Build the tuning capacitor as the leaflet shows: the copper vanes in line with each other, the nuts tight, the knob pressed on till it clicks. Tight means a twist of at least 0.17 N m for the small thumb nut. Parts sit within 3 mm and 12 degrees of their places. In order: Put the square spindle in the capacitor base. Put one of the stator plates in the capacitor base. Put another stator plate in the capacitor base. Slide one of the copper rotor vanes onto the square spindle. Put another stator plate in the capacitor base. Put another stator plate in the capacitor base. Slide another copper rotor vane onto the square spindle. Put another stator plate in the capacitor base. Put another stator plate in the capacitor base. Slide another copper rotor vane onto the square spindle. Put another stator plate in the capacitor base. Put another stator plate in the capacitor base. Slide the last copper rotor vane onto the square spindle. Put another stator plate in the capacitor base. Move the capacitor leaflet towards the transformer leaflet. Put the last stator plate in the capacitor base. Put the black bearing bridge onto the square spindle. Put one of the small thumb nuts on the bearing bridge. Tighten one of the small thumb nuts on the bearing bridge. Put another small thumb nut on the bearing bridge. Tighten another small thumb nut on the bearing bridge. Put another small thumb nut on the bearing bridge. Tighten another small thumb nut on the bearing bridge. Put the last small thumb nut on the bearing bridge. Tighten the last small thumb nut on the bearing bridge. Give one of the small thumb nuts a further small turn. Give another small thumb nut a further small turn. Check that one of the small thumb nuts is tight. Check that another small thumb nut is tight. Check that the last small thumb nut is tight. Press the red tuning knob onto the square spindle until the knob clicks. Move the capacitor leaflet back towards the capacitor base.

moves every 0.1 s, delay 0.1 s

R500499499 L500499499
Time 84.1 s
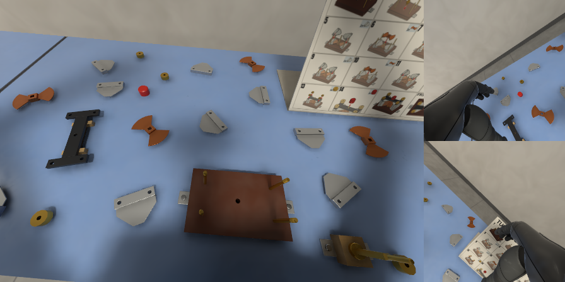C560 R562487306500600500491500600096t515488623i521606624m504606625r487607622l472604602e609498258 L448495291500600500509500400096t515512623i521394624m504394625r487393622l472396602e393496247

R500496498 L500497498
R500491497501500500500e500494499 L500492497501500500500e500494498
R499485495e500488497 L500485495e500488497
R500480494e500482496 L500479494e501482496
R500477495e499480498 L500477496e502481497
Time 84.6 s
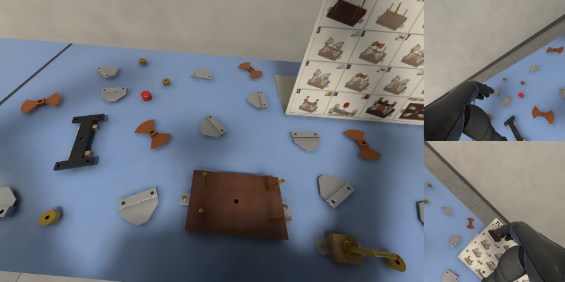C558 R561488308500600501491499600096t515488623i521606624m504606625r487607622l472604602e608499260 L448496293500600501509501400096t515512623i521394624m504394625r487393622l472396602e394498249

R500473498501500500500e496477499 L500473498501500500500e504478498
R500471499e494477500 L500471499e505478499
R500475499e495479500 L500475499e504480499
R499477499e497479499 L499478499e503481498
R499477499e498478497 L499478499e502480497
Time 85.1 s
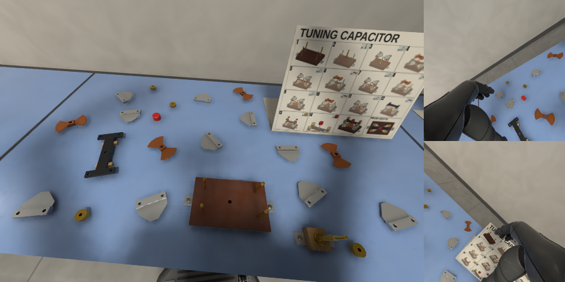C552 R560492318500600502490498600096t515488623i521606624m504606625r487607622l472604602e605505270 L447500303500600502510502400096t515512623i521394624m504394625r487393622l472396602e394504258

R499476499e498478497 L499477499e502479496
R500477499e498479497 L500477499e503479496
R500479500e498479497 L500478499e503479496
R500478500e497479497 L500478500e503479496
R499479499e497480497 L500479500e503480496
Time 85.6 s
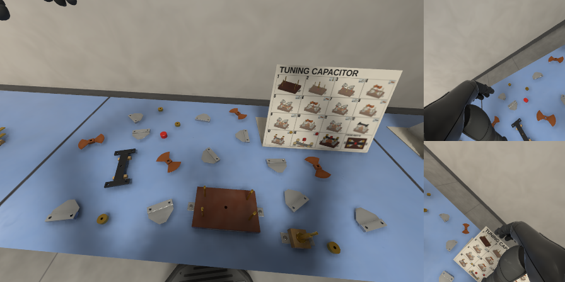C547 R559498329500600502490498599096t515488623i521606624m504606625r487607622l472604602e603511279 L446505314500600502510502401096t515512623i521394624m504394625r487393622l472396602e395510265

R499479499e497480497 L500479500e503481497
R500478500500500500500e497479497 L499478499e504481497
R500478500e496480498 L499478499500500500500e503481497
R500480499e497482498 L500480499e503482498
R499480500e497481498 L500480500e503482498
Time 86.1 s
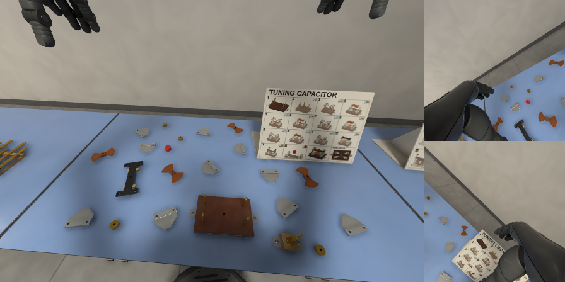C544 R558501338500600501490499599096t515488623i521606624m504606625r487607622l472604602e600514286 L445509322500600501510501401096t515512623i521394624m504394625r487393622l472396602e395514272

R499478500500500500500e496480498 L500479500e503481498
R499478500e495479499 L499478500500500500500e504480498
R500479500e496480499 L500479500e504481498
R500479500500500500500e496481499 L499479500e504482499
R500480500e495482500 L500480500e504483500
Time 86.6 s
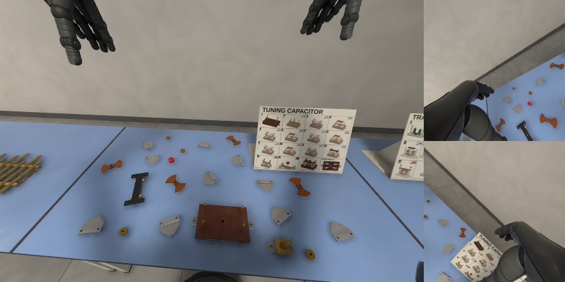C540 R557504346500600501490499599096t515488623i521606624m504606625r487607622l472604602e598518293 L444512330500600501510501401096t515512623i521394624m504394625r487393622l472396602e396518278

R499480500e495482501 L499480500500500500500e504484500
R499481500500500500500e496483500 L499481501e504484501
R499483500e498483499 L500483500499500500500e503484500
R500487500e500486499 L500488500e501487499
R500492500500500500500e500491500 L500493500e500492499
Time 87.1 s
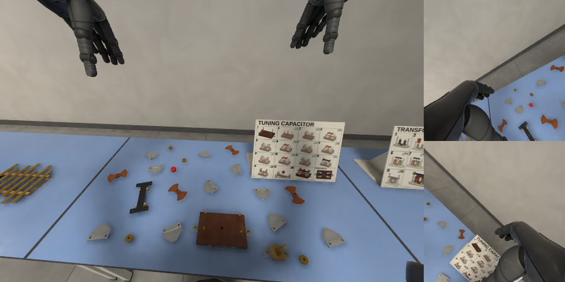C538 R556507351500600501489499599096t515488623i521606624m504606625r487607622l472604602e596522298 L443515335500600500510500401096t515512623i521394624m504394625r487393622l472396602e397522283

R500497500
hold
L499498499
hold
hold
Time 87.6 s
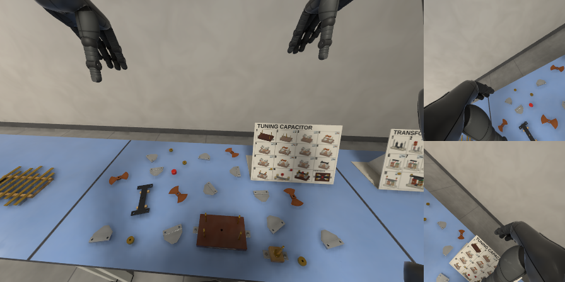C538 R556509353500600500490500599096t515488623i521606624m504606625r487607622l472604602e596522298 L443516337500600500510500401096t515512623i521394624m504394625r487393622l472396602e397523283

hold
Ri499500500m500496500
Ri497500500m500476497r500484501l500495502
Ri496500500m501449480r500456492l502471507
Ri495500500m502444456r502437465l506442492
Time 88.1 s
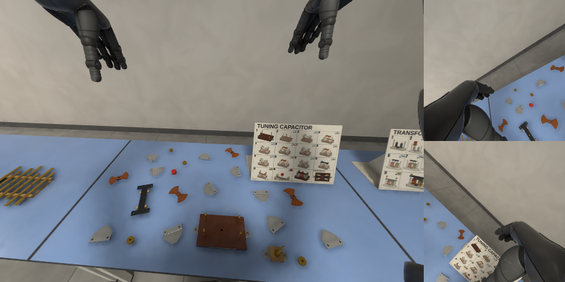C538 R556508353500600500489500599090t515488623i519606624m504580621r487588622l472596606e596522298 L443516337500600500510500401096t515512623i521394624m504394625r487393622l472396602e397523284

Rm502464456r503451448l507441464
Rm501487472r502477456l505465455
Rm501497491r501496479l501492465
Rm500499495l500500488
Rr500500498l501500498
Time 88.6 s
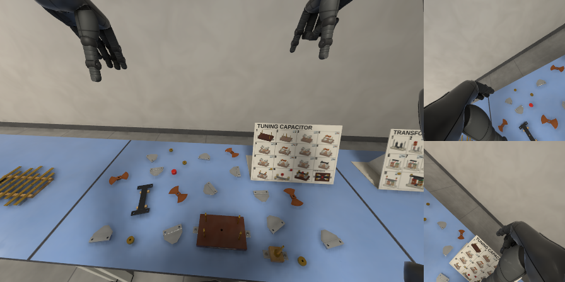C538 R556508353500600500490500599072t515488623i515605624m506543577r490539570l478539562e596522298 L443516337500600500510500401096t515512623i521394624m504394625r487393622l472396602e397523284

Rr500501496l501500497
Rl500501497
Rr500500498
hold
hold
hold
Rr500501500
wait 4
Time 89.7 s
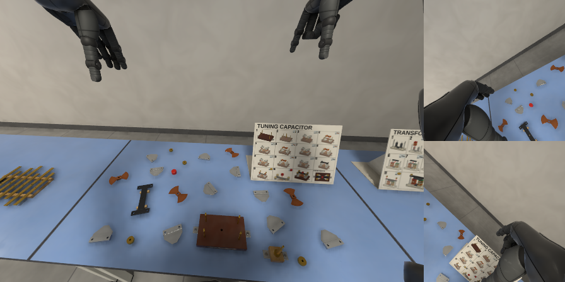C538 R556508353500600500489500599072t515488623i515605624m506544575r490540566l479539560e596522298 L443516337500600500510500401096t515512623i521394624m504394625r487393622l472396602e397523284

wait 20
R500502498i500498501
R500515496t500506502i500488502e513508496
R501532493t500511501i500483501e525514490
R502545491t500511501e534517482
R502551490499500500500t500512500i500490500e534521480
R502552489t500511500i500489500e529523483
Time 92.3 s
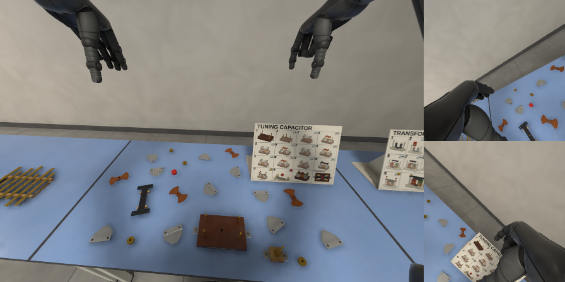C538 R557523350500600501490500599052t515499625i515588625m506544575r490540566l479539560e608529292 L443517337500600500510500401096t515512623i521394624m504394625r487393622l472396602e397523284

R501553489t500512500i500487500
R501553489t500512500i500488500
R501553489t500510500i500488500
R501552489t500510500i500488500
R501553489t500509500i500495500
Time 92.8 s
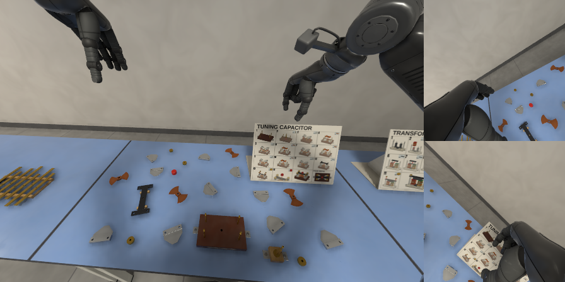C538 R558548346500600500490500599029t515514625i515573625m506543574r490540566l479539560e617541287 L443517337500600500510500401096t515512623i521394624m504394625r487393622l472396602e397523284

R501553489t500510500i500495500
R501553489t500504500i500499500
R501552490t500506499i501489498m500500499r500500499l500500499
R501552490t500502500i500499500m500501500r500499500l501500500
R501552490t500503499i500498499m500501500
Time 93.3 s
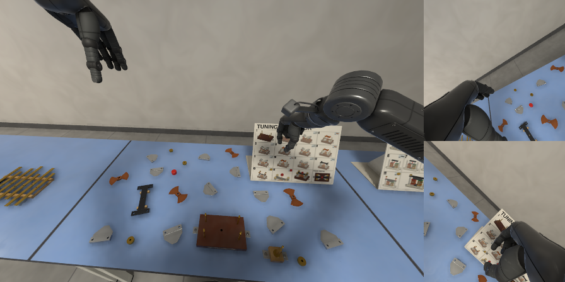C538 R558578341500600500490500599012t515526624i516561625m506543574r490540566l478539559e626554276 L443517337500600500510500401096t515512623i521394624m504394625r487393622l472396602e397523284

R501553489t501513497i501491497m500500498r500500498l500500499
R501553489t499502500i499502500m500499500r500501500l500499500
R501552489t500503500i500499500l500499500
R501553489t499495502i499508502r500500501l500500501
R501551490
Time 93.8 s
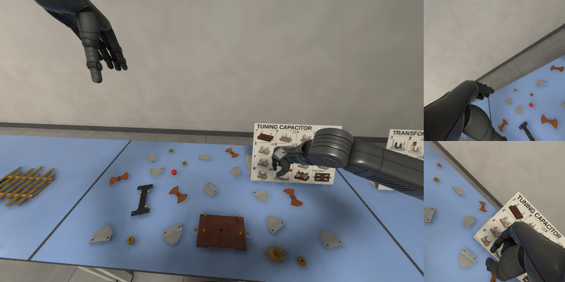C538 R559603336500600499489501599005t515532624i516560624m506543574r490540566l479539559e629560270 L443517337500600500510500401096t515512623i521394624m504394625r487393622l472396602e397523284

R501546491
R501537492e500507497
R500521495e500503499
Re499500501
hold
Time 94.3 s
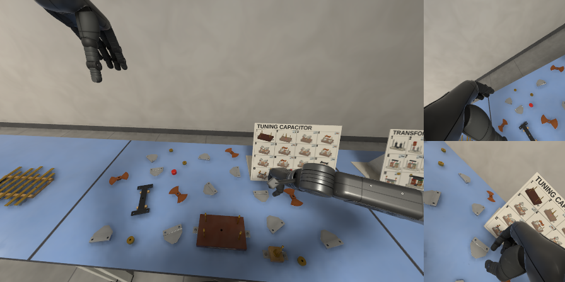C538 R560624332500600500489500599010t515529625i516564625m506543574r490540566l478539560e630564268 L443517337500600500510500401096t515512623i521394624m504394625r487393622l472396602e397523284

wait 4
R499498499
hold
hold
hold
B497502498
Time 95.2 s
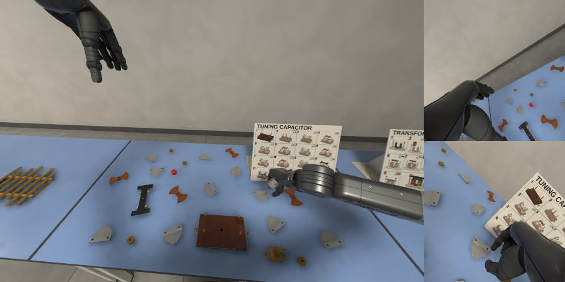C538 R560624332500600500489500599010t515529625i516564625m506543574r490540566l478539560e630564268 L443517337500600500510500401096t515512623i521394624m504394625r487393622l472396602e397523284

B488508492
B475517483
B463525474
R497495494 B454531468
B450534466
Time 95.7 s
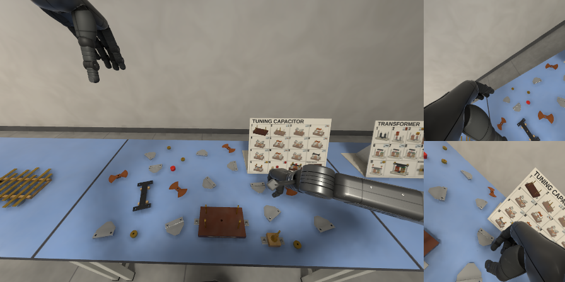C538 R559624331500600499489501599010t515529625i516564625m506543574r490540566l478539560e629564266 L442516336500600500510500401096t515512623i521394624m504394625r487393622l472396602e396523282

B453533468
B458529471
B468522478
B481513486
hold
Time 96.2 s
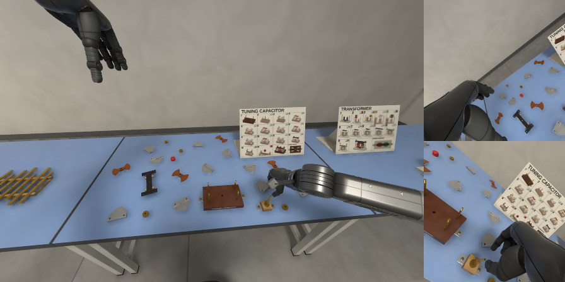C537 R560623333500600500490500599010t515529625i516564625m506543574r490540566l478539560e631564270 L443516338500600500510500401096t515512623i521394624m504394625r487393622l472396602e398523286

hold
hold
hold
hold
hold
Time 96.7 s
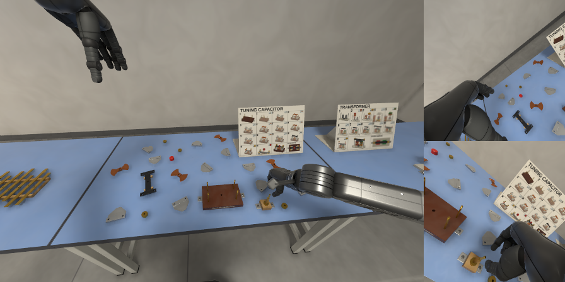C538 R559624332500600499489501599010t515529625i516564625m506543574r490540566l478539560e629564267 L443517337500600500510500401096t515512623i521394624m504394625r487393622l472396602e397523283

hold
hold
hold
R500511500
R499522500
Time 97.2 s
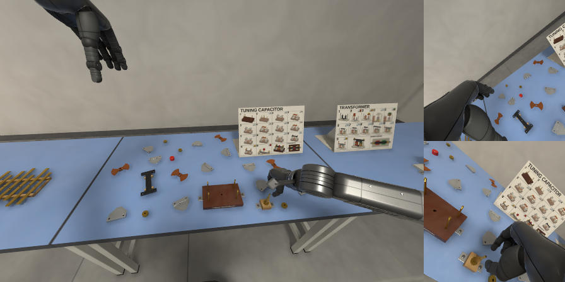C538 R560625332500600500490500599010t515529625i516564625m506543574r490540566l478539560e630564268 L443517337500600500510500401096t515512623i521394624m504394625r487393622l472396602e397523284

R499529499
R499529500
R499526500
R499521500
R499511499
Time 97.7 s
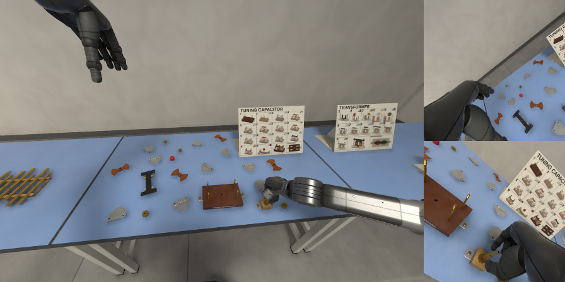C538 R559639333500600499489501599010t515529625i516564625m506543574r490540566l478539560e628569270 L443517337500600500510500401096t515512623i521394624m504394625r487393622l472396602e397523284

hold
R500499499
hold
hold
Rt500507500i500496501
hold
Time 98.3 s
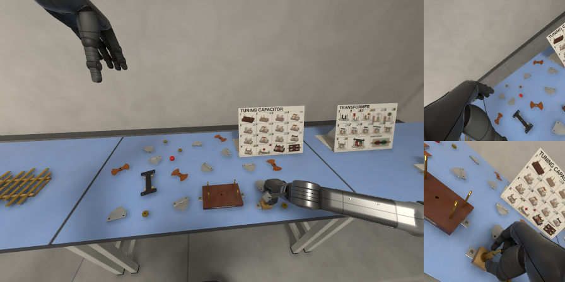C538 R559640333500600500489500599009t515530625i515564626m506543574r490540566l478539560e628570270 L443517337500600500510500401096t515512623i521394624m504394625r487393622l472396602e397523284

Rt500507500i500495500
Rt500506499i501492499
Rt500506500i501493500
Ri500496500
Rt501506498i501494498l500500499
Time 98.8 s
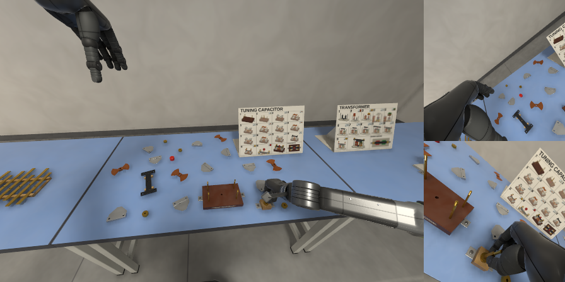C538 R559640333500600500489500599000t515537625i516557627m506543574r490540566l478539560e628570270 L443517337500600500510500401096t515512623i521394624m504394625r487393622l472396602e397523284

Rt501512495i502488494m500500497r500500497l501500497
Rt502517492i503482492
Ri503483493m500500497r500500497
R499494500t502518493i503483493m500500497r500500497l501500497
R499486499t502517494m500500497r500500497
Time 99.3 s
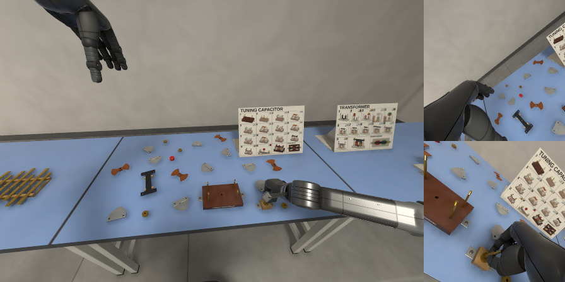C538 R559640333500600500489500599000t515539624i516556625m506543571r490540563l479539556e628570270 L443517337500600500510500401096t515512623i521394624m504394625r487393622l472396602e397523284

R497473500m500500497r500500497
R492461501500501500500m500500497r500500497l500500498
R483454503
R474455504t503517494m500500497r500501497l500501498e490492523
R467461506
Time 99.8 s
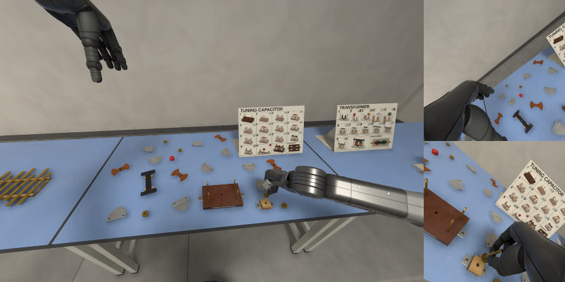C538 R555624334500600500490500600000t514539624i516556625m506544567r491540559l479539553e628567271 L443517337500600500510500401096t515512623i521394624m504394625r487393622l472396602e397523284

R460469508m500500497l500501499
R454480509
R451490510m500501498r499501499l500501499
R450496510e460506543
R449498510e456505540
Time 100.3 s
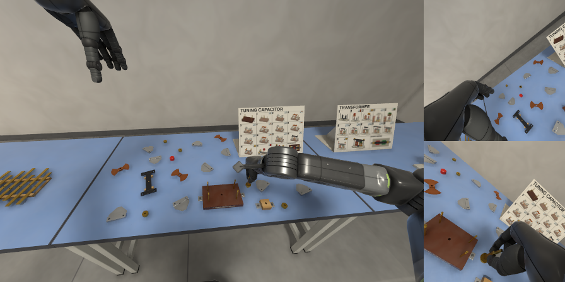C538 R532613339500600499490501600000t515539624i516556625m506545563r490541557l479541551e611568295 L443517337500600500510500401096t515512623i521394624m504394625r487393622l472396602e397523284

R450502509r500502499l500501499e456506535
R452509509e456509529
R464521507
R479535503
R493542500
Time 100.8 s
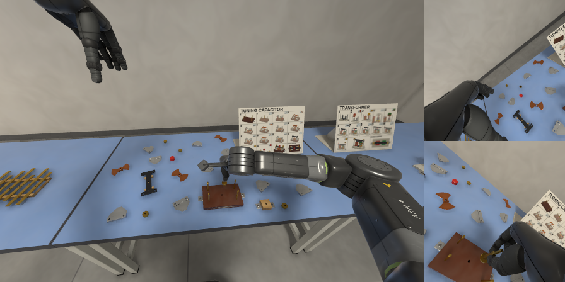C538 R512621343500600499490501600000t515539624i516556625m506545563r490543556l478542551e593574307 L443517337500600500510500401096t515512623i521394624m504394625r487393622l472396602e398523284

R500540499
R501528499 L501498498
R501513499
hold
hold
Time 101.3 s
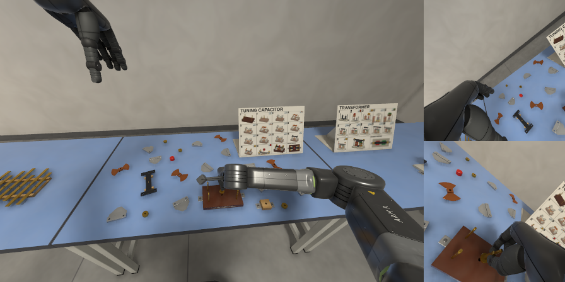C538 R511634343500600500490500600000t515539624i516556625m506545563r490543556l478542551e592580305 L443517337500600500510500401096t515512623i521394624m504394625r487393622l472396602e397523284

hold
hold
hold
R501499499
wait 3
R500500499e501498501
R500503499e500499501
R500504500501500501500e501501500
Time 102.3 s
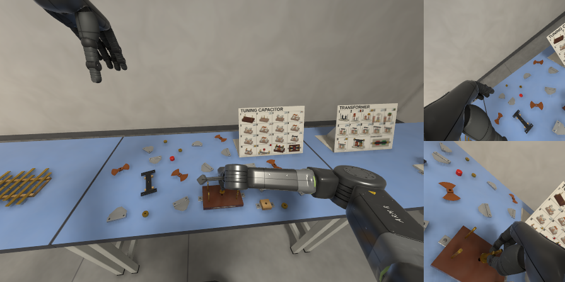C538 R511634343500600500490500600000t515539624i516556625m506545563r490543556l478542551e592580305 L443517337500600500510500401096t515512623i521394624m504394625r487393622l472396602e397523284

R500505500
R501504499
R501503499
R500503499
R500503500
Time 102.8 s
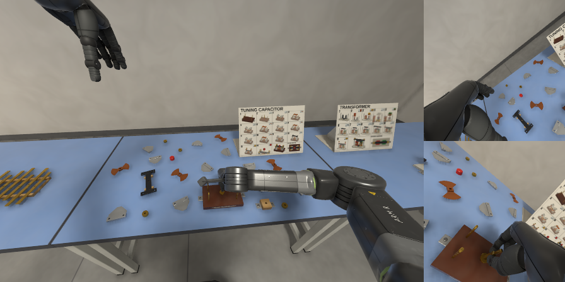C538 R511636343499600500490500600000t515539624i516556625m506545563r490543556l478542551e592581305 L443516337500600500510500401096t515512623i521394624m504394625r487393622l472396602e397522284

R500503499
R500502499500499500500
R500502499
R500503500
R500504499
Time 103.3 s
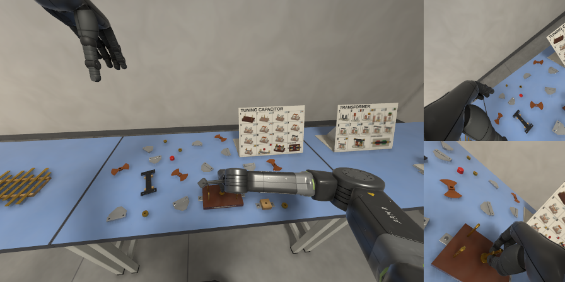C538 R511638343499600500490500599000t515539624i516556625m506545563r490543556l478542551e592582304 L443516337500600500510500401096t515512623i521394624m504394625r487393622l472396602e397522284

R500504499
R500503499
hold
hold
hold
Rt502510497i502490497
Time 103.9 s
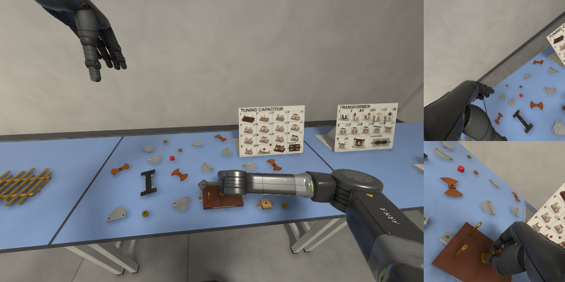C538 R511640343499600500490500599000t515539624i516556625m506545563r490543556l478542551e592583304 L443516337500600500510500401096t515512623i521394624m504394625r487393622l472396602e397523284

Rt500502500i500498500
Rt500499500i500501500
R501498499t500498500i500501500
R501491499i500502499
R500480499t500498499i499502499
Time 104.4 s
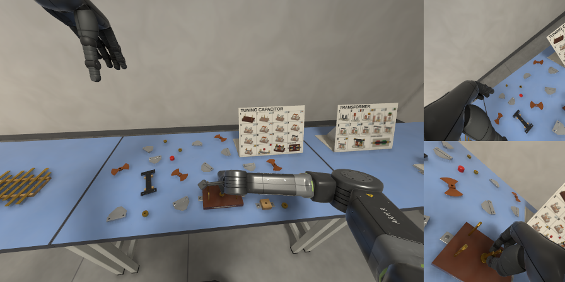C538 R511639343499600500490500599000t514536625i516558626m506545563r490543556l478542551e592582304 L443516337500600500510500401096t515512623i521394624m504394625r487393622l472396602e397523284

R500466500t501493500i499507500m500500502r500498502l500499502
R499458502500498500500t500487500i499512500m500497504r500499504l500499503e502477506
R495463515500492500500t500483500i499516500m500499507r500498507l501498506
R489476530500487499500t500482500i500518500m500500504r500499506l500499504
R485490542500484499500t500481500i500518500m500501506r500500504
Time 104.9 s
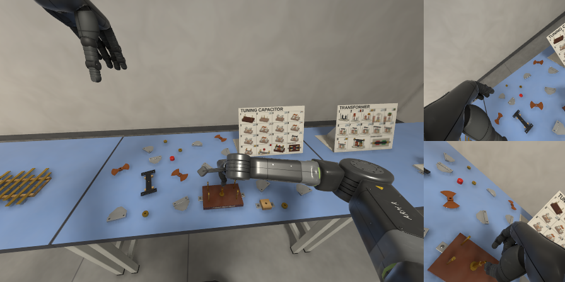C538 R509624349500600500480500598025t514520624i515575625m506543569r490541562l478540556e592574307 L443516337500600500510500401096t515512623i521394624m504394625r487393622l472396602e397523284

R482497546500483500500t500481500i500518500m500500505r500500502l500500502
R482500547500482501500t500484500i500515500r500500502
R483501546501483501500i500509500e477495511
R484507546501483500500r500500502l500500501
R484515543501483500500r500499501l500500501
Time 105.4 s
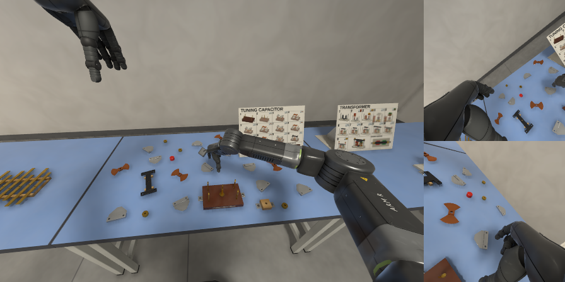C538 R500624372500600499452501588057t515498624i515596626m506543574r490541565l478540558e581571312 L443516337500600500510500401096t515512623i521394624m504394625r487393622l472396602e397523283

R486525538501483500500
R488532531501484501500
R491534525501485501500
R493529518501488500500l501499501
R497517510501493500500
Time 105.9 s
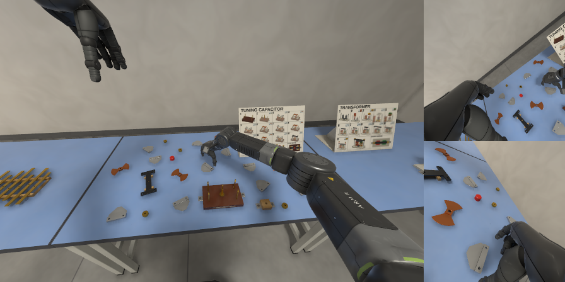C538 R495638388500600499431501572057t515498624i515596626m506543574r490540566l478540559e564578314 L443516337500600500510500401096t515512623i521394624m504394625r487393622l472396602e397522283

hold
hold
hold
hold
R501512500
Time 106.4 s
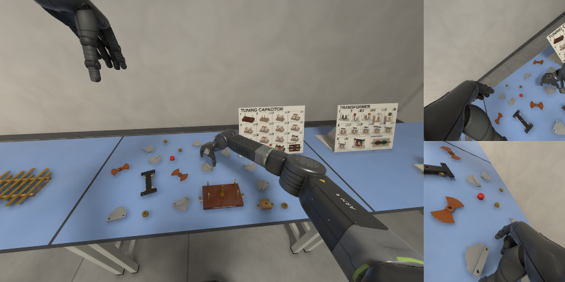C538 R494640389500600500429500570057t515498624i515596626m506543574r490540566l479539559e562579314 L443516337500600500510500401096t515512623i521394624m504394625r487393622l472396602e397522283

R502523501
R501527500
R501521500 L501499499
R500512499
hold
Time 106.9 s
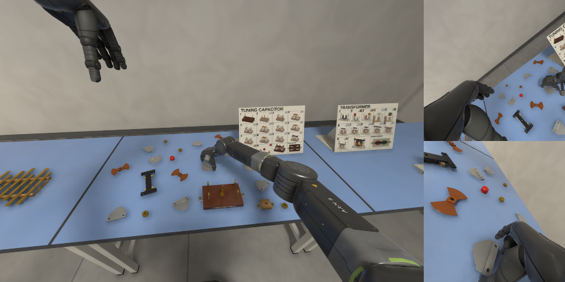C538 R495651389500600500429500570057t515498624i515596626m506543574r490540566l479539559e558585313 L443516337500600500510500401096t515512623i521394624m504394625r487393622l472396602e398523283

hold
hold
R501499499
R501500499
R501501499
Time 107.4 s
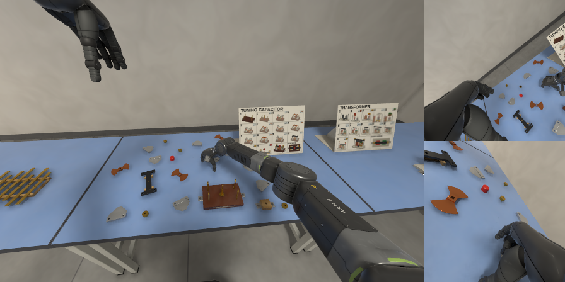C538 R495651390500600500429500570057t515498624i515596626m506543574r490540566l479539559e558585313 L443516337500600500510500401096t515512623i521394624m504394625r487393622l472396602e397523283

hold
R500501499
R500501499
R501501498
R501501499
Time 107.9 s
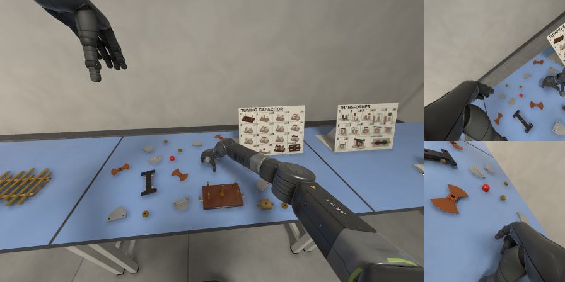C538 R495652390500600500429500570057t515498624i515596626m506543574r490540566l479539559e558586313 L443516337500600500510500401096t515512623i521394624m504394625r487393622l472396602e397523283

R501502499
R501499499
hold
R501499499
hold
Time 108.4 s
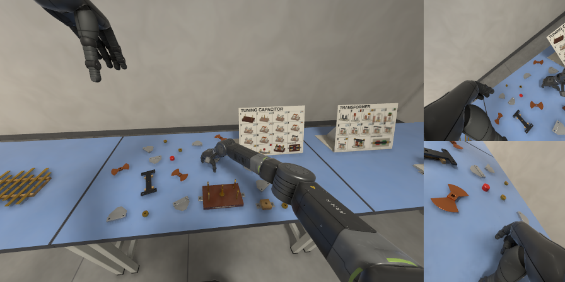C538 R495652390500600500429500570057t515498624i515596626m506543574r490540566l479539559e558586313 L443516337500600500510500401096t515512623i521394624m504394625r487393622l472396602e397523283

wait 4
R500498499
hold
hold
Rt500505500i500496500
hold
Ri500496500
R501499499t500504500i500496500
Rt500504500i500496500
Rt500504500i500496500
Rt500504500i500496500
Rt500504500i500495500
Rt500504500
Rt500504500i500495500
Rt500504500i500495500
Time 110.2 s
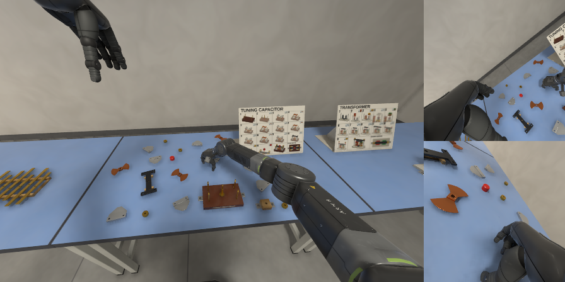C538 R495652390500600500429500570037t515511624i515583625m506543574r490540566l479539559e558586313 L443516337500600500510500401096t515512623i521394624m504394625r487393622l472396602e397523283

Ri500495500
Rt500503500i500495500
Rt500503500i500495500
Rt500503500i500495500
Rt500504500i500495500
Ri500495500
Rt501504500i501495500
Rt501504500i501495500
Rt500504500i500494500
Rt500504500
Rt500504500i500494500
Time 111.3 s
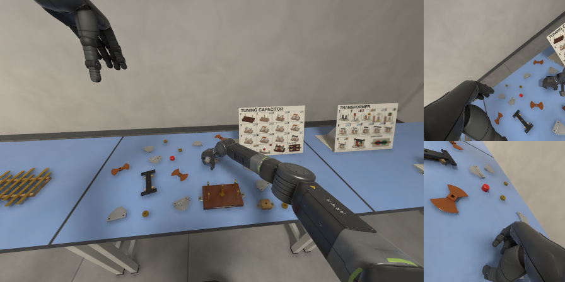C538 R495652390500600500429500570023t515520624i515573626m506543574r490540566l479539559e558586313 L443516337500600500510500401096t515512623i521394624m504394625r487393622l472396602e398523283

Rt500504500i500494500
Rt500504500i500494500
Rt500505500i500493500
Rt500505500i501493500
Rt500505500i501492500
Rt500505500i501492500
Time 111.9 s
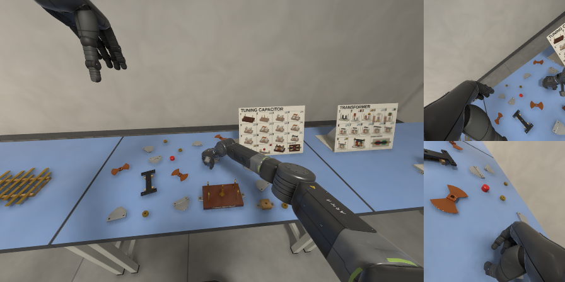C538 R494652390500600500429500570013t515527625i515566626m506543574r490540566l479539559e558586313 L443516337500600500510500401096t515512623i521394624m504394625r487393622l472396602e398523283

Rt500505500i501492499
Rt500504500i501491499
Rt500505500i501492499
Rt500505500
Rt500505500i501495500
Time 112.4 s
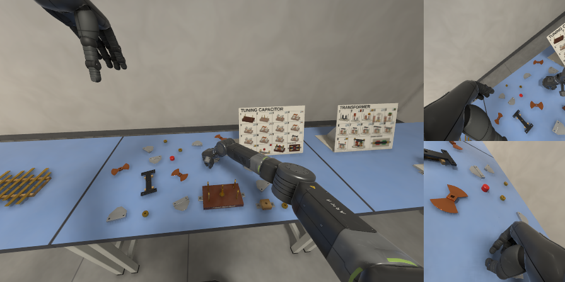C538 R495652390500600500429500570000t515534625i516555626m506543574r490540566l479539559e558586313 L443516337500600500510500401096t515512623i521394624m504394625r487393622l472396602e398523283

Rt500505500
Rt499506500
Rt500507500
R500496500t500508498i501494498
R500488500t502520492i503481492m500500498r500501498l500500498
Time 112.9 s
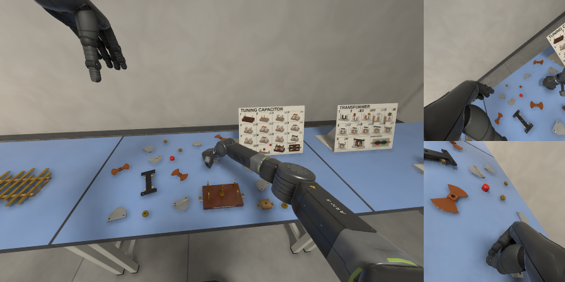C538 R495652390500600500429500570000t515539626i517552626m506543574r490540566l479539559e557585313 L443516337500600500510500401096t515512623i521394624m504394625r487393622l472396602e397523284

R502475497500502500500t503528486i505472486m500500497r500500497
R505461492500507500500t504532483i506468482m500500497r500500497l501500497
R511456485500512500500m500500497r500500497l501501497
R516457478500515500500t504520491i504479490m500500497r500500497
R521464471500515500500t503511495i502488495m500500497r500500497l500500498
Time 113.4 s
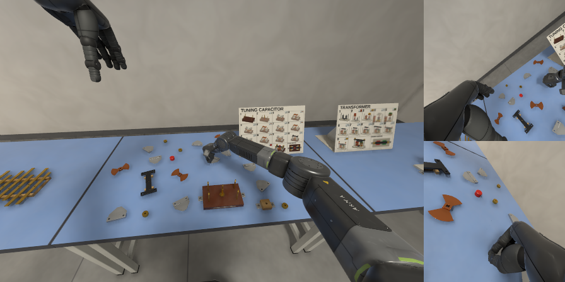C538 R497637386500600500437500578000t512543624i517550625m506543570r490540562l479540556e572578313 L443516336500600500510500401096t515512623i521394624m504394625r487393622l472396602e397523283

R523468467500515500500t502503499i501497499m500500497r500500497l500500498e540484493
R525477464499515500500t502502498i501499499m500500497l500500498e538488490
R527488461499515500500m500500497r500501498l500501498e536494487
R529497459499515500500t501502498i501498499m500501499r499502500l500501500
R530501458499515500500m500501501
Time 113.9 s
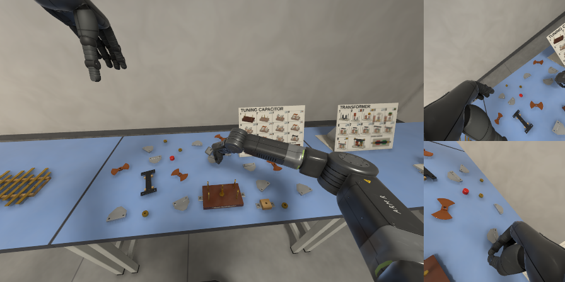C538 R510625369500600501460499592000t514540623i518551625m506543566r490540558l479540553e591573308 L443516337500600500510500401096t515512623i521394624m504394625r487393622l472396602e397522283

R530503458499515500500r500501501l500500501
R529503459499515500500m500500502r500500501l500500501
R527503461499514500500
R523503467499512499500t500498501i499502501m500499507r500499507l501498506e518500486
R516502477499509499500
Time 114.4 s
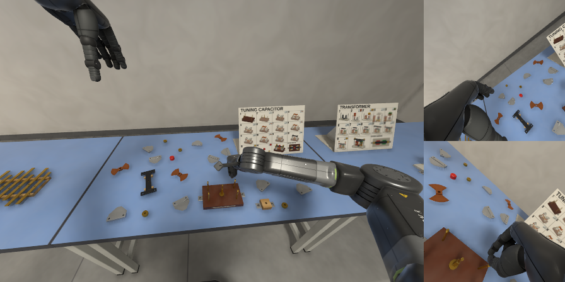C538 R523626350499600501482499598000t514540623i519551625m506544568r490541560l478541554e603575300 L443516337500600500510500401096t515512623i521394624m504394625r487393622l472396602e397522283

R508501488r500499505
Rt501501501i500499500l500500501
hold
Rt501503500i500499499
R502498500500501500500t501498500i499504500
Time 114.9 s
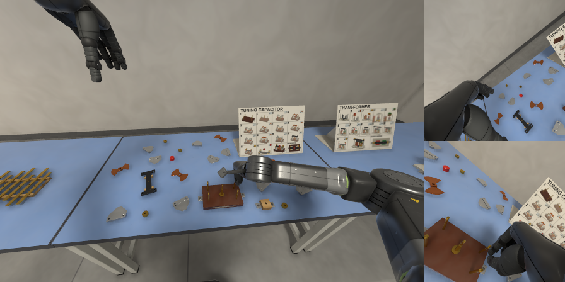C538 R527627345500600500490500600000t514539624i518552626m506543574r490540566l479539559e606575297 L443517337500600500510500401096t515512623i521394624m504394625r487393622l472396602e397523284

R509492502500507500500t500492500i498510500
R518486504500514500500t500487500i498517501
R527488507500519500500t500484500i498520500
R532496509500520500500t501483500i499519499
R535501510500521500500t500482500i499518499
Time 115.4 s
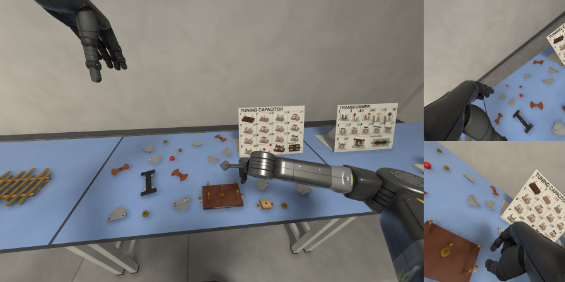C538 R533623347500600500506500600012t515527624i516566626m506543574r490540566l479539559e607574297 L443516337500600500510500401096t515512623i521394624m504394625r487393622l472396602e397523284

R535502510500520500500t500482500i500517499
R535502510500520500500t500481500i500518500e507497494
R535504510500520499500i500513500e506497495
R531510509500520499500e503501497
R529517507500520500500
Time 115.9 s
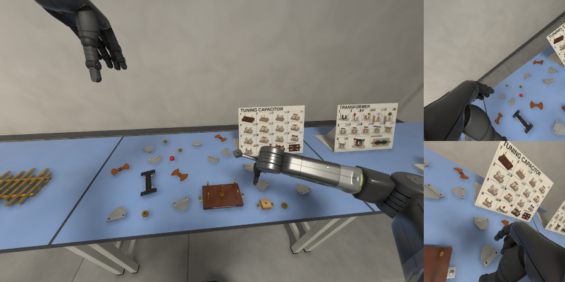C538 R553625353500600500544500590055t515499625i515595626m506543574r490540566l479539559e612573292 L443516337500600500510500401096t515512623i521394624m504394625r487393622l472396602e397523284

R525523506500520500500t500499500
R522527506500520500500
R519528505500519499500
R517525504500518499500
R510515502500511500500
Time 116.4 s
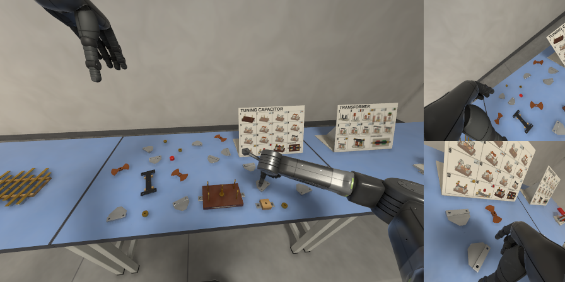C538 R564637356499600500570501572057t515498625i515596626m506543574r490540566l479539559e610578292 L443516337500600500510500401096t515512623i521394624m504394625r487393622l472396602e397523284

hold
hold
hold
hold
hold
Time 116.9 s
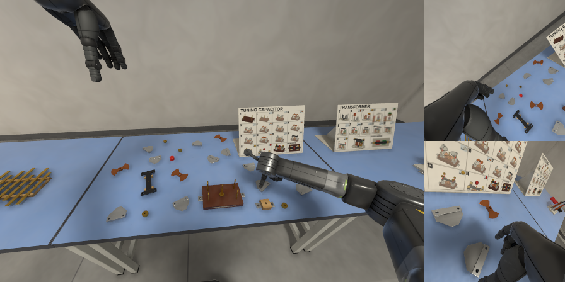C538 R566641357499600500576501564057t515498625i515596626m506543574r490540566l479539559e609580292 L443516337500600500510500401096t515512623i521394624m504394625r487393622l472396602e397523284

R499499500
hold
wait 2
R499511499
R499523499501501499500
R499528498e494510501
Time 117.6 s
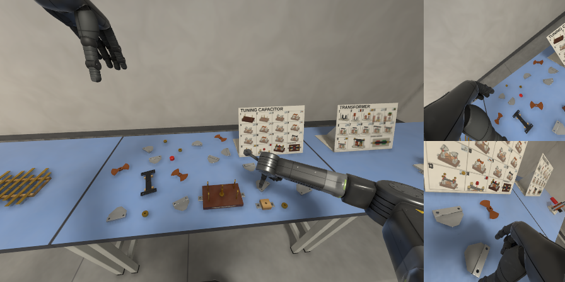C538 R566644357499600500576501564057t515498625i515596626m506543574r490540566l479539559e608582293 L443516337500600500510500401096t515512623i521394624m504394625r487393622l472396602e397523284

R499523499e495507501
R500512499
R500504499
hold
hold
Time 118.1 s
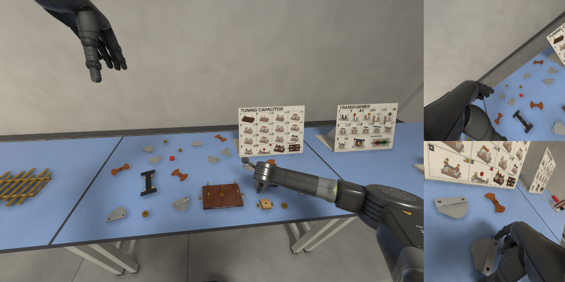C538 R566652357500600500577500564054t515500625i515593626m506543574r490540566l479539559e607584293 L443517337500600500510500401096t515512623i521394624m504394625r487393622l472396602e397523284

Rt500504500i500496500
hold
Rt500504500i500496500
Rt500504500i500496500
Rt500504500i500496500
Rt500504500i500496500
Rt500501500i500501500
Rt500511500i500489500m500500499r500500499l500501499
Rt501524498i502476498m500500497r500500497l501500498
Rt502534496i503466495l501500497
R499494499m500500497r500500497l501500497
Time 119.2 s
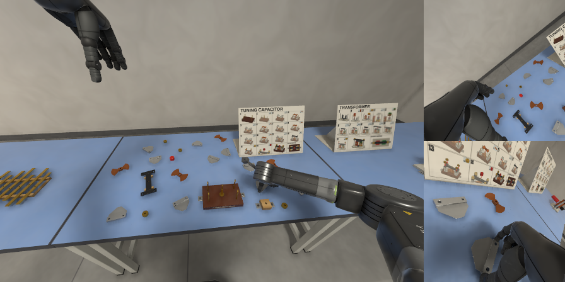C538 R566652357500600500577500564044t515506625i515587625m506543572r490540564l479539558e607584293 L443517337500600500510500401096t515512623i521394624m504394625r487393622l472396602e397523284

R499484499t502535494i503465494m500500497r500500497
R498473499500495500500m500500497r500500497l500500498
R496466498500488500500m500500497r500500497l500500498
R491464496500482500500m500500497r500500497l500501498
R484465494500481500500
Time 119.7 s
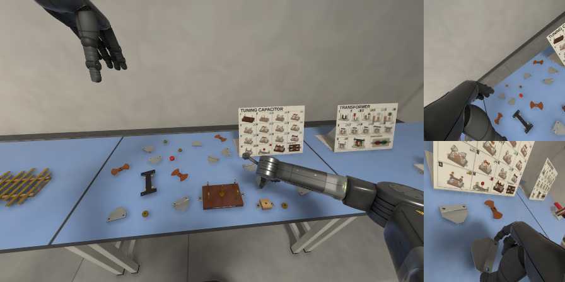C538 R564640356500600500567500574044t515507624i516587626m507543567r490540560l479539554e611579291 L443517337500600500510500401096t515512623i521394624m504394625r487393622l472396602e397523284

R479467493500480500500m500500497r500501498l500501498
R477470492500480500500e504485501
R474475491500480500500
R470480490500480500500t503534495m500501498r500501498l500501499
R466488489499480500500
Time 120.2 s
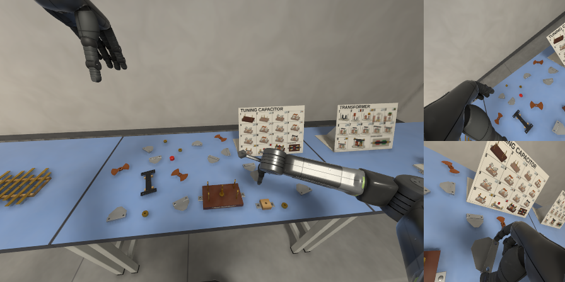C538 R552626352500600500538499593044t515507625i516587626m507544564r490541557l478541552e613573292 L443516337500600500510500401096t515512623i521394624m504394625r487393622l472396602e397523284

R464495488500480500500
R463500488500480501500t503534494r499502499l500501499
R464502487500480501500e490502508
R465502488500481500500e490501509
R467502488500482500500e490502509
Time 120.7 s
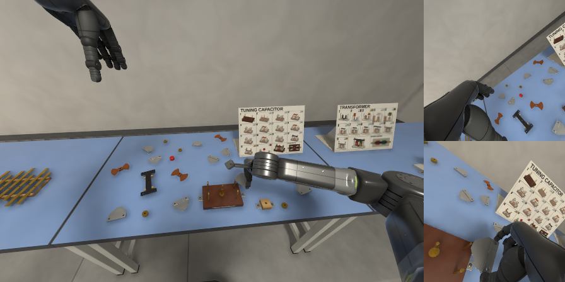C538 R534626347500600500504500600044t515507624i516587626m507545563r490543556l478542551e608574296 L443516337500600500510500401096t515512623i521394624m504394625r487393622l472396602e397523284

R473502491500485500500e492503507
R487500495
hold
R501499499500500501500
hold
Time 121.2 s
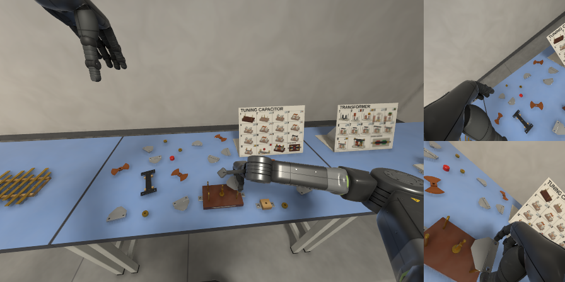C538 R527627344500600500490500600044t515507624i516587626m507545563r490543556l478542551e606575297 L443516337500600500510500401096t515512623i521394624m504394625r487393622l472396602e397522284

hold
hold
R499501499500501500500
R499504500
R499506500500502500500
R500505500
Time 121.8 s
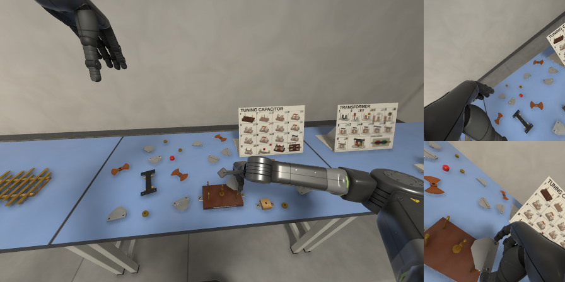C538 R527628345500600500491500600044t515507624i516587626m507545563r490543556l478542551e606576297 L443516337500600500510500401096t515512623i521394624m504394625r487393622l472396602e397523284

R500504499
R500503499
R500503499
R500503499
R500504499t504534495i502465494m500501500
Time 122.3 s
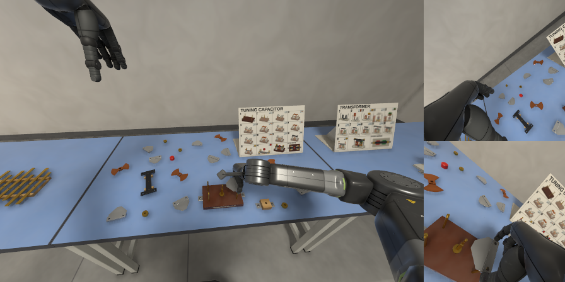C538 R527630345500600500492500600044t515507624i516587626m507545563r490543556l478542551e605577297 L443516337500600500510500401096t515512623i521394624m504394625r487393622l472396602e397522284

R500505499
R500505499
R500505499
R500504499
hold
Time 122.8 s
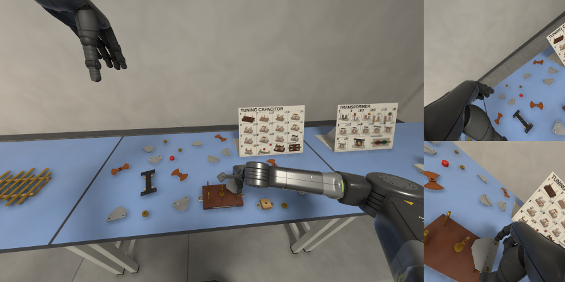C538 R527633345500600500492500600045t516507625i514587625m506545563r490543556l478542551e605578297 L443516337500600500510500401096t515512623i521394624m504394625r487393622l472396602e397523284

hold
hold
R500511499
R500520499
R500528499t503535494
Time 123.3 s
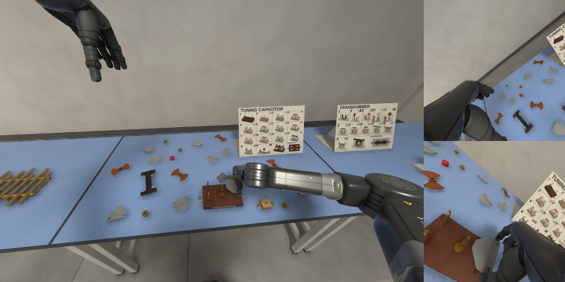C538 R527637345500600500492500600041t517509625i514583625m506545563r490543556l478542551e605580297 L443516337500600500510500401096t515512623i521394624m504394625r487393622l472396602e397523284

R500526499t502535493i504469494e497509498
R500524498
R500521498t500530494
R501516498
hold
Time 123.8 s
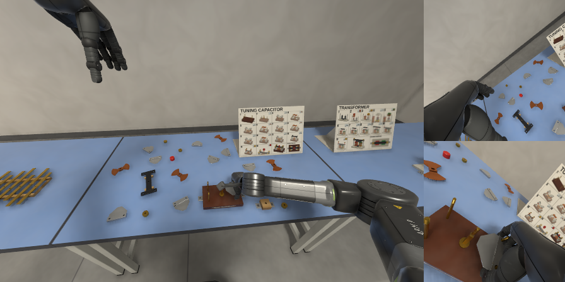C537 R527645346499600501493499600035t518514624i516581625m507545563r490543556l478542551e604583297 L443517337500600500510500401096t515512623i521394624m504394625r487393622l472396602e397523284

R501507498
hold
hold
R500499500500500500500t498529495
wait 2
R500500500
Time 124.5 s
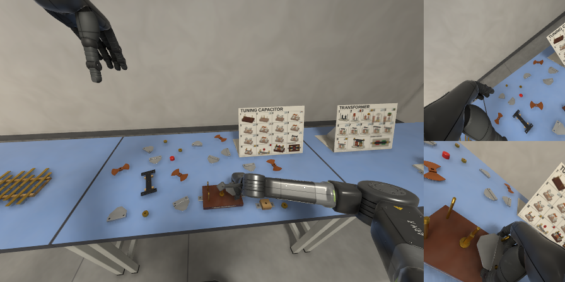C538 R527645345498600502493498600035t517513624i516581625m507545563r490543556l478542551e604584296 L443517337500600500510500401096t515512623i521394624m504394625r487393622l472396602e397523284

R500499499500500500500
hold
hold
hold
R500499499500500500500
hold
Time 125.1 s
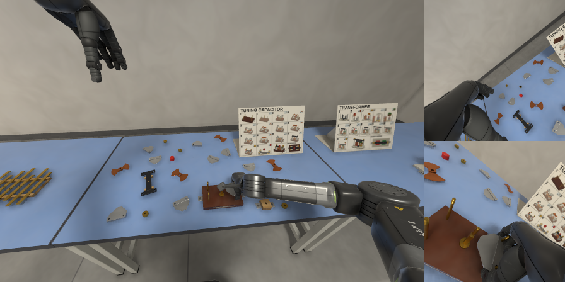C538 R527645345497600502494498600035t517513624i516581625m507545563r490543556l478542551e604584295 L443517337500600500510500401096t515512623i521394624m504394625r487393622l472396602e397523284

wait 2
Rt499524496i502476496
Rt499509499i500491499
Rt500499500i500500501
Rt500499500i500501500
Rt500499500i500501500
Rt500499500i500501500
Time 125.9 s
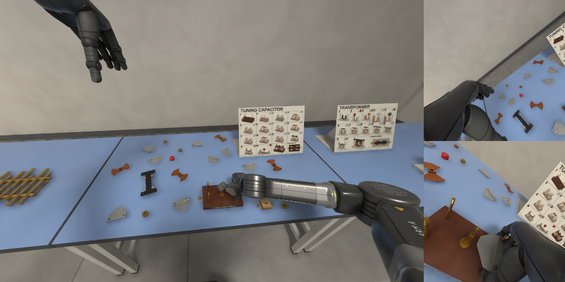C538 R527645345497600502494498600039t517510623i516584625m507545563r490543556l478542551e605584295 L443517337500600500510500401096t515512623i521394624m504394625r487393622l472396602e397523284

Rt500496500i500504500m500500501r500499501l500500501
Rt499495501i500505501m500498504r500498504l500498503
Rt498495501i499504500m500496507l501498505
Rt498498501i499501500m500499507r500499506l501498506
Rt499500500m500500507
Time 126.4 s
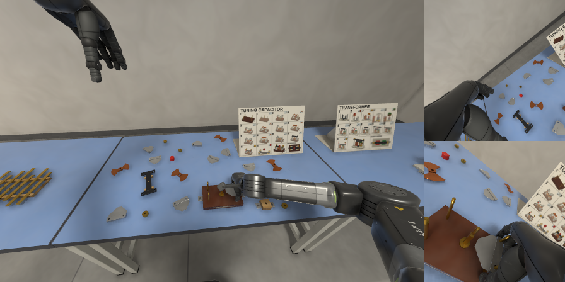C538 R527645345497600502493498600046t516505624i516589625m507542568r490541559l478540554e605584295 L443517337500600500510500401096t515512623i521394624m504394625r487393622l472396602e397523284

Rt500501500m499500507
Rt500501500m499501506r500500502l500500502
Rm500501502r500500502
Rr500500502
Rm500500498r500500502
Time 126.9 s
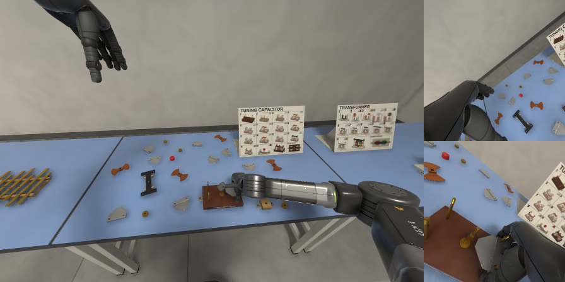C538 R527645345497600502493498600046t515506624i515588625m506544575r490541565l478540559e604584295 L443517337500600500510500401096t515512623i521394624m504394625r487393622l472396602e397523284

R500501499t500495500i500505500l501499501
R501505499499498498500t500492500i500507500r500499501
R501507499498498498500
R500504499
Ri500501500
hold
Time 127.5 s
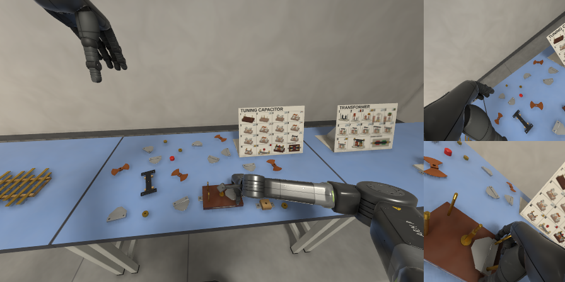C538 R527647345499600500492500600057t515498624i515595625m506543574r490540566l479539560e604584295 L443517337500600500510500401096t515512623i521394624m504394625r487393622l472396602e397523284

R500496499499500499500
R501491500496499498500
R500487501494498497500
R500485501493498497500
R500488500495499498500
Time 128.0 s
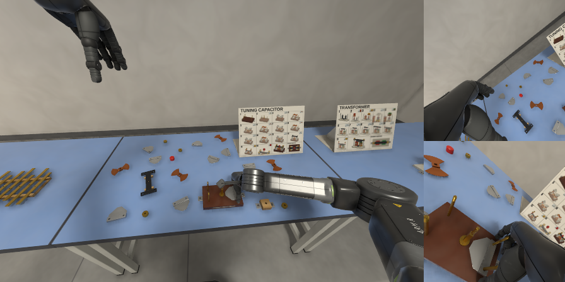C538 R527644345503600493490508599057t515498624i515596625m506543574r490540566l479539560e603581298 L443517337500600500510500401096t515512623i521394624m504394625r487393622l472396602e397523284

R500492499497499499500
hold
hold
hold
R500489500
R500477499
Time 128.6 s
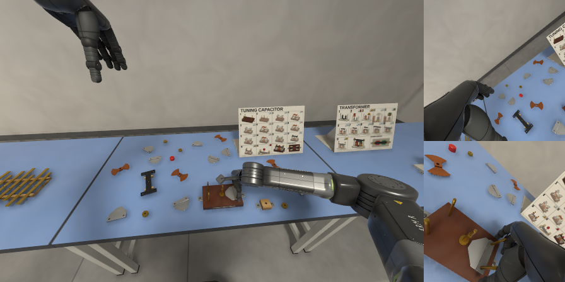C538 R527642345504599490489511599057t515498624i515596625m506543574r490540566l479539560e603580298 L443517337500600500510500401096t515512623i521394624m504394625r487393622l472396602e397523284

R500462499501502500500e503483504
R498457499501504500500e499480507
R491463501501510501500
R483476501501516501500
R476489502501519500500
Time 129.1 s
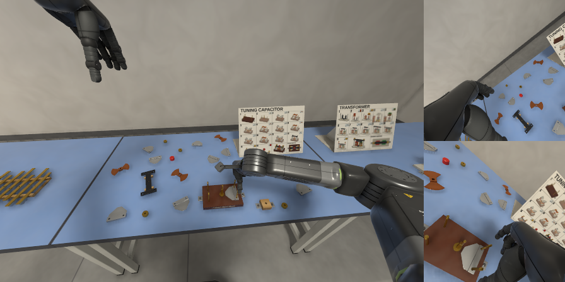C538 R525625345501600491498509600057t515498624i515596625m506543574r490540566l479539560e600574303 L443516337500600500510500401096t515512623i521394624m504394625r487393622l472396602e397523284

R472496503502520499500
R471500503502520500500
R471501502502519500500
R471501502502519500500
R470501501502520499500e455504513
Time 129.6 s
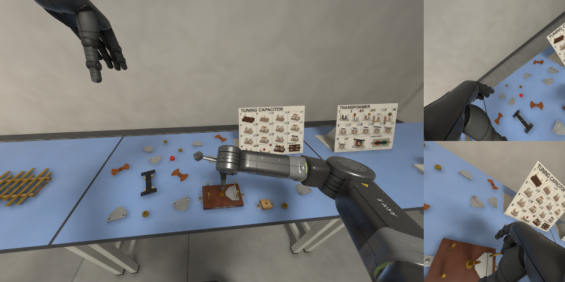C538 R511624347499600494532506594057t515498624i515596625m506543574r490540566l479539560e579578311 L443517337500600500510500401096t515512623i521394624m504394625r487393622l472396602e397523283

R470500502502520499500e454497512
R470500502502520499500e454491511
R471500503502520499500e454488509
R471500502502520499500e454489506
R471499503502519499500e454490502
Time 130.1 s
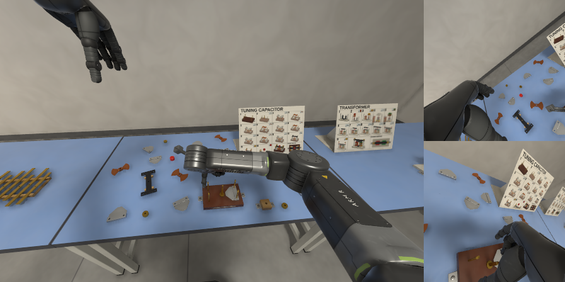C538 R496624348499600497563503578057t515498624i515596625m506543574r490540566l479539560e556574316 L443517337500600500510500401096t515512623i521394624m504394625r487393622l472396602e398523283

R471500502502519500500e453488500
R472500502502519499500e453488497
R474500502501518499500e455490494
R484499501501512500500e471494495
hold
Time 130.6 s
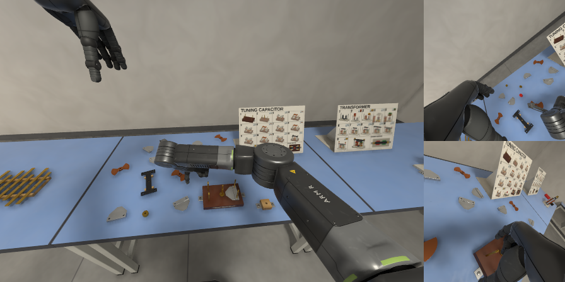C538 R482625350500600500585500553057t515498624i515596625m506543574r490540566l479539560e535569315 L443517337500600500510500401096t515512623i521394624m504394625r487393622l472396602e398522283

hold
hold
hold
R500499499
hold
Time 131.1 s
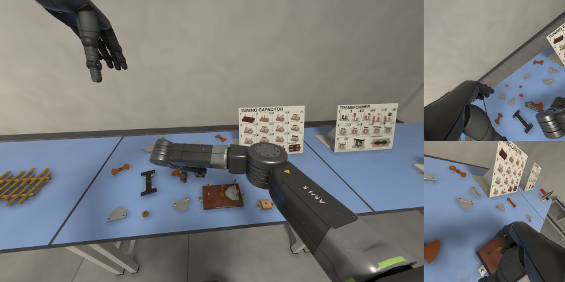C538 R482625350500600501586500552057t515498624i515596625m506543574r490540566l479539560e535569315 L443517337500600500510500401096t515512623i521394624m504394625r487393622l472396602e398523283

hold
hold
B499501500
B495508500
B487521499
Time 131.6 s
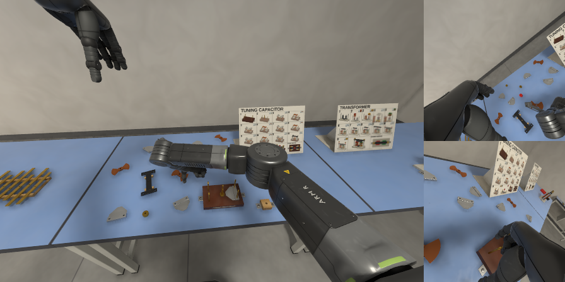C538 R481625350500600500586500552057t515498624i515596625m506543574r490540566l479539560e535569315 L443517337500600500510500401096t515512623i521394624m504394625r487393622l472396602e398523283

B480534498
B475541498
B476539499
B482529499
B492514499
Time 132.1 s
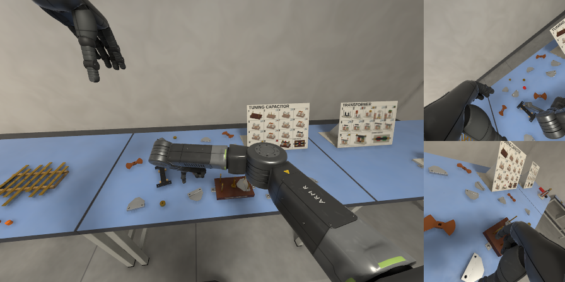C537 R482625350500600501586499552057t515498624i515596625m506543574r490540566l479539560e538569317 L443516336501600500510500401096t515512623i521394624m504394625r487393622l472396602e401523286

hold
hold
hold
hold
hold
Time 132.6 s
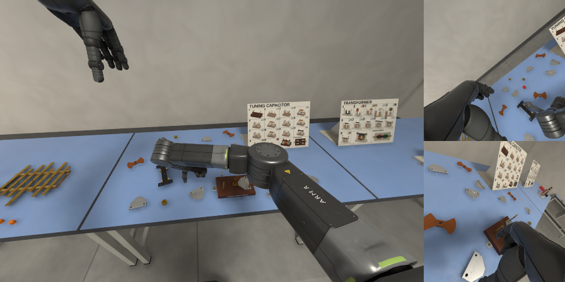C538 R481625350499600500586500552057t515498624i515596625m506543574r490540566l479539560e534569314 L443517337500600500510500401096t515512623i521394624m504394625r487393622l472396602e397523283

hold
hold
hold
hold
hold
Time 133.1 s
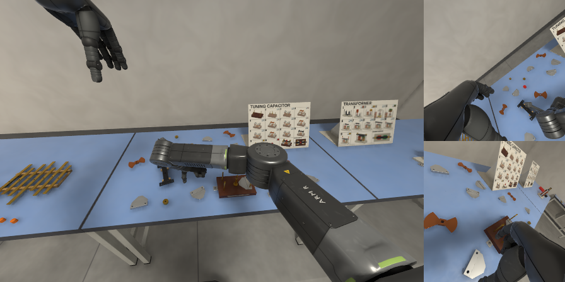C538 R482625350500600501586500552057t515498624i515596625m506543574r490540566l479539560e535569315 L443517337500600500510500401096t515512623i521394624m504394625r487393622l472396602e398523284

R501515499
R501532499
R503540500
R503535500500500500500
R502521500
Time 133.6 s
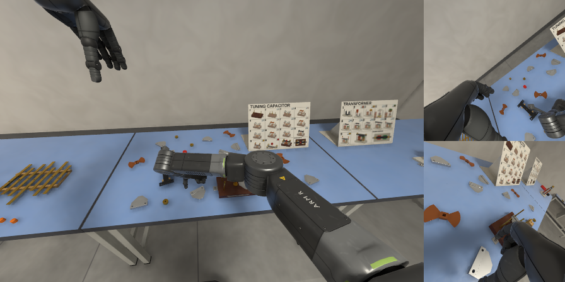C538 R482639350500600500586500552057t515498624i515596625m506543574r490540566l479539560e534577313 L443517337500600500510500401096t515512623i521394624m504394625r487393622l472396602e398523284

R501508499
hold
hold
hold
R501499499
R501501499
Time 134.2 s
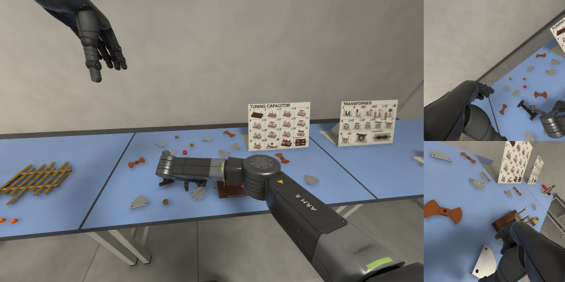C538 R482641350500600500586500552057t515498624i515596625m506543574r490540566l479539560e534578312 L443517337500600500510500401096t515512623i521394624m504394625r487393622l472396602e398523284

R501511499
R500523499e494510495
R500527499
R500523500500499500500
R501512499
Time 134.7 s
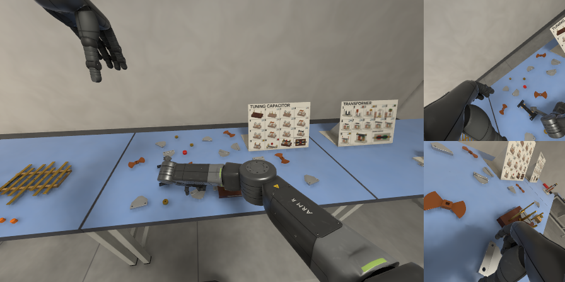C538 R482651350500600500585500552057t515498624i515596625m506543574r490540566l479539560e531582310 L443517337500600500510500401096t515512623i521394624m504394625r487393622l472396602e398523284

R501503499
hold
R501499499
hold
Rt500505500i500494500
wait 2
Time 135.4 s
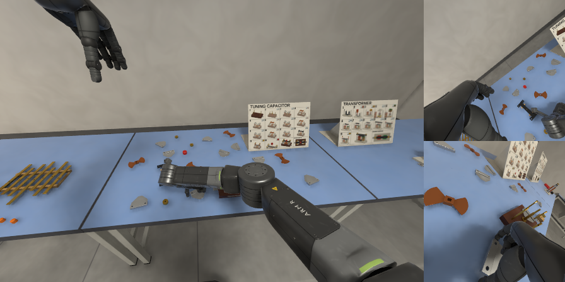C538 R482652350500600500585500552051t515501625i515591625m506543574r490540566l479539560e531583310 L443517337500600500510500401096t515512623i521394624m504394625r487393622l472396602e398523284

Rt500504500i500494500
Rt500504500i500494500
Rt500504500i500494500
Rt500506500i500494500
Rt500519499i501481499m500500497r500501498l500501498
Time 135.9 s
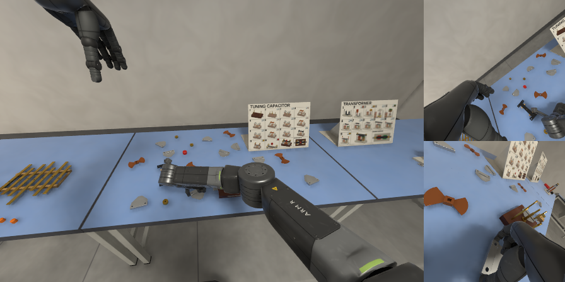C538 R482652350500600500585500552047t515504624i515588625m506543574r490540566l479539560e531583310 L443517337500600500510500401096t515512623i521394624m504394625r487393622l472396602e398523284

Rt502531497i503469496r500500497l501500497
Rt502534496i503466495m500500497
R501494499t502536495i503464494m501500497r500500497l501500497
R501485499m501500497r500500497
R502475500500496500500m500500497l500500497
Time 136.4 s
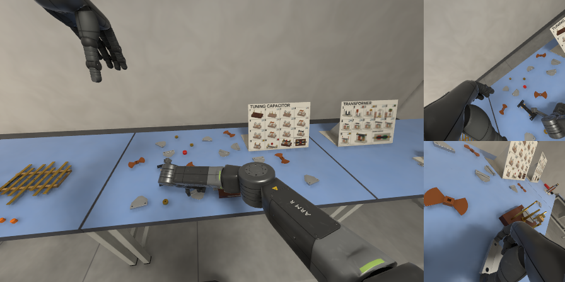C538 R482650350500600500585500552045t514505624i514585625m507544569r490540562l479539556e532582310 L443517337500600500510500401096t515512623i521394624m504394625r487393622l472396602e398523284

R502470500499489500500t503536494m500500497r500500497l500500498
R504469500499483500500
R506470500500480501500i504466493m500500497r500501497l500501498
R509470501500480501500
R510470501500480500500i504465493m500500497r500501498l500501498
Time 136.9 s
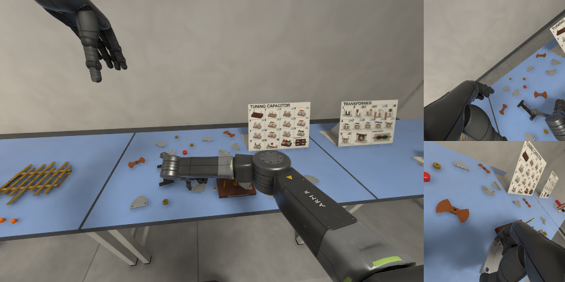C538 R484636351500600500568501574044t515506624i515586625m506544565r490541558l479540553e543574315 L443517337500600500510500401096t515512623i521394624m504394625r487393622l472396602e398523284

R513472501500480500500
R518476502500480500500
R523483503500480500500m500501499r500501499l500501499
R527490504500480500500e542487500
R530497504500480500500e544490497
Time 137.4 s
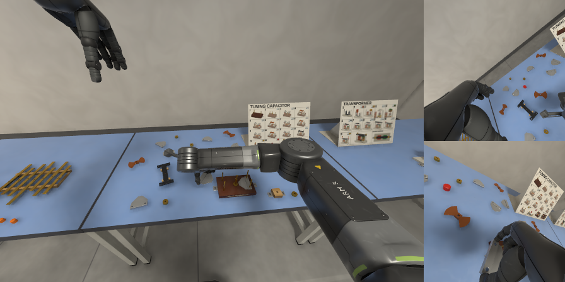C538 R493626352500600500538500593045t515506624i515586625m506544563r490542556l478541551e561566317 L443517337500600500510500401096t515512623i521394624m504394625r487393622l472396602e398523283

R531500504500480500500r499501499l500501500e545493494
R531502504499480500500e545496491
R530502504499481500500e543496489
R530502505500481501500e541495487
R529502504500480501500
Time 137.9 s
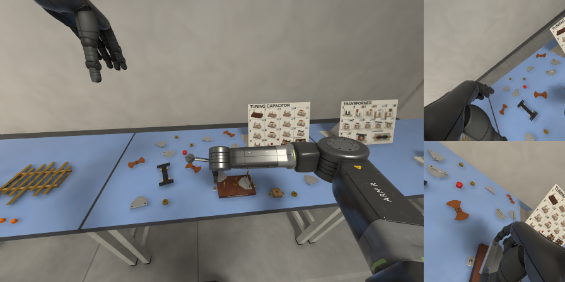C538 R508627355500600499504501600045t515506624i515586625m506545563r490542556l478542551e583563313 L443517337500600500510500401096t515512623i521394624m504394625r487393622l472396602e397523283

R523500503500484500500
R512499501
hold
hold
hold
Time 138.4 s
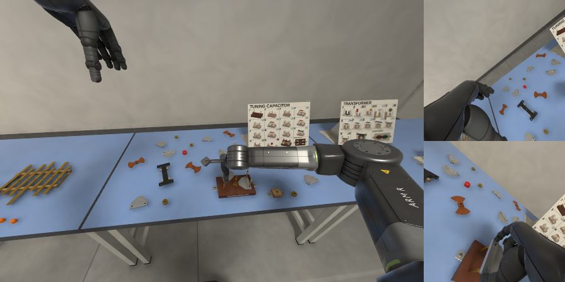C538 R514627356501600499490501599045t515506624i515586625m506545563r490542556l478542551e591562310 L443517337500600500510500401096t515512623i521394624m504394625r487393622l472396602e397523284

hold
R500500499501500500500
R499503499501499498500
R498505498501499497500
R498505499501499497500
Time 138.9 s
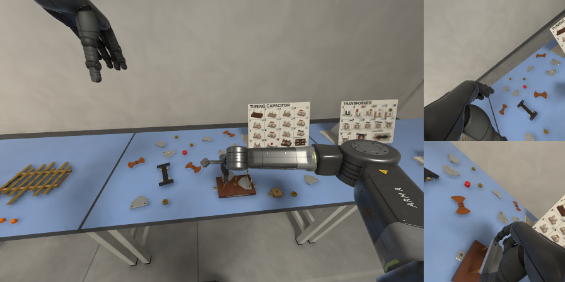C538 R513628356503600500489500599045t515506624i515586625m506545563r490542556l478542551e590562310 L443517337500600500510500401096t515512623i521394624m504394625r487393622l472396602e397523284

R499505499
R500504499
R501503499
R500503499
R500504499
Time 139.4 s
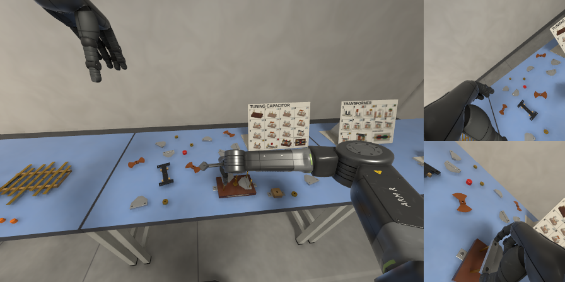C538 R513631356504600501489500599045t515506624i515586625m506545563r490542556l478542551e589564310 L443517337500600500510500401096t515512623i521394624m504394625r487393622l472396602e397523284

R500504499
R500505499
R500505499
R500504499
hold
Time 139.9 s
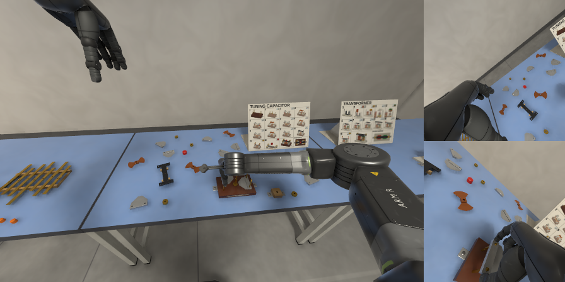C538 R513634356504600501489500599045t515506624i515586625m506545563r490542556l478542551e589566310 L443517337500600500510500401096t515512623i521394624m504394625r487393622l472396602e397523283

hold
hold
R500508499
R500518499
R500524499
R500522499e496510500
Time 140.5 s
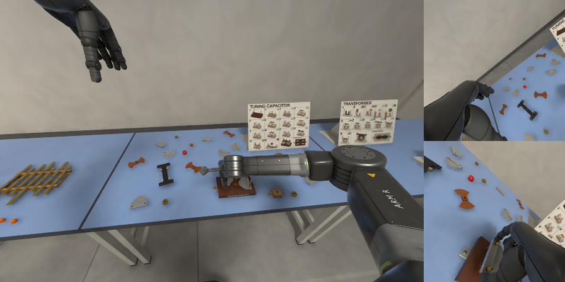C538 R513639356504600501489500599045t515506624i515586625m506545563r490542556l478542551e588569310 L443517337500600500510500401096t515512623i521394624m504394625r487393622l472396602e397523284

R500520499e494508501
R499517499
R499511499
hold
hold
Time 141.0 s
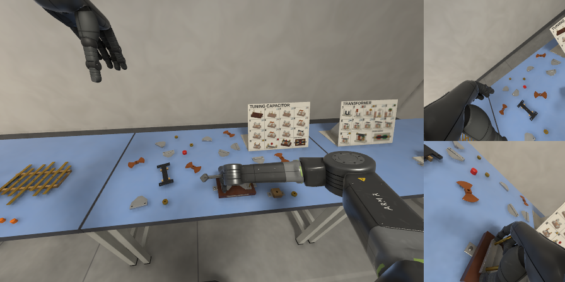C538 R513647356503600501489499599045t515505624i515586625m507545563r490542556l478542551e587572310 L443517337500600500510500401096t515512623i521394624m504394625r487393622l472396602e397523284

hold
R500499499500500500500
hold
hold
hold
R500499499500500500500
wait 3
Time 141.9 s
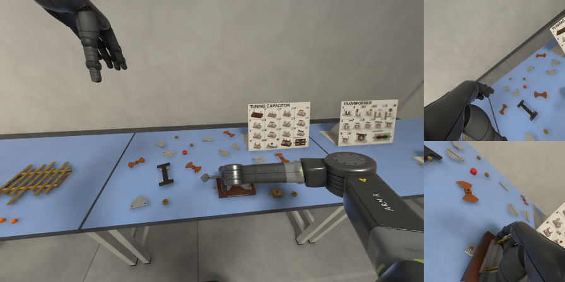C538 R514647356502600501490499599045t515505624i515586625m507545563r490542556l478542551e587572310 L443517337500600500510500401096t515512623i521394624m504394625r487393622l472396602e397523284

R499500499500499499500t501526498i502475497
R498500498500498498500t500507500i500493500
R498500498500499498500t500499500i500501500
R498499498500500499500t500499500i500501500
R498493498t500498500i500501500
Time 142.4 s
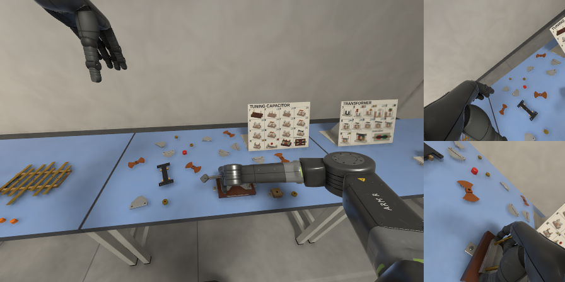C538 R513647356504600501489500599048t516504624i515588625m507545563r490542556l478542551e587572310 L443517337500600500510500401096t515512623i521394624m504394625r487393622l472396602e397523284

R499485498t500498500i500502500
R498470499t500495500i500506500m500500502r500499502l500499501
R498458499t500495500i500508500m500498505r500499504l501498503
R499452499i500506500m500499509l501498506e504473502
R501455499r500499506l501499503
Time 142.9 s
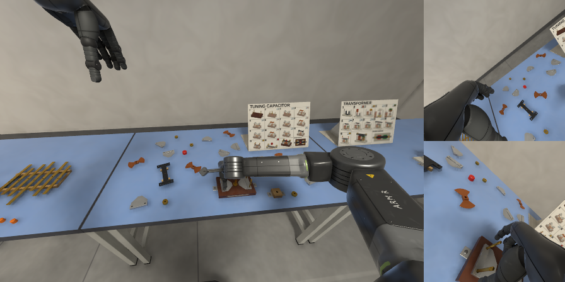C538 R513632356504600501489499599057t515498624i515596625m507543568r490541559l478540554e589565310 L443516337500600500510500401096t515512623i521394624m504394625r487393622l472396602e397523284

R501471500m500500506
Rr500500503l500500502
Rr500500502l500500503
R500499499r500500502
Rr500500502
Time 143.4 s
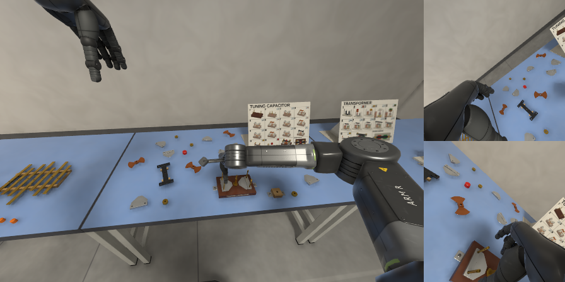C538 R513625356504600501489500599058t515497624i515596625m507543574r490541564l478540558e590561310 L443516337500600500510500401096t515512623i521394624m504394625r487393622l472396602e397523283

R493499504500504500500t500506500i500494500r500500502l501499502
R480498514500510501500t500512500i500489500
R468498523500516501500t500512500i500488500
R462498527500519501500t499512500i500488500
R460498528500521501500t499511500i500488500e439503513
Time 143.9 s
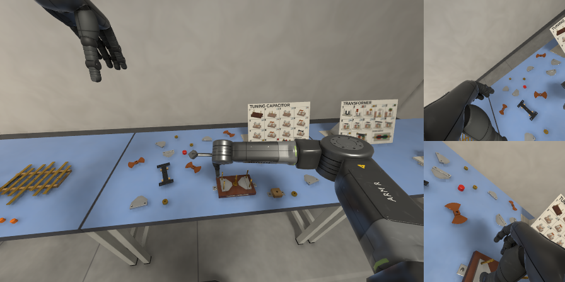C538 R502625364503600499508500600039t515510624i515583625m507543574r490541566l479539560e574563316 L443516337500600500510500401096t515512623i521394624m504394625r487393622l472396602e397523283

R460498529501521502500t500511500i500488500e436503509
R464505526501520501500t500509500i500495500
R470520521501520501500t500507500i500495500
R480531514502520501500t500501499i500494499r500500499l500500499
R490535508502518501500t501511497i502483496m500500498r500500497l500500498
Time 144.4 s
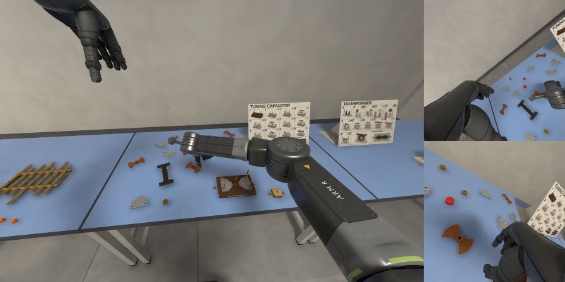C538 R487630375501600498539501592021t515522624i515572626m507543574r490541566l479539560e549566317 L443517337500600500510500401096t515512623i521394624m504394625r487393622l472396602e398523283

R497529503502513501500t500499500i500499500m500501501r500499500l501500500
R501515500501506501500t501509499i501493499m500501499r500500499l500500499
Rt500497502i499508502m500500502r500500501l500500501
Rt500498501r500500501
hold
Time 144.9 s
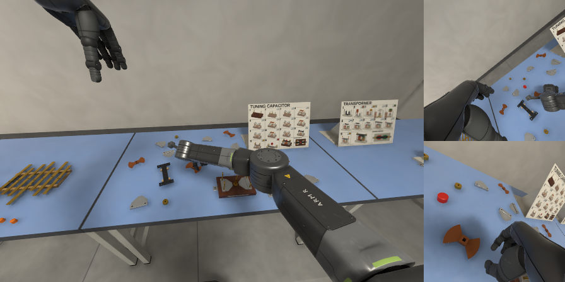C538 R485640377500600500552500585015t515526624i516568625m507543574r490540566l478539559e538574314 L443516337500600500510500401096t515512623i521394624m504394625r487393622l472396602e398523283

hold
hold
R501499500
R502499500
hold
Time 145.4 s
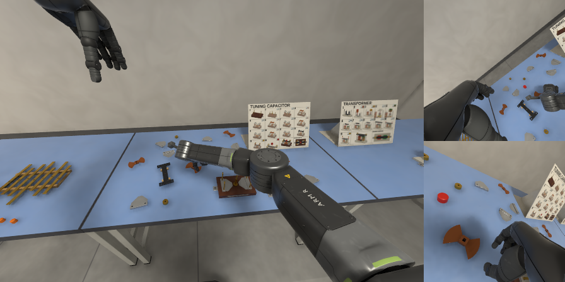C538 R485640377500600500552500585018t515524624i515570625m507543575r490540566l478539559e538574314 L443517337500600500510500401096t515512623i521394624m504394625r487393622l472396602e398523283

hold
hold
B504503500
B513510500
B524519500
B530524501
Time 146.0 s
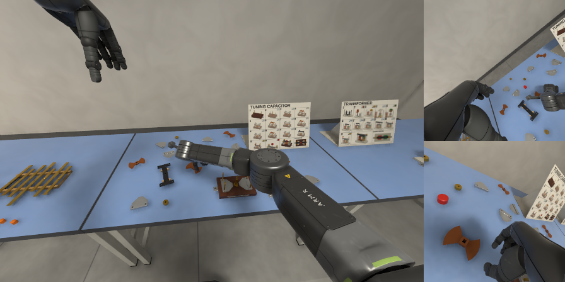C537 R484639378499600500552500585018t515524624i515570625m507543575r490540566l478539559e535574318 L443516337499600500510500401096t515512623i521394624m504394625r487393622l472396602e395523287

B527522501
B516513500
hold
hold
hold
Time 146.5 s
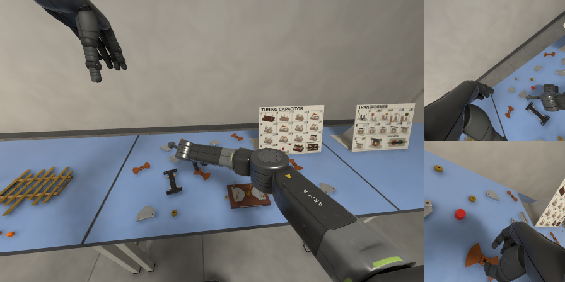C538 R486640376500600500552500585018t515524624i515570625m507543575r490540566l478539559e542573313 L444517336500600500510500401096t515512623i521394624m504394625r487393622l472396602e400522282

hold
hold
hold
hold
hold
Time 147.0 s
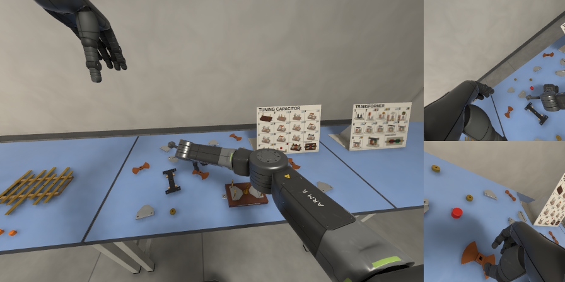C538 R485640377500600500552500585018t515524624i515570625m507543575r490540566l478539559e538574314 L443517337500600500510500401096t515512623i521394624m504394625r487393622l472396602e398523283

hold
hold
R500513499e496514496
R500526499e493522492
R501532499e491522492
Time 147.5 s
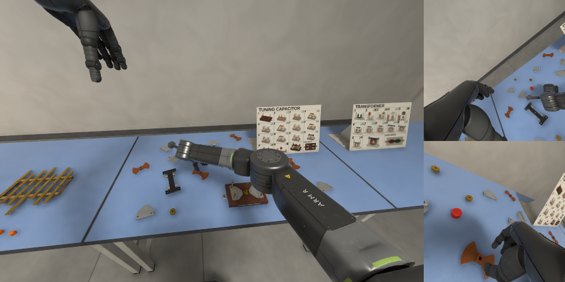C538 R485641377500600500552500585018t515524624i515570625m507543575r490540566l478539559e538575314 L443516337500600500510500401096t515512623i521394624m504394625r487393622l472396602e398523284

R502525500
R502515498
R502504499
hold
hold
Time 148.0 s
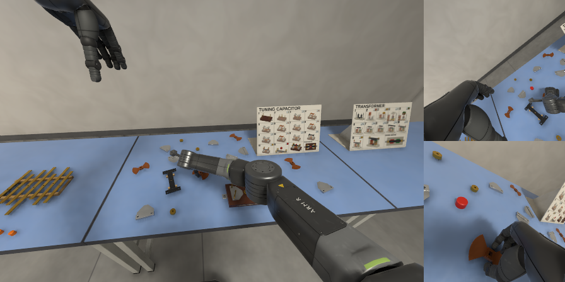C538 R485652377500600500552500585018t515524624i515570625m507543575r490540566l478539559e535582312 L443516337500600500510500401096t515512623i521394624m504394625r487393622l472396602e398523283

hold
Rt500506500i500496500
L501499499
Rt500506500i500495500
Rt500505500i500495500
Rt500504500i500495500
Rt500505500i500495500
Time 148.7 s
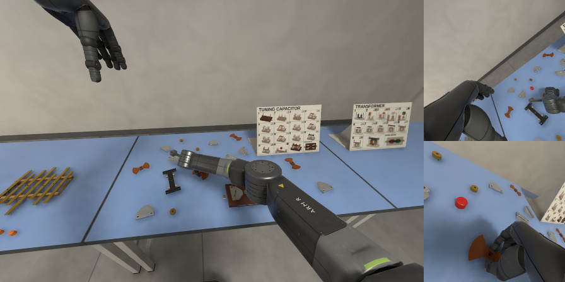C538 R485652377500600500552500585009t515530625i515565626m507543575r490540566l478539559e535582312 L443517337500600500510500401096t515512623i521394624m504394625r487393622l472396602e398523283

Rt500501500i500498500
Rt501511497i502489497m500500498r500500499l501500499
Rt502521492i504479492m500500497r500500497l501500497
Rt503528488i505472488m500500497
R501495499m500500497r500500497
R501486499t503527488i504472487m500500497r500500497l501501497
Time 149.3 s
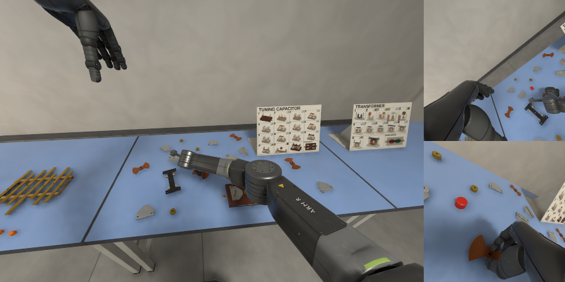C538 R485652377500600500552500585004t515534624i516562626m507543572r490540564l479539557e536582312 L443517337500600500510500401096t515512623i521394624m504394625r487393622l472396602e398523283

R505472497500498500500t503527489m500500497
R512459493500493500500m500500497r500500497
R522455488500488500500m500500497r500500497l500500498
R532458483500486500500e560476509
R538464479499486500500i504472488m500500497r500501497l500500498e562478504
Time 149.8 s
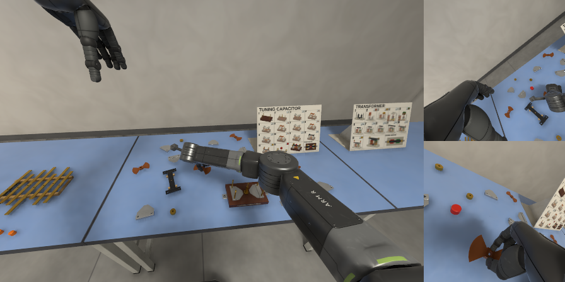C538 R491636374500600500543500591004t515533624i516562625m507543567r490540559l479540553e554573316 L443516337500600500510500401096t515512623i521394624m504394625r487393622l472396602e398523283

R541468477499486500500e563480498
R544477475499485500500e564486491
R547487473499485500500t504527489m500501498r500501499l500501499e564490485
R550495472499486500500e563494479
R550500472499486500500e561496474
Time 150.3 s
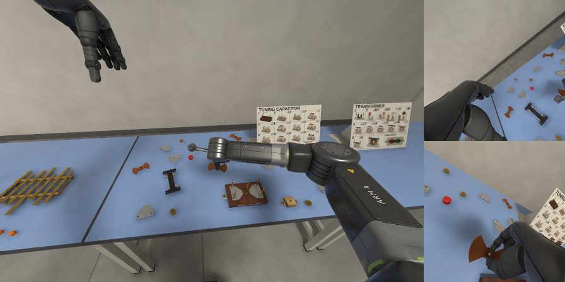C538 R512625362500600500519500598005t515533624i516562626m507544564r490541557l479540552e586567311 L443517337500600500510500401096t515512623i521394624m504394625r487393622l472396602e397523283

R549501473500486500500t505527489m500501499r499501499l500501499e558495469
R548502472500486500500e556495464
R545500474499487500500e550494462
R540501477499489500500e541495464
R527499484500492500500
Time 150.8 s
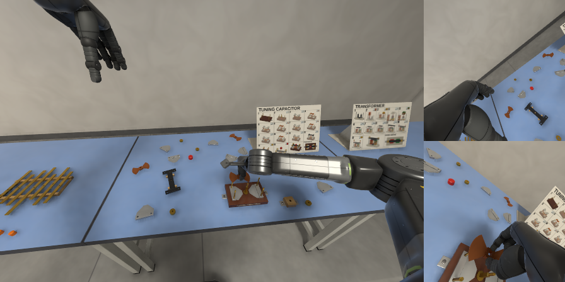C538 R536626349500600500495500600005t516533624i516562626m507545563r490542556l478542551e612564294 L443517337500600500510500401096t515512623i521394624m504394625r487393622l472396602e397523284

R513500492
hold
R499499499499500500500
hold
hold
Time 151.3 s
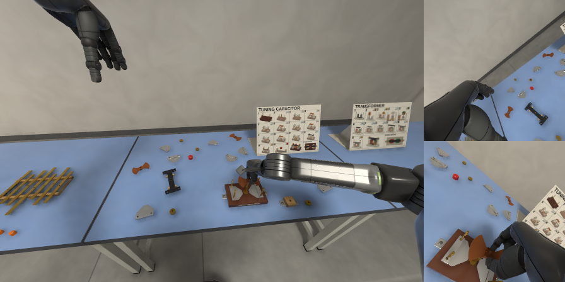C538 R541626346500600499490501600005t516533624i516562626m507545563r490542556l478542551e616564290 L443517337500600500510500401096t515512623i521394624m504394625r487393622l472396602e397523284

hold
hold
hold
R499499500
hold
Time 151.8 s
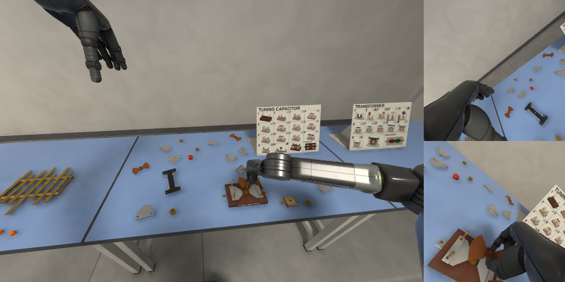C538 R541626346500600499490501600005t516533624i516562626m507545563r490542556l478542551e616564291 L443517337500600500510500401096t515512623i521394624m504394625r487393622l472396602e397523284

hold
hold
R499500499501500500500
R499502498502501500500
R500504498502502501500
R500504499502502501500
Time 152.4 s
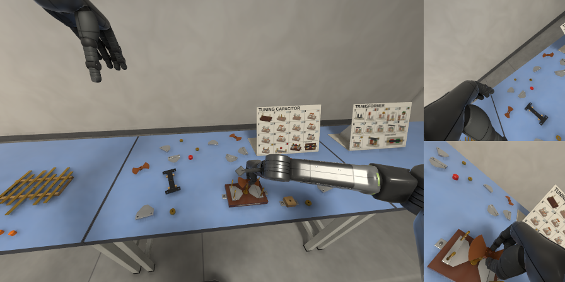C538 R541627346499600501491499600005t516533624i516562626m507545563r490542556l478542551e615564291 L443517337500600500510500401096t515512623i521394624m504394625r487393622l472396602e397523284

R500504499
R499504499501500500500
R500504499
R500503499
R500504499
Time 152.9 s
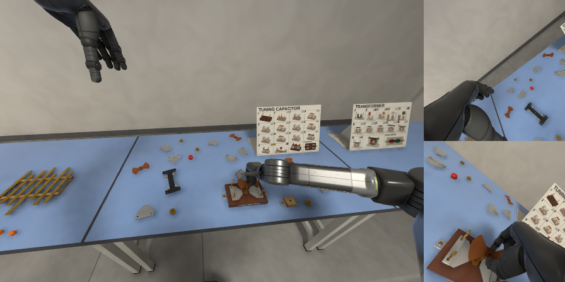C538 R541630346499600502492497600005t516533624i516562626m507545563r490542556l478542551e615566290 L443517337500600500510500401096t515512623i521394624m504394625r487393622l472396602e397523284

R500504499
R499505499
R500505499
R500505499
R500505499
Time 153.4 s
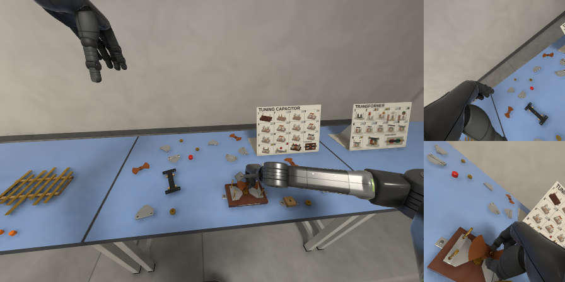C538 R541633346499600502492497600005t516533624i516562626m507545563r490542556l478542551e615567290 L443517337500600500510500401096t515512623i521394624m504394625r487393622l472396602e397523284

R500505499
R500505499
R500505499
R499505499
R499504499
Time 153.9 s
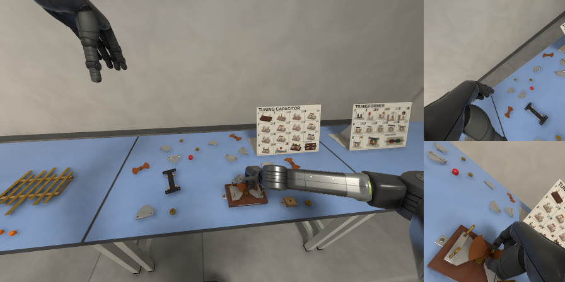C538 R541636346499600502492497600005t516533624i516562626m507545563r490542556l478542551e615569291 L443517337500600500510500401096t515512623i521394624m504394625r487393622l472396602e397523284

hold
hold
hold
R500508499
R500518499
R500523499e496508502
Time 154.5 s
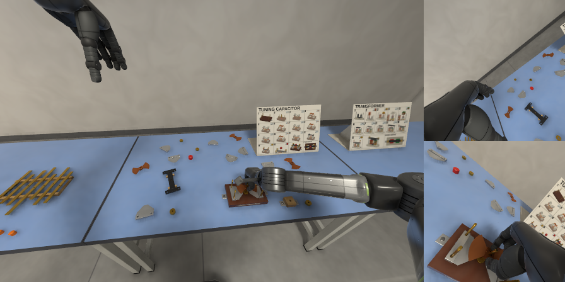C538 R541640346499600502492498600005t516533624i516562626m507545563r490542556l478542551e614571291 L443517337500600500510500401096t515512623i521394624m504394625r487393622l472396602e397523284

R500519499
R500511499
hold
hold
hold
hold
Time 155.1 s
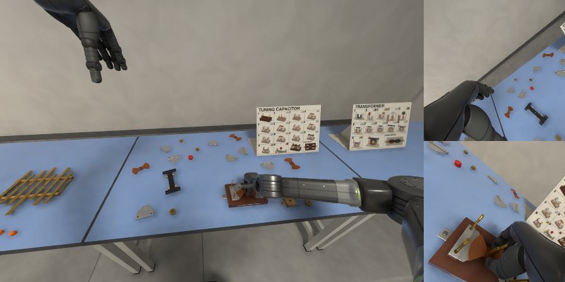C538 R541646346499600502492497600005t516533624i516562626m507545563r490542556l478542551e613573291 L443517337500600500510500401096t515512623i521394624m504394625r487393622l472396602e397523284

R499499499500499500500t502514496i501485495
Rt500501500i500500501
Rt500499500i500501500
R500497499t500499500i501501500
R500490499500501500500t500498499i500501499
R500479499t500498499i500502499
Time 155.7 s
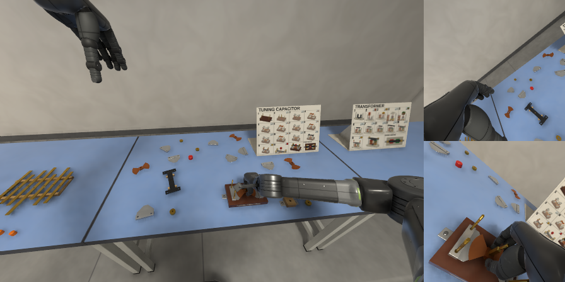C538 R541645346499600502492498600009t516531624i516565626m507545563r490542556l478542551e613573291 L443517337500600500510500401096t515512623i521394624m504394625r487393622l472396602e397523284

R500463499t500491500i500508500m500499504r500500503l500499503
R500453500500501499500t500487500i500513500m500498507r500499503
R500454503500506500500t500483501i500516500m499499508r500498507l501498506e500480504
R501464508500512500500t499482500i499517499m499499507r500499505l501499503
R502478517499516500500t499482500i499517500
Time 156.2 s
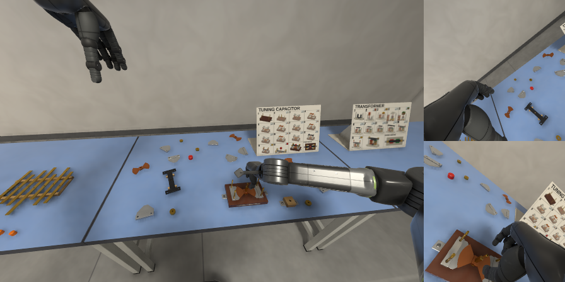C538 R541626348499600503501497600034t515513625i516582625m506543571r490540562l478540556e614565292 L443517337500600500510500401096t515512623i521394624m504394625r487393622l472396602e397523284

R503491524499518499500t500484500i499514500m500500503r500501503l500500502
R504498527499520499500r500500502
R505500528500520500500r500500502
R505500528500520500500t500499500r500500502l500500502
R505500528500520500500e477500518
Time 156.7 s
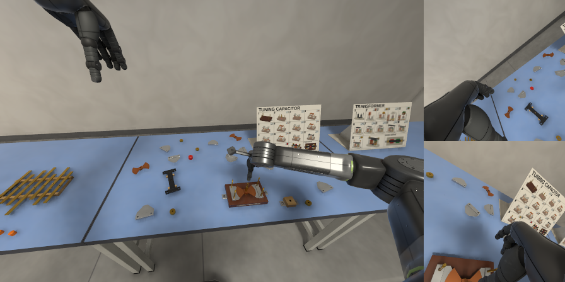C538 R543624361500600501533499594057t515497625i515596626m506543574r490540565l478540558e605565300 L443517337500600500510500401096t515512623i521394624m504394625r487393622l472396602e397523284

R504500528500520500500r500500501l501500501
R505500528500520499500
R505501528500520499500
R505503527500520500500
R504510523500520500500
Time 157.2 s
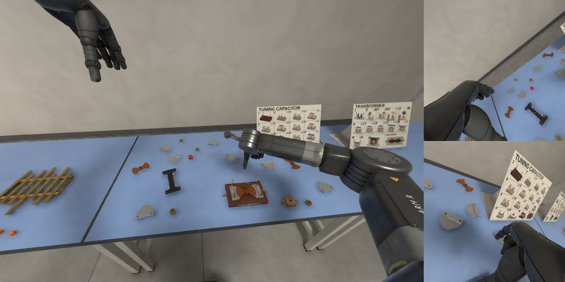C538 R546625376500600500564500577057t515498625i515596626m506543574r490541566l479540559e593566308 L443516337500600500510500401096t515512623i521394624m504394625r487393622l472396602e397523283

R503517517500519500500
R501523510500519500500
R501526504501520500500e475513507
R500528500501520500500
R501526499500518500500
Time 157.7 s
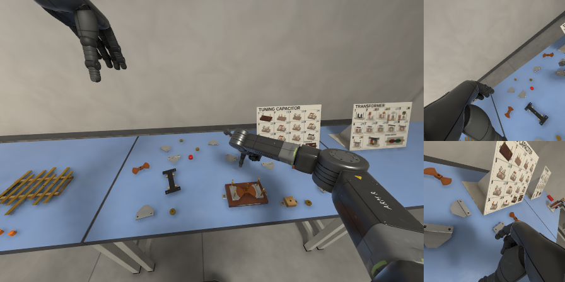C538 R547637381500600500586500550057t515498625i515596626m506543574r490541566l479540559e580573312 L443517337500600500510500401096t515512623i521394624m504394625r487393622l472396602e397523283

R500517499500512500500
hold
hold
hold
hold
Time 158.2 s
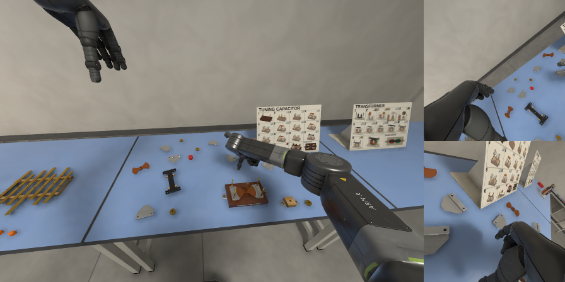C538 R547641381500600500591500541057t515498625i515596626m506543574r490541566l479540559e576576313 L443517337500600500510500401096t515512623i521394624m504394625r487393622l472396602e397523283

R501494499500492500500
R500490499500484500500
R501488499500479500500
R500488499500479500500
R501488499500480500500e519489495
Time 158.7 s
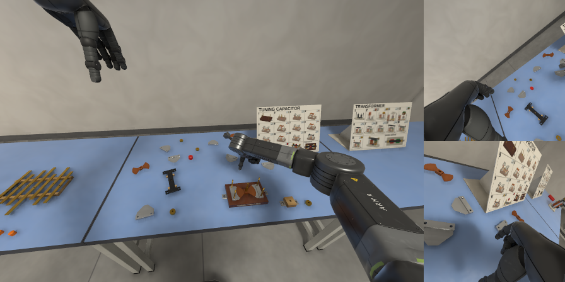C538 R547637381500600500578500562057t515498625i515596626m506543574r490541566l479540559e583573311 L443517337500600500510500401096t515512623i521394624m504394625r487393622l472396602e397523283

R500488499500480500500
R500488499500480500500
R500488499500480500500
R500488499500480501500
R500487500500479501500
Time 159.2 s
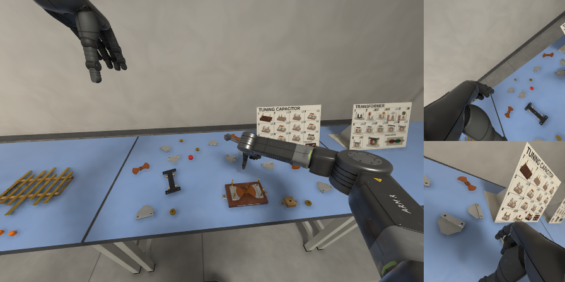C538 R547632381500600500552500586057t515498625i515596626m506543574r490541566l479540559e593569308 L443517337500600500510500401096t515512623i521394624m504394625r487393622l472396602e397523283

R500487499500480500500
R500488499500480500500
R500489499500480500500e515491492
R500488500500480500500
R500488500500480500500
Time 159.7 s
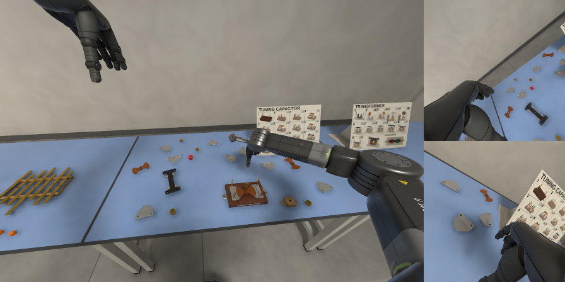C538 R547626381501600500519500598057t515498625i515596626m506543574r490541566l479540559e600565304 L443516337500600500510500401096t515512623i521394624m504394625r487393622l472396602e397523283

R500489501500479501500
R499495503500480501500
R498501505500480501500
R498507505500480500500
R499508504501480500500
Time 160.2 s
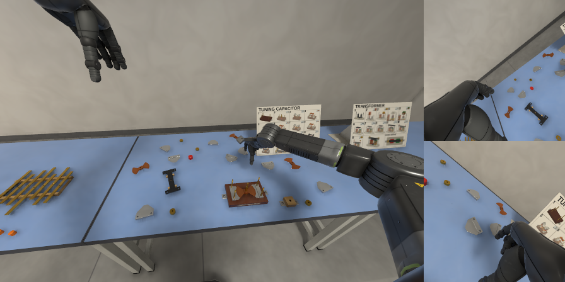C538 R546625383500600499483501598057t515498625i515596626m506543574r490541566l479540559e603565302 L443516337500600500510500401096t515512623i521394624m504394625r487393622l472396602e397523283

R499509502501480500500
R499509502500480500500e499502500
R499509502500480500500
R499508503500480500500
R499509502500480500500
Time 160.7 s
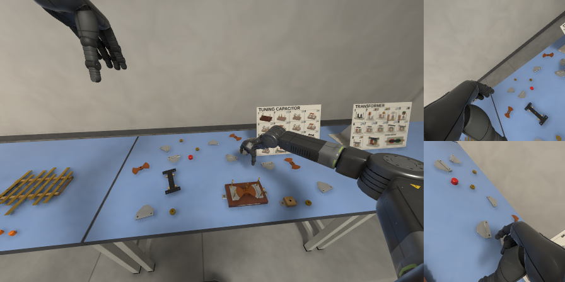C538 R546631385500600500450501587057t515498625i515596626m506543574r490541566l479540559e603567302 L443516337500600500510500401096t515512623i521394624m504394625r487393622l472396602e397523283

R498509502500479500500
R498509501501479500500
R499509502501479500500
R499509502500479500500
R499510502500480500500
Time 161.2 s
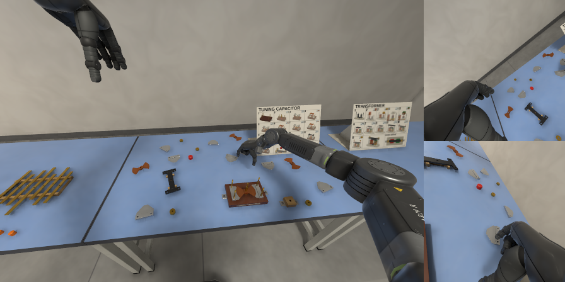C538 R545636386500600500422500563057t515498625i515596626m506543574r490541566l479540559e597573304 L443516337500600500510500401096t515512623i521394624m504394625r487393622l472396602e397523283

R499510502500480500500
R499508502501481500500
R499505500501487500500
R499501499
hold
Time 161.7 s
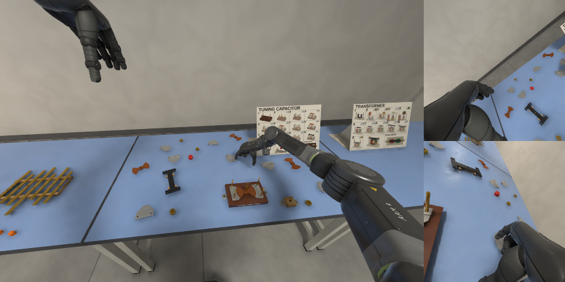C538 R545640387500600500409500541057t515498625i515596626m506543574r490541566l479540559e590577307 L443517337500600500510500401096t515512623i521394624m504394625r487393622l472396602e397523283

hold
B504502500
B514507500
B528514500
B539519500
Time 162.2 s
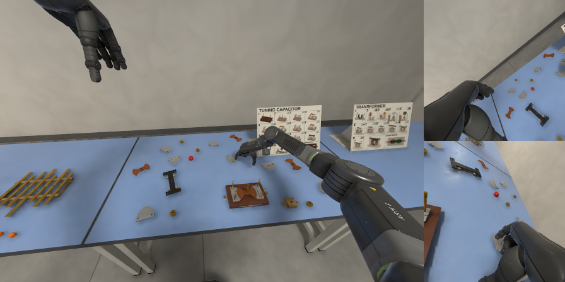C537 R544639388500600501409499542057t515498625i515596626m506543574r490541566l479540559e589578308 L443516337499600501510501401096t515512623i521394624m504394625r487393622l472396602e397523284

B545521500
B544521500
B535517500
B520510500
hold
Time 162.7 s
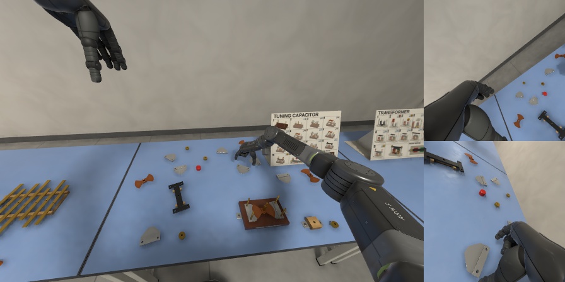C538 R545640386500600500409501542057t515498625i515596626m506543574r490541566l479540559e592577304 L443517336500600499510499401096t515512623i521394624m504394625r487393622l472396602e399522280

hold
hold
hold
R497502503499500500500
hold
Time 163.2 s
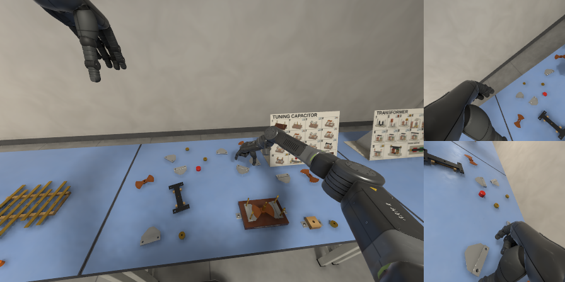C538 R544639388500600501409500542057t515498625i515596626m506543574r490541566l479540559e589577308 L443516337500600500510500401096t515512623i521394624m504394625r487393622l472396602e397523284

hold
hold
hold
hold
R500509500
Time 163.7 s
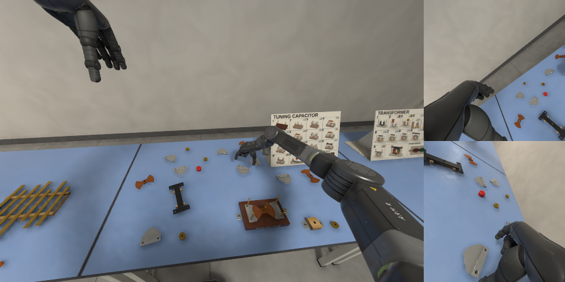C538 R545639387500600500409500542057t515498625i515596626m506543574r490541566l479540559e589577307 L443516337500600500510500401096t515512623i521394624m504394625r487393622l472396602e397523284

R500518500
R500524499
R501522499
R501519498
R501515498
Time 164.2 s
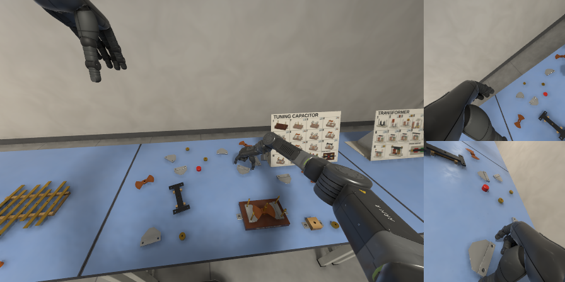C538 R545650387500600500409500542057t515498625i515596626m506543574r490541566l479540559e585583307 L443516337500600500510500401096t515512623i521394624m504394625r487393622l472396602e397523283

R501509499
R500503499
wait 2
Rt500504500i500496500
hold
Rt500504500i500495500
Rt500504500i500495500
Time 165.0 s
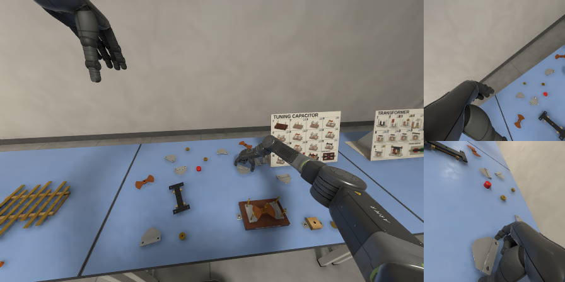C538 R545652387500600500409500542052t515501624i515592625m506543574r490541566l479540559e584584307 L443516337500600500510500401096t515512623i521394624m504394625r487393622l472396602e397523283

Rt500505500i500495500
Ri500495500
Rt500505500i500494500
Rt500505500i500494500
Rt500501500i501498500
Rt500513500i501486500m500500499r500500498l500500499
Rt501526498i502474498m500500497r500500497l500500497
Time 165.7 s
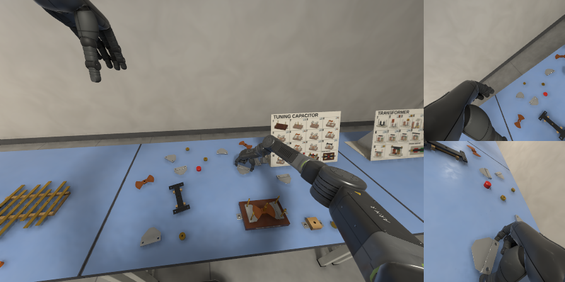C538 R545652387500600500409500542047t515504624i515588625m506543574r490541566l479540559e584584307 L443517337500600500510500401096t515512623i521394624m504394625r487393622l472396602e397523283

Rt502536495i503465495
R500495499m500500497r500500497
R500486499t503536495i504465494m500500497r500500497l501501498
R501473496500504500500m500500497l501501498
R504462489500511500500t502536494m500500497r500500497l501501498e537478489
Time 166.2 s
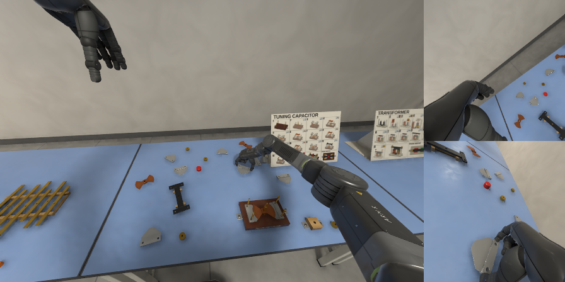C538 R545649387500600500409500542044t515506624i515586625m506544569r490540562l479540555e588582306 L443517337500600500510500401096t515512623i521394624m504394625r487393622l472396602e397523283

R509461478500517500500m500500497l500500498
R512466468500519500500m500500497r500501497l500500498
R513475460499519500500
R513476458499519501500t503535494m500500497r500501497l500501498
R514477458499519501500
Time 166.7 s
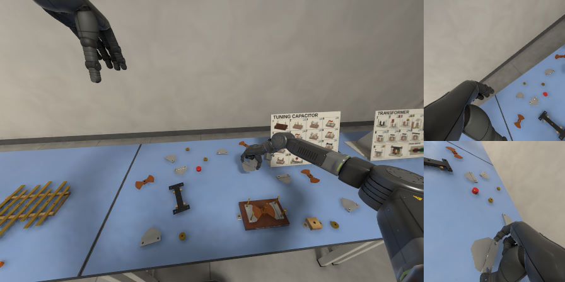C538 R550634374501600500425501567044t515506624i516586625m506544565r490541558l479541553e612570293 L443517337500600500510500401096t515512623i521394624m504394625r487393622l472396602e397523284

R514478458500519501500
R514483457499519500500t504535494m500501499r500501499
R514488456499519500500
R515495455499520500500
R516500454499520500500
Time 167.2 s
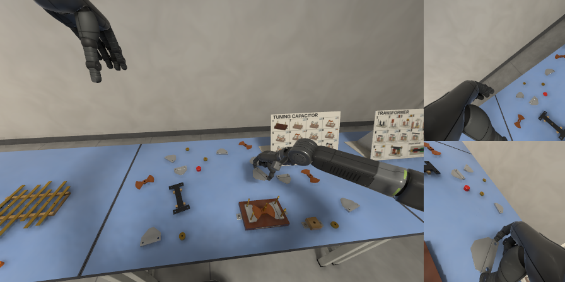C538 R558625353500600500451500587044t516506624i516586625m506544563r490542556l478542551e626564275 L443517337500600500510500401096t515512623i521394624m504394625r487393622l472396602e397523284

R516502455499519500500
R516503454500519500500
R515503457500518500500
R513502461499516500500
R509501473499511500500
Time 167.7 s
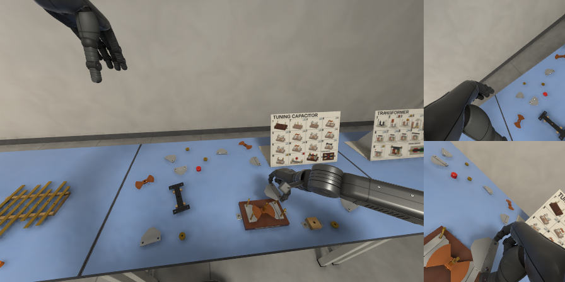C538 R567627331500600500483500598044t516506624i516586625m506545563r490542556l478542551e633561258 L443517337500600500510500401096t515512623i521394624m504394625r487393622l472396602e397523284

R504500487
R500500496
hold
R499499500
hold
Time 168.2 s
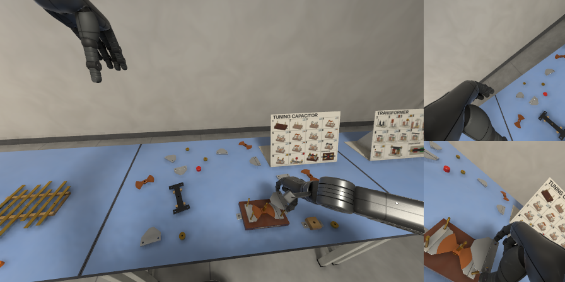C538 R568627325500600500490500599044t516506624i516586625m506545563r490542556l478542551e634560256 L443517337500600500510500401096t515512623i521394624m504394625r487393622l472396602e397523284

hold
R500500500500501500500
R502502500
R503504499
R502504499500500501500
R501505499
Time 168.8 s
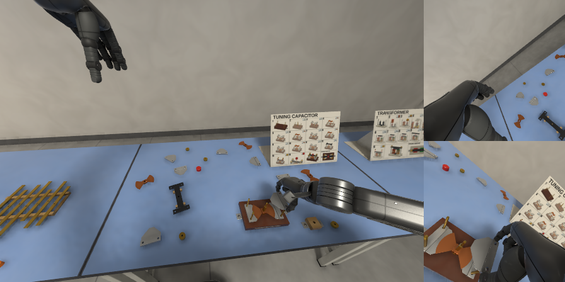C538 R569629325500600500490500600044t516506624i516586625m506545563r490542556l478542551e634561255 L443517337500600500510500401096t515512623i521394624m504394625r487393622l472396602e397523284

R500505499
R499504499
R498503500
R499503500
R499504499
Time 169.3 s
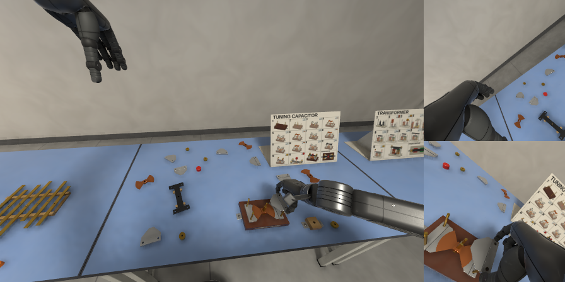C538 R570631325499600499490500600044t516506624i516586625m506545563r490542556l478542551e634561256 L443517337500600500510500401096t515512623i521394624m504394625r487393622l472396602e397523284

R499505499
R499505499t504535494i502465493r500501499
R499504499
R499502499
hold
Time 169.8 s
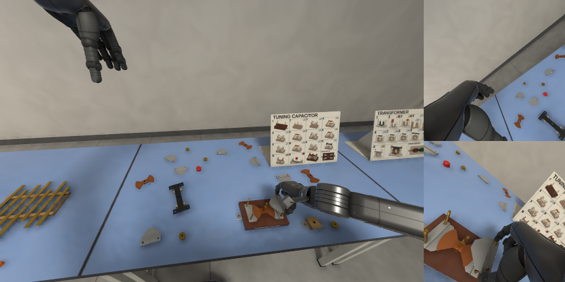C538 R569634325499600500490500600044t517506624i515586625m506545563r490543556l478542551e634562256 L443517337500600500510500401096t515512623i521394624m504394625r487393622l472396602e397523284

hold
R500507500
R500515500
R499520500
R499519500
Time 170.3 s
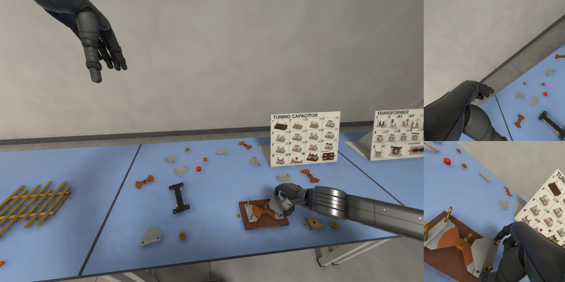C538 R570639325499600499490501599045t517506624i515586625m506545563r490543556l478542551e633563258 L443517337500600500510500401096t515512623i521394624m504394625r487393622l472396602e397523284

R499516500
R499513499
R499507499
Rt502536494
hold
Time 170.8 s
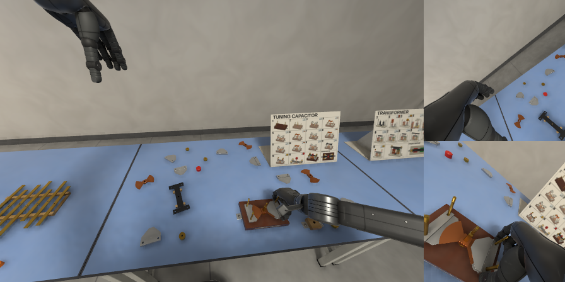C538 R569645325499600499490500600045t516506624i515586625m506545563r490543556l478542551e633565259 L443517337500600500510500401096t515512623i521394624m504394625r487393622l472396602e397523284

hold
Rt501518499i501482499
R500499500500499499500t501500500i500499500
Rt500499500i500501500
R499498500500501500500t500499500i500501500
R499490499t500499500i500502500
R499479499t500498500i500502500
R500463500t499493500i500508500m500499505r500498504l500499501
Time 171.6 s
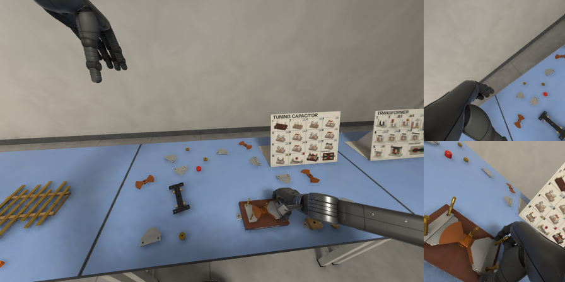C538 R569643325499600499490501600049t517503624i515589625m506545563r490543556l478542551e633564258 L443517337500600500510500401096t515512623i521394624m504394625r487393622l472396602e397523284

R500454500500501500500t499494500i500507500m500498507l500498505
R502456503500506500500t499496500m500499509r500498507l500499504
R504467508500512500500i500501500m500500506l500499503
R508482516500517499500m500501504r500499504l500500502
R511493522500519499500t500501500m500501502e495502520
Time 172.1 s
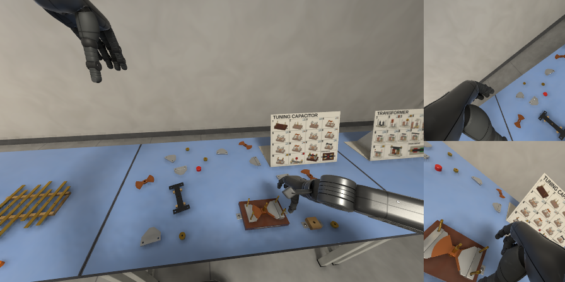C538 R571624328499600500502500600058t515497624i515596625m506543572r490540563l478540555e634561258 L443517337500600500510500401096t515512623i521394624m504394625r487393622l472396602e397523284

R512499525500519500500m500500502r500500502l501500502
R513499525500519500500r500500502
R513501524500520499500l500500502
R513500524500520499500l500500502
R513500524500519499500
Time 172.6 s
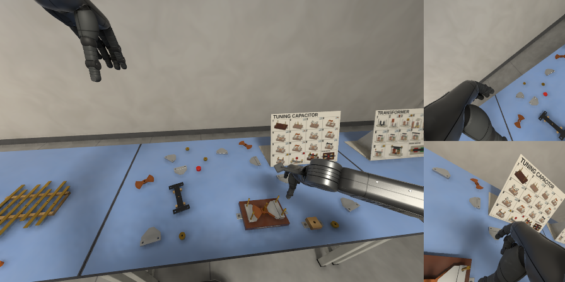C538 R577624339499600500532501595057t515498624i515596625m506543574r490540565l479540558e631562266 L443516337500600500510500401096t515512623i521394624m504394625r487393622l472396602e397523284

R513500525500519500500l501499501
R513501524500519499500
R513502524500519499500
R512504523501519499500
R512508523501520500500
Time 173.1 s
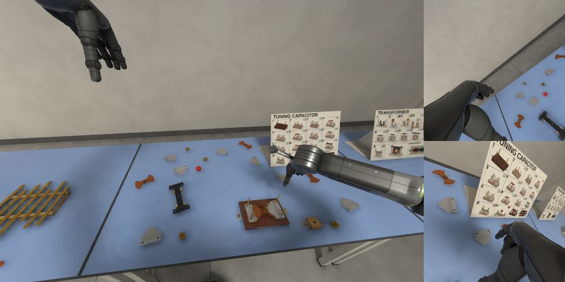C538 R584625351499600499561501579057t515498624i515596625m506543574r490540566l479539560e625565277 L443516337500600500510500401096t515512623i521394624m504394625r487393622l472396602e397523284

R512511521500519499500
R511514520500519499500
R510516519500519499500e482507521
R510516518500519500500
R510515519501519500500
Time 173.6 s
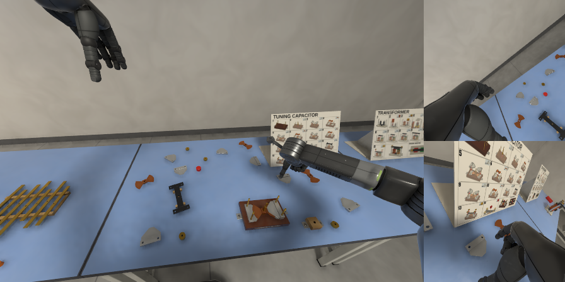C538 R591633364500600499586501551057t515498624i515596625m506543574r490540566l479539560e615570289 L443517337500600500510500401096t515512623i521394624m504394625r487393622l472396602e397523284

R510517518501519499500
R510516519500519499500
R509515517500518499500
R506509510500512500500
hold
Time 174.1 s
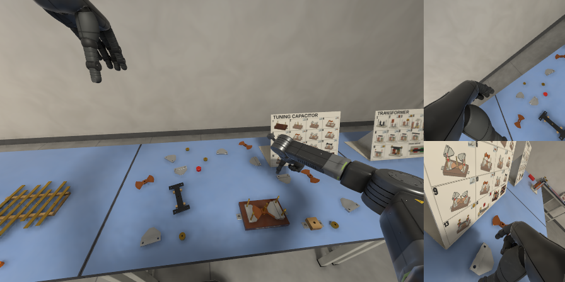C538 R596641373500600499598500520057t515498624i515596625m506543574r490540566l479539560e604576298 L443517337500600500510500401096t515512623i521394624m504394625r487393622l472396602e397523283

hold
hold
hold
R499511500
R499523499501499499500
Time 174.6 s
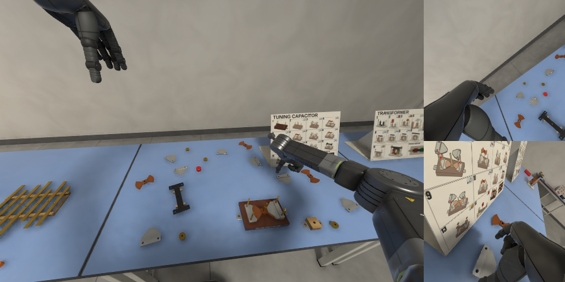C538 R596642373500600499598500519057t515498624i515596625m506543574r490540566l479539560e604576299 L443517337500600500510500401096t515512623i521394624m504394625r487393622l472396602e397523284

R499528498
R499522499501499500500
R499512499
hold
hold
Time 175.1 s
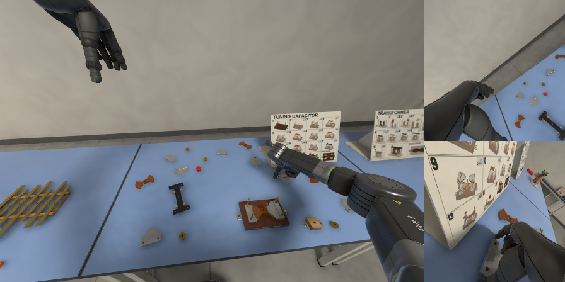C538 R596652373500600500598500520057t515498624i515596625m506543574r490540566l479539560e602581298 L443517337500600500510500401096t515512623i521394624m504394625r487393622l472396602e397523283

Rt499503500i500497500
Rt499505500i500495500
Rt500505500i500495500
Rt500505500i500495500
Rt500505500i500495500
Rt500505500i500495500
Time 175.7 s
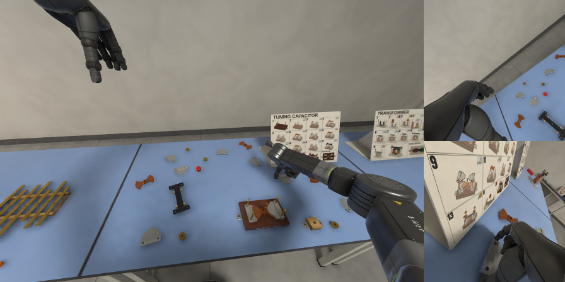C538 R596652373500600500598500520047t515504624i515590625m506543574r490540566l479539560e602581298 L443517337500600500510500401096t515512623i521394624m504394625r487393622l472396602e397523283

Rt500501500i500498500
Rt501513500i501487500m500500498r500500499l500501499
Rt501526498i502474498m500500497r500500497l500500497
Rt502535495i503466495m500500497
R499497499m500500497r500500497l501500497
R499490499t503536494i503465494m500500497r500500497l501501497e502493502
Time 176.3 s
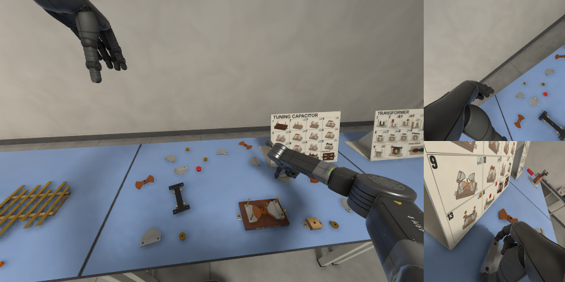C538 R596652373500600500598500520044t515507624i515587625m506543571r491540563l479539557e602581298 L443517337500600500510500401096t515512623i521394624m504394625r487393622l472396602e397523283

R499480499500499500500m500500497
R494469496500493499500m500500497r500500497l500500498
R487463492500486500500m500500497r500500497l500500498
R477465487500482500500
R469472483500481500500m500500497r499501498l500501498
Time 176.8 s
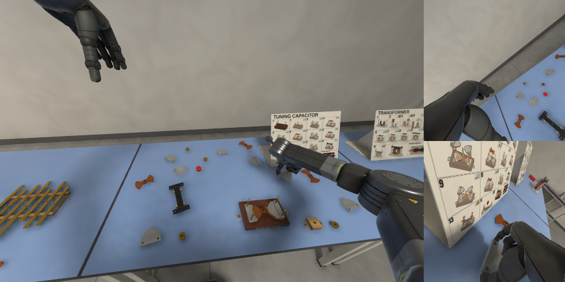C538 R593640371500600501595500533044t515507624i515587625m506543567r491540559l479540553e609574295 L443516337500600500510500401096t515512623i521394624m504394625r487393622l472396602e397523283

R464477481500480500500
R463478480499480500500e509489494
R463478480499480500500t502535494m500501498r500501499l500501499e507488496
R463480480500481500500
R462483479500481500500
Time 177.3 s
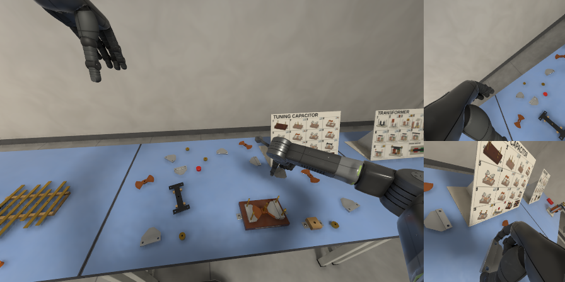C538 R575628362501600501578499563044t515507625i515587625m506544564r490541557l478541551e613569292 L443516337500600500510500401096t515512623i521394624m504394625r487393622l472396602e397523284

R461487479499481500500m500501499r500502499
R460493479499481500500
R459497478500480501500
R459499477500480501500e495500505
R459499477500480500500e491500508
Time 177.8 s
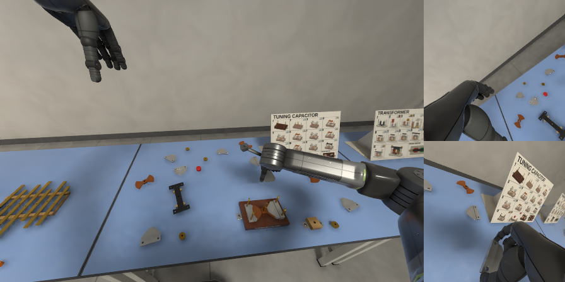C538 R555624351500600501552499585044t515507625i515587625m506545562r490543556l478541551e612569294 L443516337500600500510500401096t515512623i521394624m504394625r487393622l472396602e397523284

R459499478500481500500e489500510
R459499478499481500500
R459499478499480501500
R459499478500480500500
R459500477500480500500
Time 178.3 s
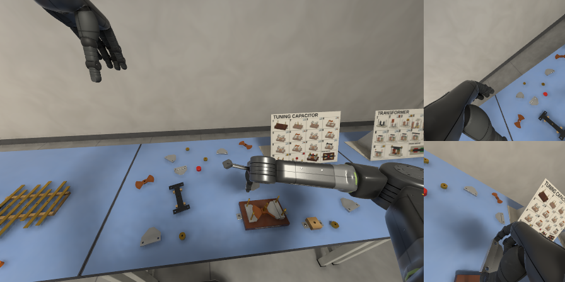C538 R534625341500600500520500598044t515507625i515587625m506545562r490543556l478541551e606570299 L443517337500600500510500401096t515512623i521394624m504394625r487393622l472396602e397523284

R460499477500481500500
R463499479500483501500e483501512
R468499482500485501500
R481499490500491500500
R493499495500496500500
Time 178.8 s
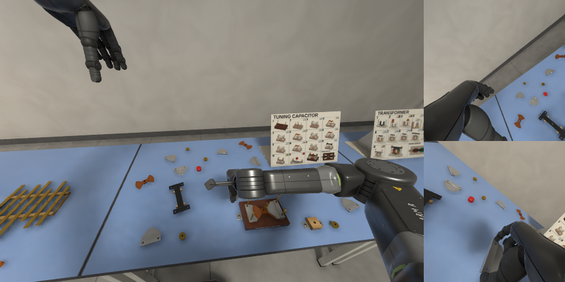C538 R516625331500600501490499600044t515507625i515587625m506545562r490543556l478541551e598572304 L443517337500600500510500401096t515512623i521394624m504394625r487393622l472396602e397523284

hold
R501499499
hold
B498496500
B492485500
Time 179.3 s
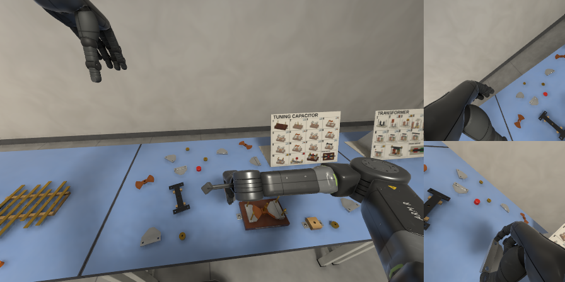C538 R515625330500600500489500599044t515507625i515587625m506545562r490543556l478541551e598572304 L443517337500600500510500401096t515512623i521394624m504394625r487393622l472396602e398523283

B485471499
B479460499
B477456498
B479461499
B486475499
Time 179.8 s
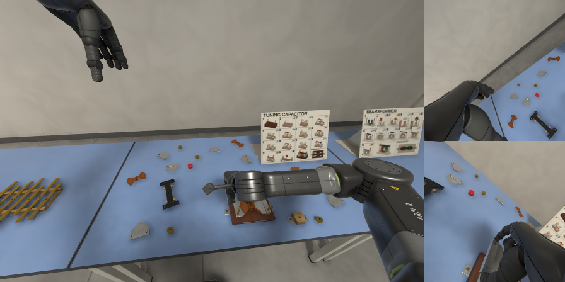C538 R516625330500600501489499599044t515507625i515587625m506545562r490543556l478541551e599572304 L444516336499600500510500401096t515512623i521394624m504394625r487393622l472396602e398522283

B495490500
hold
hold
hold
hold
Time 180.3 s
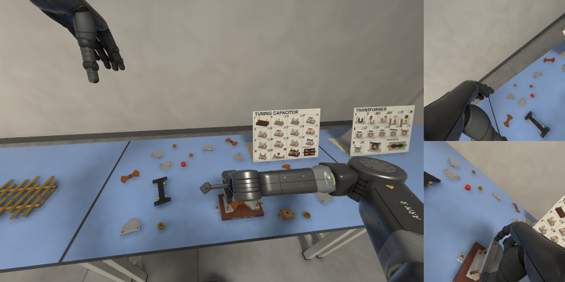C538 R515625330500600500489500599044t515507625i515587625m506545562r490543556l478541551e598572304 L442517337500600500510500401096t515512623i521394624m504394625r487393622l472396602e397523283

hold
hold
hold
hold
hold
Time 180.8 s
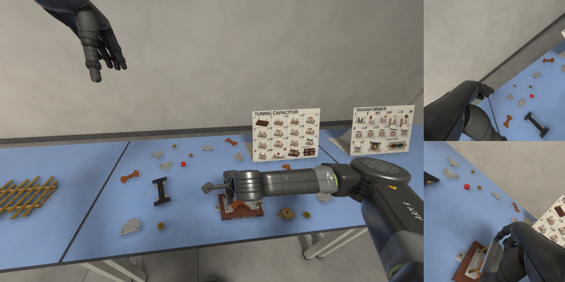C538 R515625331500600501489499599044t515507625i515587625m506545562r490543556l478541551e597572305 L443516337500600500510500401096t515512623i521394624m504394625r487393622l472396602e397523284

hold
R501500499
R501503499
R501505499500500499500
R500505499
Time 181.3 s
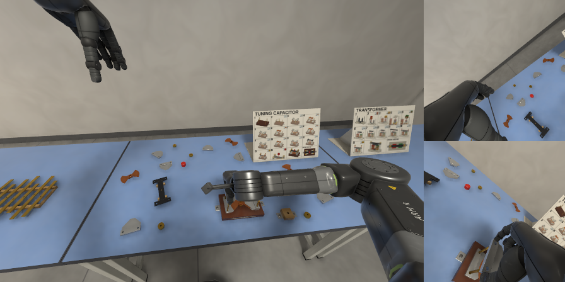C538 R516626330500600500489500599044t515507625i515587625m506545562r490543556l478541551e598573304 L443517337500600500510500401096t515512623i521394624m504394625r487393622l472396602e397523284

R500505499501499499500
R500505499
R501505499
R500504500
R500504500
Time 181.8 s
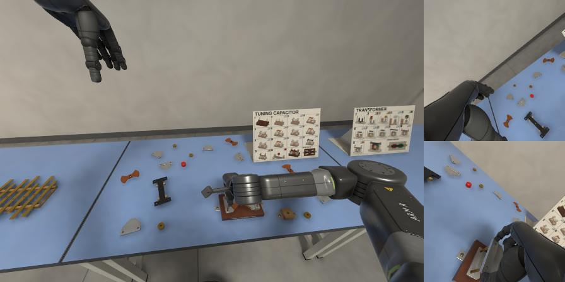C538 R516629330501600501488499599044t515507625i515587625m506545562r490543556l478541551e597574304 L443517337500600500510500401096t515512623i521394624m504394625r487393622l472396602e397523284

R500504499
R501503499
R501503499
R500504499
R500505499
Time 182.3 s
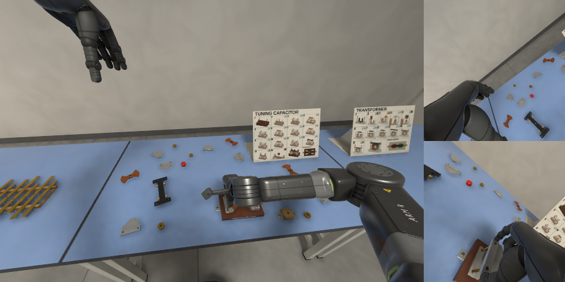C538 R516631330501600501488499599044t515507624i515587625m506545562r490543556l478541551e597576304 L443517337500600500510500401096t515512623i521394624m504394625r487393622l472396602e397523284

R500505499
R500505499
R500503499
R500501499
hold
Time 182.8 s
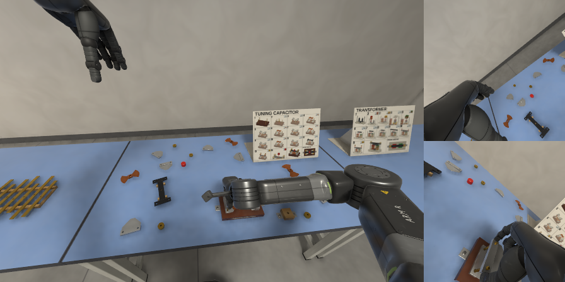C538 R516634330501600501488499599044t515507624i515587625m506545562r490543556l478541551e597577303 L443517337500600500510500401096t515512623i521394624m504394625r487393622l472396602e397523284

hold
R500506499
R500514499
R500519499e497507499
R500518499
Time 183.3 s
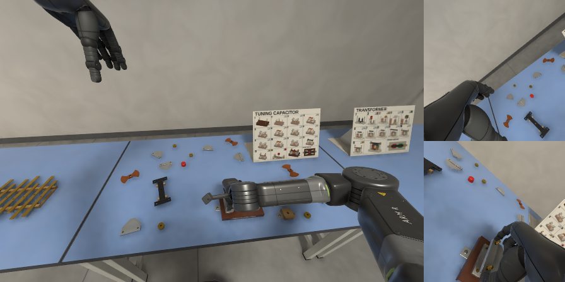C538 R516639330501600501488499599044t515507625i515587625m506545562r490543556l478541551e597579303 L443517337500600500510500401096t515512623i521394624m504394625r487393622l472396602e397523284

R500515499
R500513499
R500508499
hold
hold
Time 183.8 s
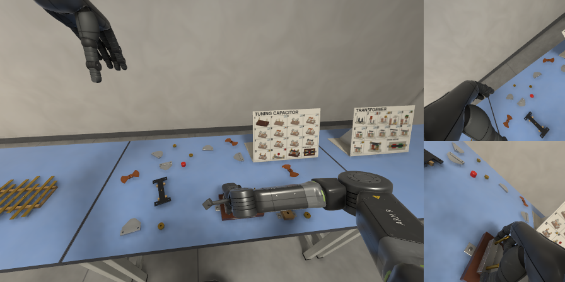C538 R516645331501600501488499599044t515507624i515587625m506545562r490543556l478541551e596582302 L443517337500600500510500401096t515512623i521394624m504394625r487393622l472396602e397523284

R499499499500500499500
hold
hold
hold
R500499499500499500500t501518499i501482499
Rt500499500i500499500
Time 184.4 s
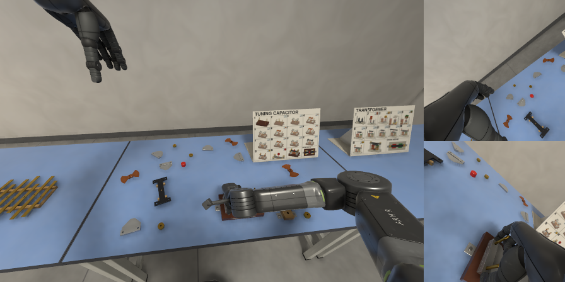C538 R516645331502600501488499599045t515507625i515587625m506545562r490543556l478541551e596582302 L443517337500600500510500401096t515512623i521394624m504394625r487393622l472396602e397523284

Ri500501500
R499498499t500499500i500501500
R499494499t500499500i500502500
R499486499t500498500i500502500
R499474500t500492500i500507500m500499505r500500503l500500502
R500464500t500493500i500506500r500499504l500499503e501482505
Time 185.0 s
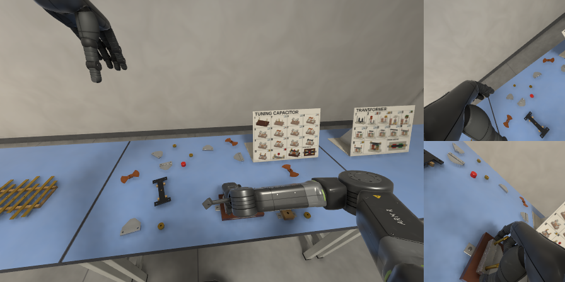C538 R516642330501600501488499599050t515503624i515591625m506545562r490543556l478541551e597580303 L443517337500600500510500401096t515512623i521394624m504394625r487393622l472396602e397523284

R500459500i500503500m500499510r500498507l501498506e502478506
R501460499t500499500m500500507e501479505
R501474499m500500506r499500503l500500503e500487503
R501489499t500501500r500500502l500500502
Rr500500502l500500502
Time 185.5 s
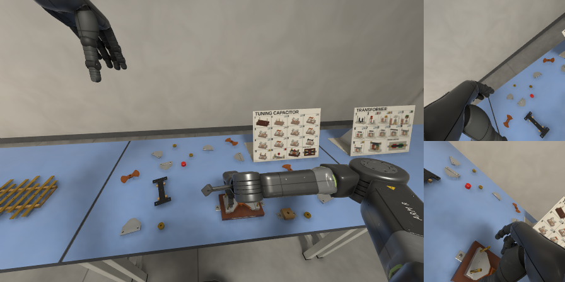C538 R516625330502600501488499599058t515497624i515596625m506544573r490541563l479540557e598572304 L443516337500600500510500401096t515512623i521394624m504394625r487393622l472396602e397523284

Rr500499503
hold
R507499503500504500500t500505500i500494500
R521499511500509500500t500510500i500488500
R535499519500515500500t500511500i500488500
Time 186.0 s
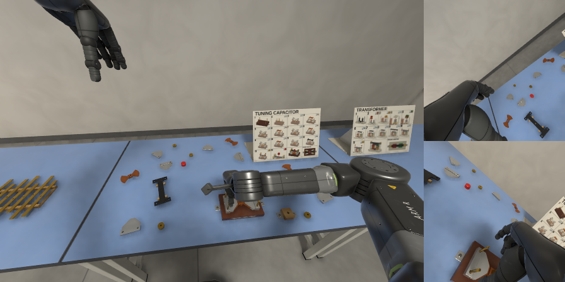C538 R518625331502600501491499600053t515501625i515592625m506544574r490540566l479540559e600572303 L443516337500600500510500401096t515512623i521394624m504394625r487393622l472396602e397523284

R543499522500518500500t500511500i500488500
R546498524500519500500t500511500i500488500e522493484
R546498524500519500500t500510500i500488500e520492485
R545498525501519500500t500509500i500495500e518493486
R546499525500519500500t500504500i500498500e514496488
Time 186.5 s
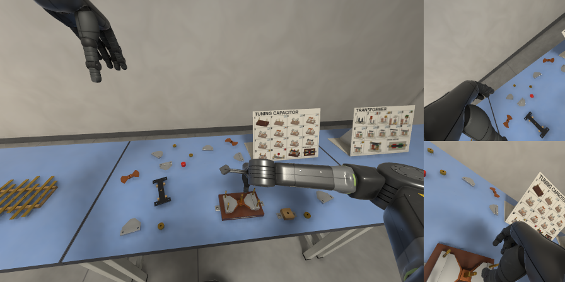C538 R539625344501600500522500598027t515517625i515573625m506544574r490540566l479540559e610569296 L443517337500600500510500401096t515512623i521394624m504394625r487393622l472396602e397523284

R546498525500519500500t500506499i501491499r500500499e512496489
R546498525500519500500t500501500i500497500r501500500e511496490
R545499524501519500500t500502500i500498500r501500500e507497493
R545501524501520500500t501513497i501490497m500500499r500500498l500500499
R545504524500520500500t500502500i500501500m500500501r499500500l500499501
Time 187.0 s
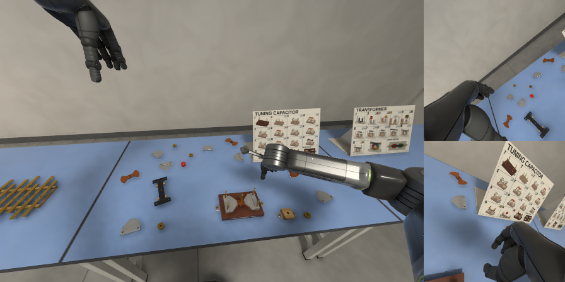C538 R562625356501600500553500585019t515522624i515569625m506544574r491540566l479540559e614567291 L443516337500600500510500401096t515512623i521394624m504394625r487393622l472396602e397523284

R545509524500519500500
R543513523500519500500m500500501
R543515523501519499500
R542515523501519499500e492504507
R542515523501519499500e490503509
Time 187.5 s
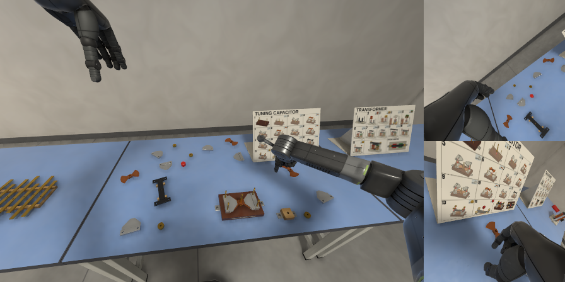C538 R583630368500600499576500565018t515524624i515569625m506544574r490540566l478539560e614570291 L443516337500600500510500401096t515512623i521394624m504394625r487393622l472396602e397523284

R542514523501519500500
R542515522501519500500
R539513521501518500500
R534511518501515499500
R524508512500511499500
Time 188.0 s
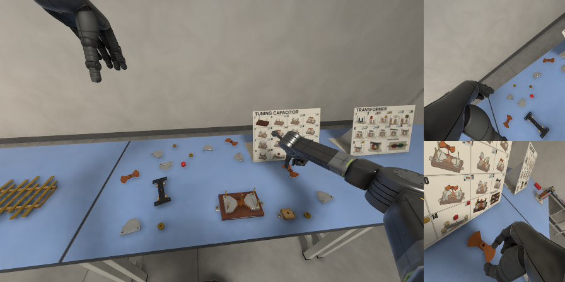C538 R606639381499600500594501533018t515524624i515569625m506544574r490540566l478539560e605574299 L443516337500600500510500401096t515512623i521394624m504394625r487393622l472396602e397523283

R511503505
R501499501
hold
hold
hold
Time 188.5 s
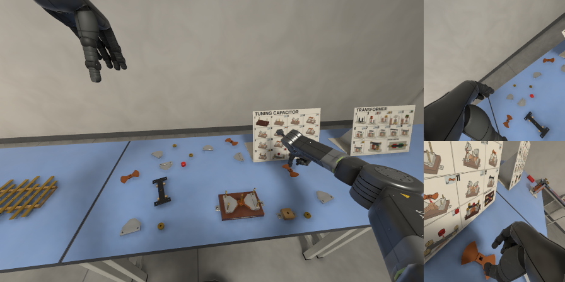C538 R611641383500600499596500527018t515524624i515570625m506544574r490540566l478539560e602574300 L443516337500600500510500401096t515512623i521394624m504394625r487393622l472396602e397523283

hold
R499511500
R499523499501499500500
R499528499
R499522499
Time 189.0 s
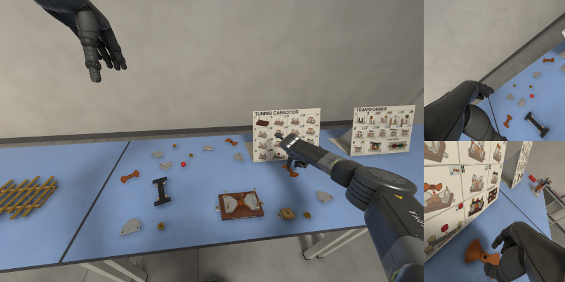C538 R611649383500600500596500528018t515524624i515570625m506544574r490540566l478539560e600578301 L443517337500600500510500401096t515512623i521394624m504394625r487393622l472396602e397523283

R498512499
R499503499
hold
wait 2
Rt500506500i500496500
hold
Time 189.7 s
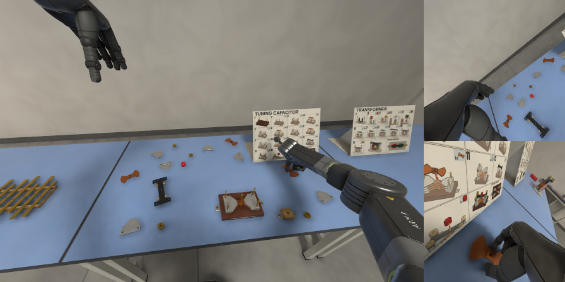C538 R610652383500600500596500528018t515524624i515569625m506544574r490540566l478539560e599580301 L443516337500600500510500401096t515512623i521394624m504394625r487393622l472396602e397523283

Ri500496500
Rt500505500i500495500
Rt500504500
Rt500504500i500495500
Rt500501500i500499500
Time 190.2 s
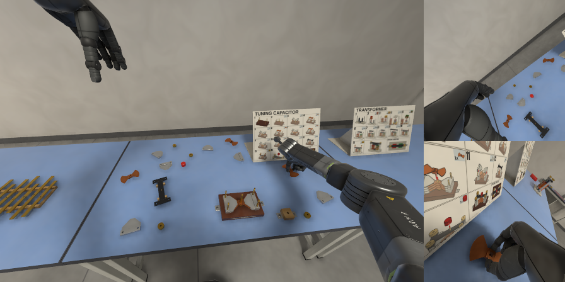C538 R610652383500600500596500528008t515531625i515564626m506544574r490540566l478539560e599580301 L443517337500600500510500401096t515512623i521394624m504394625r487393622l472396602e397523284

Rt501511497i502489497m500500499r500500499l501501499
Rt502521492i503480492m500500497r500500497l501500497
Rt503528488i505473488
R500494499m500500497r500500497l501500497
R500484499500499500500t503527489i505473488m500500497r500500497l501501497e506490499
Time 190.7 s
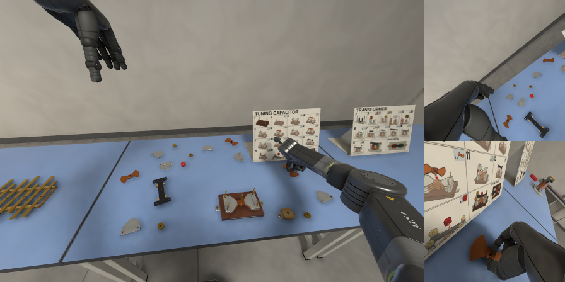C538 R610652383500600500596500528005t515533624i515562625m507544571r490540563l479539557e599580301 L443517337500600500510500401096t515512623i521394624m504394625r487393622l472396602e397523283

R495473496500495500500m500500497e515484494
R486464491500488501500m500500497r500500497l500500498e525481486
R475465483500482501500m500500497r500501497l500500498e530483480
R466472477500480500500e527486479
R460481473500480500500m500500497r500501497l500501498e521490482
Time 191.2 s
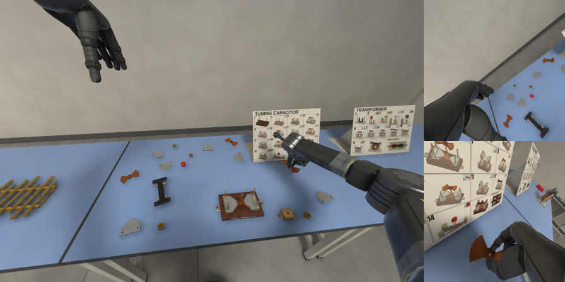C538 R602638377500600500588500548005t515533624i517562625m507544567r490541559l479540553e611572294 L443516337500600500510500401096t515512623i521394624m504394625r487393622l472396602e397523283

R458483473500479500500
R457484473499479500500m500500497r500501498l500501498
R457483473499479500500
R457483473500480501500
R459483473500480501500m500501499r500502499l500501499
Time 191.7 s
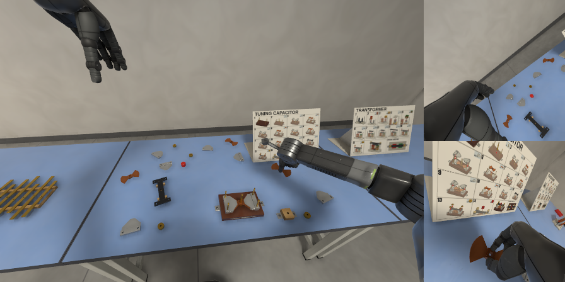C538 R581630364500600500566499575005t515533624i517562625m507544564r490542556l478541551e618569287 L443517337500600500510500401096t515512623i521394624m504394625r487393622l472396602e397523284

R457485472499479501500e505494495
R457487472499479500500e503494498
R457491472500480500500e501496500
R457496472500479500500
R456498472500479501500
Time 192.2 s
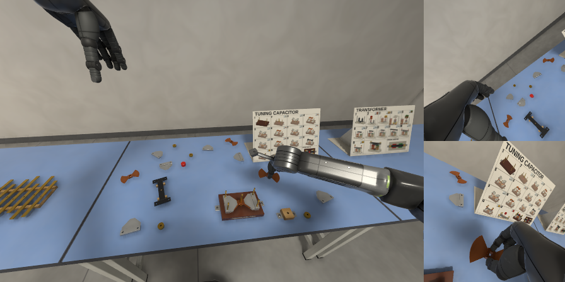C538 R560625351500600501535499594005t515533624i517562625m507545563r490543556l478542550e619567286 L443517337500600500510500401096t515512623i521394624m504394625r487393622l472396602e397523284

R456501471499479500500
R457501471499480500500
R457501471499480500500
R459500472500481501500t505527489e488502512
R463500475500483501500
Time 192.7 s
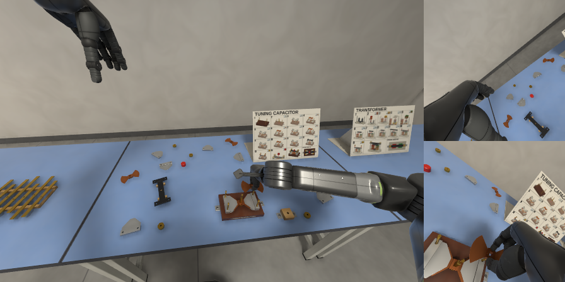C538 R540626338500600499503501600005t515533624i517562625m507545563r490543556l478542550e616569289 L443517337500600500510500401096t515512623i521394624m504394625r487393622l472396602e397523284

R474499482500488500500
R486499490500494500500
hold
hold
hold
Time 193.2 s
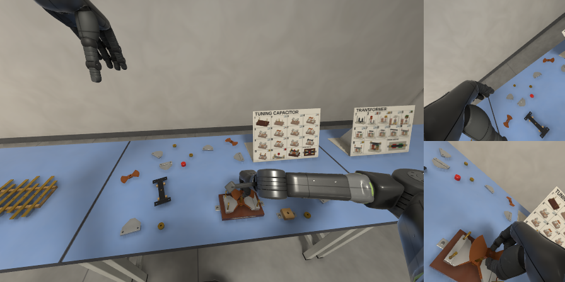C538 R531626332500600500489500599006t516533624i517562625m507545563r490543556l478542550e612570293 L443517337500600500510500401096t515512623i521394624m504394625r487393622l472396602e397523284

R501499500
R501501500501501500500
R501504500502502499500
R501505500502502498500
R500504500
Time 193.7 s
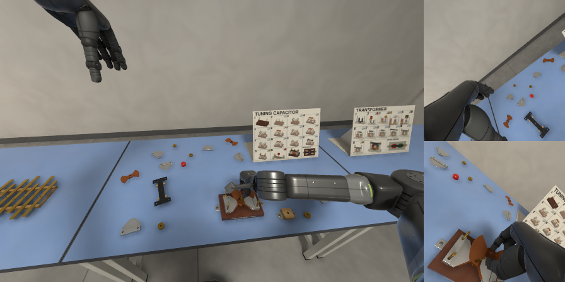C538 R532628332501600501491499600006t516533624i517562625m507545563r490543556l478542550e612571293 L443517337500600500510500401096t515512623i521394624m504394625r487393622l472396602e397523284

R500504499501501499500
R500504499
R500504499
R500503499
R500504498
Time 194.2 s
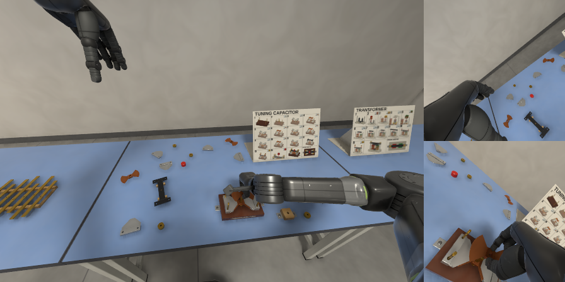C538 R532630332502600502492498600006t516533624i517562625m507545563r490543556l478542550e611573294 L443517337500600500510500401096t515512623i521394624m504394625r487393622l472396602e397523284

R500504499
R500505499
R500505499
R500505499
R500505499
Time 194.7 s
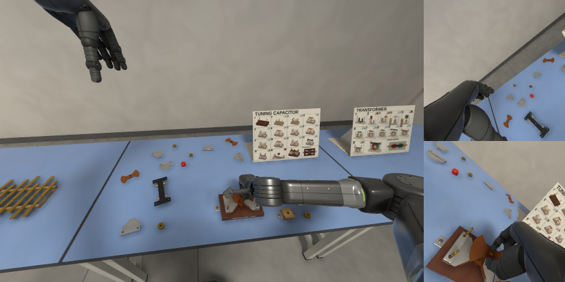C538 R532633332502600502492498600006t516533624i517562625m507545563r490543556l478542550e611574293 L443517337500600500510500401096t515512623i521394624m504394625r487393622l472396602e397523284

R499505499
R499505499
R500505499
R500505499
hold
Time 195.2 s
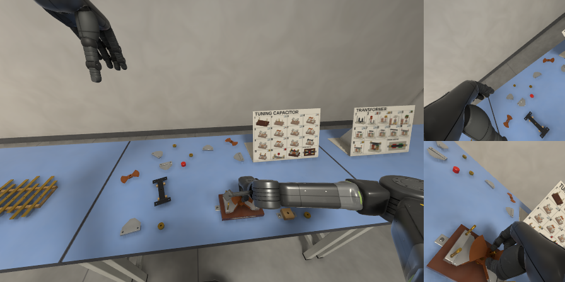C538 R532636332502600502492498600006t516533624i517562625m507545563r490543556l478542550e611576293 L443517337500600500510500401096t515512623i521394624m504394625r487393622l472396602e397523284

hold
R500499499
hold
hold
R500506499
R500513499
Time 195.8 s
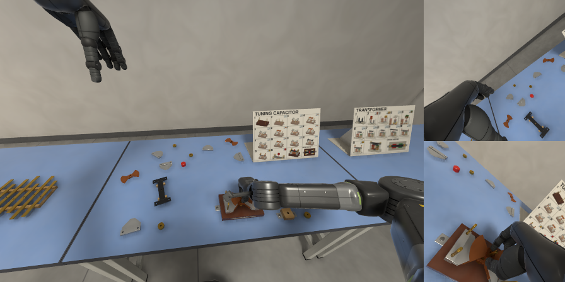C538 R532637332502600502492498600006t516533624i517562625m507545563r490543556l478542550e610576293 L443517337500600500510500401096t515512623i521394624m504394625r487393622l472396602e397523284

R500516499e498505500
R500513499
R500507499
hold
hold
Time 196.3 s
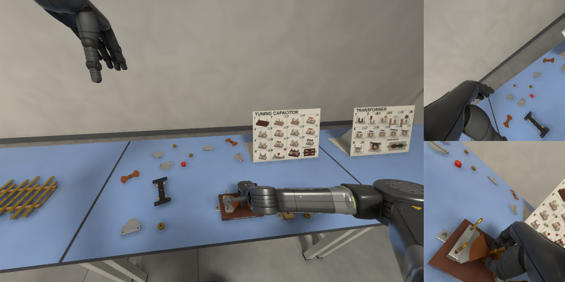C538 R532644332502600502492498600006t516533624i517561625m507545563r490543556l478542550e610579293 L443517337500600500510500401096t515512623i521394624m504394625r487393622l472396602e397523284

hold
Rt502514495i501486495
R500499499500499500500t500501500i500499500
Rt500499500i500501500
R500497499501500500500t500499500i501502500
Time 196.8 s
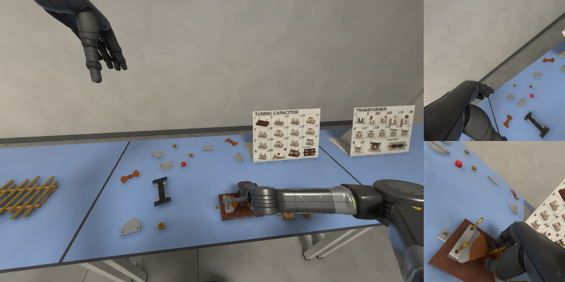C538 R532643332502600502491498600008t516531624i516563626m507545563r490543556l478542550e610578293 L443517337500600500510500401096t515512623i521394624m504394625r487393622l472396602e397523284

R500490499t500498500i500502500
R500479500500501500500t500498500i500502500
R500463500t500491500i500508500m500499504r500498504l500499503
R503454499500501500500t499486500i499513500m500499506e505478502
R516458500500507500500t499482500i499517500r500498507l501498506e511478495
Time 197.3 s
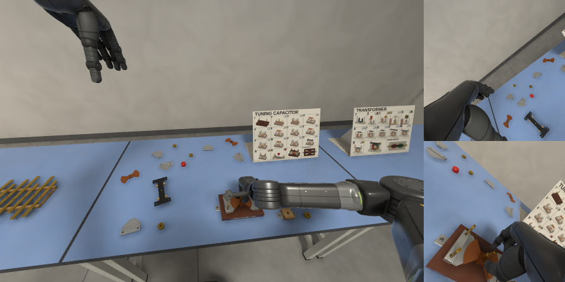C538 R532631332502600503492497600020t516523624i516571626m507544566r490542558l478541553e611573293 L443517337500600500510500401096t515512623i521394624m504394625r487393622l472396602e397523284

R532471501500514500500t499482500i499518500m500500506l501499503e517482486
R545486502499518500500t500482500i500518500m500500505r500500503l500500502
R552496503499519501500t500486500i500513500m499500505r500500502l501499503
R555501504499519500500r500500502
R555502504500519500500l501499503
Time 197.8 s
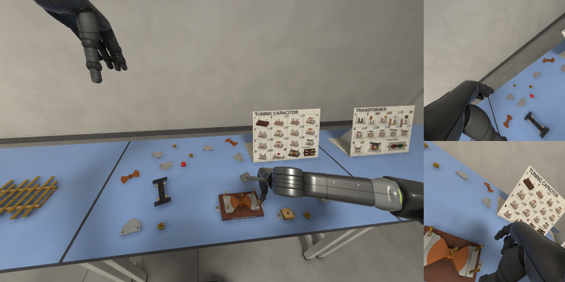C538 R554624334502600501521499598056t515499625i515595626m506544574r490541564l479539558e622567281 L443517337500600500510500401096t515512623i521394624m504394625r487393622l472396602e397523284

R555502503500519500500r500500502
R554503503500518500500l500500501
R553505503500518500500
R553508503500518500500
R553511503500519500500
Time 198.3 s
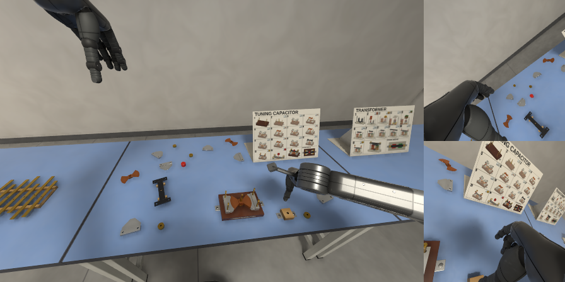C538 R581627336501600500551499586057t515498625i515596626m506544574r490541566l479539559e630564267 L443517337500600500510500401096t515512623i521394624m504394625r487393622l472396602e397523284

R553513504500519500500
R552514504500519500500
R551513504500518500500
R552513503501519500500
R551513503501519500500
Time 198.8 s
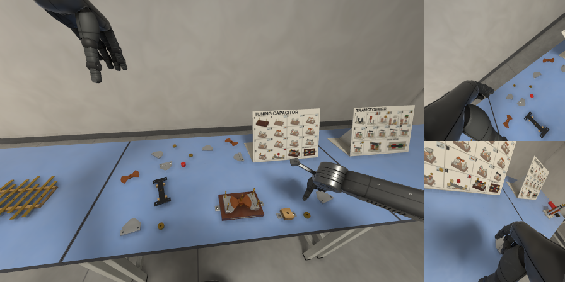C538 R606633338500600500574500568057t515498625i515596626m506544574r490541566l479539559e632563261 L443517337500600500510500401096t515512623i521394624m504394625r487393622l472396602e397523284

R552514503500519500500
R551513504500518500500
R544511503500516500500e499499505
R536508502501513499500
R520503501501507499500
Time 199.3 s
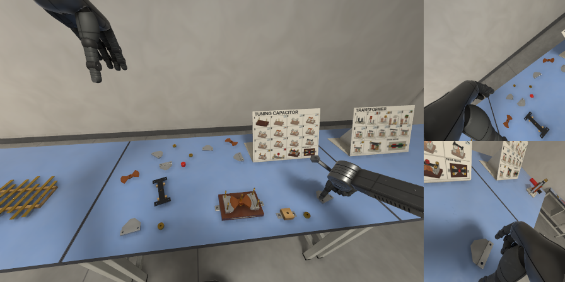C538 R632641340500600500592500540057t515498625i515596626m506544574r490541566l479539559e632562260 L443517337500600500510500401096t515512623i521394624m504394625r487393622l472396602e397523284

R507501499
hold
hold
hold
R499511500
R498523500499501500500
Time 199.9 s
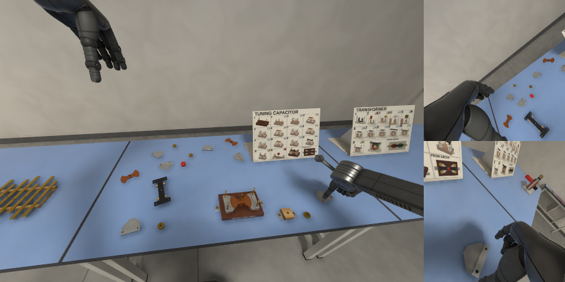C538 R634641340500600501592500538057t515498625i515596626m506544574r490541566l479539559e632563261 L443516337500600500510500401096t515512623i521394624m504394625r487393622l472396602e397523284

R498528499
R498522500500500500500
R498513499
hold
hold
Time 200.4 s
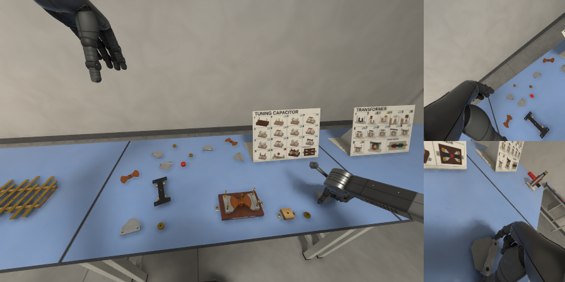C538 R634652340500600500593500538057t515498625i515596626m506544574r490541566l479539559e631566264 L443516337500600500510500401096t515512623i521394624m504394625r487393622l472396602e397523284

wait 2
Rt500504500i500496500
hold
Rt500504500i500496500
Rt500504500i500496500
Rt500504500i500496500
Rt500504500i500496500
Rt500504500i500496500
Rt500504500i500495500
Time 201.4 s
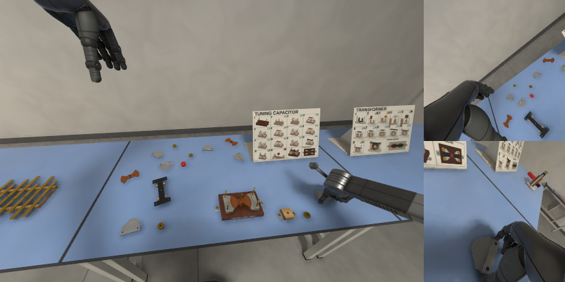C538 R634652340500600500593500538047t515505625i515590625m506544574r490541566l479539559e631566264 L443516337500600500510500401096t515512623i521394624m504394625r487393622l472396602e397523284

Rt501517500i501482500m501500498r500500498l500501498
Rt502530497i502470497m501500497r500500497l500500497
R499494499t502534495i503466495l501500497
R499486500t502535494i503466494m500500497r499500497l501500497
R495475500500496500500m500500497r499500497
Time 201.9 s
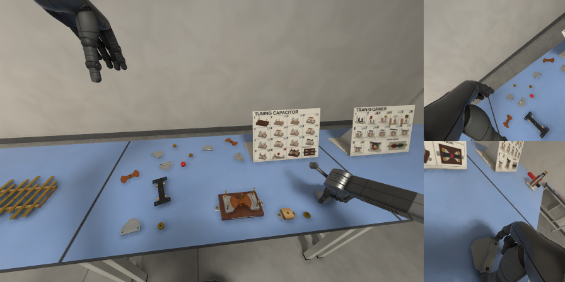C538 R633650340500600500593500538044t515507625i516588626m507544571r490541563l479539556e631565263 L443516337500600500510500401096t515512623i521394624m504394625r487393622l472396602e397523284

R487466499500490500500m500500497l500500498
R475466497500484500500m500500497r500500497l500500498
R463474496500482500500
R455483496500481500500m500500497r500501497l500501498
R453486497500481500500
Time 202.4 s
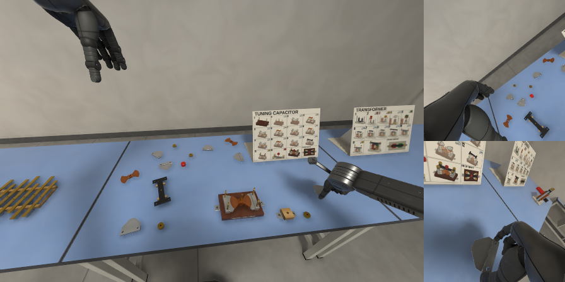C538 R620637340500600500580500560044t515507625i516587625m507544567r490541559l479540553e633562258 L443516337500600500510500401096t515512623i521394624m504394625r487393622l472396602e397523284

R453487496500481500500m500500497r500501498l500501498
R453486496500481500500
R453487496500481501500
R454486496500481501500m500501499r500501499l500501499
R453487496500481500500
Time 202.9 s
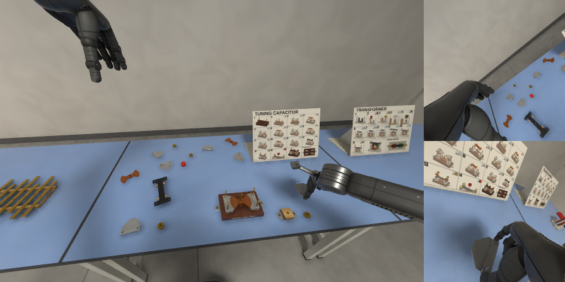C538 R597631338500600500556500583044t515507625i516587625m507544564r490542557l478541551e633562259 L443516337500600500510500401096t515512623i521394624m504394625r487393622l472396602e397523284

R453486496500481500500e496500512
R452487496500481500500e495500515
R453488496500481500500
R452492495499481500500
R452495496500481501500
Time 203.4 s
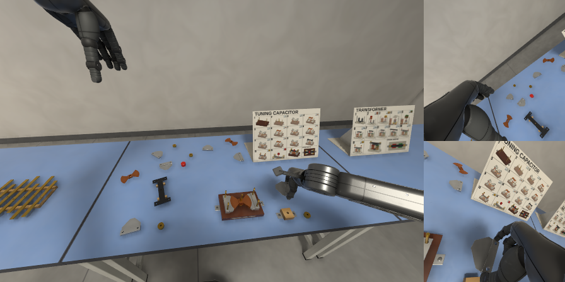C538 R573625336501600500526500597044t515507625i516587625m507545563r490542556l478541551e630563267 L443517337500600500510500401096t515512623i521394624m504394625r487393622l472396602e397523284

R451500496500481501500
R452503496500481500500
R454503496500482500500e486506526
R460503496500484500500
R472501497500489500500
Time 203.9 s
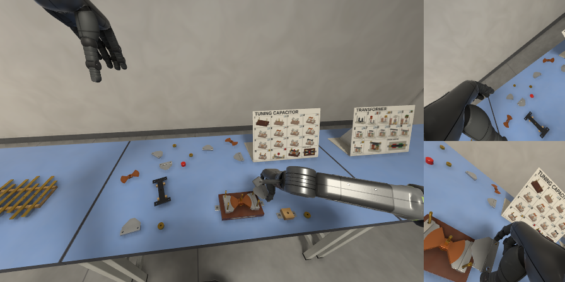C538 R550627334501600500494500600044t515507625i516587625m507545563r490542556l478541551e624566279 L443516337500600500510500401096t515512623i521394624m504394625r487393622l472396602e397523284

R486500498
R496499499500499501500
hold
hold
Rt503534494r500501499
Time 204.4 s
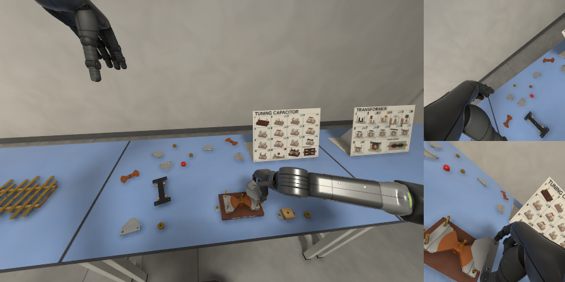C538 R547627334500600500489500599044t515507625i516587625m507545563r490542556l478541551e623567281 L443516337500600500510500401096t515512623i521394624m504394625r487393622l472396602e397523284

R500501500500500501500
R500503500
R501505500500501502500
R501505499
R500505499
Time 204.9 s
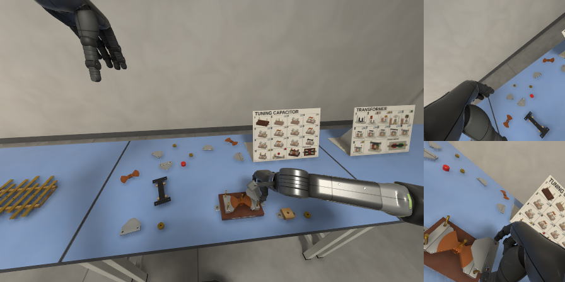C538 R547629334498600500490500600044t515507624i516587625m507545563r490543556l478541551e623567280 L443516337500600500510500401096t515512623i521394624m504394625r487393622l472396602e397523284

R499503499
R499503499
R500503499
R500504499
R499505499
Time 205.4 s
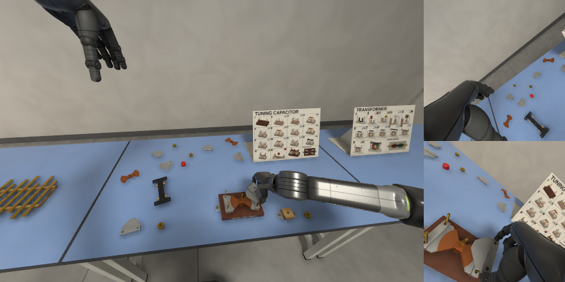C538 R547631334498600500490500600044t515507624i516587625m507545563r490543556l478541551e623569280 L443516337500600500510500401096t515512623i521394624m504394625r487393622l472396602e397523284

R499505499
R500505499
R500503499
hold
hold
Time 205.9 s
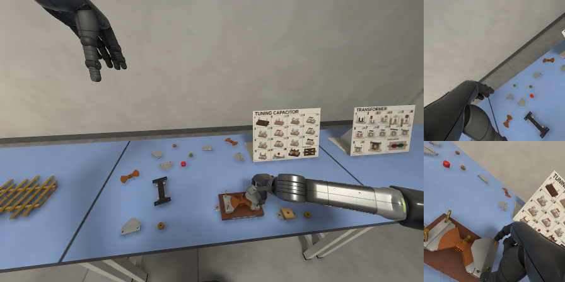C538 R547634334498600500490500600044t515507624i516587625m507545563r490543556l478541551e623570280 L443516337500600500510500401096t515512623i521394624m504394625r487393622l472396602e397523284

R500508499
R500516499
R499520499
R499517499
R500510499
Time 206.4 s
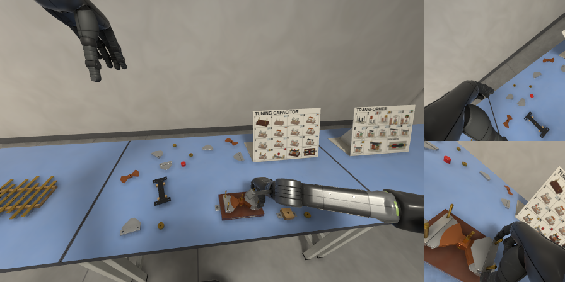C538 R547640334498600499490500600044t515507624i516587625m507545563r490543556l478541551e622572280 L443516337500600500510500401096t515512623i521394624m504394625r487393622l472396602e397523284

hold
hold
hold
Rt502518499i501483499
R499499500500499500500t500499500i500499500
R499499500500500500500i500501500
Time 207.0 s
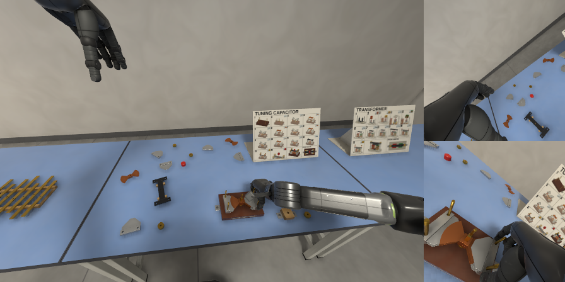C538 R547642334498600500490500599046t516506625i516588625m507545563r490543556l478541551e622573280 L443516337500600500510500401096t515512623i521394624m504394625r487393622l472396602e397523284

R499497499t499498500i500501500
R500488499t500499500i500502500
R500475499t500498500i500502500e503488499
R499460499501498500500t500493500i500507500m500499504r500498504l500499503e505481498
R495452498500495500500i500505500m500500506
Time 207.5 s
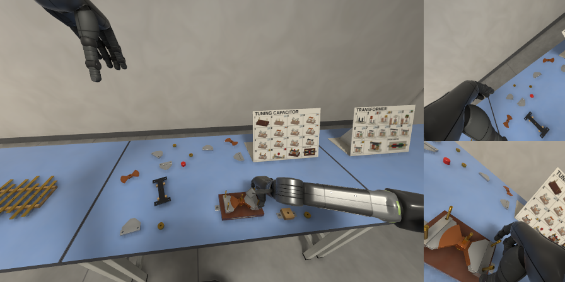C538 R547634334498600500489500599052t515502624i515592625m507545564r490543556l478541551e623569280 L443516337500600500510500401096t515512623i521394624m504394625r487393622l472396602e397523284

R480462495500489500500m500500506r500498507l501498506
R464479492500484500500t500499500m500500506l501499503
R453493489500480499500m500499505
R450498489500479499500m500499504r500500502l500500502
R449500488500479500500r500500502e474504529
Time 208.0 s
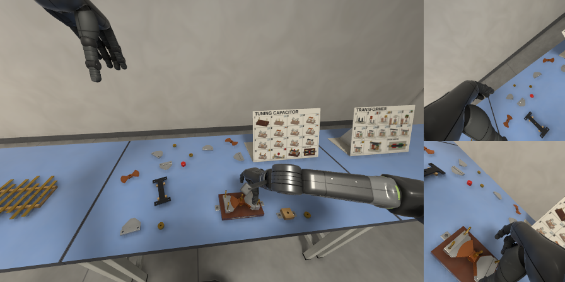C538 R532623331499600499466500594058t515497624i515595625m507544573r490541563l479539556e619567286 L443516337500600500510500401096t515512623i521394624m504394625r487393622l472396602e397523284

R450500488500480500500e472503529
R450500488500480500500r500500502l500500502e471504528
R450501488500479500500e468504527
R451500488500479501500e466501525
R452500489501480501500
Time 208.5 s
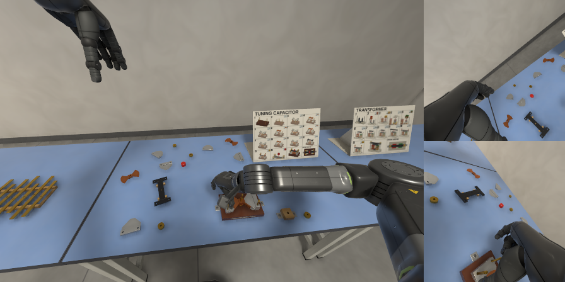C538 R505624325499600499432501573057t515497624i515595625m507544574r490541566l478539559e601570303 L443517337500600500510500401096t515512623i521394624m504394625r487393622l472396602e397523284

R451501488501480500500
R450503488500479500500
R451506488500479500500
R452509489500479501500
R452511488501480501500e458503513
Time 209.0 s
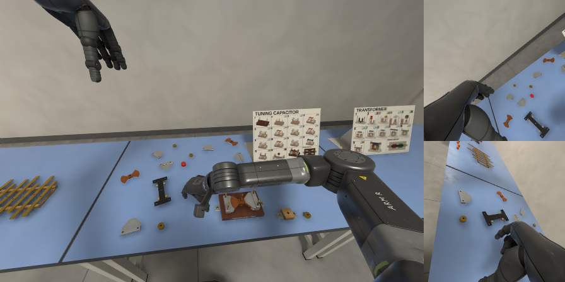C538 R480627319500600499410501544057t515497624i515595625m507544574r490541566l478539559e581572313 L443516337500600500510500401096t515512623i521394624m504394625r487393622l472396602e397523284

R453511488501480501500
R453511488500480500500
R453511489500479500500
R453511489500480501500
R453511489501480501500
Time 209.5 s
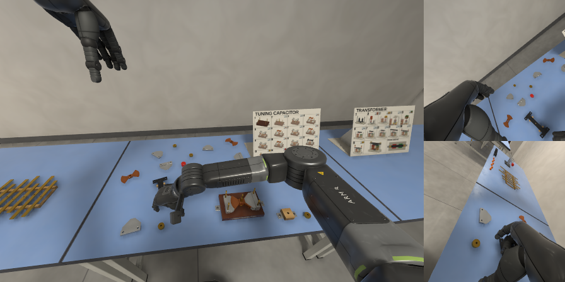C538 R456633314501600499400501510057t515497624i515595625m507544574r490541566l478539559e557573316 L443517337500600500510500401096t515512623i521394624m504394625r487393622l472396602e398523284

R454512489501480501500
R454511489501479501500
R458509490500481501500e454521486
R464508490500484501500
R480505494501491501500
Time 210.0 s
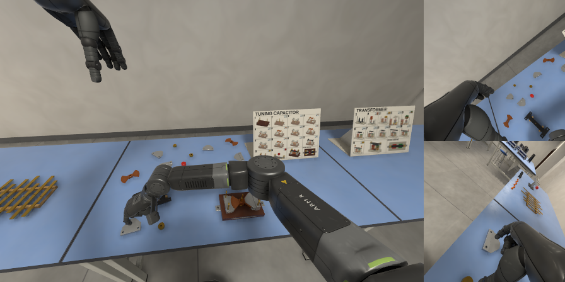C538 R433639308500600499403500477057t515497624i515595625m507544574r490541566l478539559e533581311 L443517337500600500510500401096t515512623i521394624m504394625r487393622l472396602e398523284

R493501498501496501500
hold
hold
hold
hold
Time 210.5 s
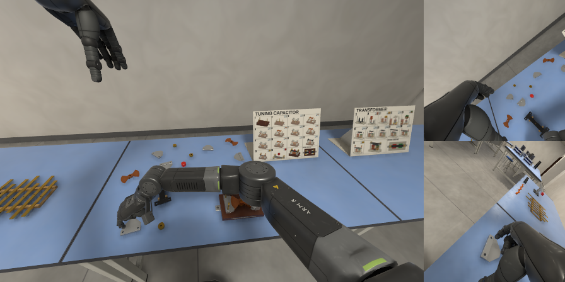C538 R431640308500600500404500473057t515497624i515595625m507544574r490541566l478539559e531582310 L443516337500600500510500401096t515512623i521394624m504394625r487393622l472396602e398522284

hold
R502499499
hold
hold
hold
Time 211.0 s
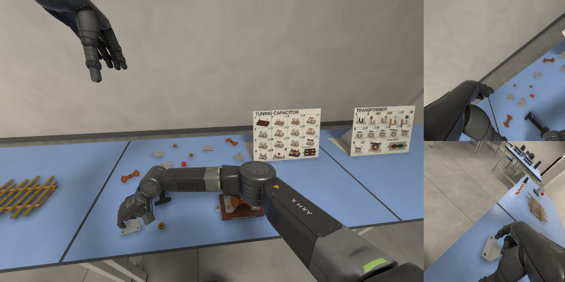C538 R432640308500600500404500473057t515497624i515595625m507544574r490541566l478539559e531582310 L443517337500600500510500401096t515512623i521394624m504394625r487393622l472396602e398523284

hold
B500504501
B500513502
B500524504
B500527504
B500520503
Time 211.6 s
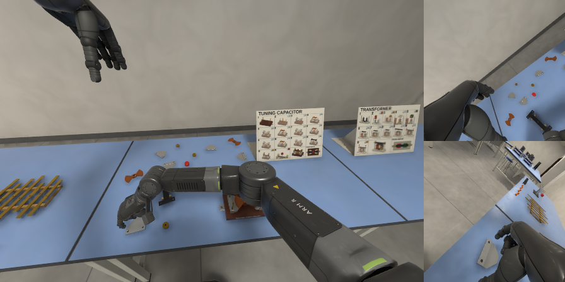C538 R431640308500600500404499473057t515497624i515595625m507544574r490541566l478539559e530582310 L443516337500600500510500401096t515512623i521394624m504394625r487393622l472396602e397523283

hold
hold
hold
hold
hold
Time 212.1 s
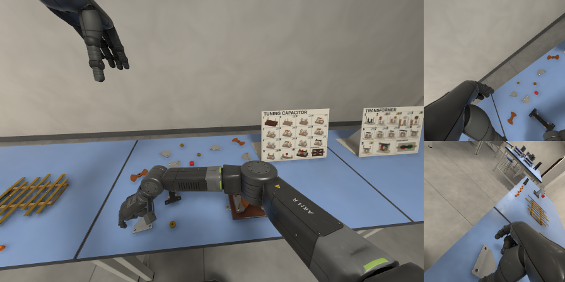C538 R432640308499600500404499473057t515497624i515595625m507544574r490541566l478539559e531582311 L444516337499600500510500401096t515512623i521394624m504394625r487393622l472396602e398522284

hold
hold
hold
hold
hold
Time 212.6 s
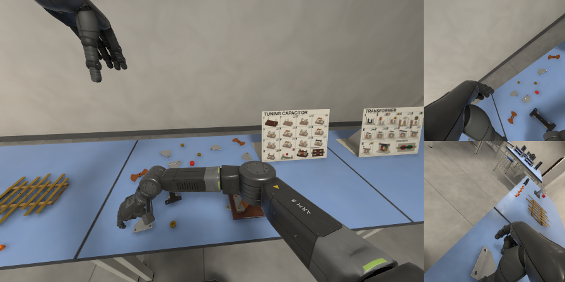C538 R432640308500600500404500473057t515497624i515595625m507544574r490541566l478539559e531582310 L443517337500600500510500401096t515512623i521394624m504394625r487393622l472396602e398523284

R502513500
R502526500
R503532499
R502525499e498522490
R502515499e498517492
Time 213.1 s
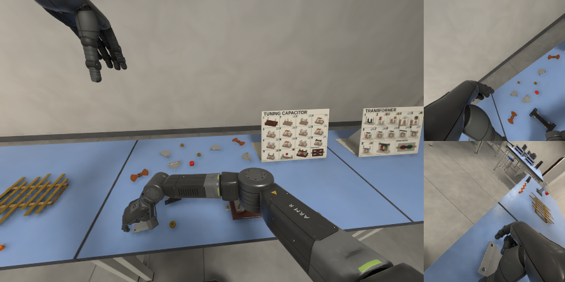C538 R432651308500600499404500473057t515497624i515595625m507544574r490541566l478539559e531589307 L443517337500600500510500401096t515512623i521394624m504394625r487393622l472396602e398523284

R501505499e498508495
Re498501499
hold
hold
hold
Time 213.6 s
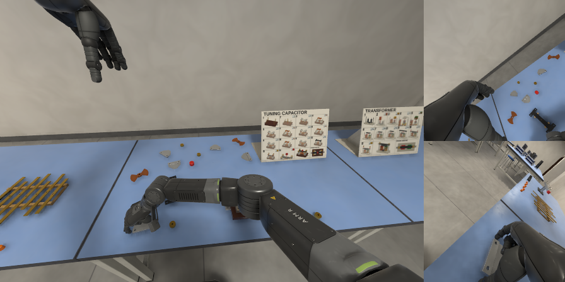C538 R432652308500600500404500473057t515498624i515595625m507544574r490541566l478539559e531591306 L443517337500600500510500401096t515512623i521394624m504394625r487393622l472396602e398523284

Rt500503500i499497500
Rt500505500i499495500
Ri500495500
Rt500505500i500495500
Rt500505500i500495500
Rt500505500i500495500
Rt500505500i500494500
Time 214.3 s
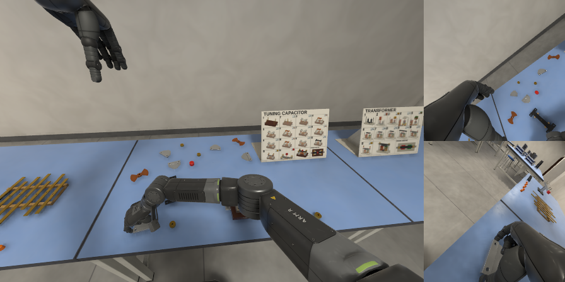C538 R432652308500600500404500473048t515504624i515589625m507544574r490541566l478539559e531591306 L443517337500600500510500401096t515512623i521394624m504394625r487393622l472396602e398523284

Rt500506500i500493500
Rt501519499i502481499m500500498r500500498l501500498
Rt502532497i503469496m500500497r500500497
R501498499t502535496i503466495m500500497l501501497
R501488499t502536494i503464493m500500497r500500497
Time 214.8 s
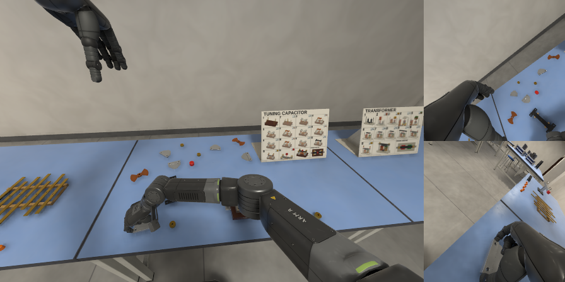C538 R432652308500600500404500473045t515506624i515586625m507544572r490541564l479539557e531591306 L443517337500600500510500401096t515512623i521394624m504394625r487393622l472396602e398523284

R503477500500502500500m500500497r500500497l500500498
R510468502500509500500m500500497l500500498
R519468504500516500500m500500497r500500497l500500498
R530474506500520500500
R537483508500521500500m500500497r500500497l500501498
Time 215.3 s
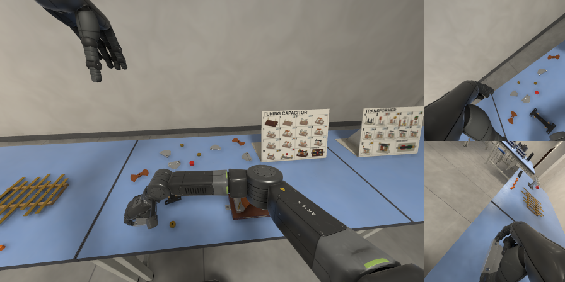C538 R439640310500600500400500491044t515506624i514586625m507544567r491541559l479540554e541584312 L443517337500600500510500401096t515512623i521394624m504394625r487393622l472396602e398523284

R541489509500521500500
R541490509500520500500m500500497r499501498l500501498
R541489509500521500500e539496502
R541489509500521499500e538496500
R541489509500521499500m500501499r500501499l500501499e536497498
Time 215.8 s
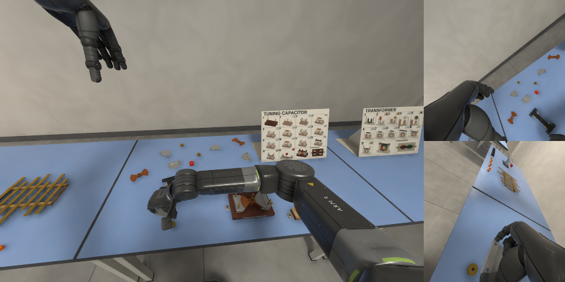C538 R457635314499600500403499524044t515506624i514586625m507544563r490541557l478541552e558583314 L443517337500600500510500401096t515512623i521394624m504394625r487393622l472396602e398523284

R541490508499521500500e535499495
R541490508499521500500
R541489509500520499500
R542489509500520499500
R541490509500520499500
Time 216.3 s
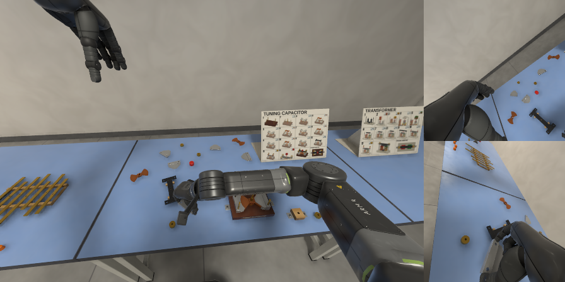C538 R480629320500600500420500560045t515506624i514586625m507545563r490542556l478542551e579582310 L443517337500600500510500401096t515512623i521394624m504394625r487393622l472396602e397523284

R541490509500521500500
R541490509500521500500
R541491509500520499500e527494490
R541494509500520499500e526493489
R541497509500520499500e525495487
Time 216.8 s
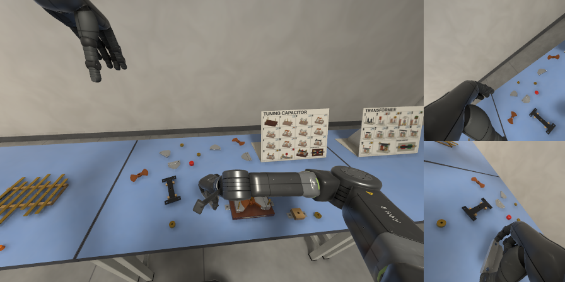C538 R500625325500600500447500585045t515506624i514586625m507545563r490542556l478542551e593580304 L443516337500600500510500401096t515512623i521394624m504394625r487393622l472396602e397523284

R541500508500521500500e524498485
R542502509500521500500
R541504509500520499500
R540503509500519499500
R535503507500518500500
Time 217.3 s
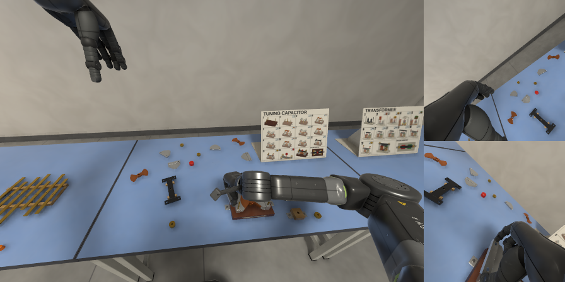C538 R521627330500600500480500598045t515506624i514586625m507545563r490542556l478542551e605580296 L443517337500600500510500401096t515512623i521394624m504394625r487393622l472396602e397523284

R522501504500511500500
R508500501
hold
R499499499500500499500
hold
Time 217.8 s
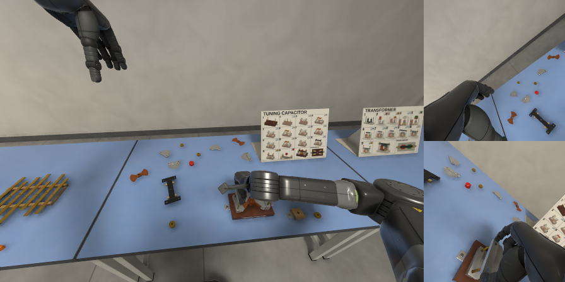C538 R527627331500600500490500599045t515506624i514586625m507545563r490542556l478542551e608580294 L443517337500600500510500401096t515512623i521394624m504394625r487393622l472396602e397523284

hold
R500500499
R499502499501500498500
R499504499501500497500
R499505499
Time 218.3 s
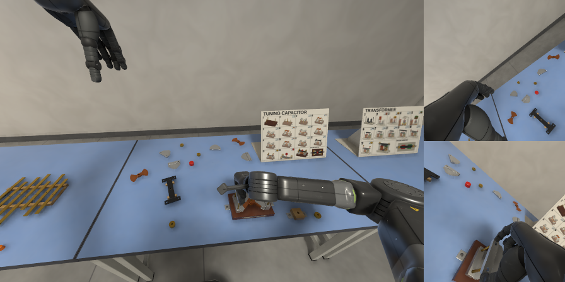C538 R527628331502600501490500600045t515506624i514586625m507545563r490542556l478542551e607581295 L443517337500600500510500401096t515512623i521394624m504394625r487393622l472396602e397523284

R499505500501500499500
R500505499
R500504499
R500503499
R500503499
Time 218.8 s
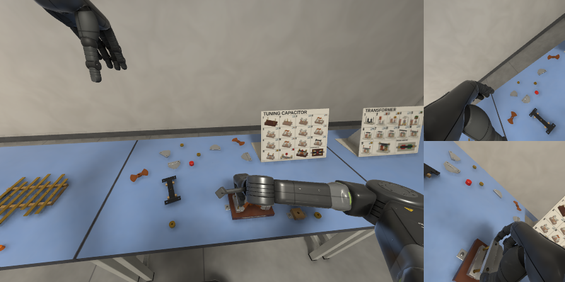C538 R526631331503600501490499599045t515506624i514586625m507545563r490542556l478542551e606582295 L443517337500600500510500401096t515512623i521394624m504394625r487393622l472396602e397523284

R500504499
R500505499e500499500
R500505499
R500504499
hold
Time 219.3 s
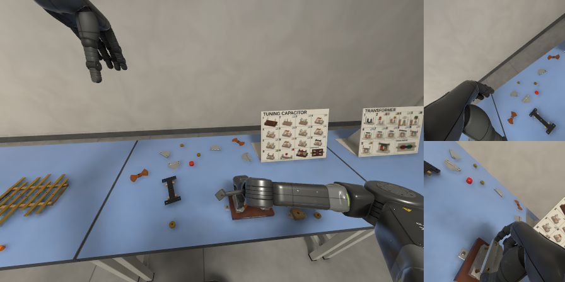C538 R527634332503600501490499600045t515506624i514586625m507545563r490542556l478542551e606583294 L443517337500600500510500401096t515512623i521394624m504394625r487393622l472396602e397523284

hold
hold
Rt501535494r500501499
hold
R499499499
hold
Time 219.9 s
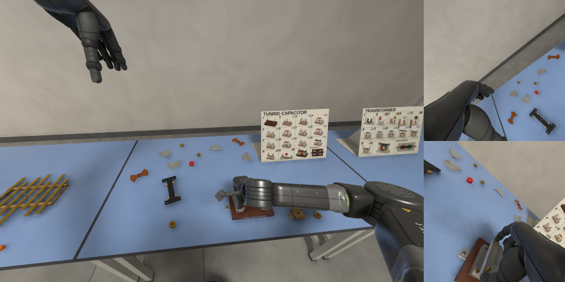C538 R526634331503600501490499599045t514506624i514586625m507545563r490543556l478542551e606583294 L443517337500600500510500401096t515512623i521394624m504394625r487393622l472396602e397523284

hold
R499507499
R499516499
R500520498
R500517499
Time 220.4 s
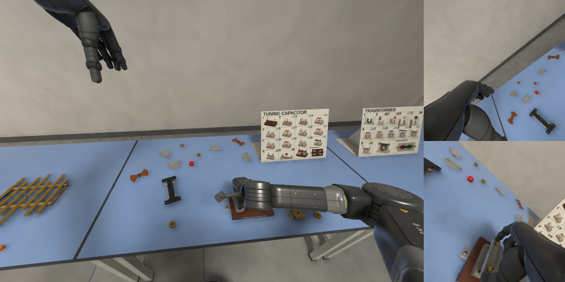C538 R526639332503600501490499600045t514506624i514586625m507545563r490543556l478542551e605586294 L443517337500600500510500401096t515512623i521394624m504394625r487393622l472396602e397523284

R500510499
R499504499
hold
hold
R500499499500500500500
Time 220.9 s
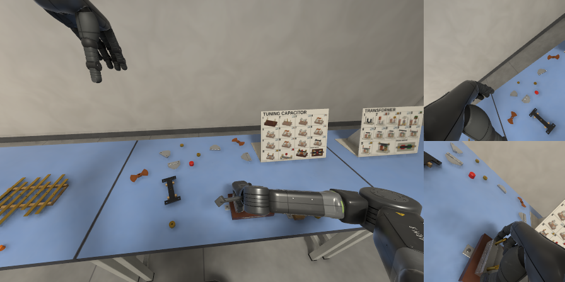C538 R526642332503600502490499600044t514506624i514586625m507545562r490543556l478542551e605587293 L443517337500600500510500401096t515512623i521394624m504394625r487393622l472396602e397523284

hold
hold
hold
R500499499500500500500
hold
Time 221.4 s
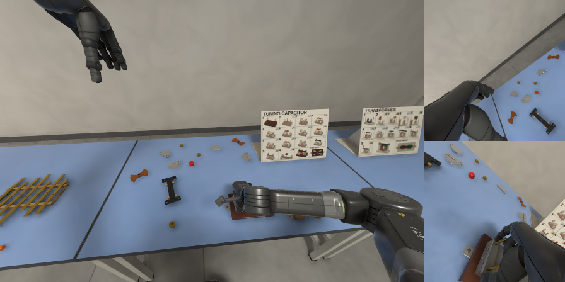C538 R526642332503600502491498600044t514506624i514586625m507545562r490543556l478542551e606587293 L443517337500600500510500401096t515512623i521394624m504394625r487393622l472396602e397523284

hold
hold
R499499499500499499500t502525497i503475497
R498500499500498499500t501507500i501493500
Rt500499500i500501500
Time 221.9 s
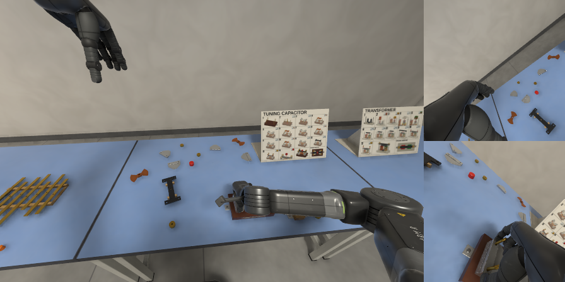C538 R526642331503600502491498600045t514506624i515586625m507545562r490543556l478542551e606587293 L443517337500600500510500401096t515512623i521394624m504394625r487393622l472396602e397523284

R498499499t500499500i499501500
R498494499499500500500t499499500i499502500
R498488499t500498500i500502500
R498478499t500495500i500505500m500500502r500499502l500499501
R498469499t501493500i501507500m500499506r500499504l500499502
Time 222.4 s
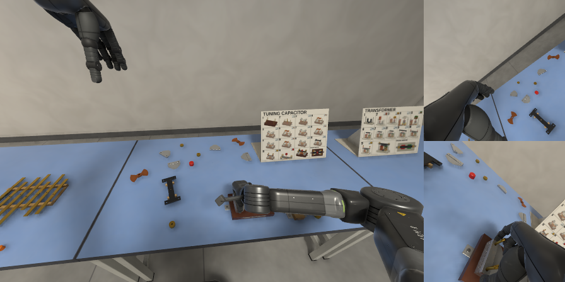C538 R526640331502600501490499599050t514503624i514590625m507545563r490543556l478542551e606585293 L443517337500600500510500401096t515512623i521394624m504394625r487393622l472396602e397523284

R500463499t500495500i500505500m500500507r500498507l501498506
R501464500t500498500m499500506l500499503
R501477499m499500506r500499503l501498505
R500490499r500500502
Rr500500502
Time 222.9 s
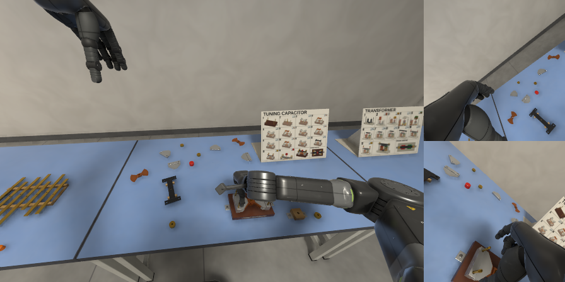C538 R526626331503600501490499599058t514497624i514596625m506544572r490540563l478539557e606580295 L443517337500600500510500401096t515512623i521394624m504394625r487393622l472396602e397523284

Rm500500501r500500502l500500502
Rr500500502
R500499507500503500500t501507500i501493500m500500501r500500502e497497504
R502498522500509500500t501512500i501488500e490496509
R503498537500515500500t500513500i500487500
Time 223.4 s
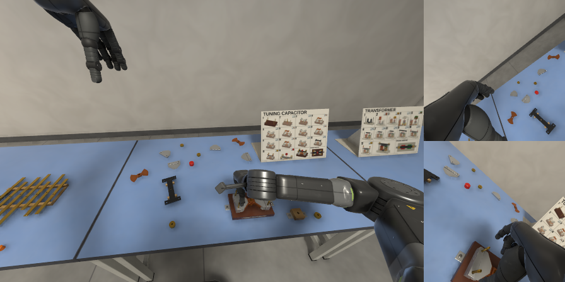C538 R526625334503600501492499600052t515501624i515592625m506544574r490540566l478539559e605579297 L443517337500600500510500401096t515512623i521394624m504394625r487393622l472396602e397523284

R503498544500518501500t500512500i500487500
R503498547500519501500t500512500i500487500
R503497547501519500500t500511500i500488500
R504499546501519500500t500509500i500495500e475498516
R504502546501519501500t500502500i500496500
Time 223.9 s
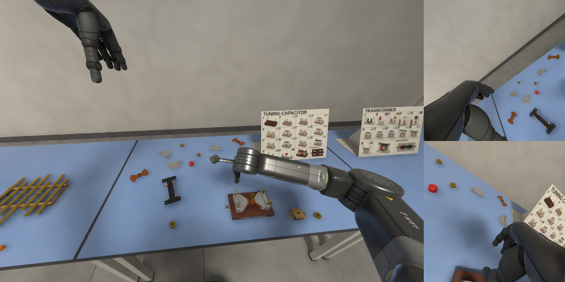C538 R528625356502600499524500597024t515519624i515573625m506544574r490540566l478539559e594580304 L443517337500600500510500401096t515512623i521394624m504394625r487393622l472396602e397523284

R504508545501519501500t501504499i501492499m500500499r500500499
R503515543501519500500t500499500i500498500m501500500r499500500
R503521541501519500500t500503500i500497500r499500500
R503523539501519501500t501514497i501488497m500500498r500500498l501500498
R503523537501518501500t500501500i500499500m499500500r501500500l501500500
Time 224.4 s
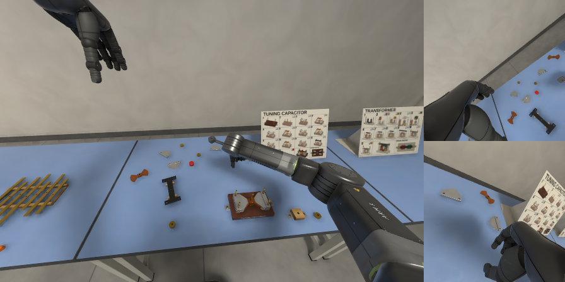C538 R529632379501600499555501584018t515523624i516568625m507544574r489540566l478539559e577583310 L443517337500600500510500401096t515512623i521394624m504394625r487393622l472396602e397523283

R502521533502516500500t500499501i499504501
R502515524502511500500l500500501
R501506511m500500501
Rt500499500
R500499499501500500500
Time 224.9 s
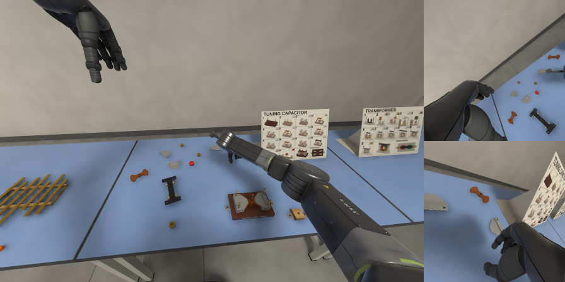C538 R530640391500600499570501572017t515524625i515569626m506544574r491540566l479539559e565584312 L443517337500600500510500401096t515512623i521394624m504394625r487393622l472396602e397523283

Re499497502
hold
hold
hold
B506498500
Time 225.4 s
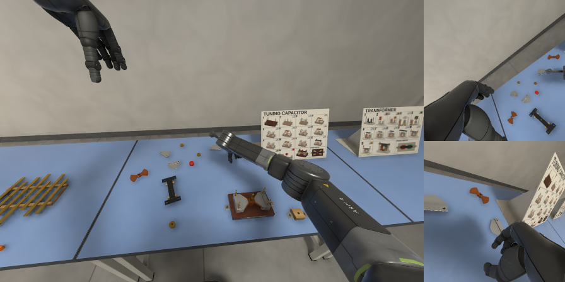C538 R530640391500600500570500572018t515524624i515569626m506544574r491540566l479539559e565583313 L443517337500600500510500401096t515512623i521394624m504394625r487393622l472396602e397523283

B516494500
B527490499
B537486499
B546483499
B552481499
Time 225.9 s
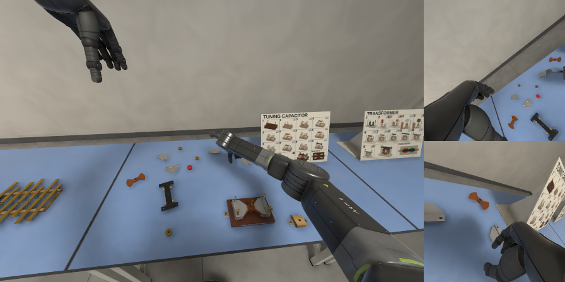C537 R530640392500600500570500572018t515524624i515569626m506544574r491540566l479539559e566583317 L443517337500600500510500401096t515512623i521394624m504394625r487393622l472396602e399523287

B556480499
B556479499
B557479499
B553481499
B546484499
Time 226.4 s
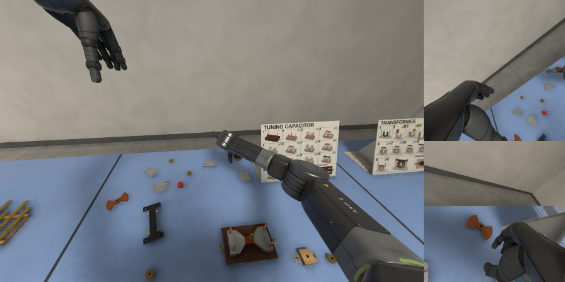C538 R530640391500600500570500572018t515524624i515569626m506544574r491540566l479539559e565583313 L443517337500600500510500401096t515512623i521394624m504394625r487393622l472396602e397523283

B537486499
B528489499
B517494500
R500497497
hold
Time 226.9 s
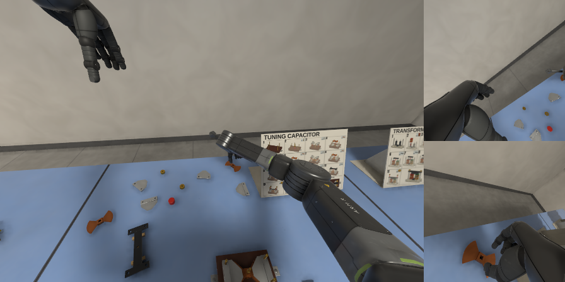C538 R530640390500600500570500572018t515524624i515569626m506544574r491540566l479539559e565583312 L443516336500600500510500401096t515512623i521394624m504394625r487393622l472396602e396522282

hold
hold
hold
hold
hold
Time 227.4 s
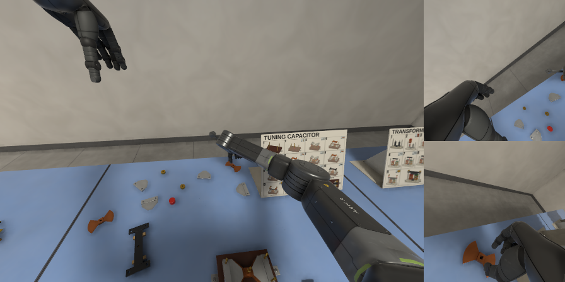C538 R530640391500600500570500572018t515524624i515569626m506544574r491540566l479539559e565583313 L443517337500600500510500401096t515512623i521394624m504394625r487393622l472396602e397523284

hold
hold
hold
R502508499
R503518499
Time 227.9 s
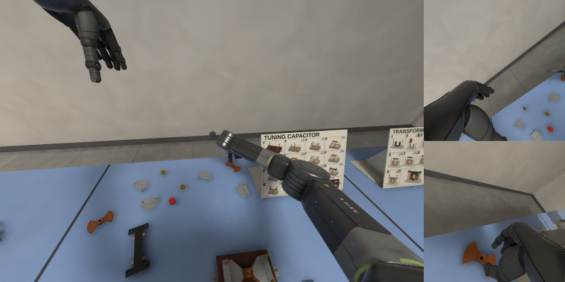C538 R530640391500600500570500572018t515524624i515569626m506544574r491540566l479539559e565583313 L443517337500600500510500401096t515512623i521394624m504394625r487393622l472396602e397523283

R503524499
R502522499
R502519499
R501515499
R500507499
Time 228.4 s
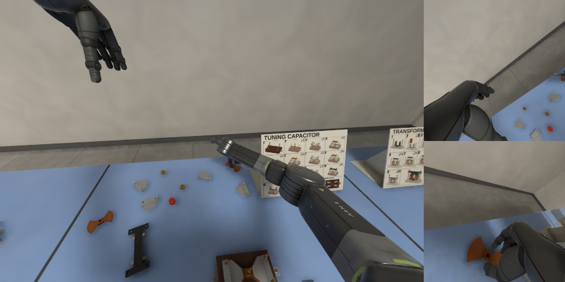C538 R531651391500600500570500572018t515524624i515569626m506544574r491540566l479539559e563588311 L443517337500600500510500401096t515512623i521394624m504394625r487393622l472396602e397523283

hold
hold
hold
R501500499t500506500i500494500
hold
Ri500493500
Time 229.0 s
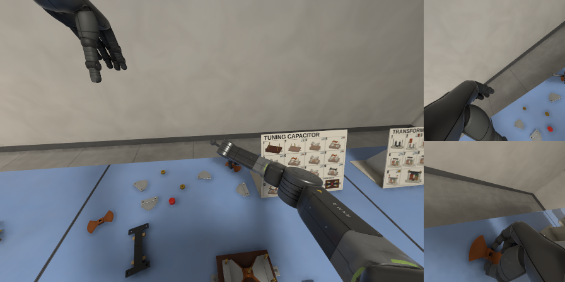C538 R531652391500600500570500572013t515528625i515567626m506544574r491540566l479539559e563588311 L443517337500600500510500401096t515512623i521394624m504394625r487393622l472396602e397523283

Rt500505500i501492499
Rt500504500i501492500
Rt500504500i501493500
Rt500506498i501493498m500500499
Rt502517494i503483493m500500497r499500498l500500498
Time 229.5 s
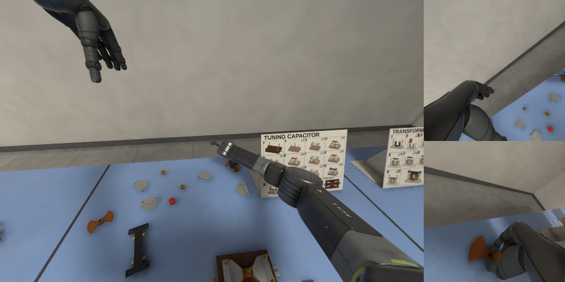C538 R531652391500600500570500572008t515530625i515562627m506544574r491540566l479539559e563588311 L443517337500600500510500401096t515512623i521394624m504394625r487393622l472396602e397523284

Rt503526489i505474487r499500497
Rt503528488i505473487m500500497l501500497
R500495498499499500500t503528489i505472488m500500497r500500497
R500485499i505473488m500500497r500500497l501501498
R498473493500495500500m500500497l501500498
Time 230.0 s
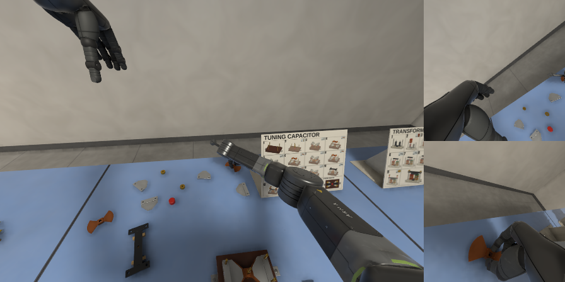C538 R531650391500600499569500572006t515532624i516560625m506544570r490540562l479539556e563588311 L443517337500600500510500401096t515512623i521394624m504394625r487393622l472396602e397523283

R494465480501489500500m500500497r500500497l500500498e533489499
R492468465500484500500e542491494
R489477454500482500500m500500497r500501497l500500498e540496491
R487485448499481500500e535500488
R486488446499481500500m500500497r500501498l500501498e530500489
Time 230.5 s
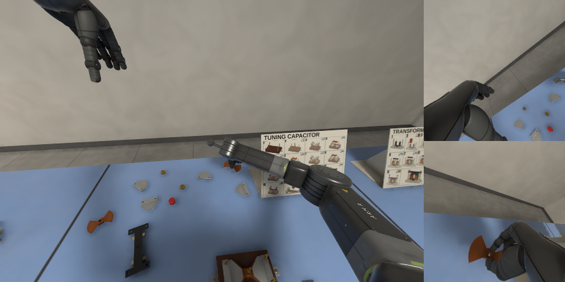C538 R526637374500600501549499587006t515532624i516560626m506544566r490541558l479539553e581585308 L443516337500600500510500401096t515512623i521394624m504394625r487393622l472396602e397523283

R485487447499481500500e525498490
R485488446499481500500
R485487446499481500500m500501498r500501499l500501499
R485488446499481500500
R485488446499481500500e512497495
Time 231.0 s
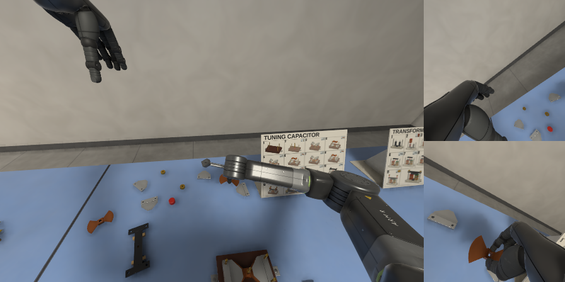C538 R519631347500600500517499598006t515532624i516560626m506545563r490542556l478541551e592585304 L443517337500600500510500401096t515512623i521394624m504394625r487393622l472396602e397523284

R486488447499482500500t504528489r499502499l500501500e509496497
R486487450499483500500
R488489456499485500500
R492493469499489500500
R496496485
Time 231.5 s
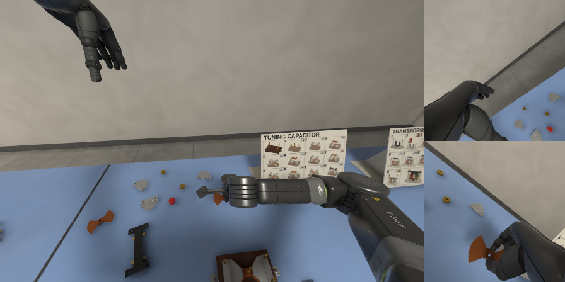C538 R513626325500600500491500600006t515532624i516560626m506545562r489543556l478542551e594584303 L443516337500600500510500401096t515512623i521394624m504394625r487393622l472396602e397523284

hold
hold
R500499499
B499500500
B493499500
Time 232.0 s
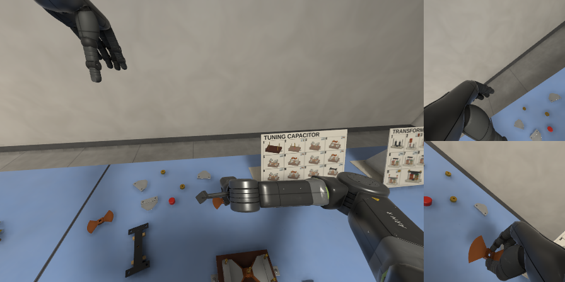C538 R513626324500600499489501599006t515532624i516560626m506545562r489543556l478542551e594584302 L443517337500600500510500401096t515512623i521394624m504394625r487393622l472396602e397523284

B480496500
B465493500
B453491500
Rt505528489 B444489500
B440488500
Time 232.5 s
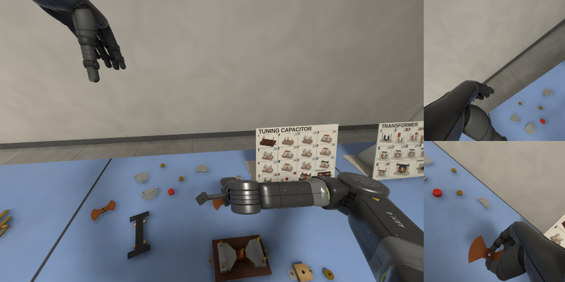C538 R513626322500600500489500599006t515532624i516560626m506545562r489543556l478542551e594584302 L443516335500600500510500401096t515512623i521394624m504394625r487393622l472396602e397522283

B439488500
B443489500
B450490500
B460492500
B473494500
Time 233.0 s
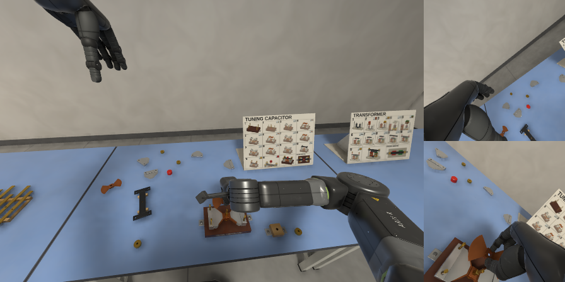C537 R512626324500600500489500599006t517532624i516560626m506545562r489543556l478542551e594584304 L443516337500600500510500401096t515512623i521394624m504394625r487393622l472396602e397523285

B487497500
hold
hold
hold
hold
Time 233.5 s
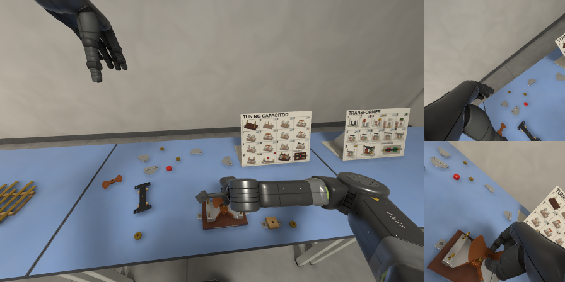C538 R513626323500600499489501599006t517532624i516560626m506545562r489543556l478542551e594584302 L443517337500600499510499401096t515512623i521394624m504394625r487393622l472396602e398523283

hold
hold
hold
hold
hold
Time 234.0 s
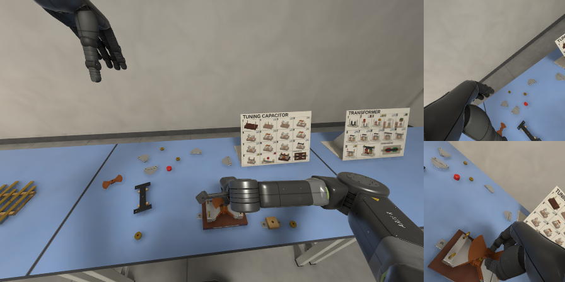C538 R513626324500600499489501599006t517532624i516560626m506545562r489543556l478542551e594584303 L443517337500600500510500401096t515512623i521394624m504394625r487393622l472396602e397523284

hold
R501500498
R501502498501500500500
R502504498502499500500
R502504499
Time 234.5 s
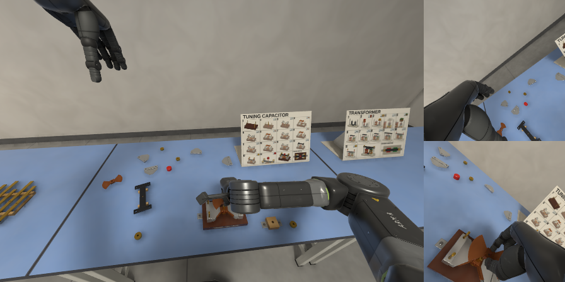C538 R513627324500600501489499599006t517532624i516560626m506545562r489543556l478542551e595585302 L443517337500600500510500401096t515512623i521394624m504394625r487393622l472396602e397523284

R501504499
R500504499
R500504499
R500504499
R501504499
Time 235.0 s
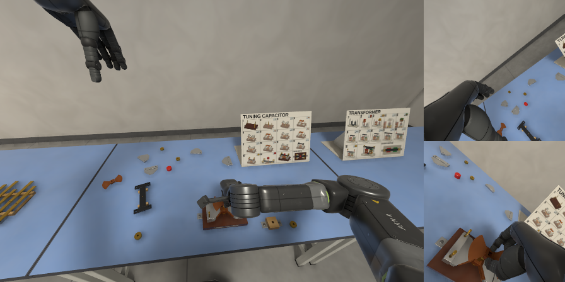C538 R513630323500600501489499599006t517532624i516560626m506545562r489543556l478542551e595586301 L443517337500600500510500401096t515512623i521394624m504394625r487393622l472396602e397523284

R501504499
R501505499
R500505499
R500505499
R500505499
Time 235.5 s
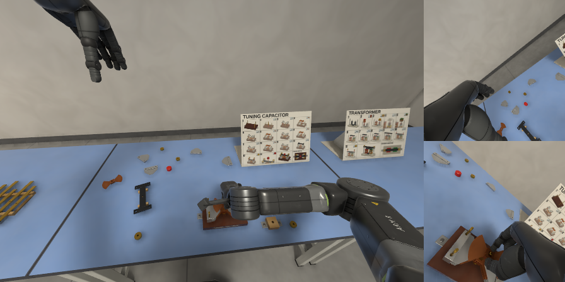C538 R513633323500600501489499599006t517532624i516560626m506545562r489543556l478542551e595587300 L443517337500600500510500401096t515512623i521394624m504394625r487393622l472396602e397523284

R500505499
R500505499
R500505500
R500505500
R500505499
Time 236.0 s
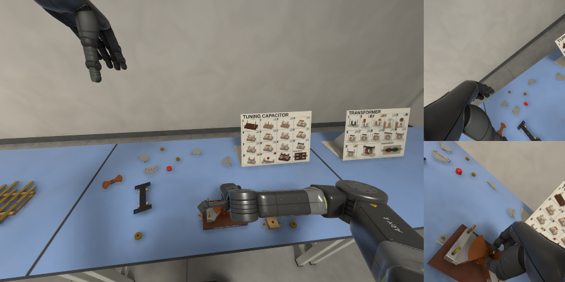C538 R513636324500600501489499599006t517532624i516560626m506545562r489543556l478542551e595589300 L443517337500600500510500401096t515512623i521394624m504394625r487393622l472396602e397523284

R500505499
R500505499
R500505499
R500505499
R500505499
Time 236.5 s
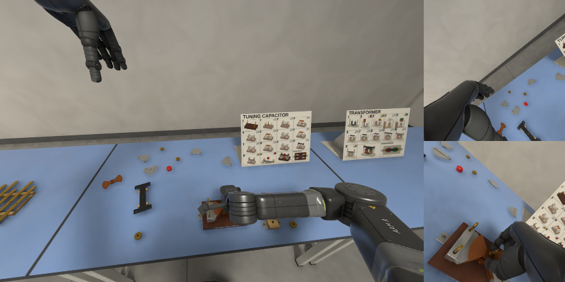C538 R513639324501600501489499599006t517532624i516560626m506545562r489543556l478542551e595590299 L443517337500600500510500401096t515512623i521394624m504394625r487393622l472396602e397523284

R500504499
R500502498
hold
R500499499
hold
hold
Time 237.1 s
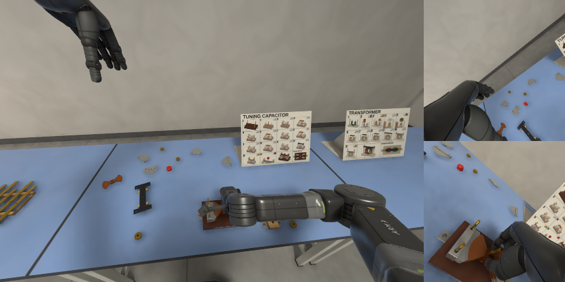C538 R513641323500600501489499599006t517532624i516560626m506545562r489543556l478542551e595591298 L443517337500600500510500401096t515512623i521394624m504394625r487393622l472396602e397523284

Rt501515495i502486495
Rt500501500i500499500
Rt500499500i500501500
R500498499t500498500i500501500
R501490499t500498500i500501500e501493503
R500479499t500498500i500502500e501489506
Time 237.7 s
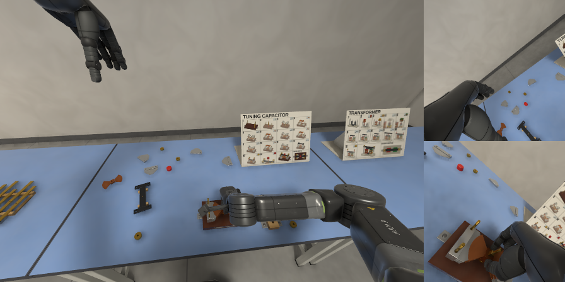C538 R513640323500600501489499599010t516529624i516563626m506545562r489543556l478542551e595590299 L443517337500600500510500401096t515512623i521394624m504394625r487393622l472396602e397523284

R500464500500499500500t500493500i500508500m500499504r500498504l501498502e500483509
R496456502500497500500t499488500i499513500r500499503l500499503e498480511
R483464511500492500500t499484500i499517500m500500506r500498507l501498505e489482514
R468480520500487500500t499482500i499517500m500500506r500500504l500499503e479488517
R458494526499485500500t500482500i500518499m500500506r500500504e473494517
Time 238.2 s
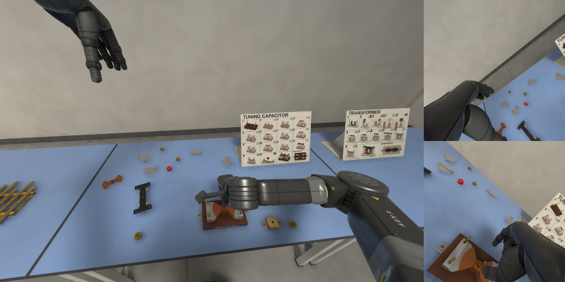C538 R506624328500600501478499598035t515513625i515581626m506544568r490541562l478540556e591582305 L443517337500600500510500401096t515512623i521394624m504394625r487393622l472396602e397523284

R456498528500484500500t500485499i500515499m500499505r500500502l500500502e471496515
R456500529500484501500r500500502e469496514
R457501529500484501500t500495500m500500502r500500502
R456502529500484501500m500500501l501500502
R456502529501484501500r500499501
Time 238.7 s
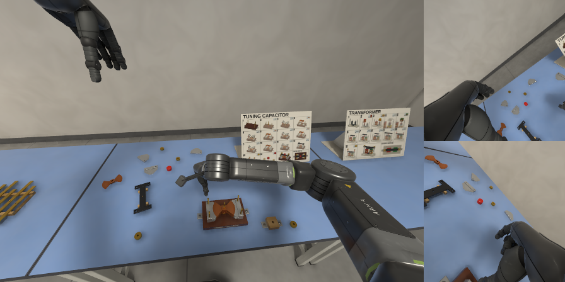C538 R484624343500600500452500588057t515497624i515596625m506544574r490541565l478540558e575580312 L443516337500600500510500401096t515512623i521394624m504394625r487393622l472396602e397523283

R457507528501484501500
R458512527501484501500r500499501
R459517527500485501500
R460520527500485501500l500499501
R461521526501484500500
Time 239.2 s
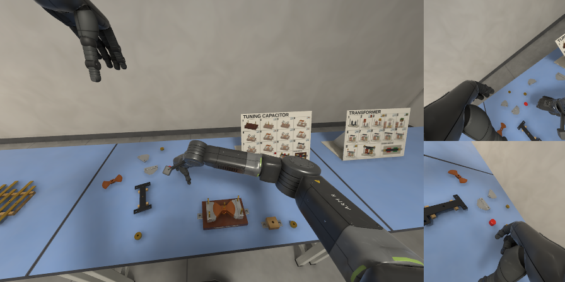C538 R463631357500600499430501572057t515497625i515596625m506544574r490540566l479539559e555581314 L443516337500600500510500401096t515512623i521394624m504394625r487393622l472396602e398523283

R462521525501484500500
R466519522501486501500e449498493
R472516518501489501500e452494492
R485508511e470494494
R495503504501498501500
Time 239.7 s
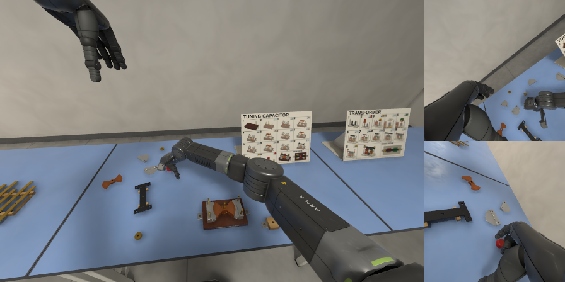C538 R447639367500600499417501555057t515497625i515596625m506544574r490540566l478539560e532579311 L443517337500600500510500401096t515512623i521394624m504394625r487393622l472396602e398523283

hold
R502500499
hold
B502502500
B507509500
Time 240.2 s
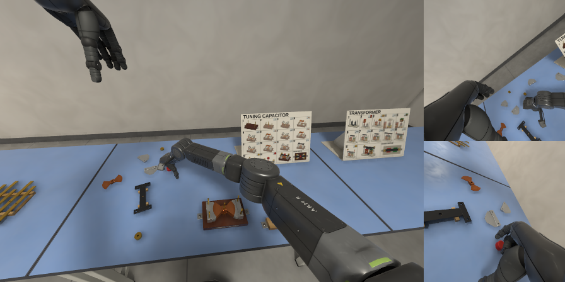C538 R447640367499600499417500555057t515497625i515596625m506544574r490540566l478539560e532580311 L443517337500600500510500401096t515512623i521394624m504394625r487393622l472396602e397523284

B516519500
B524529500
R496501502500500499500 B531537500
B537544500
B541548500
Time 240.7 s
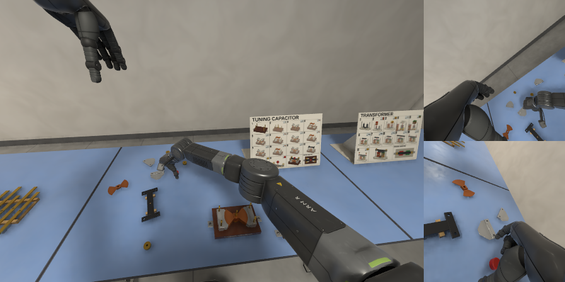C538 R447640367500600500416500555057t515497625i515596625m506544574r490540566l478539560e531580311 L443517337500600500510500401096t515512623i521394624m504394625r487393622l472396602e397523284

B543551501
R501499499 B543550501
B541548500
B537544500
B532538500
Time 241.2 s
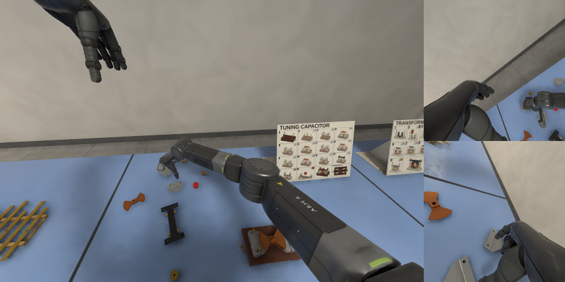C538 R448640367500600500417500555057t515497625i515596625m506544574r490540566l478539560e533580311 L443517337500600500510500401096t515512623i521394624m504394625r487393622l472396602e399522283

B526530500
B518521500
B509511500
hold
hold
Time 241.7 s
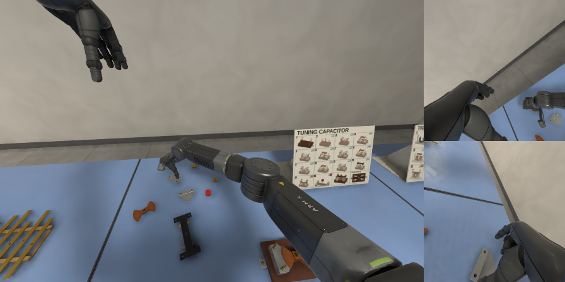C538 R448640366500600500417500555057t515497625i515596625m506544574r490540566l478539560e534579310 L444517336500600500510500401096t515512623i521394624m504394625r487393622l472396602e400522282

hold
hold
hold
hold
hold
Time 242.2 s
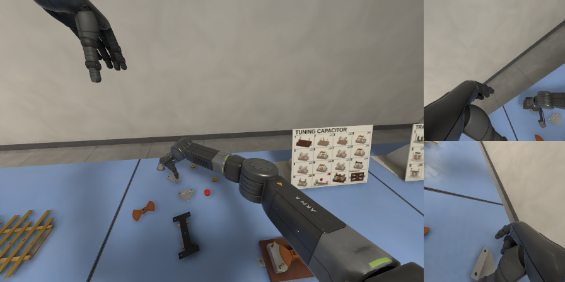C538 R447640367500600500417500555057t515497625i515596625m506544574r490540566l478539560e532580311 L443517337500600500510500401096t515512623i521394624m504394625r487393622l472396602e398523283

hold
hold
hold
R502508499
R504517498
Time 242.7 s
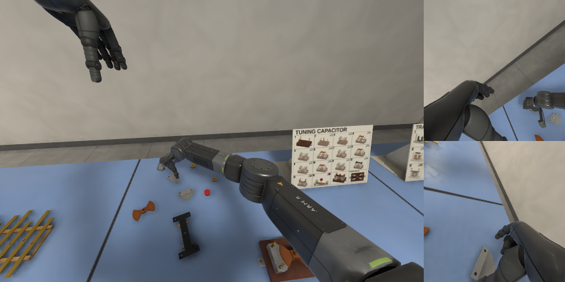C538 R447641367500600500417500555057t515497625i515596625m506544574r490540566l478539560e532580311 L443517337500600500510500401096t515512623i521394624m504394625r487393622l472396602e398523283

R505523497
R504522498
R503520499
R502514499
R501508499
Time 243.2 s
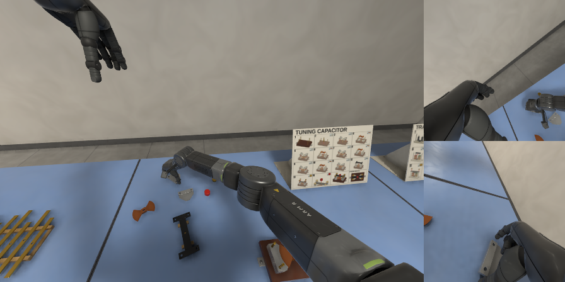C538 R449651367500600500417500555057t515497625i515596625m506544574r490540566l478539560e530585309 L443517337500600500510500401096t515512623i521394624m504394625r487393622l472396602e398523283

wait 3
Rt500501500
hold
R502499499
hold
hold
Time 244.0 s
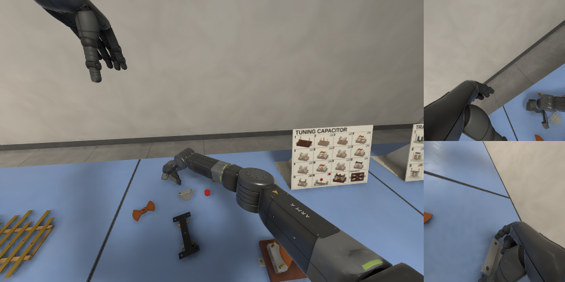C538 R449653367500600500417500555057t515498625i515596625m506544574r490540566l478539560e530586308 L443517337500600500510500401096t515512623i521394624m504394625r487393622l472396602e398523284

hold
Rt500504500i500494501
Ri500494500
Rt500504500
Rt500504500i500495500
Rt500504500i500494500
Rt500504500i500494500
Rt500505500i500494500
Rt500501500i500498500
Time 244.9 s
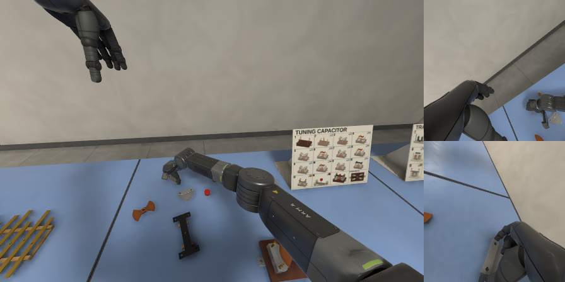C538 R449652367500600500417500555048t515503624i515588625m506544574r490540566l478539560e530586308 L443517337500600500510500401096t515512623i521394624m504394625r487393622l472396602e398523284

Rt500513500i501486500m500500499r500500498l501501498
Rt501526498i502473498m500500497r500500497
Rt502535496i503465495l501501497
Rt502534495m500500497r500500497l501500497
R502494499t502536495i503465494m500500497r500500497
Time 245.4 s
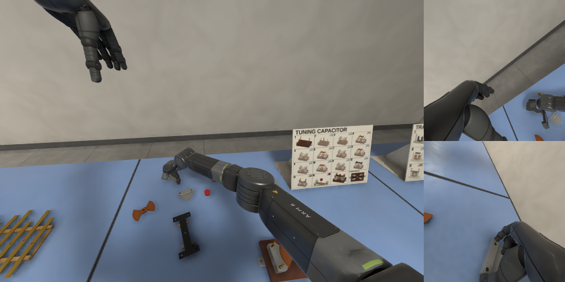C538 R449652367500600500417500555044t515506624i515586625m506544571r490540563l479540557e530586308 L443517337500600500510500401096t515512623i521394624m504394625r487393622l472396602e398523284

R502485499m500500497l500500498
R507473497500503500500m500500497r500500497l500500498
R519465492500508500500
R534468486500512500500t503536494m500500497r500501497l500501498e553483516
R546478482500514500500
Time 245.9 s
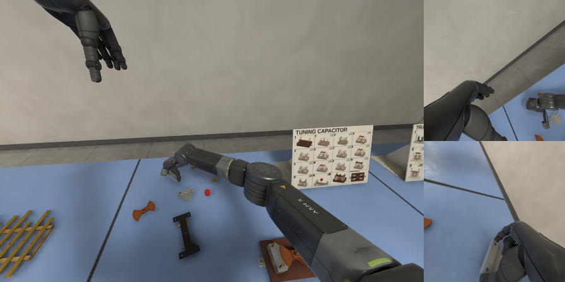C538 R454642365500600500421500561044t515505625i515586625m506544567r490540560l479540554e544581313 L443517337500600500510500401096t515512623i521394624m504394625r487393622l472396602e398523283

R552486480500515500500m500500497r500501498l500501498
R553490479499515500500
R552490478499515500500
R553490478499514499500m500501498r500501499l500501499e550497493
R553490478499514499500e548495490
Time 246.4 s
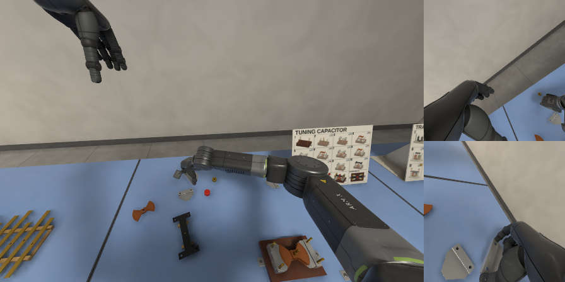C538 R476636356499600500437499577044t515506625i515586625m506544564r490541557l478541552e567580314 L443517337500600500510500401096t515512623i521394624m504394625r487393622l472396602e397523283

R554490479499514500500e546495487
R553490479499515500500t502535494r500501499e544496484
R553490479499515499500e542495483
R552490479499514499500
R552490480500514499500
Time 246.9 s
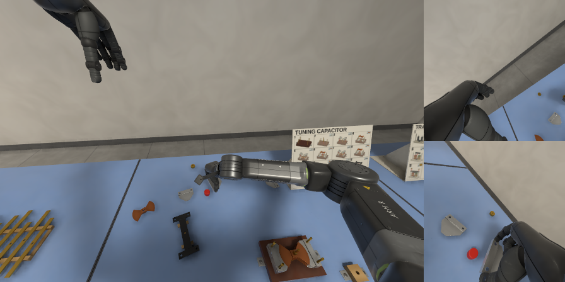C538 R505631345499600500461500592045t515506624i515586625m506545562r490543556l478542551e595577305 L443517337500600500510500401096t515512623i521394624m504394625r487393622l472396602e397523284

R553490479500515499500
R553490479499515499500
R549491480499513500500e535489472
R543492483499512500500
R530494488499508499500
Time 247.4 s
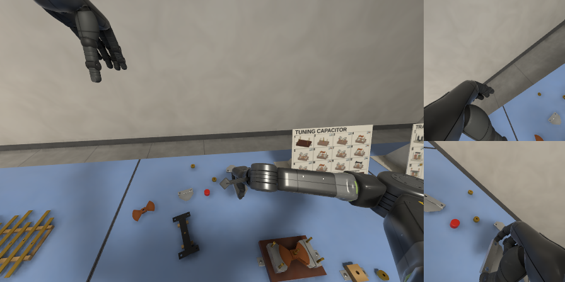C538 R530626335499600500484499599045t515506624i515586625m506545562r490543556l478542551e613573291 L443517337500600500510500401096t515512623i521394624m504394625r487393622l472396602e397523284

R515497494499504499500
hold
hold
hold
hold
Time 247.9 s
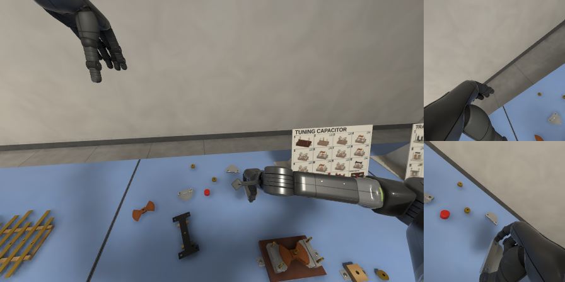C538 R536625333500600500489500599045t515506624i515586625m506545562r490543556l478542551e616572289 L443517337500600500510500401096t515512623i521394624m504394625r487393622l472396602e397523284

hold
hold
R499498499
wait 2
Rt501535494i504465493
hold
B499500500
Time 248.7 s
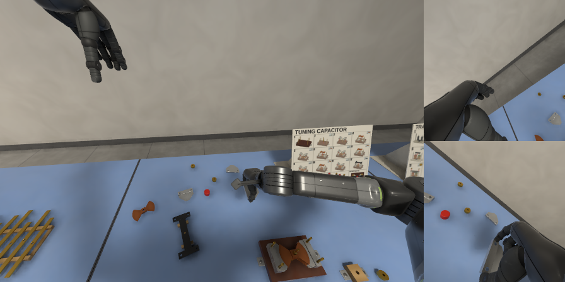C538 R536625333500600499489501599045t515506624i515586625m506545562r490543556l478542551e615572289 L443517337500600500510500401096t515512623i521394624m504394625r487393622l472396602e397523284

B493499500
B481496500
B466492500
B453490500
B444488499
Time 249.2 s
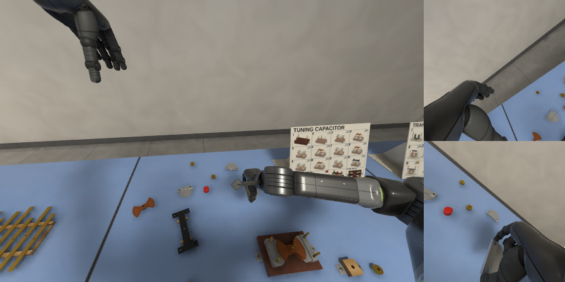C538 R536625331500600499489501599045t514506624i516586625m506545562r490543556l478542551e617572283 L443517336500600499510499401096t515512623i521394624m504394625r487393622l472396602e399522278

Rt504535495 B439487499
B438487500
R499501502500500500500 B442488500
B449489500
B459491499
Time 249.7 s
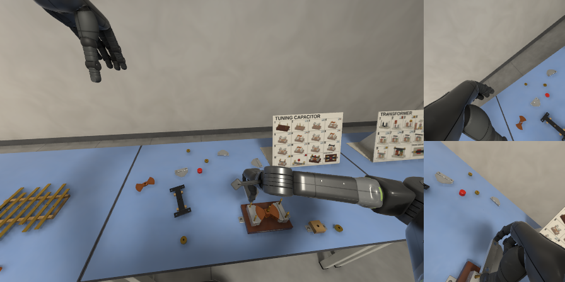C537 R535625334500600500489500599045t515506624i516586625m506545562r490543556l478542551e616572288 L443516337500600500510500401096t515512623i521394624m504394625r487393622l472396602e398523283

B470494500
B485497500
hold
hold
hold
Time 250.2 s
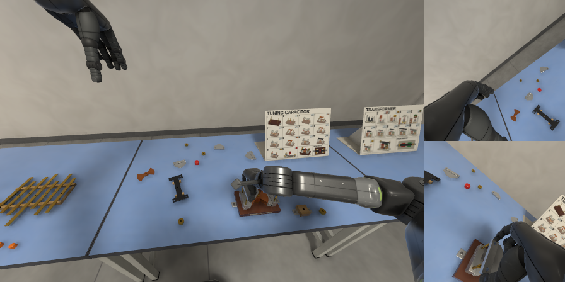C537 R535625334500600500489500599045t515506624i516586625m506545562r490543556l478542551e615572290 L443517338500600500510500401096t515512623i521394624m504394625r487393622l472396602e397523285

hold
Rt504536494
hold
hold
hold
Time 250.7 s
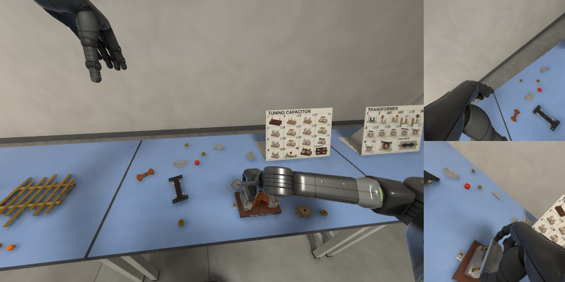C538 R536625333500600500489500599045t516506624i516586625m506545562r490543556l478542551e615572289 L443516337500600500510500401096t515512623i521394624m504394625r487393622l472396602e397523284

hold
hold
R500499499
R500501499501500499500
R499504500501500498500
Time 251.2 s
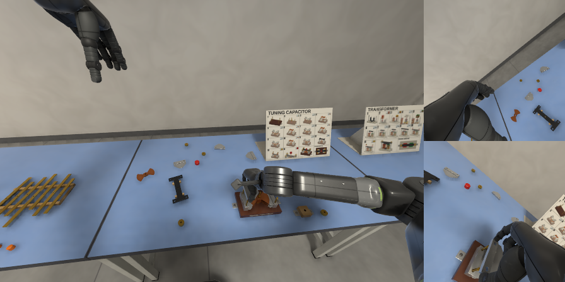C538 R536625333500600500489500599045t517506624i516586625m506545562r490543556l478542551e615572289 L443517337500600500510500401096t515512623i521394624m504394625r487393622l472396602e397523284

R499505500
R499505501501500498500
R499505501501499498500
R499505500501499498500
R500504500
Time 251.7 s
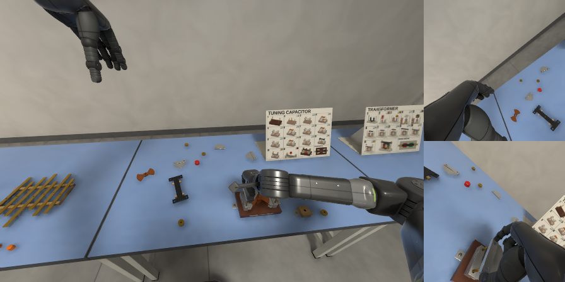C538 R535628334504600501489499599045t517506624i516586625m506545562r490543556l478542551e614574290 L443517337500600500510500401096t515512623i521394624m504394625r487393622l472396602e397523284

R500505499
R500505499
R500504499
R500503499
R500503499
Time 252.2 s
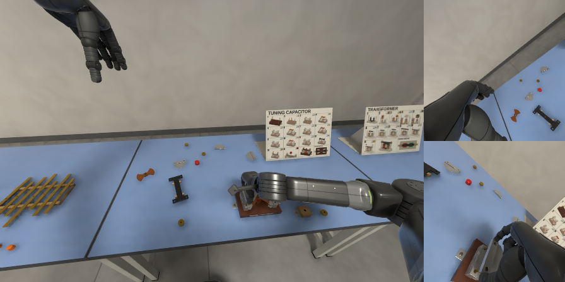C538 R535631334504600502488499599045t517506624i516586625m506545562r490543556l478542551e613575290 L443517337500600500510500401096t515512623i521394624m504394625r487393622l472396602e397523284

R500504499500500499500
R500505499
R500505499
R500505499
R499505499
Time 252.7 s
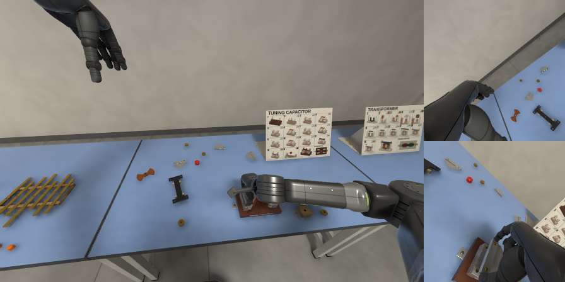C538 R536634334505600502488499599045t517506624i516586625m506545562r490543556l478542551e613577290 L443517337500600500510500401096t515512623i521394624m504394625r487393622l472396602e397523284

R499505499
R500505499
R500505499
R500505499
R499505499
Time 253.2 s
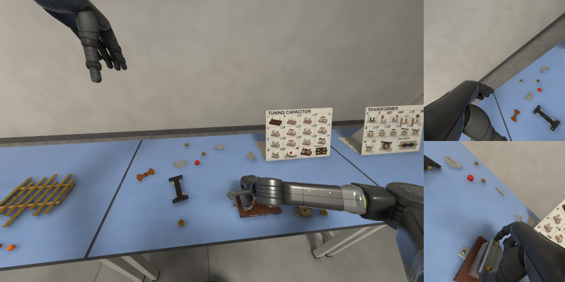C538 R535637334505600502488499599045t517506624i516586625m506545562r490543556l478542551e613578290 L443517337500600500510500401096t515512623i521394624m504394625r487393622l472396602e397523284

R500505499
R500505499
R500504499
hold
hold
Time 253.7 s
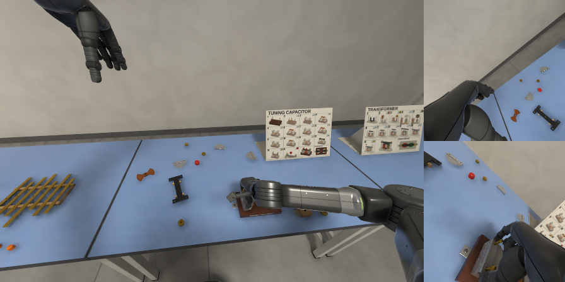C538 R535640334505600502488499599045t517506624i516586625m506545562r490543556l478542551e612580290 L443517337500600500510500401096t515512623i521394624m504394625r487393622l472396602e397523284

Rt501531496i501470495
Rt500513500i500487500
Rt500499500i501500500
R500498499t500499500i501501500
R500489499t500499500i501502500
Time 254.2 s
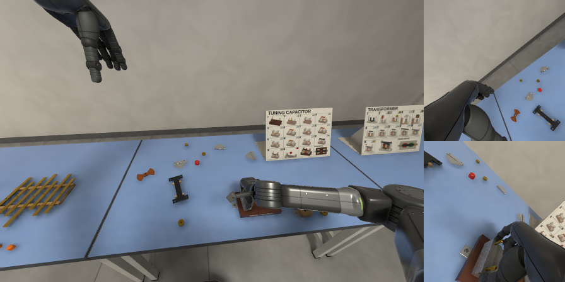C538 R535640334505600502488499599047t516504624i516587625m506545562r490543556l478542551e612580290 L443517337500600500510500401096t515512623i521394624m504394625r487393622l472396602e397523284

R500478499t500498500i500502500e503488502
R499465500500497500500t500496500i500504500m500500501e505481502
R496459500500493500500t500493500i500507500m500499505r500498503l500500503e505479502
R488468501500487501500t499495500i499506500m500498507r500498506l501498505
R479482503500482501500t499498500m500498508r500499505l500499503
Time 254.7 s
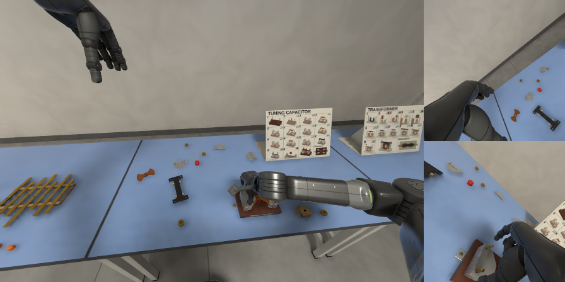C538 R535628334505600502484499599054t516499624i516592625m506544564r490542557l478542552e614574290 L443517337500600500510500401096t515512623i521394624m504394625r487393622l472396602e397523284

R472493505500480501500m500500506r500500503l501498505
R470497506500479500500m500501505r500500502
R470500506500479500500r500500502
R470501505500479501500r500500502l500500502
R470501505499480501500r500500502
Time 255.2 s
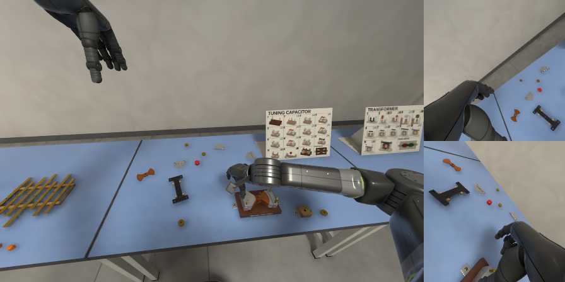C538 R521624337503600503449499586058t515497624i515596625m506544574r490541563l479539558e608572297 L443517337500600500510500401096t515512623i521394624m504394625r487393622l472396602e397523284

R470500505499479501500r500500502e484496515
R471501505500480501500
R471503505500480501500r500500501
R471505505500480501500
R471506505500479501500
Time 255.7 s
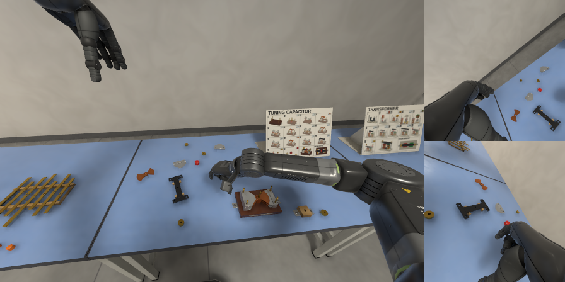C538 R505625340501600502422500562058t515497624i515596625m506544574r490541565l478539559e598571304 L443516337500600500510500401096t515512623i521394624m504394625r487393622l472396602e397523284

R472508505500479500500
R472508505500479500500
R473509505499480500500
R472509505499480501500
R472510505500479501500
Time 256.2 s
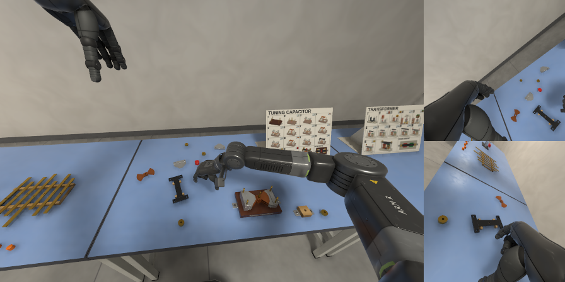C538 R492629343501600501406500533058t515497624i515596625m506544574r490541565l478539559e588572309 L443516337500600500510500401096t515512623i521394624m504394625r487393622l472396602e397523283

R472510505500479501500
R473509505500479500500
R473509505500480500500
R472510505500479500500
R472510506500479500500
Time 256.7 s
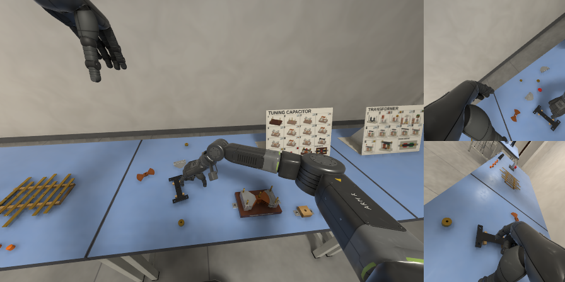C538 R477635346500600500400500494058t515497624i515596625m506544574r490541565l478539559e566579314 L443516337500600500510500401096t515512623i521394624m504394625r487393622l472396602e397523283

R472509505500479500500
R475508504500481500500
R484505502500488500500
R495501501501495500500
hold
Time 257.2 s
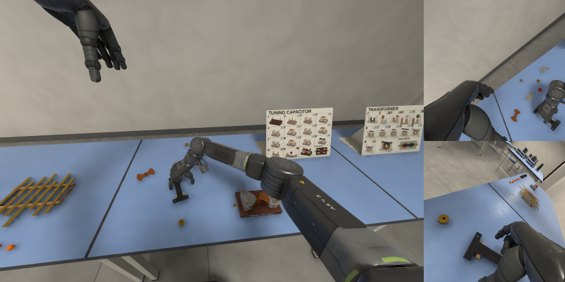C538 R465640348500600499406500466058t515497624i515596625m506544574r490541565l478539559e548581314 L443517337500600500510500401096t515512623i521394624m504394625r487393622l472396602e398523283

hold
hold
hold
hold
B506501500
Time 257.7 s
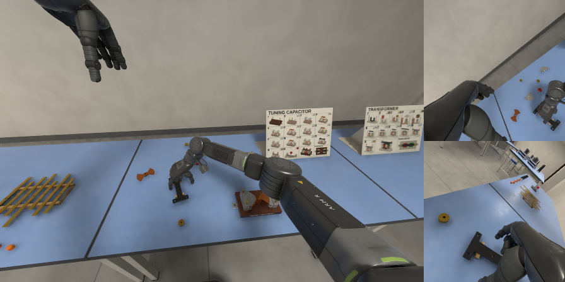C538 R465640348500600500406500465058t515497624i515596625m506544574r490541565l478539559e547581314 L443516337500600500510500401096t515512623i521394624m504394625r487393622l472396602e398523283

B517503500
B529505500
B539507500
B548509500
B554510500
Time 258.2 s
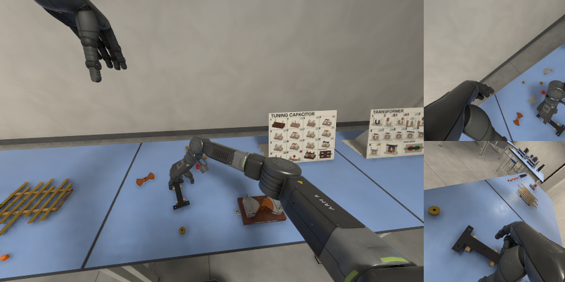C538 R465639349500600500406500465058t515497624i515596625m506544574r490541565l478539559e546581318 L443516337500600500510500401096t515512623i521394624m504394625r487393622l472396602e396523287

B557510499
B555509499
B552509500
B545508500
B537507500
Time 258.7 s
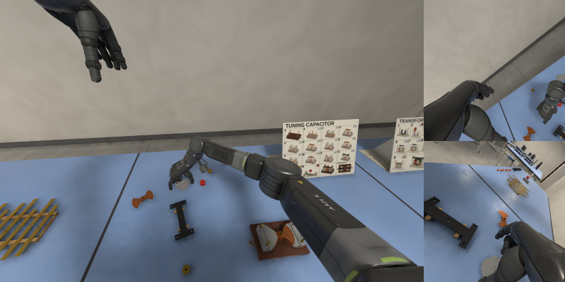C538 R465640348500600500406500465058t515497624i515596625m506544574r490541565l478539559e547581315 L443517336500600500510500401096t515512623i521394624m504394625r487393622l472396602e397522285

B525504500
B514502500
hold
hold
hold
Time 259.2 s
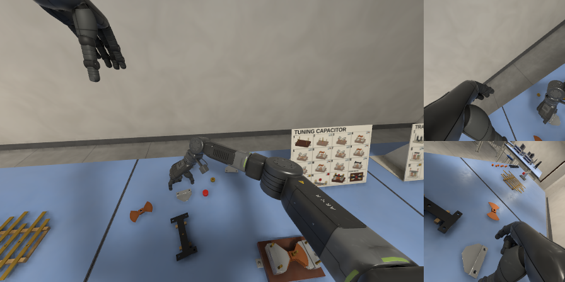C538 R465639347500600500406500465058t515497624i515596625m506544574r490541565l478539559e548581313 L443516336500600500510500401096t515512623i521394624m504394625r487393622l472396602e398522282

R500500500
hold
hold
hold
hold
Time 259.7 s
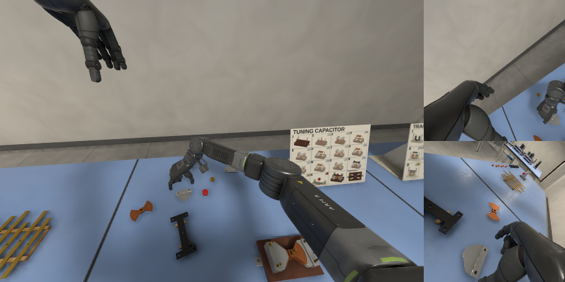C538 R465640348500600500406500465058t515497624i515596625m506544574r490541565l478539559e548581314 L443517337500600500510500401096t515512623i521394624m504394625r487393622l472396602e398523283

hold
hold
R502508500
R503517500
R503523500
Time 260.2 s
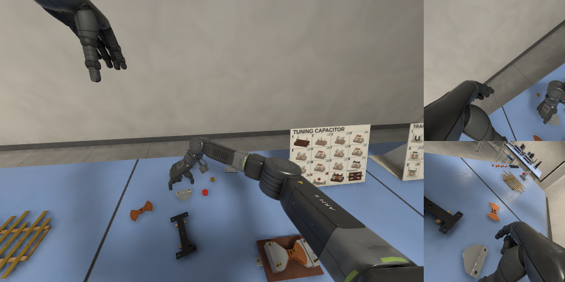C538 R465642349500600500406500465058t515497624i515596625m506544574r490541565l478539559e547583313 L443516337500600500510500401096t515512623i521394624m504394625r487393622l472396602e398523283

R502522499
R501519499
R501515499
R501508499
hold
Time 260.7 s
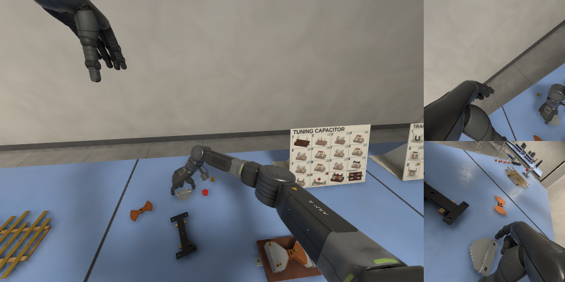C538 R466652348500600500406500465058t515497624i515596625m506544574r490541565l478539559e544588311 L443516337500600500510500401096t515512623i521394624m504394625r487393622l472396602e398523283

hold
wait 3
R502499500
hold
hold
hold
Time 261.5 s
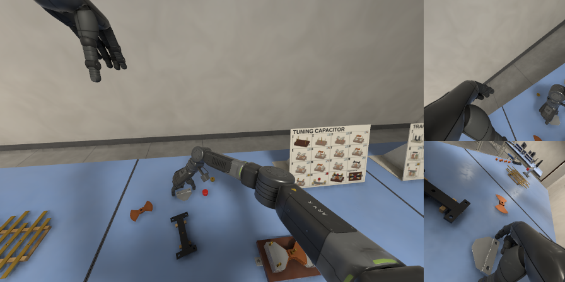C538 R466652349500600500406500465058t515497624i515596625m506544574r490541565l478539559e544588311 L443516337500600500510500401096t515512623i521394624m504394625r487393622l472396602e398523283

Rt500505500i500495500
hold
Ri500495500
Rt499505500i500495500
Ri500494500
Rt500505500i500494500
R501499499t500505500i500494500
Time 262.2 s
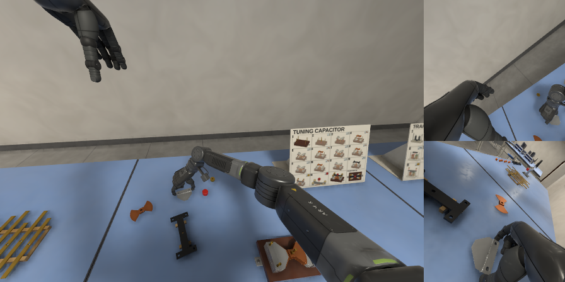C538 R466652349500600500406500465048t515504624i515589625m506544574r490541565l478539559e544588311 L443516337500600500510500401096t515512623i521394624m504394625r487393622l472396602e398523283

Rt501507500i501492500
Rt501519499i502480499m500500497r500500498l501500498
Rt502532496i503468496r500500497
R501494499t502534495i503466495m500500497l501500497
R501484499t502536494i503464493m500500497r500500497
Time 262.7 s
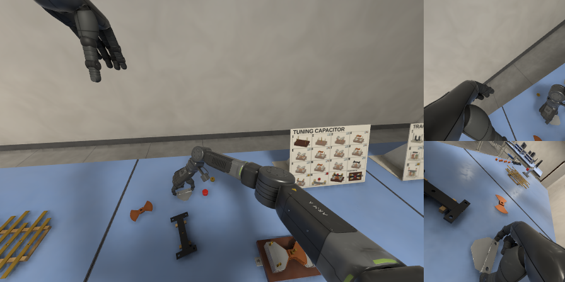C538 R466652349500600500406500465044t515506624i515586625m506544571r490541563l479539557e545587311 L443517337500600500510500401096t515512623i521394624m504394625r487393622l472396602e398523283

R508473498500505500500m500500497r500500497l500500498
R520467496500512500500m500500497l500500498e544484508
R536470492500518500500m500500497r500500497l500500498
R546480489500520500500
R552489487500520500500m500500497r500501497l500501498
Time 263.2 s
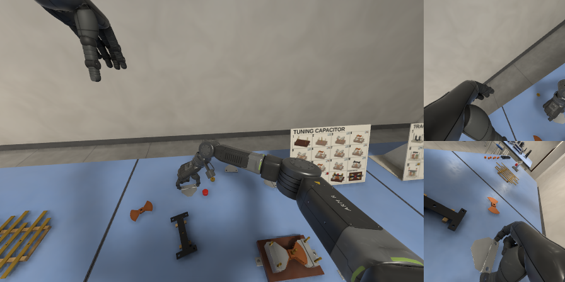C538 R478639346500600501401501486044t515506624i515587625m506544567r491540559l479539554e568581313 L443516337500600500510500401096t515512623i521394624m504394625r487393622l472396602e398522283

R553492486499520501500
R553491486499520501500m500500497l500501498e560488481
R553492487499520500500m500501498r499501498l500501498
R553491487500520500500
R553492487499520500500
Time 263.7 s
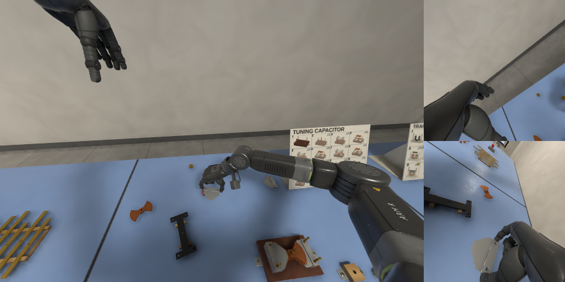C538 R502636341500600500402500518044t515506624i515587625m506544563r490542556l478541552e593577306 L443516337500600500510500401096t515512623i521394624m504394625r487393622l472396602e397523283

R554492487499521500500
R553492488499521499500
R552492487500520499500
R552492487500520500500
R552492487500520500500
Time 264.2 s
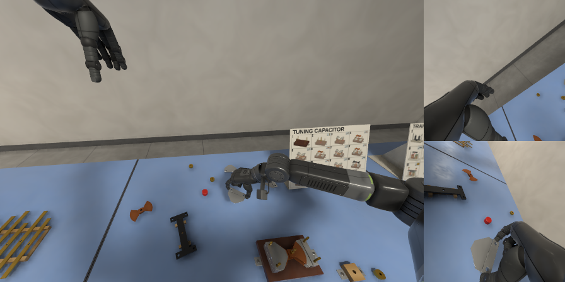C538 R532632334500600500416499555044t515506624i515587625m506545563r490542556l478541551e620571284 L443517337500600500510500401096t515512623i521394624m504394625r487393622l472396602e397523284

R553492487500520500500
R552492488500520499500
R552492488499520499500
R553492487499520500500
R552492487500520500500
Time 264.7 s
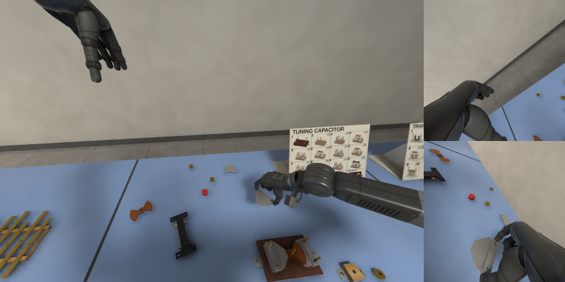C538 R559628328499600500441500581044t515506624i515587625m506545563r490542556l478541551e633563260 L443517337500600500510500401096t515512623i521394624m504394625r487393622l472396602e397523284

R552492487500520500500
R552491488500520499500
R552493488500520499500
R553495488500520500500e502485459
R549497488499519500500
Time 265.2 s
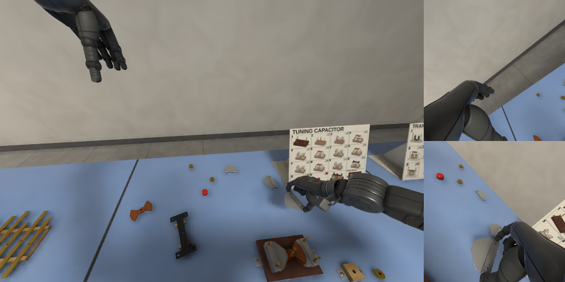C538 R586625322500600500473499596044t515506624i515587625m506545563r490542556l478541551e636552238 L443516337500600500510500401096t515512623i521394624m504394625r487393622l472396602e397523284

R543498490499517500500
R530500492500512499500
R514500496
hold
hold
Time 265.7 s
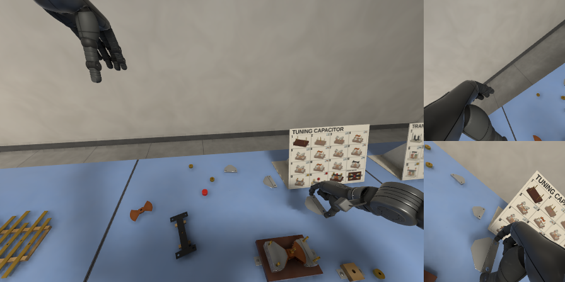C538 R599625319500600501490499599044t515506624i515587625m506545563r490542556l478541551e636550230 L443516337500600500510500401096t515512623i521394624m504394625r487393622l472396602e397523284

hold
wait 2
R498499500
R497499501
hold
hold
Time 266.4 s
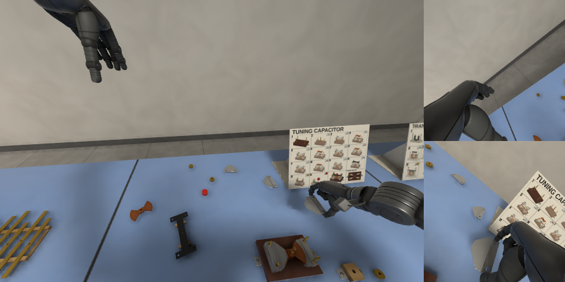C538 R598625320500600500489500599044t515506624i515587625m506545563r490542556l478541551e636550230 L443517337500600500510500401096t515512623i521394624m504394625r487393622l472396602e397523284

hold
hold
B493505500
B481514501
R497497497500500500500 B469524501
B460530501
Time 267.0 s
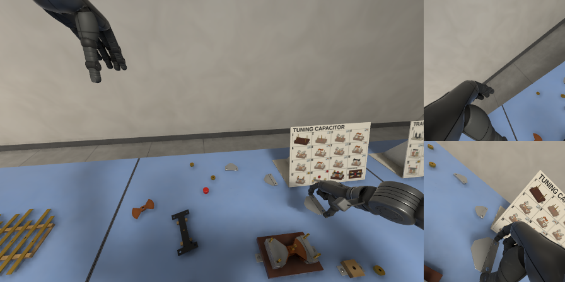C538 R597626318500600500489500599044t515506624i515587625m506545563r490542556l478541551e634550227 L442517336499600499510499401096t515512623i521394624m504394625r487393622l472396602e394523281

B455534501
B455534501
B460530501
B469522501
B482513501
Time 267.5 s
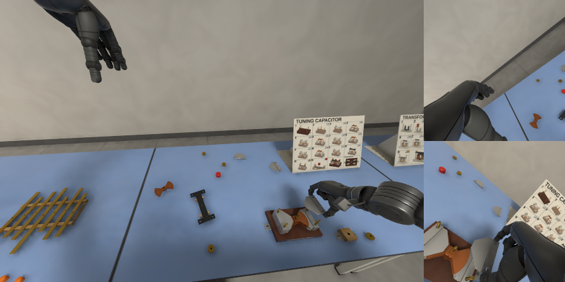C537 R599625320500600501490499599044t515506624i515586625m506545563r490542556l478541551e637550232 L443516337500600500510500401096t515512623i521394624m504394625r487393622l472396602e398523286

hold
hold
Rt504536494i503465494r500501500l500501500
hold
hold
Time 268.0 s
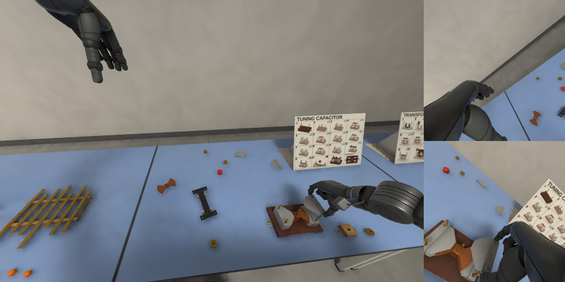C538 R598626319500600500490500599045t516506624i515587625m506545563r490543556l478542551e635550229 L443517337500600500510500401096t515512623i521394624m504394625r487393622l472396602e396523283

R498497497
hold
hold
hold
hold
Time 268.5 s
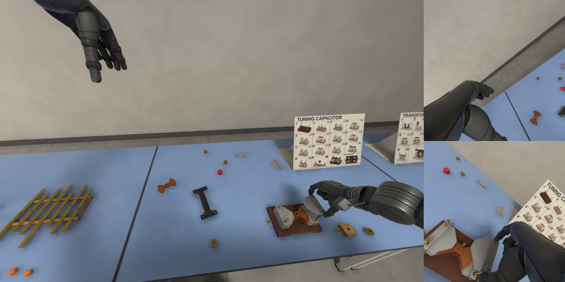C538 R598625320500600500490500599045t516506624i515586625m506545563r490543556l478542551e636550230 L443517337500600500510500401096t515512623i521394624m504394625r487393622l472396602e397523284

R500502500t501536494
R501504499500499501500 L497499499
R501505499
R502504500500499502500
R501504500
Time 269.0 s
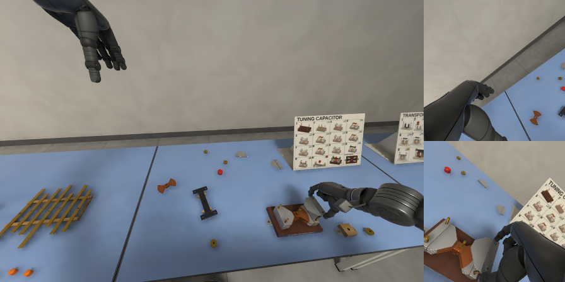C538 R599627320498600500488500599045t515506624i515587625m506545563r490543556l478542551e636550230 L442516337500600500510500401096t515512623i521394624m504394625r487393622l472396602e397523284

R501504500
R500505500500500501500
R500505500
R499505500
R499503500
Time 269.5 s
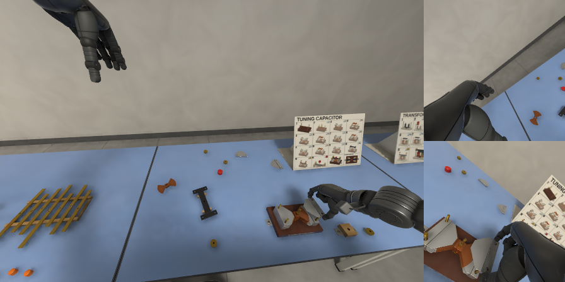C538 R600630320496600500488500599045t515506624i515587625m506545563r490543556l478542551e636550231 L442516337500600500510500401096t515512623i521394624m504394625r487393622l472396602e397523284

R499503500
R499505500 L499500500
R499507500
R499496500
L498499500
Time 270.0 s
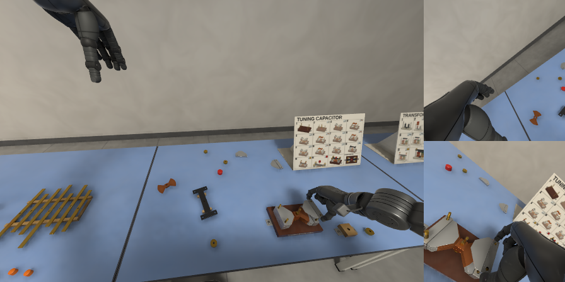C538 R599632319496600500488500599045t515506624i515586625m506545563r490543556l478542551e636550232 L443517337500600500510500401096t515512623i521394624m504394625r487393622l472396602e397523284

R499493500
hold
hold
hold
R499495500
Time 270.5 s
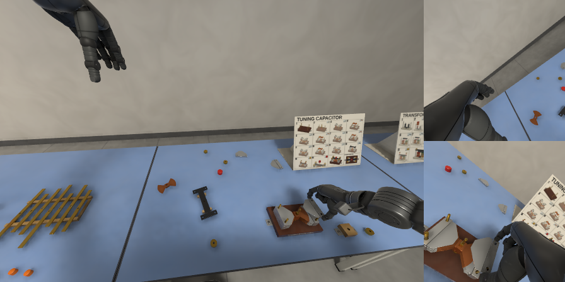C538 R599631320496600500488500599045t515506624i515586625m506545563r490543556l478542551e636550232 L442516337500600500510500401096t515512623i521394624m504394625r487393622l472396602e397523284

R499492500
R499492500
hold
hold
hold
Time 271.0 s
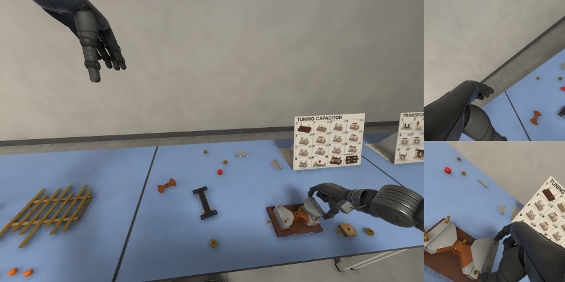C538 R599629320496600500488500599045t515506624i515587625m506545563r490543556l478542551e636549231 L442516337500600500510500401096t515512623i521394624m504394625r487393622l472396602e397523284

R499500499
R499501499499501500500
R499503499
R499504500
R499504500
R499503500
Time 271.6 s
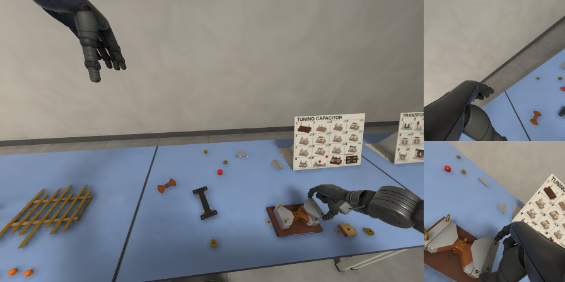C538 R599631319496600499489501599045t515506624i515587625m506545563r490543556l478542551e636550232 L442516337500600500510500401096t515512623i521394624m504394625r487393622l472396602e397523284

R499503500
R499503500
R499504499
R499505499
R499506499
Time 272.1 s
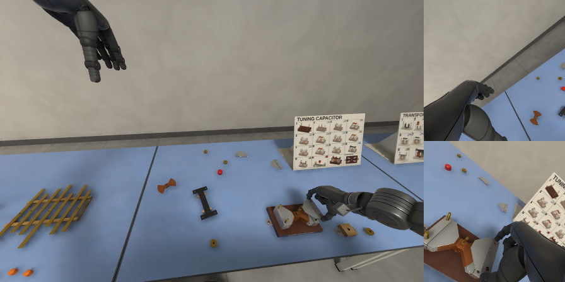C538 R599633319496600499489500599045t515506624i515587625m506545563r490543556l478542551e636550233 L442516337500600500510500401096t515512623i521394624m504394625r487393622l472396602e397523284

R499505500
R499505500
R499505500
R499505500
R499505500
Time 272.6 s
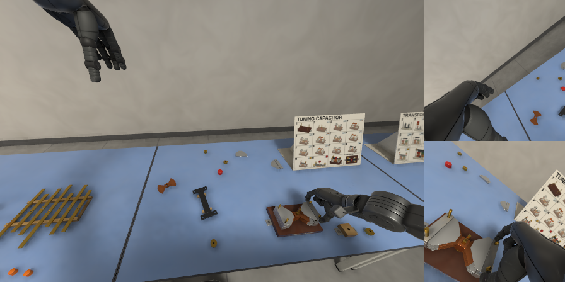C538 R599636319496600499489500599045t515506624i515587625m506545563r490543556l478542551e636551234 L442516337500600500510500401096t515512623i521394624m504394625r487393622l472396602e397523284

R499505499
R499505499
R499505500
R499505500
R499504500
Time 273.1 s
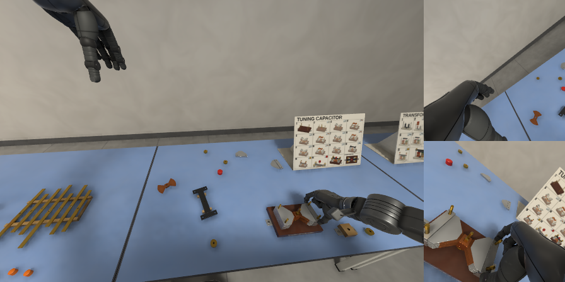C538 R599639319496600499489501599045t515506624i515587625m506545563r490543556l478542551e636552236 L442516337500600500510500401096t515512623i521394624m504394625r487393622l472396602e397523284

hold
hold
Rt501529496i502471496
R500499500t500511500i500489500
Rt500499500i500501500
R500498500t500499500
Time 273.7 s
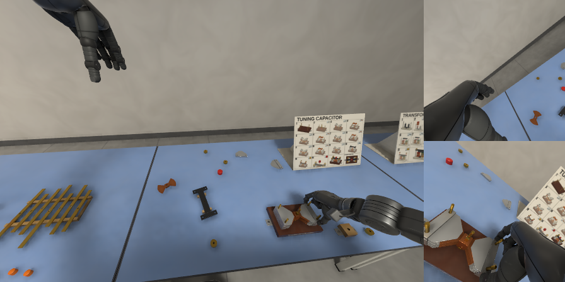C538 R599640319496600499489500599046t515505624i515587625m506545563r490543556l478542551e636552236 L442516337500600500510500401096t515512623i521394624m504394625r487393622l472396602e397523284

R499491500t500499500i500502500
R499481500t500498500i500502500
R499466500t500496500i500504500m500500501r500500501l500500501
R499458499t500493500i500507500m500499505r500500503l501498503
R498469499t500495500m500498507r500499503l501497505
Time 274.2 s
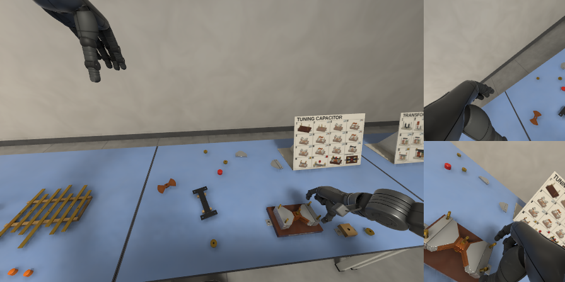C538 R599629319496600499489500599054t515500624i515593625m506544564r490543557l478542552e636549231 L442516337500600500510500401096t515512623i521394624m504394625r487393622l472396602e396523284

R498487499i500503500m500499508r500498507l500499503
R499498500500500500500m500500506r500499504l500500502
Rr500500504l500500502
Rm500500502r500500502
R490499503500499500500t500506500i500494500r500499503l501499504
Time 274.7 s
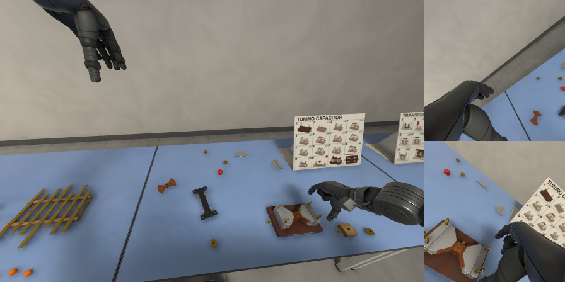C538 R599626319496600499489500599058t515497624i515596625m506543573r490541563l478540557e635548230 L442516337500600500510500401096t515512623i521394624m504394625r487393622l472396602e397523284

R474498507500498500500t500511500i500488500m500500501
R458498511500496499500t500512500i500487500
R450498513500495499500t500511500i500487500
R445499514500494499500t500511500i500487500
R446499513501495500500t500511500i500488500
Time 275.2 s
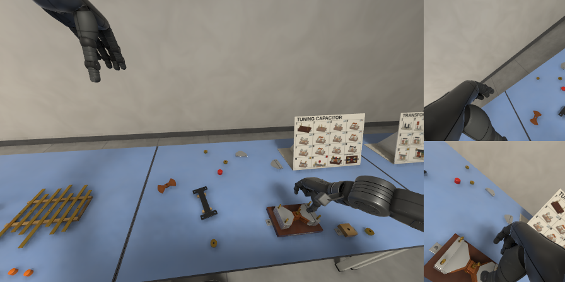C538 R580625324497600499482501598033t515512625i515578625m506543574r490540566l479539560e636555244 L442516337500600500510500401096t515512623i521394624m504394625r487393622l472396602e397523284

R445498513501495500500t500509500i500495500
R444498513500494500500t500504500i500498500
R445498513500494499500t500505499i501491499m500500499r500500499l500500499e484517553
R446498513500495499500t500500499i500498500m500501500r500500501
R446498514501495500500t500503500i500497500m500501500r500500501
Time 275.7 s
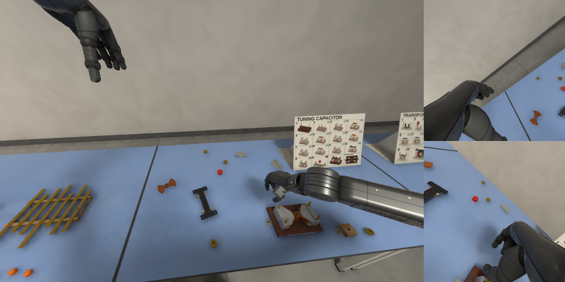C538 R552625331498600499473500596018t515522624i515567625m506543574r490540565l479539559e629565270 L442516337500600500510500401096t515512623i521394624m504394625r487393622l472396602e397523284

R446501513500494500500t501514497i501489497m500500498r500500499l500500499
R445503513500494500500t500500501i500501500m500500501r500501500l500500501
R445505512500494500500t500502500i500499500m500500501r500500499
R447507512501495500500t499494502i499508502r500500501
R447508512501495500500e458512537
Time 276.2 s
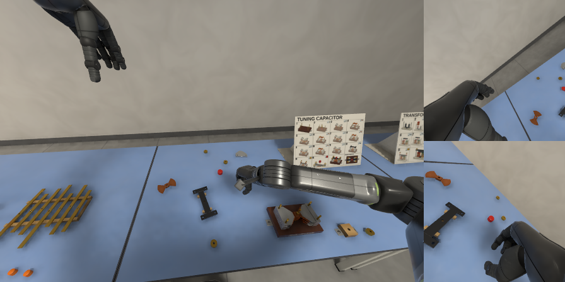C538 R525627338498600499464501593015t515526624i515567625m506544574r490540566l478539560e611574293 L442516337500600500510500401096t515512623i521394624m504394625r487393622l472396602e397523284

R446508512501495500500t500498500
R446507512501494499500
R447508512500494499500
R447508512501494500500e453508523
R447508512501495501500e452506520
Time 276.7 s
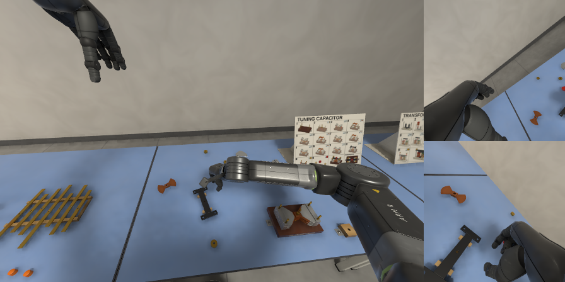C538 R498632344500600499455501589018t515524624i515570626m506544574r490540566l478539560e588579308 L442517337500600500510500401096t515512623i521394624m504394625r487393622l472396602e397523283

R447507512501495500500
R448506513501495500500
R447507513501494500500
R447508513501494501500
R447508513501495501500e447500504
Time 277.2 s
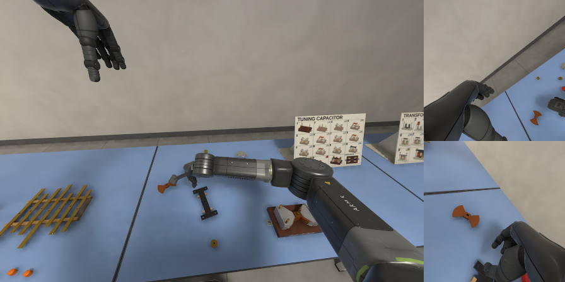C538 R471636351500600499446501584018t515524624i515570626m506544574r490540566l478539560e562582314 L442516337500600500510500401096t515512623i521394624m504394625r487393622l472396602e397523283

R448507513501495500500e446499500
R448506513501495500500e444500496
R451507511501495500500e446502492
R458506510501495501500e452500490
R472503507
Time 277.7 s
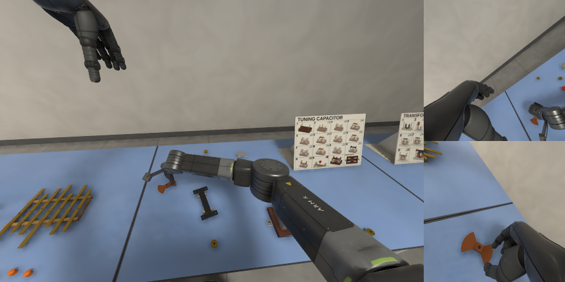C538 R446641357501600499439501579018t515524624i515570626m506544574r490540566l478539560e535581312 L443517337500600500510500401096t515512623i521394624m504394625r487393622l472396602e398523283

R488500504501499501500
R499500501
hold
hold
hold
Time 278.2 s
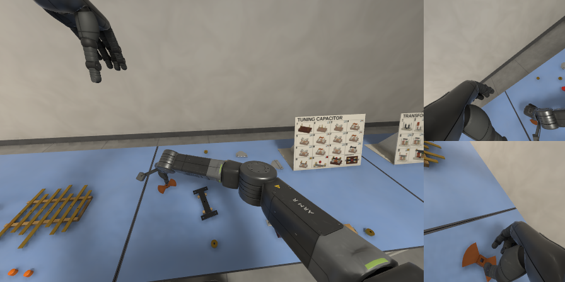C538 R443641358500600500438500579018t515524624i515570626m506544574r490540566l478539560e531582310 L443517337500600500510500401096t515512623i521394624m504394625r487393622l472396602e398523283

hold
hold
R503498499
hold
hold
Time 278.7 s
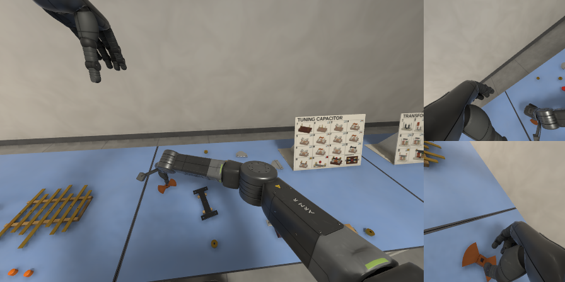C538 R443641358500600500438500579018t515524624i515570626m506544574r490540566l478539560e532582311 L443517337500600500510500401096t515512623i521394624m504394625r487393622l472396602e398523283

hold
hold
R502512499
R504524499
R504529498
R502522500
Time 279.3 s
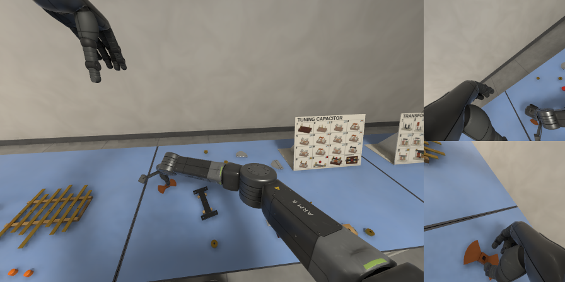C538 R444648358500600500438500579018t515524624i515570626m506544574r490540566l478539560e531586309 L443517337500600500510500401096t515512623i521394624m504394625r487393622l472396602e398523283

R501513499
hold
hold
hold
Rt500503500i500496500
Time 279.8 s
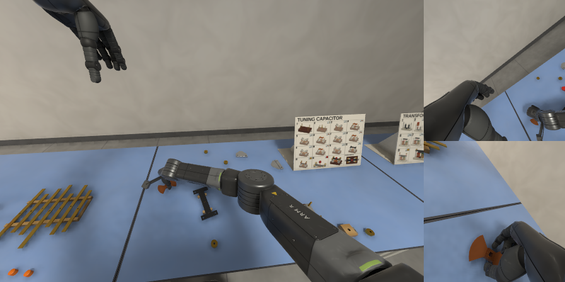C538 R444652358500600500438500579018t515524624i515570626m506544574r490540566l478539560e530587308 L443517337500600500510500401096t515512623i521394624m504394625r487393622l472396602e398523284

Rt500505500i500494500
hold
Rt500504500i501493499
Rt500503500i501493499
Rt500503500i501494500
Rt500503500i499500500
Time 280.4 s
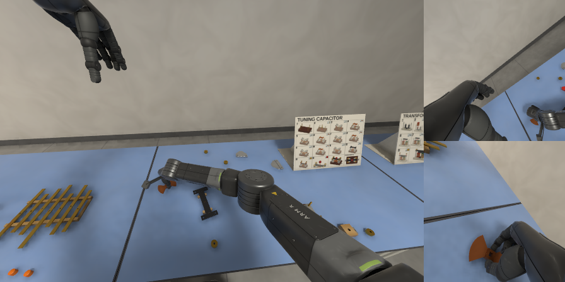C538 R444652358500600500438500579009t515529624i516563625m506544574r490540566l478539560e530587308 L443517337500600500510500401096t515512623i521394624m504394625r487393622l472396602e398523283

Rt500508498i501491497m500500499r500500499l501500499
Rt502519494i503481493m500500497r500500497l501500497
Rt503526489i505473488
R501498499m500500497r500500497
R501490499t503526489i505473488m500500497r500500497l501500497
R503480499t503526490m500500497
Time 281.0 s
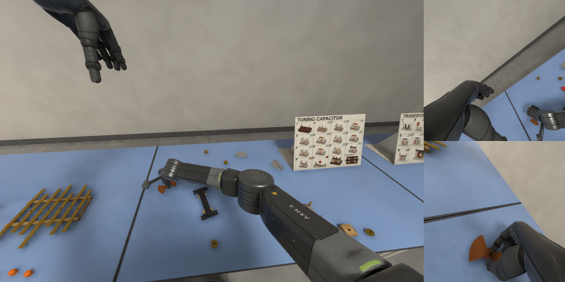C538 R444652358500600500438500579005t515532623i516561625m507544571r490540563l479539557e531587308 L443517337500600500510500401096t515512623i521394624m504394625r487393622l472396602e398523283

R513470496500502500500m500500497r500500497e520486512
R526467492500504500500m500500497r500500497l500500498
R540473488500505500500
R549482486499506500500m500500497r500501497l500500498
R554490484499506500500
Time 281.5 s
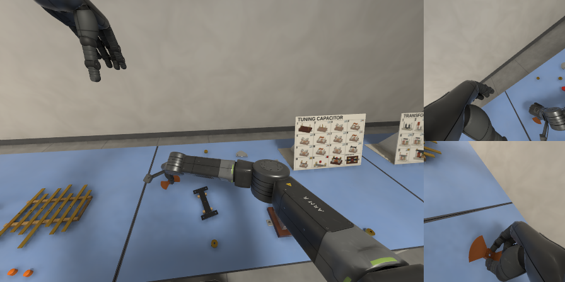C538 R455639355500600501442500582006t515532624i516560625m507544567r490540559l479539554e549582314 L443516337500600500510500401096t515512623i521394624m504394625r487393622l472396602e398523283

R554490483499506500500m500500497l500501498e553497501
R553491483499506500500e551495498
R554490484499506500500m500501498r499501499e550494494
R554491484500506499500e549495491
R553491484500506499500r499501499l500501499e548495488
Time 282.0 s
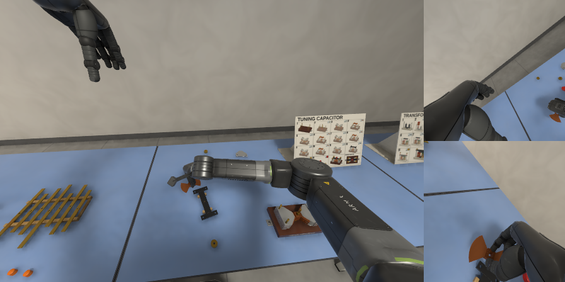C538 R482635347499600500452500587006t515532624i516560625m507545563r490541557l479540552e575581312 L442517337500600500510500401096t515512623i521394624m504394625r487393622l472396602e397523283

R554492483499506500500e548494485
R553490484499505500500
R554491483499506499500r500502500l500501500
R552491484499506500500
R552491484499506500500
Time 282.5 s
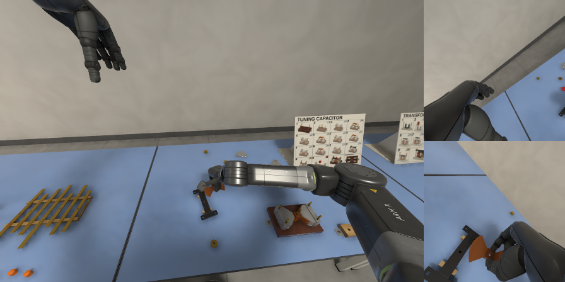C538 R508631339500600500461500592006t515532624i516560625m507545563r490543556l478542551e599578302 L442517337500600500510500401096t515512623i521394624m504394625r487393622l472396602e397523283

R553490484500506500500e544486469
R552491484500506499500e542483467
R552491484500505499500
R552492484499505500500
R552493484499506500500
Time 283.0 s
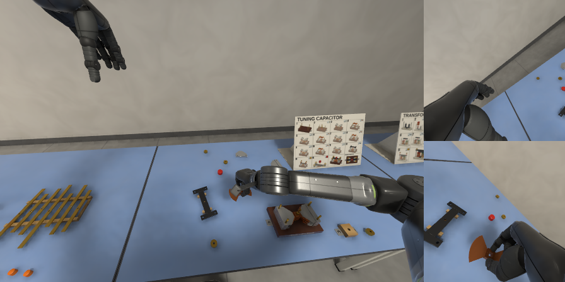C538 R532627333500600500469500595006t515532624i516560625m507545563r490543556l478542551e616572288 L442516337500600500510500401096t515512623i521394624m504394625r487393622l472396602e397523283

R552496484499506500500
R552498484500506500500
R552500484500506500500
R552500484500506499500
R552501483499506499500
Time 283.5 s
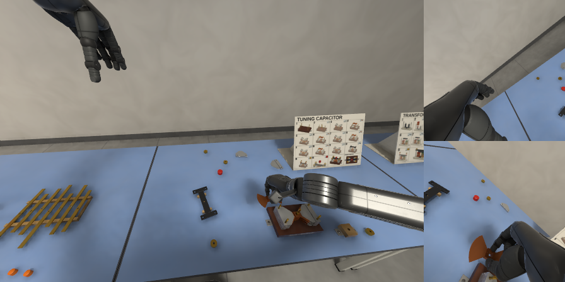C538 R561625324499600500481500598006t515532624i516560625m507545563r490543556l478542551e634561257 L442516337500600500510500401096t515512623i521394624m504394625r487393622l472396602e397523284

R550501484500505500500
R545500486500505500500
R537500489500504500500
R521499494
R508499498
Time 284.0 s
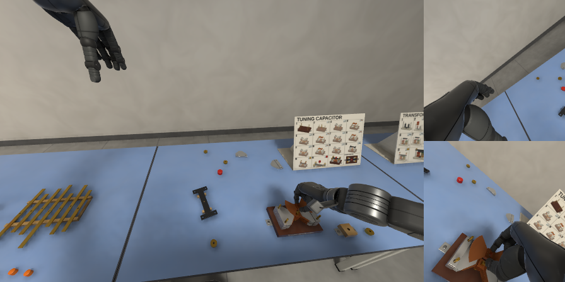C538 R584626318499600500489500599006t515532624i516560625m507545563r490543556l478542551e636552237 L442516337500600500510500401096t515512623i521394624m504394625r487393622l472396602e397523284

R500499500500501499500
hold
hold
hold
hold
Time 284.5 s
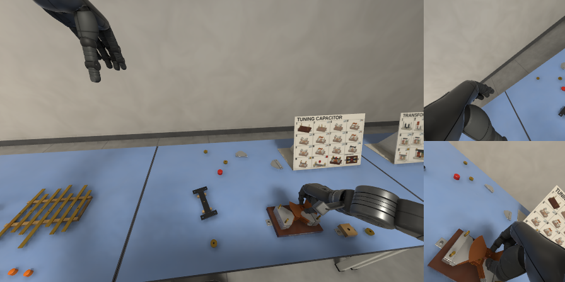C538 R585626317500600500490500599006t515532624i516560625m507545563r490543556l478542551e636552237 L442516337500600500510500401096t515512623i521394624m504394625r487393622l472396602e397523284

hold
R497498500
hold
hold
R499499500
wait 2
R499500500
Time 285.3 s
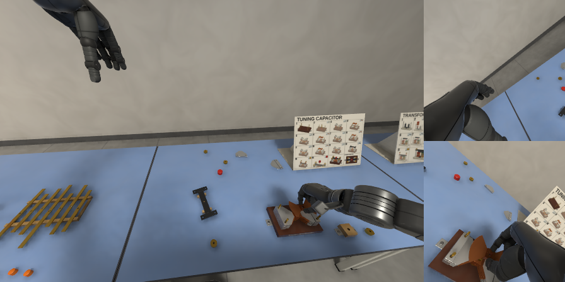C538 R584626317500600500490500599006t515532624i516560625m507545563r490543556l478542551e636552237 L442516337500600500510500401096t515512623i521394624m504394625r487393622l472396602e397523284

R499502501500501500500
R499504501501502501500
R499505500501502500500
R499505499
R499504499
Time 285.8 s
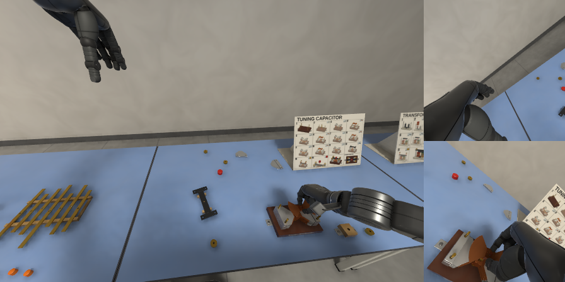C538 R584629318500600500492500600006t515532624i516560625m507545563r490543556l478542551e636552239 L442516337500600500510500401096t515512623i521394624m504394625r487393622l472396602e397523284

R499503500
R500503500
R500504500
R499505500
R499505500
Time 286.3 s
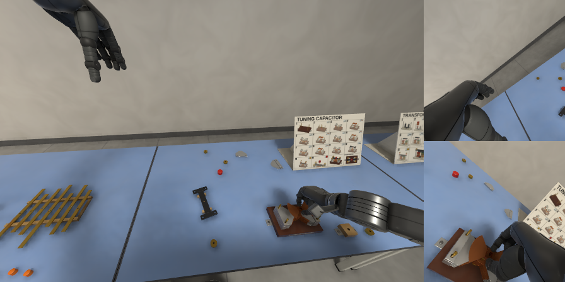C538 R584631318500600500492500600006t515532624i516560625m507545563r490543556l478542551e636553239 L442516337500600500510500401096t515512623i521394624m504394625r487393622l472396602e397523284

R499505499
R499505499
R499505500
R499505500
R499505500t504526489
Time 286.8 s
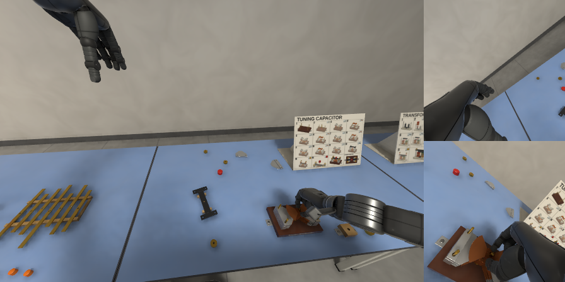C538 R584634318500600500492500600006t515532624i516560625m507545563r490543556l478542551e636554241 L442516337500600500510500401096t515512623i521394624m504394625r487393622l472396602e397523284

R499505499
R499505499
R499505500
R499505500
R499504500
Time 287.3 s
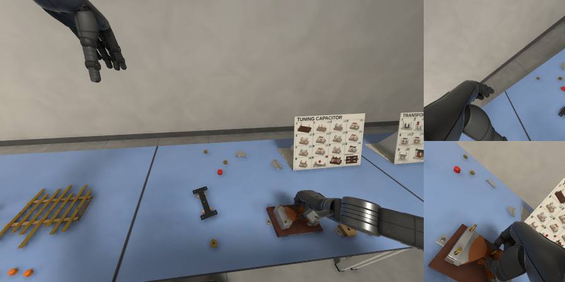C538 R584638318500600500492500600006t516532624i516561625m507545563r490543556l478542551e636555242 L442516337500600500510500401096t515512623i521394624m504394625r487393622l472396602e397523284

hold
hold
hold
R499499500t502513496i502486495
R499499500500499500500t500499500i500499500
Ri500501500
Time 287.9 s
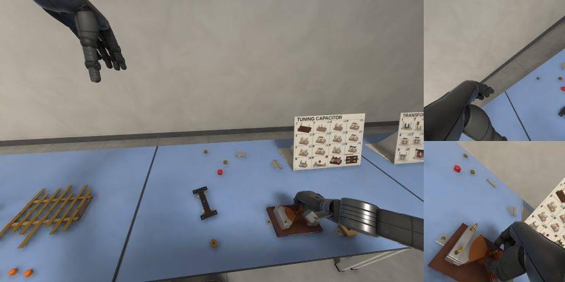C538 R584638318500600500491500600008t516531624i516561625m507545563r490543556l478542551e636555243 L442516337500600500510500401096t515512623i521394624m504394625r487393622l472396602e397523284

R499497500500501500500t500499500i500502500
R499489499t500499500i500502500
R499479500500500500500t500498500i500502500
R497467502500496500500t500492500i500509500m500498503r500498503l501498502e501496486
R493461506500492500500t500487500i500514500m500499504r500499503l500499503
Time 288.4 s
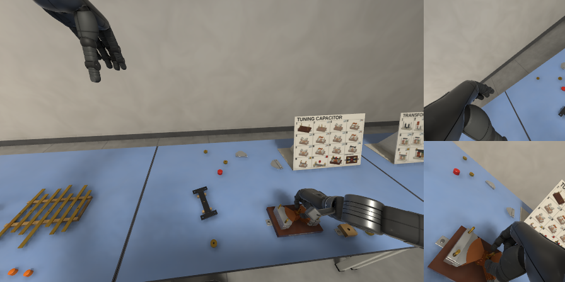C538 R584631318500600500490500600013t516527624i516565625m507545563r490543557l478542551e636553240 L442516337500600500510500401096t515512623i521394624m504394625r487393622l472396602e397523284

R482471514500486500500t500483500i500518500m500498507r500498506l501498506
R473487523500482500500t499482500i499518500m500499507l500499504
R468498529500480500500t499481500i499518500m499500506r500500504
R467500530500480500500t500486500i500513500m499501504r500500502l500500502
R467500529500480500500r500500502
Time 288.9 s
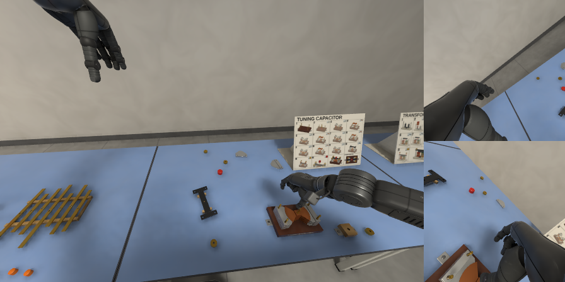C538 R572624329500600500462500592052t515501624i515593626m506544573r490541563l478540557e635558252 L442516337500600500510500401096t515512623i521394624m504394625r487393622l472396602e397523284

R467500528500480500500i500503500l501500502
R467500528500480500500r500500502
R467501528500480500500r500499501
R467502528501480500500r500499501l500500501
R468503528501480500500r500499501
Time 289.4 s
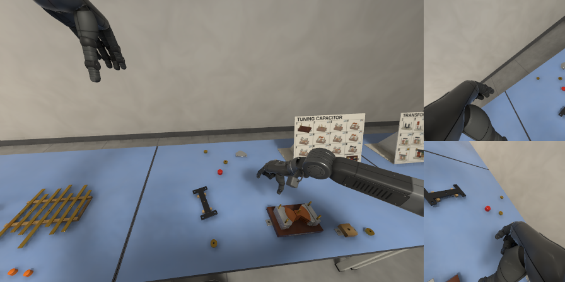C538 R557625342500600499434501575057t515498624i515596626m506544574r490541565l479539559e629564269 L442516337500600500510500401096t515512623i521394624m504394625r487393622l472396602e397523284

R468506527501481500500e476508539
R469510527500480500500e473509538
R469512526500480500500
R470514526501480500500
R470514526501480500500
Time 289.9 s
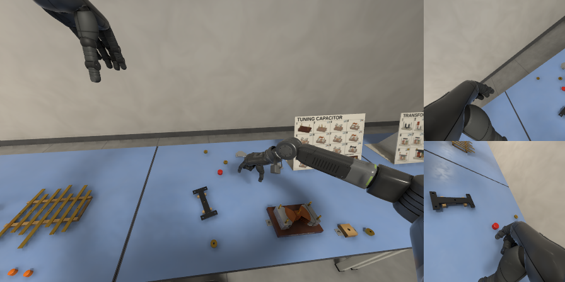C538 R540631357500600499411500545057t515498624i515596626m506544574r490540566l478539560e613572292 L442517337500600500510500401096t515512623i521394624m504394625r487393622l472396602e397523283

R470514526501480500500
R469513526501480500500
R470514525501481500500
R471512524501482500500
R475511521501483499500
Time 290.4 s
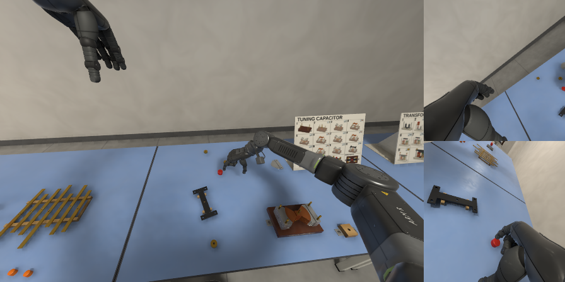C538 R524638371500600499401500513057t515498624i515596626m506544574r490540566l478539560e589579307 L442517337500600500510500401096t515512623i521394624m504394625r487393622l472396602e397523283

R485506513501489499500
hold
R501499500
hold
hold
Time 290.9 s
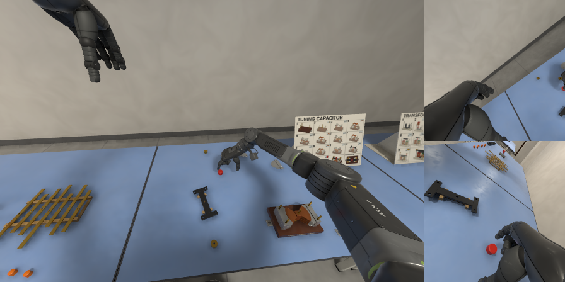C538 R521640374501600500400501503057t515498624i515596626m506544574r490540566l478539560e581580310 L442516337500600500510500401096t515512623i521394624m504394625r487393622l472396602e397523283

R500499499
hold
B506495500
B517486500
B529477500
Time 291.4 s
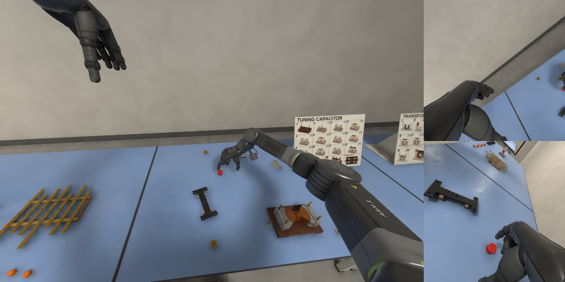C537 R521639375501600500400501503057t515498624i515596626m506544574r490540566l478539560e582580312 L442516337500600501510501401096t515512623i521394624m504394625r487393622l472396602e398523286

R504503504499500501500 B539469500
B545463500
B548461500
B547462500
B542466500
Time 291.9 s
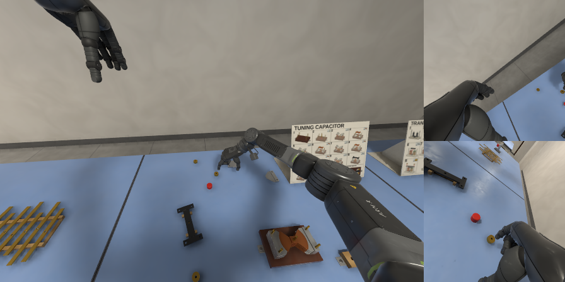C538 R520641374500600499400500503057t515498624i515596626m506544574r490540566l478539560e580580309 L442517337500600500510500401096t515512623i521394624m504394625r487393622l472396602e396523282

B534472500
B525480500
B513490500
hold
hold
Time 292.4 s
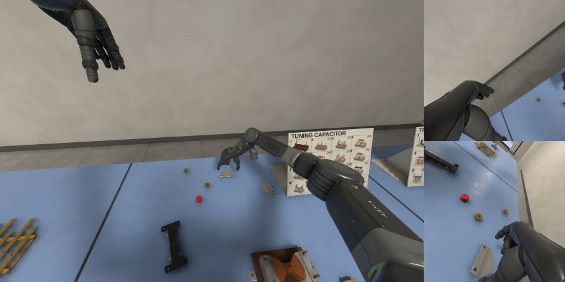C538 R520640373500600499400500503057t515498624i515596626m506544574r490540566l478539560e580580308 L442516336499600500510500401096t515512623i521394624m504394625r487393622l472396602e395523281

hold
hold
hold
R501500501
hold
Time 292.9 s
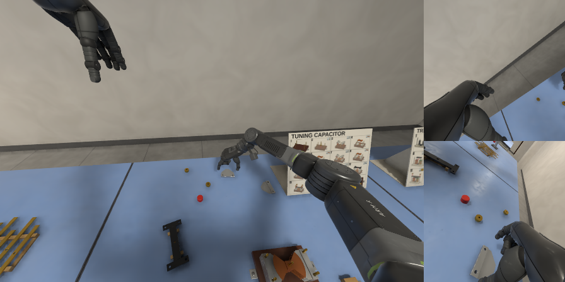C538 R521640374500600499400500503057t515498624i515596626m506544574r490540566l478539560e580580310 L442517337500600500510500401096t515512623i521394624m504394625r487393622l472396602e397523283

hold
hold
hold
R501513499
R501526498
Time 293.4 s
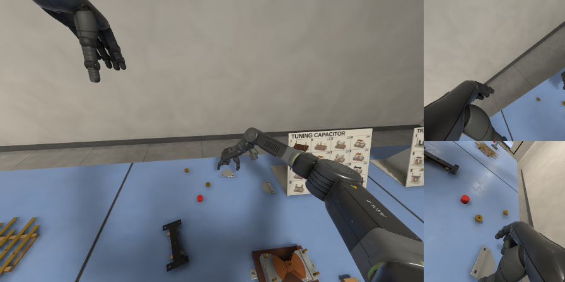C538 R521641374500600500400500503057t515498624i515596626m506544574r490540566l478539560e580581310 L442516337500600500510500401096t515512623i521394624m504394625r487393622l472396602e397523283

R501532497500499500500
R501525498
R501515499
R500505499
hold
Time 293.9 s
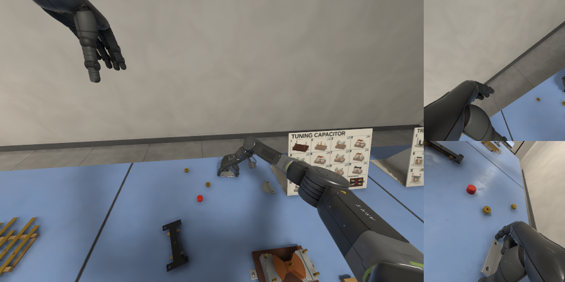C538 R521652374500600499400500502057t515498624i515596626m506544574r490540566l478539560e577586309 L442517337500600500510500401096t515512623i521394624m504394625r487393622l472396602e397523283

hold
R501499499
hold
hold
R502499499
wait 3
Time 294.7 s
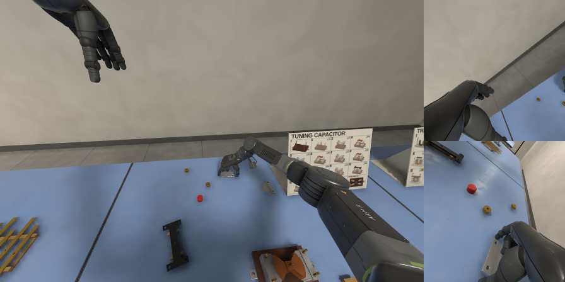C538 R522653374500600500400500502057t515498624i515596626m506544574r490540566l478539560e577586309 L442517337500600500510500401096t515512623i521394624m504394625r487393622l472396602e397523283

Rt500504501i500498500
Rt500507501i500496500
Rt500506500
Ri500496500
Rt499503500i500496500
Rt499504500i500496500
Rt500505500i500496500
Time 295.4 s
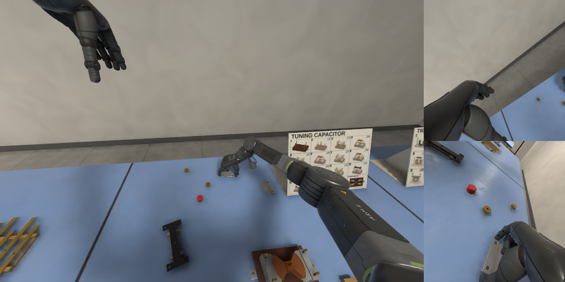C538 R522652374500600500400500502048t515505625i515591625m506544574r490540566l478539560e577586309 L442517337500600500510500401096t515512623i521394624m504394625r487393622l472396602e397523283

Rt500504500i501500500
Rt501510500i501488501m500500499r500500499l501500499
Rt502522498i502475499m501500497r500500497l501500497
R500498499t502533495i502464496
R501490498m500500497r500500497
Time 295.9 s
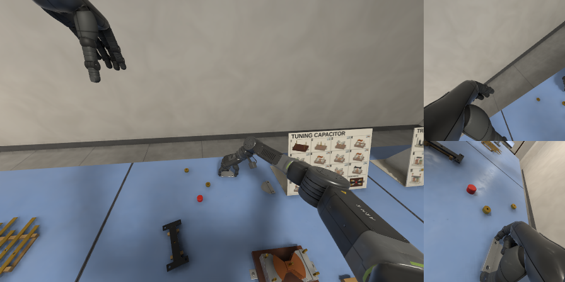C538 R521652374500600500400500502044t515508624i515589626m506544572r490540564l479540558e577586309 L442517337500600500510500401096t515512623i521394624m504394625r487393622l472396602e397523283

R501480498500501500500t502534494i503465494m500500497r500500497l500500498
R501473497501508500500t502534494m500500497l501500498
R502473494501515500500m500500497r500500497l501501498e530486494
R504477488500520500500i503466495m500500497r500500497l500501498e535485490
R505481483500521500500
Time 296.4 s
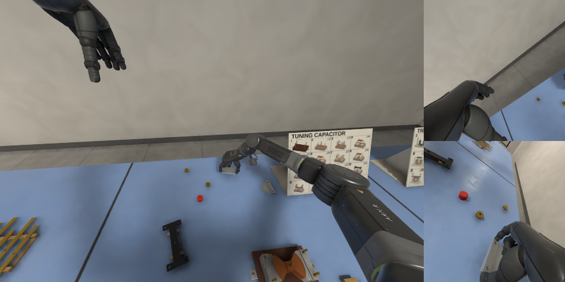C538 R522642372501600500402501520044t515507625i515588626m506544567r490540560l479540554e589580307 L442516337500600500510500401096t515512623i521394624m504394625r487393622l472396602e397523283

R506486479500521501500m500500497r500501497l500500498
R507489477500520501500
R507490476499520501500m500501497l500501498
R506489477499521501500
R507490477500521500500r500501499
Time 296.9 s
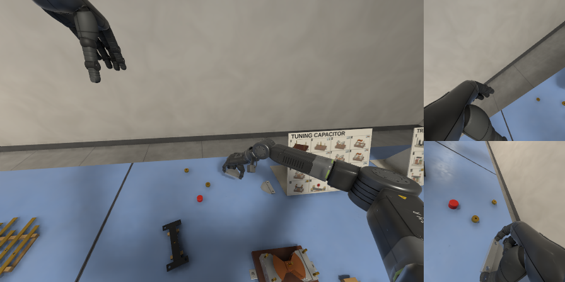C538 R526636361500600500415500553044t515508625i515588626m506545563r490541557l478541552e604575299 L442517337500600500510500401096t515512623i521394624m504394625r487393622l472396602e397523283

R507490476500521500500
R507490476499521500500
R507490476499521500500r499502499
R507491477500521500500
R507491477500520500500
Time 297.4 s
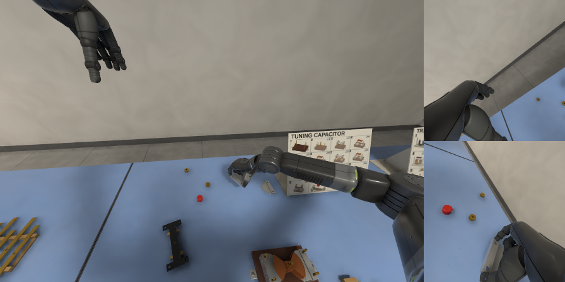C538 R529632349500600500439500580044t515508625i515588626m506545563r490543556l478542551e613573292 L442517337500600500510500401096t515512623i521394624m504394625r487393622l472396602e397523284

R507490477500520500500
R507490476499521500500e506498494
R506490476499521500500
R507490477500521499500
R507491477500520499500
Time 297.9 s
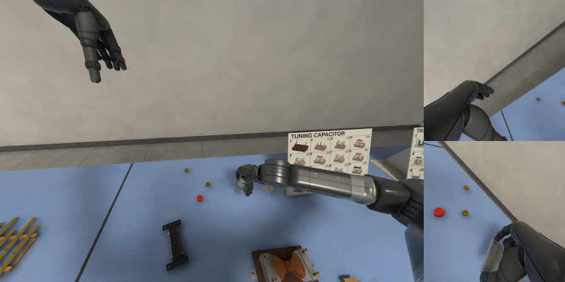C538 R533628339499600500468500595044t515508625i515588626m506545563r490543556l478542551e615573289 L442517337500600500510500401096t515512623i521394624m504394625r487393622l472396602e397523284

R506491478500519500500
R504494485499512500500
R501497493499505500500
hold
hold
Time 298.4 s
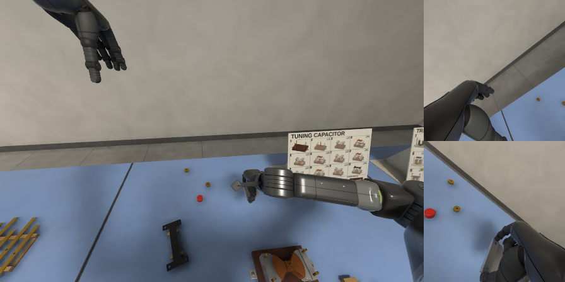C538 R535625332499600500490500599044t515507625i515588626m506545563r490543556l478542551e615574288 L442517337500600500510500401096t515512623i521394624m504394625r487393622l472396602e397523284

R500499499500500499500
R500499499
hold
B497500500
B488500500
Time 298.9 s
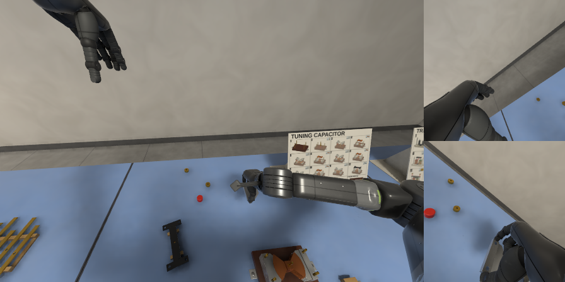C538 R535625332500600500490500599044t515508625i515588626m506545563r490543556l478542551e615574288 L442517337500600500510500401096t515512623i521394624m504394625r487393622l472396602e397523283

B474499500
B460499500
B450499499
B443499499
B438498500
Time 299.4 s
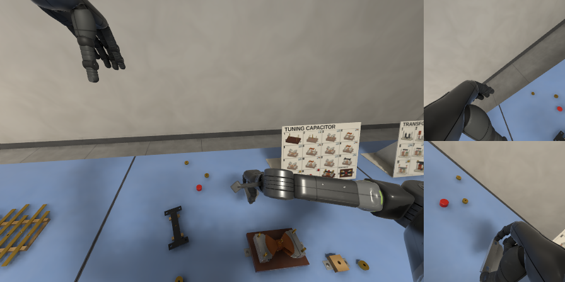C538 R535625331500600500490500599044t515508625i515588626m506545563r490543556l478542551e615574288 L443516336500600500510500401096t515512623i521394624m504394625r487393622l472396602e397523283

B437498500
B439499499
B447499499
B455499500
B466499500
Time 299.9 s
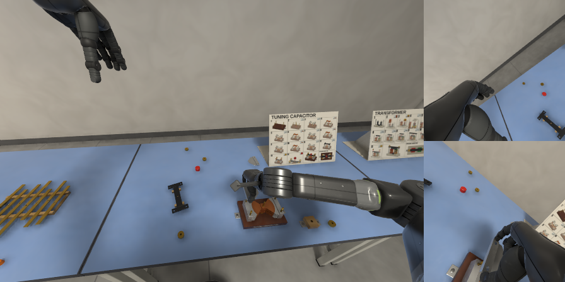C537 R535625333500600500490500599044t515508625i515588626m506545563r490543556l478542551e615575290 L442516337500600500510500401096t515512623i521394624m504394625r487393622l472396602e397523285

B480499500
hold
hold
hold
hold
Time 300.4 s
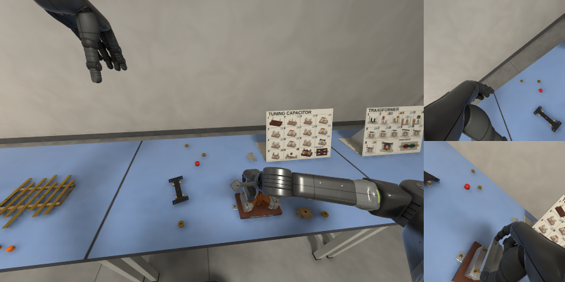C538 R535626332500600500490500599044t515508625i515588626m506545563r490543556l478542551e615574288 L442517337500600499510499401096t515512623i521394624m504394625r487393622l472396602e397523283

hold
hold
hold
hold
hold
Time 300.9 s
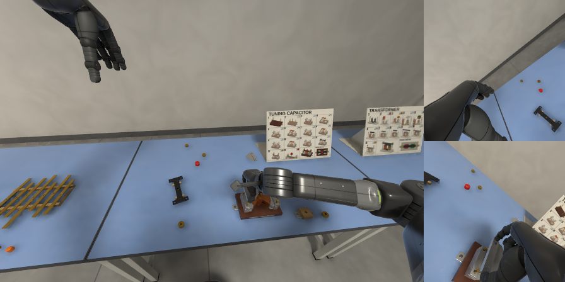C538 R535625332500600500490500599044t515508625i515588626m506545563r490543556l478542551e615574289 L442517337500600500510500401096t515512623i521394624m504394625r487393622l472396602e397523284

hold
hold
R500500498
R500503498
R500505499500500499500
R501505499
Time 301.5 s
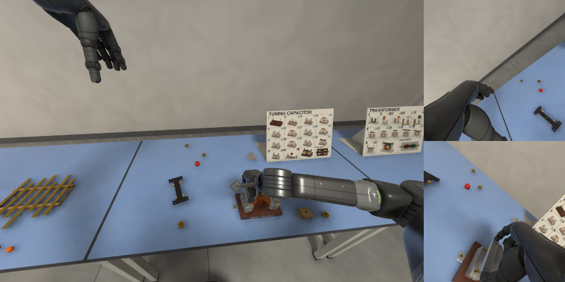C538 R535626332500600500490500599044t515508625i515588626m506545563r490543556l478542551e615575289 L442517337500600500510500401096t515512623i521394624m504394625r487393622l472396602e397523284

R501505499
R501505498501500499500
R500505498
R499505498
R500504499
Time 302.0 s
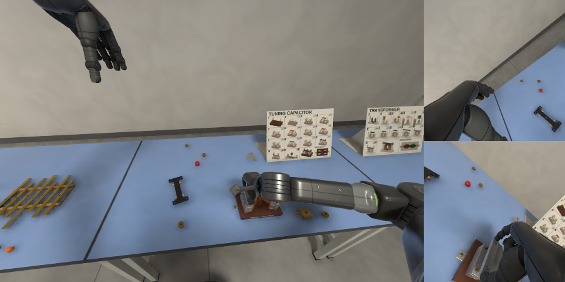C538 R536629332502600501490500599044t515508625i515588626m506545563r490543556l478542551e615577288 L442517337500600500510500401096t515512623i521394624m504394625r487393622l472396602e397523284

R500503500
R500503500
R499504499
R499504499
R500505499
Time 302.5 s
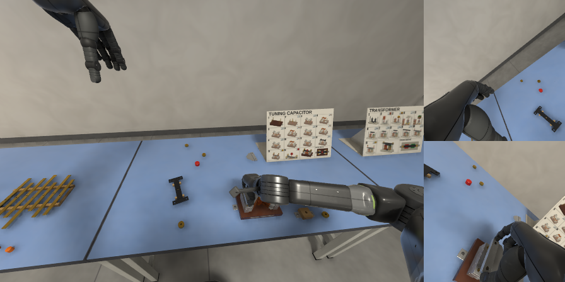C538 R536632332502600501490500599044t515507625i515588626m506545563r490543556l478542551e614578288 L442517337500600500510500401096t515512623i521394624m504394625r487393622l472396602e397523284

R500505499
R500505499
R500505499
R500505499
R500505499
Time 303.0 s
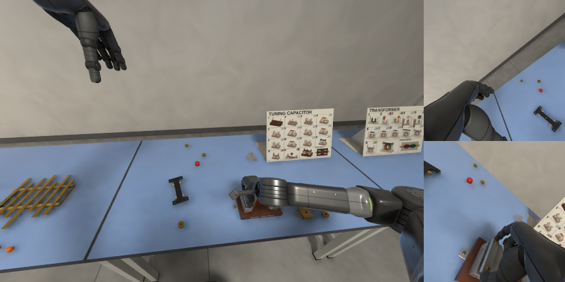C538 R536635332502600501490500599044t515507625i515588626m506545563r490543556l478542551e614579288 L442517337500600500510500401096t515512623i521394624m504394625r487393622l472396602e397523284

R499505499
R500505499
R500503499
hold
hold
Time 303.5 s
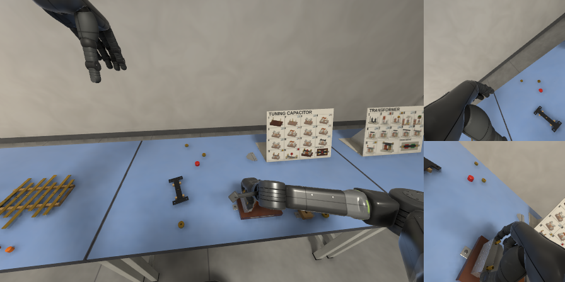C538 R536638332502600500490500599044t515508625i515588626m506545563r490543556l478542551e614580287 L442517337500600500510500401096t515512623i521394624m504394625r487393622l472396602e397523284

R500499499500499500500t500521498i501479499
Rt500504500i500496500
Rt500499500i500501500
R500497499t500499500i500501500
R500488499t500498500i500501500
R500476500500501500500t500498500i500502500
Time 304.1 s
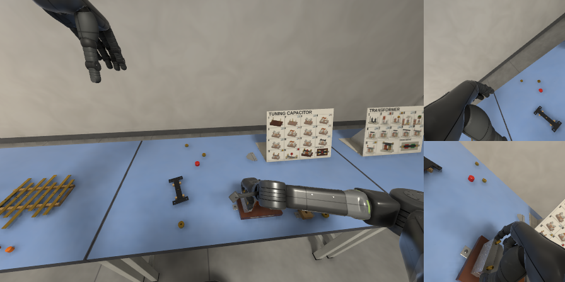C538 R536637332502600500489500599048t515505625i515590625m506545563r490543556l478542551e614580287 L442517337500600500510500401096t515512623i521394624m504394625r487393622l472396602e397523284

R504462504498502500500t500492500i500507500m500499503r500498502l500499502e502480505
R509454509495504500500t500493500i500505500m500498507r500499504l501497503
R519454518492505499500m500498508r500498507l501498505
R528460526490506499500m500499507l500499503
R533463532490507500500m500500505r500500504l500500502
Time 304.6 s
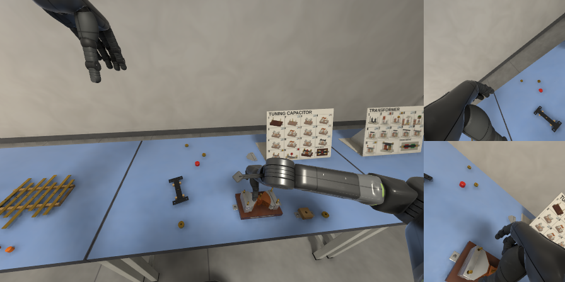C538 R541618337502600492495508600057t515498625i515596625m506543570r490541561l479539555e617569289 L442517337500600500510500401096t515512623i521394624m504394625r487393622l472396602e397523284

R534464533490507501500m500501503r500500502l500500502
R534465532490507501500m500501502r500500502
R533465532490507501500r500500502l501500502
R533465532490507500500r500500502l501500502
R534464532490507500500
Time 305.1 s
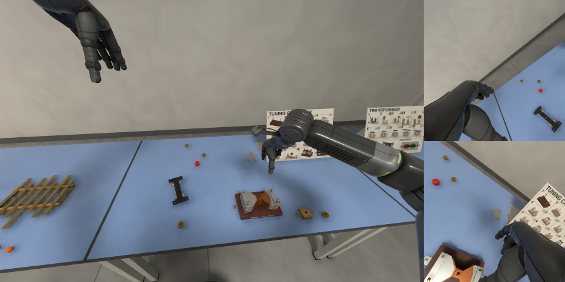C538 R556602351499597476505524597057t515497625i515596625m506544574r490541565l478539558e616562290 L442517337500600500510500401096t515512623i521394624m504394625r487393622l472396602e397523284

R533465531490507501500r500499501e485481517
R533465531490507502500
R534464531491507501500
R532464530491507501500
R528467526492507501500
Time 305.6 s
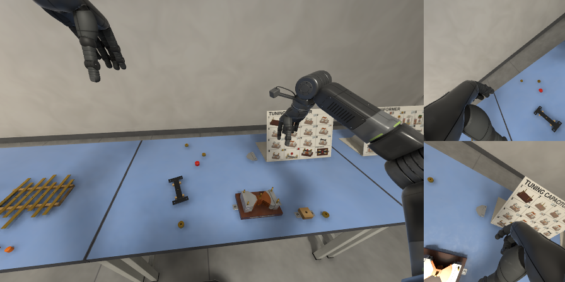C538 R575583369492590458517543589057t515497625i515596625m506544574r490540566l479539559e605551301 L442516337500600500510500401096t515512623i521394624m504394625r487393622l472396602e397523283

R521473520494505501500
R512483510497503500500
R505492503
hold
hold
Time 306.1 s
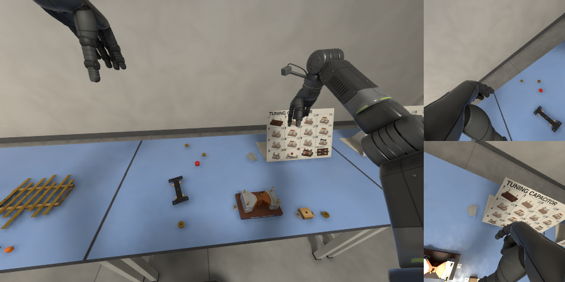C538 R583573375487586451521550584057t515497625i515596625m506544574r490540566l479539559e597544306 L442516337500600500510500401096t515512623i521394624m504394625r487393622l472396602e397523283

R500499499500500500500
hold
R499499499
hold
hold
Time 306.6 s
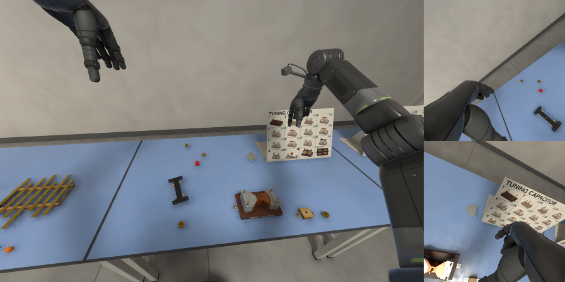C538 R583573376487586451521550584057t515497625i515596625m506544574r490540566l479539559e596544306 L442516337500600500510500401096t515512623i521394624m504394625r487393622l472396602e397523283

hold
R498499498
hold
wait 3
B501496502
B503490504
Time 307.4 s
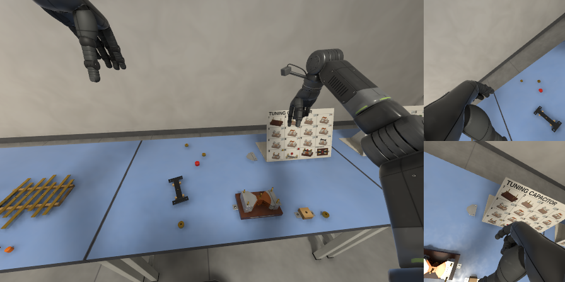C538 R582573375487586451521550584057t515497625i515596625m506544574r490540566l479539559e596545306 L442516337500600500510500401096t515512623i521394624m504394625r487393622l472396602e397523283

B505481508
B507474511
B508466515
B510460517
B512454520
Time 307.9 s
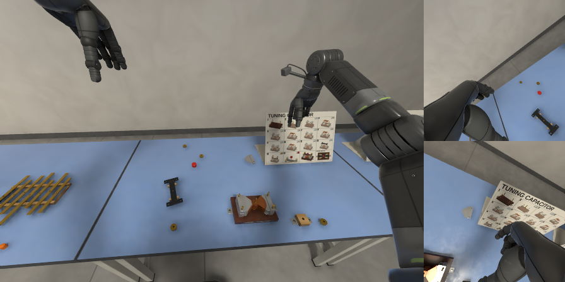C538 R582573376487586451521550584057t515497625i515596625m506544574r490540566l479539559e597545306 L443517337500600500510500401096t515512623i521394624m504394625r487393622l472396602e398523284

B514449522
B516444524
B517440525
B518436527
B517436528
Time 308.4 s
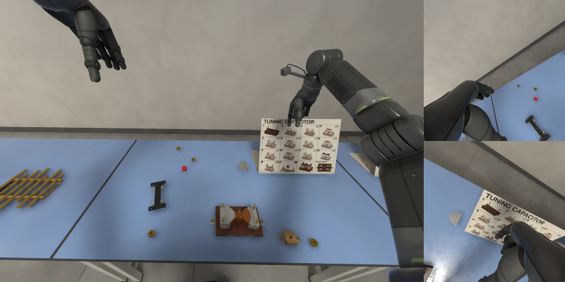C538 R582573376487586451521550584057t515497625i515596625m506544574r490540566l479539559e594545304 L442516337500600500510500401096t515512623i521394624m504394625r487393622l472396602e395523283

B518434528
B518434528
B519434528
B518436528
B517438527
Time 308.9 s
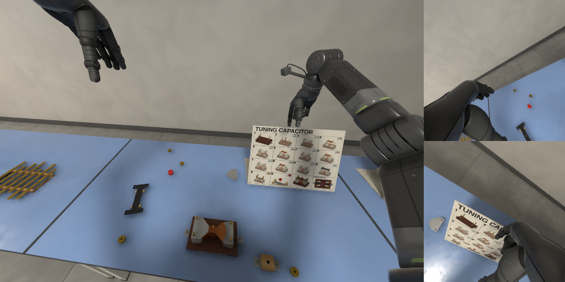C538 R582573376487586451521550584057t515497625i515596625m506544574r490540566l479539559e596545306 L442516337500600500510500401096t515512623i521394624m504394625r487393622l472396602e397523283

B516442525
B515446523
B513452520
B511457519
R498498498 B509464516
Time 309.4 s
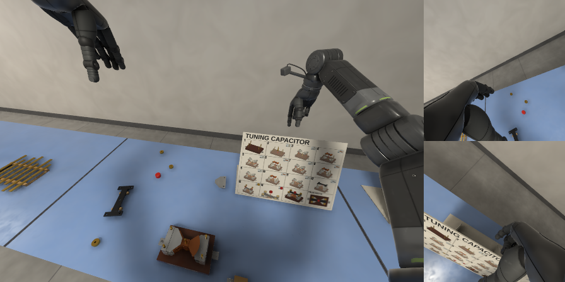C538 R582574375487586451521550584057t515497625i515596625m506544574r490540566l479539559e596545305 L442516337500600500510500401096t515512623i521394624m504394625r487393622l472396602e396523283

B508470513
B506477509
B504485506
hold
hold
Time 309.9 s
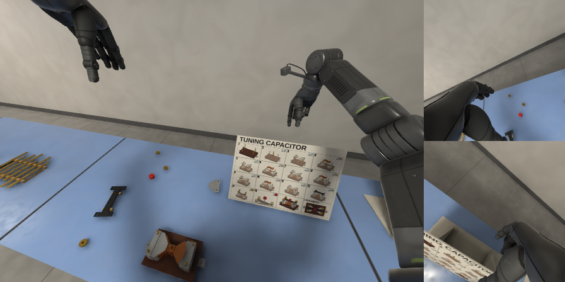C538 R581574375487586451521550584057t515497625i515596625m506544574r490540566l479539559e595545305 L442516336499600500510500401096t515512623i521394624m504394625r487393622l472396602e395523283

hold
hold
Rt500499500i502503500m499500508
Rt500495500i505506500m498509530
Rt500492499i506507499m499537547
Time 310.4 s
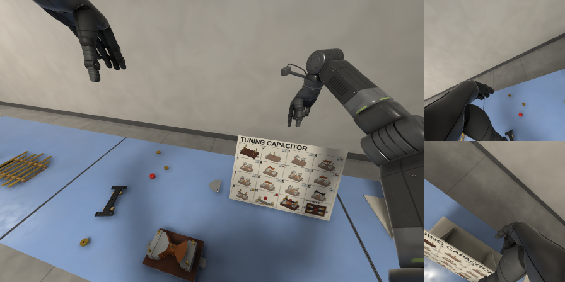C538 R582573375487586451521550584061t515496625i517599625m506544584r490540566l479539559e596545306 L442516337500600500510500401096t515512623i521394624m504394625r487393622l472396602e397523283

Rt500492499i507507499m500560541
Rm501546522
Rm502528503
Rm501512499
hold
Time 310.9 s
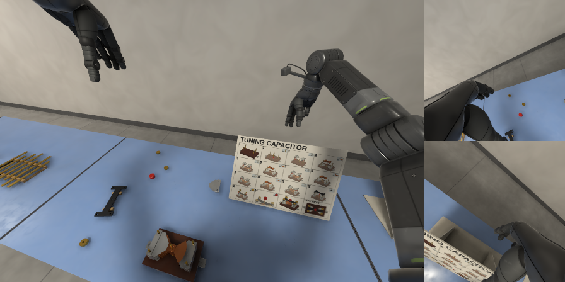C538 R582573375487586451521550584096t515488623i524606624m506602625r490540566l479539559e597545306 L442516337500600500510500401096t515512623i521394624m504394625r487393622l472396602e397523283

hold
hold
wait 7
R497509493t500508502i500498501m500497501
R494519488t500513501i500492501m500491500
R494525484t500517501i500488501m500487500
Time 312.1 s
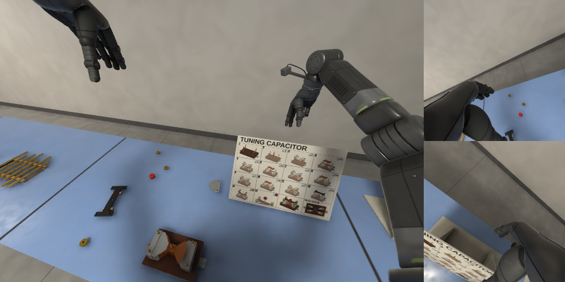C538 R582576374488586451521550584096t515491624i524605625m506605625r490540566l479539559e600548304 L442516337500600500510500401096t515512623i521394624m504394625r487393622l472396602e397523283

R494524484t500513500i500488500m500489500
R495525484t500512500i500489500m500488500
R495524484500500500500t500513500i500489500m500488500
R495523485t500512500i500488500m500488500
R496520487t500504500i500489500m500488500
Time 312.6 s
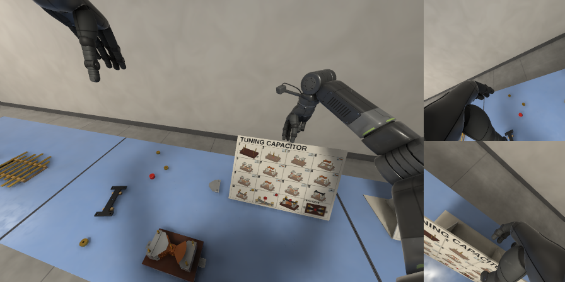C538 R579589367488587452521550584057t515513624i524585626m506585625r490540566l479539559e608556298 L442516337500600500510500401096t515512623i521394624m504394625r487393622l472396602e397523283

R498512492t500502500i500495500m500495500
Rt500502500i500495500m500495500
Rm500497500
R499498499
Rt501511498i500493499m500493498r500500498l500500498
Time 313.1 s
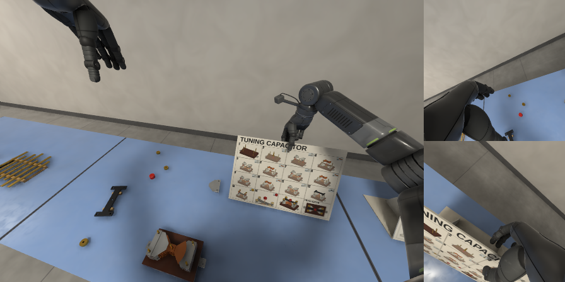C538 R578594364488587451521550584042t515518624i524575626m506575625r490540566l479539559e610558297 L442516337500600500510500401096t515512623i521394624m504394625r487393622l472396602e397523283

Rt500502500i500498500m500499500r500500499l500500501
Rt500499500i500501500r500501500l500500501
R500498500i500503500r500500501
hold
hold
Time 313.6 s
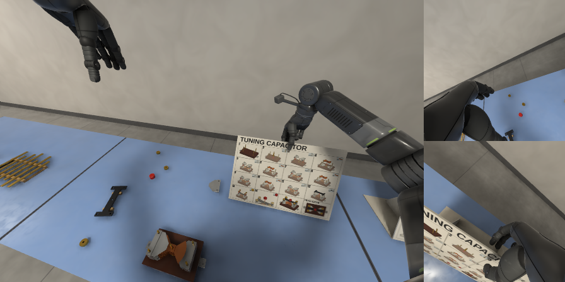C538 R578594364488586451521550584038t515521624i524574625m506574625r490540566l478539560e610558297 L442516337500600500510500401096t515512623i521394624m504394625r487393622l472396602e397523283

hold
Rt500505500i500496500m500495500
hold
Ri500496500m500495500
Rt500504500i500496500m500495500
Rt500503500i500496500m500495500
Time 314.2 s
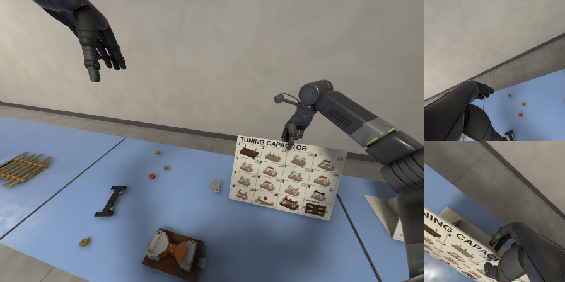C538 R578593364488587451521550584030t515524624i524570625m506569625r490540566l478539560e609558297 L442516337500600500510500401096t515512623i521394624m504394625r487393622l472396602e397523283

Rt500503500i500496500m500495500
Rt500503500i500496500m500495500
Rt500503500i500496500m500495500
Rt500504500i500496500m500495500
Rt500504500i500496500m500495500
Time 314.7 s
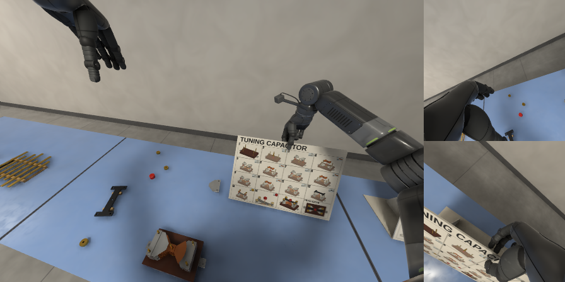C538 R578593364488587451521550584020t515528624i524564625m506562625r490540566l478539560e609558297 L442516337500600500510500401096t515512623i521394624m504394625r487393622l472396602e397523283

Rt500504500i500496500m500495500
Rt500504500i500496500m500495500
Rt500504500i500496500m500495500
Rt500504500i500496500m500495500
Rt499504500i500496500
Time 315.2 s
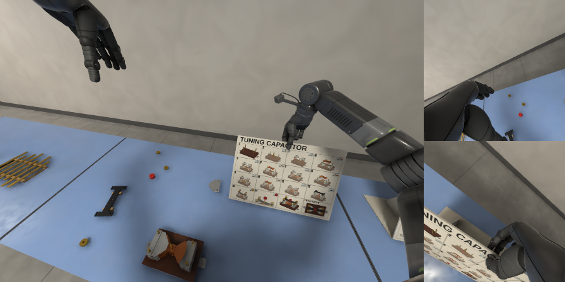C538 R578593364488586451521550584006t516534624i524558625m506553626r490540566l478539560e610558297 L442516337500600500510500401096t515512623i521394624m504394625r487393622l472396602e397523283

Rt499499500i500495500
Ri500495500
Rt500502499i500498500
Rt501515496i499496498m500494497r500500499l501500499
Rt503526490i497492495m499488493r500500497l501500497
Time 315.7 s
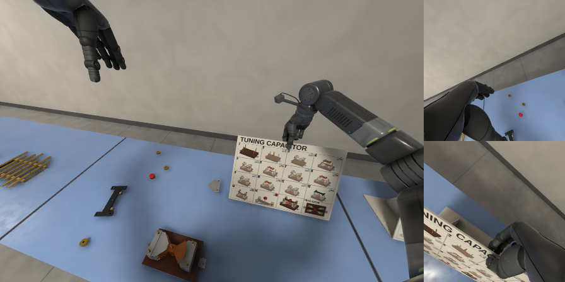C538 R578593364488586451521550584002t515535624i524552625m506551626r490540566l478539560e609558297 L442516337500600500510500401096t515512623i521394624m504394625r487393622l472396602e397523283

Rt504532485i497488493m498485490
Rm498484490r500500497l501500497
R500495499r500500497l501500497
R499488499i497489495
R500476498r500500497l500500498
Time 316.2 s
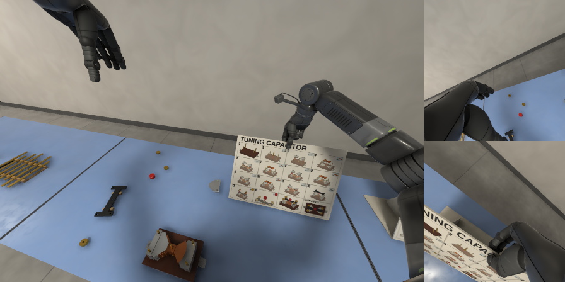C538 R578593364488586451521550584000t515539624i524551624m507551625r490540562l479539556e609558297 L442516337500600500510500401096t515512623i521394624m504394625r487393622l472396602e397523283

R501464496r500500497l500500498e497483503
R507462488e504483496
R516471476r500501498l500501498e515490485
R524484466e524499475
R528491462499499500500e527502469
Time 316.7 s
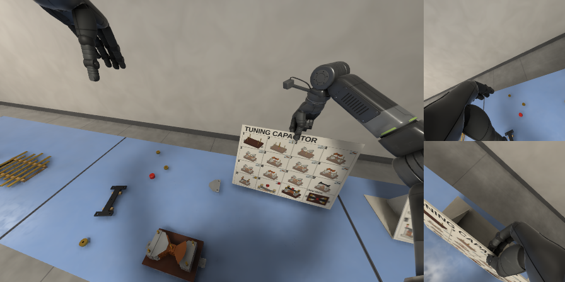C538 R582579360488587452521550584000t516538624i524551624m506550625r490540559l479539553e612552294 L442516337500600500510500401096t515512623i521394624m504394625r487393622l472396602e397522283

R526496465r500501499l500501499e524503470
R521496471e519502474
R513497480
R505497489r499501499l500501499
R500498496
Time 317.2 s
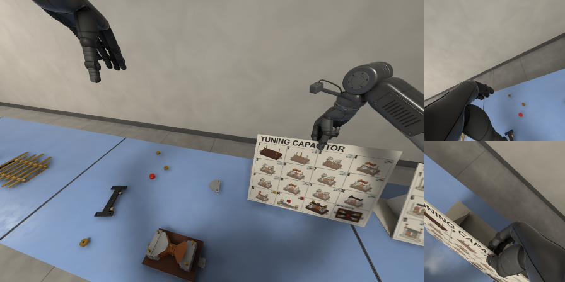C538 R594578344488587452521550584000t516538624i524551624m506550625r490541557l478541552e623553281 L442517337500600500510500401096t515512623i521394624m504394625r487393622l472396602e396523284

hold
Rr500501499
R499499499
R499506499
R499514499
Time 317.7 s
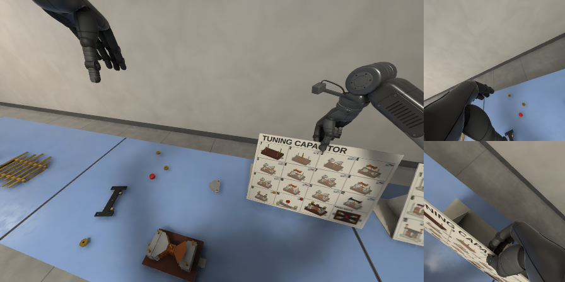C538 R594578344488586451521550584000t516538624i524551624m506550625r490543556l478542551e623554280 L442517337500600500510500401096t515512623i521394624m504394625r487393622l472396602e397523283

R499519499
R500519499
R500519499
R499518499
R499517499
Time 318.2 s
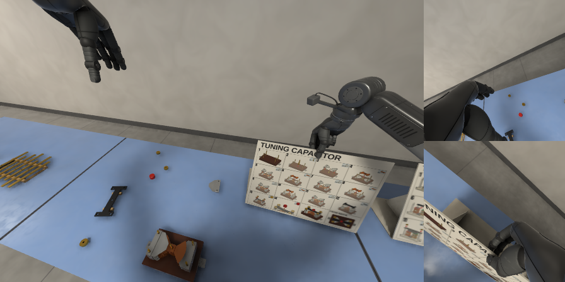C538 R594589344488586451521550584000t516538624i524551624m506550625r490543556l478542551e625557278 L442517337500600500510500401096t515512623i521394624m504394625r487393622l472396602e396523283

R499515499
R499510498
hold
hold
hold
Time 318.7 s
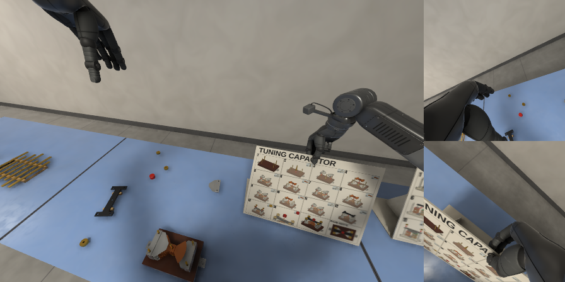C538 R594594344488586451520550584000t516539624i524551624m506550625r490543556l478542551e625558277 L442517337500600500510500401096t515512623i521394624m504394625r487393622l472396602e397523284

Rt501515495i498494498m499492496
R499500499501499499500t500501500i500500501m500499500
Rt500499500i500501500m500501500
R499500498500500500500t500499500i500502500m500502500
R500495501t500499499i500503499m500503499
R501488505t500498500i500503500m500503500
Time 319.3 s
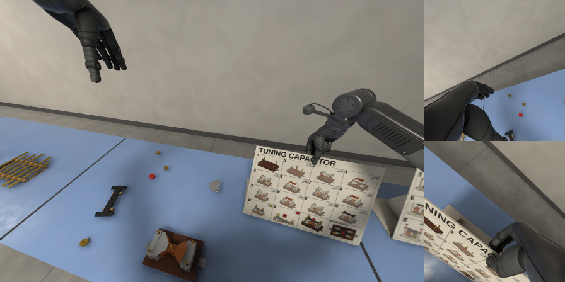C538 R594594345488587451520550584003t515535624i524553624m506552625r490543556l478542551e625558278 L442517337500600500510500401096t515512623i521394624m504394625r487393622l472396602e397523284

R502477511t500492499i501509500m500512500r500500503l500499503
R503470514t500486500i500515501m500516500r500499504
R503466517t500483500i500517501m500520500r500498507l501498506
R503467516t500484500i499518501m500517500l500499504e486485520
R502469515t500491500r500500504l500500503e486484518
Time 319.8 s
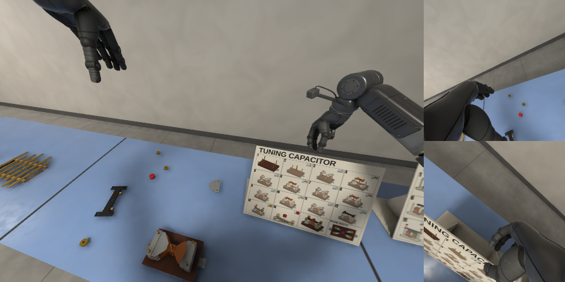C538 R596580352488587451520550584040t515518624i524572625m507574625r490541562l478540556e620554285 L442517337500600500510500401096t515512623i521394624m504394625r487393622l472396602e397523283

R502473512r500500502l500500502
R501484506r500500502
R500494501i500501500
Rr500500502l501500501
hold
hold
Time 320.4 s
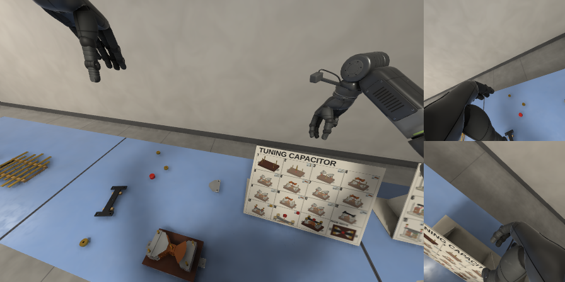C538 R597573356488587451520550584050t515514624i524579625m507579625r490541566l479540559e617550289 L442516337500600500510500401096t515512623i521394624m504394625r487393622l472396602e397523283

Rt500500501i500502501
Rt500494501i498508501m499491497
Rt500485501i495517501m498472479
Rt500479500i495521499m499466460l500499501
Rt500480498i494518497m501477460
Rt500487498m501491473
Ri497504498m501498487
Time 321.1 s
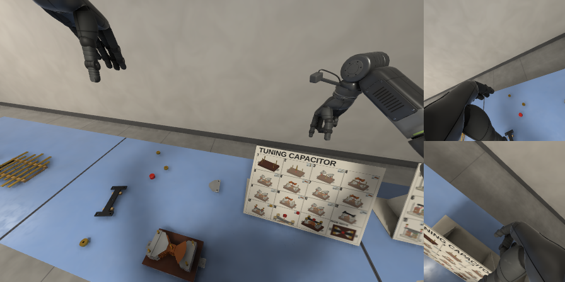C538 R597574356488587451520550584068t515492624i517604625m506545584r490541566l479539560e617550289 L442516337500600500510500401096t515512623i521394624m504394625r487393622l472396602e397523283

Rm500499494
Rm500500496
hold
hold
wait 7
R482497501t500508501i500497500
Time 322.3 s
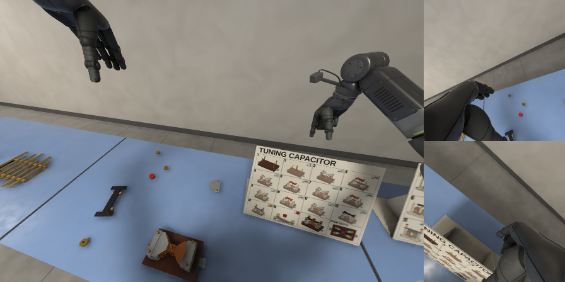C538 R597574356488587451520550584070t515488623i515602625m506544574r490541566l479539560e617550289 L442516337500600500510500401096t515512623i521394624m504394625r487393622l472396602e397523283

R463496502t500509501i500496500
R447495503t500508501i500497500e485492516
R443495503t500504500e484485515
R441494503e481483516
R442494503e476487520
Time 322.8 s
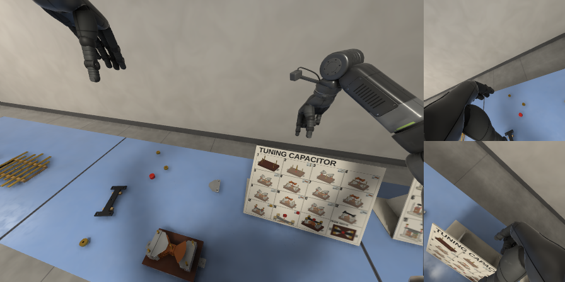C538 R576572357489587451520550584056t515498624i516593627m506544574r490541566l479539560e610545296 L442516337500600500510500401096t515512623i521394624m504394625r487393622l472396602e397523283

R441495504t500504501e473488521
R441495504t500511501i500497500m500500498r500500498l500501498e470486519
R443495503t500499500i500504498m501500500r500499500l501500500e468488520
R442495503e465492520
R443495503m500500501r500500501l500500501e463494519
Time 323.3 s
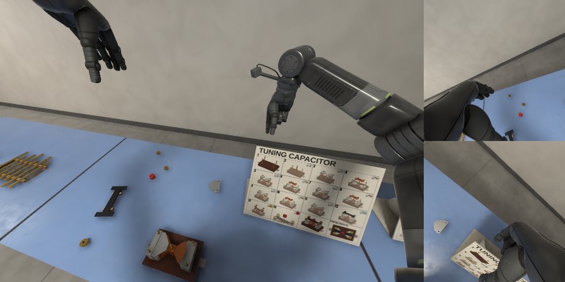C538 R547570359489587451520550584049t515503625i516590628m506544573r490540566l479539559e594540306 L442517337500600500510500401096t515512623i521394624m504394625r487393622l472396602e397523283

R444495503e460493518
R449496502e462495515
R459497502e467494511
R477497501t500508501i500501500m500500499r500500499l501500499e481498506
Rt500518501i500491501m500500497r500500497l501500497e493500502
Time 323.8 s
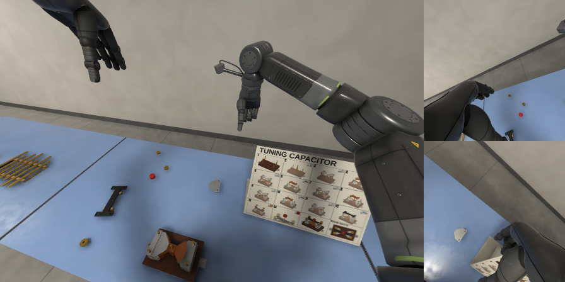C538 R522568361489587451520550584055t515498624i516593627m506544574r490540566l478539560e578537312 L442516337500600500510500401096t515512623i521394624m504394625r487393622l472396602e397522283

R501498499t501528500i501480501
Rt500521500m500500497r500500497
Rt499484499i499513497m500500503r500500502l500500502
Rt499481499i499514497r500500502l500500502
Rt500477499i499518497m500500503
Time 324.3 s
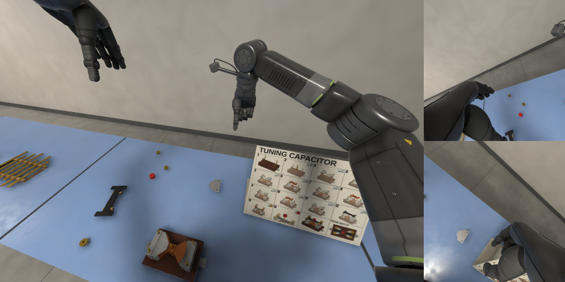C538 R521568361488587451520550584036t515513626i516584628m506543572r490540564l479539558e578537312 L442516337500600500510500401096t515512623i521394624m504394625r487393622l472396602e397523283

Rr500500501l500500501 B497503492
B491510477
B484519459
B478528445
B475532436
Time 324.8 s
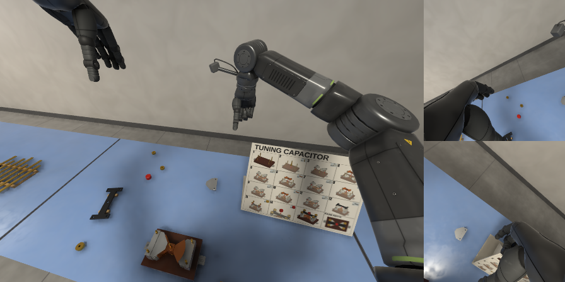C538 R521568361488586451520550584057t515497625i515596625m506544574r490540566l479539559e577537308 L442516336499600500510500401096t515512623i521394624m504394625r487393622l472396602e396522282

B473534432
B475533435
B477529441
B482522453
B489514470
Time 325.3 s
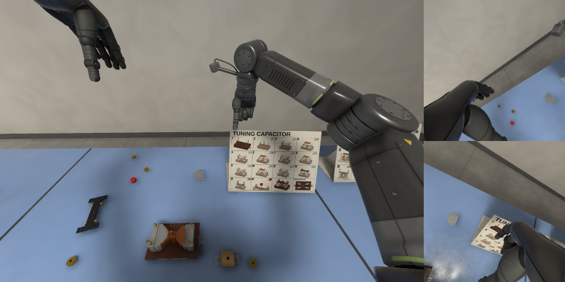C538 R522568362489587452520550584057t515497624i515596625m506544574r490540566l479539559e579537311 L443516337500600500510500401096t515512623i521394624m504394625r487393622l472396602e398523285

hold
hold
hold
hold
hold
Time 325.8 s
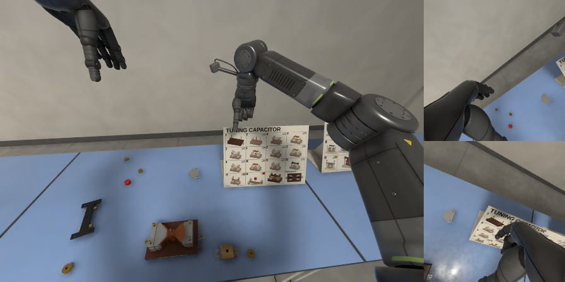C538 R521569361488587451520550584057t515497624i515596625m506544574r490540566l479539559e577537312 L443516337500600500510500401096t515512623i521394624m504394625r487393622l472396602e397523283

R498500497 L499498496
R491513501503498499500
R483529506506495499500
R475541509508493498500
R473544509510493498500
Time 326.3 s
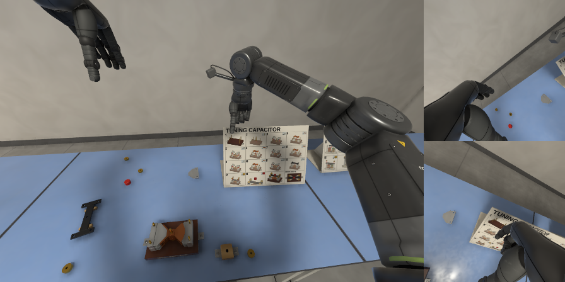C538 R517576363491589456517545588057t515497624i515596625m506544574r490540566l479539559e575542314 L442516337500600500510500401096t515512623i521394624m504394625r487393622l472396602e397523284

R472545508510493499500
R472546508511493499500e488520505
R472546509511493500500e486520505
R472546508511492500500e484521505
R473547508510492500500e483524504
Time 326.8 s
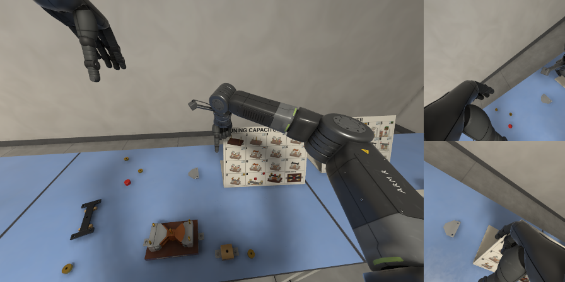C538 R504598368498595470507531595057t515497625i515596625m506544574r490540566l479539559e570550316 L443516337500600500510500401096t515512623i521394624m504394625r487393622l472396602e397523283

R473546509510493500500e481524503
R473547510511493501500e481525502
R473547509511493501500
R473547509511493501500
R473545509510493501500
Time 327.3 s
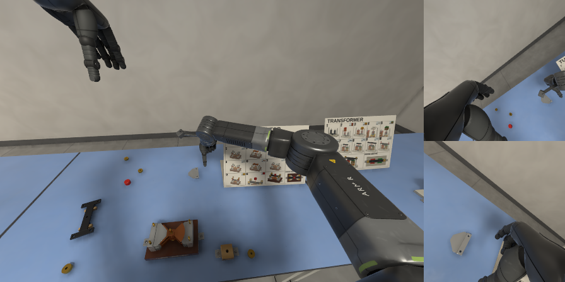C538 R489624374501599488493512599057t515497625i515596625m506544574r490540566l479539559e558565318 L443516337500600500510500401096t515512623i521394624m504394625r487393622l472396602e397522283

R477540508509494501500
R482532506508495501500
R490519504506497501500
hold
hold
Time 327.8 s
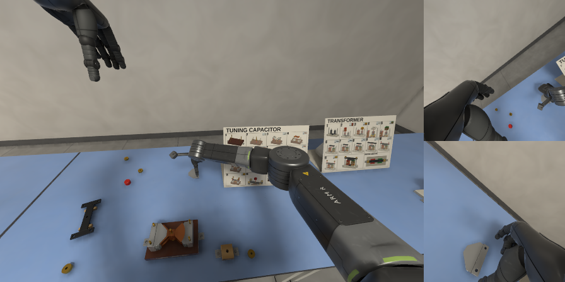C538 R479641378501600499484501599057t515497625i515596625m506544574r490540566l479539559e551574316 L443516337500600500510500401096t515512623i521394624m504394625r487393622l472396602e398522283

hold
hold
hold
R502499500
hold
hold
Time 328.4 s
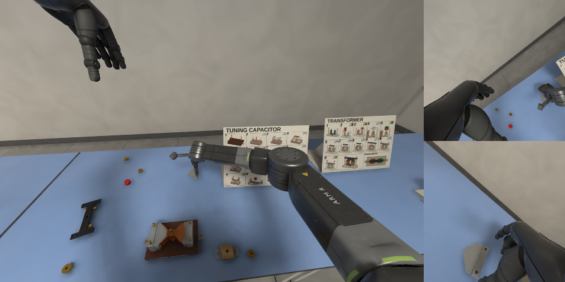C538 R479641378500600500484500599057t515497625i515596625m506544574r490540566l479539559e551574316 L443516337500600500510500401096t515512623i521394624m504394625r487393622l472396602e398523283

hold
R501512498e497504499
R501524497499499501500e495510497
R500529497
R500522498
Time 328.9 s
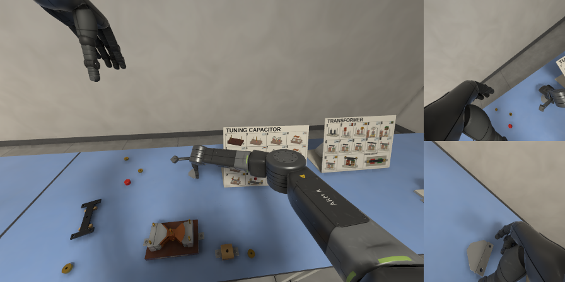C538 R479647378500600499484501599057t515497625i515596625m506544574r490540566l479539559e550576316 L443516337500600500510500401096t515512623i521394624m504394625r487393622l472396602e398523283

R500514498500499500500
hold
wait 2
Rt500502500i500497500
Rt500505500i500495500
Ri500494500
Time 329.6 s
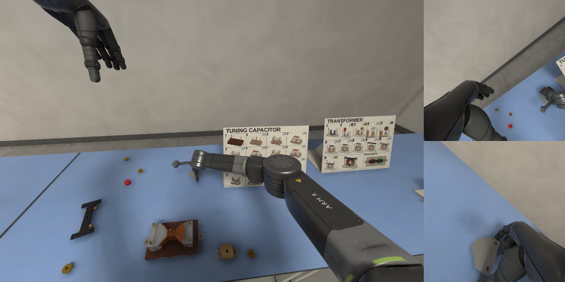C538 R479652378500600499483501598055t515499625i515594625m506544574r490540566l479539559e549580315 L442517337500600500510500401096t515512623i521394624m504394625r487393622l472396602e397523283

Rt500504500i500494500
Rt500504500i500494500
Rt500504500i500494500
Rt500504500i500494500
Rt499505500i500493500
Rt500518500i501481500m500500497r500500498l500500498
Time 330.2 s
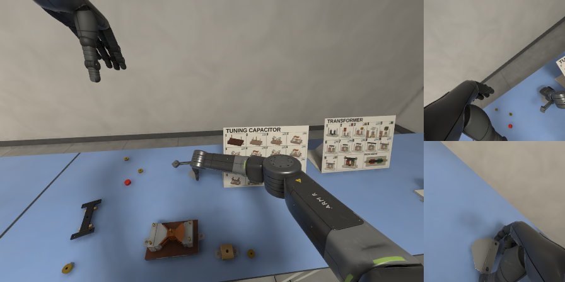C538 R479652378500600499483500598047t515504624i515588625m506544574r490540566l479539559e549580315 L443517337500600500510500401096t515512623i521394624m504394625r487393622l472396602e397523283

Rt501530497i502469497r500500497
R501498499t502534496i503465495m500500497l501500497
R501491499t503534495i504465494m500500497r500500497
R501481497m500500497r500500497l501501498
R501468489500501500500m500500497l501501498
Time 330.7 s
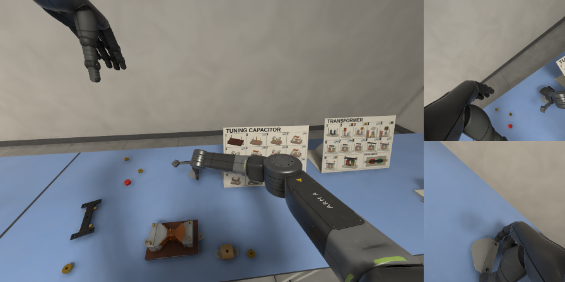C538 R479649377500600499483501598044t515506625i516586626m506544569r490540562l479539556e550578315 L443517337500600500510500401096t515512623i521394624m504394625r487393622l472396602e397523283

R501462477m500500497r500500497l500500498e518479506
R501465465500501500500m500500497l500500498e520479505
R501473454500501500500e519485503
R501478448m500500497r500501498l500501498e516490501
R501480447500502500500e512491501
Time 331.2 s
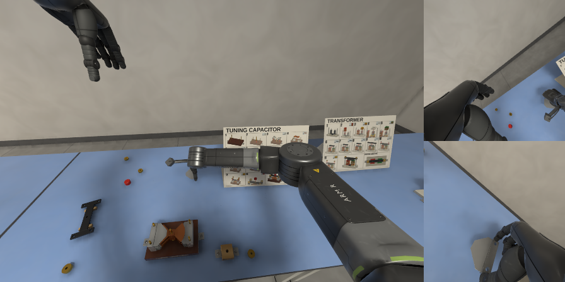C538 R479634359500600500484500599044t515506625i516586626m506544565r490540559l479540553e560570317 L443516337500600500510500401096t515512623i521394624m504394625r487393622l472396602e397523283

R501480448e508491501
R501481448m500501498r499501498l500501499e504493501
R501483447499501499500e500496500
R501486446e494498500
R500493445499501500500t503534495r500502499e491501500
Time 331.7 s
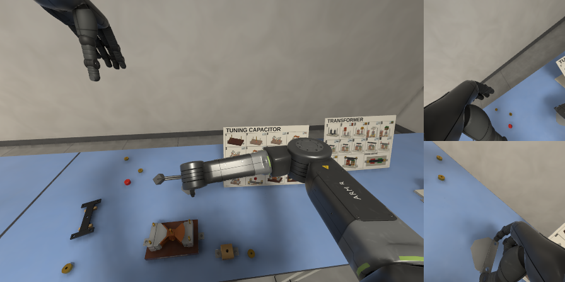C538 R480626334500600501487499599045t515506625i516586626m506545562r490542556l478542551e562567317 L443516337500600500510500401096t515512623i521394624m504394625r487393622l472396602e397523283

R500499444499502500500e488505501
R500503444e482509500
R500504445e478512499
R501503451500501499500e478512498
R501502460e479511497
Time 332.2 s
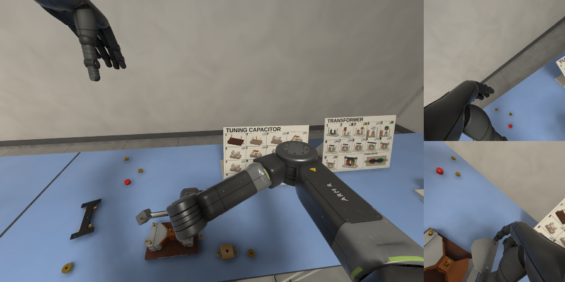C538 R480626307500600500489500599045t516506625i516586626m506545562r490543556l478542551e553571317 L443516337500600500510500401096t515512623i521394624m504394625r487393622l472396602e398522283

R501501476e487506498
R501501490499500500500t504534495i501466494
hold
hold
hold
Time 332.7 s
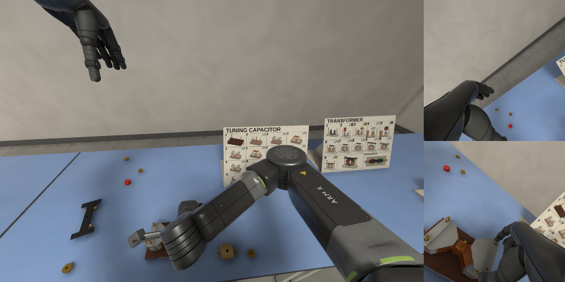C538 R480627301500600500490500599045t518506625i514586625m506545562r490543556l478542551e550573317 L443516337500600500510500401096t515512623i521394624m504394625r487393622l472396602e398523284

R501500499
R502502499500498501500t500535494
R503504499500497501500
R503505500500497501500t499534494
R502505500500499501500
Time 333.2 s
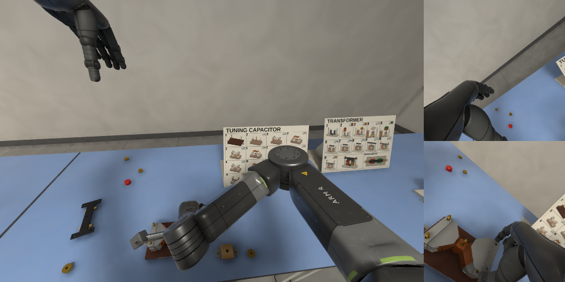C538 R480629301499600500487500599044t518506625i513586625m506545562r490543556l478542551e552573317 L443516337500600500510500401096t515512623i521394624m504394625r487393622l472396602e398523284

R501504500
R501503499
R501503499
R501504499t499534495
R501505499
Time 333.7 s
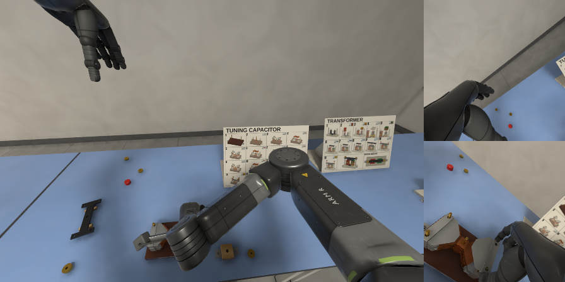C538 R480631301499600499486500599045t517506624i513586625m506545562r490543556l478542551e552574316 L443516337500600500510500401096t515512623i521394624m504394625r487393622l472396602e398523284

R501505499
R501506499
R501505499
R501505499
R501505499
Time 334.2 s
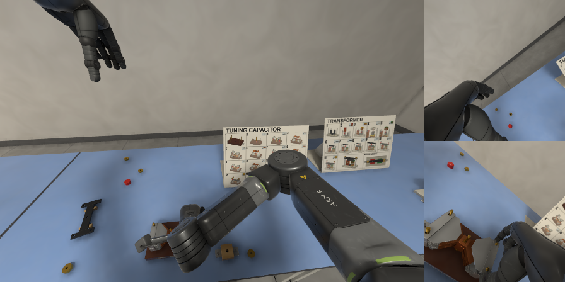C538 R480634301499600499487500599045t516506624i513586625m506545562r490543556l478542551e552577316 L443516337500600500510500401096t515512623i521394624m504394625r487393622l472396602e398523284

R502506499
R502505499
R501504500
R501502500t499534495i505465494
hold
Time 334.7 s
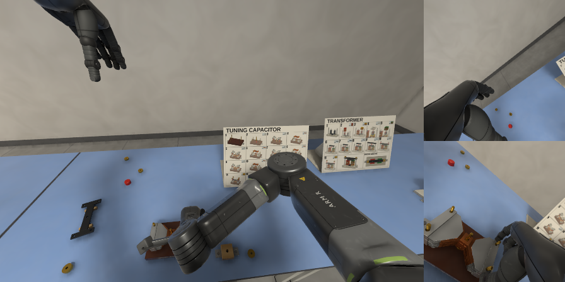C538 R480637301499600499487500599045t515506624i514586625m506545562r490543556l478542551e553578315 L443516337500600500510500401096t515512623i521394624m504394625r487393622l472396602e398523284

hold
R501499499500499500500t499521498i501479498
Rt500504500i499496500
Rt500499500i499501500
R501498500t500498500i500501500
R501493499t500498500i500501500
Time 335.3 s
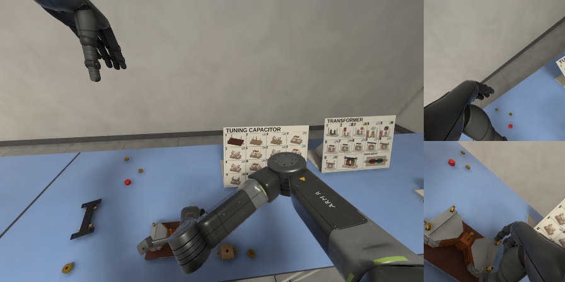C538 R480637301499600499486500599048t516504624i515588625m506545562r490543556l478542551e553578315 L443516337500600500510500401096t515512623i521394624m504394625r487393622l472396602e398523284

R501485499t500498500i500502500e499490503
R501472499t500493500i500507500m500499503r500498502l500499502e499483504
R501465499t499494500m500499506r500499504l501497503e499481504
R501474499t499496500m500500507r500498507l501498505e500487502
R501489499500501500500m500500506l500499503e499495501
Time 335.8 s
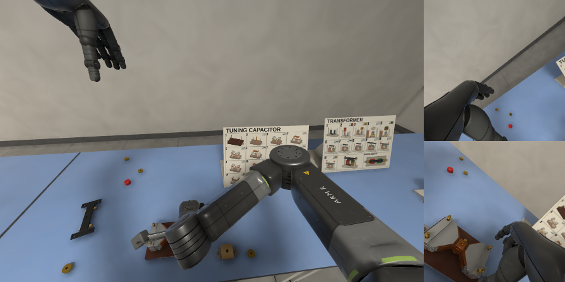C538 R480626301499600500486500599058t515497624i515595625m506544568r490541560l479539554e552571317 L443516337500600500510500401096t515512623i521394624m504394625r487393622l472396602e398523284

Rt500501500m500500506r500500504l500500502
Rr500500502l500500502
Rm500500503r500500502
R502499505500503500500t500505500i500495500r500499503l501500503
R504499516500511500500t500511500i500489500
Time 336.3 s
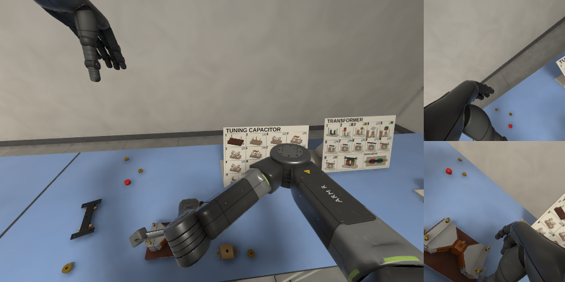C538 R481625302499600499488500599056t515499624i515595625m506544574r490541565l479539558e552571317 L442516337500600500510500401096t515512623i521394624m504394625r487393622l472396602e398523284

R506499525500517500500t500512500i500488500e502497501
R506499528500519500500t500512500i500489500e499489502
R506498528501519500500t500511500i500488500e497483503
R505498528501519500500t500510500i500490500e496482502
R505498527500519500500t500508500i500495500e496487501
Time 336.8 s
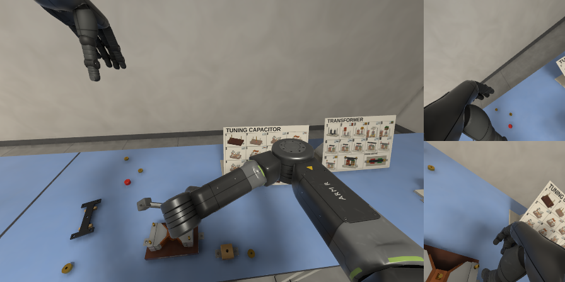C538 R483625316499600500520500598029t515516624i515576626m506544574r490540566l479539559e552566318 L443516337500600500510500401096t515512623i521394624m504394625r487393622l472396602e398523283

R505498527500519500500t500502500i500497500e496489501
R506499527500519500500t500502500e494489501
R506498528500518500500t501503499i501493499r500500499e494489501
R506499528500519500500t500501500i500499500e494495500
R506501527500519499500
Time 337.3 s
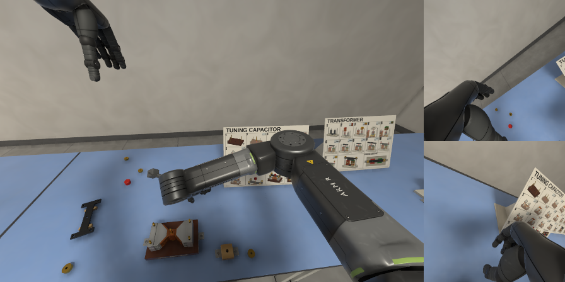C538 R485625330499600500551501586021t515522624i515570625m506544574r490540566l479539559e549561318 L443516337500600500510500401096t515512623i521394624m504394625r487393622l472396602e398522283

R505504526500519499500
R505508526501518500500
R505512524501518500500
R505515522500519500500
R504517521500519500500
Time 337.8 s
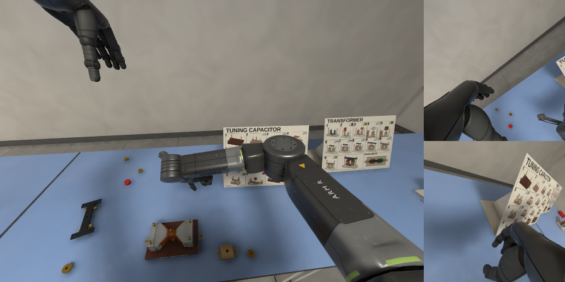C538 R487629342500600500574500568023t515520624i515573626m506544574r490540566l479539559e546565317 L443516337500600500510500401096t515512623i521394624m504394625r487393622l472396602e398523283

R504517521501519500500
R505517521501518500500
R505517520501518500500
R504513515500514500500
R502506508
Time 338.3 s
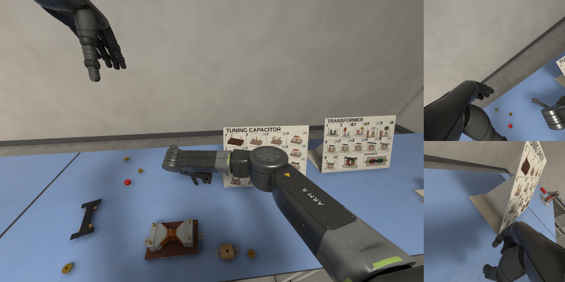C538 R489638353500600500592500540023t515520624i515573626m506544574r490540566l479539559e538572315 L443516337500600500510500401096t515512623i521394624m504394625r487393622l472396602e398523283

R501501502501502501500
R501499499
hold
hold
B499503500
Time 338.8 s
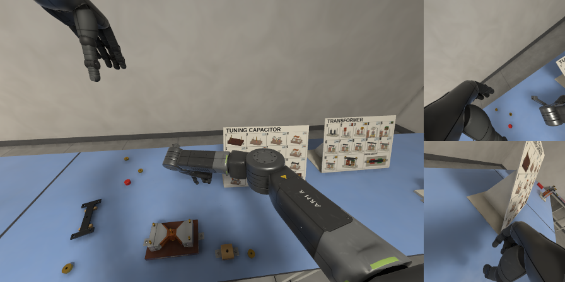C538 R489639354500600500593500537023t515520624i515573626m506544574r490540566l479539559e535574314 L443516337500600500510500401096t515512623i521394624m504394625r487393622l472396602e398523283

B498510500
B497518500
B495525500
R498499499500500499500 B493531500
B492538500
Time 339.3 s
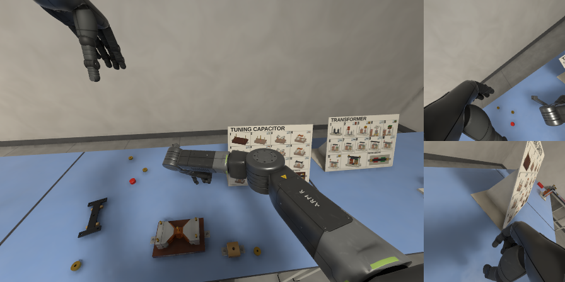C538 R489639354500600500593500537023t515520624i515573626m506544574r490540566l479539559e535574313 L442516337500600500510500401096t515512623i521394624m504394625r487393622l472396602e397522283

B491543500
R500499499 B490549500
B489553500
B488558499
B487561499
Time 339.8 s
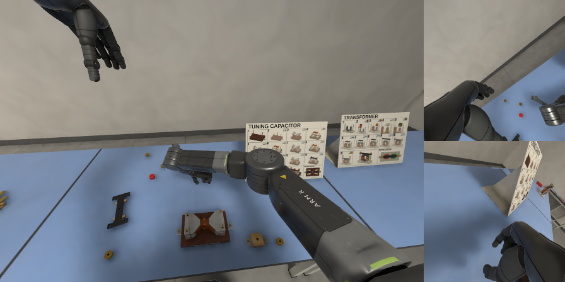C538 R489639354500600500593500537023t515520624i515573626m506544574r490540566l479539559e535574314 L442516337500600500510500401096t515512623i521394624m504394625r487393622l472396602e397523283

B487564500
B486566500
B486565500
B486566500
B487564500
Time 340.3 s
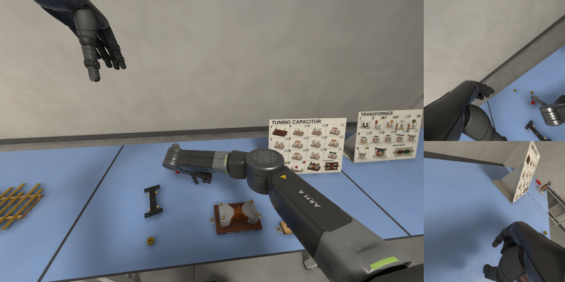C538 R489639355500600500593500537023t515520624i515573626m506544574r490540566l479539559e535574314 L443516337500600500510500401096t515512623i521394624m504394625r487393622l472396602e398523283

B487563500
B487561500
B488557500
B489554500
B490548500
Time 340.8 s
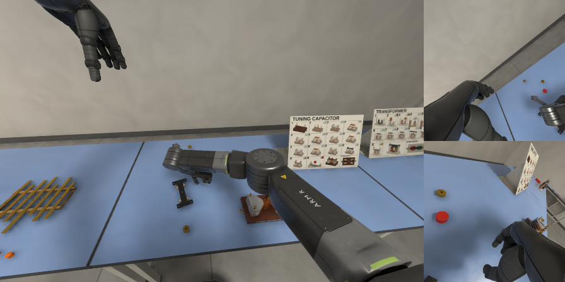C538 R490639355500600500593500537023t515520624i515573626m506544574r490540566l479539559e536574314 L443516337500600500510500401096t515512623i521394624m504394625r487393622l472396602e398522284

B491542500
B492537500
B494531500
B495524500
B496517500
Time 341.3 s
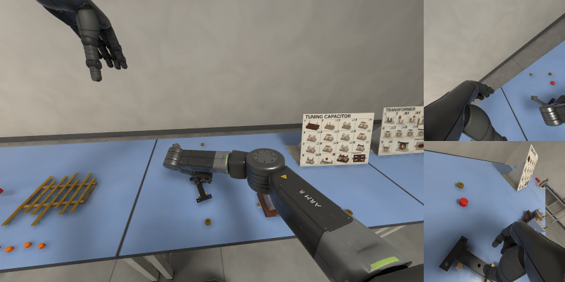C538 R490639355500600500593500537023t515520624i515573626m506544574r490540566l479539559e536574314 L443516337500600500510500401096t515512623i521394624m504394625r487393622l472396602e399522284

B498509500
hold
hold
hold
hold
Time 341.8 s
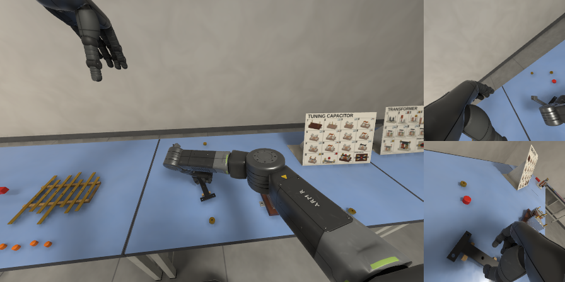C538 R489639355500600500593500537023t515520624i515573626m506544574r490540566l479539559e535574314 L443516337500600500510500401096t515512623i521394624m504394625r487393622l472396602e398522283

hold
hold
hold
hold
R502512500 L502499499
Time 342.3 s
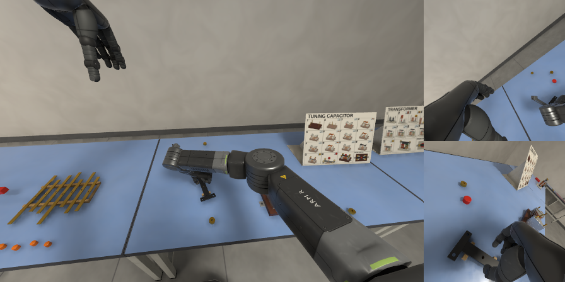C538 R489639355500600500593500537023t515520624i515573626m506544574r490540566l479539559e535574314 L443516337500600500510500401096t515512623i521394624m504394625r487393622l472396602e398523283

R502523500
R502528499e496523493
R502523500
R502514499
hold
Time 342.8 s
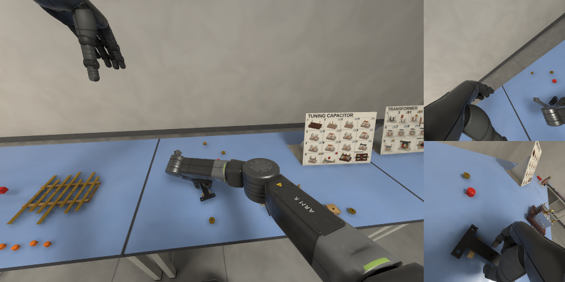C538 R490650355500600500593500537023t515520624i515573626m506544574r490540566l479539559e534581311 L442516337500600500510500401096t515512623i521394624m504394625r487393622l472396602e398523283

R502499499500500501500
hold
hold
Rt500505500i500494500
hold
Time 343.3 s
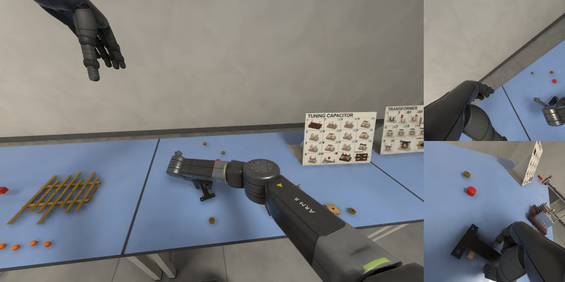C538 R490650355499600500593500537022t515521624i515572626m506544574r490540566l479539559e534581311 L442516337500600500510500401096t515512623i521394624m504394625r487393622l472396602e398522283

Rt500505500i500494500
Rt500505500i500494500
Rt500504500i500494500
Rt500505500i500494500
Rt501506499i501492498
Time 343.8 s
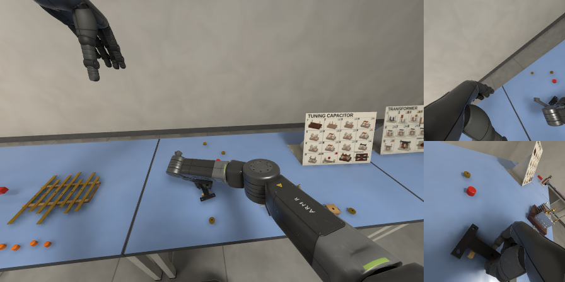C538 R490650355500600500593500537013t515527625i515564626m506544574r490540566l479539559e534581311 L442516337500600500510500401096t515512623i521394624m504394625r487393622l472396602e398522283

Rt502519494i503481493m500500497r500501498l500500498
Rt503530488i505471486r500500497
Rt503533487i506470486m500500497l501500497
R501494499t503534486i505469485m500500497r500500497
R501486499500499500500t505533487m500500497r500500497l501501497
R507476498500495500500i505469486m500500497
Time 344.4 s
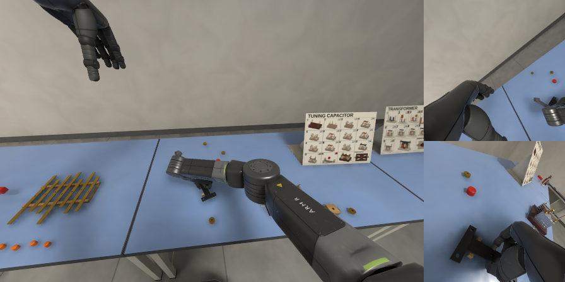C538 R490650355500600500593500537010t514528624i516562625m506544570r490540563l479539557e534581311 L442516337500600500510500401096t515512623i521394624m504394625r487393622l472396602e398522283

R518468496500489500500m500500497r500500497l500500498
R532467495500484500500t506533486m500500497l500500498
R542473492500481500500
R548479490499481500500m500500497r500501498l500501498e563481504
R549481490499481500500e562479499
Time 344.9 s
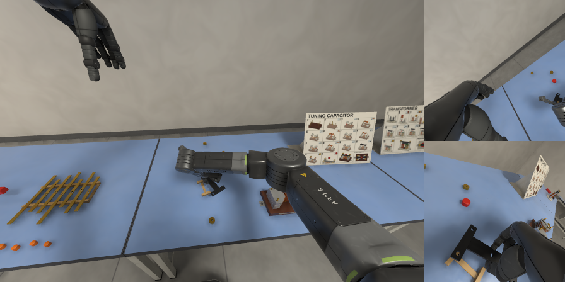C538 R503636352500600500582500558010t515529624i516563626m506544566r491540559l479540553e560572316 L443516337500600500510500401096t515512623i521394624m504394625r487393622l472396602e398522283

R549481490500481500500e562479493
R549482490500481500500t504531487i505468485m500501498r499501499l500501499
R549483490499481500500
R550484491499481499500
R551488490500481500500r500501499e562485468
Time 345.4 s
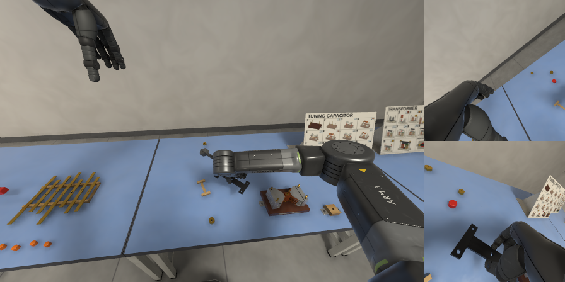C538 R527627348500600500558501581010t515529624i516563626m506545562r490542557l478541551e592563309 L442516337500600500510500401096t515512623i521394624m504394625r487393622l472396602e397523283

R551493490500481500500e559487462
R551498489500482500500e556491456
R551501490500482500500e553496450
R551502490500481500500e549496445
R552502490500481500500
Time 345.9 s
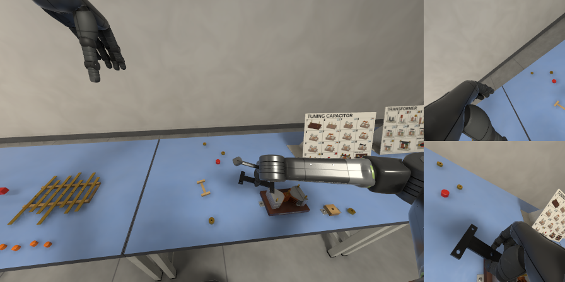C538 R553626343500600500529500596010t515529624i516563626m506545562r490542556l478542551e619559286 L442516337500600500510500401096t515512623i521394624m504394625r487393622l472396602e397523283

R552501490500481500500
R551502489500481500500
R547502490500482500500
R541502491500485500500
R528500494500490500500
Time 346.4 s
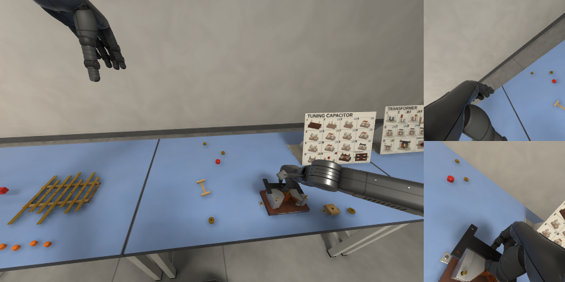C538 R578627339500600499497501600010t515529624i516563626m506545562r490542556l478542551e633558258 L442516337500600500510500401096t515512623i521394624m504394625r487393622l472396602e397523284

R514499497500495500500
hold
R498499500
hold
hold
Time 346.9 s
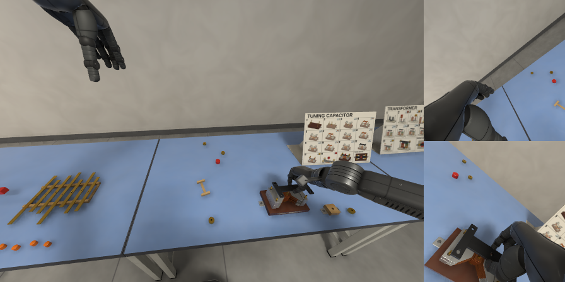C538 R584627338500600499490501600010t515529624i516563626m506545562r490542556l478542551e634558255 L442516337500600500510500401096t515512623i521394624m504394625r487393622l472396602e397523284

hold
R498499499
R497499499
R497499499
hold
hold
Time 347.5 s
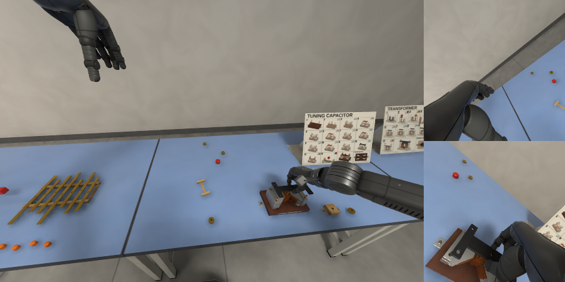C538 R583628338500600499490501600010t515529624i516563626m506545562r490542556l478542551e634558255 L442516337500600500510500401096t515512623i521394624m504394625r487393622l472396602e397523284

hold
R498500499
R496501498501501500500
R495503498502501500500
R496503498t505531487r500501499
R498504499
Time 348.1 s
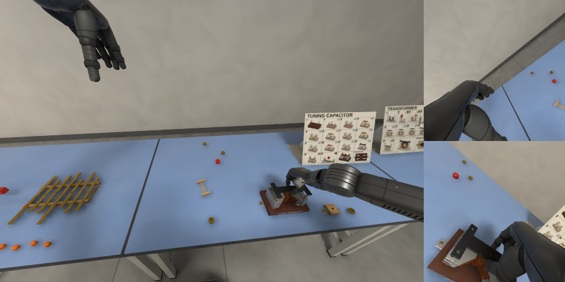C538 R582629337500600501491499600010t516529624i516563626m506545562r490543556l478542551e634558255 L442516337500600500510500401096t515512623i521394624m504394625r487393622l472396602e397523284

R499504499
R499504499
R499503499
R500503500
R500504500
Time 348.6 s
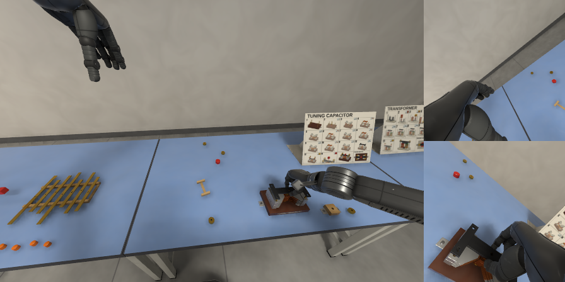C538 R582631337500600501491499600010t517529624i516563626m506545562r490543556l478542551e634558256 L442516337500600500510500401096t515512623i521394624m504394625r487393622l472396602e397523284

R499503500
R499499499
hold
hold
hold
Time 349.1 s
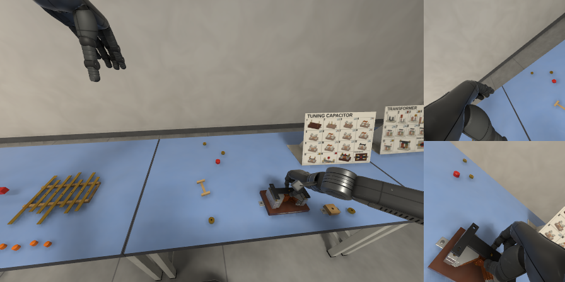C538 R582631337500600501491499600010t517529624i516563626m506545562r490543556l478542551e634558256 L442516337500600500510500401096t515512623i521394624m504394625r487393622l472396602e397523284

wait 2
R499495499
R499492499
R499492500
Rt502531487
hold
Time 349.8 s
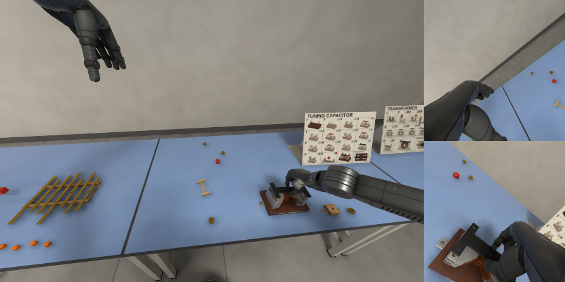C538 R582630337500600501491499600010t517529624i516563626m506545562r490543556l478542551e634558256 L442516337500600500510500401096t515512623i521394624m504394625r487393622l472396602e397523284

hold
R500497500501497500500
R500496500501494500500
hold
hold
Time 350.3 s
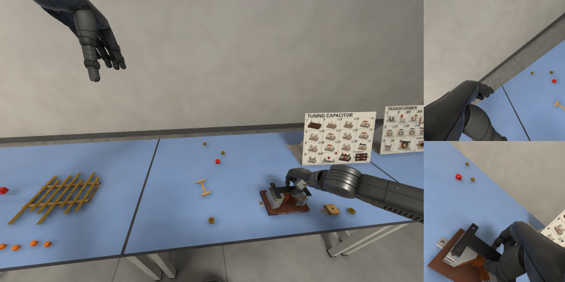C538 R582629337500600502486498599010t517529624i516563626m506545562r490543556l478542551e634558255 L442516337500600500510500401096t515512623i521394624m504394625r487393622l472396602e397523284

Ri505467484
hold
hold
hold
R499501499500501499500
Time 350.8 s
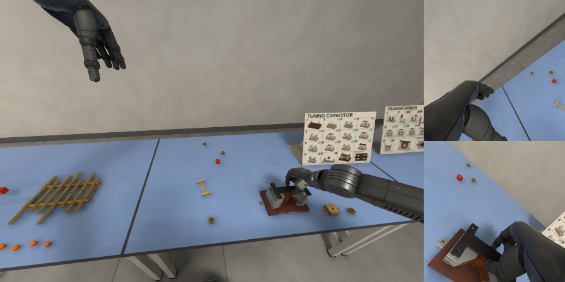C538 R582629337500600502486498599010t517529624i516563626m506545562r490543556l478542551e634558254 L442516337500600500510500401096t515512623i521394624m504394625r487393622l472396602e397523284

R499503499
R499504499500501500500
R499503500
R499502500
R499502499
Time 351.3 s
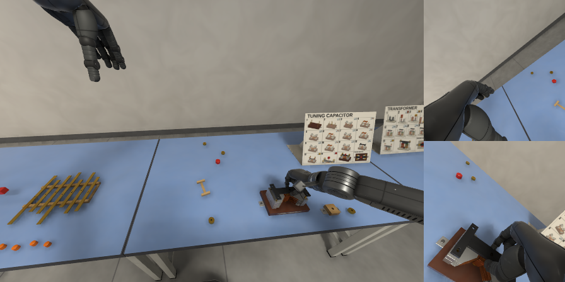C538 R582631338500600502487498599010t517529624i516563626m506545562r490543556l478542551e634558255 L442516337500600500510500401096t515512623i521394624m504394625r487393622l472396602e397523284

R500502499
R499503499
R499503499
R499503499
R499503500
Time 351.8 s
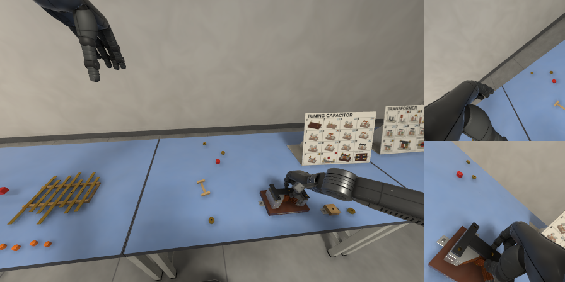C538 R582633337500600502487498599010t517529624i516563626m506545562r490543556l478542551e634559256 L442516337500600500510500401096t515512623i521394624m504394625r487393622l472396602e397523284

R499504500
R499505499
R499505499
R499504499
R499502499
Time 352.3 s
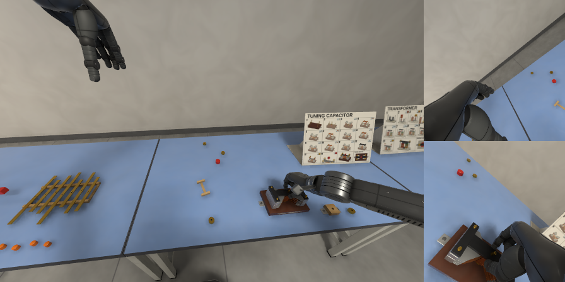C538 R582636337500600502487498599010t517529624i516563626m506545562r490543556l478542551e634559257 L442516337500600500510500401096t515512623i521394624m504394625r487393622l472396602e397523284

hold
Rt501531488i505467484
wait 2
Rt500522492i504472488m500499502
Rt500511498i502492498m499496513r500500501
Rt499491503i501518503m498509544r500498503l500500501
Rt498465500i502532501m499540559r500498506
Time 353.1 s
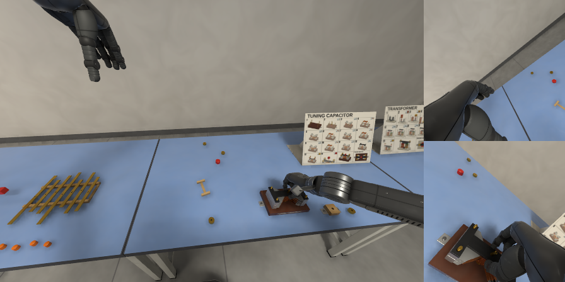C538 R582636337500600502487498599010t516528625i517566627m506540578r490543557l478542551e634559257 L442516337500600500510500401096t515512623i521394624m504394625r487393622l472396602e397523284

Rt498463499i505538498m500563548r500498508l501497505
Rt501471497i506526496m501554521l501498506
R500501499t501486497i504514497m502533504r500499505l500499504
Rm501511498r500500502l500500502
Rm500504499l500500502
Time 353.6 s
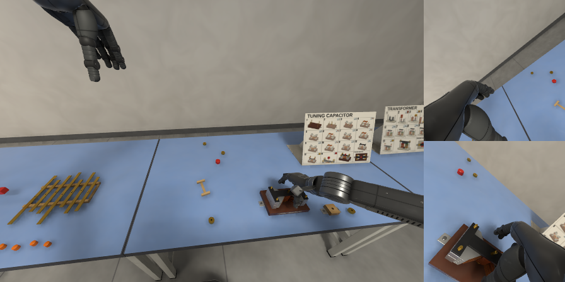C538 R582636337500600502487498599096t515489624i523605624m506605626r490540566l478539557e634559257 L442516337500600500510500401096t515512623i521394624m504394625r487393622l472396602e397523284

Rt500501500i501498501m500499500
R499492500t500507501i501494501m500493500l500500502
R499483500t500512501i500489500m500487500
R493471498500499500500t500514501i500489500m500488500
R485464495500497500500t500512500i500490499m500488500
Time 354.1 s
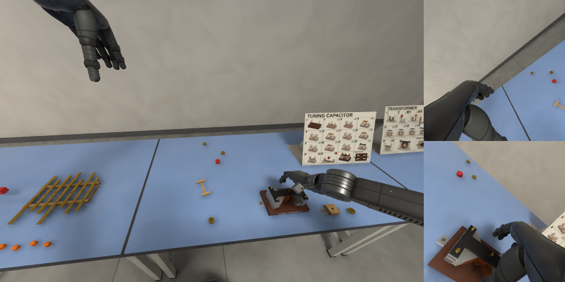C538 R581630337500600502487498599079t515500625i523593625m506595625r490540566l478539559e634558255 L442516337500600500510500401096t515512623i521394624m504394625r487393622l472396602e397523284

R471471492500494500500t500511500i500489500m500488500
R457486488499492500500t500512500i500488500m500488500
R449498486499491500500t500513500i500487500m500488500
R447501486500491500500t500511500i500489500m500489500e489499533
R446501486500491500500t500503500i500498500m500498500e486500537
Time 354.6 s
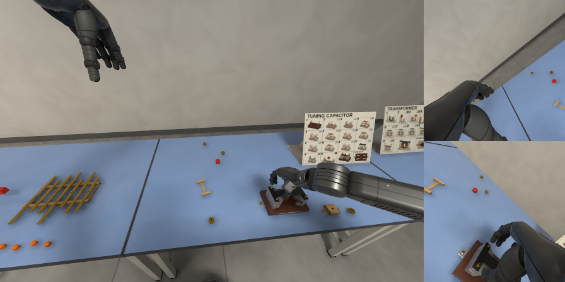C538 R561624332500600501474499597044t515518625i524576625m506577625r490540566l478539560e632558264 L442516337500600500510500401096t515512623i521394624m504394625r487393622l472396602e397523284

R447501486500491500500t500498500i500499500m500499500
R447504485499492500500t500502500i500498500m500497500
R448505486500492500500t500509499i500494500m500494499l501500499
R449510486500491500500t500501500i500499500m500499500l501500500
R450515486500491500500t500503500i500498500m500498500e468512541
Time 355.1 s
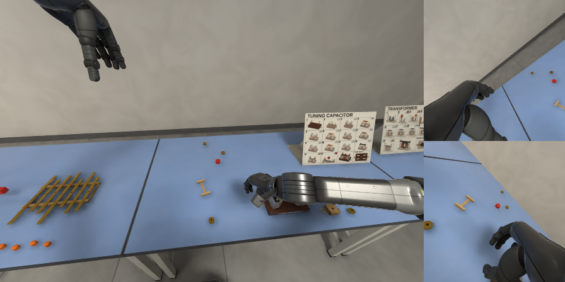C538 R537626326500600501461499592035t515522624i524572625m506572625r490540566l479539559e623560281 L442516337500600500510500401096t515512623i521394624m504394625r487393622l472396602e397523284

R450518486499491500500t500498500i500501500m500500501e462513541
R450519486499491500500
R451518486500491500500
R452518486500492500500
R457517487500493500500e460518524
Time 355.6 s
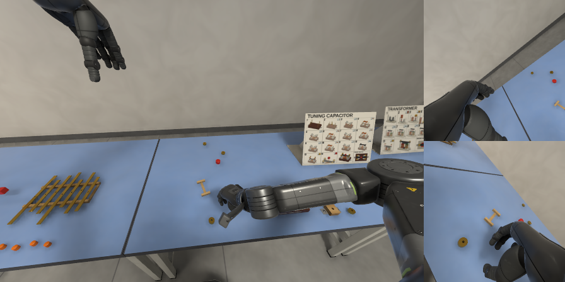C538 R510636318500600500446500584036t515521624i524573625m506572626r490540566l479539559e601571303 L442516337500600500510500401096t515512623i521394624m504394625r487393622l472396602e397523283

R464514489500494500500e465514518
R476509493500495500500e477508511
hold
R499500498
hold
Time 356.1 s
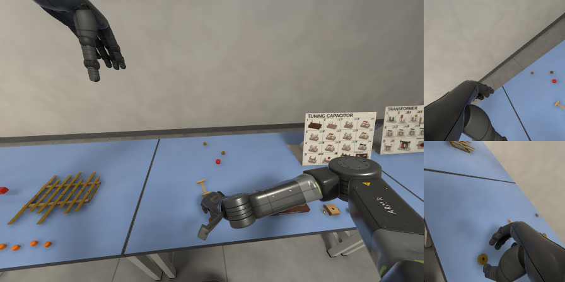C538 R499641315501600500441501580036t515521624i524573625m506572626r490540566l479539559e591574308 L442516337500600500510500401096t515512623i521394624m504394625r487393622l472396602e397523283

hold
hold
hold
R501499500
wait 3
R501512500
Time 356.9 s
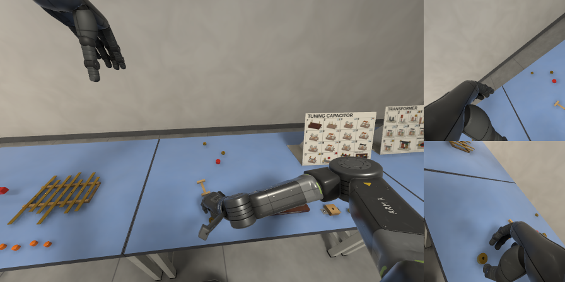C538 R500641315501600500441501580036t515521624i524573625m506572626r490540566l479539559e591574308 L442516337500600500510500401096t515512623i521394624m504394625r487393622l472396602e397523283

R501524500501500501500
R502529499
R501523500
R501513500
hold
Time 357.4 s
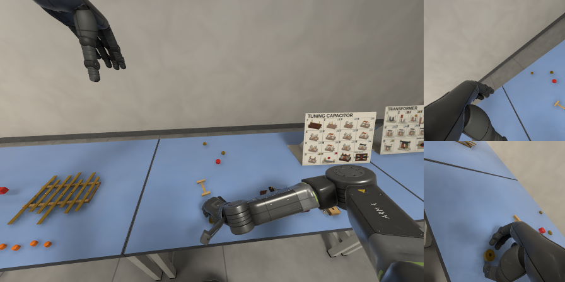C538 R500651316500600500441500581036t515521624i524573625m506572626r490540566l479539559e591582305 L442516337500600500510500401096t515512623i521394624m504394625r487393622l472396602e397523283

hold
Rt500503500i500497500m500496499
Rt500505500i500495500m500494499
Ri500495500
Rt500504500i500495500m500496500
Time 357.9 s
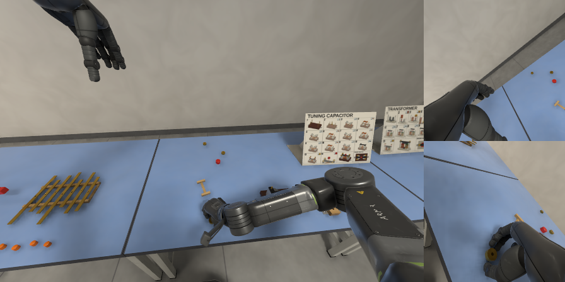C538 R500652316500600500441500580029t515524624i524569625m506568625r490540566l479539559e591582305 L442516337500600500510500401096t515512623i521394624m504394625r487393622l472396602e397523283

Rt500504500i500495500m500496500
Ri500495500m500496500
Rt500504500i500495500m500496500
Rt500504500i500497500m500496500
Rt500499500i500500499m500496500
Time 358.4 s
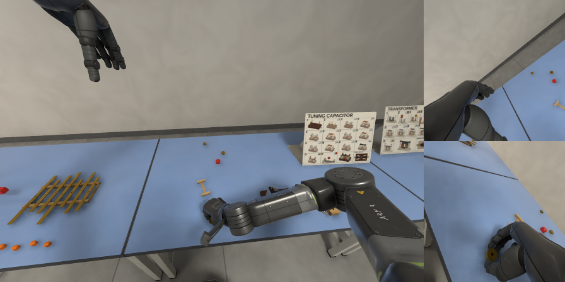C538 R500652316500600500441500581019t515529625i524563626m506562625r490540566l479539559e591582305 L442516337500600500510500401096t515512623i521394624m504394625r487393622l472396602e397523283

Rt500501499i500498499m501500500
Rt500509498i499494499m500498499r500500499l500500499
Rt501517495i499491498m500495497r500500497l500500497
R500498499t501516496i499492498
R500489499t502515496i499492497m499494497r500500497e500491503
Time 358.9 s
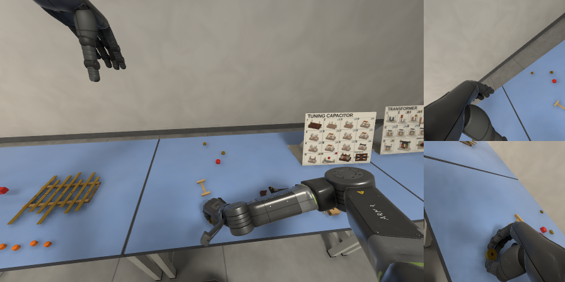C538 R500652315500600500441500581016t515530624i524562626m507561625r490540563l479539557e591582305 L442516337500600500510500401096t515512623i521394624m504394625r487393622l472396602e397523283

R502478500500499500500i498491497r500500497l501500498e504484504
R513468502500496500500l501501498e517473499
R526464504500492500500t503516495m500494498r500500497l501501498
R539467507500490500500t503517495i498490497r500500497l500500498
R548476509499489500500t503518495m500493498l500500498
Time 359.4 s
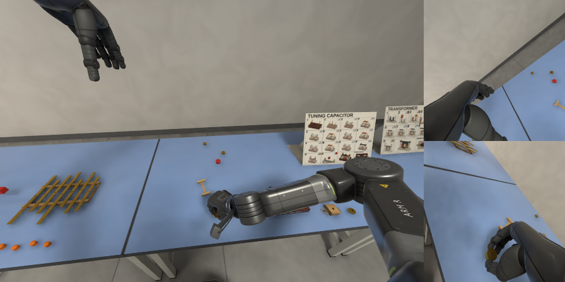C538 R507639317500600501435499576016t515530624i524562625m506560624r491540560l479540554e598572304 L442516337500600500510500401096t515512623i521394624m504394625r487393622l472396602e397523283

R552481509499489500500t503519494i498489496m500493497r499501497l500500498
R552481510500489500500i498488496m500492497e544468458
R551481509500489500500t502519494l500501499
R551482510500489499500r500501499l500501499
R552483510499489499500
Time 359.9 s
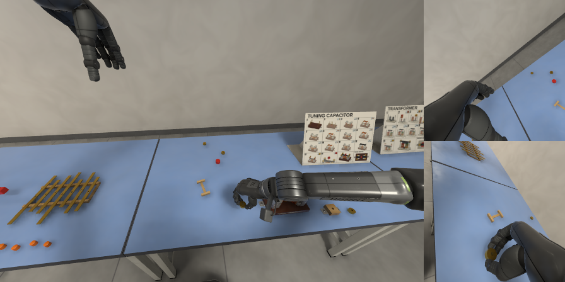C538 R535628323500600500421500561016t515530624i524562626m506560625r490541557l479541552e624554281 L442516337500600500510500401096t515512623i521394624m504394625r487393622l472396602e397523284

R552486510499489500500
R552491510500488500500r500502499l500501499
R551496509500488500500
R545499508500490500500
R537500507500492500500
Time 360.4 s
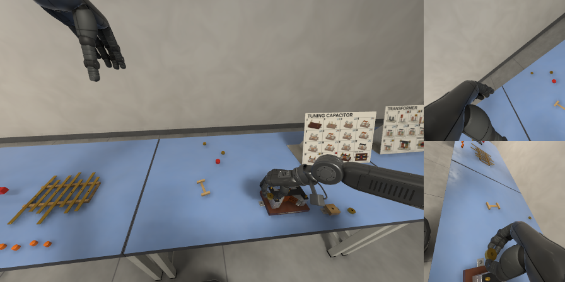C538 R559625328499600500411500546016t515530624i524562626m506560625r490543556l478542551e631554265 L442516337500600500510500401096t515512623i521394624m504394625r487393622l472396602e397523284

R522500504500495499500
hold
hold
hold
R499499499
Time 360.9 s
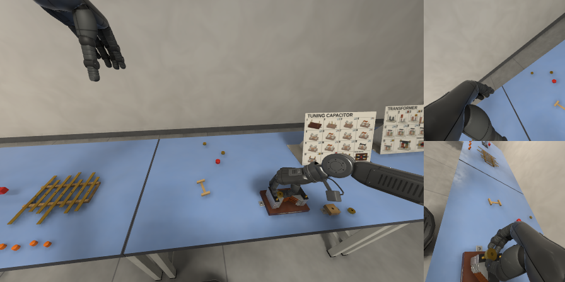C538 R567625329500600500409500541016t515530624i524562626m506560625r490543556l478542551e633555261 L442516337500600500510500401096t515512623i521394624m504394625r487393622l472396602e397523284

hold
R499499499
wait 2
R499501499
R499503499
R499504499
R499505500
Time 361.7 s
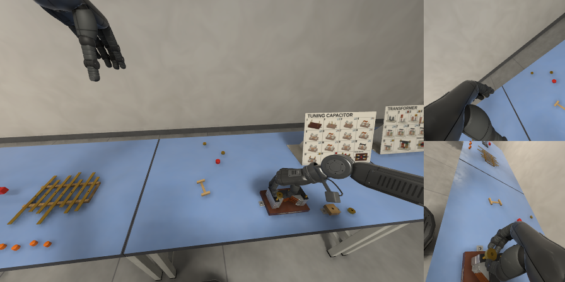C538 R567627329500600500409500541016t515530624i524562626m506560625r490543556l478542551e632555262 L442516337500600500510500401096t515512623i521394624m504394625r487393622l472396602e397523284

R499505500
R499505500501500501500
R499504499
R499504499
R499503499
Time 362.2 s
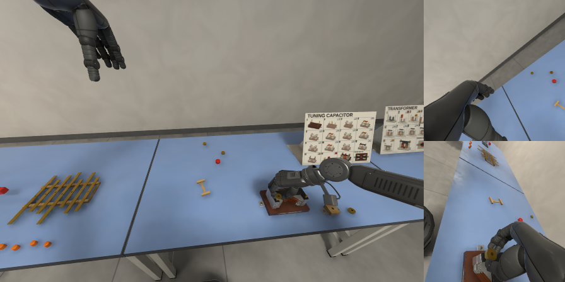C538 R566630329499600500409499541016t515530624i524562626m506560625r490543556l478542551e632556262 L442516337500600500510500401096t515512623i521394624m504394625r487393622l472396602e397523284

R499502500
R499503499
R499503499
hold
hold
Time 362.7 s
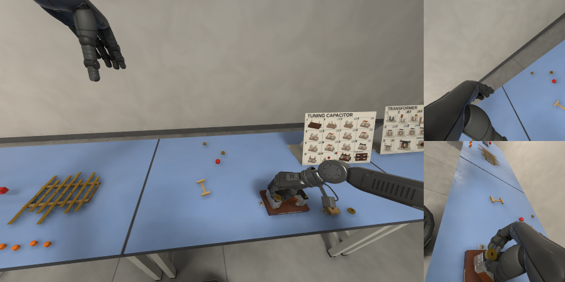C538 R566631329499600501409499541016t515530624i523562625m506560625r490543556l478542551e632556263 L442516337500600500510500401096t515512623i521394624m504394625r487393622l472396602e397523284

R499499499
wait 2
R499499499499501500500
R499501498499503499500
R498502498499507499500
R498500498500513499500
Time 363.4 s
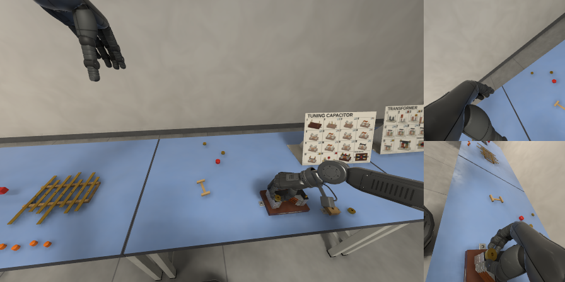C538 R566632329500600500411500545016t514530624i523561625m506560625r490543556l478542551e632556263 L442516337500600500510500401096t515512623i521394624m504394625r487393622l472396602e397523283

R499500498500524499500
R501501498502533497500
R502501498504537495500t505520494m499493497
R502500498503542495500
R500499498501551500500
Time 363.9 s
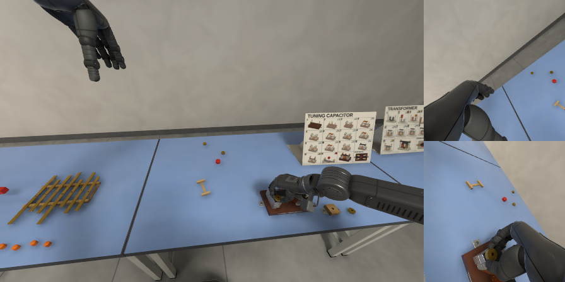C538 R567632329505600501447502585015t515531624i524563626m506560625r490543556l478542551e633557259 L442516337500600500510500401096t515512623i521394624m504394625r487393622l472396602e397523284

R498499499499559506500t504518494i498487496
R498499500500558506500
R498499500501554503500
R498498500501551500500
R498498500500551500500
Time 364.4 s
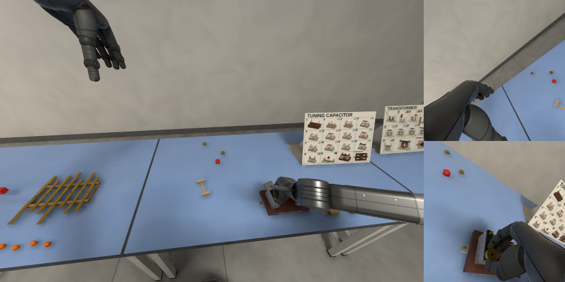C538 R567632329498600500530501595016t515531624i524562626m505560625r490543556l478542551e629559270 L442516337500600500510500401096t515512623i521394624m504394625r487393622l472396602e397523284

R498499500500551500500
R498499500500550500500
R498498500500548499500
R498498500500533499500
hold
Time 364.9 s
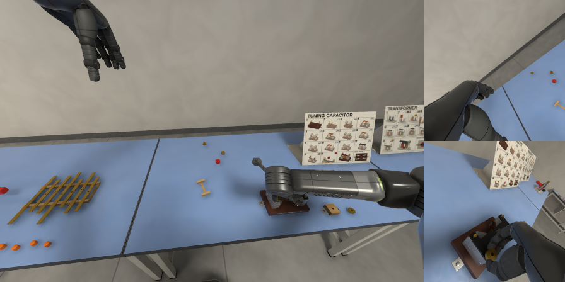C538 R567632329499600501592501538016t514530624i524562626m505560625r490543556l478542551e614565292 L442516337500600500510500401096t515512623i521394624m504394625r487393622l472396602e397523283

R498498500500503500500
hold
hold
R498499501500498500500t503511497i499493498m500496498e498496502
R499500501500496499500t500501500i500499500m500499500
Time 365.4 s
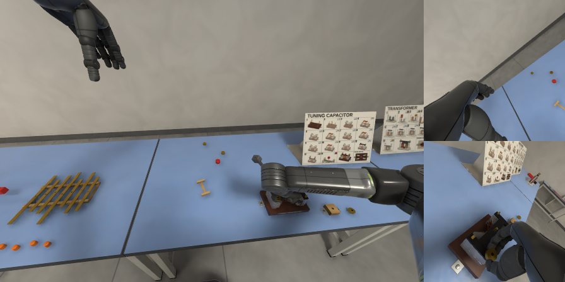C538 R567632329499600501593500536016t514530624i524562626m505560625r490543556l478542551e614565292 L442516337500600500510500401096t515512623i521394624m504394625r487393622l472396602e397523284

R499500501500491499500t500499500i500501500m500501500
R499500501500484500500t500499500i500502500m500502500
R499500500500469500500t500498500i500502500m500503500
R499500500500454500500t500498500i500503500m500502500
R500499499500446500500t501494500i500506500m500507500r500499502l500499501e531488457
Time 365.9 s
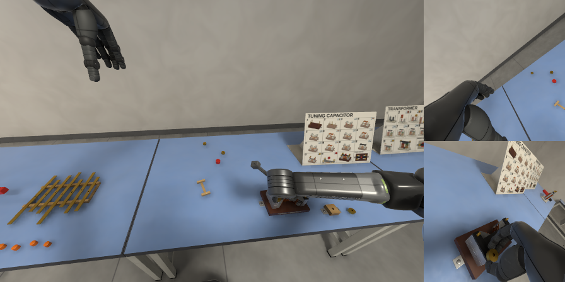C538 R567633329500600500570500571022t514527625i524565626m505564625r490543556l478542551e620563285 L442516337500600500510500401096t515512623i521394624m504394625r487393622l472396602e397523283

R500498499500445500500t501495500m501507500r500498506l501498505
R500498498500444501500t501497500m501505500r500498504l500498504
R500499498500445501500r500497504l501498504
R501498499501452501500t500501500r500498504l500499504
R500499500501458501500
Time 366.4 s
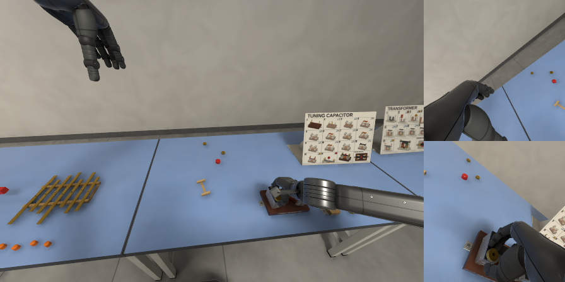C538 R566633329500600499492501600032t515523625i524570626m506570625r490540561l478539555e631559266 L442516337500600500510500401096t515512623i521394624m504394625r487393622l472396602e397523284

R500499500500461501500
R500499500500465501500r500500502l501500502
R500498501500467501500
R500499500500468500500r500501501
R500499500501467500500r500501501e498496509
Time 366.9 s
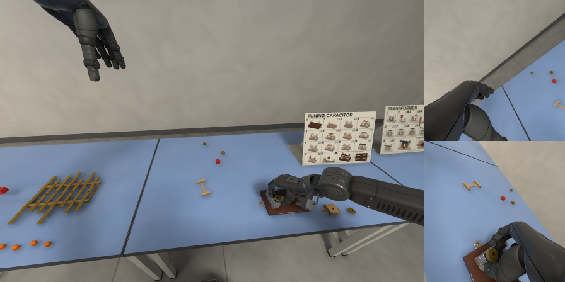C538 R567633329500600499434501576031t515524625i524570626m506570625r490539565l479539559e633558258 L442516337500600500510500401096t515512623i521394624m504394625r487393622l472396602e397523284

R499499500501466500500
R499498500500465500500
R498499499499460500500
R498499499500453501500
R498498500500447501500
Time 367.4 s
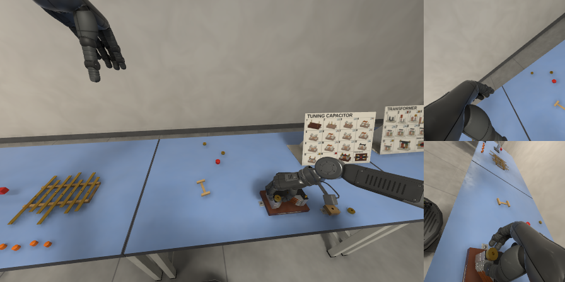C538 R567633329500600499401501513031t515524625i524570626m506570625r490540566l479539560e630558269 L442516337500600500510500401096t515512623i521394624m504394625r487393622l472396602e397523284

R499498500500445501500
R499498499500444500500
R499499499500444500500
R499499499500444499500e470501540
R499499499500444499500
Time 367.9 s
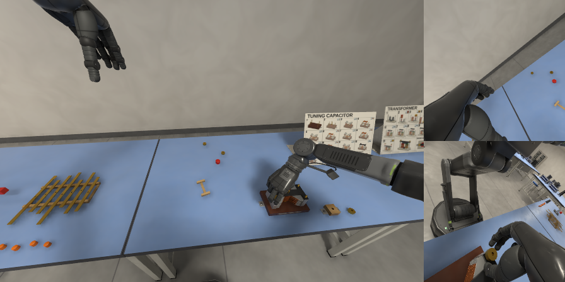C538 R566633329499600499433499426031t515524625i524570626m506570625r490540566l479539560e617560289 L442516337500600500510500401096t515512623i521394624m504394625r487393622l472396602e397523283

R500499499501445499500e470494533
R500499499501445499500
R500499499501456498500
R500499499500477498500
R501499499500493499500
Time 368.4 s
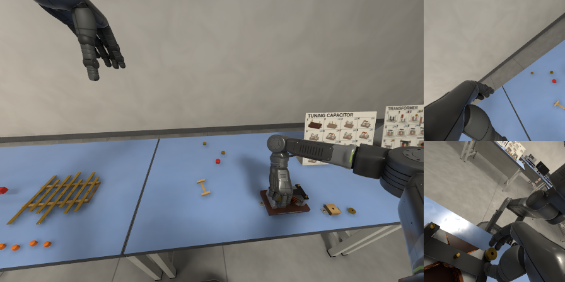C538 R566632329500600500503500400031t515524625i524570626m506570625r490540566l479539560e608558298 L442516337500600500510500401096t515512623i521394624m504394625r487393622l472396602e397522283

hold
hold
Rt500504500i500495500m500497500
R500500499500501499500t500506500i500493500m500495500
R500500499500503500500m500495500
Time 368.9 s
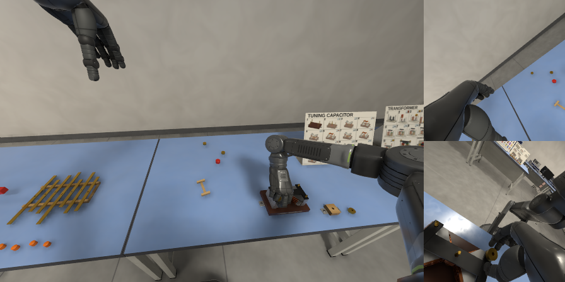C538 R567632329500600500505500400025t515527625i524566626m506568625r490540566l479539560e607558299 L442516337500600500510500401096t515512623i521394624m504394625r487393622l472396602e397522283

R500499499500505500500t500505500i500493500m500495500
R500499499501508500500t500505500i500493500m500495500
R500499499501513500500t500500499i500498499m500495500
R500499499500520500500t501505498i499495498m500498499
R500499500500533500500t502514496i498493497m500495497r500500498l500500498
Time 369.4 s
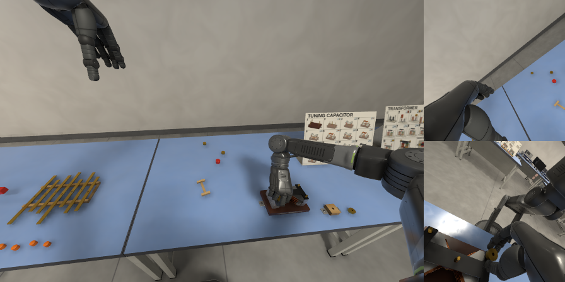C538 R567632329501600500486500401019t514529624i524561626m506563626r490540566l479539560e609559297 L442516337500600500510500401096t515512623i521394624m504394625r487393622l472396602e397522283

R499499500500544500500t503519494i498491497m500493496r500500497l500500497
R499499500500549500500t502516496m500493497
R499498499501550500500t502514496r500500497l501500497
R500498499501550500500r500500497
R500499499500550500500l501501498
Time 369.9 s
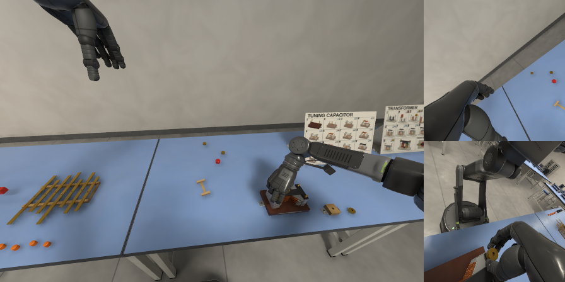C538 R567632329501600500418501443016t514531624i524561626m507563625r491540562l479539556e621561284 L442516337500600500510500401096t515512623i521394624m504394625r487393622l472396602e397522283

R499499499500550500500r500500497l500500498
R499499499501550500500t503516495l500500498
R500498500501551500500t502514496r499500497l500500498
R500499500500551500500r499501498l500501498
R500499500500550500500t503515495m499492497
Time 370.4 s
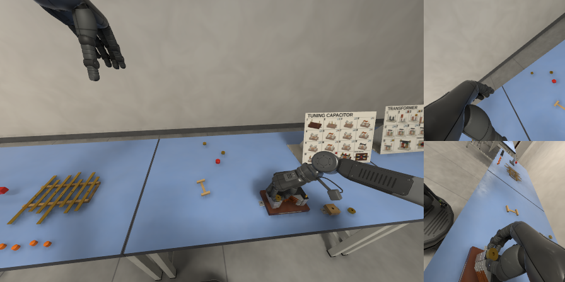C538 R567632329501600499402501519016t515531624i524561626m507563625r490540558l479540553e630560269 L442516337500600500510500401096t515512623i521394624m504394625r487393622l472396602e397523284

R500499499502548499500t503518495i498489497r500501499l500501499
R502499500504543497500t503516495i498490497r500501499l500501499
R502500499505541495500t502518494i498489496m500491496r500501499
R501500499503545496500t502518494i497487496r500501499l500501499
R500499500500555501500r500501499
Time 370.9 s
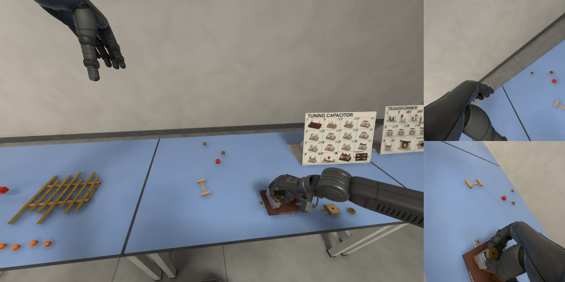C538 R567633329505600502443502582015t515532624i525562626m506563625r490541557l478541551e634559258 L442516337500600500510500401096t515512623i521394624m504394625r487393622l472396602e397522284

R499498501499561506500r500502499
R499498501500560506500
R501498501501555502500t506516495i497490496
R502498501500552500500t510518494i497491496
R501498500500547500500m500489496
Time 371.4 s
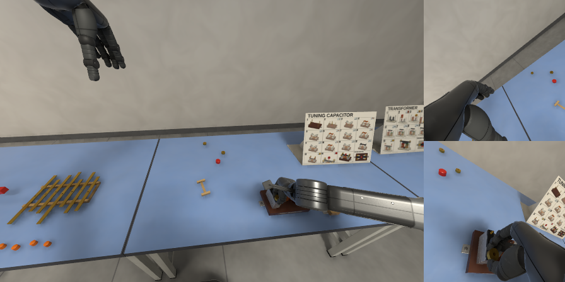C538 R566632329497600500543501590015t514532624i525560626m506563625r490543556l478542551e627566274 L442516337500600500510500401096t515512623i521394624m504394625r487393622l472396602e397522284

R499498500500535500500t505519493
R499498500500523500500i497489496m500491496
R499498500500518500500
R499498499499516500500
R499498499499516500500
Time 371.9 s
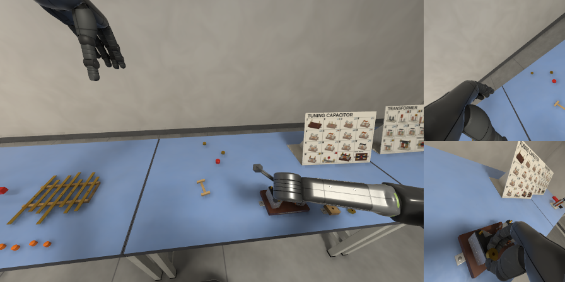C538 R566632329497600501578501562015t516532624i525560625m506563625r490543556l478542551e620570284 L442516337500600500510500401096t515512623i521394624m504394625r487393622l472396602e397522284

R499498499500517500500t503517495i497490497m500492497
R499498499500514499500t502513497i498492498m500494498
Rt502514496i498491497
R499498499500502500500t502513496i498492497
Rt503513496
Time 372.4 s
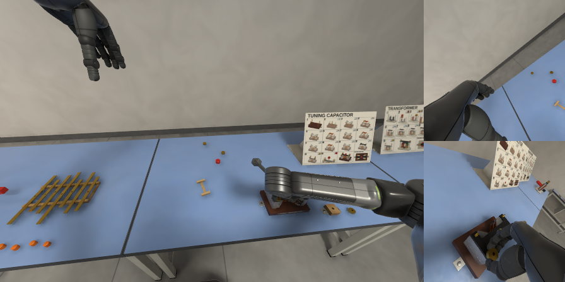C538 R566632329498600502588501547015t515532624i525560626m506563625r490543556l478542551e617572287 L442516337500600500510500401096t515512623i521394624m504394625r487393622l472396602e397522283

hold
Rt502511497i498493498m500495498
R500498499499499499500t501504499i499497499m500498499
R501498499498497498500t500499500i500501500m500501500
R501498499499491498500t500499500i500501500m500501500
R501498499500484499500t500498500i500502500m500502500
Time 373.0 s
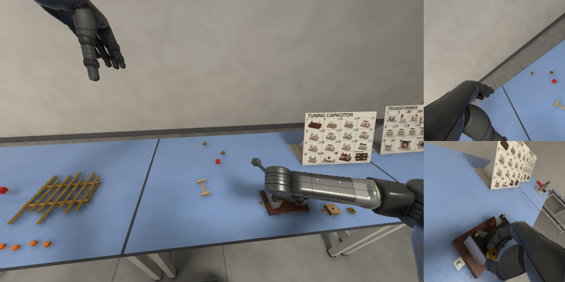C538 R567632329499600500587501549018t515530625i525562626m506564625r490543556l478542551e617572287 L442516337500600500510500401096t515512623i521394624m504394625r487393622l472396602e397522283

R500499498500470500500t500498500i500502500m500503500
R500499499500456500500t500496500i500506500m500505500r500499501l500500501e525483467
R500499499500447500500t500494500i499507500m500505500r500498504l500498504
R500499498500444500500t500496500m501503500l500499503
R500499498500444500500r500498506l501498505
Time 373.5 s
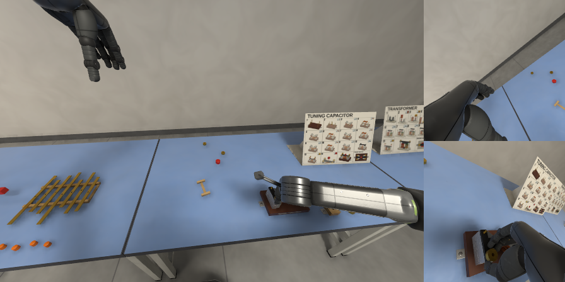C538 R567633329500600499547501588028t515525625i525567626m506569625r490542557l478541552e626567276 L442516337500600500510500401096t515512623i521394624m504394625r487393622l472396602e397523284

R500498499501446501500r500500504
R500499499501453501500r500500504l500500503
R499499499500459501500r500500503l500500503
R499499500500463501500t500501500l500500502
R499498500500466501500r500500502l501499502
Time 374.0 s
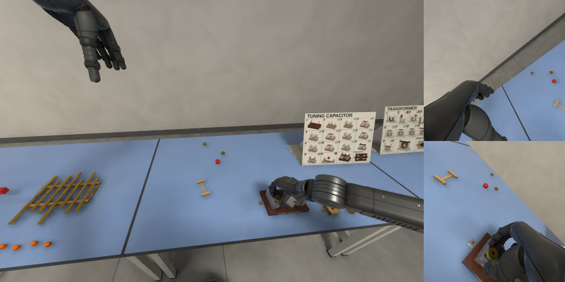C538 R567633329501600499456501590032t515523625i524570626m507570625r490541564l478540558e633560258 L442516337500600500510500401096t515512623i521394624m504394625r487393622l472396602e397523284

R500499500500467501500r500500501
R500499500501466501500
R499499500501465501500
R499498500500462500500
R498498500500459500500e492503524
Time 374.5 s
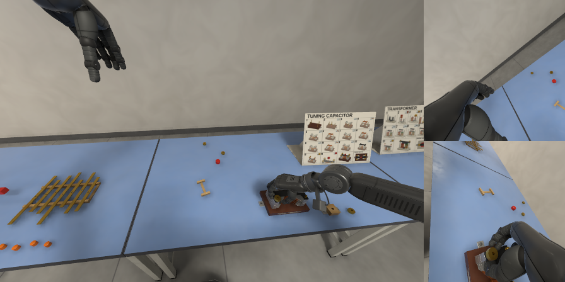C538 R567633329500600500417500556031t515524625i524570626m507570625r490541566l479539559e633560259 L442516337500600500510500401096t515512623i521394624m504394625r487393622l472396602e397523284

R498499499500455500500
R499499499500450500500
R499499499500445500500
R499499500500444500500e476506543
R499499499500443500500
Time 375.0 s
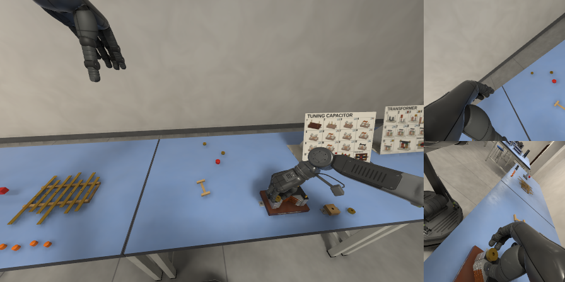C538 R567633329500600500402500478031t515524625i524570626m507570625r490541566l479539559e627564274 L442516337500600500510500401096t515512623i521394624m504394625r487393622l472396602e397523284

R499498499500443499500
R499499499500444499500e471501537
R499499499500444499500
R500499499500444499500
R500499499500444498500e476498523
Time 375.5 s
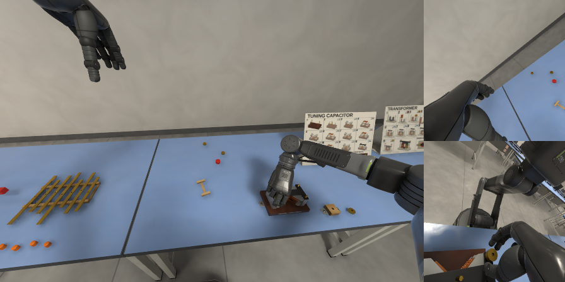C538 R567632329499600500463500407031t515524625i524570626m507570625r490541566l479539559e614565292 L442516337500600500510500401096t515512623i521394624m504394625r487393622l472396602e397523283

R500499500501458498500
R500499500501478499500
R500500499500494499500
hold
hold
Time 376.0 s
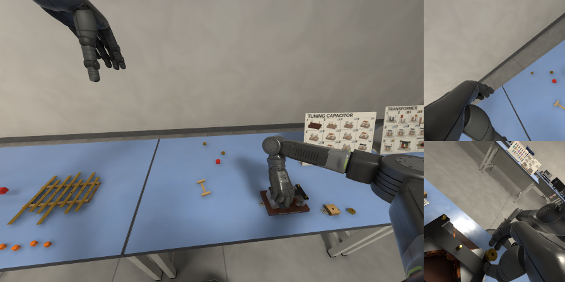C538 R567632329500600500520500402031t515524625i524570626m507570625r490541566l479539559e607564299 L442516337500600500510500401096t515512623i521394624m504394625r487393622l472396602e397523283

R500499499t500504500i500495500m500497500
R500499499501502500500t500506500i500494500m500495500
R500499499501503500500i500493500m500495500
R500499499500505500500t500505500i500493500m500495500
R500499499500508500500t500500499i500493500m500495500
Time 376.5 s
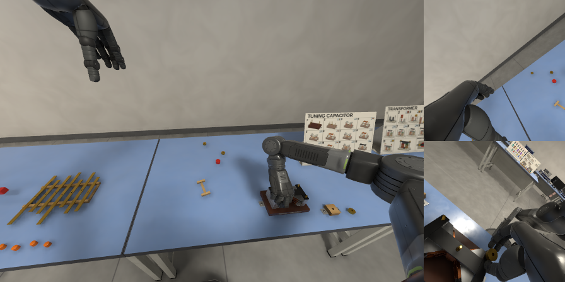C538 R567633329500600500518500402021t515528625i524564626m507565625r490541566l479539559e607564298 L442516337500600500510500401096t515512623i521394624m504394625r487393622l472396602e397523283

R500499499500514500500i500498499m500495500
R500499499500522500500i499499499m500495500
R500499499500534500500t501508499i499495499m500498499
R500499500500544500500t502516497i498491498m499495497r500500498l500501498
R500499500500549500500t502522493i498488496m499491495r500500497l500500497
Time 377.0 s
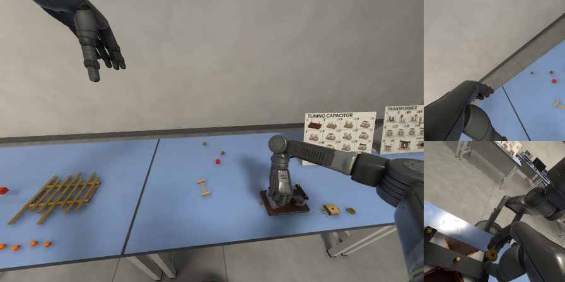C538 R567633329500600500478500402018t515528624i524560626m507562626r490541566l479539559e612566294 L442516337500600500510500401096t515512623i521394624m504394625r487393622l472396602e397523283

R500499499501550500500t503521493i498488496m499490495l501500497
R500499499501549500500r500500497l501500497
R500499499500549500500t503517495i498490497r500500497
R500499499500550500500t503519494i497489496m500489495l500500498
R500499499501550500500r499500497l500500498
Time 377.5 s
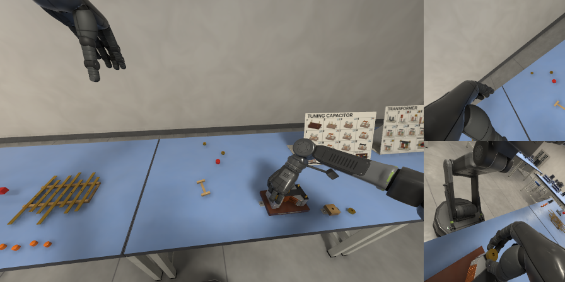C538 R567633329501600499411500454016t514530624i524560626m506563625r491540561l479539555e624566278 L442516337500600500510500401096t515512623i521394624m504394625r487393622l472396602e397523284

R500499499501550500500l500500498
R501499500501551500500r500501497l500501498
R501499500500550500500
R501499499500550499500
R501499499502548498500i498488496r500501499l500501499
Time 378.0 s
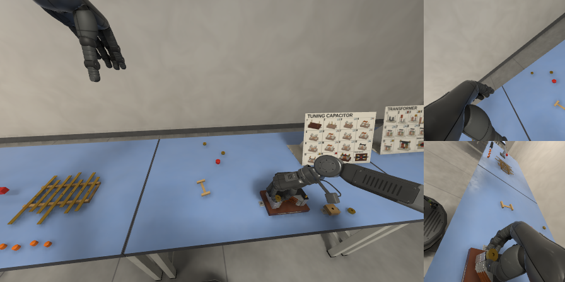C538 R567633329500600498408501539016t515531624i524560626m507563625r490541557l479540552e633562261 L442516337500600500510500401096t515512623i521394624m504394625r487393622l472396602e397523284

R502500499504544497500
R502500498504543495500
R501500498502548497500r499501499l500501499
R499499499499557503500
R499499499500559505500
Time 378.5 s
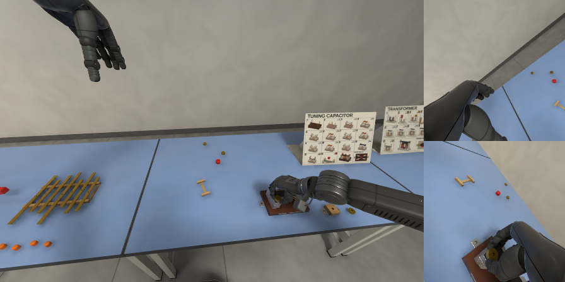C538 R567633329503600500464502593016t515531624i524560626m507563625r490542556l478542551e633562259 L442516337500600500510500401096t515512623i521394624m504394625r487393622l472396602e397523284

R499499499501556502500
R499499499500552499500
R499499499500551499500
R499498498500551499500
R499498498500546499500
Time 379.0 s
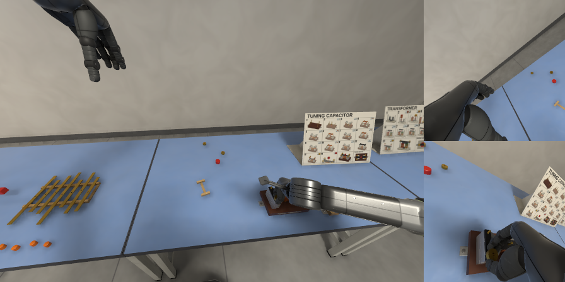C538 R566633329497600500547501588016t514531624i524560626m507563625r490543556l478542551e626571273 L442516337500600500510500401096t515512623i521394624m504394625r487393622l472396602e397523284

R499498498499529499500
hold
hold
hold
Rt503518495i498489496
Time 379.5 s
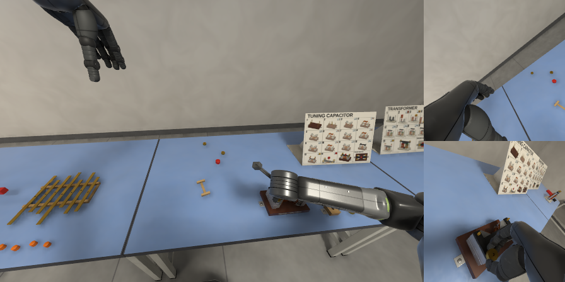C538 R566633329497600501580502559016t514531624i524560626m507563625r490543556l478542551e619577282 L442516337500600500510500401096t515512623i521394624m504394625r487393622l472396602e397523283

R499498498499498497500t502509498i499495498m499494498
R499498498499496496500t500500499i500501500m500500501
R499498498499490497500t500499500m500501500
R500498498500483499500t500498500i500501500m500502500
R500499498500468500500t500498500i499501500m500502499e519483477
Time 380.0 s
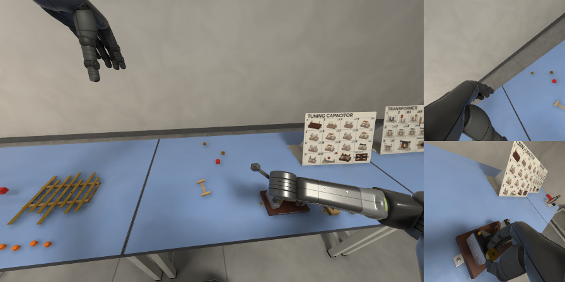C538 R567633329501600500575500567020t515529624i525563626m507565626r490543556l478542551e621576281 L442516337500600500510500401096t515512623i521394624m504394625r487393622l472396602e397523283

R500499498500454500500t499497500i499502500m500503500
R500499499500445500500t500494500i500509499m500506500r500498503l500499501
R500499499500444500500t500496500i499509498m500504500r500498506l501498505
R500499499501448500500r500498506l500498504
R500499499501453500500i500501500r500500503l501498506
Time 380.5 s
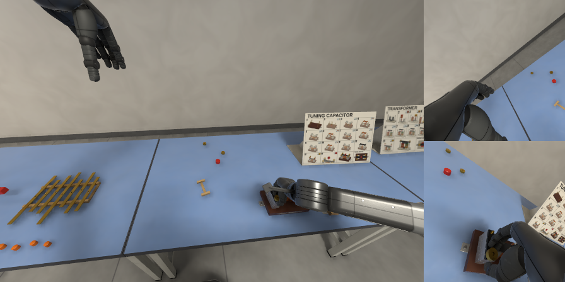C538 R566633329501600500502500600032t515524624i524571625m507570626r490540560l478540554e632565262 L442516337500600500510500401096t515512623i521394624m504394625r487393622l472396602e397523284

R500499499500457501500i500498501m499500500r500500502
R500498500500461501500r500500502l501500504
R500498501501465501500i500498500l500500502
R500499501501466500500r500500502
R500499500500466500500r500500502
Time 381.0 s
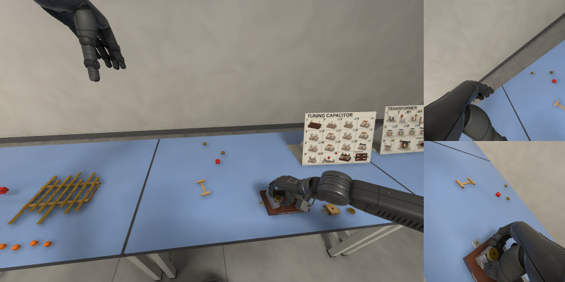C538 R567633328501600500442500581032t515523624i523570626m506570626r490540564l479539559e634561256 L442516337500600500510500401096t515512623i521394624m504394625r487393622l472396602e397523284

R499498500500466500500
R499498500500465501500
R499499500500460501500e493505521
R498499499500453500500
R498498500500448500500
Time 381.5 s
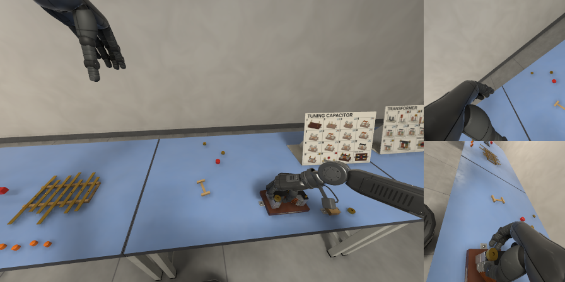C538 R567633329500600501403499526032t515523624i524570625m506570626r490540566l478539559e631564265 L442516337500600500510500401096t515512623i521394624m504394625r487393622l472396602e397523284

R498499499500445500500
R499499499500443500500e476510544
R499499499500442500500
R499499499500443499500
R499499499500444499500
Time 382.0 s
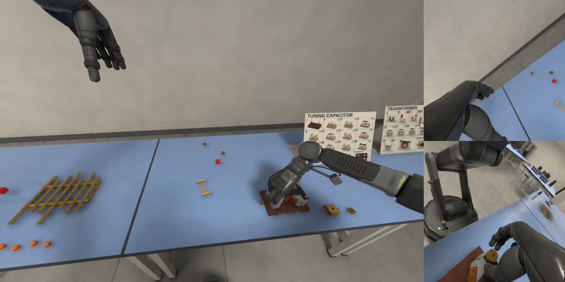C538 R566632328498600500424499435032t515523624i524570625m506570626r490540566l478539559e619569285 L442516337500600500510500401096t515512623i521394624m504394625r487393622l472396602e397523283

R500499499500444499500e471500534
R500499499500444499500
R500499499501443498500e476493525
R499500499501444498500e479483522
R500499500500457498500
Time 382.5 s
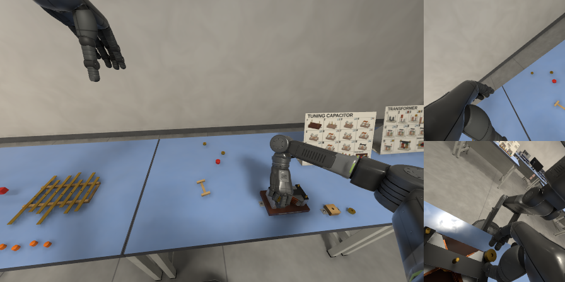C538 R566632328498600499511500401032t515523624i524570625m506570626r490540566l478539559e607566298 L442516337500600500510500401096t515512623i521394624m504394625r487393622l472396602e397523283

R501499500500478499500e492489508
hold
R500499499
hold
Rt500503500i500497500m500496500
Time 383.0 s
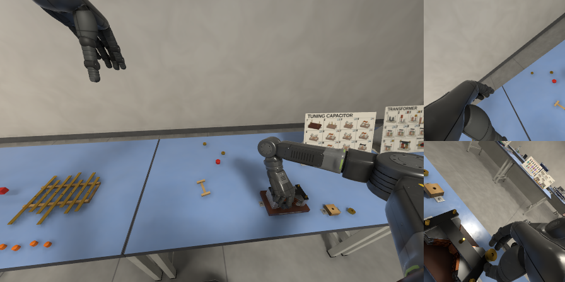C538 R567633329499600499540499408032t515523624i524570625m506570626r490540566l478539559e605564300 L442516337500600500510500401096t515512623i521394624m504394625r487393622l472396602e397523283

R500499499500501499500t500505500i500495500m500494500
R500499499501503499500i500495500
R500499499501506500500t500504500i500495500m500494500
R500499499500508500500t500504500i500495500m500494500
R500499499500514500500t500499500i500495500m500494500
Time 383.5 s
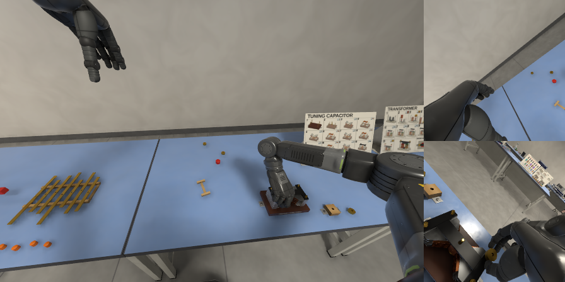C538 R567633329500600500534500406020t515528624i524564626m506563626r490540566l478539559e606564300 L442516337500600500510500401096t515512623i521394624m504394625r487393622l472396602e397523283

R500499499500521500500i500499500m500494500
R501499499500533500500t501505499i499497499m500497498
R500499500500544500500t502515497i499495498m500495497r500500498l501501498
R501499500500550500500t503522494i499491497m500492495r500500497
R501499499501550500500t504522493i499491497m500490495l501501497
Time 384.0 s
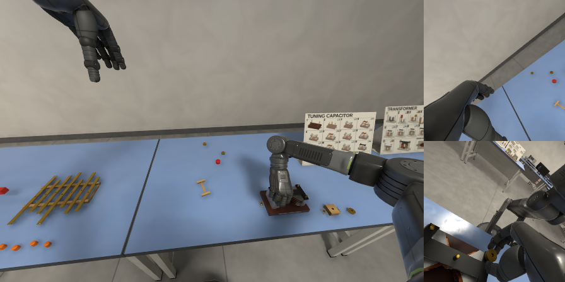C538 R567633329500600499490499400018t514528624i523561625m506560626r490540565l478539559e610566296 L442516337500600500510500401096t515512623i521394624m504394625r487393622l472396602e397523283

R501499498501550500500i498490497m499489495r500500497
R501499498500550500500r500500497l500500498
R501499498500550500500i498490497l500500498
R500499498500550500500r500500497l500500498
R500499498500550500500
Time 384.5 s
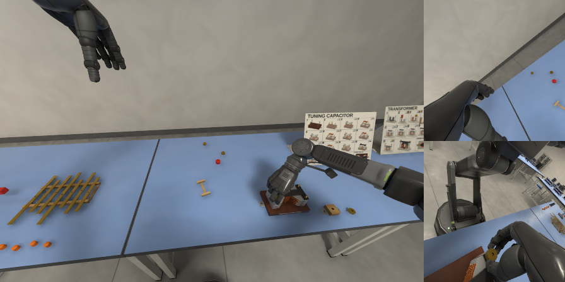C538 R567633329500600500413500450016t513530624i523561626m505560626r490540561l479540555e624566279 L442516337500600500510500401096t515512623i521394624m504394625r487393622l472396602e397523283

R500499498500550500500r500501497l500501498
R500499498501550500500
R500499498501550500500
R500499498501550500500i498489496r500501498l500501498
R500499498501549500500
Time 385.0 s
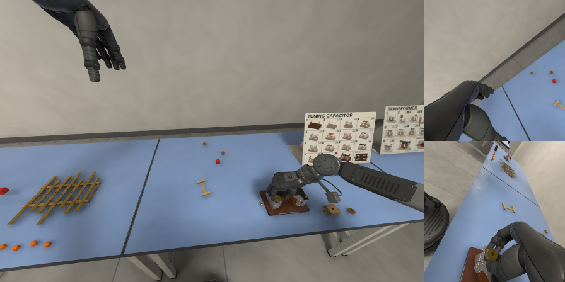C538 R567633329500600499406501535016t514531624i524562626m505560626r490541557l478541553e632562262 L442516337500600500510500401096t515512623i521394624m504394625r487393622l472396602e397523284

R501499498504545498500
R501500497504542495500r500502499
R500499498502546496500
R498499499500555502500
R498498499500559505500
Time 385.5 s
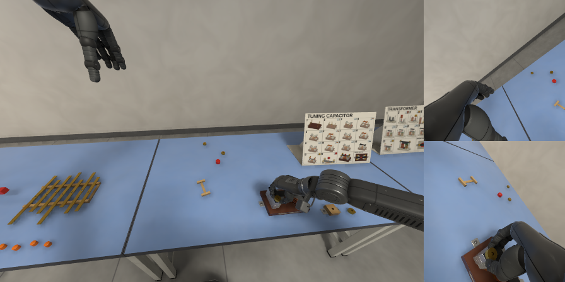C538 R567633329504600500459502591015t515531624i523562626m505560626r490543555l478542551e633562259 L442516337500600500510500401096t515512623i521394624m504394625r487393622l472396602e397523284

R498498499501557504500
R497498500501552501500
R497498500501550500500
R498498500501550499500
R498498500500548499500
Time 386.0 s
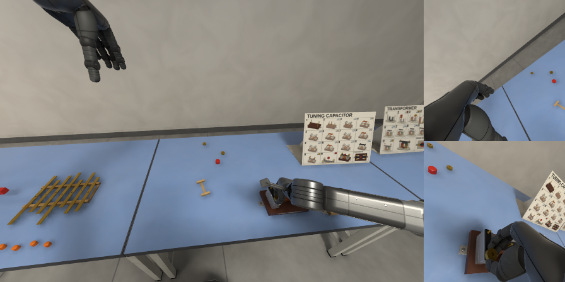C538 R567633329498600501550500587016t514530624i523562625m505560625r490543555l478542551e624573276 L442516337500600500510500401096t515512623i521394624m504394625r487393622l472396602e397523284

R498498500500533499500
hold
hold
hold
R498497500500498499500t502511497i499494498m500494497
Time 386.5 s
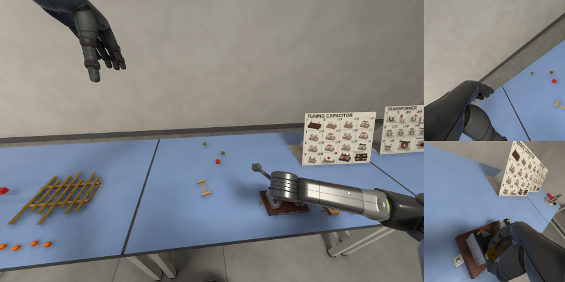C538 R567633329499600501578500562016t514530624i523562625m505560625r490543555l478542551e619577282 L442516337500600500510500401096t515512623i521394624m504394625r487393622l472396602e397523284

R498497501499496499500t500501500i500499500m500499500
R498497501499491499500t500499500i500501500m500501500
R498497500500483500500t500499500i500502500m500502500
R498498500500467500500t500499500i500502500m500502500
R499499499500453500500t500498500i500503500m500502500
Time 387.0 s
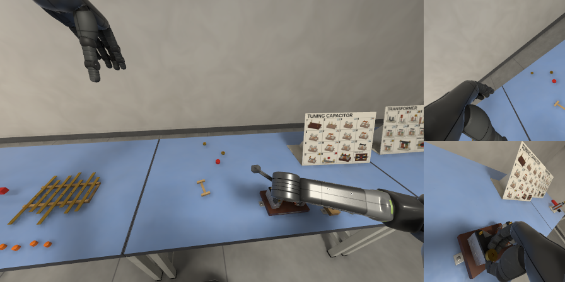C538 R567633329500600500570500571020t514528624i523563626m505562626r490543555l478542551e621576280 L442516337500600500510500401096t515512623i521394624m504394625r487393622l472396602e397523284

R500499498500445500500t500494500i500506500m500508499r500499502l500499501
R500499498500444501500t501494500m501508499r500498506l501498505
R500499498500449501500t501497500m501506500r500498504l500499504
R500499499501455501500t501500500m501501500r500497504l501498504
R500499500501458501500t500502500r500498504l501498503
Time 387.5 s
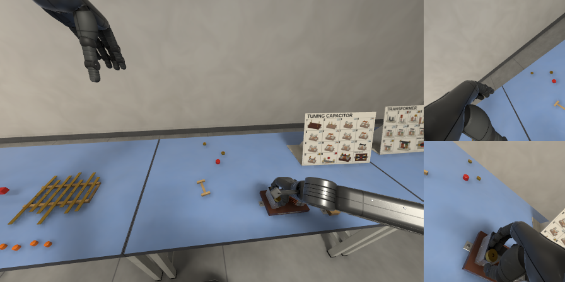C538 R566633329501600499482501598033t515522624i523570626m506571625r490541560l478540555e633564259 L442516337500600500510500401096t515512623i521394624m504394625r487393622l472396602e397523284

R500498500500462501500l501499503
R500498500500465501500t500501500
R500499500500466501500r500500502l500500501
R500499500500466500500l500500502
R499499500500464500500
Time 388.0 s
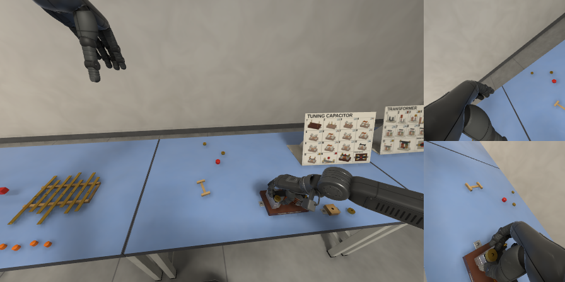C538 R566633329500600500427500568031t515524624i523570626m506570625r490539564l479539558e633562258 L442516337500600500510500401096t515512623i521394624m504394625r487393622l472396602e397523284

R499499500500464500500r500501501e495503517
R498499499500458501500
R498498500500452500500
R498498499500447500500
R499499499500444500500
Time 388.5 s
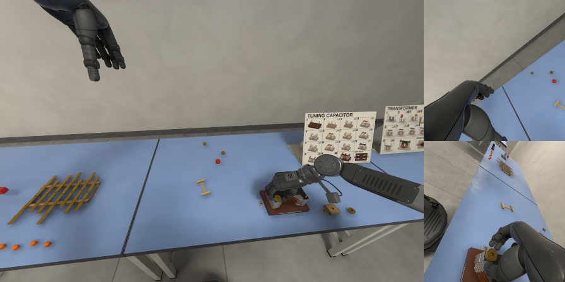C538 R566632329500600500400500502031t515524624i523570626m506570625r490540566l479539560e628566271 L442516337500600500510500401096t515512623i521394624m504394625r487393622l472396602e397523284

R499499499500443500500e475510542
R499499499500443500500
R499499499500443499500
R499499499500443499500e470504536
R499499499500443499500
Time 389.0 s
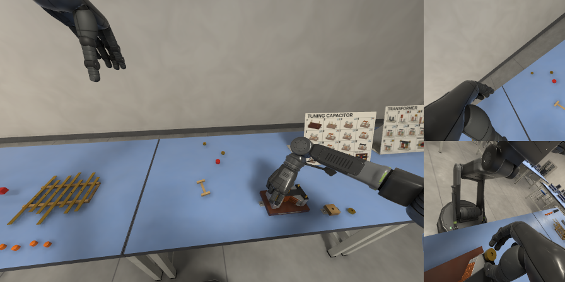C538 R566632329499600500435500424031t515524624i523570626m506570625r490540566l479539560e618570286 L442516337500600500510500401096t515512623i521394624m504394625r487393622l472396602e397523283

R500499499500443499500e474496528
R500500499500444498500e477486525
R500499499501444498500e480474522
R500498499501459498500e486475515
R500499499500480499500
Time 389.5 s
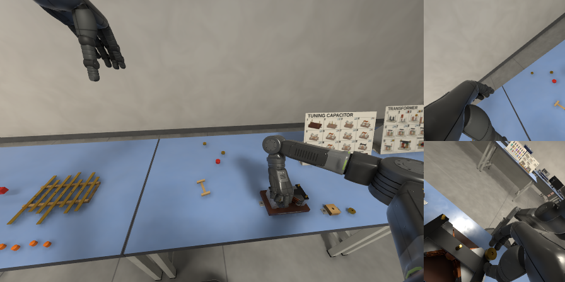C538 R566632329500600500536500407031t515524624i523570626m506570625r490540566l479539560e605562300 L442516337500600500510500401096t515512623i521394624m504394625r487393622l472396602e397523283

hold
hold
R500499499
Rt500504500i500496500m500496500
R501499498500502500500t500505500i500495500m500495500
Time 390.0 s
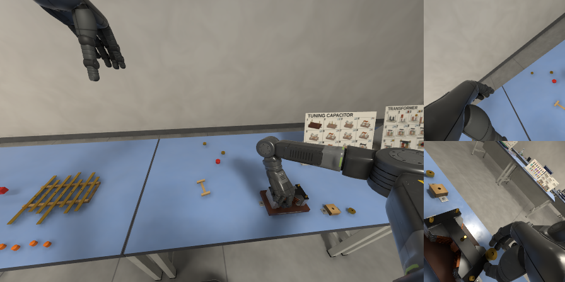C538 R566632329500600500544500410031t515524624i523570626m506570625r490540566l479539560e604561301 L442516337500600500510500401096t515512623i521394624m504394625r487393622l472396602e397523283

R502500498500504500500t500505500i500495500m500495500
R501500498500506500500t500505500i500494500m500495500
R500499498500508500500t500502500i500495500m500495500
R500499499501514500500t500499500i500494500m500495500
R500499499501523500500t500503499i500498499m500499499
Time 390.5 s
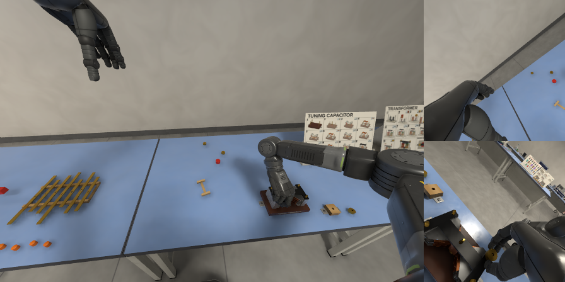C538 R567632329500600500537500407020t515528625i523562626m506563626r490540566l479539560e605562300 L442516337500600500510500401096t515512623i521394624m504394625r487393622l472396602e397522283

R500499499500535500500t501512497i500496498m500496498r500500499l500501498
R500499500500545500500t502520494i499494497m499492496r500500497l501500497
R500499499500550500500t503522493i499492497m499490496
R500499499500551500500i498491497r500500497l501500497
R500499499501550501500m500489496r500500497
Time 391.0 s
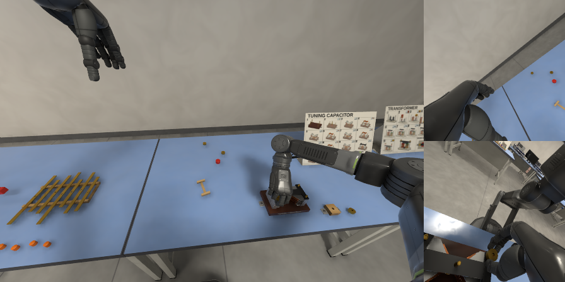C538 R567632328501600500475500403016t514531624i524561625m506563625r491540563l479539557e612564294 L442516337500600500510500401096t515512623i521394624m504394625r487393622l472396602e397523283

R500499499501550500500l500500498
R500499499500551500500t503519494r500500497l500500498
R500499499500550500500
R500499499501550500500t504519494m499489495r499500497l500501498
R500499499501551500500
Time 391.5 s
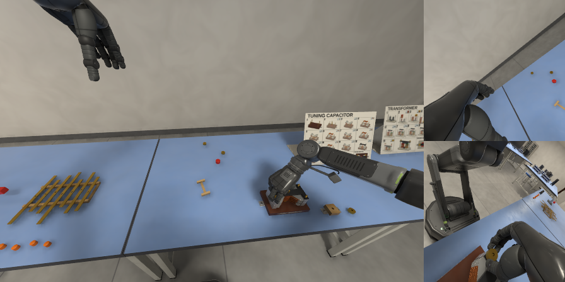C538 R567633329501600499406500467016t514531624i524561625m506563626r491540559l479539554e626564275 L442516337500600500510500401096t515512623i521394624m504394625r487393622l472396602e397523283

R500499499501551500500
R500499499500551499500i498490497r500501499l500501498
R500499499500550499500
R501499499502549499500
R502500499505544497500t502518494r500501499l500501499
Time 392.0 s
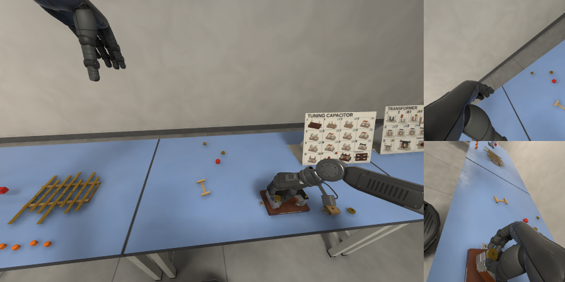C538 R567633329501600498410502545015t516532624i524562625m505562625r490541557l478541552e632561262 L442516337500600500510500401096t515512623i521394624m504394625r487393622l472396602e397523284

R502500499505542494500
R501500499503545496500
R499499500500556502500i498488496r500502499
R499499500499561505500
R499498501500559504500
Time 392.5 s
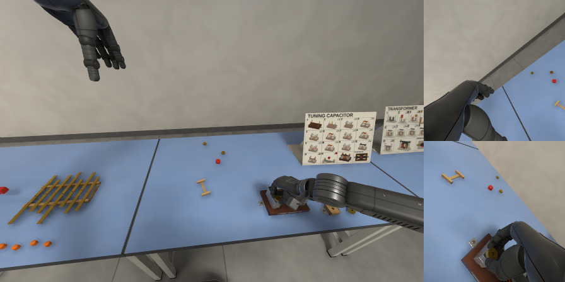C538 R567633329501600499483501598015t516532624i524562625m505562625r490542556l478542551e632563262 L442516337500600500510500401096t515512623i521394624m504394625r487393622l472396602e397523284

R499498500501553501500
R499498500501552500500
R499498500500552500500t500518494m500491496
R499498500500547500500
R499498499500531499500
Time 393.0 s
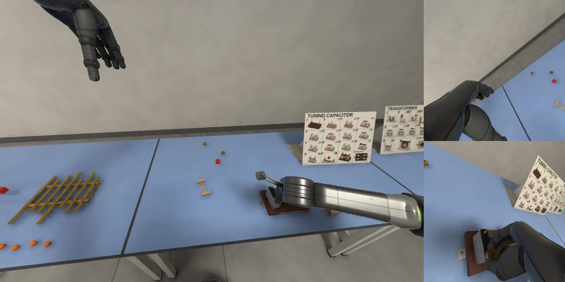C538 R567633329497600500562501579015t515531624i525561625m505561625r490543556l478542551e624572277 L442516337500600500510500401096t515512623i521394624m504394625r487393622l472396602e397523284

R499498499500513499500
Rt503516495i498492497m501492497
Rt503513496i498493497m501493497
hold
R500498499499499500500t501507498i499496499m500496498
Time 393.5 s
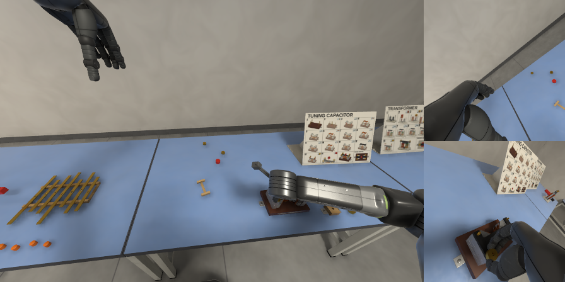C538 R566633329498600501581501558016t514531624i524561625m506562625r490543556l478542551e619576283 L442516337500600500510500401096t515512623i521394624m504394625r487393622l472396602e397523283

R500498499499497499500t499500500i500499500m499500500
R501498499499494498500t500499500i500501500m499501500
R500498498500488499500t500499500i500502500m499502500e506492494
R500498498500476500500t500499500i500502500m500502500
R500498499500459500500t499498500i500503500m500503500
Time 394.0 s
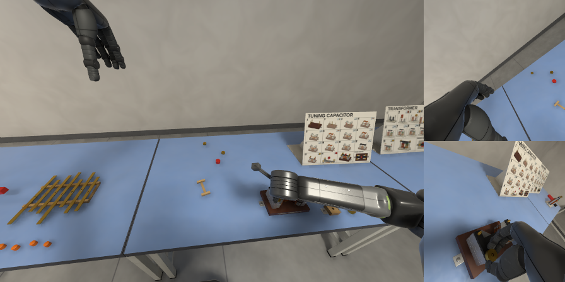C538 R567632329500600500573500568020t514529624i525563625m505564625r490543556l478542551e622573280 L442516337500600500510500401096t515512623i521394624m504394625r487393622l472396602e397523283

R500499499500447500500t500495500i500507500m500506500r500498504l500499503
R501499498500442500500t501495500i499506500m500505500
R500499498500445500500m501503500r500498507l501498506
R500498499501451501500t501499500l500499503
R499499500500456501500
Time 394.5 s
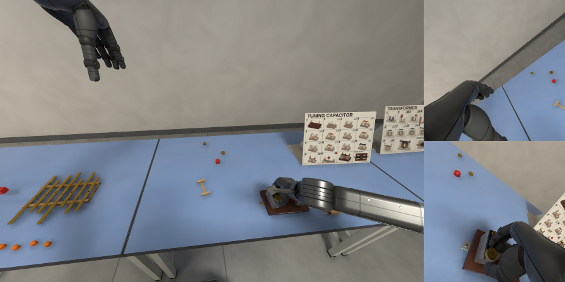C538 R567633329501600498501502600031t514523625i524569625m506570625r490541560l478540554e631565263 L442516337500600500510500401096t515512623i521394624m504394625r487393622l472396602e397523284

R500499500500460501500r500500502l500500502
R499498501501463501500r500500502
R500498501501465501500
R500498500500466501500r500500502l501500502
R499499500500464501500
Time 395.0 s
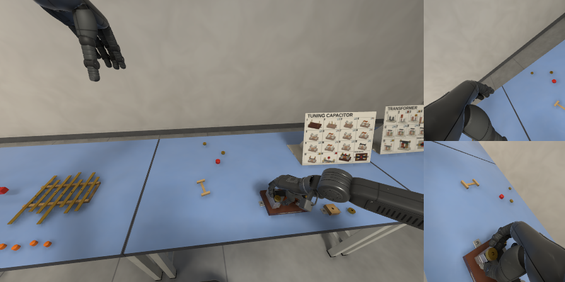C538 R567632329501600499432501574031t515523625i524570625m507570625r490541565l478540558e633561257 L442516337500600500510500401096t515512623i521394624m504394625r487393622l472396602e397523284

R499499500500463500500
R499499500500462500500l500499501e494503519
R498498499500456500500
R498498499500450501500
R498499499500445501500
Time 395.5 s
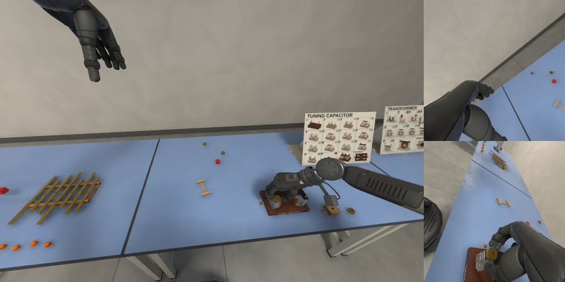C538 R567633329501600500401501513031t515523625i524570625m507570625r490541566l479539560e629564268 L442516337500600500510500401096t515512623i521394624m504394625r487393622l472396602e397523284

R499499499500443500500e477509543
R499499499500441499500
R499499499500441499500
R499500499500441499500
R500499499500442499500e471501534
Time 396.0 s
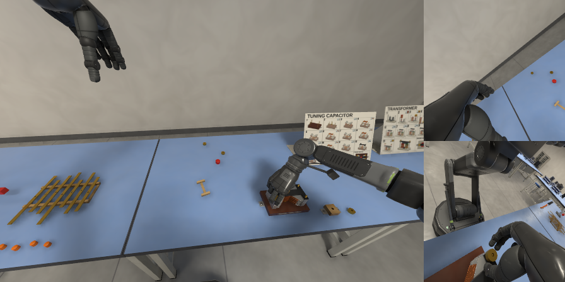C538 R567633329499600501428500430031t515523625i524570625m507570625r490541566l479539560e620568284 L442516337500600500510500401096t515512623i521394624m504394625r487393622l472396602e397523283

R500499499500442499500
R500499499500440499500e475495526
R499500499500441498500e478485523
R500499499501444498500e482475519
R500498499501462499500
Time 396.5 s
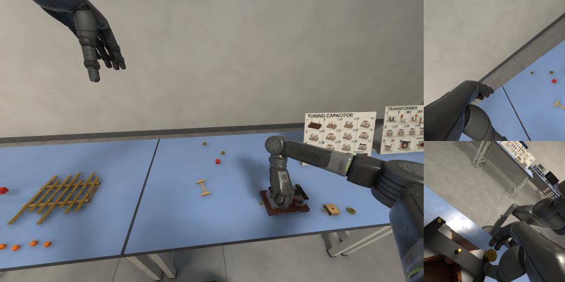C538 R567633328499600500531500405031t515523625i524570625m507570625r490541566l479539560e606563300 L442516337500600500510500401096t515512623i521394624m504394625r487393622l472396602e397523283

R500498499500484499500
hold
hold
R500500499500500500500
hold
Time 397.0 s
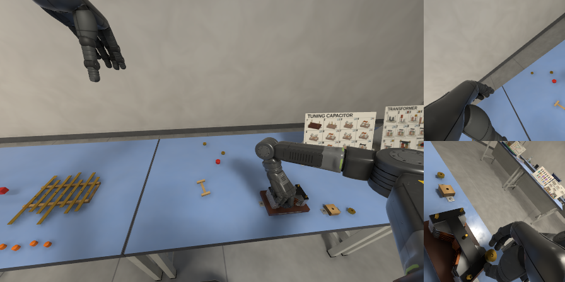C538 R567632329500600500553500415031t515523625i524570625m507570625r490541566l479539560e605561301 L442516337500600500510500401096t515512623i521394624m504394625r487393622l472396602e397523283

R500499499
Rt500506500i500495500m500495500
R500499500500502500500
R500499500501504500500i500495500m500495500
R499499499501506500500t500505500i500495500m500495500
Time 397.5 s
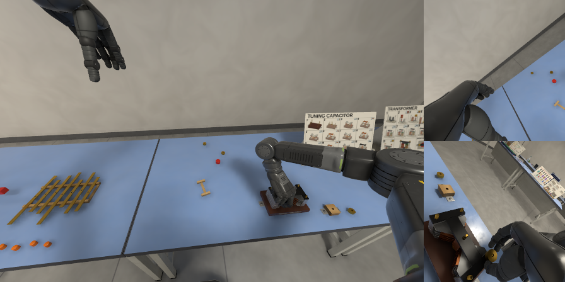C538 R567633329500600500551500414022t515528625i524565625m507565625r490541566l479539560e605562301 L442516337500600500510500401096t515512623i521394624m504394625r487393622l472396602e397523283

R500499498500510500500t500499500i500495500m500495500
R500499499500516500500i500495500m500495500
R500499499500525500500t501507498i499498499m500498499
R500499499500537500500t503521494i498494498m499494497r500500498l500501498
R500499500500546500500t504532488i498489495m499488494r500500497l501500497
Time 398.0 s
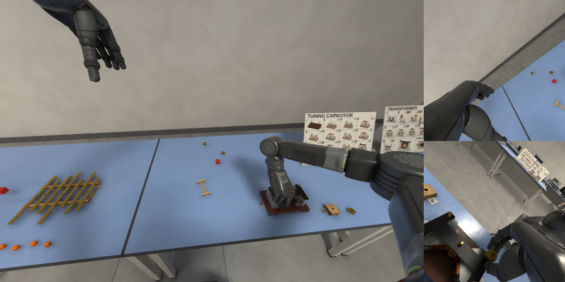C538 R567633329500600501517501401018t514529624i523562625m507562625r490541566l479539559e607563299 L442516337500600500510500401096t515512623i521394624m504394625r487393622l472396602e397523283

R500499499500550500500t505534486i498486495m499486493
R500499498500551500500i498485494m499485492r500500497l501501497
R500499498501551500500i497484494r500500497l501501497
R500499498501551500500t507531487m499485493
R500498498501551501500r500500497l500500498
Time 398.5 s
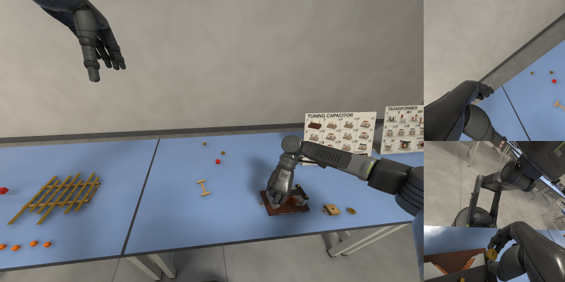C538 R567633329501600501435501424015t512531624i524561625m505561625r491540561l480540555e618565287 L442516337500600500510500401096t515512623i521394624m504394625r487393622l472396602e397523283

R500498499500551501500
R500499499500550500500t508532486r499500497l500500498
R500499499500551500500
R500499499501551500500
R500499499501551500500r500501498l500501499
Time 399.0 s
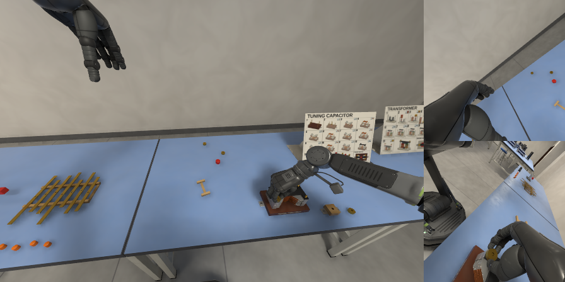C538 R567633329501600499400501493015t512532624i524561625m505562625r490540558l479540552e627564273 L442516337500600500510500401096t515512623i521394624m504394625r487393622l472396602e397523284

R500499499501551499500
R499499500500498500500
Rt510530487m500483492r500502499l500501499
R499499501
hold
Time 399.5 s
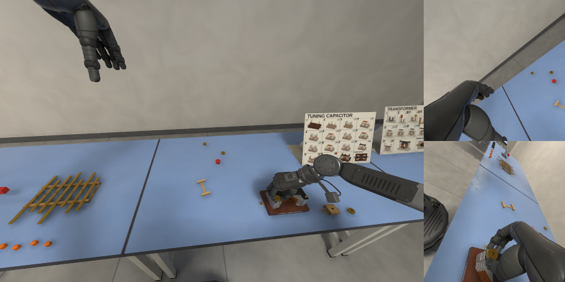C538 R567633329501600498402501518014t516533624i524562625m504561625r490542556l478542551e630563266 L442516337500600500510500401096t515512623i521394624m504394625r487393622l472396602e397523283

Rt504530488i497483494m501485493
Rt503529488
R499499499501505500500t502521492i497488495m501489495
R498499498502513500500t502523491i496486495m501488494
R498499498502518501500t502521492i497488495m501489495
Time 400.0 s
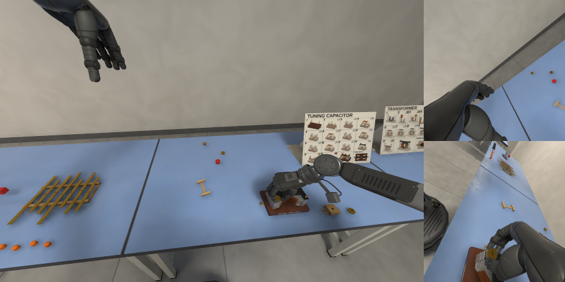C538 R567633329501600500403501525015t515532624i524561625m505562625r490543556l478542551e631563264 L442516337500600500510500401096t515512623i521394624m504394625r487393622l472396602e397523284

R499499499501519500500i497489496
R499499500500519500500t505523492
R499499500500519500500t507525491i497488496m500486494
R499499500500516500500t508529488i497486495m499484492
R500499500500512500500t510531487m499483492
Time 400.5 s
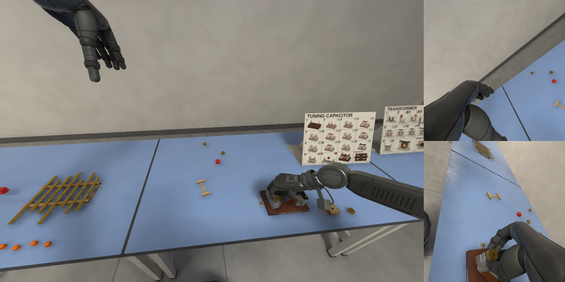C538 R566633329500600500416500554014t510532624i524560625m506563625r490543556l478542551e633561260 L442516337500600500510500401096t515512623i521394624m504394625r487393622l472396602e397523284

R500499501501508500500
R500499501501507500500t513531487
R500499500500499500500i497487495
hold
hold
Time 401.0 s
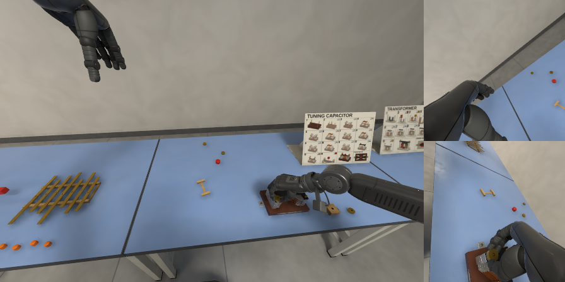C538 R566633329500600500419500558014t510532624i524559625m506563625r490543556l478542551e633561259 L442516337500600500510500401096t515512623i521394624m504394625r487393622l472396602e397523284

hold
Rt514531486m499482491
Rt511524491i497490496m500486494
R499499500500499500500t504508498i499496499m500495498
R499498500500498500500t499499500i500501500m501500500
R499495500t500499500i500501500m500501500
R499489500t500499500i500502500m500502500
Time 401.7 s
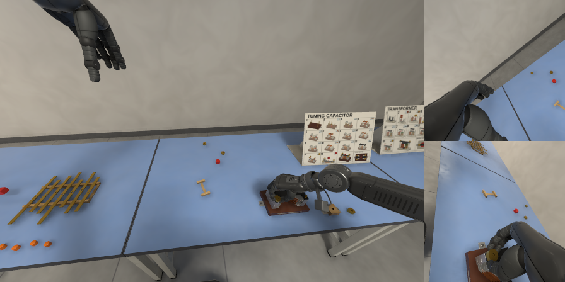C538 R566632329500600500417500556018t510530624i524561625m506564626r490543556l478542551e633561259 L442516337500600500510500401096t515512623i521394624m504394625r487393622l472396602e397523284

R499481499t500498500i500502500m500502500
R500478499t501495500i500505500m500505500r500499501l500499501
R500484499t503491500i500510500m500508499r500497503
R499493499t504493500m500506499r500498506l501498505
Rm500503500r500499504l501499504
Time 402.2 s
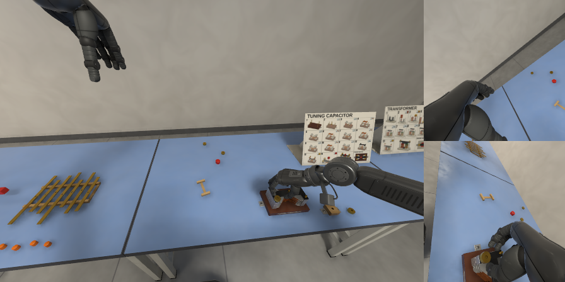C538 R567625329500600500417500556034t512523624i524570625m506572625r490540559l478540552e634560257 L442516337500600500510500401096t515512623i521394624m504394625r487393622l472396602e397523284

Rt502499500r500500503l501498504
Rr500500502l501498503
R508499501500499500500r500500502
R525498505500498500500r500500502l500500502
R542498509500497500500r500500502
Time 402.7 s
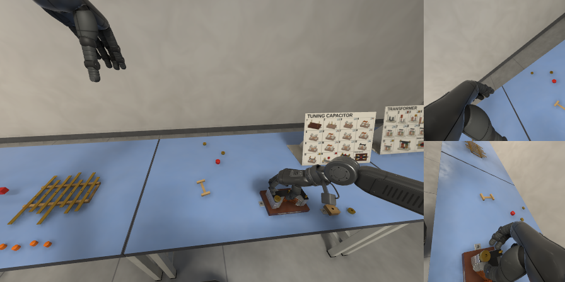C538 R571625329500600500417500555036t514521624i524572625m506572625r490540563l479538558e634559256 L442516337500600500510500401096t515512623i521394624m504394625r487393622l472396602e397523284

R551498511500497500500r500500502
R554499511500496500500r500500502l500501501
R555498512500496499500
R555498512500496499500
R554498512500496500500l500500501
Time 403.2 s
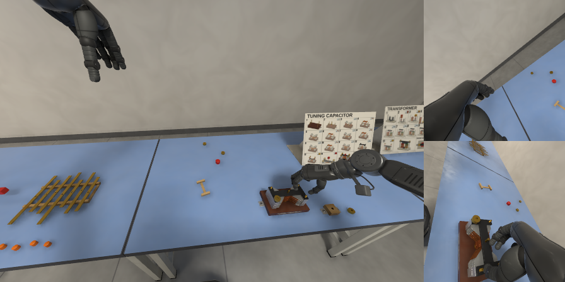C538 R595625335500600500414500550036t514521624i524572625m506572625r490540566l479539559e635558253 L442516337500600500510500401096t515512623i521394624m504394625r487393622l472396602e396523284

R554498511500496500500
R555499511500496499500
R550506511500496499500
R543520510500496499500e492509526
R530531506500496499500
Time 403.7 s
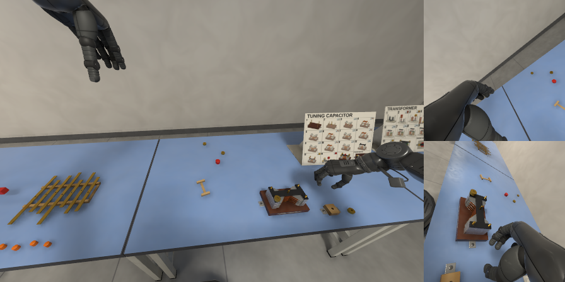C538 R624628341499600500410500543036t514521624i524572625m506572625r490540566l478539560e632562262 L442516337500600500510500401096t515512623i521394624m504394625r487393622l472396602e396523284

R517536503500497499500
R505529500500498499500
R501514500
R500502499
hold
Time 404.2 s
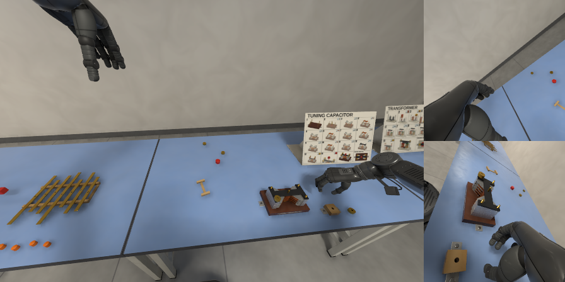C538 R628640342500600500409500540036t514521624i524572625m506572625r490540566l478539560e629566267 L442516337500600500510500401096t515512623i521394624m504394625r487393622l472396602e396523283

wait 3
R499498500
hold
hold
R499498499
hold
R499498499
B499499500
B494493500
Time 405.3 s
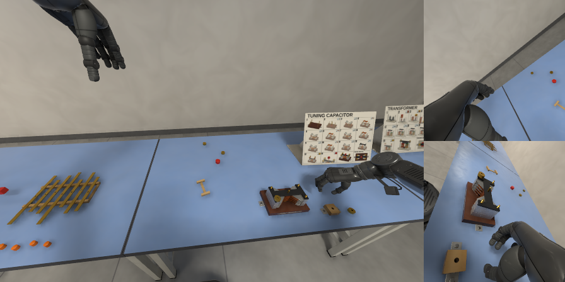C538 R628639342500600500409500540036t514521624i524572625m506572625r490540566l478539560e630566267 L442516337500600500510500401096t515512623i521394624m504394625r487393622l472396602e397523283

B484482500
B474470501
B467462501
B465460500
B469465500
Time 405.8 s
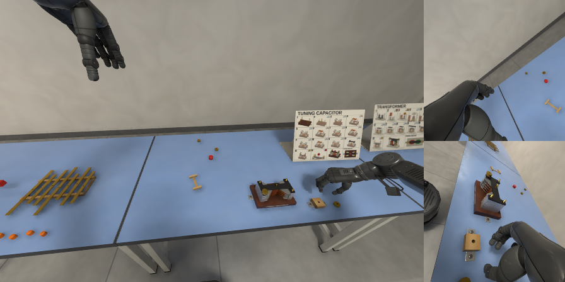C538 R629639342501600500409501540036t514521624i524572625m506572625r490540566l478539560e628565268 L443516336500600500510500401096t515512623i521394624m504394625r487393622l472396602e395522285

B479475500
B490488501
hold
hold
hold
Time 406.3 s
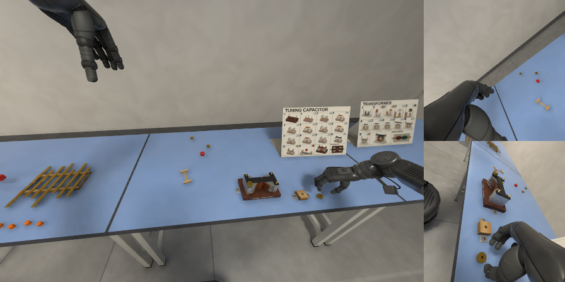C538 R628639342501600500408501540036t514521624i524572625m506572625r490540566l478539560e630565267 L441517337500600500510500401096t515512623i521394624m504394625r487393622l472396602e396523283

hold
hold
hold
hold
hold
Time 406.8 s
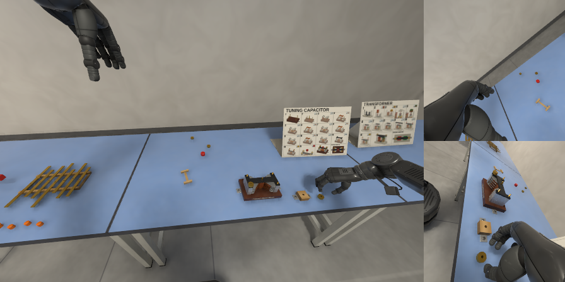C538 R628640342500600500409500541036t514521624i524572625m506572625r490540566l478539560e629566268 L442516337499600500510500401096t515512623i521394624m504394625r487393622l472396602e396523284

hold
hold
R499513499
R498526499
R498531499
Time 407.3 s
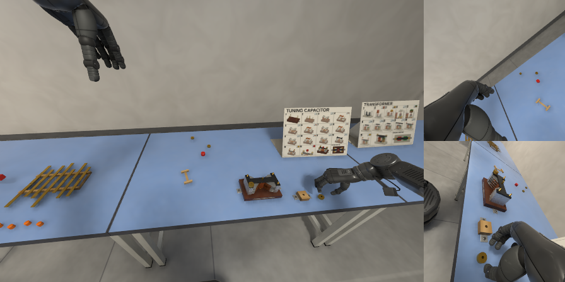C538 R628643342500600500409500540036t514521624i524572625m506572625r490540566l478539560e629566268 L442516337500600500510500401096t515512623i521394624m504394625r487393622l472396602e397523284

R499525500
R498515499
hold
hold
R500499499500500500500
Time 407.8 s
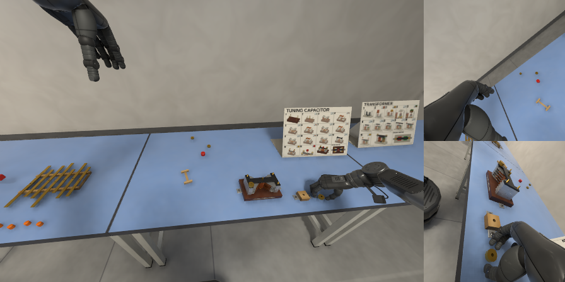C538 R628652342500600500409500540036t514521624i524572625m506572625r490540566l478539560e627571271 L442516337500600500510500401096t515512623i521394624m504394625r487393622l472396602e396523283

R500499499
Rm501501500
Rt501504500i499496500m500495500
hold
Ri500496500m500495500
Rt500503500i500496500m500495500
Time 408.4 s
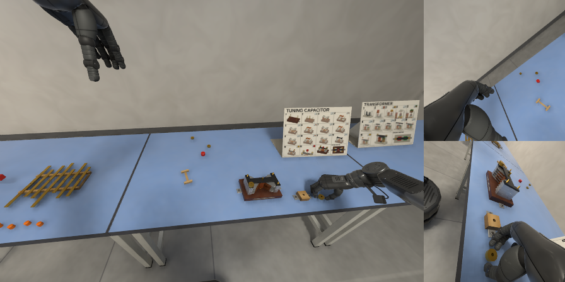C538 R628652342500600500409500540029t515525624i523569625m506568625r490540566l478539560e627571271 L442516337500600500510500401096t515512623i521394624m504394625r487393622l472396602e397523283

Rt500503500i500496500m500495500
Ri500496500m500495500
Rt500503500i500496500m500495500
Rt500503500i500496500m500495500
Rt500499500i500496500m501500500
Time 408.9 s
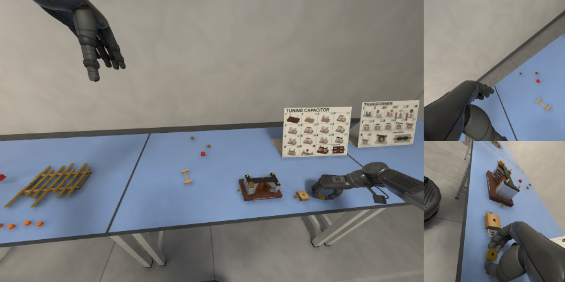C538 R628652342500600500409500540020t515527624i524563625m506562625r490540566l478539560e627571271 L442516337500600500510500401096t515512623i521394624m504394625r487393622l472396602e397523284

Ri500496500m500501500
Rt501508498i499498499m500497498l500500499
Rt501516496i499496498m499492497r500500497l501500497
Rt502520495i499494498m499491497
Rt501514497i499495499m500493498r500500497
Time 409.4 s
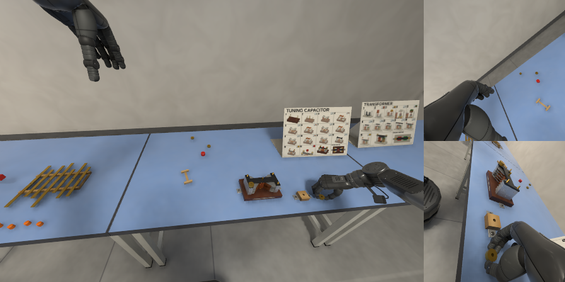C538 R628652342500600500409500540018t515528624i523561625m506561625r490540565l479539559e627571271 L442516337500600500510500401096t515512623i521394624m504394625r487393622l472396602e397523283

R499493499i499494498r500500497l501501497
R499485499t501513496i499493497m500493497
R494473501t501514495i499492497r500500497
R483462502t501515496r500500497l500500498
R470459503i499493498l500500498
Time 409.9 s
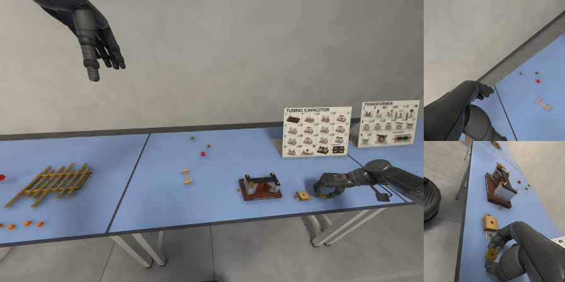C538 R626645342500600500409500540017t516529624i524562625m506560625r491540560l479540554e629567267 L442516337500600500510500401096t515512623i521394624m504394625r487393622l472396602e396523283

R459465504
R452472505r499501498l500501498
R451475506
R450477505e500492502
R448479506t500514496r500501499l500501499
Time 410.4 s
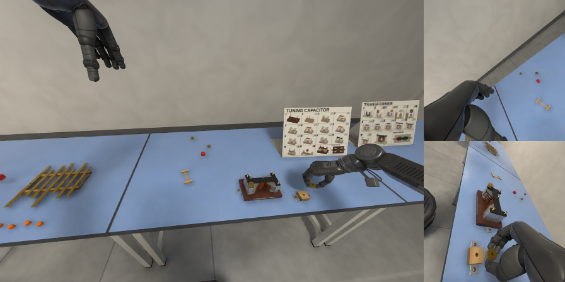C538 R605630345501600500409501541017t516530624i524562625m506560625r490541557l479541552e631562264 L442516337500600500510500401096t515512623i521394624m504394625r487393622l472396602e397523283

R448484506
R447492505
R450497505r500502499
R456499505
R469499503
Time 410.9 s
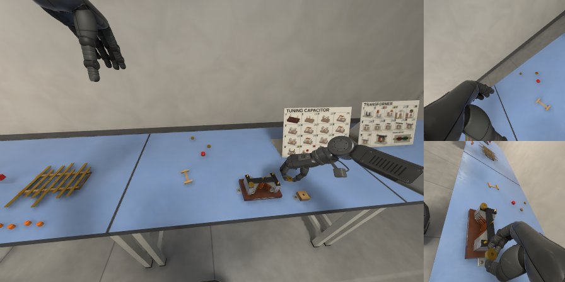C538 R580625348500600500409501540017t515529624i524562625m506560625r490542556l478542551e628563271 L442516337500600500510500401096t515512623i521394624m504394625r487393622l472396602e397523284

R484499501
hold
hold
hold
hold
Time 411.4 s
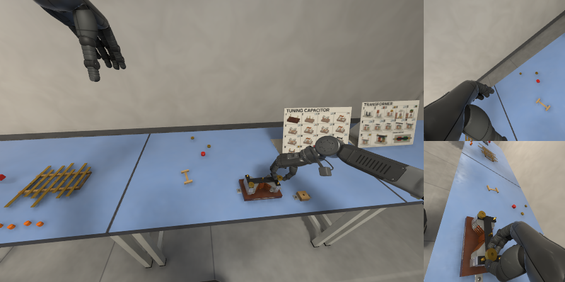C538 R574625349500600500409500540017t515529624i524562625m506560625r490543556l478542551e627563273 L442516337500600500510500401096t515512623i521394624m504394625r487393622l472396602e397523283

hold
R499500498
R500502498
R500504498
R501504498
R501504498501500500500
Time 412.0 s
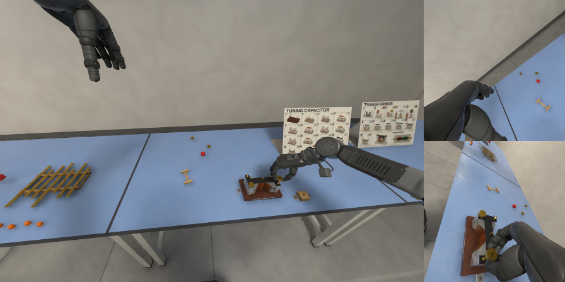C538 R574627349500600500409500540017t515529624i524562625m506560625r490543556l478542551e627564273 L442516337500600500510500401096t515512623i521394624m504394625r487393622l472396602e397523284

R501504498
R500505498
R499505499
R499504499
R499503499
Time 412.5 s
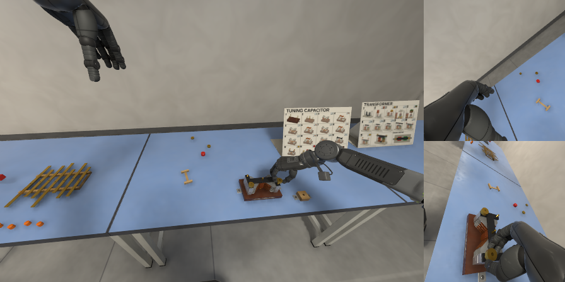C538 R575630349500600501409500541017t515529624i524562625m506560625r490543556l478542551e627564272 L442516337500600500510500401096t515512623i521394624m504394625r487393622l472396602e397523284

R499503499
R499503499
hold
hold
Rt500512496i498494498
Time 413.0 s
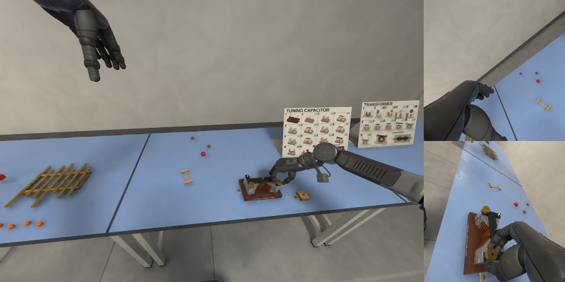C538 R575632349500600501409500540017t515529624i524562625m506560625r490543556l478542551e627565273 L442516337500600500510500401096t515512623i521394624m504394625r487393622l472396602e397523283

hold
hold
R499499499500502500500
R499501498499503500500
R499502498499507500500
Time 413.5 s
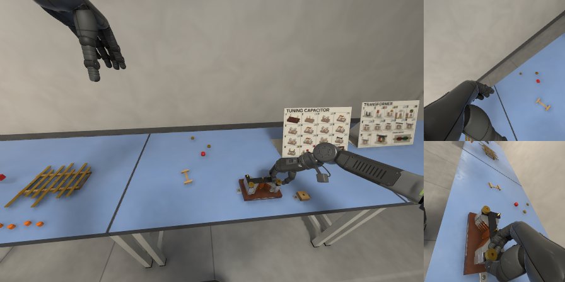C538 R575632349500600500409500542017t515529624i523562625m506560625r490543556l478542551e627565272 L442516337500600500510500401096t515512623i521394624m504394625r487393622l472396602e397523283

R499500498500514500500
R500499498500525500500t500515496i500493498
R500500498500537499500t501517495m500492496
R501500498502542497500t502519495i499492498m499491496
R501500498503543496500m499490496
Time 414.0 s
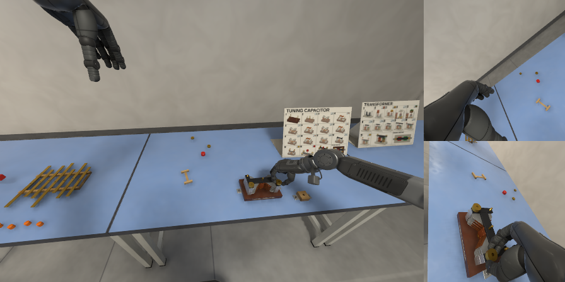C538 R575632348501600500433501574016t513530624i524561625m507561625r490543556l478542551e630563267 L442516337500600500510500401096t515512623i521394624m504394625r487393622l472396602e397523283

R500500498501547498500t503517495
R499499499500555503500i498490497
R499499500500556504500
R499499500501554502500
R498499500500552500500
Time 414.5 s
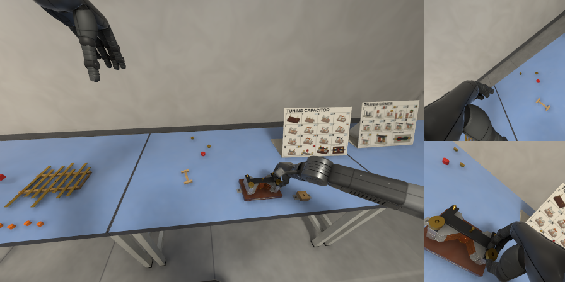C538 R575632348499600500514501599016t514530624i523562625m506560625r490543556l478542551e627567272 L442516337500600500510500401096t515512623i521394624m504394625r487393622l472396602e397523284

R498499499500551500500
R498499499500551500500
R499499499500550500500
R498498499500540499500
R498498499500521499500
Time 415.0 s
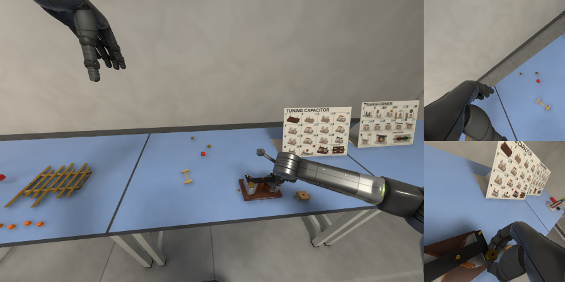C538 R575632348498600501585501553016t514530624i523561625m506560625r490543556l478542551e616575288 L442516337500600500510500401096t515512623i521394624m504394625r487393622l472396602e397523284

hold
hold
hold
R499499500499499499500t502513497i499493498m500492497
R499500500498497499500t501504499i500498499m500497499
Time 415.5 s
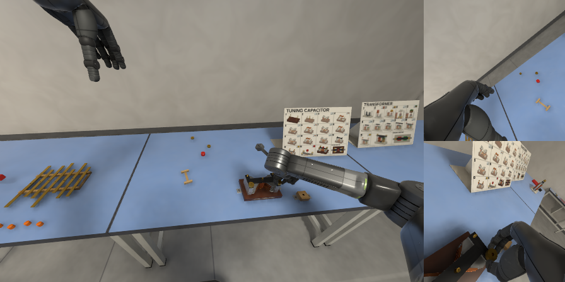C538 R575632348499600501590500544016t514530624i523561625m506560625r490543556l478542551e614575289 L442516337500600500510500401096t515512623i521394624m504394625r487393622l472396602e397523283

R499500500498491499500t500499500i500501500m500501500
R499500500499483500500t500499500i500502500m500502500
R499500500500467500500t500499500i500502500m500502500e519488480
R500499499500453500500t500498500i500502500m500502500
R500498498500445500500t500495500i500506500m500507500r500499501l500499501
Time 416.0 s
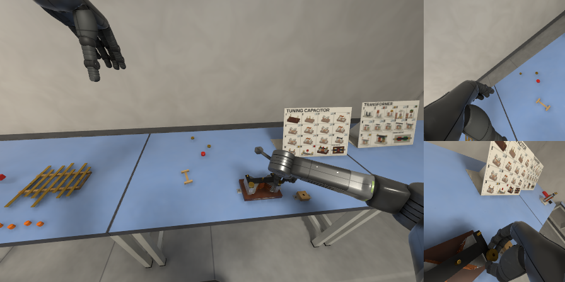C538 R575633349501600499570500571021t514527624i523564625m506563625r490543556l478542551e621571282 L442516337500600500510500401096t515512623i521394624m504394625r487393622l472396602e397523283

R500499498500443501500t500494500m500508500r500499502
R500499498500447501500t501496500m500506500r500498506l500498505
R500498499501451501500t501500500m501502500r500499504e514484475
R499499499501456501500
R500498500500461501500r500498503l501499503
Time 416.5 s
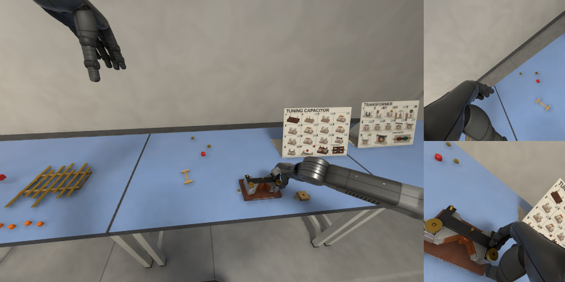C538 R574633348501600499486501599032t515523624i523569625m506570625r490541561l478539555e630564267 L442516337500600500510500401096t515512623i521394624m504394625r487393622l472396602e397523284

R501498500500465501500r500498504l501499503
R501498500500466501500
R500499500501465500500r500500502l500500502
R499499500501465500500r500501501
R499499499500465500500r500501501
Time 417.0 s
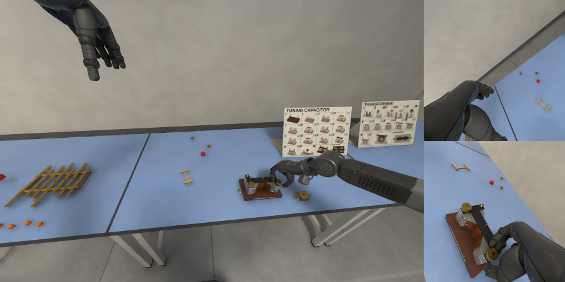C538 R575632349501600500435500576031t515524624i523569625m507570625r490539565l479538559e630563267 L442516337500600500510500401096t515512623i521394624m504394625r487393622l472396602e397522284

R499498499500461500500e490503521
R498498499500455500500
R498498499500450501500
R499499499500446500500
R499499499500443500500r500500501e468507544
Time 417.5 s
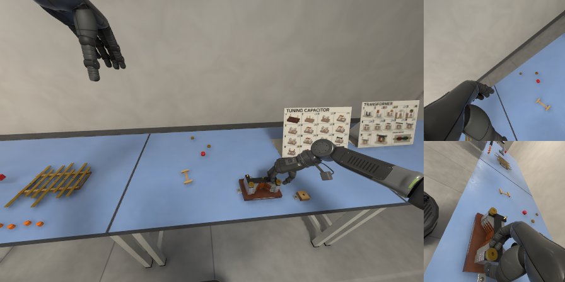C538 R575632348500600500400500505031t515524624i523569625m507570625r490540565l479539559e621568282 L442516337500600500510500401096t515512623i521394624m504394625r487393622l472396602e397523284

R499499499500443500500
R499499499500443499500
R499499499500443499500e462500536
R499498499500455499500
R500498499500475499500
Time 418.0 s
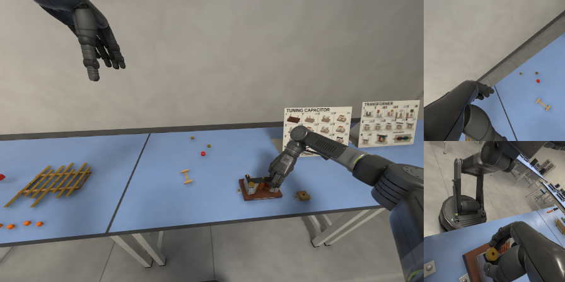C538 R574632348498600500441499419031t515524624i523569625m507570625r490540566l479539559e605568300 L442516337500600500510500401096t515512623i521394624m504394625r487393622l472396602e397522283

hold
hold
hold
hold
hold
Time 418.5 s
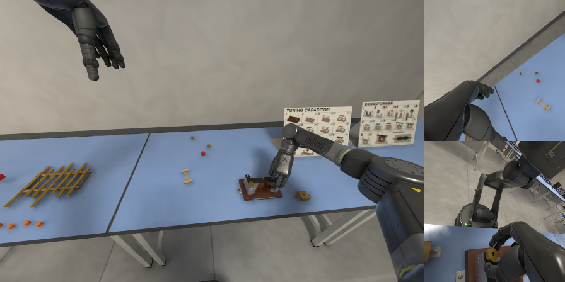C538 R575632348499600500451500413031t515524624i523569625m507570625r490540566l479539559e604568301 L442516337500600500510500401096t515512623i521394624m504394625r487393622l472396602e397522283

hold
R500499498
hold
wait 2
Rt500502500i500498500m500497500
R499499500500501499500t500505500i500495500m500495500
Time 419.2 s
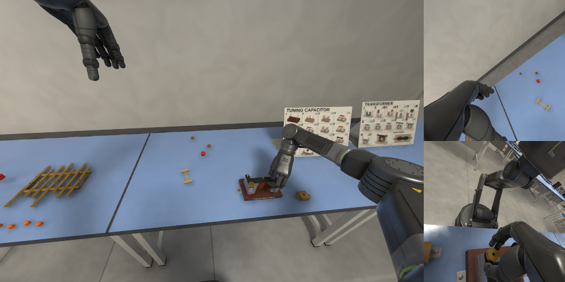C538 R575632348499600500451500413031t515524624i523569625m507570625r490540566l479539559e604568300 L442516337500600500510500401096t515512623i521394624m504394625r487393622l472396602e397522283

R500499499500503499500m500495500
R500499499500505500500t500504500i500495500m500495500
R500499499500508500500t500504500i500495500m500495500
R499499499500513500500t500504500i500495500m500494500
R499498499500520500500t500499500i500499500m500499499
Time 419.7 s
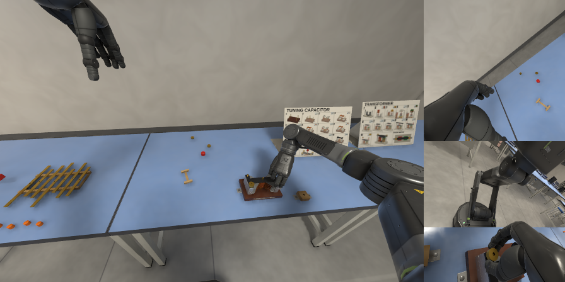C538 R575632348500600500441500419019t515529625i524562626m507564626r490540566l479539559e606569299 L442516337500600500510500401096t515512623i521394624m504394625r487393622l472396602e397522283

R500499499500532500500t501507498i500497499m499496498r500500499
R500499500500543500500t502515495i499494497m499493496r500500497l501501498
R501499499500549500500t503520494i499491497m499490496
R500498499501551500500r500500497l501501497
R500498499501550500500i498490497m500490496r500500497
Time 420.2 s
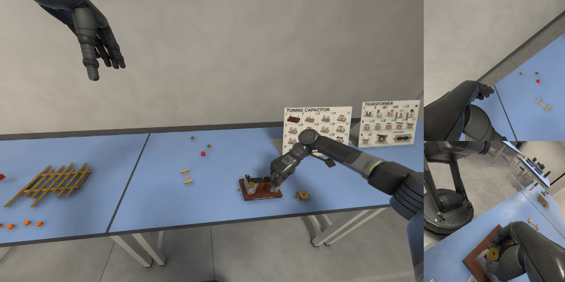C538 R575633348501600500403500477016t515531624i524562625m506562625r490540563l479540557e618569286 L442516337500600500510500401096t515512623i521394624m504394625r487393622l472396602e397522283

R500498499501550500500l500500498
R500498499500550500500r500500497l500500498
R500498499500550500500r500500497l500500498
R500499499501550500500
R500499499502549499500r500501497l500501498
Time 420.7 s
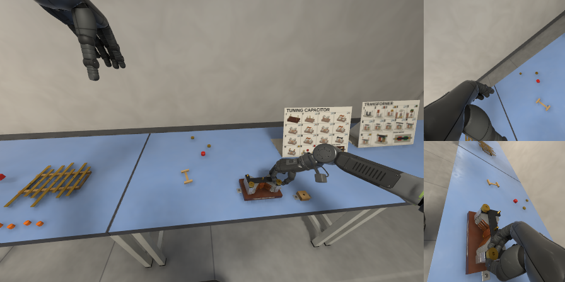C538 R575633348501600499420501560016t515531624i524562625m506562625r491540559l479540554e629565269 L442516337500600500510500401096t515512623i521394624m504394625r487393622l472396602e397522283

R501499499503546497500
R501499499502545497500
R500499499500551500500r499501499l500501498
R499498500500556503500
R500498500501556502500
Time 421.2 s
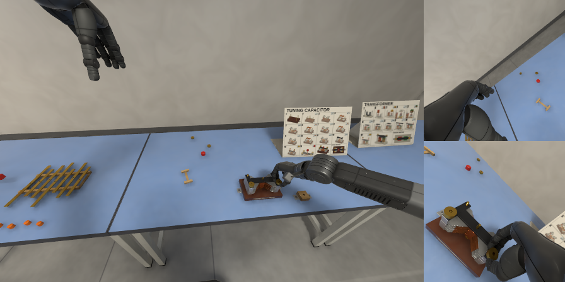C538 R575633348500600499491501600015t512532624i525561625m506563625r490541557l478541551e630566268 L442516337500600500510500401096t515512623i521394624m504394625r487393622l472396602e397522284

R502498501501552501500r500501499
R500498500501539500500
R500498500500526500500
R500498500500519500500
R500498499500517500500t502517494i498492497m500493497r500501499
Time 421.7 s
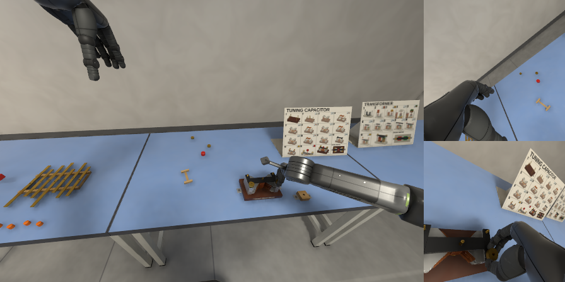C538 R575633348499600500552501586016t515531624i524561625m506561625r490542556l478542551e624571277 L442516337500600500510500401096t515512623i521394624m504394625r487393622l472396602e397522283

R500498499500517500500t503519494i498491497m500492497
R499498500500516500500t502516495i498492497m500493498
R499498500500519500500t502514496i498493498m500494498
R500498499500531500500t502516495i498492497m500493497
R500498499500541500500t503519494i498491497m500492497
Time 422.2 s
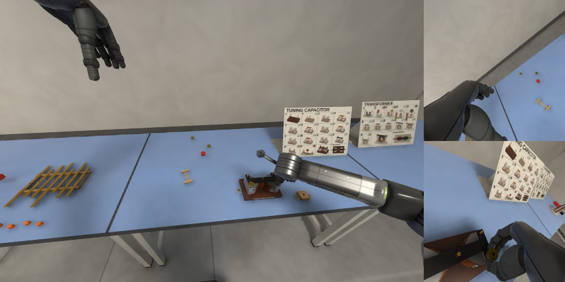C538 R575632348499600501579501561016t515531624i524561625m506562625r490543556l478542551e618575284 L442516337500600500510500401096t515512623i521394624m504394625r487393622l472396602e397522284

R499498499500533500500t502517494i498491497
R499498499t503518494
R500498499500503500500t503519494i498491497
R500498499t503514496i498493498m500493497
Rt503513497m500494498
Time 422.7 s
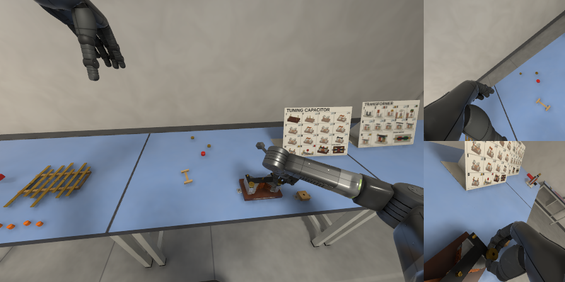C538 R575632348499600501593501536016t515531624i524561625m506562625r490543556l478542551e613578289 L442516337500600500510500401096t515512623i521394624m504394625r487393622l472396602e397522283

Rt501508498i499496499m500496499
R500497499499498499500t500502500i500499500m500499500
R500497499498495499500t500500499i500501500m500501500
R500498499499489499500t500499500i500501500m500502500
R500498499500479500500t500499499i500502499m500502499e512490489
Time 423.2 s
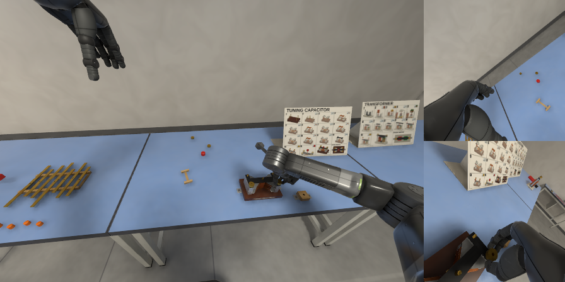C538 R575632348500600500591500542020t515528624i524563626m506564626r490543556l478542551e614578289 L442516337500600500510500401096t515512623i521394624m504394625r487393622l472396602e397522283

R500499499500463500500t500498500i500503500m500502500
R500499499500450500500t499495500i500506500m500506500r500498502l500499502
R500500498500444500500t499494500r500499503l500499503
R500499498500443501500t500496500i500504500r500498507l501498506
R500499498500443501500t500499500l500499504
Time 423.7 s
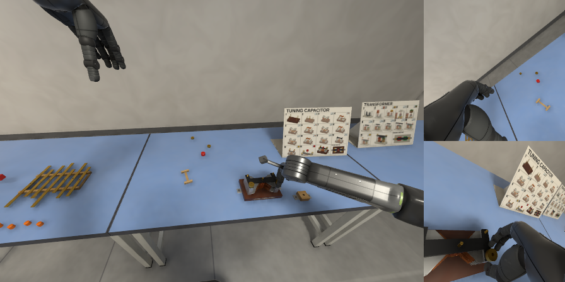C538 R575633348501600499531501595032t515522624i524569625m506570626r490541559l478540554e626570274 L442516337500600500510500401096t515512623i521394624m504394625r487393622l472396602e397523284

R499498499500447501500t500501500r500499503e516480473
R499498499501454501500r500500502l500500502
R499498500501460501500t500501500r500500502
R500499499501464501500
R500499500500465501500r500500502l500500502
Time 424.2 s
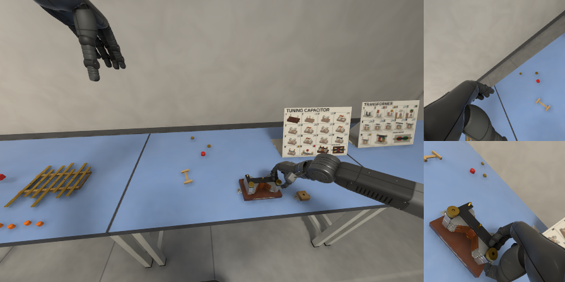C538 R575632348501600500455501589031t515523624i524570625m506570626r490540564l478539558e631564266 L442516337500600500510500401096t515512623i521394624m504394625r487393622l472396602e397523284

R500499500500465500500r500500502
R499498500500464500500
R499498499500461501500l501500501
R498498499500457501500e489505522
R498499499501453501500
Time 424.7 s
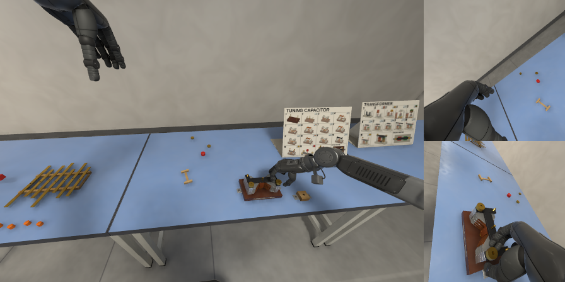C538 R575632348500600499413501550031t515524624i524570625m506570626r490540566l479539560e629566269 L442516337500600500510500401096t515512623i521394624m504394625r487393622l472396602e397523284

R499498500501448500500
R499499499500445500500e472510542
R498499499500443500500
R498498499500442499500
R499499499500442499500e462501540
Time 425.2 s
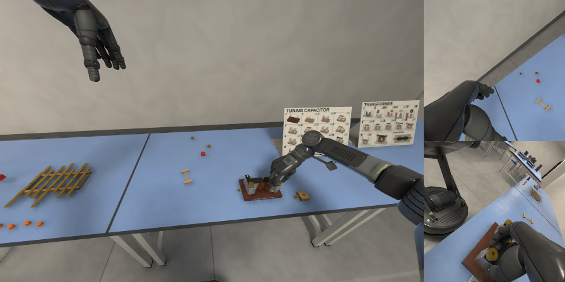C538 R575633348499600501412499452031t515524624i524570625m506570626r490540566l479539560e614571291 L442516337500600500510500401096t515512623i521394624m504394625r487393622l472396602e397523283

R500498499500451499500
R500498499500472499500
hold
hold
R501499499500500499500
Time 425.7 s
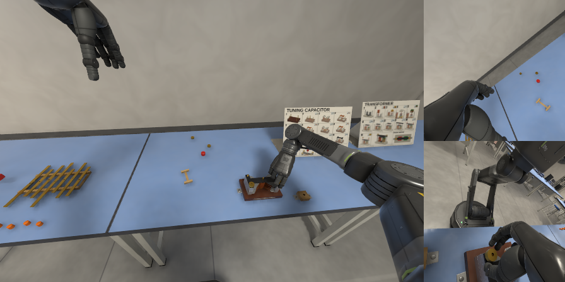C538 R575632348499600500442500418031t515524624i524570625m506570626r490540566l479539560e606570299 L442516336500600500510500401096t515512623i521394624m504394625r487393622l472396602e397522283

Rt500502500i500498500m500497500
R499500500500501499500t500505500i500495500m500494500
R499500499500503499500
R500499499500505499500t500504500i500495500m500494499
R500498499500507500500t500504500i500495500m500494500
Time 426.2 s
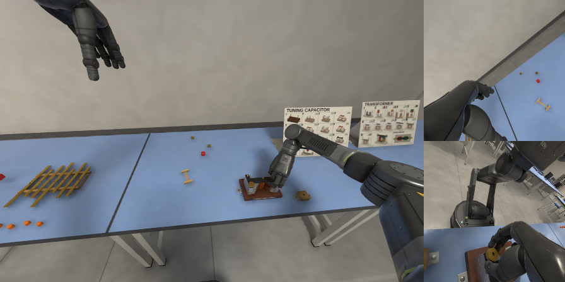C538 R575632348500600500440500420021t515528624i524565625m506564626r490540566l479539560e606570298 L442516337500600500510500401096t515512623i521394624m504394625r487393622l472396602e397522283

R500499499500512500500t500504500i500495500m500499500
R500499499500518500500t500501499i499499499m500498499
R500499499500530500500t501509497i499496498m500495497r500500499l500500498
R500499499500541500500t503516495i498493497m500491496r500500497
R500499499500548500500t503515496m500492497l500500497
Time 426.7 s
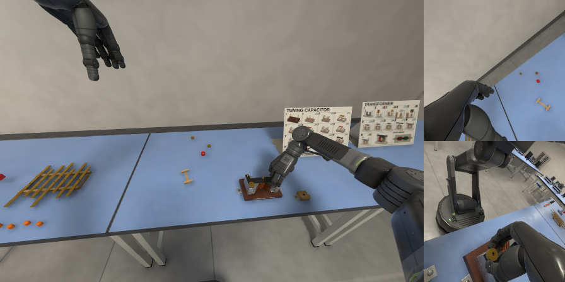C538 R575632348501600500413500451018t514530624i524562625m507563625r490540565l479539558e613571291 L442516337500600500510500401096t515512623i521394624m504394625r487393622l472396602e397522283

R500499499501550500500t503516496i499493498m499492497r500500497
R500498499501549500500t503518494i499491497m499490496r500500497l501500498
R500498499500550500500l501501498
R500499499500550500500r500500497l501501498
R500499499501550500500l500500498
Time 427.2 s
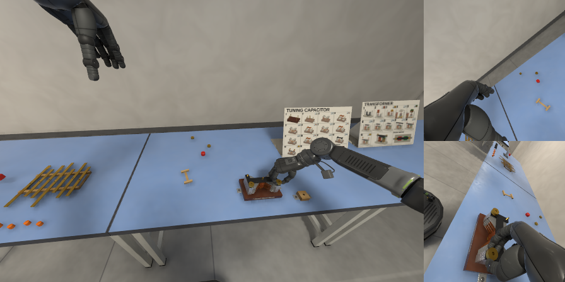C538 R575632348501600498406501535016t515531624i524563625m506562625r491540561l479540555e626568274 L442516337500600500510500401096t515512623i521394624m504394625r487393622l472396602e397522283

R500499499501550500500r500500497l500500498
R500499499501548499500
R500499498502546498500i498490497r499501498l500500498
R500499499501548498500
R499499499500552501500
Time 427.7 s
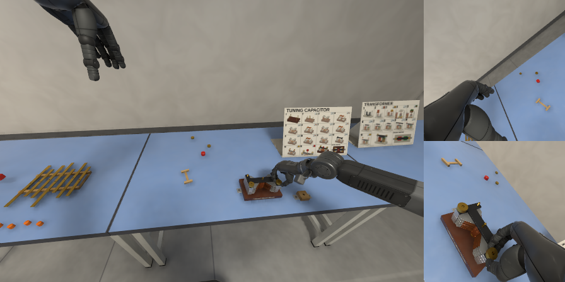C538 R575632348502600499462502593016t515532624i524563625m506562625r490541558l479540552e630565266 L442516337500600500510500401096t515512623i521394624m504394625r487393622l472396602e397522284

R499498500500554502500r500501499l500501499
R499498500501553501500
R500498500501551500500
R500498500500550500500r500501499l500501499
R500498500500550500500
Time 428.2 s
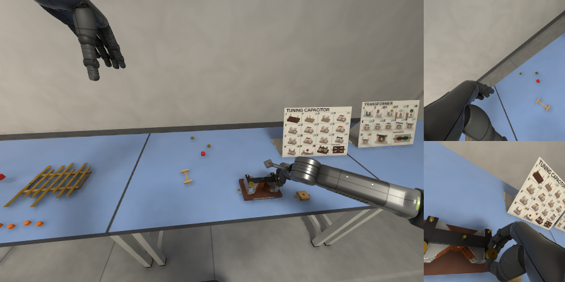C538 R575632348498600500549501587016t515530624i524562625m506561625r490542557l478541551e624572276 L442516337500600500510500401096t515512623i521394624m504394625r487393622l472396602e397522284

R500498500500550500500
R500498500499547499500
R500498500499531499500
hold
hold
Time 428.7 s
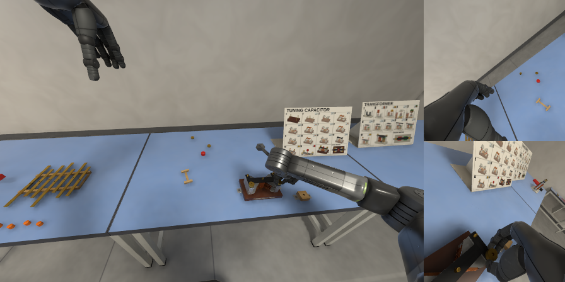C538 R575632348499600501591501542016t514530624i524561625m506561625r490542556l478542551e614579287 L442516337500600500510500401096t515512623i521394624m504394625r487393622l472396602e397522283

hold
R500497500499499499500t502510498i499496499m500496499
R500497500498497499500t499500500i500499500m500499500
R500497500498491499500t500499500i500501500m500501500e504493498
R500498499499483500500t500499500i500502500m500502500
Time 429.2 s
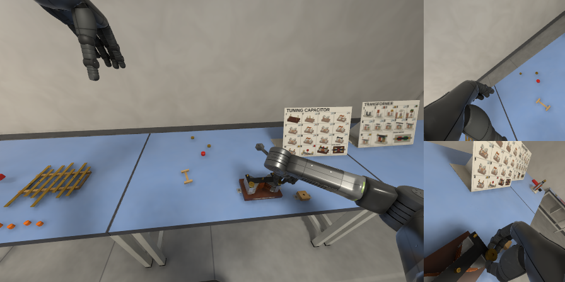C538 R575632348500600500588500547019t514527624i524562625m506561625r490542556l478542551e615578287 L442516337500600500510500401096t515512623i521394624m504394625r487393622l472396602e397522283

R500498499500468500500t500499500i500503500m500503500
R500499499500453500500t500498500i500503500m500503500
R500499498500444500500t500495500i500505500m500506500r500500503l500499503
R500500498500443500500t501495500i500505500m500506500r500499504
R500499498500446501500t501498500r500497504l501498506
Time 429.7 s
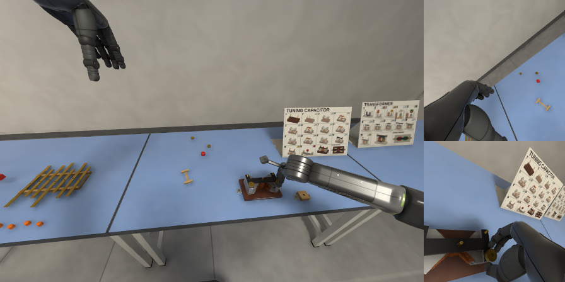C538 R575632348501600499530501595030t514523624i524568625m506568625r490542558l478541553e626571273 L442516337500600500510500401096t515512623i521394624m504394625r487393622l472396602e397523284

R499499499500449501500t501501500r500499505l500499504e515480475
R499499499500454501500l500500503
R499498500501460501500r500500504l500500502
R500498499501463501500
R500498500500464501500r500500502
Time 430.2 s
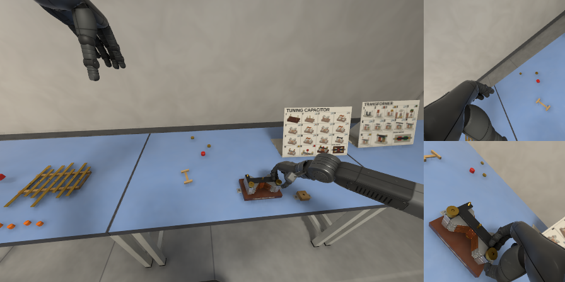C538 R575632348501600499455501589031t515524624i524569625m506570625r490540564l478540558e631565265 L442516337500600500510500401096t515512623i521394624m504394625r487393622l472396602e397522283

R500499500500464501500r500500502l501500501
R499499500500464500500
R499499499501462500500
R498498499500458500500l500499501
R499498499500452500500e484509529
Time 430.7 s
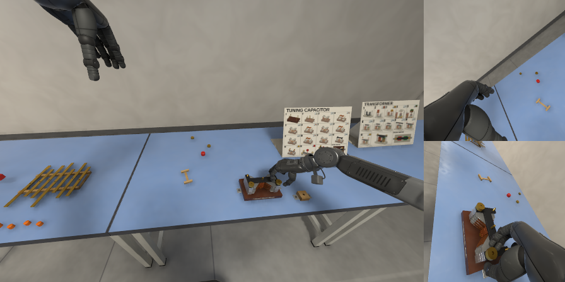C538 R575632348501600500410501543031t515524624i524569625m506570625r490540566l479540559e628568271 L442516337500600500510500401096t515512623i521394624m504394625r487393622l472396602e397522284

R498498500500447501500
R499499500500445501500
R499499499500443500500e467507543
R499498499500442499500
R499498499500442499500e462496541
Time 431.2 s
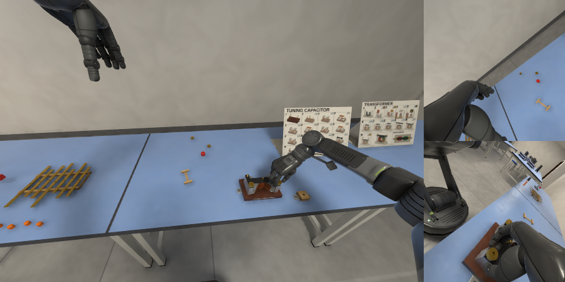C538 R575632348499600501412500452031t515524624i524569625m506570625r490540566l479539560e614572290 L442516337500600500510500401096t515512623i521394624m504394625r487393622l472396602e397523283

R499499499500444499500
R500498499500463499500
R500498499500484498500
hold
R500499499
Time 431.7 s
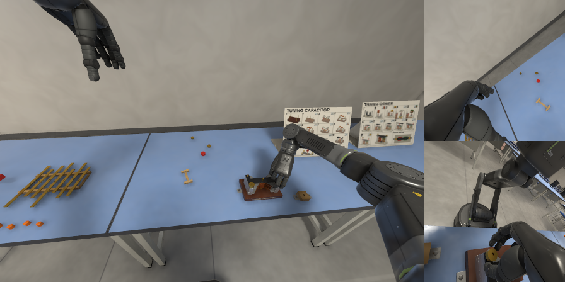C538 R575632348499600500449500414031t515524624i524569625m506570625r490540566l479539560e604571300 L442516337500600500510500401096t515512623i521394624m504394625r487393622l472396602e397522283

hold
Rt500505500i500496500m500495500
R499500499500502500500
R499500499500504500500m500495500
R500499499500506500500t500504500i500496500m500495500
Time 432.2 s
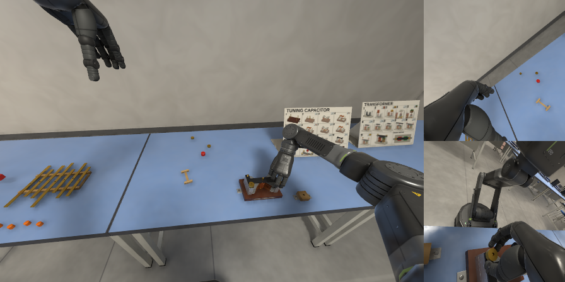C538 R575632348500600500447500415022t515528624i524566625m506565625r490540566l479539560e605571299 L442516337500600500510500401096t515512623i521394624m504394625r487393622l472396602e397522283

R500498499500509500500t500504500i500496500m500495500
R500499498500515500500t500501500i500496500m500499500
R500499498500525499500t500499500i500496500
R500499499500538500500t501504499i499500500m500497499
R500499499500547500500t502513497i499498499m500493498r500500498l500500499
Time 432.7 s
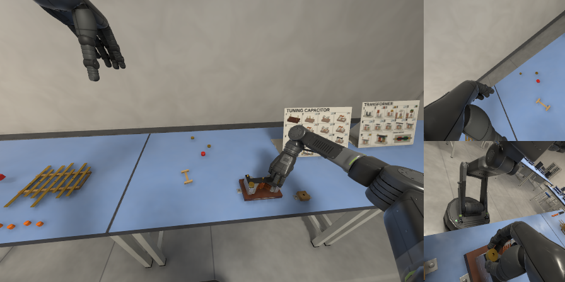C538 R575632348501600500421500439019t515529625i524562625m506564626r490540566l479539560e611572294 L442516337500600500510500401096t515512623i521394624m504394625r487393622l472396602e397523283

R500499500501550500500t502519494i498493497m500490496r500500497l501500497
R500499499501550500500t502520493i498490496m499488495
R500498499500551500500t502519494i498490497r500500497l501501497
R500498500500551500500r500500497l501501497
R500498500501551500500
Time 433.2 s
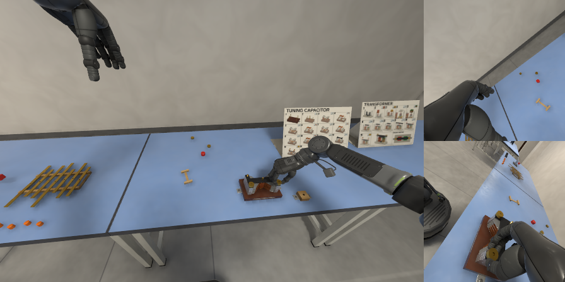C538 R575633348501600498403501522016t515532624i524562625m505563626r490540562l479540556e625570276 L442516337500600500510500401096t515512623i521394624m504394625r487393622l472396602e397523283

R500499500501551499500t501518494r500500497l500500498
R500499500501550499500
R501499500502548498500r500500497l500500498
R501499499502547498500
R501499499501551500500
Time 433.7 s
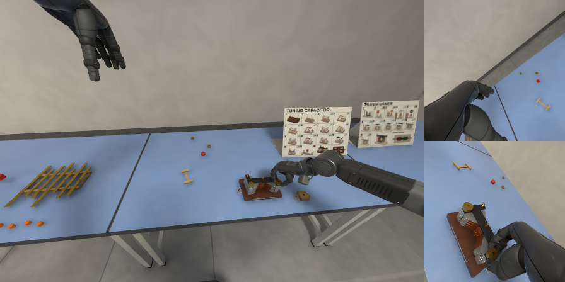C538 R575633348502600499453502588015t516532624i524562625m505562625r491540558l479540553e630566266 L442516337500600500510500401096t515512623i521394624m504394625r487393622l472396602e397523284

R500499500500554502500t500518494r499501498l500501499
R500498500500555502500
R500498500500554501500
R501498500500552500500
R500498500500551499500t499518494r500502499l500501499
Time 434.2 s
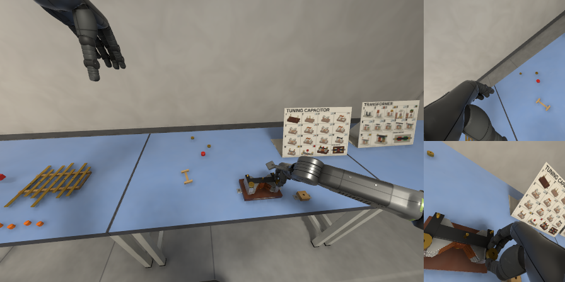C538 R575633348498600499534502594016t515532624i524562625m505562625r490541557l479541552e627570271 L442516337500600500510500401096t515512623i521394624m504394625r487393622l472396602e397523284

R500498500500551499500
R500498499500551500500
R500498498500539500500
R500498498500519499500
hold
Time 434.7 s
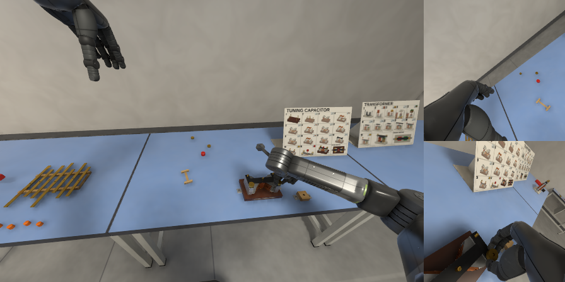C538 R575633348498600501591501542016t513531624i524561625m505562625r490542556l478542551e614581287 L442516337500600500510500401096t515512623i521394624m504394625r487393622l472396602e397522283

hold
hold
R501498498499499499500t501514496i499494498m500493497
R502498497499496498500t500504499i500498499m500498499
R502498497499491499500t500499500i500501500m500501500
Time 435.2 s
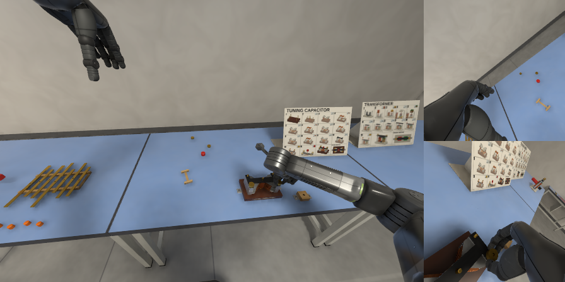C538 R575632348499600500590500544016t514530625i524561625m505562625r490542556l478542551e614581287 L442516337500600500510500401096t515512623i521394624m504394625r487393622l472396602e397522283

R501498498499483499500t499499500i500501500m500502500
R501498498499467500500t499499500i499502500m500502500e521484480
R501499498500452500500t499499500i500502500m500503500
R501499498500444500500t500495499i500506500m500506500r500499502l500499501
R499499498500442500500t500495499i500506500r500499504l500498504
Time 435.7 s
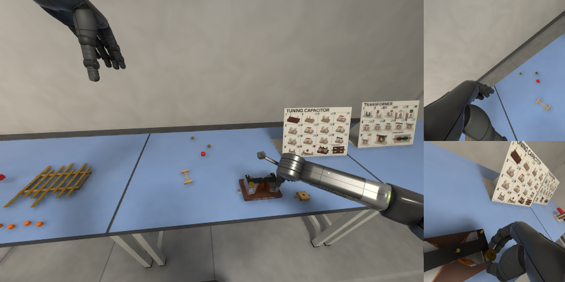C538 R576633348501600499549501587024t514527625i524565625m505566625r490542556l478542551e624574276 L442516337500600500510500401096t515512623i521394624m504394625r487393622l472396602e397523284

R498499499500445501500t501496500m501504500l500499503
R499499499500448501500t501499500r500499506l501499505e515479475
R499499499501453501500
R499498499501459501500r500499505l500500503
R499498499501462501500r500500502l500500502
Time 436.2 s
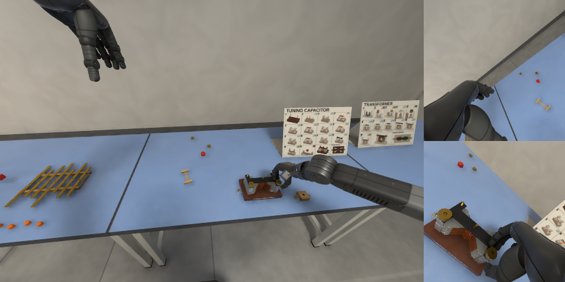C538 R575633348501600499474501596031t515523624i524570625m506570625r490541563l479540557e630567266 L442516337500600500510500401096t515512623i521394624m504394625r487393622l472396602e397523284

R500498500501463501500r500500502l500500502
R500498500500464501500
R499498500500464501500r500500501
R498498499500462501500
R498499499501457500500l501499501
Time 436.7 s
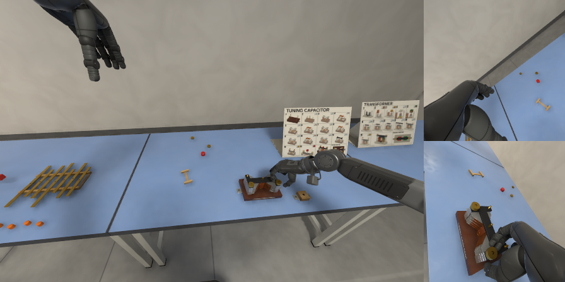C538 R575632348501600499417501556031t515524624i524570625m506570625r490540566l478540559e629567269 L442516337500600500510500401096t515512623i521394624m504394625r487393622l472396602e397523284

R499499499501452500500
R499499499500448500500e478510536
R499498500500444500500
R499498500500443500500
R499499499500443500500e464504544
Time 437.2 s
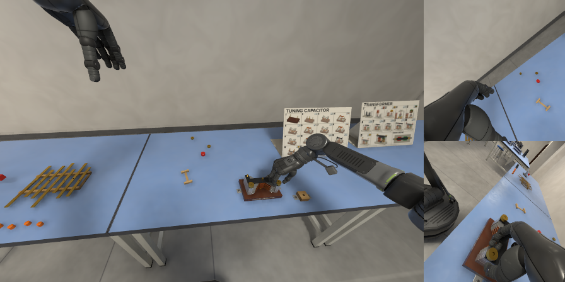C538 R575633348500600501402500479031t515524624i524570625m506570625r490540566l479539560e620572282 L442516337500600500510500401096t515512623i521394624m504394625r487393622l472396602e397523283

R499499499500442499500
R499498499500444498500e464495536
R500498499500462498500
hold
R501499498500497499500
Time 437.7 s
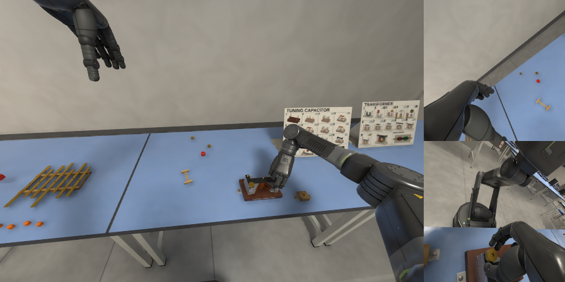C538 R575632348499600500449500414031t515524624i524570625m506570625r490540566l479539560e605572299 L442516337500600500510500401096t515512623i521394624m504394625r487393622l472396602e397522283

hold
R500499499
Rt500504500i500496500m500495500
R499499500500502499500
R499499500500504499500t500504500i500496500m500495500
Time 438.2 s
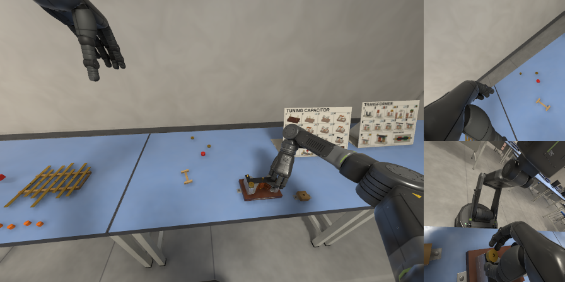C538 R575632348500600500449500414026t515526624i524567625m506566625r490540566l479539560e604572299 L442516337500600500510500401096t515512623i521394624m504394625r487393622l472396602e397523283

R499499500500506500500t500504500i500496500m500495500
R500499499500510500500i500496500m500495500
R500499499500516500500t500501500i500496500m500494500
R500499499500525500500t500499500i500496500m500500499
R500499499501536500500i500495500
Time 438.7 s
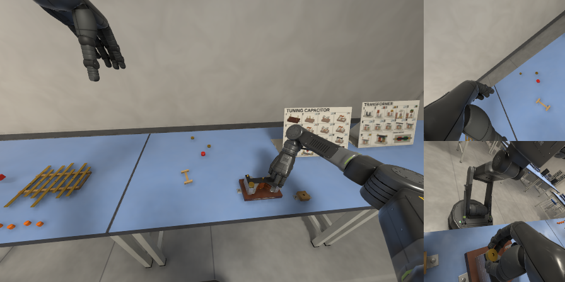C538 R575632348500600500434500425020t514528624i524563625m506563627r490540566l479539560e606572298 L442516337500600500510500401096t515512623i521394624m504394625r487393622l472396602e397523283

R501499499501545500500t501507499i500498500m500494498
R501499499500549500500t502515496i499495498m499490497r500500497l500500498
R500499500500550500500t502521493i498492496m499486495
R500499500500550500500t502518494r500500497l501500497
R500498500501550500500t501518494i498491497m500486494r500500497l501501497
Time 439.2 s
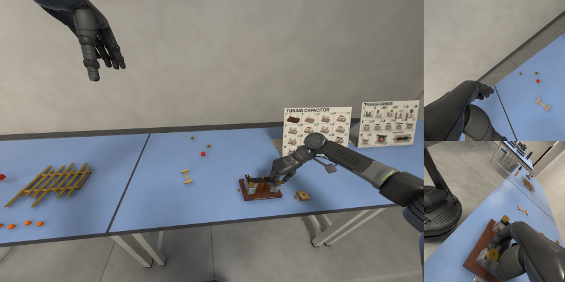C538 R575633348501600499400501502015t516531624i524560625m506563626r490540563l479539558e622572280 L442516337500600500510500401096t515512623i521394624m504394625r487393622l472396602e397523284

R501498500501551500500r500500497
R501498500501551500500t500517494r500500497l500500498
R501499499501551500500r500500497l500500498
R501499499501549499500
R502499499501547498500t499518494r500501497l500501498
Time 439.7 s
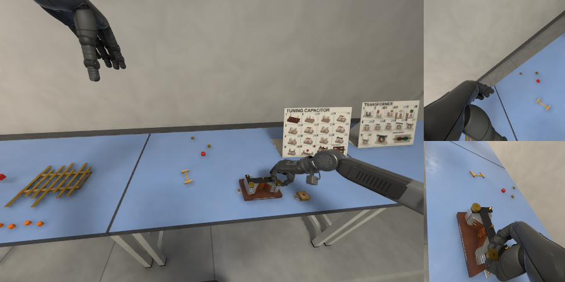C538 R575633348500600499437501578016t516531624i524560625m507563626r490540559l479540554e630567266 L442516337500600500510500401096t515512623i521394624m504394625r487393622l472396602e397523284

R501499499500549499500
R501498499500552500500
R501498499501553500500i499492497r499501499l500501499
R501498499501551500500
R501498499501551500500
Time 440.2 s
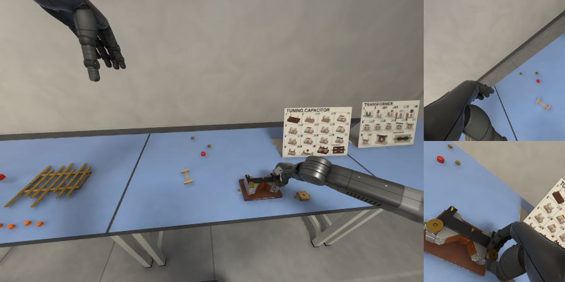C538 R575633348499600499518501598016t516531624i524560625m507563626r490542557l478541552e628571270 L442516337500600500510500401096t515512623i521394624m504394625r487393622l472396602e397523283

R501498499500550499500r500501499l500501499
R500498499500550499500
R500498499500550499500t499516495i498493498m498487495r500501499
R500498498500538499500t499512497i499496499m498489496r500501499
R500498498499519499500
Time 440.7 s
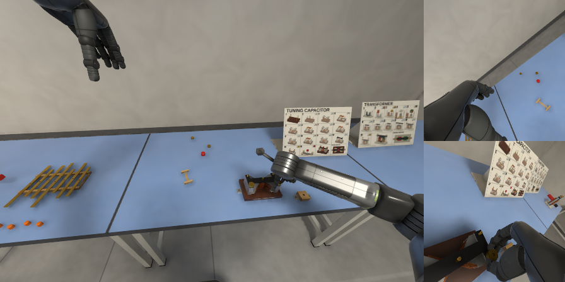C538 R575633348499600501585501553016t515531624i524560625m506563626r490543556l478542551e616581285 L442516337500600500510500401096t515512623i521394624m504394625r487393622l472396602e397522283

Rt499513496i499495498
R500498498500500500500t499516495i499494498m500488495
Rt499518494i498493497m500487494
Rt499513496i499495498m500490496
R500498497499498499500t500504499i500499500m499497499
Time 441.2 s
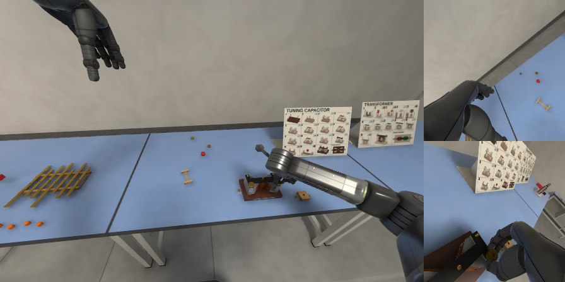C538 R575632348499600501587501549016t515531624i524560625m507563626r490543555l478542551e615582286 L442516337500600500510500401096t515512623i521394624m504394625r487393622l472396602e397522283

R501498497499495499500t500499500i500501500m499501500
R501498497500489499500t500498500i500502500m499501500
R501498497500481500500t499498500i500502500m500502500
R500499498500465500500t499498500i500502500m500503500e522483478
R500500499500451500500t499494500i500506500m500507500r500499502l500499501
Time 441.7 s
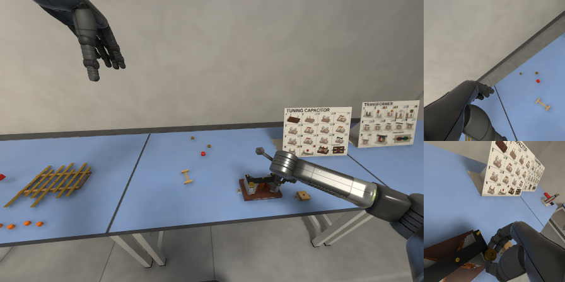C538 R575632348500600500571500571022t516527624i524564625m506565626r490543555l478542551e620578281 L442516337500600500510500401096t515512623i521394624m504394625r487393622l472396602e397523283

R500499499500443500500t499495500i499507500m500505499r500498504l501498503
R499498498500441500500t499497500i499505500r500498507l501498506
R499498499501447501500m501501499l500499504
R499499499501452501500e512482479
R499499499500456501500r500500502l500500502
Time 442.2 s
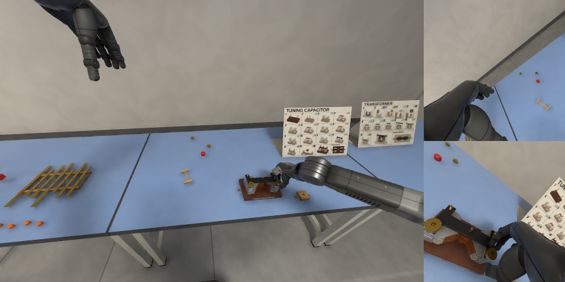C538 R575633348500600499487501599032t515523624i523570625m506570625r490541562l478540556e630568266 L442516337500600500510500401096t515512623i521394624m504394625r487393622l472396602e397523284

R500498499501459501500r500500502
R500498500501462501500r500500502
R500498500501463500500r500500502l500500501
R499498500501463500500l500500501
R499498500501462501500
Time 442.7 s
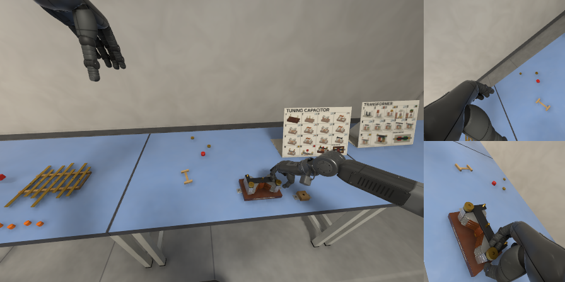C538 R575633348501600499428501569032t515523624i523570625m507570625r490541565l478540558e630567267 L442516337500600500510500401096t515512623i521394624m504394625r487393622l472396602e397523284

R499498500500459501500r500500501
R498498499500452500500e484510529
R498498499500446500500l501499501
R499498500500443500500
R499499499500442500500
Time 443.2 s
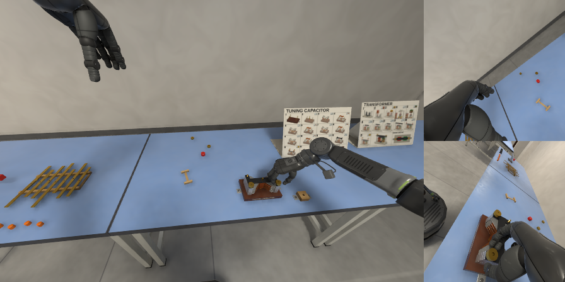C538 R575633348500600500400500492032t515523624i523570625m507570625r490541566l479539559e621573281 L442516337500600500510500401096t515512623i521394624m504394625r487393622l472396602e397523284

R499499499500441500500e464501545
R499499499500442499500
R500498499500441499500
R500498499500448499500
R500498499500468499500e481495516
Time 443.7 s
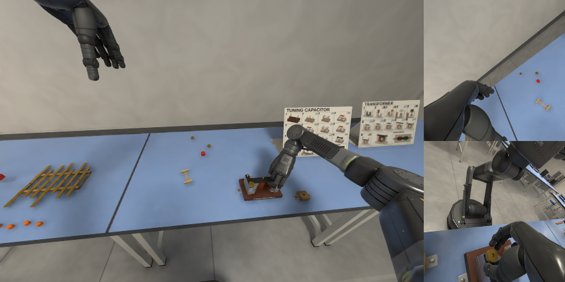C538 R575632348498600500452499412032t515523624i523570625m507570625r490541566l479539560e604573299 L442516337500600500510500401096t515512623i521394624m504394625r487393622l472396602e397522283

hold
hold
R500500499500500499500
Rt500502500m500499500
R499499500500501499500t500505500i500496500m500495500
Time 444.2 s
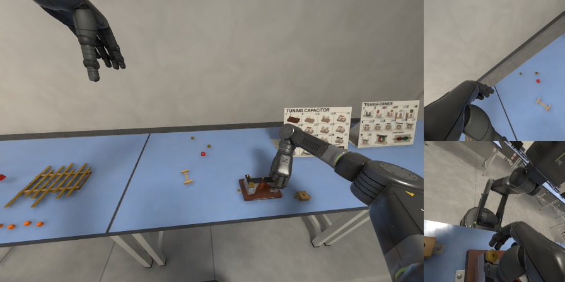C538 R575632348499600500461500408032t515524624i523570625m507570625r490541566l479539560e602572301 L442516337500600500510500401096t515512623i521394624m504394625r487393622l472396602e397523283

R500499500500503499500t500505500
R500499499500504499500t500505500i500496500m500495500
R500499499500506500500t500505500i500496500m500495500
R500499499501511500500i500496500m500495500
R500499499501518500500t500499500i500496500m500498500
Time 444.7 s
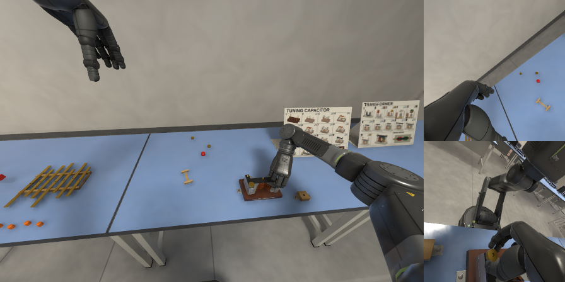C538 R575633348500600500453500412020t515529625i523564625m507564626r490541566l479539560e603572300 L442516337500600500510500401096t515512623i521394624m504394625r487393622l472396602e397523283

R500499499500529500500t500502499i500499500
R500499499500540500500t502515495i499495498m499493497r500500498l500500499
R500499499500548500500t504528490i498490496m499488495r500500497l500500497
R500499499500550500500t505534486i498486495m499484493l501500497
R500498498500550500500t505532487i498485495r500500497
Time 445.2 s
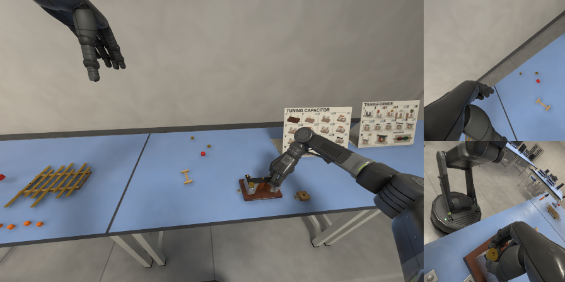C538 R575633348501600499408501462016t514532624i523563625m506562625r490540564l479539557e615574288 L442516337500600500510500401096t515512623i521394624m504394625r487393622l472396602e397523283

R500498498500550500500r500500497l501501497
R500498499500551500500
R500498499501550500500t506530487m499485493r500500497
R500498499501550500500r500500497l500500498
R500499499501550500500
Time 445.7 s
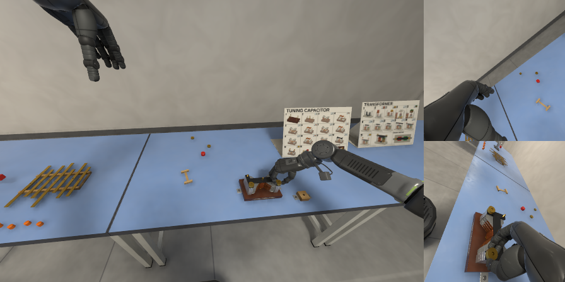C538 R575633348501600498411501546015t514532624i524563625m506562625r490540560l479540554e627570271 L442516337500600500510500401096t515512623i521394624m504394625r487393622l472396602e397523283

R499499499500550499500i498484494r500501497l500500498
R500499499501548499500
R500499499501548499500
R499498499500551500500i497484494r499501499l500501499
R499498500500552501500
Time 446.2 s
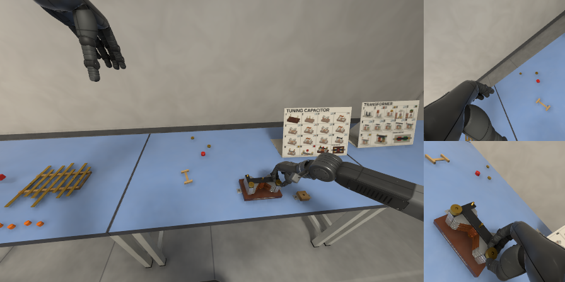C538 R575633348500600498476502597015t515532624i525563625m505561625r490541557l479540552e630568266 L442516337500600500510500401096t515512623i521394624m504394625r487393622l472396602e397523284

R499498500501552501500
R499498500501551500500r500501499l500501499
R499498500500551499500
R500499500500482500500
R500499500
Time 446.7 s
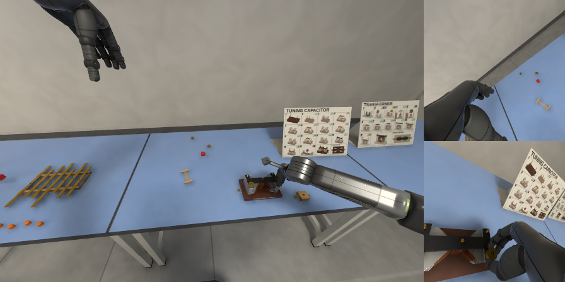C538 R575633348498600499539502592015t514531624i524562625m505561625r490542556l478542551e626574273 L442516337500600500510500401096t515512623i521394624m504394625r487393622l472396602e397523283

hold
Rt502531487m500489495r500501500
hold
R498498499500503499500
R498498500500511498500
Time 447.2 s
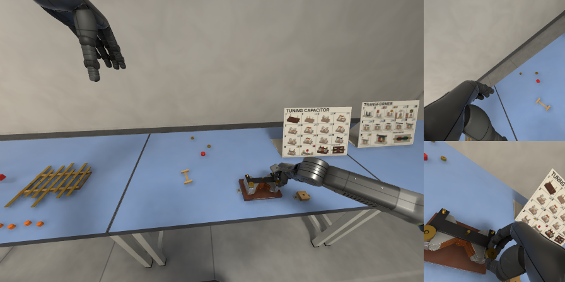C538 R575633348498600499515501599015t516532624i524563625m505560625r490543556l478542551e628571269 L442516337500600500510500401096t515512623i521394624m504394625r487393622l472396602e397523284

R498498500500517498500
R499497500500519498500
R499497500500520499500e491506515
R500498500500520500500
R500498500501520500500
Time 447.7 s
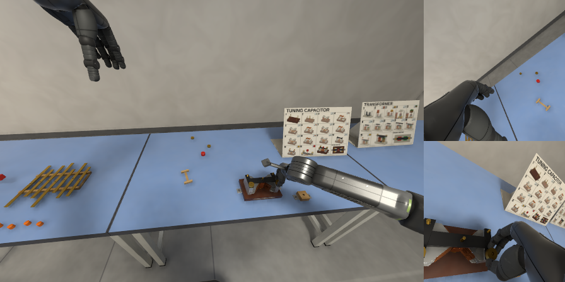C538 R575633348500600499545501589015t514532624i524563625m505561625r490543556l478542551e624575275 L442516337500600500510500401096t515512623i521394624m504394625r487393622l472396602e397523283

R500498500500519499500
R500498500500519499500
R500498500500520500500
R500498500500520500500
R500498500500520500500
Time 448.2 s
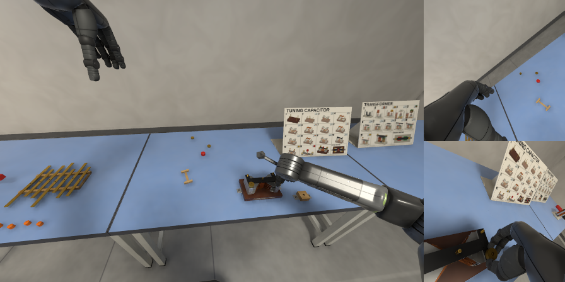C538 R575633348499600500570501571015t514532624i524562625m505561625r490543556l478542551e620579280 L442516337500600500510500401096t515512623i521394624m504394625r487393622l472396602e397523283

R500498500500520499500
R500498500500520500500t505530487i497484493m500487493
R500497500500515500500e491502510
R500497499500508500500
hold
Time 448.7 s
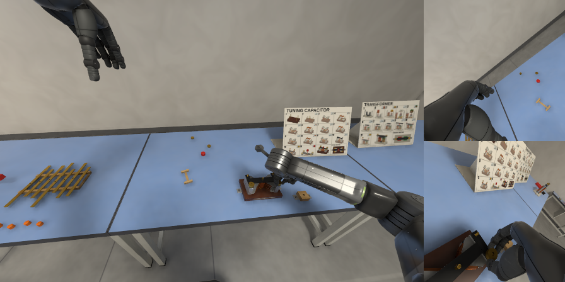C538 R575633348500600500588500547015t513532624i524562625m505561625r490543556l478542551e614582286 L442516337500600500510500401096t515512623i521394624m504394625r487393622l472396602e397523283

hold
R501497500500499500500t505523492i498488496m500490496
R501497500500497499500t501508498i499496499m500496499
R501497500500491499500t500499500i500501500m500501500
R501497500500483500500i500501500
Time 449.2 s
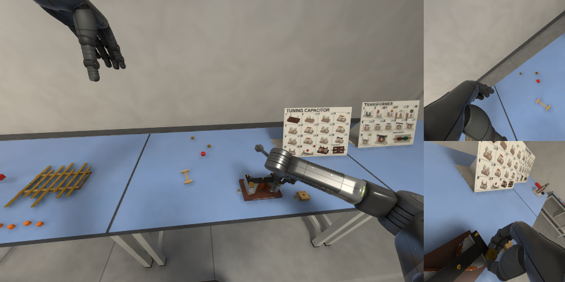C538 R575633348500600499586500551018t513530624i524563625m505562625r490543556l478542551e615582286 L442516337500600500510500401096t515512623i521394624m504394625r487393622l472396602e397523283

R501498499500468500500t500499500i500502500m500502500
R500499499500452500500t500500499i500503500m500503500
R500500498500444500500t500495499i500506500m500506500r500499501l500499501
R500499498500443501500t501495499m500506500r500500503l501497503
R500499498500446501500t501495500r500499505l500499504
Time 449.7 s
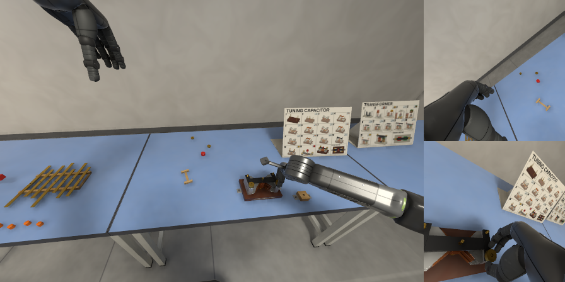C538 R575632349501600499525501597029t514524624i524568625m505567625r490543557l478540552e626573272 L442516337500600500510500401096t515512623i521394624m504394625r487393622l472396602e397523284

R499499498500450501500t501499500m501502500r500497505l500499503e514478478
R499499498500454501500r500498506l500500506
R499498499501459501500
R499499499501462501500
R500499500501464501500r500500502
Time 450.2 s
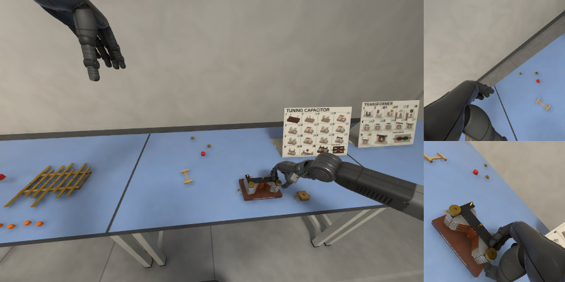C538 R575632348501600500451501587031t515523624i524569625m506569625r490541564l478539559e630566265 L442516337500600500510500401096t515512623i521394624m504394625r487393622l472396602e397523284

R500499500500463501500
R499499500500463500500
R498498499500460500500
R498499499500454500500
R498498499500453501500e482510531
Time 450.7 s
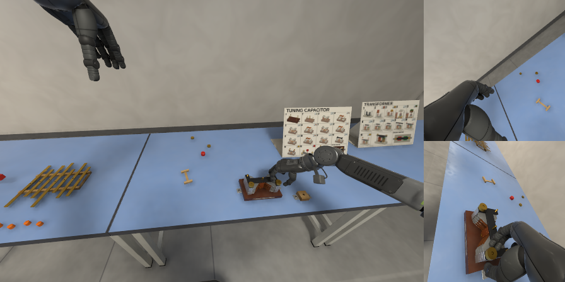C538 R575632348501600500407501536031t515523624i524569625m506569625r490540566l478539559e627570272 L442516337500600500510500401096t515512623i521394624m504394625r487393622l472396602e397523284

R498498499500469501500
R499498499500487500500
hold
hold
Rt500499500i500501500
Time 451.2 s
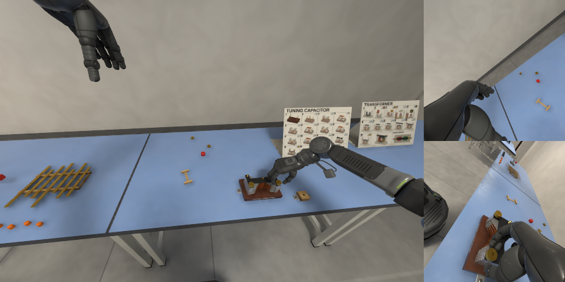C538 R575632348500600500400500508031t515523624i524569625m506569625r490540566l478539559e623572278 L442516337500600500510500401096t515512623i521394624m504394625r487393622l472396602e397523283

R499499500500501500500t500504500i500497500m500495500
R499499500500503500500
R499499499501505500500
R500498498501506499500t500503500i500497500m500495500
R500498498500511500500i500497500m500495500
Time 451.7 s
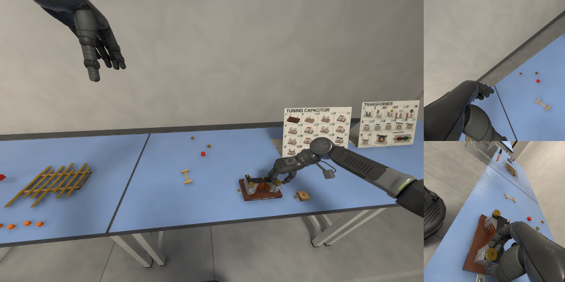C538 R575632348500600500401500513024t515527624i524566625m506565625r490540566l478539559e624572277 L442516337500600500510500401096t515512623i521394624m504394625r487393622l472396602e397523283

R499499499500517500500t500503501i500497501m500498500
R500500499500527500500i500497501m500501500
R500500499500539499500t500504500i500496500
R500499498500547500500t501501499i500498499m500498499
R500498498501548499500t502511497i499493498m499491497r500500499
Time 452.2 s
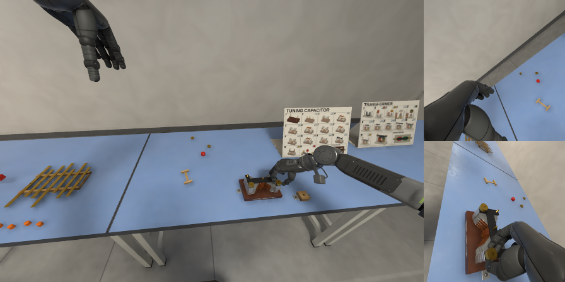C538 R575633348501600499422501563019t515530624i524563626m507565626r490540566l478539559e629568268 L442516337500600500510500401096t515512623i521394624m504394625r487393622l472396602e397523284

R500499499502547498500t503522492i498488496m499485494r500500497l501500498
R500498500501548499500t504531487i497483494m499482492
R500498500500552501500r500500497l501501497
R500498501501553502500r500500497
R500498501501553501500l501500498
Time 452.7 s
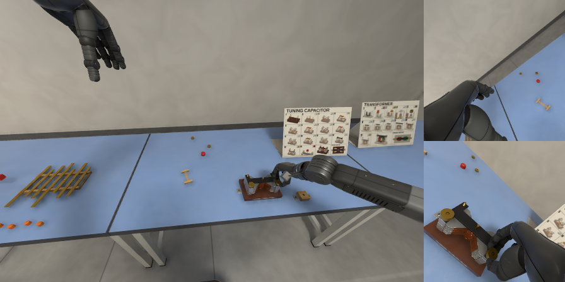C538 R575633348501600499487501599014t514533623i525562625m506563625r490540562l479540556e630568266 L442516337500600500510500401096t515512623i521394624m504394625r487393622l472396602e397523284

R500499499500498500500r500500497l500500498
R500499499l500500498
hold
Ri496484494r500501497l500501498
hold
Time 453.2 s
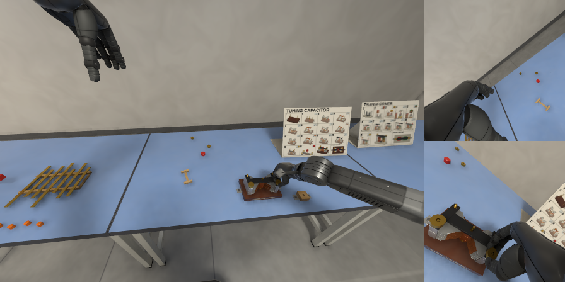C538 R575633348500600499494501600014t517533624i525562625m506562625r490540559l479540553e629569267 L442516337500600500510500401096t515512623i521394624m504394625r487393622l472396602e397523284

hold
R499498500501505500500t501529487r499501499l500501498
R500498500501513500500
R500498500501518500500
R500498500501520500500m500485493r500502499
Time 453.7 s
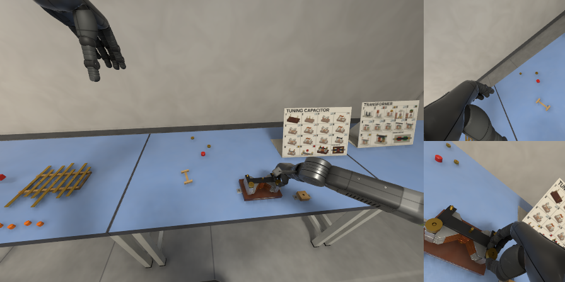C538 R575633348500600500508500600014t514533624i524562625m506562625r490542556l478542551e628571269 L442516337500600500510500401096t515512623i521394624m504394625r487393622l472396602e397523284

R500498500501520500500
R501498500500520500500
R501498500500520500500
R502498500500520499500t509529487i497486494m498483492e491505515
R502498500500517499500
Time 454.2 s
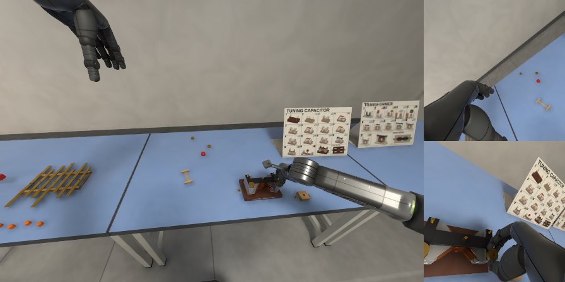C538 R574633348499600500541500591014t510533623i525560625m507563626r490543556l478542551e625574274 L442516337500600500510500401096t515512623i521394624m504394625r487393622l472396602e397523283

R502498499500512499500
R502498499500509500500t511530487
R502498499500507500500
R502498499499507500500
R502498499500507499500
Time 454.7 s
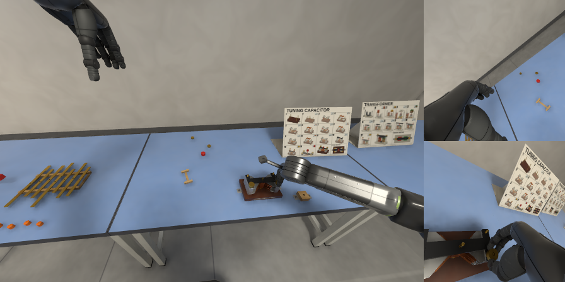C538 R574633348499600500555500584014t511533623i525560625m505563625r490543556l478542551e623576277 L442516337500600500510500401096t515512623i521394624m504394625r487393622l472396602e397523283

R502498500500508499500
R500499499500500500500t512530487
hold
hold
hold
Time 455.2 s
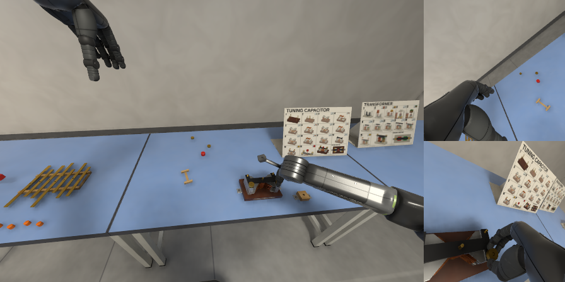C538 R574633348500600500556500583014t512533623i525560625m505563625r490543556l478542551e622576278 L442516337500600500510500401096t515512623i521394624m504394625r487393622l472396602e397523283

hold
R500499499500499500500t510527489i496487495m500485493
R500498499500498500500t505513496i498494498m500493497
R500494499500498500500t500499500i501500500m500500501
R500488499i501501500m500501500
R500480499t500498500i500501500m500501500
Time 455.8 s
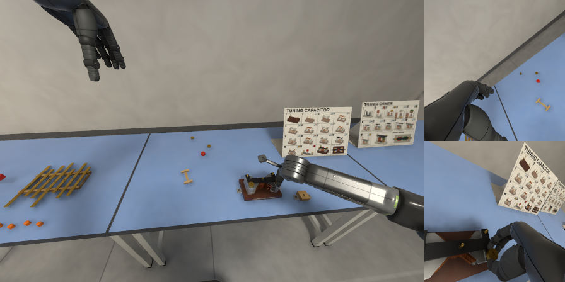C538 R574632348500600500554500584017t512531624i526562625m505564626r490543556l478542551e623575277 L442516337500600500510500401096t515512623i521394624m504394625r487393622l472396602e397523283

R499476499t500499500i499502500m500502499
R499483499t501494500i499507500m500506500r500499502l500499501
Rt502491500i499509500m501508499r500498506l501498505
Rt503492501i499508500m501506500r500498504l500498504
Rr500498506l501498504
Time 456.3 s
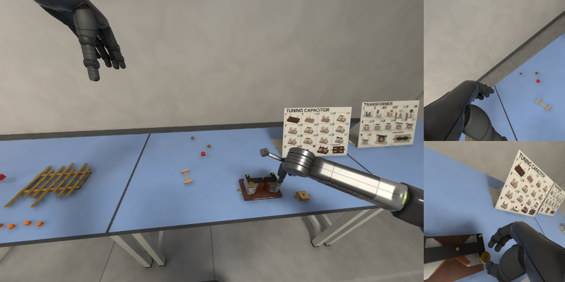C538 R574625348500600500554500584030t513524624i524569625m505570625r490542559l478540553e623574278 L442516337500600500510500401096t515512623i521394624m504394625r487393622l472396602e397523284

Rr500499505l500499504
R491499503500498500500r500499505
R478498512500495500500r500500502l500500503
R465498522500491500500r500500501
R457498527500490500500
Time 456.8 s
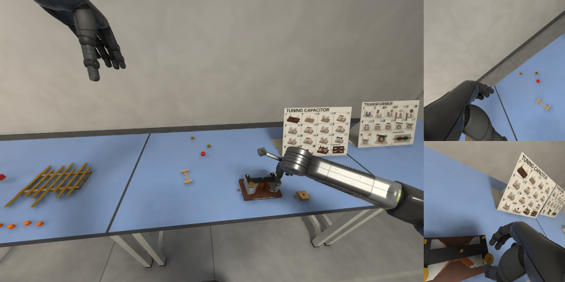C538 R569625352499600500551500586036t515521625i524572625m506572625r490540565l478539559e618576283 L442516337500600500510500401096t515512623i521394624m504394625r487393622l472396602e397523284

R453498529501489500500e469507534
R453498529501488500500
R453498529501488500500
R454498528500489500500
R453498529500489500500
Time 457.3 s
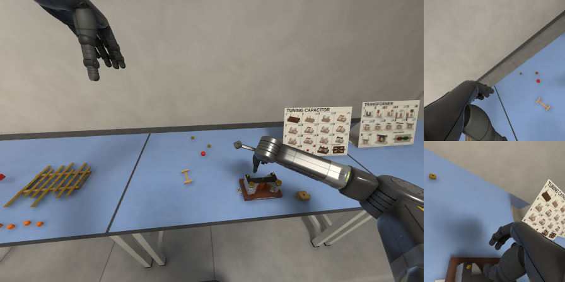C538 R546624366500600500532500595036t515521625i524572625m506572625r490540566l478539559e602579299 L442516337500600500510500401096t515512623i521394624m504394625r487393622l472396602e397522283

R454498529501488500500
R453500529501488500500e461498522
R454503528501488500500
R455509528501489500500
R457517527501489500500
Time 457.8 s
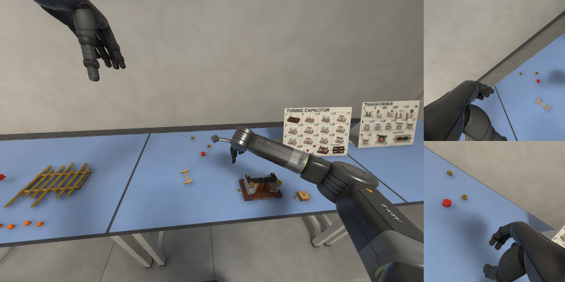C538 R523626381500600499513501599036t515521625i524572625m506572625r490540566l478539559e581580310 L442516337500600500510500401096t515512623i521394624m504394625r487393622l472396602e397523283

R459522526501488500500
R460523526501488501500
R463523524501489501500
R468519520501491501500
R477513514501494500500
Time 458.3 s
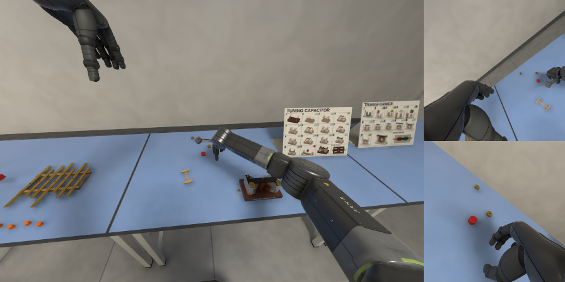C538 R504636393500600499495501600036t515521625i524572625m506572625r490540566l478539559e562582313 L442516337500600500510500401096t515512623i521394624m504394625r487393622l472396602e397523283

R490505506
R499501501
hold
hold
hold
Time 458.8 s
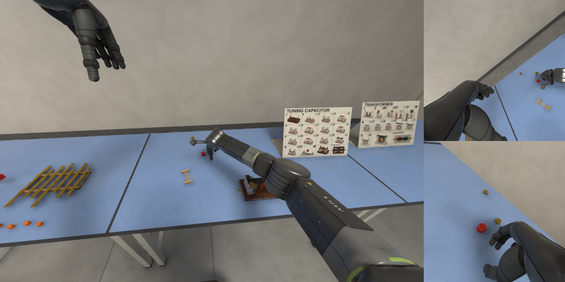C538 R498639397500600500489500599036t515521625i524572625m506572625r490540566l478539559e553582314 L442516336500600500510500401096t515512623i521394624m504394625r487393622l472396602e397523283

hold
B503500500
B512500500
R501499500 B525500499
B537500499
B547501499
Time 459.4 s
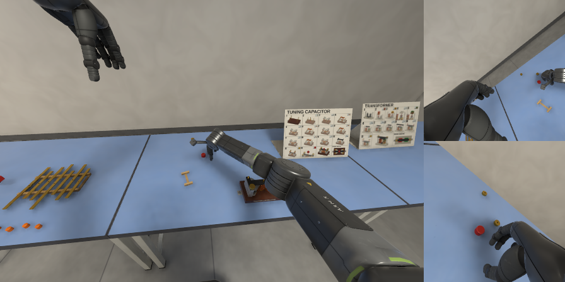C537 R498639398500600500489500599036t515521625i524572625m506572625r490540566l478539559e553583316 L442516337500600501510501401096t515512623i521394624m504394625r487393622l472396602e397523285

B552501499
B551500499
B547500499
B538500499
B527500499
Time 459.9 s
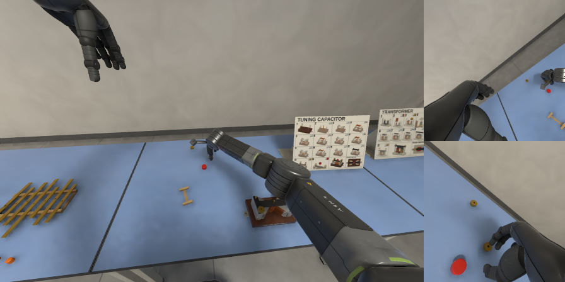C538 R498640397500600499489501599036t515521625i524572625m506572625r490540566l478539559e553582314 L442517336500600499510499401096t515512623i521394624m504394625r487393622l472396602e397522283

B514500500
hold
hold
hold
hold
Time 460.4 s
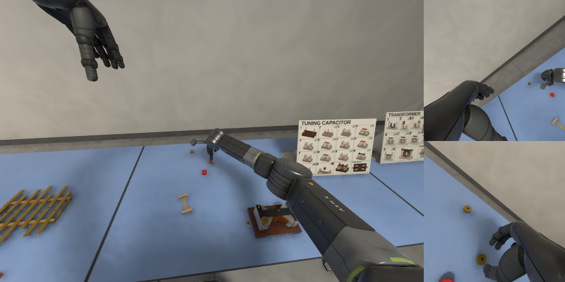C538 R498639397500600500489500599036t515521625i524572625m506572625r490540566l478539559e554583314 L442516336500600500510500401096t515512623i521394624m504394625r487393622l472396602e397522283

hold
hold
hold
hold
hold
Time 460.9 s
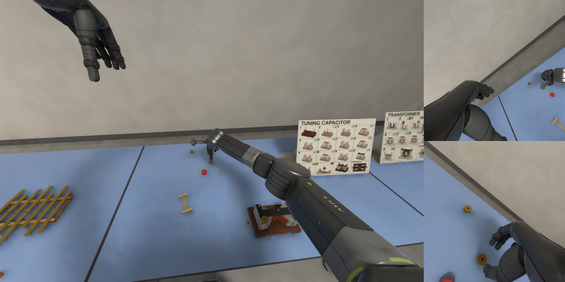C538 R498640397500600500489500599036t515521625i524572625m506572625r490540566l478539559e553582313 L442516336500600500510500401096t515512623i521394624m504394625r487393622l472396602e397523283

hold
R501513499
R501526499
R502532499
R502525499
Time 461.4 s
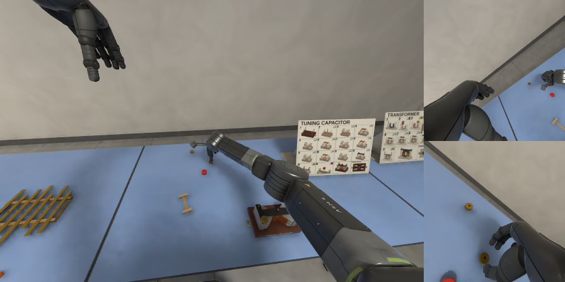C538 R498646397500600499489501599036t515521625i524572625m506572625r490540566l478539559e550586312 L442516337500600500510500401096t515512623i521394624m504394625r487393622l472396602e397523283

R502514499
R501505498
R501499499
hold
hold
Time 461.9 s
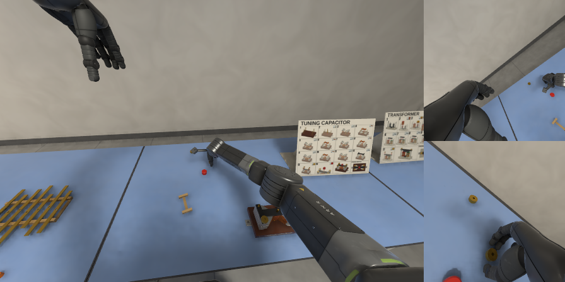C538 R499652397500600500489500599036t515521625i524572625m506572625r490540566l478539559e549588312 L442516337500600500510500401096t515512623i521394624m504394625r487393622l472396602e397523283

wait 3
R502499499
hold
Rt500500499
R501499499500499500500
hold
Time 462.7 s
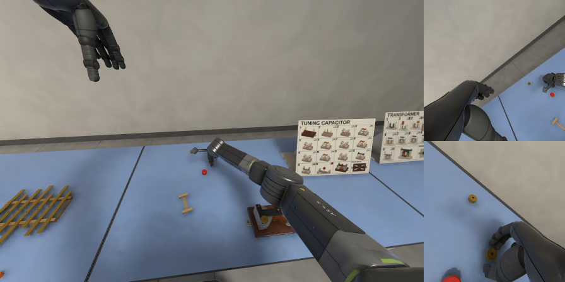C538 R499652397500600500489500599036t515521624i524572625m506572625r490540566l478539559e549588312 L442516337500600500510500401096t515512623i521394624m504394625r487393622l472396602e397523283

Rt500504500i500496500m500495500
Rt500503501
Rt500503501i500496500m500495500
Rt500503500i500496500m500495500
R500499499t500505500i500496500m500495500
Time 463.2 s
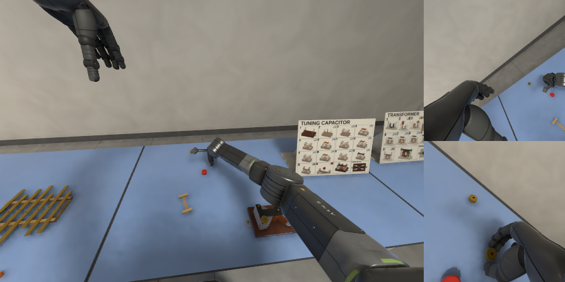C538 R499652397500600500488500599027t515524625i524567625m506566625r490540566l478539559e550588312 L442516337500600500510500401096t515512623i521394624m504394625r487393622l472396602e397523283

Rt500505500i500496500m500495500
Rt500505500i500496500m500495500
Rt500505500i500496500m500495500
Rt500501500i500498500m500495500
Rt501508498i499498499m500497498
Rt501515495i498494498m500495496r500500497l501501498
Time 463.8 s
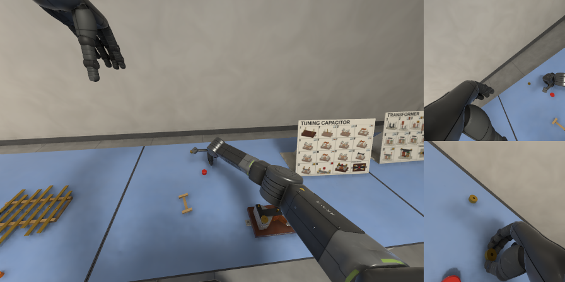C538 R499652398500600500488500599019t515528625i524563625m506560626r490540566l478539559e549587312 L442516337500600500510500401096t515512623i521394624m504394625r487393622l472396602e397523283

Rt502519494i498493498m500494496
R501493499t501514496i499494498m500494497r500500497l501501497
R501483499t501514496i499492498m500493498r500500497
R507472495500497501500l500500498
R517466485500491501500r500500497l500500498
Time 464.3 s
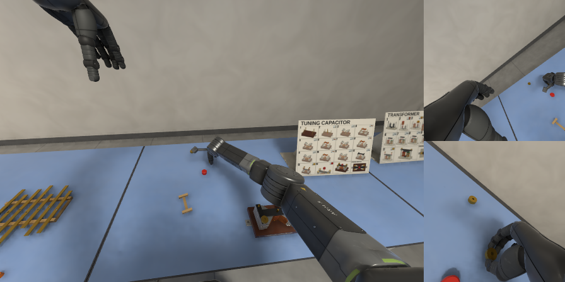C538 R499648397500600500488500599016t515531624i524563625m506560625r490540562l479540556e553586312 L442516337500600500510500401096t515512623i521394624m504394625r487393622l472396602e397523283

R530470474500486500500t501516495i499491497m500492496r500500497l500500498e562494497
R537477466500484500500t501518495m499491496l500501498e568495490
R542485462499485500500t501519494i498490497r500501497l500501498e567497484
R543488460499485500500l500501498e563497479
R542488461499484500500m500491496l500501498e558494476
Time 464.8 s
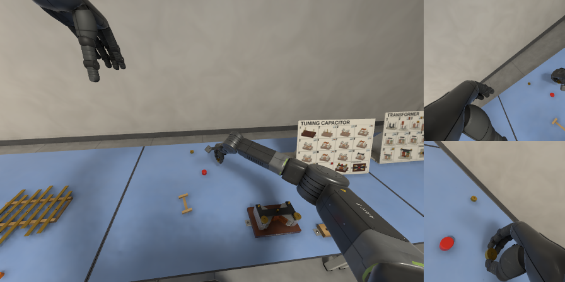C538 R514636383500600500466500594016t515531624i524563625m505560625r490541558l478541553e586584307 L442516336500600500510500401096t515512623i521394624m504394625r487393622l472396602e397523283

R542487461499484500500r500501499e555491472
R541489461499484500500e551489470
R542488461499484500500
R542487461499484501500r499501499
R541487461499485501500
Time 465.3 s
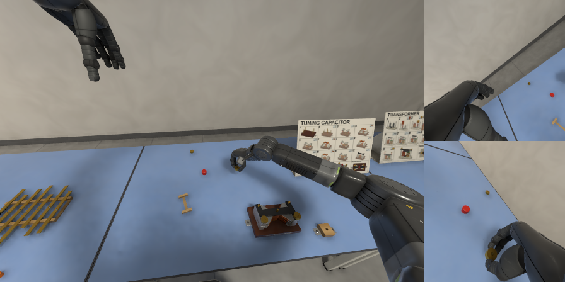C538 R535630364500600500442500581016t515531624i524563625m506560625r490542556l478542551e611578291 L442516337500600500510500401096t515512623i521394624m504394625r487393622l472396602e397523283

R542488460499485500500
R541488461499484500500
R542490462499484500500
R542493461499484500500
R542495461500485500500
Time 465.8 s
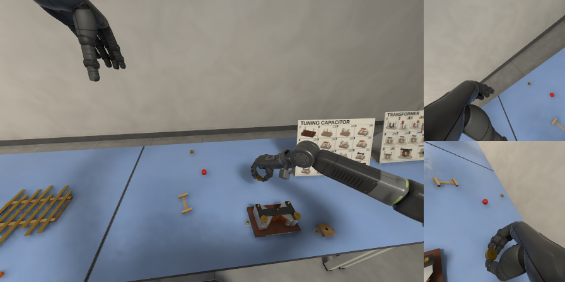C538 R554625347500600500424500565016t515531624i524563625m506560625r490542556l478542551e625571275 L442516337500600500510500401096t515512623i521394624m504394625r487393622l472396602e397523283

R542498460500485500500
R539500463499486500500
R534500468499487500500
R524500478499491501500
R511500489
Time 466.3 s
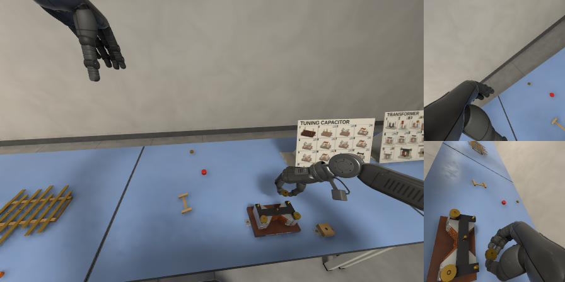C538 R575625328500600500409500542016t515531624i524563625m506560625r490542556l478542551e634560253 L442516337500600500510500401096t515512623i521394624m504394625r487393622l472396602e397523284

hold
hold
hold
hold
hold
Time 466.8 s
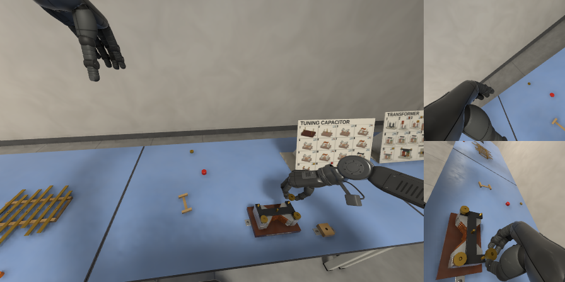C538 R577625326499600499409500541016t515531624i524563625m506560625r490542556l478542551e635559253 L442516337500600500510500401096t515512623i521394624m504394625r487393622l472396602e397523284

R499498499500499499500
hold
hold
R499499500
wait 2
R499501499
R499504499501500501500
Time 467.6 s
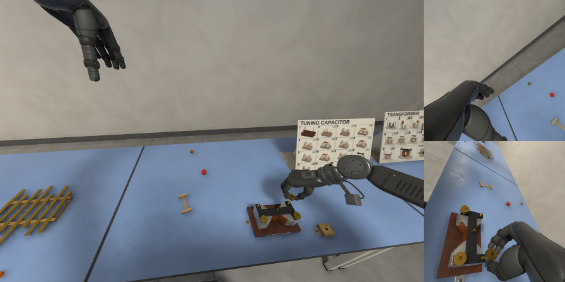C538 R577625326500600499408500540016t515531624i524563625m506560625r490542556l478542551e635560253 L442516337500600500510500401096t515512623i521394624m504394625r487393622l472396602e397523284

R499505498
R500505498
R500504498
R499505498
R499505499
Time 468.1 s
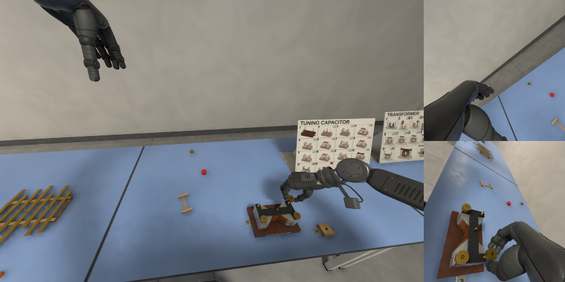C538 R577628326499600500408499540016t515531624i524563625m506560625r490542556l478542551e635560253 L442516337500600500510500401096t515512623i521394624m504394625r487393622l472396602e397523284

R499504499
R499503500
R499503499
R499503499
R499503499
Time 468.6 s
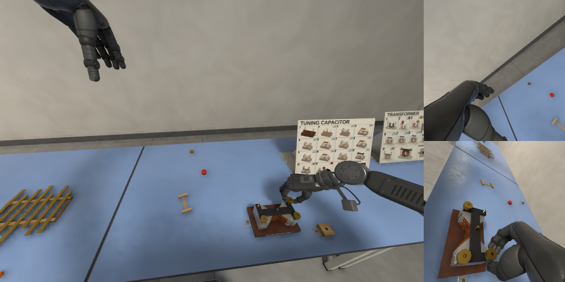C538 R577631326499600500408499540016t515531624i524563625m506560625r490542556l478542551e634561253 L442516337500600500510500401096t515512623i521394624m504394625r487393622l472396602e397523284

hold
hold
hold
R499499499500501500500
R498500499500503499500i499489496m500492497r500501500
R498501499500507499500
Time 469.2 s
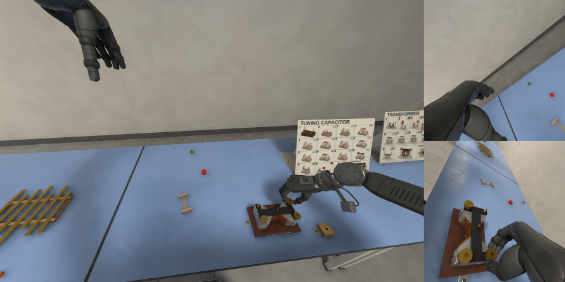C538 R577632326499600500409499541016t515531624i524563625m506560625r490542556l478542551e634561253 L442516337500600500510500401096t515512623i521394624m504394625r487393622l472396602e397523284

R499501499500512500500
R499500499500522500500
R500500499501533498500
R502500499504537495500
R503501498505537493500t505519494i497491497m500491496
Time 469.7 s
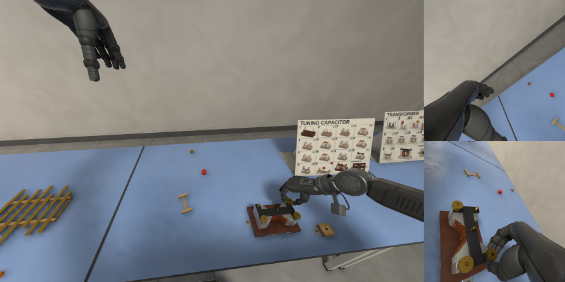C538 R577632326502600501429501571015t513531624i525562625m506560625r490543556l478542551e635557249 L442516337500600500510500401096t515512623i521394624m504394625r487393622l472396602e397523284

R502500498503543495500
R500499499500555502500
R498499501499563508500t502517494i498488496
R498498501501561507500
R498498501501554503500
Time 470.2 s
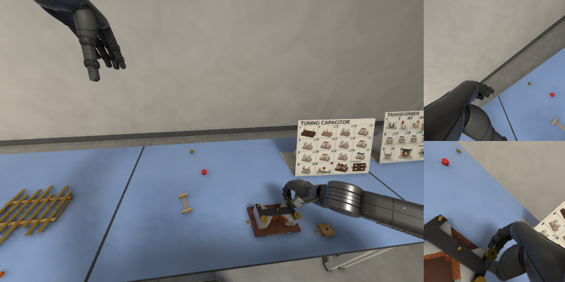C538 R577632325500600500509500600016t514531624i524562625m507560625r490543556l478542551e634563255 L442516337500600500510500401096t515512623i521394624m504394625r487393622l472396602e397523284

R498498500500551500500t504519494i498490497
R498498500500551499500
R498498500500544499500
R498498500500526499500t506519494
hold
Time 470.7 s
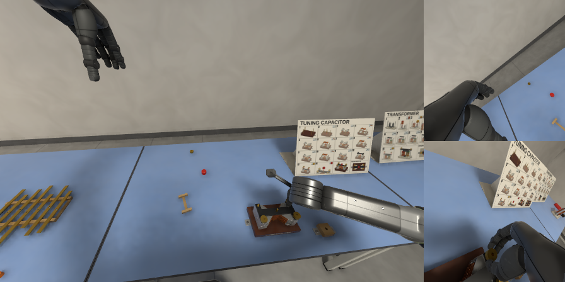C538 R577632325499600501579500561016t513531624i524562625m507560625r490543556l478542551e625578271 L442516337500600500510500401096t515512623i521394624m504394625r487393622l472396602e397523284

R498498501499501500500
hold
hold
R498499501499498500500t505516495i498492497m499492496
R498499501499496499500t502507499i499497499m500496499
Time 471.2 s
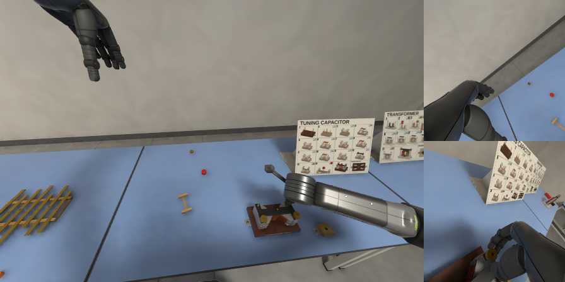C538 R577632325500600501581500559016t514530624i524562625m507560625r490543556l478542551e625579271 L442516337500600500510500401096t515512623i521394624m504394625r487393622l472396602e397523284

R498499501499491499500t500499500i500501500m500501500
R498499501500483500500t500499500
R499500501500467500500t500499500i500502500m500502500
R499500500499452500500t501498500i500502500m500502500
R499499499499444500500t501496500i500505500m500505500
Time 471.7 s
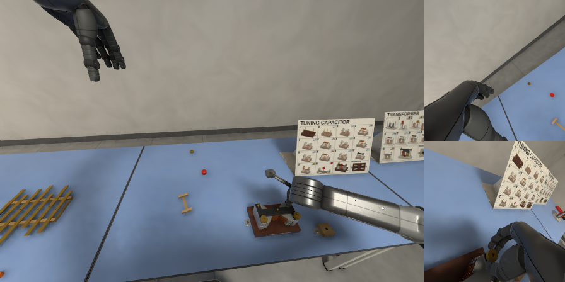C538 R577632326500600500556500583021t513527625i524564625m506563626r490543556l478542551e631571262 L442516337500600500510500401096t515512623i521394624m504394625r487393622l472396602e397523284

R500499498500444500500t501495499i500505500m500508499r500500503l500500503
R500499498500450501500m500506500r500498506l501498505
R500499499500457501500t501499500r500499504l501497505
R500498500500462501500r500498506l501498504
R501498500500465501500l500500503
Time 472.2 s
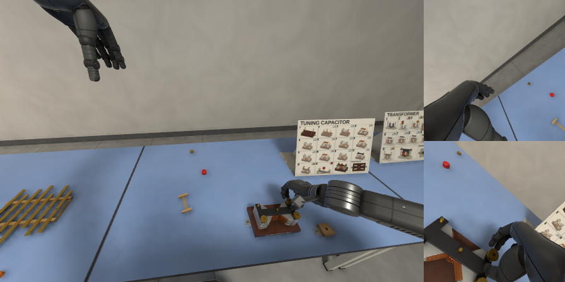C538 R577633326501600499473501596032t515523624i524569625m506570625r490542561l479539556e635558249 L442516337500600500510500401096t515512623i521394624m504394625r487393622l472396602e397523284

R500499500500467501500t500501500r500498503l500500502
R500499501501468500500r500500502l500500502
R499499501501467500500
R500499500500465500500i500501500r500500501
R499498500500463500500
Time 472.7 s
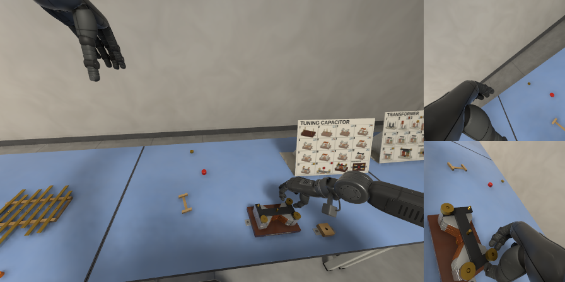C538 R577633326501600500425501566031t515524624i524569625m506570626r490540566l478539559e635559251 L442516337500600500510500401096t515512623i521394624m504394625r487393622l472396602e397523284

R498498500500460501500
R498499499500453501500e492520527
R498499499500446500500
R499498500500442500500
R499499500500441500500
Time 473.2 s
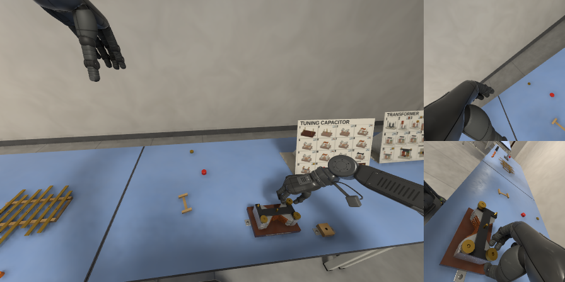C538 R577632326500600500400500492031t515524624i524570625m506570626r490540566l478539559e630570265 L442516337500600500510500401096t515512623i521394624m504394625r487393622l472396602e397523284

R499499500500442499500e476519543
R499499499500442499500
R499499499500442498500
R500499499500449498500
R500499499500469498500
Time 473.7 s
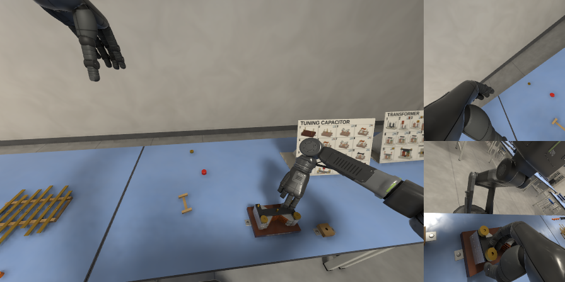C538 R577632326499600500454500411031t515524624i524570625m506570626r490540566l478539559e618577283 L442516337500600500510500401096t515512623i521394624m504394625r487393622l472396602e397523283

hold
R500500499500498499500
hold
Rt500501500m500498500
R500499499500501500500t500505500i500496500m500494500
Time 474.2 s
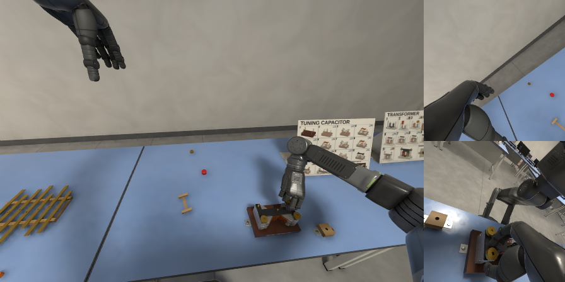C538 R577632326500600500471500404031t515524624i524570625m506570626r490540566l478539559e617577285 L442516337500600500510500401096t515512623i521394624m504394625r487393622l472396602e397523283

R501499498500503499500
R501500497500505499500t500504500m500494499
R500500498501507500500t500504500i500496500m500494499
R500499499501511500500t500504500m500499500
R500499499500517500500t500499500i500496500
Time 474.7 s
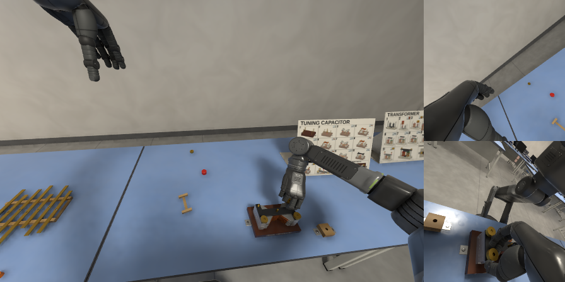C538 R577633325500600500463500407021t515529624i524565625m506563625r490540566l478539559e618577283 L442516337500600500510500401096t515512623i521394624m504394625r487393622l472396602e397523283

R500499499500529500500i500496501
R500499499500541500500i500496501
R500499499500548500500t500504500i500499500m500497499
R499499499500551500500t501512497i499497498m500493497r500500498l501500499
R499499500501552500500t502519495i498494497m499490496r500500497l501500497
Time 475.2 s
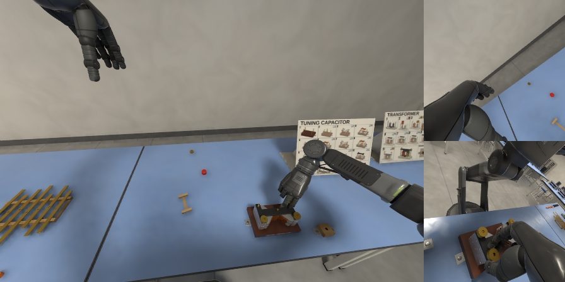C538 R577633325501600499416500446019t515529624i524561626m506565626r490540566l478539559e626574271 L442516337500600500510500401096t515512623i521394624m504394625r487393622l472396602e397523284

R499498500501551500500t502520493i498491496m499489495
R499498500501551500500m499489496r500500497
R499498500501550500500t501518494i498490497r500500497l501500498
R500498500501551500500t500515495i498491497l501500498
R500498500500551500500t500517494i498490497r500500497l500500498
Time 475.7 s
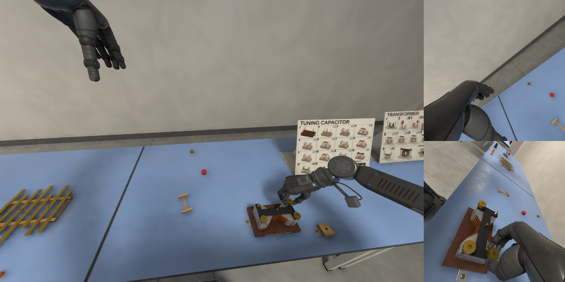C538 R577633325501600499405501532016t516532624i524562625m505563625r490540561l479539556e634562254 L442516337500600500510500401096t515512623i521394624m504394625r487393622l472396602e397523284

R502499500503547498500l500500498
R503499500506539494500r500501497l500500498
R503499499506536491500m500489496l500501498
R502499499502544495500
R500498500500559504500
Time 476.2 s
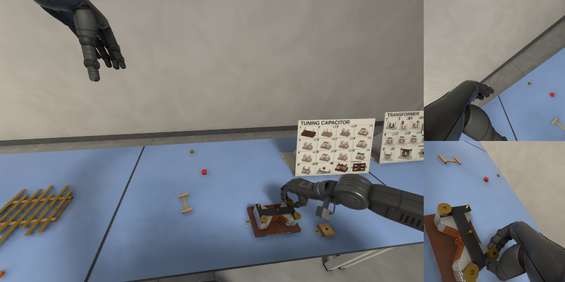C538 R577633325508600502452502588015t516533624i524562625m505564626r490541558l479540552e636558249 L442516337500600500510500401096t515512623i521394624m504394625r487393622l472396602e397523284

R500498501500566509500t499516495m500488495r500501499l500501499
R500498500501563506500
R500498500501556501500
R500498499500552499500r499501499l500501499
R500498498500550499500
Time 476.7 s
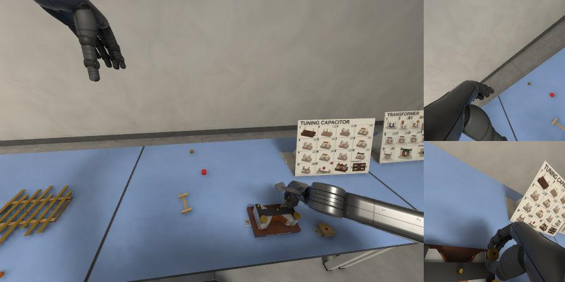C538 R576633325498600500550501587016t514532624i524561625m506564626r490541557l478541551e630575262 L442516337500600500510500401096t515512623i521394624m504394625r487393622l472396602e397523283

R500497498500534499500
hold
hold
R500498497499500499500
hold
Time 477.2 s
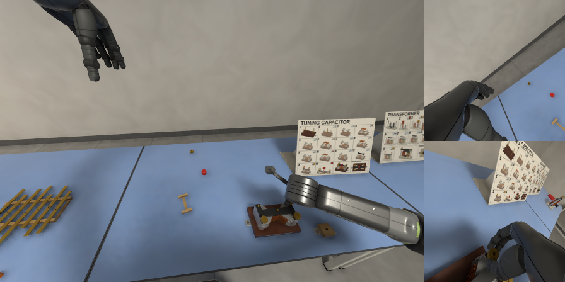C538 R576633325498600501579501561016t515532624i524561625m505563626r490542556l478542551e625582268 L442516337500600500510500401096t515512623i521394624m504394625r487393622l472396602e397523283

hold
R502497498499498499500t500510497i499495498m500494497
R503497498498496498500t500501500i500499500m500499500
R503496497499491498500t500499500i500501500m500501500
R502497498500483498500t499499500i500502500m500502500
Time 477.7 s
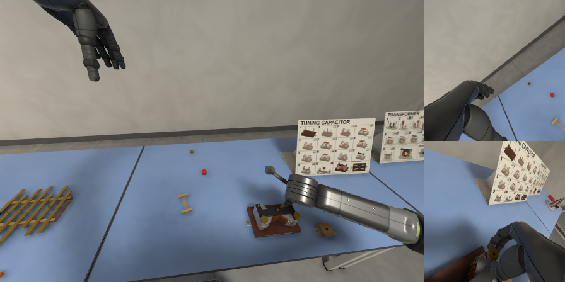C538 R577633325499600500577501564018t516530625i525562626m505563626r490542556l478542551e626581268 L442516337500600500510500401096t515512623i521394624m504394625r487393622l472396602e397523283

R501498498500467499500t499499500i499502500m500503500
R501499499499452500500t499498499i499502499m500504500
R501499499500443500500t499494500i499506500m500505500r500499502l500499501
R500499499500442500500t500494500r500498506l501498505
R499499498500450500500t500496500i500504500m501502500l500498504
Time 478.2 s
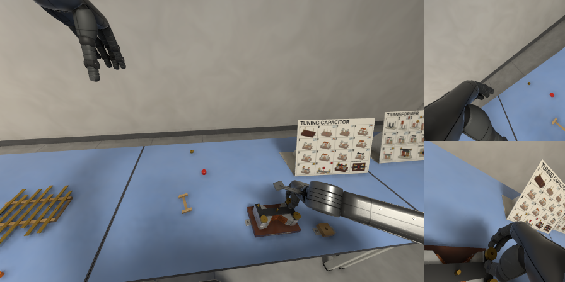C538 R577633325501600499518501598027t515526624i524568625m505569626r490541557l478542551e634563253 L442516337500600500510500401096t515512623i521394624m504394625r487393622l472396602e397523284

R499498499501457501500i500501500l501498506
R499498500501461501500r500500502
R500498501501464500500r500500502l501499504
R500498501501467500500r500500502
R500498500501469501500r500500502
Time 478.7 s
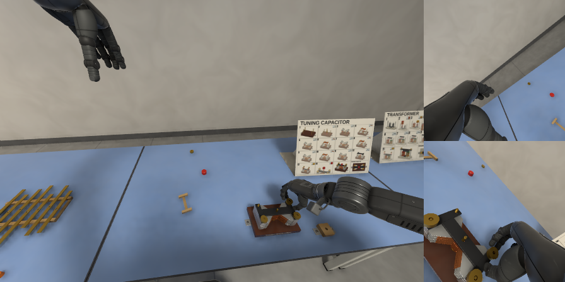C538 R577632325501600499454501589032t515524624i524570625m506570626r490540563l479539558e636556248 L442516337500600500510500401096t515512623i521394624m504394625r487393622l472396602e397523284

R500499500500468501500r500500502
R499499500500466500500
R498498500500463500500
R498498500500459501500
R499499500500452501500e492526526
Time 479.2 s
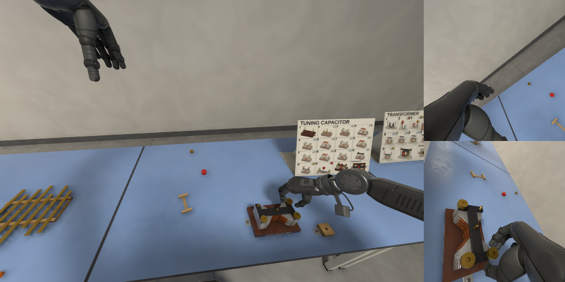C538 R577632325501600500410501543032t515524624i524570625m506570626r490540565l479539560e634562253 L442516337500600500510500401096t515512623i521394624m504394625r487393622l472396602e397523284

R499499500500446500500
R499498500501442500500
R499499499500442499500
R499500499500442499500
R499499499500442499500
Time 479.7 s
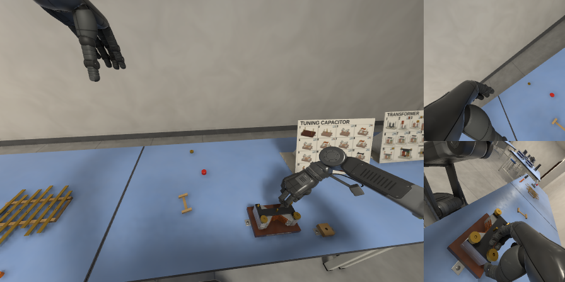C538 R577632325499600501412500452032t515523624i524570625m506570626r490540566l479539560e625577272 L442516337500600500510500401096t515512623i521394624m504394625r487393622l472396602e397523283

R499499499500442499500e475508538
R500499500500448498500e480494533
R500499500500466498500
hold
R500500498500498499500
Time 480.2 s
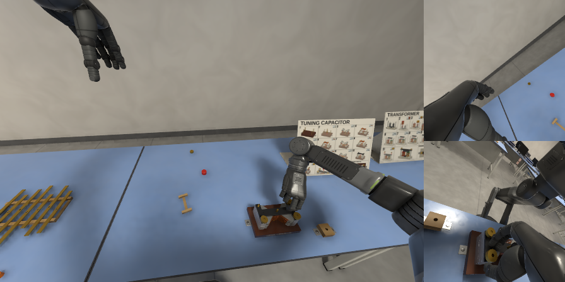C538 R577632325499600500474500404032t515523624i524570625m506570626r490540566l479539560e617577284 L442516337500600500510500401096t515512623i521394624m504394625r487393622l472396602e397523283

hold
R500499499
hold
Rt500503500i500497500m500496500
R500499500500502499500t500504500i500495500m500494500
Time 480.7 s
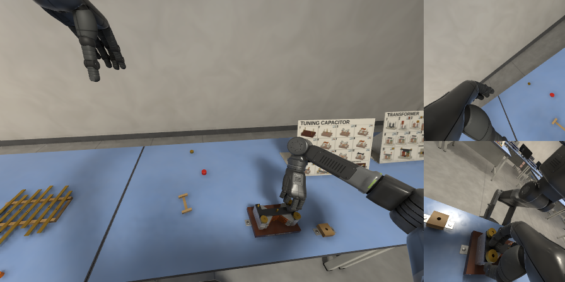C538 R577632325499600500474500403031t515524624i524570625m506569626r490540566l479539560e617577285 L442516337500600500510500401096t515512623i521394624m504394625r487393622l472396602e397523283

R499500501500503499500t500504500i500495500
R499500501500505499500t500504500i500495500m500494500
R499500500500508500500t500503500i500495500m500494500
R500499499500514500500t500503500i500495500m500499499
R500499499501522500500t500499500i500499500m500498499
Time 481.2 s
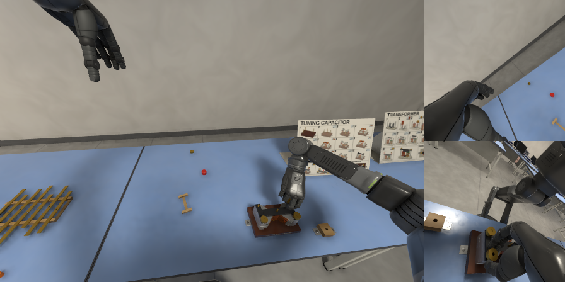C538 R577633325500600499462500408020t515528624i524562626m507563626r490540566l479539560e618578284 L442516337500600500510500401096t515512623i521394624m504394625r487393622l472396602e397523284

R500499499501534500500t501508498i499497499m499494497l500501499
R500499499500544500500t502514496i499494498m499490497r500500497l501500497
R500498500500549500500t502515495i499493497m499490496
R500498500501551500500t502516495i499492497m500489496l501501497
R500498499501551500500t501517495i498492497m500488495r500500497l501501497
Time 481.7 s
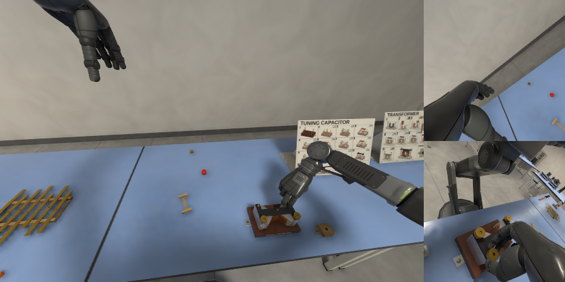C538 R577633325501600499414500449016t516531623i524561625m506563626r490540563l479539557e624576274 L442516337500600500510500401096t515512623i521394624m504394625r487393622l472396602e397523284

R500498499500552500500
R500498500500552500500r500500497l500500498
R500498500501551499500r500501497l500500498
R500498500501551499500
R501498500501551500500t500516495r500501498l500501498
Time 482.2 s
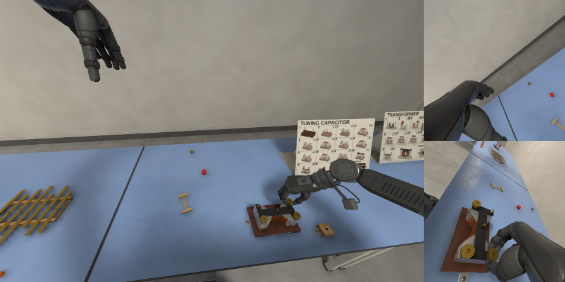C538 R577633325501600498410502543016t516531624i523561625m507563626r490540559l479540553e634562253 L442516337500600500510500401096t515512623i521394624m504394625r487393622l472396602e397523284

R502499500503546498500
R503499499506539493500
R503499498505538492500r500501499l500501499
R501499498502547497500
R499498500499561506500
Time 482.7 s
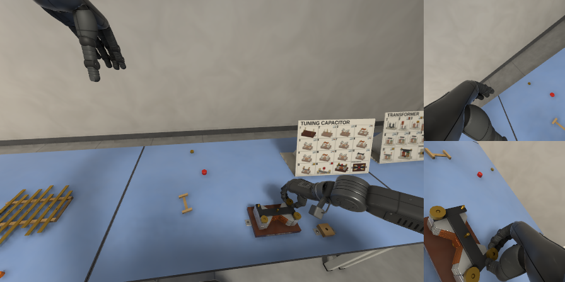C538 R577633325507600501456502590016t516532624i523562625m507563626r490541557l478541552e636557249 L442516337500600500510500401096t515512623i521394624m504394625r487393622l472396602e397523284

R498497501500565508500t499515495i499490497m499486494r500501499
R499497500502559505500
R499497499501554501500
R499497499500552499500i499493498r499501499
R499497499500544499500
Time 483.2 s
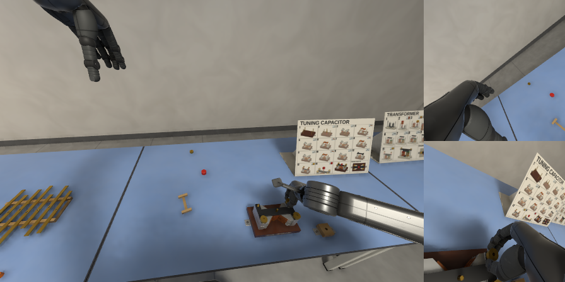C538 R576633325497600500560502580016t514531624i524561625m507563626r490542556l478542551e629576263 L442516337500600500510500401096t515512623i521394624m504394625r487393622l472396602e397523283

R498497498500526499500
hold
hold
hold
R499497498500498498500t502514496i498494498m499488495
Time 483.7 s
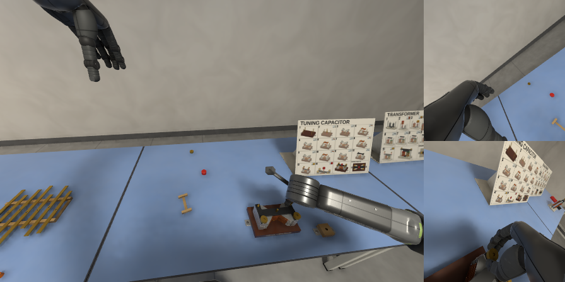C538 R576633325498600501577501564016t514531624i524561625m507563626r489543556l478542551e625582268 L442516337500600500510500401096t515512623i521394624m504394625r487393622l472396602e397523283

R500497498499496497500t501506498i499498499m499495498
R500497498499491498500t500499500i500501500m500501500
R500497498500484499500t499499500
R500497498500469500500t499499500i500501500m500502500
R500498498500455500500t499498500i500502500m500502500
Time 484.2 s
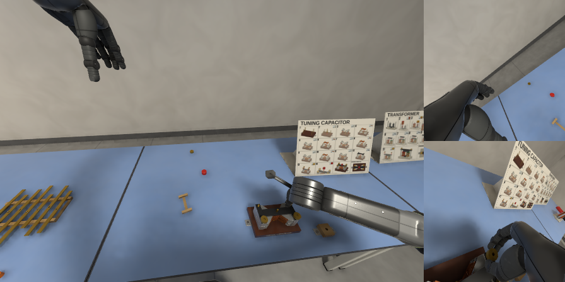C538 R577632325500600500560500580020t515529624i524563625m507565626r489543556l478542551e629577263 L442516337500600500510500401096t515512623i521394624m504394625r487393622l472396602e397523283

R500499498500448500500t499496500i500505500m500505500r500500501
R500499498500447500500t500494500i500507500m500505500r500499502l500500503
R500498499500451500500t500496500i499506500m500504499r500498506l500499504
R499498499501456500500t501498500i499503500m499501499r500499504l501498506
R499499500501460501500t501500500r501497504l501499503
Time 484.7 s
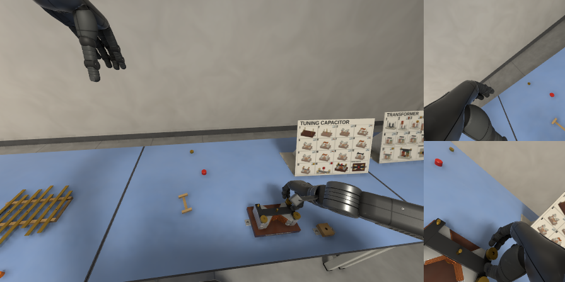C538 R577632325501600499479501598032t514523624i524571625m507570625r490541561l478541555e635558250 L442516337500600500510500401096t515512623i521394624m504394625r487393622l472396602e397523284

R500499500501464501500i500499500r501498504
R501498501501468500500l500500502
R500498500500469500500r500500502
R499499500500468500500r500501501
R499499500500466501500r499501502l501499502
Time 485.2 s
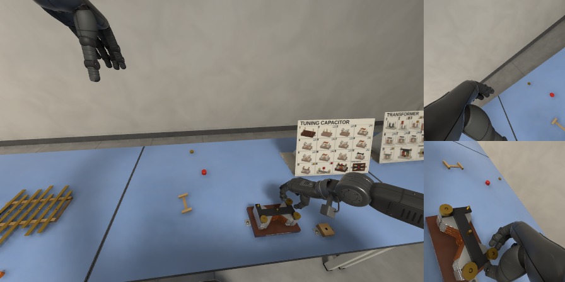C538 R577632325501600500433501574032t515524624i524570625m506570625r491539564l478540558e635556248 L442516337500600500510500401096t515512623i521394624m504394625r487393622l472396602e397523284

R499499500500465501500
R498498500500459501500
R498498500500452500500
R498499500500448500500e487530534
R499499500500447500500
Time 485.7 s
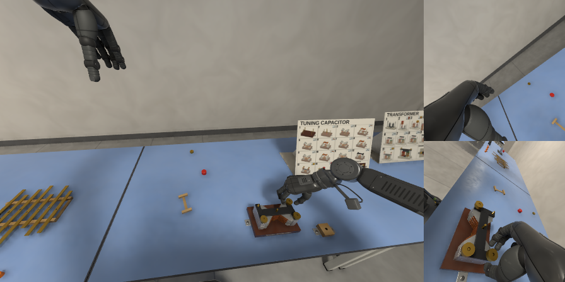C538 R577632325499600500400499503031t515524624i524570625m506570625r490540566l479539560e632569259 L442516337500600500510500401096t515512623i521394624m504394625r487393622l472396602e397523284

R499499499500446500500
R499499499500447499500
R499499499500463499500
R500499499500484499500
hold
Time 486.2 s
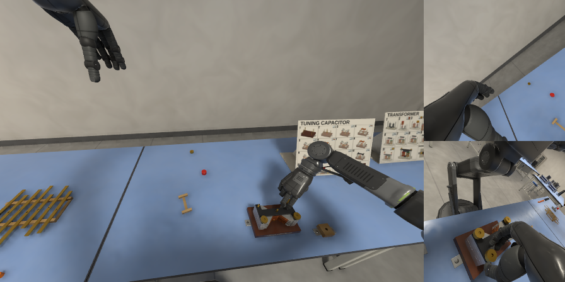C538 R577632325499600500422499438031t515524624i524570625m506570625r490540566l479539560e624578274 L442517337500600500510500401096t515512623i521394624m504394625r487393622l472396602e397523283

hold
R500499499500500499500
Rt500504500i500495500m500496500
R499500500500502499500m500495500
R500500500500504498500t500504500i500495500m500495500
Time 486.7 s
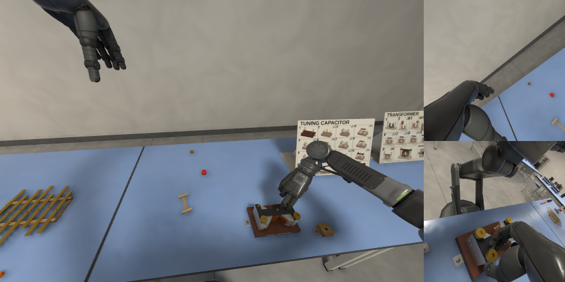C538 R577633325500600500421500438026t515526624i524566626m506567625r490540566l479539560e624578274 L442516337500600500510500401096t515512623i521394624m504394625r487393622l472396602e397523284

R500500500500506499500t500504500i500495500m500495500
R500499500500509499500i500495500m500495500
R500499499500515500500t500504500i500494500m501500500
R500499499500524500500t500499500i500498499m500499499
R500499499501536500500t501506498i499496498m500496498r500500499l500500499
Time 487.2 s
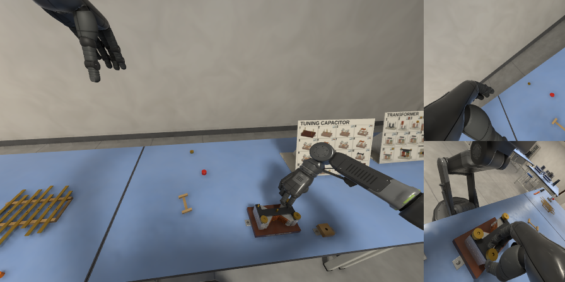C538 R577633325501600499412500452019t515529624i524562626m507565626r490540566l479539560e625577272 L442516337500600500510500401096t515512623i521394624m504394625r487393622l472396602e397523284

R500499500501545500500t502513496i498493497m499491497r500500497l500500497
R500498500501549500500t503520494i498490497m499489496
R500498500500551500500t502518494r500500497
R500498500500550500500m500490496r500500497l501501497
R500498500501551500500i498489496
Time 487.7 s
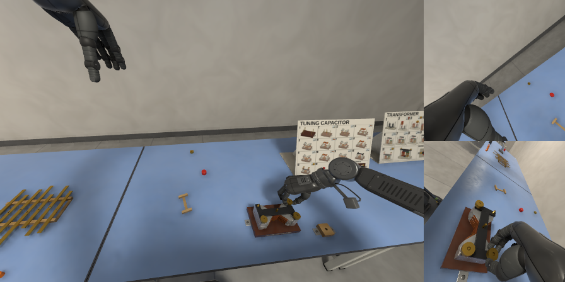C538 R577633325501600498407502538016t516532624i524562625m506563625r490540562l479539556e634564254 L442516337500600500510500401096t515512623i521394624m504394625r487393622l472396602e397523284

R501499500502548499500r500500497
R502499499505542495500t501516495r500501497l500500498
R503499499505538492500
R502499498503544495500r500501497l500500498
R499499499500558503500
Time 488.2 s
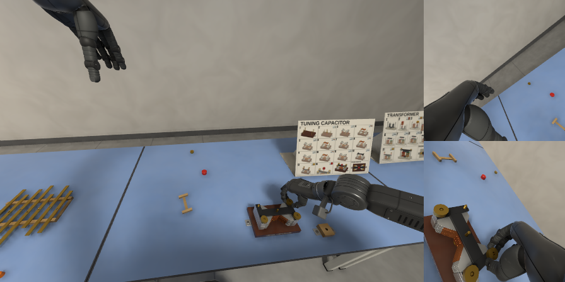C538 R577633325507600501458502591015t516532624i525562625m506563625r490541558l479540553e636557249 L442516337500600500510500401096t515512623i521394624m504394625r487393622l472396602e397523284

R498498500500564508500
R499498500501561506500r500501499l500501499
R499498500501555502500
R499498499500552500500
R499497499500545499500r500501499l500501499
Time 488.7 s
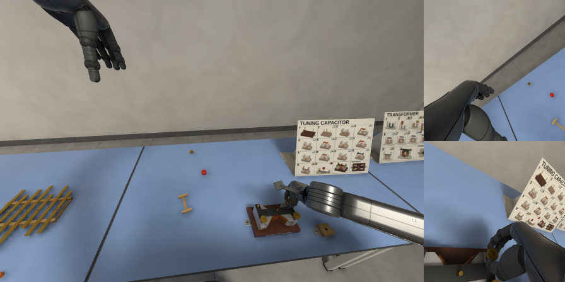C538 R576633325497600500553502585016t515532624i524561625m506563625r490541557l478541552e630576261 L442516337500600500510500401096t515512623i521394624m504394625r487393622l472396602e397523284

R499497499500527499500
R499498499500511499500
R500497498500502499500
hold
Rt502515495i498491497m500491496r499501500
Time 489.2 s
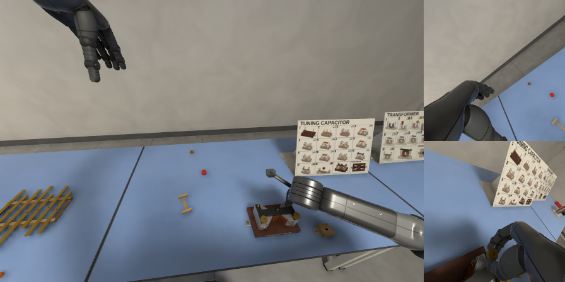C538 R577633325498600501572501569016t515532624i524561625m506563625r490542556l478542551e626583265 L442516337500600500510500401096t515512623i521394624m504394625r487393622l472396602e397523283

R500497499500499499500t501507498i499496499m500496499r500501500
R501497499499497498500t499500500i500501500m500501500r500499500
R501497499499493498500t499499500r500499500
R501497499500487498500t499499500i500502500m500502500
R500498498500474499500t500499500i500502500m500503500
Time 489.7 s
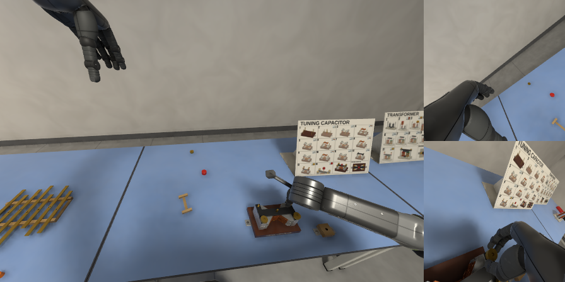C538 R577632325501600500565500576020t515529624i525563625m506564625r490542556l478542551e628581264 L442516337500600500510500401096t515512623i521394624m504394625r487393622l472396602e397523284

R500499499500459500500t500497500i500504500m500504500
R500500499500449501500t500495500i500506500m500505500r500500503l501498504
R500499498500446501500t500494500i499505500r500499503l500499503
R500498498500451501500t500497500r500499507l501498506
R499498499500457501500l500499503
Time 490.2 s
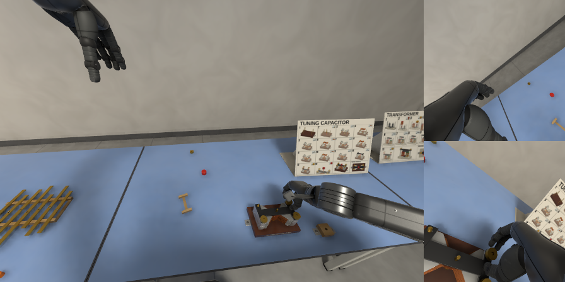C538 R577633325501600499491501600032t515523624i524570625m506570626r490541560l478540554e635560251 L442516337500600500510500401096t515512623i521394624m504394625r487393622l472396602e397523284

R499499500501462501500l500500503
R499499500501466501500t500501500r500500502l500500502
R500499500501468501500r500500502
R500499500500470500500r500500502
R500499501500469500500l501500501
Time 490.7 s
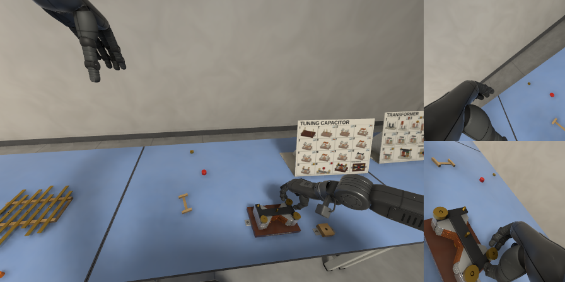C538 R577633325501600500436500577031t515524624i524570625m506570626r490541565l478540558e635556249 L442516337500600500510500401096t515512623i521394624m504394625r487393622l472396602e397523284

R499498500500466500500r500500501
R498498500500463501500
R498498500500459501500l500500501
R498499499500453500500
R499499499500448500500e486535534
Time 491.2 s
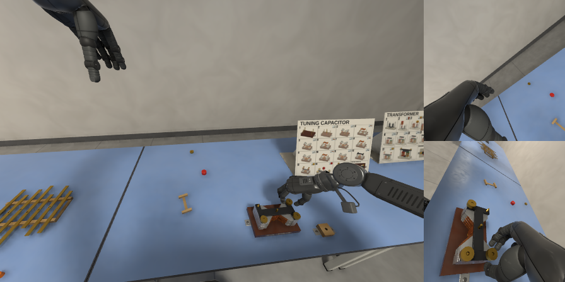C538 R577632325500600500402500520031t515524624i524570625m506570626r490541566l479539559e633567256 L442516337500600500510500401096t515512623i521394624m504394625r487393622l472396602e397523284

R499499500500446500500
R499499500500445500500
R499500499500446499500
R499499499500456499500
R499499499500475499500
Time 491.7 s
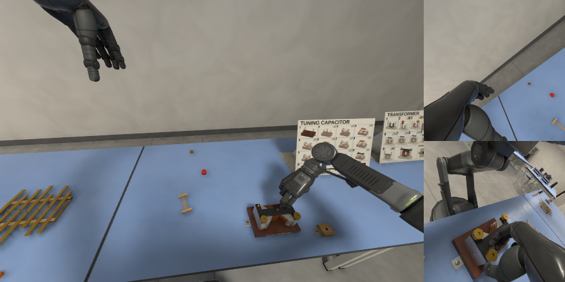C538 R577632325498600500423499436031t515524624i524570625m506570626r490541566l479540560e623581274 L442516337500600500510500401096t515512623i521394624m504394625r487393622l472396602e397523283

R500499499
hold
R500499499500500499500
Rt500502500i500498500m500497500
R499499500500501499500t500505500i500495500m500495500
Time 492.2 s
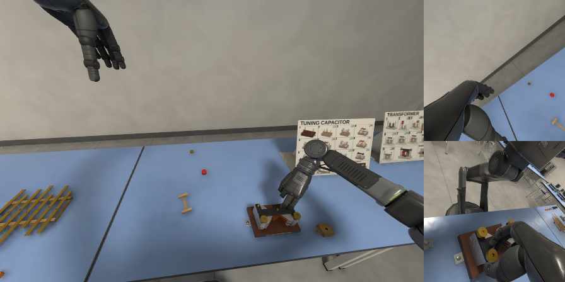C538 R577632325499600500428500431030t515524624i524570625m506570626r490541566l479540560e622581275 L442516337500600500510500401096t515512623i521394624m504394625r487393622l472396602e397523284

R499499499500503499500i500495500m500495500
R499499499500505499500t500504500i500495500m500494500
R500499499500507500500t500504500i500495500m500494500
R500499499500513500500t500499500i500495500m500494500
R500499499500520500500t500501500i500499500m500499499
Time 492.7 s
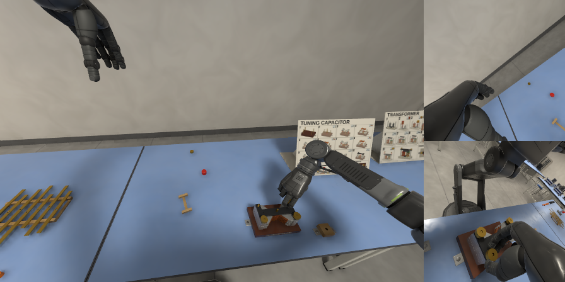C538 R577632325500600500421500439019t515529625i524563626m506563626r490541566l479540560e623581273 L442516337500600500510500401096t515512623i521394624m504394625r487393622l472396602e397523283

R500499499500531500500t501508498i499497499m500496498r500500499l500500499
R500499499500542500500t502517495i499494497m500493496r500500497l500500497
R500499499500548500500t503521493i498491497m500490496l501500497
R500498499500550500500r500500497
R500498499501550499500i498491497m499489496r500500497l501501498
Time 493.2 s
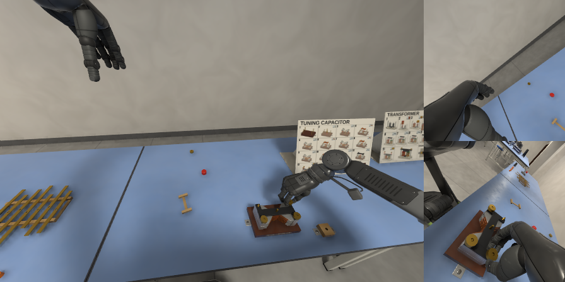C538 R577633325500600499400500504017t514531624i524562625m507562625r490540563l479540557e632571259 L442516337500600500510500401096t515512623i521394624m504394625r487393622l472396602e397523284

R500498499501550499500i499490497l500500498
R500498499501550499500m499489495r500500497l500500498
R501499499502547499500r500500497l500500498
R502499499505542496500
R502499498505538493500r500501497l500501498
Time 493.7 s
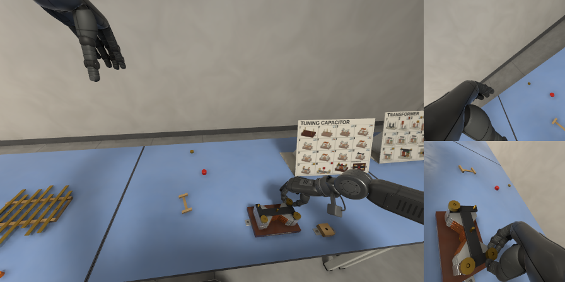C538 R578633325503600501435502576016t516531624i525563626m506562625r490540559l479540554e636557249 L442516337500600500510500401096t515512623i521394624m504394625r487393622l472396602e397523284

R501499499502544496500
R498498500499557504500t502517495i497488496l500501498
R498498501500563508500
R498498501502559505500r499501499l500501499
R498498500501552501500
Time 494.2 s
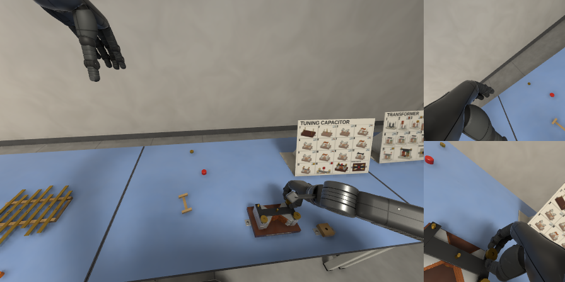C538 R577633325499600499520501598016t515530624i523562625m506561625r490541557l478541551e634567254 L442516337500600500510500401096t515512623i521394624m504394625r487393622l472396602e397523284

R498497500500550500500
R498497500500545500500
R498497499500529499500
Rt502520494i499490497m500491497r500501499
hold
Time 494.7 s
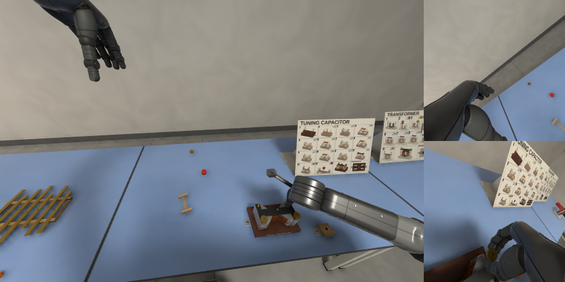C538 R577633325498600500572501569016t515530624i524562625m506561625r490542556l478542551e626586264 L442516337500600500510500401096t515512623i521394624m504394625r487393622l472396602e397523283

hold
R499498500t502518494
R499498501500498499500t501509498i499495499m500495498
R499498501500496498500t500499500i499500500m500500499
R499498500501491499500t500499500i500501500m500501500
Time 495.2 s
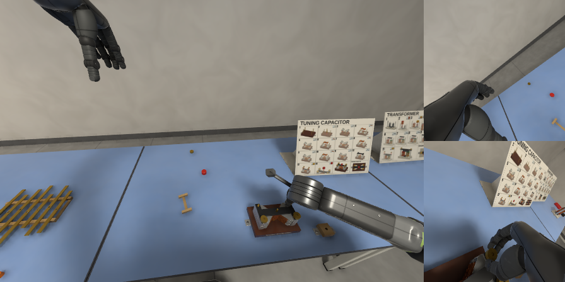C538 R577632325500600500571500571018t515529625i524563626m506562626r490543556l478542551e625586265 L442516337500600500510500401096t515512623i521394624m504394625r487393622l472396602e397523284

R499498500501484500500t500499500i500502500m500502500
R500499500500469500500t500499500i500503500m500502500
R500499499500456500500t500498500i500504500m500504500
R500499498500448500500t500495500i500505500m500507500r500499502l500500502
R500498498500447500500t500495499m500506500r500498506l501498505
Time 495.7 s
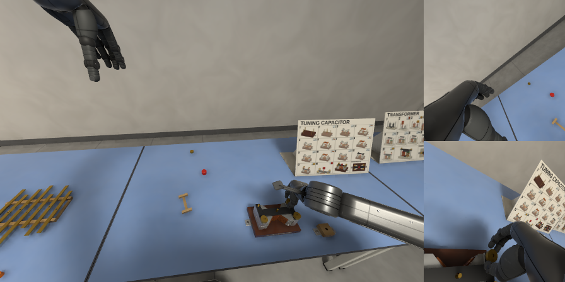C538 R577633326500600500520500598026t515526625i524567626m506567626r490542556l478542551e634568254 L442516337500600500510500401096t515512623i521394624m504394625r487393622l472396602e397523284

R500499499500454501500t500497500m500503500r500499504l500498503
R500499500500461501500r500499507l501498505
R500499500500465501500t500501500l500500503
R500499500500466500500r500499505
R500499500500469500500r500500502l500500502
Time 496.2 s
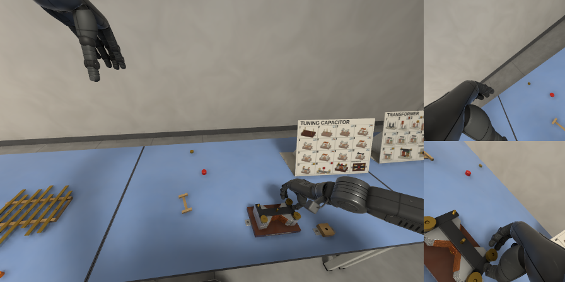C538 R577632325500600500457500590032t515523625i524569626m506570626r490540564l478540557e635556249 L442516337500600500510500401096t515512623i521394624m504394625r487393622l472396602e397523284

R499499500500469501500r500500501l501499502
R500499500500468501500l501500501
R499498500501465500500l501499501
R498498499501463500500
R498499499500457500500
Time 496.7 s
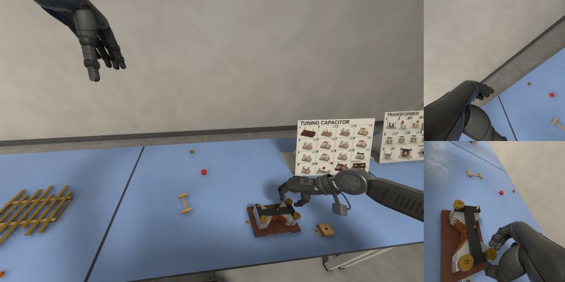C538 R577632326500600500412500547031t515524624i524569626m506570626r490540566l479539560e635562252 L442516337500600500510500401096t515512623i521394624m504394625r487393622l472396602e397523284

R499499500500452500500e489537526
R499499500500448500500
R499499500500446500500
R499500499499446499500
R499499499500446499500
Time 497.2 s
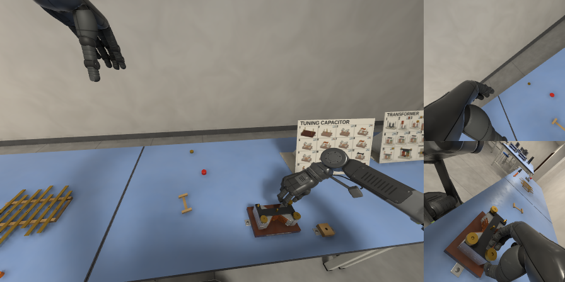C538 R577632325499600500408499462031t515524624i524569626m506570626r490540566l479539560e626580268 L442516337500600500510500401096t515512623i521394624m504394625r487393622l472396602e397523284

R499498499500459499500
R500499499500479499500
hold
hold
hold
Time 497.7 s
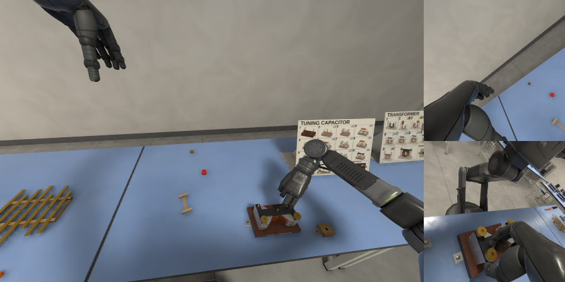C538 R577632325499600500428499431031t515524624i524569626m506570626r490540566l479539560e621584275 L442516337500600500510500401096t515512623i521394624m504394625r487393622l472396602e397523284

R499499500500500499500
Ri500498500m500499500
R499499499500501499500t500505500i500494500m500494500
R499499498500502499500i500494500
R500499498500504500500t500505500i500493500m500494500
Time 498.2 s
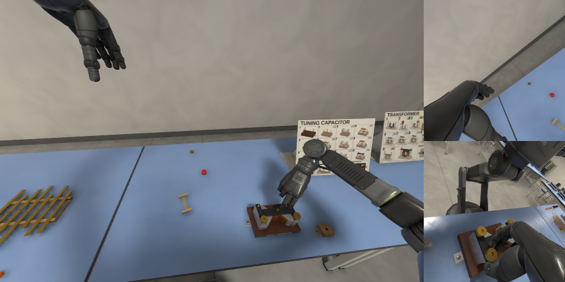C538 R577632325500600500427500432023t515527624i524565626m506565626r490540566l479539560e621584275 L442516337500600500510500401096t515512623i521394624m504394625r487393622l472396602e397523283

R500499499500506500500t500504500i500493500m500494500
R500499499500511500500t500499500i500496500m500494500
R499499499500517500500t500502499i499497499m500498499
R500499499500528500500t501510497i498494497m500496497r500500499l500501499
R500499500500539500500t502519495i498492497m500493496r500500497l500500497
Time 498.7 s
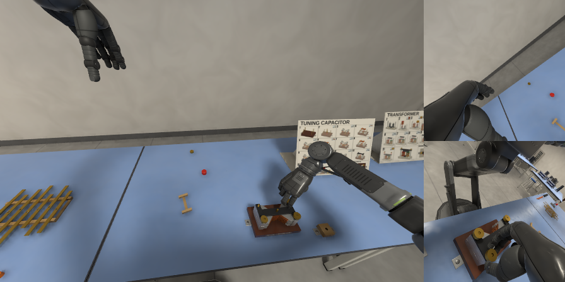C538 R577633325500600499412500452019t514528624i524561626m506562626r490540566l479539560e624582270 L442516337500600500510500401096t515512623i521394624m504394625r487393622l472396602e397523284

R500499500501547500500t503521494i498490497m499491496l501500497
R500498499501549500500r500500497l501500497
R500498499500550500500i498489496r500500497l501501497
R500499500500550500500m500490496
R500499500500550499500r500500497l500500498
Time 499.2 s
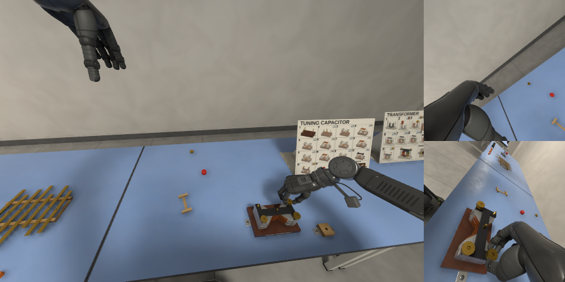C538 R577633325500600498406501534016t515530624i524561626m506562625r490540561l479540555e634567254 L442516337500600500510500401096t515512623i521394624m504394625r487393622l472396602e397523284

R500499500501549499500r500501497l500500498
R502499500504543496500
R503499499506537493500
R502499498504540494500t502518494r500501498l500501498
R499499499500553502500
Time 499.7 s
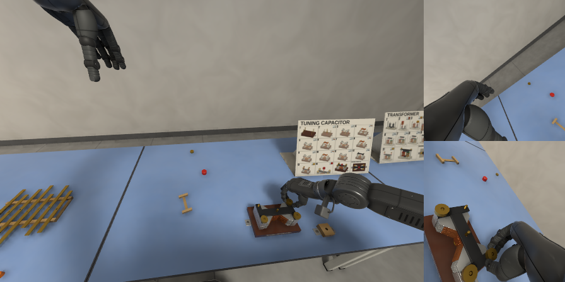C538 R577633325507600501453502588017t516531624i524562626m506563626r490541558l479540553e636556249 L442516337500600500510500401096t515512623i521394624m504394625r487393622l472396602e397523284

R498498500500562507500
R498498501501560506500m499489495r499501499l500501499
R499498500501554502500
R499498500500551500500
R499498499500549499500
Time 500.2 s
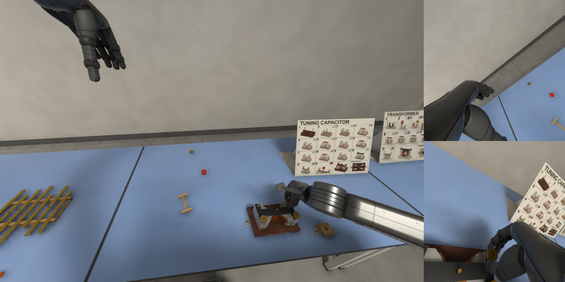C538 R576633326498600500547501588016t515530624i524561625m506562625r490542556l478542551e630579257 L442516337500600500510500401096t515512623i521394624m504394625r487393622l472396602e397523284

R498497499500535499500
R498497499500516499500
hold
hold
Rt503513496i499493498m500492497r500501499
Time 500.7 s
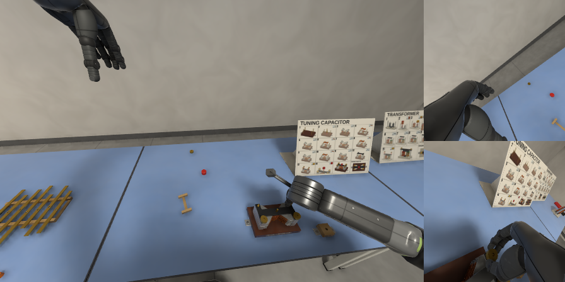C538 R576633325498600501572500569016t514530624i524561625m506562625r490542556l478542551e624590263 L442516337500600500510500401096t515512623i521394624m504394625r487393622l472396602e397523284

R499498499t502507498i499496499m500495498
R500498498499498499500t500501500i500499500m500499500r500499500
R500498498498495498500t500499500i500501500m500501500r500499500
R500498498499489498500t500499500i500501500m500501500
R500498499500480499500t500499499i500502499m500502499
R501498499500465500500t500498500m500502500
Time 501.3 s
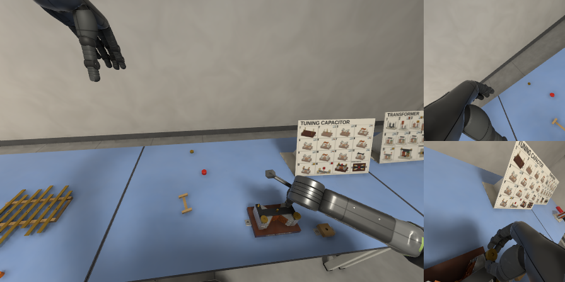C538 R577632325501600500564500577021t514528624i524563626m506564626r490542556l478542551e627585261 L442516337500600500510500401096t515512623i521394624m504394625r487393622l472396602e397523283

R500498499500453500500t500494500i500507500m500506500r500500503l500499502
R500499498500446500500i500506500r500499504l501498505
R499499499500448501500t501497500r500499508l500499504
R499498499500455501500t501500500
R499498500500461501500l501498503
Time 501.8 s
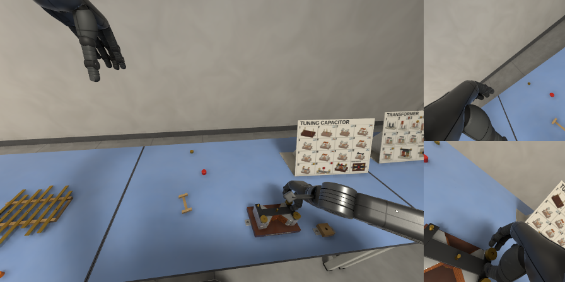C538 R577633325501600499489501599032t514523624i524570625m506570626r490541562l478540555e635559250 L442516337500600500510500401096t515512623i521394624m504394625r487393622l472396602e397523284

R500499500500464501500r500500502l501498503
R501499501500467501500r500500502l501499503
R500499500501469501500
R499498500501469500500
R499499500500467500500l500500501
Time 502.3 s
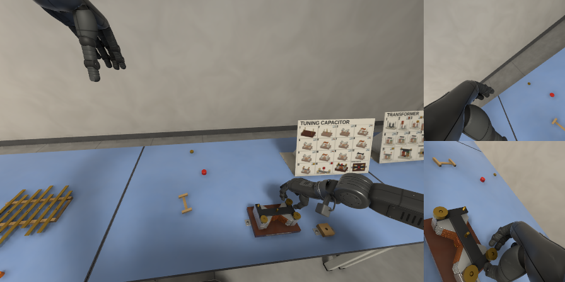C538 R577632325501600500435500576031t515524624i524570625m506570626r490541566l479539558e635556249 L442516337500600500510500401096t515512623i521394624m504394625r487393622l472396602e397523284

R499499500500464500500
R499498500500461501500
R498498499500455501500
R498499499500449500500e486545528
R499500499500447500500
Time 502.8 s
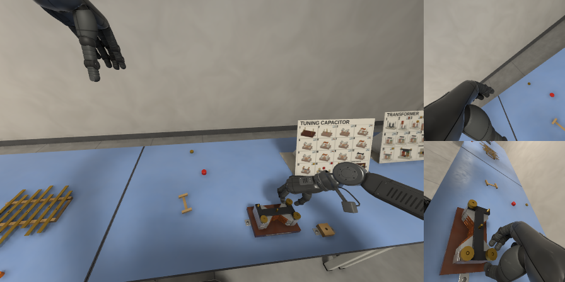C538 R577632325500600501402500518031t515524624i524570625m506570626r490541566l479539559e632573257 L442516337500600500510500401096t515512623i521394624m504394625r487393622l472396602e397523284

R499499500500446499500
R499499500500446499500
R499499500500450499500
R500499499499467499500
R500499499
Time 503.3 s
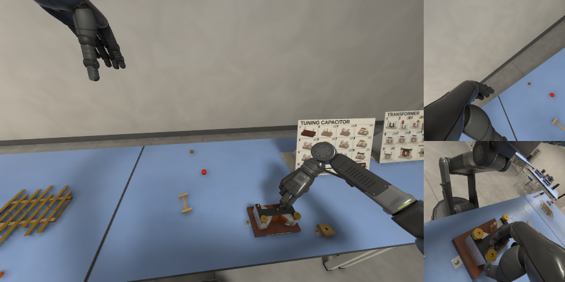C538 R577632325498600501424499435031t515524624i524570625m506570626r490541566l479539559e621586274 L442516337500600500510500401096t515512623i521394624m504394625r487393622l472396602e397522283

hold
hold
hold
Rt500504500i500496500m500494499
R500499500501502499500
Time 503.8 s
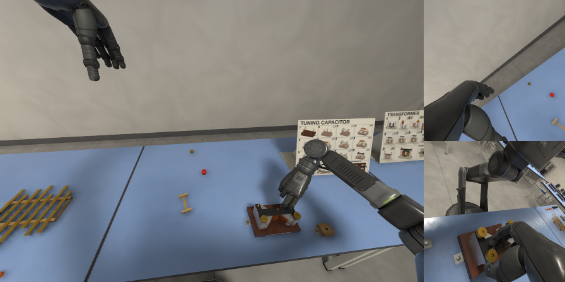C538 R577632325499600500428499431031t515524624i524570625m506570626r490541566l479539559e620586275 L442516337500600500510500401096t515512623i521394624m504394625r487393622l472396602e397522284

R500499499501504499500t500504500i500496500m500495500
R500499499500506499500t500504500i500496500m500496500
R499499499500510500500i500496500m500496500
R499499499500516500500t500503500i500496500m501500500
R500499498500526500500t500499500i500495500
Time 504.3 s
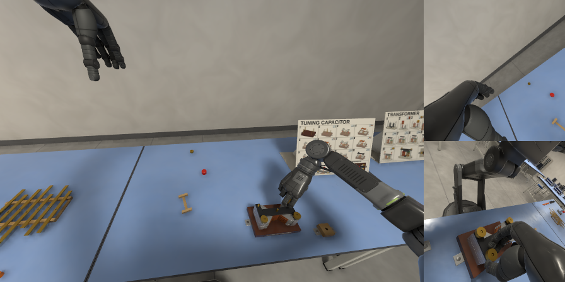C538 R577632325500600500420500440020t515529624i524563625m506564626r490541566l479539559e622585272 L442516337500600500510500401096t515512623i521394624m504394625r487393622l472396602e397523283

R500499499500538500500i500498500
R500499499500546500500t501511497i499496498m499492497r500500499l500501500
R500499500501550500500t503524492i498490496m499487495r500500497l501501498
R500498500501550500500t504532487i497486494m499483493
R500498500501550499500i497485495r500500497l501501497
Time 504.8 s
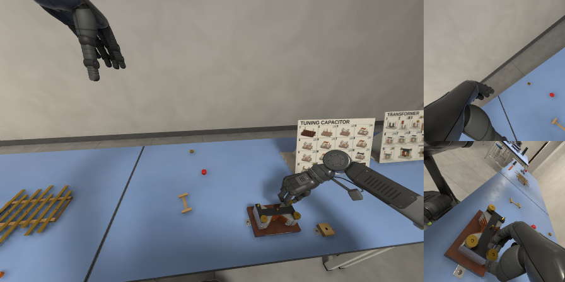C538 R577632325501600500400501507016t515531624i524561625m506563625r490541564l479539558e632573256 L442516337500600500510500401096t515512623i521394624m504394625r487393622l472396602e397523284

R500498500500549499500r500500497
R500498500501549499500t503528488i497485494l500500498
R502499500504544497500r500500497l500500498
R503499499506538494500l500500498
R502499499503541495500
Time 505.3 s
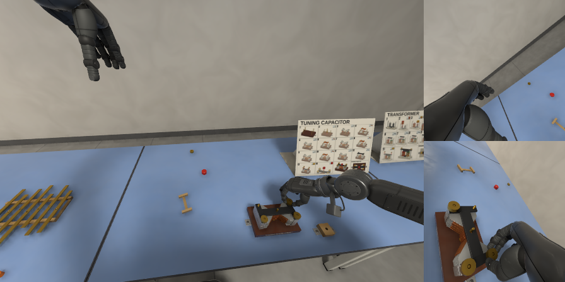C538 R577632325504600501436502577015t516533623i525561625m506563625r490541560l479540554e636555249 L442516337500600500510500401096t515512623i521394624m504394625r487393622l472396602e397523284

R499498500499554502500t502527489i496484494m499483492r500501497l500501498
R498498501499561506500
R499498501501559505500
R500498500501554501500r500501498l500501498
R500498500500551499500
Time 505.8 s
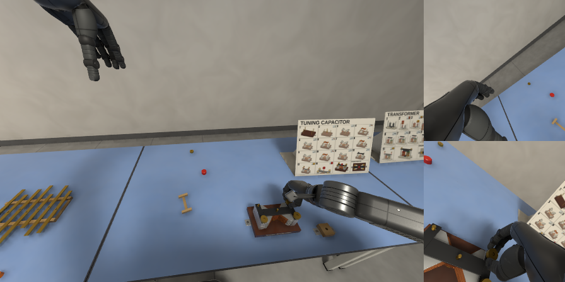C538 R576632325499600498512502599015t515532624i524561625m506563625r490541557l478541552e634568252 L442516337500600500510500401096t515512623i521394624m504394625r487393622l472396602e397523284

R500498500500549499500
R500497499500535499500
R500497498500518499500
hold
hold
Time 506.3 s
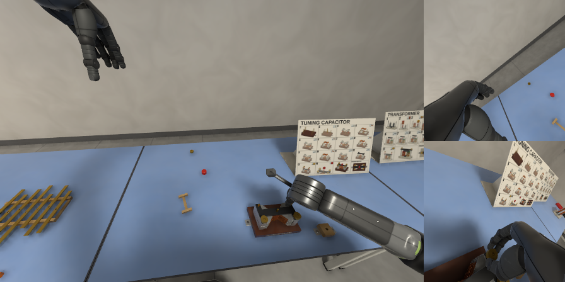C538 R577632325498600500572501569015t515532624i524561625m506563625r490542556l478542551e623593262 L442516337500600500510500401096t515512623i521394624m504394625r487393622l472396602e397522283

hold
R501498498500498499500t501519493i498490496m500489495r500501500
R502498498500496498500t500505499i499498499m500497499r500501500
R502497498500490498500t500499500i500501500m500501500r500499500
R502498499500483499500t499499500i500501500m500502500r500499500
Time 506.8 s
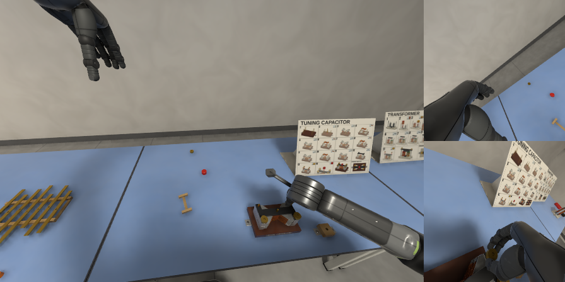C538 R577632325500600500570500571017t516531624i525562625m506563625r490543556l478542551e624591261 L442516337500600500510500401096t515512623i521394624m504394625r487393622l472396602e397522283

R502498499500468500500t499499500i500501500m500502500
R501498499500455500500t499499500i500502500m500503500
R500498499500447500500t499494499i500507500m500506500r500499502l500499501
R499499499500446500500i499508500m500504500r500499504l500499503
R498499499500451501500t500496500i499505500m500503500l501498506
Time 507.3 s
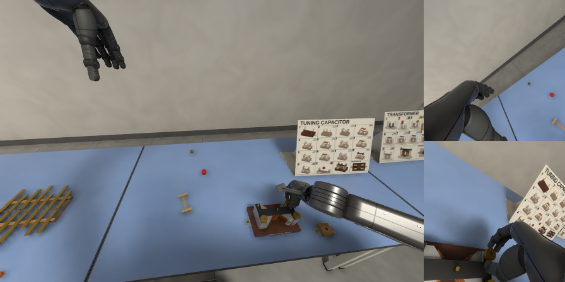C538 R577632325501600499512501599027t515526624i525567625m506568625r490541557l478541551e635564251 L442516337500600500510500401096t515512623i521394624m504394625r487393622l472396602e397523284

R498498499500460501500r500499506l500499504
R499498499500465501500
R500498500501467501500i500499500r500500504l500500502
R500498501501469501500r500500503
R500498501501470501500
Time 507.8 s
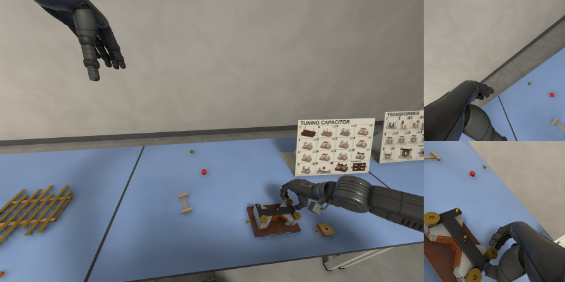C538 R577632325501600500448501585032t515523624i524570625m506570625r490540564l478540556e635554249 L442516337500600500510500401096t515512623i521394624m504394625r487393622l472396602e397523284

R499499500500470500500l500500502
R499499500500466500500
R498498500500460501500l501499502
R498498499500455501500e492544516
R498499499500451500500
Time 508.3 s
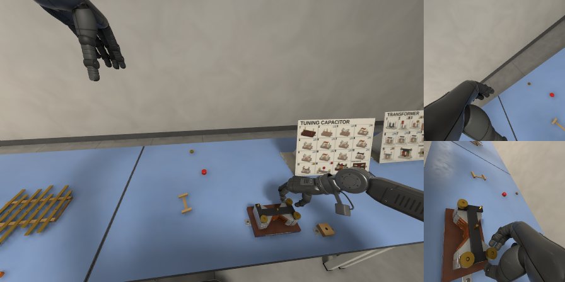C538 R577632325500600500409500541032t515523624i524570625m506570625r491540566l479539559e634568252 L442516337500600500510500401096t515512623i521394624m504394625r487393622l472396602e397523284

R499499500500446500500
R499500499500444500500
R499499500500443499500
R499499499500442499500e472520545
R499499500500442499500e476502544
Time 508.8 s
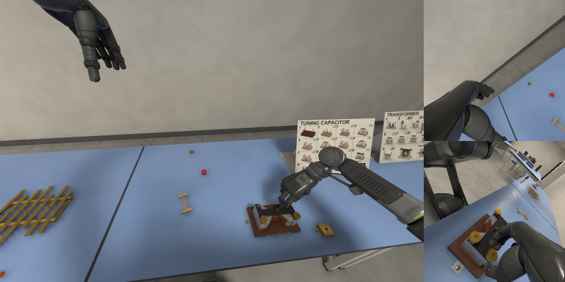C538 R577632325499600501413499450032t515523624i524570625m506570625r491540566l479539560e622587271 L442516337500600500510500401096t515512623i521394624m504394625r487393622l472396602e397523284

R500499500500443498500e483484540
R500498500501448498500e487476534
R501498499500466499500
R500499498500486499500
R500500498
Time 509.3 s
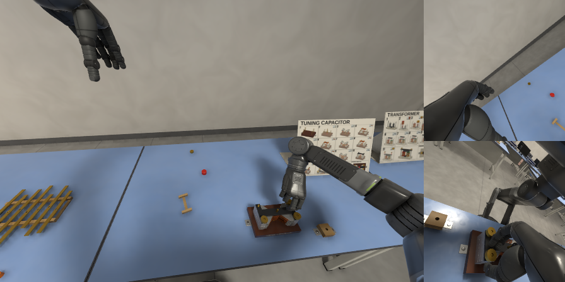C538 R577632325499600500476500403032t515523624i524570625m506570625r491540566l479539560e616581284 L442516337500600500510500401096t515512623i521394624m504394625r487393622l472396602e397523283

hold
hold
R500499500500501500500t500505500i500496500m500495500
R500499500500503500500
R499499499500504500500i500496500m500495500
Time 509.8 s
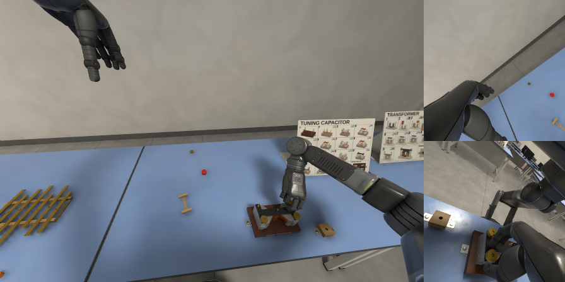C538 R577632325500600500475500403025t515527624i524567625m506566625r491540566l479539560e616581284 L442516337500600500510500401096t515512623i521394624m504394625r487393622l472396602e397523283

R499499499500506500500t500504500i500496500m500495500
R499499499500510500500t500499500i500496500m500495500
R500499499500516500500i500496500m500495500
R500499499500526500500t500499500i500495500m500500499
R500499499500539500500i500495500m500500499
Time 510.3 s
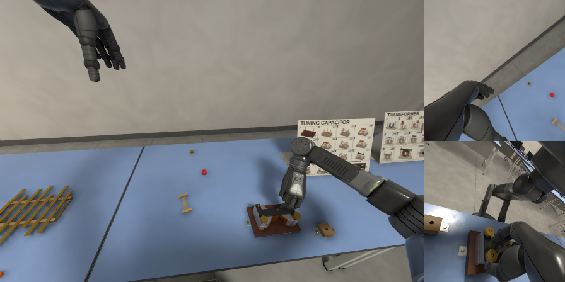C538 R577632325500600500458500409020t515527624i524562625m506562626r491540566l479539560e617581283 L442516337500600500510500401096t515512623i521394624m504394625r487393622l472396602e397523283

R500499500501548500500i499495500
R500499500501551500500t501510498i499496499m500493498l500500499
R500499500501551500500t502522493i498491496m499487495r500500498l500500498
R499498500500551500500t503531487i497486493m499482492r500500497l501500497
R499498501500551500500t503528488m499481491
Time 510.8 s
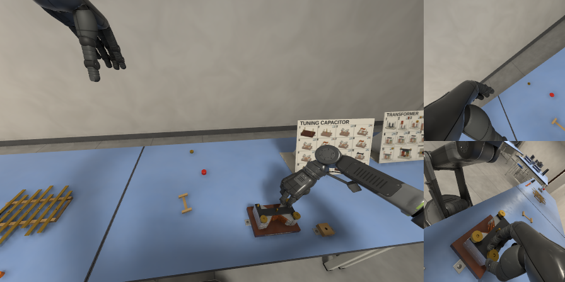C538 R577633325501600499402501478013t515532623i524557624m506564626r491540564l479539558e629574265 L442516337500600500510500401096t515512623i521394624m504394625r487393622l472396602e397523284

R499498502501551500500t503527489m499480491r500500497l501500497
R500498502501551499500t504527489i497489496m499479491r500500497
R500497502501542500500l500500498
R500499500500486500500t505528488m499478490r499500497l500500498
hold
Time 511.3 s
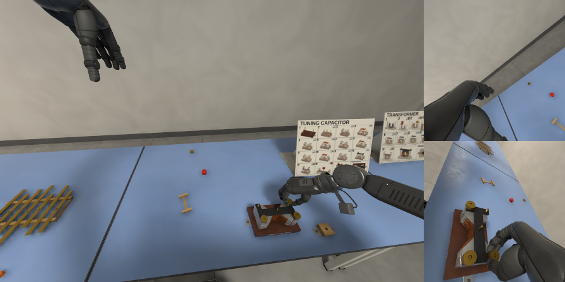C538 R577633325501600498406502535012t513533623i524555624m507565626r491539560l479539554e635564254 L442516337500600500510500401096t515512623i521394624m504394625r487393622l472396602e397523284

Rt507527488m498476489r500501497l500501498
Rt503529488m500479490r500501498
hold
R500500501501502500500t502528488i497489495r499501499l500501499
R501500503501508500500
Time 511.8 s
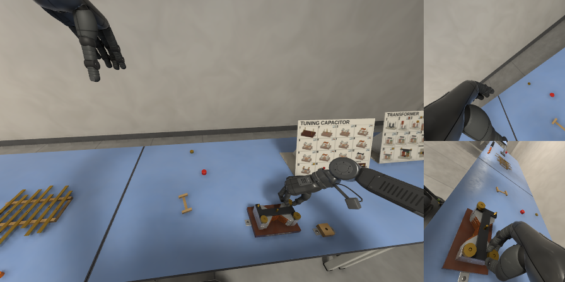C538 R577633324500600499402501519012t517532624i524555624m509563626r490540557l479540552e633567256 L442516337500600500510500401096t515512623i521394624m504394625r487393622l472396602e397523284

R502499504502514500500
R502499504502517500500i497490496r500502499l500501499
R502499505501518500500
R502499505501519499500m495477489
R502499505501517499500
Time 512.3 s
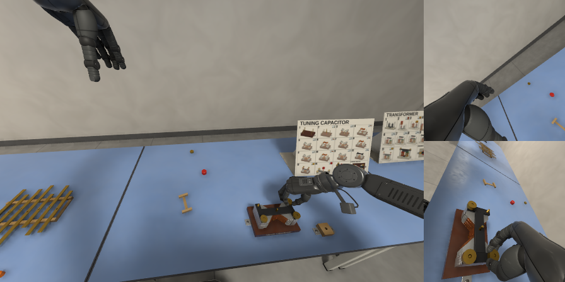C538 R577633325500600499411500545012t513533623i524554624m510564626r490542556l478542551e635562253 L442516337500600500510500401096t515512623i521394624m504394625r487393622l472396602e397523284

R502499506501512499500t507529488i498492497m495476488
R503499506501509499500
R503499506501507499500t509529488
R500500501500499500500i497491496m506480490
hold
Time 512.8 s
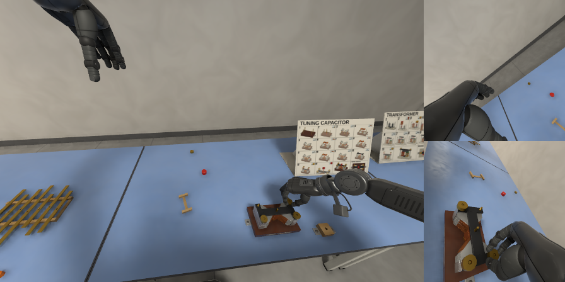C538 R577633325500600499417500556010t516534624i525556625m500561626r490542556l478542551e635560251 L442516337500600500510500401096t515512623i521394624m504394625r487393622l472396602e397523284

Rt504527488i496489495
Rm498477488
hold
Rt503523491i498493497m496481491
R502499503501499500500t502509497i499498499m500493497
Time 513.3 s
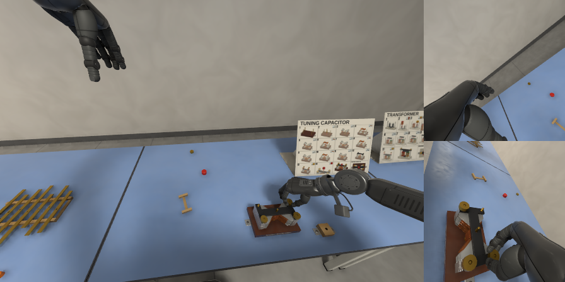C538 R576633324500600499416500554011t515533624i524554624m506564626r490542556l478542551e635560251 L442516337500600500510500401096t515512623i521394624m504394625r487393622l472396602e397523284

R503499506501497499500t501499500i501501500m503500500
R503499506501492499500t501499500i500502500m503501500
R502499505501485499500t500498500i500501500m502501500
R502500504501470500500t499498500i499502500m501502500
R502500504501456500500t499495500i500506500m501504499r500500501l500500501
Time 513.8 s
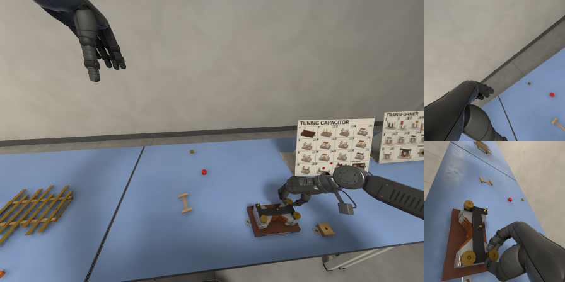C538 R577633325500600500408500540017t516530624i525558625m510566627r490542556l478542551e635562253 L442516337500600500510500401096t515512623i521394624m504394625r487393622l472396602e397523284

R501499503500447500500t499491500i499512500m499506498r500500503l500499504
R500499502500446500500t499493500i499512500m497505499r500499503l500499503
R498499501500464500500t499497500i498511500m497501499r500498507l501498505
R498499500500484499500i499503500m498498500l500500503
R499498498500496499500t500501500i500498500r500500504l500500503
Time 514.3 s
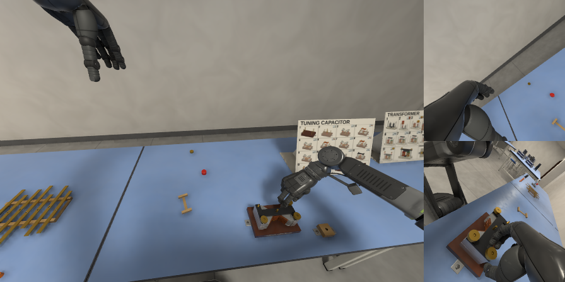C538 R577633326500600500405500467035t515523624i524573625m507571625r490540563l478540556e627577266 L442516337500600500510500401096t515512623i521394624m504394625r487393622l472396602e397523283

Rr500500502l500500502
Rr500500502
hold
Rl501500501
hold
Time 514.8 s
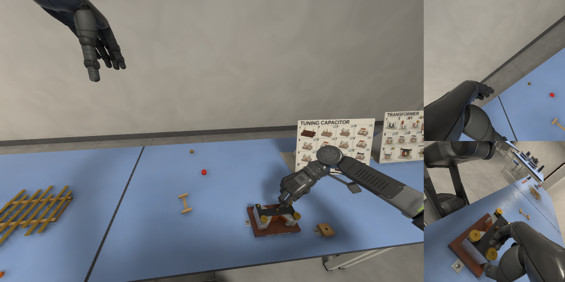C538 R577633326500600500406500467032t515523624i524570625m507570625r490540566l478540558e627578267 L442516337500600500510500401096t515512623i521394624m504394625r487393622l472396602e397523284

R498499499
Rl500499501
R499499499
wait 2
Rt500504500i500497500m499495500
R499499498500502500500
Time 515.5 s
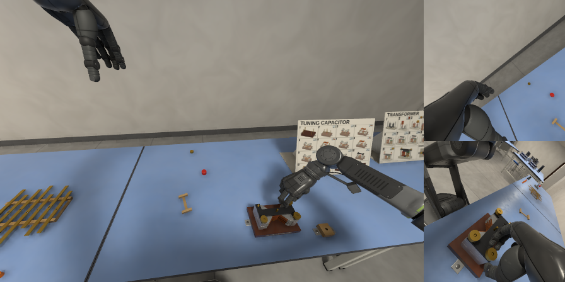C538 R577633326500600500406500467032t515523624i524570625m507570625r490540566l478539560e627578267 L442516337500600500510500401096t515512623i521394624m504394625r487393622l472396602e397523284

R499498498500504500500i500497500m500495500
R500498499500506500500t500503500i500497500m500495500
R500498499500510500500t500503500i500497500m500495500
R500499499500516500500i500497500m500498500
R500499499500525499500t500503500i500497500m500500499
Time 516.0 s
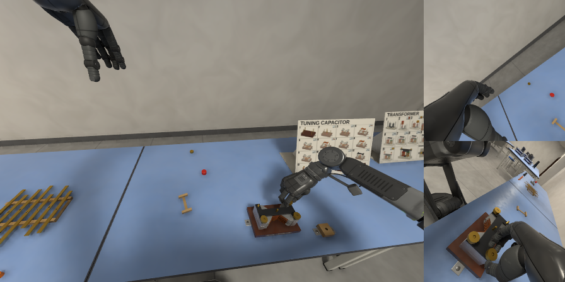C538 R577633325500600500403500475021t515528624i524565625m506564626r490540566l478539560e628576265 L442516337500600500510500401096t515512623i521394624m504394625r487393622l472396602e397523284

R500499500500537499500t500499500i500497500
R500499500501547500500i500496500
R500499499501551500500t501506499i499498500m500495499
R500499499501551500500t502519494i498492497m500490496r500500497l501501498
R501499500503547498500t503530489i497486495m499485494
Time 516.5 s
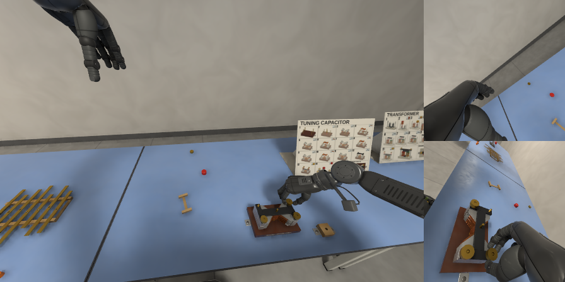C538 R577633325501600499412501547019t515530624i524563626m506564625r490540566l478539560e635561251 L442516337500600500510500401096t515512623i521394624m504394625r487393622l472396602e397523284

R503499500506539493500t503529488i497486494m499483492r500500497l501500497
R504499500506537491500t505528489m498481492r500500497l501500498
R502499500503546495500t507526489i497486495l500500498
R500499500500497501500t510526489r500500497l500500498
R502499501m500480491r500500497l500500498
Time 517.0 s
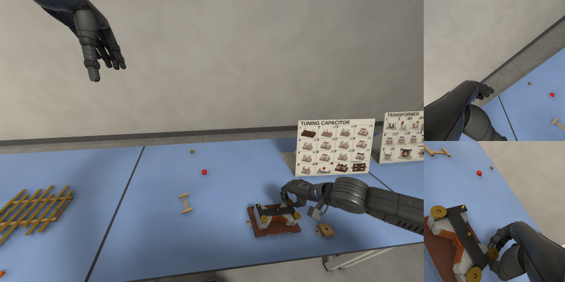C538 R577633324509600501464502593013t508535623i525560624m505565626r490540561l479540556e636558250 L442516337500600500510500401096t515512623i521394624m504394625r487393622l472396602e397523284

hold
Rt511526488i496487495m501482491r500501497l500501498
hold
hold
R501499501499504502500m500483492r499501499l500501498
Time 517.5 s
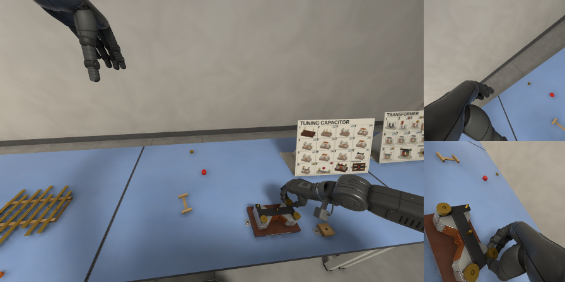C538 R577633325506600502442502581014t513534623i525562625m505563625r490541557l478540553e636556249 L442516337500600500510500401096t515512623i521394624m504394625r487393622l472396602e397523284

R501498502498509505500
R502497502498512505500
R499499500500499499500r500501499
hold
hold
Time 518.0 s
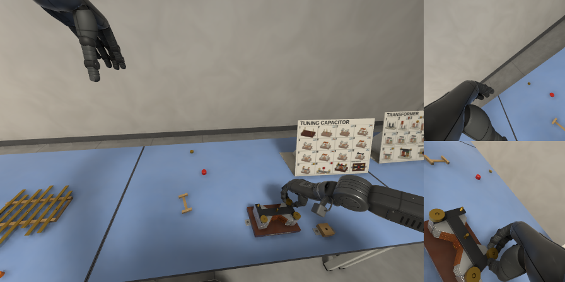C538 R577633325503600500445501584014t512534623i525561625m505563625r490542556l478541551e635556249 L442516337500600500510500401096t515512623i521394624m504394625r487393622l472396602e397523284

hold
hold
R500499500500499500500t509523491i497488495m500485493
R500498500500498500500t504510497i499495498m500494497
R500494500t500499500i500501500m500501500
R499489500i500501500
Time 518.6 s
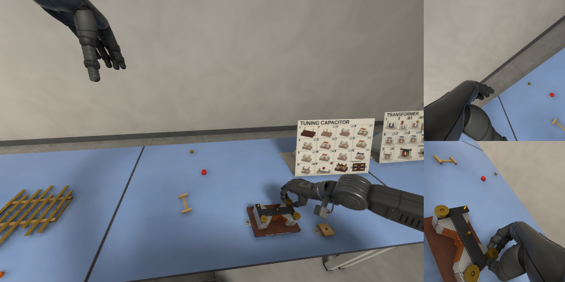C538 R577633325503600501443501582015t513533623i525562625m504563625r490542556l478541551e635556249 L442516337500600500510500401096t515512623i521394624m504394625r487393622l472396602e397523284

R499480500t500498500i499501500m500501500
R499476499t500498500i500501500m500502500
R499482498t500494500i500505500m500505500r500499502l500499501
Rt501491501i500508501m501508500r500497503l501497503
Rt502492501r500498506l501498505
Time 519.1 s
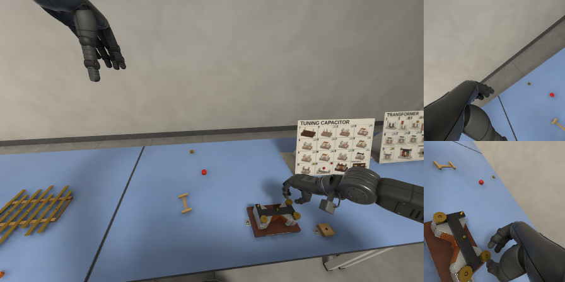C538 R577625325504600501443501582023t513528623i525566625m504567625r490542557l478541552e636552247 L442516337500600500510500401096t515512623i521394624m504394625r487393622l472396602e397523284

Ri499505500m501504500r500499504l501499503
Ri499502500m501501500r500500503l500500502
Rr500500502l500500502
R498499502r500500502
R491499514500501500500r500500502
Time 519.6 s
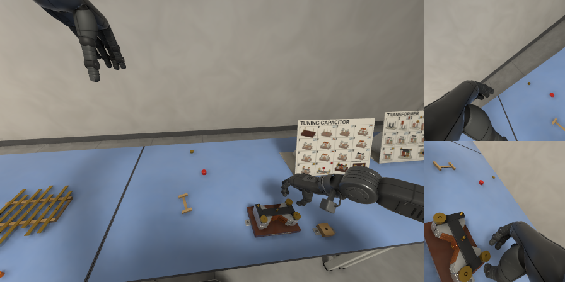C538 R577625325503600501443501582036t514522624i524572625m506572625r490540563l478539556e636553247 L442516337500600500510500401096t515512623i521394624m504394625r487393622l472396602e397523284

R483498528500503500500r500500502l501500502
R477498539500505501500r500500502
R474498545500505501500r500500502
R472498546501505500500l500500501
R472499546501506500500
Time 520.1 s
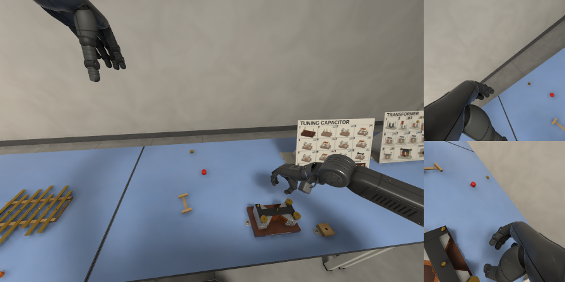C538 R567625342502600500448501586036t514522624i524572626m506572625r490540566l479539559e628577264 L442516337500600500510500401096t515512623i521394624m504394625r487393622l472396602e397523284

R473503545501506500500
R473507544500505500500
R473510544500505500500e465520539
R474511544501506500500
R474512544501506500500
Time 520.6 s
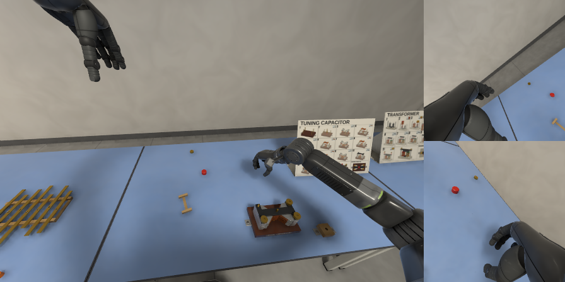C538 R555628362501600499456501590036t514522624i524572626m506572625r490540566l479539559e615589281 L442516337500600500510500401096t515512623i521394624m504394625r487393622l472396602e397523283

R474513543501506500500
R475513543501505500500
R474513544502505500500
R475512544502506500500
R476512543501506500500
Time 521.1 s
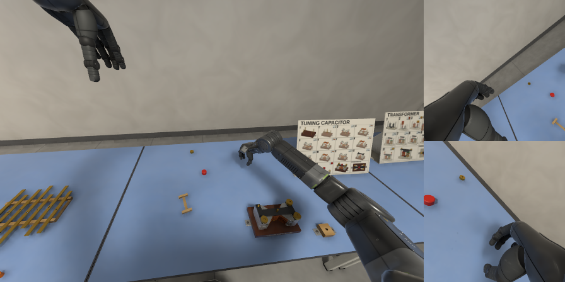C538 R541635387501600499466501594036t514522624i524572626m506572625r490540566l479539559e589594300 L442516337500600500510500401096t515512623i521394624m504394625r487393622l472396602e397523283

R479510538501505501500
R483508531502504500500
R491505517
R498501506
hold
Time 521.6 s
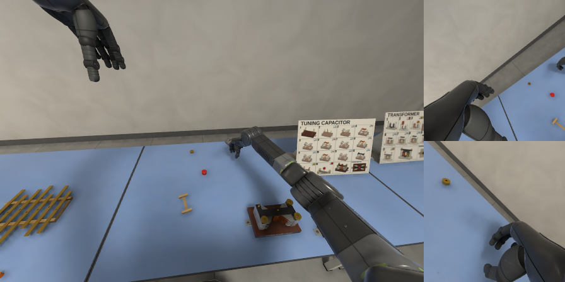C538 R532639402500600499472501596036t514522624i524572626m506572625r490540566l479539559e573591308 L442516337500600500510500401096t515512623i521394624m504394625r487393622l472396602e397523283

hold
hold
hold
hold
R502499500
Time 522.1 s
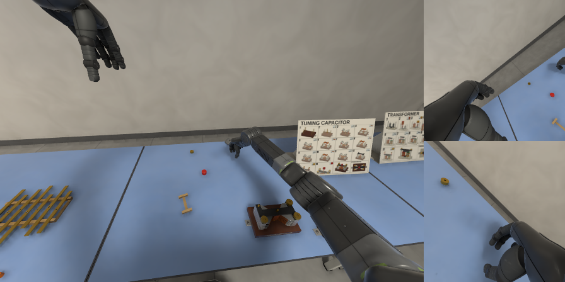C538 R533640402500600500472500596036t514522624i524572626m506572625r490540566l479539559e573591308 L442516337500600500510500401096t515512623i521394624m504394625r487393622l472396602e397523283

hold
hold
hold
B501500504
B506499516
B512498533
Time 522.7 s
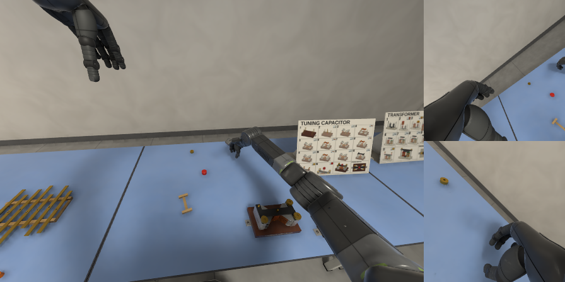C538 R533640402500600500472500596036t514522624i524572626m506572625r490540566l479539559e572591309 L442516337500600500510500401096t515512623i521394624m504394625r487393622l472396602e396523283

B517497549
B521497561
B524497568
B524497570
B523497565
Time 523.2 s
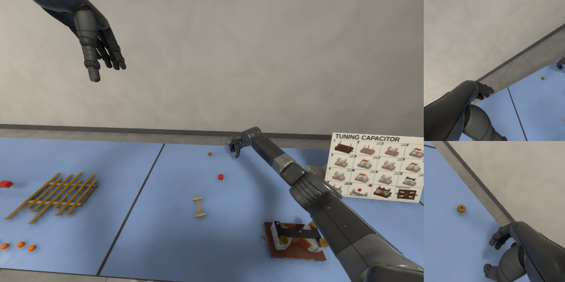C538 R533640402500600500472500596036t514522624i524572626m506572625r490540566l479539559e571591311 L442516337500600500510500401096t515512623i521394624m504394625r487393622l472396602e396523282

B519498556
B514499541
B508499524
hold
hold
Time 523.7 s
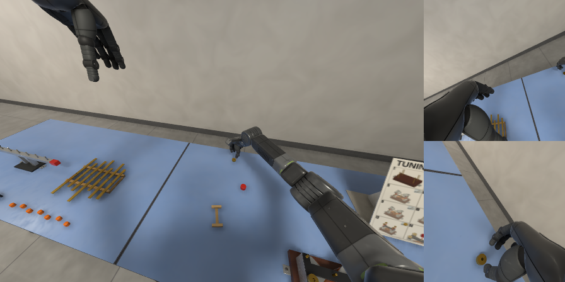C538 R533640402501600500472500596036t514522624i524572626m506572625r490540566l479539559e574591307 L442516336500600500510500401096t515512623i521394624m504394625r487393622l472396602e397523282

R501498498500500501500
hold
hold
hold
R500499500
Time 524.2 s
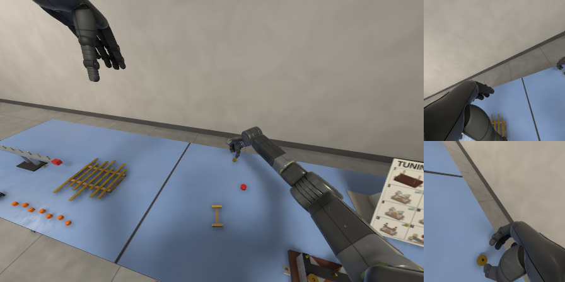C538 R533640402500600500472500596036t514522624i524572626m506572625r490540566l479539559e573591308 L442516337500600500510500401096t515512623i521394624m504394625r487393622l472396602e397523283

hold
hold
hold
R502512498
R504525498
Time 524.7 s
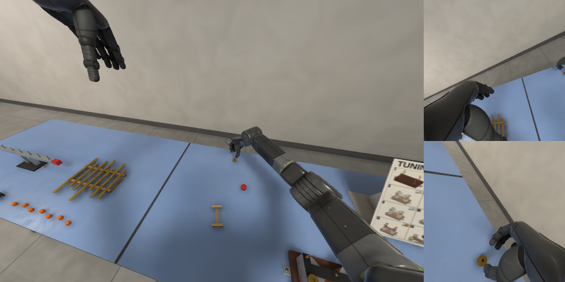C538 R533640402500600500472500596036t514522624i524572626m506572625r490540566l479539559e573592308 L442516337500600500510500401096t515512623i521394624m504394625r487393622l472396602e397523283

R504532498
R502525499
R500514499
hold
R500499499500500500500
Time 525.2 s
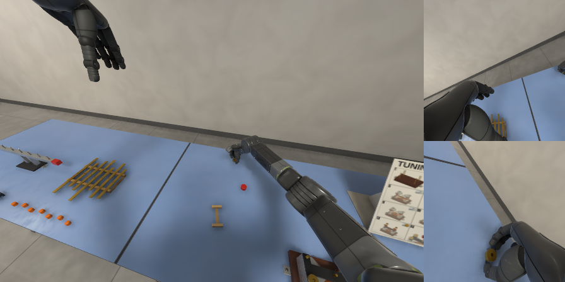C538 R534652402500600500472500596036t514522624i524572626m506572625r490540566l479539559e570595307 L442516337500600500510500401096t515512623i521394624m504394625r487393622l472396602e397523283

hold
hold
Rt501505500i500495500m500495500
hold
Ri500494500m500495500
Rt500504500i500494500m500495500
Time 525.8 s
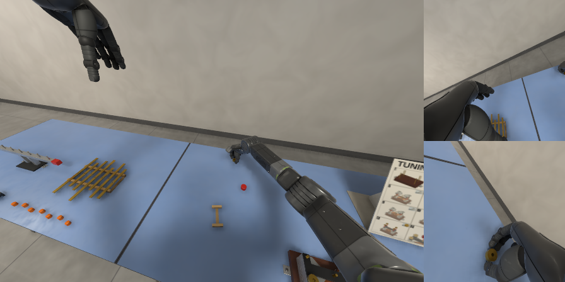C538 R534652402500600500472500596027t515526624i524567626m506568625r490540566l479539559e570595307 L442516337500600500510500401096t515512623i521394624m504394625r487393622l472396602e397523283

Rt500504500i500494500m500495500
Ri500494500m500495500
Rt500504500i500494500m500495500
Rt500501500i500498500m500499500
Rt501508498i499496498m500497498r500500499l500500499
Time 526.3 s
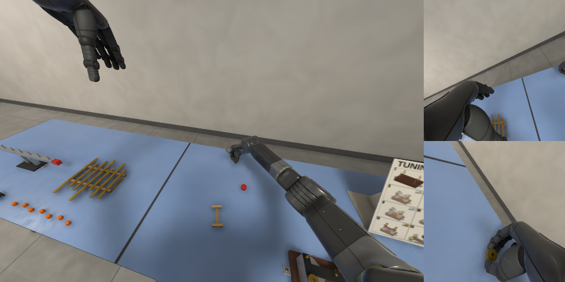C538 R534652402500600500472500596019t515528625i524561626m506562626r490540566l479539559e570595307 L442516337500600500510500401096t515512623i521394624m504394625r487393622l472396602e397523283

Rt501516495i498493497m500494497r500500497l501500498
Rt502521493i498490496m500491496l501500497
Rr500500497
R501493499i499489497m499490496r500500497l501500497
R500485499r500500497
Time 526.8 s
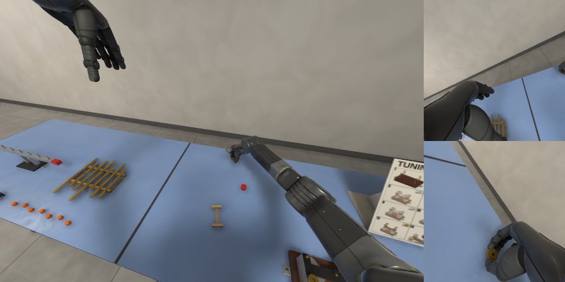C538 R534651402500600500472500596016t515531624i524561625m506562625r490540562l479539556e570595307 L442516337500600500510500401096t515512623i521394624m504394625r487393622l472396602e397523283

R503474493500496500500r500500497l500500498
R507467482500490500500r500500497l500500498
R514468469500486500500
R519477457500484500500
R522485451500483500500r500501498l500501499e552503472
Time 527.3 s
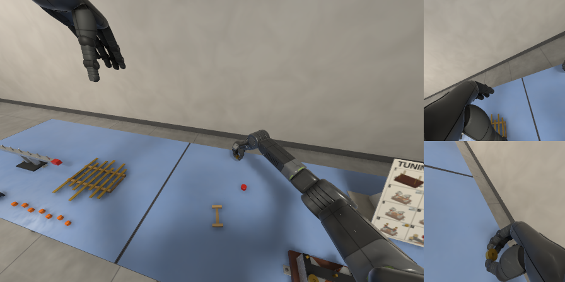C538 R539638391500600500457500590016t515530624i525560626m506562625r490540559l479539553e586595301 L442516337500600500510500401096t515512623i521394624m504394625r487393622l472396602e397523283

R522488449499483500500e549499470
R522489449499483500500e545496469
R521489450499484501500i497490496r499501499l500501499e541494468
R522489449499484501500
R521488449499484500500
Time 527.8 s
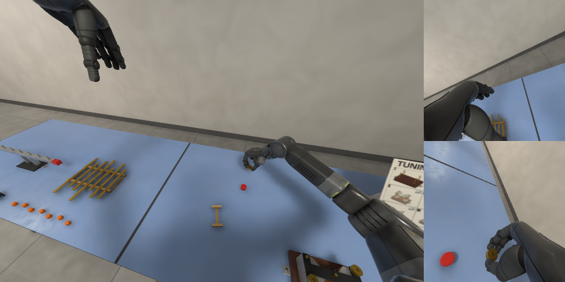C538 R550633367500600501433500575016t515530624i524560625m506562625r490541557l478540552e609593285 L442516337500600500510500401096t515512623i521394624m504394625r487393622l472396602e397523283

R522488449499483500500r500502499l500501499
R522488449499483500500
R521488450499483501500
R521488450499483500500
R520489453499485500500
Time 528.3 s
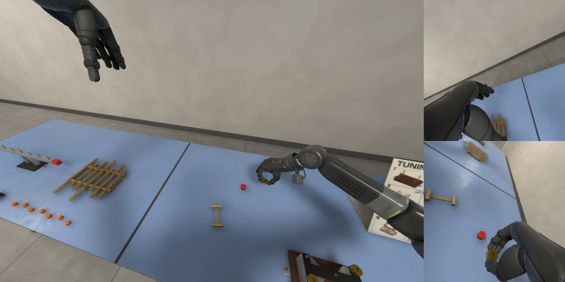C538 R559628344500600500416500555016t515530624i523561625m506562625r490543556l478541551e623586271 L442516337500600500510500401096t515512623i521394624m504394625r487393622l472396602e397523283

R517490459499487500500
R511493471499490501500
R505496486
hold
hold
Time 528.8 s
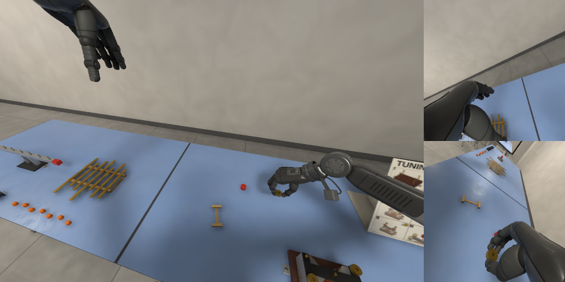C538 R566625330500600500409500540016t515530624i523560625m506562625r490543556l478541551e631573259 L442516337500600500510500401096t515512623i521394624m504394625r487393622l472396602e397523284

hold
hold
hold
R499498499
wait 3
B498502496
B494508484
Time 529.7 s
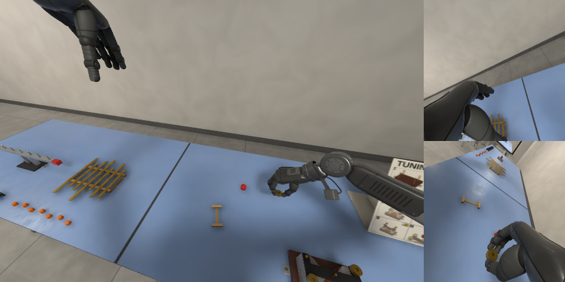C538 R566625330500600499409500540016t515530624i523560625m506562625r490543556l478541551e631573258 L442516337500600500510500401096t515512623i521394624m504394625r487393622l472396602e397523283

B488517466
B483526450
R497497496501500499500 B479532439
B477535433
B476536430
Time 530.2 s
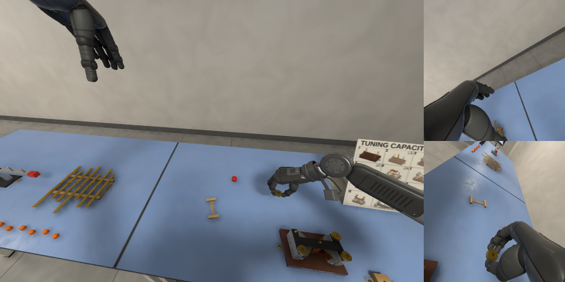C538 R565625329500600500409500540016t515530624i523560625m506562625r490543556l478541551e632573264 L441516336500600500510500401096t515512623i521394624m504394625r487393622l472396602e396523282

Rt501519494 B478533436
B482528446
B487520460
B492511476
hold
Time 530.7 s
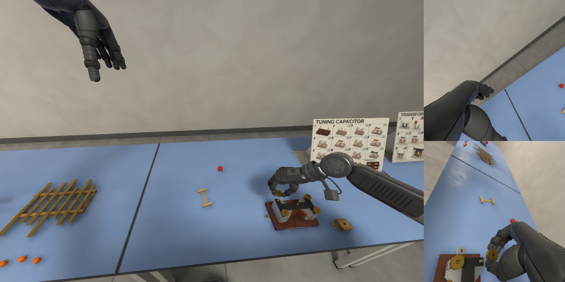C537 R566625330500600500409500540016t515530624i523560625m506562625r490543556l478541551e633573259 L442516337500600500510500401096t515512623i521394624m504394625r487393622l472396602e398523285

hold
hold
hold
hold
hold
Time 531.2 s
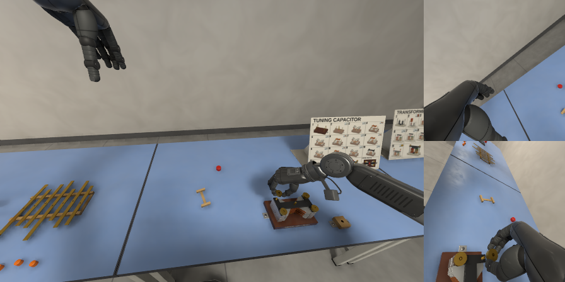C538 R566625330500600500409500540016t515530624i523560625m506562625r490543556l478541551e631573258 L442516337500600500510500401096t515512623i521394624m504394625r487393622l472396602e397523283

R499500498
R500502498
R500504497
R500505497
R499505497
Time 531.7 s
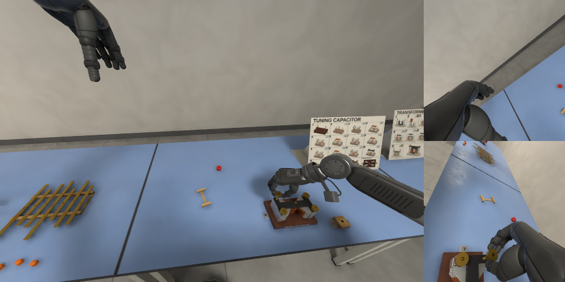C538 R566627329500600500409500540016t515530624i523560625m506562625r490543556l478541551e631573258 L442516337500600500510500401096t515512623i521394624m504394625r487393622l472396602e397523284

R499505497
R499504498
R499504499
R499504500
R499504500
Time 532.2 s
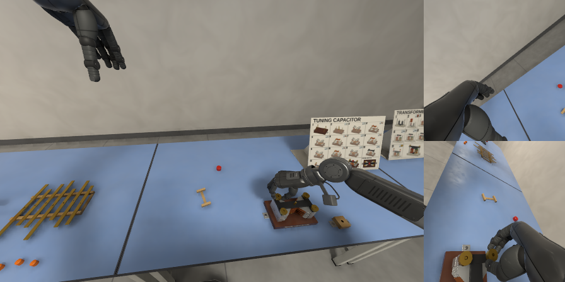C538 R566630329500600500409500540016t515530624i523560625m506562625r490543556l478541551e631574258 L442516337500600500510500401096t515512623i521394624m504394625r487393622l472396602e397523284

R500503499
R500504499
R500498500
R500498500
hold
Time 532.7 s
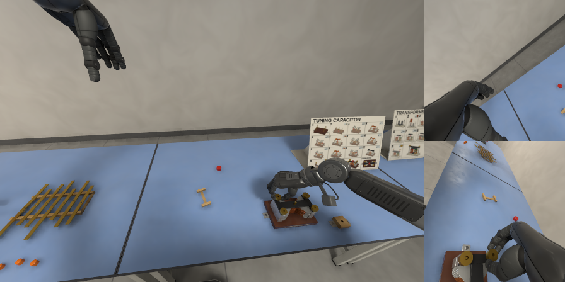C538 R566630329500600500409500540016t515530624i523560625m506562625r490543556l478541551e632574258 L442516337500600500510500401096t515512623i521394624m504394625r487393622l472396602e397523284

hold
R499499499
hold
R499497499
R500493499
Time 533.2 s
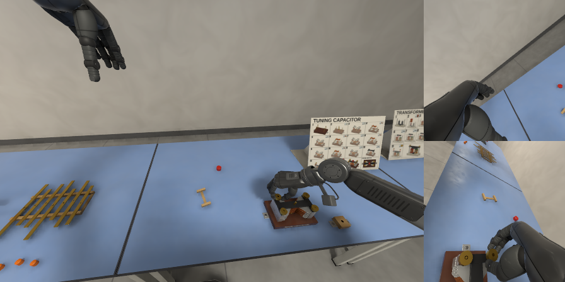C538 R566630329500600500409500540016t515530624i523560625m506562625r490543556l478541551e631574258 L442516337500600500510500401096t515512623i521394624m504394625r487393622l472396602e397523284

R500492499
hold
hold
hold
R499499500
R499500501
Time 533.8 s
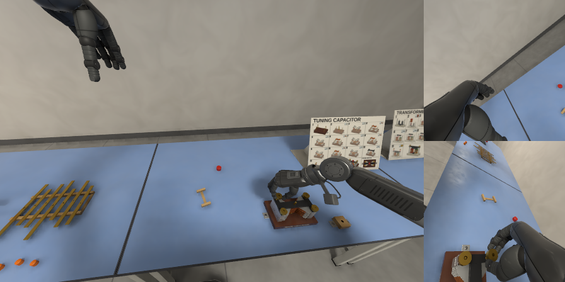C538 R566628329500600500409500540016t515530624i523560625m506562625r490543556l478541551e632573258 L442516337500600500510500401096t515512623i521394624m504394625r487393622l472396602e397523284

R499502501
R499503500
R499504500
R499503499
R500503499
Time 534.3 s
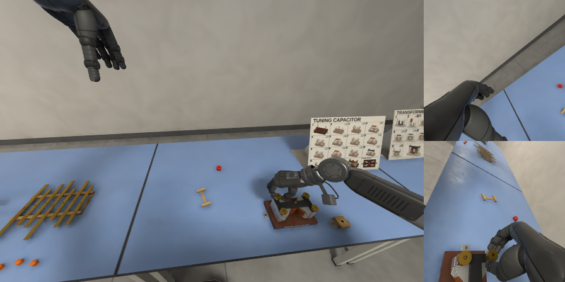C538 R566630329500600500409500541016t515530624i523560625m506562625r490543556l478541551e631574258 L442516337500600500510500401096t515512623i521394624m504394625r487393622l472396602e397523284

R500503499
R499503499
R499501499
hold
hold
R499499500501501500500
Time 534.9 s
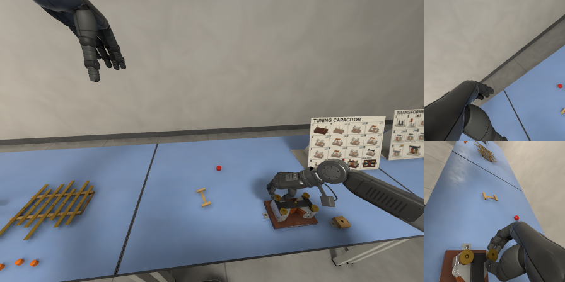C538 R566631329500600500409500540016t515530624i523560625m506562625r490543556l478541551e631575258 L442516337500600500510500401096t515512623i521394624m504394625r487393622l472396602e397523284

R500501501501503500500
R500501501500508500500
R500500500500514500500
R500499500500524500500
R500499500500537500500
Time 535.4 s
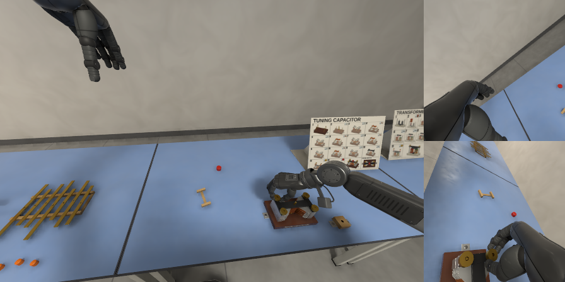C538 R566632329500600500415500553016t515530624i524560625m506562625r490543556l478541551e632572256 L442516337500600500510500401096t515512623i521394624m504394625r487393622l472396602e397523284

R500499499501546499500
R500499499500551500500
R500499500500552500500
R500499500500553500500
R500499500501552500500
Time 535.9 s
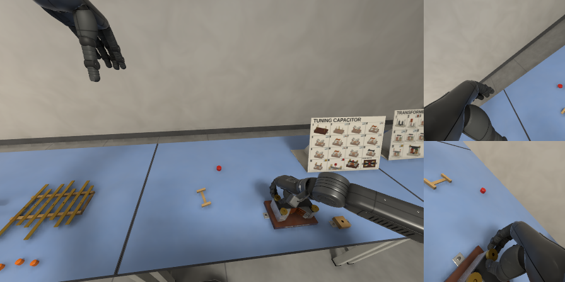C538 R566632329500600500480500598016t514531624i524560625m506562625r490543556l478541551e631577256 L442516337500600500510500401096t515512623i521394624m504394625r487393622l472396602e397523284

R500499500501553500500
R500499500500551500500
R500499499500538499500
R500499499499518499500
hold
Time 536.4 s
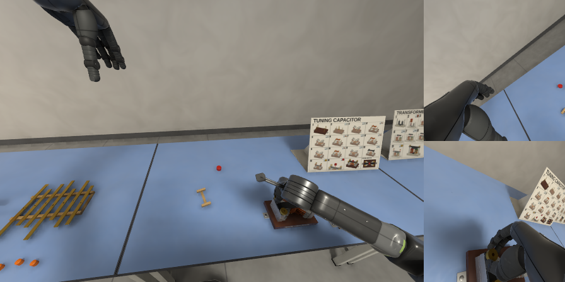C538 R566632329500600501555499584016t514530624i524560625m506562625r490543556l478541551e618599266 L442516337500600500510500401096t515512623i521394624m504394625r487393622l472396602e397523283

hold
R501499498500498500500t502513496i499494498m500494498
R501500498500496500500t500503499i500498499m500498499
R501500498499491500500t500499500i500501500m500501500
R501500499499483500500t499499500i500501500m500502500
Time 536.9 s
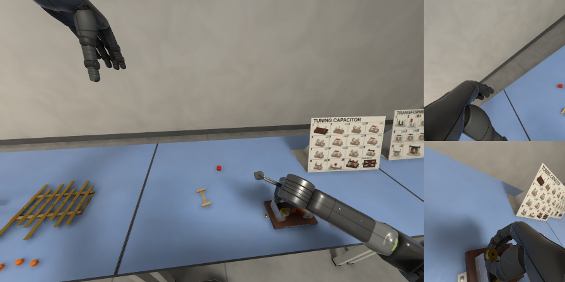C538 R566632329500600501553500585018t515529624i524561625m506563625r490543556l478541551e620597265 L442516337500600500510500401096t515512623i521394624m504394625r487393622l472396602e397523284

R501500499500467500500t499498500i499502500m500502500
R501500498500452500500t499498500i500502500m500503500
R500499498500444500500t500495500i500508500m500506500r500499502l500499501
R499499498500445501500t500496500i500508500r500497503l501498505e522442483
R498498499500451501500t501498500i499507499r500498506l500499504
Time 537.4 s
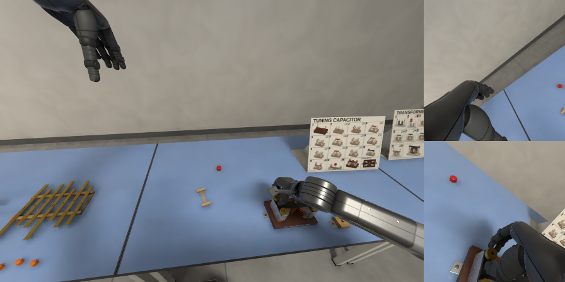C538 R567633329501600499496501600025t514526624i524566626m506566625r490543556l478541551e630581256 L442516337500600500510500401096t515512623i521394624m504394625r487393622l472396602e397523284

R499497500500456501500i500502500r500499504l501498504
R499498500501460501500i500499500m501500500l501499504
R500498501501461502500r500500502l501499504
R500498501500462501500i500498500r500500502l500501503
R499498500500462501500r500500502l500500501
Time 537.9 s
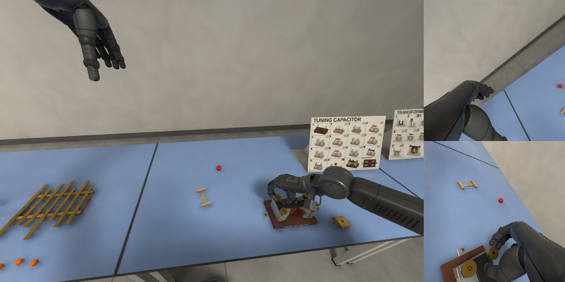C538 R567632329501600500423501564031t515524624i524570625m507570625r490540562l479539558e633571256 L442516337500600500510500401096t515512623i521394624m504394625r487393622l472396602e397523284

R499499499500456501500r500500502l500500501
R499499500500450501500r500500502
R498499500500445500500r500500502
R498499500500443500500e473524542
R499499499500441500500
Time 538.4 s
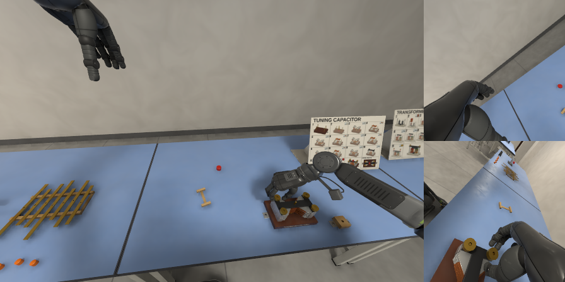C538 R567632329500600500400500497031t515524624i524570625m507570625r490540565l478539559e626582266 L442516337500600500510500401096t515512623i521394624m504394625r487393622l472396602e397523284

R500498499500441499500e469509544
R499499499500443499500e472499542
R499498500500444499500e477484539
R500499500500461499500
R500498499500482499500e494490512
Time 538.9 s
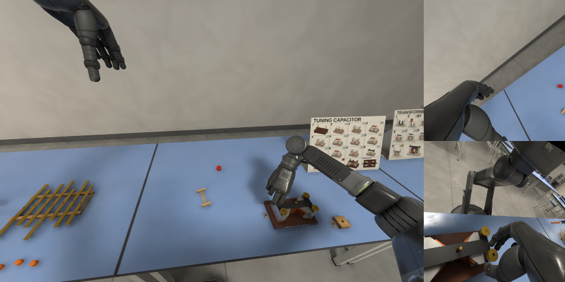C538 R566632329499600500456499410031t515524624i524570625m507570625r490540566l479539560e612583289 L442516337500600500510500401096t515512623i521394624m504394625r487393622l472396602e397523283

R501500498500496499500
hold
hold
Rt500504500i500496500m500495500
R499499499500502499500t500505500i500495500
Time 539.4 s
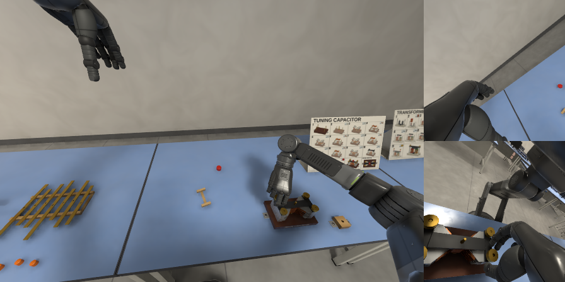C538 R567632329499600500463500407031t515524624i524570625m507570625r490540566l479539560e611582289 L442516337500600500510500401096t515512623i521394624m504394625r487393622l472396602e397523283

R499499499501504499500i500495500m500495500
R500499499501506500500t500504500i500495500m500495500
R500499499500509500500t500499500i500495500m500495500
R500499499500515500500i500495500m500497500
R500499499500524500500i500495500m500500499
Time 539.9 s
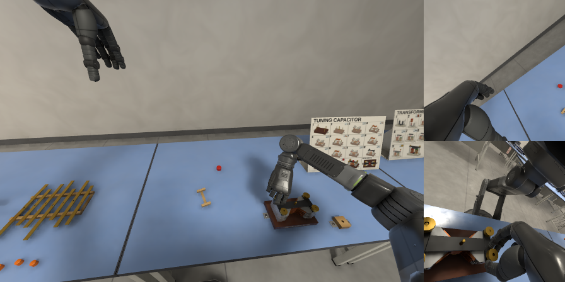C538 R567632329500600500454500411020t515528625i524562626m507563626r490540566l479539560e613582287 L442516337500600500510500401096t515512623i521394624m504394625r487393622l472396602e397523283

R500499500500536500500t500504499i500498499m499497498
R500499500500545500500t501512497i499496498m499493497r500500498l500501498
R500499500501549500500t502519495i498493497m499489496r500500497l501500497
R500498500501550500500t502519494i498491497m499488496l501501497
R500498500501550500500r500500497l501501497
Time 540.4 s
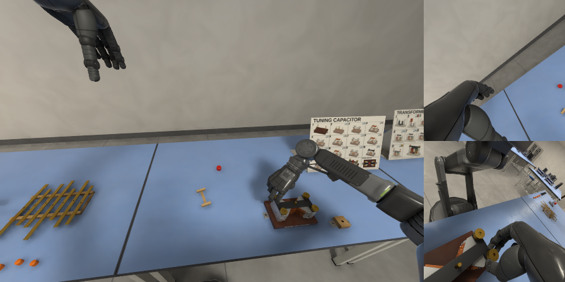C538 R567633329501600500408501461016t516531624i524560625m506563625r490540564l479539557e624579273 L442516337500600500510500401096t515512623i521394624m504394625r487393622l472396602e397523284

R500498500501549500500t501517494m500488495r500500497
R500498500500550500500t500516495l500500498
R501499500500550500500r500500497l500500498
R501499500501550500500
R501499499501550499500r500501497l500501498
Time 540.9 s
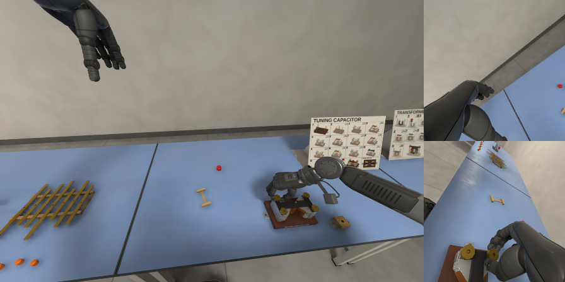C538 R566633329501600498410501544015t516531624i524560625m507563626r490540560l479540554e633568258 L442516337500600500510500401096t515512623i521394624m504394625r487393622l472396602e397523284

R501499499501548499500
R501499499500550500500
R500499499500551500500t499516495m499487495r500501499l500501498
R500498499500551500500
R501498499501551500500
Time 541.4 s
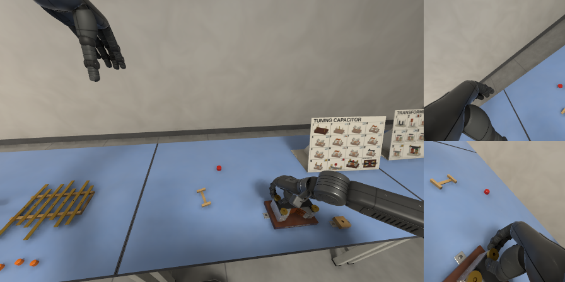C538 R566632329499600498474502597015t515532624i524560625m507564626r490541557l478541552e633570257 L442516337500600500510500401096t515512623i521394624m504394625r487393622l472396602e397523284

R501498499501551499500r499501499
R501499499500550499500
R501499499500548499500
R501498498500532499500
R500498498500514499500
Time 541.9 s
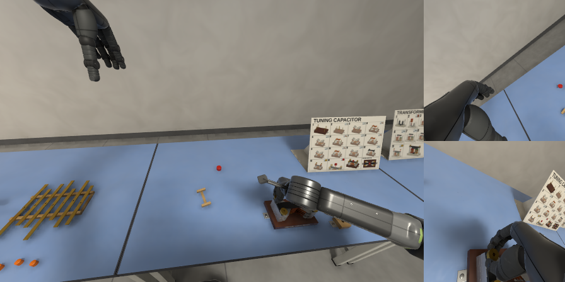C538 R566632329498600500555501584016t515531624i524560625m507563626r490542556l478542551e622589270 L442516337500600500510500401096t515512623i521394624m504394625r487393622l472396602e397523283

hold
hold
hold
R502498497499498498500t500509497i499495498m499493497
R503498497499496497500t500501500i500499500m500499500
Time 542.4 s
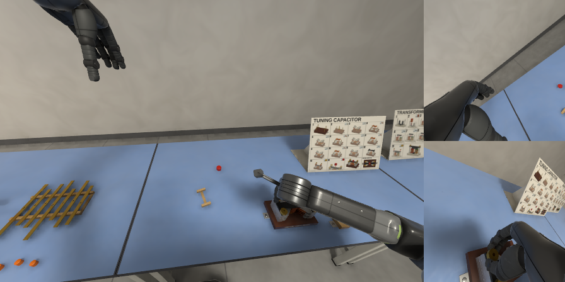C538 R566632329498600501560501580016t515531624i524560625m507563626r490542556l478542551e621589270 L442516337500600500510500401096t515512623i521394624m504394625r487393622l472396602e397523283

R503498497499491498500t500499500i500501500m500501500
R502498497499483499500t499499500i500501500m500502500
R502499498500467500500t498498500i499502500m500502500
R501499499500452500500t499498500m500503500
R500499498500444500500t499494500i499507500m500506500r500498502l500499501
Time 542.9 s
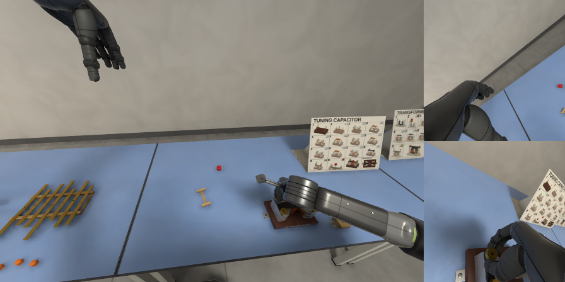C538 R567632329500600499539501592021t516529624i524564626m506565626r490542556l478542551e626584266 L442516337500600500510500401096t515512623i521394624m504394625r487393622l472396602e397523283

R499499498500444500500t499495500i500507499m500504499r500498506l501498505
R499499498500451501500t499497500i500506499r500500505l500498504
R499497500501457501500r500500504l501498504
R499497501501461501500i500499500r500500502l500499505
R500498501501462501500r500500502
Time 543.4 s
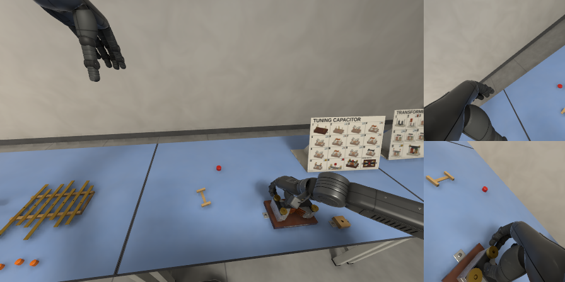C538 R567632329502600499449502586032t515524624i524572625m506570625r490541562l478539556e634566255 L442516337500600500510500401096t515512623i521394624m504394625r487393622l472396602e397523284

R500499500501463501500r500500502
R499498500501463501500r500500502
R499498500500459501500r500500502
R499498500500453500500e489520524
R498499500500447500500r500500501l501500500
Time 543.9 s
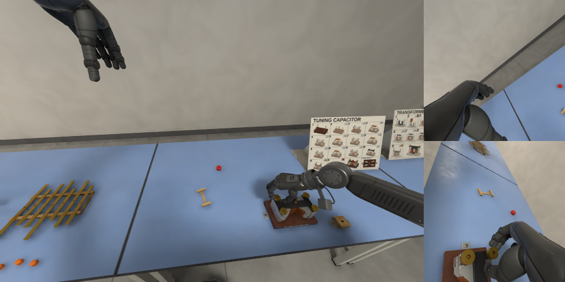C538 R567632329501600500406501534031t515524624i524570625m506570625r490541565l478539559e631572261 L442516337500600500510500401096t515512623i521394624m504394625r487393622l472396602e397523284

R498499500500445500500r500499501
R499499499500442500500
R499499499500442500500e471518543
R499499499500442499500
R499499499500442499500
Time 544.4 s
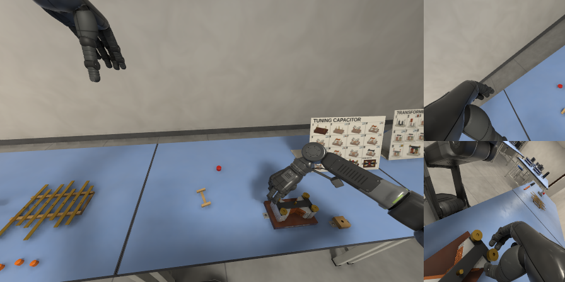C538 R567633329499600501419499442031t515524624i524570625m506570625r490540566l479539559e618582280 L442516337500600500510500401096t515512623i521394624m504394625r487393622l472396602e397523283

R500499499500455499500e478500529
R500499499500476498500
R501499499500493498500
hold
R500499499
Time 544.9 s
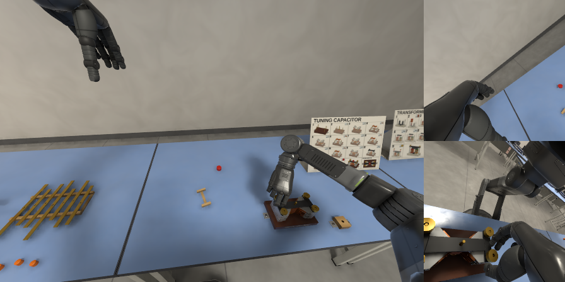C538 R567632329499600500458500409031t515524624i524570625m506570625r490540566l479539559e613582288 L442516337500600500510500401096t515512623i521394624m504394625r487393622l472396602e397523283

Rt500503500i500498500m500498500
R499499500500501499500t500505500i500496500m500495500
R499499500500503499500t500505500i500496500
R499499500500505500500t500505500i500496500m500495500
R500499499500508500500t500505500i500496500m500495500
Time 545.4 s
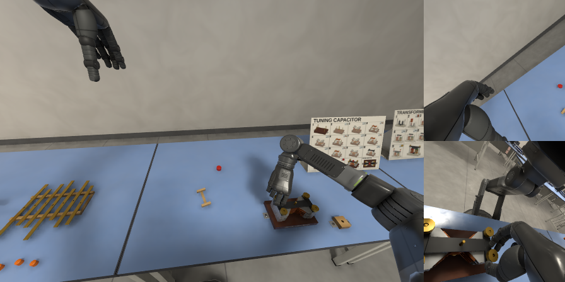C538 R567632329500600500455500411023t515528624i524566625m506565625r490540566l479539559e613582288 L442516337500600500510500401096t515512623i521394624m504394625r487393622l472396602e397523283

R500499499500513500500t500499500i500496500m500495500
R500499499500520500500i500495500m500500499
R500499499500532500500i500495500m500500499
R500499499501543500500i500495500
R500499499501548500500t500504500i500499500m500498500
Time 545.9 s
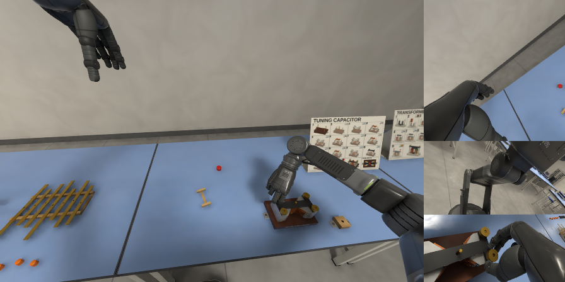C538 R567632329500600500426500433020t515527625i524560626m507565625r490540566l479539559e619581280 L442516337500600500510500401096t515512623i521394624m504394625r487393622l472396602e397523283

R500499500501550500500t501511497i499497498m500494498r500501498l500500499
R500499501500550500500t502518495i498493497m499491497r500500497l501500497
R500499500500550500500t502519494i498491497m499489496
R500498500501549500500i498490497m499488496r500500497
R500498501501550500500m500488495r500500497l501500497
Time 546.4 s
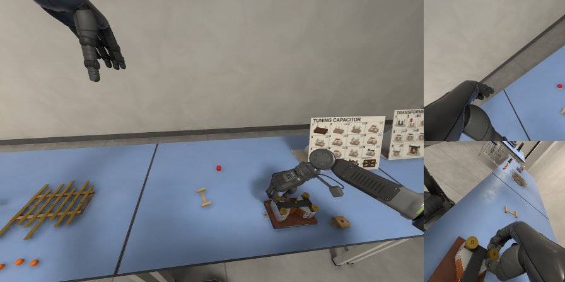C538 R567632329501600499401501512015t516532624i524559625m506565625r490540563l479539557e630573263 L442516337500600500510500401096t515512623i521394624m504394625r487393622l472396602e397523284

R501499501501550500500t500517494m500487495
R501499500501550499500r500500497
R502499500501547498500r500501497l500500498
R501499500501549499500
R501499500501551500500
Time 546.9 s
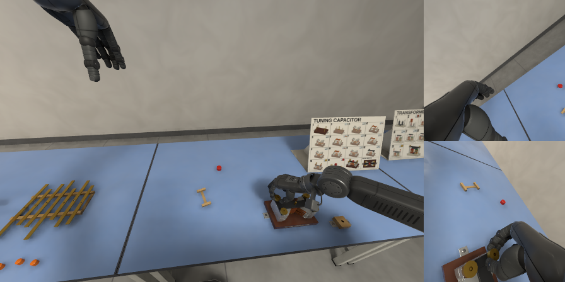C538 R566632328501600498442502582014t515533624i525559625m507565626r490540559l479539553e634566256 L442516337500600500510500401096t515512623i521394624m504394625r487393622l472396602e397523284

R502499500501552500500r500501498l500501499
R502498500500551500500
R502498500500551499500
R502499500500551499500r499501499l500501499
R502499499500550499500
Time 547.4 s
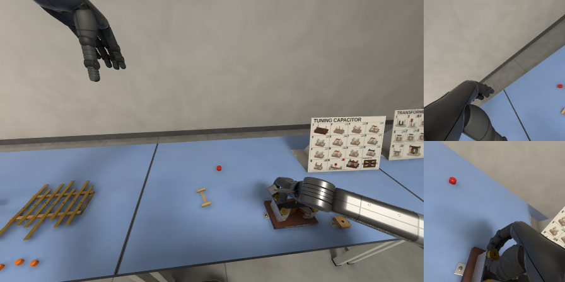C538 R566632329498600499526501597014t515533624i525559625m507565626r490541557l479540552e627582265 L442516337500600500510500401096t515512623i521394624m504394625r487393622l472396602e397523283

R501498498500539499500
R501498497499520498500
hold
hold
hold
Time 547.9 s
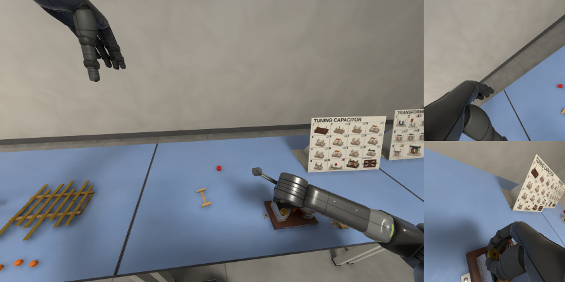C538 R566632329498600500565501576014t515533624i525559625m507565626r490542556l478541551e619592272 L442516337500600500510500401096t515512623i521394624m504394625r487393622l472396602e397523283

R504499496500498499500t500512496i498493497m499490496r500501499l500501500
R506499496500496498500t500503499i499498499m500497499r500501500l500501500
R506498496499491498500t500499500i500501500m500501500r500499500l500499500
R505498496499484498500t498499500i500501500m500502500r500499500l500499500
R504499497499468499500t498499500i500501500m500503500
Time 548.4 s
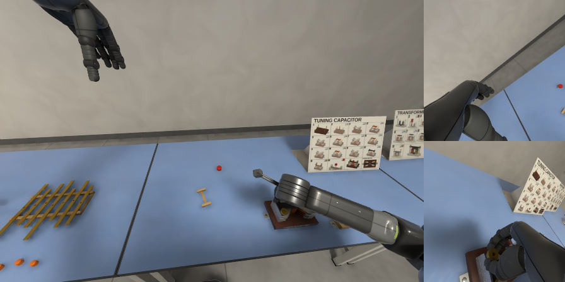C538 R567632329500600500558500582018t518530624i525562626m507565626r490542556l478541551e623588269 L442516337500600500510500401096t515512623i521394624m504394625r487393622l472396602e397523283

R502500498500452500500t499498500i499500500m500503500
R501499498500445500500t499494500i499506499m500506500r500500502l501500502
R500499498500444500500t499493500i499507499m500503500l501499503
R499499498500450500500t499496500i499506499r500499506
R499498499501457501500i498503499r500499504l501499505
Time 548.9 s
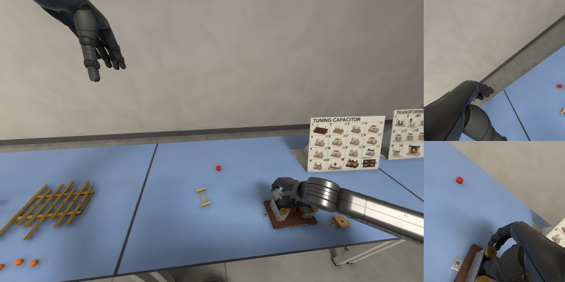C538 R567633328501600499480501598032t515524624i525570625m507571626r490541558l478540553e633569256 L442516337500600500510500401096t515512623i521394624m504394625r487393622l472396602e397523284

R500498500501462501500i499500500
R500498501501463501500i500498500r500500502l500500504
R500498501501463501500r500500502l500500502
R500498501500463500500r500500502l500500502
R499499500500460500500r500500502
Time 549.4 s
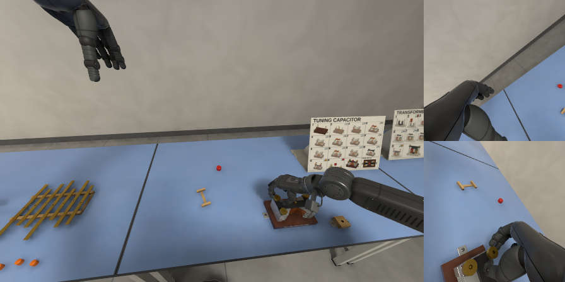C538 R567632329501600500424500565032t515524624i524570625m507570626r490540563l478539559e633567256 L442516337500600500510500401096t515512623i521394624m504394625r487393622l472396602e397523284

R498499500500456501500r500500502
R498499499500452501500r500500502e488520526
R499498499500447500500
R499498499500444500500
R499499499500442500500
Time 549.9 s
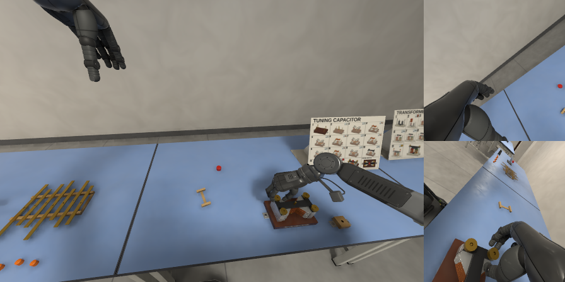C538 R567632329500600501401500489031t515524624i524570625m507570626r490540566l478539560e626578270 L442516337500600500510500401096t515512623i521394624m504394625r487393622l472396602e397523284

R499499500500443500500
R499500500500443499500
R499499499500452498500e475502533
R500499499500471498500
hold
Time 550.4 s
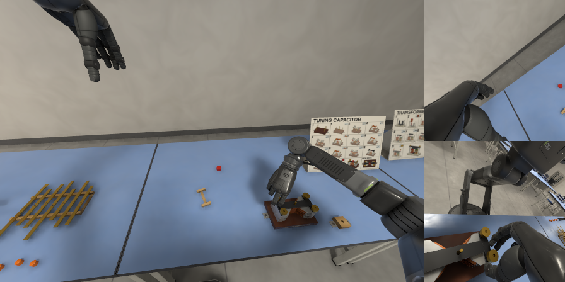C538 R567632328498600500443499418031t515524624i524570625m507570626r490540566l478539560e615583285 L442516337500600500510500401096t515512623i521394624m504394625r487393622l472396602e397523283

hold
hold
R499499499t500501500i500499500m500497499
R498499500t500504500i500496500m500494499
R497500501500502499500m500494500
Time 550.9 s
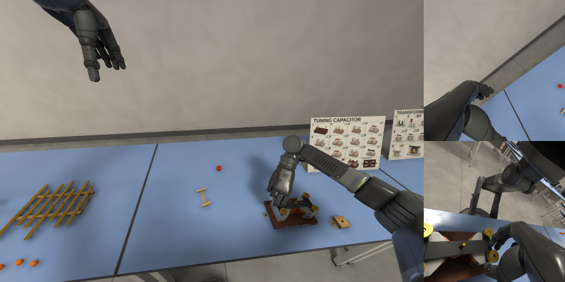C538 R567632329500600500451500413030t515524624i524569625m507569625r490540566l478539560e613583287 L442516337500600500510500401096t515512623i521394624m504394625r487393622l472396602e397523283

R498500501500505499500t500504500i500496500m500495500
R499499500500507500500t500504500i500496500m500496500
R500499499501512500500t500504500i500496500m500499500
R500499499501519500500t500504500i500496500
R500499499500530500500t500499500i500496500
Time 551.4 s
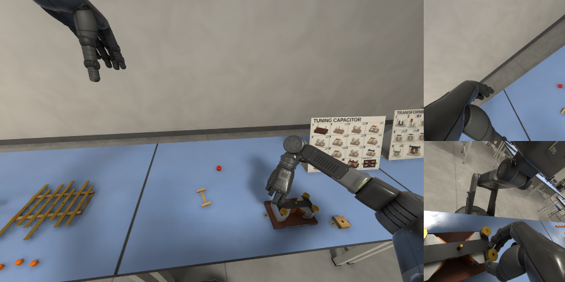C538 R567633329500600500440501420020t515529624i524563625m507564626r490540566l478539560e616582284 L442516337500600500510500401096t515512623i521394624m504394625r487393622l472396602e397523283

R500499499500541500500t501503499i499499500m499497499
R500499499500548500500t502511497i498496499m499493498r500500498l501500498
R500499499501550500500t503519494i498493497m499491496r500500497
R500499499501550500500t503520494i498491497m500490496l501500497
R499498500501550500500t502519494i499490497m500490496r500500497
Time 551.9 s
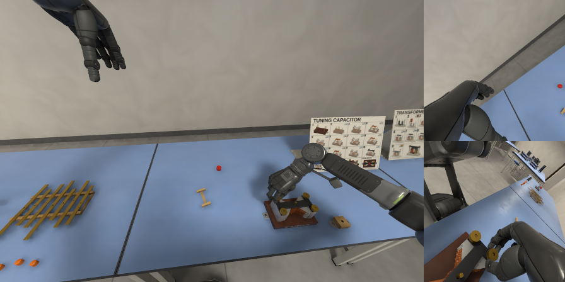C538 R567633329501600500401501483017t515531624i524562625m506563625r490540564l479539558e627577268 L442516337500600500510500401096t515512623i521394624m504394625r487393622l472396602e397523284

R499498500500550500500r500500497l501500497
R500498500500550500500i498490497
R500499499501551500500r500500497l500500498
R500499499501549499500l500500498
R500499499501548499500
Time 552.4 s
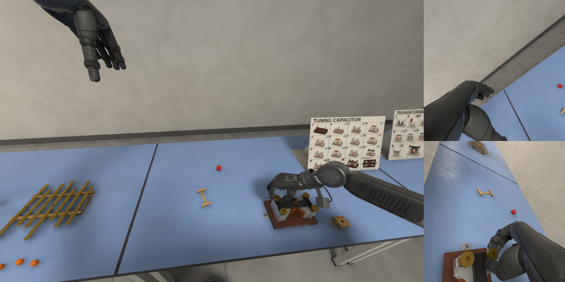C538 R567633329501600499424501565016t515532624i524562625m506563625r490540560l479539554e633567256 L442516337500600500510500401096t515512623i521394624m504394625r487393622l472396602e397523284

R500499500500550500500t501518494r500501497l500501498
R500499500500552501500
R501499500500552500500
R501498500500551500500
R500498500501551499500r500501499l500501499
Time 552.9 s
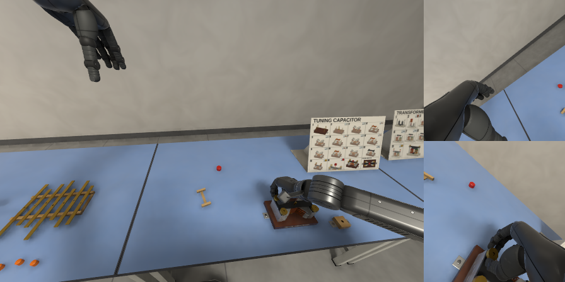C538 R566633329499600498500502600016t516532624i524562625m506563625r490541557l479540552e630576260 L442516337500600500510500401096t515512623i521394624m504394625r487393622l472396602e397523284

R500499500501551499500
R501498500500545500500
R501498500499527500500t500518493r499502499
R501498499499510499500
hold
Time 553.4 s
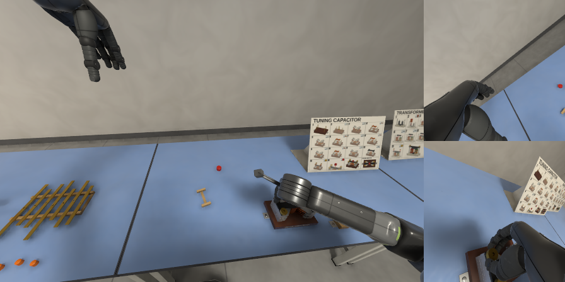C538 R566633329498600500563501578016t515531624i524562625m506562625r490543556l478541551e620592271 L442516337500600500510500401096t515512623i521394624m504394625r487393622l472396602e397523283

hold
R502498499500498499500t500513497i499494498m500494498
R502497498500496498500t500503500i500499500m500499500
R502497498500491498500t500499500i500501500m500501500
R502498498500483499500i500502500m500502500
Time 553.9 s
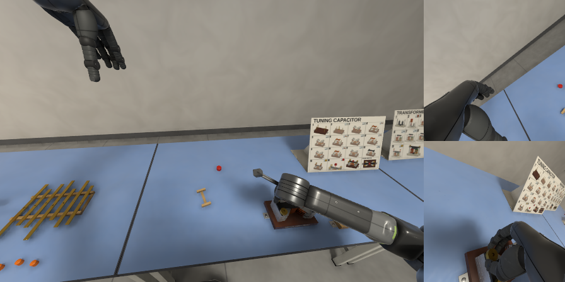C538 R567633329500600500562500579017t516530624i524562625m506562625r490543556l478541551e620592271 L442516337500600500510500401096t515512623i521394624m504394625r487393622l472396602e397523284

R502499499500467500500t499499499m500503499
R501499498500452500500t499499500i500502500m500503500
R500499498500445500500t499495500i500506500m500506500r500499502l500500502
R499499498499444501500t499495500r501496504l501497503
R499499499499450501500t500497500r500499505l501498505
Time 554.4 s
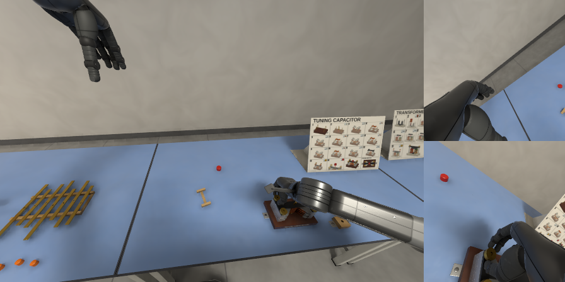C538 R567633329501600500497500600027t515525624i524567626m506568625r490542557l478541552e632572258 L442516337500600500510500401096t515512623i521394624m504394625r487393622l472396602e397523284

R499498499500457501500r500499503l500499503
R499498499501461501500t500501500r500501505l500500502
R500498500501462501500l500500502
R500498501501463501500
R499499500500463501500r500500502l501500502
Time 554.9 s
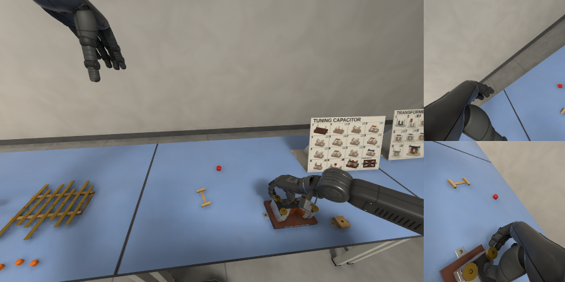C538 R567633329501600500431501573031t515524624i524570626m506570625r490541564l478539557e633567256 L442516337500600500510500401096t515512623i521394624m504394625r487393622l472396602e397523284

R499499500500460501500l501500502
R499498500500454501500r500499501
R498498500500450501500r500499501e486522529
R498499499500446500500l500500501
R499499499500443500500
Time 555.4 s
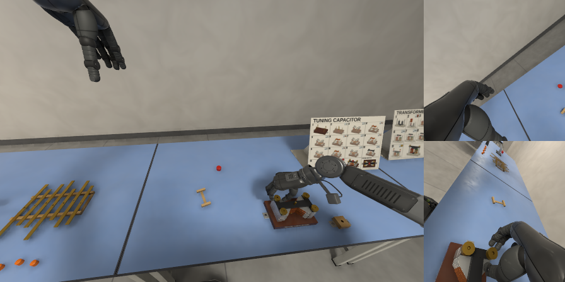C538 R567632329500600500400500505031t515524624i524570626m506570625r490540566l479539559e628576267 L442516337500600500510500401096t515512623i521394624m504394625r487393622l472396602e397523284

R499499499500442500500
R499499500500443499500
R499499500500443499500
R500499499500453499500e476500532
R500498499500474499500
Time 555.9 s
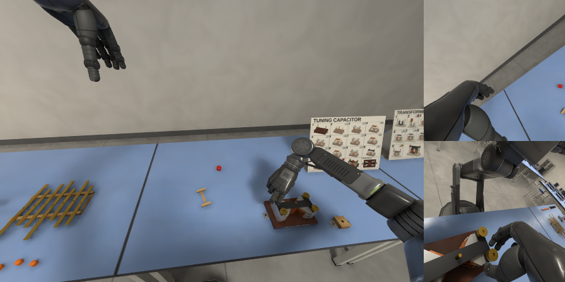C538 R567632329498600500442499419031t515524624i524570626m506570625r490540566l479539560e614584286 L442516337500600500510500401096t515512623i521394624m504394625r487393622l472396602e397523283

R501498499500492498500
hold
hold
Rt500502500i500497500m500498500
R499500499501501500500t500505500i500494500m500495500
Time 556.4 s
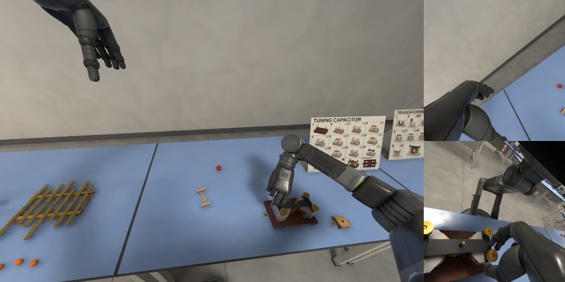C538 R567632329500600500453499412031t515524624i524570626m506570625r490540566l479539560e613583288 L442516337500600500510500401096t515512623i521394624m504394625r487393622l472396602e397523283

R499500499501503499500
R499500499500505499500t500504500i499494500m500495500
R499499499500507500500t500504500i499494500m500495500
R499499499500513500500t500504500i500494500m500498500
R500499499500520500500t500500499i500498500
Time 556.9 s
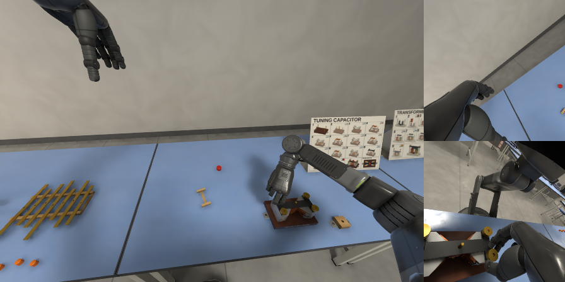C538 R567632329500600500446500416019t515529625i524562626m506564626r490540566l479539560e614583286 L442516337500600500510500401096t515512623i521394624m504394625r487393622l472396602e397523283

R500499500500531500500t501507498i499497498m500496498r500500499l500500499
R500499499501542500500t502513496i498494497m500493497r500500497l500500497
R500499500501549500500t502515496i499493497m500492497l501500497
R500498499501550500500t502515496i499492498m500491497r500500497
R500498499501550500500t503517495i498490497m500490496r500500497l501501497
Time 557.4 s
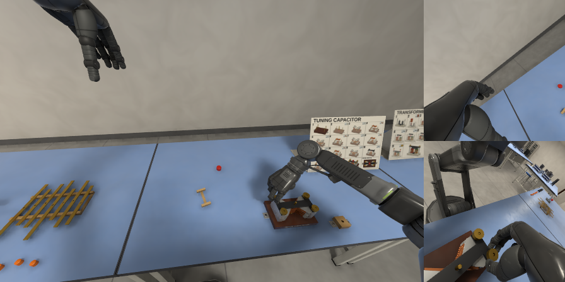C538 R567633329501600500406501465016t515531624i524561625m506564625r490540563l479539557e624579272 L442516337500600500510500401096t515512623i521394624m504394625r487393622l472396602e397523284

R500498499501550500500m499490496
R500498500500550500500t503517494r500500497
R501499500500550500500r500500497l500500498
R501499500501550500500
R501499499502549499500
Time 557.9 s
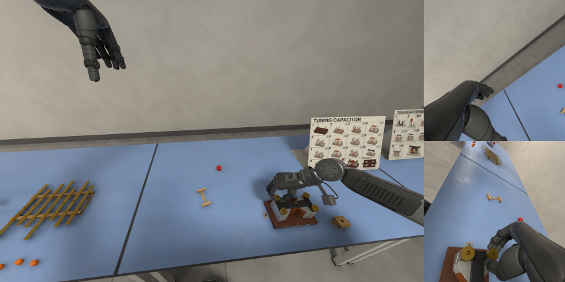C538 R567633329501600498413501550015t516532624i524561626m505563625r491540559l479540554e633568257 L442516337500600500510500401096t515512623i521394624m504394625r487393622l472396602e397523284

R501499499502548499500t501516495i498488496r500501498l500501498
R501499499500550500500
R500498500500552501500
R501498500500552500500r499501499l500501499
R501498500501552499500
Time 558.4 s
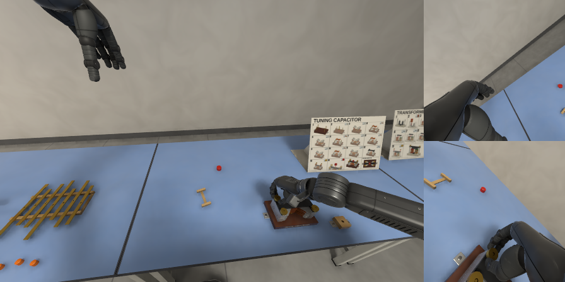C538 R566633329499600499482501598015t516532624i524561626m505563625r491541557l479541551e632572258 L442516337500600500510500401096t515512623i521394624m504394625r487393622l472396602e397523284

R501498500500551499500
R501498500500550499500t500517494r500502499
R501498499500544499500
R501498499500526499500
hold
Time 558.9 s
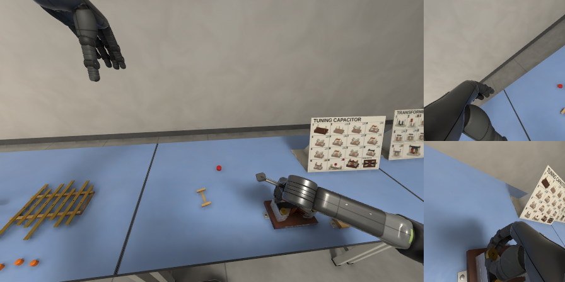C538 R566633329498600500555501584015t516531624i524561626m505562625r490543556l478542551e622589269 L442516337500600500510500401096t515512623i521394624m504394625r487393622l472396602e397523283

hold
R502498498500498499500t500515495i498491497m500493497
R502498498500496498500t500506498i499496499m500497499
R502498498500491498500t500499500i500501500m500501500
R502498498499483499500i500501500
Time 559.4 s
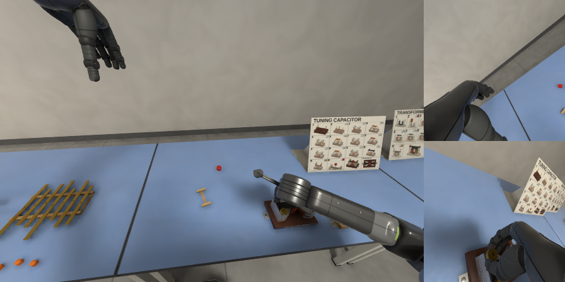C538 R566632329500600500559500581017t516530624i525561626m505562625r490543556l478542551e621590269 L442516337500600500510500401096t515512623i521394624m504394625r487393622l472396602e397523283

R502498498499467499500t499499500i500502500m500502500
R501499498500452500500t499499500i500502500m500503500
R500499498500444500500t499496500i500504500m500505500
R500499498500442501500t499494500i499508499m500506500r500499502l500499501
R499498498500449501500t499496500i499507499r500498506l500498505
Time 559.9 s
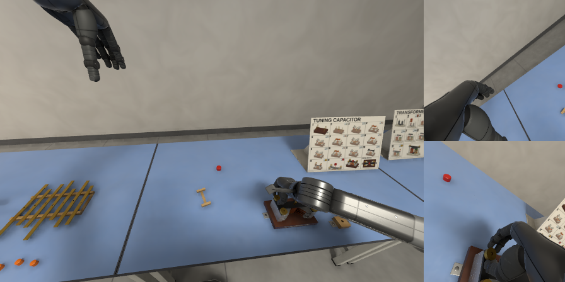C538 R567632329501600499493501600025t516526624i525566626m505566625r490543556l478542551e632572257 L442516337500600500510500401096t515512623i521394624m504394625r487393622l472396602e397523284

R500498499501457501500t499499500i499506499m501502500r500498505l500498504
R499498499501462501500i500501500m501501500r500498504l501499506
R500498500500464501500i500498500r500498504
R499498500500464501500l501500504e499499506
R499499500500464501500r500500502l500500502
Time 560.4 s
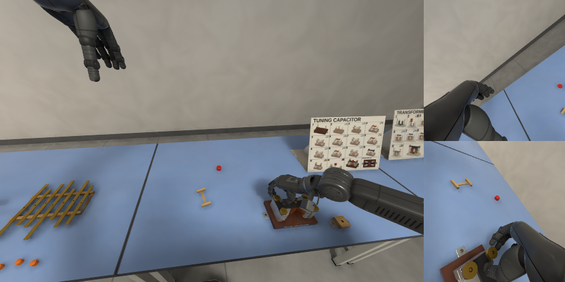C538 R567632329501600500434501575032t515524624i524571625m506570625r490540562l479539557e634566255 L442516337500600500510500401096t515512623i521394624m504394625r487393622l472396602e397523284

R499498500501460501500r500500502
R499499499500454501500r500501501
R498498500500450501500r500501501
R498499500500446500500r500501501
R499499500500444500500
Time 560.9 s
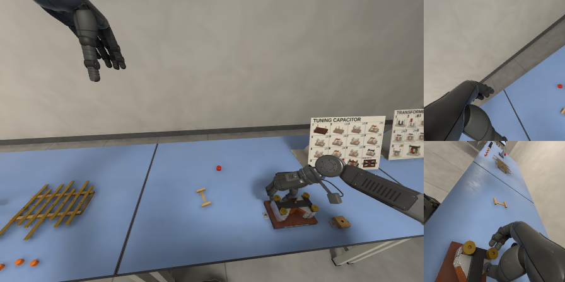C538 R567632329500600500401500511031t515524624i524570625m506570625r490540565l479539559e630573264 L442516337500600500510500401096t515512623i521394624m504394625r487393622l472396602e397523284

R499499499500442500500
R499499499500443499500e470511542
R499499499500443499500
R500498499500453498500e477498531
R500499499500474498500
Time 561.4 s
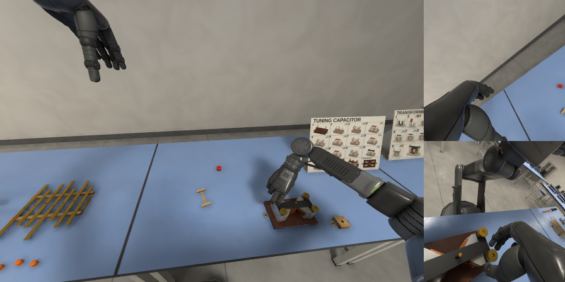C538 R567633329498600500444499417031t515524624i524570625m506570625r490540566l479539559e614582287 L442516337500600500510500401096t515512623i521394624m504394625r487393622l472396602e397523283

hold
R500500499500499499500
hold
R500499499500500500500t500502500i500499500m500498500
R500499500500501500500t500505500i500496500m500495500
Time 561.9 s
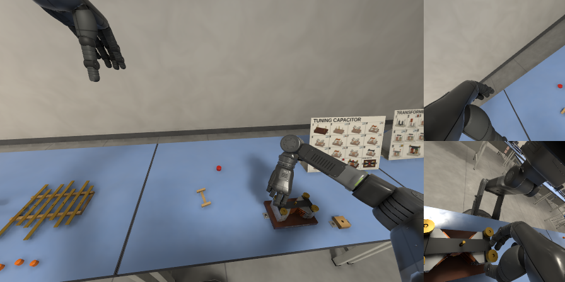C538 R567632329500600500456500410031t515524624i524570625m506570625r490540566l479539559e613581288 L442516337500600500510500401096t515512623i521394624m504394625r487393622l472396602e397523283

R499499500500503500500
R499500499500505499500t500504500i500496500m500495500
R499499499500507499500t500504500i500496500m500495500
R500499499501513500500t500504500m500495500
R500499499501519500500t500499500i500496500m500501500
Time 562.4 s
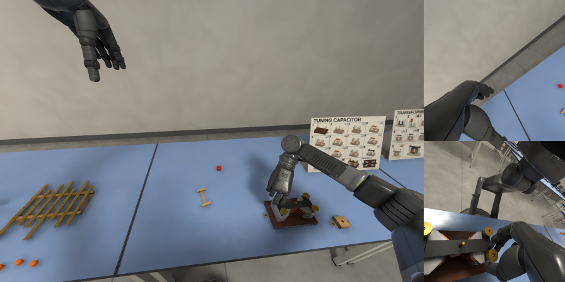C538 R567632329500600500449500414020t515529625i524564625m507564626r490540566l479539559e614581287 L442516337500600500510500401096t515512623i521394624m504394625r487393622l472396602e397523283

R500499499500531500500i500496500m500500499
R500499499500542500500i500496500
R500499499500548500500t501506499i499499500m500496499
R500499500501549500500t501514497i499496499m499493498r500500498l500500498
R499499500501549500500t502520494i498493497m499489496r500500497
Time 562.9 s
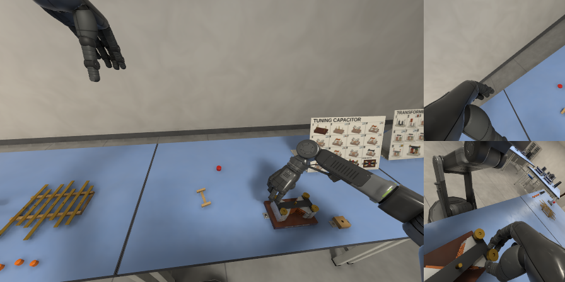C538 R567633329501600499411500455020t515529624i524561625m507565625r490540566l479539559e622580276 L442516337500600500510500401096t515512623i521394624m504394625r487393622l472396602e397523284

R500498500501550500500t502519494i498491497m499489496l501500497
R500498500501549500500i498490497m500488496r500500497
R500498500501550500500r500500497l501501498
R501499500501549500500i498490496l501501498
R501499500501548499500t501518494m499488495r500500497l500500498
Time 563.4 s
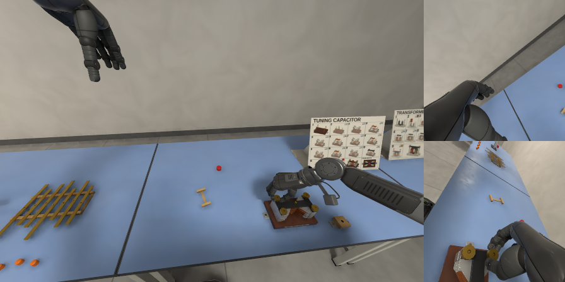C538 R567633329501600499411501546015t515533624i524561626m507564626r490540561l479540555e633568258 L442516337500600500510500401096t515512623i521394624m504394625r487393622l472396602e397523284

R502499500501546498500l500500498
R501499500501549499500
R501499500501551500500r500501497l500501498
R501498500501552500500
R502498500500552500500
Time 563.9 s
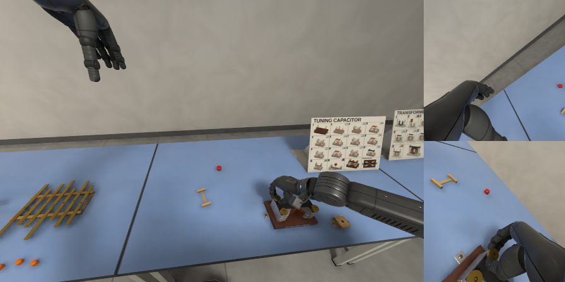C538 R566633329500600499475501597015t515533624i524562625m506565626r491541558l479541552e633570257 L442516337500600500510500401096t515512623i521394624m504394625r487393622l472396602e397523284

R502498500500551499500
R501498500500550499500t500517494r499501499l500501499
R501498500500549498500
R501498499500539499500t499515495i499492498m499489496
R501498498500522499500t499512496i499493498m499491496r500502499
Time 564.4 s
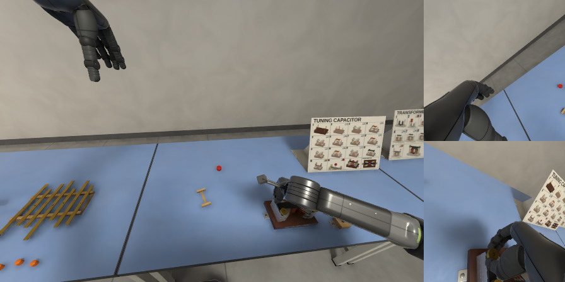C538 R566633329498600500557501582015t516532624i523561625m506564626r490542556l478542551e621590271 L442516337500600500510500401096t515512623i521394624m504394625r487393622l472396602e397523283

Rt499513496
Rt499515495i499492497m500490496
Rt499517494i498491497m500489495
Rt499514496i499493498m500491497
R503498497499498498500t500505499i499498500m499497499
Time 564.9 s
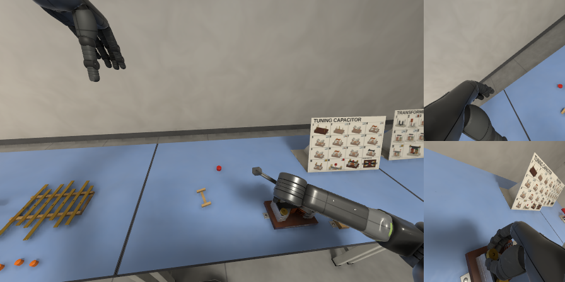C538 R566633329499600500566501575016t516532624i524561625m506564625r490543556l478542551e619591272 L442516337500600500510500401096t515512623i521394624m504394625r487393622l472396602e397523283

R504498497499495498500t500499500i500501500m499500500
R504498497500490498500t499499500i500501500m499501500
R503499498500483499500t498499500i500502500m500503500
R502499499500467500500t498499500i500502500m500504500
R500500499500452500500t499496499i499506499m500506500r500499501l500499501
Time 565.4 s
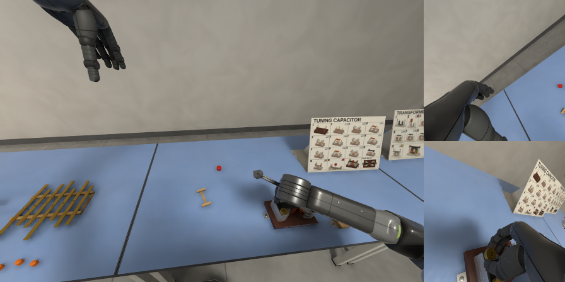C538 R567632329501600500553500585022t516529625i524564626m506566626r490543556l478542551e625585268 L442516337500600500510500401096t515512623i521394624m504394625r487393622l472396602e397523284

R500499498500444500500t499494499m500504500r500499502
R499499498500443500500t499495500r500498506l501498505
R499498499500449501500t500498500i500501500r500499504l500499503
R498498499500456501500m501500500r500498507l501499506
R499497500501460502500l500499504
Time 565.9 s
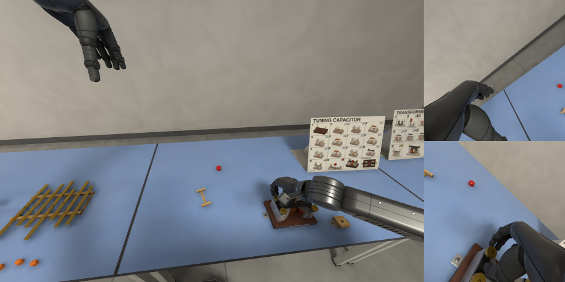C538 R567633329502600499467501594032t515523624i524570625m506570626r490541561l478540555e633567256 L442516337500600500510500401096t515512623i521394624m504394625r487393622l472396602e397523284

R500498500501462501500r500499505l501499504
R500498501501463501500l500500502
R499498501501463501500
R499498500500460501500
R499498500500457501500
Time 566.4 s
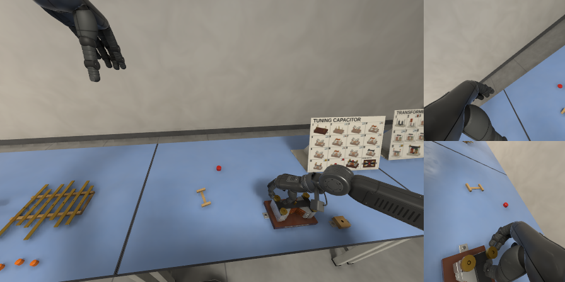C538 R567633329501600500420501560031t515524624i524570625m507570626r490540566l479539559e633567256 L442516337500600500510500401096t515512623i521394624m504394625r487393622l472396602e397523284

R498499500500453501500e488521526
R498499500500448500500
R499499499500445500500
R499499499500443500500
R499499499500443500500
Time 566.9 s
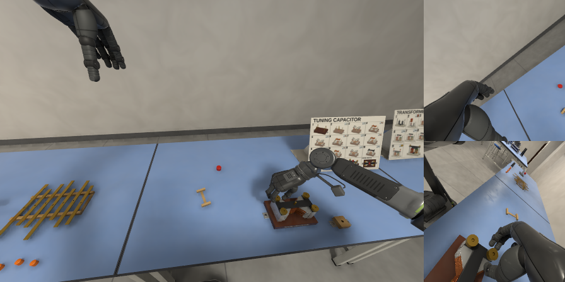C538 R567632329499600500404499471031t515524624i524569625m507570626r490540566l478539560e623580274 L442516337500600500510500401096t515512623i521394624m504394625r487393622l472396602e397523284

R499499499500443499500e469510541
R500499499500454499500
R500498500500473499500
R500499499
hold
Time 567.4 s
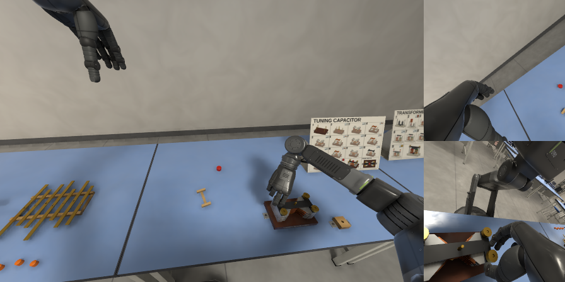C538 R567632329498600500448499414031t515524624i524569625m507570626r490540566l478539560e614583286 L442517337500600500510500401096t515512623i521394624m504394625r487393622l472396602e397523283

hold
hold
hold
R499499500501501499500t500504500i500496500m500494499
R498500501501502498500
R498500501501504498500t500504500m500495500
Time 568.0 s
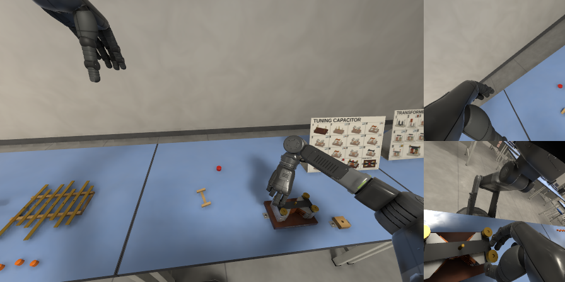C538 R567632329499600500448499415030t515524624i524569625m507569625r490540566l478539560e614583286 L442516337500600500510500401096t515512623i521394624m504394625r487393622l472396602e397523283

R499500500500505499500t500504500i500496500m500496500
R500499499500509500500m500496500
R500499499500516500500t499504500i500496500m500499500
R500499499500526500500t500499500i500496500
R500499499500538500500i500498500
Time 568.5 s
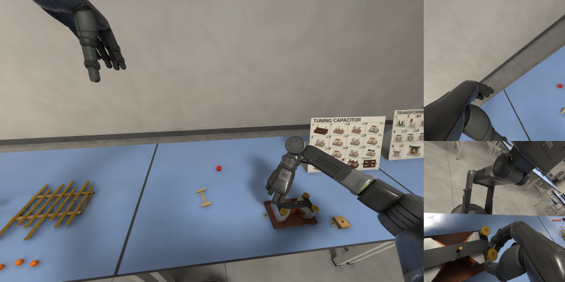C538 R567633329501600500433501426019t515529624i524563625m507564626r490540566l478539560e617583283 L442516337500600500510500401096t515512623i521394624m504394625r487393622l472396602e397523283

R500499499501546500500t501511497i499496499m499493497r500500499l500500499
R500499500501550500500t502523493i498491497m499487495r500500497l500500497
R500498500501551500500t503532487i497486494m499482492l501500497
R500498500500551500500r500500497
R500498500501551500500i497485494m499482492r500500497l501501498
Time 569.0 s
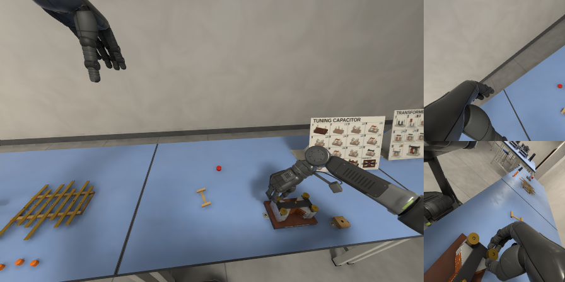C538 R567633329502600499400502498015t516533624i524561625m506564625r490540563l479539557e628576266 L442516337500600500510500401096t515512623i521394624m504394625r487393622l472396602e397523284

R500498501501552500500r500500497l501501498
R500498501501551500500r500500497l500500498
R500498500501549499500r500500497l500500498
R501498500502548498500
R500498500501551500500r500501497l500501498
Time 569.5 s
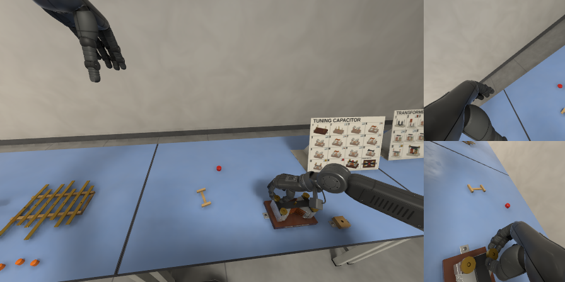C538 R566633329501600498434502575015t516533624i523561625m505563625r490540559l479540554e633567256 L442516337500600500510500401096t515512623i521394624m504394625r487393622l472396602e397523284

R500498500501553501500
R500499499500494500500
R500499499500471499500t501528487r499501499l500501499
hold
hold
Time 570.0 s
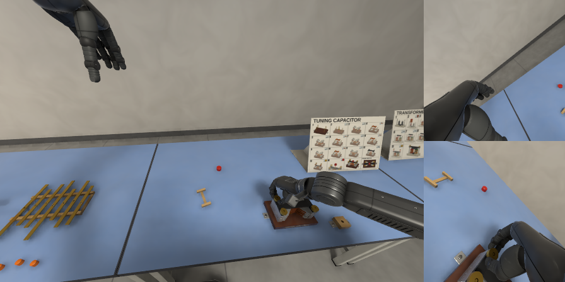C538 R566633329501600498452502588015t517533624i523561625m505563625r490541557l478541552e633568256 L442516337500600500510500401096t515512623i521394624m504394625r487393622l472396602e397523284

Rt499528488r500502499l500500499
R500499499500501500500
R501498500501506500500
R502497500502513501500
R503497500501517501500
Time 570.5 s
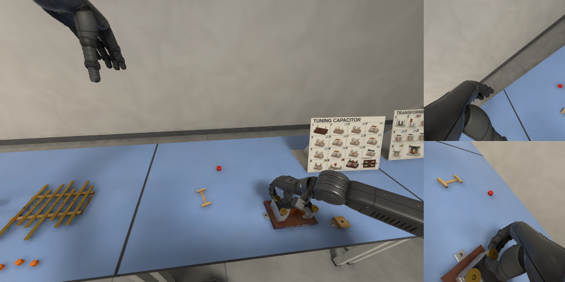C538 R566633329501600499455501589015t516533624i523561625m505563625r490543556l478542551e633568255 L442516337500600500510500401096t515512623i521394624m504394625r487393622l472396602e397523284

R502497501501518500500
R502498501500519499500
R502497501500519499500
R502497501500519500500
R502497501501518500500t499528488
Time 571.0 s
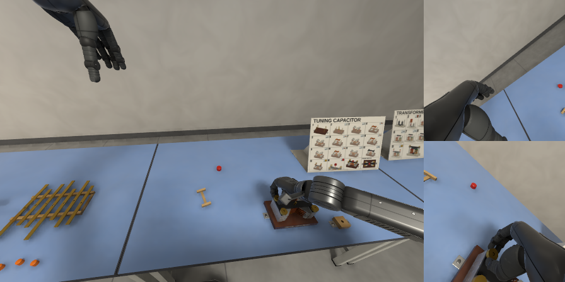C538 R566633329500600499485500599015t516533624i523562625m505563625r490543556l478542551e632572258 L442516337500600500510500401096t515512623i521394624m504394625r487393622l472396602e397523284

R503497500501518499500
R503497500500518499500
R503497500500519499500
R503497500500519499500
R503497500500519499500
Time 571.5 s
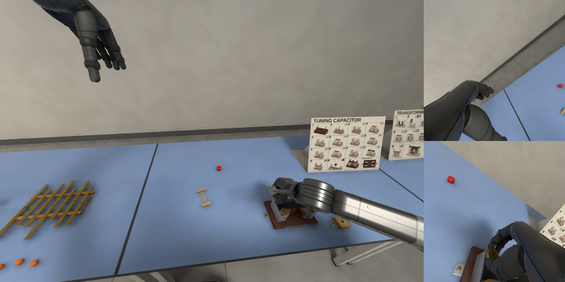C538 R566633329499600500517500599015t515533624i523561625m505563625r490543556l478542551e629580262 L442516337500600500510500401096t515512623i521394624m504394625r487393622l472396602e397523284

R503497500500519499500
R503497500500519499500
R503497500500519499500
R503497500500519499500
R503497499500518499500
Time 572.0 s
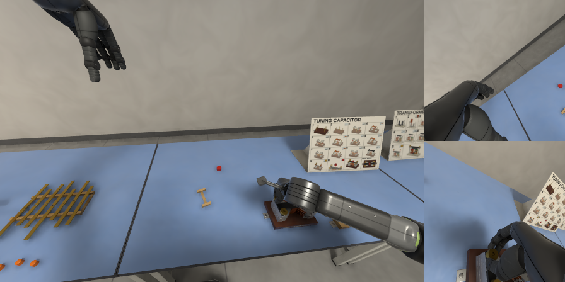C538 R566633329500600500547500588015t515532624i523561625m505563625r490543556l478542551e623589268 L442517337500600500510500401096t515512623i521394624m504394625r487393622l472396602e397523283

R503497499500512499500e493505509
hold
hold
hold
R500499499500500500500
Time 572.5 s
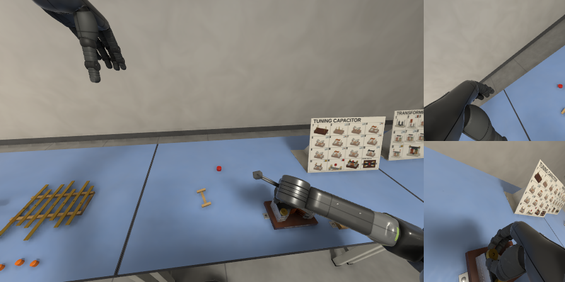C538 R566633329500600501559500581015t515532624i523561625m505562625r490543556l478542551e621591270 L442517337500600500510500401096t515512623i521394624m504394625r487393622l472396602e397523283

Rt499529488m500484493
hold
hold
R500499499500500500500
hold
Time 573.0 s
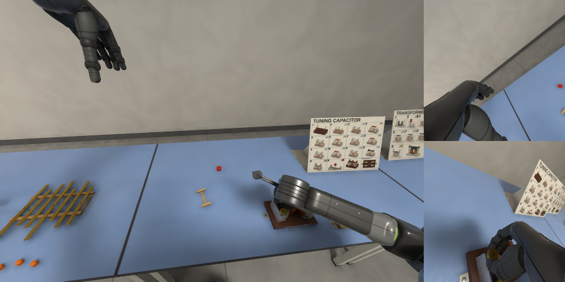C538 R566633330499600501559499581015t513532624i523560625m505563626r490543556l478542551e620591270 L442517337500600500510500401096t515512623i521394624m504394625r487393622l472396602e397523284

hold
hold
R502498499499498499500t501522491i499490496m500487494
R503497499499496499500t500508498i500497499m500495498
R504497499499490499500t500499500i500501500m500501500
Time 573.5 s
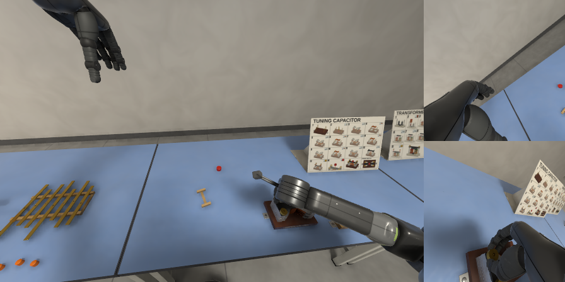C538 R566633330500600501558500581015t513532624i524560625m505563626r490543556l478542551e620591270 L442517337500600500510500401096t515512623i521394624m504394625r487393622l472396602e397523284

R503498499499483500500t499499500i499502500m500502500
R502498499499468500500t499499499i499502500m500503500
R501499498500453500500t499500499i500502500m500503500
R501499498500445500500t499496499i500506500m500505500r500499501l500499501
R500499498500445501500t500495500i500508500m501505500r500499502
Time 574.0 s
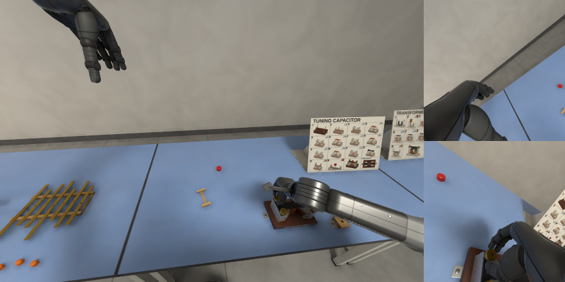C538 R567633330501600500501500600023t513528624i523565625m505567626r490543556l478541551e631576260 L442517337500600500510500401096t515512623i521394624m504394625r487393622l472396602e397523284

R499499499500450501500t501496501i500507501m501503500r500498506l501498505
R499498500500457501500i500503501r500499504l501499504
R499498500500461501500i501500500r500497504
R499498500501463501500r500499505l501499503
R499499500501464501500t501500500
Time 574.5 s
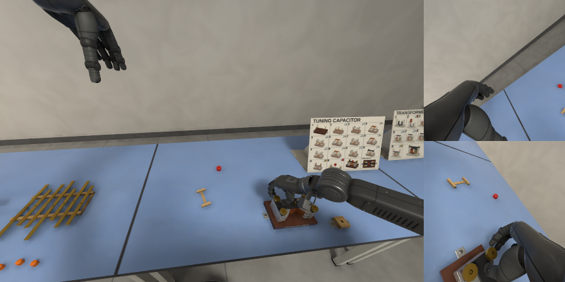C538 R567633329501600500432501573032t514523625i524570625m506570626r490539562l479539556e633567256 L442517337500600500510500401096t515512623i521394624m504394625r487393622l472396602e397523284

R499498501500464501500l500499503
R499498500500458501500e493514517
R498498500500452501500r500500501
R498499500500448500500l500501501
R498499499500446500500
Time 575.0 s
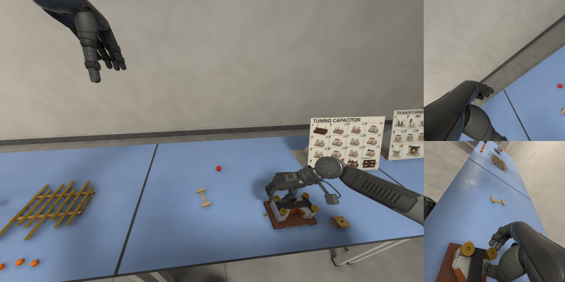C538 R567633330500600500400500507032t515523625i524570625m506570626r490540566l478539559e629575265 L442517337500600500510500401096t515512623i521394624m504394625r487393622l472396602e396523284

R499498499500460500500
R499498499500480500500
R500499499
hold
hold
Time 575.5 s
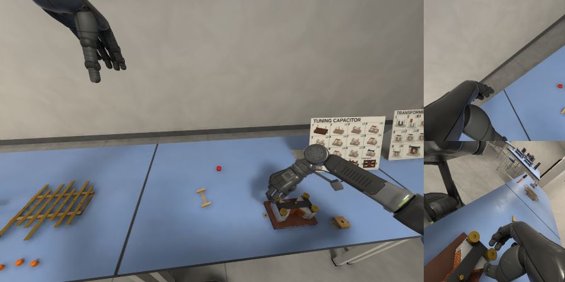C538 R567633329500600500404500471032t515523625i524570625m506570626r490540566l478539559e624580272 L442517337500600500510500401096t515512623i521394624m504394625r487393622l472396602e397523284

Rt500505500i500497500m500495500
R499499499500501499500t500506500i500496500m500494500
R499499499500503499500i500496500m500494500
R499499499500506500500t500505500i500496501m500494500
R500499499500509500500t500504500i500496500m500499499
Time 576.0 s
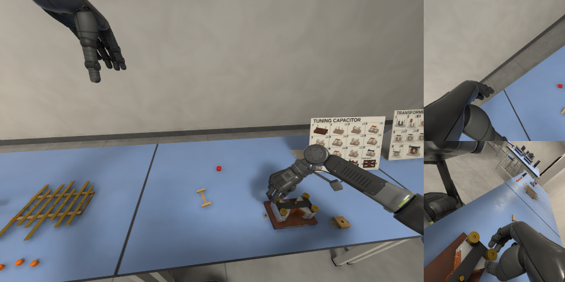C538 R567633329500600500403500475021t515529625i524566625m506564626r490540566l478539559e625580272 L442517337500600500510500401096t515512623i521394624m504394625r487393622l472396602e397523284

R500499499500514500500t500502500i500495500
R500499499500522500500t500499500i500493500
R500499499500535500500t501509498i499495499m500494499r500500499
R500499499500545499500t502520494i498491497m500490497r500500497l501500498
R500499499501549499500t504529489i497488495m500486495
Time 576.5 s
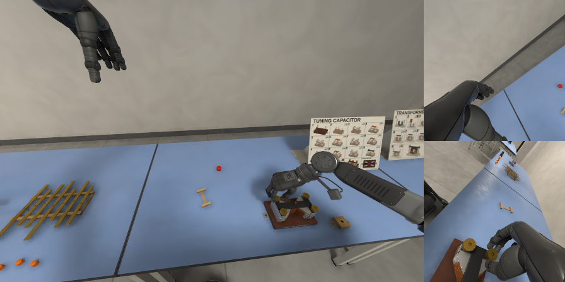C538 R567633329501600499403501523017t514531625i525563626m506563626r490540565l479539559e630574263 L442517337500600500510500401096t515512623i521394624m504394625r487393622l472396602e397523284

R500499499501549500500t504531487i497484494m499485493r500500497l501500497
R500499500501549500500t504531486i496484493m499484492r500500497
R500499500501547499500r500500497l501500498
R500499500501550500500r500500497l500500498
R500499501500552501500t505530487r500500497l500500498
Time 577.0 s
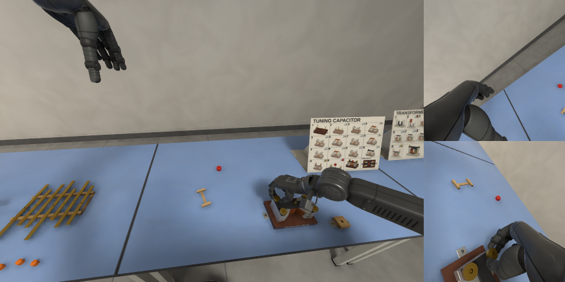C538 R567633329501600499452501588015t513534624i524563625m505563625r490540561l479540555e634567256 L442517337500600500510500401096t515512623i521394624m504394625r487393622l472396602e397523284

R500499500500494500500
Rt509530486r500501497l500501498
hold
hold
Rt505529487i497482494r499501499l500501498
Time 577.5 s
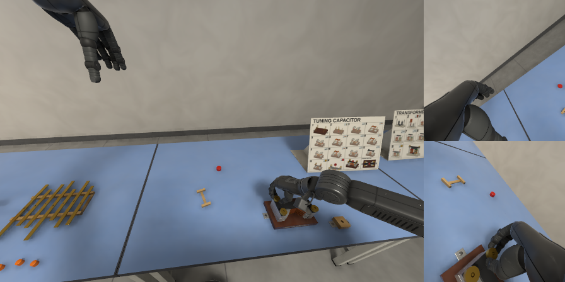C538 R566633329501600499447501585014t515534624i524564625m505562625r491541557l479541553e633567255 L442517337500600500510500401096t515512623i521394624m504394625r487393622l472396602e397523284

R499499500500501500500
R500498501501506500500
R500498501501513501500t504529487r500502499
R500498501501517501500
R500498501500518500500
R500498501500518500500
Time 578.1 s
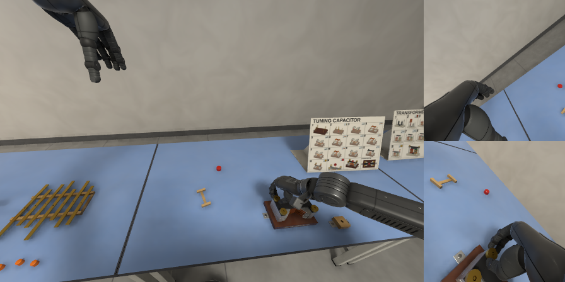C538 R566633329500600500462500593015t513533624i523563625m505562625r490543556l478541551e633568256 L442517337500600500510500401096t515512623i521394624m504394625r487393622l472396602e397523284

R501498501500518500500
R501498501501518499500t509531487i498484494
R500499500500496500500
hold
hold
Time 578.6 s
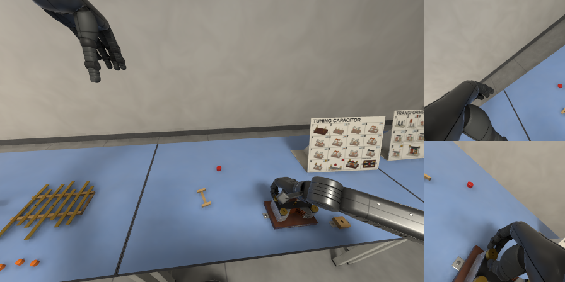C538 R566633329499600500475500597015t512532624i524562625m505562625r490543556l478541551e633569256 L442517337500600500510500401096t515512623i521394624m504394625r487393622l472396602e397523284

R499499499
Rt509531486
Rt506521493i498490497m500490496
R499499499500499500500t502505499i499498499m500498499
Rt500499500i500501500m500501500
R499499499500500500500t500499500i500501500m500501500
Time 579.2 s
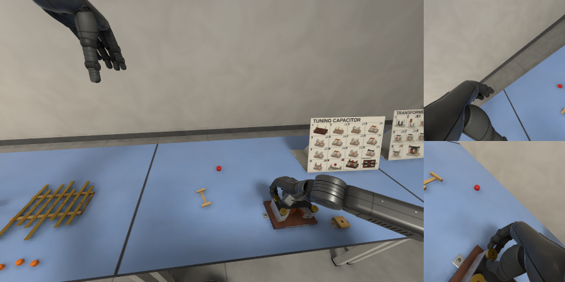C538 R566633329499600500472500596017t512531624i525563625m505563625r490543556l478541551e633569256 L442517337500600500510500401096t515512623i521394624m504394625r487393622l472396602e397523284

R499499499500499500500t500498500i500502500m500501500
R499497499500492500500t500498500i500502500m500502500
R499496499500485499500t501493500i500507500m500507500r500499502l500499501
R499494500500481499500t502493500i499506500m500509500r500497503l501497503
R500494500500480500500t502495500i499504500m501505500r500498506l501498505
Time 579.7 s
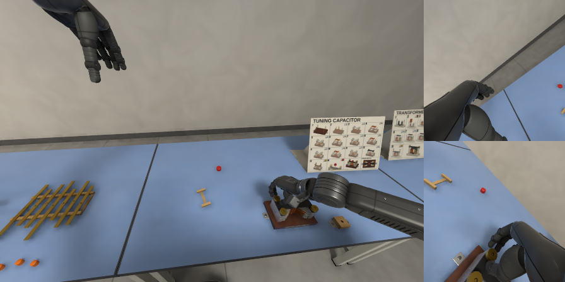C538 R566632329500600499457501590030t513525624i525569626m505570625r490541557l478540552e633567255 L442517337500600500510500401096t515512623i521394624m504394625r487393622l472396602e397523284

R500494500500480500500t502498500m501500500r500499504
R500494500500480500500t501500500
R499494500501480500500m500499500r500501504l500501503
R499494499501480500500
R499494499500480500500l500500503
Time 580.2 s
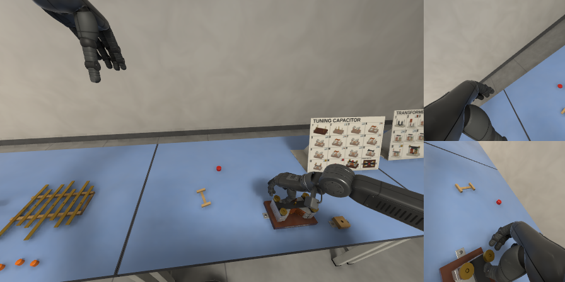C538 R566630329500600500428500570033t514523624i524571626m506570625r490541564l479540558e634566255 L442517337500600500510500401096t515512623i521394624m504394625r487393622l472396602e397523284

R499494499500480500500r500500502
R499494500500480500500r500499501
R500495500500481500500
R500495501500481500500
R500496500500483500500
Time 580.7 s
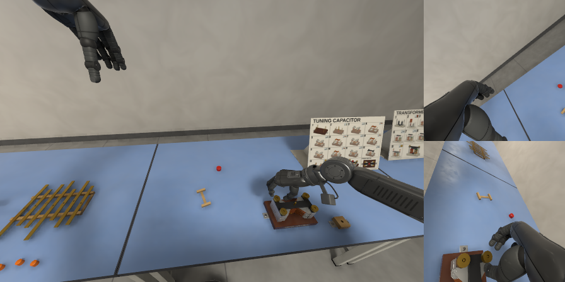C538 R566627329500600500409500542033t514523624i524571625m506570625r490540566l479539559e632569259 L442517337500600500510500401096t515512623i521394624m504394625r487393622l472396602e397523284

R500497500500489500500
hold
hold
hold
R499506499
R498512499
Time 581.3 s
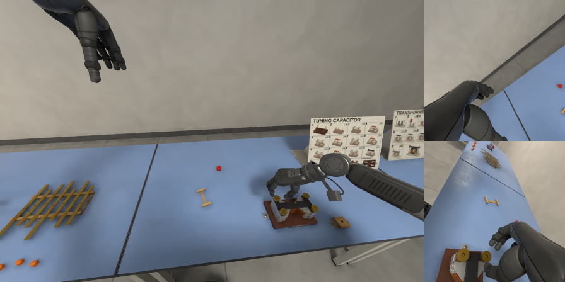C538 R567627330500600500406500533033t514523624i524571625m506570625r490540566l479539559e632571260 L442517337500600500510500401096t515512623i521394624m504394625r487393622l472396602e397523284

R498515499
R499512499
hold
hold
R499499499
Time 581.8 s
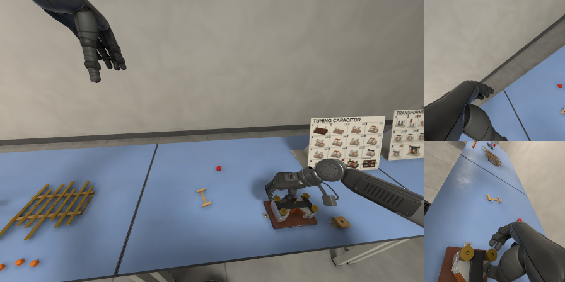C538 R566633329500600500406500533033t514523624i524571626m506570625r490540566l479539559e631572260 L442517337500600500510500401096t515512623i521394624m504394625r487393622l472396602e397523284

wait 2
Rt501505500i500495500m500495500
hold
Ri500494500m500495500
Rt500504500i500494500m500495500
Rt500504500i500494500m500495500
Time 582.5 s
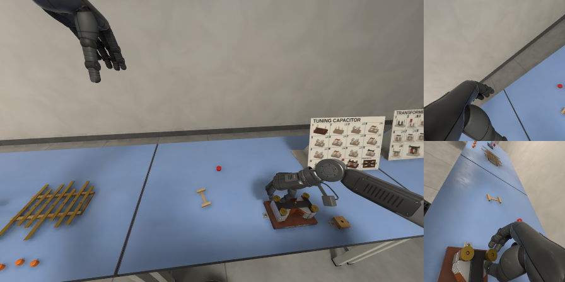C538 R566633329500600500406500533022t515528624i524565626m506565625r490540566l479539559e631572260 L442517337500600500510500401096t515512623i521394624m504394625r487393622l472396602e397523284

Rt500504500i500494500m500495500
Rt500505499i499496499m500498499
Rt502517494i498491496m500493496r500500498l500500498
Rt503529488i497486494m499487493r500500497l501500497
Rt504531487i497484494m499486493
R500499500500503500500i497483494m499485494r500500497l501501497
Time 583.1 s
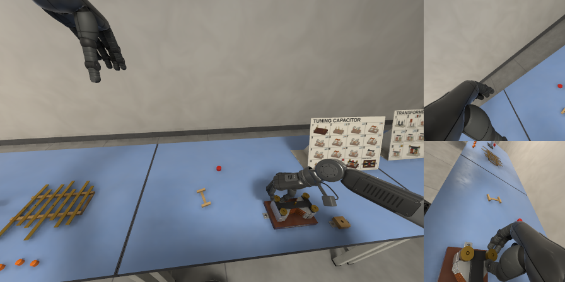C538 R566633329500600500406500533016t515531624i524562625m506562625r490540564l479539557e631572260 L442517337500600500510500401096t515512623i521394624m504394625r487393622l472396602e397523284

R500498500501509500500r500500497
R500499500501514500500l500500498
R500499501500518500500m500485493r500500497l500500498
R500499501500517500500
R500499501500513499500t508530488r500501497l500501498
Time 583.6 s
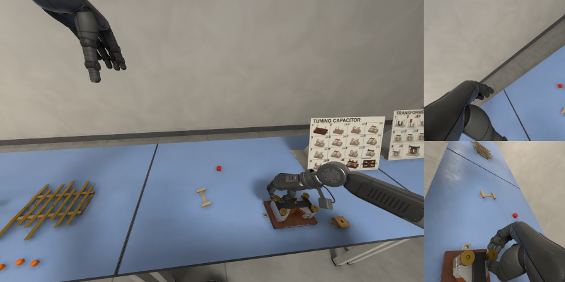C538 R566633329500600500414500551015t512531624i524561625m505562625r490540560l479540554e633569258 L442517337500600500510500401096t515512623i521394624m504394625r487393622l472396602e397523284

R500499501500509499500
R500499501500508500500
R501499501501507500500t510530487r499501499l500501499
R501499501501507500500
R501499501500507500500t512530487r500501499l500501499
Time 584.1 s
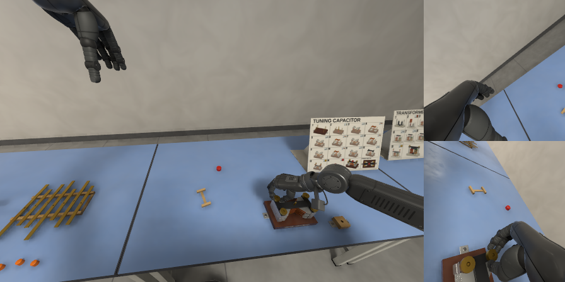C538 R566633329500600500422500562015t510531624i524560625m506562625r490541557l478541552e633568256 L442517337500600500510500401096t515512623i521394624m504394625r487393622l472396602e397523284

R501499501500508499500
R501499501500508499500
R501499501500507500500t513530487r500501499
R501499500500507500500
R501499500501508499500
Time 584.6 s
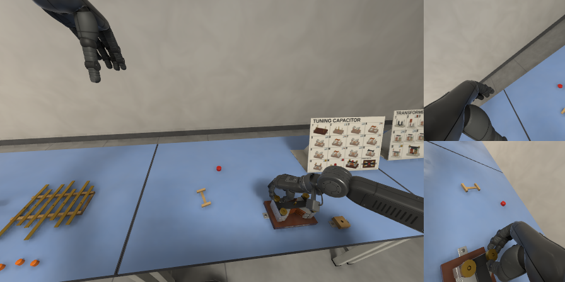C538 R566633329499600500430500571015t511531624i524560625m506562625r490542556l478542551e633567256 L442517337500600500510500401096t515512623i521394624m504394625r487393622l472396602e397523284

R501499501500508499500
R500499500500497500500
Rt504528488m500484492
hold
hold
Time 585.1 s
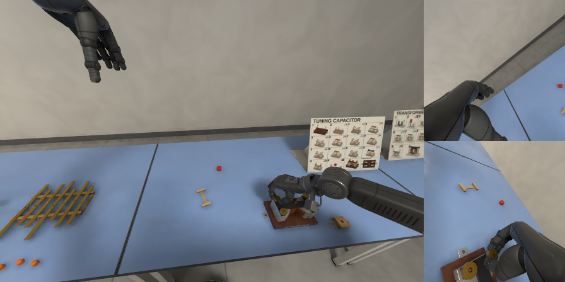C538 R566633329499600500430500572013t519533624i523559625m506562625r490543556l478542551e633567255 L442517337500600500510500401096t515512623i521394624m504394625r487393622l472396602e397523284

R501499500t501528488
R502499500500504500500
R504498501500509499500
R504498502500513499500
R504498502500515499500
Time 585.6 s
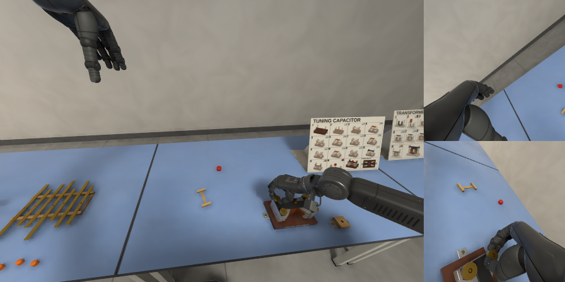C538 R566633329499600500436500576014t519533624i524559625m507563625r490543556l478542551e634567255 L442517337500600500510500401096t515512623i521394624m504394625r487393622l472396602e397523284

R504498502500516499500
R504499502500516499500
R505499503501514499500t503528488i497486494m498481491
R505498503501511499500
R505498503500508499500
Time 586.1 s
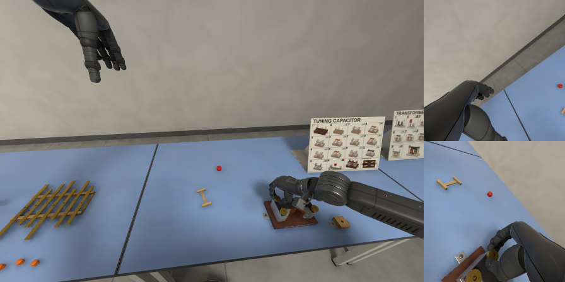C538 R566633329499600500455500589014t515532623i524558625m508564625r490543556l478542551e634568255 L442517337500600500510500401096t515512623i521394624m504394625r487393622l472396602e397523284

R501500500500499500500t506528488i498488495
hold
hold
hold
hold
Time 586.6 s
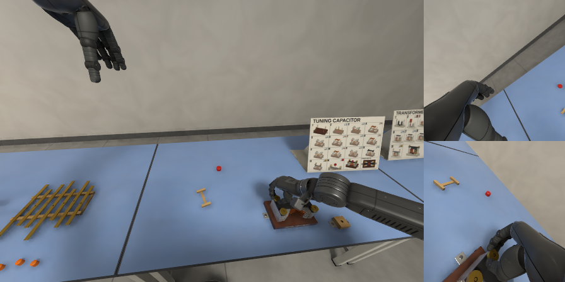C538 R566633329499600500455500589014t515532624i524557624m508564625r490543556l478542551e634568255 L442517337500600500510500401096t515512623i521394624m504394625r487393622l472396602e397523284

R500499500500500500500
hold
hold
Rt507529488i497490496
R499499500500500500500
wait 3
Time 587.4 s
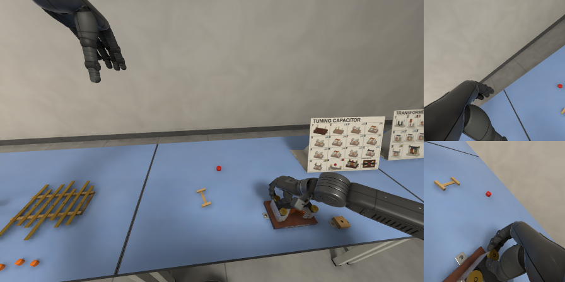C538 R565633329498600500454499589014t515532624i524558624m508564625r490543556l478542551e633568255 L442517337500600500510500401096t515512623i521394624m504394625r487393622l472396602e397523284

R500499500t507526490i498491496m498482491
R501499500500500499500t503512497i499496499m499492497
Rt500499500i500501500m500500501
Ri500501500m500501500
R501498500500495500500t500499500i500502500m500502500
R501496500500487500500t500499500i500502500m500502500
R500493500500483500500t500497500i500503500m500504500
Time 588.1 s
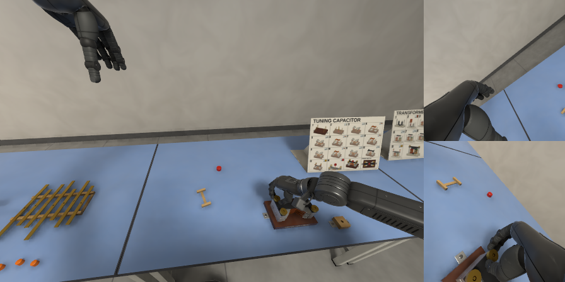C538 R566632329499600500447500585020t514529624i524561625m508567626r490543556l478542551e634567255 L442517337500600500510500401096t515512623i521394624m504394625r487393622l472396602e397523284

R499492500500482500500t500493500i500509500m499506500r500500503l501498502
R499492499500482500500t501494500i499510500m499503499r500499504l500499503
R499493499500481500500i499507500r500498507l501498506
R499493499500482499500r500499504l500499504
R499493500500482499500r499501504
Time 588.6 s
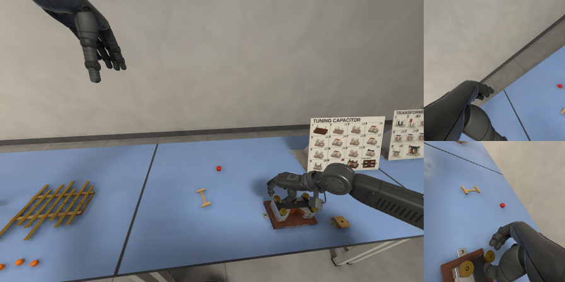C538 R566629329500600500423500564033t515523624i523571625m507570625r490541562l479540556e633567256 L442517337500600500510500401096t515512623i521394624m504394625r487393622l472396602e397523284

R499493500500482500500r500500502l500500502
R500493501500481500500r500500502
R501495501500481500500
R503497501500483500500r500499501l500500502
R502498501501489500500r500499501
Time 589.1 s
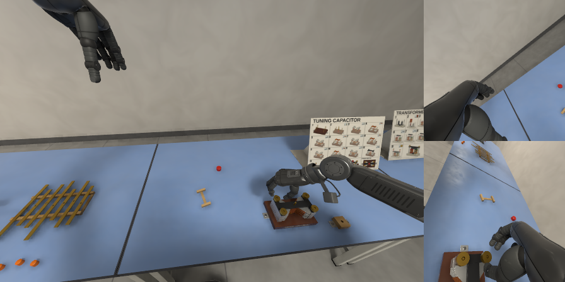C538 R567627330500600500407500537033t515523624i523571625m507570625r490541565l478540558e632570259 L442517337500600500510500401096t515512623i521394624m504394625r487393622l472396602e397523284

hold
R499499499500499500500r500500501
Rr500500501
hold
R499503499
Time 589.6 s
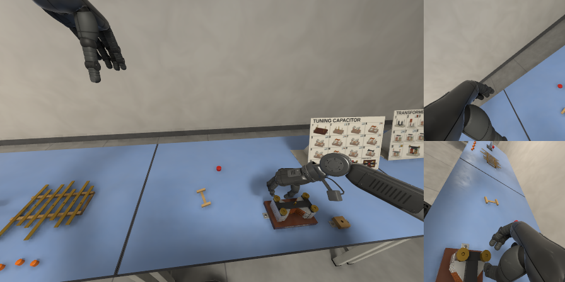C538 R567627330500600500406500533033t515523624i523571625m507570625r490540566l478539560e632571260 L442517337500600500510500401096t515512623i521394624m504394625r487393622l472396602e397523284

R498509498
R498513498
R498513499
R499509499
R499504499
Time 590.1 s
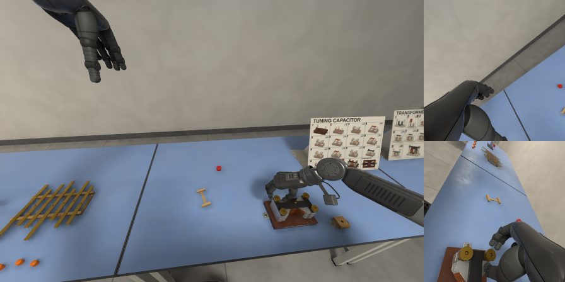C538 R566632329500600500406500533033t515523624i523571625m507570625r490540566l478540560e631572260 L442517337500600500510500401096t515512623i521394624m504394625r487393622l472396602e397523284

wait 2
Rt500502500i500499500m499498500
Rt500504500i500496500m499496500
Rm500496500
Rt500504500i500496500m500496500
Rt500503500i500496500m500496500
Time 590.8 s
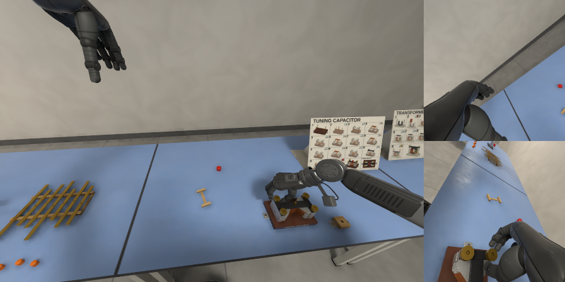C538 R566633329500600500406500533026t515526624i523567625m506567625r490540566l478540560e631573260 L442517337500600500510500401096t515512623i521394624m504394625r487393622l472396602e397523284

Rt500503500m500496500
Rt500503500i500496500m500496500
Rt500503500i500496500m500501500
Rt500499500i500501500m500499500
Rt501511497i499496499m500494498r500500499l501500499
Rt502520493i499491497m499488495r500500497l501500497
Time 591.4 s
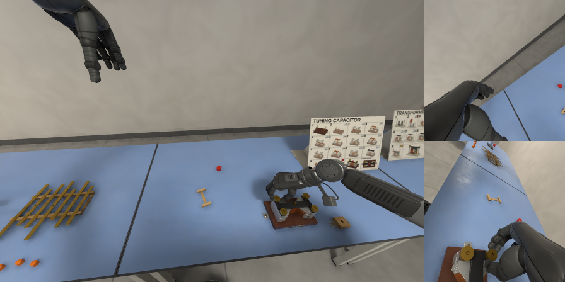C538 R566633329500600500406500533020t515530624i523564625m506564625r490540566l478540560e631573260 L442517337500600500510500401096t515512623i521394624m504394625r487393622l472396602e397523284

Rt501513496i499493498m500492497
R499499500499501500500t501515495i499493497m500492496r500500497
R499499500499506500500t501518494i499492497m500491496r500500497l501500498
R500499500500512499500t502520493i499491497m499490496l501500498
R500499499501516499500r500500497l500500498
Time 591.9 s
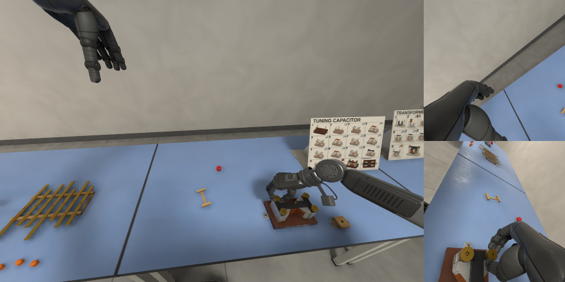C538 R566633329500600499408501540016t515532623i524562625m506562625r490540561l479540556e631572259 L442517337500600500510500401096t515512623i521394624m504394625r487393622l472396602e397523284

R500499499501519500500t503521493i498490497m500489496r500500497l500500498
R500499500500520500500t504524491i497488496m500488495l500500498
R500499500500520500500t506527489i497486495m500486493r500501497l500501498
R500499500500520500500t508528488m499485493l500501498
R500499500500519500500i497486495
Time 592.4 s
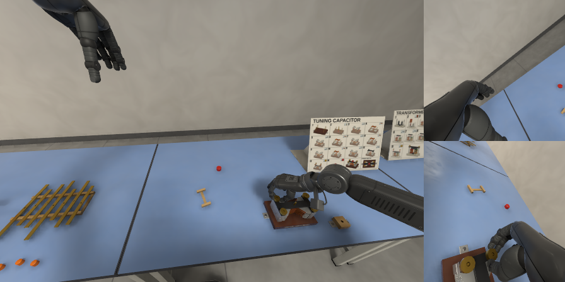C538 R566633329500600499427500568015t511532623i524562624m507563625r491541558l479540553e633568256 L442517337500600500510500401096t515512623i521394624m504394625r487393622l472396602e397523284

R500499500500515500500t510528488m499484493r499501499l500501499
R500499500500511500500
R500499500500508499500t513528488r499501499l500501499
R500499500500507499500
R500499500500498500500t515529488r500502499
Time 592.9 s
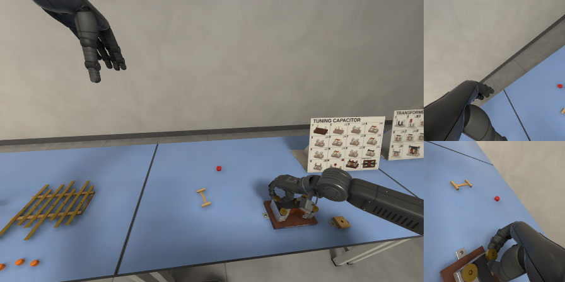C538 R566633329500600499440501580015t509533623i524561624m508563625r490542556l478542551e633567255 L442517337500600500510500401096t515512623i521394624m504394625r487393622l472396602e397523284

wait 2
Rt515529487
hold
Rt510518494i498492497m498490496
R499499499t501503499i500498499m500498499
Rt500499500i500501500m500501500
Rt500499500i500501500m501501500
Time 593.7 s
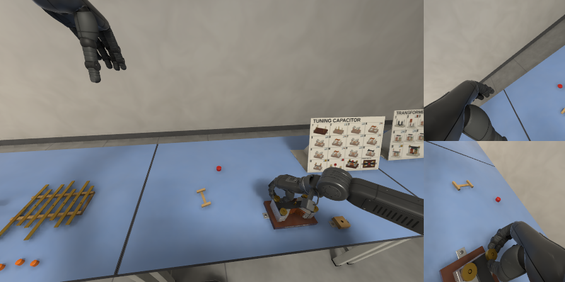C538 R566633329500600499437500578017t509531623i524562624m507564625r490543556l478542551e633567255 L442517337500600500510500401096t515512623i521394624m504394625r487393622l472396602e397523284

Rt501498500i500502500m500502500
Rt501498500i500502500m500502500
Rt503493500i500508500m500507499r500498502l500499502
Rt504493501m499505500r500499504l500499503
Rt504495501i500505501r500498507l501498506
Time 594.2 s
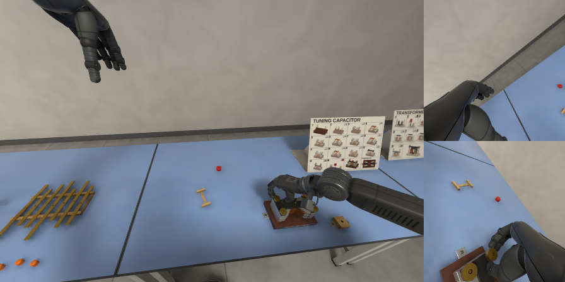C538 R566633329500600499437500578027t511526623i524568625m508569625r490542557l478541552e633567255 L442517337500600500510500401096t515512623i521394624m504394625r487393622l472396602e397523284

Ri500501501l500499504
Rt502500500r500500504l500500503
Rr500500502l500500502
Rr500500502
hold
Rr500500502l501500501
Rr500499501
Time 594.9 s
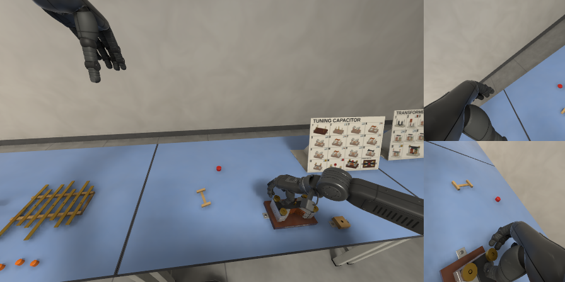C538 R566633329500600499437500578033t515523624i524570626m507571625r490541565l479540558e633567255 L442517337500600500510500401096t515512623i521394624m504394625r487393622l472396602e397523284

R499491500r500499501
R499482500l500499501
R501478500500494500500
R503482499500486500500
R506487500500482500500
R510492501500481500500
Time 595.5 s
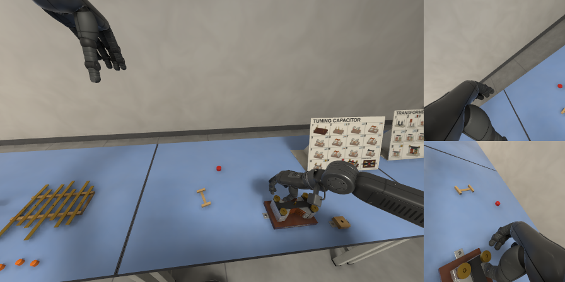C538 R567626329500600499431500572033t515523624i524570626m507571625r490540566l478539560e634565255 L442517337500600500510500401096t515512623i521394624m504394625r487393622l472396602e397523284

R512497501500480500500
R513501501500480500500
R513503501500480500500
R513503501501480500500
R509501500501486500500
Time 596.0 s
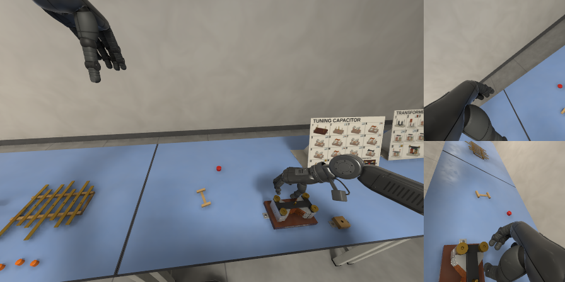C538 R574625330500600499409500541033t515523624i524570626m507571625r490540566l478539560e633567256 L442517337500600500510500401096t515512623i521394624m504394625r487393622l472396602e397523284

R504500500
hold
hold
R499499499500500500500
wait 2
B498502500
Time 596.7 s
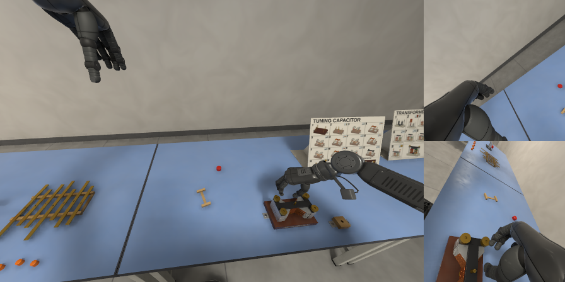C538 R576626330499600500406499533033t515523624i524570626m507571625r490540566l478539560e633567257 L442517337500600500510500401096t515512623i521394624m504394625r487393622l472396602e397523284

B489508500
B477516500
B468522499
B469522499
B479514500
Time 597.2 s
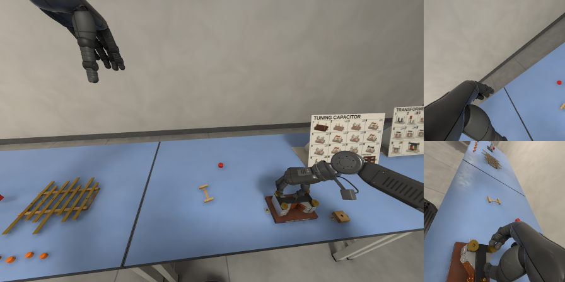C538 R575626329499600500406499533033t515523624i524570626m507571625r490540566l478539560e632567254 L442517336499600499510499401096t515512623i521394624m504394625r487393622l472396602e395523281

hold
hold
hold
hold
hold
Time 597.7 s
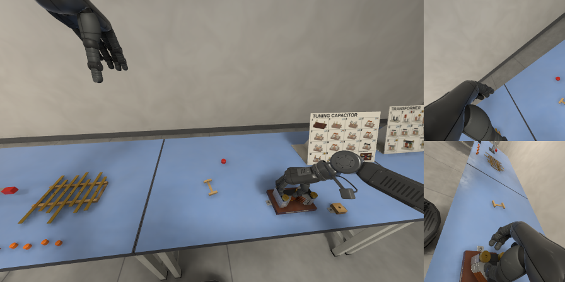C538 R575627330499600499406499533033t515523624i524570626m507571625r490540566l478539560e632567255 L442517337499600499510499401096t515512623i521394624m504394625r487393622l472396602e396523282

hold
hold
hold
hold
hold
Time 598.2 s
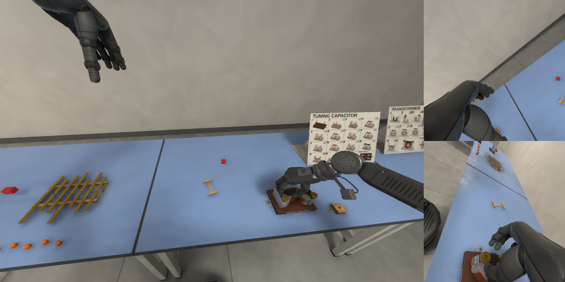C538 R576626330500600500406500533033t515523624i524570626m507571625r490540566l478539560e633567257 L442517337500600500510500401096t515512623i521394624m504394625r487393622l472396602e397523284

R499506500
R498513499
R498517499500499499500
R499514500
R499508500
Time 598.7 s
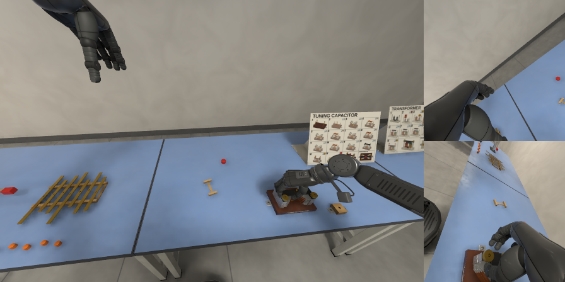C538 R575631330500600500405500532033t515523624i524570626m507571625r490540566l478539560e632570258 L442517337500600500510500401096t515512623i521394624m504394625r487393622l472396602e397523284

R499502499500500500500
R499499499
hold
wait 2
Rt500502501i500496500m500497500
Rt500504501i500494500m500495500
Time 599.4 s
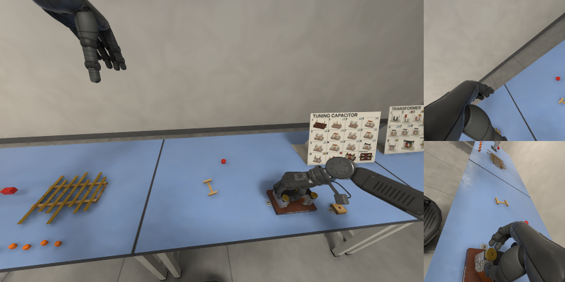C538 R575633330500600500405500532033t515523624i524570626m507571625r490540566l478539560e632570258 L442517337500600500510500401096t515512623i521394624m504394625r487393622l472396602e397523284

Rt500504500i500494500m500495500
Rt500506500i500494500m500495500
Rt500506500i500494500m500495500
Rt500505500i499499500m500495500
Rt500500499m500495500
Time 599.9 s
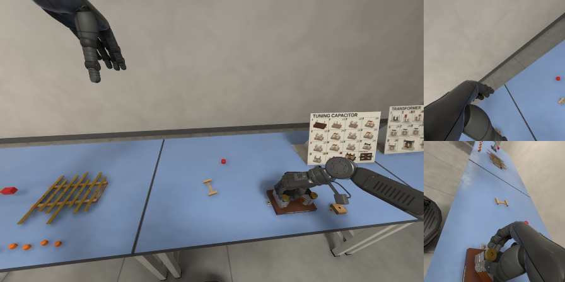C538 R575633331500600500405500532019t515529625i525564626m507563625r490540566l478539560e632570258 L442517337500600500510500401096t515512623i521394624m504394625r487393622l472396602e397523284

Rt500500499m500497500
Rt501514496i499489497m499495497r500500499l500500499
Rt502524492i498485495m499491495r500500497l501500497
R500499499500501500500t502525492i498484495m499490495
R500499499500506500500r500500497l501501497
R499498499500511500500r500500497l501501497
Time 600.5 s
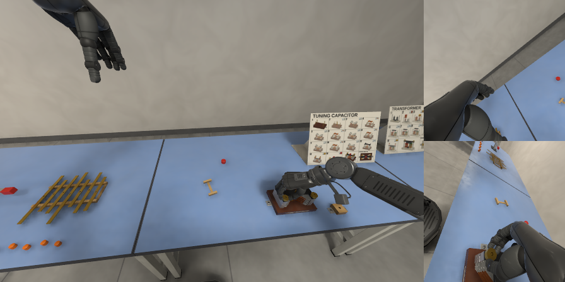C538 R575633330500600500406500533015t515531624i524563626m506560625r490540564l479539557e632570258 L442517337500600500510500401096t515512623i521394624m504394625r487393622l472396602e397523284

R499498499500516500500t503523492
R500499499500519500500t504523492r500500497l500500498
R500499500500520500500r500500497l500500498
R500499500501520499500
R500499500501520499500t508526490i497485494m500488494r500501498l500501498
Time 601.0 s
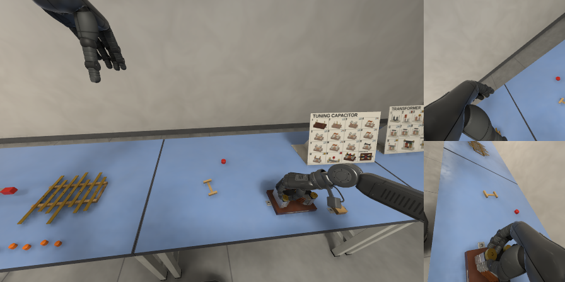C538 R575633330500600499420500560014t511532624i524561626m506561625r490540559l479540553e634565254 L442517337500600500510500401096t515512623i521394624m504394625r487393622l472396602e397523284

R500499500500520500500t509529488i497484494m500486493r500501498
R500499500500520500500t510532486i496483493m499485492
R500499500500520500500t511532487r500501499l500501499
R500498500500520500500
R500498500500519500500t512532486r499501499
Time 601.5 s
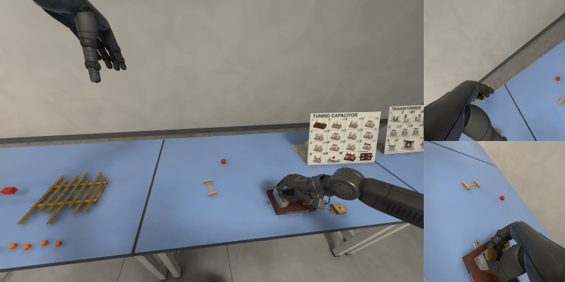C538 R575633330500600500444500583014t510532624i524561625m506561625r490541557l478541551e635562252 L442517337500600500510500401096t515512623i521394624m504394625r487393622l472396602e397523284

R500498500500516500500
R499499500500511500500
R499498500500508500500t514531486i497482493m500487494r500502499
R499498500500507500500
R499498500500507500500
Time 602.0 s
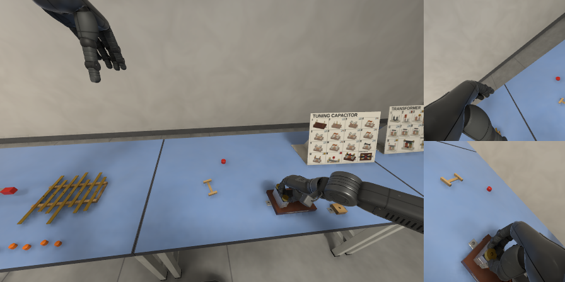C538 R576633330500600500464500593012t509533623i525561626m505559624r490543556l478542551e635562252 L442517337500600500510500401096t515512623i521394624m504394625r487393622l472396602e396523284

R498498500500507499500t515531486i495481492m501489495
hold
hold
Rt517531486i495480492
hold
hold
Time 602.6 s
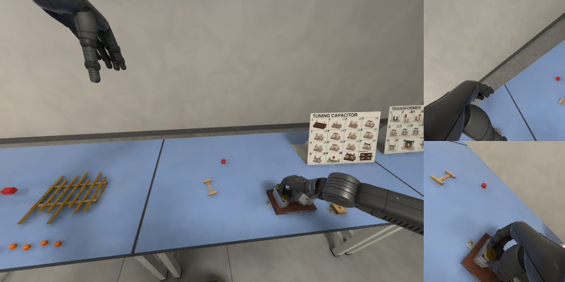C538 R576633330500600500470501595011t510533624i526561626m506558624r490543556l478542551e634563252 L442517337500600500510500401096t515512623i521394624m504394625r487393622l472396602e396523284

R498498500501506501500
R498498500501512500500t517532485
R497498500500515500500
R497498500500516500500t518532485i494479491
R497498500500516500500
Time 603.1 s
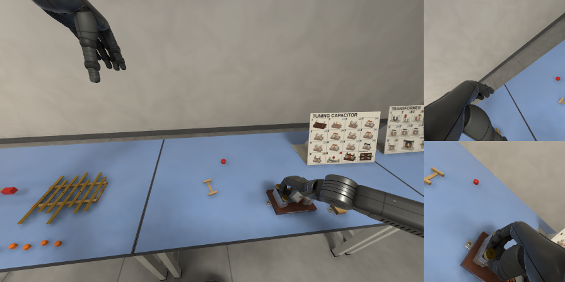C538 R576633330500600500487500599012t510533624i525562626m507558624r490543556l478542551e634565253 L442517337500600500510500401096t515512623i521394624m504394625r487393622l472396602e396523284

R497498500500515500500
R497498500500511500500
R494498499500508501500t517532485i500479492m499494497
R493498500500506501500m499498500
R493498500500505501500i498477491m500503502
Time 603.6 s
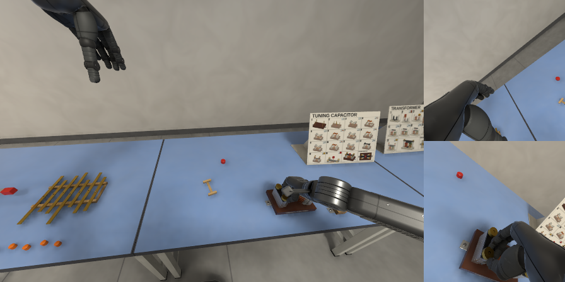C538 R577633331501600500507500600007t513534624i525562626m506549620r490543556l478542551e633568255 L442516337500600500510500401096t515512623i521394624m504394625r487393622l472396602e396523284

R492498500500504501500i495478491m500499499
R492498500500505501500
R493498501500508501500
R493498501500512501500
R493498501500514501500
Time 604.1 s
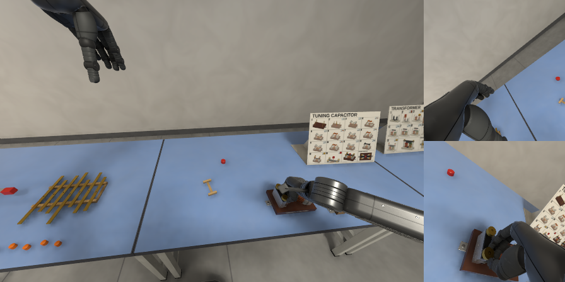C538 R576633330500600500519500598007t511534623i522562626m506549620r490543556l478542551e632572256 L442516337500600500510500401096t515512623i521394624m504394625r487393622l472396602e396523284

R493498501500514500500
R494498501500509500500
Rt508531487i499479493m500496499
R493498501500501501500
hold
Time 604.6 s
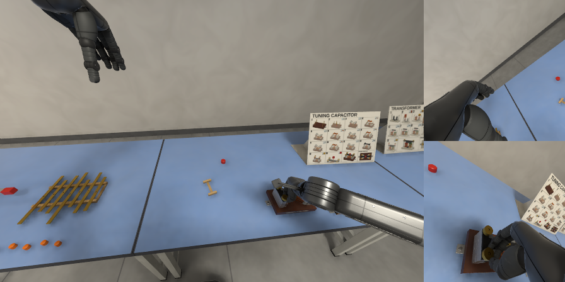C538 R576633330501600501532499595000t506541621i524561626m506549620r490543556l478542551e630576258 L442516337500600500510500401096t515512623i521394624m504394625r487393622l472396602e396523284

Rt512526488i496479492m500495498
R499499500500499500500
hold
hold
Rt510521490i495482493m497488494
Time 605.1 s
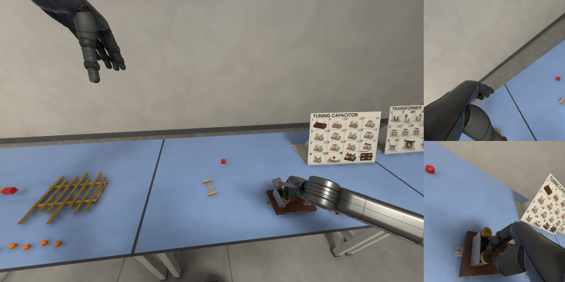C538 R578633331501600501533499594000t508547620i525555625m508555624r490543556l478542551e631576258 L442517337500600500510500401096t515512623i521394624m504394625r487393622l472396602e396523283

hold
hold
R499499498500500500500m500485493
Rt511520489i496482492m501486493
R499499497m500486493
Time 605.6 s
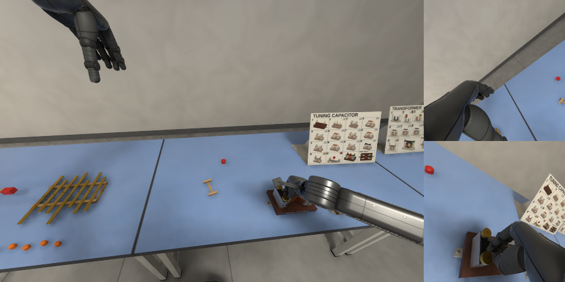C538 R578632332501600502533498594000t509548620i522553625m507556625r490543556l478542551e631576258 L442517337500600500510500401096t515512623i521394624m504394625r487393622l472396602e396523283

R498499496t510519489
Rm497486493
Rt509518489i502486494
R495500495499499500500t508513492i503488495m500490495r500499501
R492501494498498501500t506496499i504501499m502499498r500498503l501498502
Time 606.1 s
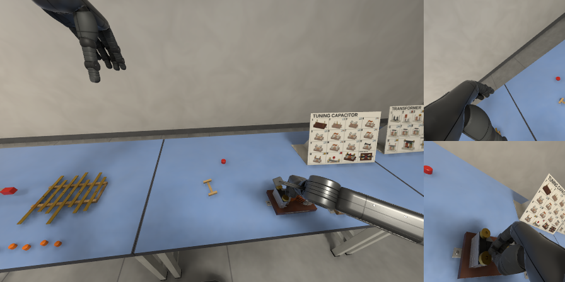C538 R578632332502600502534498594000t514551618i523552625m503553624r490543556l478542551e631575258 L442517337500600500510500401096t515512623i521394624m504394625r487393622l472396602e396523283

R488501493t501475504i502516502m502515502r500497508l501498505
Rt500469505i501514501m501520503r500498505l501498508
R492501495498495501500t500463507i501514500m501517503r500499503l500499506
R497502497498488500500t500469506i499508499m502508501r500500502
R498502495498482500500t501469506i499504499l500500502
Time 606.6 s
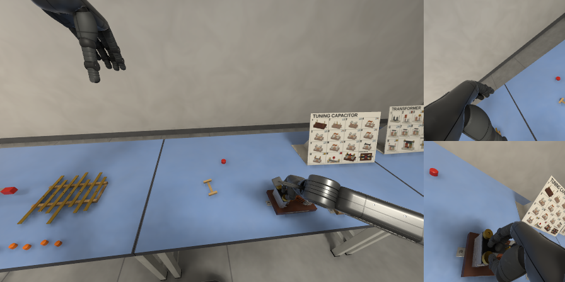C538 R576631331500600501526499596022t515534619i525570626m505572626r490540562l479539559e632574258 L442517337500600500510500401096t515512623i521394624m504394625r487393622l472396602e397523284

R499502494499479500500t501472506i499501500m501500500r500500502
R500499497500479500500t500495502r500500502
R499496499500479500500t499509500r500500502
R499496500500480500500t499513500m500499500
R499496500500480500500t500509500
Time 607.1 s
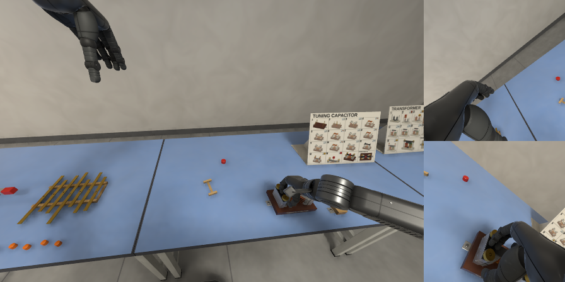C538 R576631330500600500491500600039t515518624i524571626m506572626r490540566l479539560e634565253 L442517337500600500510500401096t515512623i521394624m504394625r487393622l472396602e397523284

R500495500500480500500t500505500
R499495499500480501500i499499500m500499499
R500496500500479501500
R499496500500479500500t500501500
R499496500500480500500
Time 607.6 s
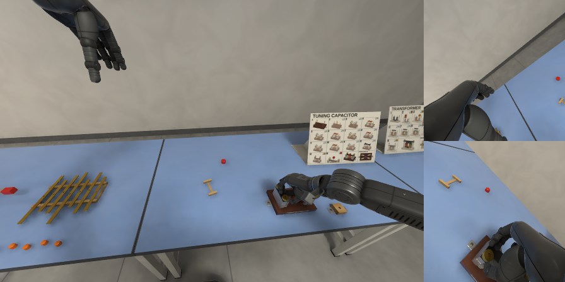C538 R576630330500600500456500590033t515523624i523570626m506570625r490540566l479539560e635560251 L442517337500600500510500401096t515512623i521394624m504394625r487393622l472396602e397523284

R499496499500480500500
R500496499500480500500
R499496499501480500500
R499496500500480500500
R499496500500479500500
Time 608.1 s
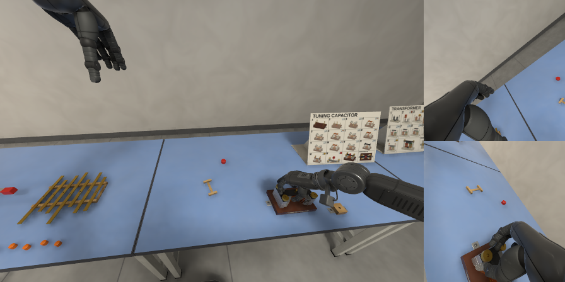C538 R576628330500600500428500569032t515523624i523570626m506570625r490540566l479539560e635561252 L442517337500600500510500401096t515512623i521394624m504394625r487393622l472396602e397523284

R499496500500479500500
R499497499500479500500
R499497499500480500500
R499497499500480500500
R499497499500484500500
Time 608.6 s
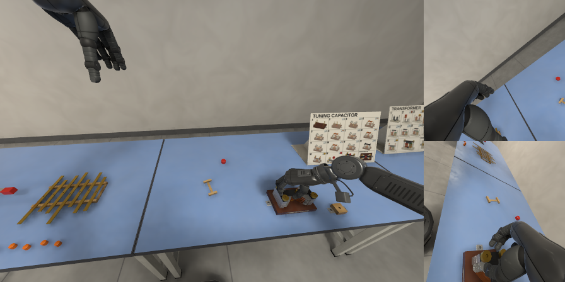C538 R576627330500600500410500543032t515523624i523570626m506570625r490540566l479539560e634566255 L442517337500600500510500401096t515512623i521394624m504394625r487393622l472396602e397523284

hold
hold
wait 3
R498499500
hold
hold
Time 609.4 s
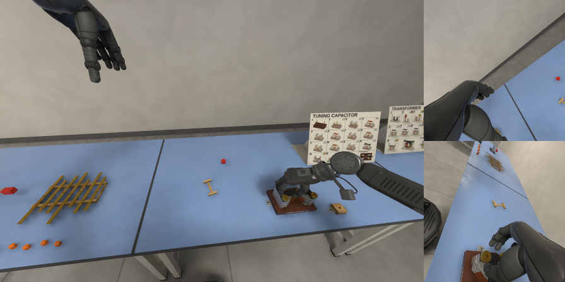C538 R575627330500600500406500533032t515523624i523570626m506570625r490540566l479539560e633569257 L442517337500600500510500401096t515512623i521394624m504394625r487393622l472396602e397523284

hold
R499506499
R499512499500499499500
R499515499
R500512499
R500507499
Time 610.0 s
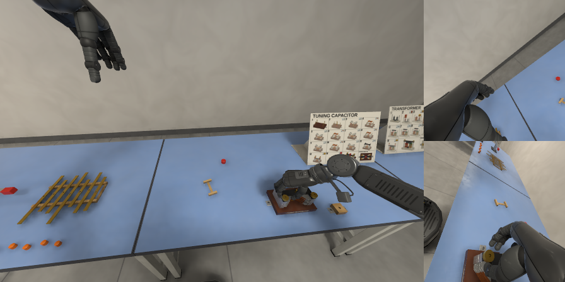C538 R575632330500600500405501532032t515523624i523570626m506570625r490540566l479539560e632571257 L442517337500600500510500401096t515512623i521394624m504394625r487393622l472396602e397523284

hold
hold
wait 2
Rt500503500i500496500m500498500
Rt500505500i500494500m500495500
Rt500505500i500494500
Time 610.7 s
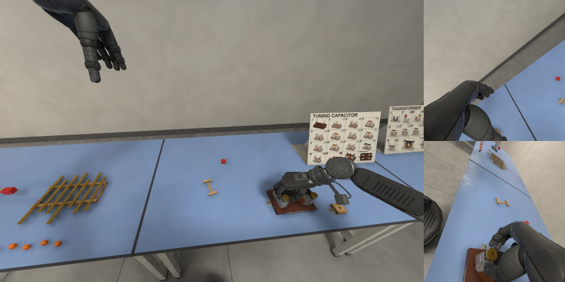C538 R575633330500600500405501532027t515525624i523567626m506568625r490540566l479539560e632571257 L442517337500600500510500401096t515512623i521394624m504394625r487393622l472396602e397523284

Rt500505500i500494500m500495500
Rt500504500i500494500m500495500
Rt500504500i500499499m500495500
R499499499t500499500m500498500
Rt501512497i499491498m500496498r500500499l500500499
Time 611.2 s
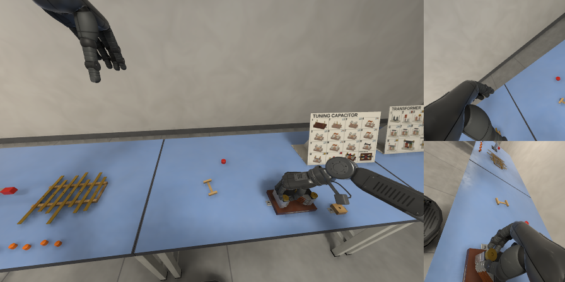C538 R575633330500600500405501532020t515529625i524564626m506563626r490540566l479539560e632571257 L442517337500600500510500401096t515512623i521394624m504394625r487393622l472396602e397523284

Rt502523492i498485496m500491495r500500497l501500497
Rt502524491m499490495
R499499499500501500500t502524492i498486496m499490496r500500497
R499499499501506500500t503523492i498486495r500500497l501500497
R499498499501511500500
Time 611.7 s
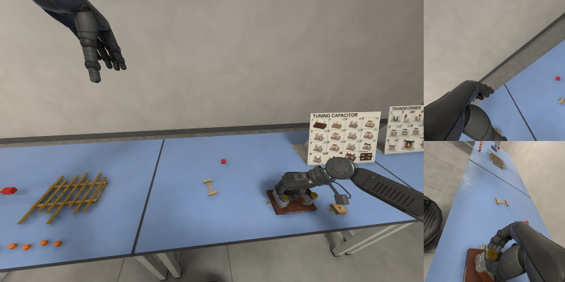C538 R575633330500600500406500533016t514531624i524562626m506562625r490540562l479539557e632571257 L442517337500600500510500401096t515512623i521394624m504394625r487393622l472396602e397523284

R499499499500516500500r500500497
R500499500500519500500r500500497l500500498
R500499500500520500500
R500499500500520499500t505524491m500489495r500501498l500500498
R500499501500520499500t507527489i497487495m500487494l500501498
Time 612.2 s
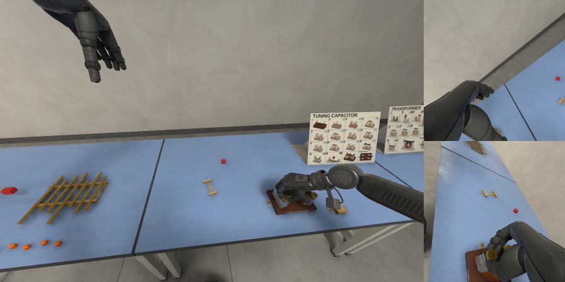C538 R575633330500600499421501562015t512531624i524559625m506563625r491540558l479539553e634565253 L442517337500600500510500401096t515512623i521394624m504394625r487393622l472396602e397523284

R500499501501520500500t509530488i497486495m499485493
R500499501501521500500t510532486i496485494m499483492r499501499
R500498501500520500500l500501499
R500498501500515500500t512531487i496485494r499501499
R501498502500510499500r500501499l500501499
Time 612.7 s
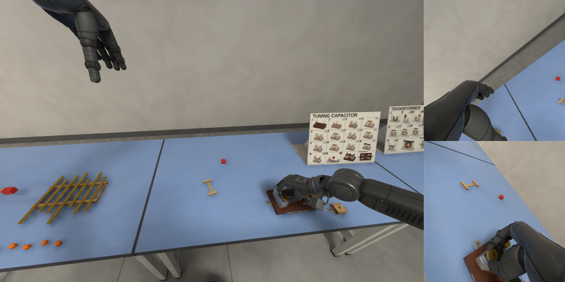C538 R575633330500600500445500583013t509532623i524558625m506563625r490541557l478541551e635562252 L442517337500600500510500401096t515512623i521394624m504394625r487393622l472396602e397523284

R501498502500508499500
R501498502500508499500t515531486r500502499l500501500
R500499500500498500500
Rt517532486m499483492
R500499500
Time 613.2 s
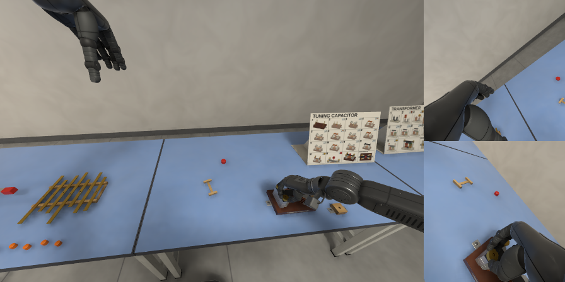C538 R575633330500600499447500585013t510532623i525558625m506563625r490543556l478542551e635562252 L442517337500600500510500401096t515512623i521394624m504394625r487393622l472396602e397523284

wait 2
Rt511522492i497491496m499488495
R500499500500500500500t502505499i499498499m500497499
Rt500499500i500501500m500501500
R500498500t500499500i500501500m500501500
R500490500500497500500t501498500i500502500m500501500
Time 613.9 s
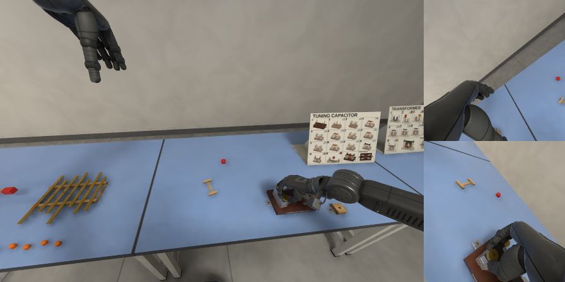C538 R575633330500600499447500585018t510530624i525560625m506565625r490543556l478542551e635562251 L442517337500600500510500401096t515512623i521394624m504394625r487393622l472396602e397523284

R501482500500491500500t501498500i500502500m500502500
R511481501500486499500t502493500i500508500m500506500r500499502l500499501
R521487502500484499500t503493500i499510500r500498505l501498505
R529493503500483500500t503495500i499508500m500503500r500499504l500499503
R532498503500483501500r500498506l501498504
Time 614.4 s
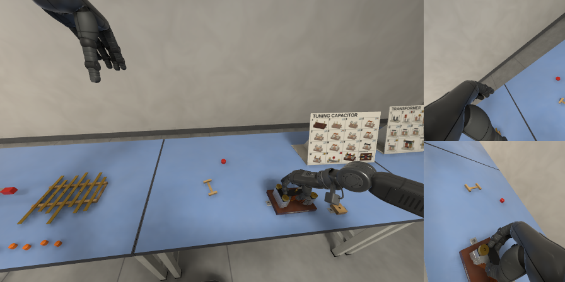C538 R582627331501600499430501571032t513523624i524570625m506571626r490542560l478540555e635557250 L442517337500600500510500401096t515512623i521394624m504394625r487393622l472396602e397523284

R533500504500482500500t502500500r500499505l501498503
R532500504501482500500
R531499504501482500500l500500502
R531499503500483500500r500500502
R531499503500483500500l500500501
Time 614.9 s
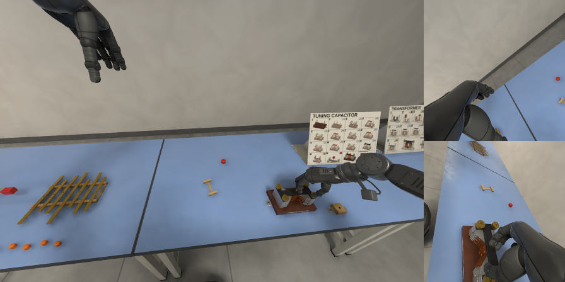C538 R599627333500600500411500546033t515523624i524570625m506571626r490541565l478539558e635560251 L442517337500600500510500401096t515512623i521394624m504394625r487393622l472396602e396523284

R528499503500485500500l500500501
R517500501500491499500
R506499500500496499500
hold
hold
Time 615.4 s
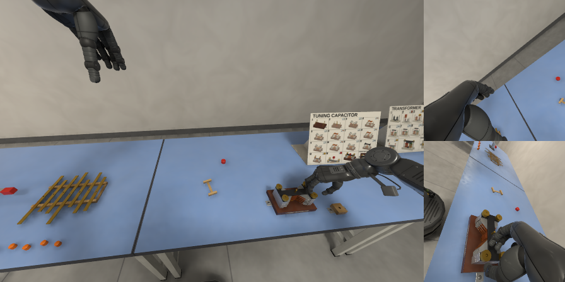C538 R607627334500600500406500533033t515523624i524570625m506571625r490541566l478539559e634564254 L442517337500600500510500401096t515512623i521394624m504394625r487393622l472396602e396523284

hold
R498506499
R497512498
R497515498
R499511499
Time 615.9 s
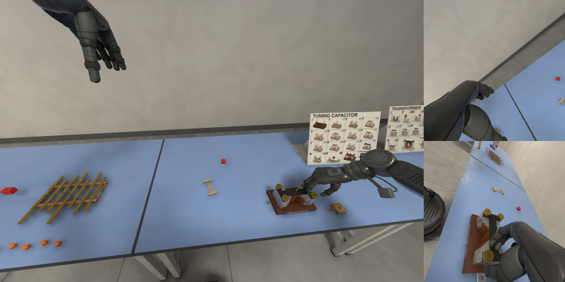C538 R606631333500600500406500533033t515523624i524570625m506571625r490541566l478539559e634566254 L442517337500600500510500401096t515512623i521394624m504394625r487393622l472396602e396523284

R499506499
hold
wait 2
R499499500
Rt500502500i500498500m500497500
Rt500504500i500496500m500495500
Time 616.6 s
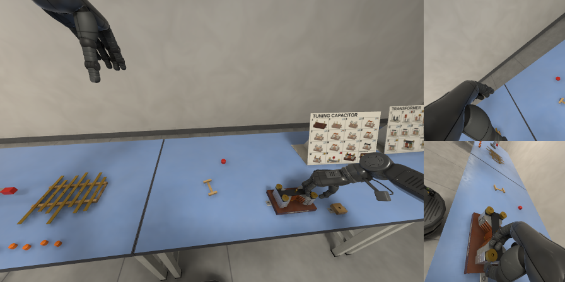C538 R606633333500600500406500533033t515523624i524570625m506571625r490541566l478539559e634566254 L442517337500600500510500401096t515512623i521394624m504394625r487393622l472396602e396523284

Ri500496500m500495500
Rt500503500i500495500m500495499
Rt500503500i500495500m500495500
Rt500503500i500495500m500495500
Rt500503500i500495500m500496500
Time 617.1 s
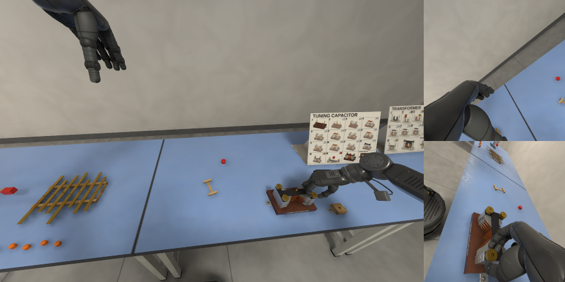C538 R606633333500600500406500533021t515528624i524564625m506563625r490541566l478539559e634566254 L442517337500600500510500401096t515512623i521394624m504394625r487393622l472396602e396523284

Rt500499500i499500500m500499500
R500499499t501511497i499495498m500494497r500500499l501501499
Rt502523492i498489496m500489495r500500497l501501498
Rt503531487i498485494m499485492l501501497
R500498499499505500500t503529488r500500497
R500498499499511500500t504529488i497484494m499485493r500500497l501500498
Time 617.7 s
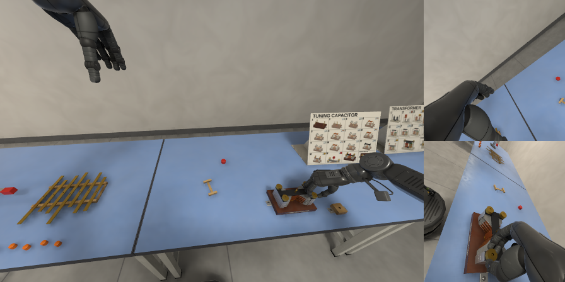C538 R606633333500600500406500535015t514531623i525561625m506561625r490541563l479540556e634566254 L442517337500600500510500401096t515512623i521394624m504394625r487393622l472396602e396523284

R499498500500517500500r500500497l500500498
R499498500501519500500r500500497l500500498
R500498500500520500500r500500497l500500498
R500498500500520500500
R500498500500520499500t508529488m499484492r500501497l500501498
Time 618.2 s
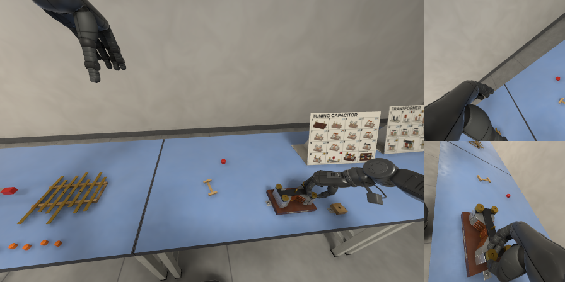C538 R606633334499600499422500562015t511531623i524560625m507561625r490540559l479540553e635558250 L442517337500600500510500401096t515512623i521394624m504394625r487393622l472396602e396523284

R500498500500520499500
R500498500500520499500
R500498500501520500500t510529488i497486495r500501499l500501499
R500498500501515500500
R500498500500510500500t512530488r499501499
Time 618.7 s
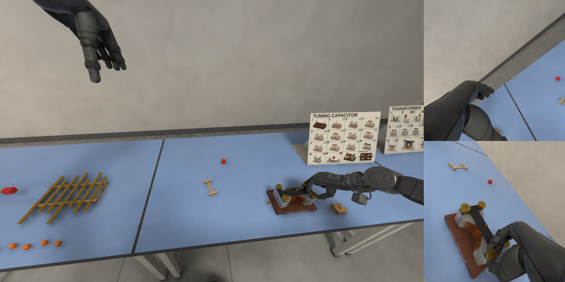C538 R606633334500600500446500584015t511531623i525560625m507561625r490542557l478541551e635550247 L442517337500600500510500401096t515512623i521394624m504394625r487393622l472396602e397523284

R500498500500507500500
R500499500500507500500
R500499500500507499500
R500498500500508499500t513530487m498483492r500501499
R500498500500508500500
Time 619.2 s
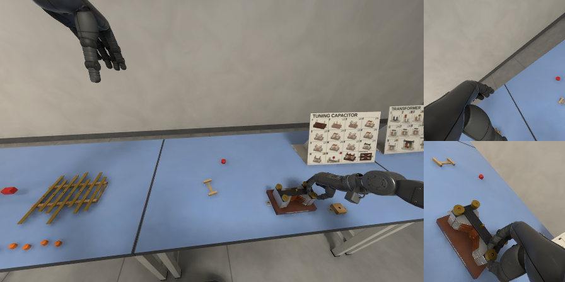C538 R606633334500600500456500590015t511531623i525560625m507561625r490542556l478542551e635548247 L442517337500600500510500401096t515512623i521394624m504394625r487393622l472396602e397523284

R500499500500507500500
R499499500500499500500
Rt514530487i496486494m499484492
hold
hold
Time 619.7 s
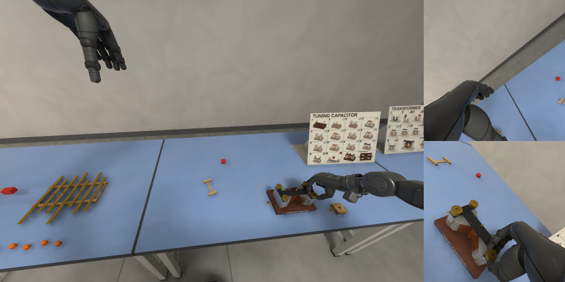C538 R606633334500600500457500590015t512531623i524560625m506561625r490543556l478542551e635548247 L442517337500600500510500401096t515512623i521394624m504394625r487393622l472396602e396523284

hold
Rt512527490i497487495m500487494
Rt506511497i499495498m500494498
Rt500499500i500501500m500501500
R500498499500500500500t500499500
R500493499500494499500t500499500i500502500m500502500
R500487499500487499500t501499500i500502500m500502500
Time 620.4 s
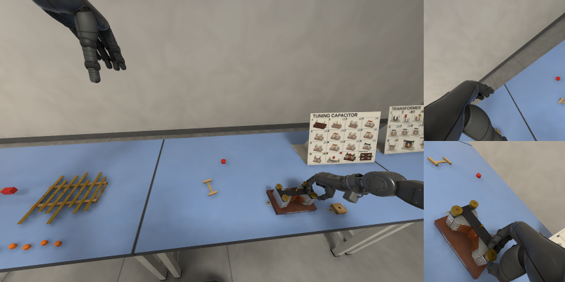C538 R606632334500600500455500589020t511528624i524563625m506563625r490543556l478542551e635548246 L442517337500600500510500401096t515512623i521394624m504394625r487393622l472396602e396523284

R499483501500482500500t501496500i500504500m500504500r500500501
R499484503500481500500t502494500i500507500m500507500r500499502l500500503
R498489508500481500500t502496500r500498506l500499503
R498494512500481500500r500499504l501498506
R497498514500481501500t502500500r500497504
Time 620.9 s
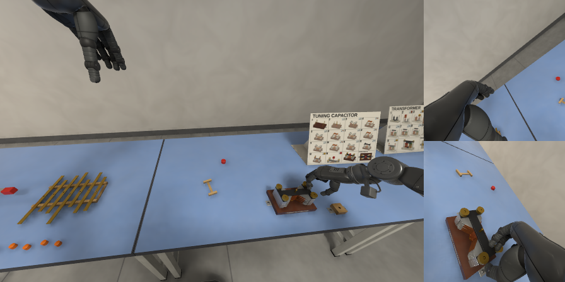C538 R606626337500600500429500570031t514523624i524570625m506570625r490541560l478540555e635555249 L442517337500600500510500401096t515512623i521394624m504394625r487393622l472396602e396523284

R498500515500481500500t501500501m501501500r500498504l500500503
R498500516500481500500l500500502
R498500516500481499500l500500502
R498499515500481499500r500501502l501499502
R498499513500483499500
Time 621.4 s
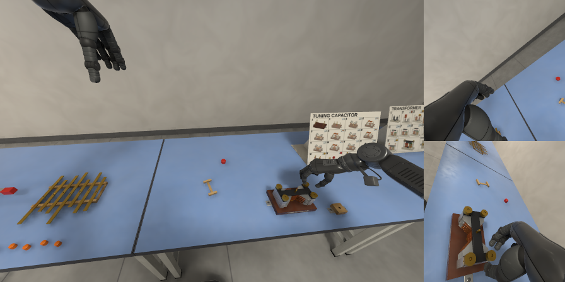C538 R606627344500600500410500543032t515523625i524570625m507571625r490539565l478539559e630573261 L442517337500600500510500401096t515512623i521394624m504394625r487393622l472396602e396523284

R498499509500489500500
hold
hold
hold
hold
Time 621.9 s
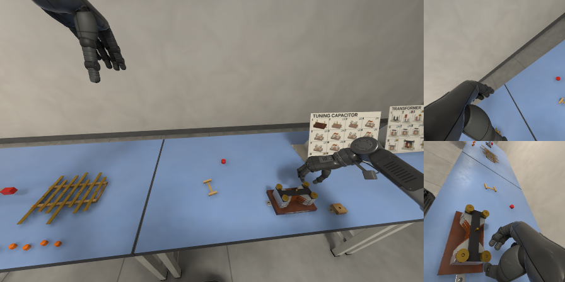C538 R605627347500600500406500534032t515523625i524570625m507571625r490540566l479539560e628577266 L442517337500600500510500401096t515512623i521394624m504394625r487393622l472396602e396523284

hold
R500498499
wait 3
R498505499500499500500
R497512499
R497515499500499500500
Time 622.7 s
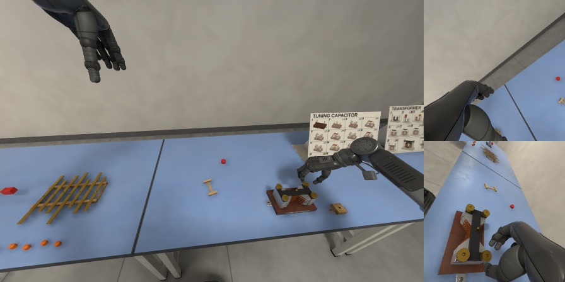C538 R605628347500600500406500533032t515523625i524570625m507571625r490540566l479539560e628577266 L442517337500600500510500401096t515512623i521394624m504394625r487393622l472396602e396523284

R499512499500499500500
R499507499
hold
hold
hold
Rt500506500i500496500m500495500
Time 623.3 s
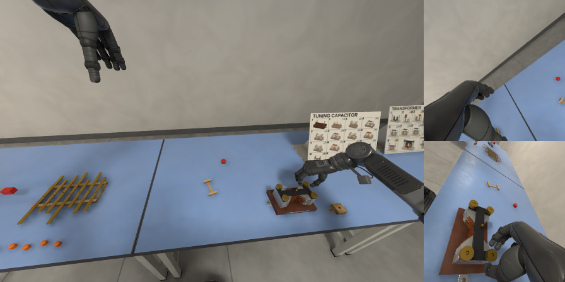C538 R605633347500600500405500532032t515523625i524570625m507571625r490540566l479539560e627579266 L442517337500600500510500401096t515512623i521394624m504394625r487393622l472396602e396523284

R500498499
Rt500506500i500496500m500495500
Rt500505500i500496500m500495500
Rt500500499i500496501m500495500
Ri500496500m500495500
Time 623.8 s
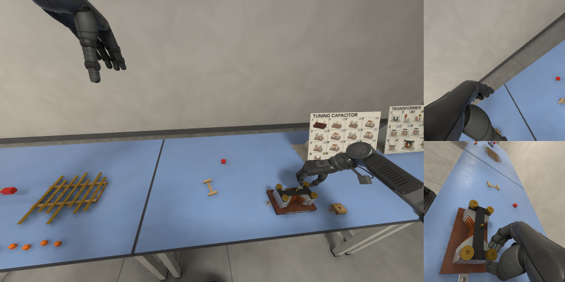C538 R605633347500600500405500532020t515529625i524564625m507564626r490540566l479539560e627579266 L442517337500600500510500401096t515512623i521394624m504394625r487393622l472396602e396523284

Rm500499500
Rt501514496i499495498m499495497r500500499l500500499
Rt503527492i498491497m499490495r500500497l500500497
Rt504535487i497486495m499485493l501500497
R499498499500503500500t505532487r500500497
R499498499500508500500i498485494r500500497l501501497
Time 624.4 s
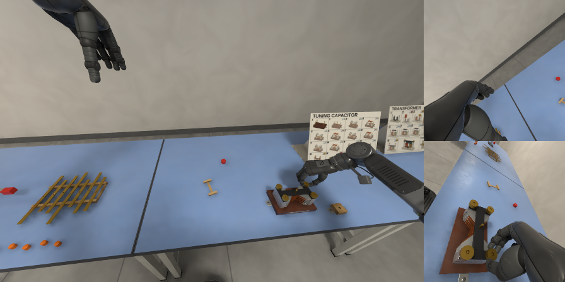C538 R605633347500600500405500532015t514532624i523563625m506562625r490540563l479539557e627579266 L442517337500600500510500401096t515512623i521394624m504394625r487393622l472396602e396523284

R499498499501514500500m499485493
R498498499501518500500r500500497
R499498499500520500500r500501497l500500498
R499498500500520500500
R499498500500517500500t510530487r500501498l500500498
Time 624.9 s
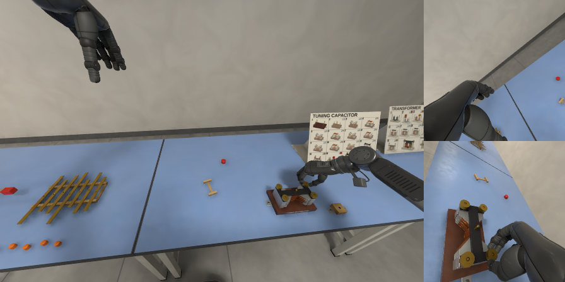C538 R605633347500600500417500556015t510532624i524561625m506563625r490540559l479540554e631574259 L442517337500600500510500401096t515512623i521394624m504394625r487393622l472396602e396523284

R499498500501512500500
R499498501501509500500t513531487m500483492r500501498l500501498
R499498501500508500500
R500498500500507500500
R499498500500507500500t515531487r499502499l500501500
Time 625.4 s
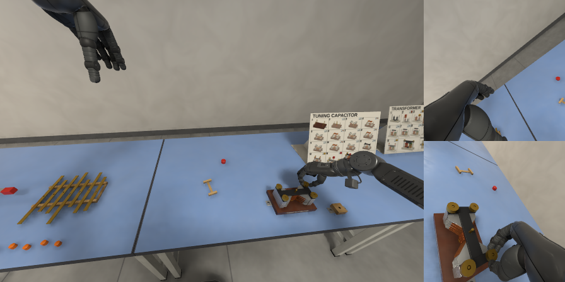C538 R605633347500600500429500571015t508532624i524560624m508563625r490541556l478541551e632571256 L442517337500600500510500401096t515512623i521394624m504394625r487393622l472396602e396523284

R499498500500507500500
R499499499500498500500t516532486l500501500
hold
R499499500
Rt507531486m497482491
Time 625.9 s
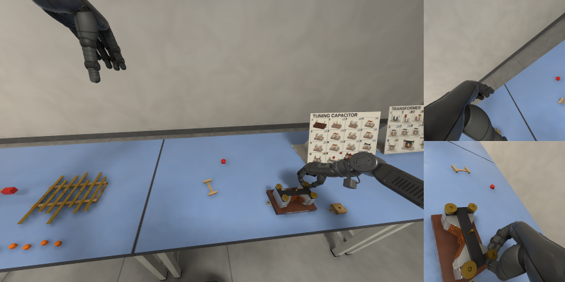C538 R605633347500600500430500571015t517532624i524560624m508563625r490543556l478542551e632571256 L442517337500600500510500401096t515512623i521394624m504394625r487393622l472396602e396523284

hold
R500498500500503500500
R501498501500508500500
R502498502500512499500
R502498502501511499500t505531487i497489496m499483492
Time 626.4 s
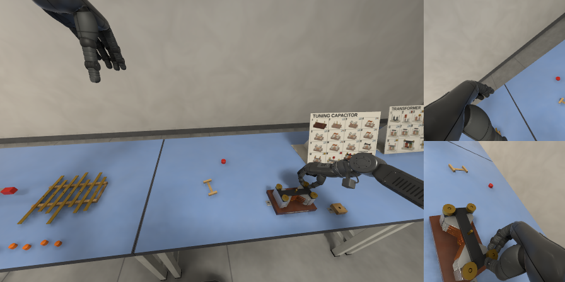C538 R605633347500600500436500577014t518532624i524560624m506563625r490543556l478542551e633569255 L442517337500600500510500401096t515512623i521394624m504394625r487393622l472396602e397523284

R499499500500498500500
hold
hold
Rt504530486
hold
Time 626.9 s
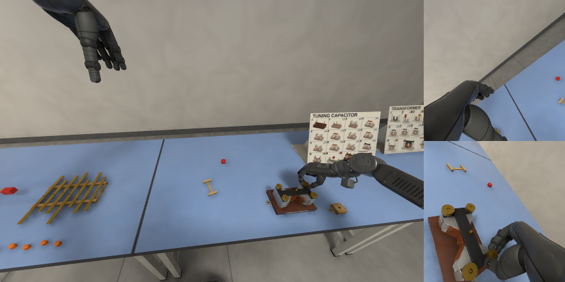C538 R605633347499600499434500575014t517532624i523560624m504563625r490543556l478542551e633570256 L442517337500600500510500401096t515512623i521394624m504394625r487393622l472396602e396523284

R499499500500500500500
Rt503530487
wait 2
Rt502526490i499490497m501485494
Rt501511497i500496499m501494498
Rt501500500i500501500m499500500
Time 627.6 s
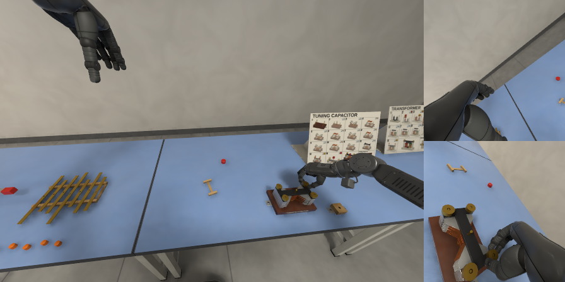C538 R605633347499600499434500575015t516532624i523560625m505563625r490543556l478542551e633570256 L442517337500600500510500401096t515512623i521394624m504394625r487393622l472396602e396523284

R500498500t500499500m499501500
R500496500500493500500t500499500i499502500m499502500
R500493500500486500500t500499500i500503500m500502500
R499491500501482500500t500496500i500505500m500504500
R499490499501482500500t499492499i500508500m501506500r500499502l500500503
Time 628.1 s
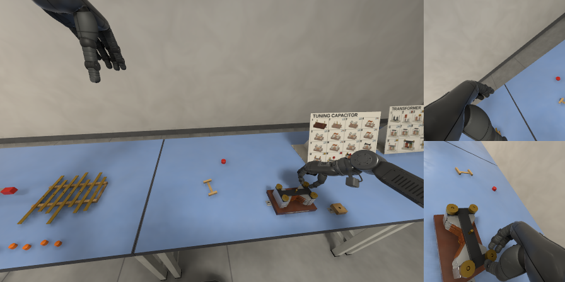C538 R605631347499600500423499564022t517528625i523564625m504566625r490543556l478542551e632573258 L442517337500600500510500401096t515512623i521394624m504394625r487393622l472396602e396523284

R498490499500481499500t499494500i500506501m502504500r500498506l501498505
R499490499500481499500t499497500r500498504l501497506
R500491500500481500500r500499506l501499503
R502493501500483500500i501500500r500499505l500500502
R501495501500489500500l500500502
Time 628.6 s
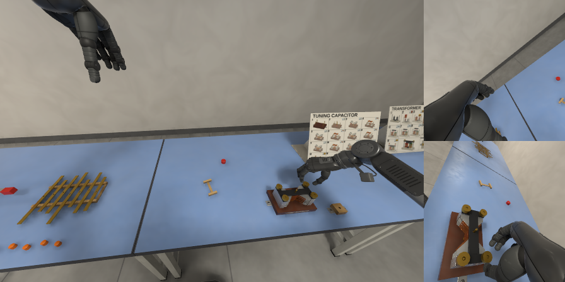C538 R605627347499600500407499536032t516523624i523570626m506570625r490540563l478540557e628578265 L442517337500600500510500401096t515512623i521394624m504394625r487393622l472396602e396523284

Rr500500502
Rr500500501
Rl501500501
Rr500500501
R499503499
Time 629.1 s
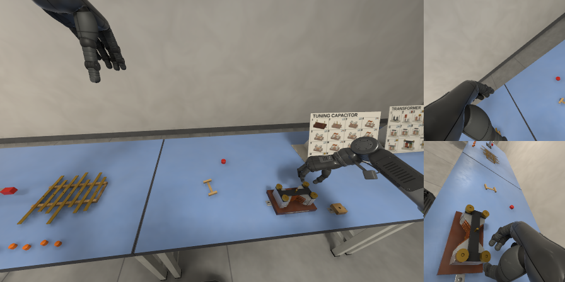C538 R605627347500600500406500533032t515523624i524570625m506570625r490540566l479540559e627578266 L442517337500600500510500401096t515512623i521394624m504394625r487393622l472396602e396523284

R498509498l500499501
R498514498500499499500
R499513499
R499509499
hold
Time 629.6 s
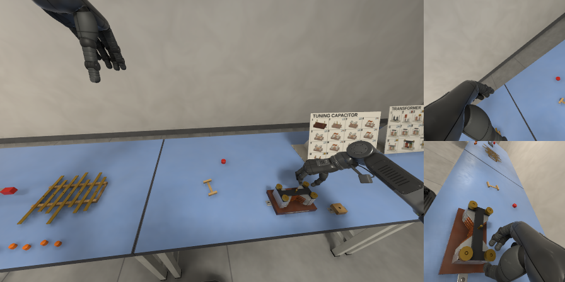C538 R605633347500600500405500532032t515523624i524570625m506570625r490540566l478539560e627580266 L442517337500600500510500401096t515512623i521394624m504394625r487393622l472396602e396523284

R499500499
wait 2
Rt500503500i500497500m501497500
Rt500505500i500495500m501495500
Rt499505500i500495500
Rt499505500i500494500m500495500
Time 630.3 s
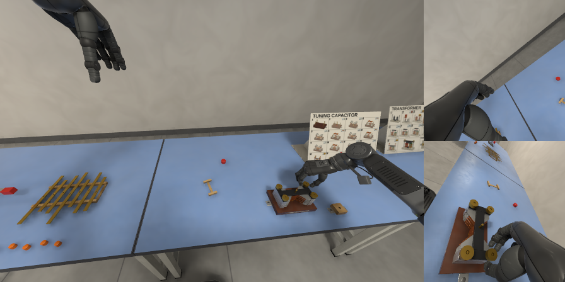C538 R605633347500600500405500532026t516526624i524567626m507567625r490540566l478539560e627580266 L442517337500600500510500401096t515512623i521394624m504394625r487393622l472396602e396523284

Rt500505500i500494500m500495500
Rt500504500i500494500m500495500
Rt500501499i499498499m500499499
Rt501513496i498494497m499494497r500500498l501501498
Rt503525491i498488496m499489495r500500497
Rt504532486i497484494m499485493l501500497
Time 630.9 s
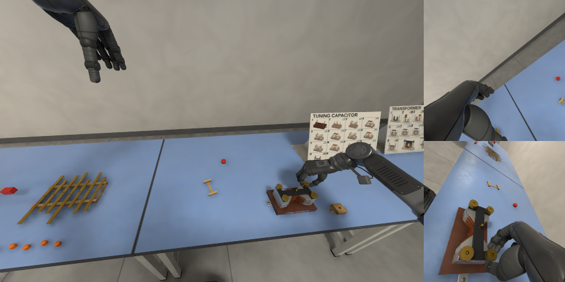C538 R605633347500600500405500532017t515530624i524563625m506562625r490540565l479539559e627580266 L442517337500600500510500401096t515512623i521394624m504394625r487393622l472396602e397523284

R499498499500501500500t504530487r500500497l501500497
R499498499500506500500t504530487i497483494r500500497
R499497500500512500500r500500497l501500498
R499497500500516500500r500500497l500500498
R499497500500519500500m499485493l500500498
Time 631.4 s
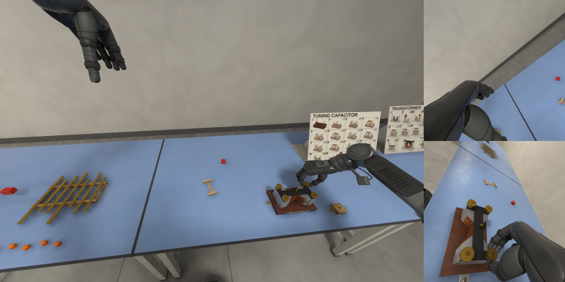C538 R605633347500600500409500542015t513532624i525561625m506562625r490540561l479539555e628579263 L442517337500600500510500401096t515512623i521394624m504394625r487393622l472396602e396523284

R499498500500520500500t507530487r500501497l500500498
R499498500500520500500
R500498500501520500500t510530487r500501498l500501498
R500498500501520500500
R500497500500516500500
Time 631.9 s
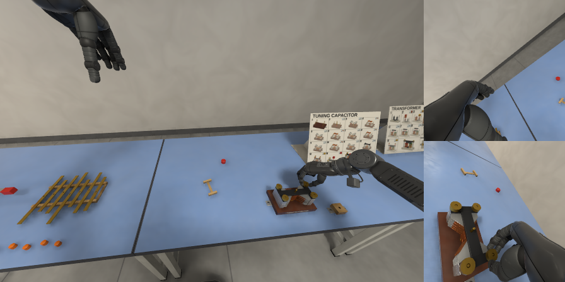C538 R605633347500600500428500570014t509532623i525560625m506562625r490541558l479540552e632572256 L442517337500600500510500401096t515512623i521394624m504394625r487393622l472396602e396523284

R500498500500511499500t514530487i496486494r500501499l500501499
R500498500500508499500
R499498499500507499500t516530487l500501499
R499498499500507500500i496484494r499501499
R499498499500507500500
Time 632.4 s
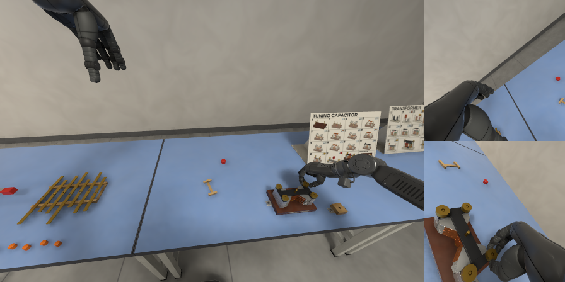C538 R605633347500600499440501580013t508533623i524560625m505560624r490542557l478541551e633569254 L442517337500600500510500401096t515512623i521394624m504394625r487393622l472396602e396523284

R499498499500507500500
R499498499500498500500t518530487i496483493m500487494r500501500
hold
hold
hold
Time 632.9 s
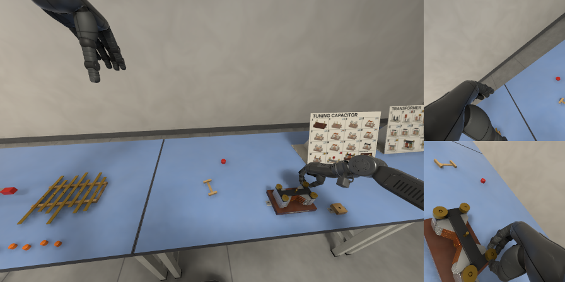C538 R605633347500600500442500582013t509532623i524561625m505559624r490543556l478542551e633569254 L442517337500600500510500401096t515512623i521394624m504394625r487393622l472396602e396523283

Rt518531486i497482492m500488494
Rt512519494i498489496m500493497
Rt502503500i499498500m500499500
R498498499500500500500t500499500i499501500m500501500
Rt500499500i499502500m500501500
R499495499500499499500t501499500i500502500m500502500
R499485499500494499500t501498500i500503500m500502500
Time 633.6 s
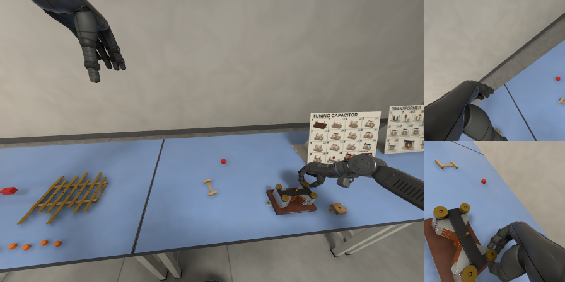C538 R605633347500600499442500581018t508530624i524564626m505562625r490543556l478542551e633569254 L442517337500600500510500401096t515512623i521394624m504394625r487393622l472396602e396523284

R493478498501489500500t503493500i500507500m500508500r500499502l500499502
R480482497501484500500t505493500m501509500r500497504l500499503
R467491495500481500500m501506501r500498507l501498506
R460496496500481500500t504498501r500500504l500500504
R459498495500481500500r500500503l500500502
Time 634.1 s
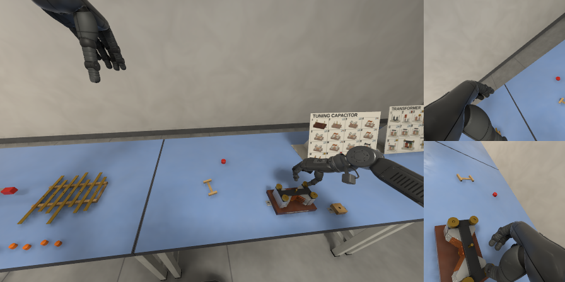C538 R594626346500600500422500563033t513523624i524571626m506570626r490541562l478540556e632573258 L442517337500600500510500401096t515512623i521394624m504394625r487393622l472396602e396523284

R458500495500481500500r500500502l500500502
R460500495500481500500t501501500
R461499495500482500500r500500502
R469499496500485500500r500500502l501500502
R482499497
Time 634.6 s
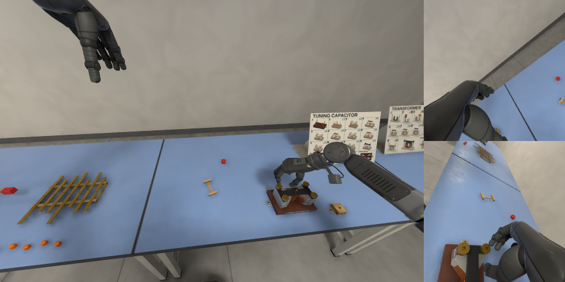C538 R577627344500600500407500538032t515523624i524571626m506570626r490541564l478540558e627581265 L442517337500600500510500401096t515512623i521394624m504394625r487393622l472396602e397523284

R494499498500497500500
Rl500499501
hold
hold
R499504500
R499511501
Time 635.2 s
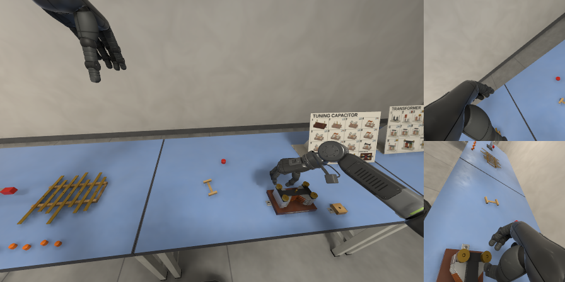C538 R574627343500600500406500533032t515523624i524571626m506570626r490541566l478539560e626583267 L442517337500600500510500401096t515512623i521394624m504394625r487393622l472396602e397523284

R499514500
R500512499
R500507499500500500500
hold
hold
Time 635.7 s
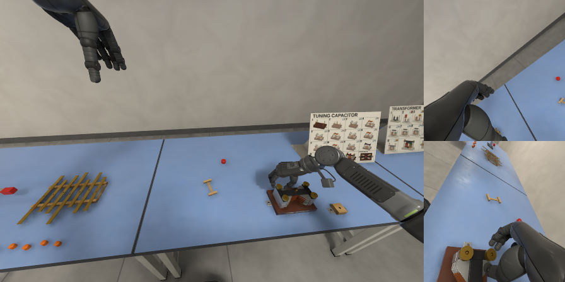C538 R574633344500600500406500533032t515523624i524571626m506570626r490541566l478539560e625585267 L442517337500600500510500401096t515512623i521394624m504394625r487393622l472396602e397523284

hold
Rt500505500i500494500m500495500
Rm500494500
Rt500505500i500493500m500494500
Rt500505500i500493500m500494500
Rt500504500i500493500m500494500
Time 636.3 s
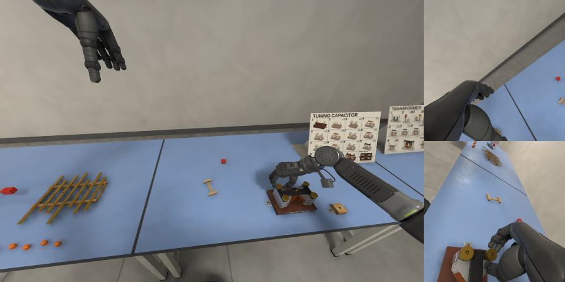C538 R574633344500600500406500533021t515528624i524564626m506564626r490541566l478539560e625585267 L442517337500600500510500401096t515512623i521394624m504394625r487393622l472396602e397523284

Rt500501500i499498499m500499499
Rt501509497i498494498m500495497l501500499
Rt502522492i497489495m500490494r500500497l501500497
Rt504532486i497483493m499484492
Rr500500497
R499498500500502500500i497483494r500500497l501501497
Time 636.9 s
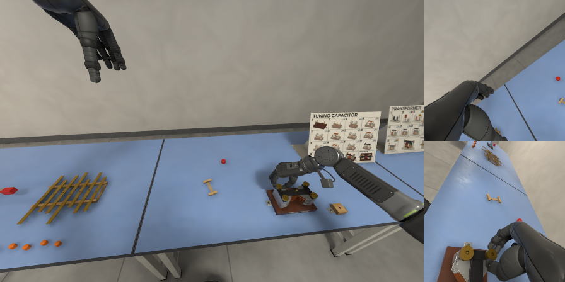C538 R574633343500600500406500533015t515532624i524562625m505561625r490541563l479539557e625585267 L442517337500600500510500401096t515512623i521394624m504394625r487393622l472396602e397523284

R499498500500507500500t503529488
R499498500500513500500m501486494r500500497
R499498500501518500500r500500497l500500498
R499498500501520500500
R500498500500520500500t506530487m499485493r500501497l500500498
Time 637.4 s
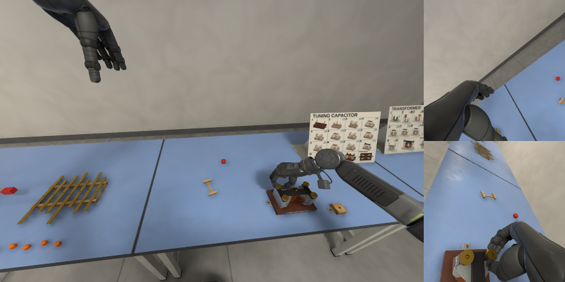C538 R574633344500600500413500550015t512532624i524561626m507562625r490540559l479540554e627582263 L442517337500600500510500401096t515512623i521394624m504394625r487393622l472396602e397523284

R500499500500520500500
R500499500500521499500t510530488l500501499
R500498500500518499500
R500498500500513500500t512529488r499501499l500501499
R500498500500509500500
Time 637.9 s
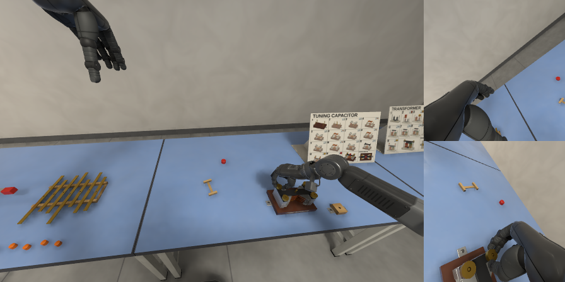C538 R574633344500600500434500575014t509532623i523560625m507562625r490541557l479541552e630579260 L442517337500600500510500401096t515512623i521394624m504394625r487393622l472396602e397523284

R500498500500508500500t514530487m499484492l500501499e502495499
R500498500500507499500
R500498500500507499500t515530487r500501499
R500498500500507500500
R500498499500507500500t517530487
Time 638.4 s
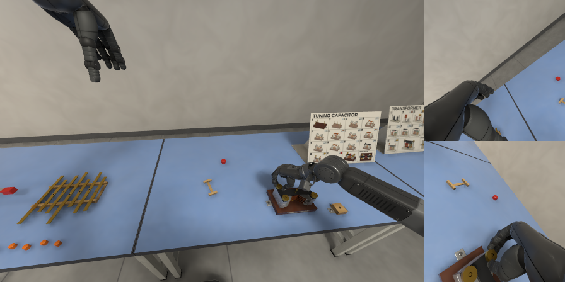C538 R574633344500600499443501582014t508532623i523560625m508562625r490542556l478542551e630578259 L442516337500600500510500401096t515512623i521394624m504394625r487393622l472396602e397523284

R500498499501507500500
R500499499500508500500
R500499499500508500500t517531486
R499499499500498500500
hold
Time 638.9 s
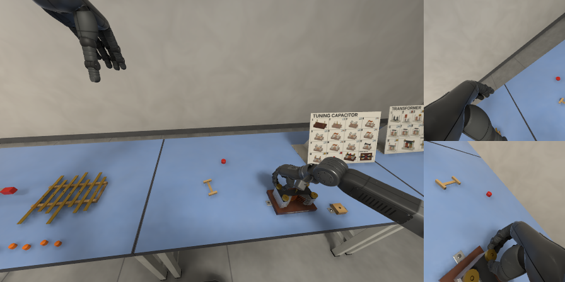C538 R574633344499600500453500588014t509532623i524560625m508561625r490543556l478542551e630578259 L442516337500600500510500401096t515512623i521394624m504394625r487393622l472396602e397523284

Rt518531486m497483492
hold
hold
R498498499500500500500t511519493i498489496m501493496
R497498498t500503499i499497499m501502500
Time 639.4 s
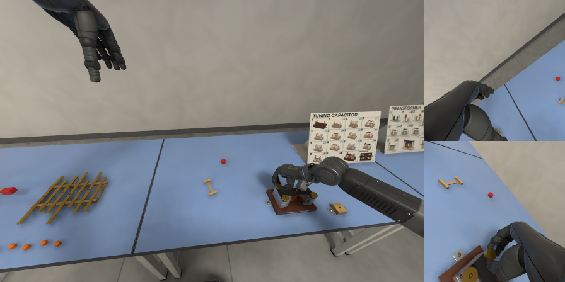C538 R574633344499600500449500586012t512532624i524562626m504557624r490543556l478542551e630577259 L442516337500600500510500401096t515512623i521394624m504394625r487393622l472396602e396523284

Rt498499500i500499500m501505501
R497497498500500500500t498498500i499500500m501505501
R498491498500493500500t500498500i499501500m501505501
R498485498500485500500t501497500i499502499m501504500
R500482496501481500500t502493500i500507499m501507500r500499502l500499502
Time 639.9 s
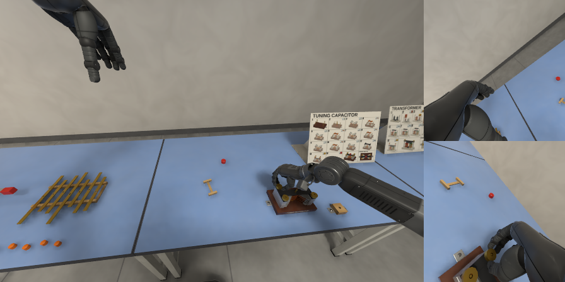C538 R574631343499600500443500582020t510529624i523564626m506564625r490543556l478542551e630577259 L442516337500600500510500401096t515512623i521394624m504394625r487393622l472396602e397523284

R500485491500480500500t503494500r500499504l500499503
R501491486500480499500t503496500r500497505l501497504
R501496482500480500500r500499506l501499505
R502500480500480500500t502500501
R502499480500480500500r500500504l500500503
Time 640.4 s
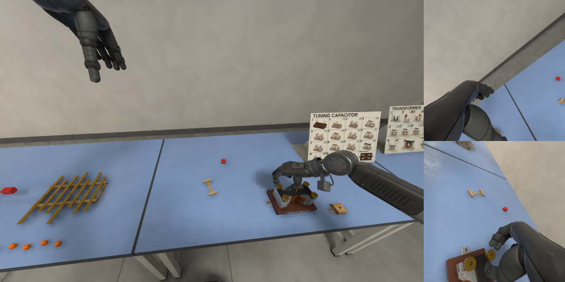C538 R574626338500600500418500558032t514523624i524570625m507570625r490540562l479539556e632573257 L442516337500600500510500401096t515512623i521394624m504394625r487393622l472396602e397523284

R501500480500480500500
R501500482500482500500r500500502l500500502
R501500488500488500500
Rr500500501l501500501
hold
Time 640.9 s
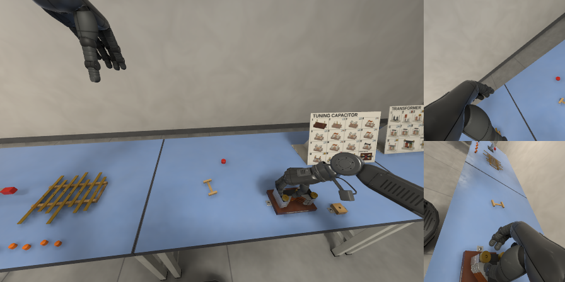C538 R575627330500600501406499534032t515523625i524570625m507570625r490540565l478539559e633571256 L442516337500600500510500401096t515512623i521394624m504394625r487393622l472396602e397523284

hold
R498505500499500499500
R498512500
R498514500
R499512500
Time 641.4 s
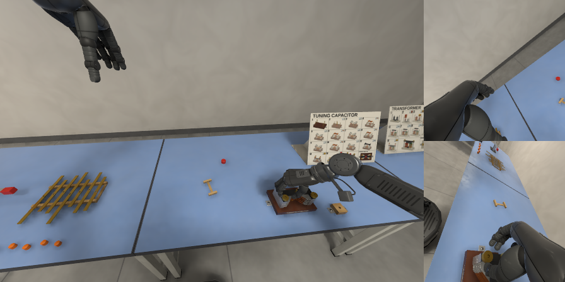C538 R575630330500600500405500533032t515523625i524570625m507570625r490540566l479539559e632573257 L442516337500600500510500401096t515512623i521394624m504394625r487393622l472396602e397523284

R499507499
hold
hold
hold
Rt500506500i500496500m500495500
hold
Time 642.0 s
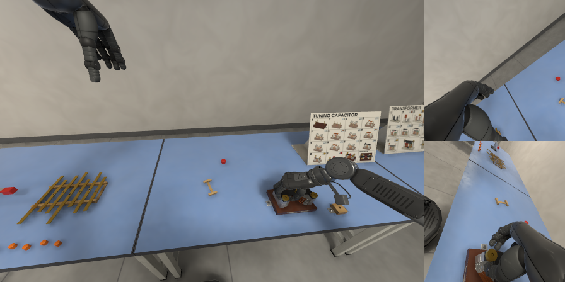C538 R575633330500600500406500533032t515523625i524570625m507570625r490540566l479539559e632574257 L442516337500600500510500401096t515512623i521394624m504394625r487393622l472396602e397523284

Ri500496500m500495500
Rt500505500i500496500m500495500
Rt500500499i500496500m500495500
Ri500496500m500495500
Ri500496500m500500499
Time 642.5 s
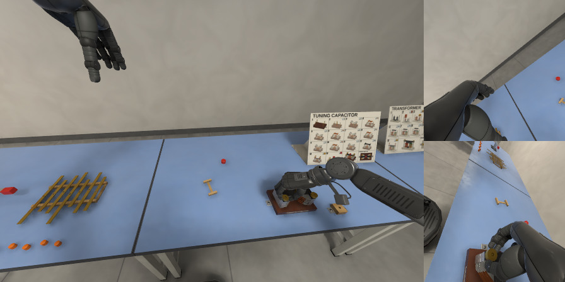C538 R575633330500600500406500533020t515529625i524564625m507564626r490540566l479539559e632574257 L442516337500600500510500401096t515512623i521394624m504394625r487393622l472396602e397523284

Ri500495500
Rt501505499i500498499m499496498
Rt502517496i499493498m499490497r500500498l500500498
Rt502519495i498493497m499490497r500500497
Rt502520494i498491497m500490496l501500497
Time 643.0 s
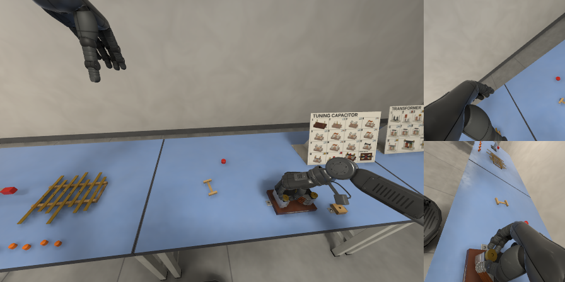C538 R575633330500600500406500533017t515529624i524562625m506561625r490540564l479539558e632574257 L442516337500600500510500401096t515512623i521394624m504394625r487393622l472396602e397523284

R500499499500503500500t502521493i498490496m500489495r500500497
R500499500500508500500r500500497l501501498
R500498500500514500500l500500498
R500498499500518500500t504524491i498489496m499487494r500500497l500500498
R500499500500520499500t505527490i498488496m498485494l500500498
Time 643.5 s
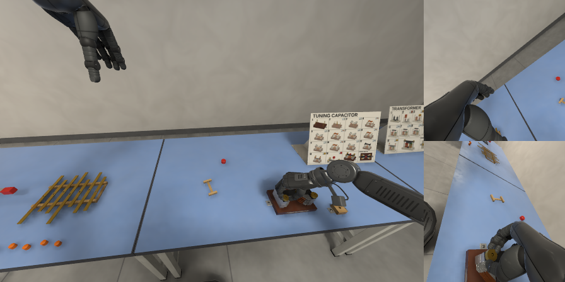C538 R575633330500600499412500548016t513530624i524561625m507562625r490540560l479539555e633570254 L442516337500600500510500401096t515512623i521394624m504394625r487393622l472396602e397523284

R500499500500520499500t506529488i498486495m498483492r500501497l500501498
R500499501500520500500i498487495l500501498
R501499501500520500500m499482492r500501498l500501498
R501498501501518500500i497489496r500501498
R501498501501513500500
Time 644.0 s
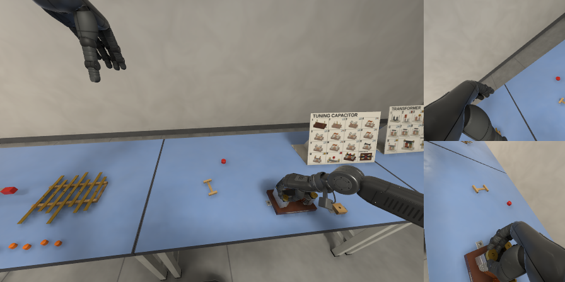C538 R575633330500600499433501574014t511532623i525559624m505562625r490541557l478541552e635564252 L442516337500600500510500401096t515512623i521394624m504394625r487393622l472396602e397523284

R500498501500509500500
R501498501500507499500t510527489i497488495r499502499l500501499
R501498501500507499500
R501498501500507499500
R501498501500508500500t512527489m500482491
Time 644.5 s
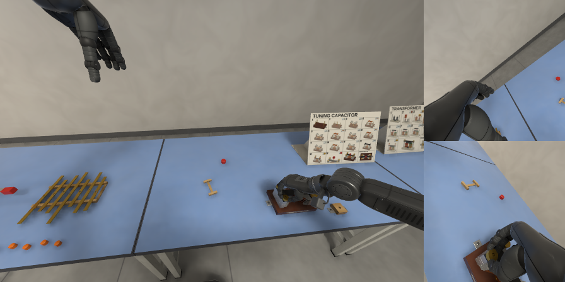C538 R575633330500600499443501582013t510532623i525558624m505562625r490543556l478542551e635563251 L442516337500600500510500401096t515512623i521394624m504394625r487393622l472396602e397523284

R501498501501508500500
R500499500500499500500
Rt514527488
hold
hold
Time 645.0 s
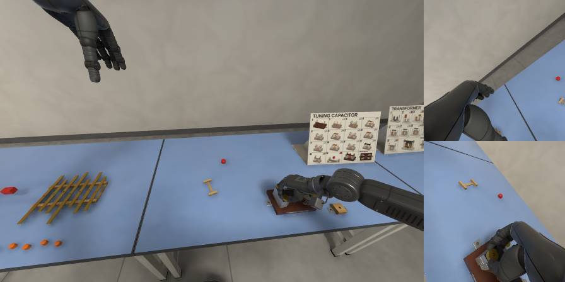C538 R575633330500600499443501582013t512532623i525559624m503561625r490543556l478542550e635563251 L442516337500600500510500401096t515512623i521394624m504394625r487393622l472396602e397523284

hold
Rt510522493i497490496m502485493
R499499500500500500500t504509498i499496499m501494498
Rt499500500i500501500m499500500
R500497499t500499499m499501500
R500488500500496499500i500502500m499502500
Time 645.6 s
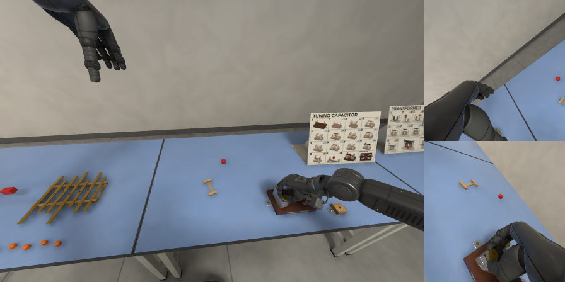C538 R575633330500600499443501582017t511530623i525560625m503563626r490543556l478542550e635563251 L442516337500600500510500401096t515512623i521394624m504394625r487393622l472396602e397523284

R503479500500490499500t501498500i500502500m500502500
R516480501500484500500t501495500i500505499m500504499r500499501l500500501
R530490502500481500500t502494501i499508500m501506499r500498504l500498504
R539496505501480500500t502495501i499507501m502505500l501497504
R540499505501480500500t502497501i499505501r500499506l501499504
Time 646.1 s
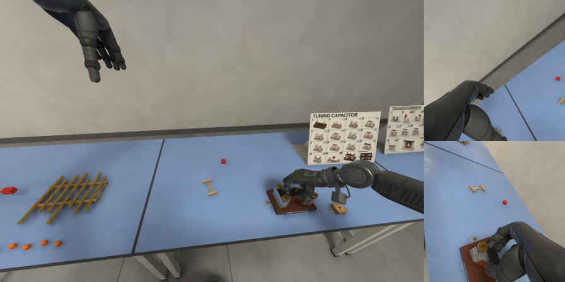C538 R583627331501600499426501567027t513525623i525567624m504568625r490542558l478541553e635558250 L442516337500600500510500401096t515512623i521394624m504394625r487393622l472396602e397523284

R540499504500480500500m502501501l501500502
R539499504500480500500r500500504l500500502
R537499504501481500500l500500502
R532500503501483500500r500500502
R520500501500489500500r500500502l500500502
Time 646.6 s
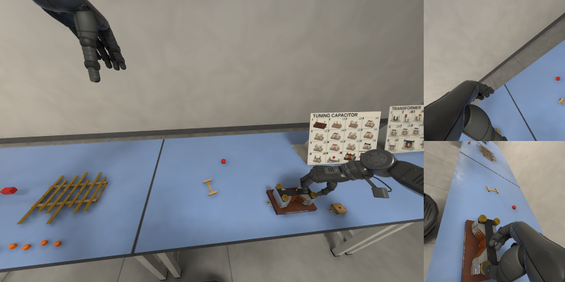C538 R605627333500600501407500537032t514523624i524570625m506570626r490541564l478540557e634564252 L442516337500600500510500401096t515512623i521394624m504394625r487393622l472396602e396523284

R507499500
hold
Rr500499501l501500501
hold
R499503500
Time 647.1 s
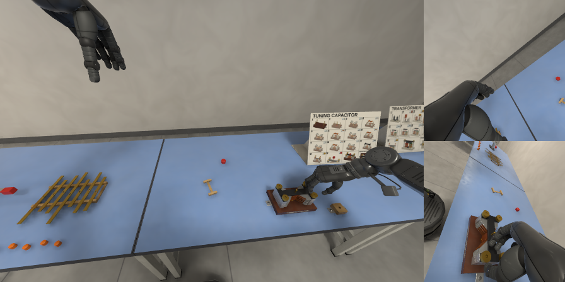C538 R607627333500600500406500533032t514523624i524570625m506570626r490540566l479540559e634566253 L442516337500600500510500401096t515512623i521394624m504394625r487393622l472396602e396523284

R499509500
R499514500
R499513499499499500500
R499509499
R499504499
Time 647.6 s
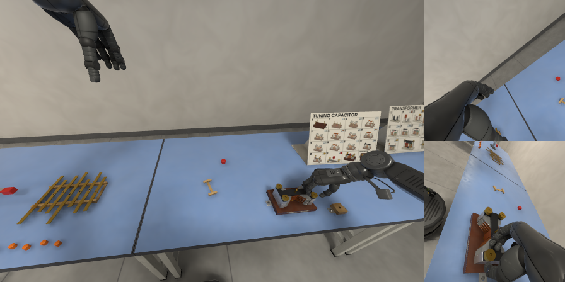C538 R607632334500600499405500532032t514523624i524570625m506570626r490540566l479540559e633569254 L442516337500600500510500401096t515512623i521394624m504394625r487393622l472396602e396523284

hold
hold
hold
Rt501504500i500496500m500494499
hold
Ri500496500
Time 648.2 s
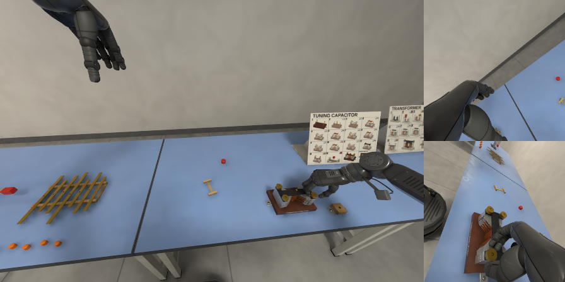C538 R607633334500600499405500532026t515526624i524567625m506566625r490540566l479540559e633569254 L442516337500600500510500401096t515512623i521394624m504394625r487393622l472396602e396523284

Rt500503500i500496500m500495500
Rt500503500i500496500
Ri500496500m500496500
Rt500499500i500496500m500501500
Rt500501500i499500500m500499500
Rt501512497i499495498m500494497r500500498l500500499
Rt502523492i498490496m499488495r500500497l500500497
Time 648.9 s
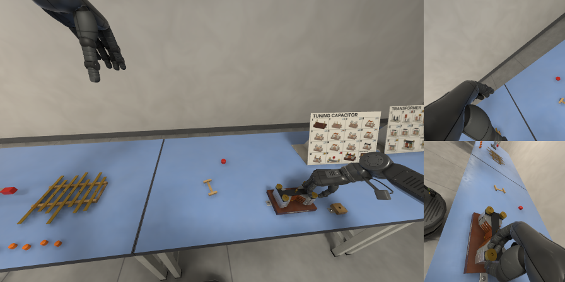C538 R607633334500600499405500532019t515529624i524563625m506562625r490540566l479540559e633569254 L442516337500600500510500401096t515512623i521394624m504394625r487393622l472396602e396523284

Rt502522493i498489496
Rr500500497
R499498500501503499500r500500497l501501498
R499498500501509499500l501501498
R499498500500514500500r500500497l501501498
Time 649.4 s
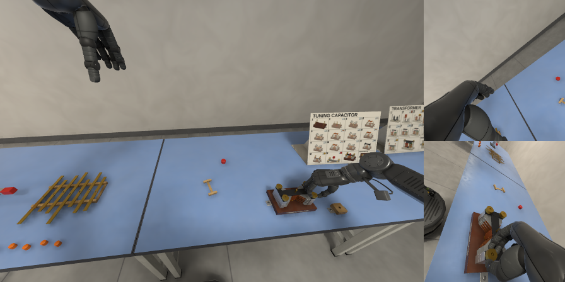C538 R606633334501600500406501535017t515530624i523562625m505562625r490540562l479540555e633569254 L442516337500600500510500401096t515512623i521394624m504394625r487393622l472396602e396523284

R500498500500518500500t502524491i499489496m500487494l500500498
R500498500500520500500t503527490i498487496m500486494r500501497l500500498
R500498500501520500500t505529488i498486495m500484493l500500498
R499498500501520500500r500501498l500501498
R499498500500520500500t507526490i497489496m500486494r500501498
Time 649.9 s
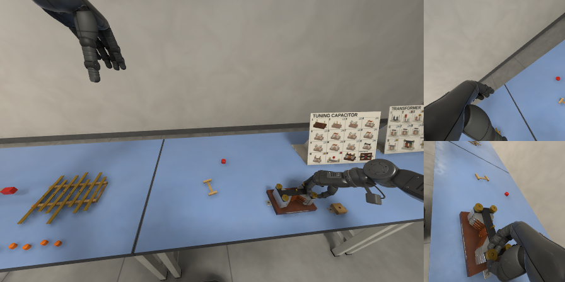C538 R606633333500600500422500562015t512531623i525560625m506562625r490541558l479541552e635558250 L442516337500600500510500401096t515512623i521394624m504394625r487393622l472396602e396523284

R500498501500520500500t508528488i497488495m499484492
R500498501500520499500t510528488r500501499
R501498501500518499500m499483492r500502499
R501498501501513499500t513528488
R501498502501509500500
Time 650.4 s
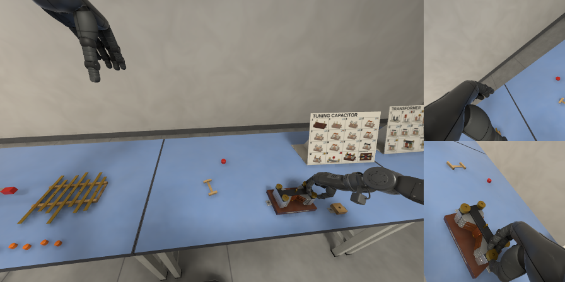C538 R606633333500600499447501585013t508533623i525559624m505562625r490543556l478542551e635548248 L442516337500600500510500401096t515512623i521394624m504394625r487393622l472396602e397523284

R499499500500497500500
Rt515528489i496488496
hold
Rt516528488i496488495
hold
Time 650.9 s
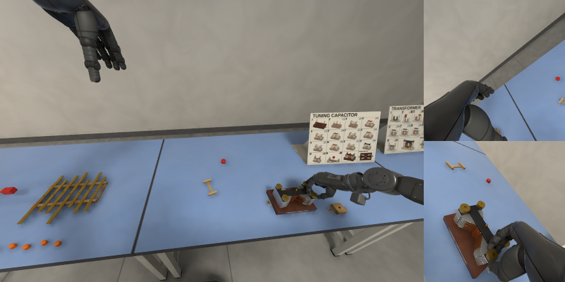C538 R606633333500600499444500583013t510532623i525559625m505562625r490543556l478542551e635548248 L442516337500600500510500401096t515512623i521394624m504394625r487393622l472396602e396523284

Rt509517495i498493497m500490496
R500499500499500500500t499502500i500499500m500499500
Rt498500500i500501500m500501500
Rt499499499i500502500m500501499
R500496500500498499500t500499499i500503500m500502499
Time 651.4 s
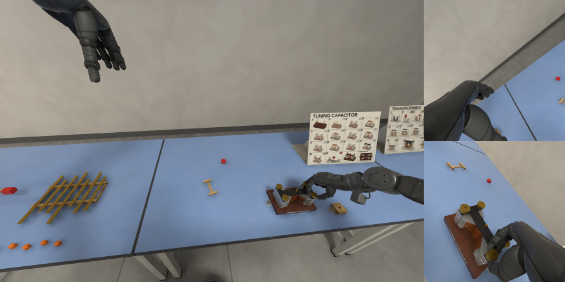C538 R606633333500600499444501583017t509530624i525561625m505563625r490543556l478542551e635549248 L442516337500600500510500401096t515512623i521394624m504394625r487393622l472396602e397523284

R500490500500491499500t500498499i500503500m500502500
R499483502500485500500t502493500i500508500m500508500r500499502l500499502
R498482504500482501500t504494501i499508500m501506500r500498506l500499503
R498486509500482500500t505495501i499506500m501504500r500499504l501497504
R498493514500481500500r500497504l501499505
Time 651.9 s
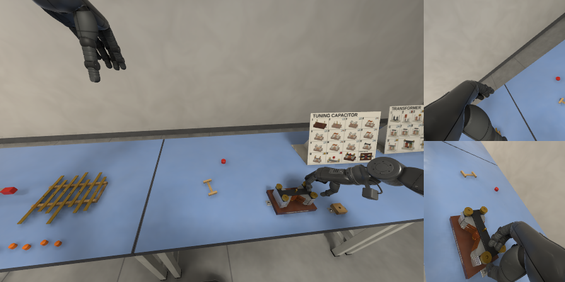C538 R606627335500600499426501567032t512523624i524570625m506570625r490541560l478540554e635555249 L442516337500600500510500401096t515512623i521394624m504394625r487393622l472396602e396523284

R499498517500481500500t502500501i499500501r500498504l500500503
R499500519500482500500l500500503
R498500519500482500500
R497500519500482500500t501500500r500500502l500500502
R497500515500484499500r500501501
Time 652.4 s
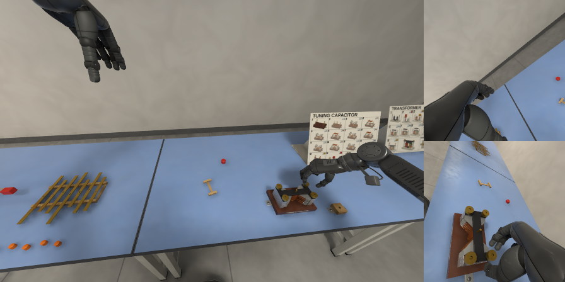C538 R606627345500600500408500540032t514523624i524570626m506570625r490539564l478539558e629578262 L442516337500600500510500401096t515512623i521394624m504394625r487393622l472396602e396523284

R498499508r500501501
Rr500501501l501500501
R500498499500500500500
hold
hold
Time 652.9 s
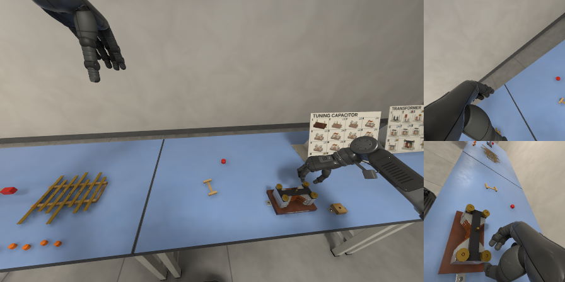C538 R606627347500600499406501533032t515523624i524570626m506570625r490540566l479539560e627580267 L442516337500600500510500401096t515512623i521394624m504394625r487393622l472396602e396523284

R498506499
R497512499
R498514498501499500500
R499511499
R499506499
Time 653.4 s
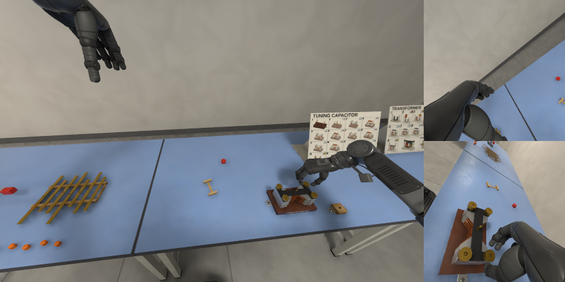C538 R605631347500600500405500532032t515523624i524570626m506570625r490540566l479539560e626582266 L442516337500600500510500401096t515512623i521394624m504394625r487393622l472396602e396523284

hold
hold
Rt500503500i500496500m500498500
Rt500505500i500494500m500495500
Ri500494500
Rt500504500i500494499m500495500
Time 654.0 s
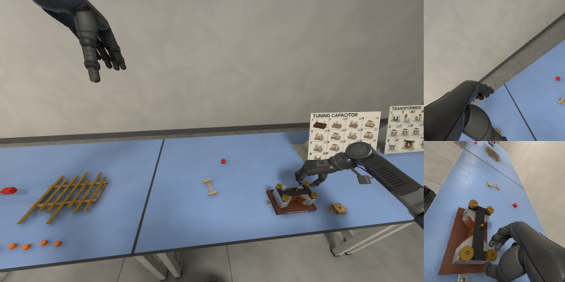C538 R605633347500600500405500532026t515526624i524566626m506567625r490540566l479539560e626582266 L442516337500600500510500401096t515512623i521394624m504394625r487393622l472396602e396523284

Rt500504500i500494500m500495500
Rt500504500i500494500
Rt500499500i500499500m500495500
Ri500500499m500495500
R500499499t500508498i499494498m500498499
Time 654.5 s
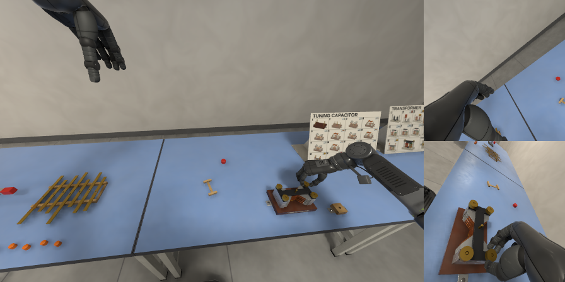C538 R605633347500600500405500532020t515528625i524562626m506562626r490540566l479539560e626582266 L442516337500600500510500401096t515512623i521394624m504394625r487393622l472396602e397523284

Rt502520494i498487496m500494496r500500497l500500497
R500499499500501500500t502527491i497484495m499489494
R500498499500506500500t502524492m499490495
R500498499500512500500t503522492r500500497l501500498
R500498499500516500500t504525491i497484495m500489495l501500498
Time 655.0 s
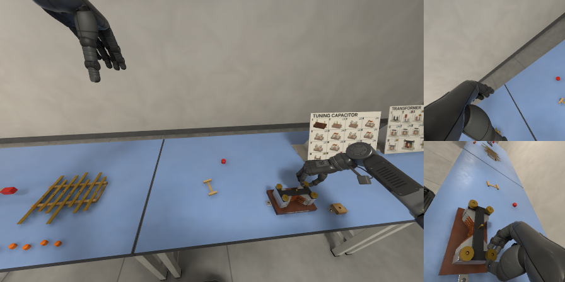C538 R605633347500600500407500537015t514531624i524561626m505561625r491540563l479540557e627582264 L442516337500600500510500401096t515512623i521394624m504394625r487393622l472396602e397523284

R500498500500519500500t506528489i497482493m500487494r500500497l501500498
R500498500500520500500t507531487i497481492m500485493r499500497l500500498
R500498500501521499500l500500498
R500498500501521499500t509531487i496482493r500501497l500500498
R500498500500521500500t511531487l500501498
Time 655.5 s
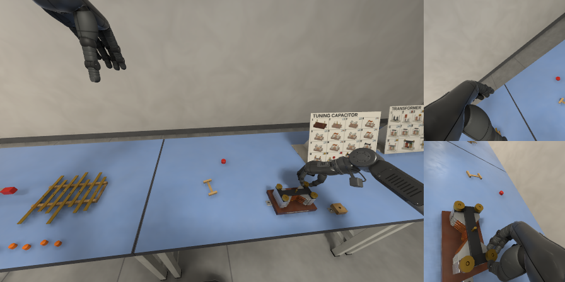C538 R605633347500600500421500562014t510531624i526559625m506561625r490540559l479540554e630577258 L442516337500600500510500401096t515512623i521394624m504394625r487393622l472396602e397523284

R500498500500520500500
R501498500500519500500t514531487r499501499l500501499
R501498500501516499500
R500498500500511499500t517531487i495484493m499484492r499501499l500501499
R499498499500508500500
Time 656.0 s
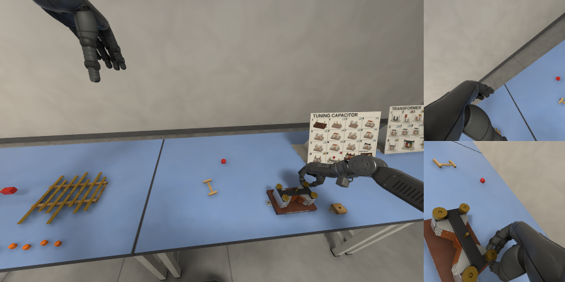C538 R605633347500600500445500584012t507532623i526558626m506560625r490541557l479541552e633570253 L442516337500600500510500401096t515512623i521394624m504394625r487393622l472396602e397523284

R499498499500507500500t518530487i494482492m499486493r500501499
R499498499500507500500t519531487r500502499
R499498499500500500500
Rt521531486i495481491m501488494
hold
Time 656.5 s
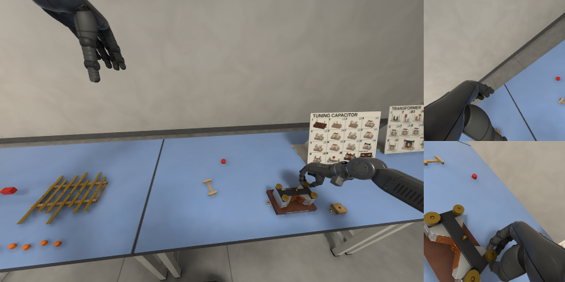C538 R605633347500600500453500588012t507532623i525559626m504559624r490543556l478542551e634568253 L442516337500600500510500401096t515512623i521394624m504394625r487393622l472396602e396523284

hold
hold
R498498498500500500500t518528489i496481493m499490496
Rt508512497i498492497m499496498
Rt500499500i500501500m500501500
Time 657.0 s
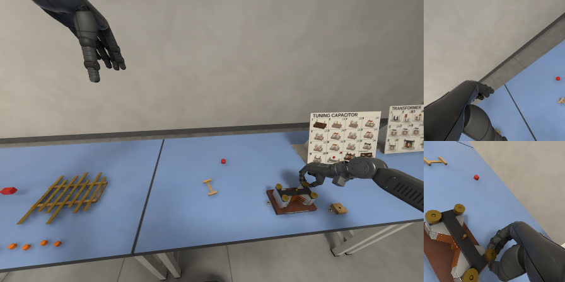C538 R605633347499600500451500587013t509532623i524561626m506559624r490543556l478542551e633569253 L442516337500600500510500401096t515512623i521394624m504394625r487393622l472396602e396523283

R498497499500500500500t500499500
R498489499500496500500t501498500i500502500m501501500
R497481498500490500500t501498500i500502500m500502500
R488480498500485499500t502497500i500504500m500504500
R479486497500483499500t503493500i499508499m500508500r500499502l500500503
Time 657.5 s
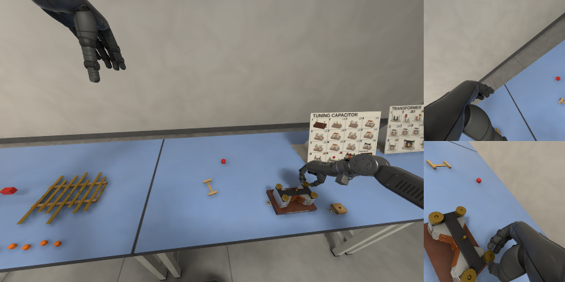C538 R604630347499600500445500584018t509529624i525563626m506562625r490543556l478542551e633568253 L442516337500600500510500401096t515512623i521394624m504394625r487393622l472396602e396523283

R470494496500482500500t505494500r500498506l500499504
R469498496500482500500r500498504l500499503
R466500496500481500500t503499500i500501500r500498506l501498505
R466499496500482500500t502500501r500499505
R466499495500482500500r500499505l500500502
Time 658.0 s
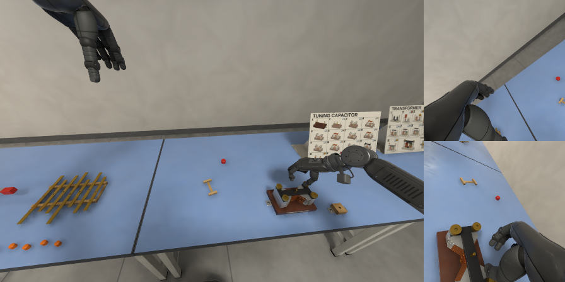C538 R590626345500600500420500560033t514523624i524571625m506570625r490541562l478540557e630578260 L442516337500600500510500401096t515512623i521394624m504394625r487393622l472396602e396523284

R467499495500482500500r500500502l500500502
R468499495500482500500r500500501
R471499496501484500500m500501501
R481499497501490500500
R492499499500496500500
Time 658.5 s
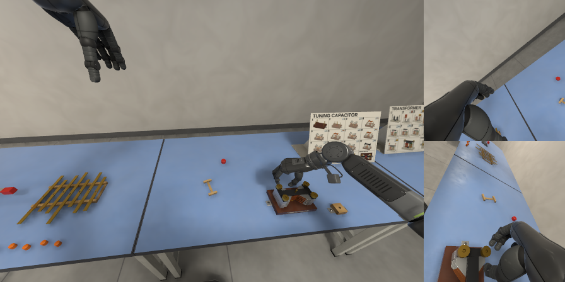C538 R574627343500600501406500534033t515523625i524570625m507570625r490540566l478539559e625585266 L442516337500600500510500401096t515512623i521394624m504394625r487393622l472396602e397523284

R499499499
hold
hold
R499505499
R500512499
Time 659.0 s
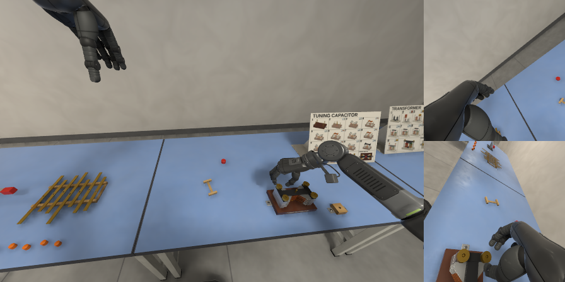C538 R574627343500600500405500533033t515523625i524570625m507571626r490540566l478539559e625585267 L442516337500600500510500401096t515512623i521394624m504394625r487393622l472396602e397523284

R500515499
R500512499500500501500
R499506500
hold
R499499499
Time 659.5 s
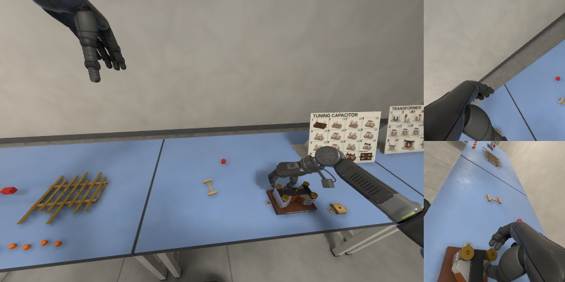C538 R574633343499600500405499533033t515523625i524570625m507571626r490540566l478539559e624587266 L442516337500600500510500401096t515512623i521394624m504394625r487393622l472396602e397523284

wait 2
Rt500506500i500496500m500494500
hold
Rt500506500i500495500m500494500
Rt500505499i500495500m500494499
Rt500505500i500495500m500494500
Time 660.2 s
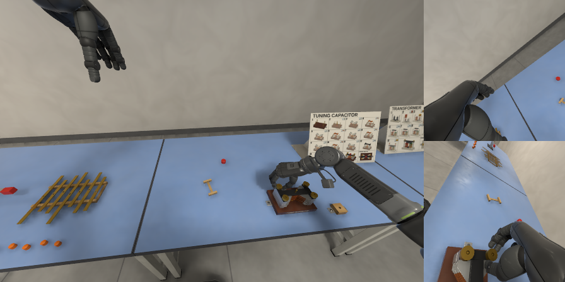C538 R574633343499600500405499533021t515529625i524565625m507564626r490540566l478539559e624587266 L442516337500600500510500401096t515512623i521394624m504394625r487393622l472396602e397523284

Rt500500499i500495500m500499499
Rt500499500i500495500
Rt501507498i499497499m499494498
Rt502520494i498493497m499489496r500500498l501500498
Rt502525491i498491496m499487495r500500497
R500498499500503499500t502524492l501501497
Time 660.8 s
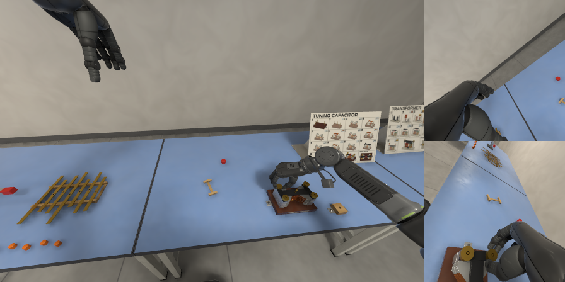C538 R574633343499600500405499532016t515531624i523561625m506563626r490540564l479540558e624587266 L442516337500600500510500401096t515512623i521394624m504394625r487393622l472396602e397523284

R500498500500509499500i499490497m500487495r500500497
R500498500500514500500r500500497l501500498
R500498499500518500500t502522492l500500498
R500498499500520500500t503525490i497489496m499485493r500500497l500500498
R500498500500520500500t505528489i497488495m499483492l500500498
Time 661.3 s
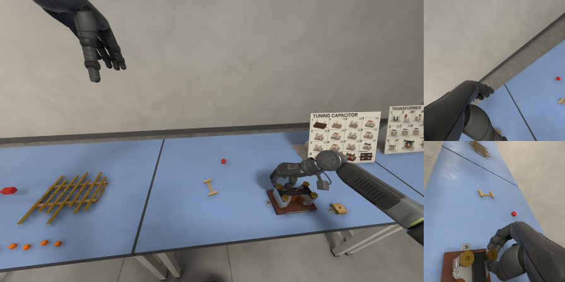C538 R574633343500600500416500554015t512532624i525560625m507563626r490540560l479540555e627585262 L442516337500600500510500401096t515512623i521394624m504394625r487393622l472396602e397523284

R500498500500520500500t507531487i497487495m498481491r500501497l500501498
R500498500500520499500l500501498
R500498501501518499500t510531487r500501498l500501498
R500498501501513500500r500501498
R501498501501509500500
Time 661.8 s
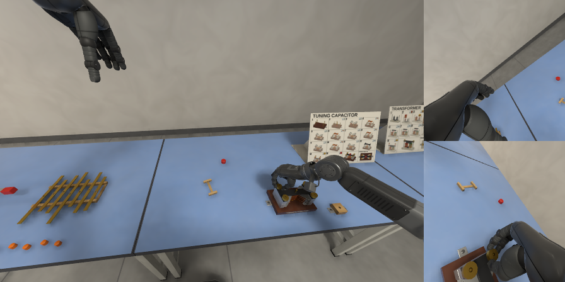C538 R574633343500600500434500575013t508533623i525559624m504562626r490541557l478541552e629582259 L442516337500600500510500401096t515512623i521394624m504394625r487393622l472396602e397523284

R499499500500499500500t514530487r499501499
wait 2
Rt516530487i496488495r500501500
hold
Rt513525491i497490496m501485493
R500499500t505510498i499496499m501494498
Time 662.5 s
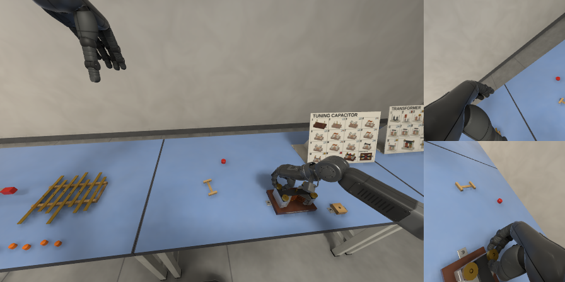C538 R573633343500600500434500575014t508532624i524559625m505563626r490543556l478541551e629581259 L442516337500600500510500401096t515512623i521394624m504394625r487393622l472396602e397523284

R500499500500500500500t500500499i501500500m500501500r500499500
Rt500499500i500501500
R500499500500501499500t501499500i500502500m499502500
R500495500t501498500i500503500m499502500
R500490500t502495500i500506500m500505500r500500501l500500501
R500482500t505489500i500512500m501509499r500499504
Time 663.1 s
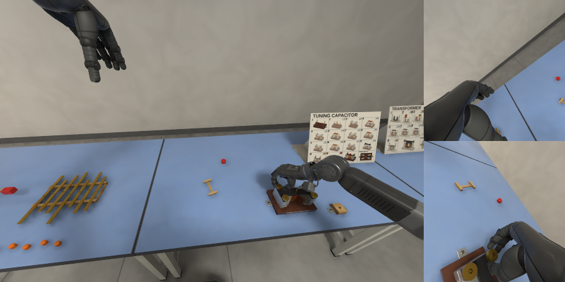C538 R574631343500600500435500576021t508529623i525563625m504566626r490541557l478541551e629581259 L442516337500600500510500401096t515512623i521394624m504394625r487393622l472396602e397523284

R499478499t505490501i499514500m502508499l501498505
R498483499t504493501i499508501r500499507l500499503
R498491498t503498500l501497504
R499498499i499499500m501501500r500500504l501498503
Rt501500500m501500500r500500502l501499503
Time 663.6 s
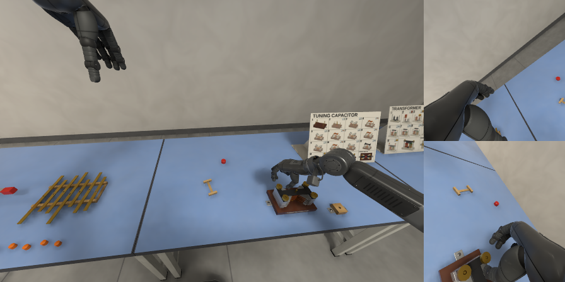C538 R574625343500600500435500576040t514519624i524574626m506574625r490540564l479538557e630579259 L442516337500600500510500401096t515512623i521394624m504394625r487393622l472396602e397523284

Rr500500502
hold
R498499500l500501501
R489498510500503500500
R477498522500507500500
R466497532500510500500
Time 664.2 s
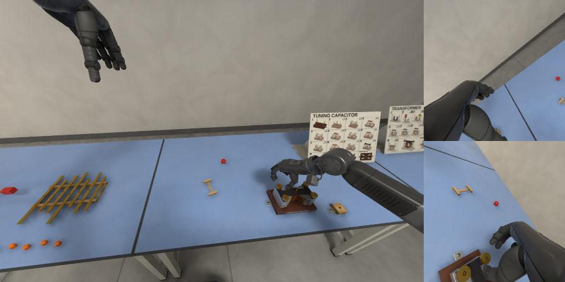C538 R571625346500600500437500577040t515519624i524574625m506574625r490540566l479539559e626584264 L442516337500600500510500401096t515512623i521394624m504394625r487393622l472396602e397523284

R462497537500511500500
R461498539501511500500
R460500539501511500500
R461505537501511499500
R462510536501512499500
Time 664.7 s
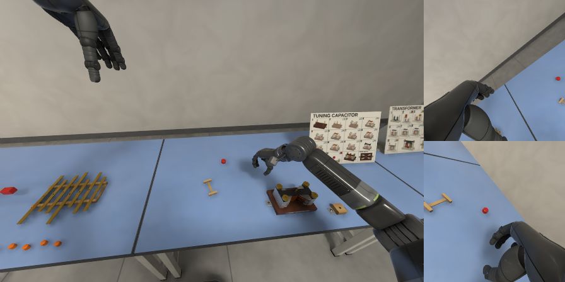C538 R552625364499600499452500588040t515519624i524574625m506574625r490540566l479539559e607596284 L442517337500600500510500401096t515512623i521394624m504394625r487393622l472396602e397523283

R462514536501512500500
R463515536501511500500
R464516536501511500500
R464516537501512500500
R464516536501512500500
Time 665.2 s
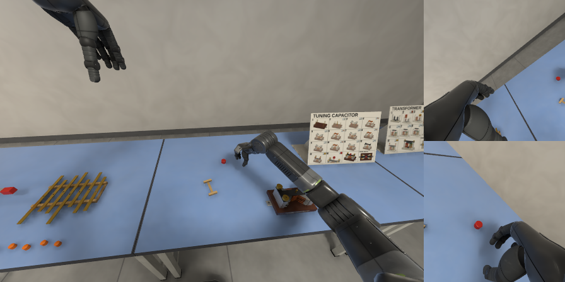C538 R534633383500600499471501596040t515519624i524574625m506574625r490540566l479539559e584600299 L442516337500600500510500401096t515512623i521394624m504394625r487393622l472396602e397523283

R464516535501511499500
R468514531501510499500
R474512526501509500500
R485507516
R495503505501502500500
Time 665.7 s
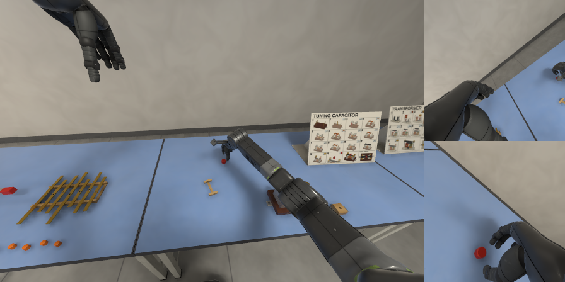C538 R519640398500600499487501599040t515519624i524574625m506574625r490540566l479539559e563596307 L442517337500600500510500401096t515512623i521394624m504394625r487393622l472396602e397523283

hold
hold
hold
hold
hold
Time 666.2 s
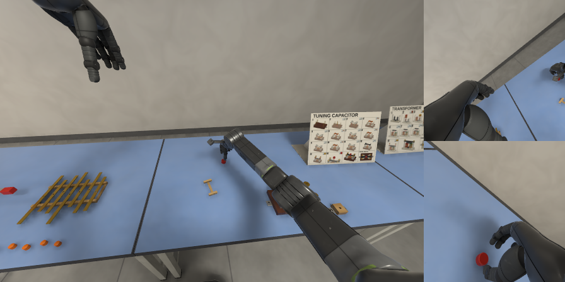C538 R517641400500600500489500599040t515519624i524574625m506574625r490540566l479539559e561595308 L442516337500600500510500401096t515512623i521394624m504394625r487393622l472396602e397523283

R502500500
hold
R502499500
hold
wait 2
R500511498
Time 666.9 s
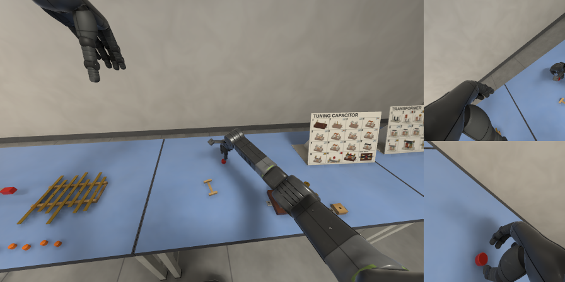C538 R518641400500600500489500599040t515519624i524574625m506574625r490540566l479539559e561595308 L442517337500600500510500401096t515512623i521394624m504394625r487393622l472396602e397523283

R501523498
R501529497
R501523499
R500513499
R500504499
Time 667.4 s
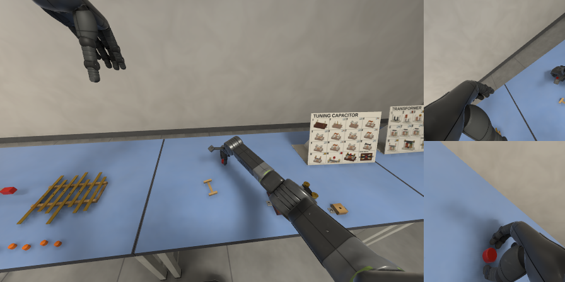C538 R518652400500600500489500599040t515519624i524574625m506574625r490540566l479539559e558598306 L442517337500600500510500401096t515512623i521394624m504394625r487393622l472396602e397523283

hold
hold
Rt500505500i500496500m500495500
hold
Ri500496500
Rt500504500i500496500m500495500
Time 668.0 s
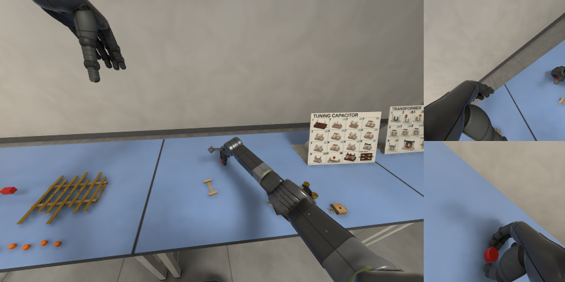C538 R518652400500600500489500599032t515523624i524570625m506570625r490540566l479539559e558598306 L442516337500600500510500401096t515512623i521394624m504394625r487393622l472396602e397523283

Rt500504500i500496500m500495500
Rt500504500i500496500
Rt500505500i500496500m500495500
Rt500505500i500496500m500495500
Rt501500500i500496500m499500500
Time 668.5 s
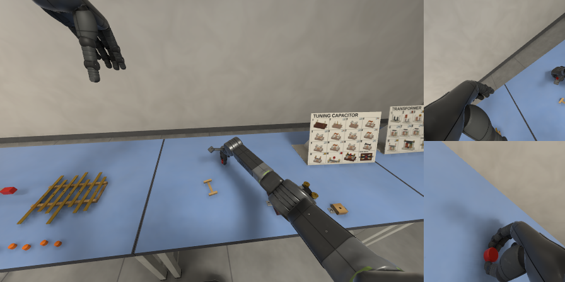C538 R518652400500600500489500599023t515526625i524565625m506564626r490540566l479539559e558598306 L442517337500600500510500401096t515512623i521394624m504394625r487393622l472396602e397523283

Rt501505499i500499500m500498499
Rt501513496i499496498m500495497r500500498l500500498
Rt502520494i499493497m500492496r500500497
R501495499t501515496i499494498m500494498l501500497
R501486499m500493498r500500497
R504474495500499500500i499493499r500500497l501501498
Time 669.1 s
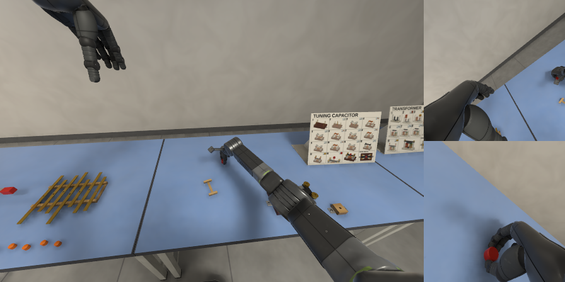C538 R518651400500600500489500599020t515529624i524565625m506563625r490540564l479539557e559598306 L442517337500600500510500401096t515512623i521394624m504394625r487393622l472396602e397523283

R510465489500497500500i499493498l500500498e526497499
R520466480500496500500r500500497l500500498e539501493
R529474471500495500500t501515496i499492498m499492497l500500498
R535483465499495500500t501517495i498491497m499491496r500501497l500501498
R537486463499495500500t501519494i498490497r500501497l500501498
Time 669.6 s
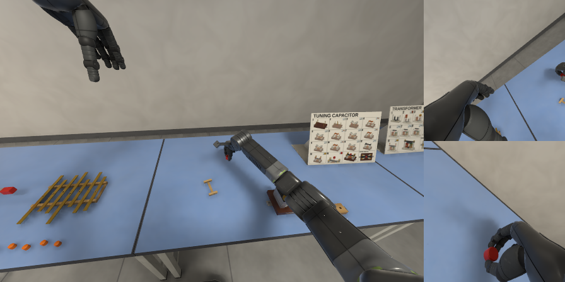C538 R526637391500600501483500599020t515529624i524564625m506563625r490540560l479540554e578600301 L442516337500600500510500401096t515512623i521394624m504394625r487393622l472396602e397523283

R536486464499495501500m500491496l500501498
R536486464499495501500r500501498
R536486464499495500500l500501499
R536486463499495500500
R536485463500495500500r499501499
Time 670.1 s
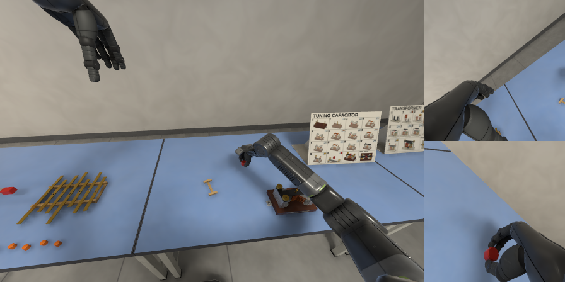C538 R544630373500600500475500597019t515529624i524564625m506563625r490541557l478541551e600600288 L442516337500600500510500401096t515512623i521394624m504394625r487393622l472396602e397523283

R536486463500495500500
R536487463499495500500e541480466
R535488464499495500500
R533490467499496500500
R529493470499496500500
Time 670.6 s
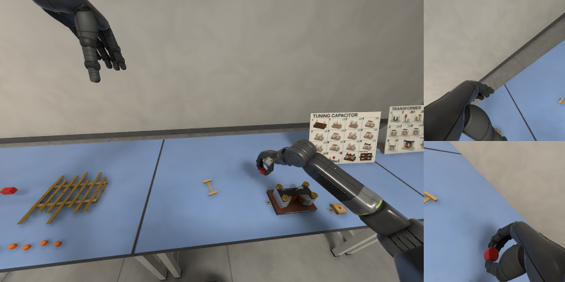C538 R562624356500600501467499594019t515529624i524564625m506563625r490542556l478542551e620591271 L442517337500600500510500401096t515512623i521394624m504394625r487393622l472396602e397523284

R520496479
R510497489t501513497i499494498m500494498r500501500
hold
hold
hold
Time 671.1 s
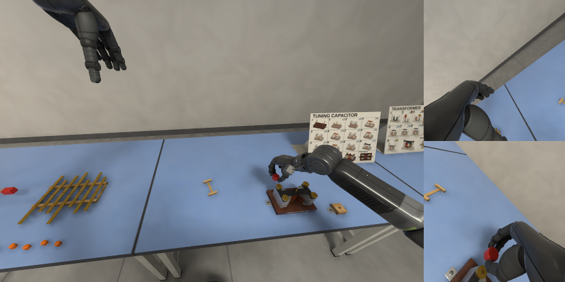C538 R569623349500600500464500593020t515529624i524564625m506563625r490543556l478542551e625586265 L442517337500600500510500401096t515512623i521394624m504394625r487393622l472396602e397523284

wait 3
R499498499
hold
hold
R499499499
hold
B499499500
B495492500
B487479500
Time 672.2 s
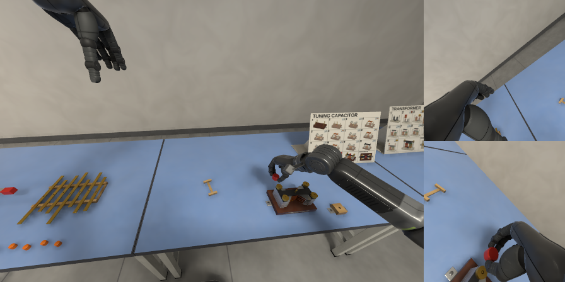C538 R569623349500600500464501593020t515529624i524564625m506563625r490543556l478542551e626586264 L442517337500600500510500401096t515512623i521394624m504394625r487393622l472396602e398523283

B479465501
B475459501
B475460501
B480469500
B489483500
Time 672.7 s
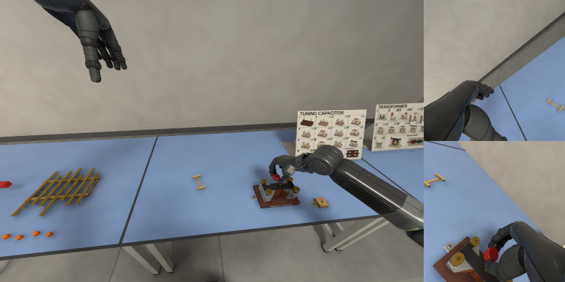C537 R569623349500600500465500594020t515529624i524564625m506563625r490543556l478542551e625585265 L443516337499600500510500400096t515512623i521394624m504394625r487393622l472396602e396523284

hold
hold
hold
hold
hold
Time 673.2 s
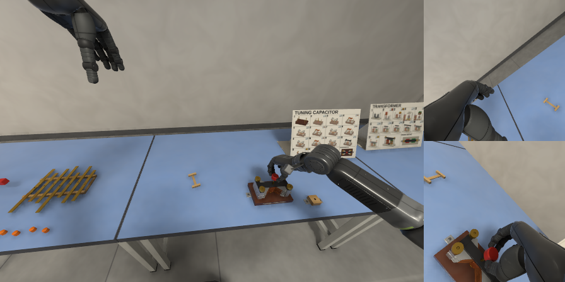C538 R569623348501600499464501593020t515529624i524564625m506563625r490543556l478542551e627586264 L442517337500600500510500401096t515512623i521394624m504394625r487393622l472396602e398523283

hold
hold
hold
hold
R499500499
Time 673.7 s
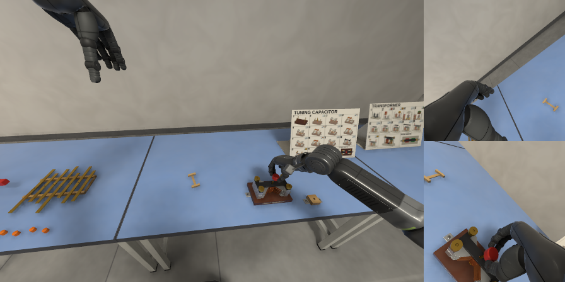C538 R569623349500600500464500593020t515529624i524564625m506563625r490543556l478542551e625586265 L442517337500600500510500401096t515512623i521394624m504394625r487393622l472396602e397523284

R499503499
R499505499
R498505500501500500500
R498505500
R498505499
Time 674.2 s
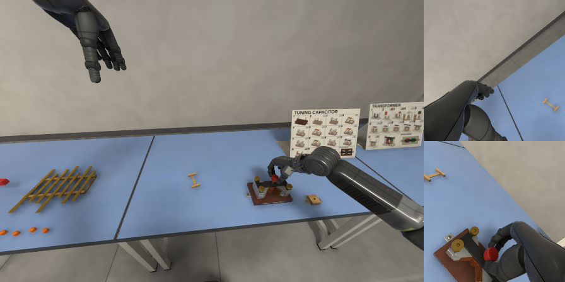C538 R569625349500600500464500593020t515529624i524564625m506563625r490543556l478542551e625587264 L442517337500600500510500401096t515512623i521394624m504394625r487393622l472396602e397523284

R498505499
R499505500
R499505500
R499505499
R499504499
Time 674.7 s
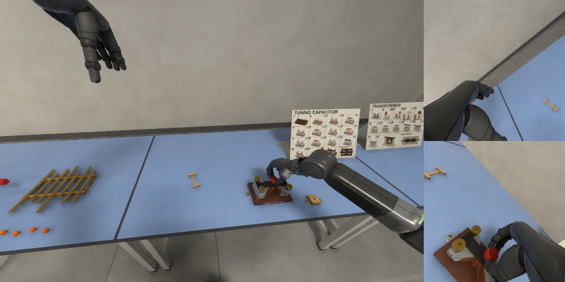C538 R568629349500600500464500593020t515529624i524564625m506563625r490543556l478542551e625588264 L442517337500600500510500401096t515512623i521394624m504394625r487393622l472396602e397523284

R499503499
R500503499
R500504499t501515495i499493498m499493497
R500499500t502518494i499491498m499492497
Rt502519494m499491497
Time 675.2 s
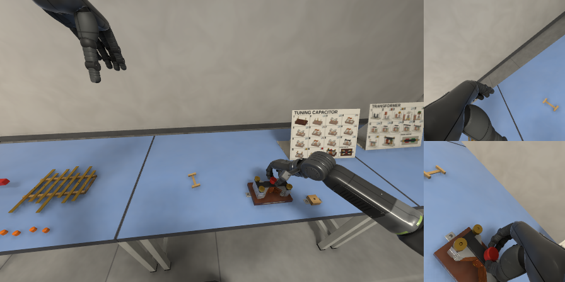C538 R569630349500600501464499593019t515529624i524564625m506563625r490543556l478542551e625589264 L442517337500600500510500401096t515512623i521394624m504394625r487393622l472396602e397523284

hold
R500499499
hold
hold
R499495499t500513496i498493497m501493497r500501499
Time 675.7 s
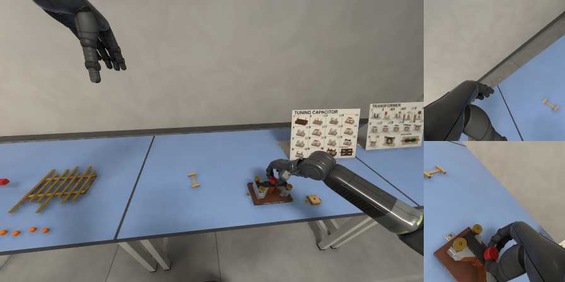C538 R569630349500600500464500593019t515530624i524564625m505563625r490543556l478542551e625588264 L442517337500600500510500401096t515512623i521394624m504394625r487393622l472396602e397523284

R500492499t500512497i499493498m501494498
hold
hold
hold
R499499499
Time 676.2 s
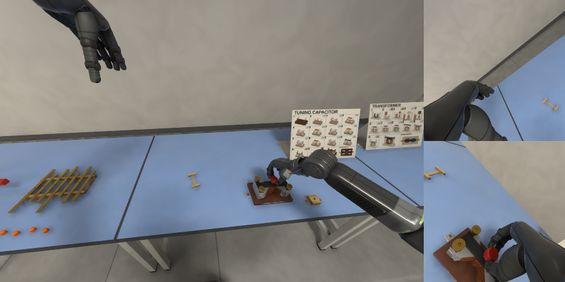C538 R569628349500600500464500593020t515529624i525564625m506563625r490544556l478542551e625588264 L442517337500600500510500401096t515512623i521394624m504394625r487393622l472396602e397523284

R499500499
R500501499501500500500
R500502499
R500502499
R499503499
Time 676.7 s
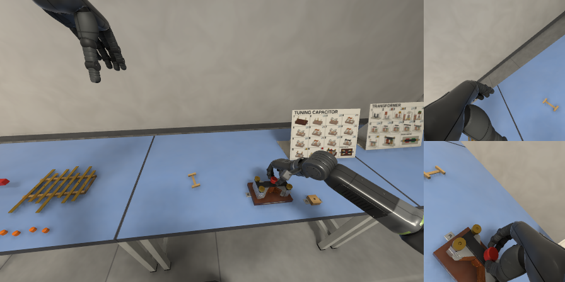C538 R569629349500600501464499593020t515529624i525564625m506563625r490544556l478542551e625588264 L442517337500600500510500401096t515512623i521394624m504394625r487393622l472396602e397523284

R499503499
R499503499
R499503499
R499502499
hold
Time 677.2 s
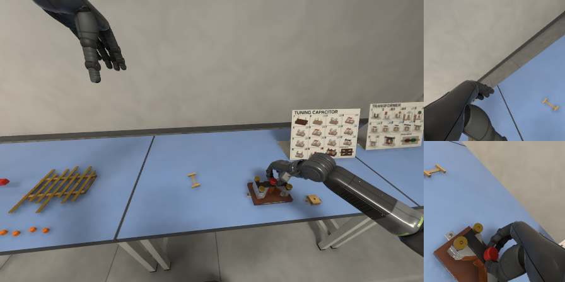C538 R569631349500600501464499593020t515529624i525564625m506563625r490544556l478542551e625589263 L442517337500600500510500401096t515512623i521394624m504394625r487393622l472396602e397523284

hold
hold
R500500499t503519494i498491497m499490496
R500502499t503521493i498490497m499489495
R500504499t503523493i498488496m499488495
R499505499t502522493
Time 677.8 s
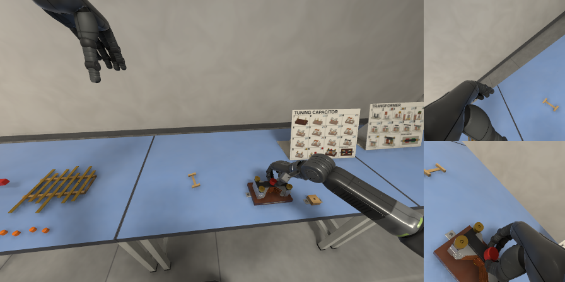C538 R569632349500600501464499593019t516529624i524564625m506562625r490544556l478542551e625589263 L442517337500600500510500401096t515512623i521394624m504394625r487393622l472396602e397523284

R499507499t502525492i497487496
R499507499t503528490i497486496m500487495
Rt503531488i497485495m500486494
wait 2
R500504499t502521493i498490497m500491496
R500503499t500505499i500498499m500498499
R499502499t500499500i500501500m500501500
R499500499t500499500i500501500m500501500
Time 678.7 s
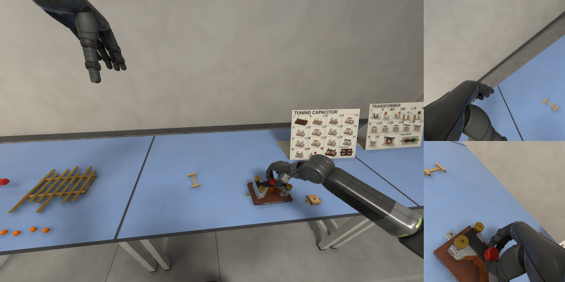C538 R569632349500600502465498593019t515529624i524563625m505562625r490544556l478542551e625589263 L442517337500600500510500401096t515512623i521394624m504394625r487393622l472396602e397523284

R499493499t500498500i500502500m500502500
R499483499t500498500i500502500m500502500
R500468499t500494500i500507500m500508500r500499502l500499501
R500458499t500488499i499512500m501514500r500497504l501497503
R499458499t500484500i499516501m501518501r500499505l500499504
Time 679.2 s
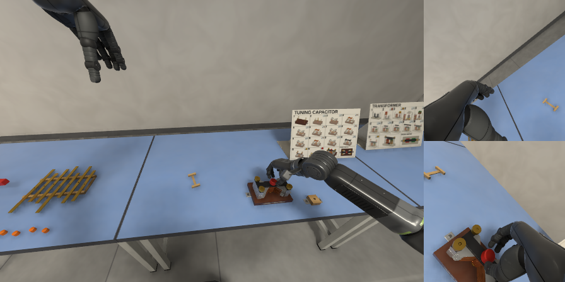C538 R569624349500600501465499593030t515524624i524569625m505568625r490543556l478541551e625586265 L442517337500600500510500401096t515512623i521394624m504394625r487393622l472396602e397523284

R499465499t500483500i499518500m501518500r500497505l500499503
R499480499r500499506l500501504
Rm500507500l501499504
Rl501499504
Rr500500502
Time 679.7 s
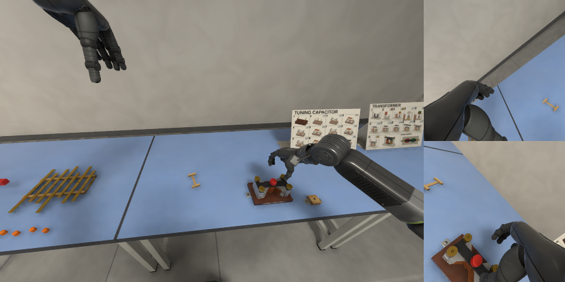C538 R569613349500600501464499593069t515505624i523589625m506589625r490540565l479539558e626583267 L442517337500600500510500401096t515512623i521394624m504394625r487393622l472396602e397523284

hold
R504492501498503499500
R512480503493509497500
R519470504489514497500
R522467505488516497500
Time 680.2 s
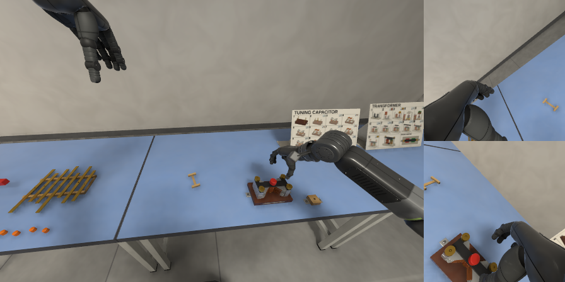C538 R572608350502600495472505596070t515504624i523589625m506589625r490540566l479539559e624582271 L442517337500600500510500401096t515512623i521394624m504394625r487393622l472396602e397523284

R523467505487516497500
R524466505487516498500
R524465504487516499500
R524465504487516500500e491477523
R524466504487516500500e493469521
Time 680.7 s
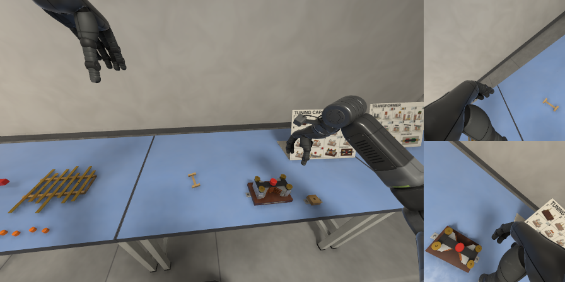C538 R584591351500596472500528596070t515504624i523589625m506589625r490540566l479539559e619575284 L442517337500600500510500401096t515512623i521394624m504394625r487393622l472396602e397523284

R524466504487516501500e494466518
R523467504487515501500e493467516
R522468504488514502500e494463512
R517475503492511502500e497468506
R509486500496506501500e500481500
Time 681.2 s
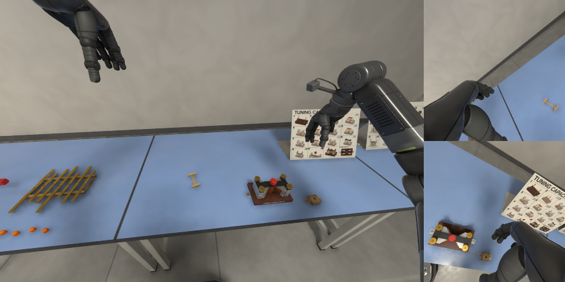C538 R596575353487587453523549584070t515504624i523589625m506589625r490540566l479539559e616557290 L442517337500600500510500401096t515512623i521394624m504394625r487393622l472396602e397523283

hold
hold
hold
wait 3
R498498499
hold
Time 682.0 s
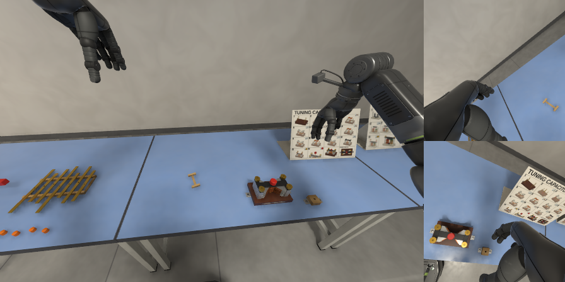C538 R597574353485586452525551582070t515504624i523589625m506589625r490540566l479539559e616556290 L442517337500600500510500401096t515512623i521394624m504394625r487393622l472396602e397523283

hold
hold
B500499501
B502494502
B504488504
B506481507
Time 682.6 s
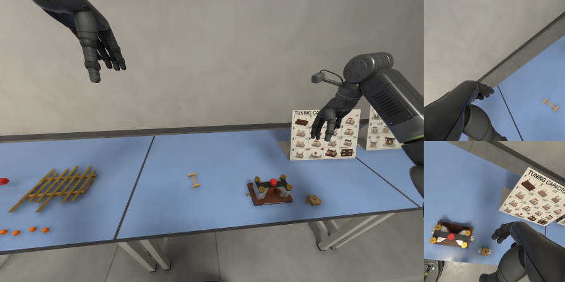C538 R597573354486586452525550583070t515504624i523589625m506589625r490540566l479539559e617556291 L442517337500600500510500401096t515512623i521394624m504394625r487393622l472396602e398523284

B507474509
B510468511
B512462513
B513457516
B514453517
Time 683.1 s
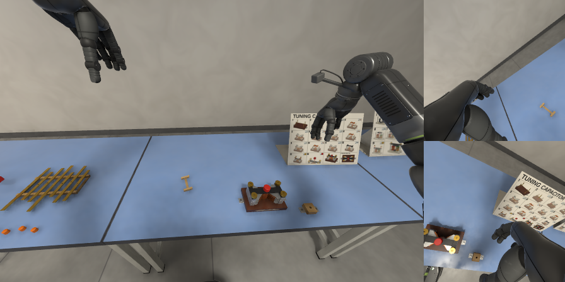C538 R597573354485586452525551582070t515504624i523589625m506589625r490540566l479539559e616556290 L442517337500600500510500401096t515512623i521394624m504394625r487393622l472396602e397523284

B516448519
B518445520
B519441521
B519438522
B520435523
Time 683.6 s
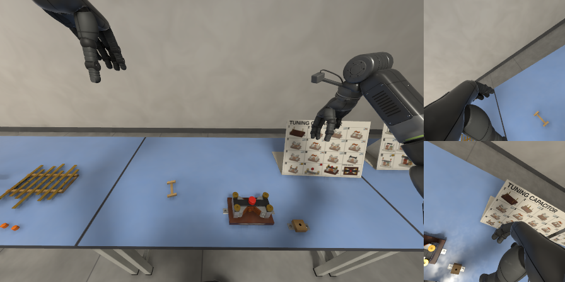C538 R597573354485586452525551582070t515504624i523589625m506589625r490540566l479539559e617556290 L442517337500600500510500401096t515512623i521394624m504394625r487393622l472396602e397523284

B521434524
B521433524
B521433524
B521433524
B521435524
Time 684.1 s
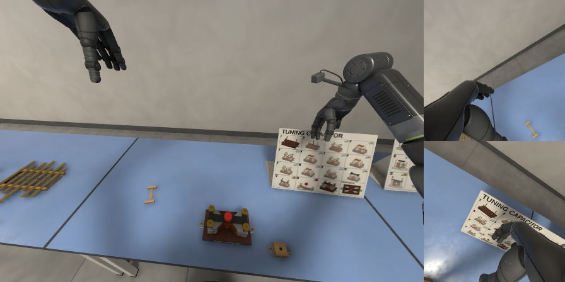C538 R597573354485586452525551582070t515504624i523589625m506589625r490540566l479539559e616556290 L442517337500600500510500401096t515512623i521394624m504394625r487393622l472396602e397523284

B520437523
B519439522
B518443520
B517447519
B516450518
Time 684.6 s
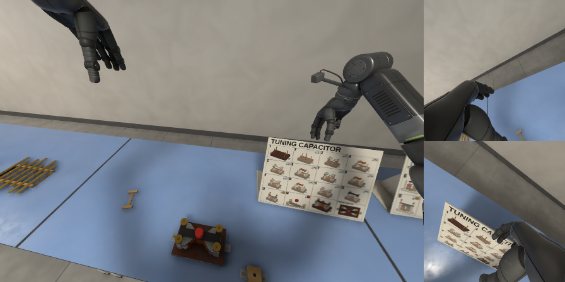C538 R597574353485586451525551582070t515504624i523589625m506589625r490540566l479539559e613556288 L442517337500600500510500401096t515512623i521394624m504394625r487393622l472396602e393523283

B514455517
B512460514
B510466512
B508472510
B506478508
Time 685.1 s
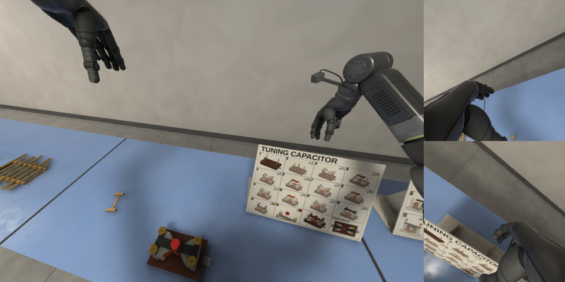C538 R596574353485586451525551582070t515504624i523589625m506589625r490540566l479539559e615556290 L442517337500600500510500401096t515512623i521394624m504394625r487393622l472396602e395523283

B505485505
B503492503
hold
hold
hold
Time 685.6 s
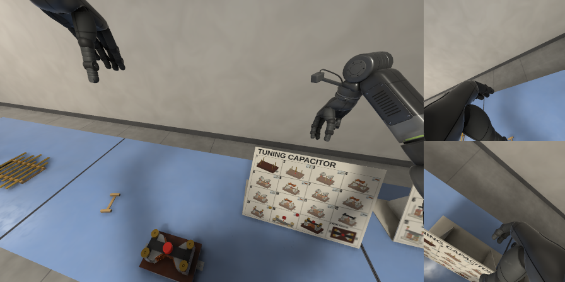C538 R597573353485586452525551582070t515504624i523589625m506589625r490540566l479539559e616556290 L442517337500600500510500401096t515512623i521394624m504394625r487393622l472396602e396523283

hold
hold
hold
hold
hold
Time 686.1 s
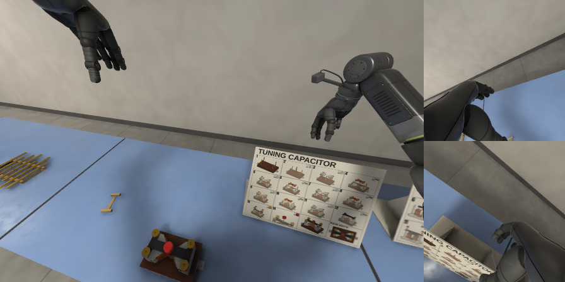C538 R597574353485586452525551582070t515504624i523589625m506589625r490540566l479539559e616556290 L442517337500600500510500401096t515512623i521394624m504394625r487393622l472396602e396523283

hold
R497509494t500506500i500494500m500495500e506502493
R495519489t500511500i500489500m500489500e512504485
R495526485t500512500i500487500m500488500
R494525485t500501500i500499500m500496500
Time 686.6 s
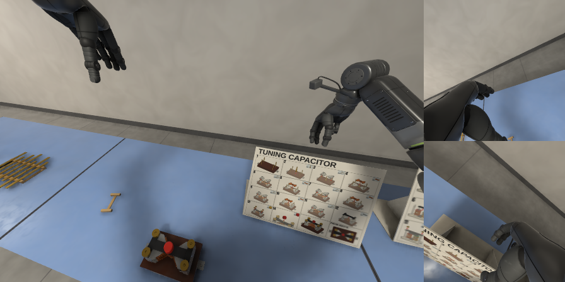C538 R596580350486586452525550583052t515513624i523579625m506580626r490540566l479539559e620557286 L442517337500600500510500401096t515512623i521394624m504394625r487393622l472396602e397523283

R494525485t500508499i500496500m500497499r500500499l500500499
R494524486t499500500m500497500r500501500l500500501
R495523486501500500500t500504500i500495500m500495500
R496520487t500504500m500497500l500500501
R497511491t501518497i500492499m500492498r500500498l500501498
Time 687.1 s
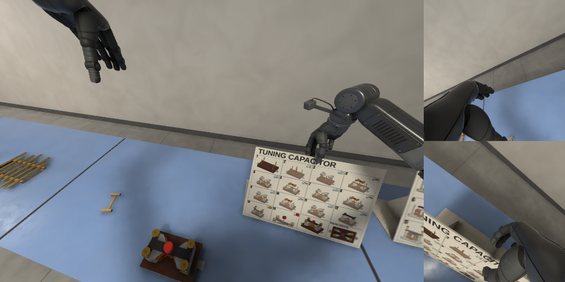C538 R593593344486587452525550583042t515518624i523575625m506575625r490541566l479539560e625562278 L442517337500600500510500401096t515512623i521394624m504394625r487393622l472396602e397523284

Rt500501500i500499500m500499500r500499500l500500499
hold
Rt500492501r500500501
hold
Rt500504500i500496500m500495500
hold
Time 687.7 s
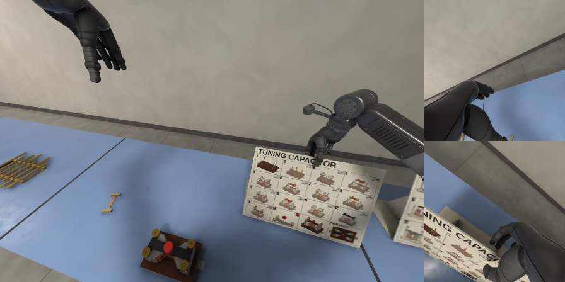C538 R593594343485587452525550583039t515520624i523574625m506574625r490540566l478539559e625562277 L442517337500600500510500401096t515512623i521394624m504394625r487393622l472396602e397523284

Ri500496500
Rt500504500i500496500m500495500
Ri500496500m500495500
Rt500503500i500496500m500495500
Rt500503500i500496500m500495500
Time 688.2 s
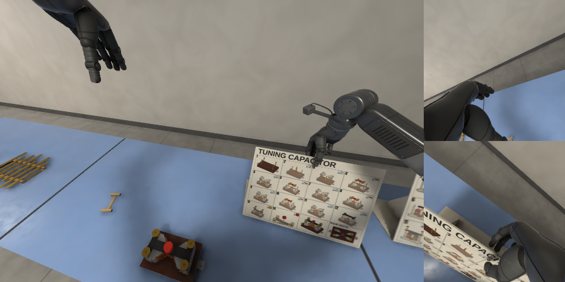C538 R593594343485587452525550583025t515526624i523567625m506565625r490540566l478539559e625562277 L442517337500600500510500401096t515512623i521394624m504394625r487393622l472396602e397523284

Rt500504500i500496500m500495500
Ri500496500m500495500
Rt500504500i500496500m501495500
Rt500504500i500496500m501495500
Rt500504500i500495500m500495500
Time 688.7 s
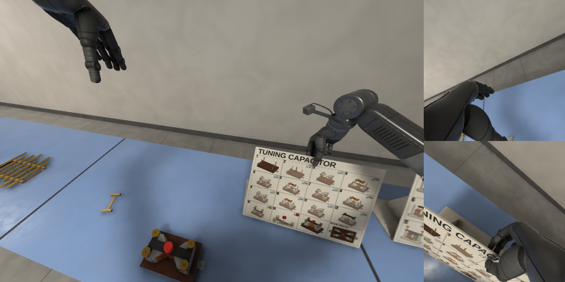C538 R593594343485587452525550583014t515531624i523561625m506558625r490540566l478539559e625562277 L442517337500600500510500401096t515512623i521394624m504394625r487393622l472396602e397523284

Rt500504500i500495500m500495500
Rt500504500i500495500m500495500
Rt500504500i500495500
Rt500499500i500495500
Rt500506498i500498499m499497498
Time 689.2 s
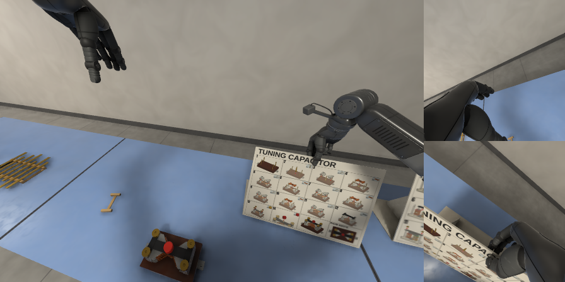C538 R593594343485587452525550583003t515535625i524554626m507551626r490540566l478539559e625562277 L442517337500600500510500401096t515512623i521394624m504394625r487393622l472396602e397523284

Rt501518493i498493496m499492495r500500498l501501498
Rt503529487i497489494m498487492r500500497
Rt504530486i497488494m498486491l501501497
R499495499m498485492r500500497
R499488499r500500497l500500498
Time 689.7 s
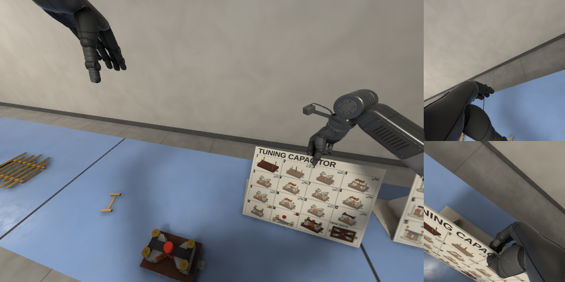C538 R593594343486587452525550583000t516538623i523550624m508550625r490540563l479540557e625562277 L442517337500600500510500401096t515512623i521394624m504394625r487393622l472396602e396523284

R498476500m497485491l500500498
R497463502r500500497l500500498
R491461509500499500500e488486520
R482471521t503529486r500501497l500501498e482483527
R473484530499498500500e477480531
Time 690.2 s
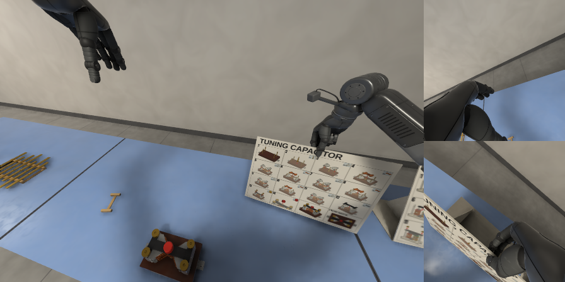C538 R591581346486587453525550583000t516538624i523551624m506549624r490540559l479540554e621557284 L442517337500600500510500401096t515512623i521394624m504394625r487393622l472396602e396523284

R470491536500497500500e472484534
R473494533m499487492r500501498l500501498e473490529
R476496528500498500500
R484497518
Rt502529486r499501499
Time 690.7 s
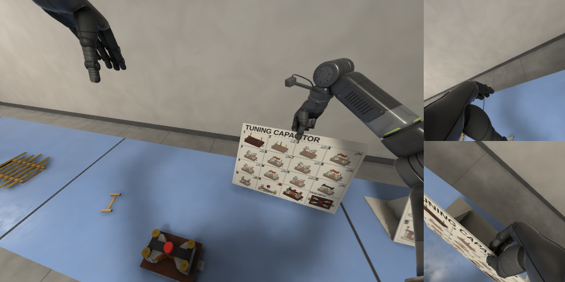C538 R579578362487586451521550584000t516538624i523551624m505549624r490542556l478542551e608552298 L442517337500600500510500401096t515512623i521394624m504394625r487393622l472396602e397523283

R498498500
hold
hold
R499507499
R499515500
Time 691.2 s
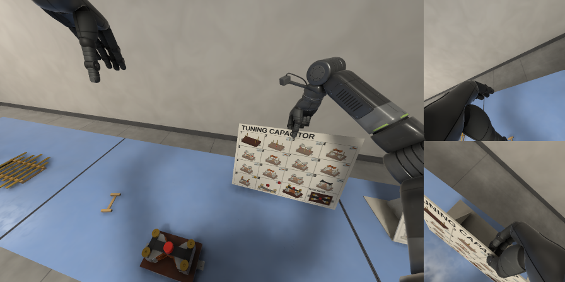C538 R578578363487587451521550584000t515538624i523551624m505549624r490542556l478542551e608552298 L442517337500600500510500401096t515512623i521394624m504394625r487393622l472396602e396523283

R499519499
R499518499
R499519498
R500519499
R500517499
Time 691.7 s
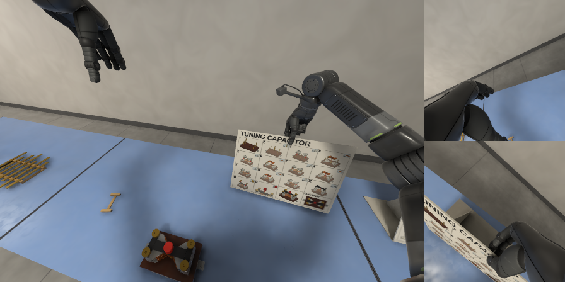C538 R577587363487586451521550584000t515538624i523551624m505549624r490542556l478542551e609556297 L442517337500600500510500401096t515512623i521394624m504394625r487393622l472396602e397523283

R499515498
R499509498
hold
R499499499
Rt502528487i498488494m500486492r500501500
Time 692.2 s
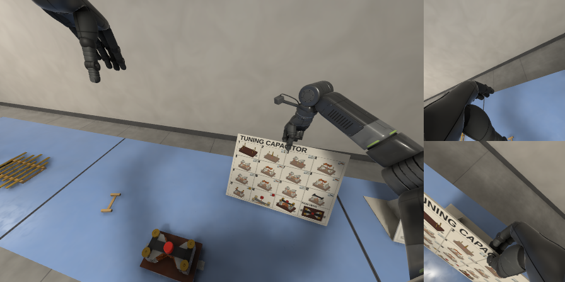C538 R578594363487586451521550584000t515538623i523551624m505549625r490542556l478542551e610559296 L442517337500600500510500401096t515512623i521394624m504394625r487393622l472396602e397523283

hold
Rt500515494i498494497m500493496
R499499499500499499500t499500500i498500500m499500500r500499500
Rt499499500i499501500m499501500
R499499499500500500500t500499500i500502500m500502500
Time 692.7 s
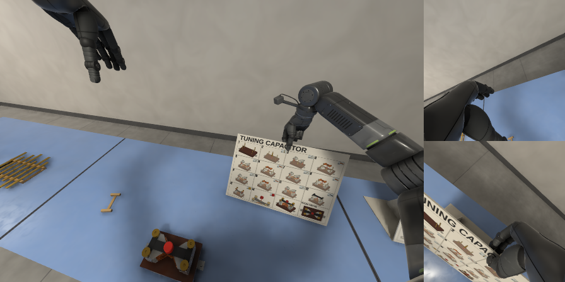C538 R578594363488586451521550584000t515536624i523552624m505551625r490542556l478542551e610559297 L442517337500600500510500401096t515512623i521394624m504394625r487393622l472396602e397523283

R500495501t500499500i500502500m499502500
R501487505t500498500i500503500m499503500
R503476511t500492500i500510501m499512500r500500503l500499503
R504467517t500486500i500516501m501516500r500499504 L499499499
R503460515t500483500i500517501m501517500r500498508l501498506
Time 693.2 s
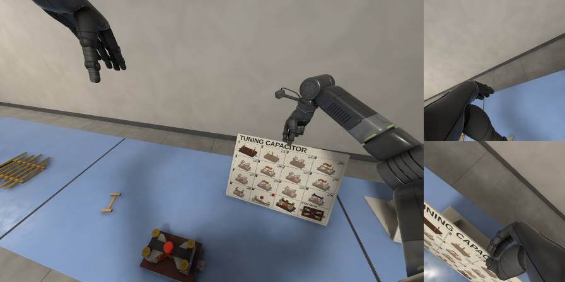C538 R579586368487586451521550584018t515528624i523561625m504561625r490542558l478541553e606555300 L442517337500600500510500401096t515512623i521394624m504394625r487393622l472396602e397523283

R500458506t500485500i500517500m502518500l500499504e486476509
R497465490t500492500i500512500l500500503e500481498
R493476472r500500502l500500502e516488486
R491486459r500500502e526494477
R489491455e527492475
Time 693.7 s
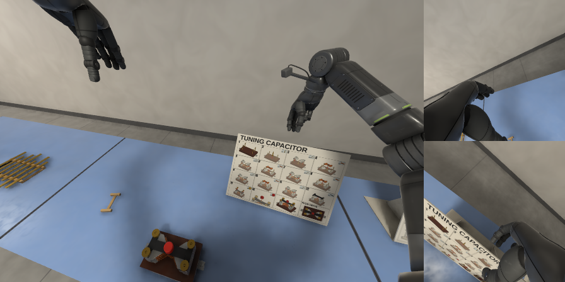C538 R578572363488587451521550584049t515515624i523579625m506579625r490540565l478540558e606547300 L442516337500600500510500401096t515512623i521394624m504394625r487393622l472396602e397522283

R488492454l501500501e525489473 Le500499500
R488495454e522495475
R488493455e519495476
R488494455l500499501e517495477
R488494457e514496480
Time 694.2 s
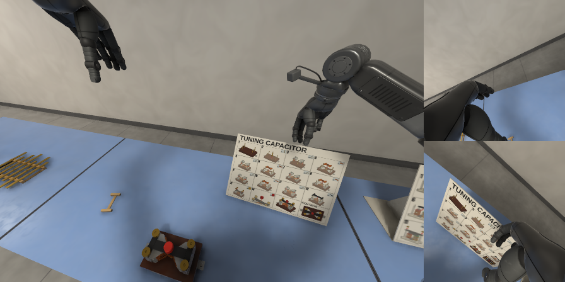C538 R572568338488587452521550584050t515515624i523579625m506579625r490540566l479540559e619543285 L442516337500600500510500401096t515512623i521394624m504394625r487393622l472396602e397523283

R489494460e511499484
R492495471e507501490
R495497485e503499495
hold
hold
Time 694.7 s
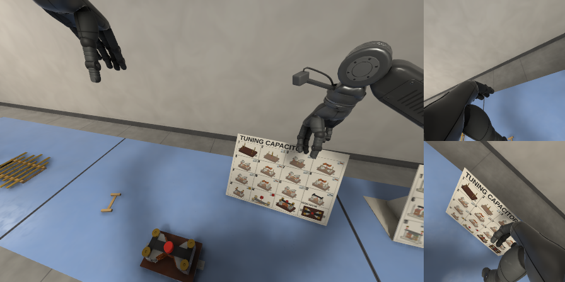C538 R568567327488587451521550584050t515515624i523579625m506579625r490540566l479539560e623543280 L442517337500600500510500401096t515512623i521394624m504394625r487393622l472396602e397523284

hold
hold
hold
hold
hold
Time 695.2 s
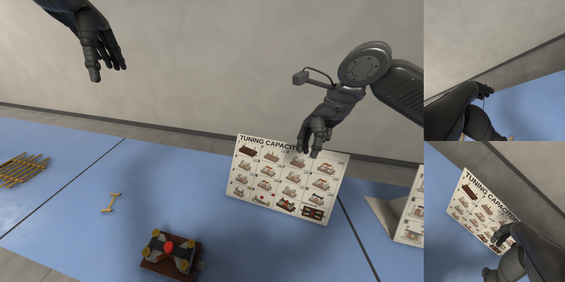C538 R568567327488586451521550584050t515515624i523579625m506579625r490540566l479539560e623543280 L442517337500600500510500401096t515512623i521394624m504394625r487393622l472396602e397523284

hold
hold
hold
hold
hold
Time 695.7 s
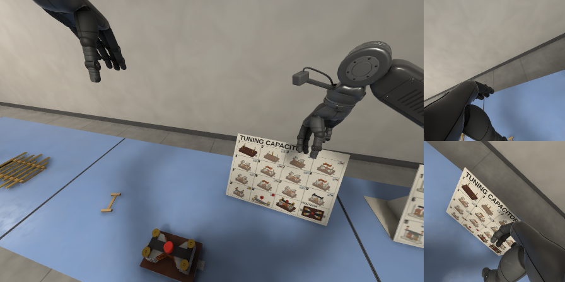C538 R568567327488586451521550584050t515515624i523579625m506579625r490540566l479539560e623543280 L442517337500600500510500401096t515512623i521394624m504394625r487393622l472396602e397523284

done
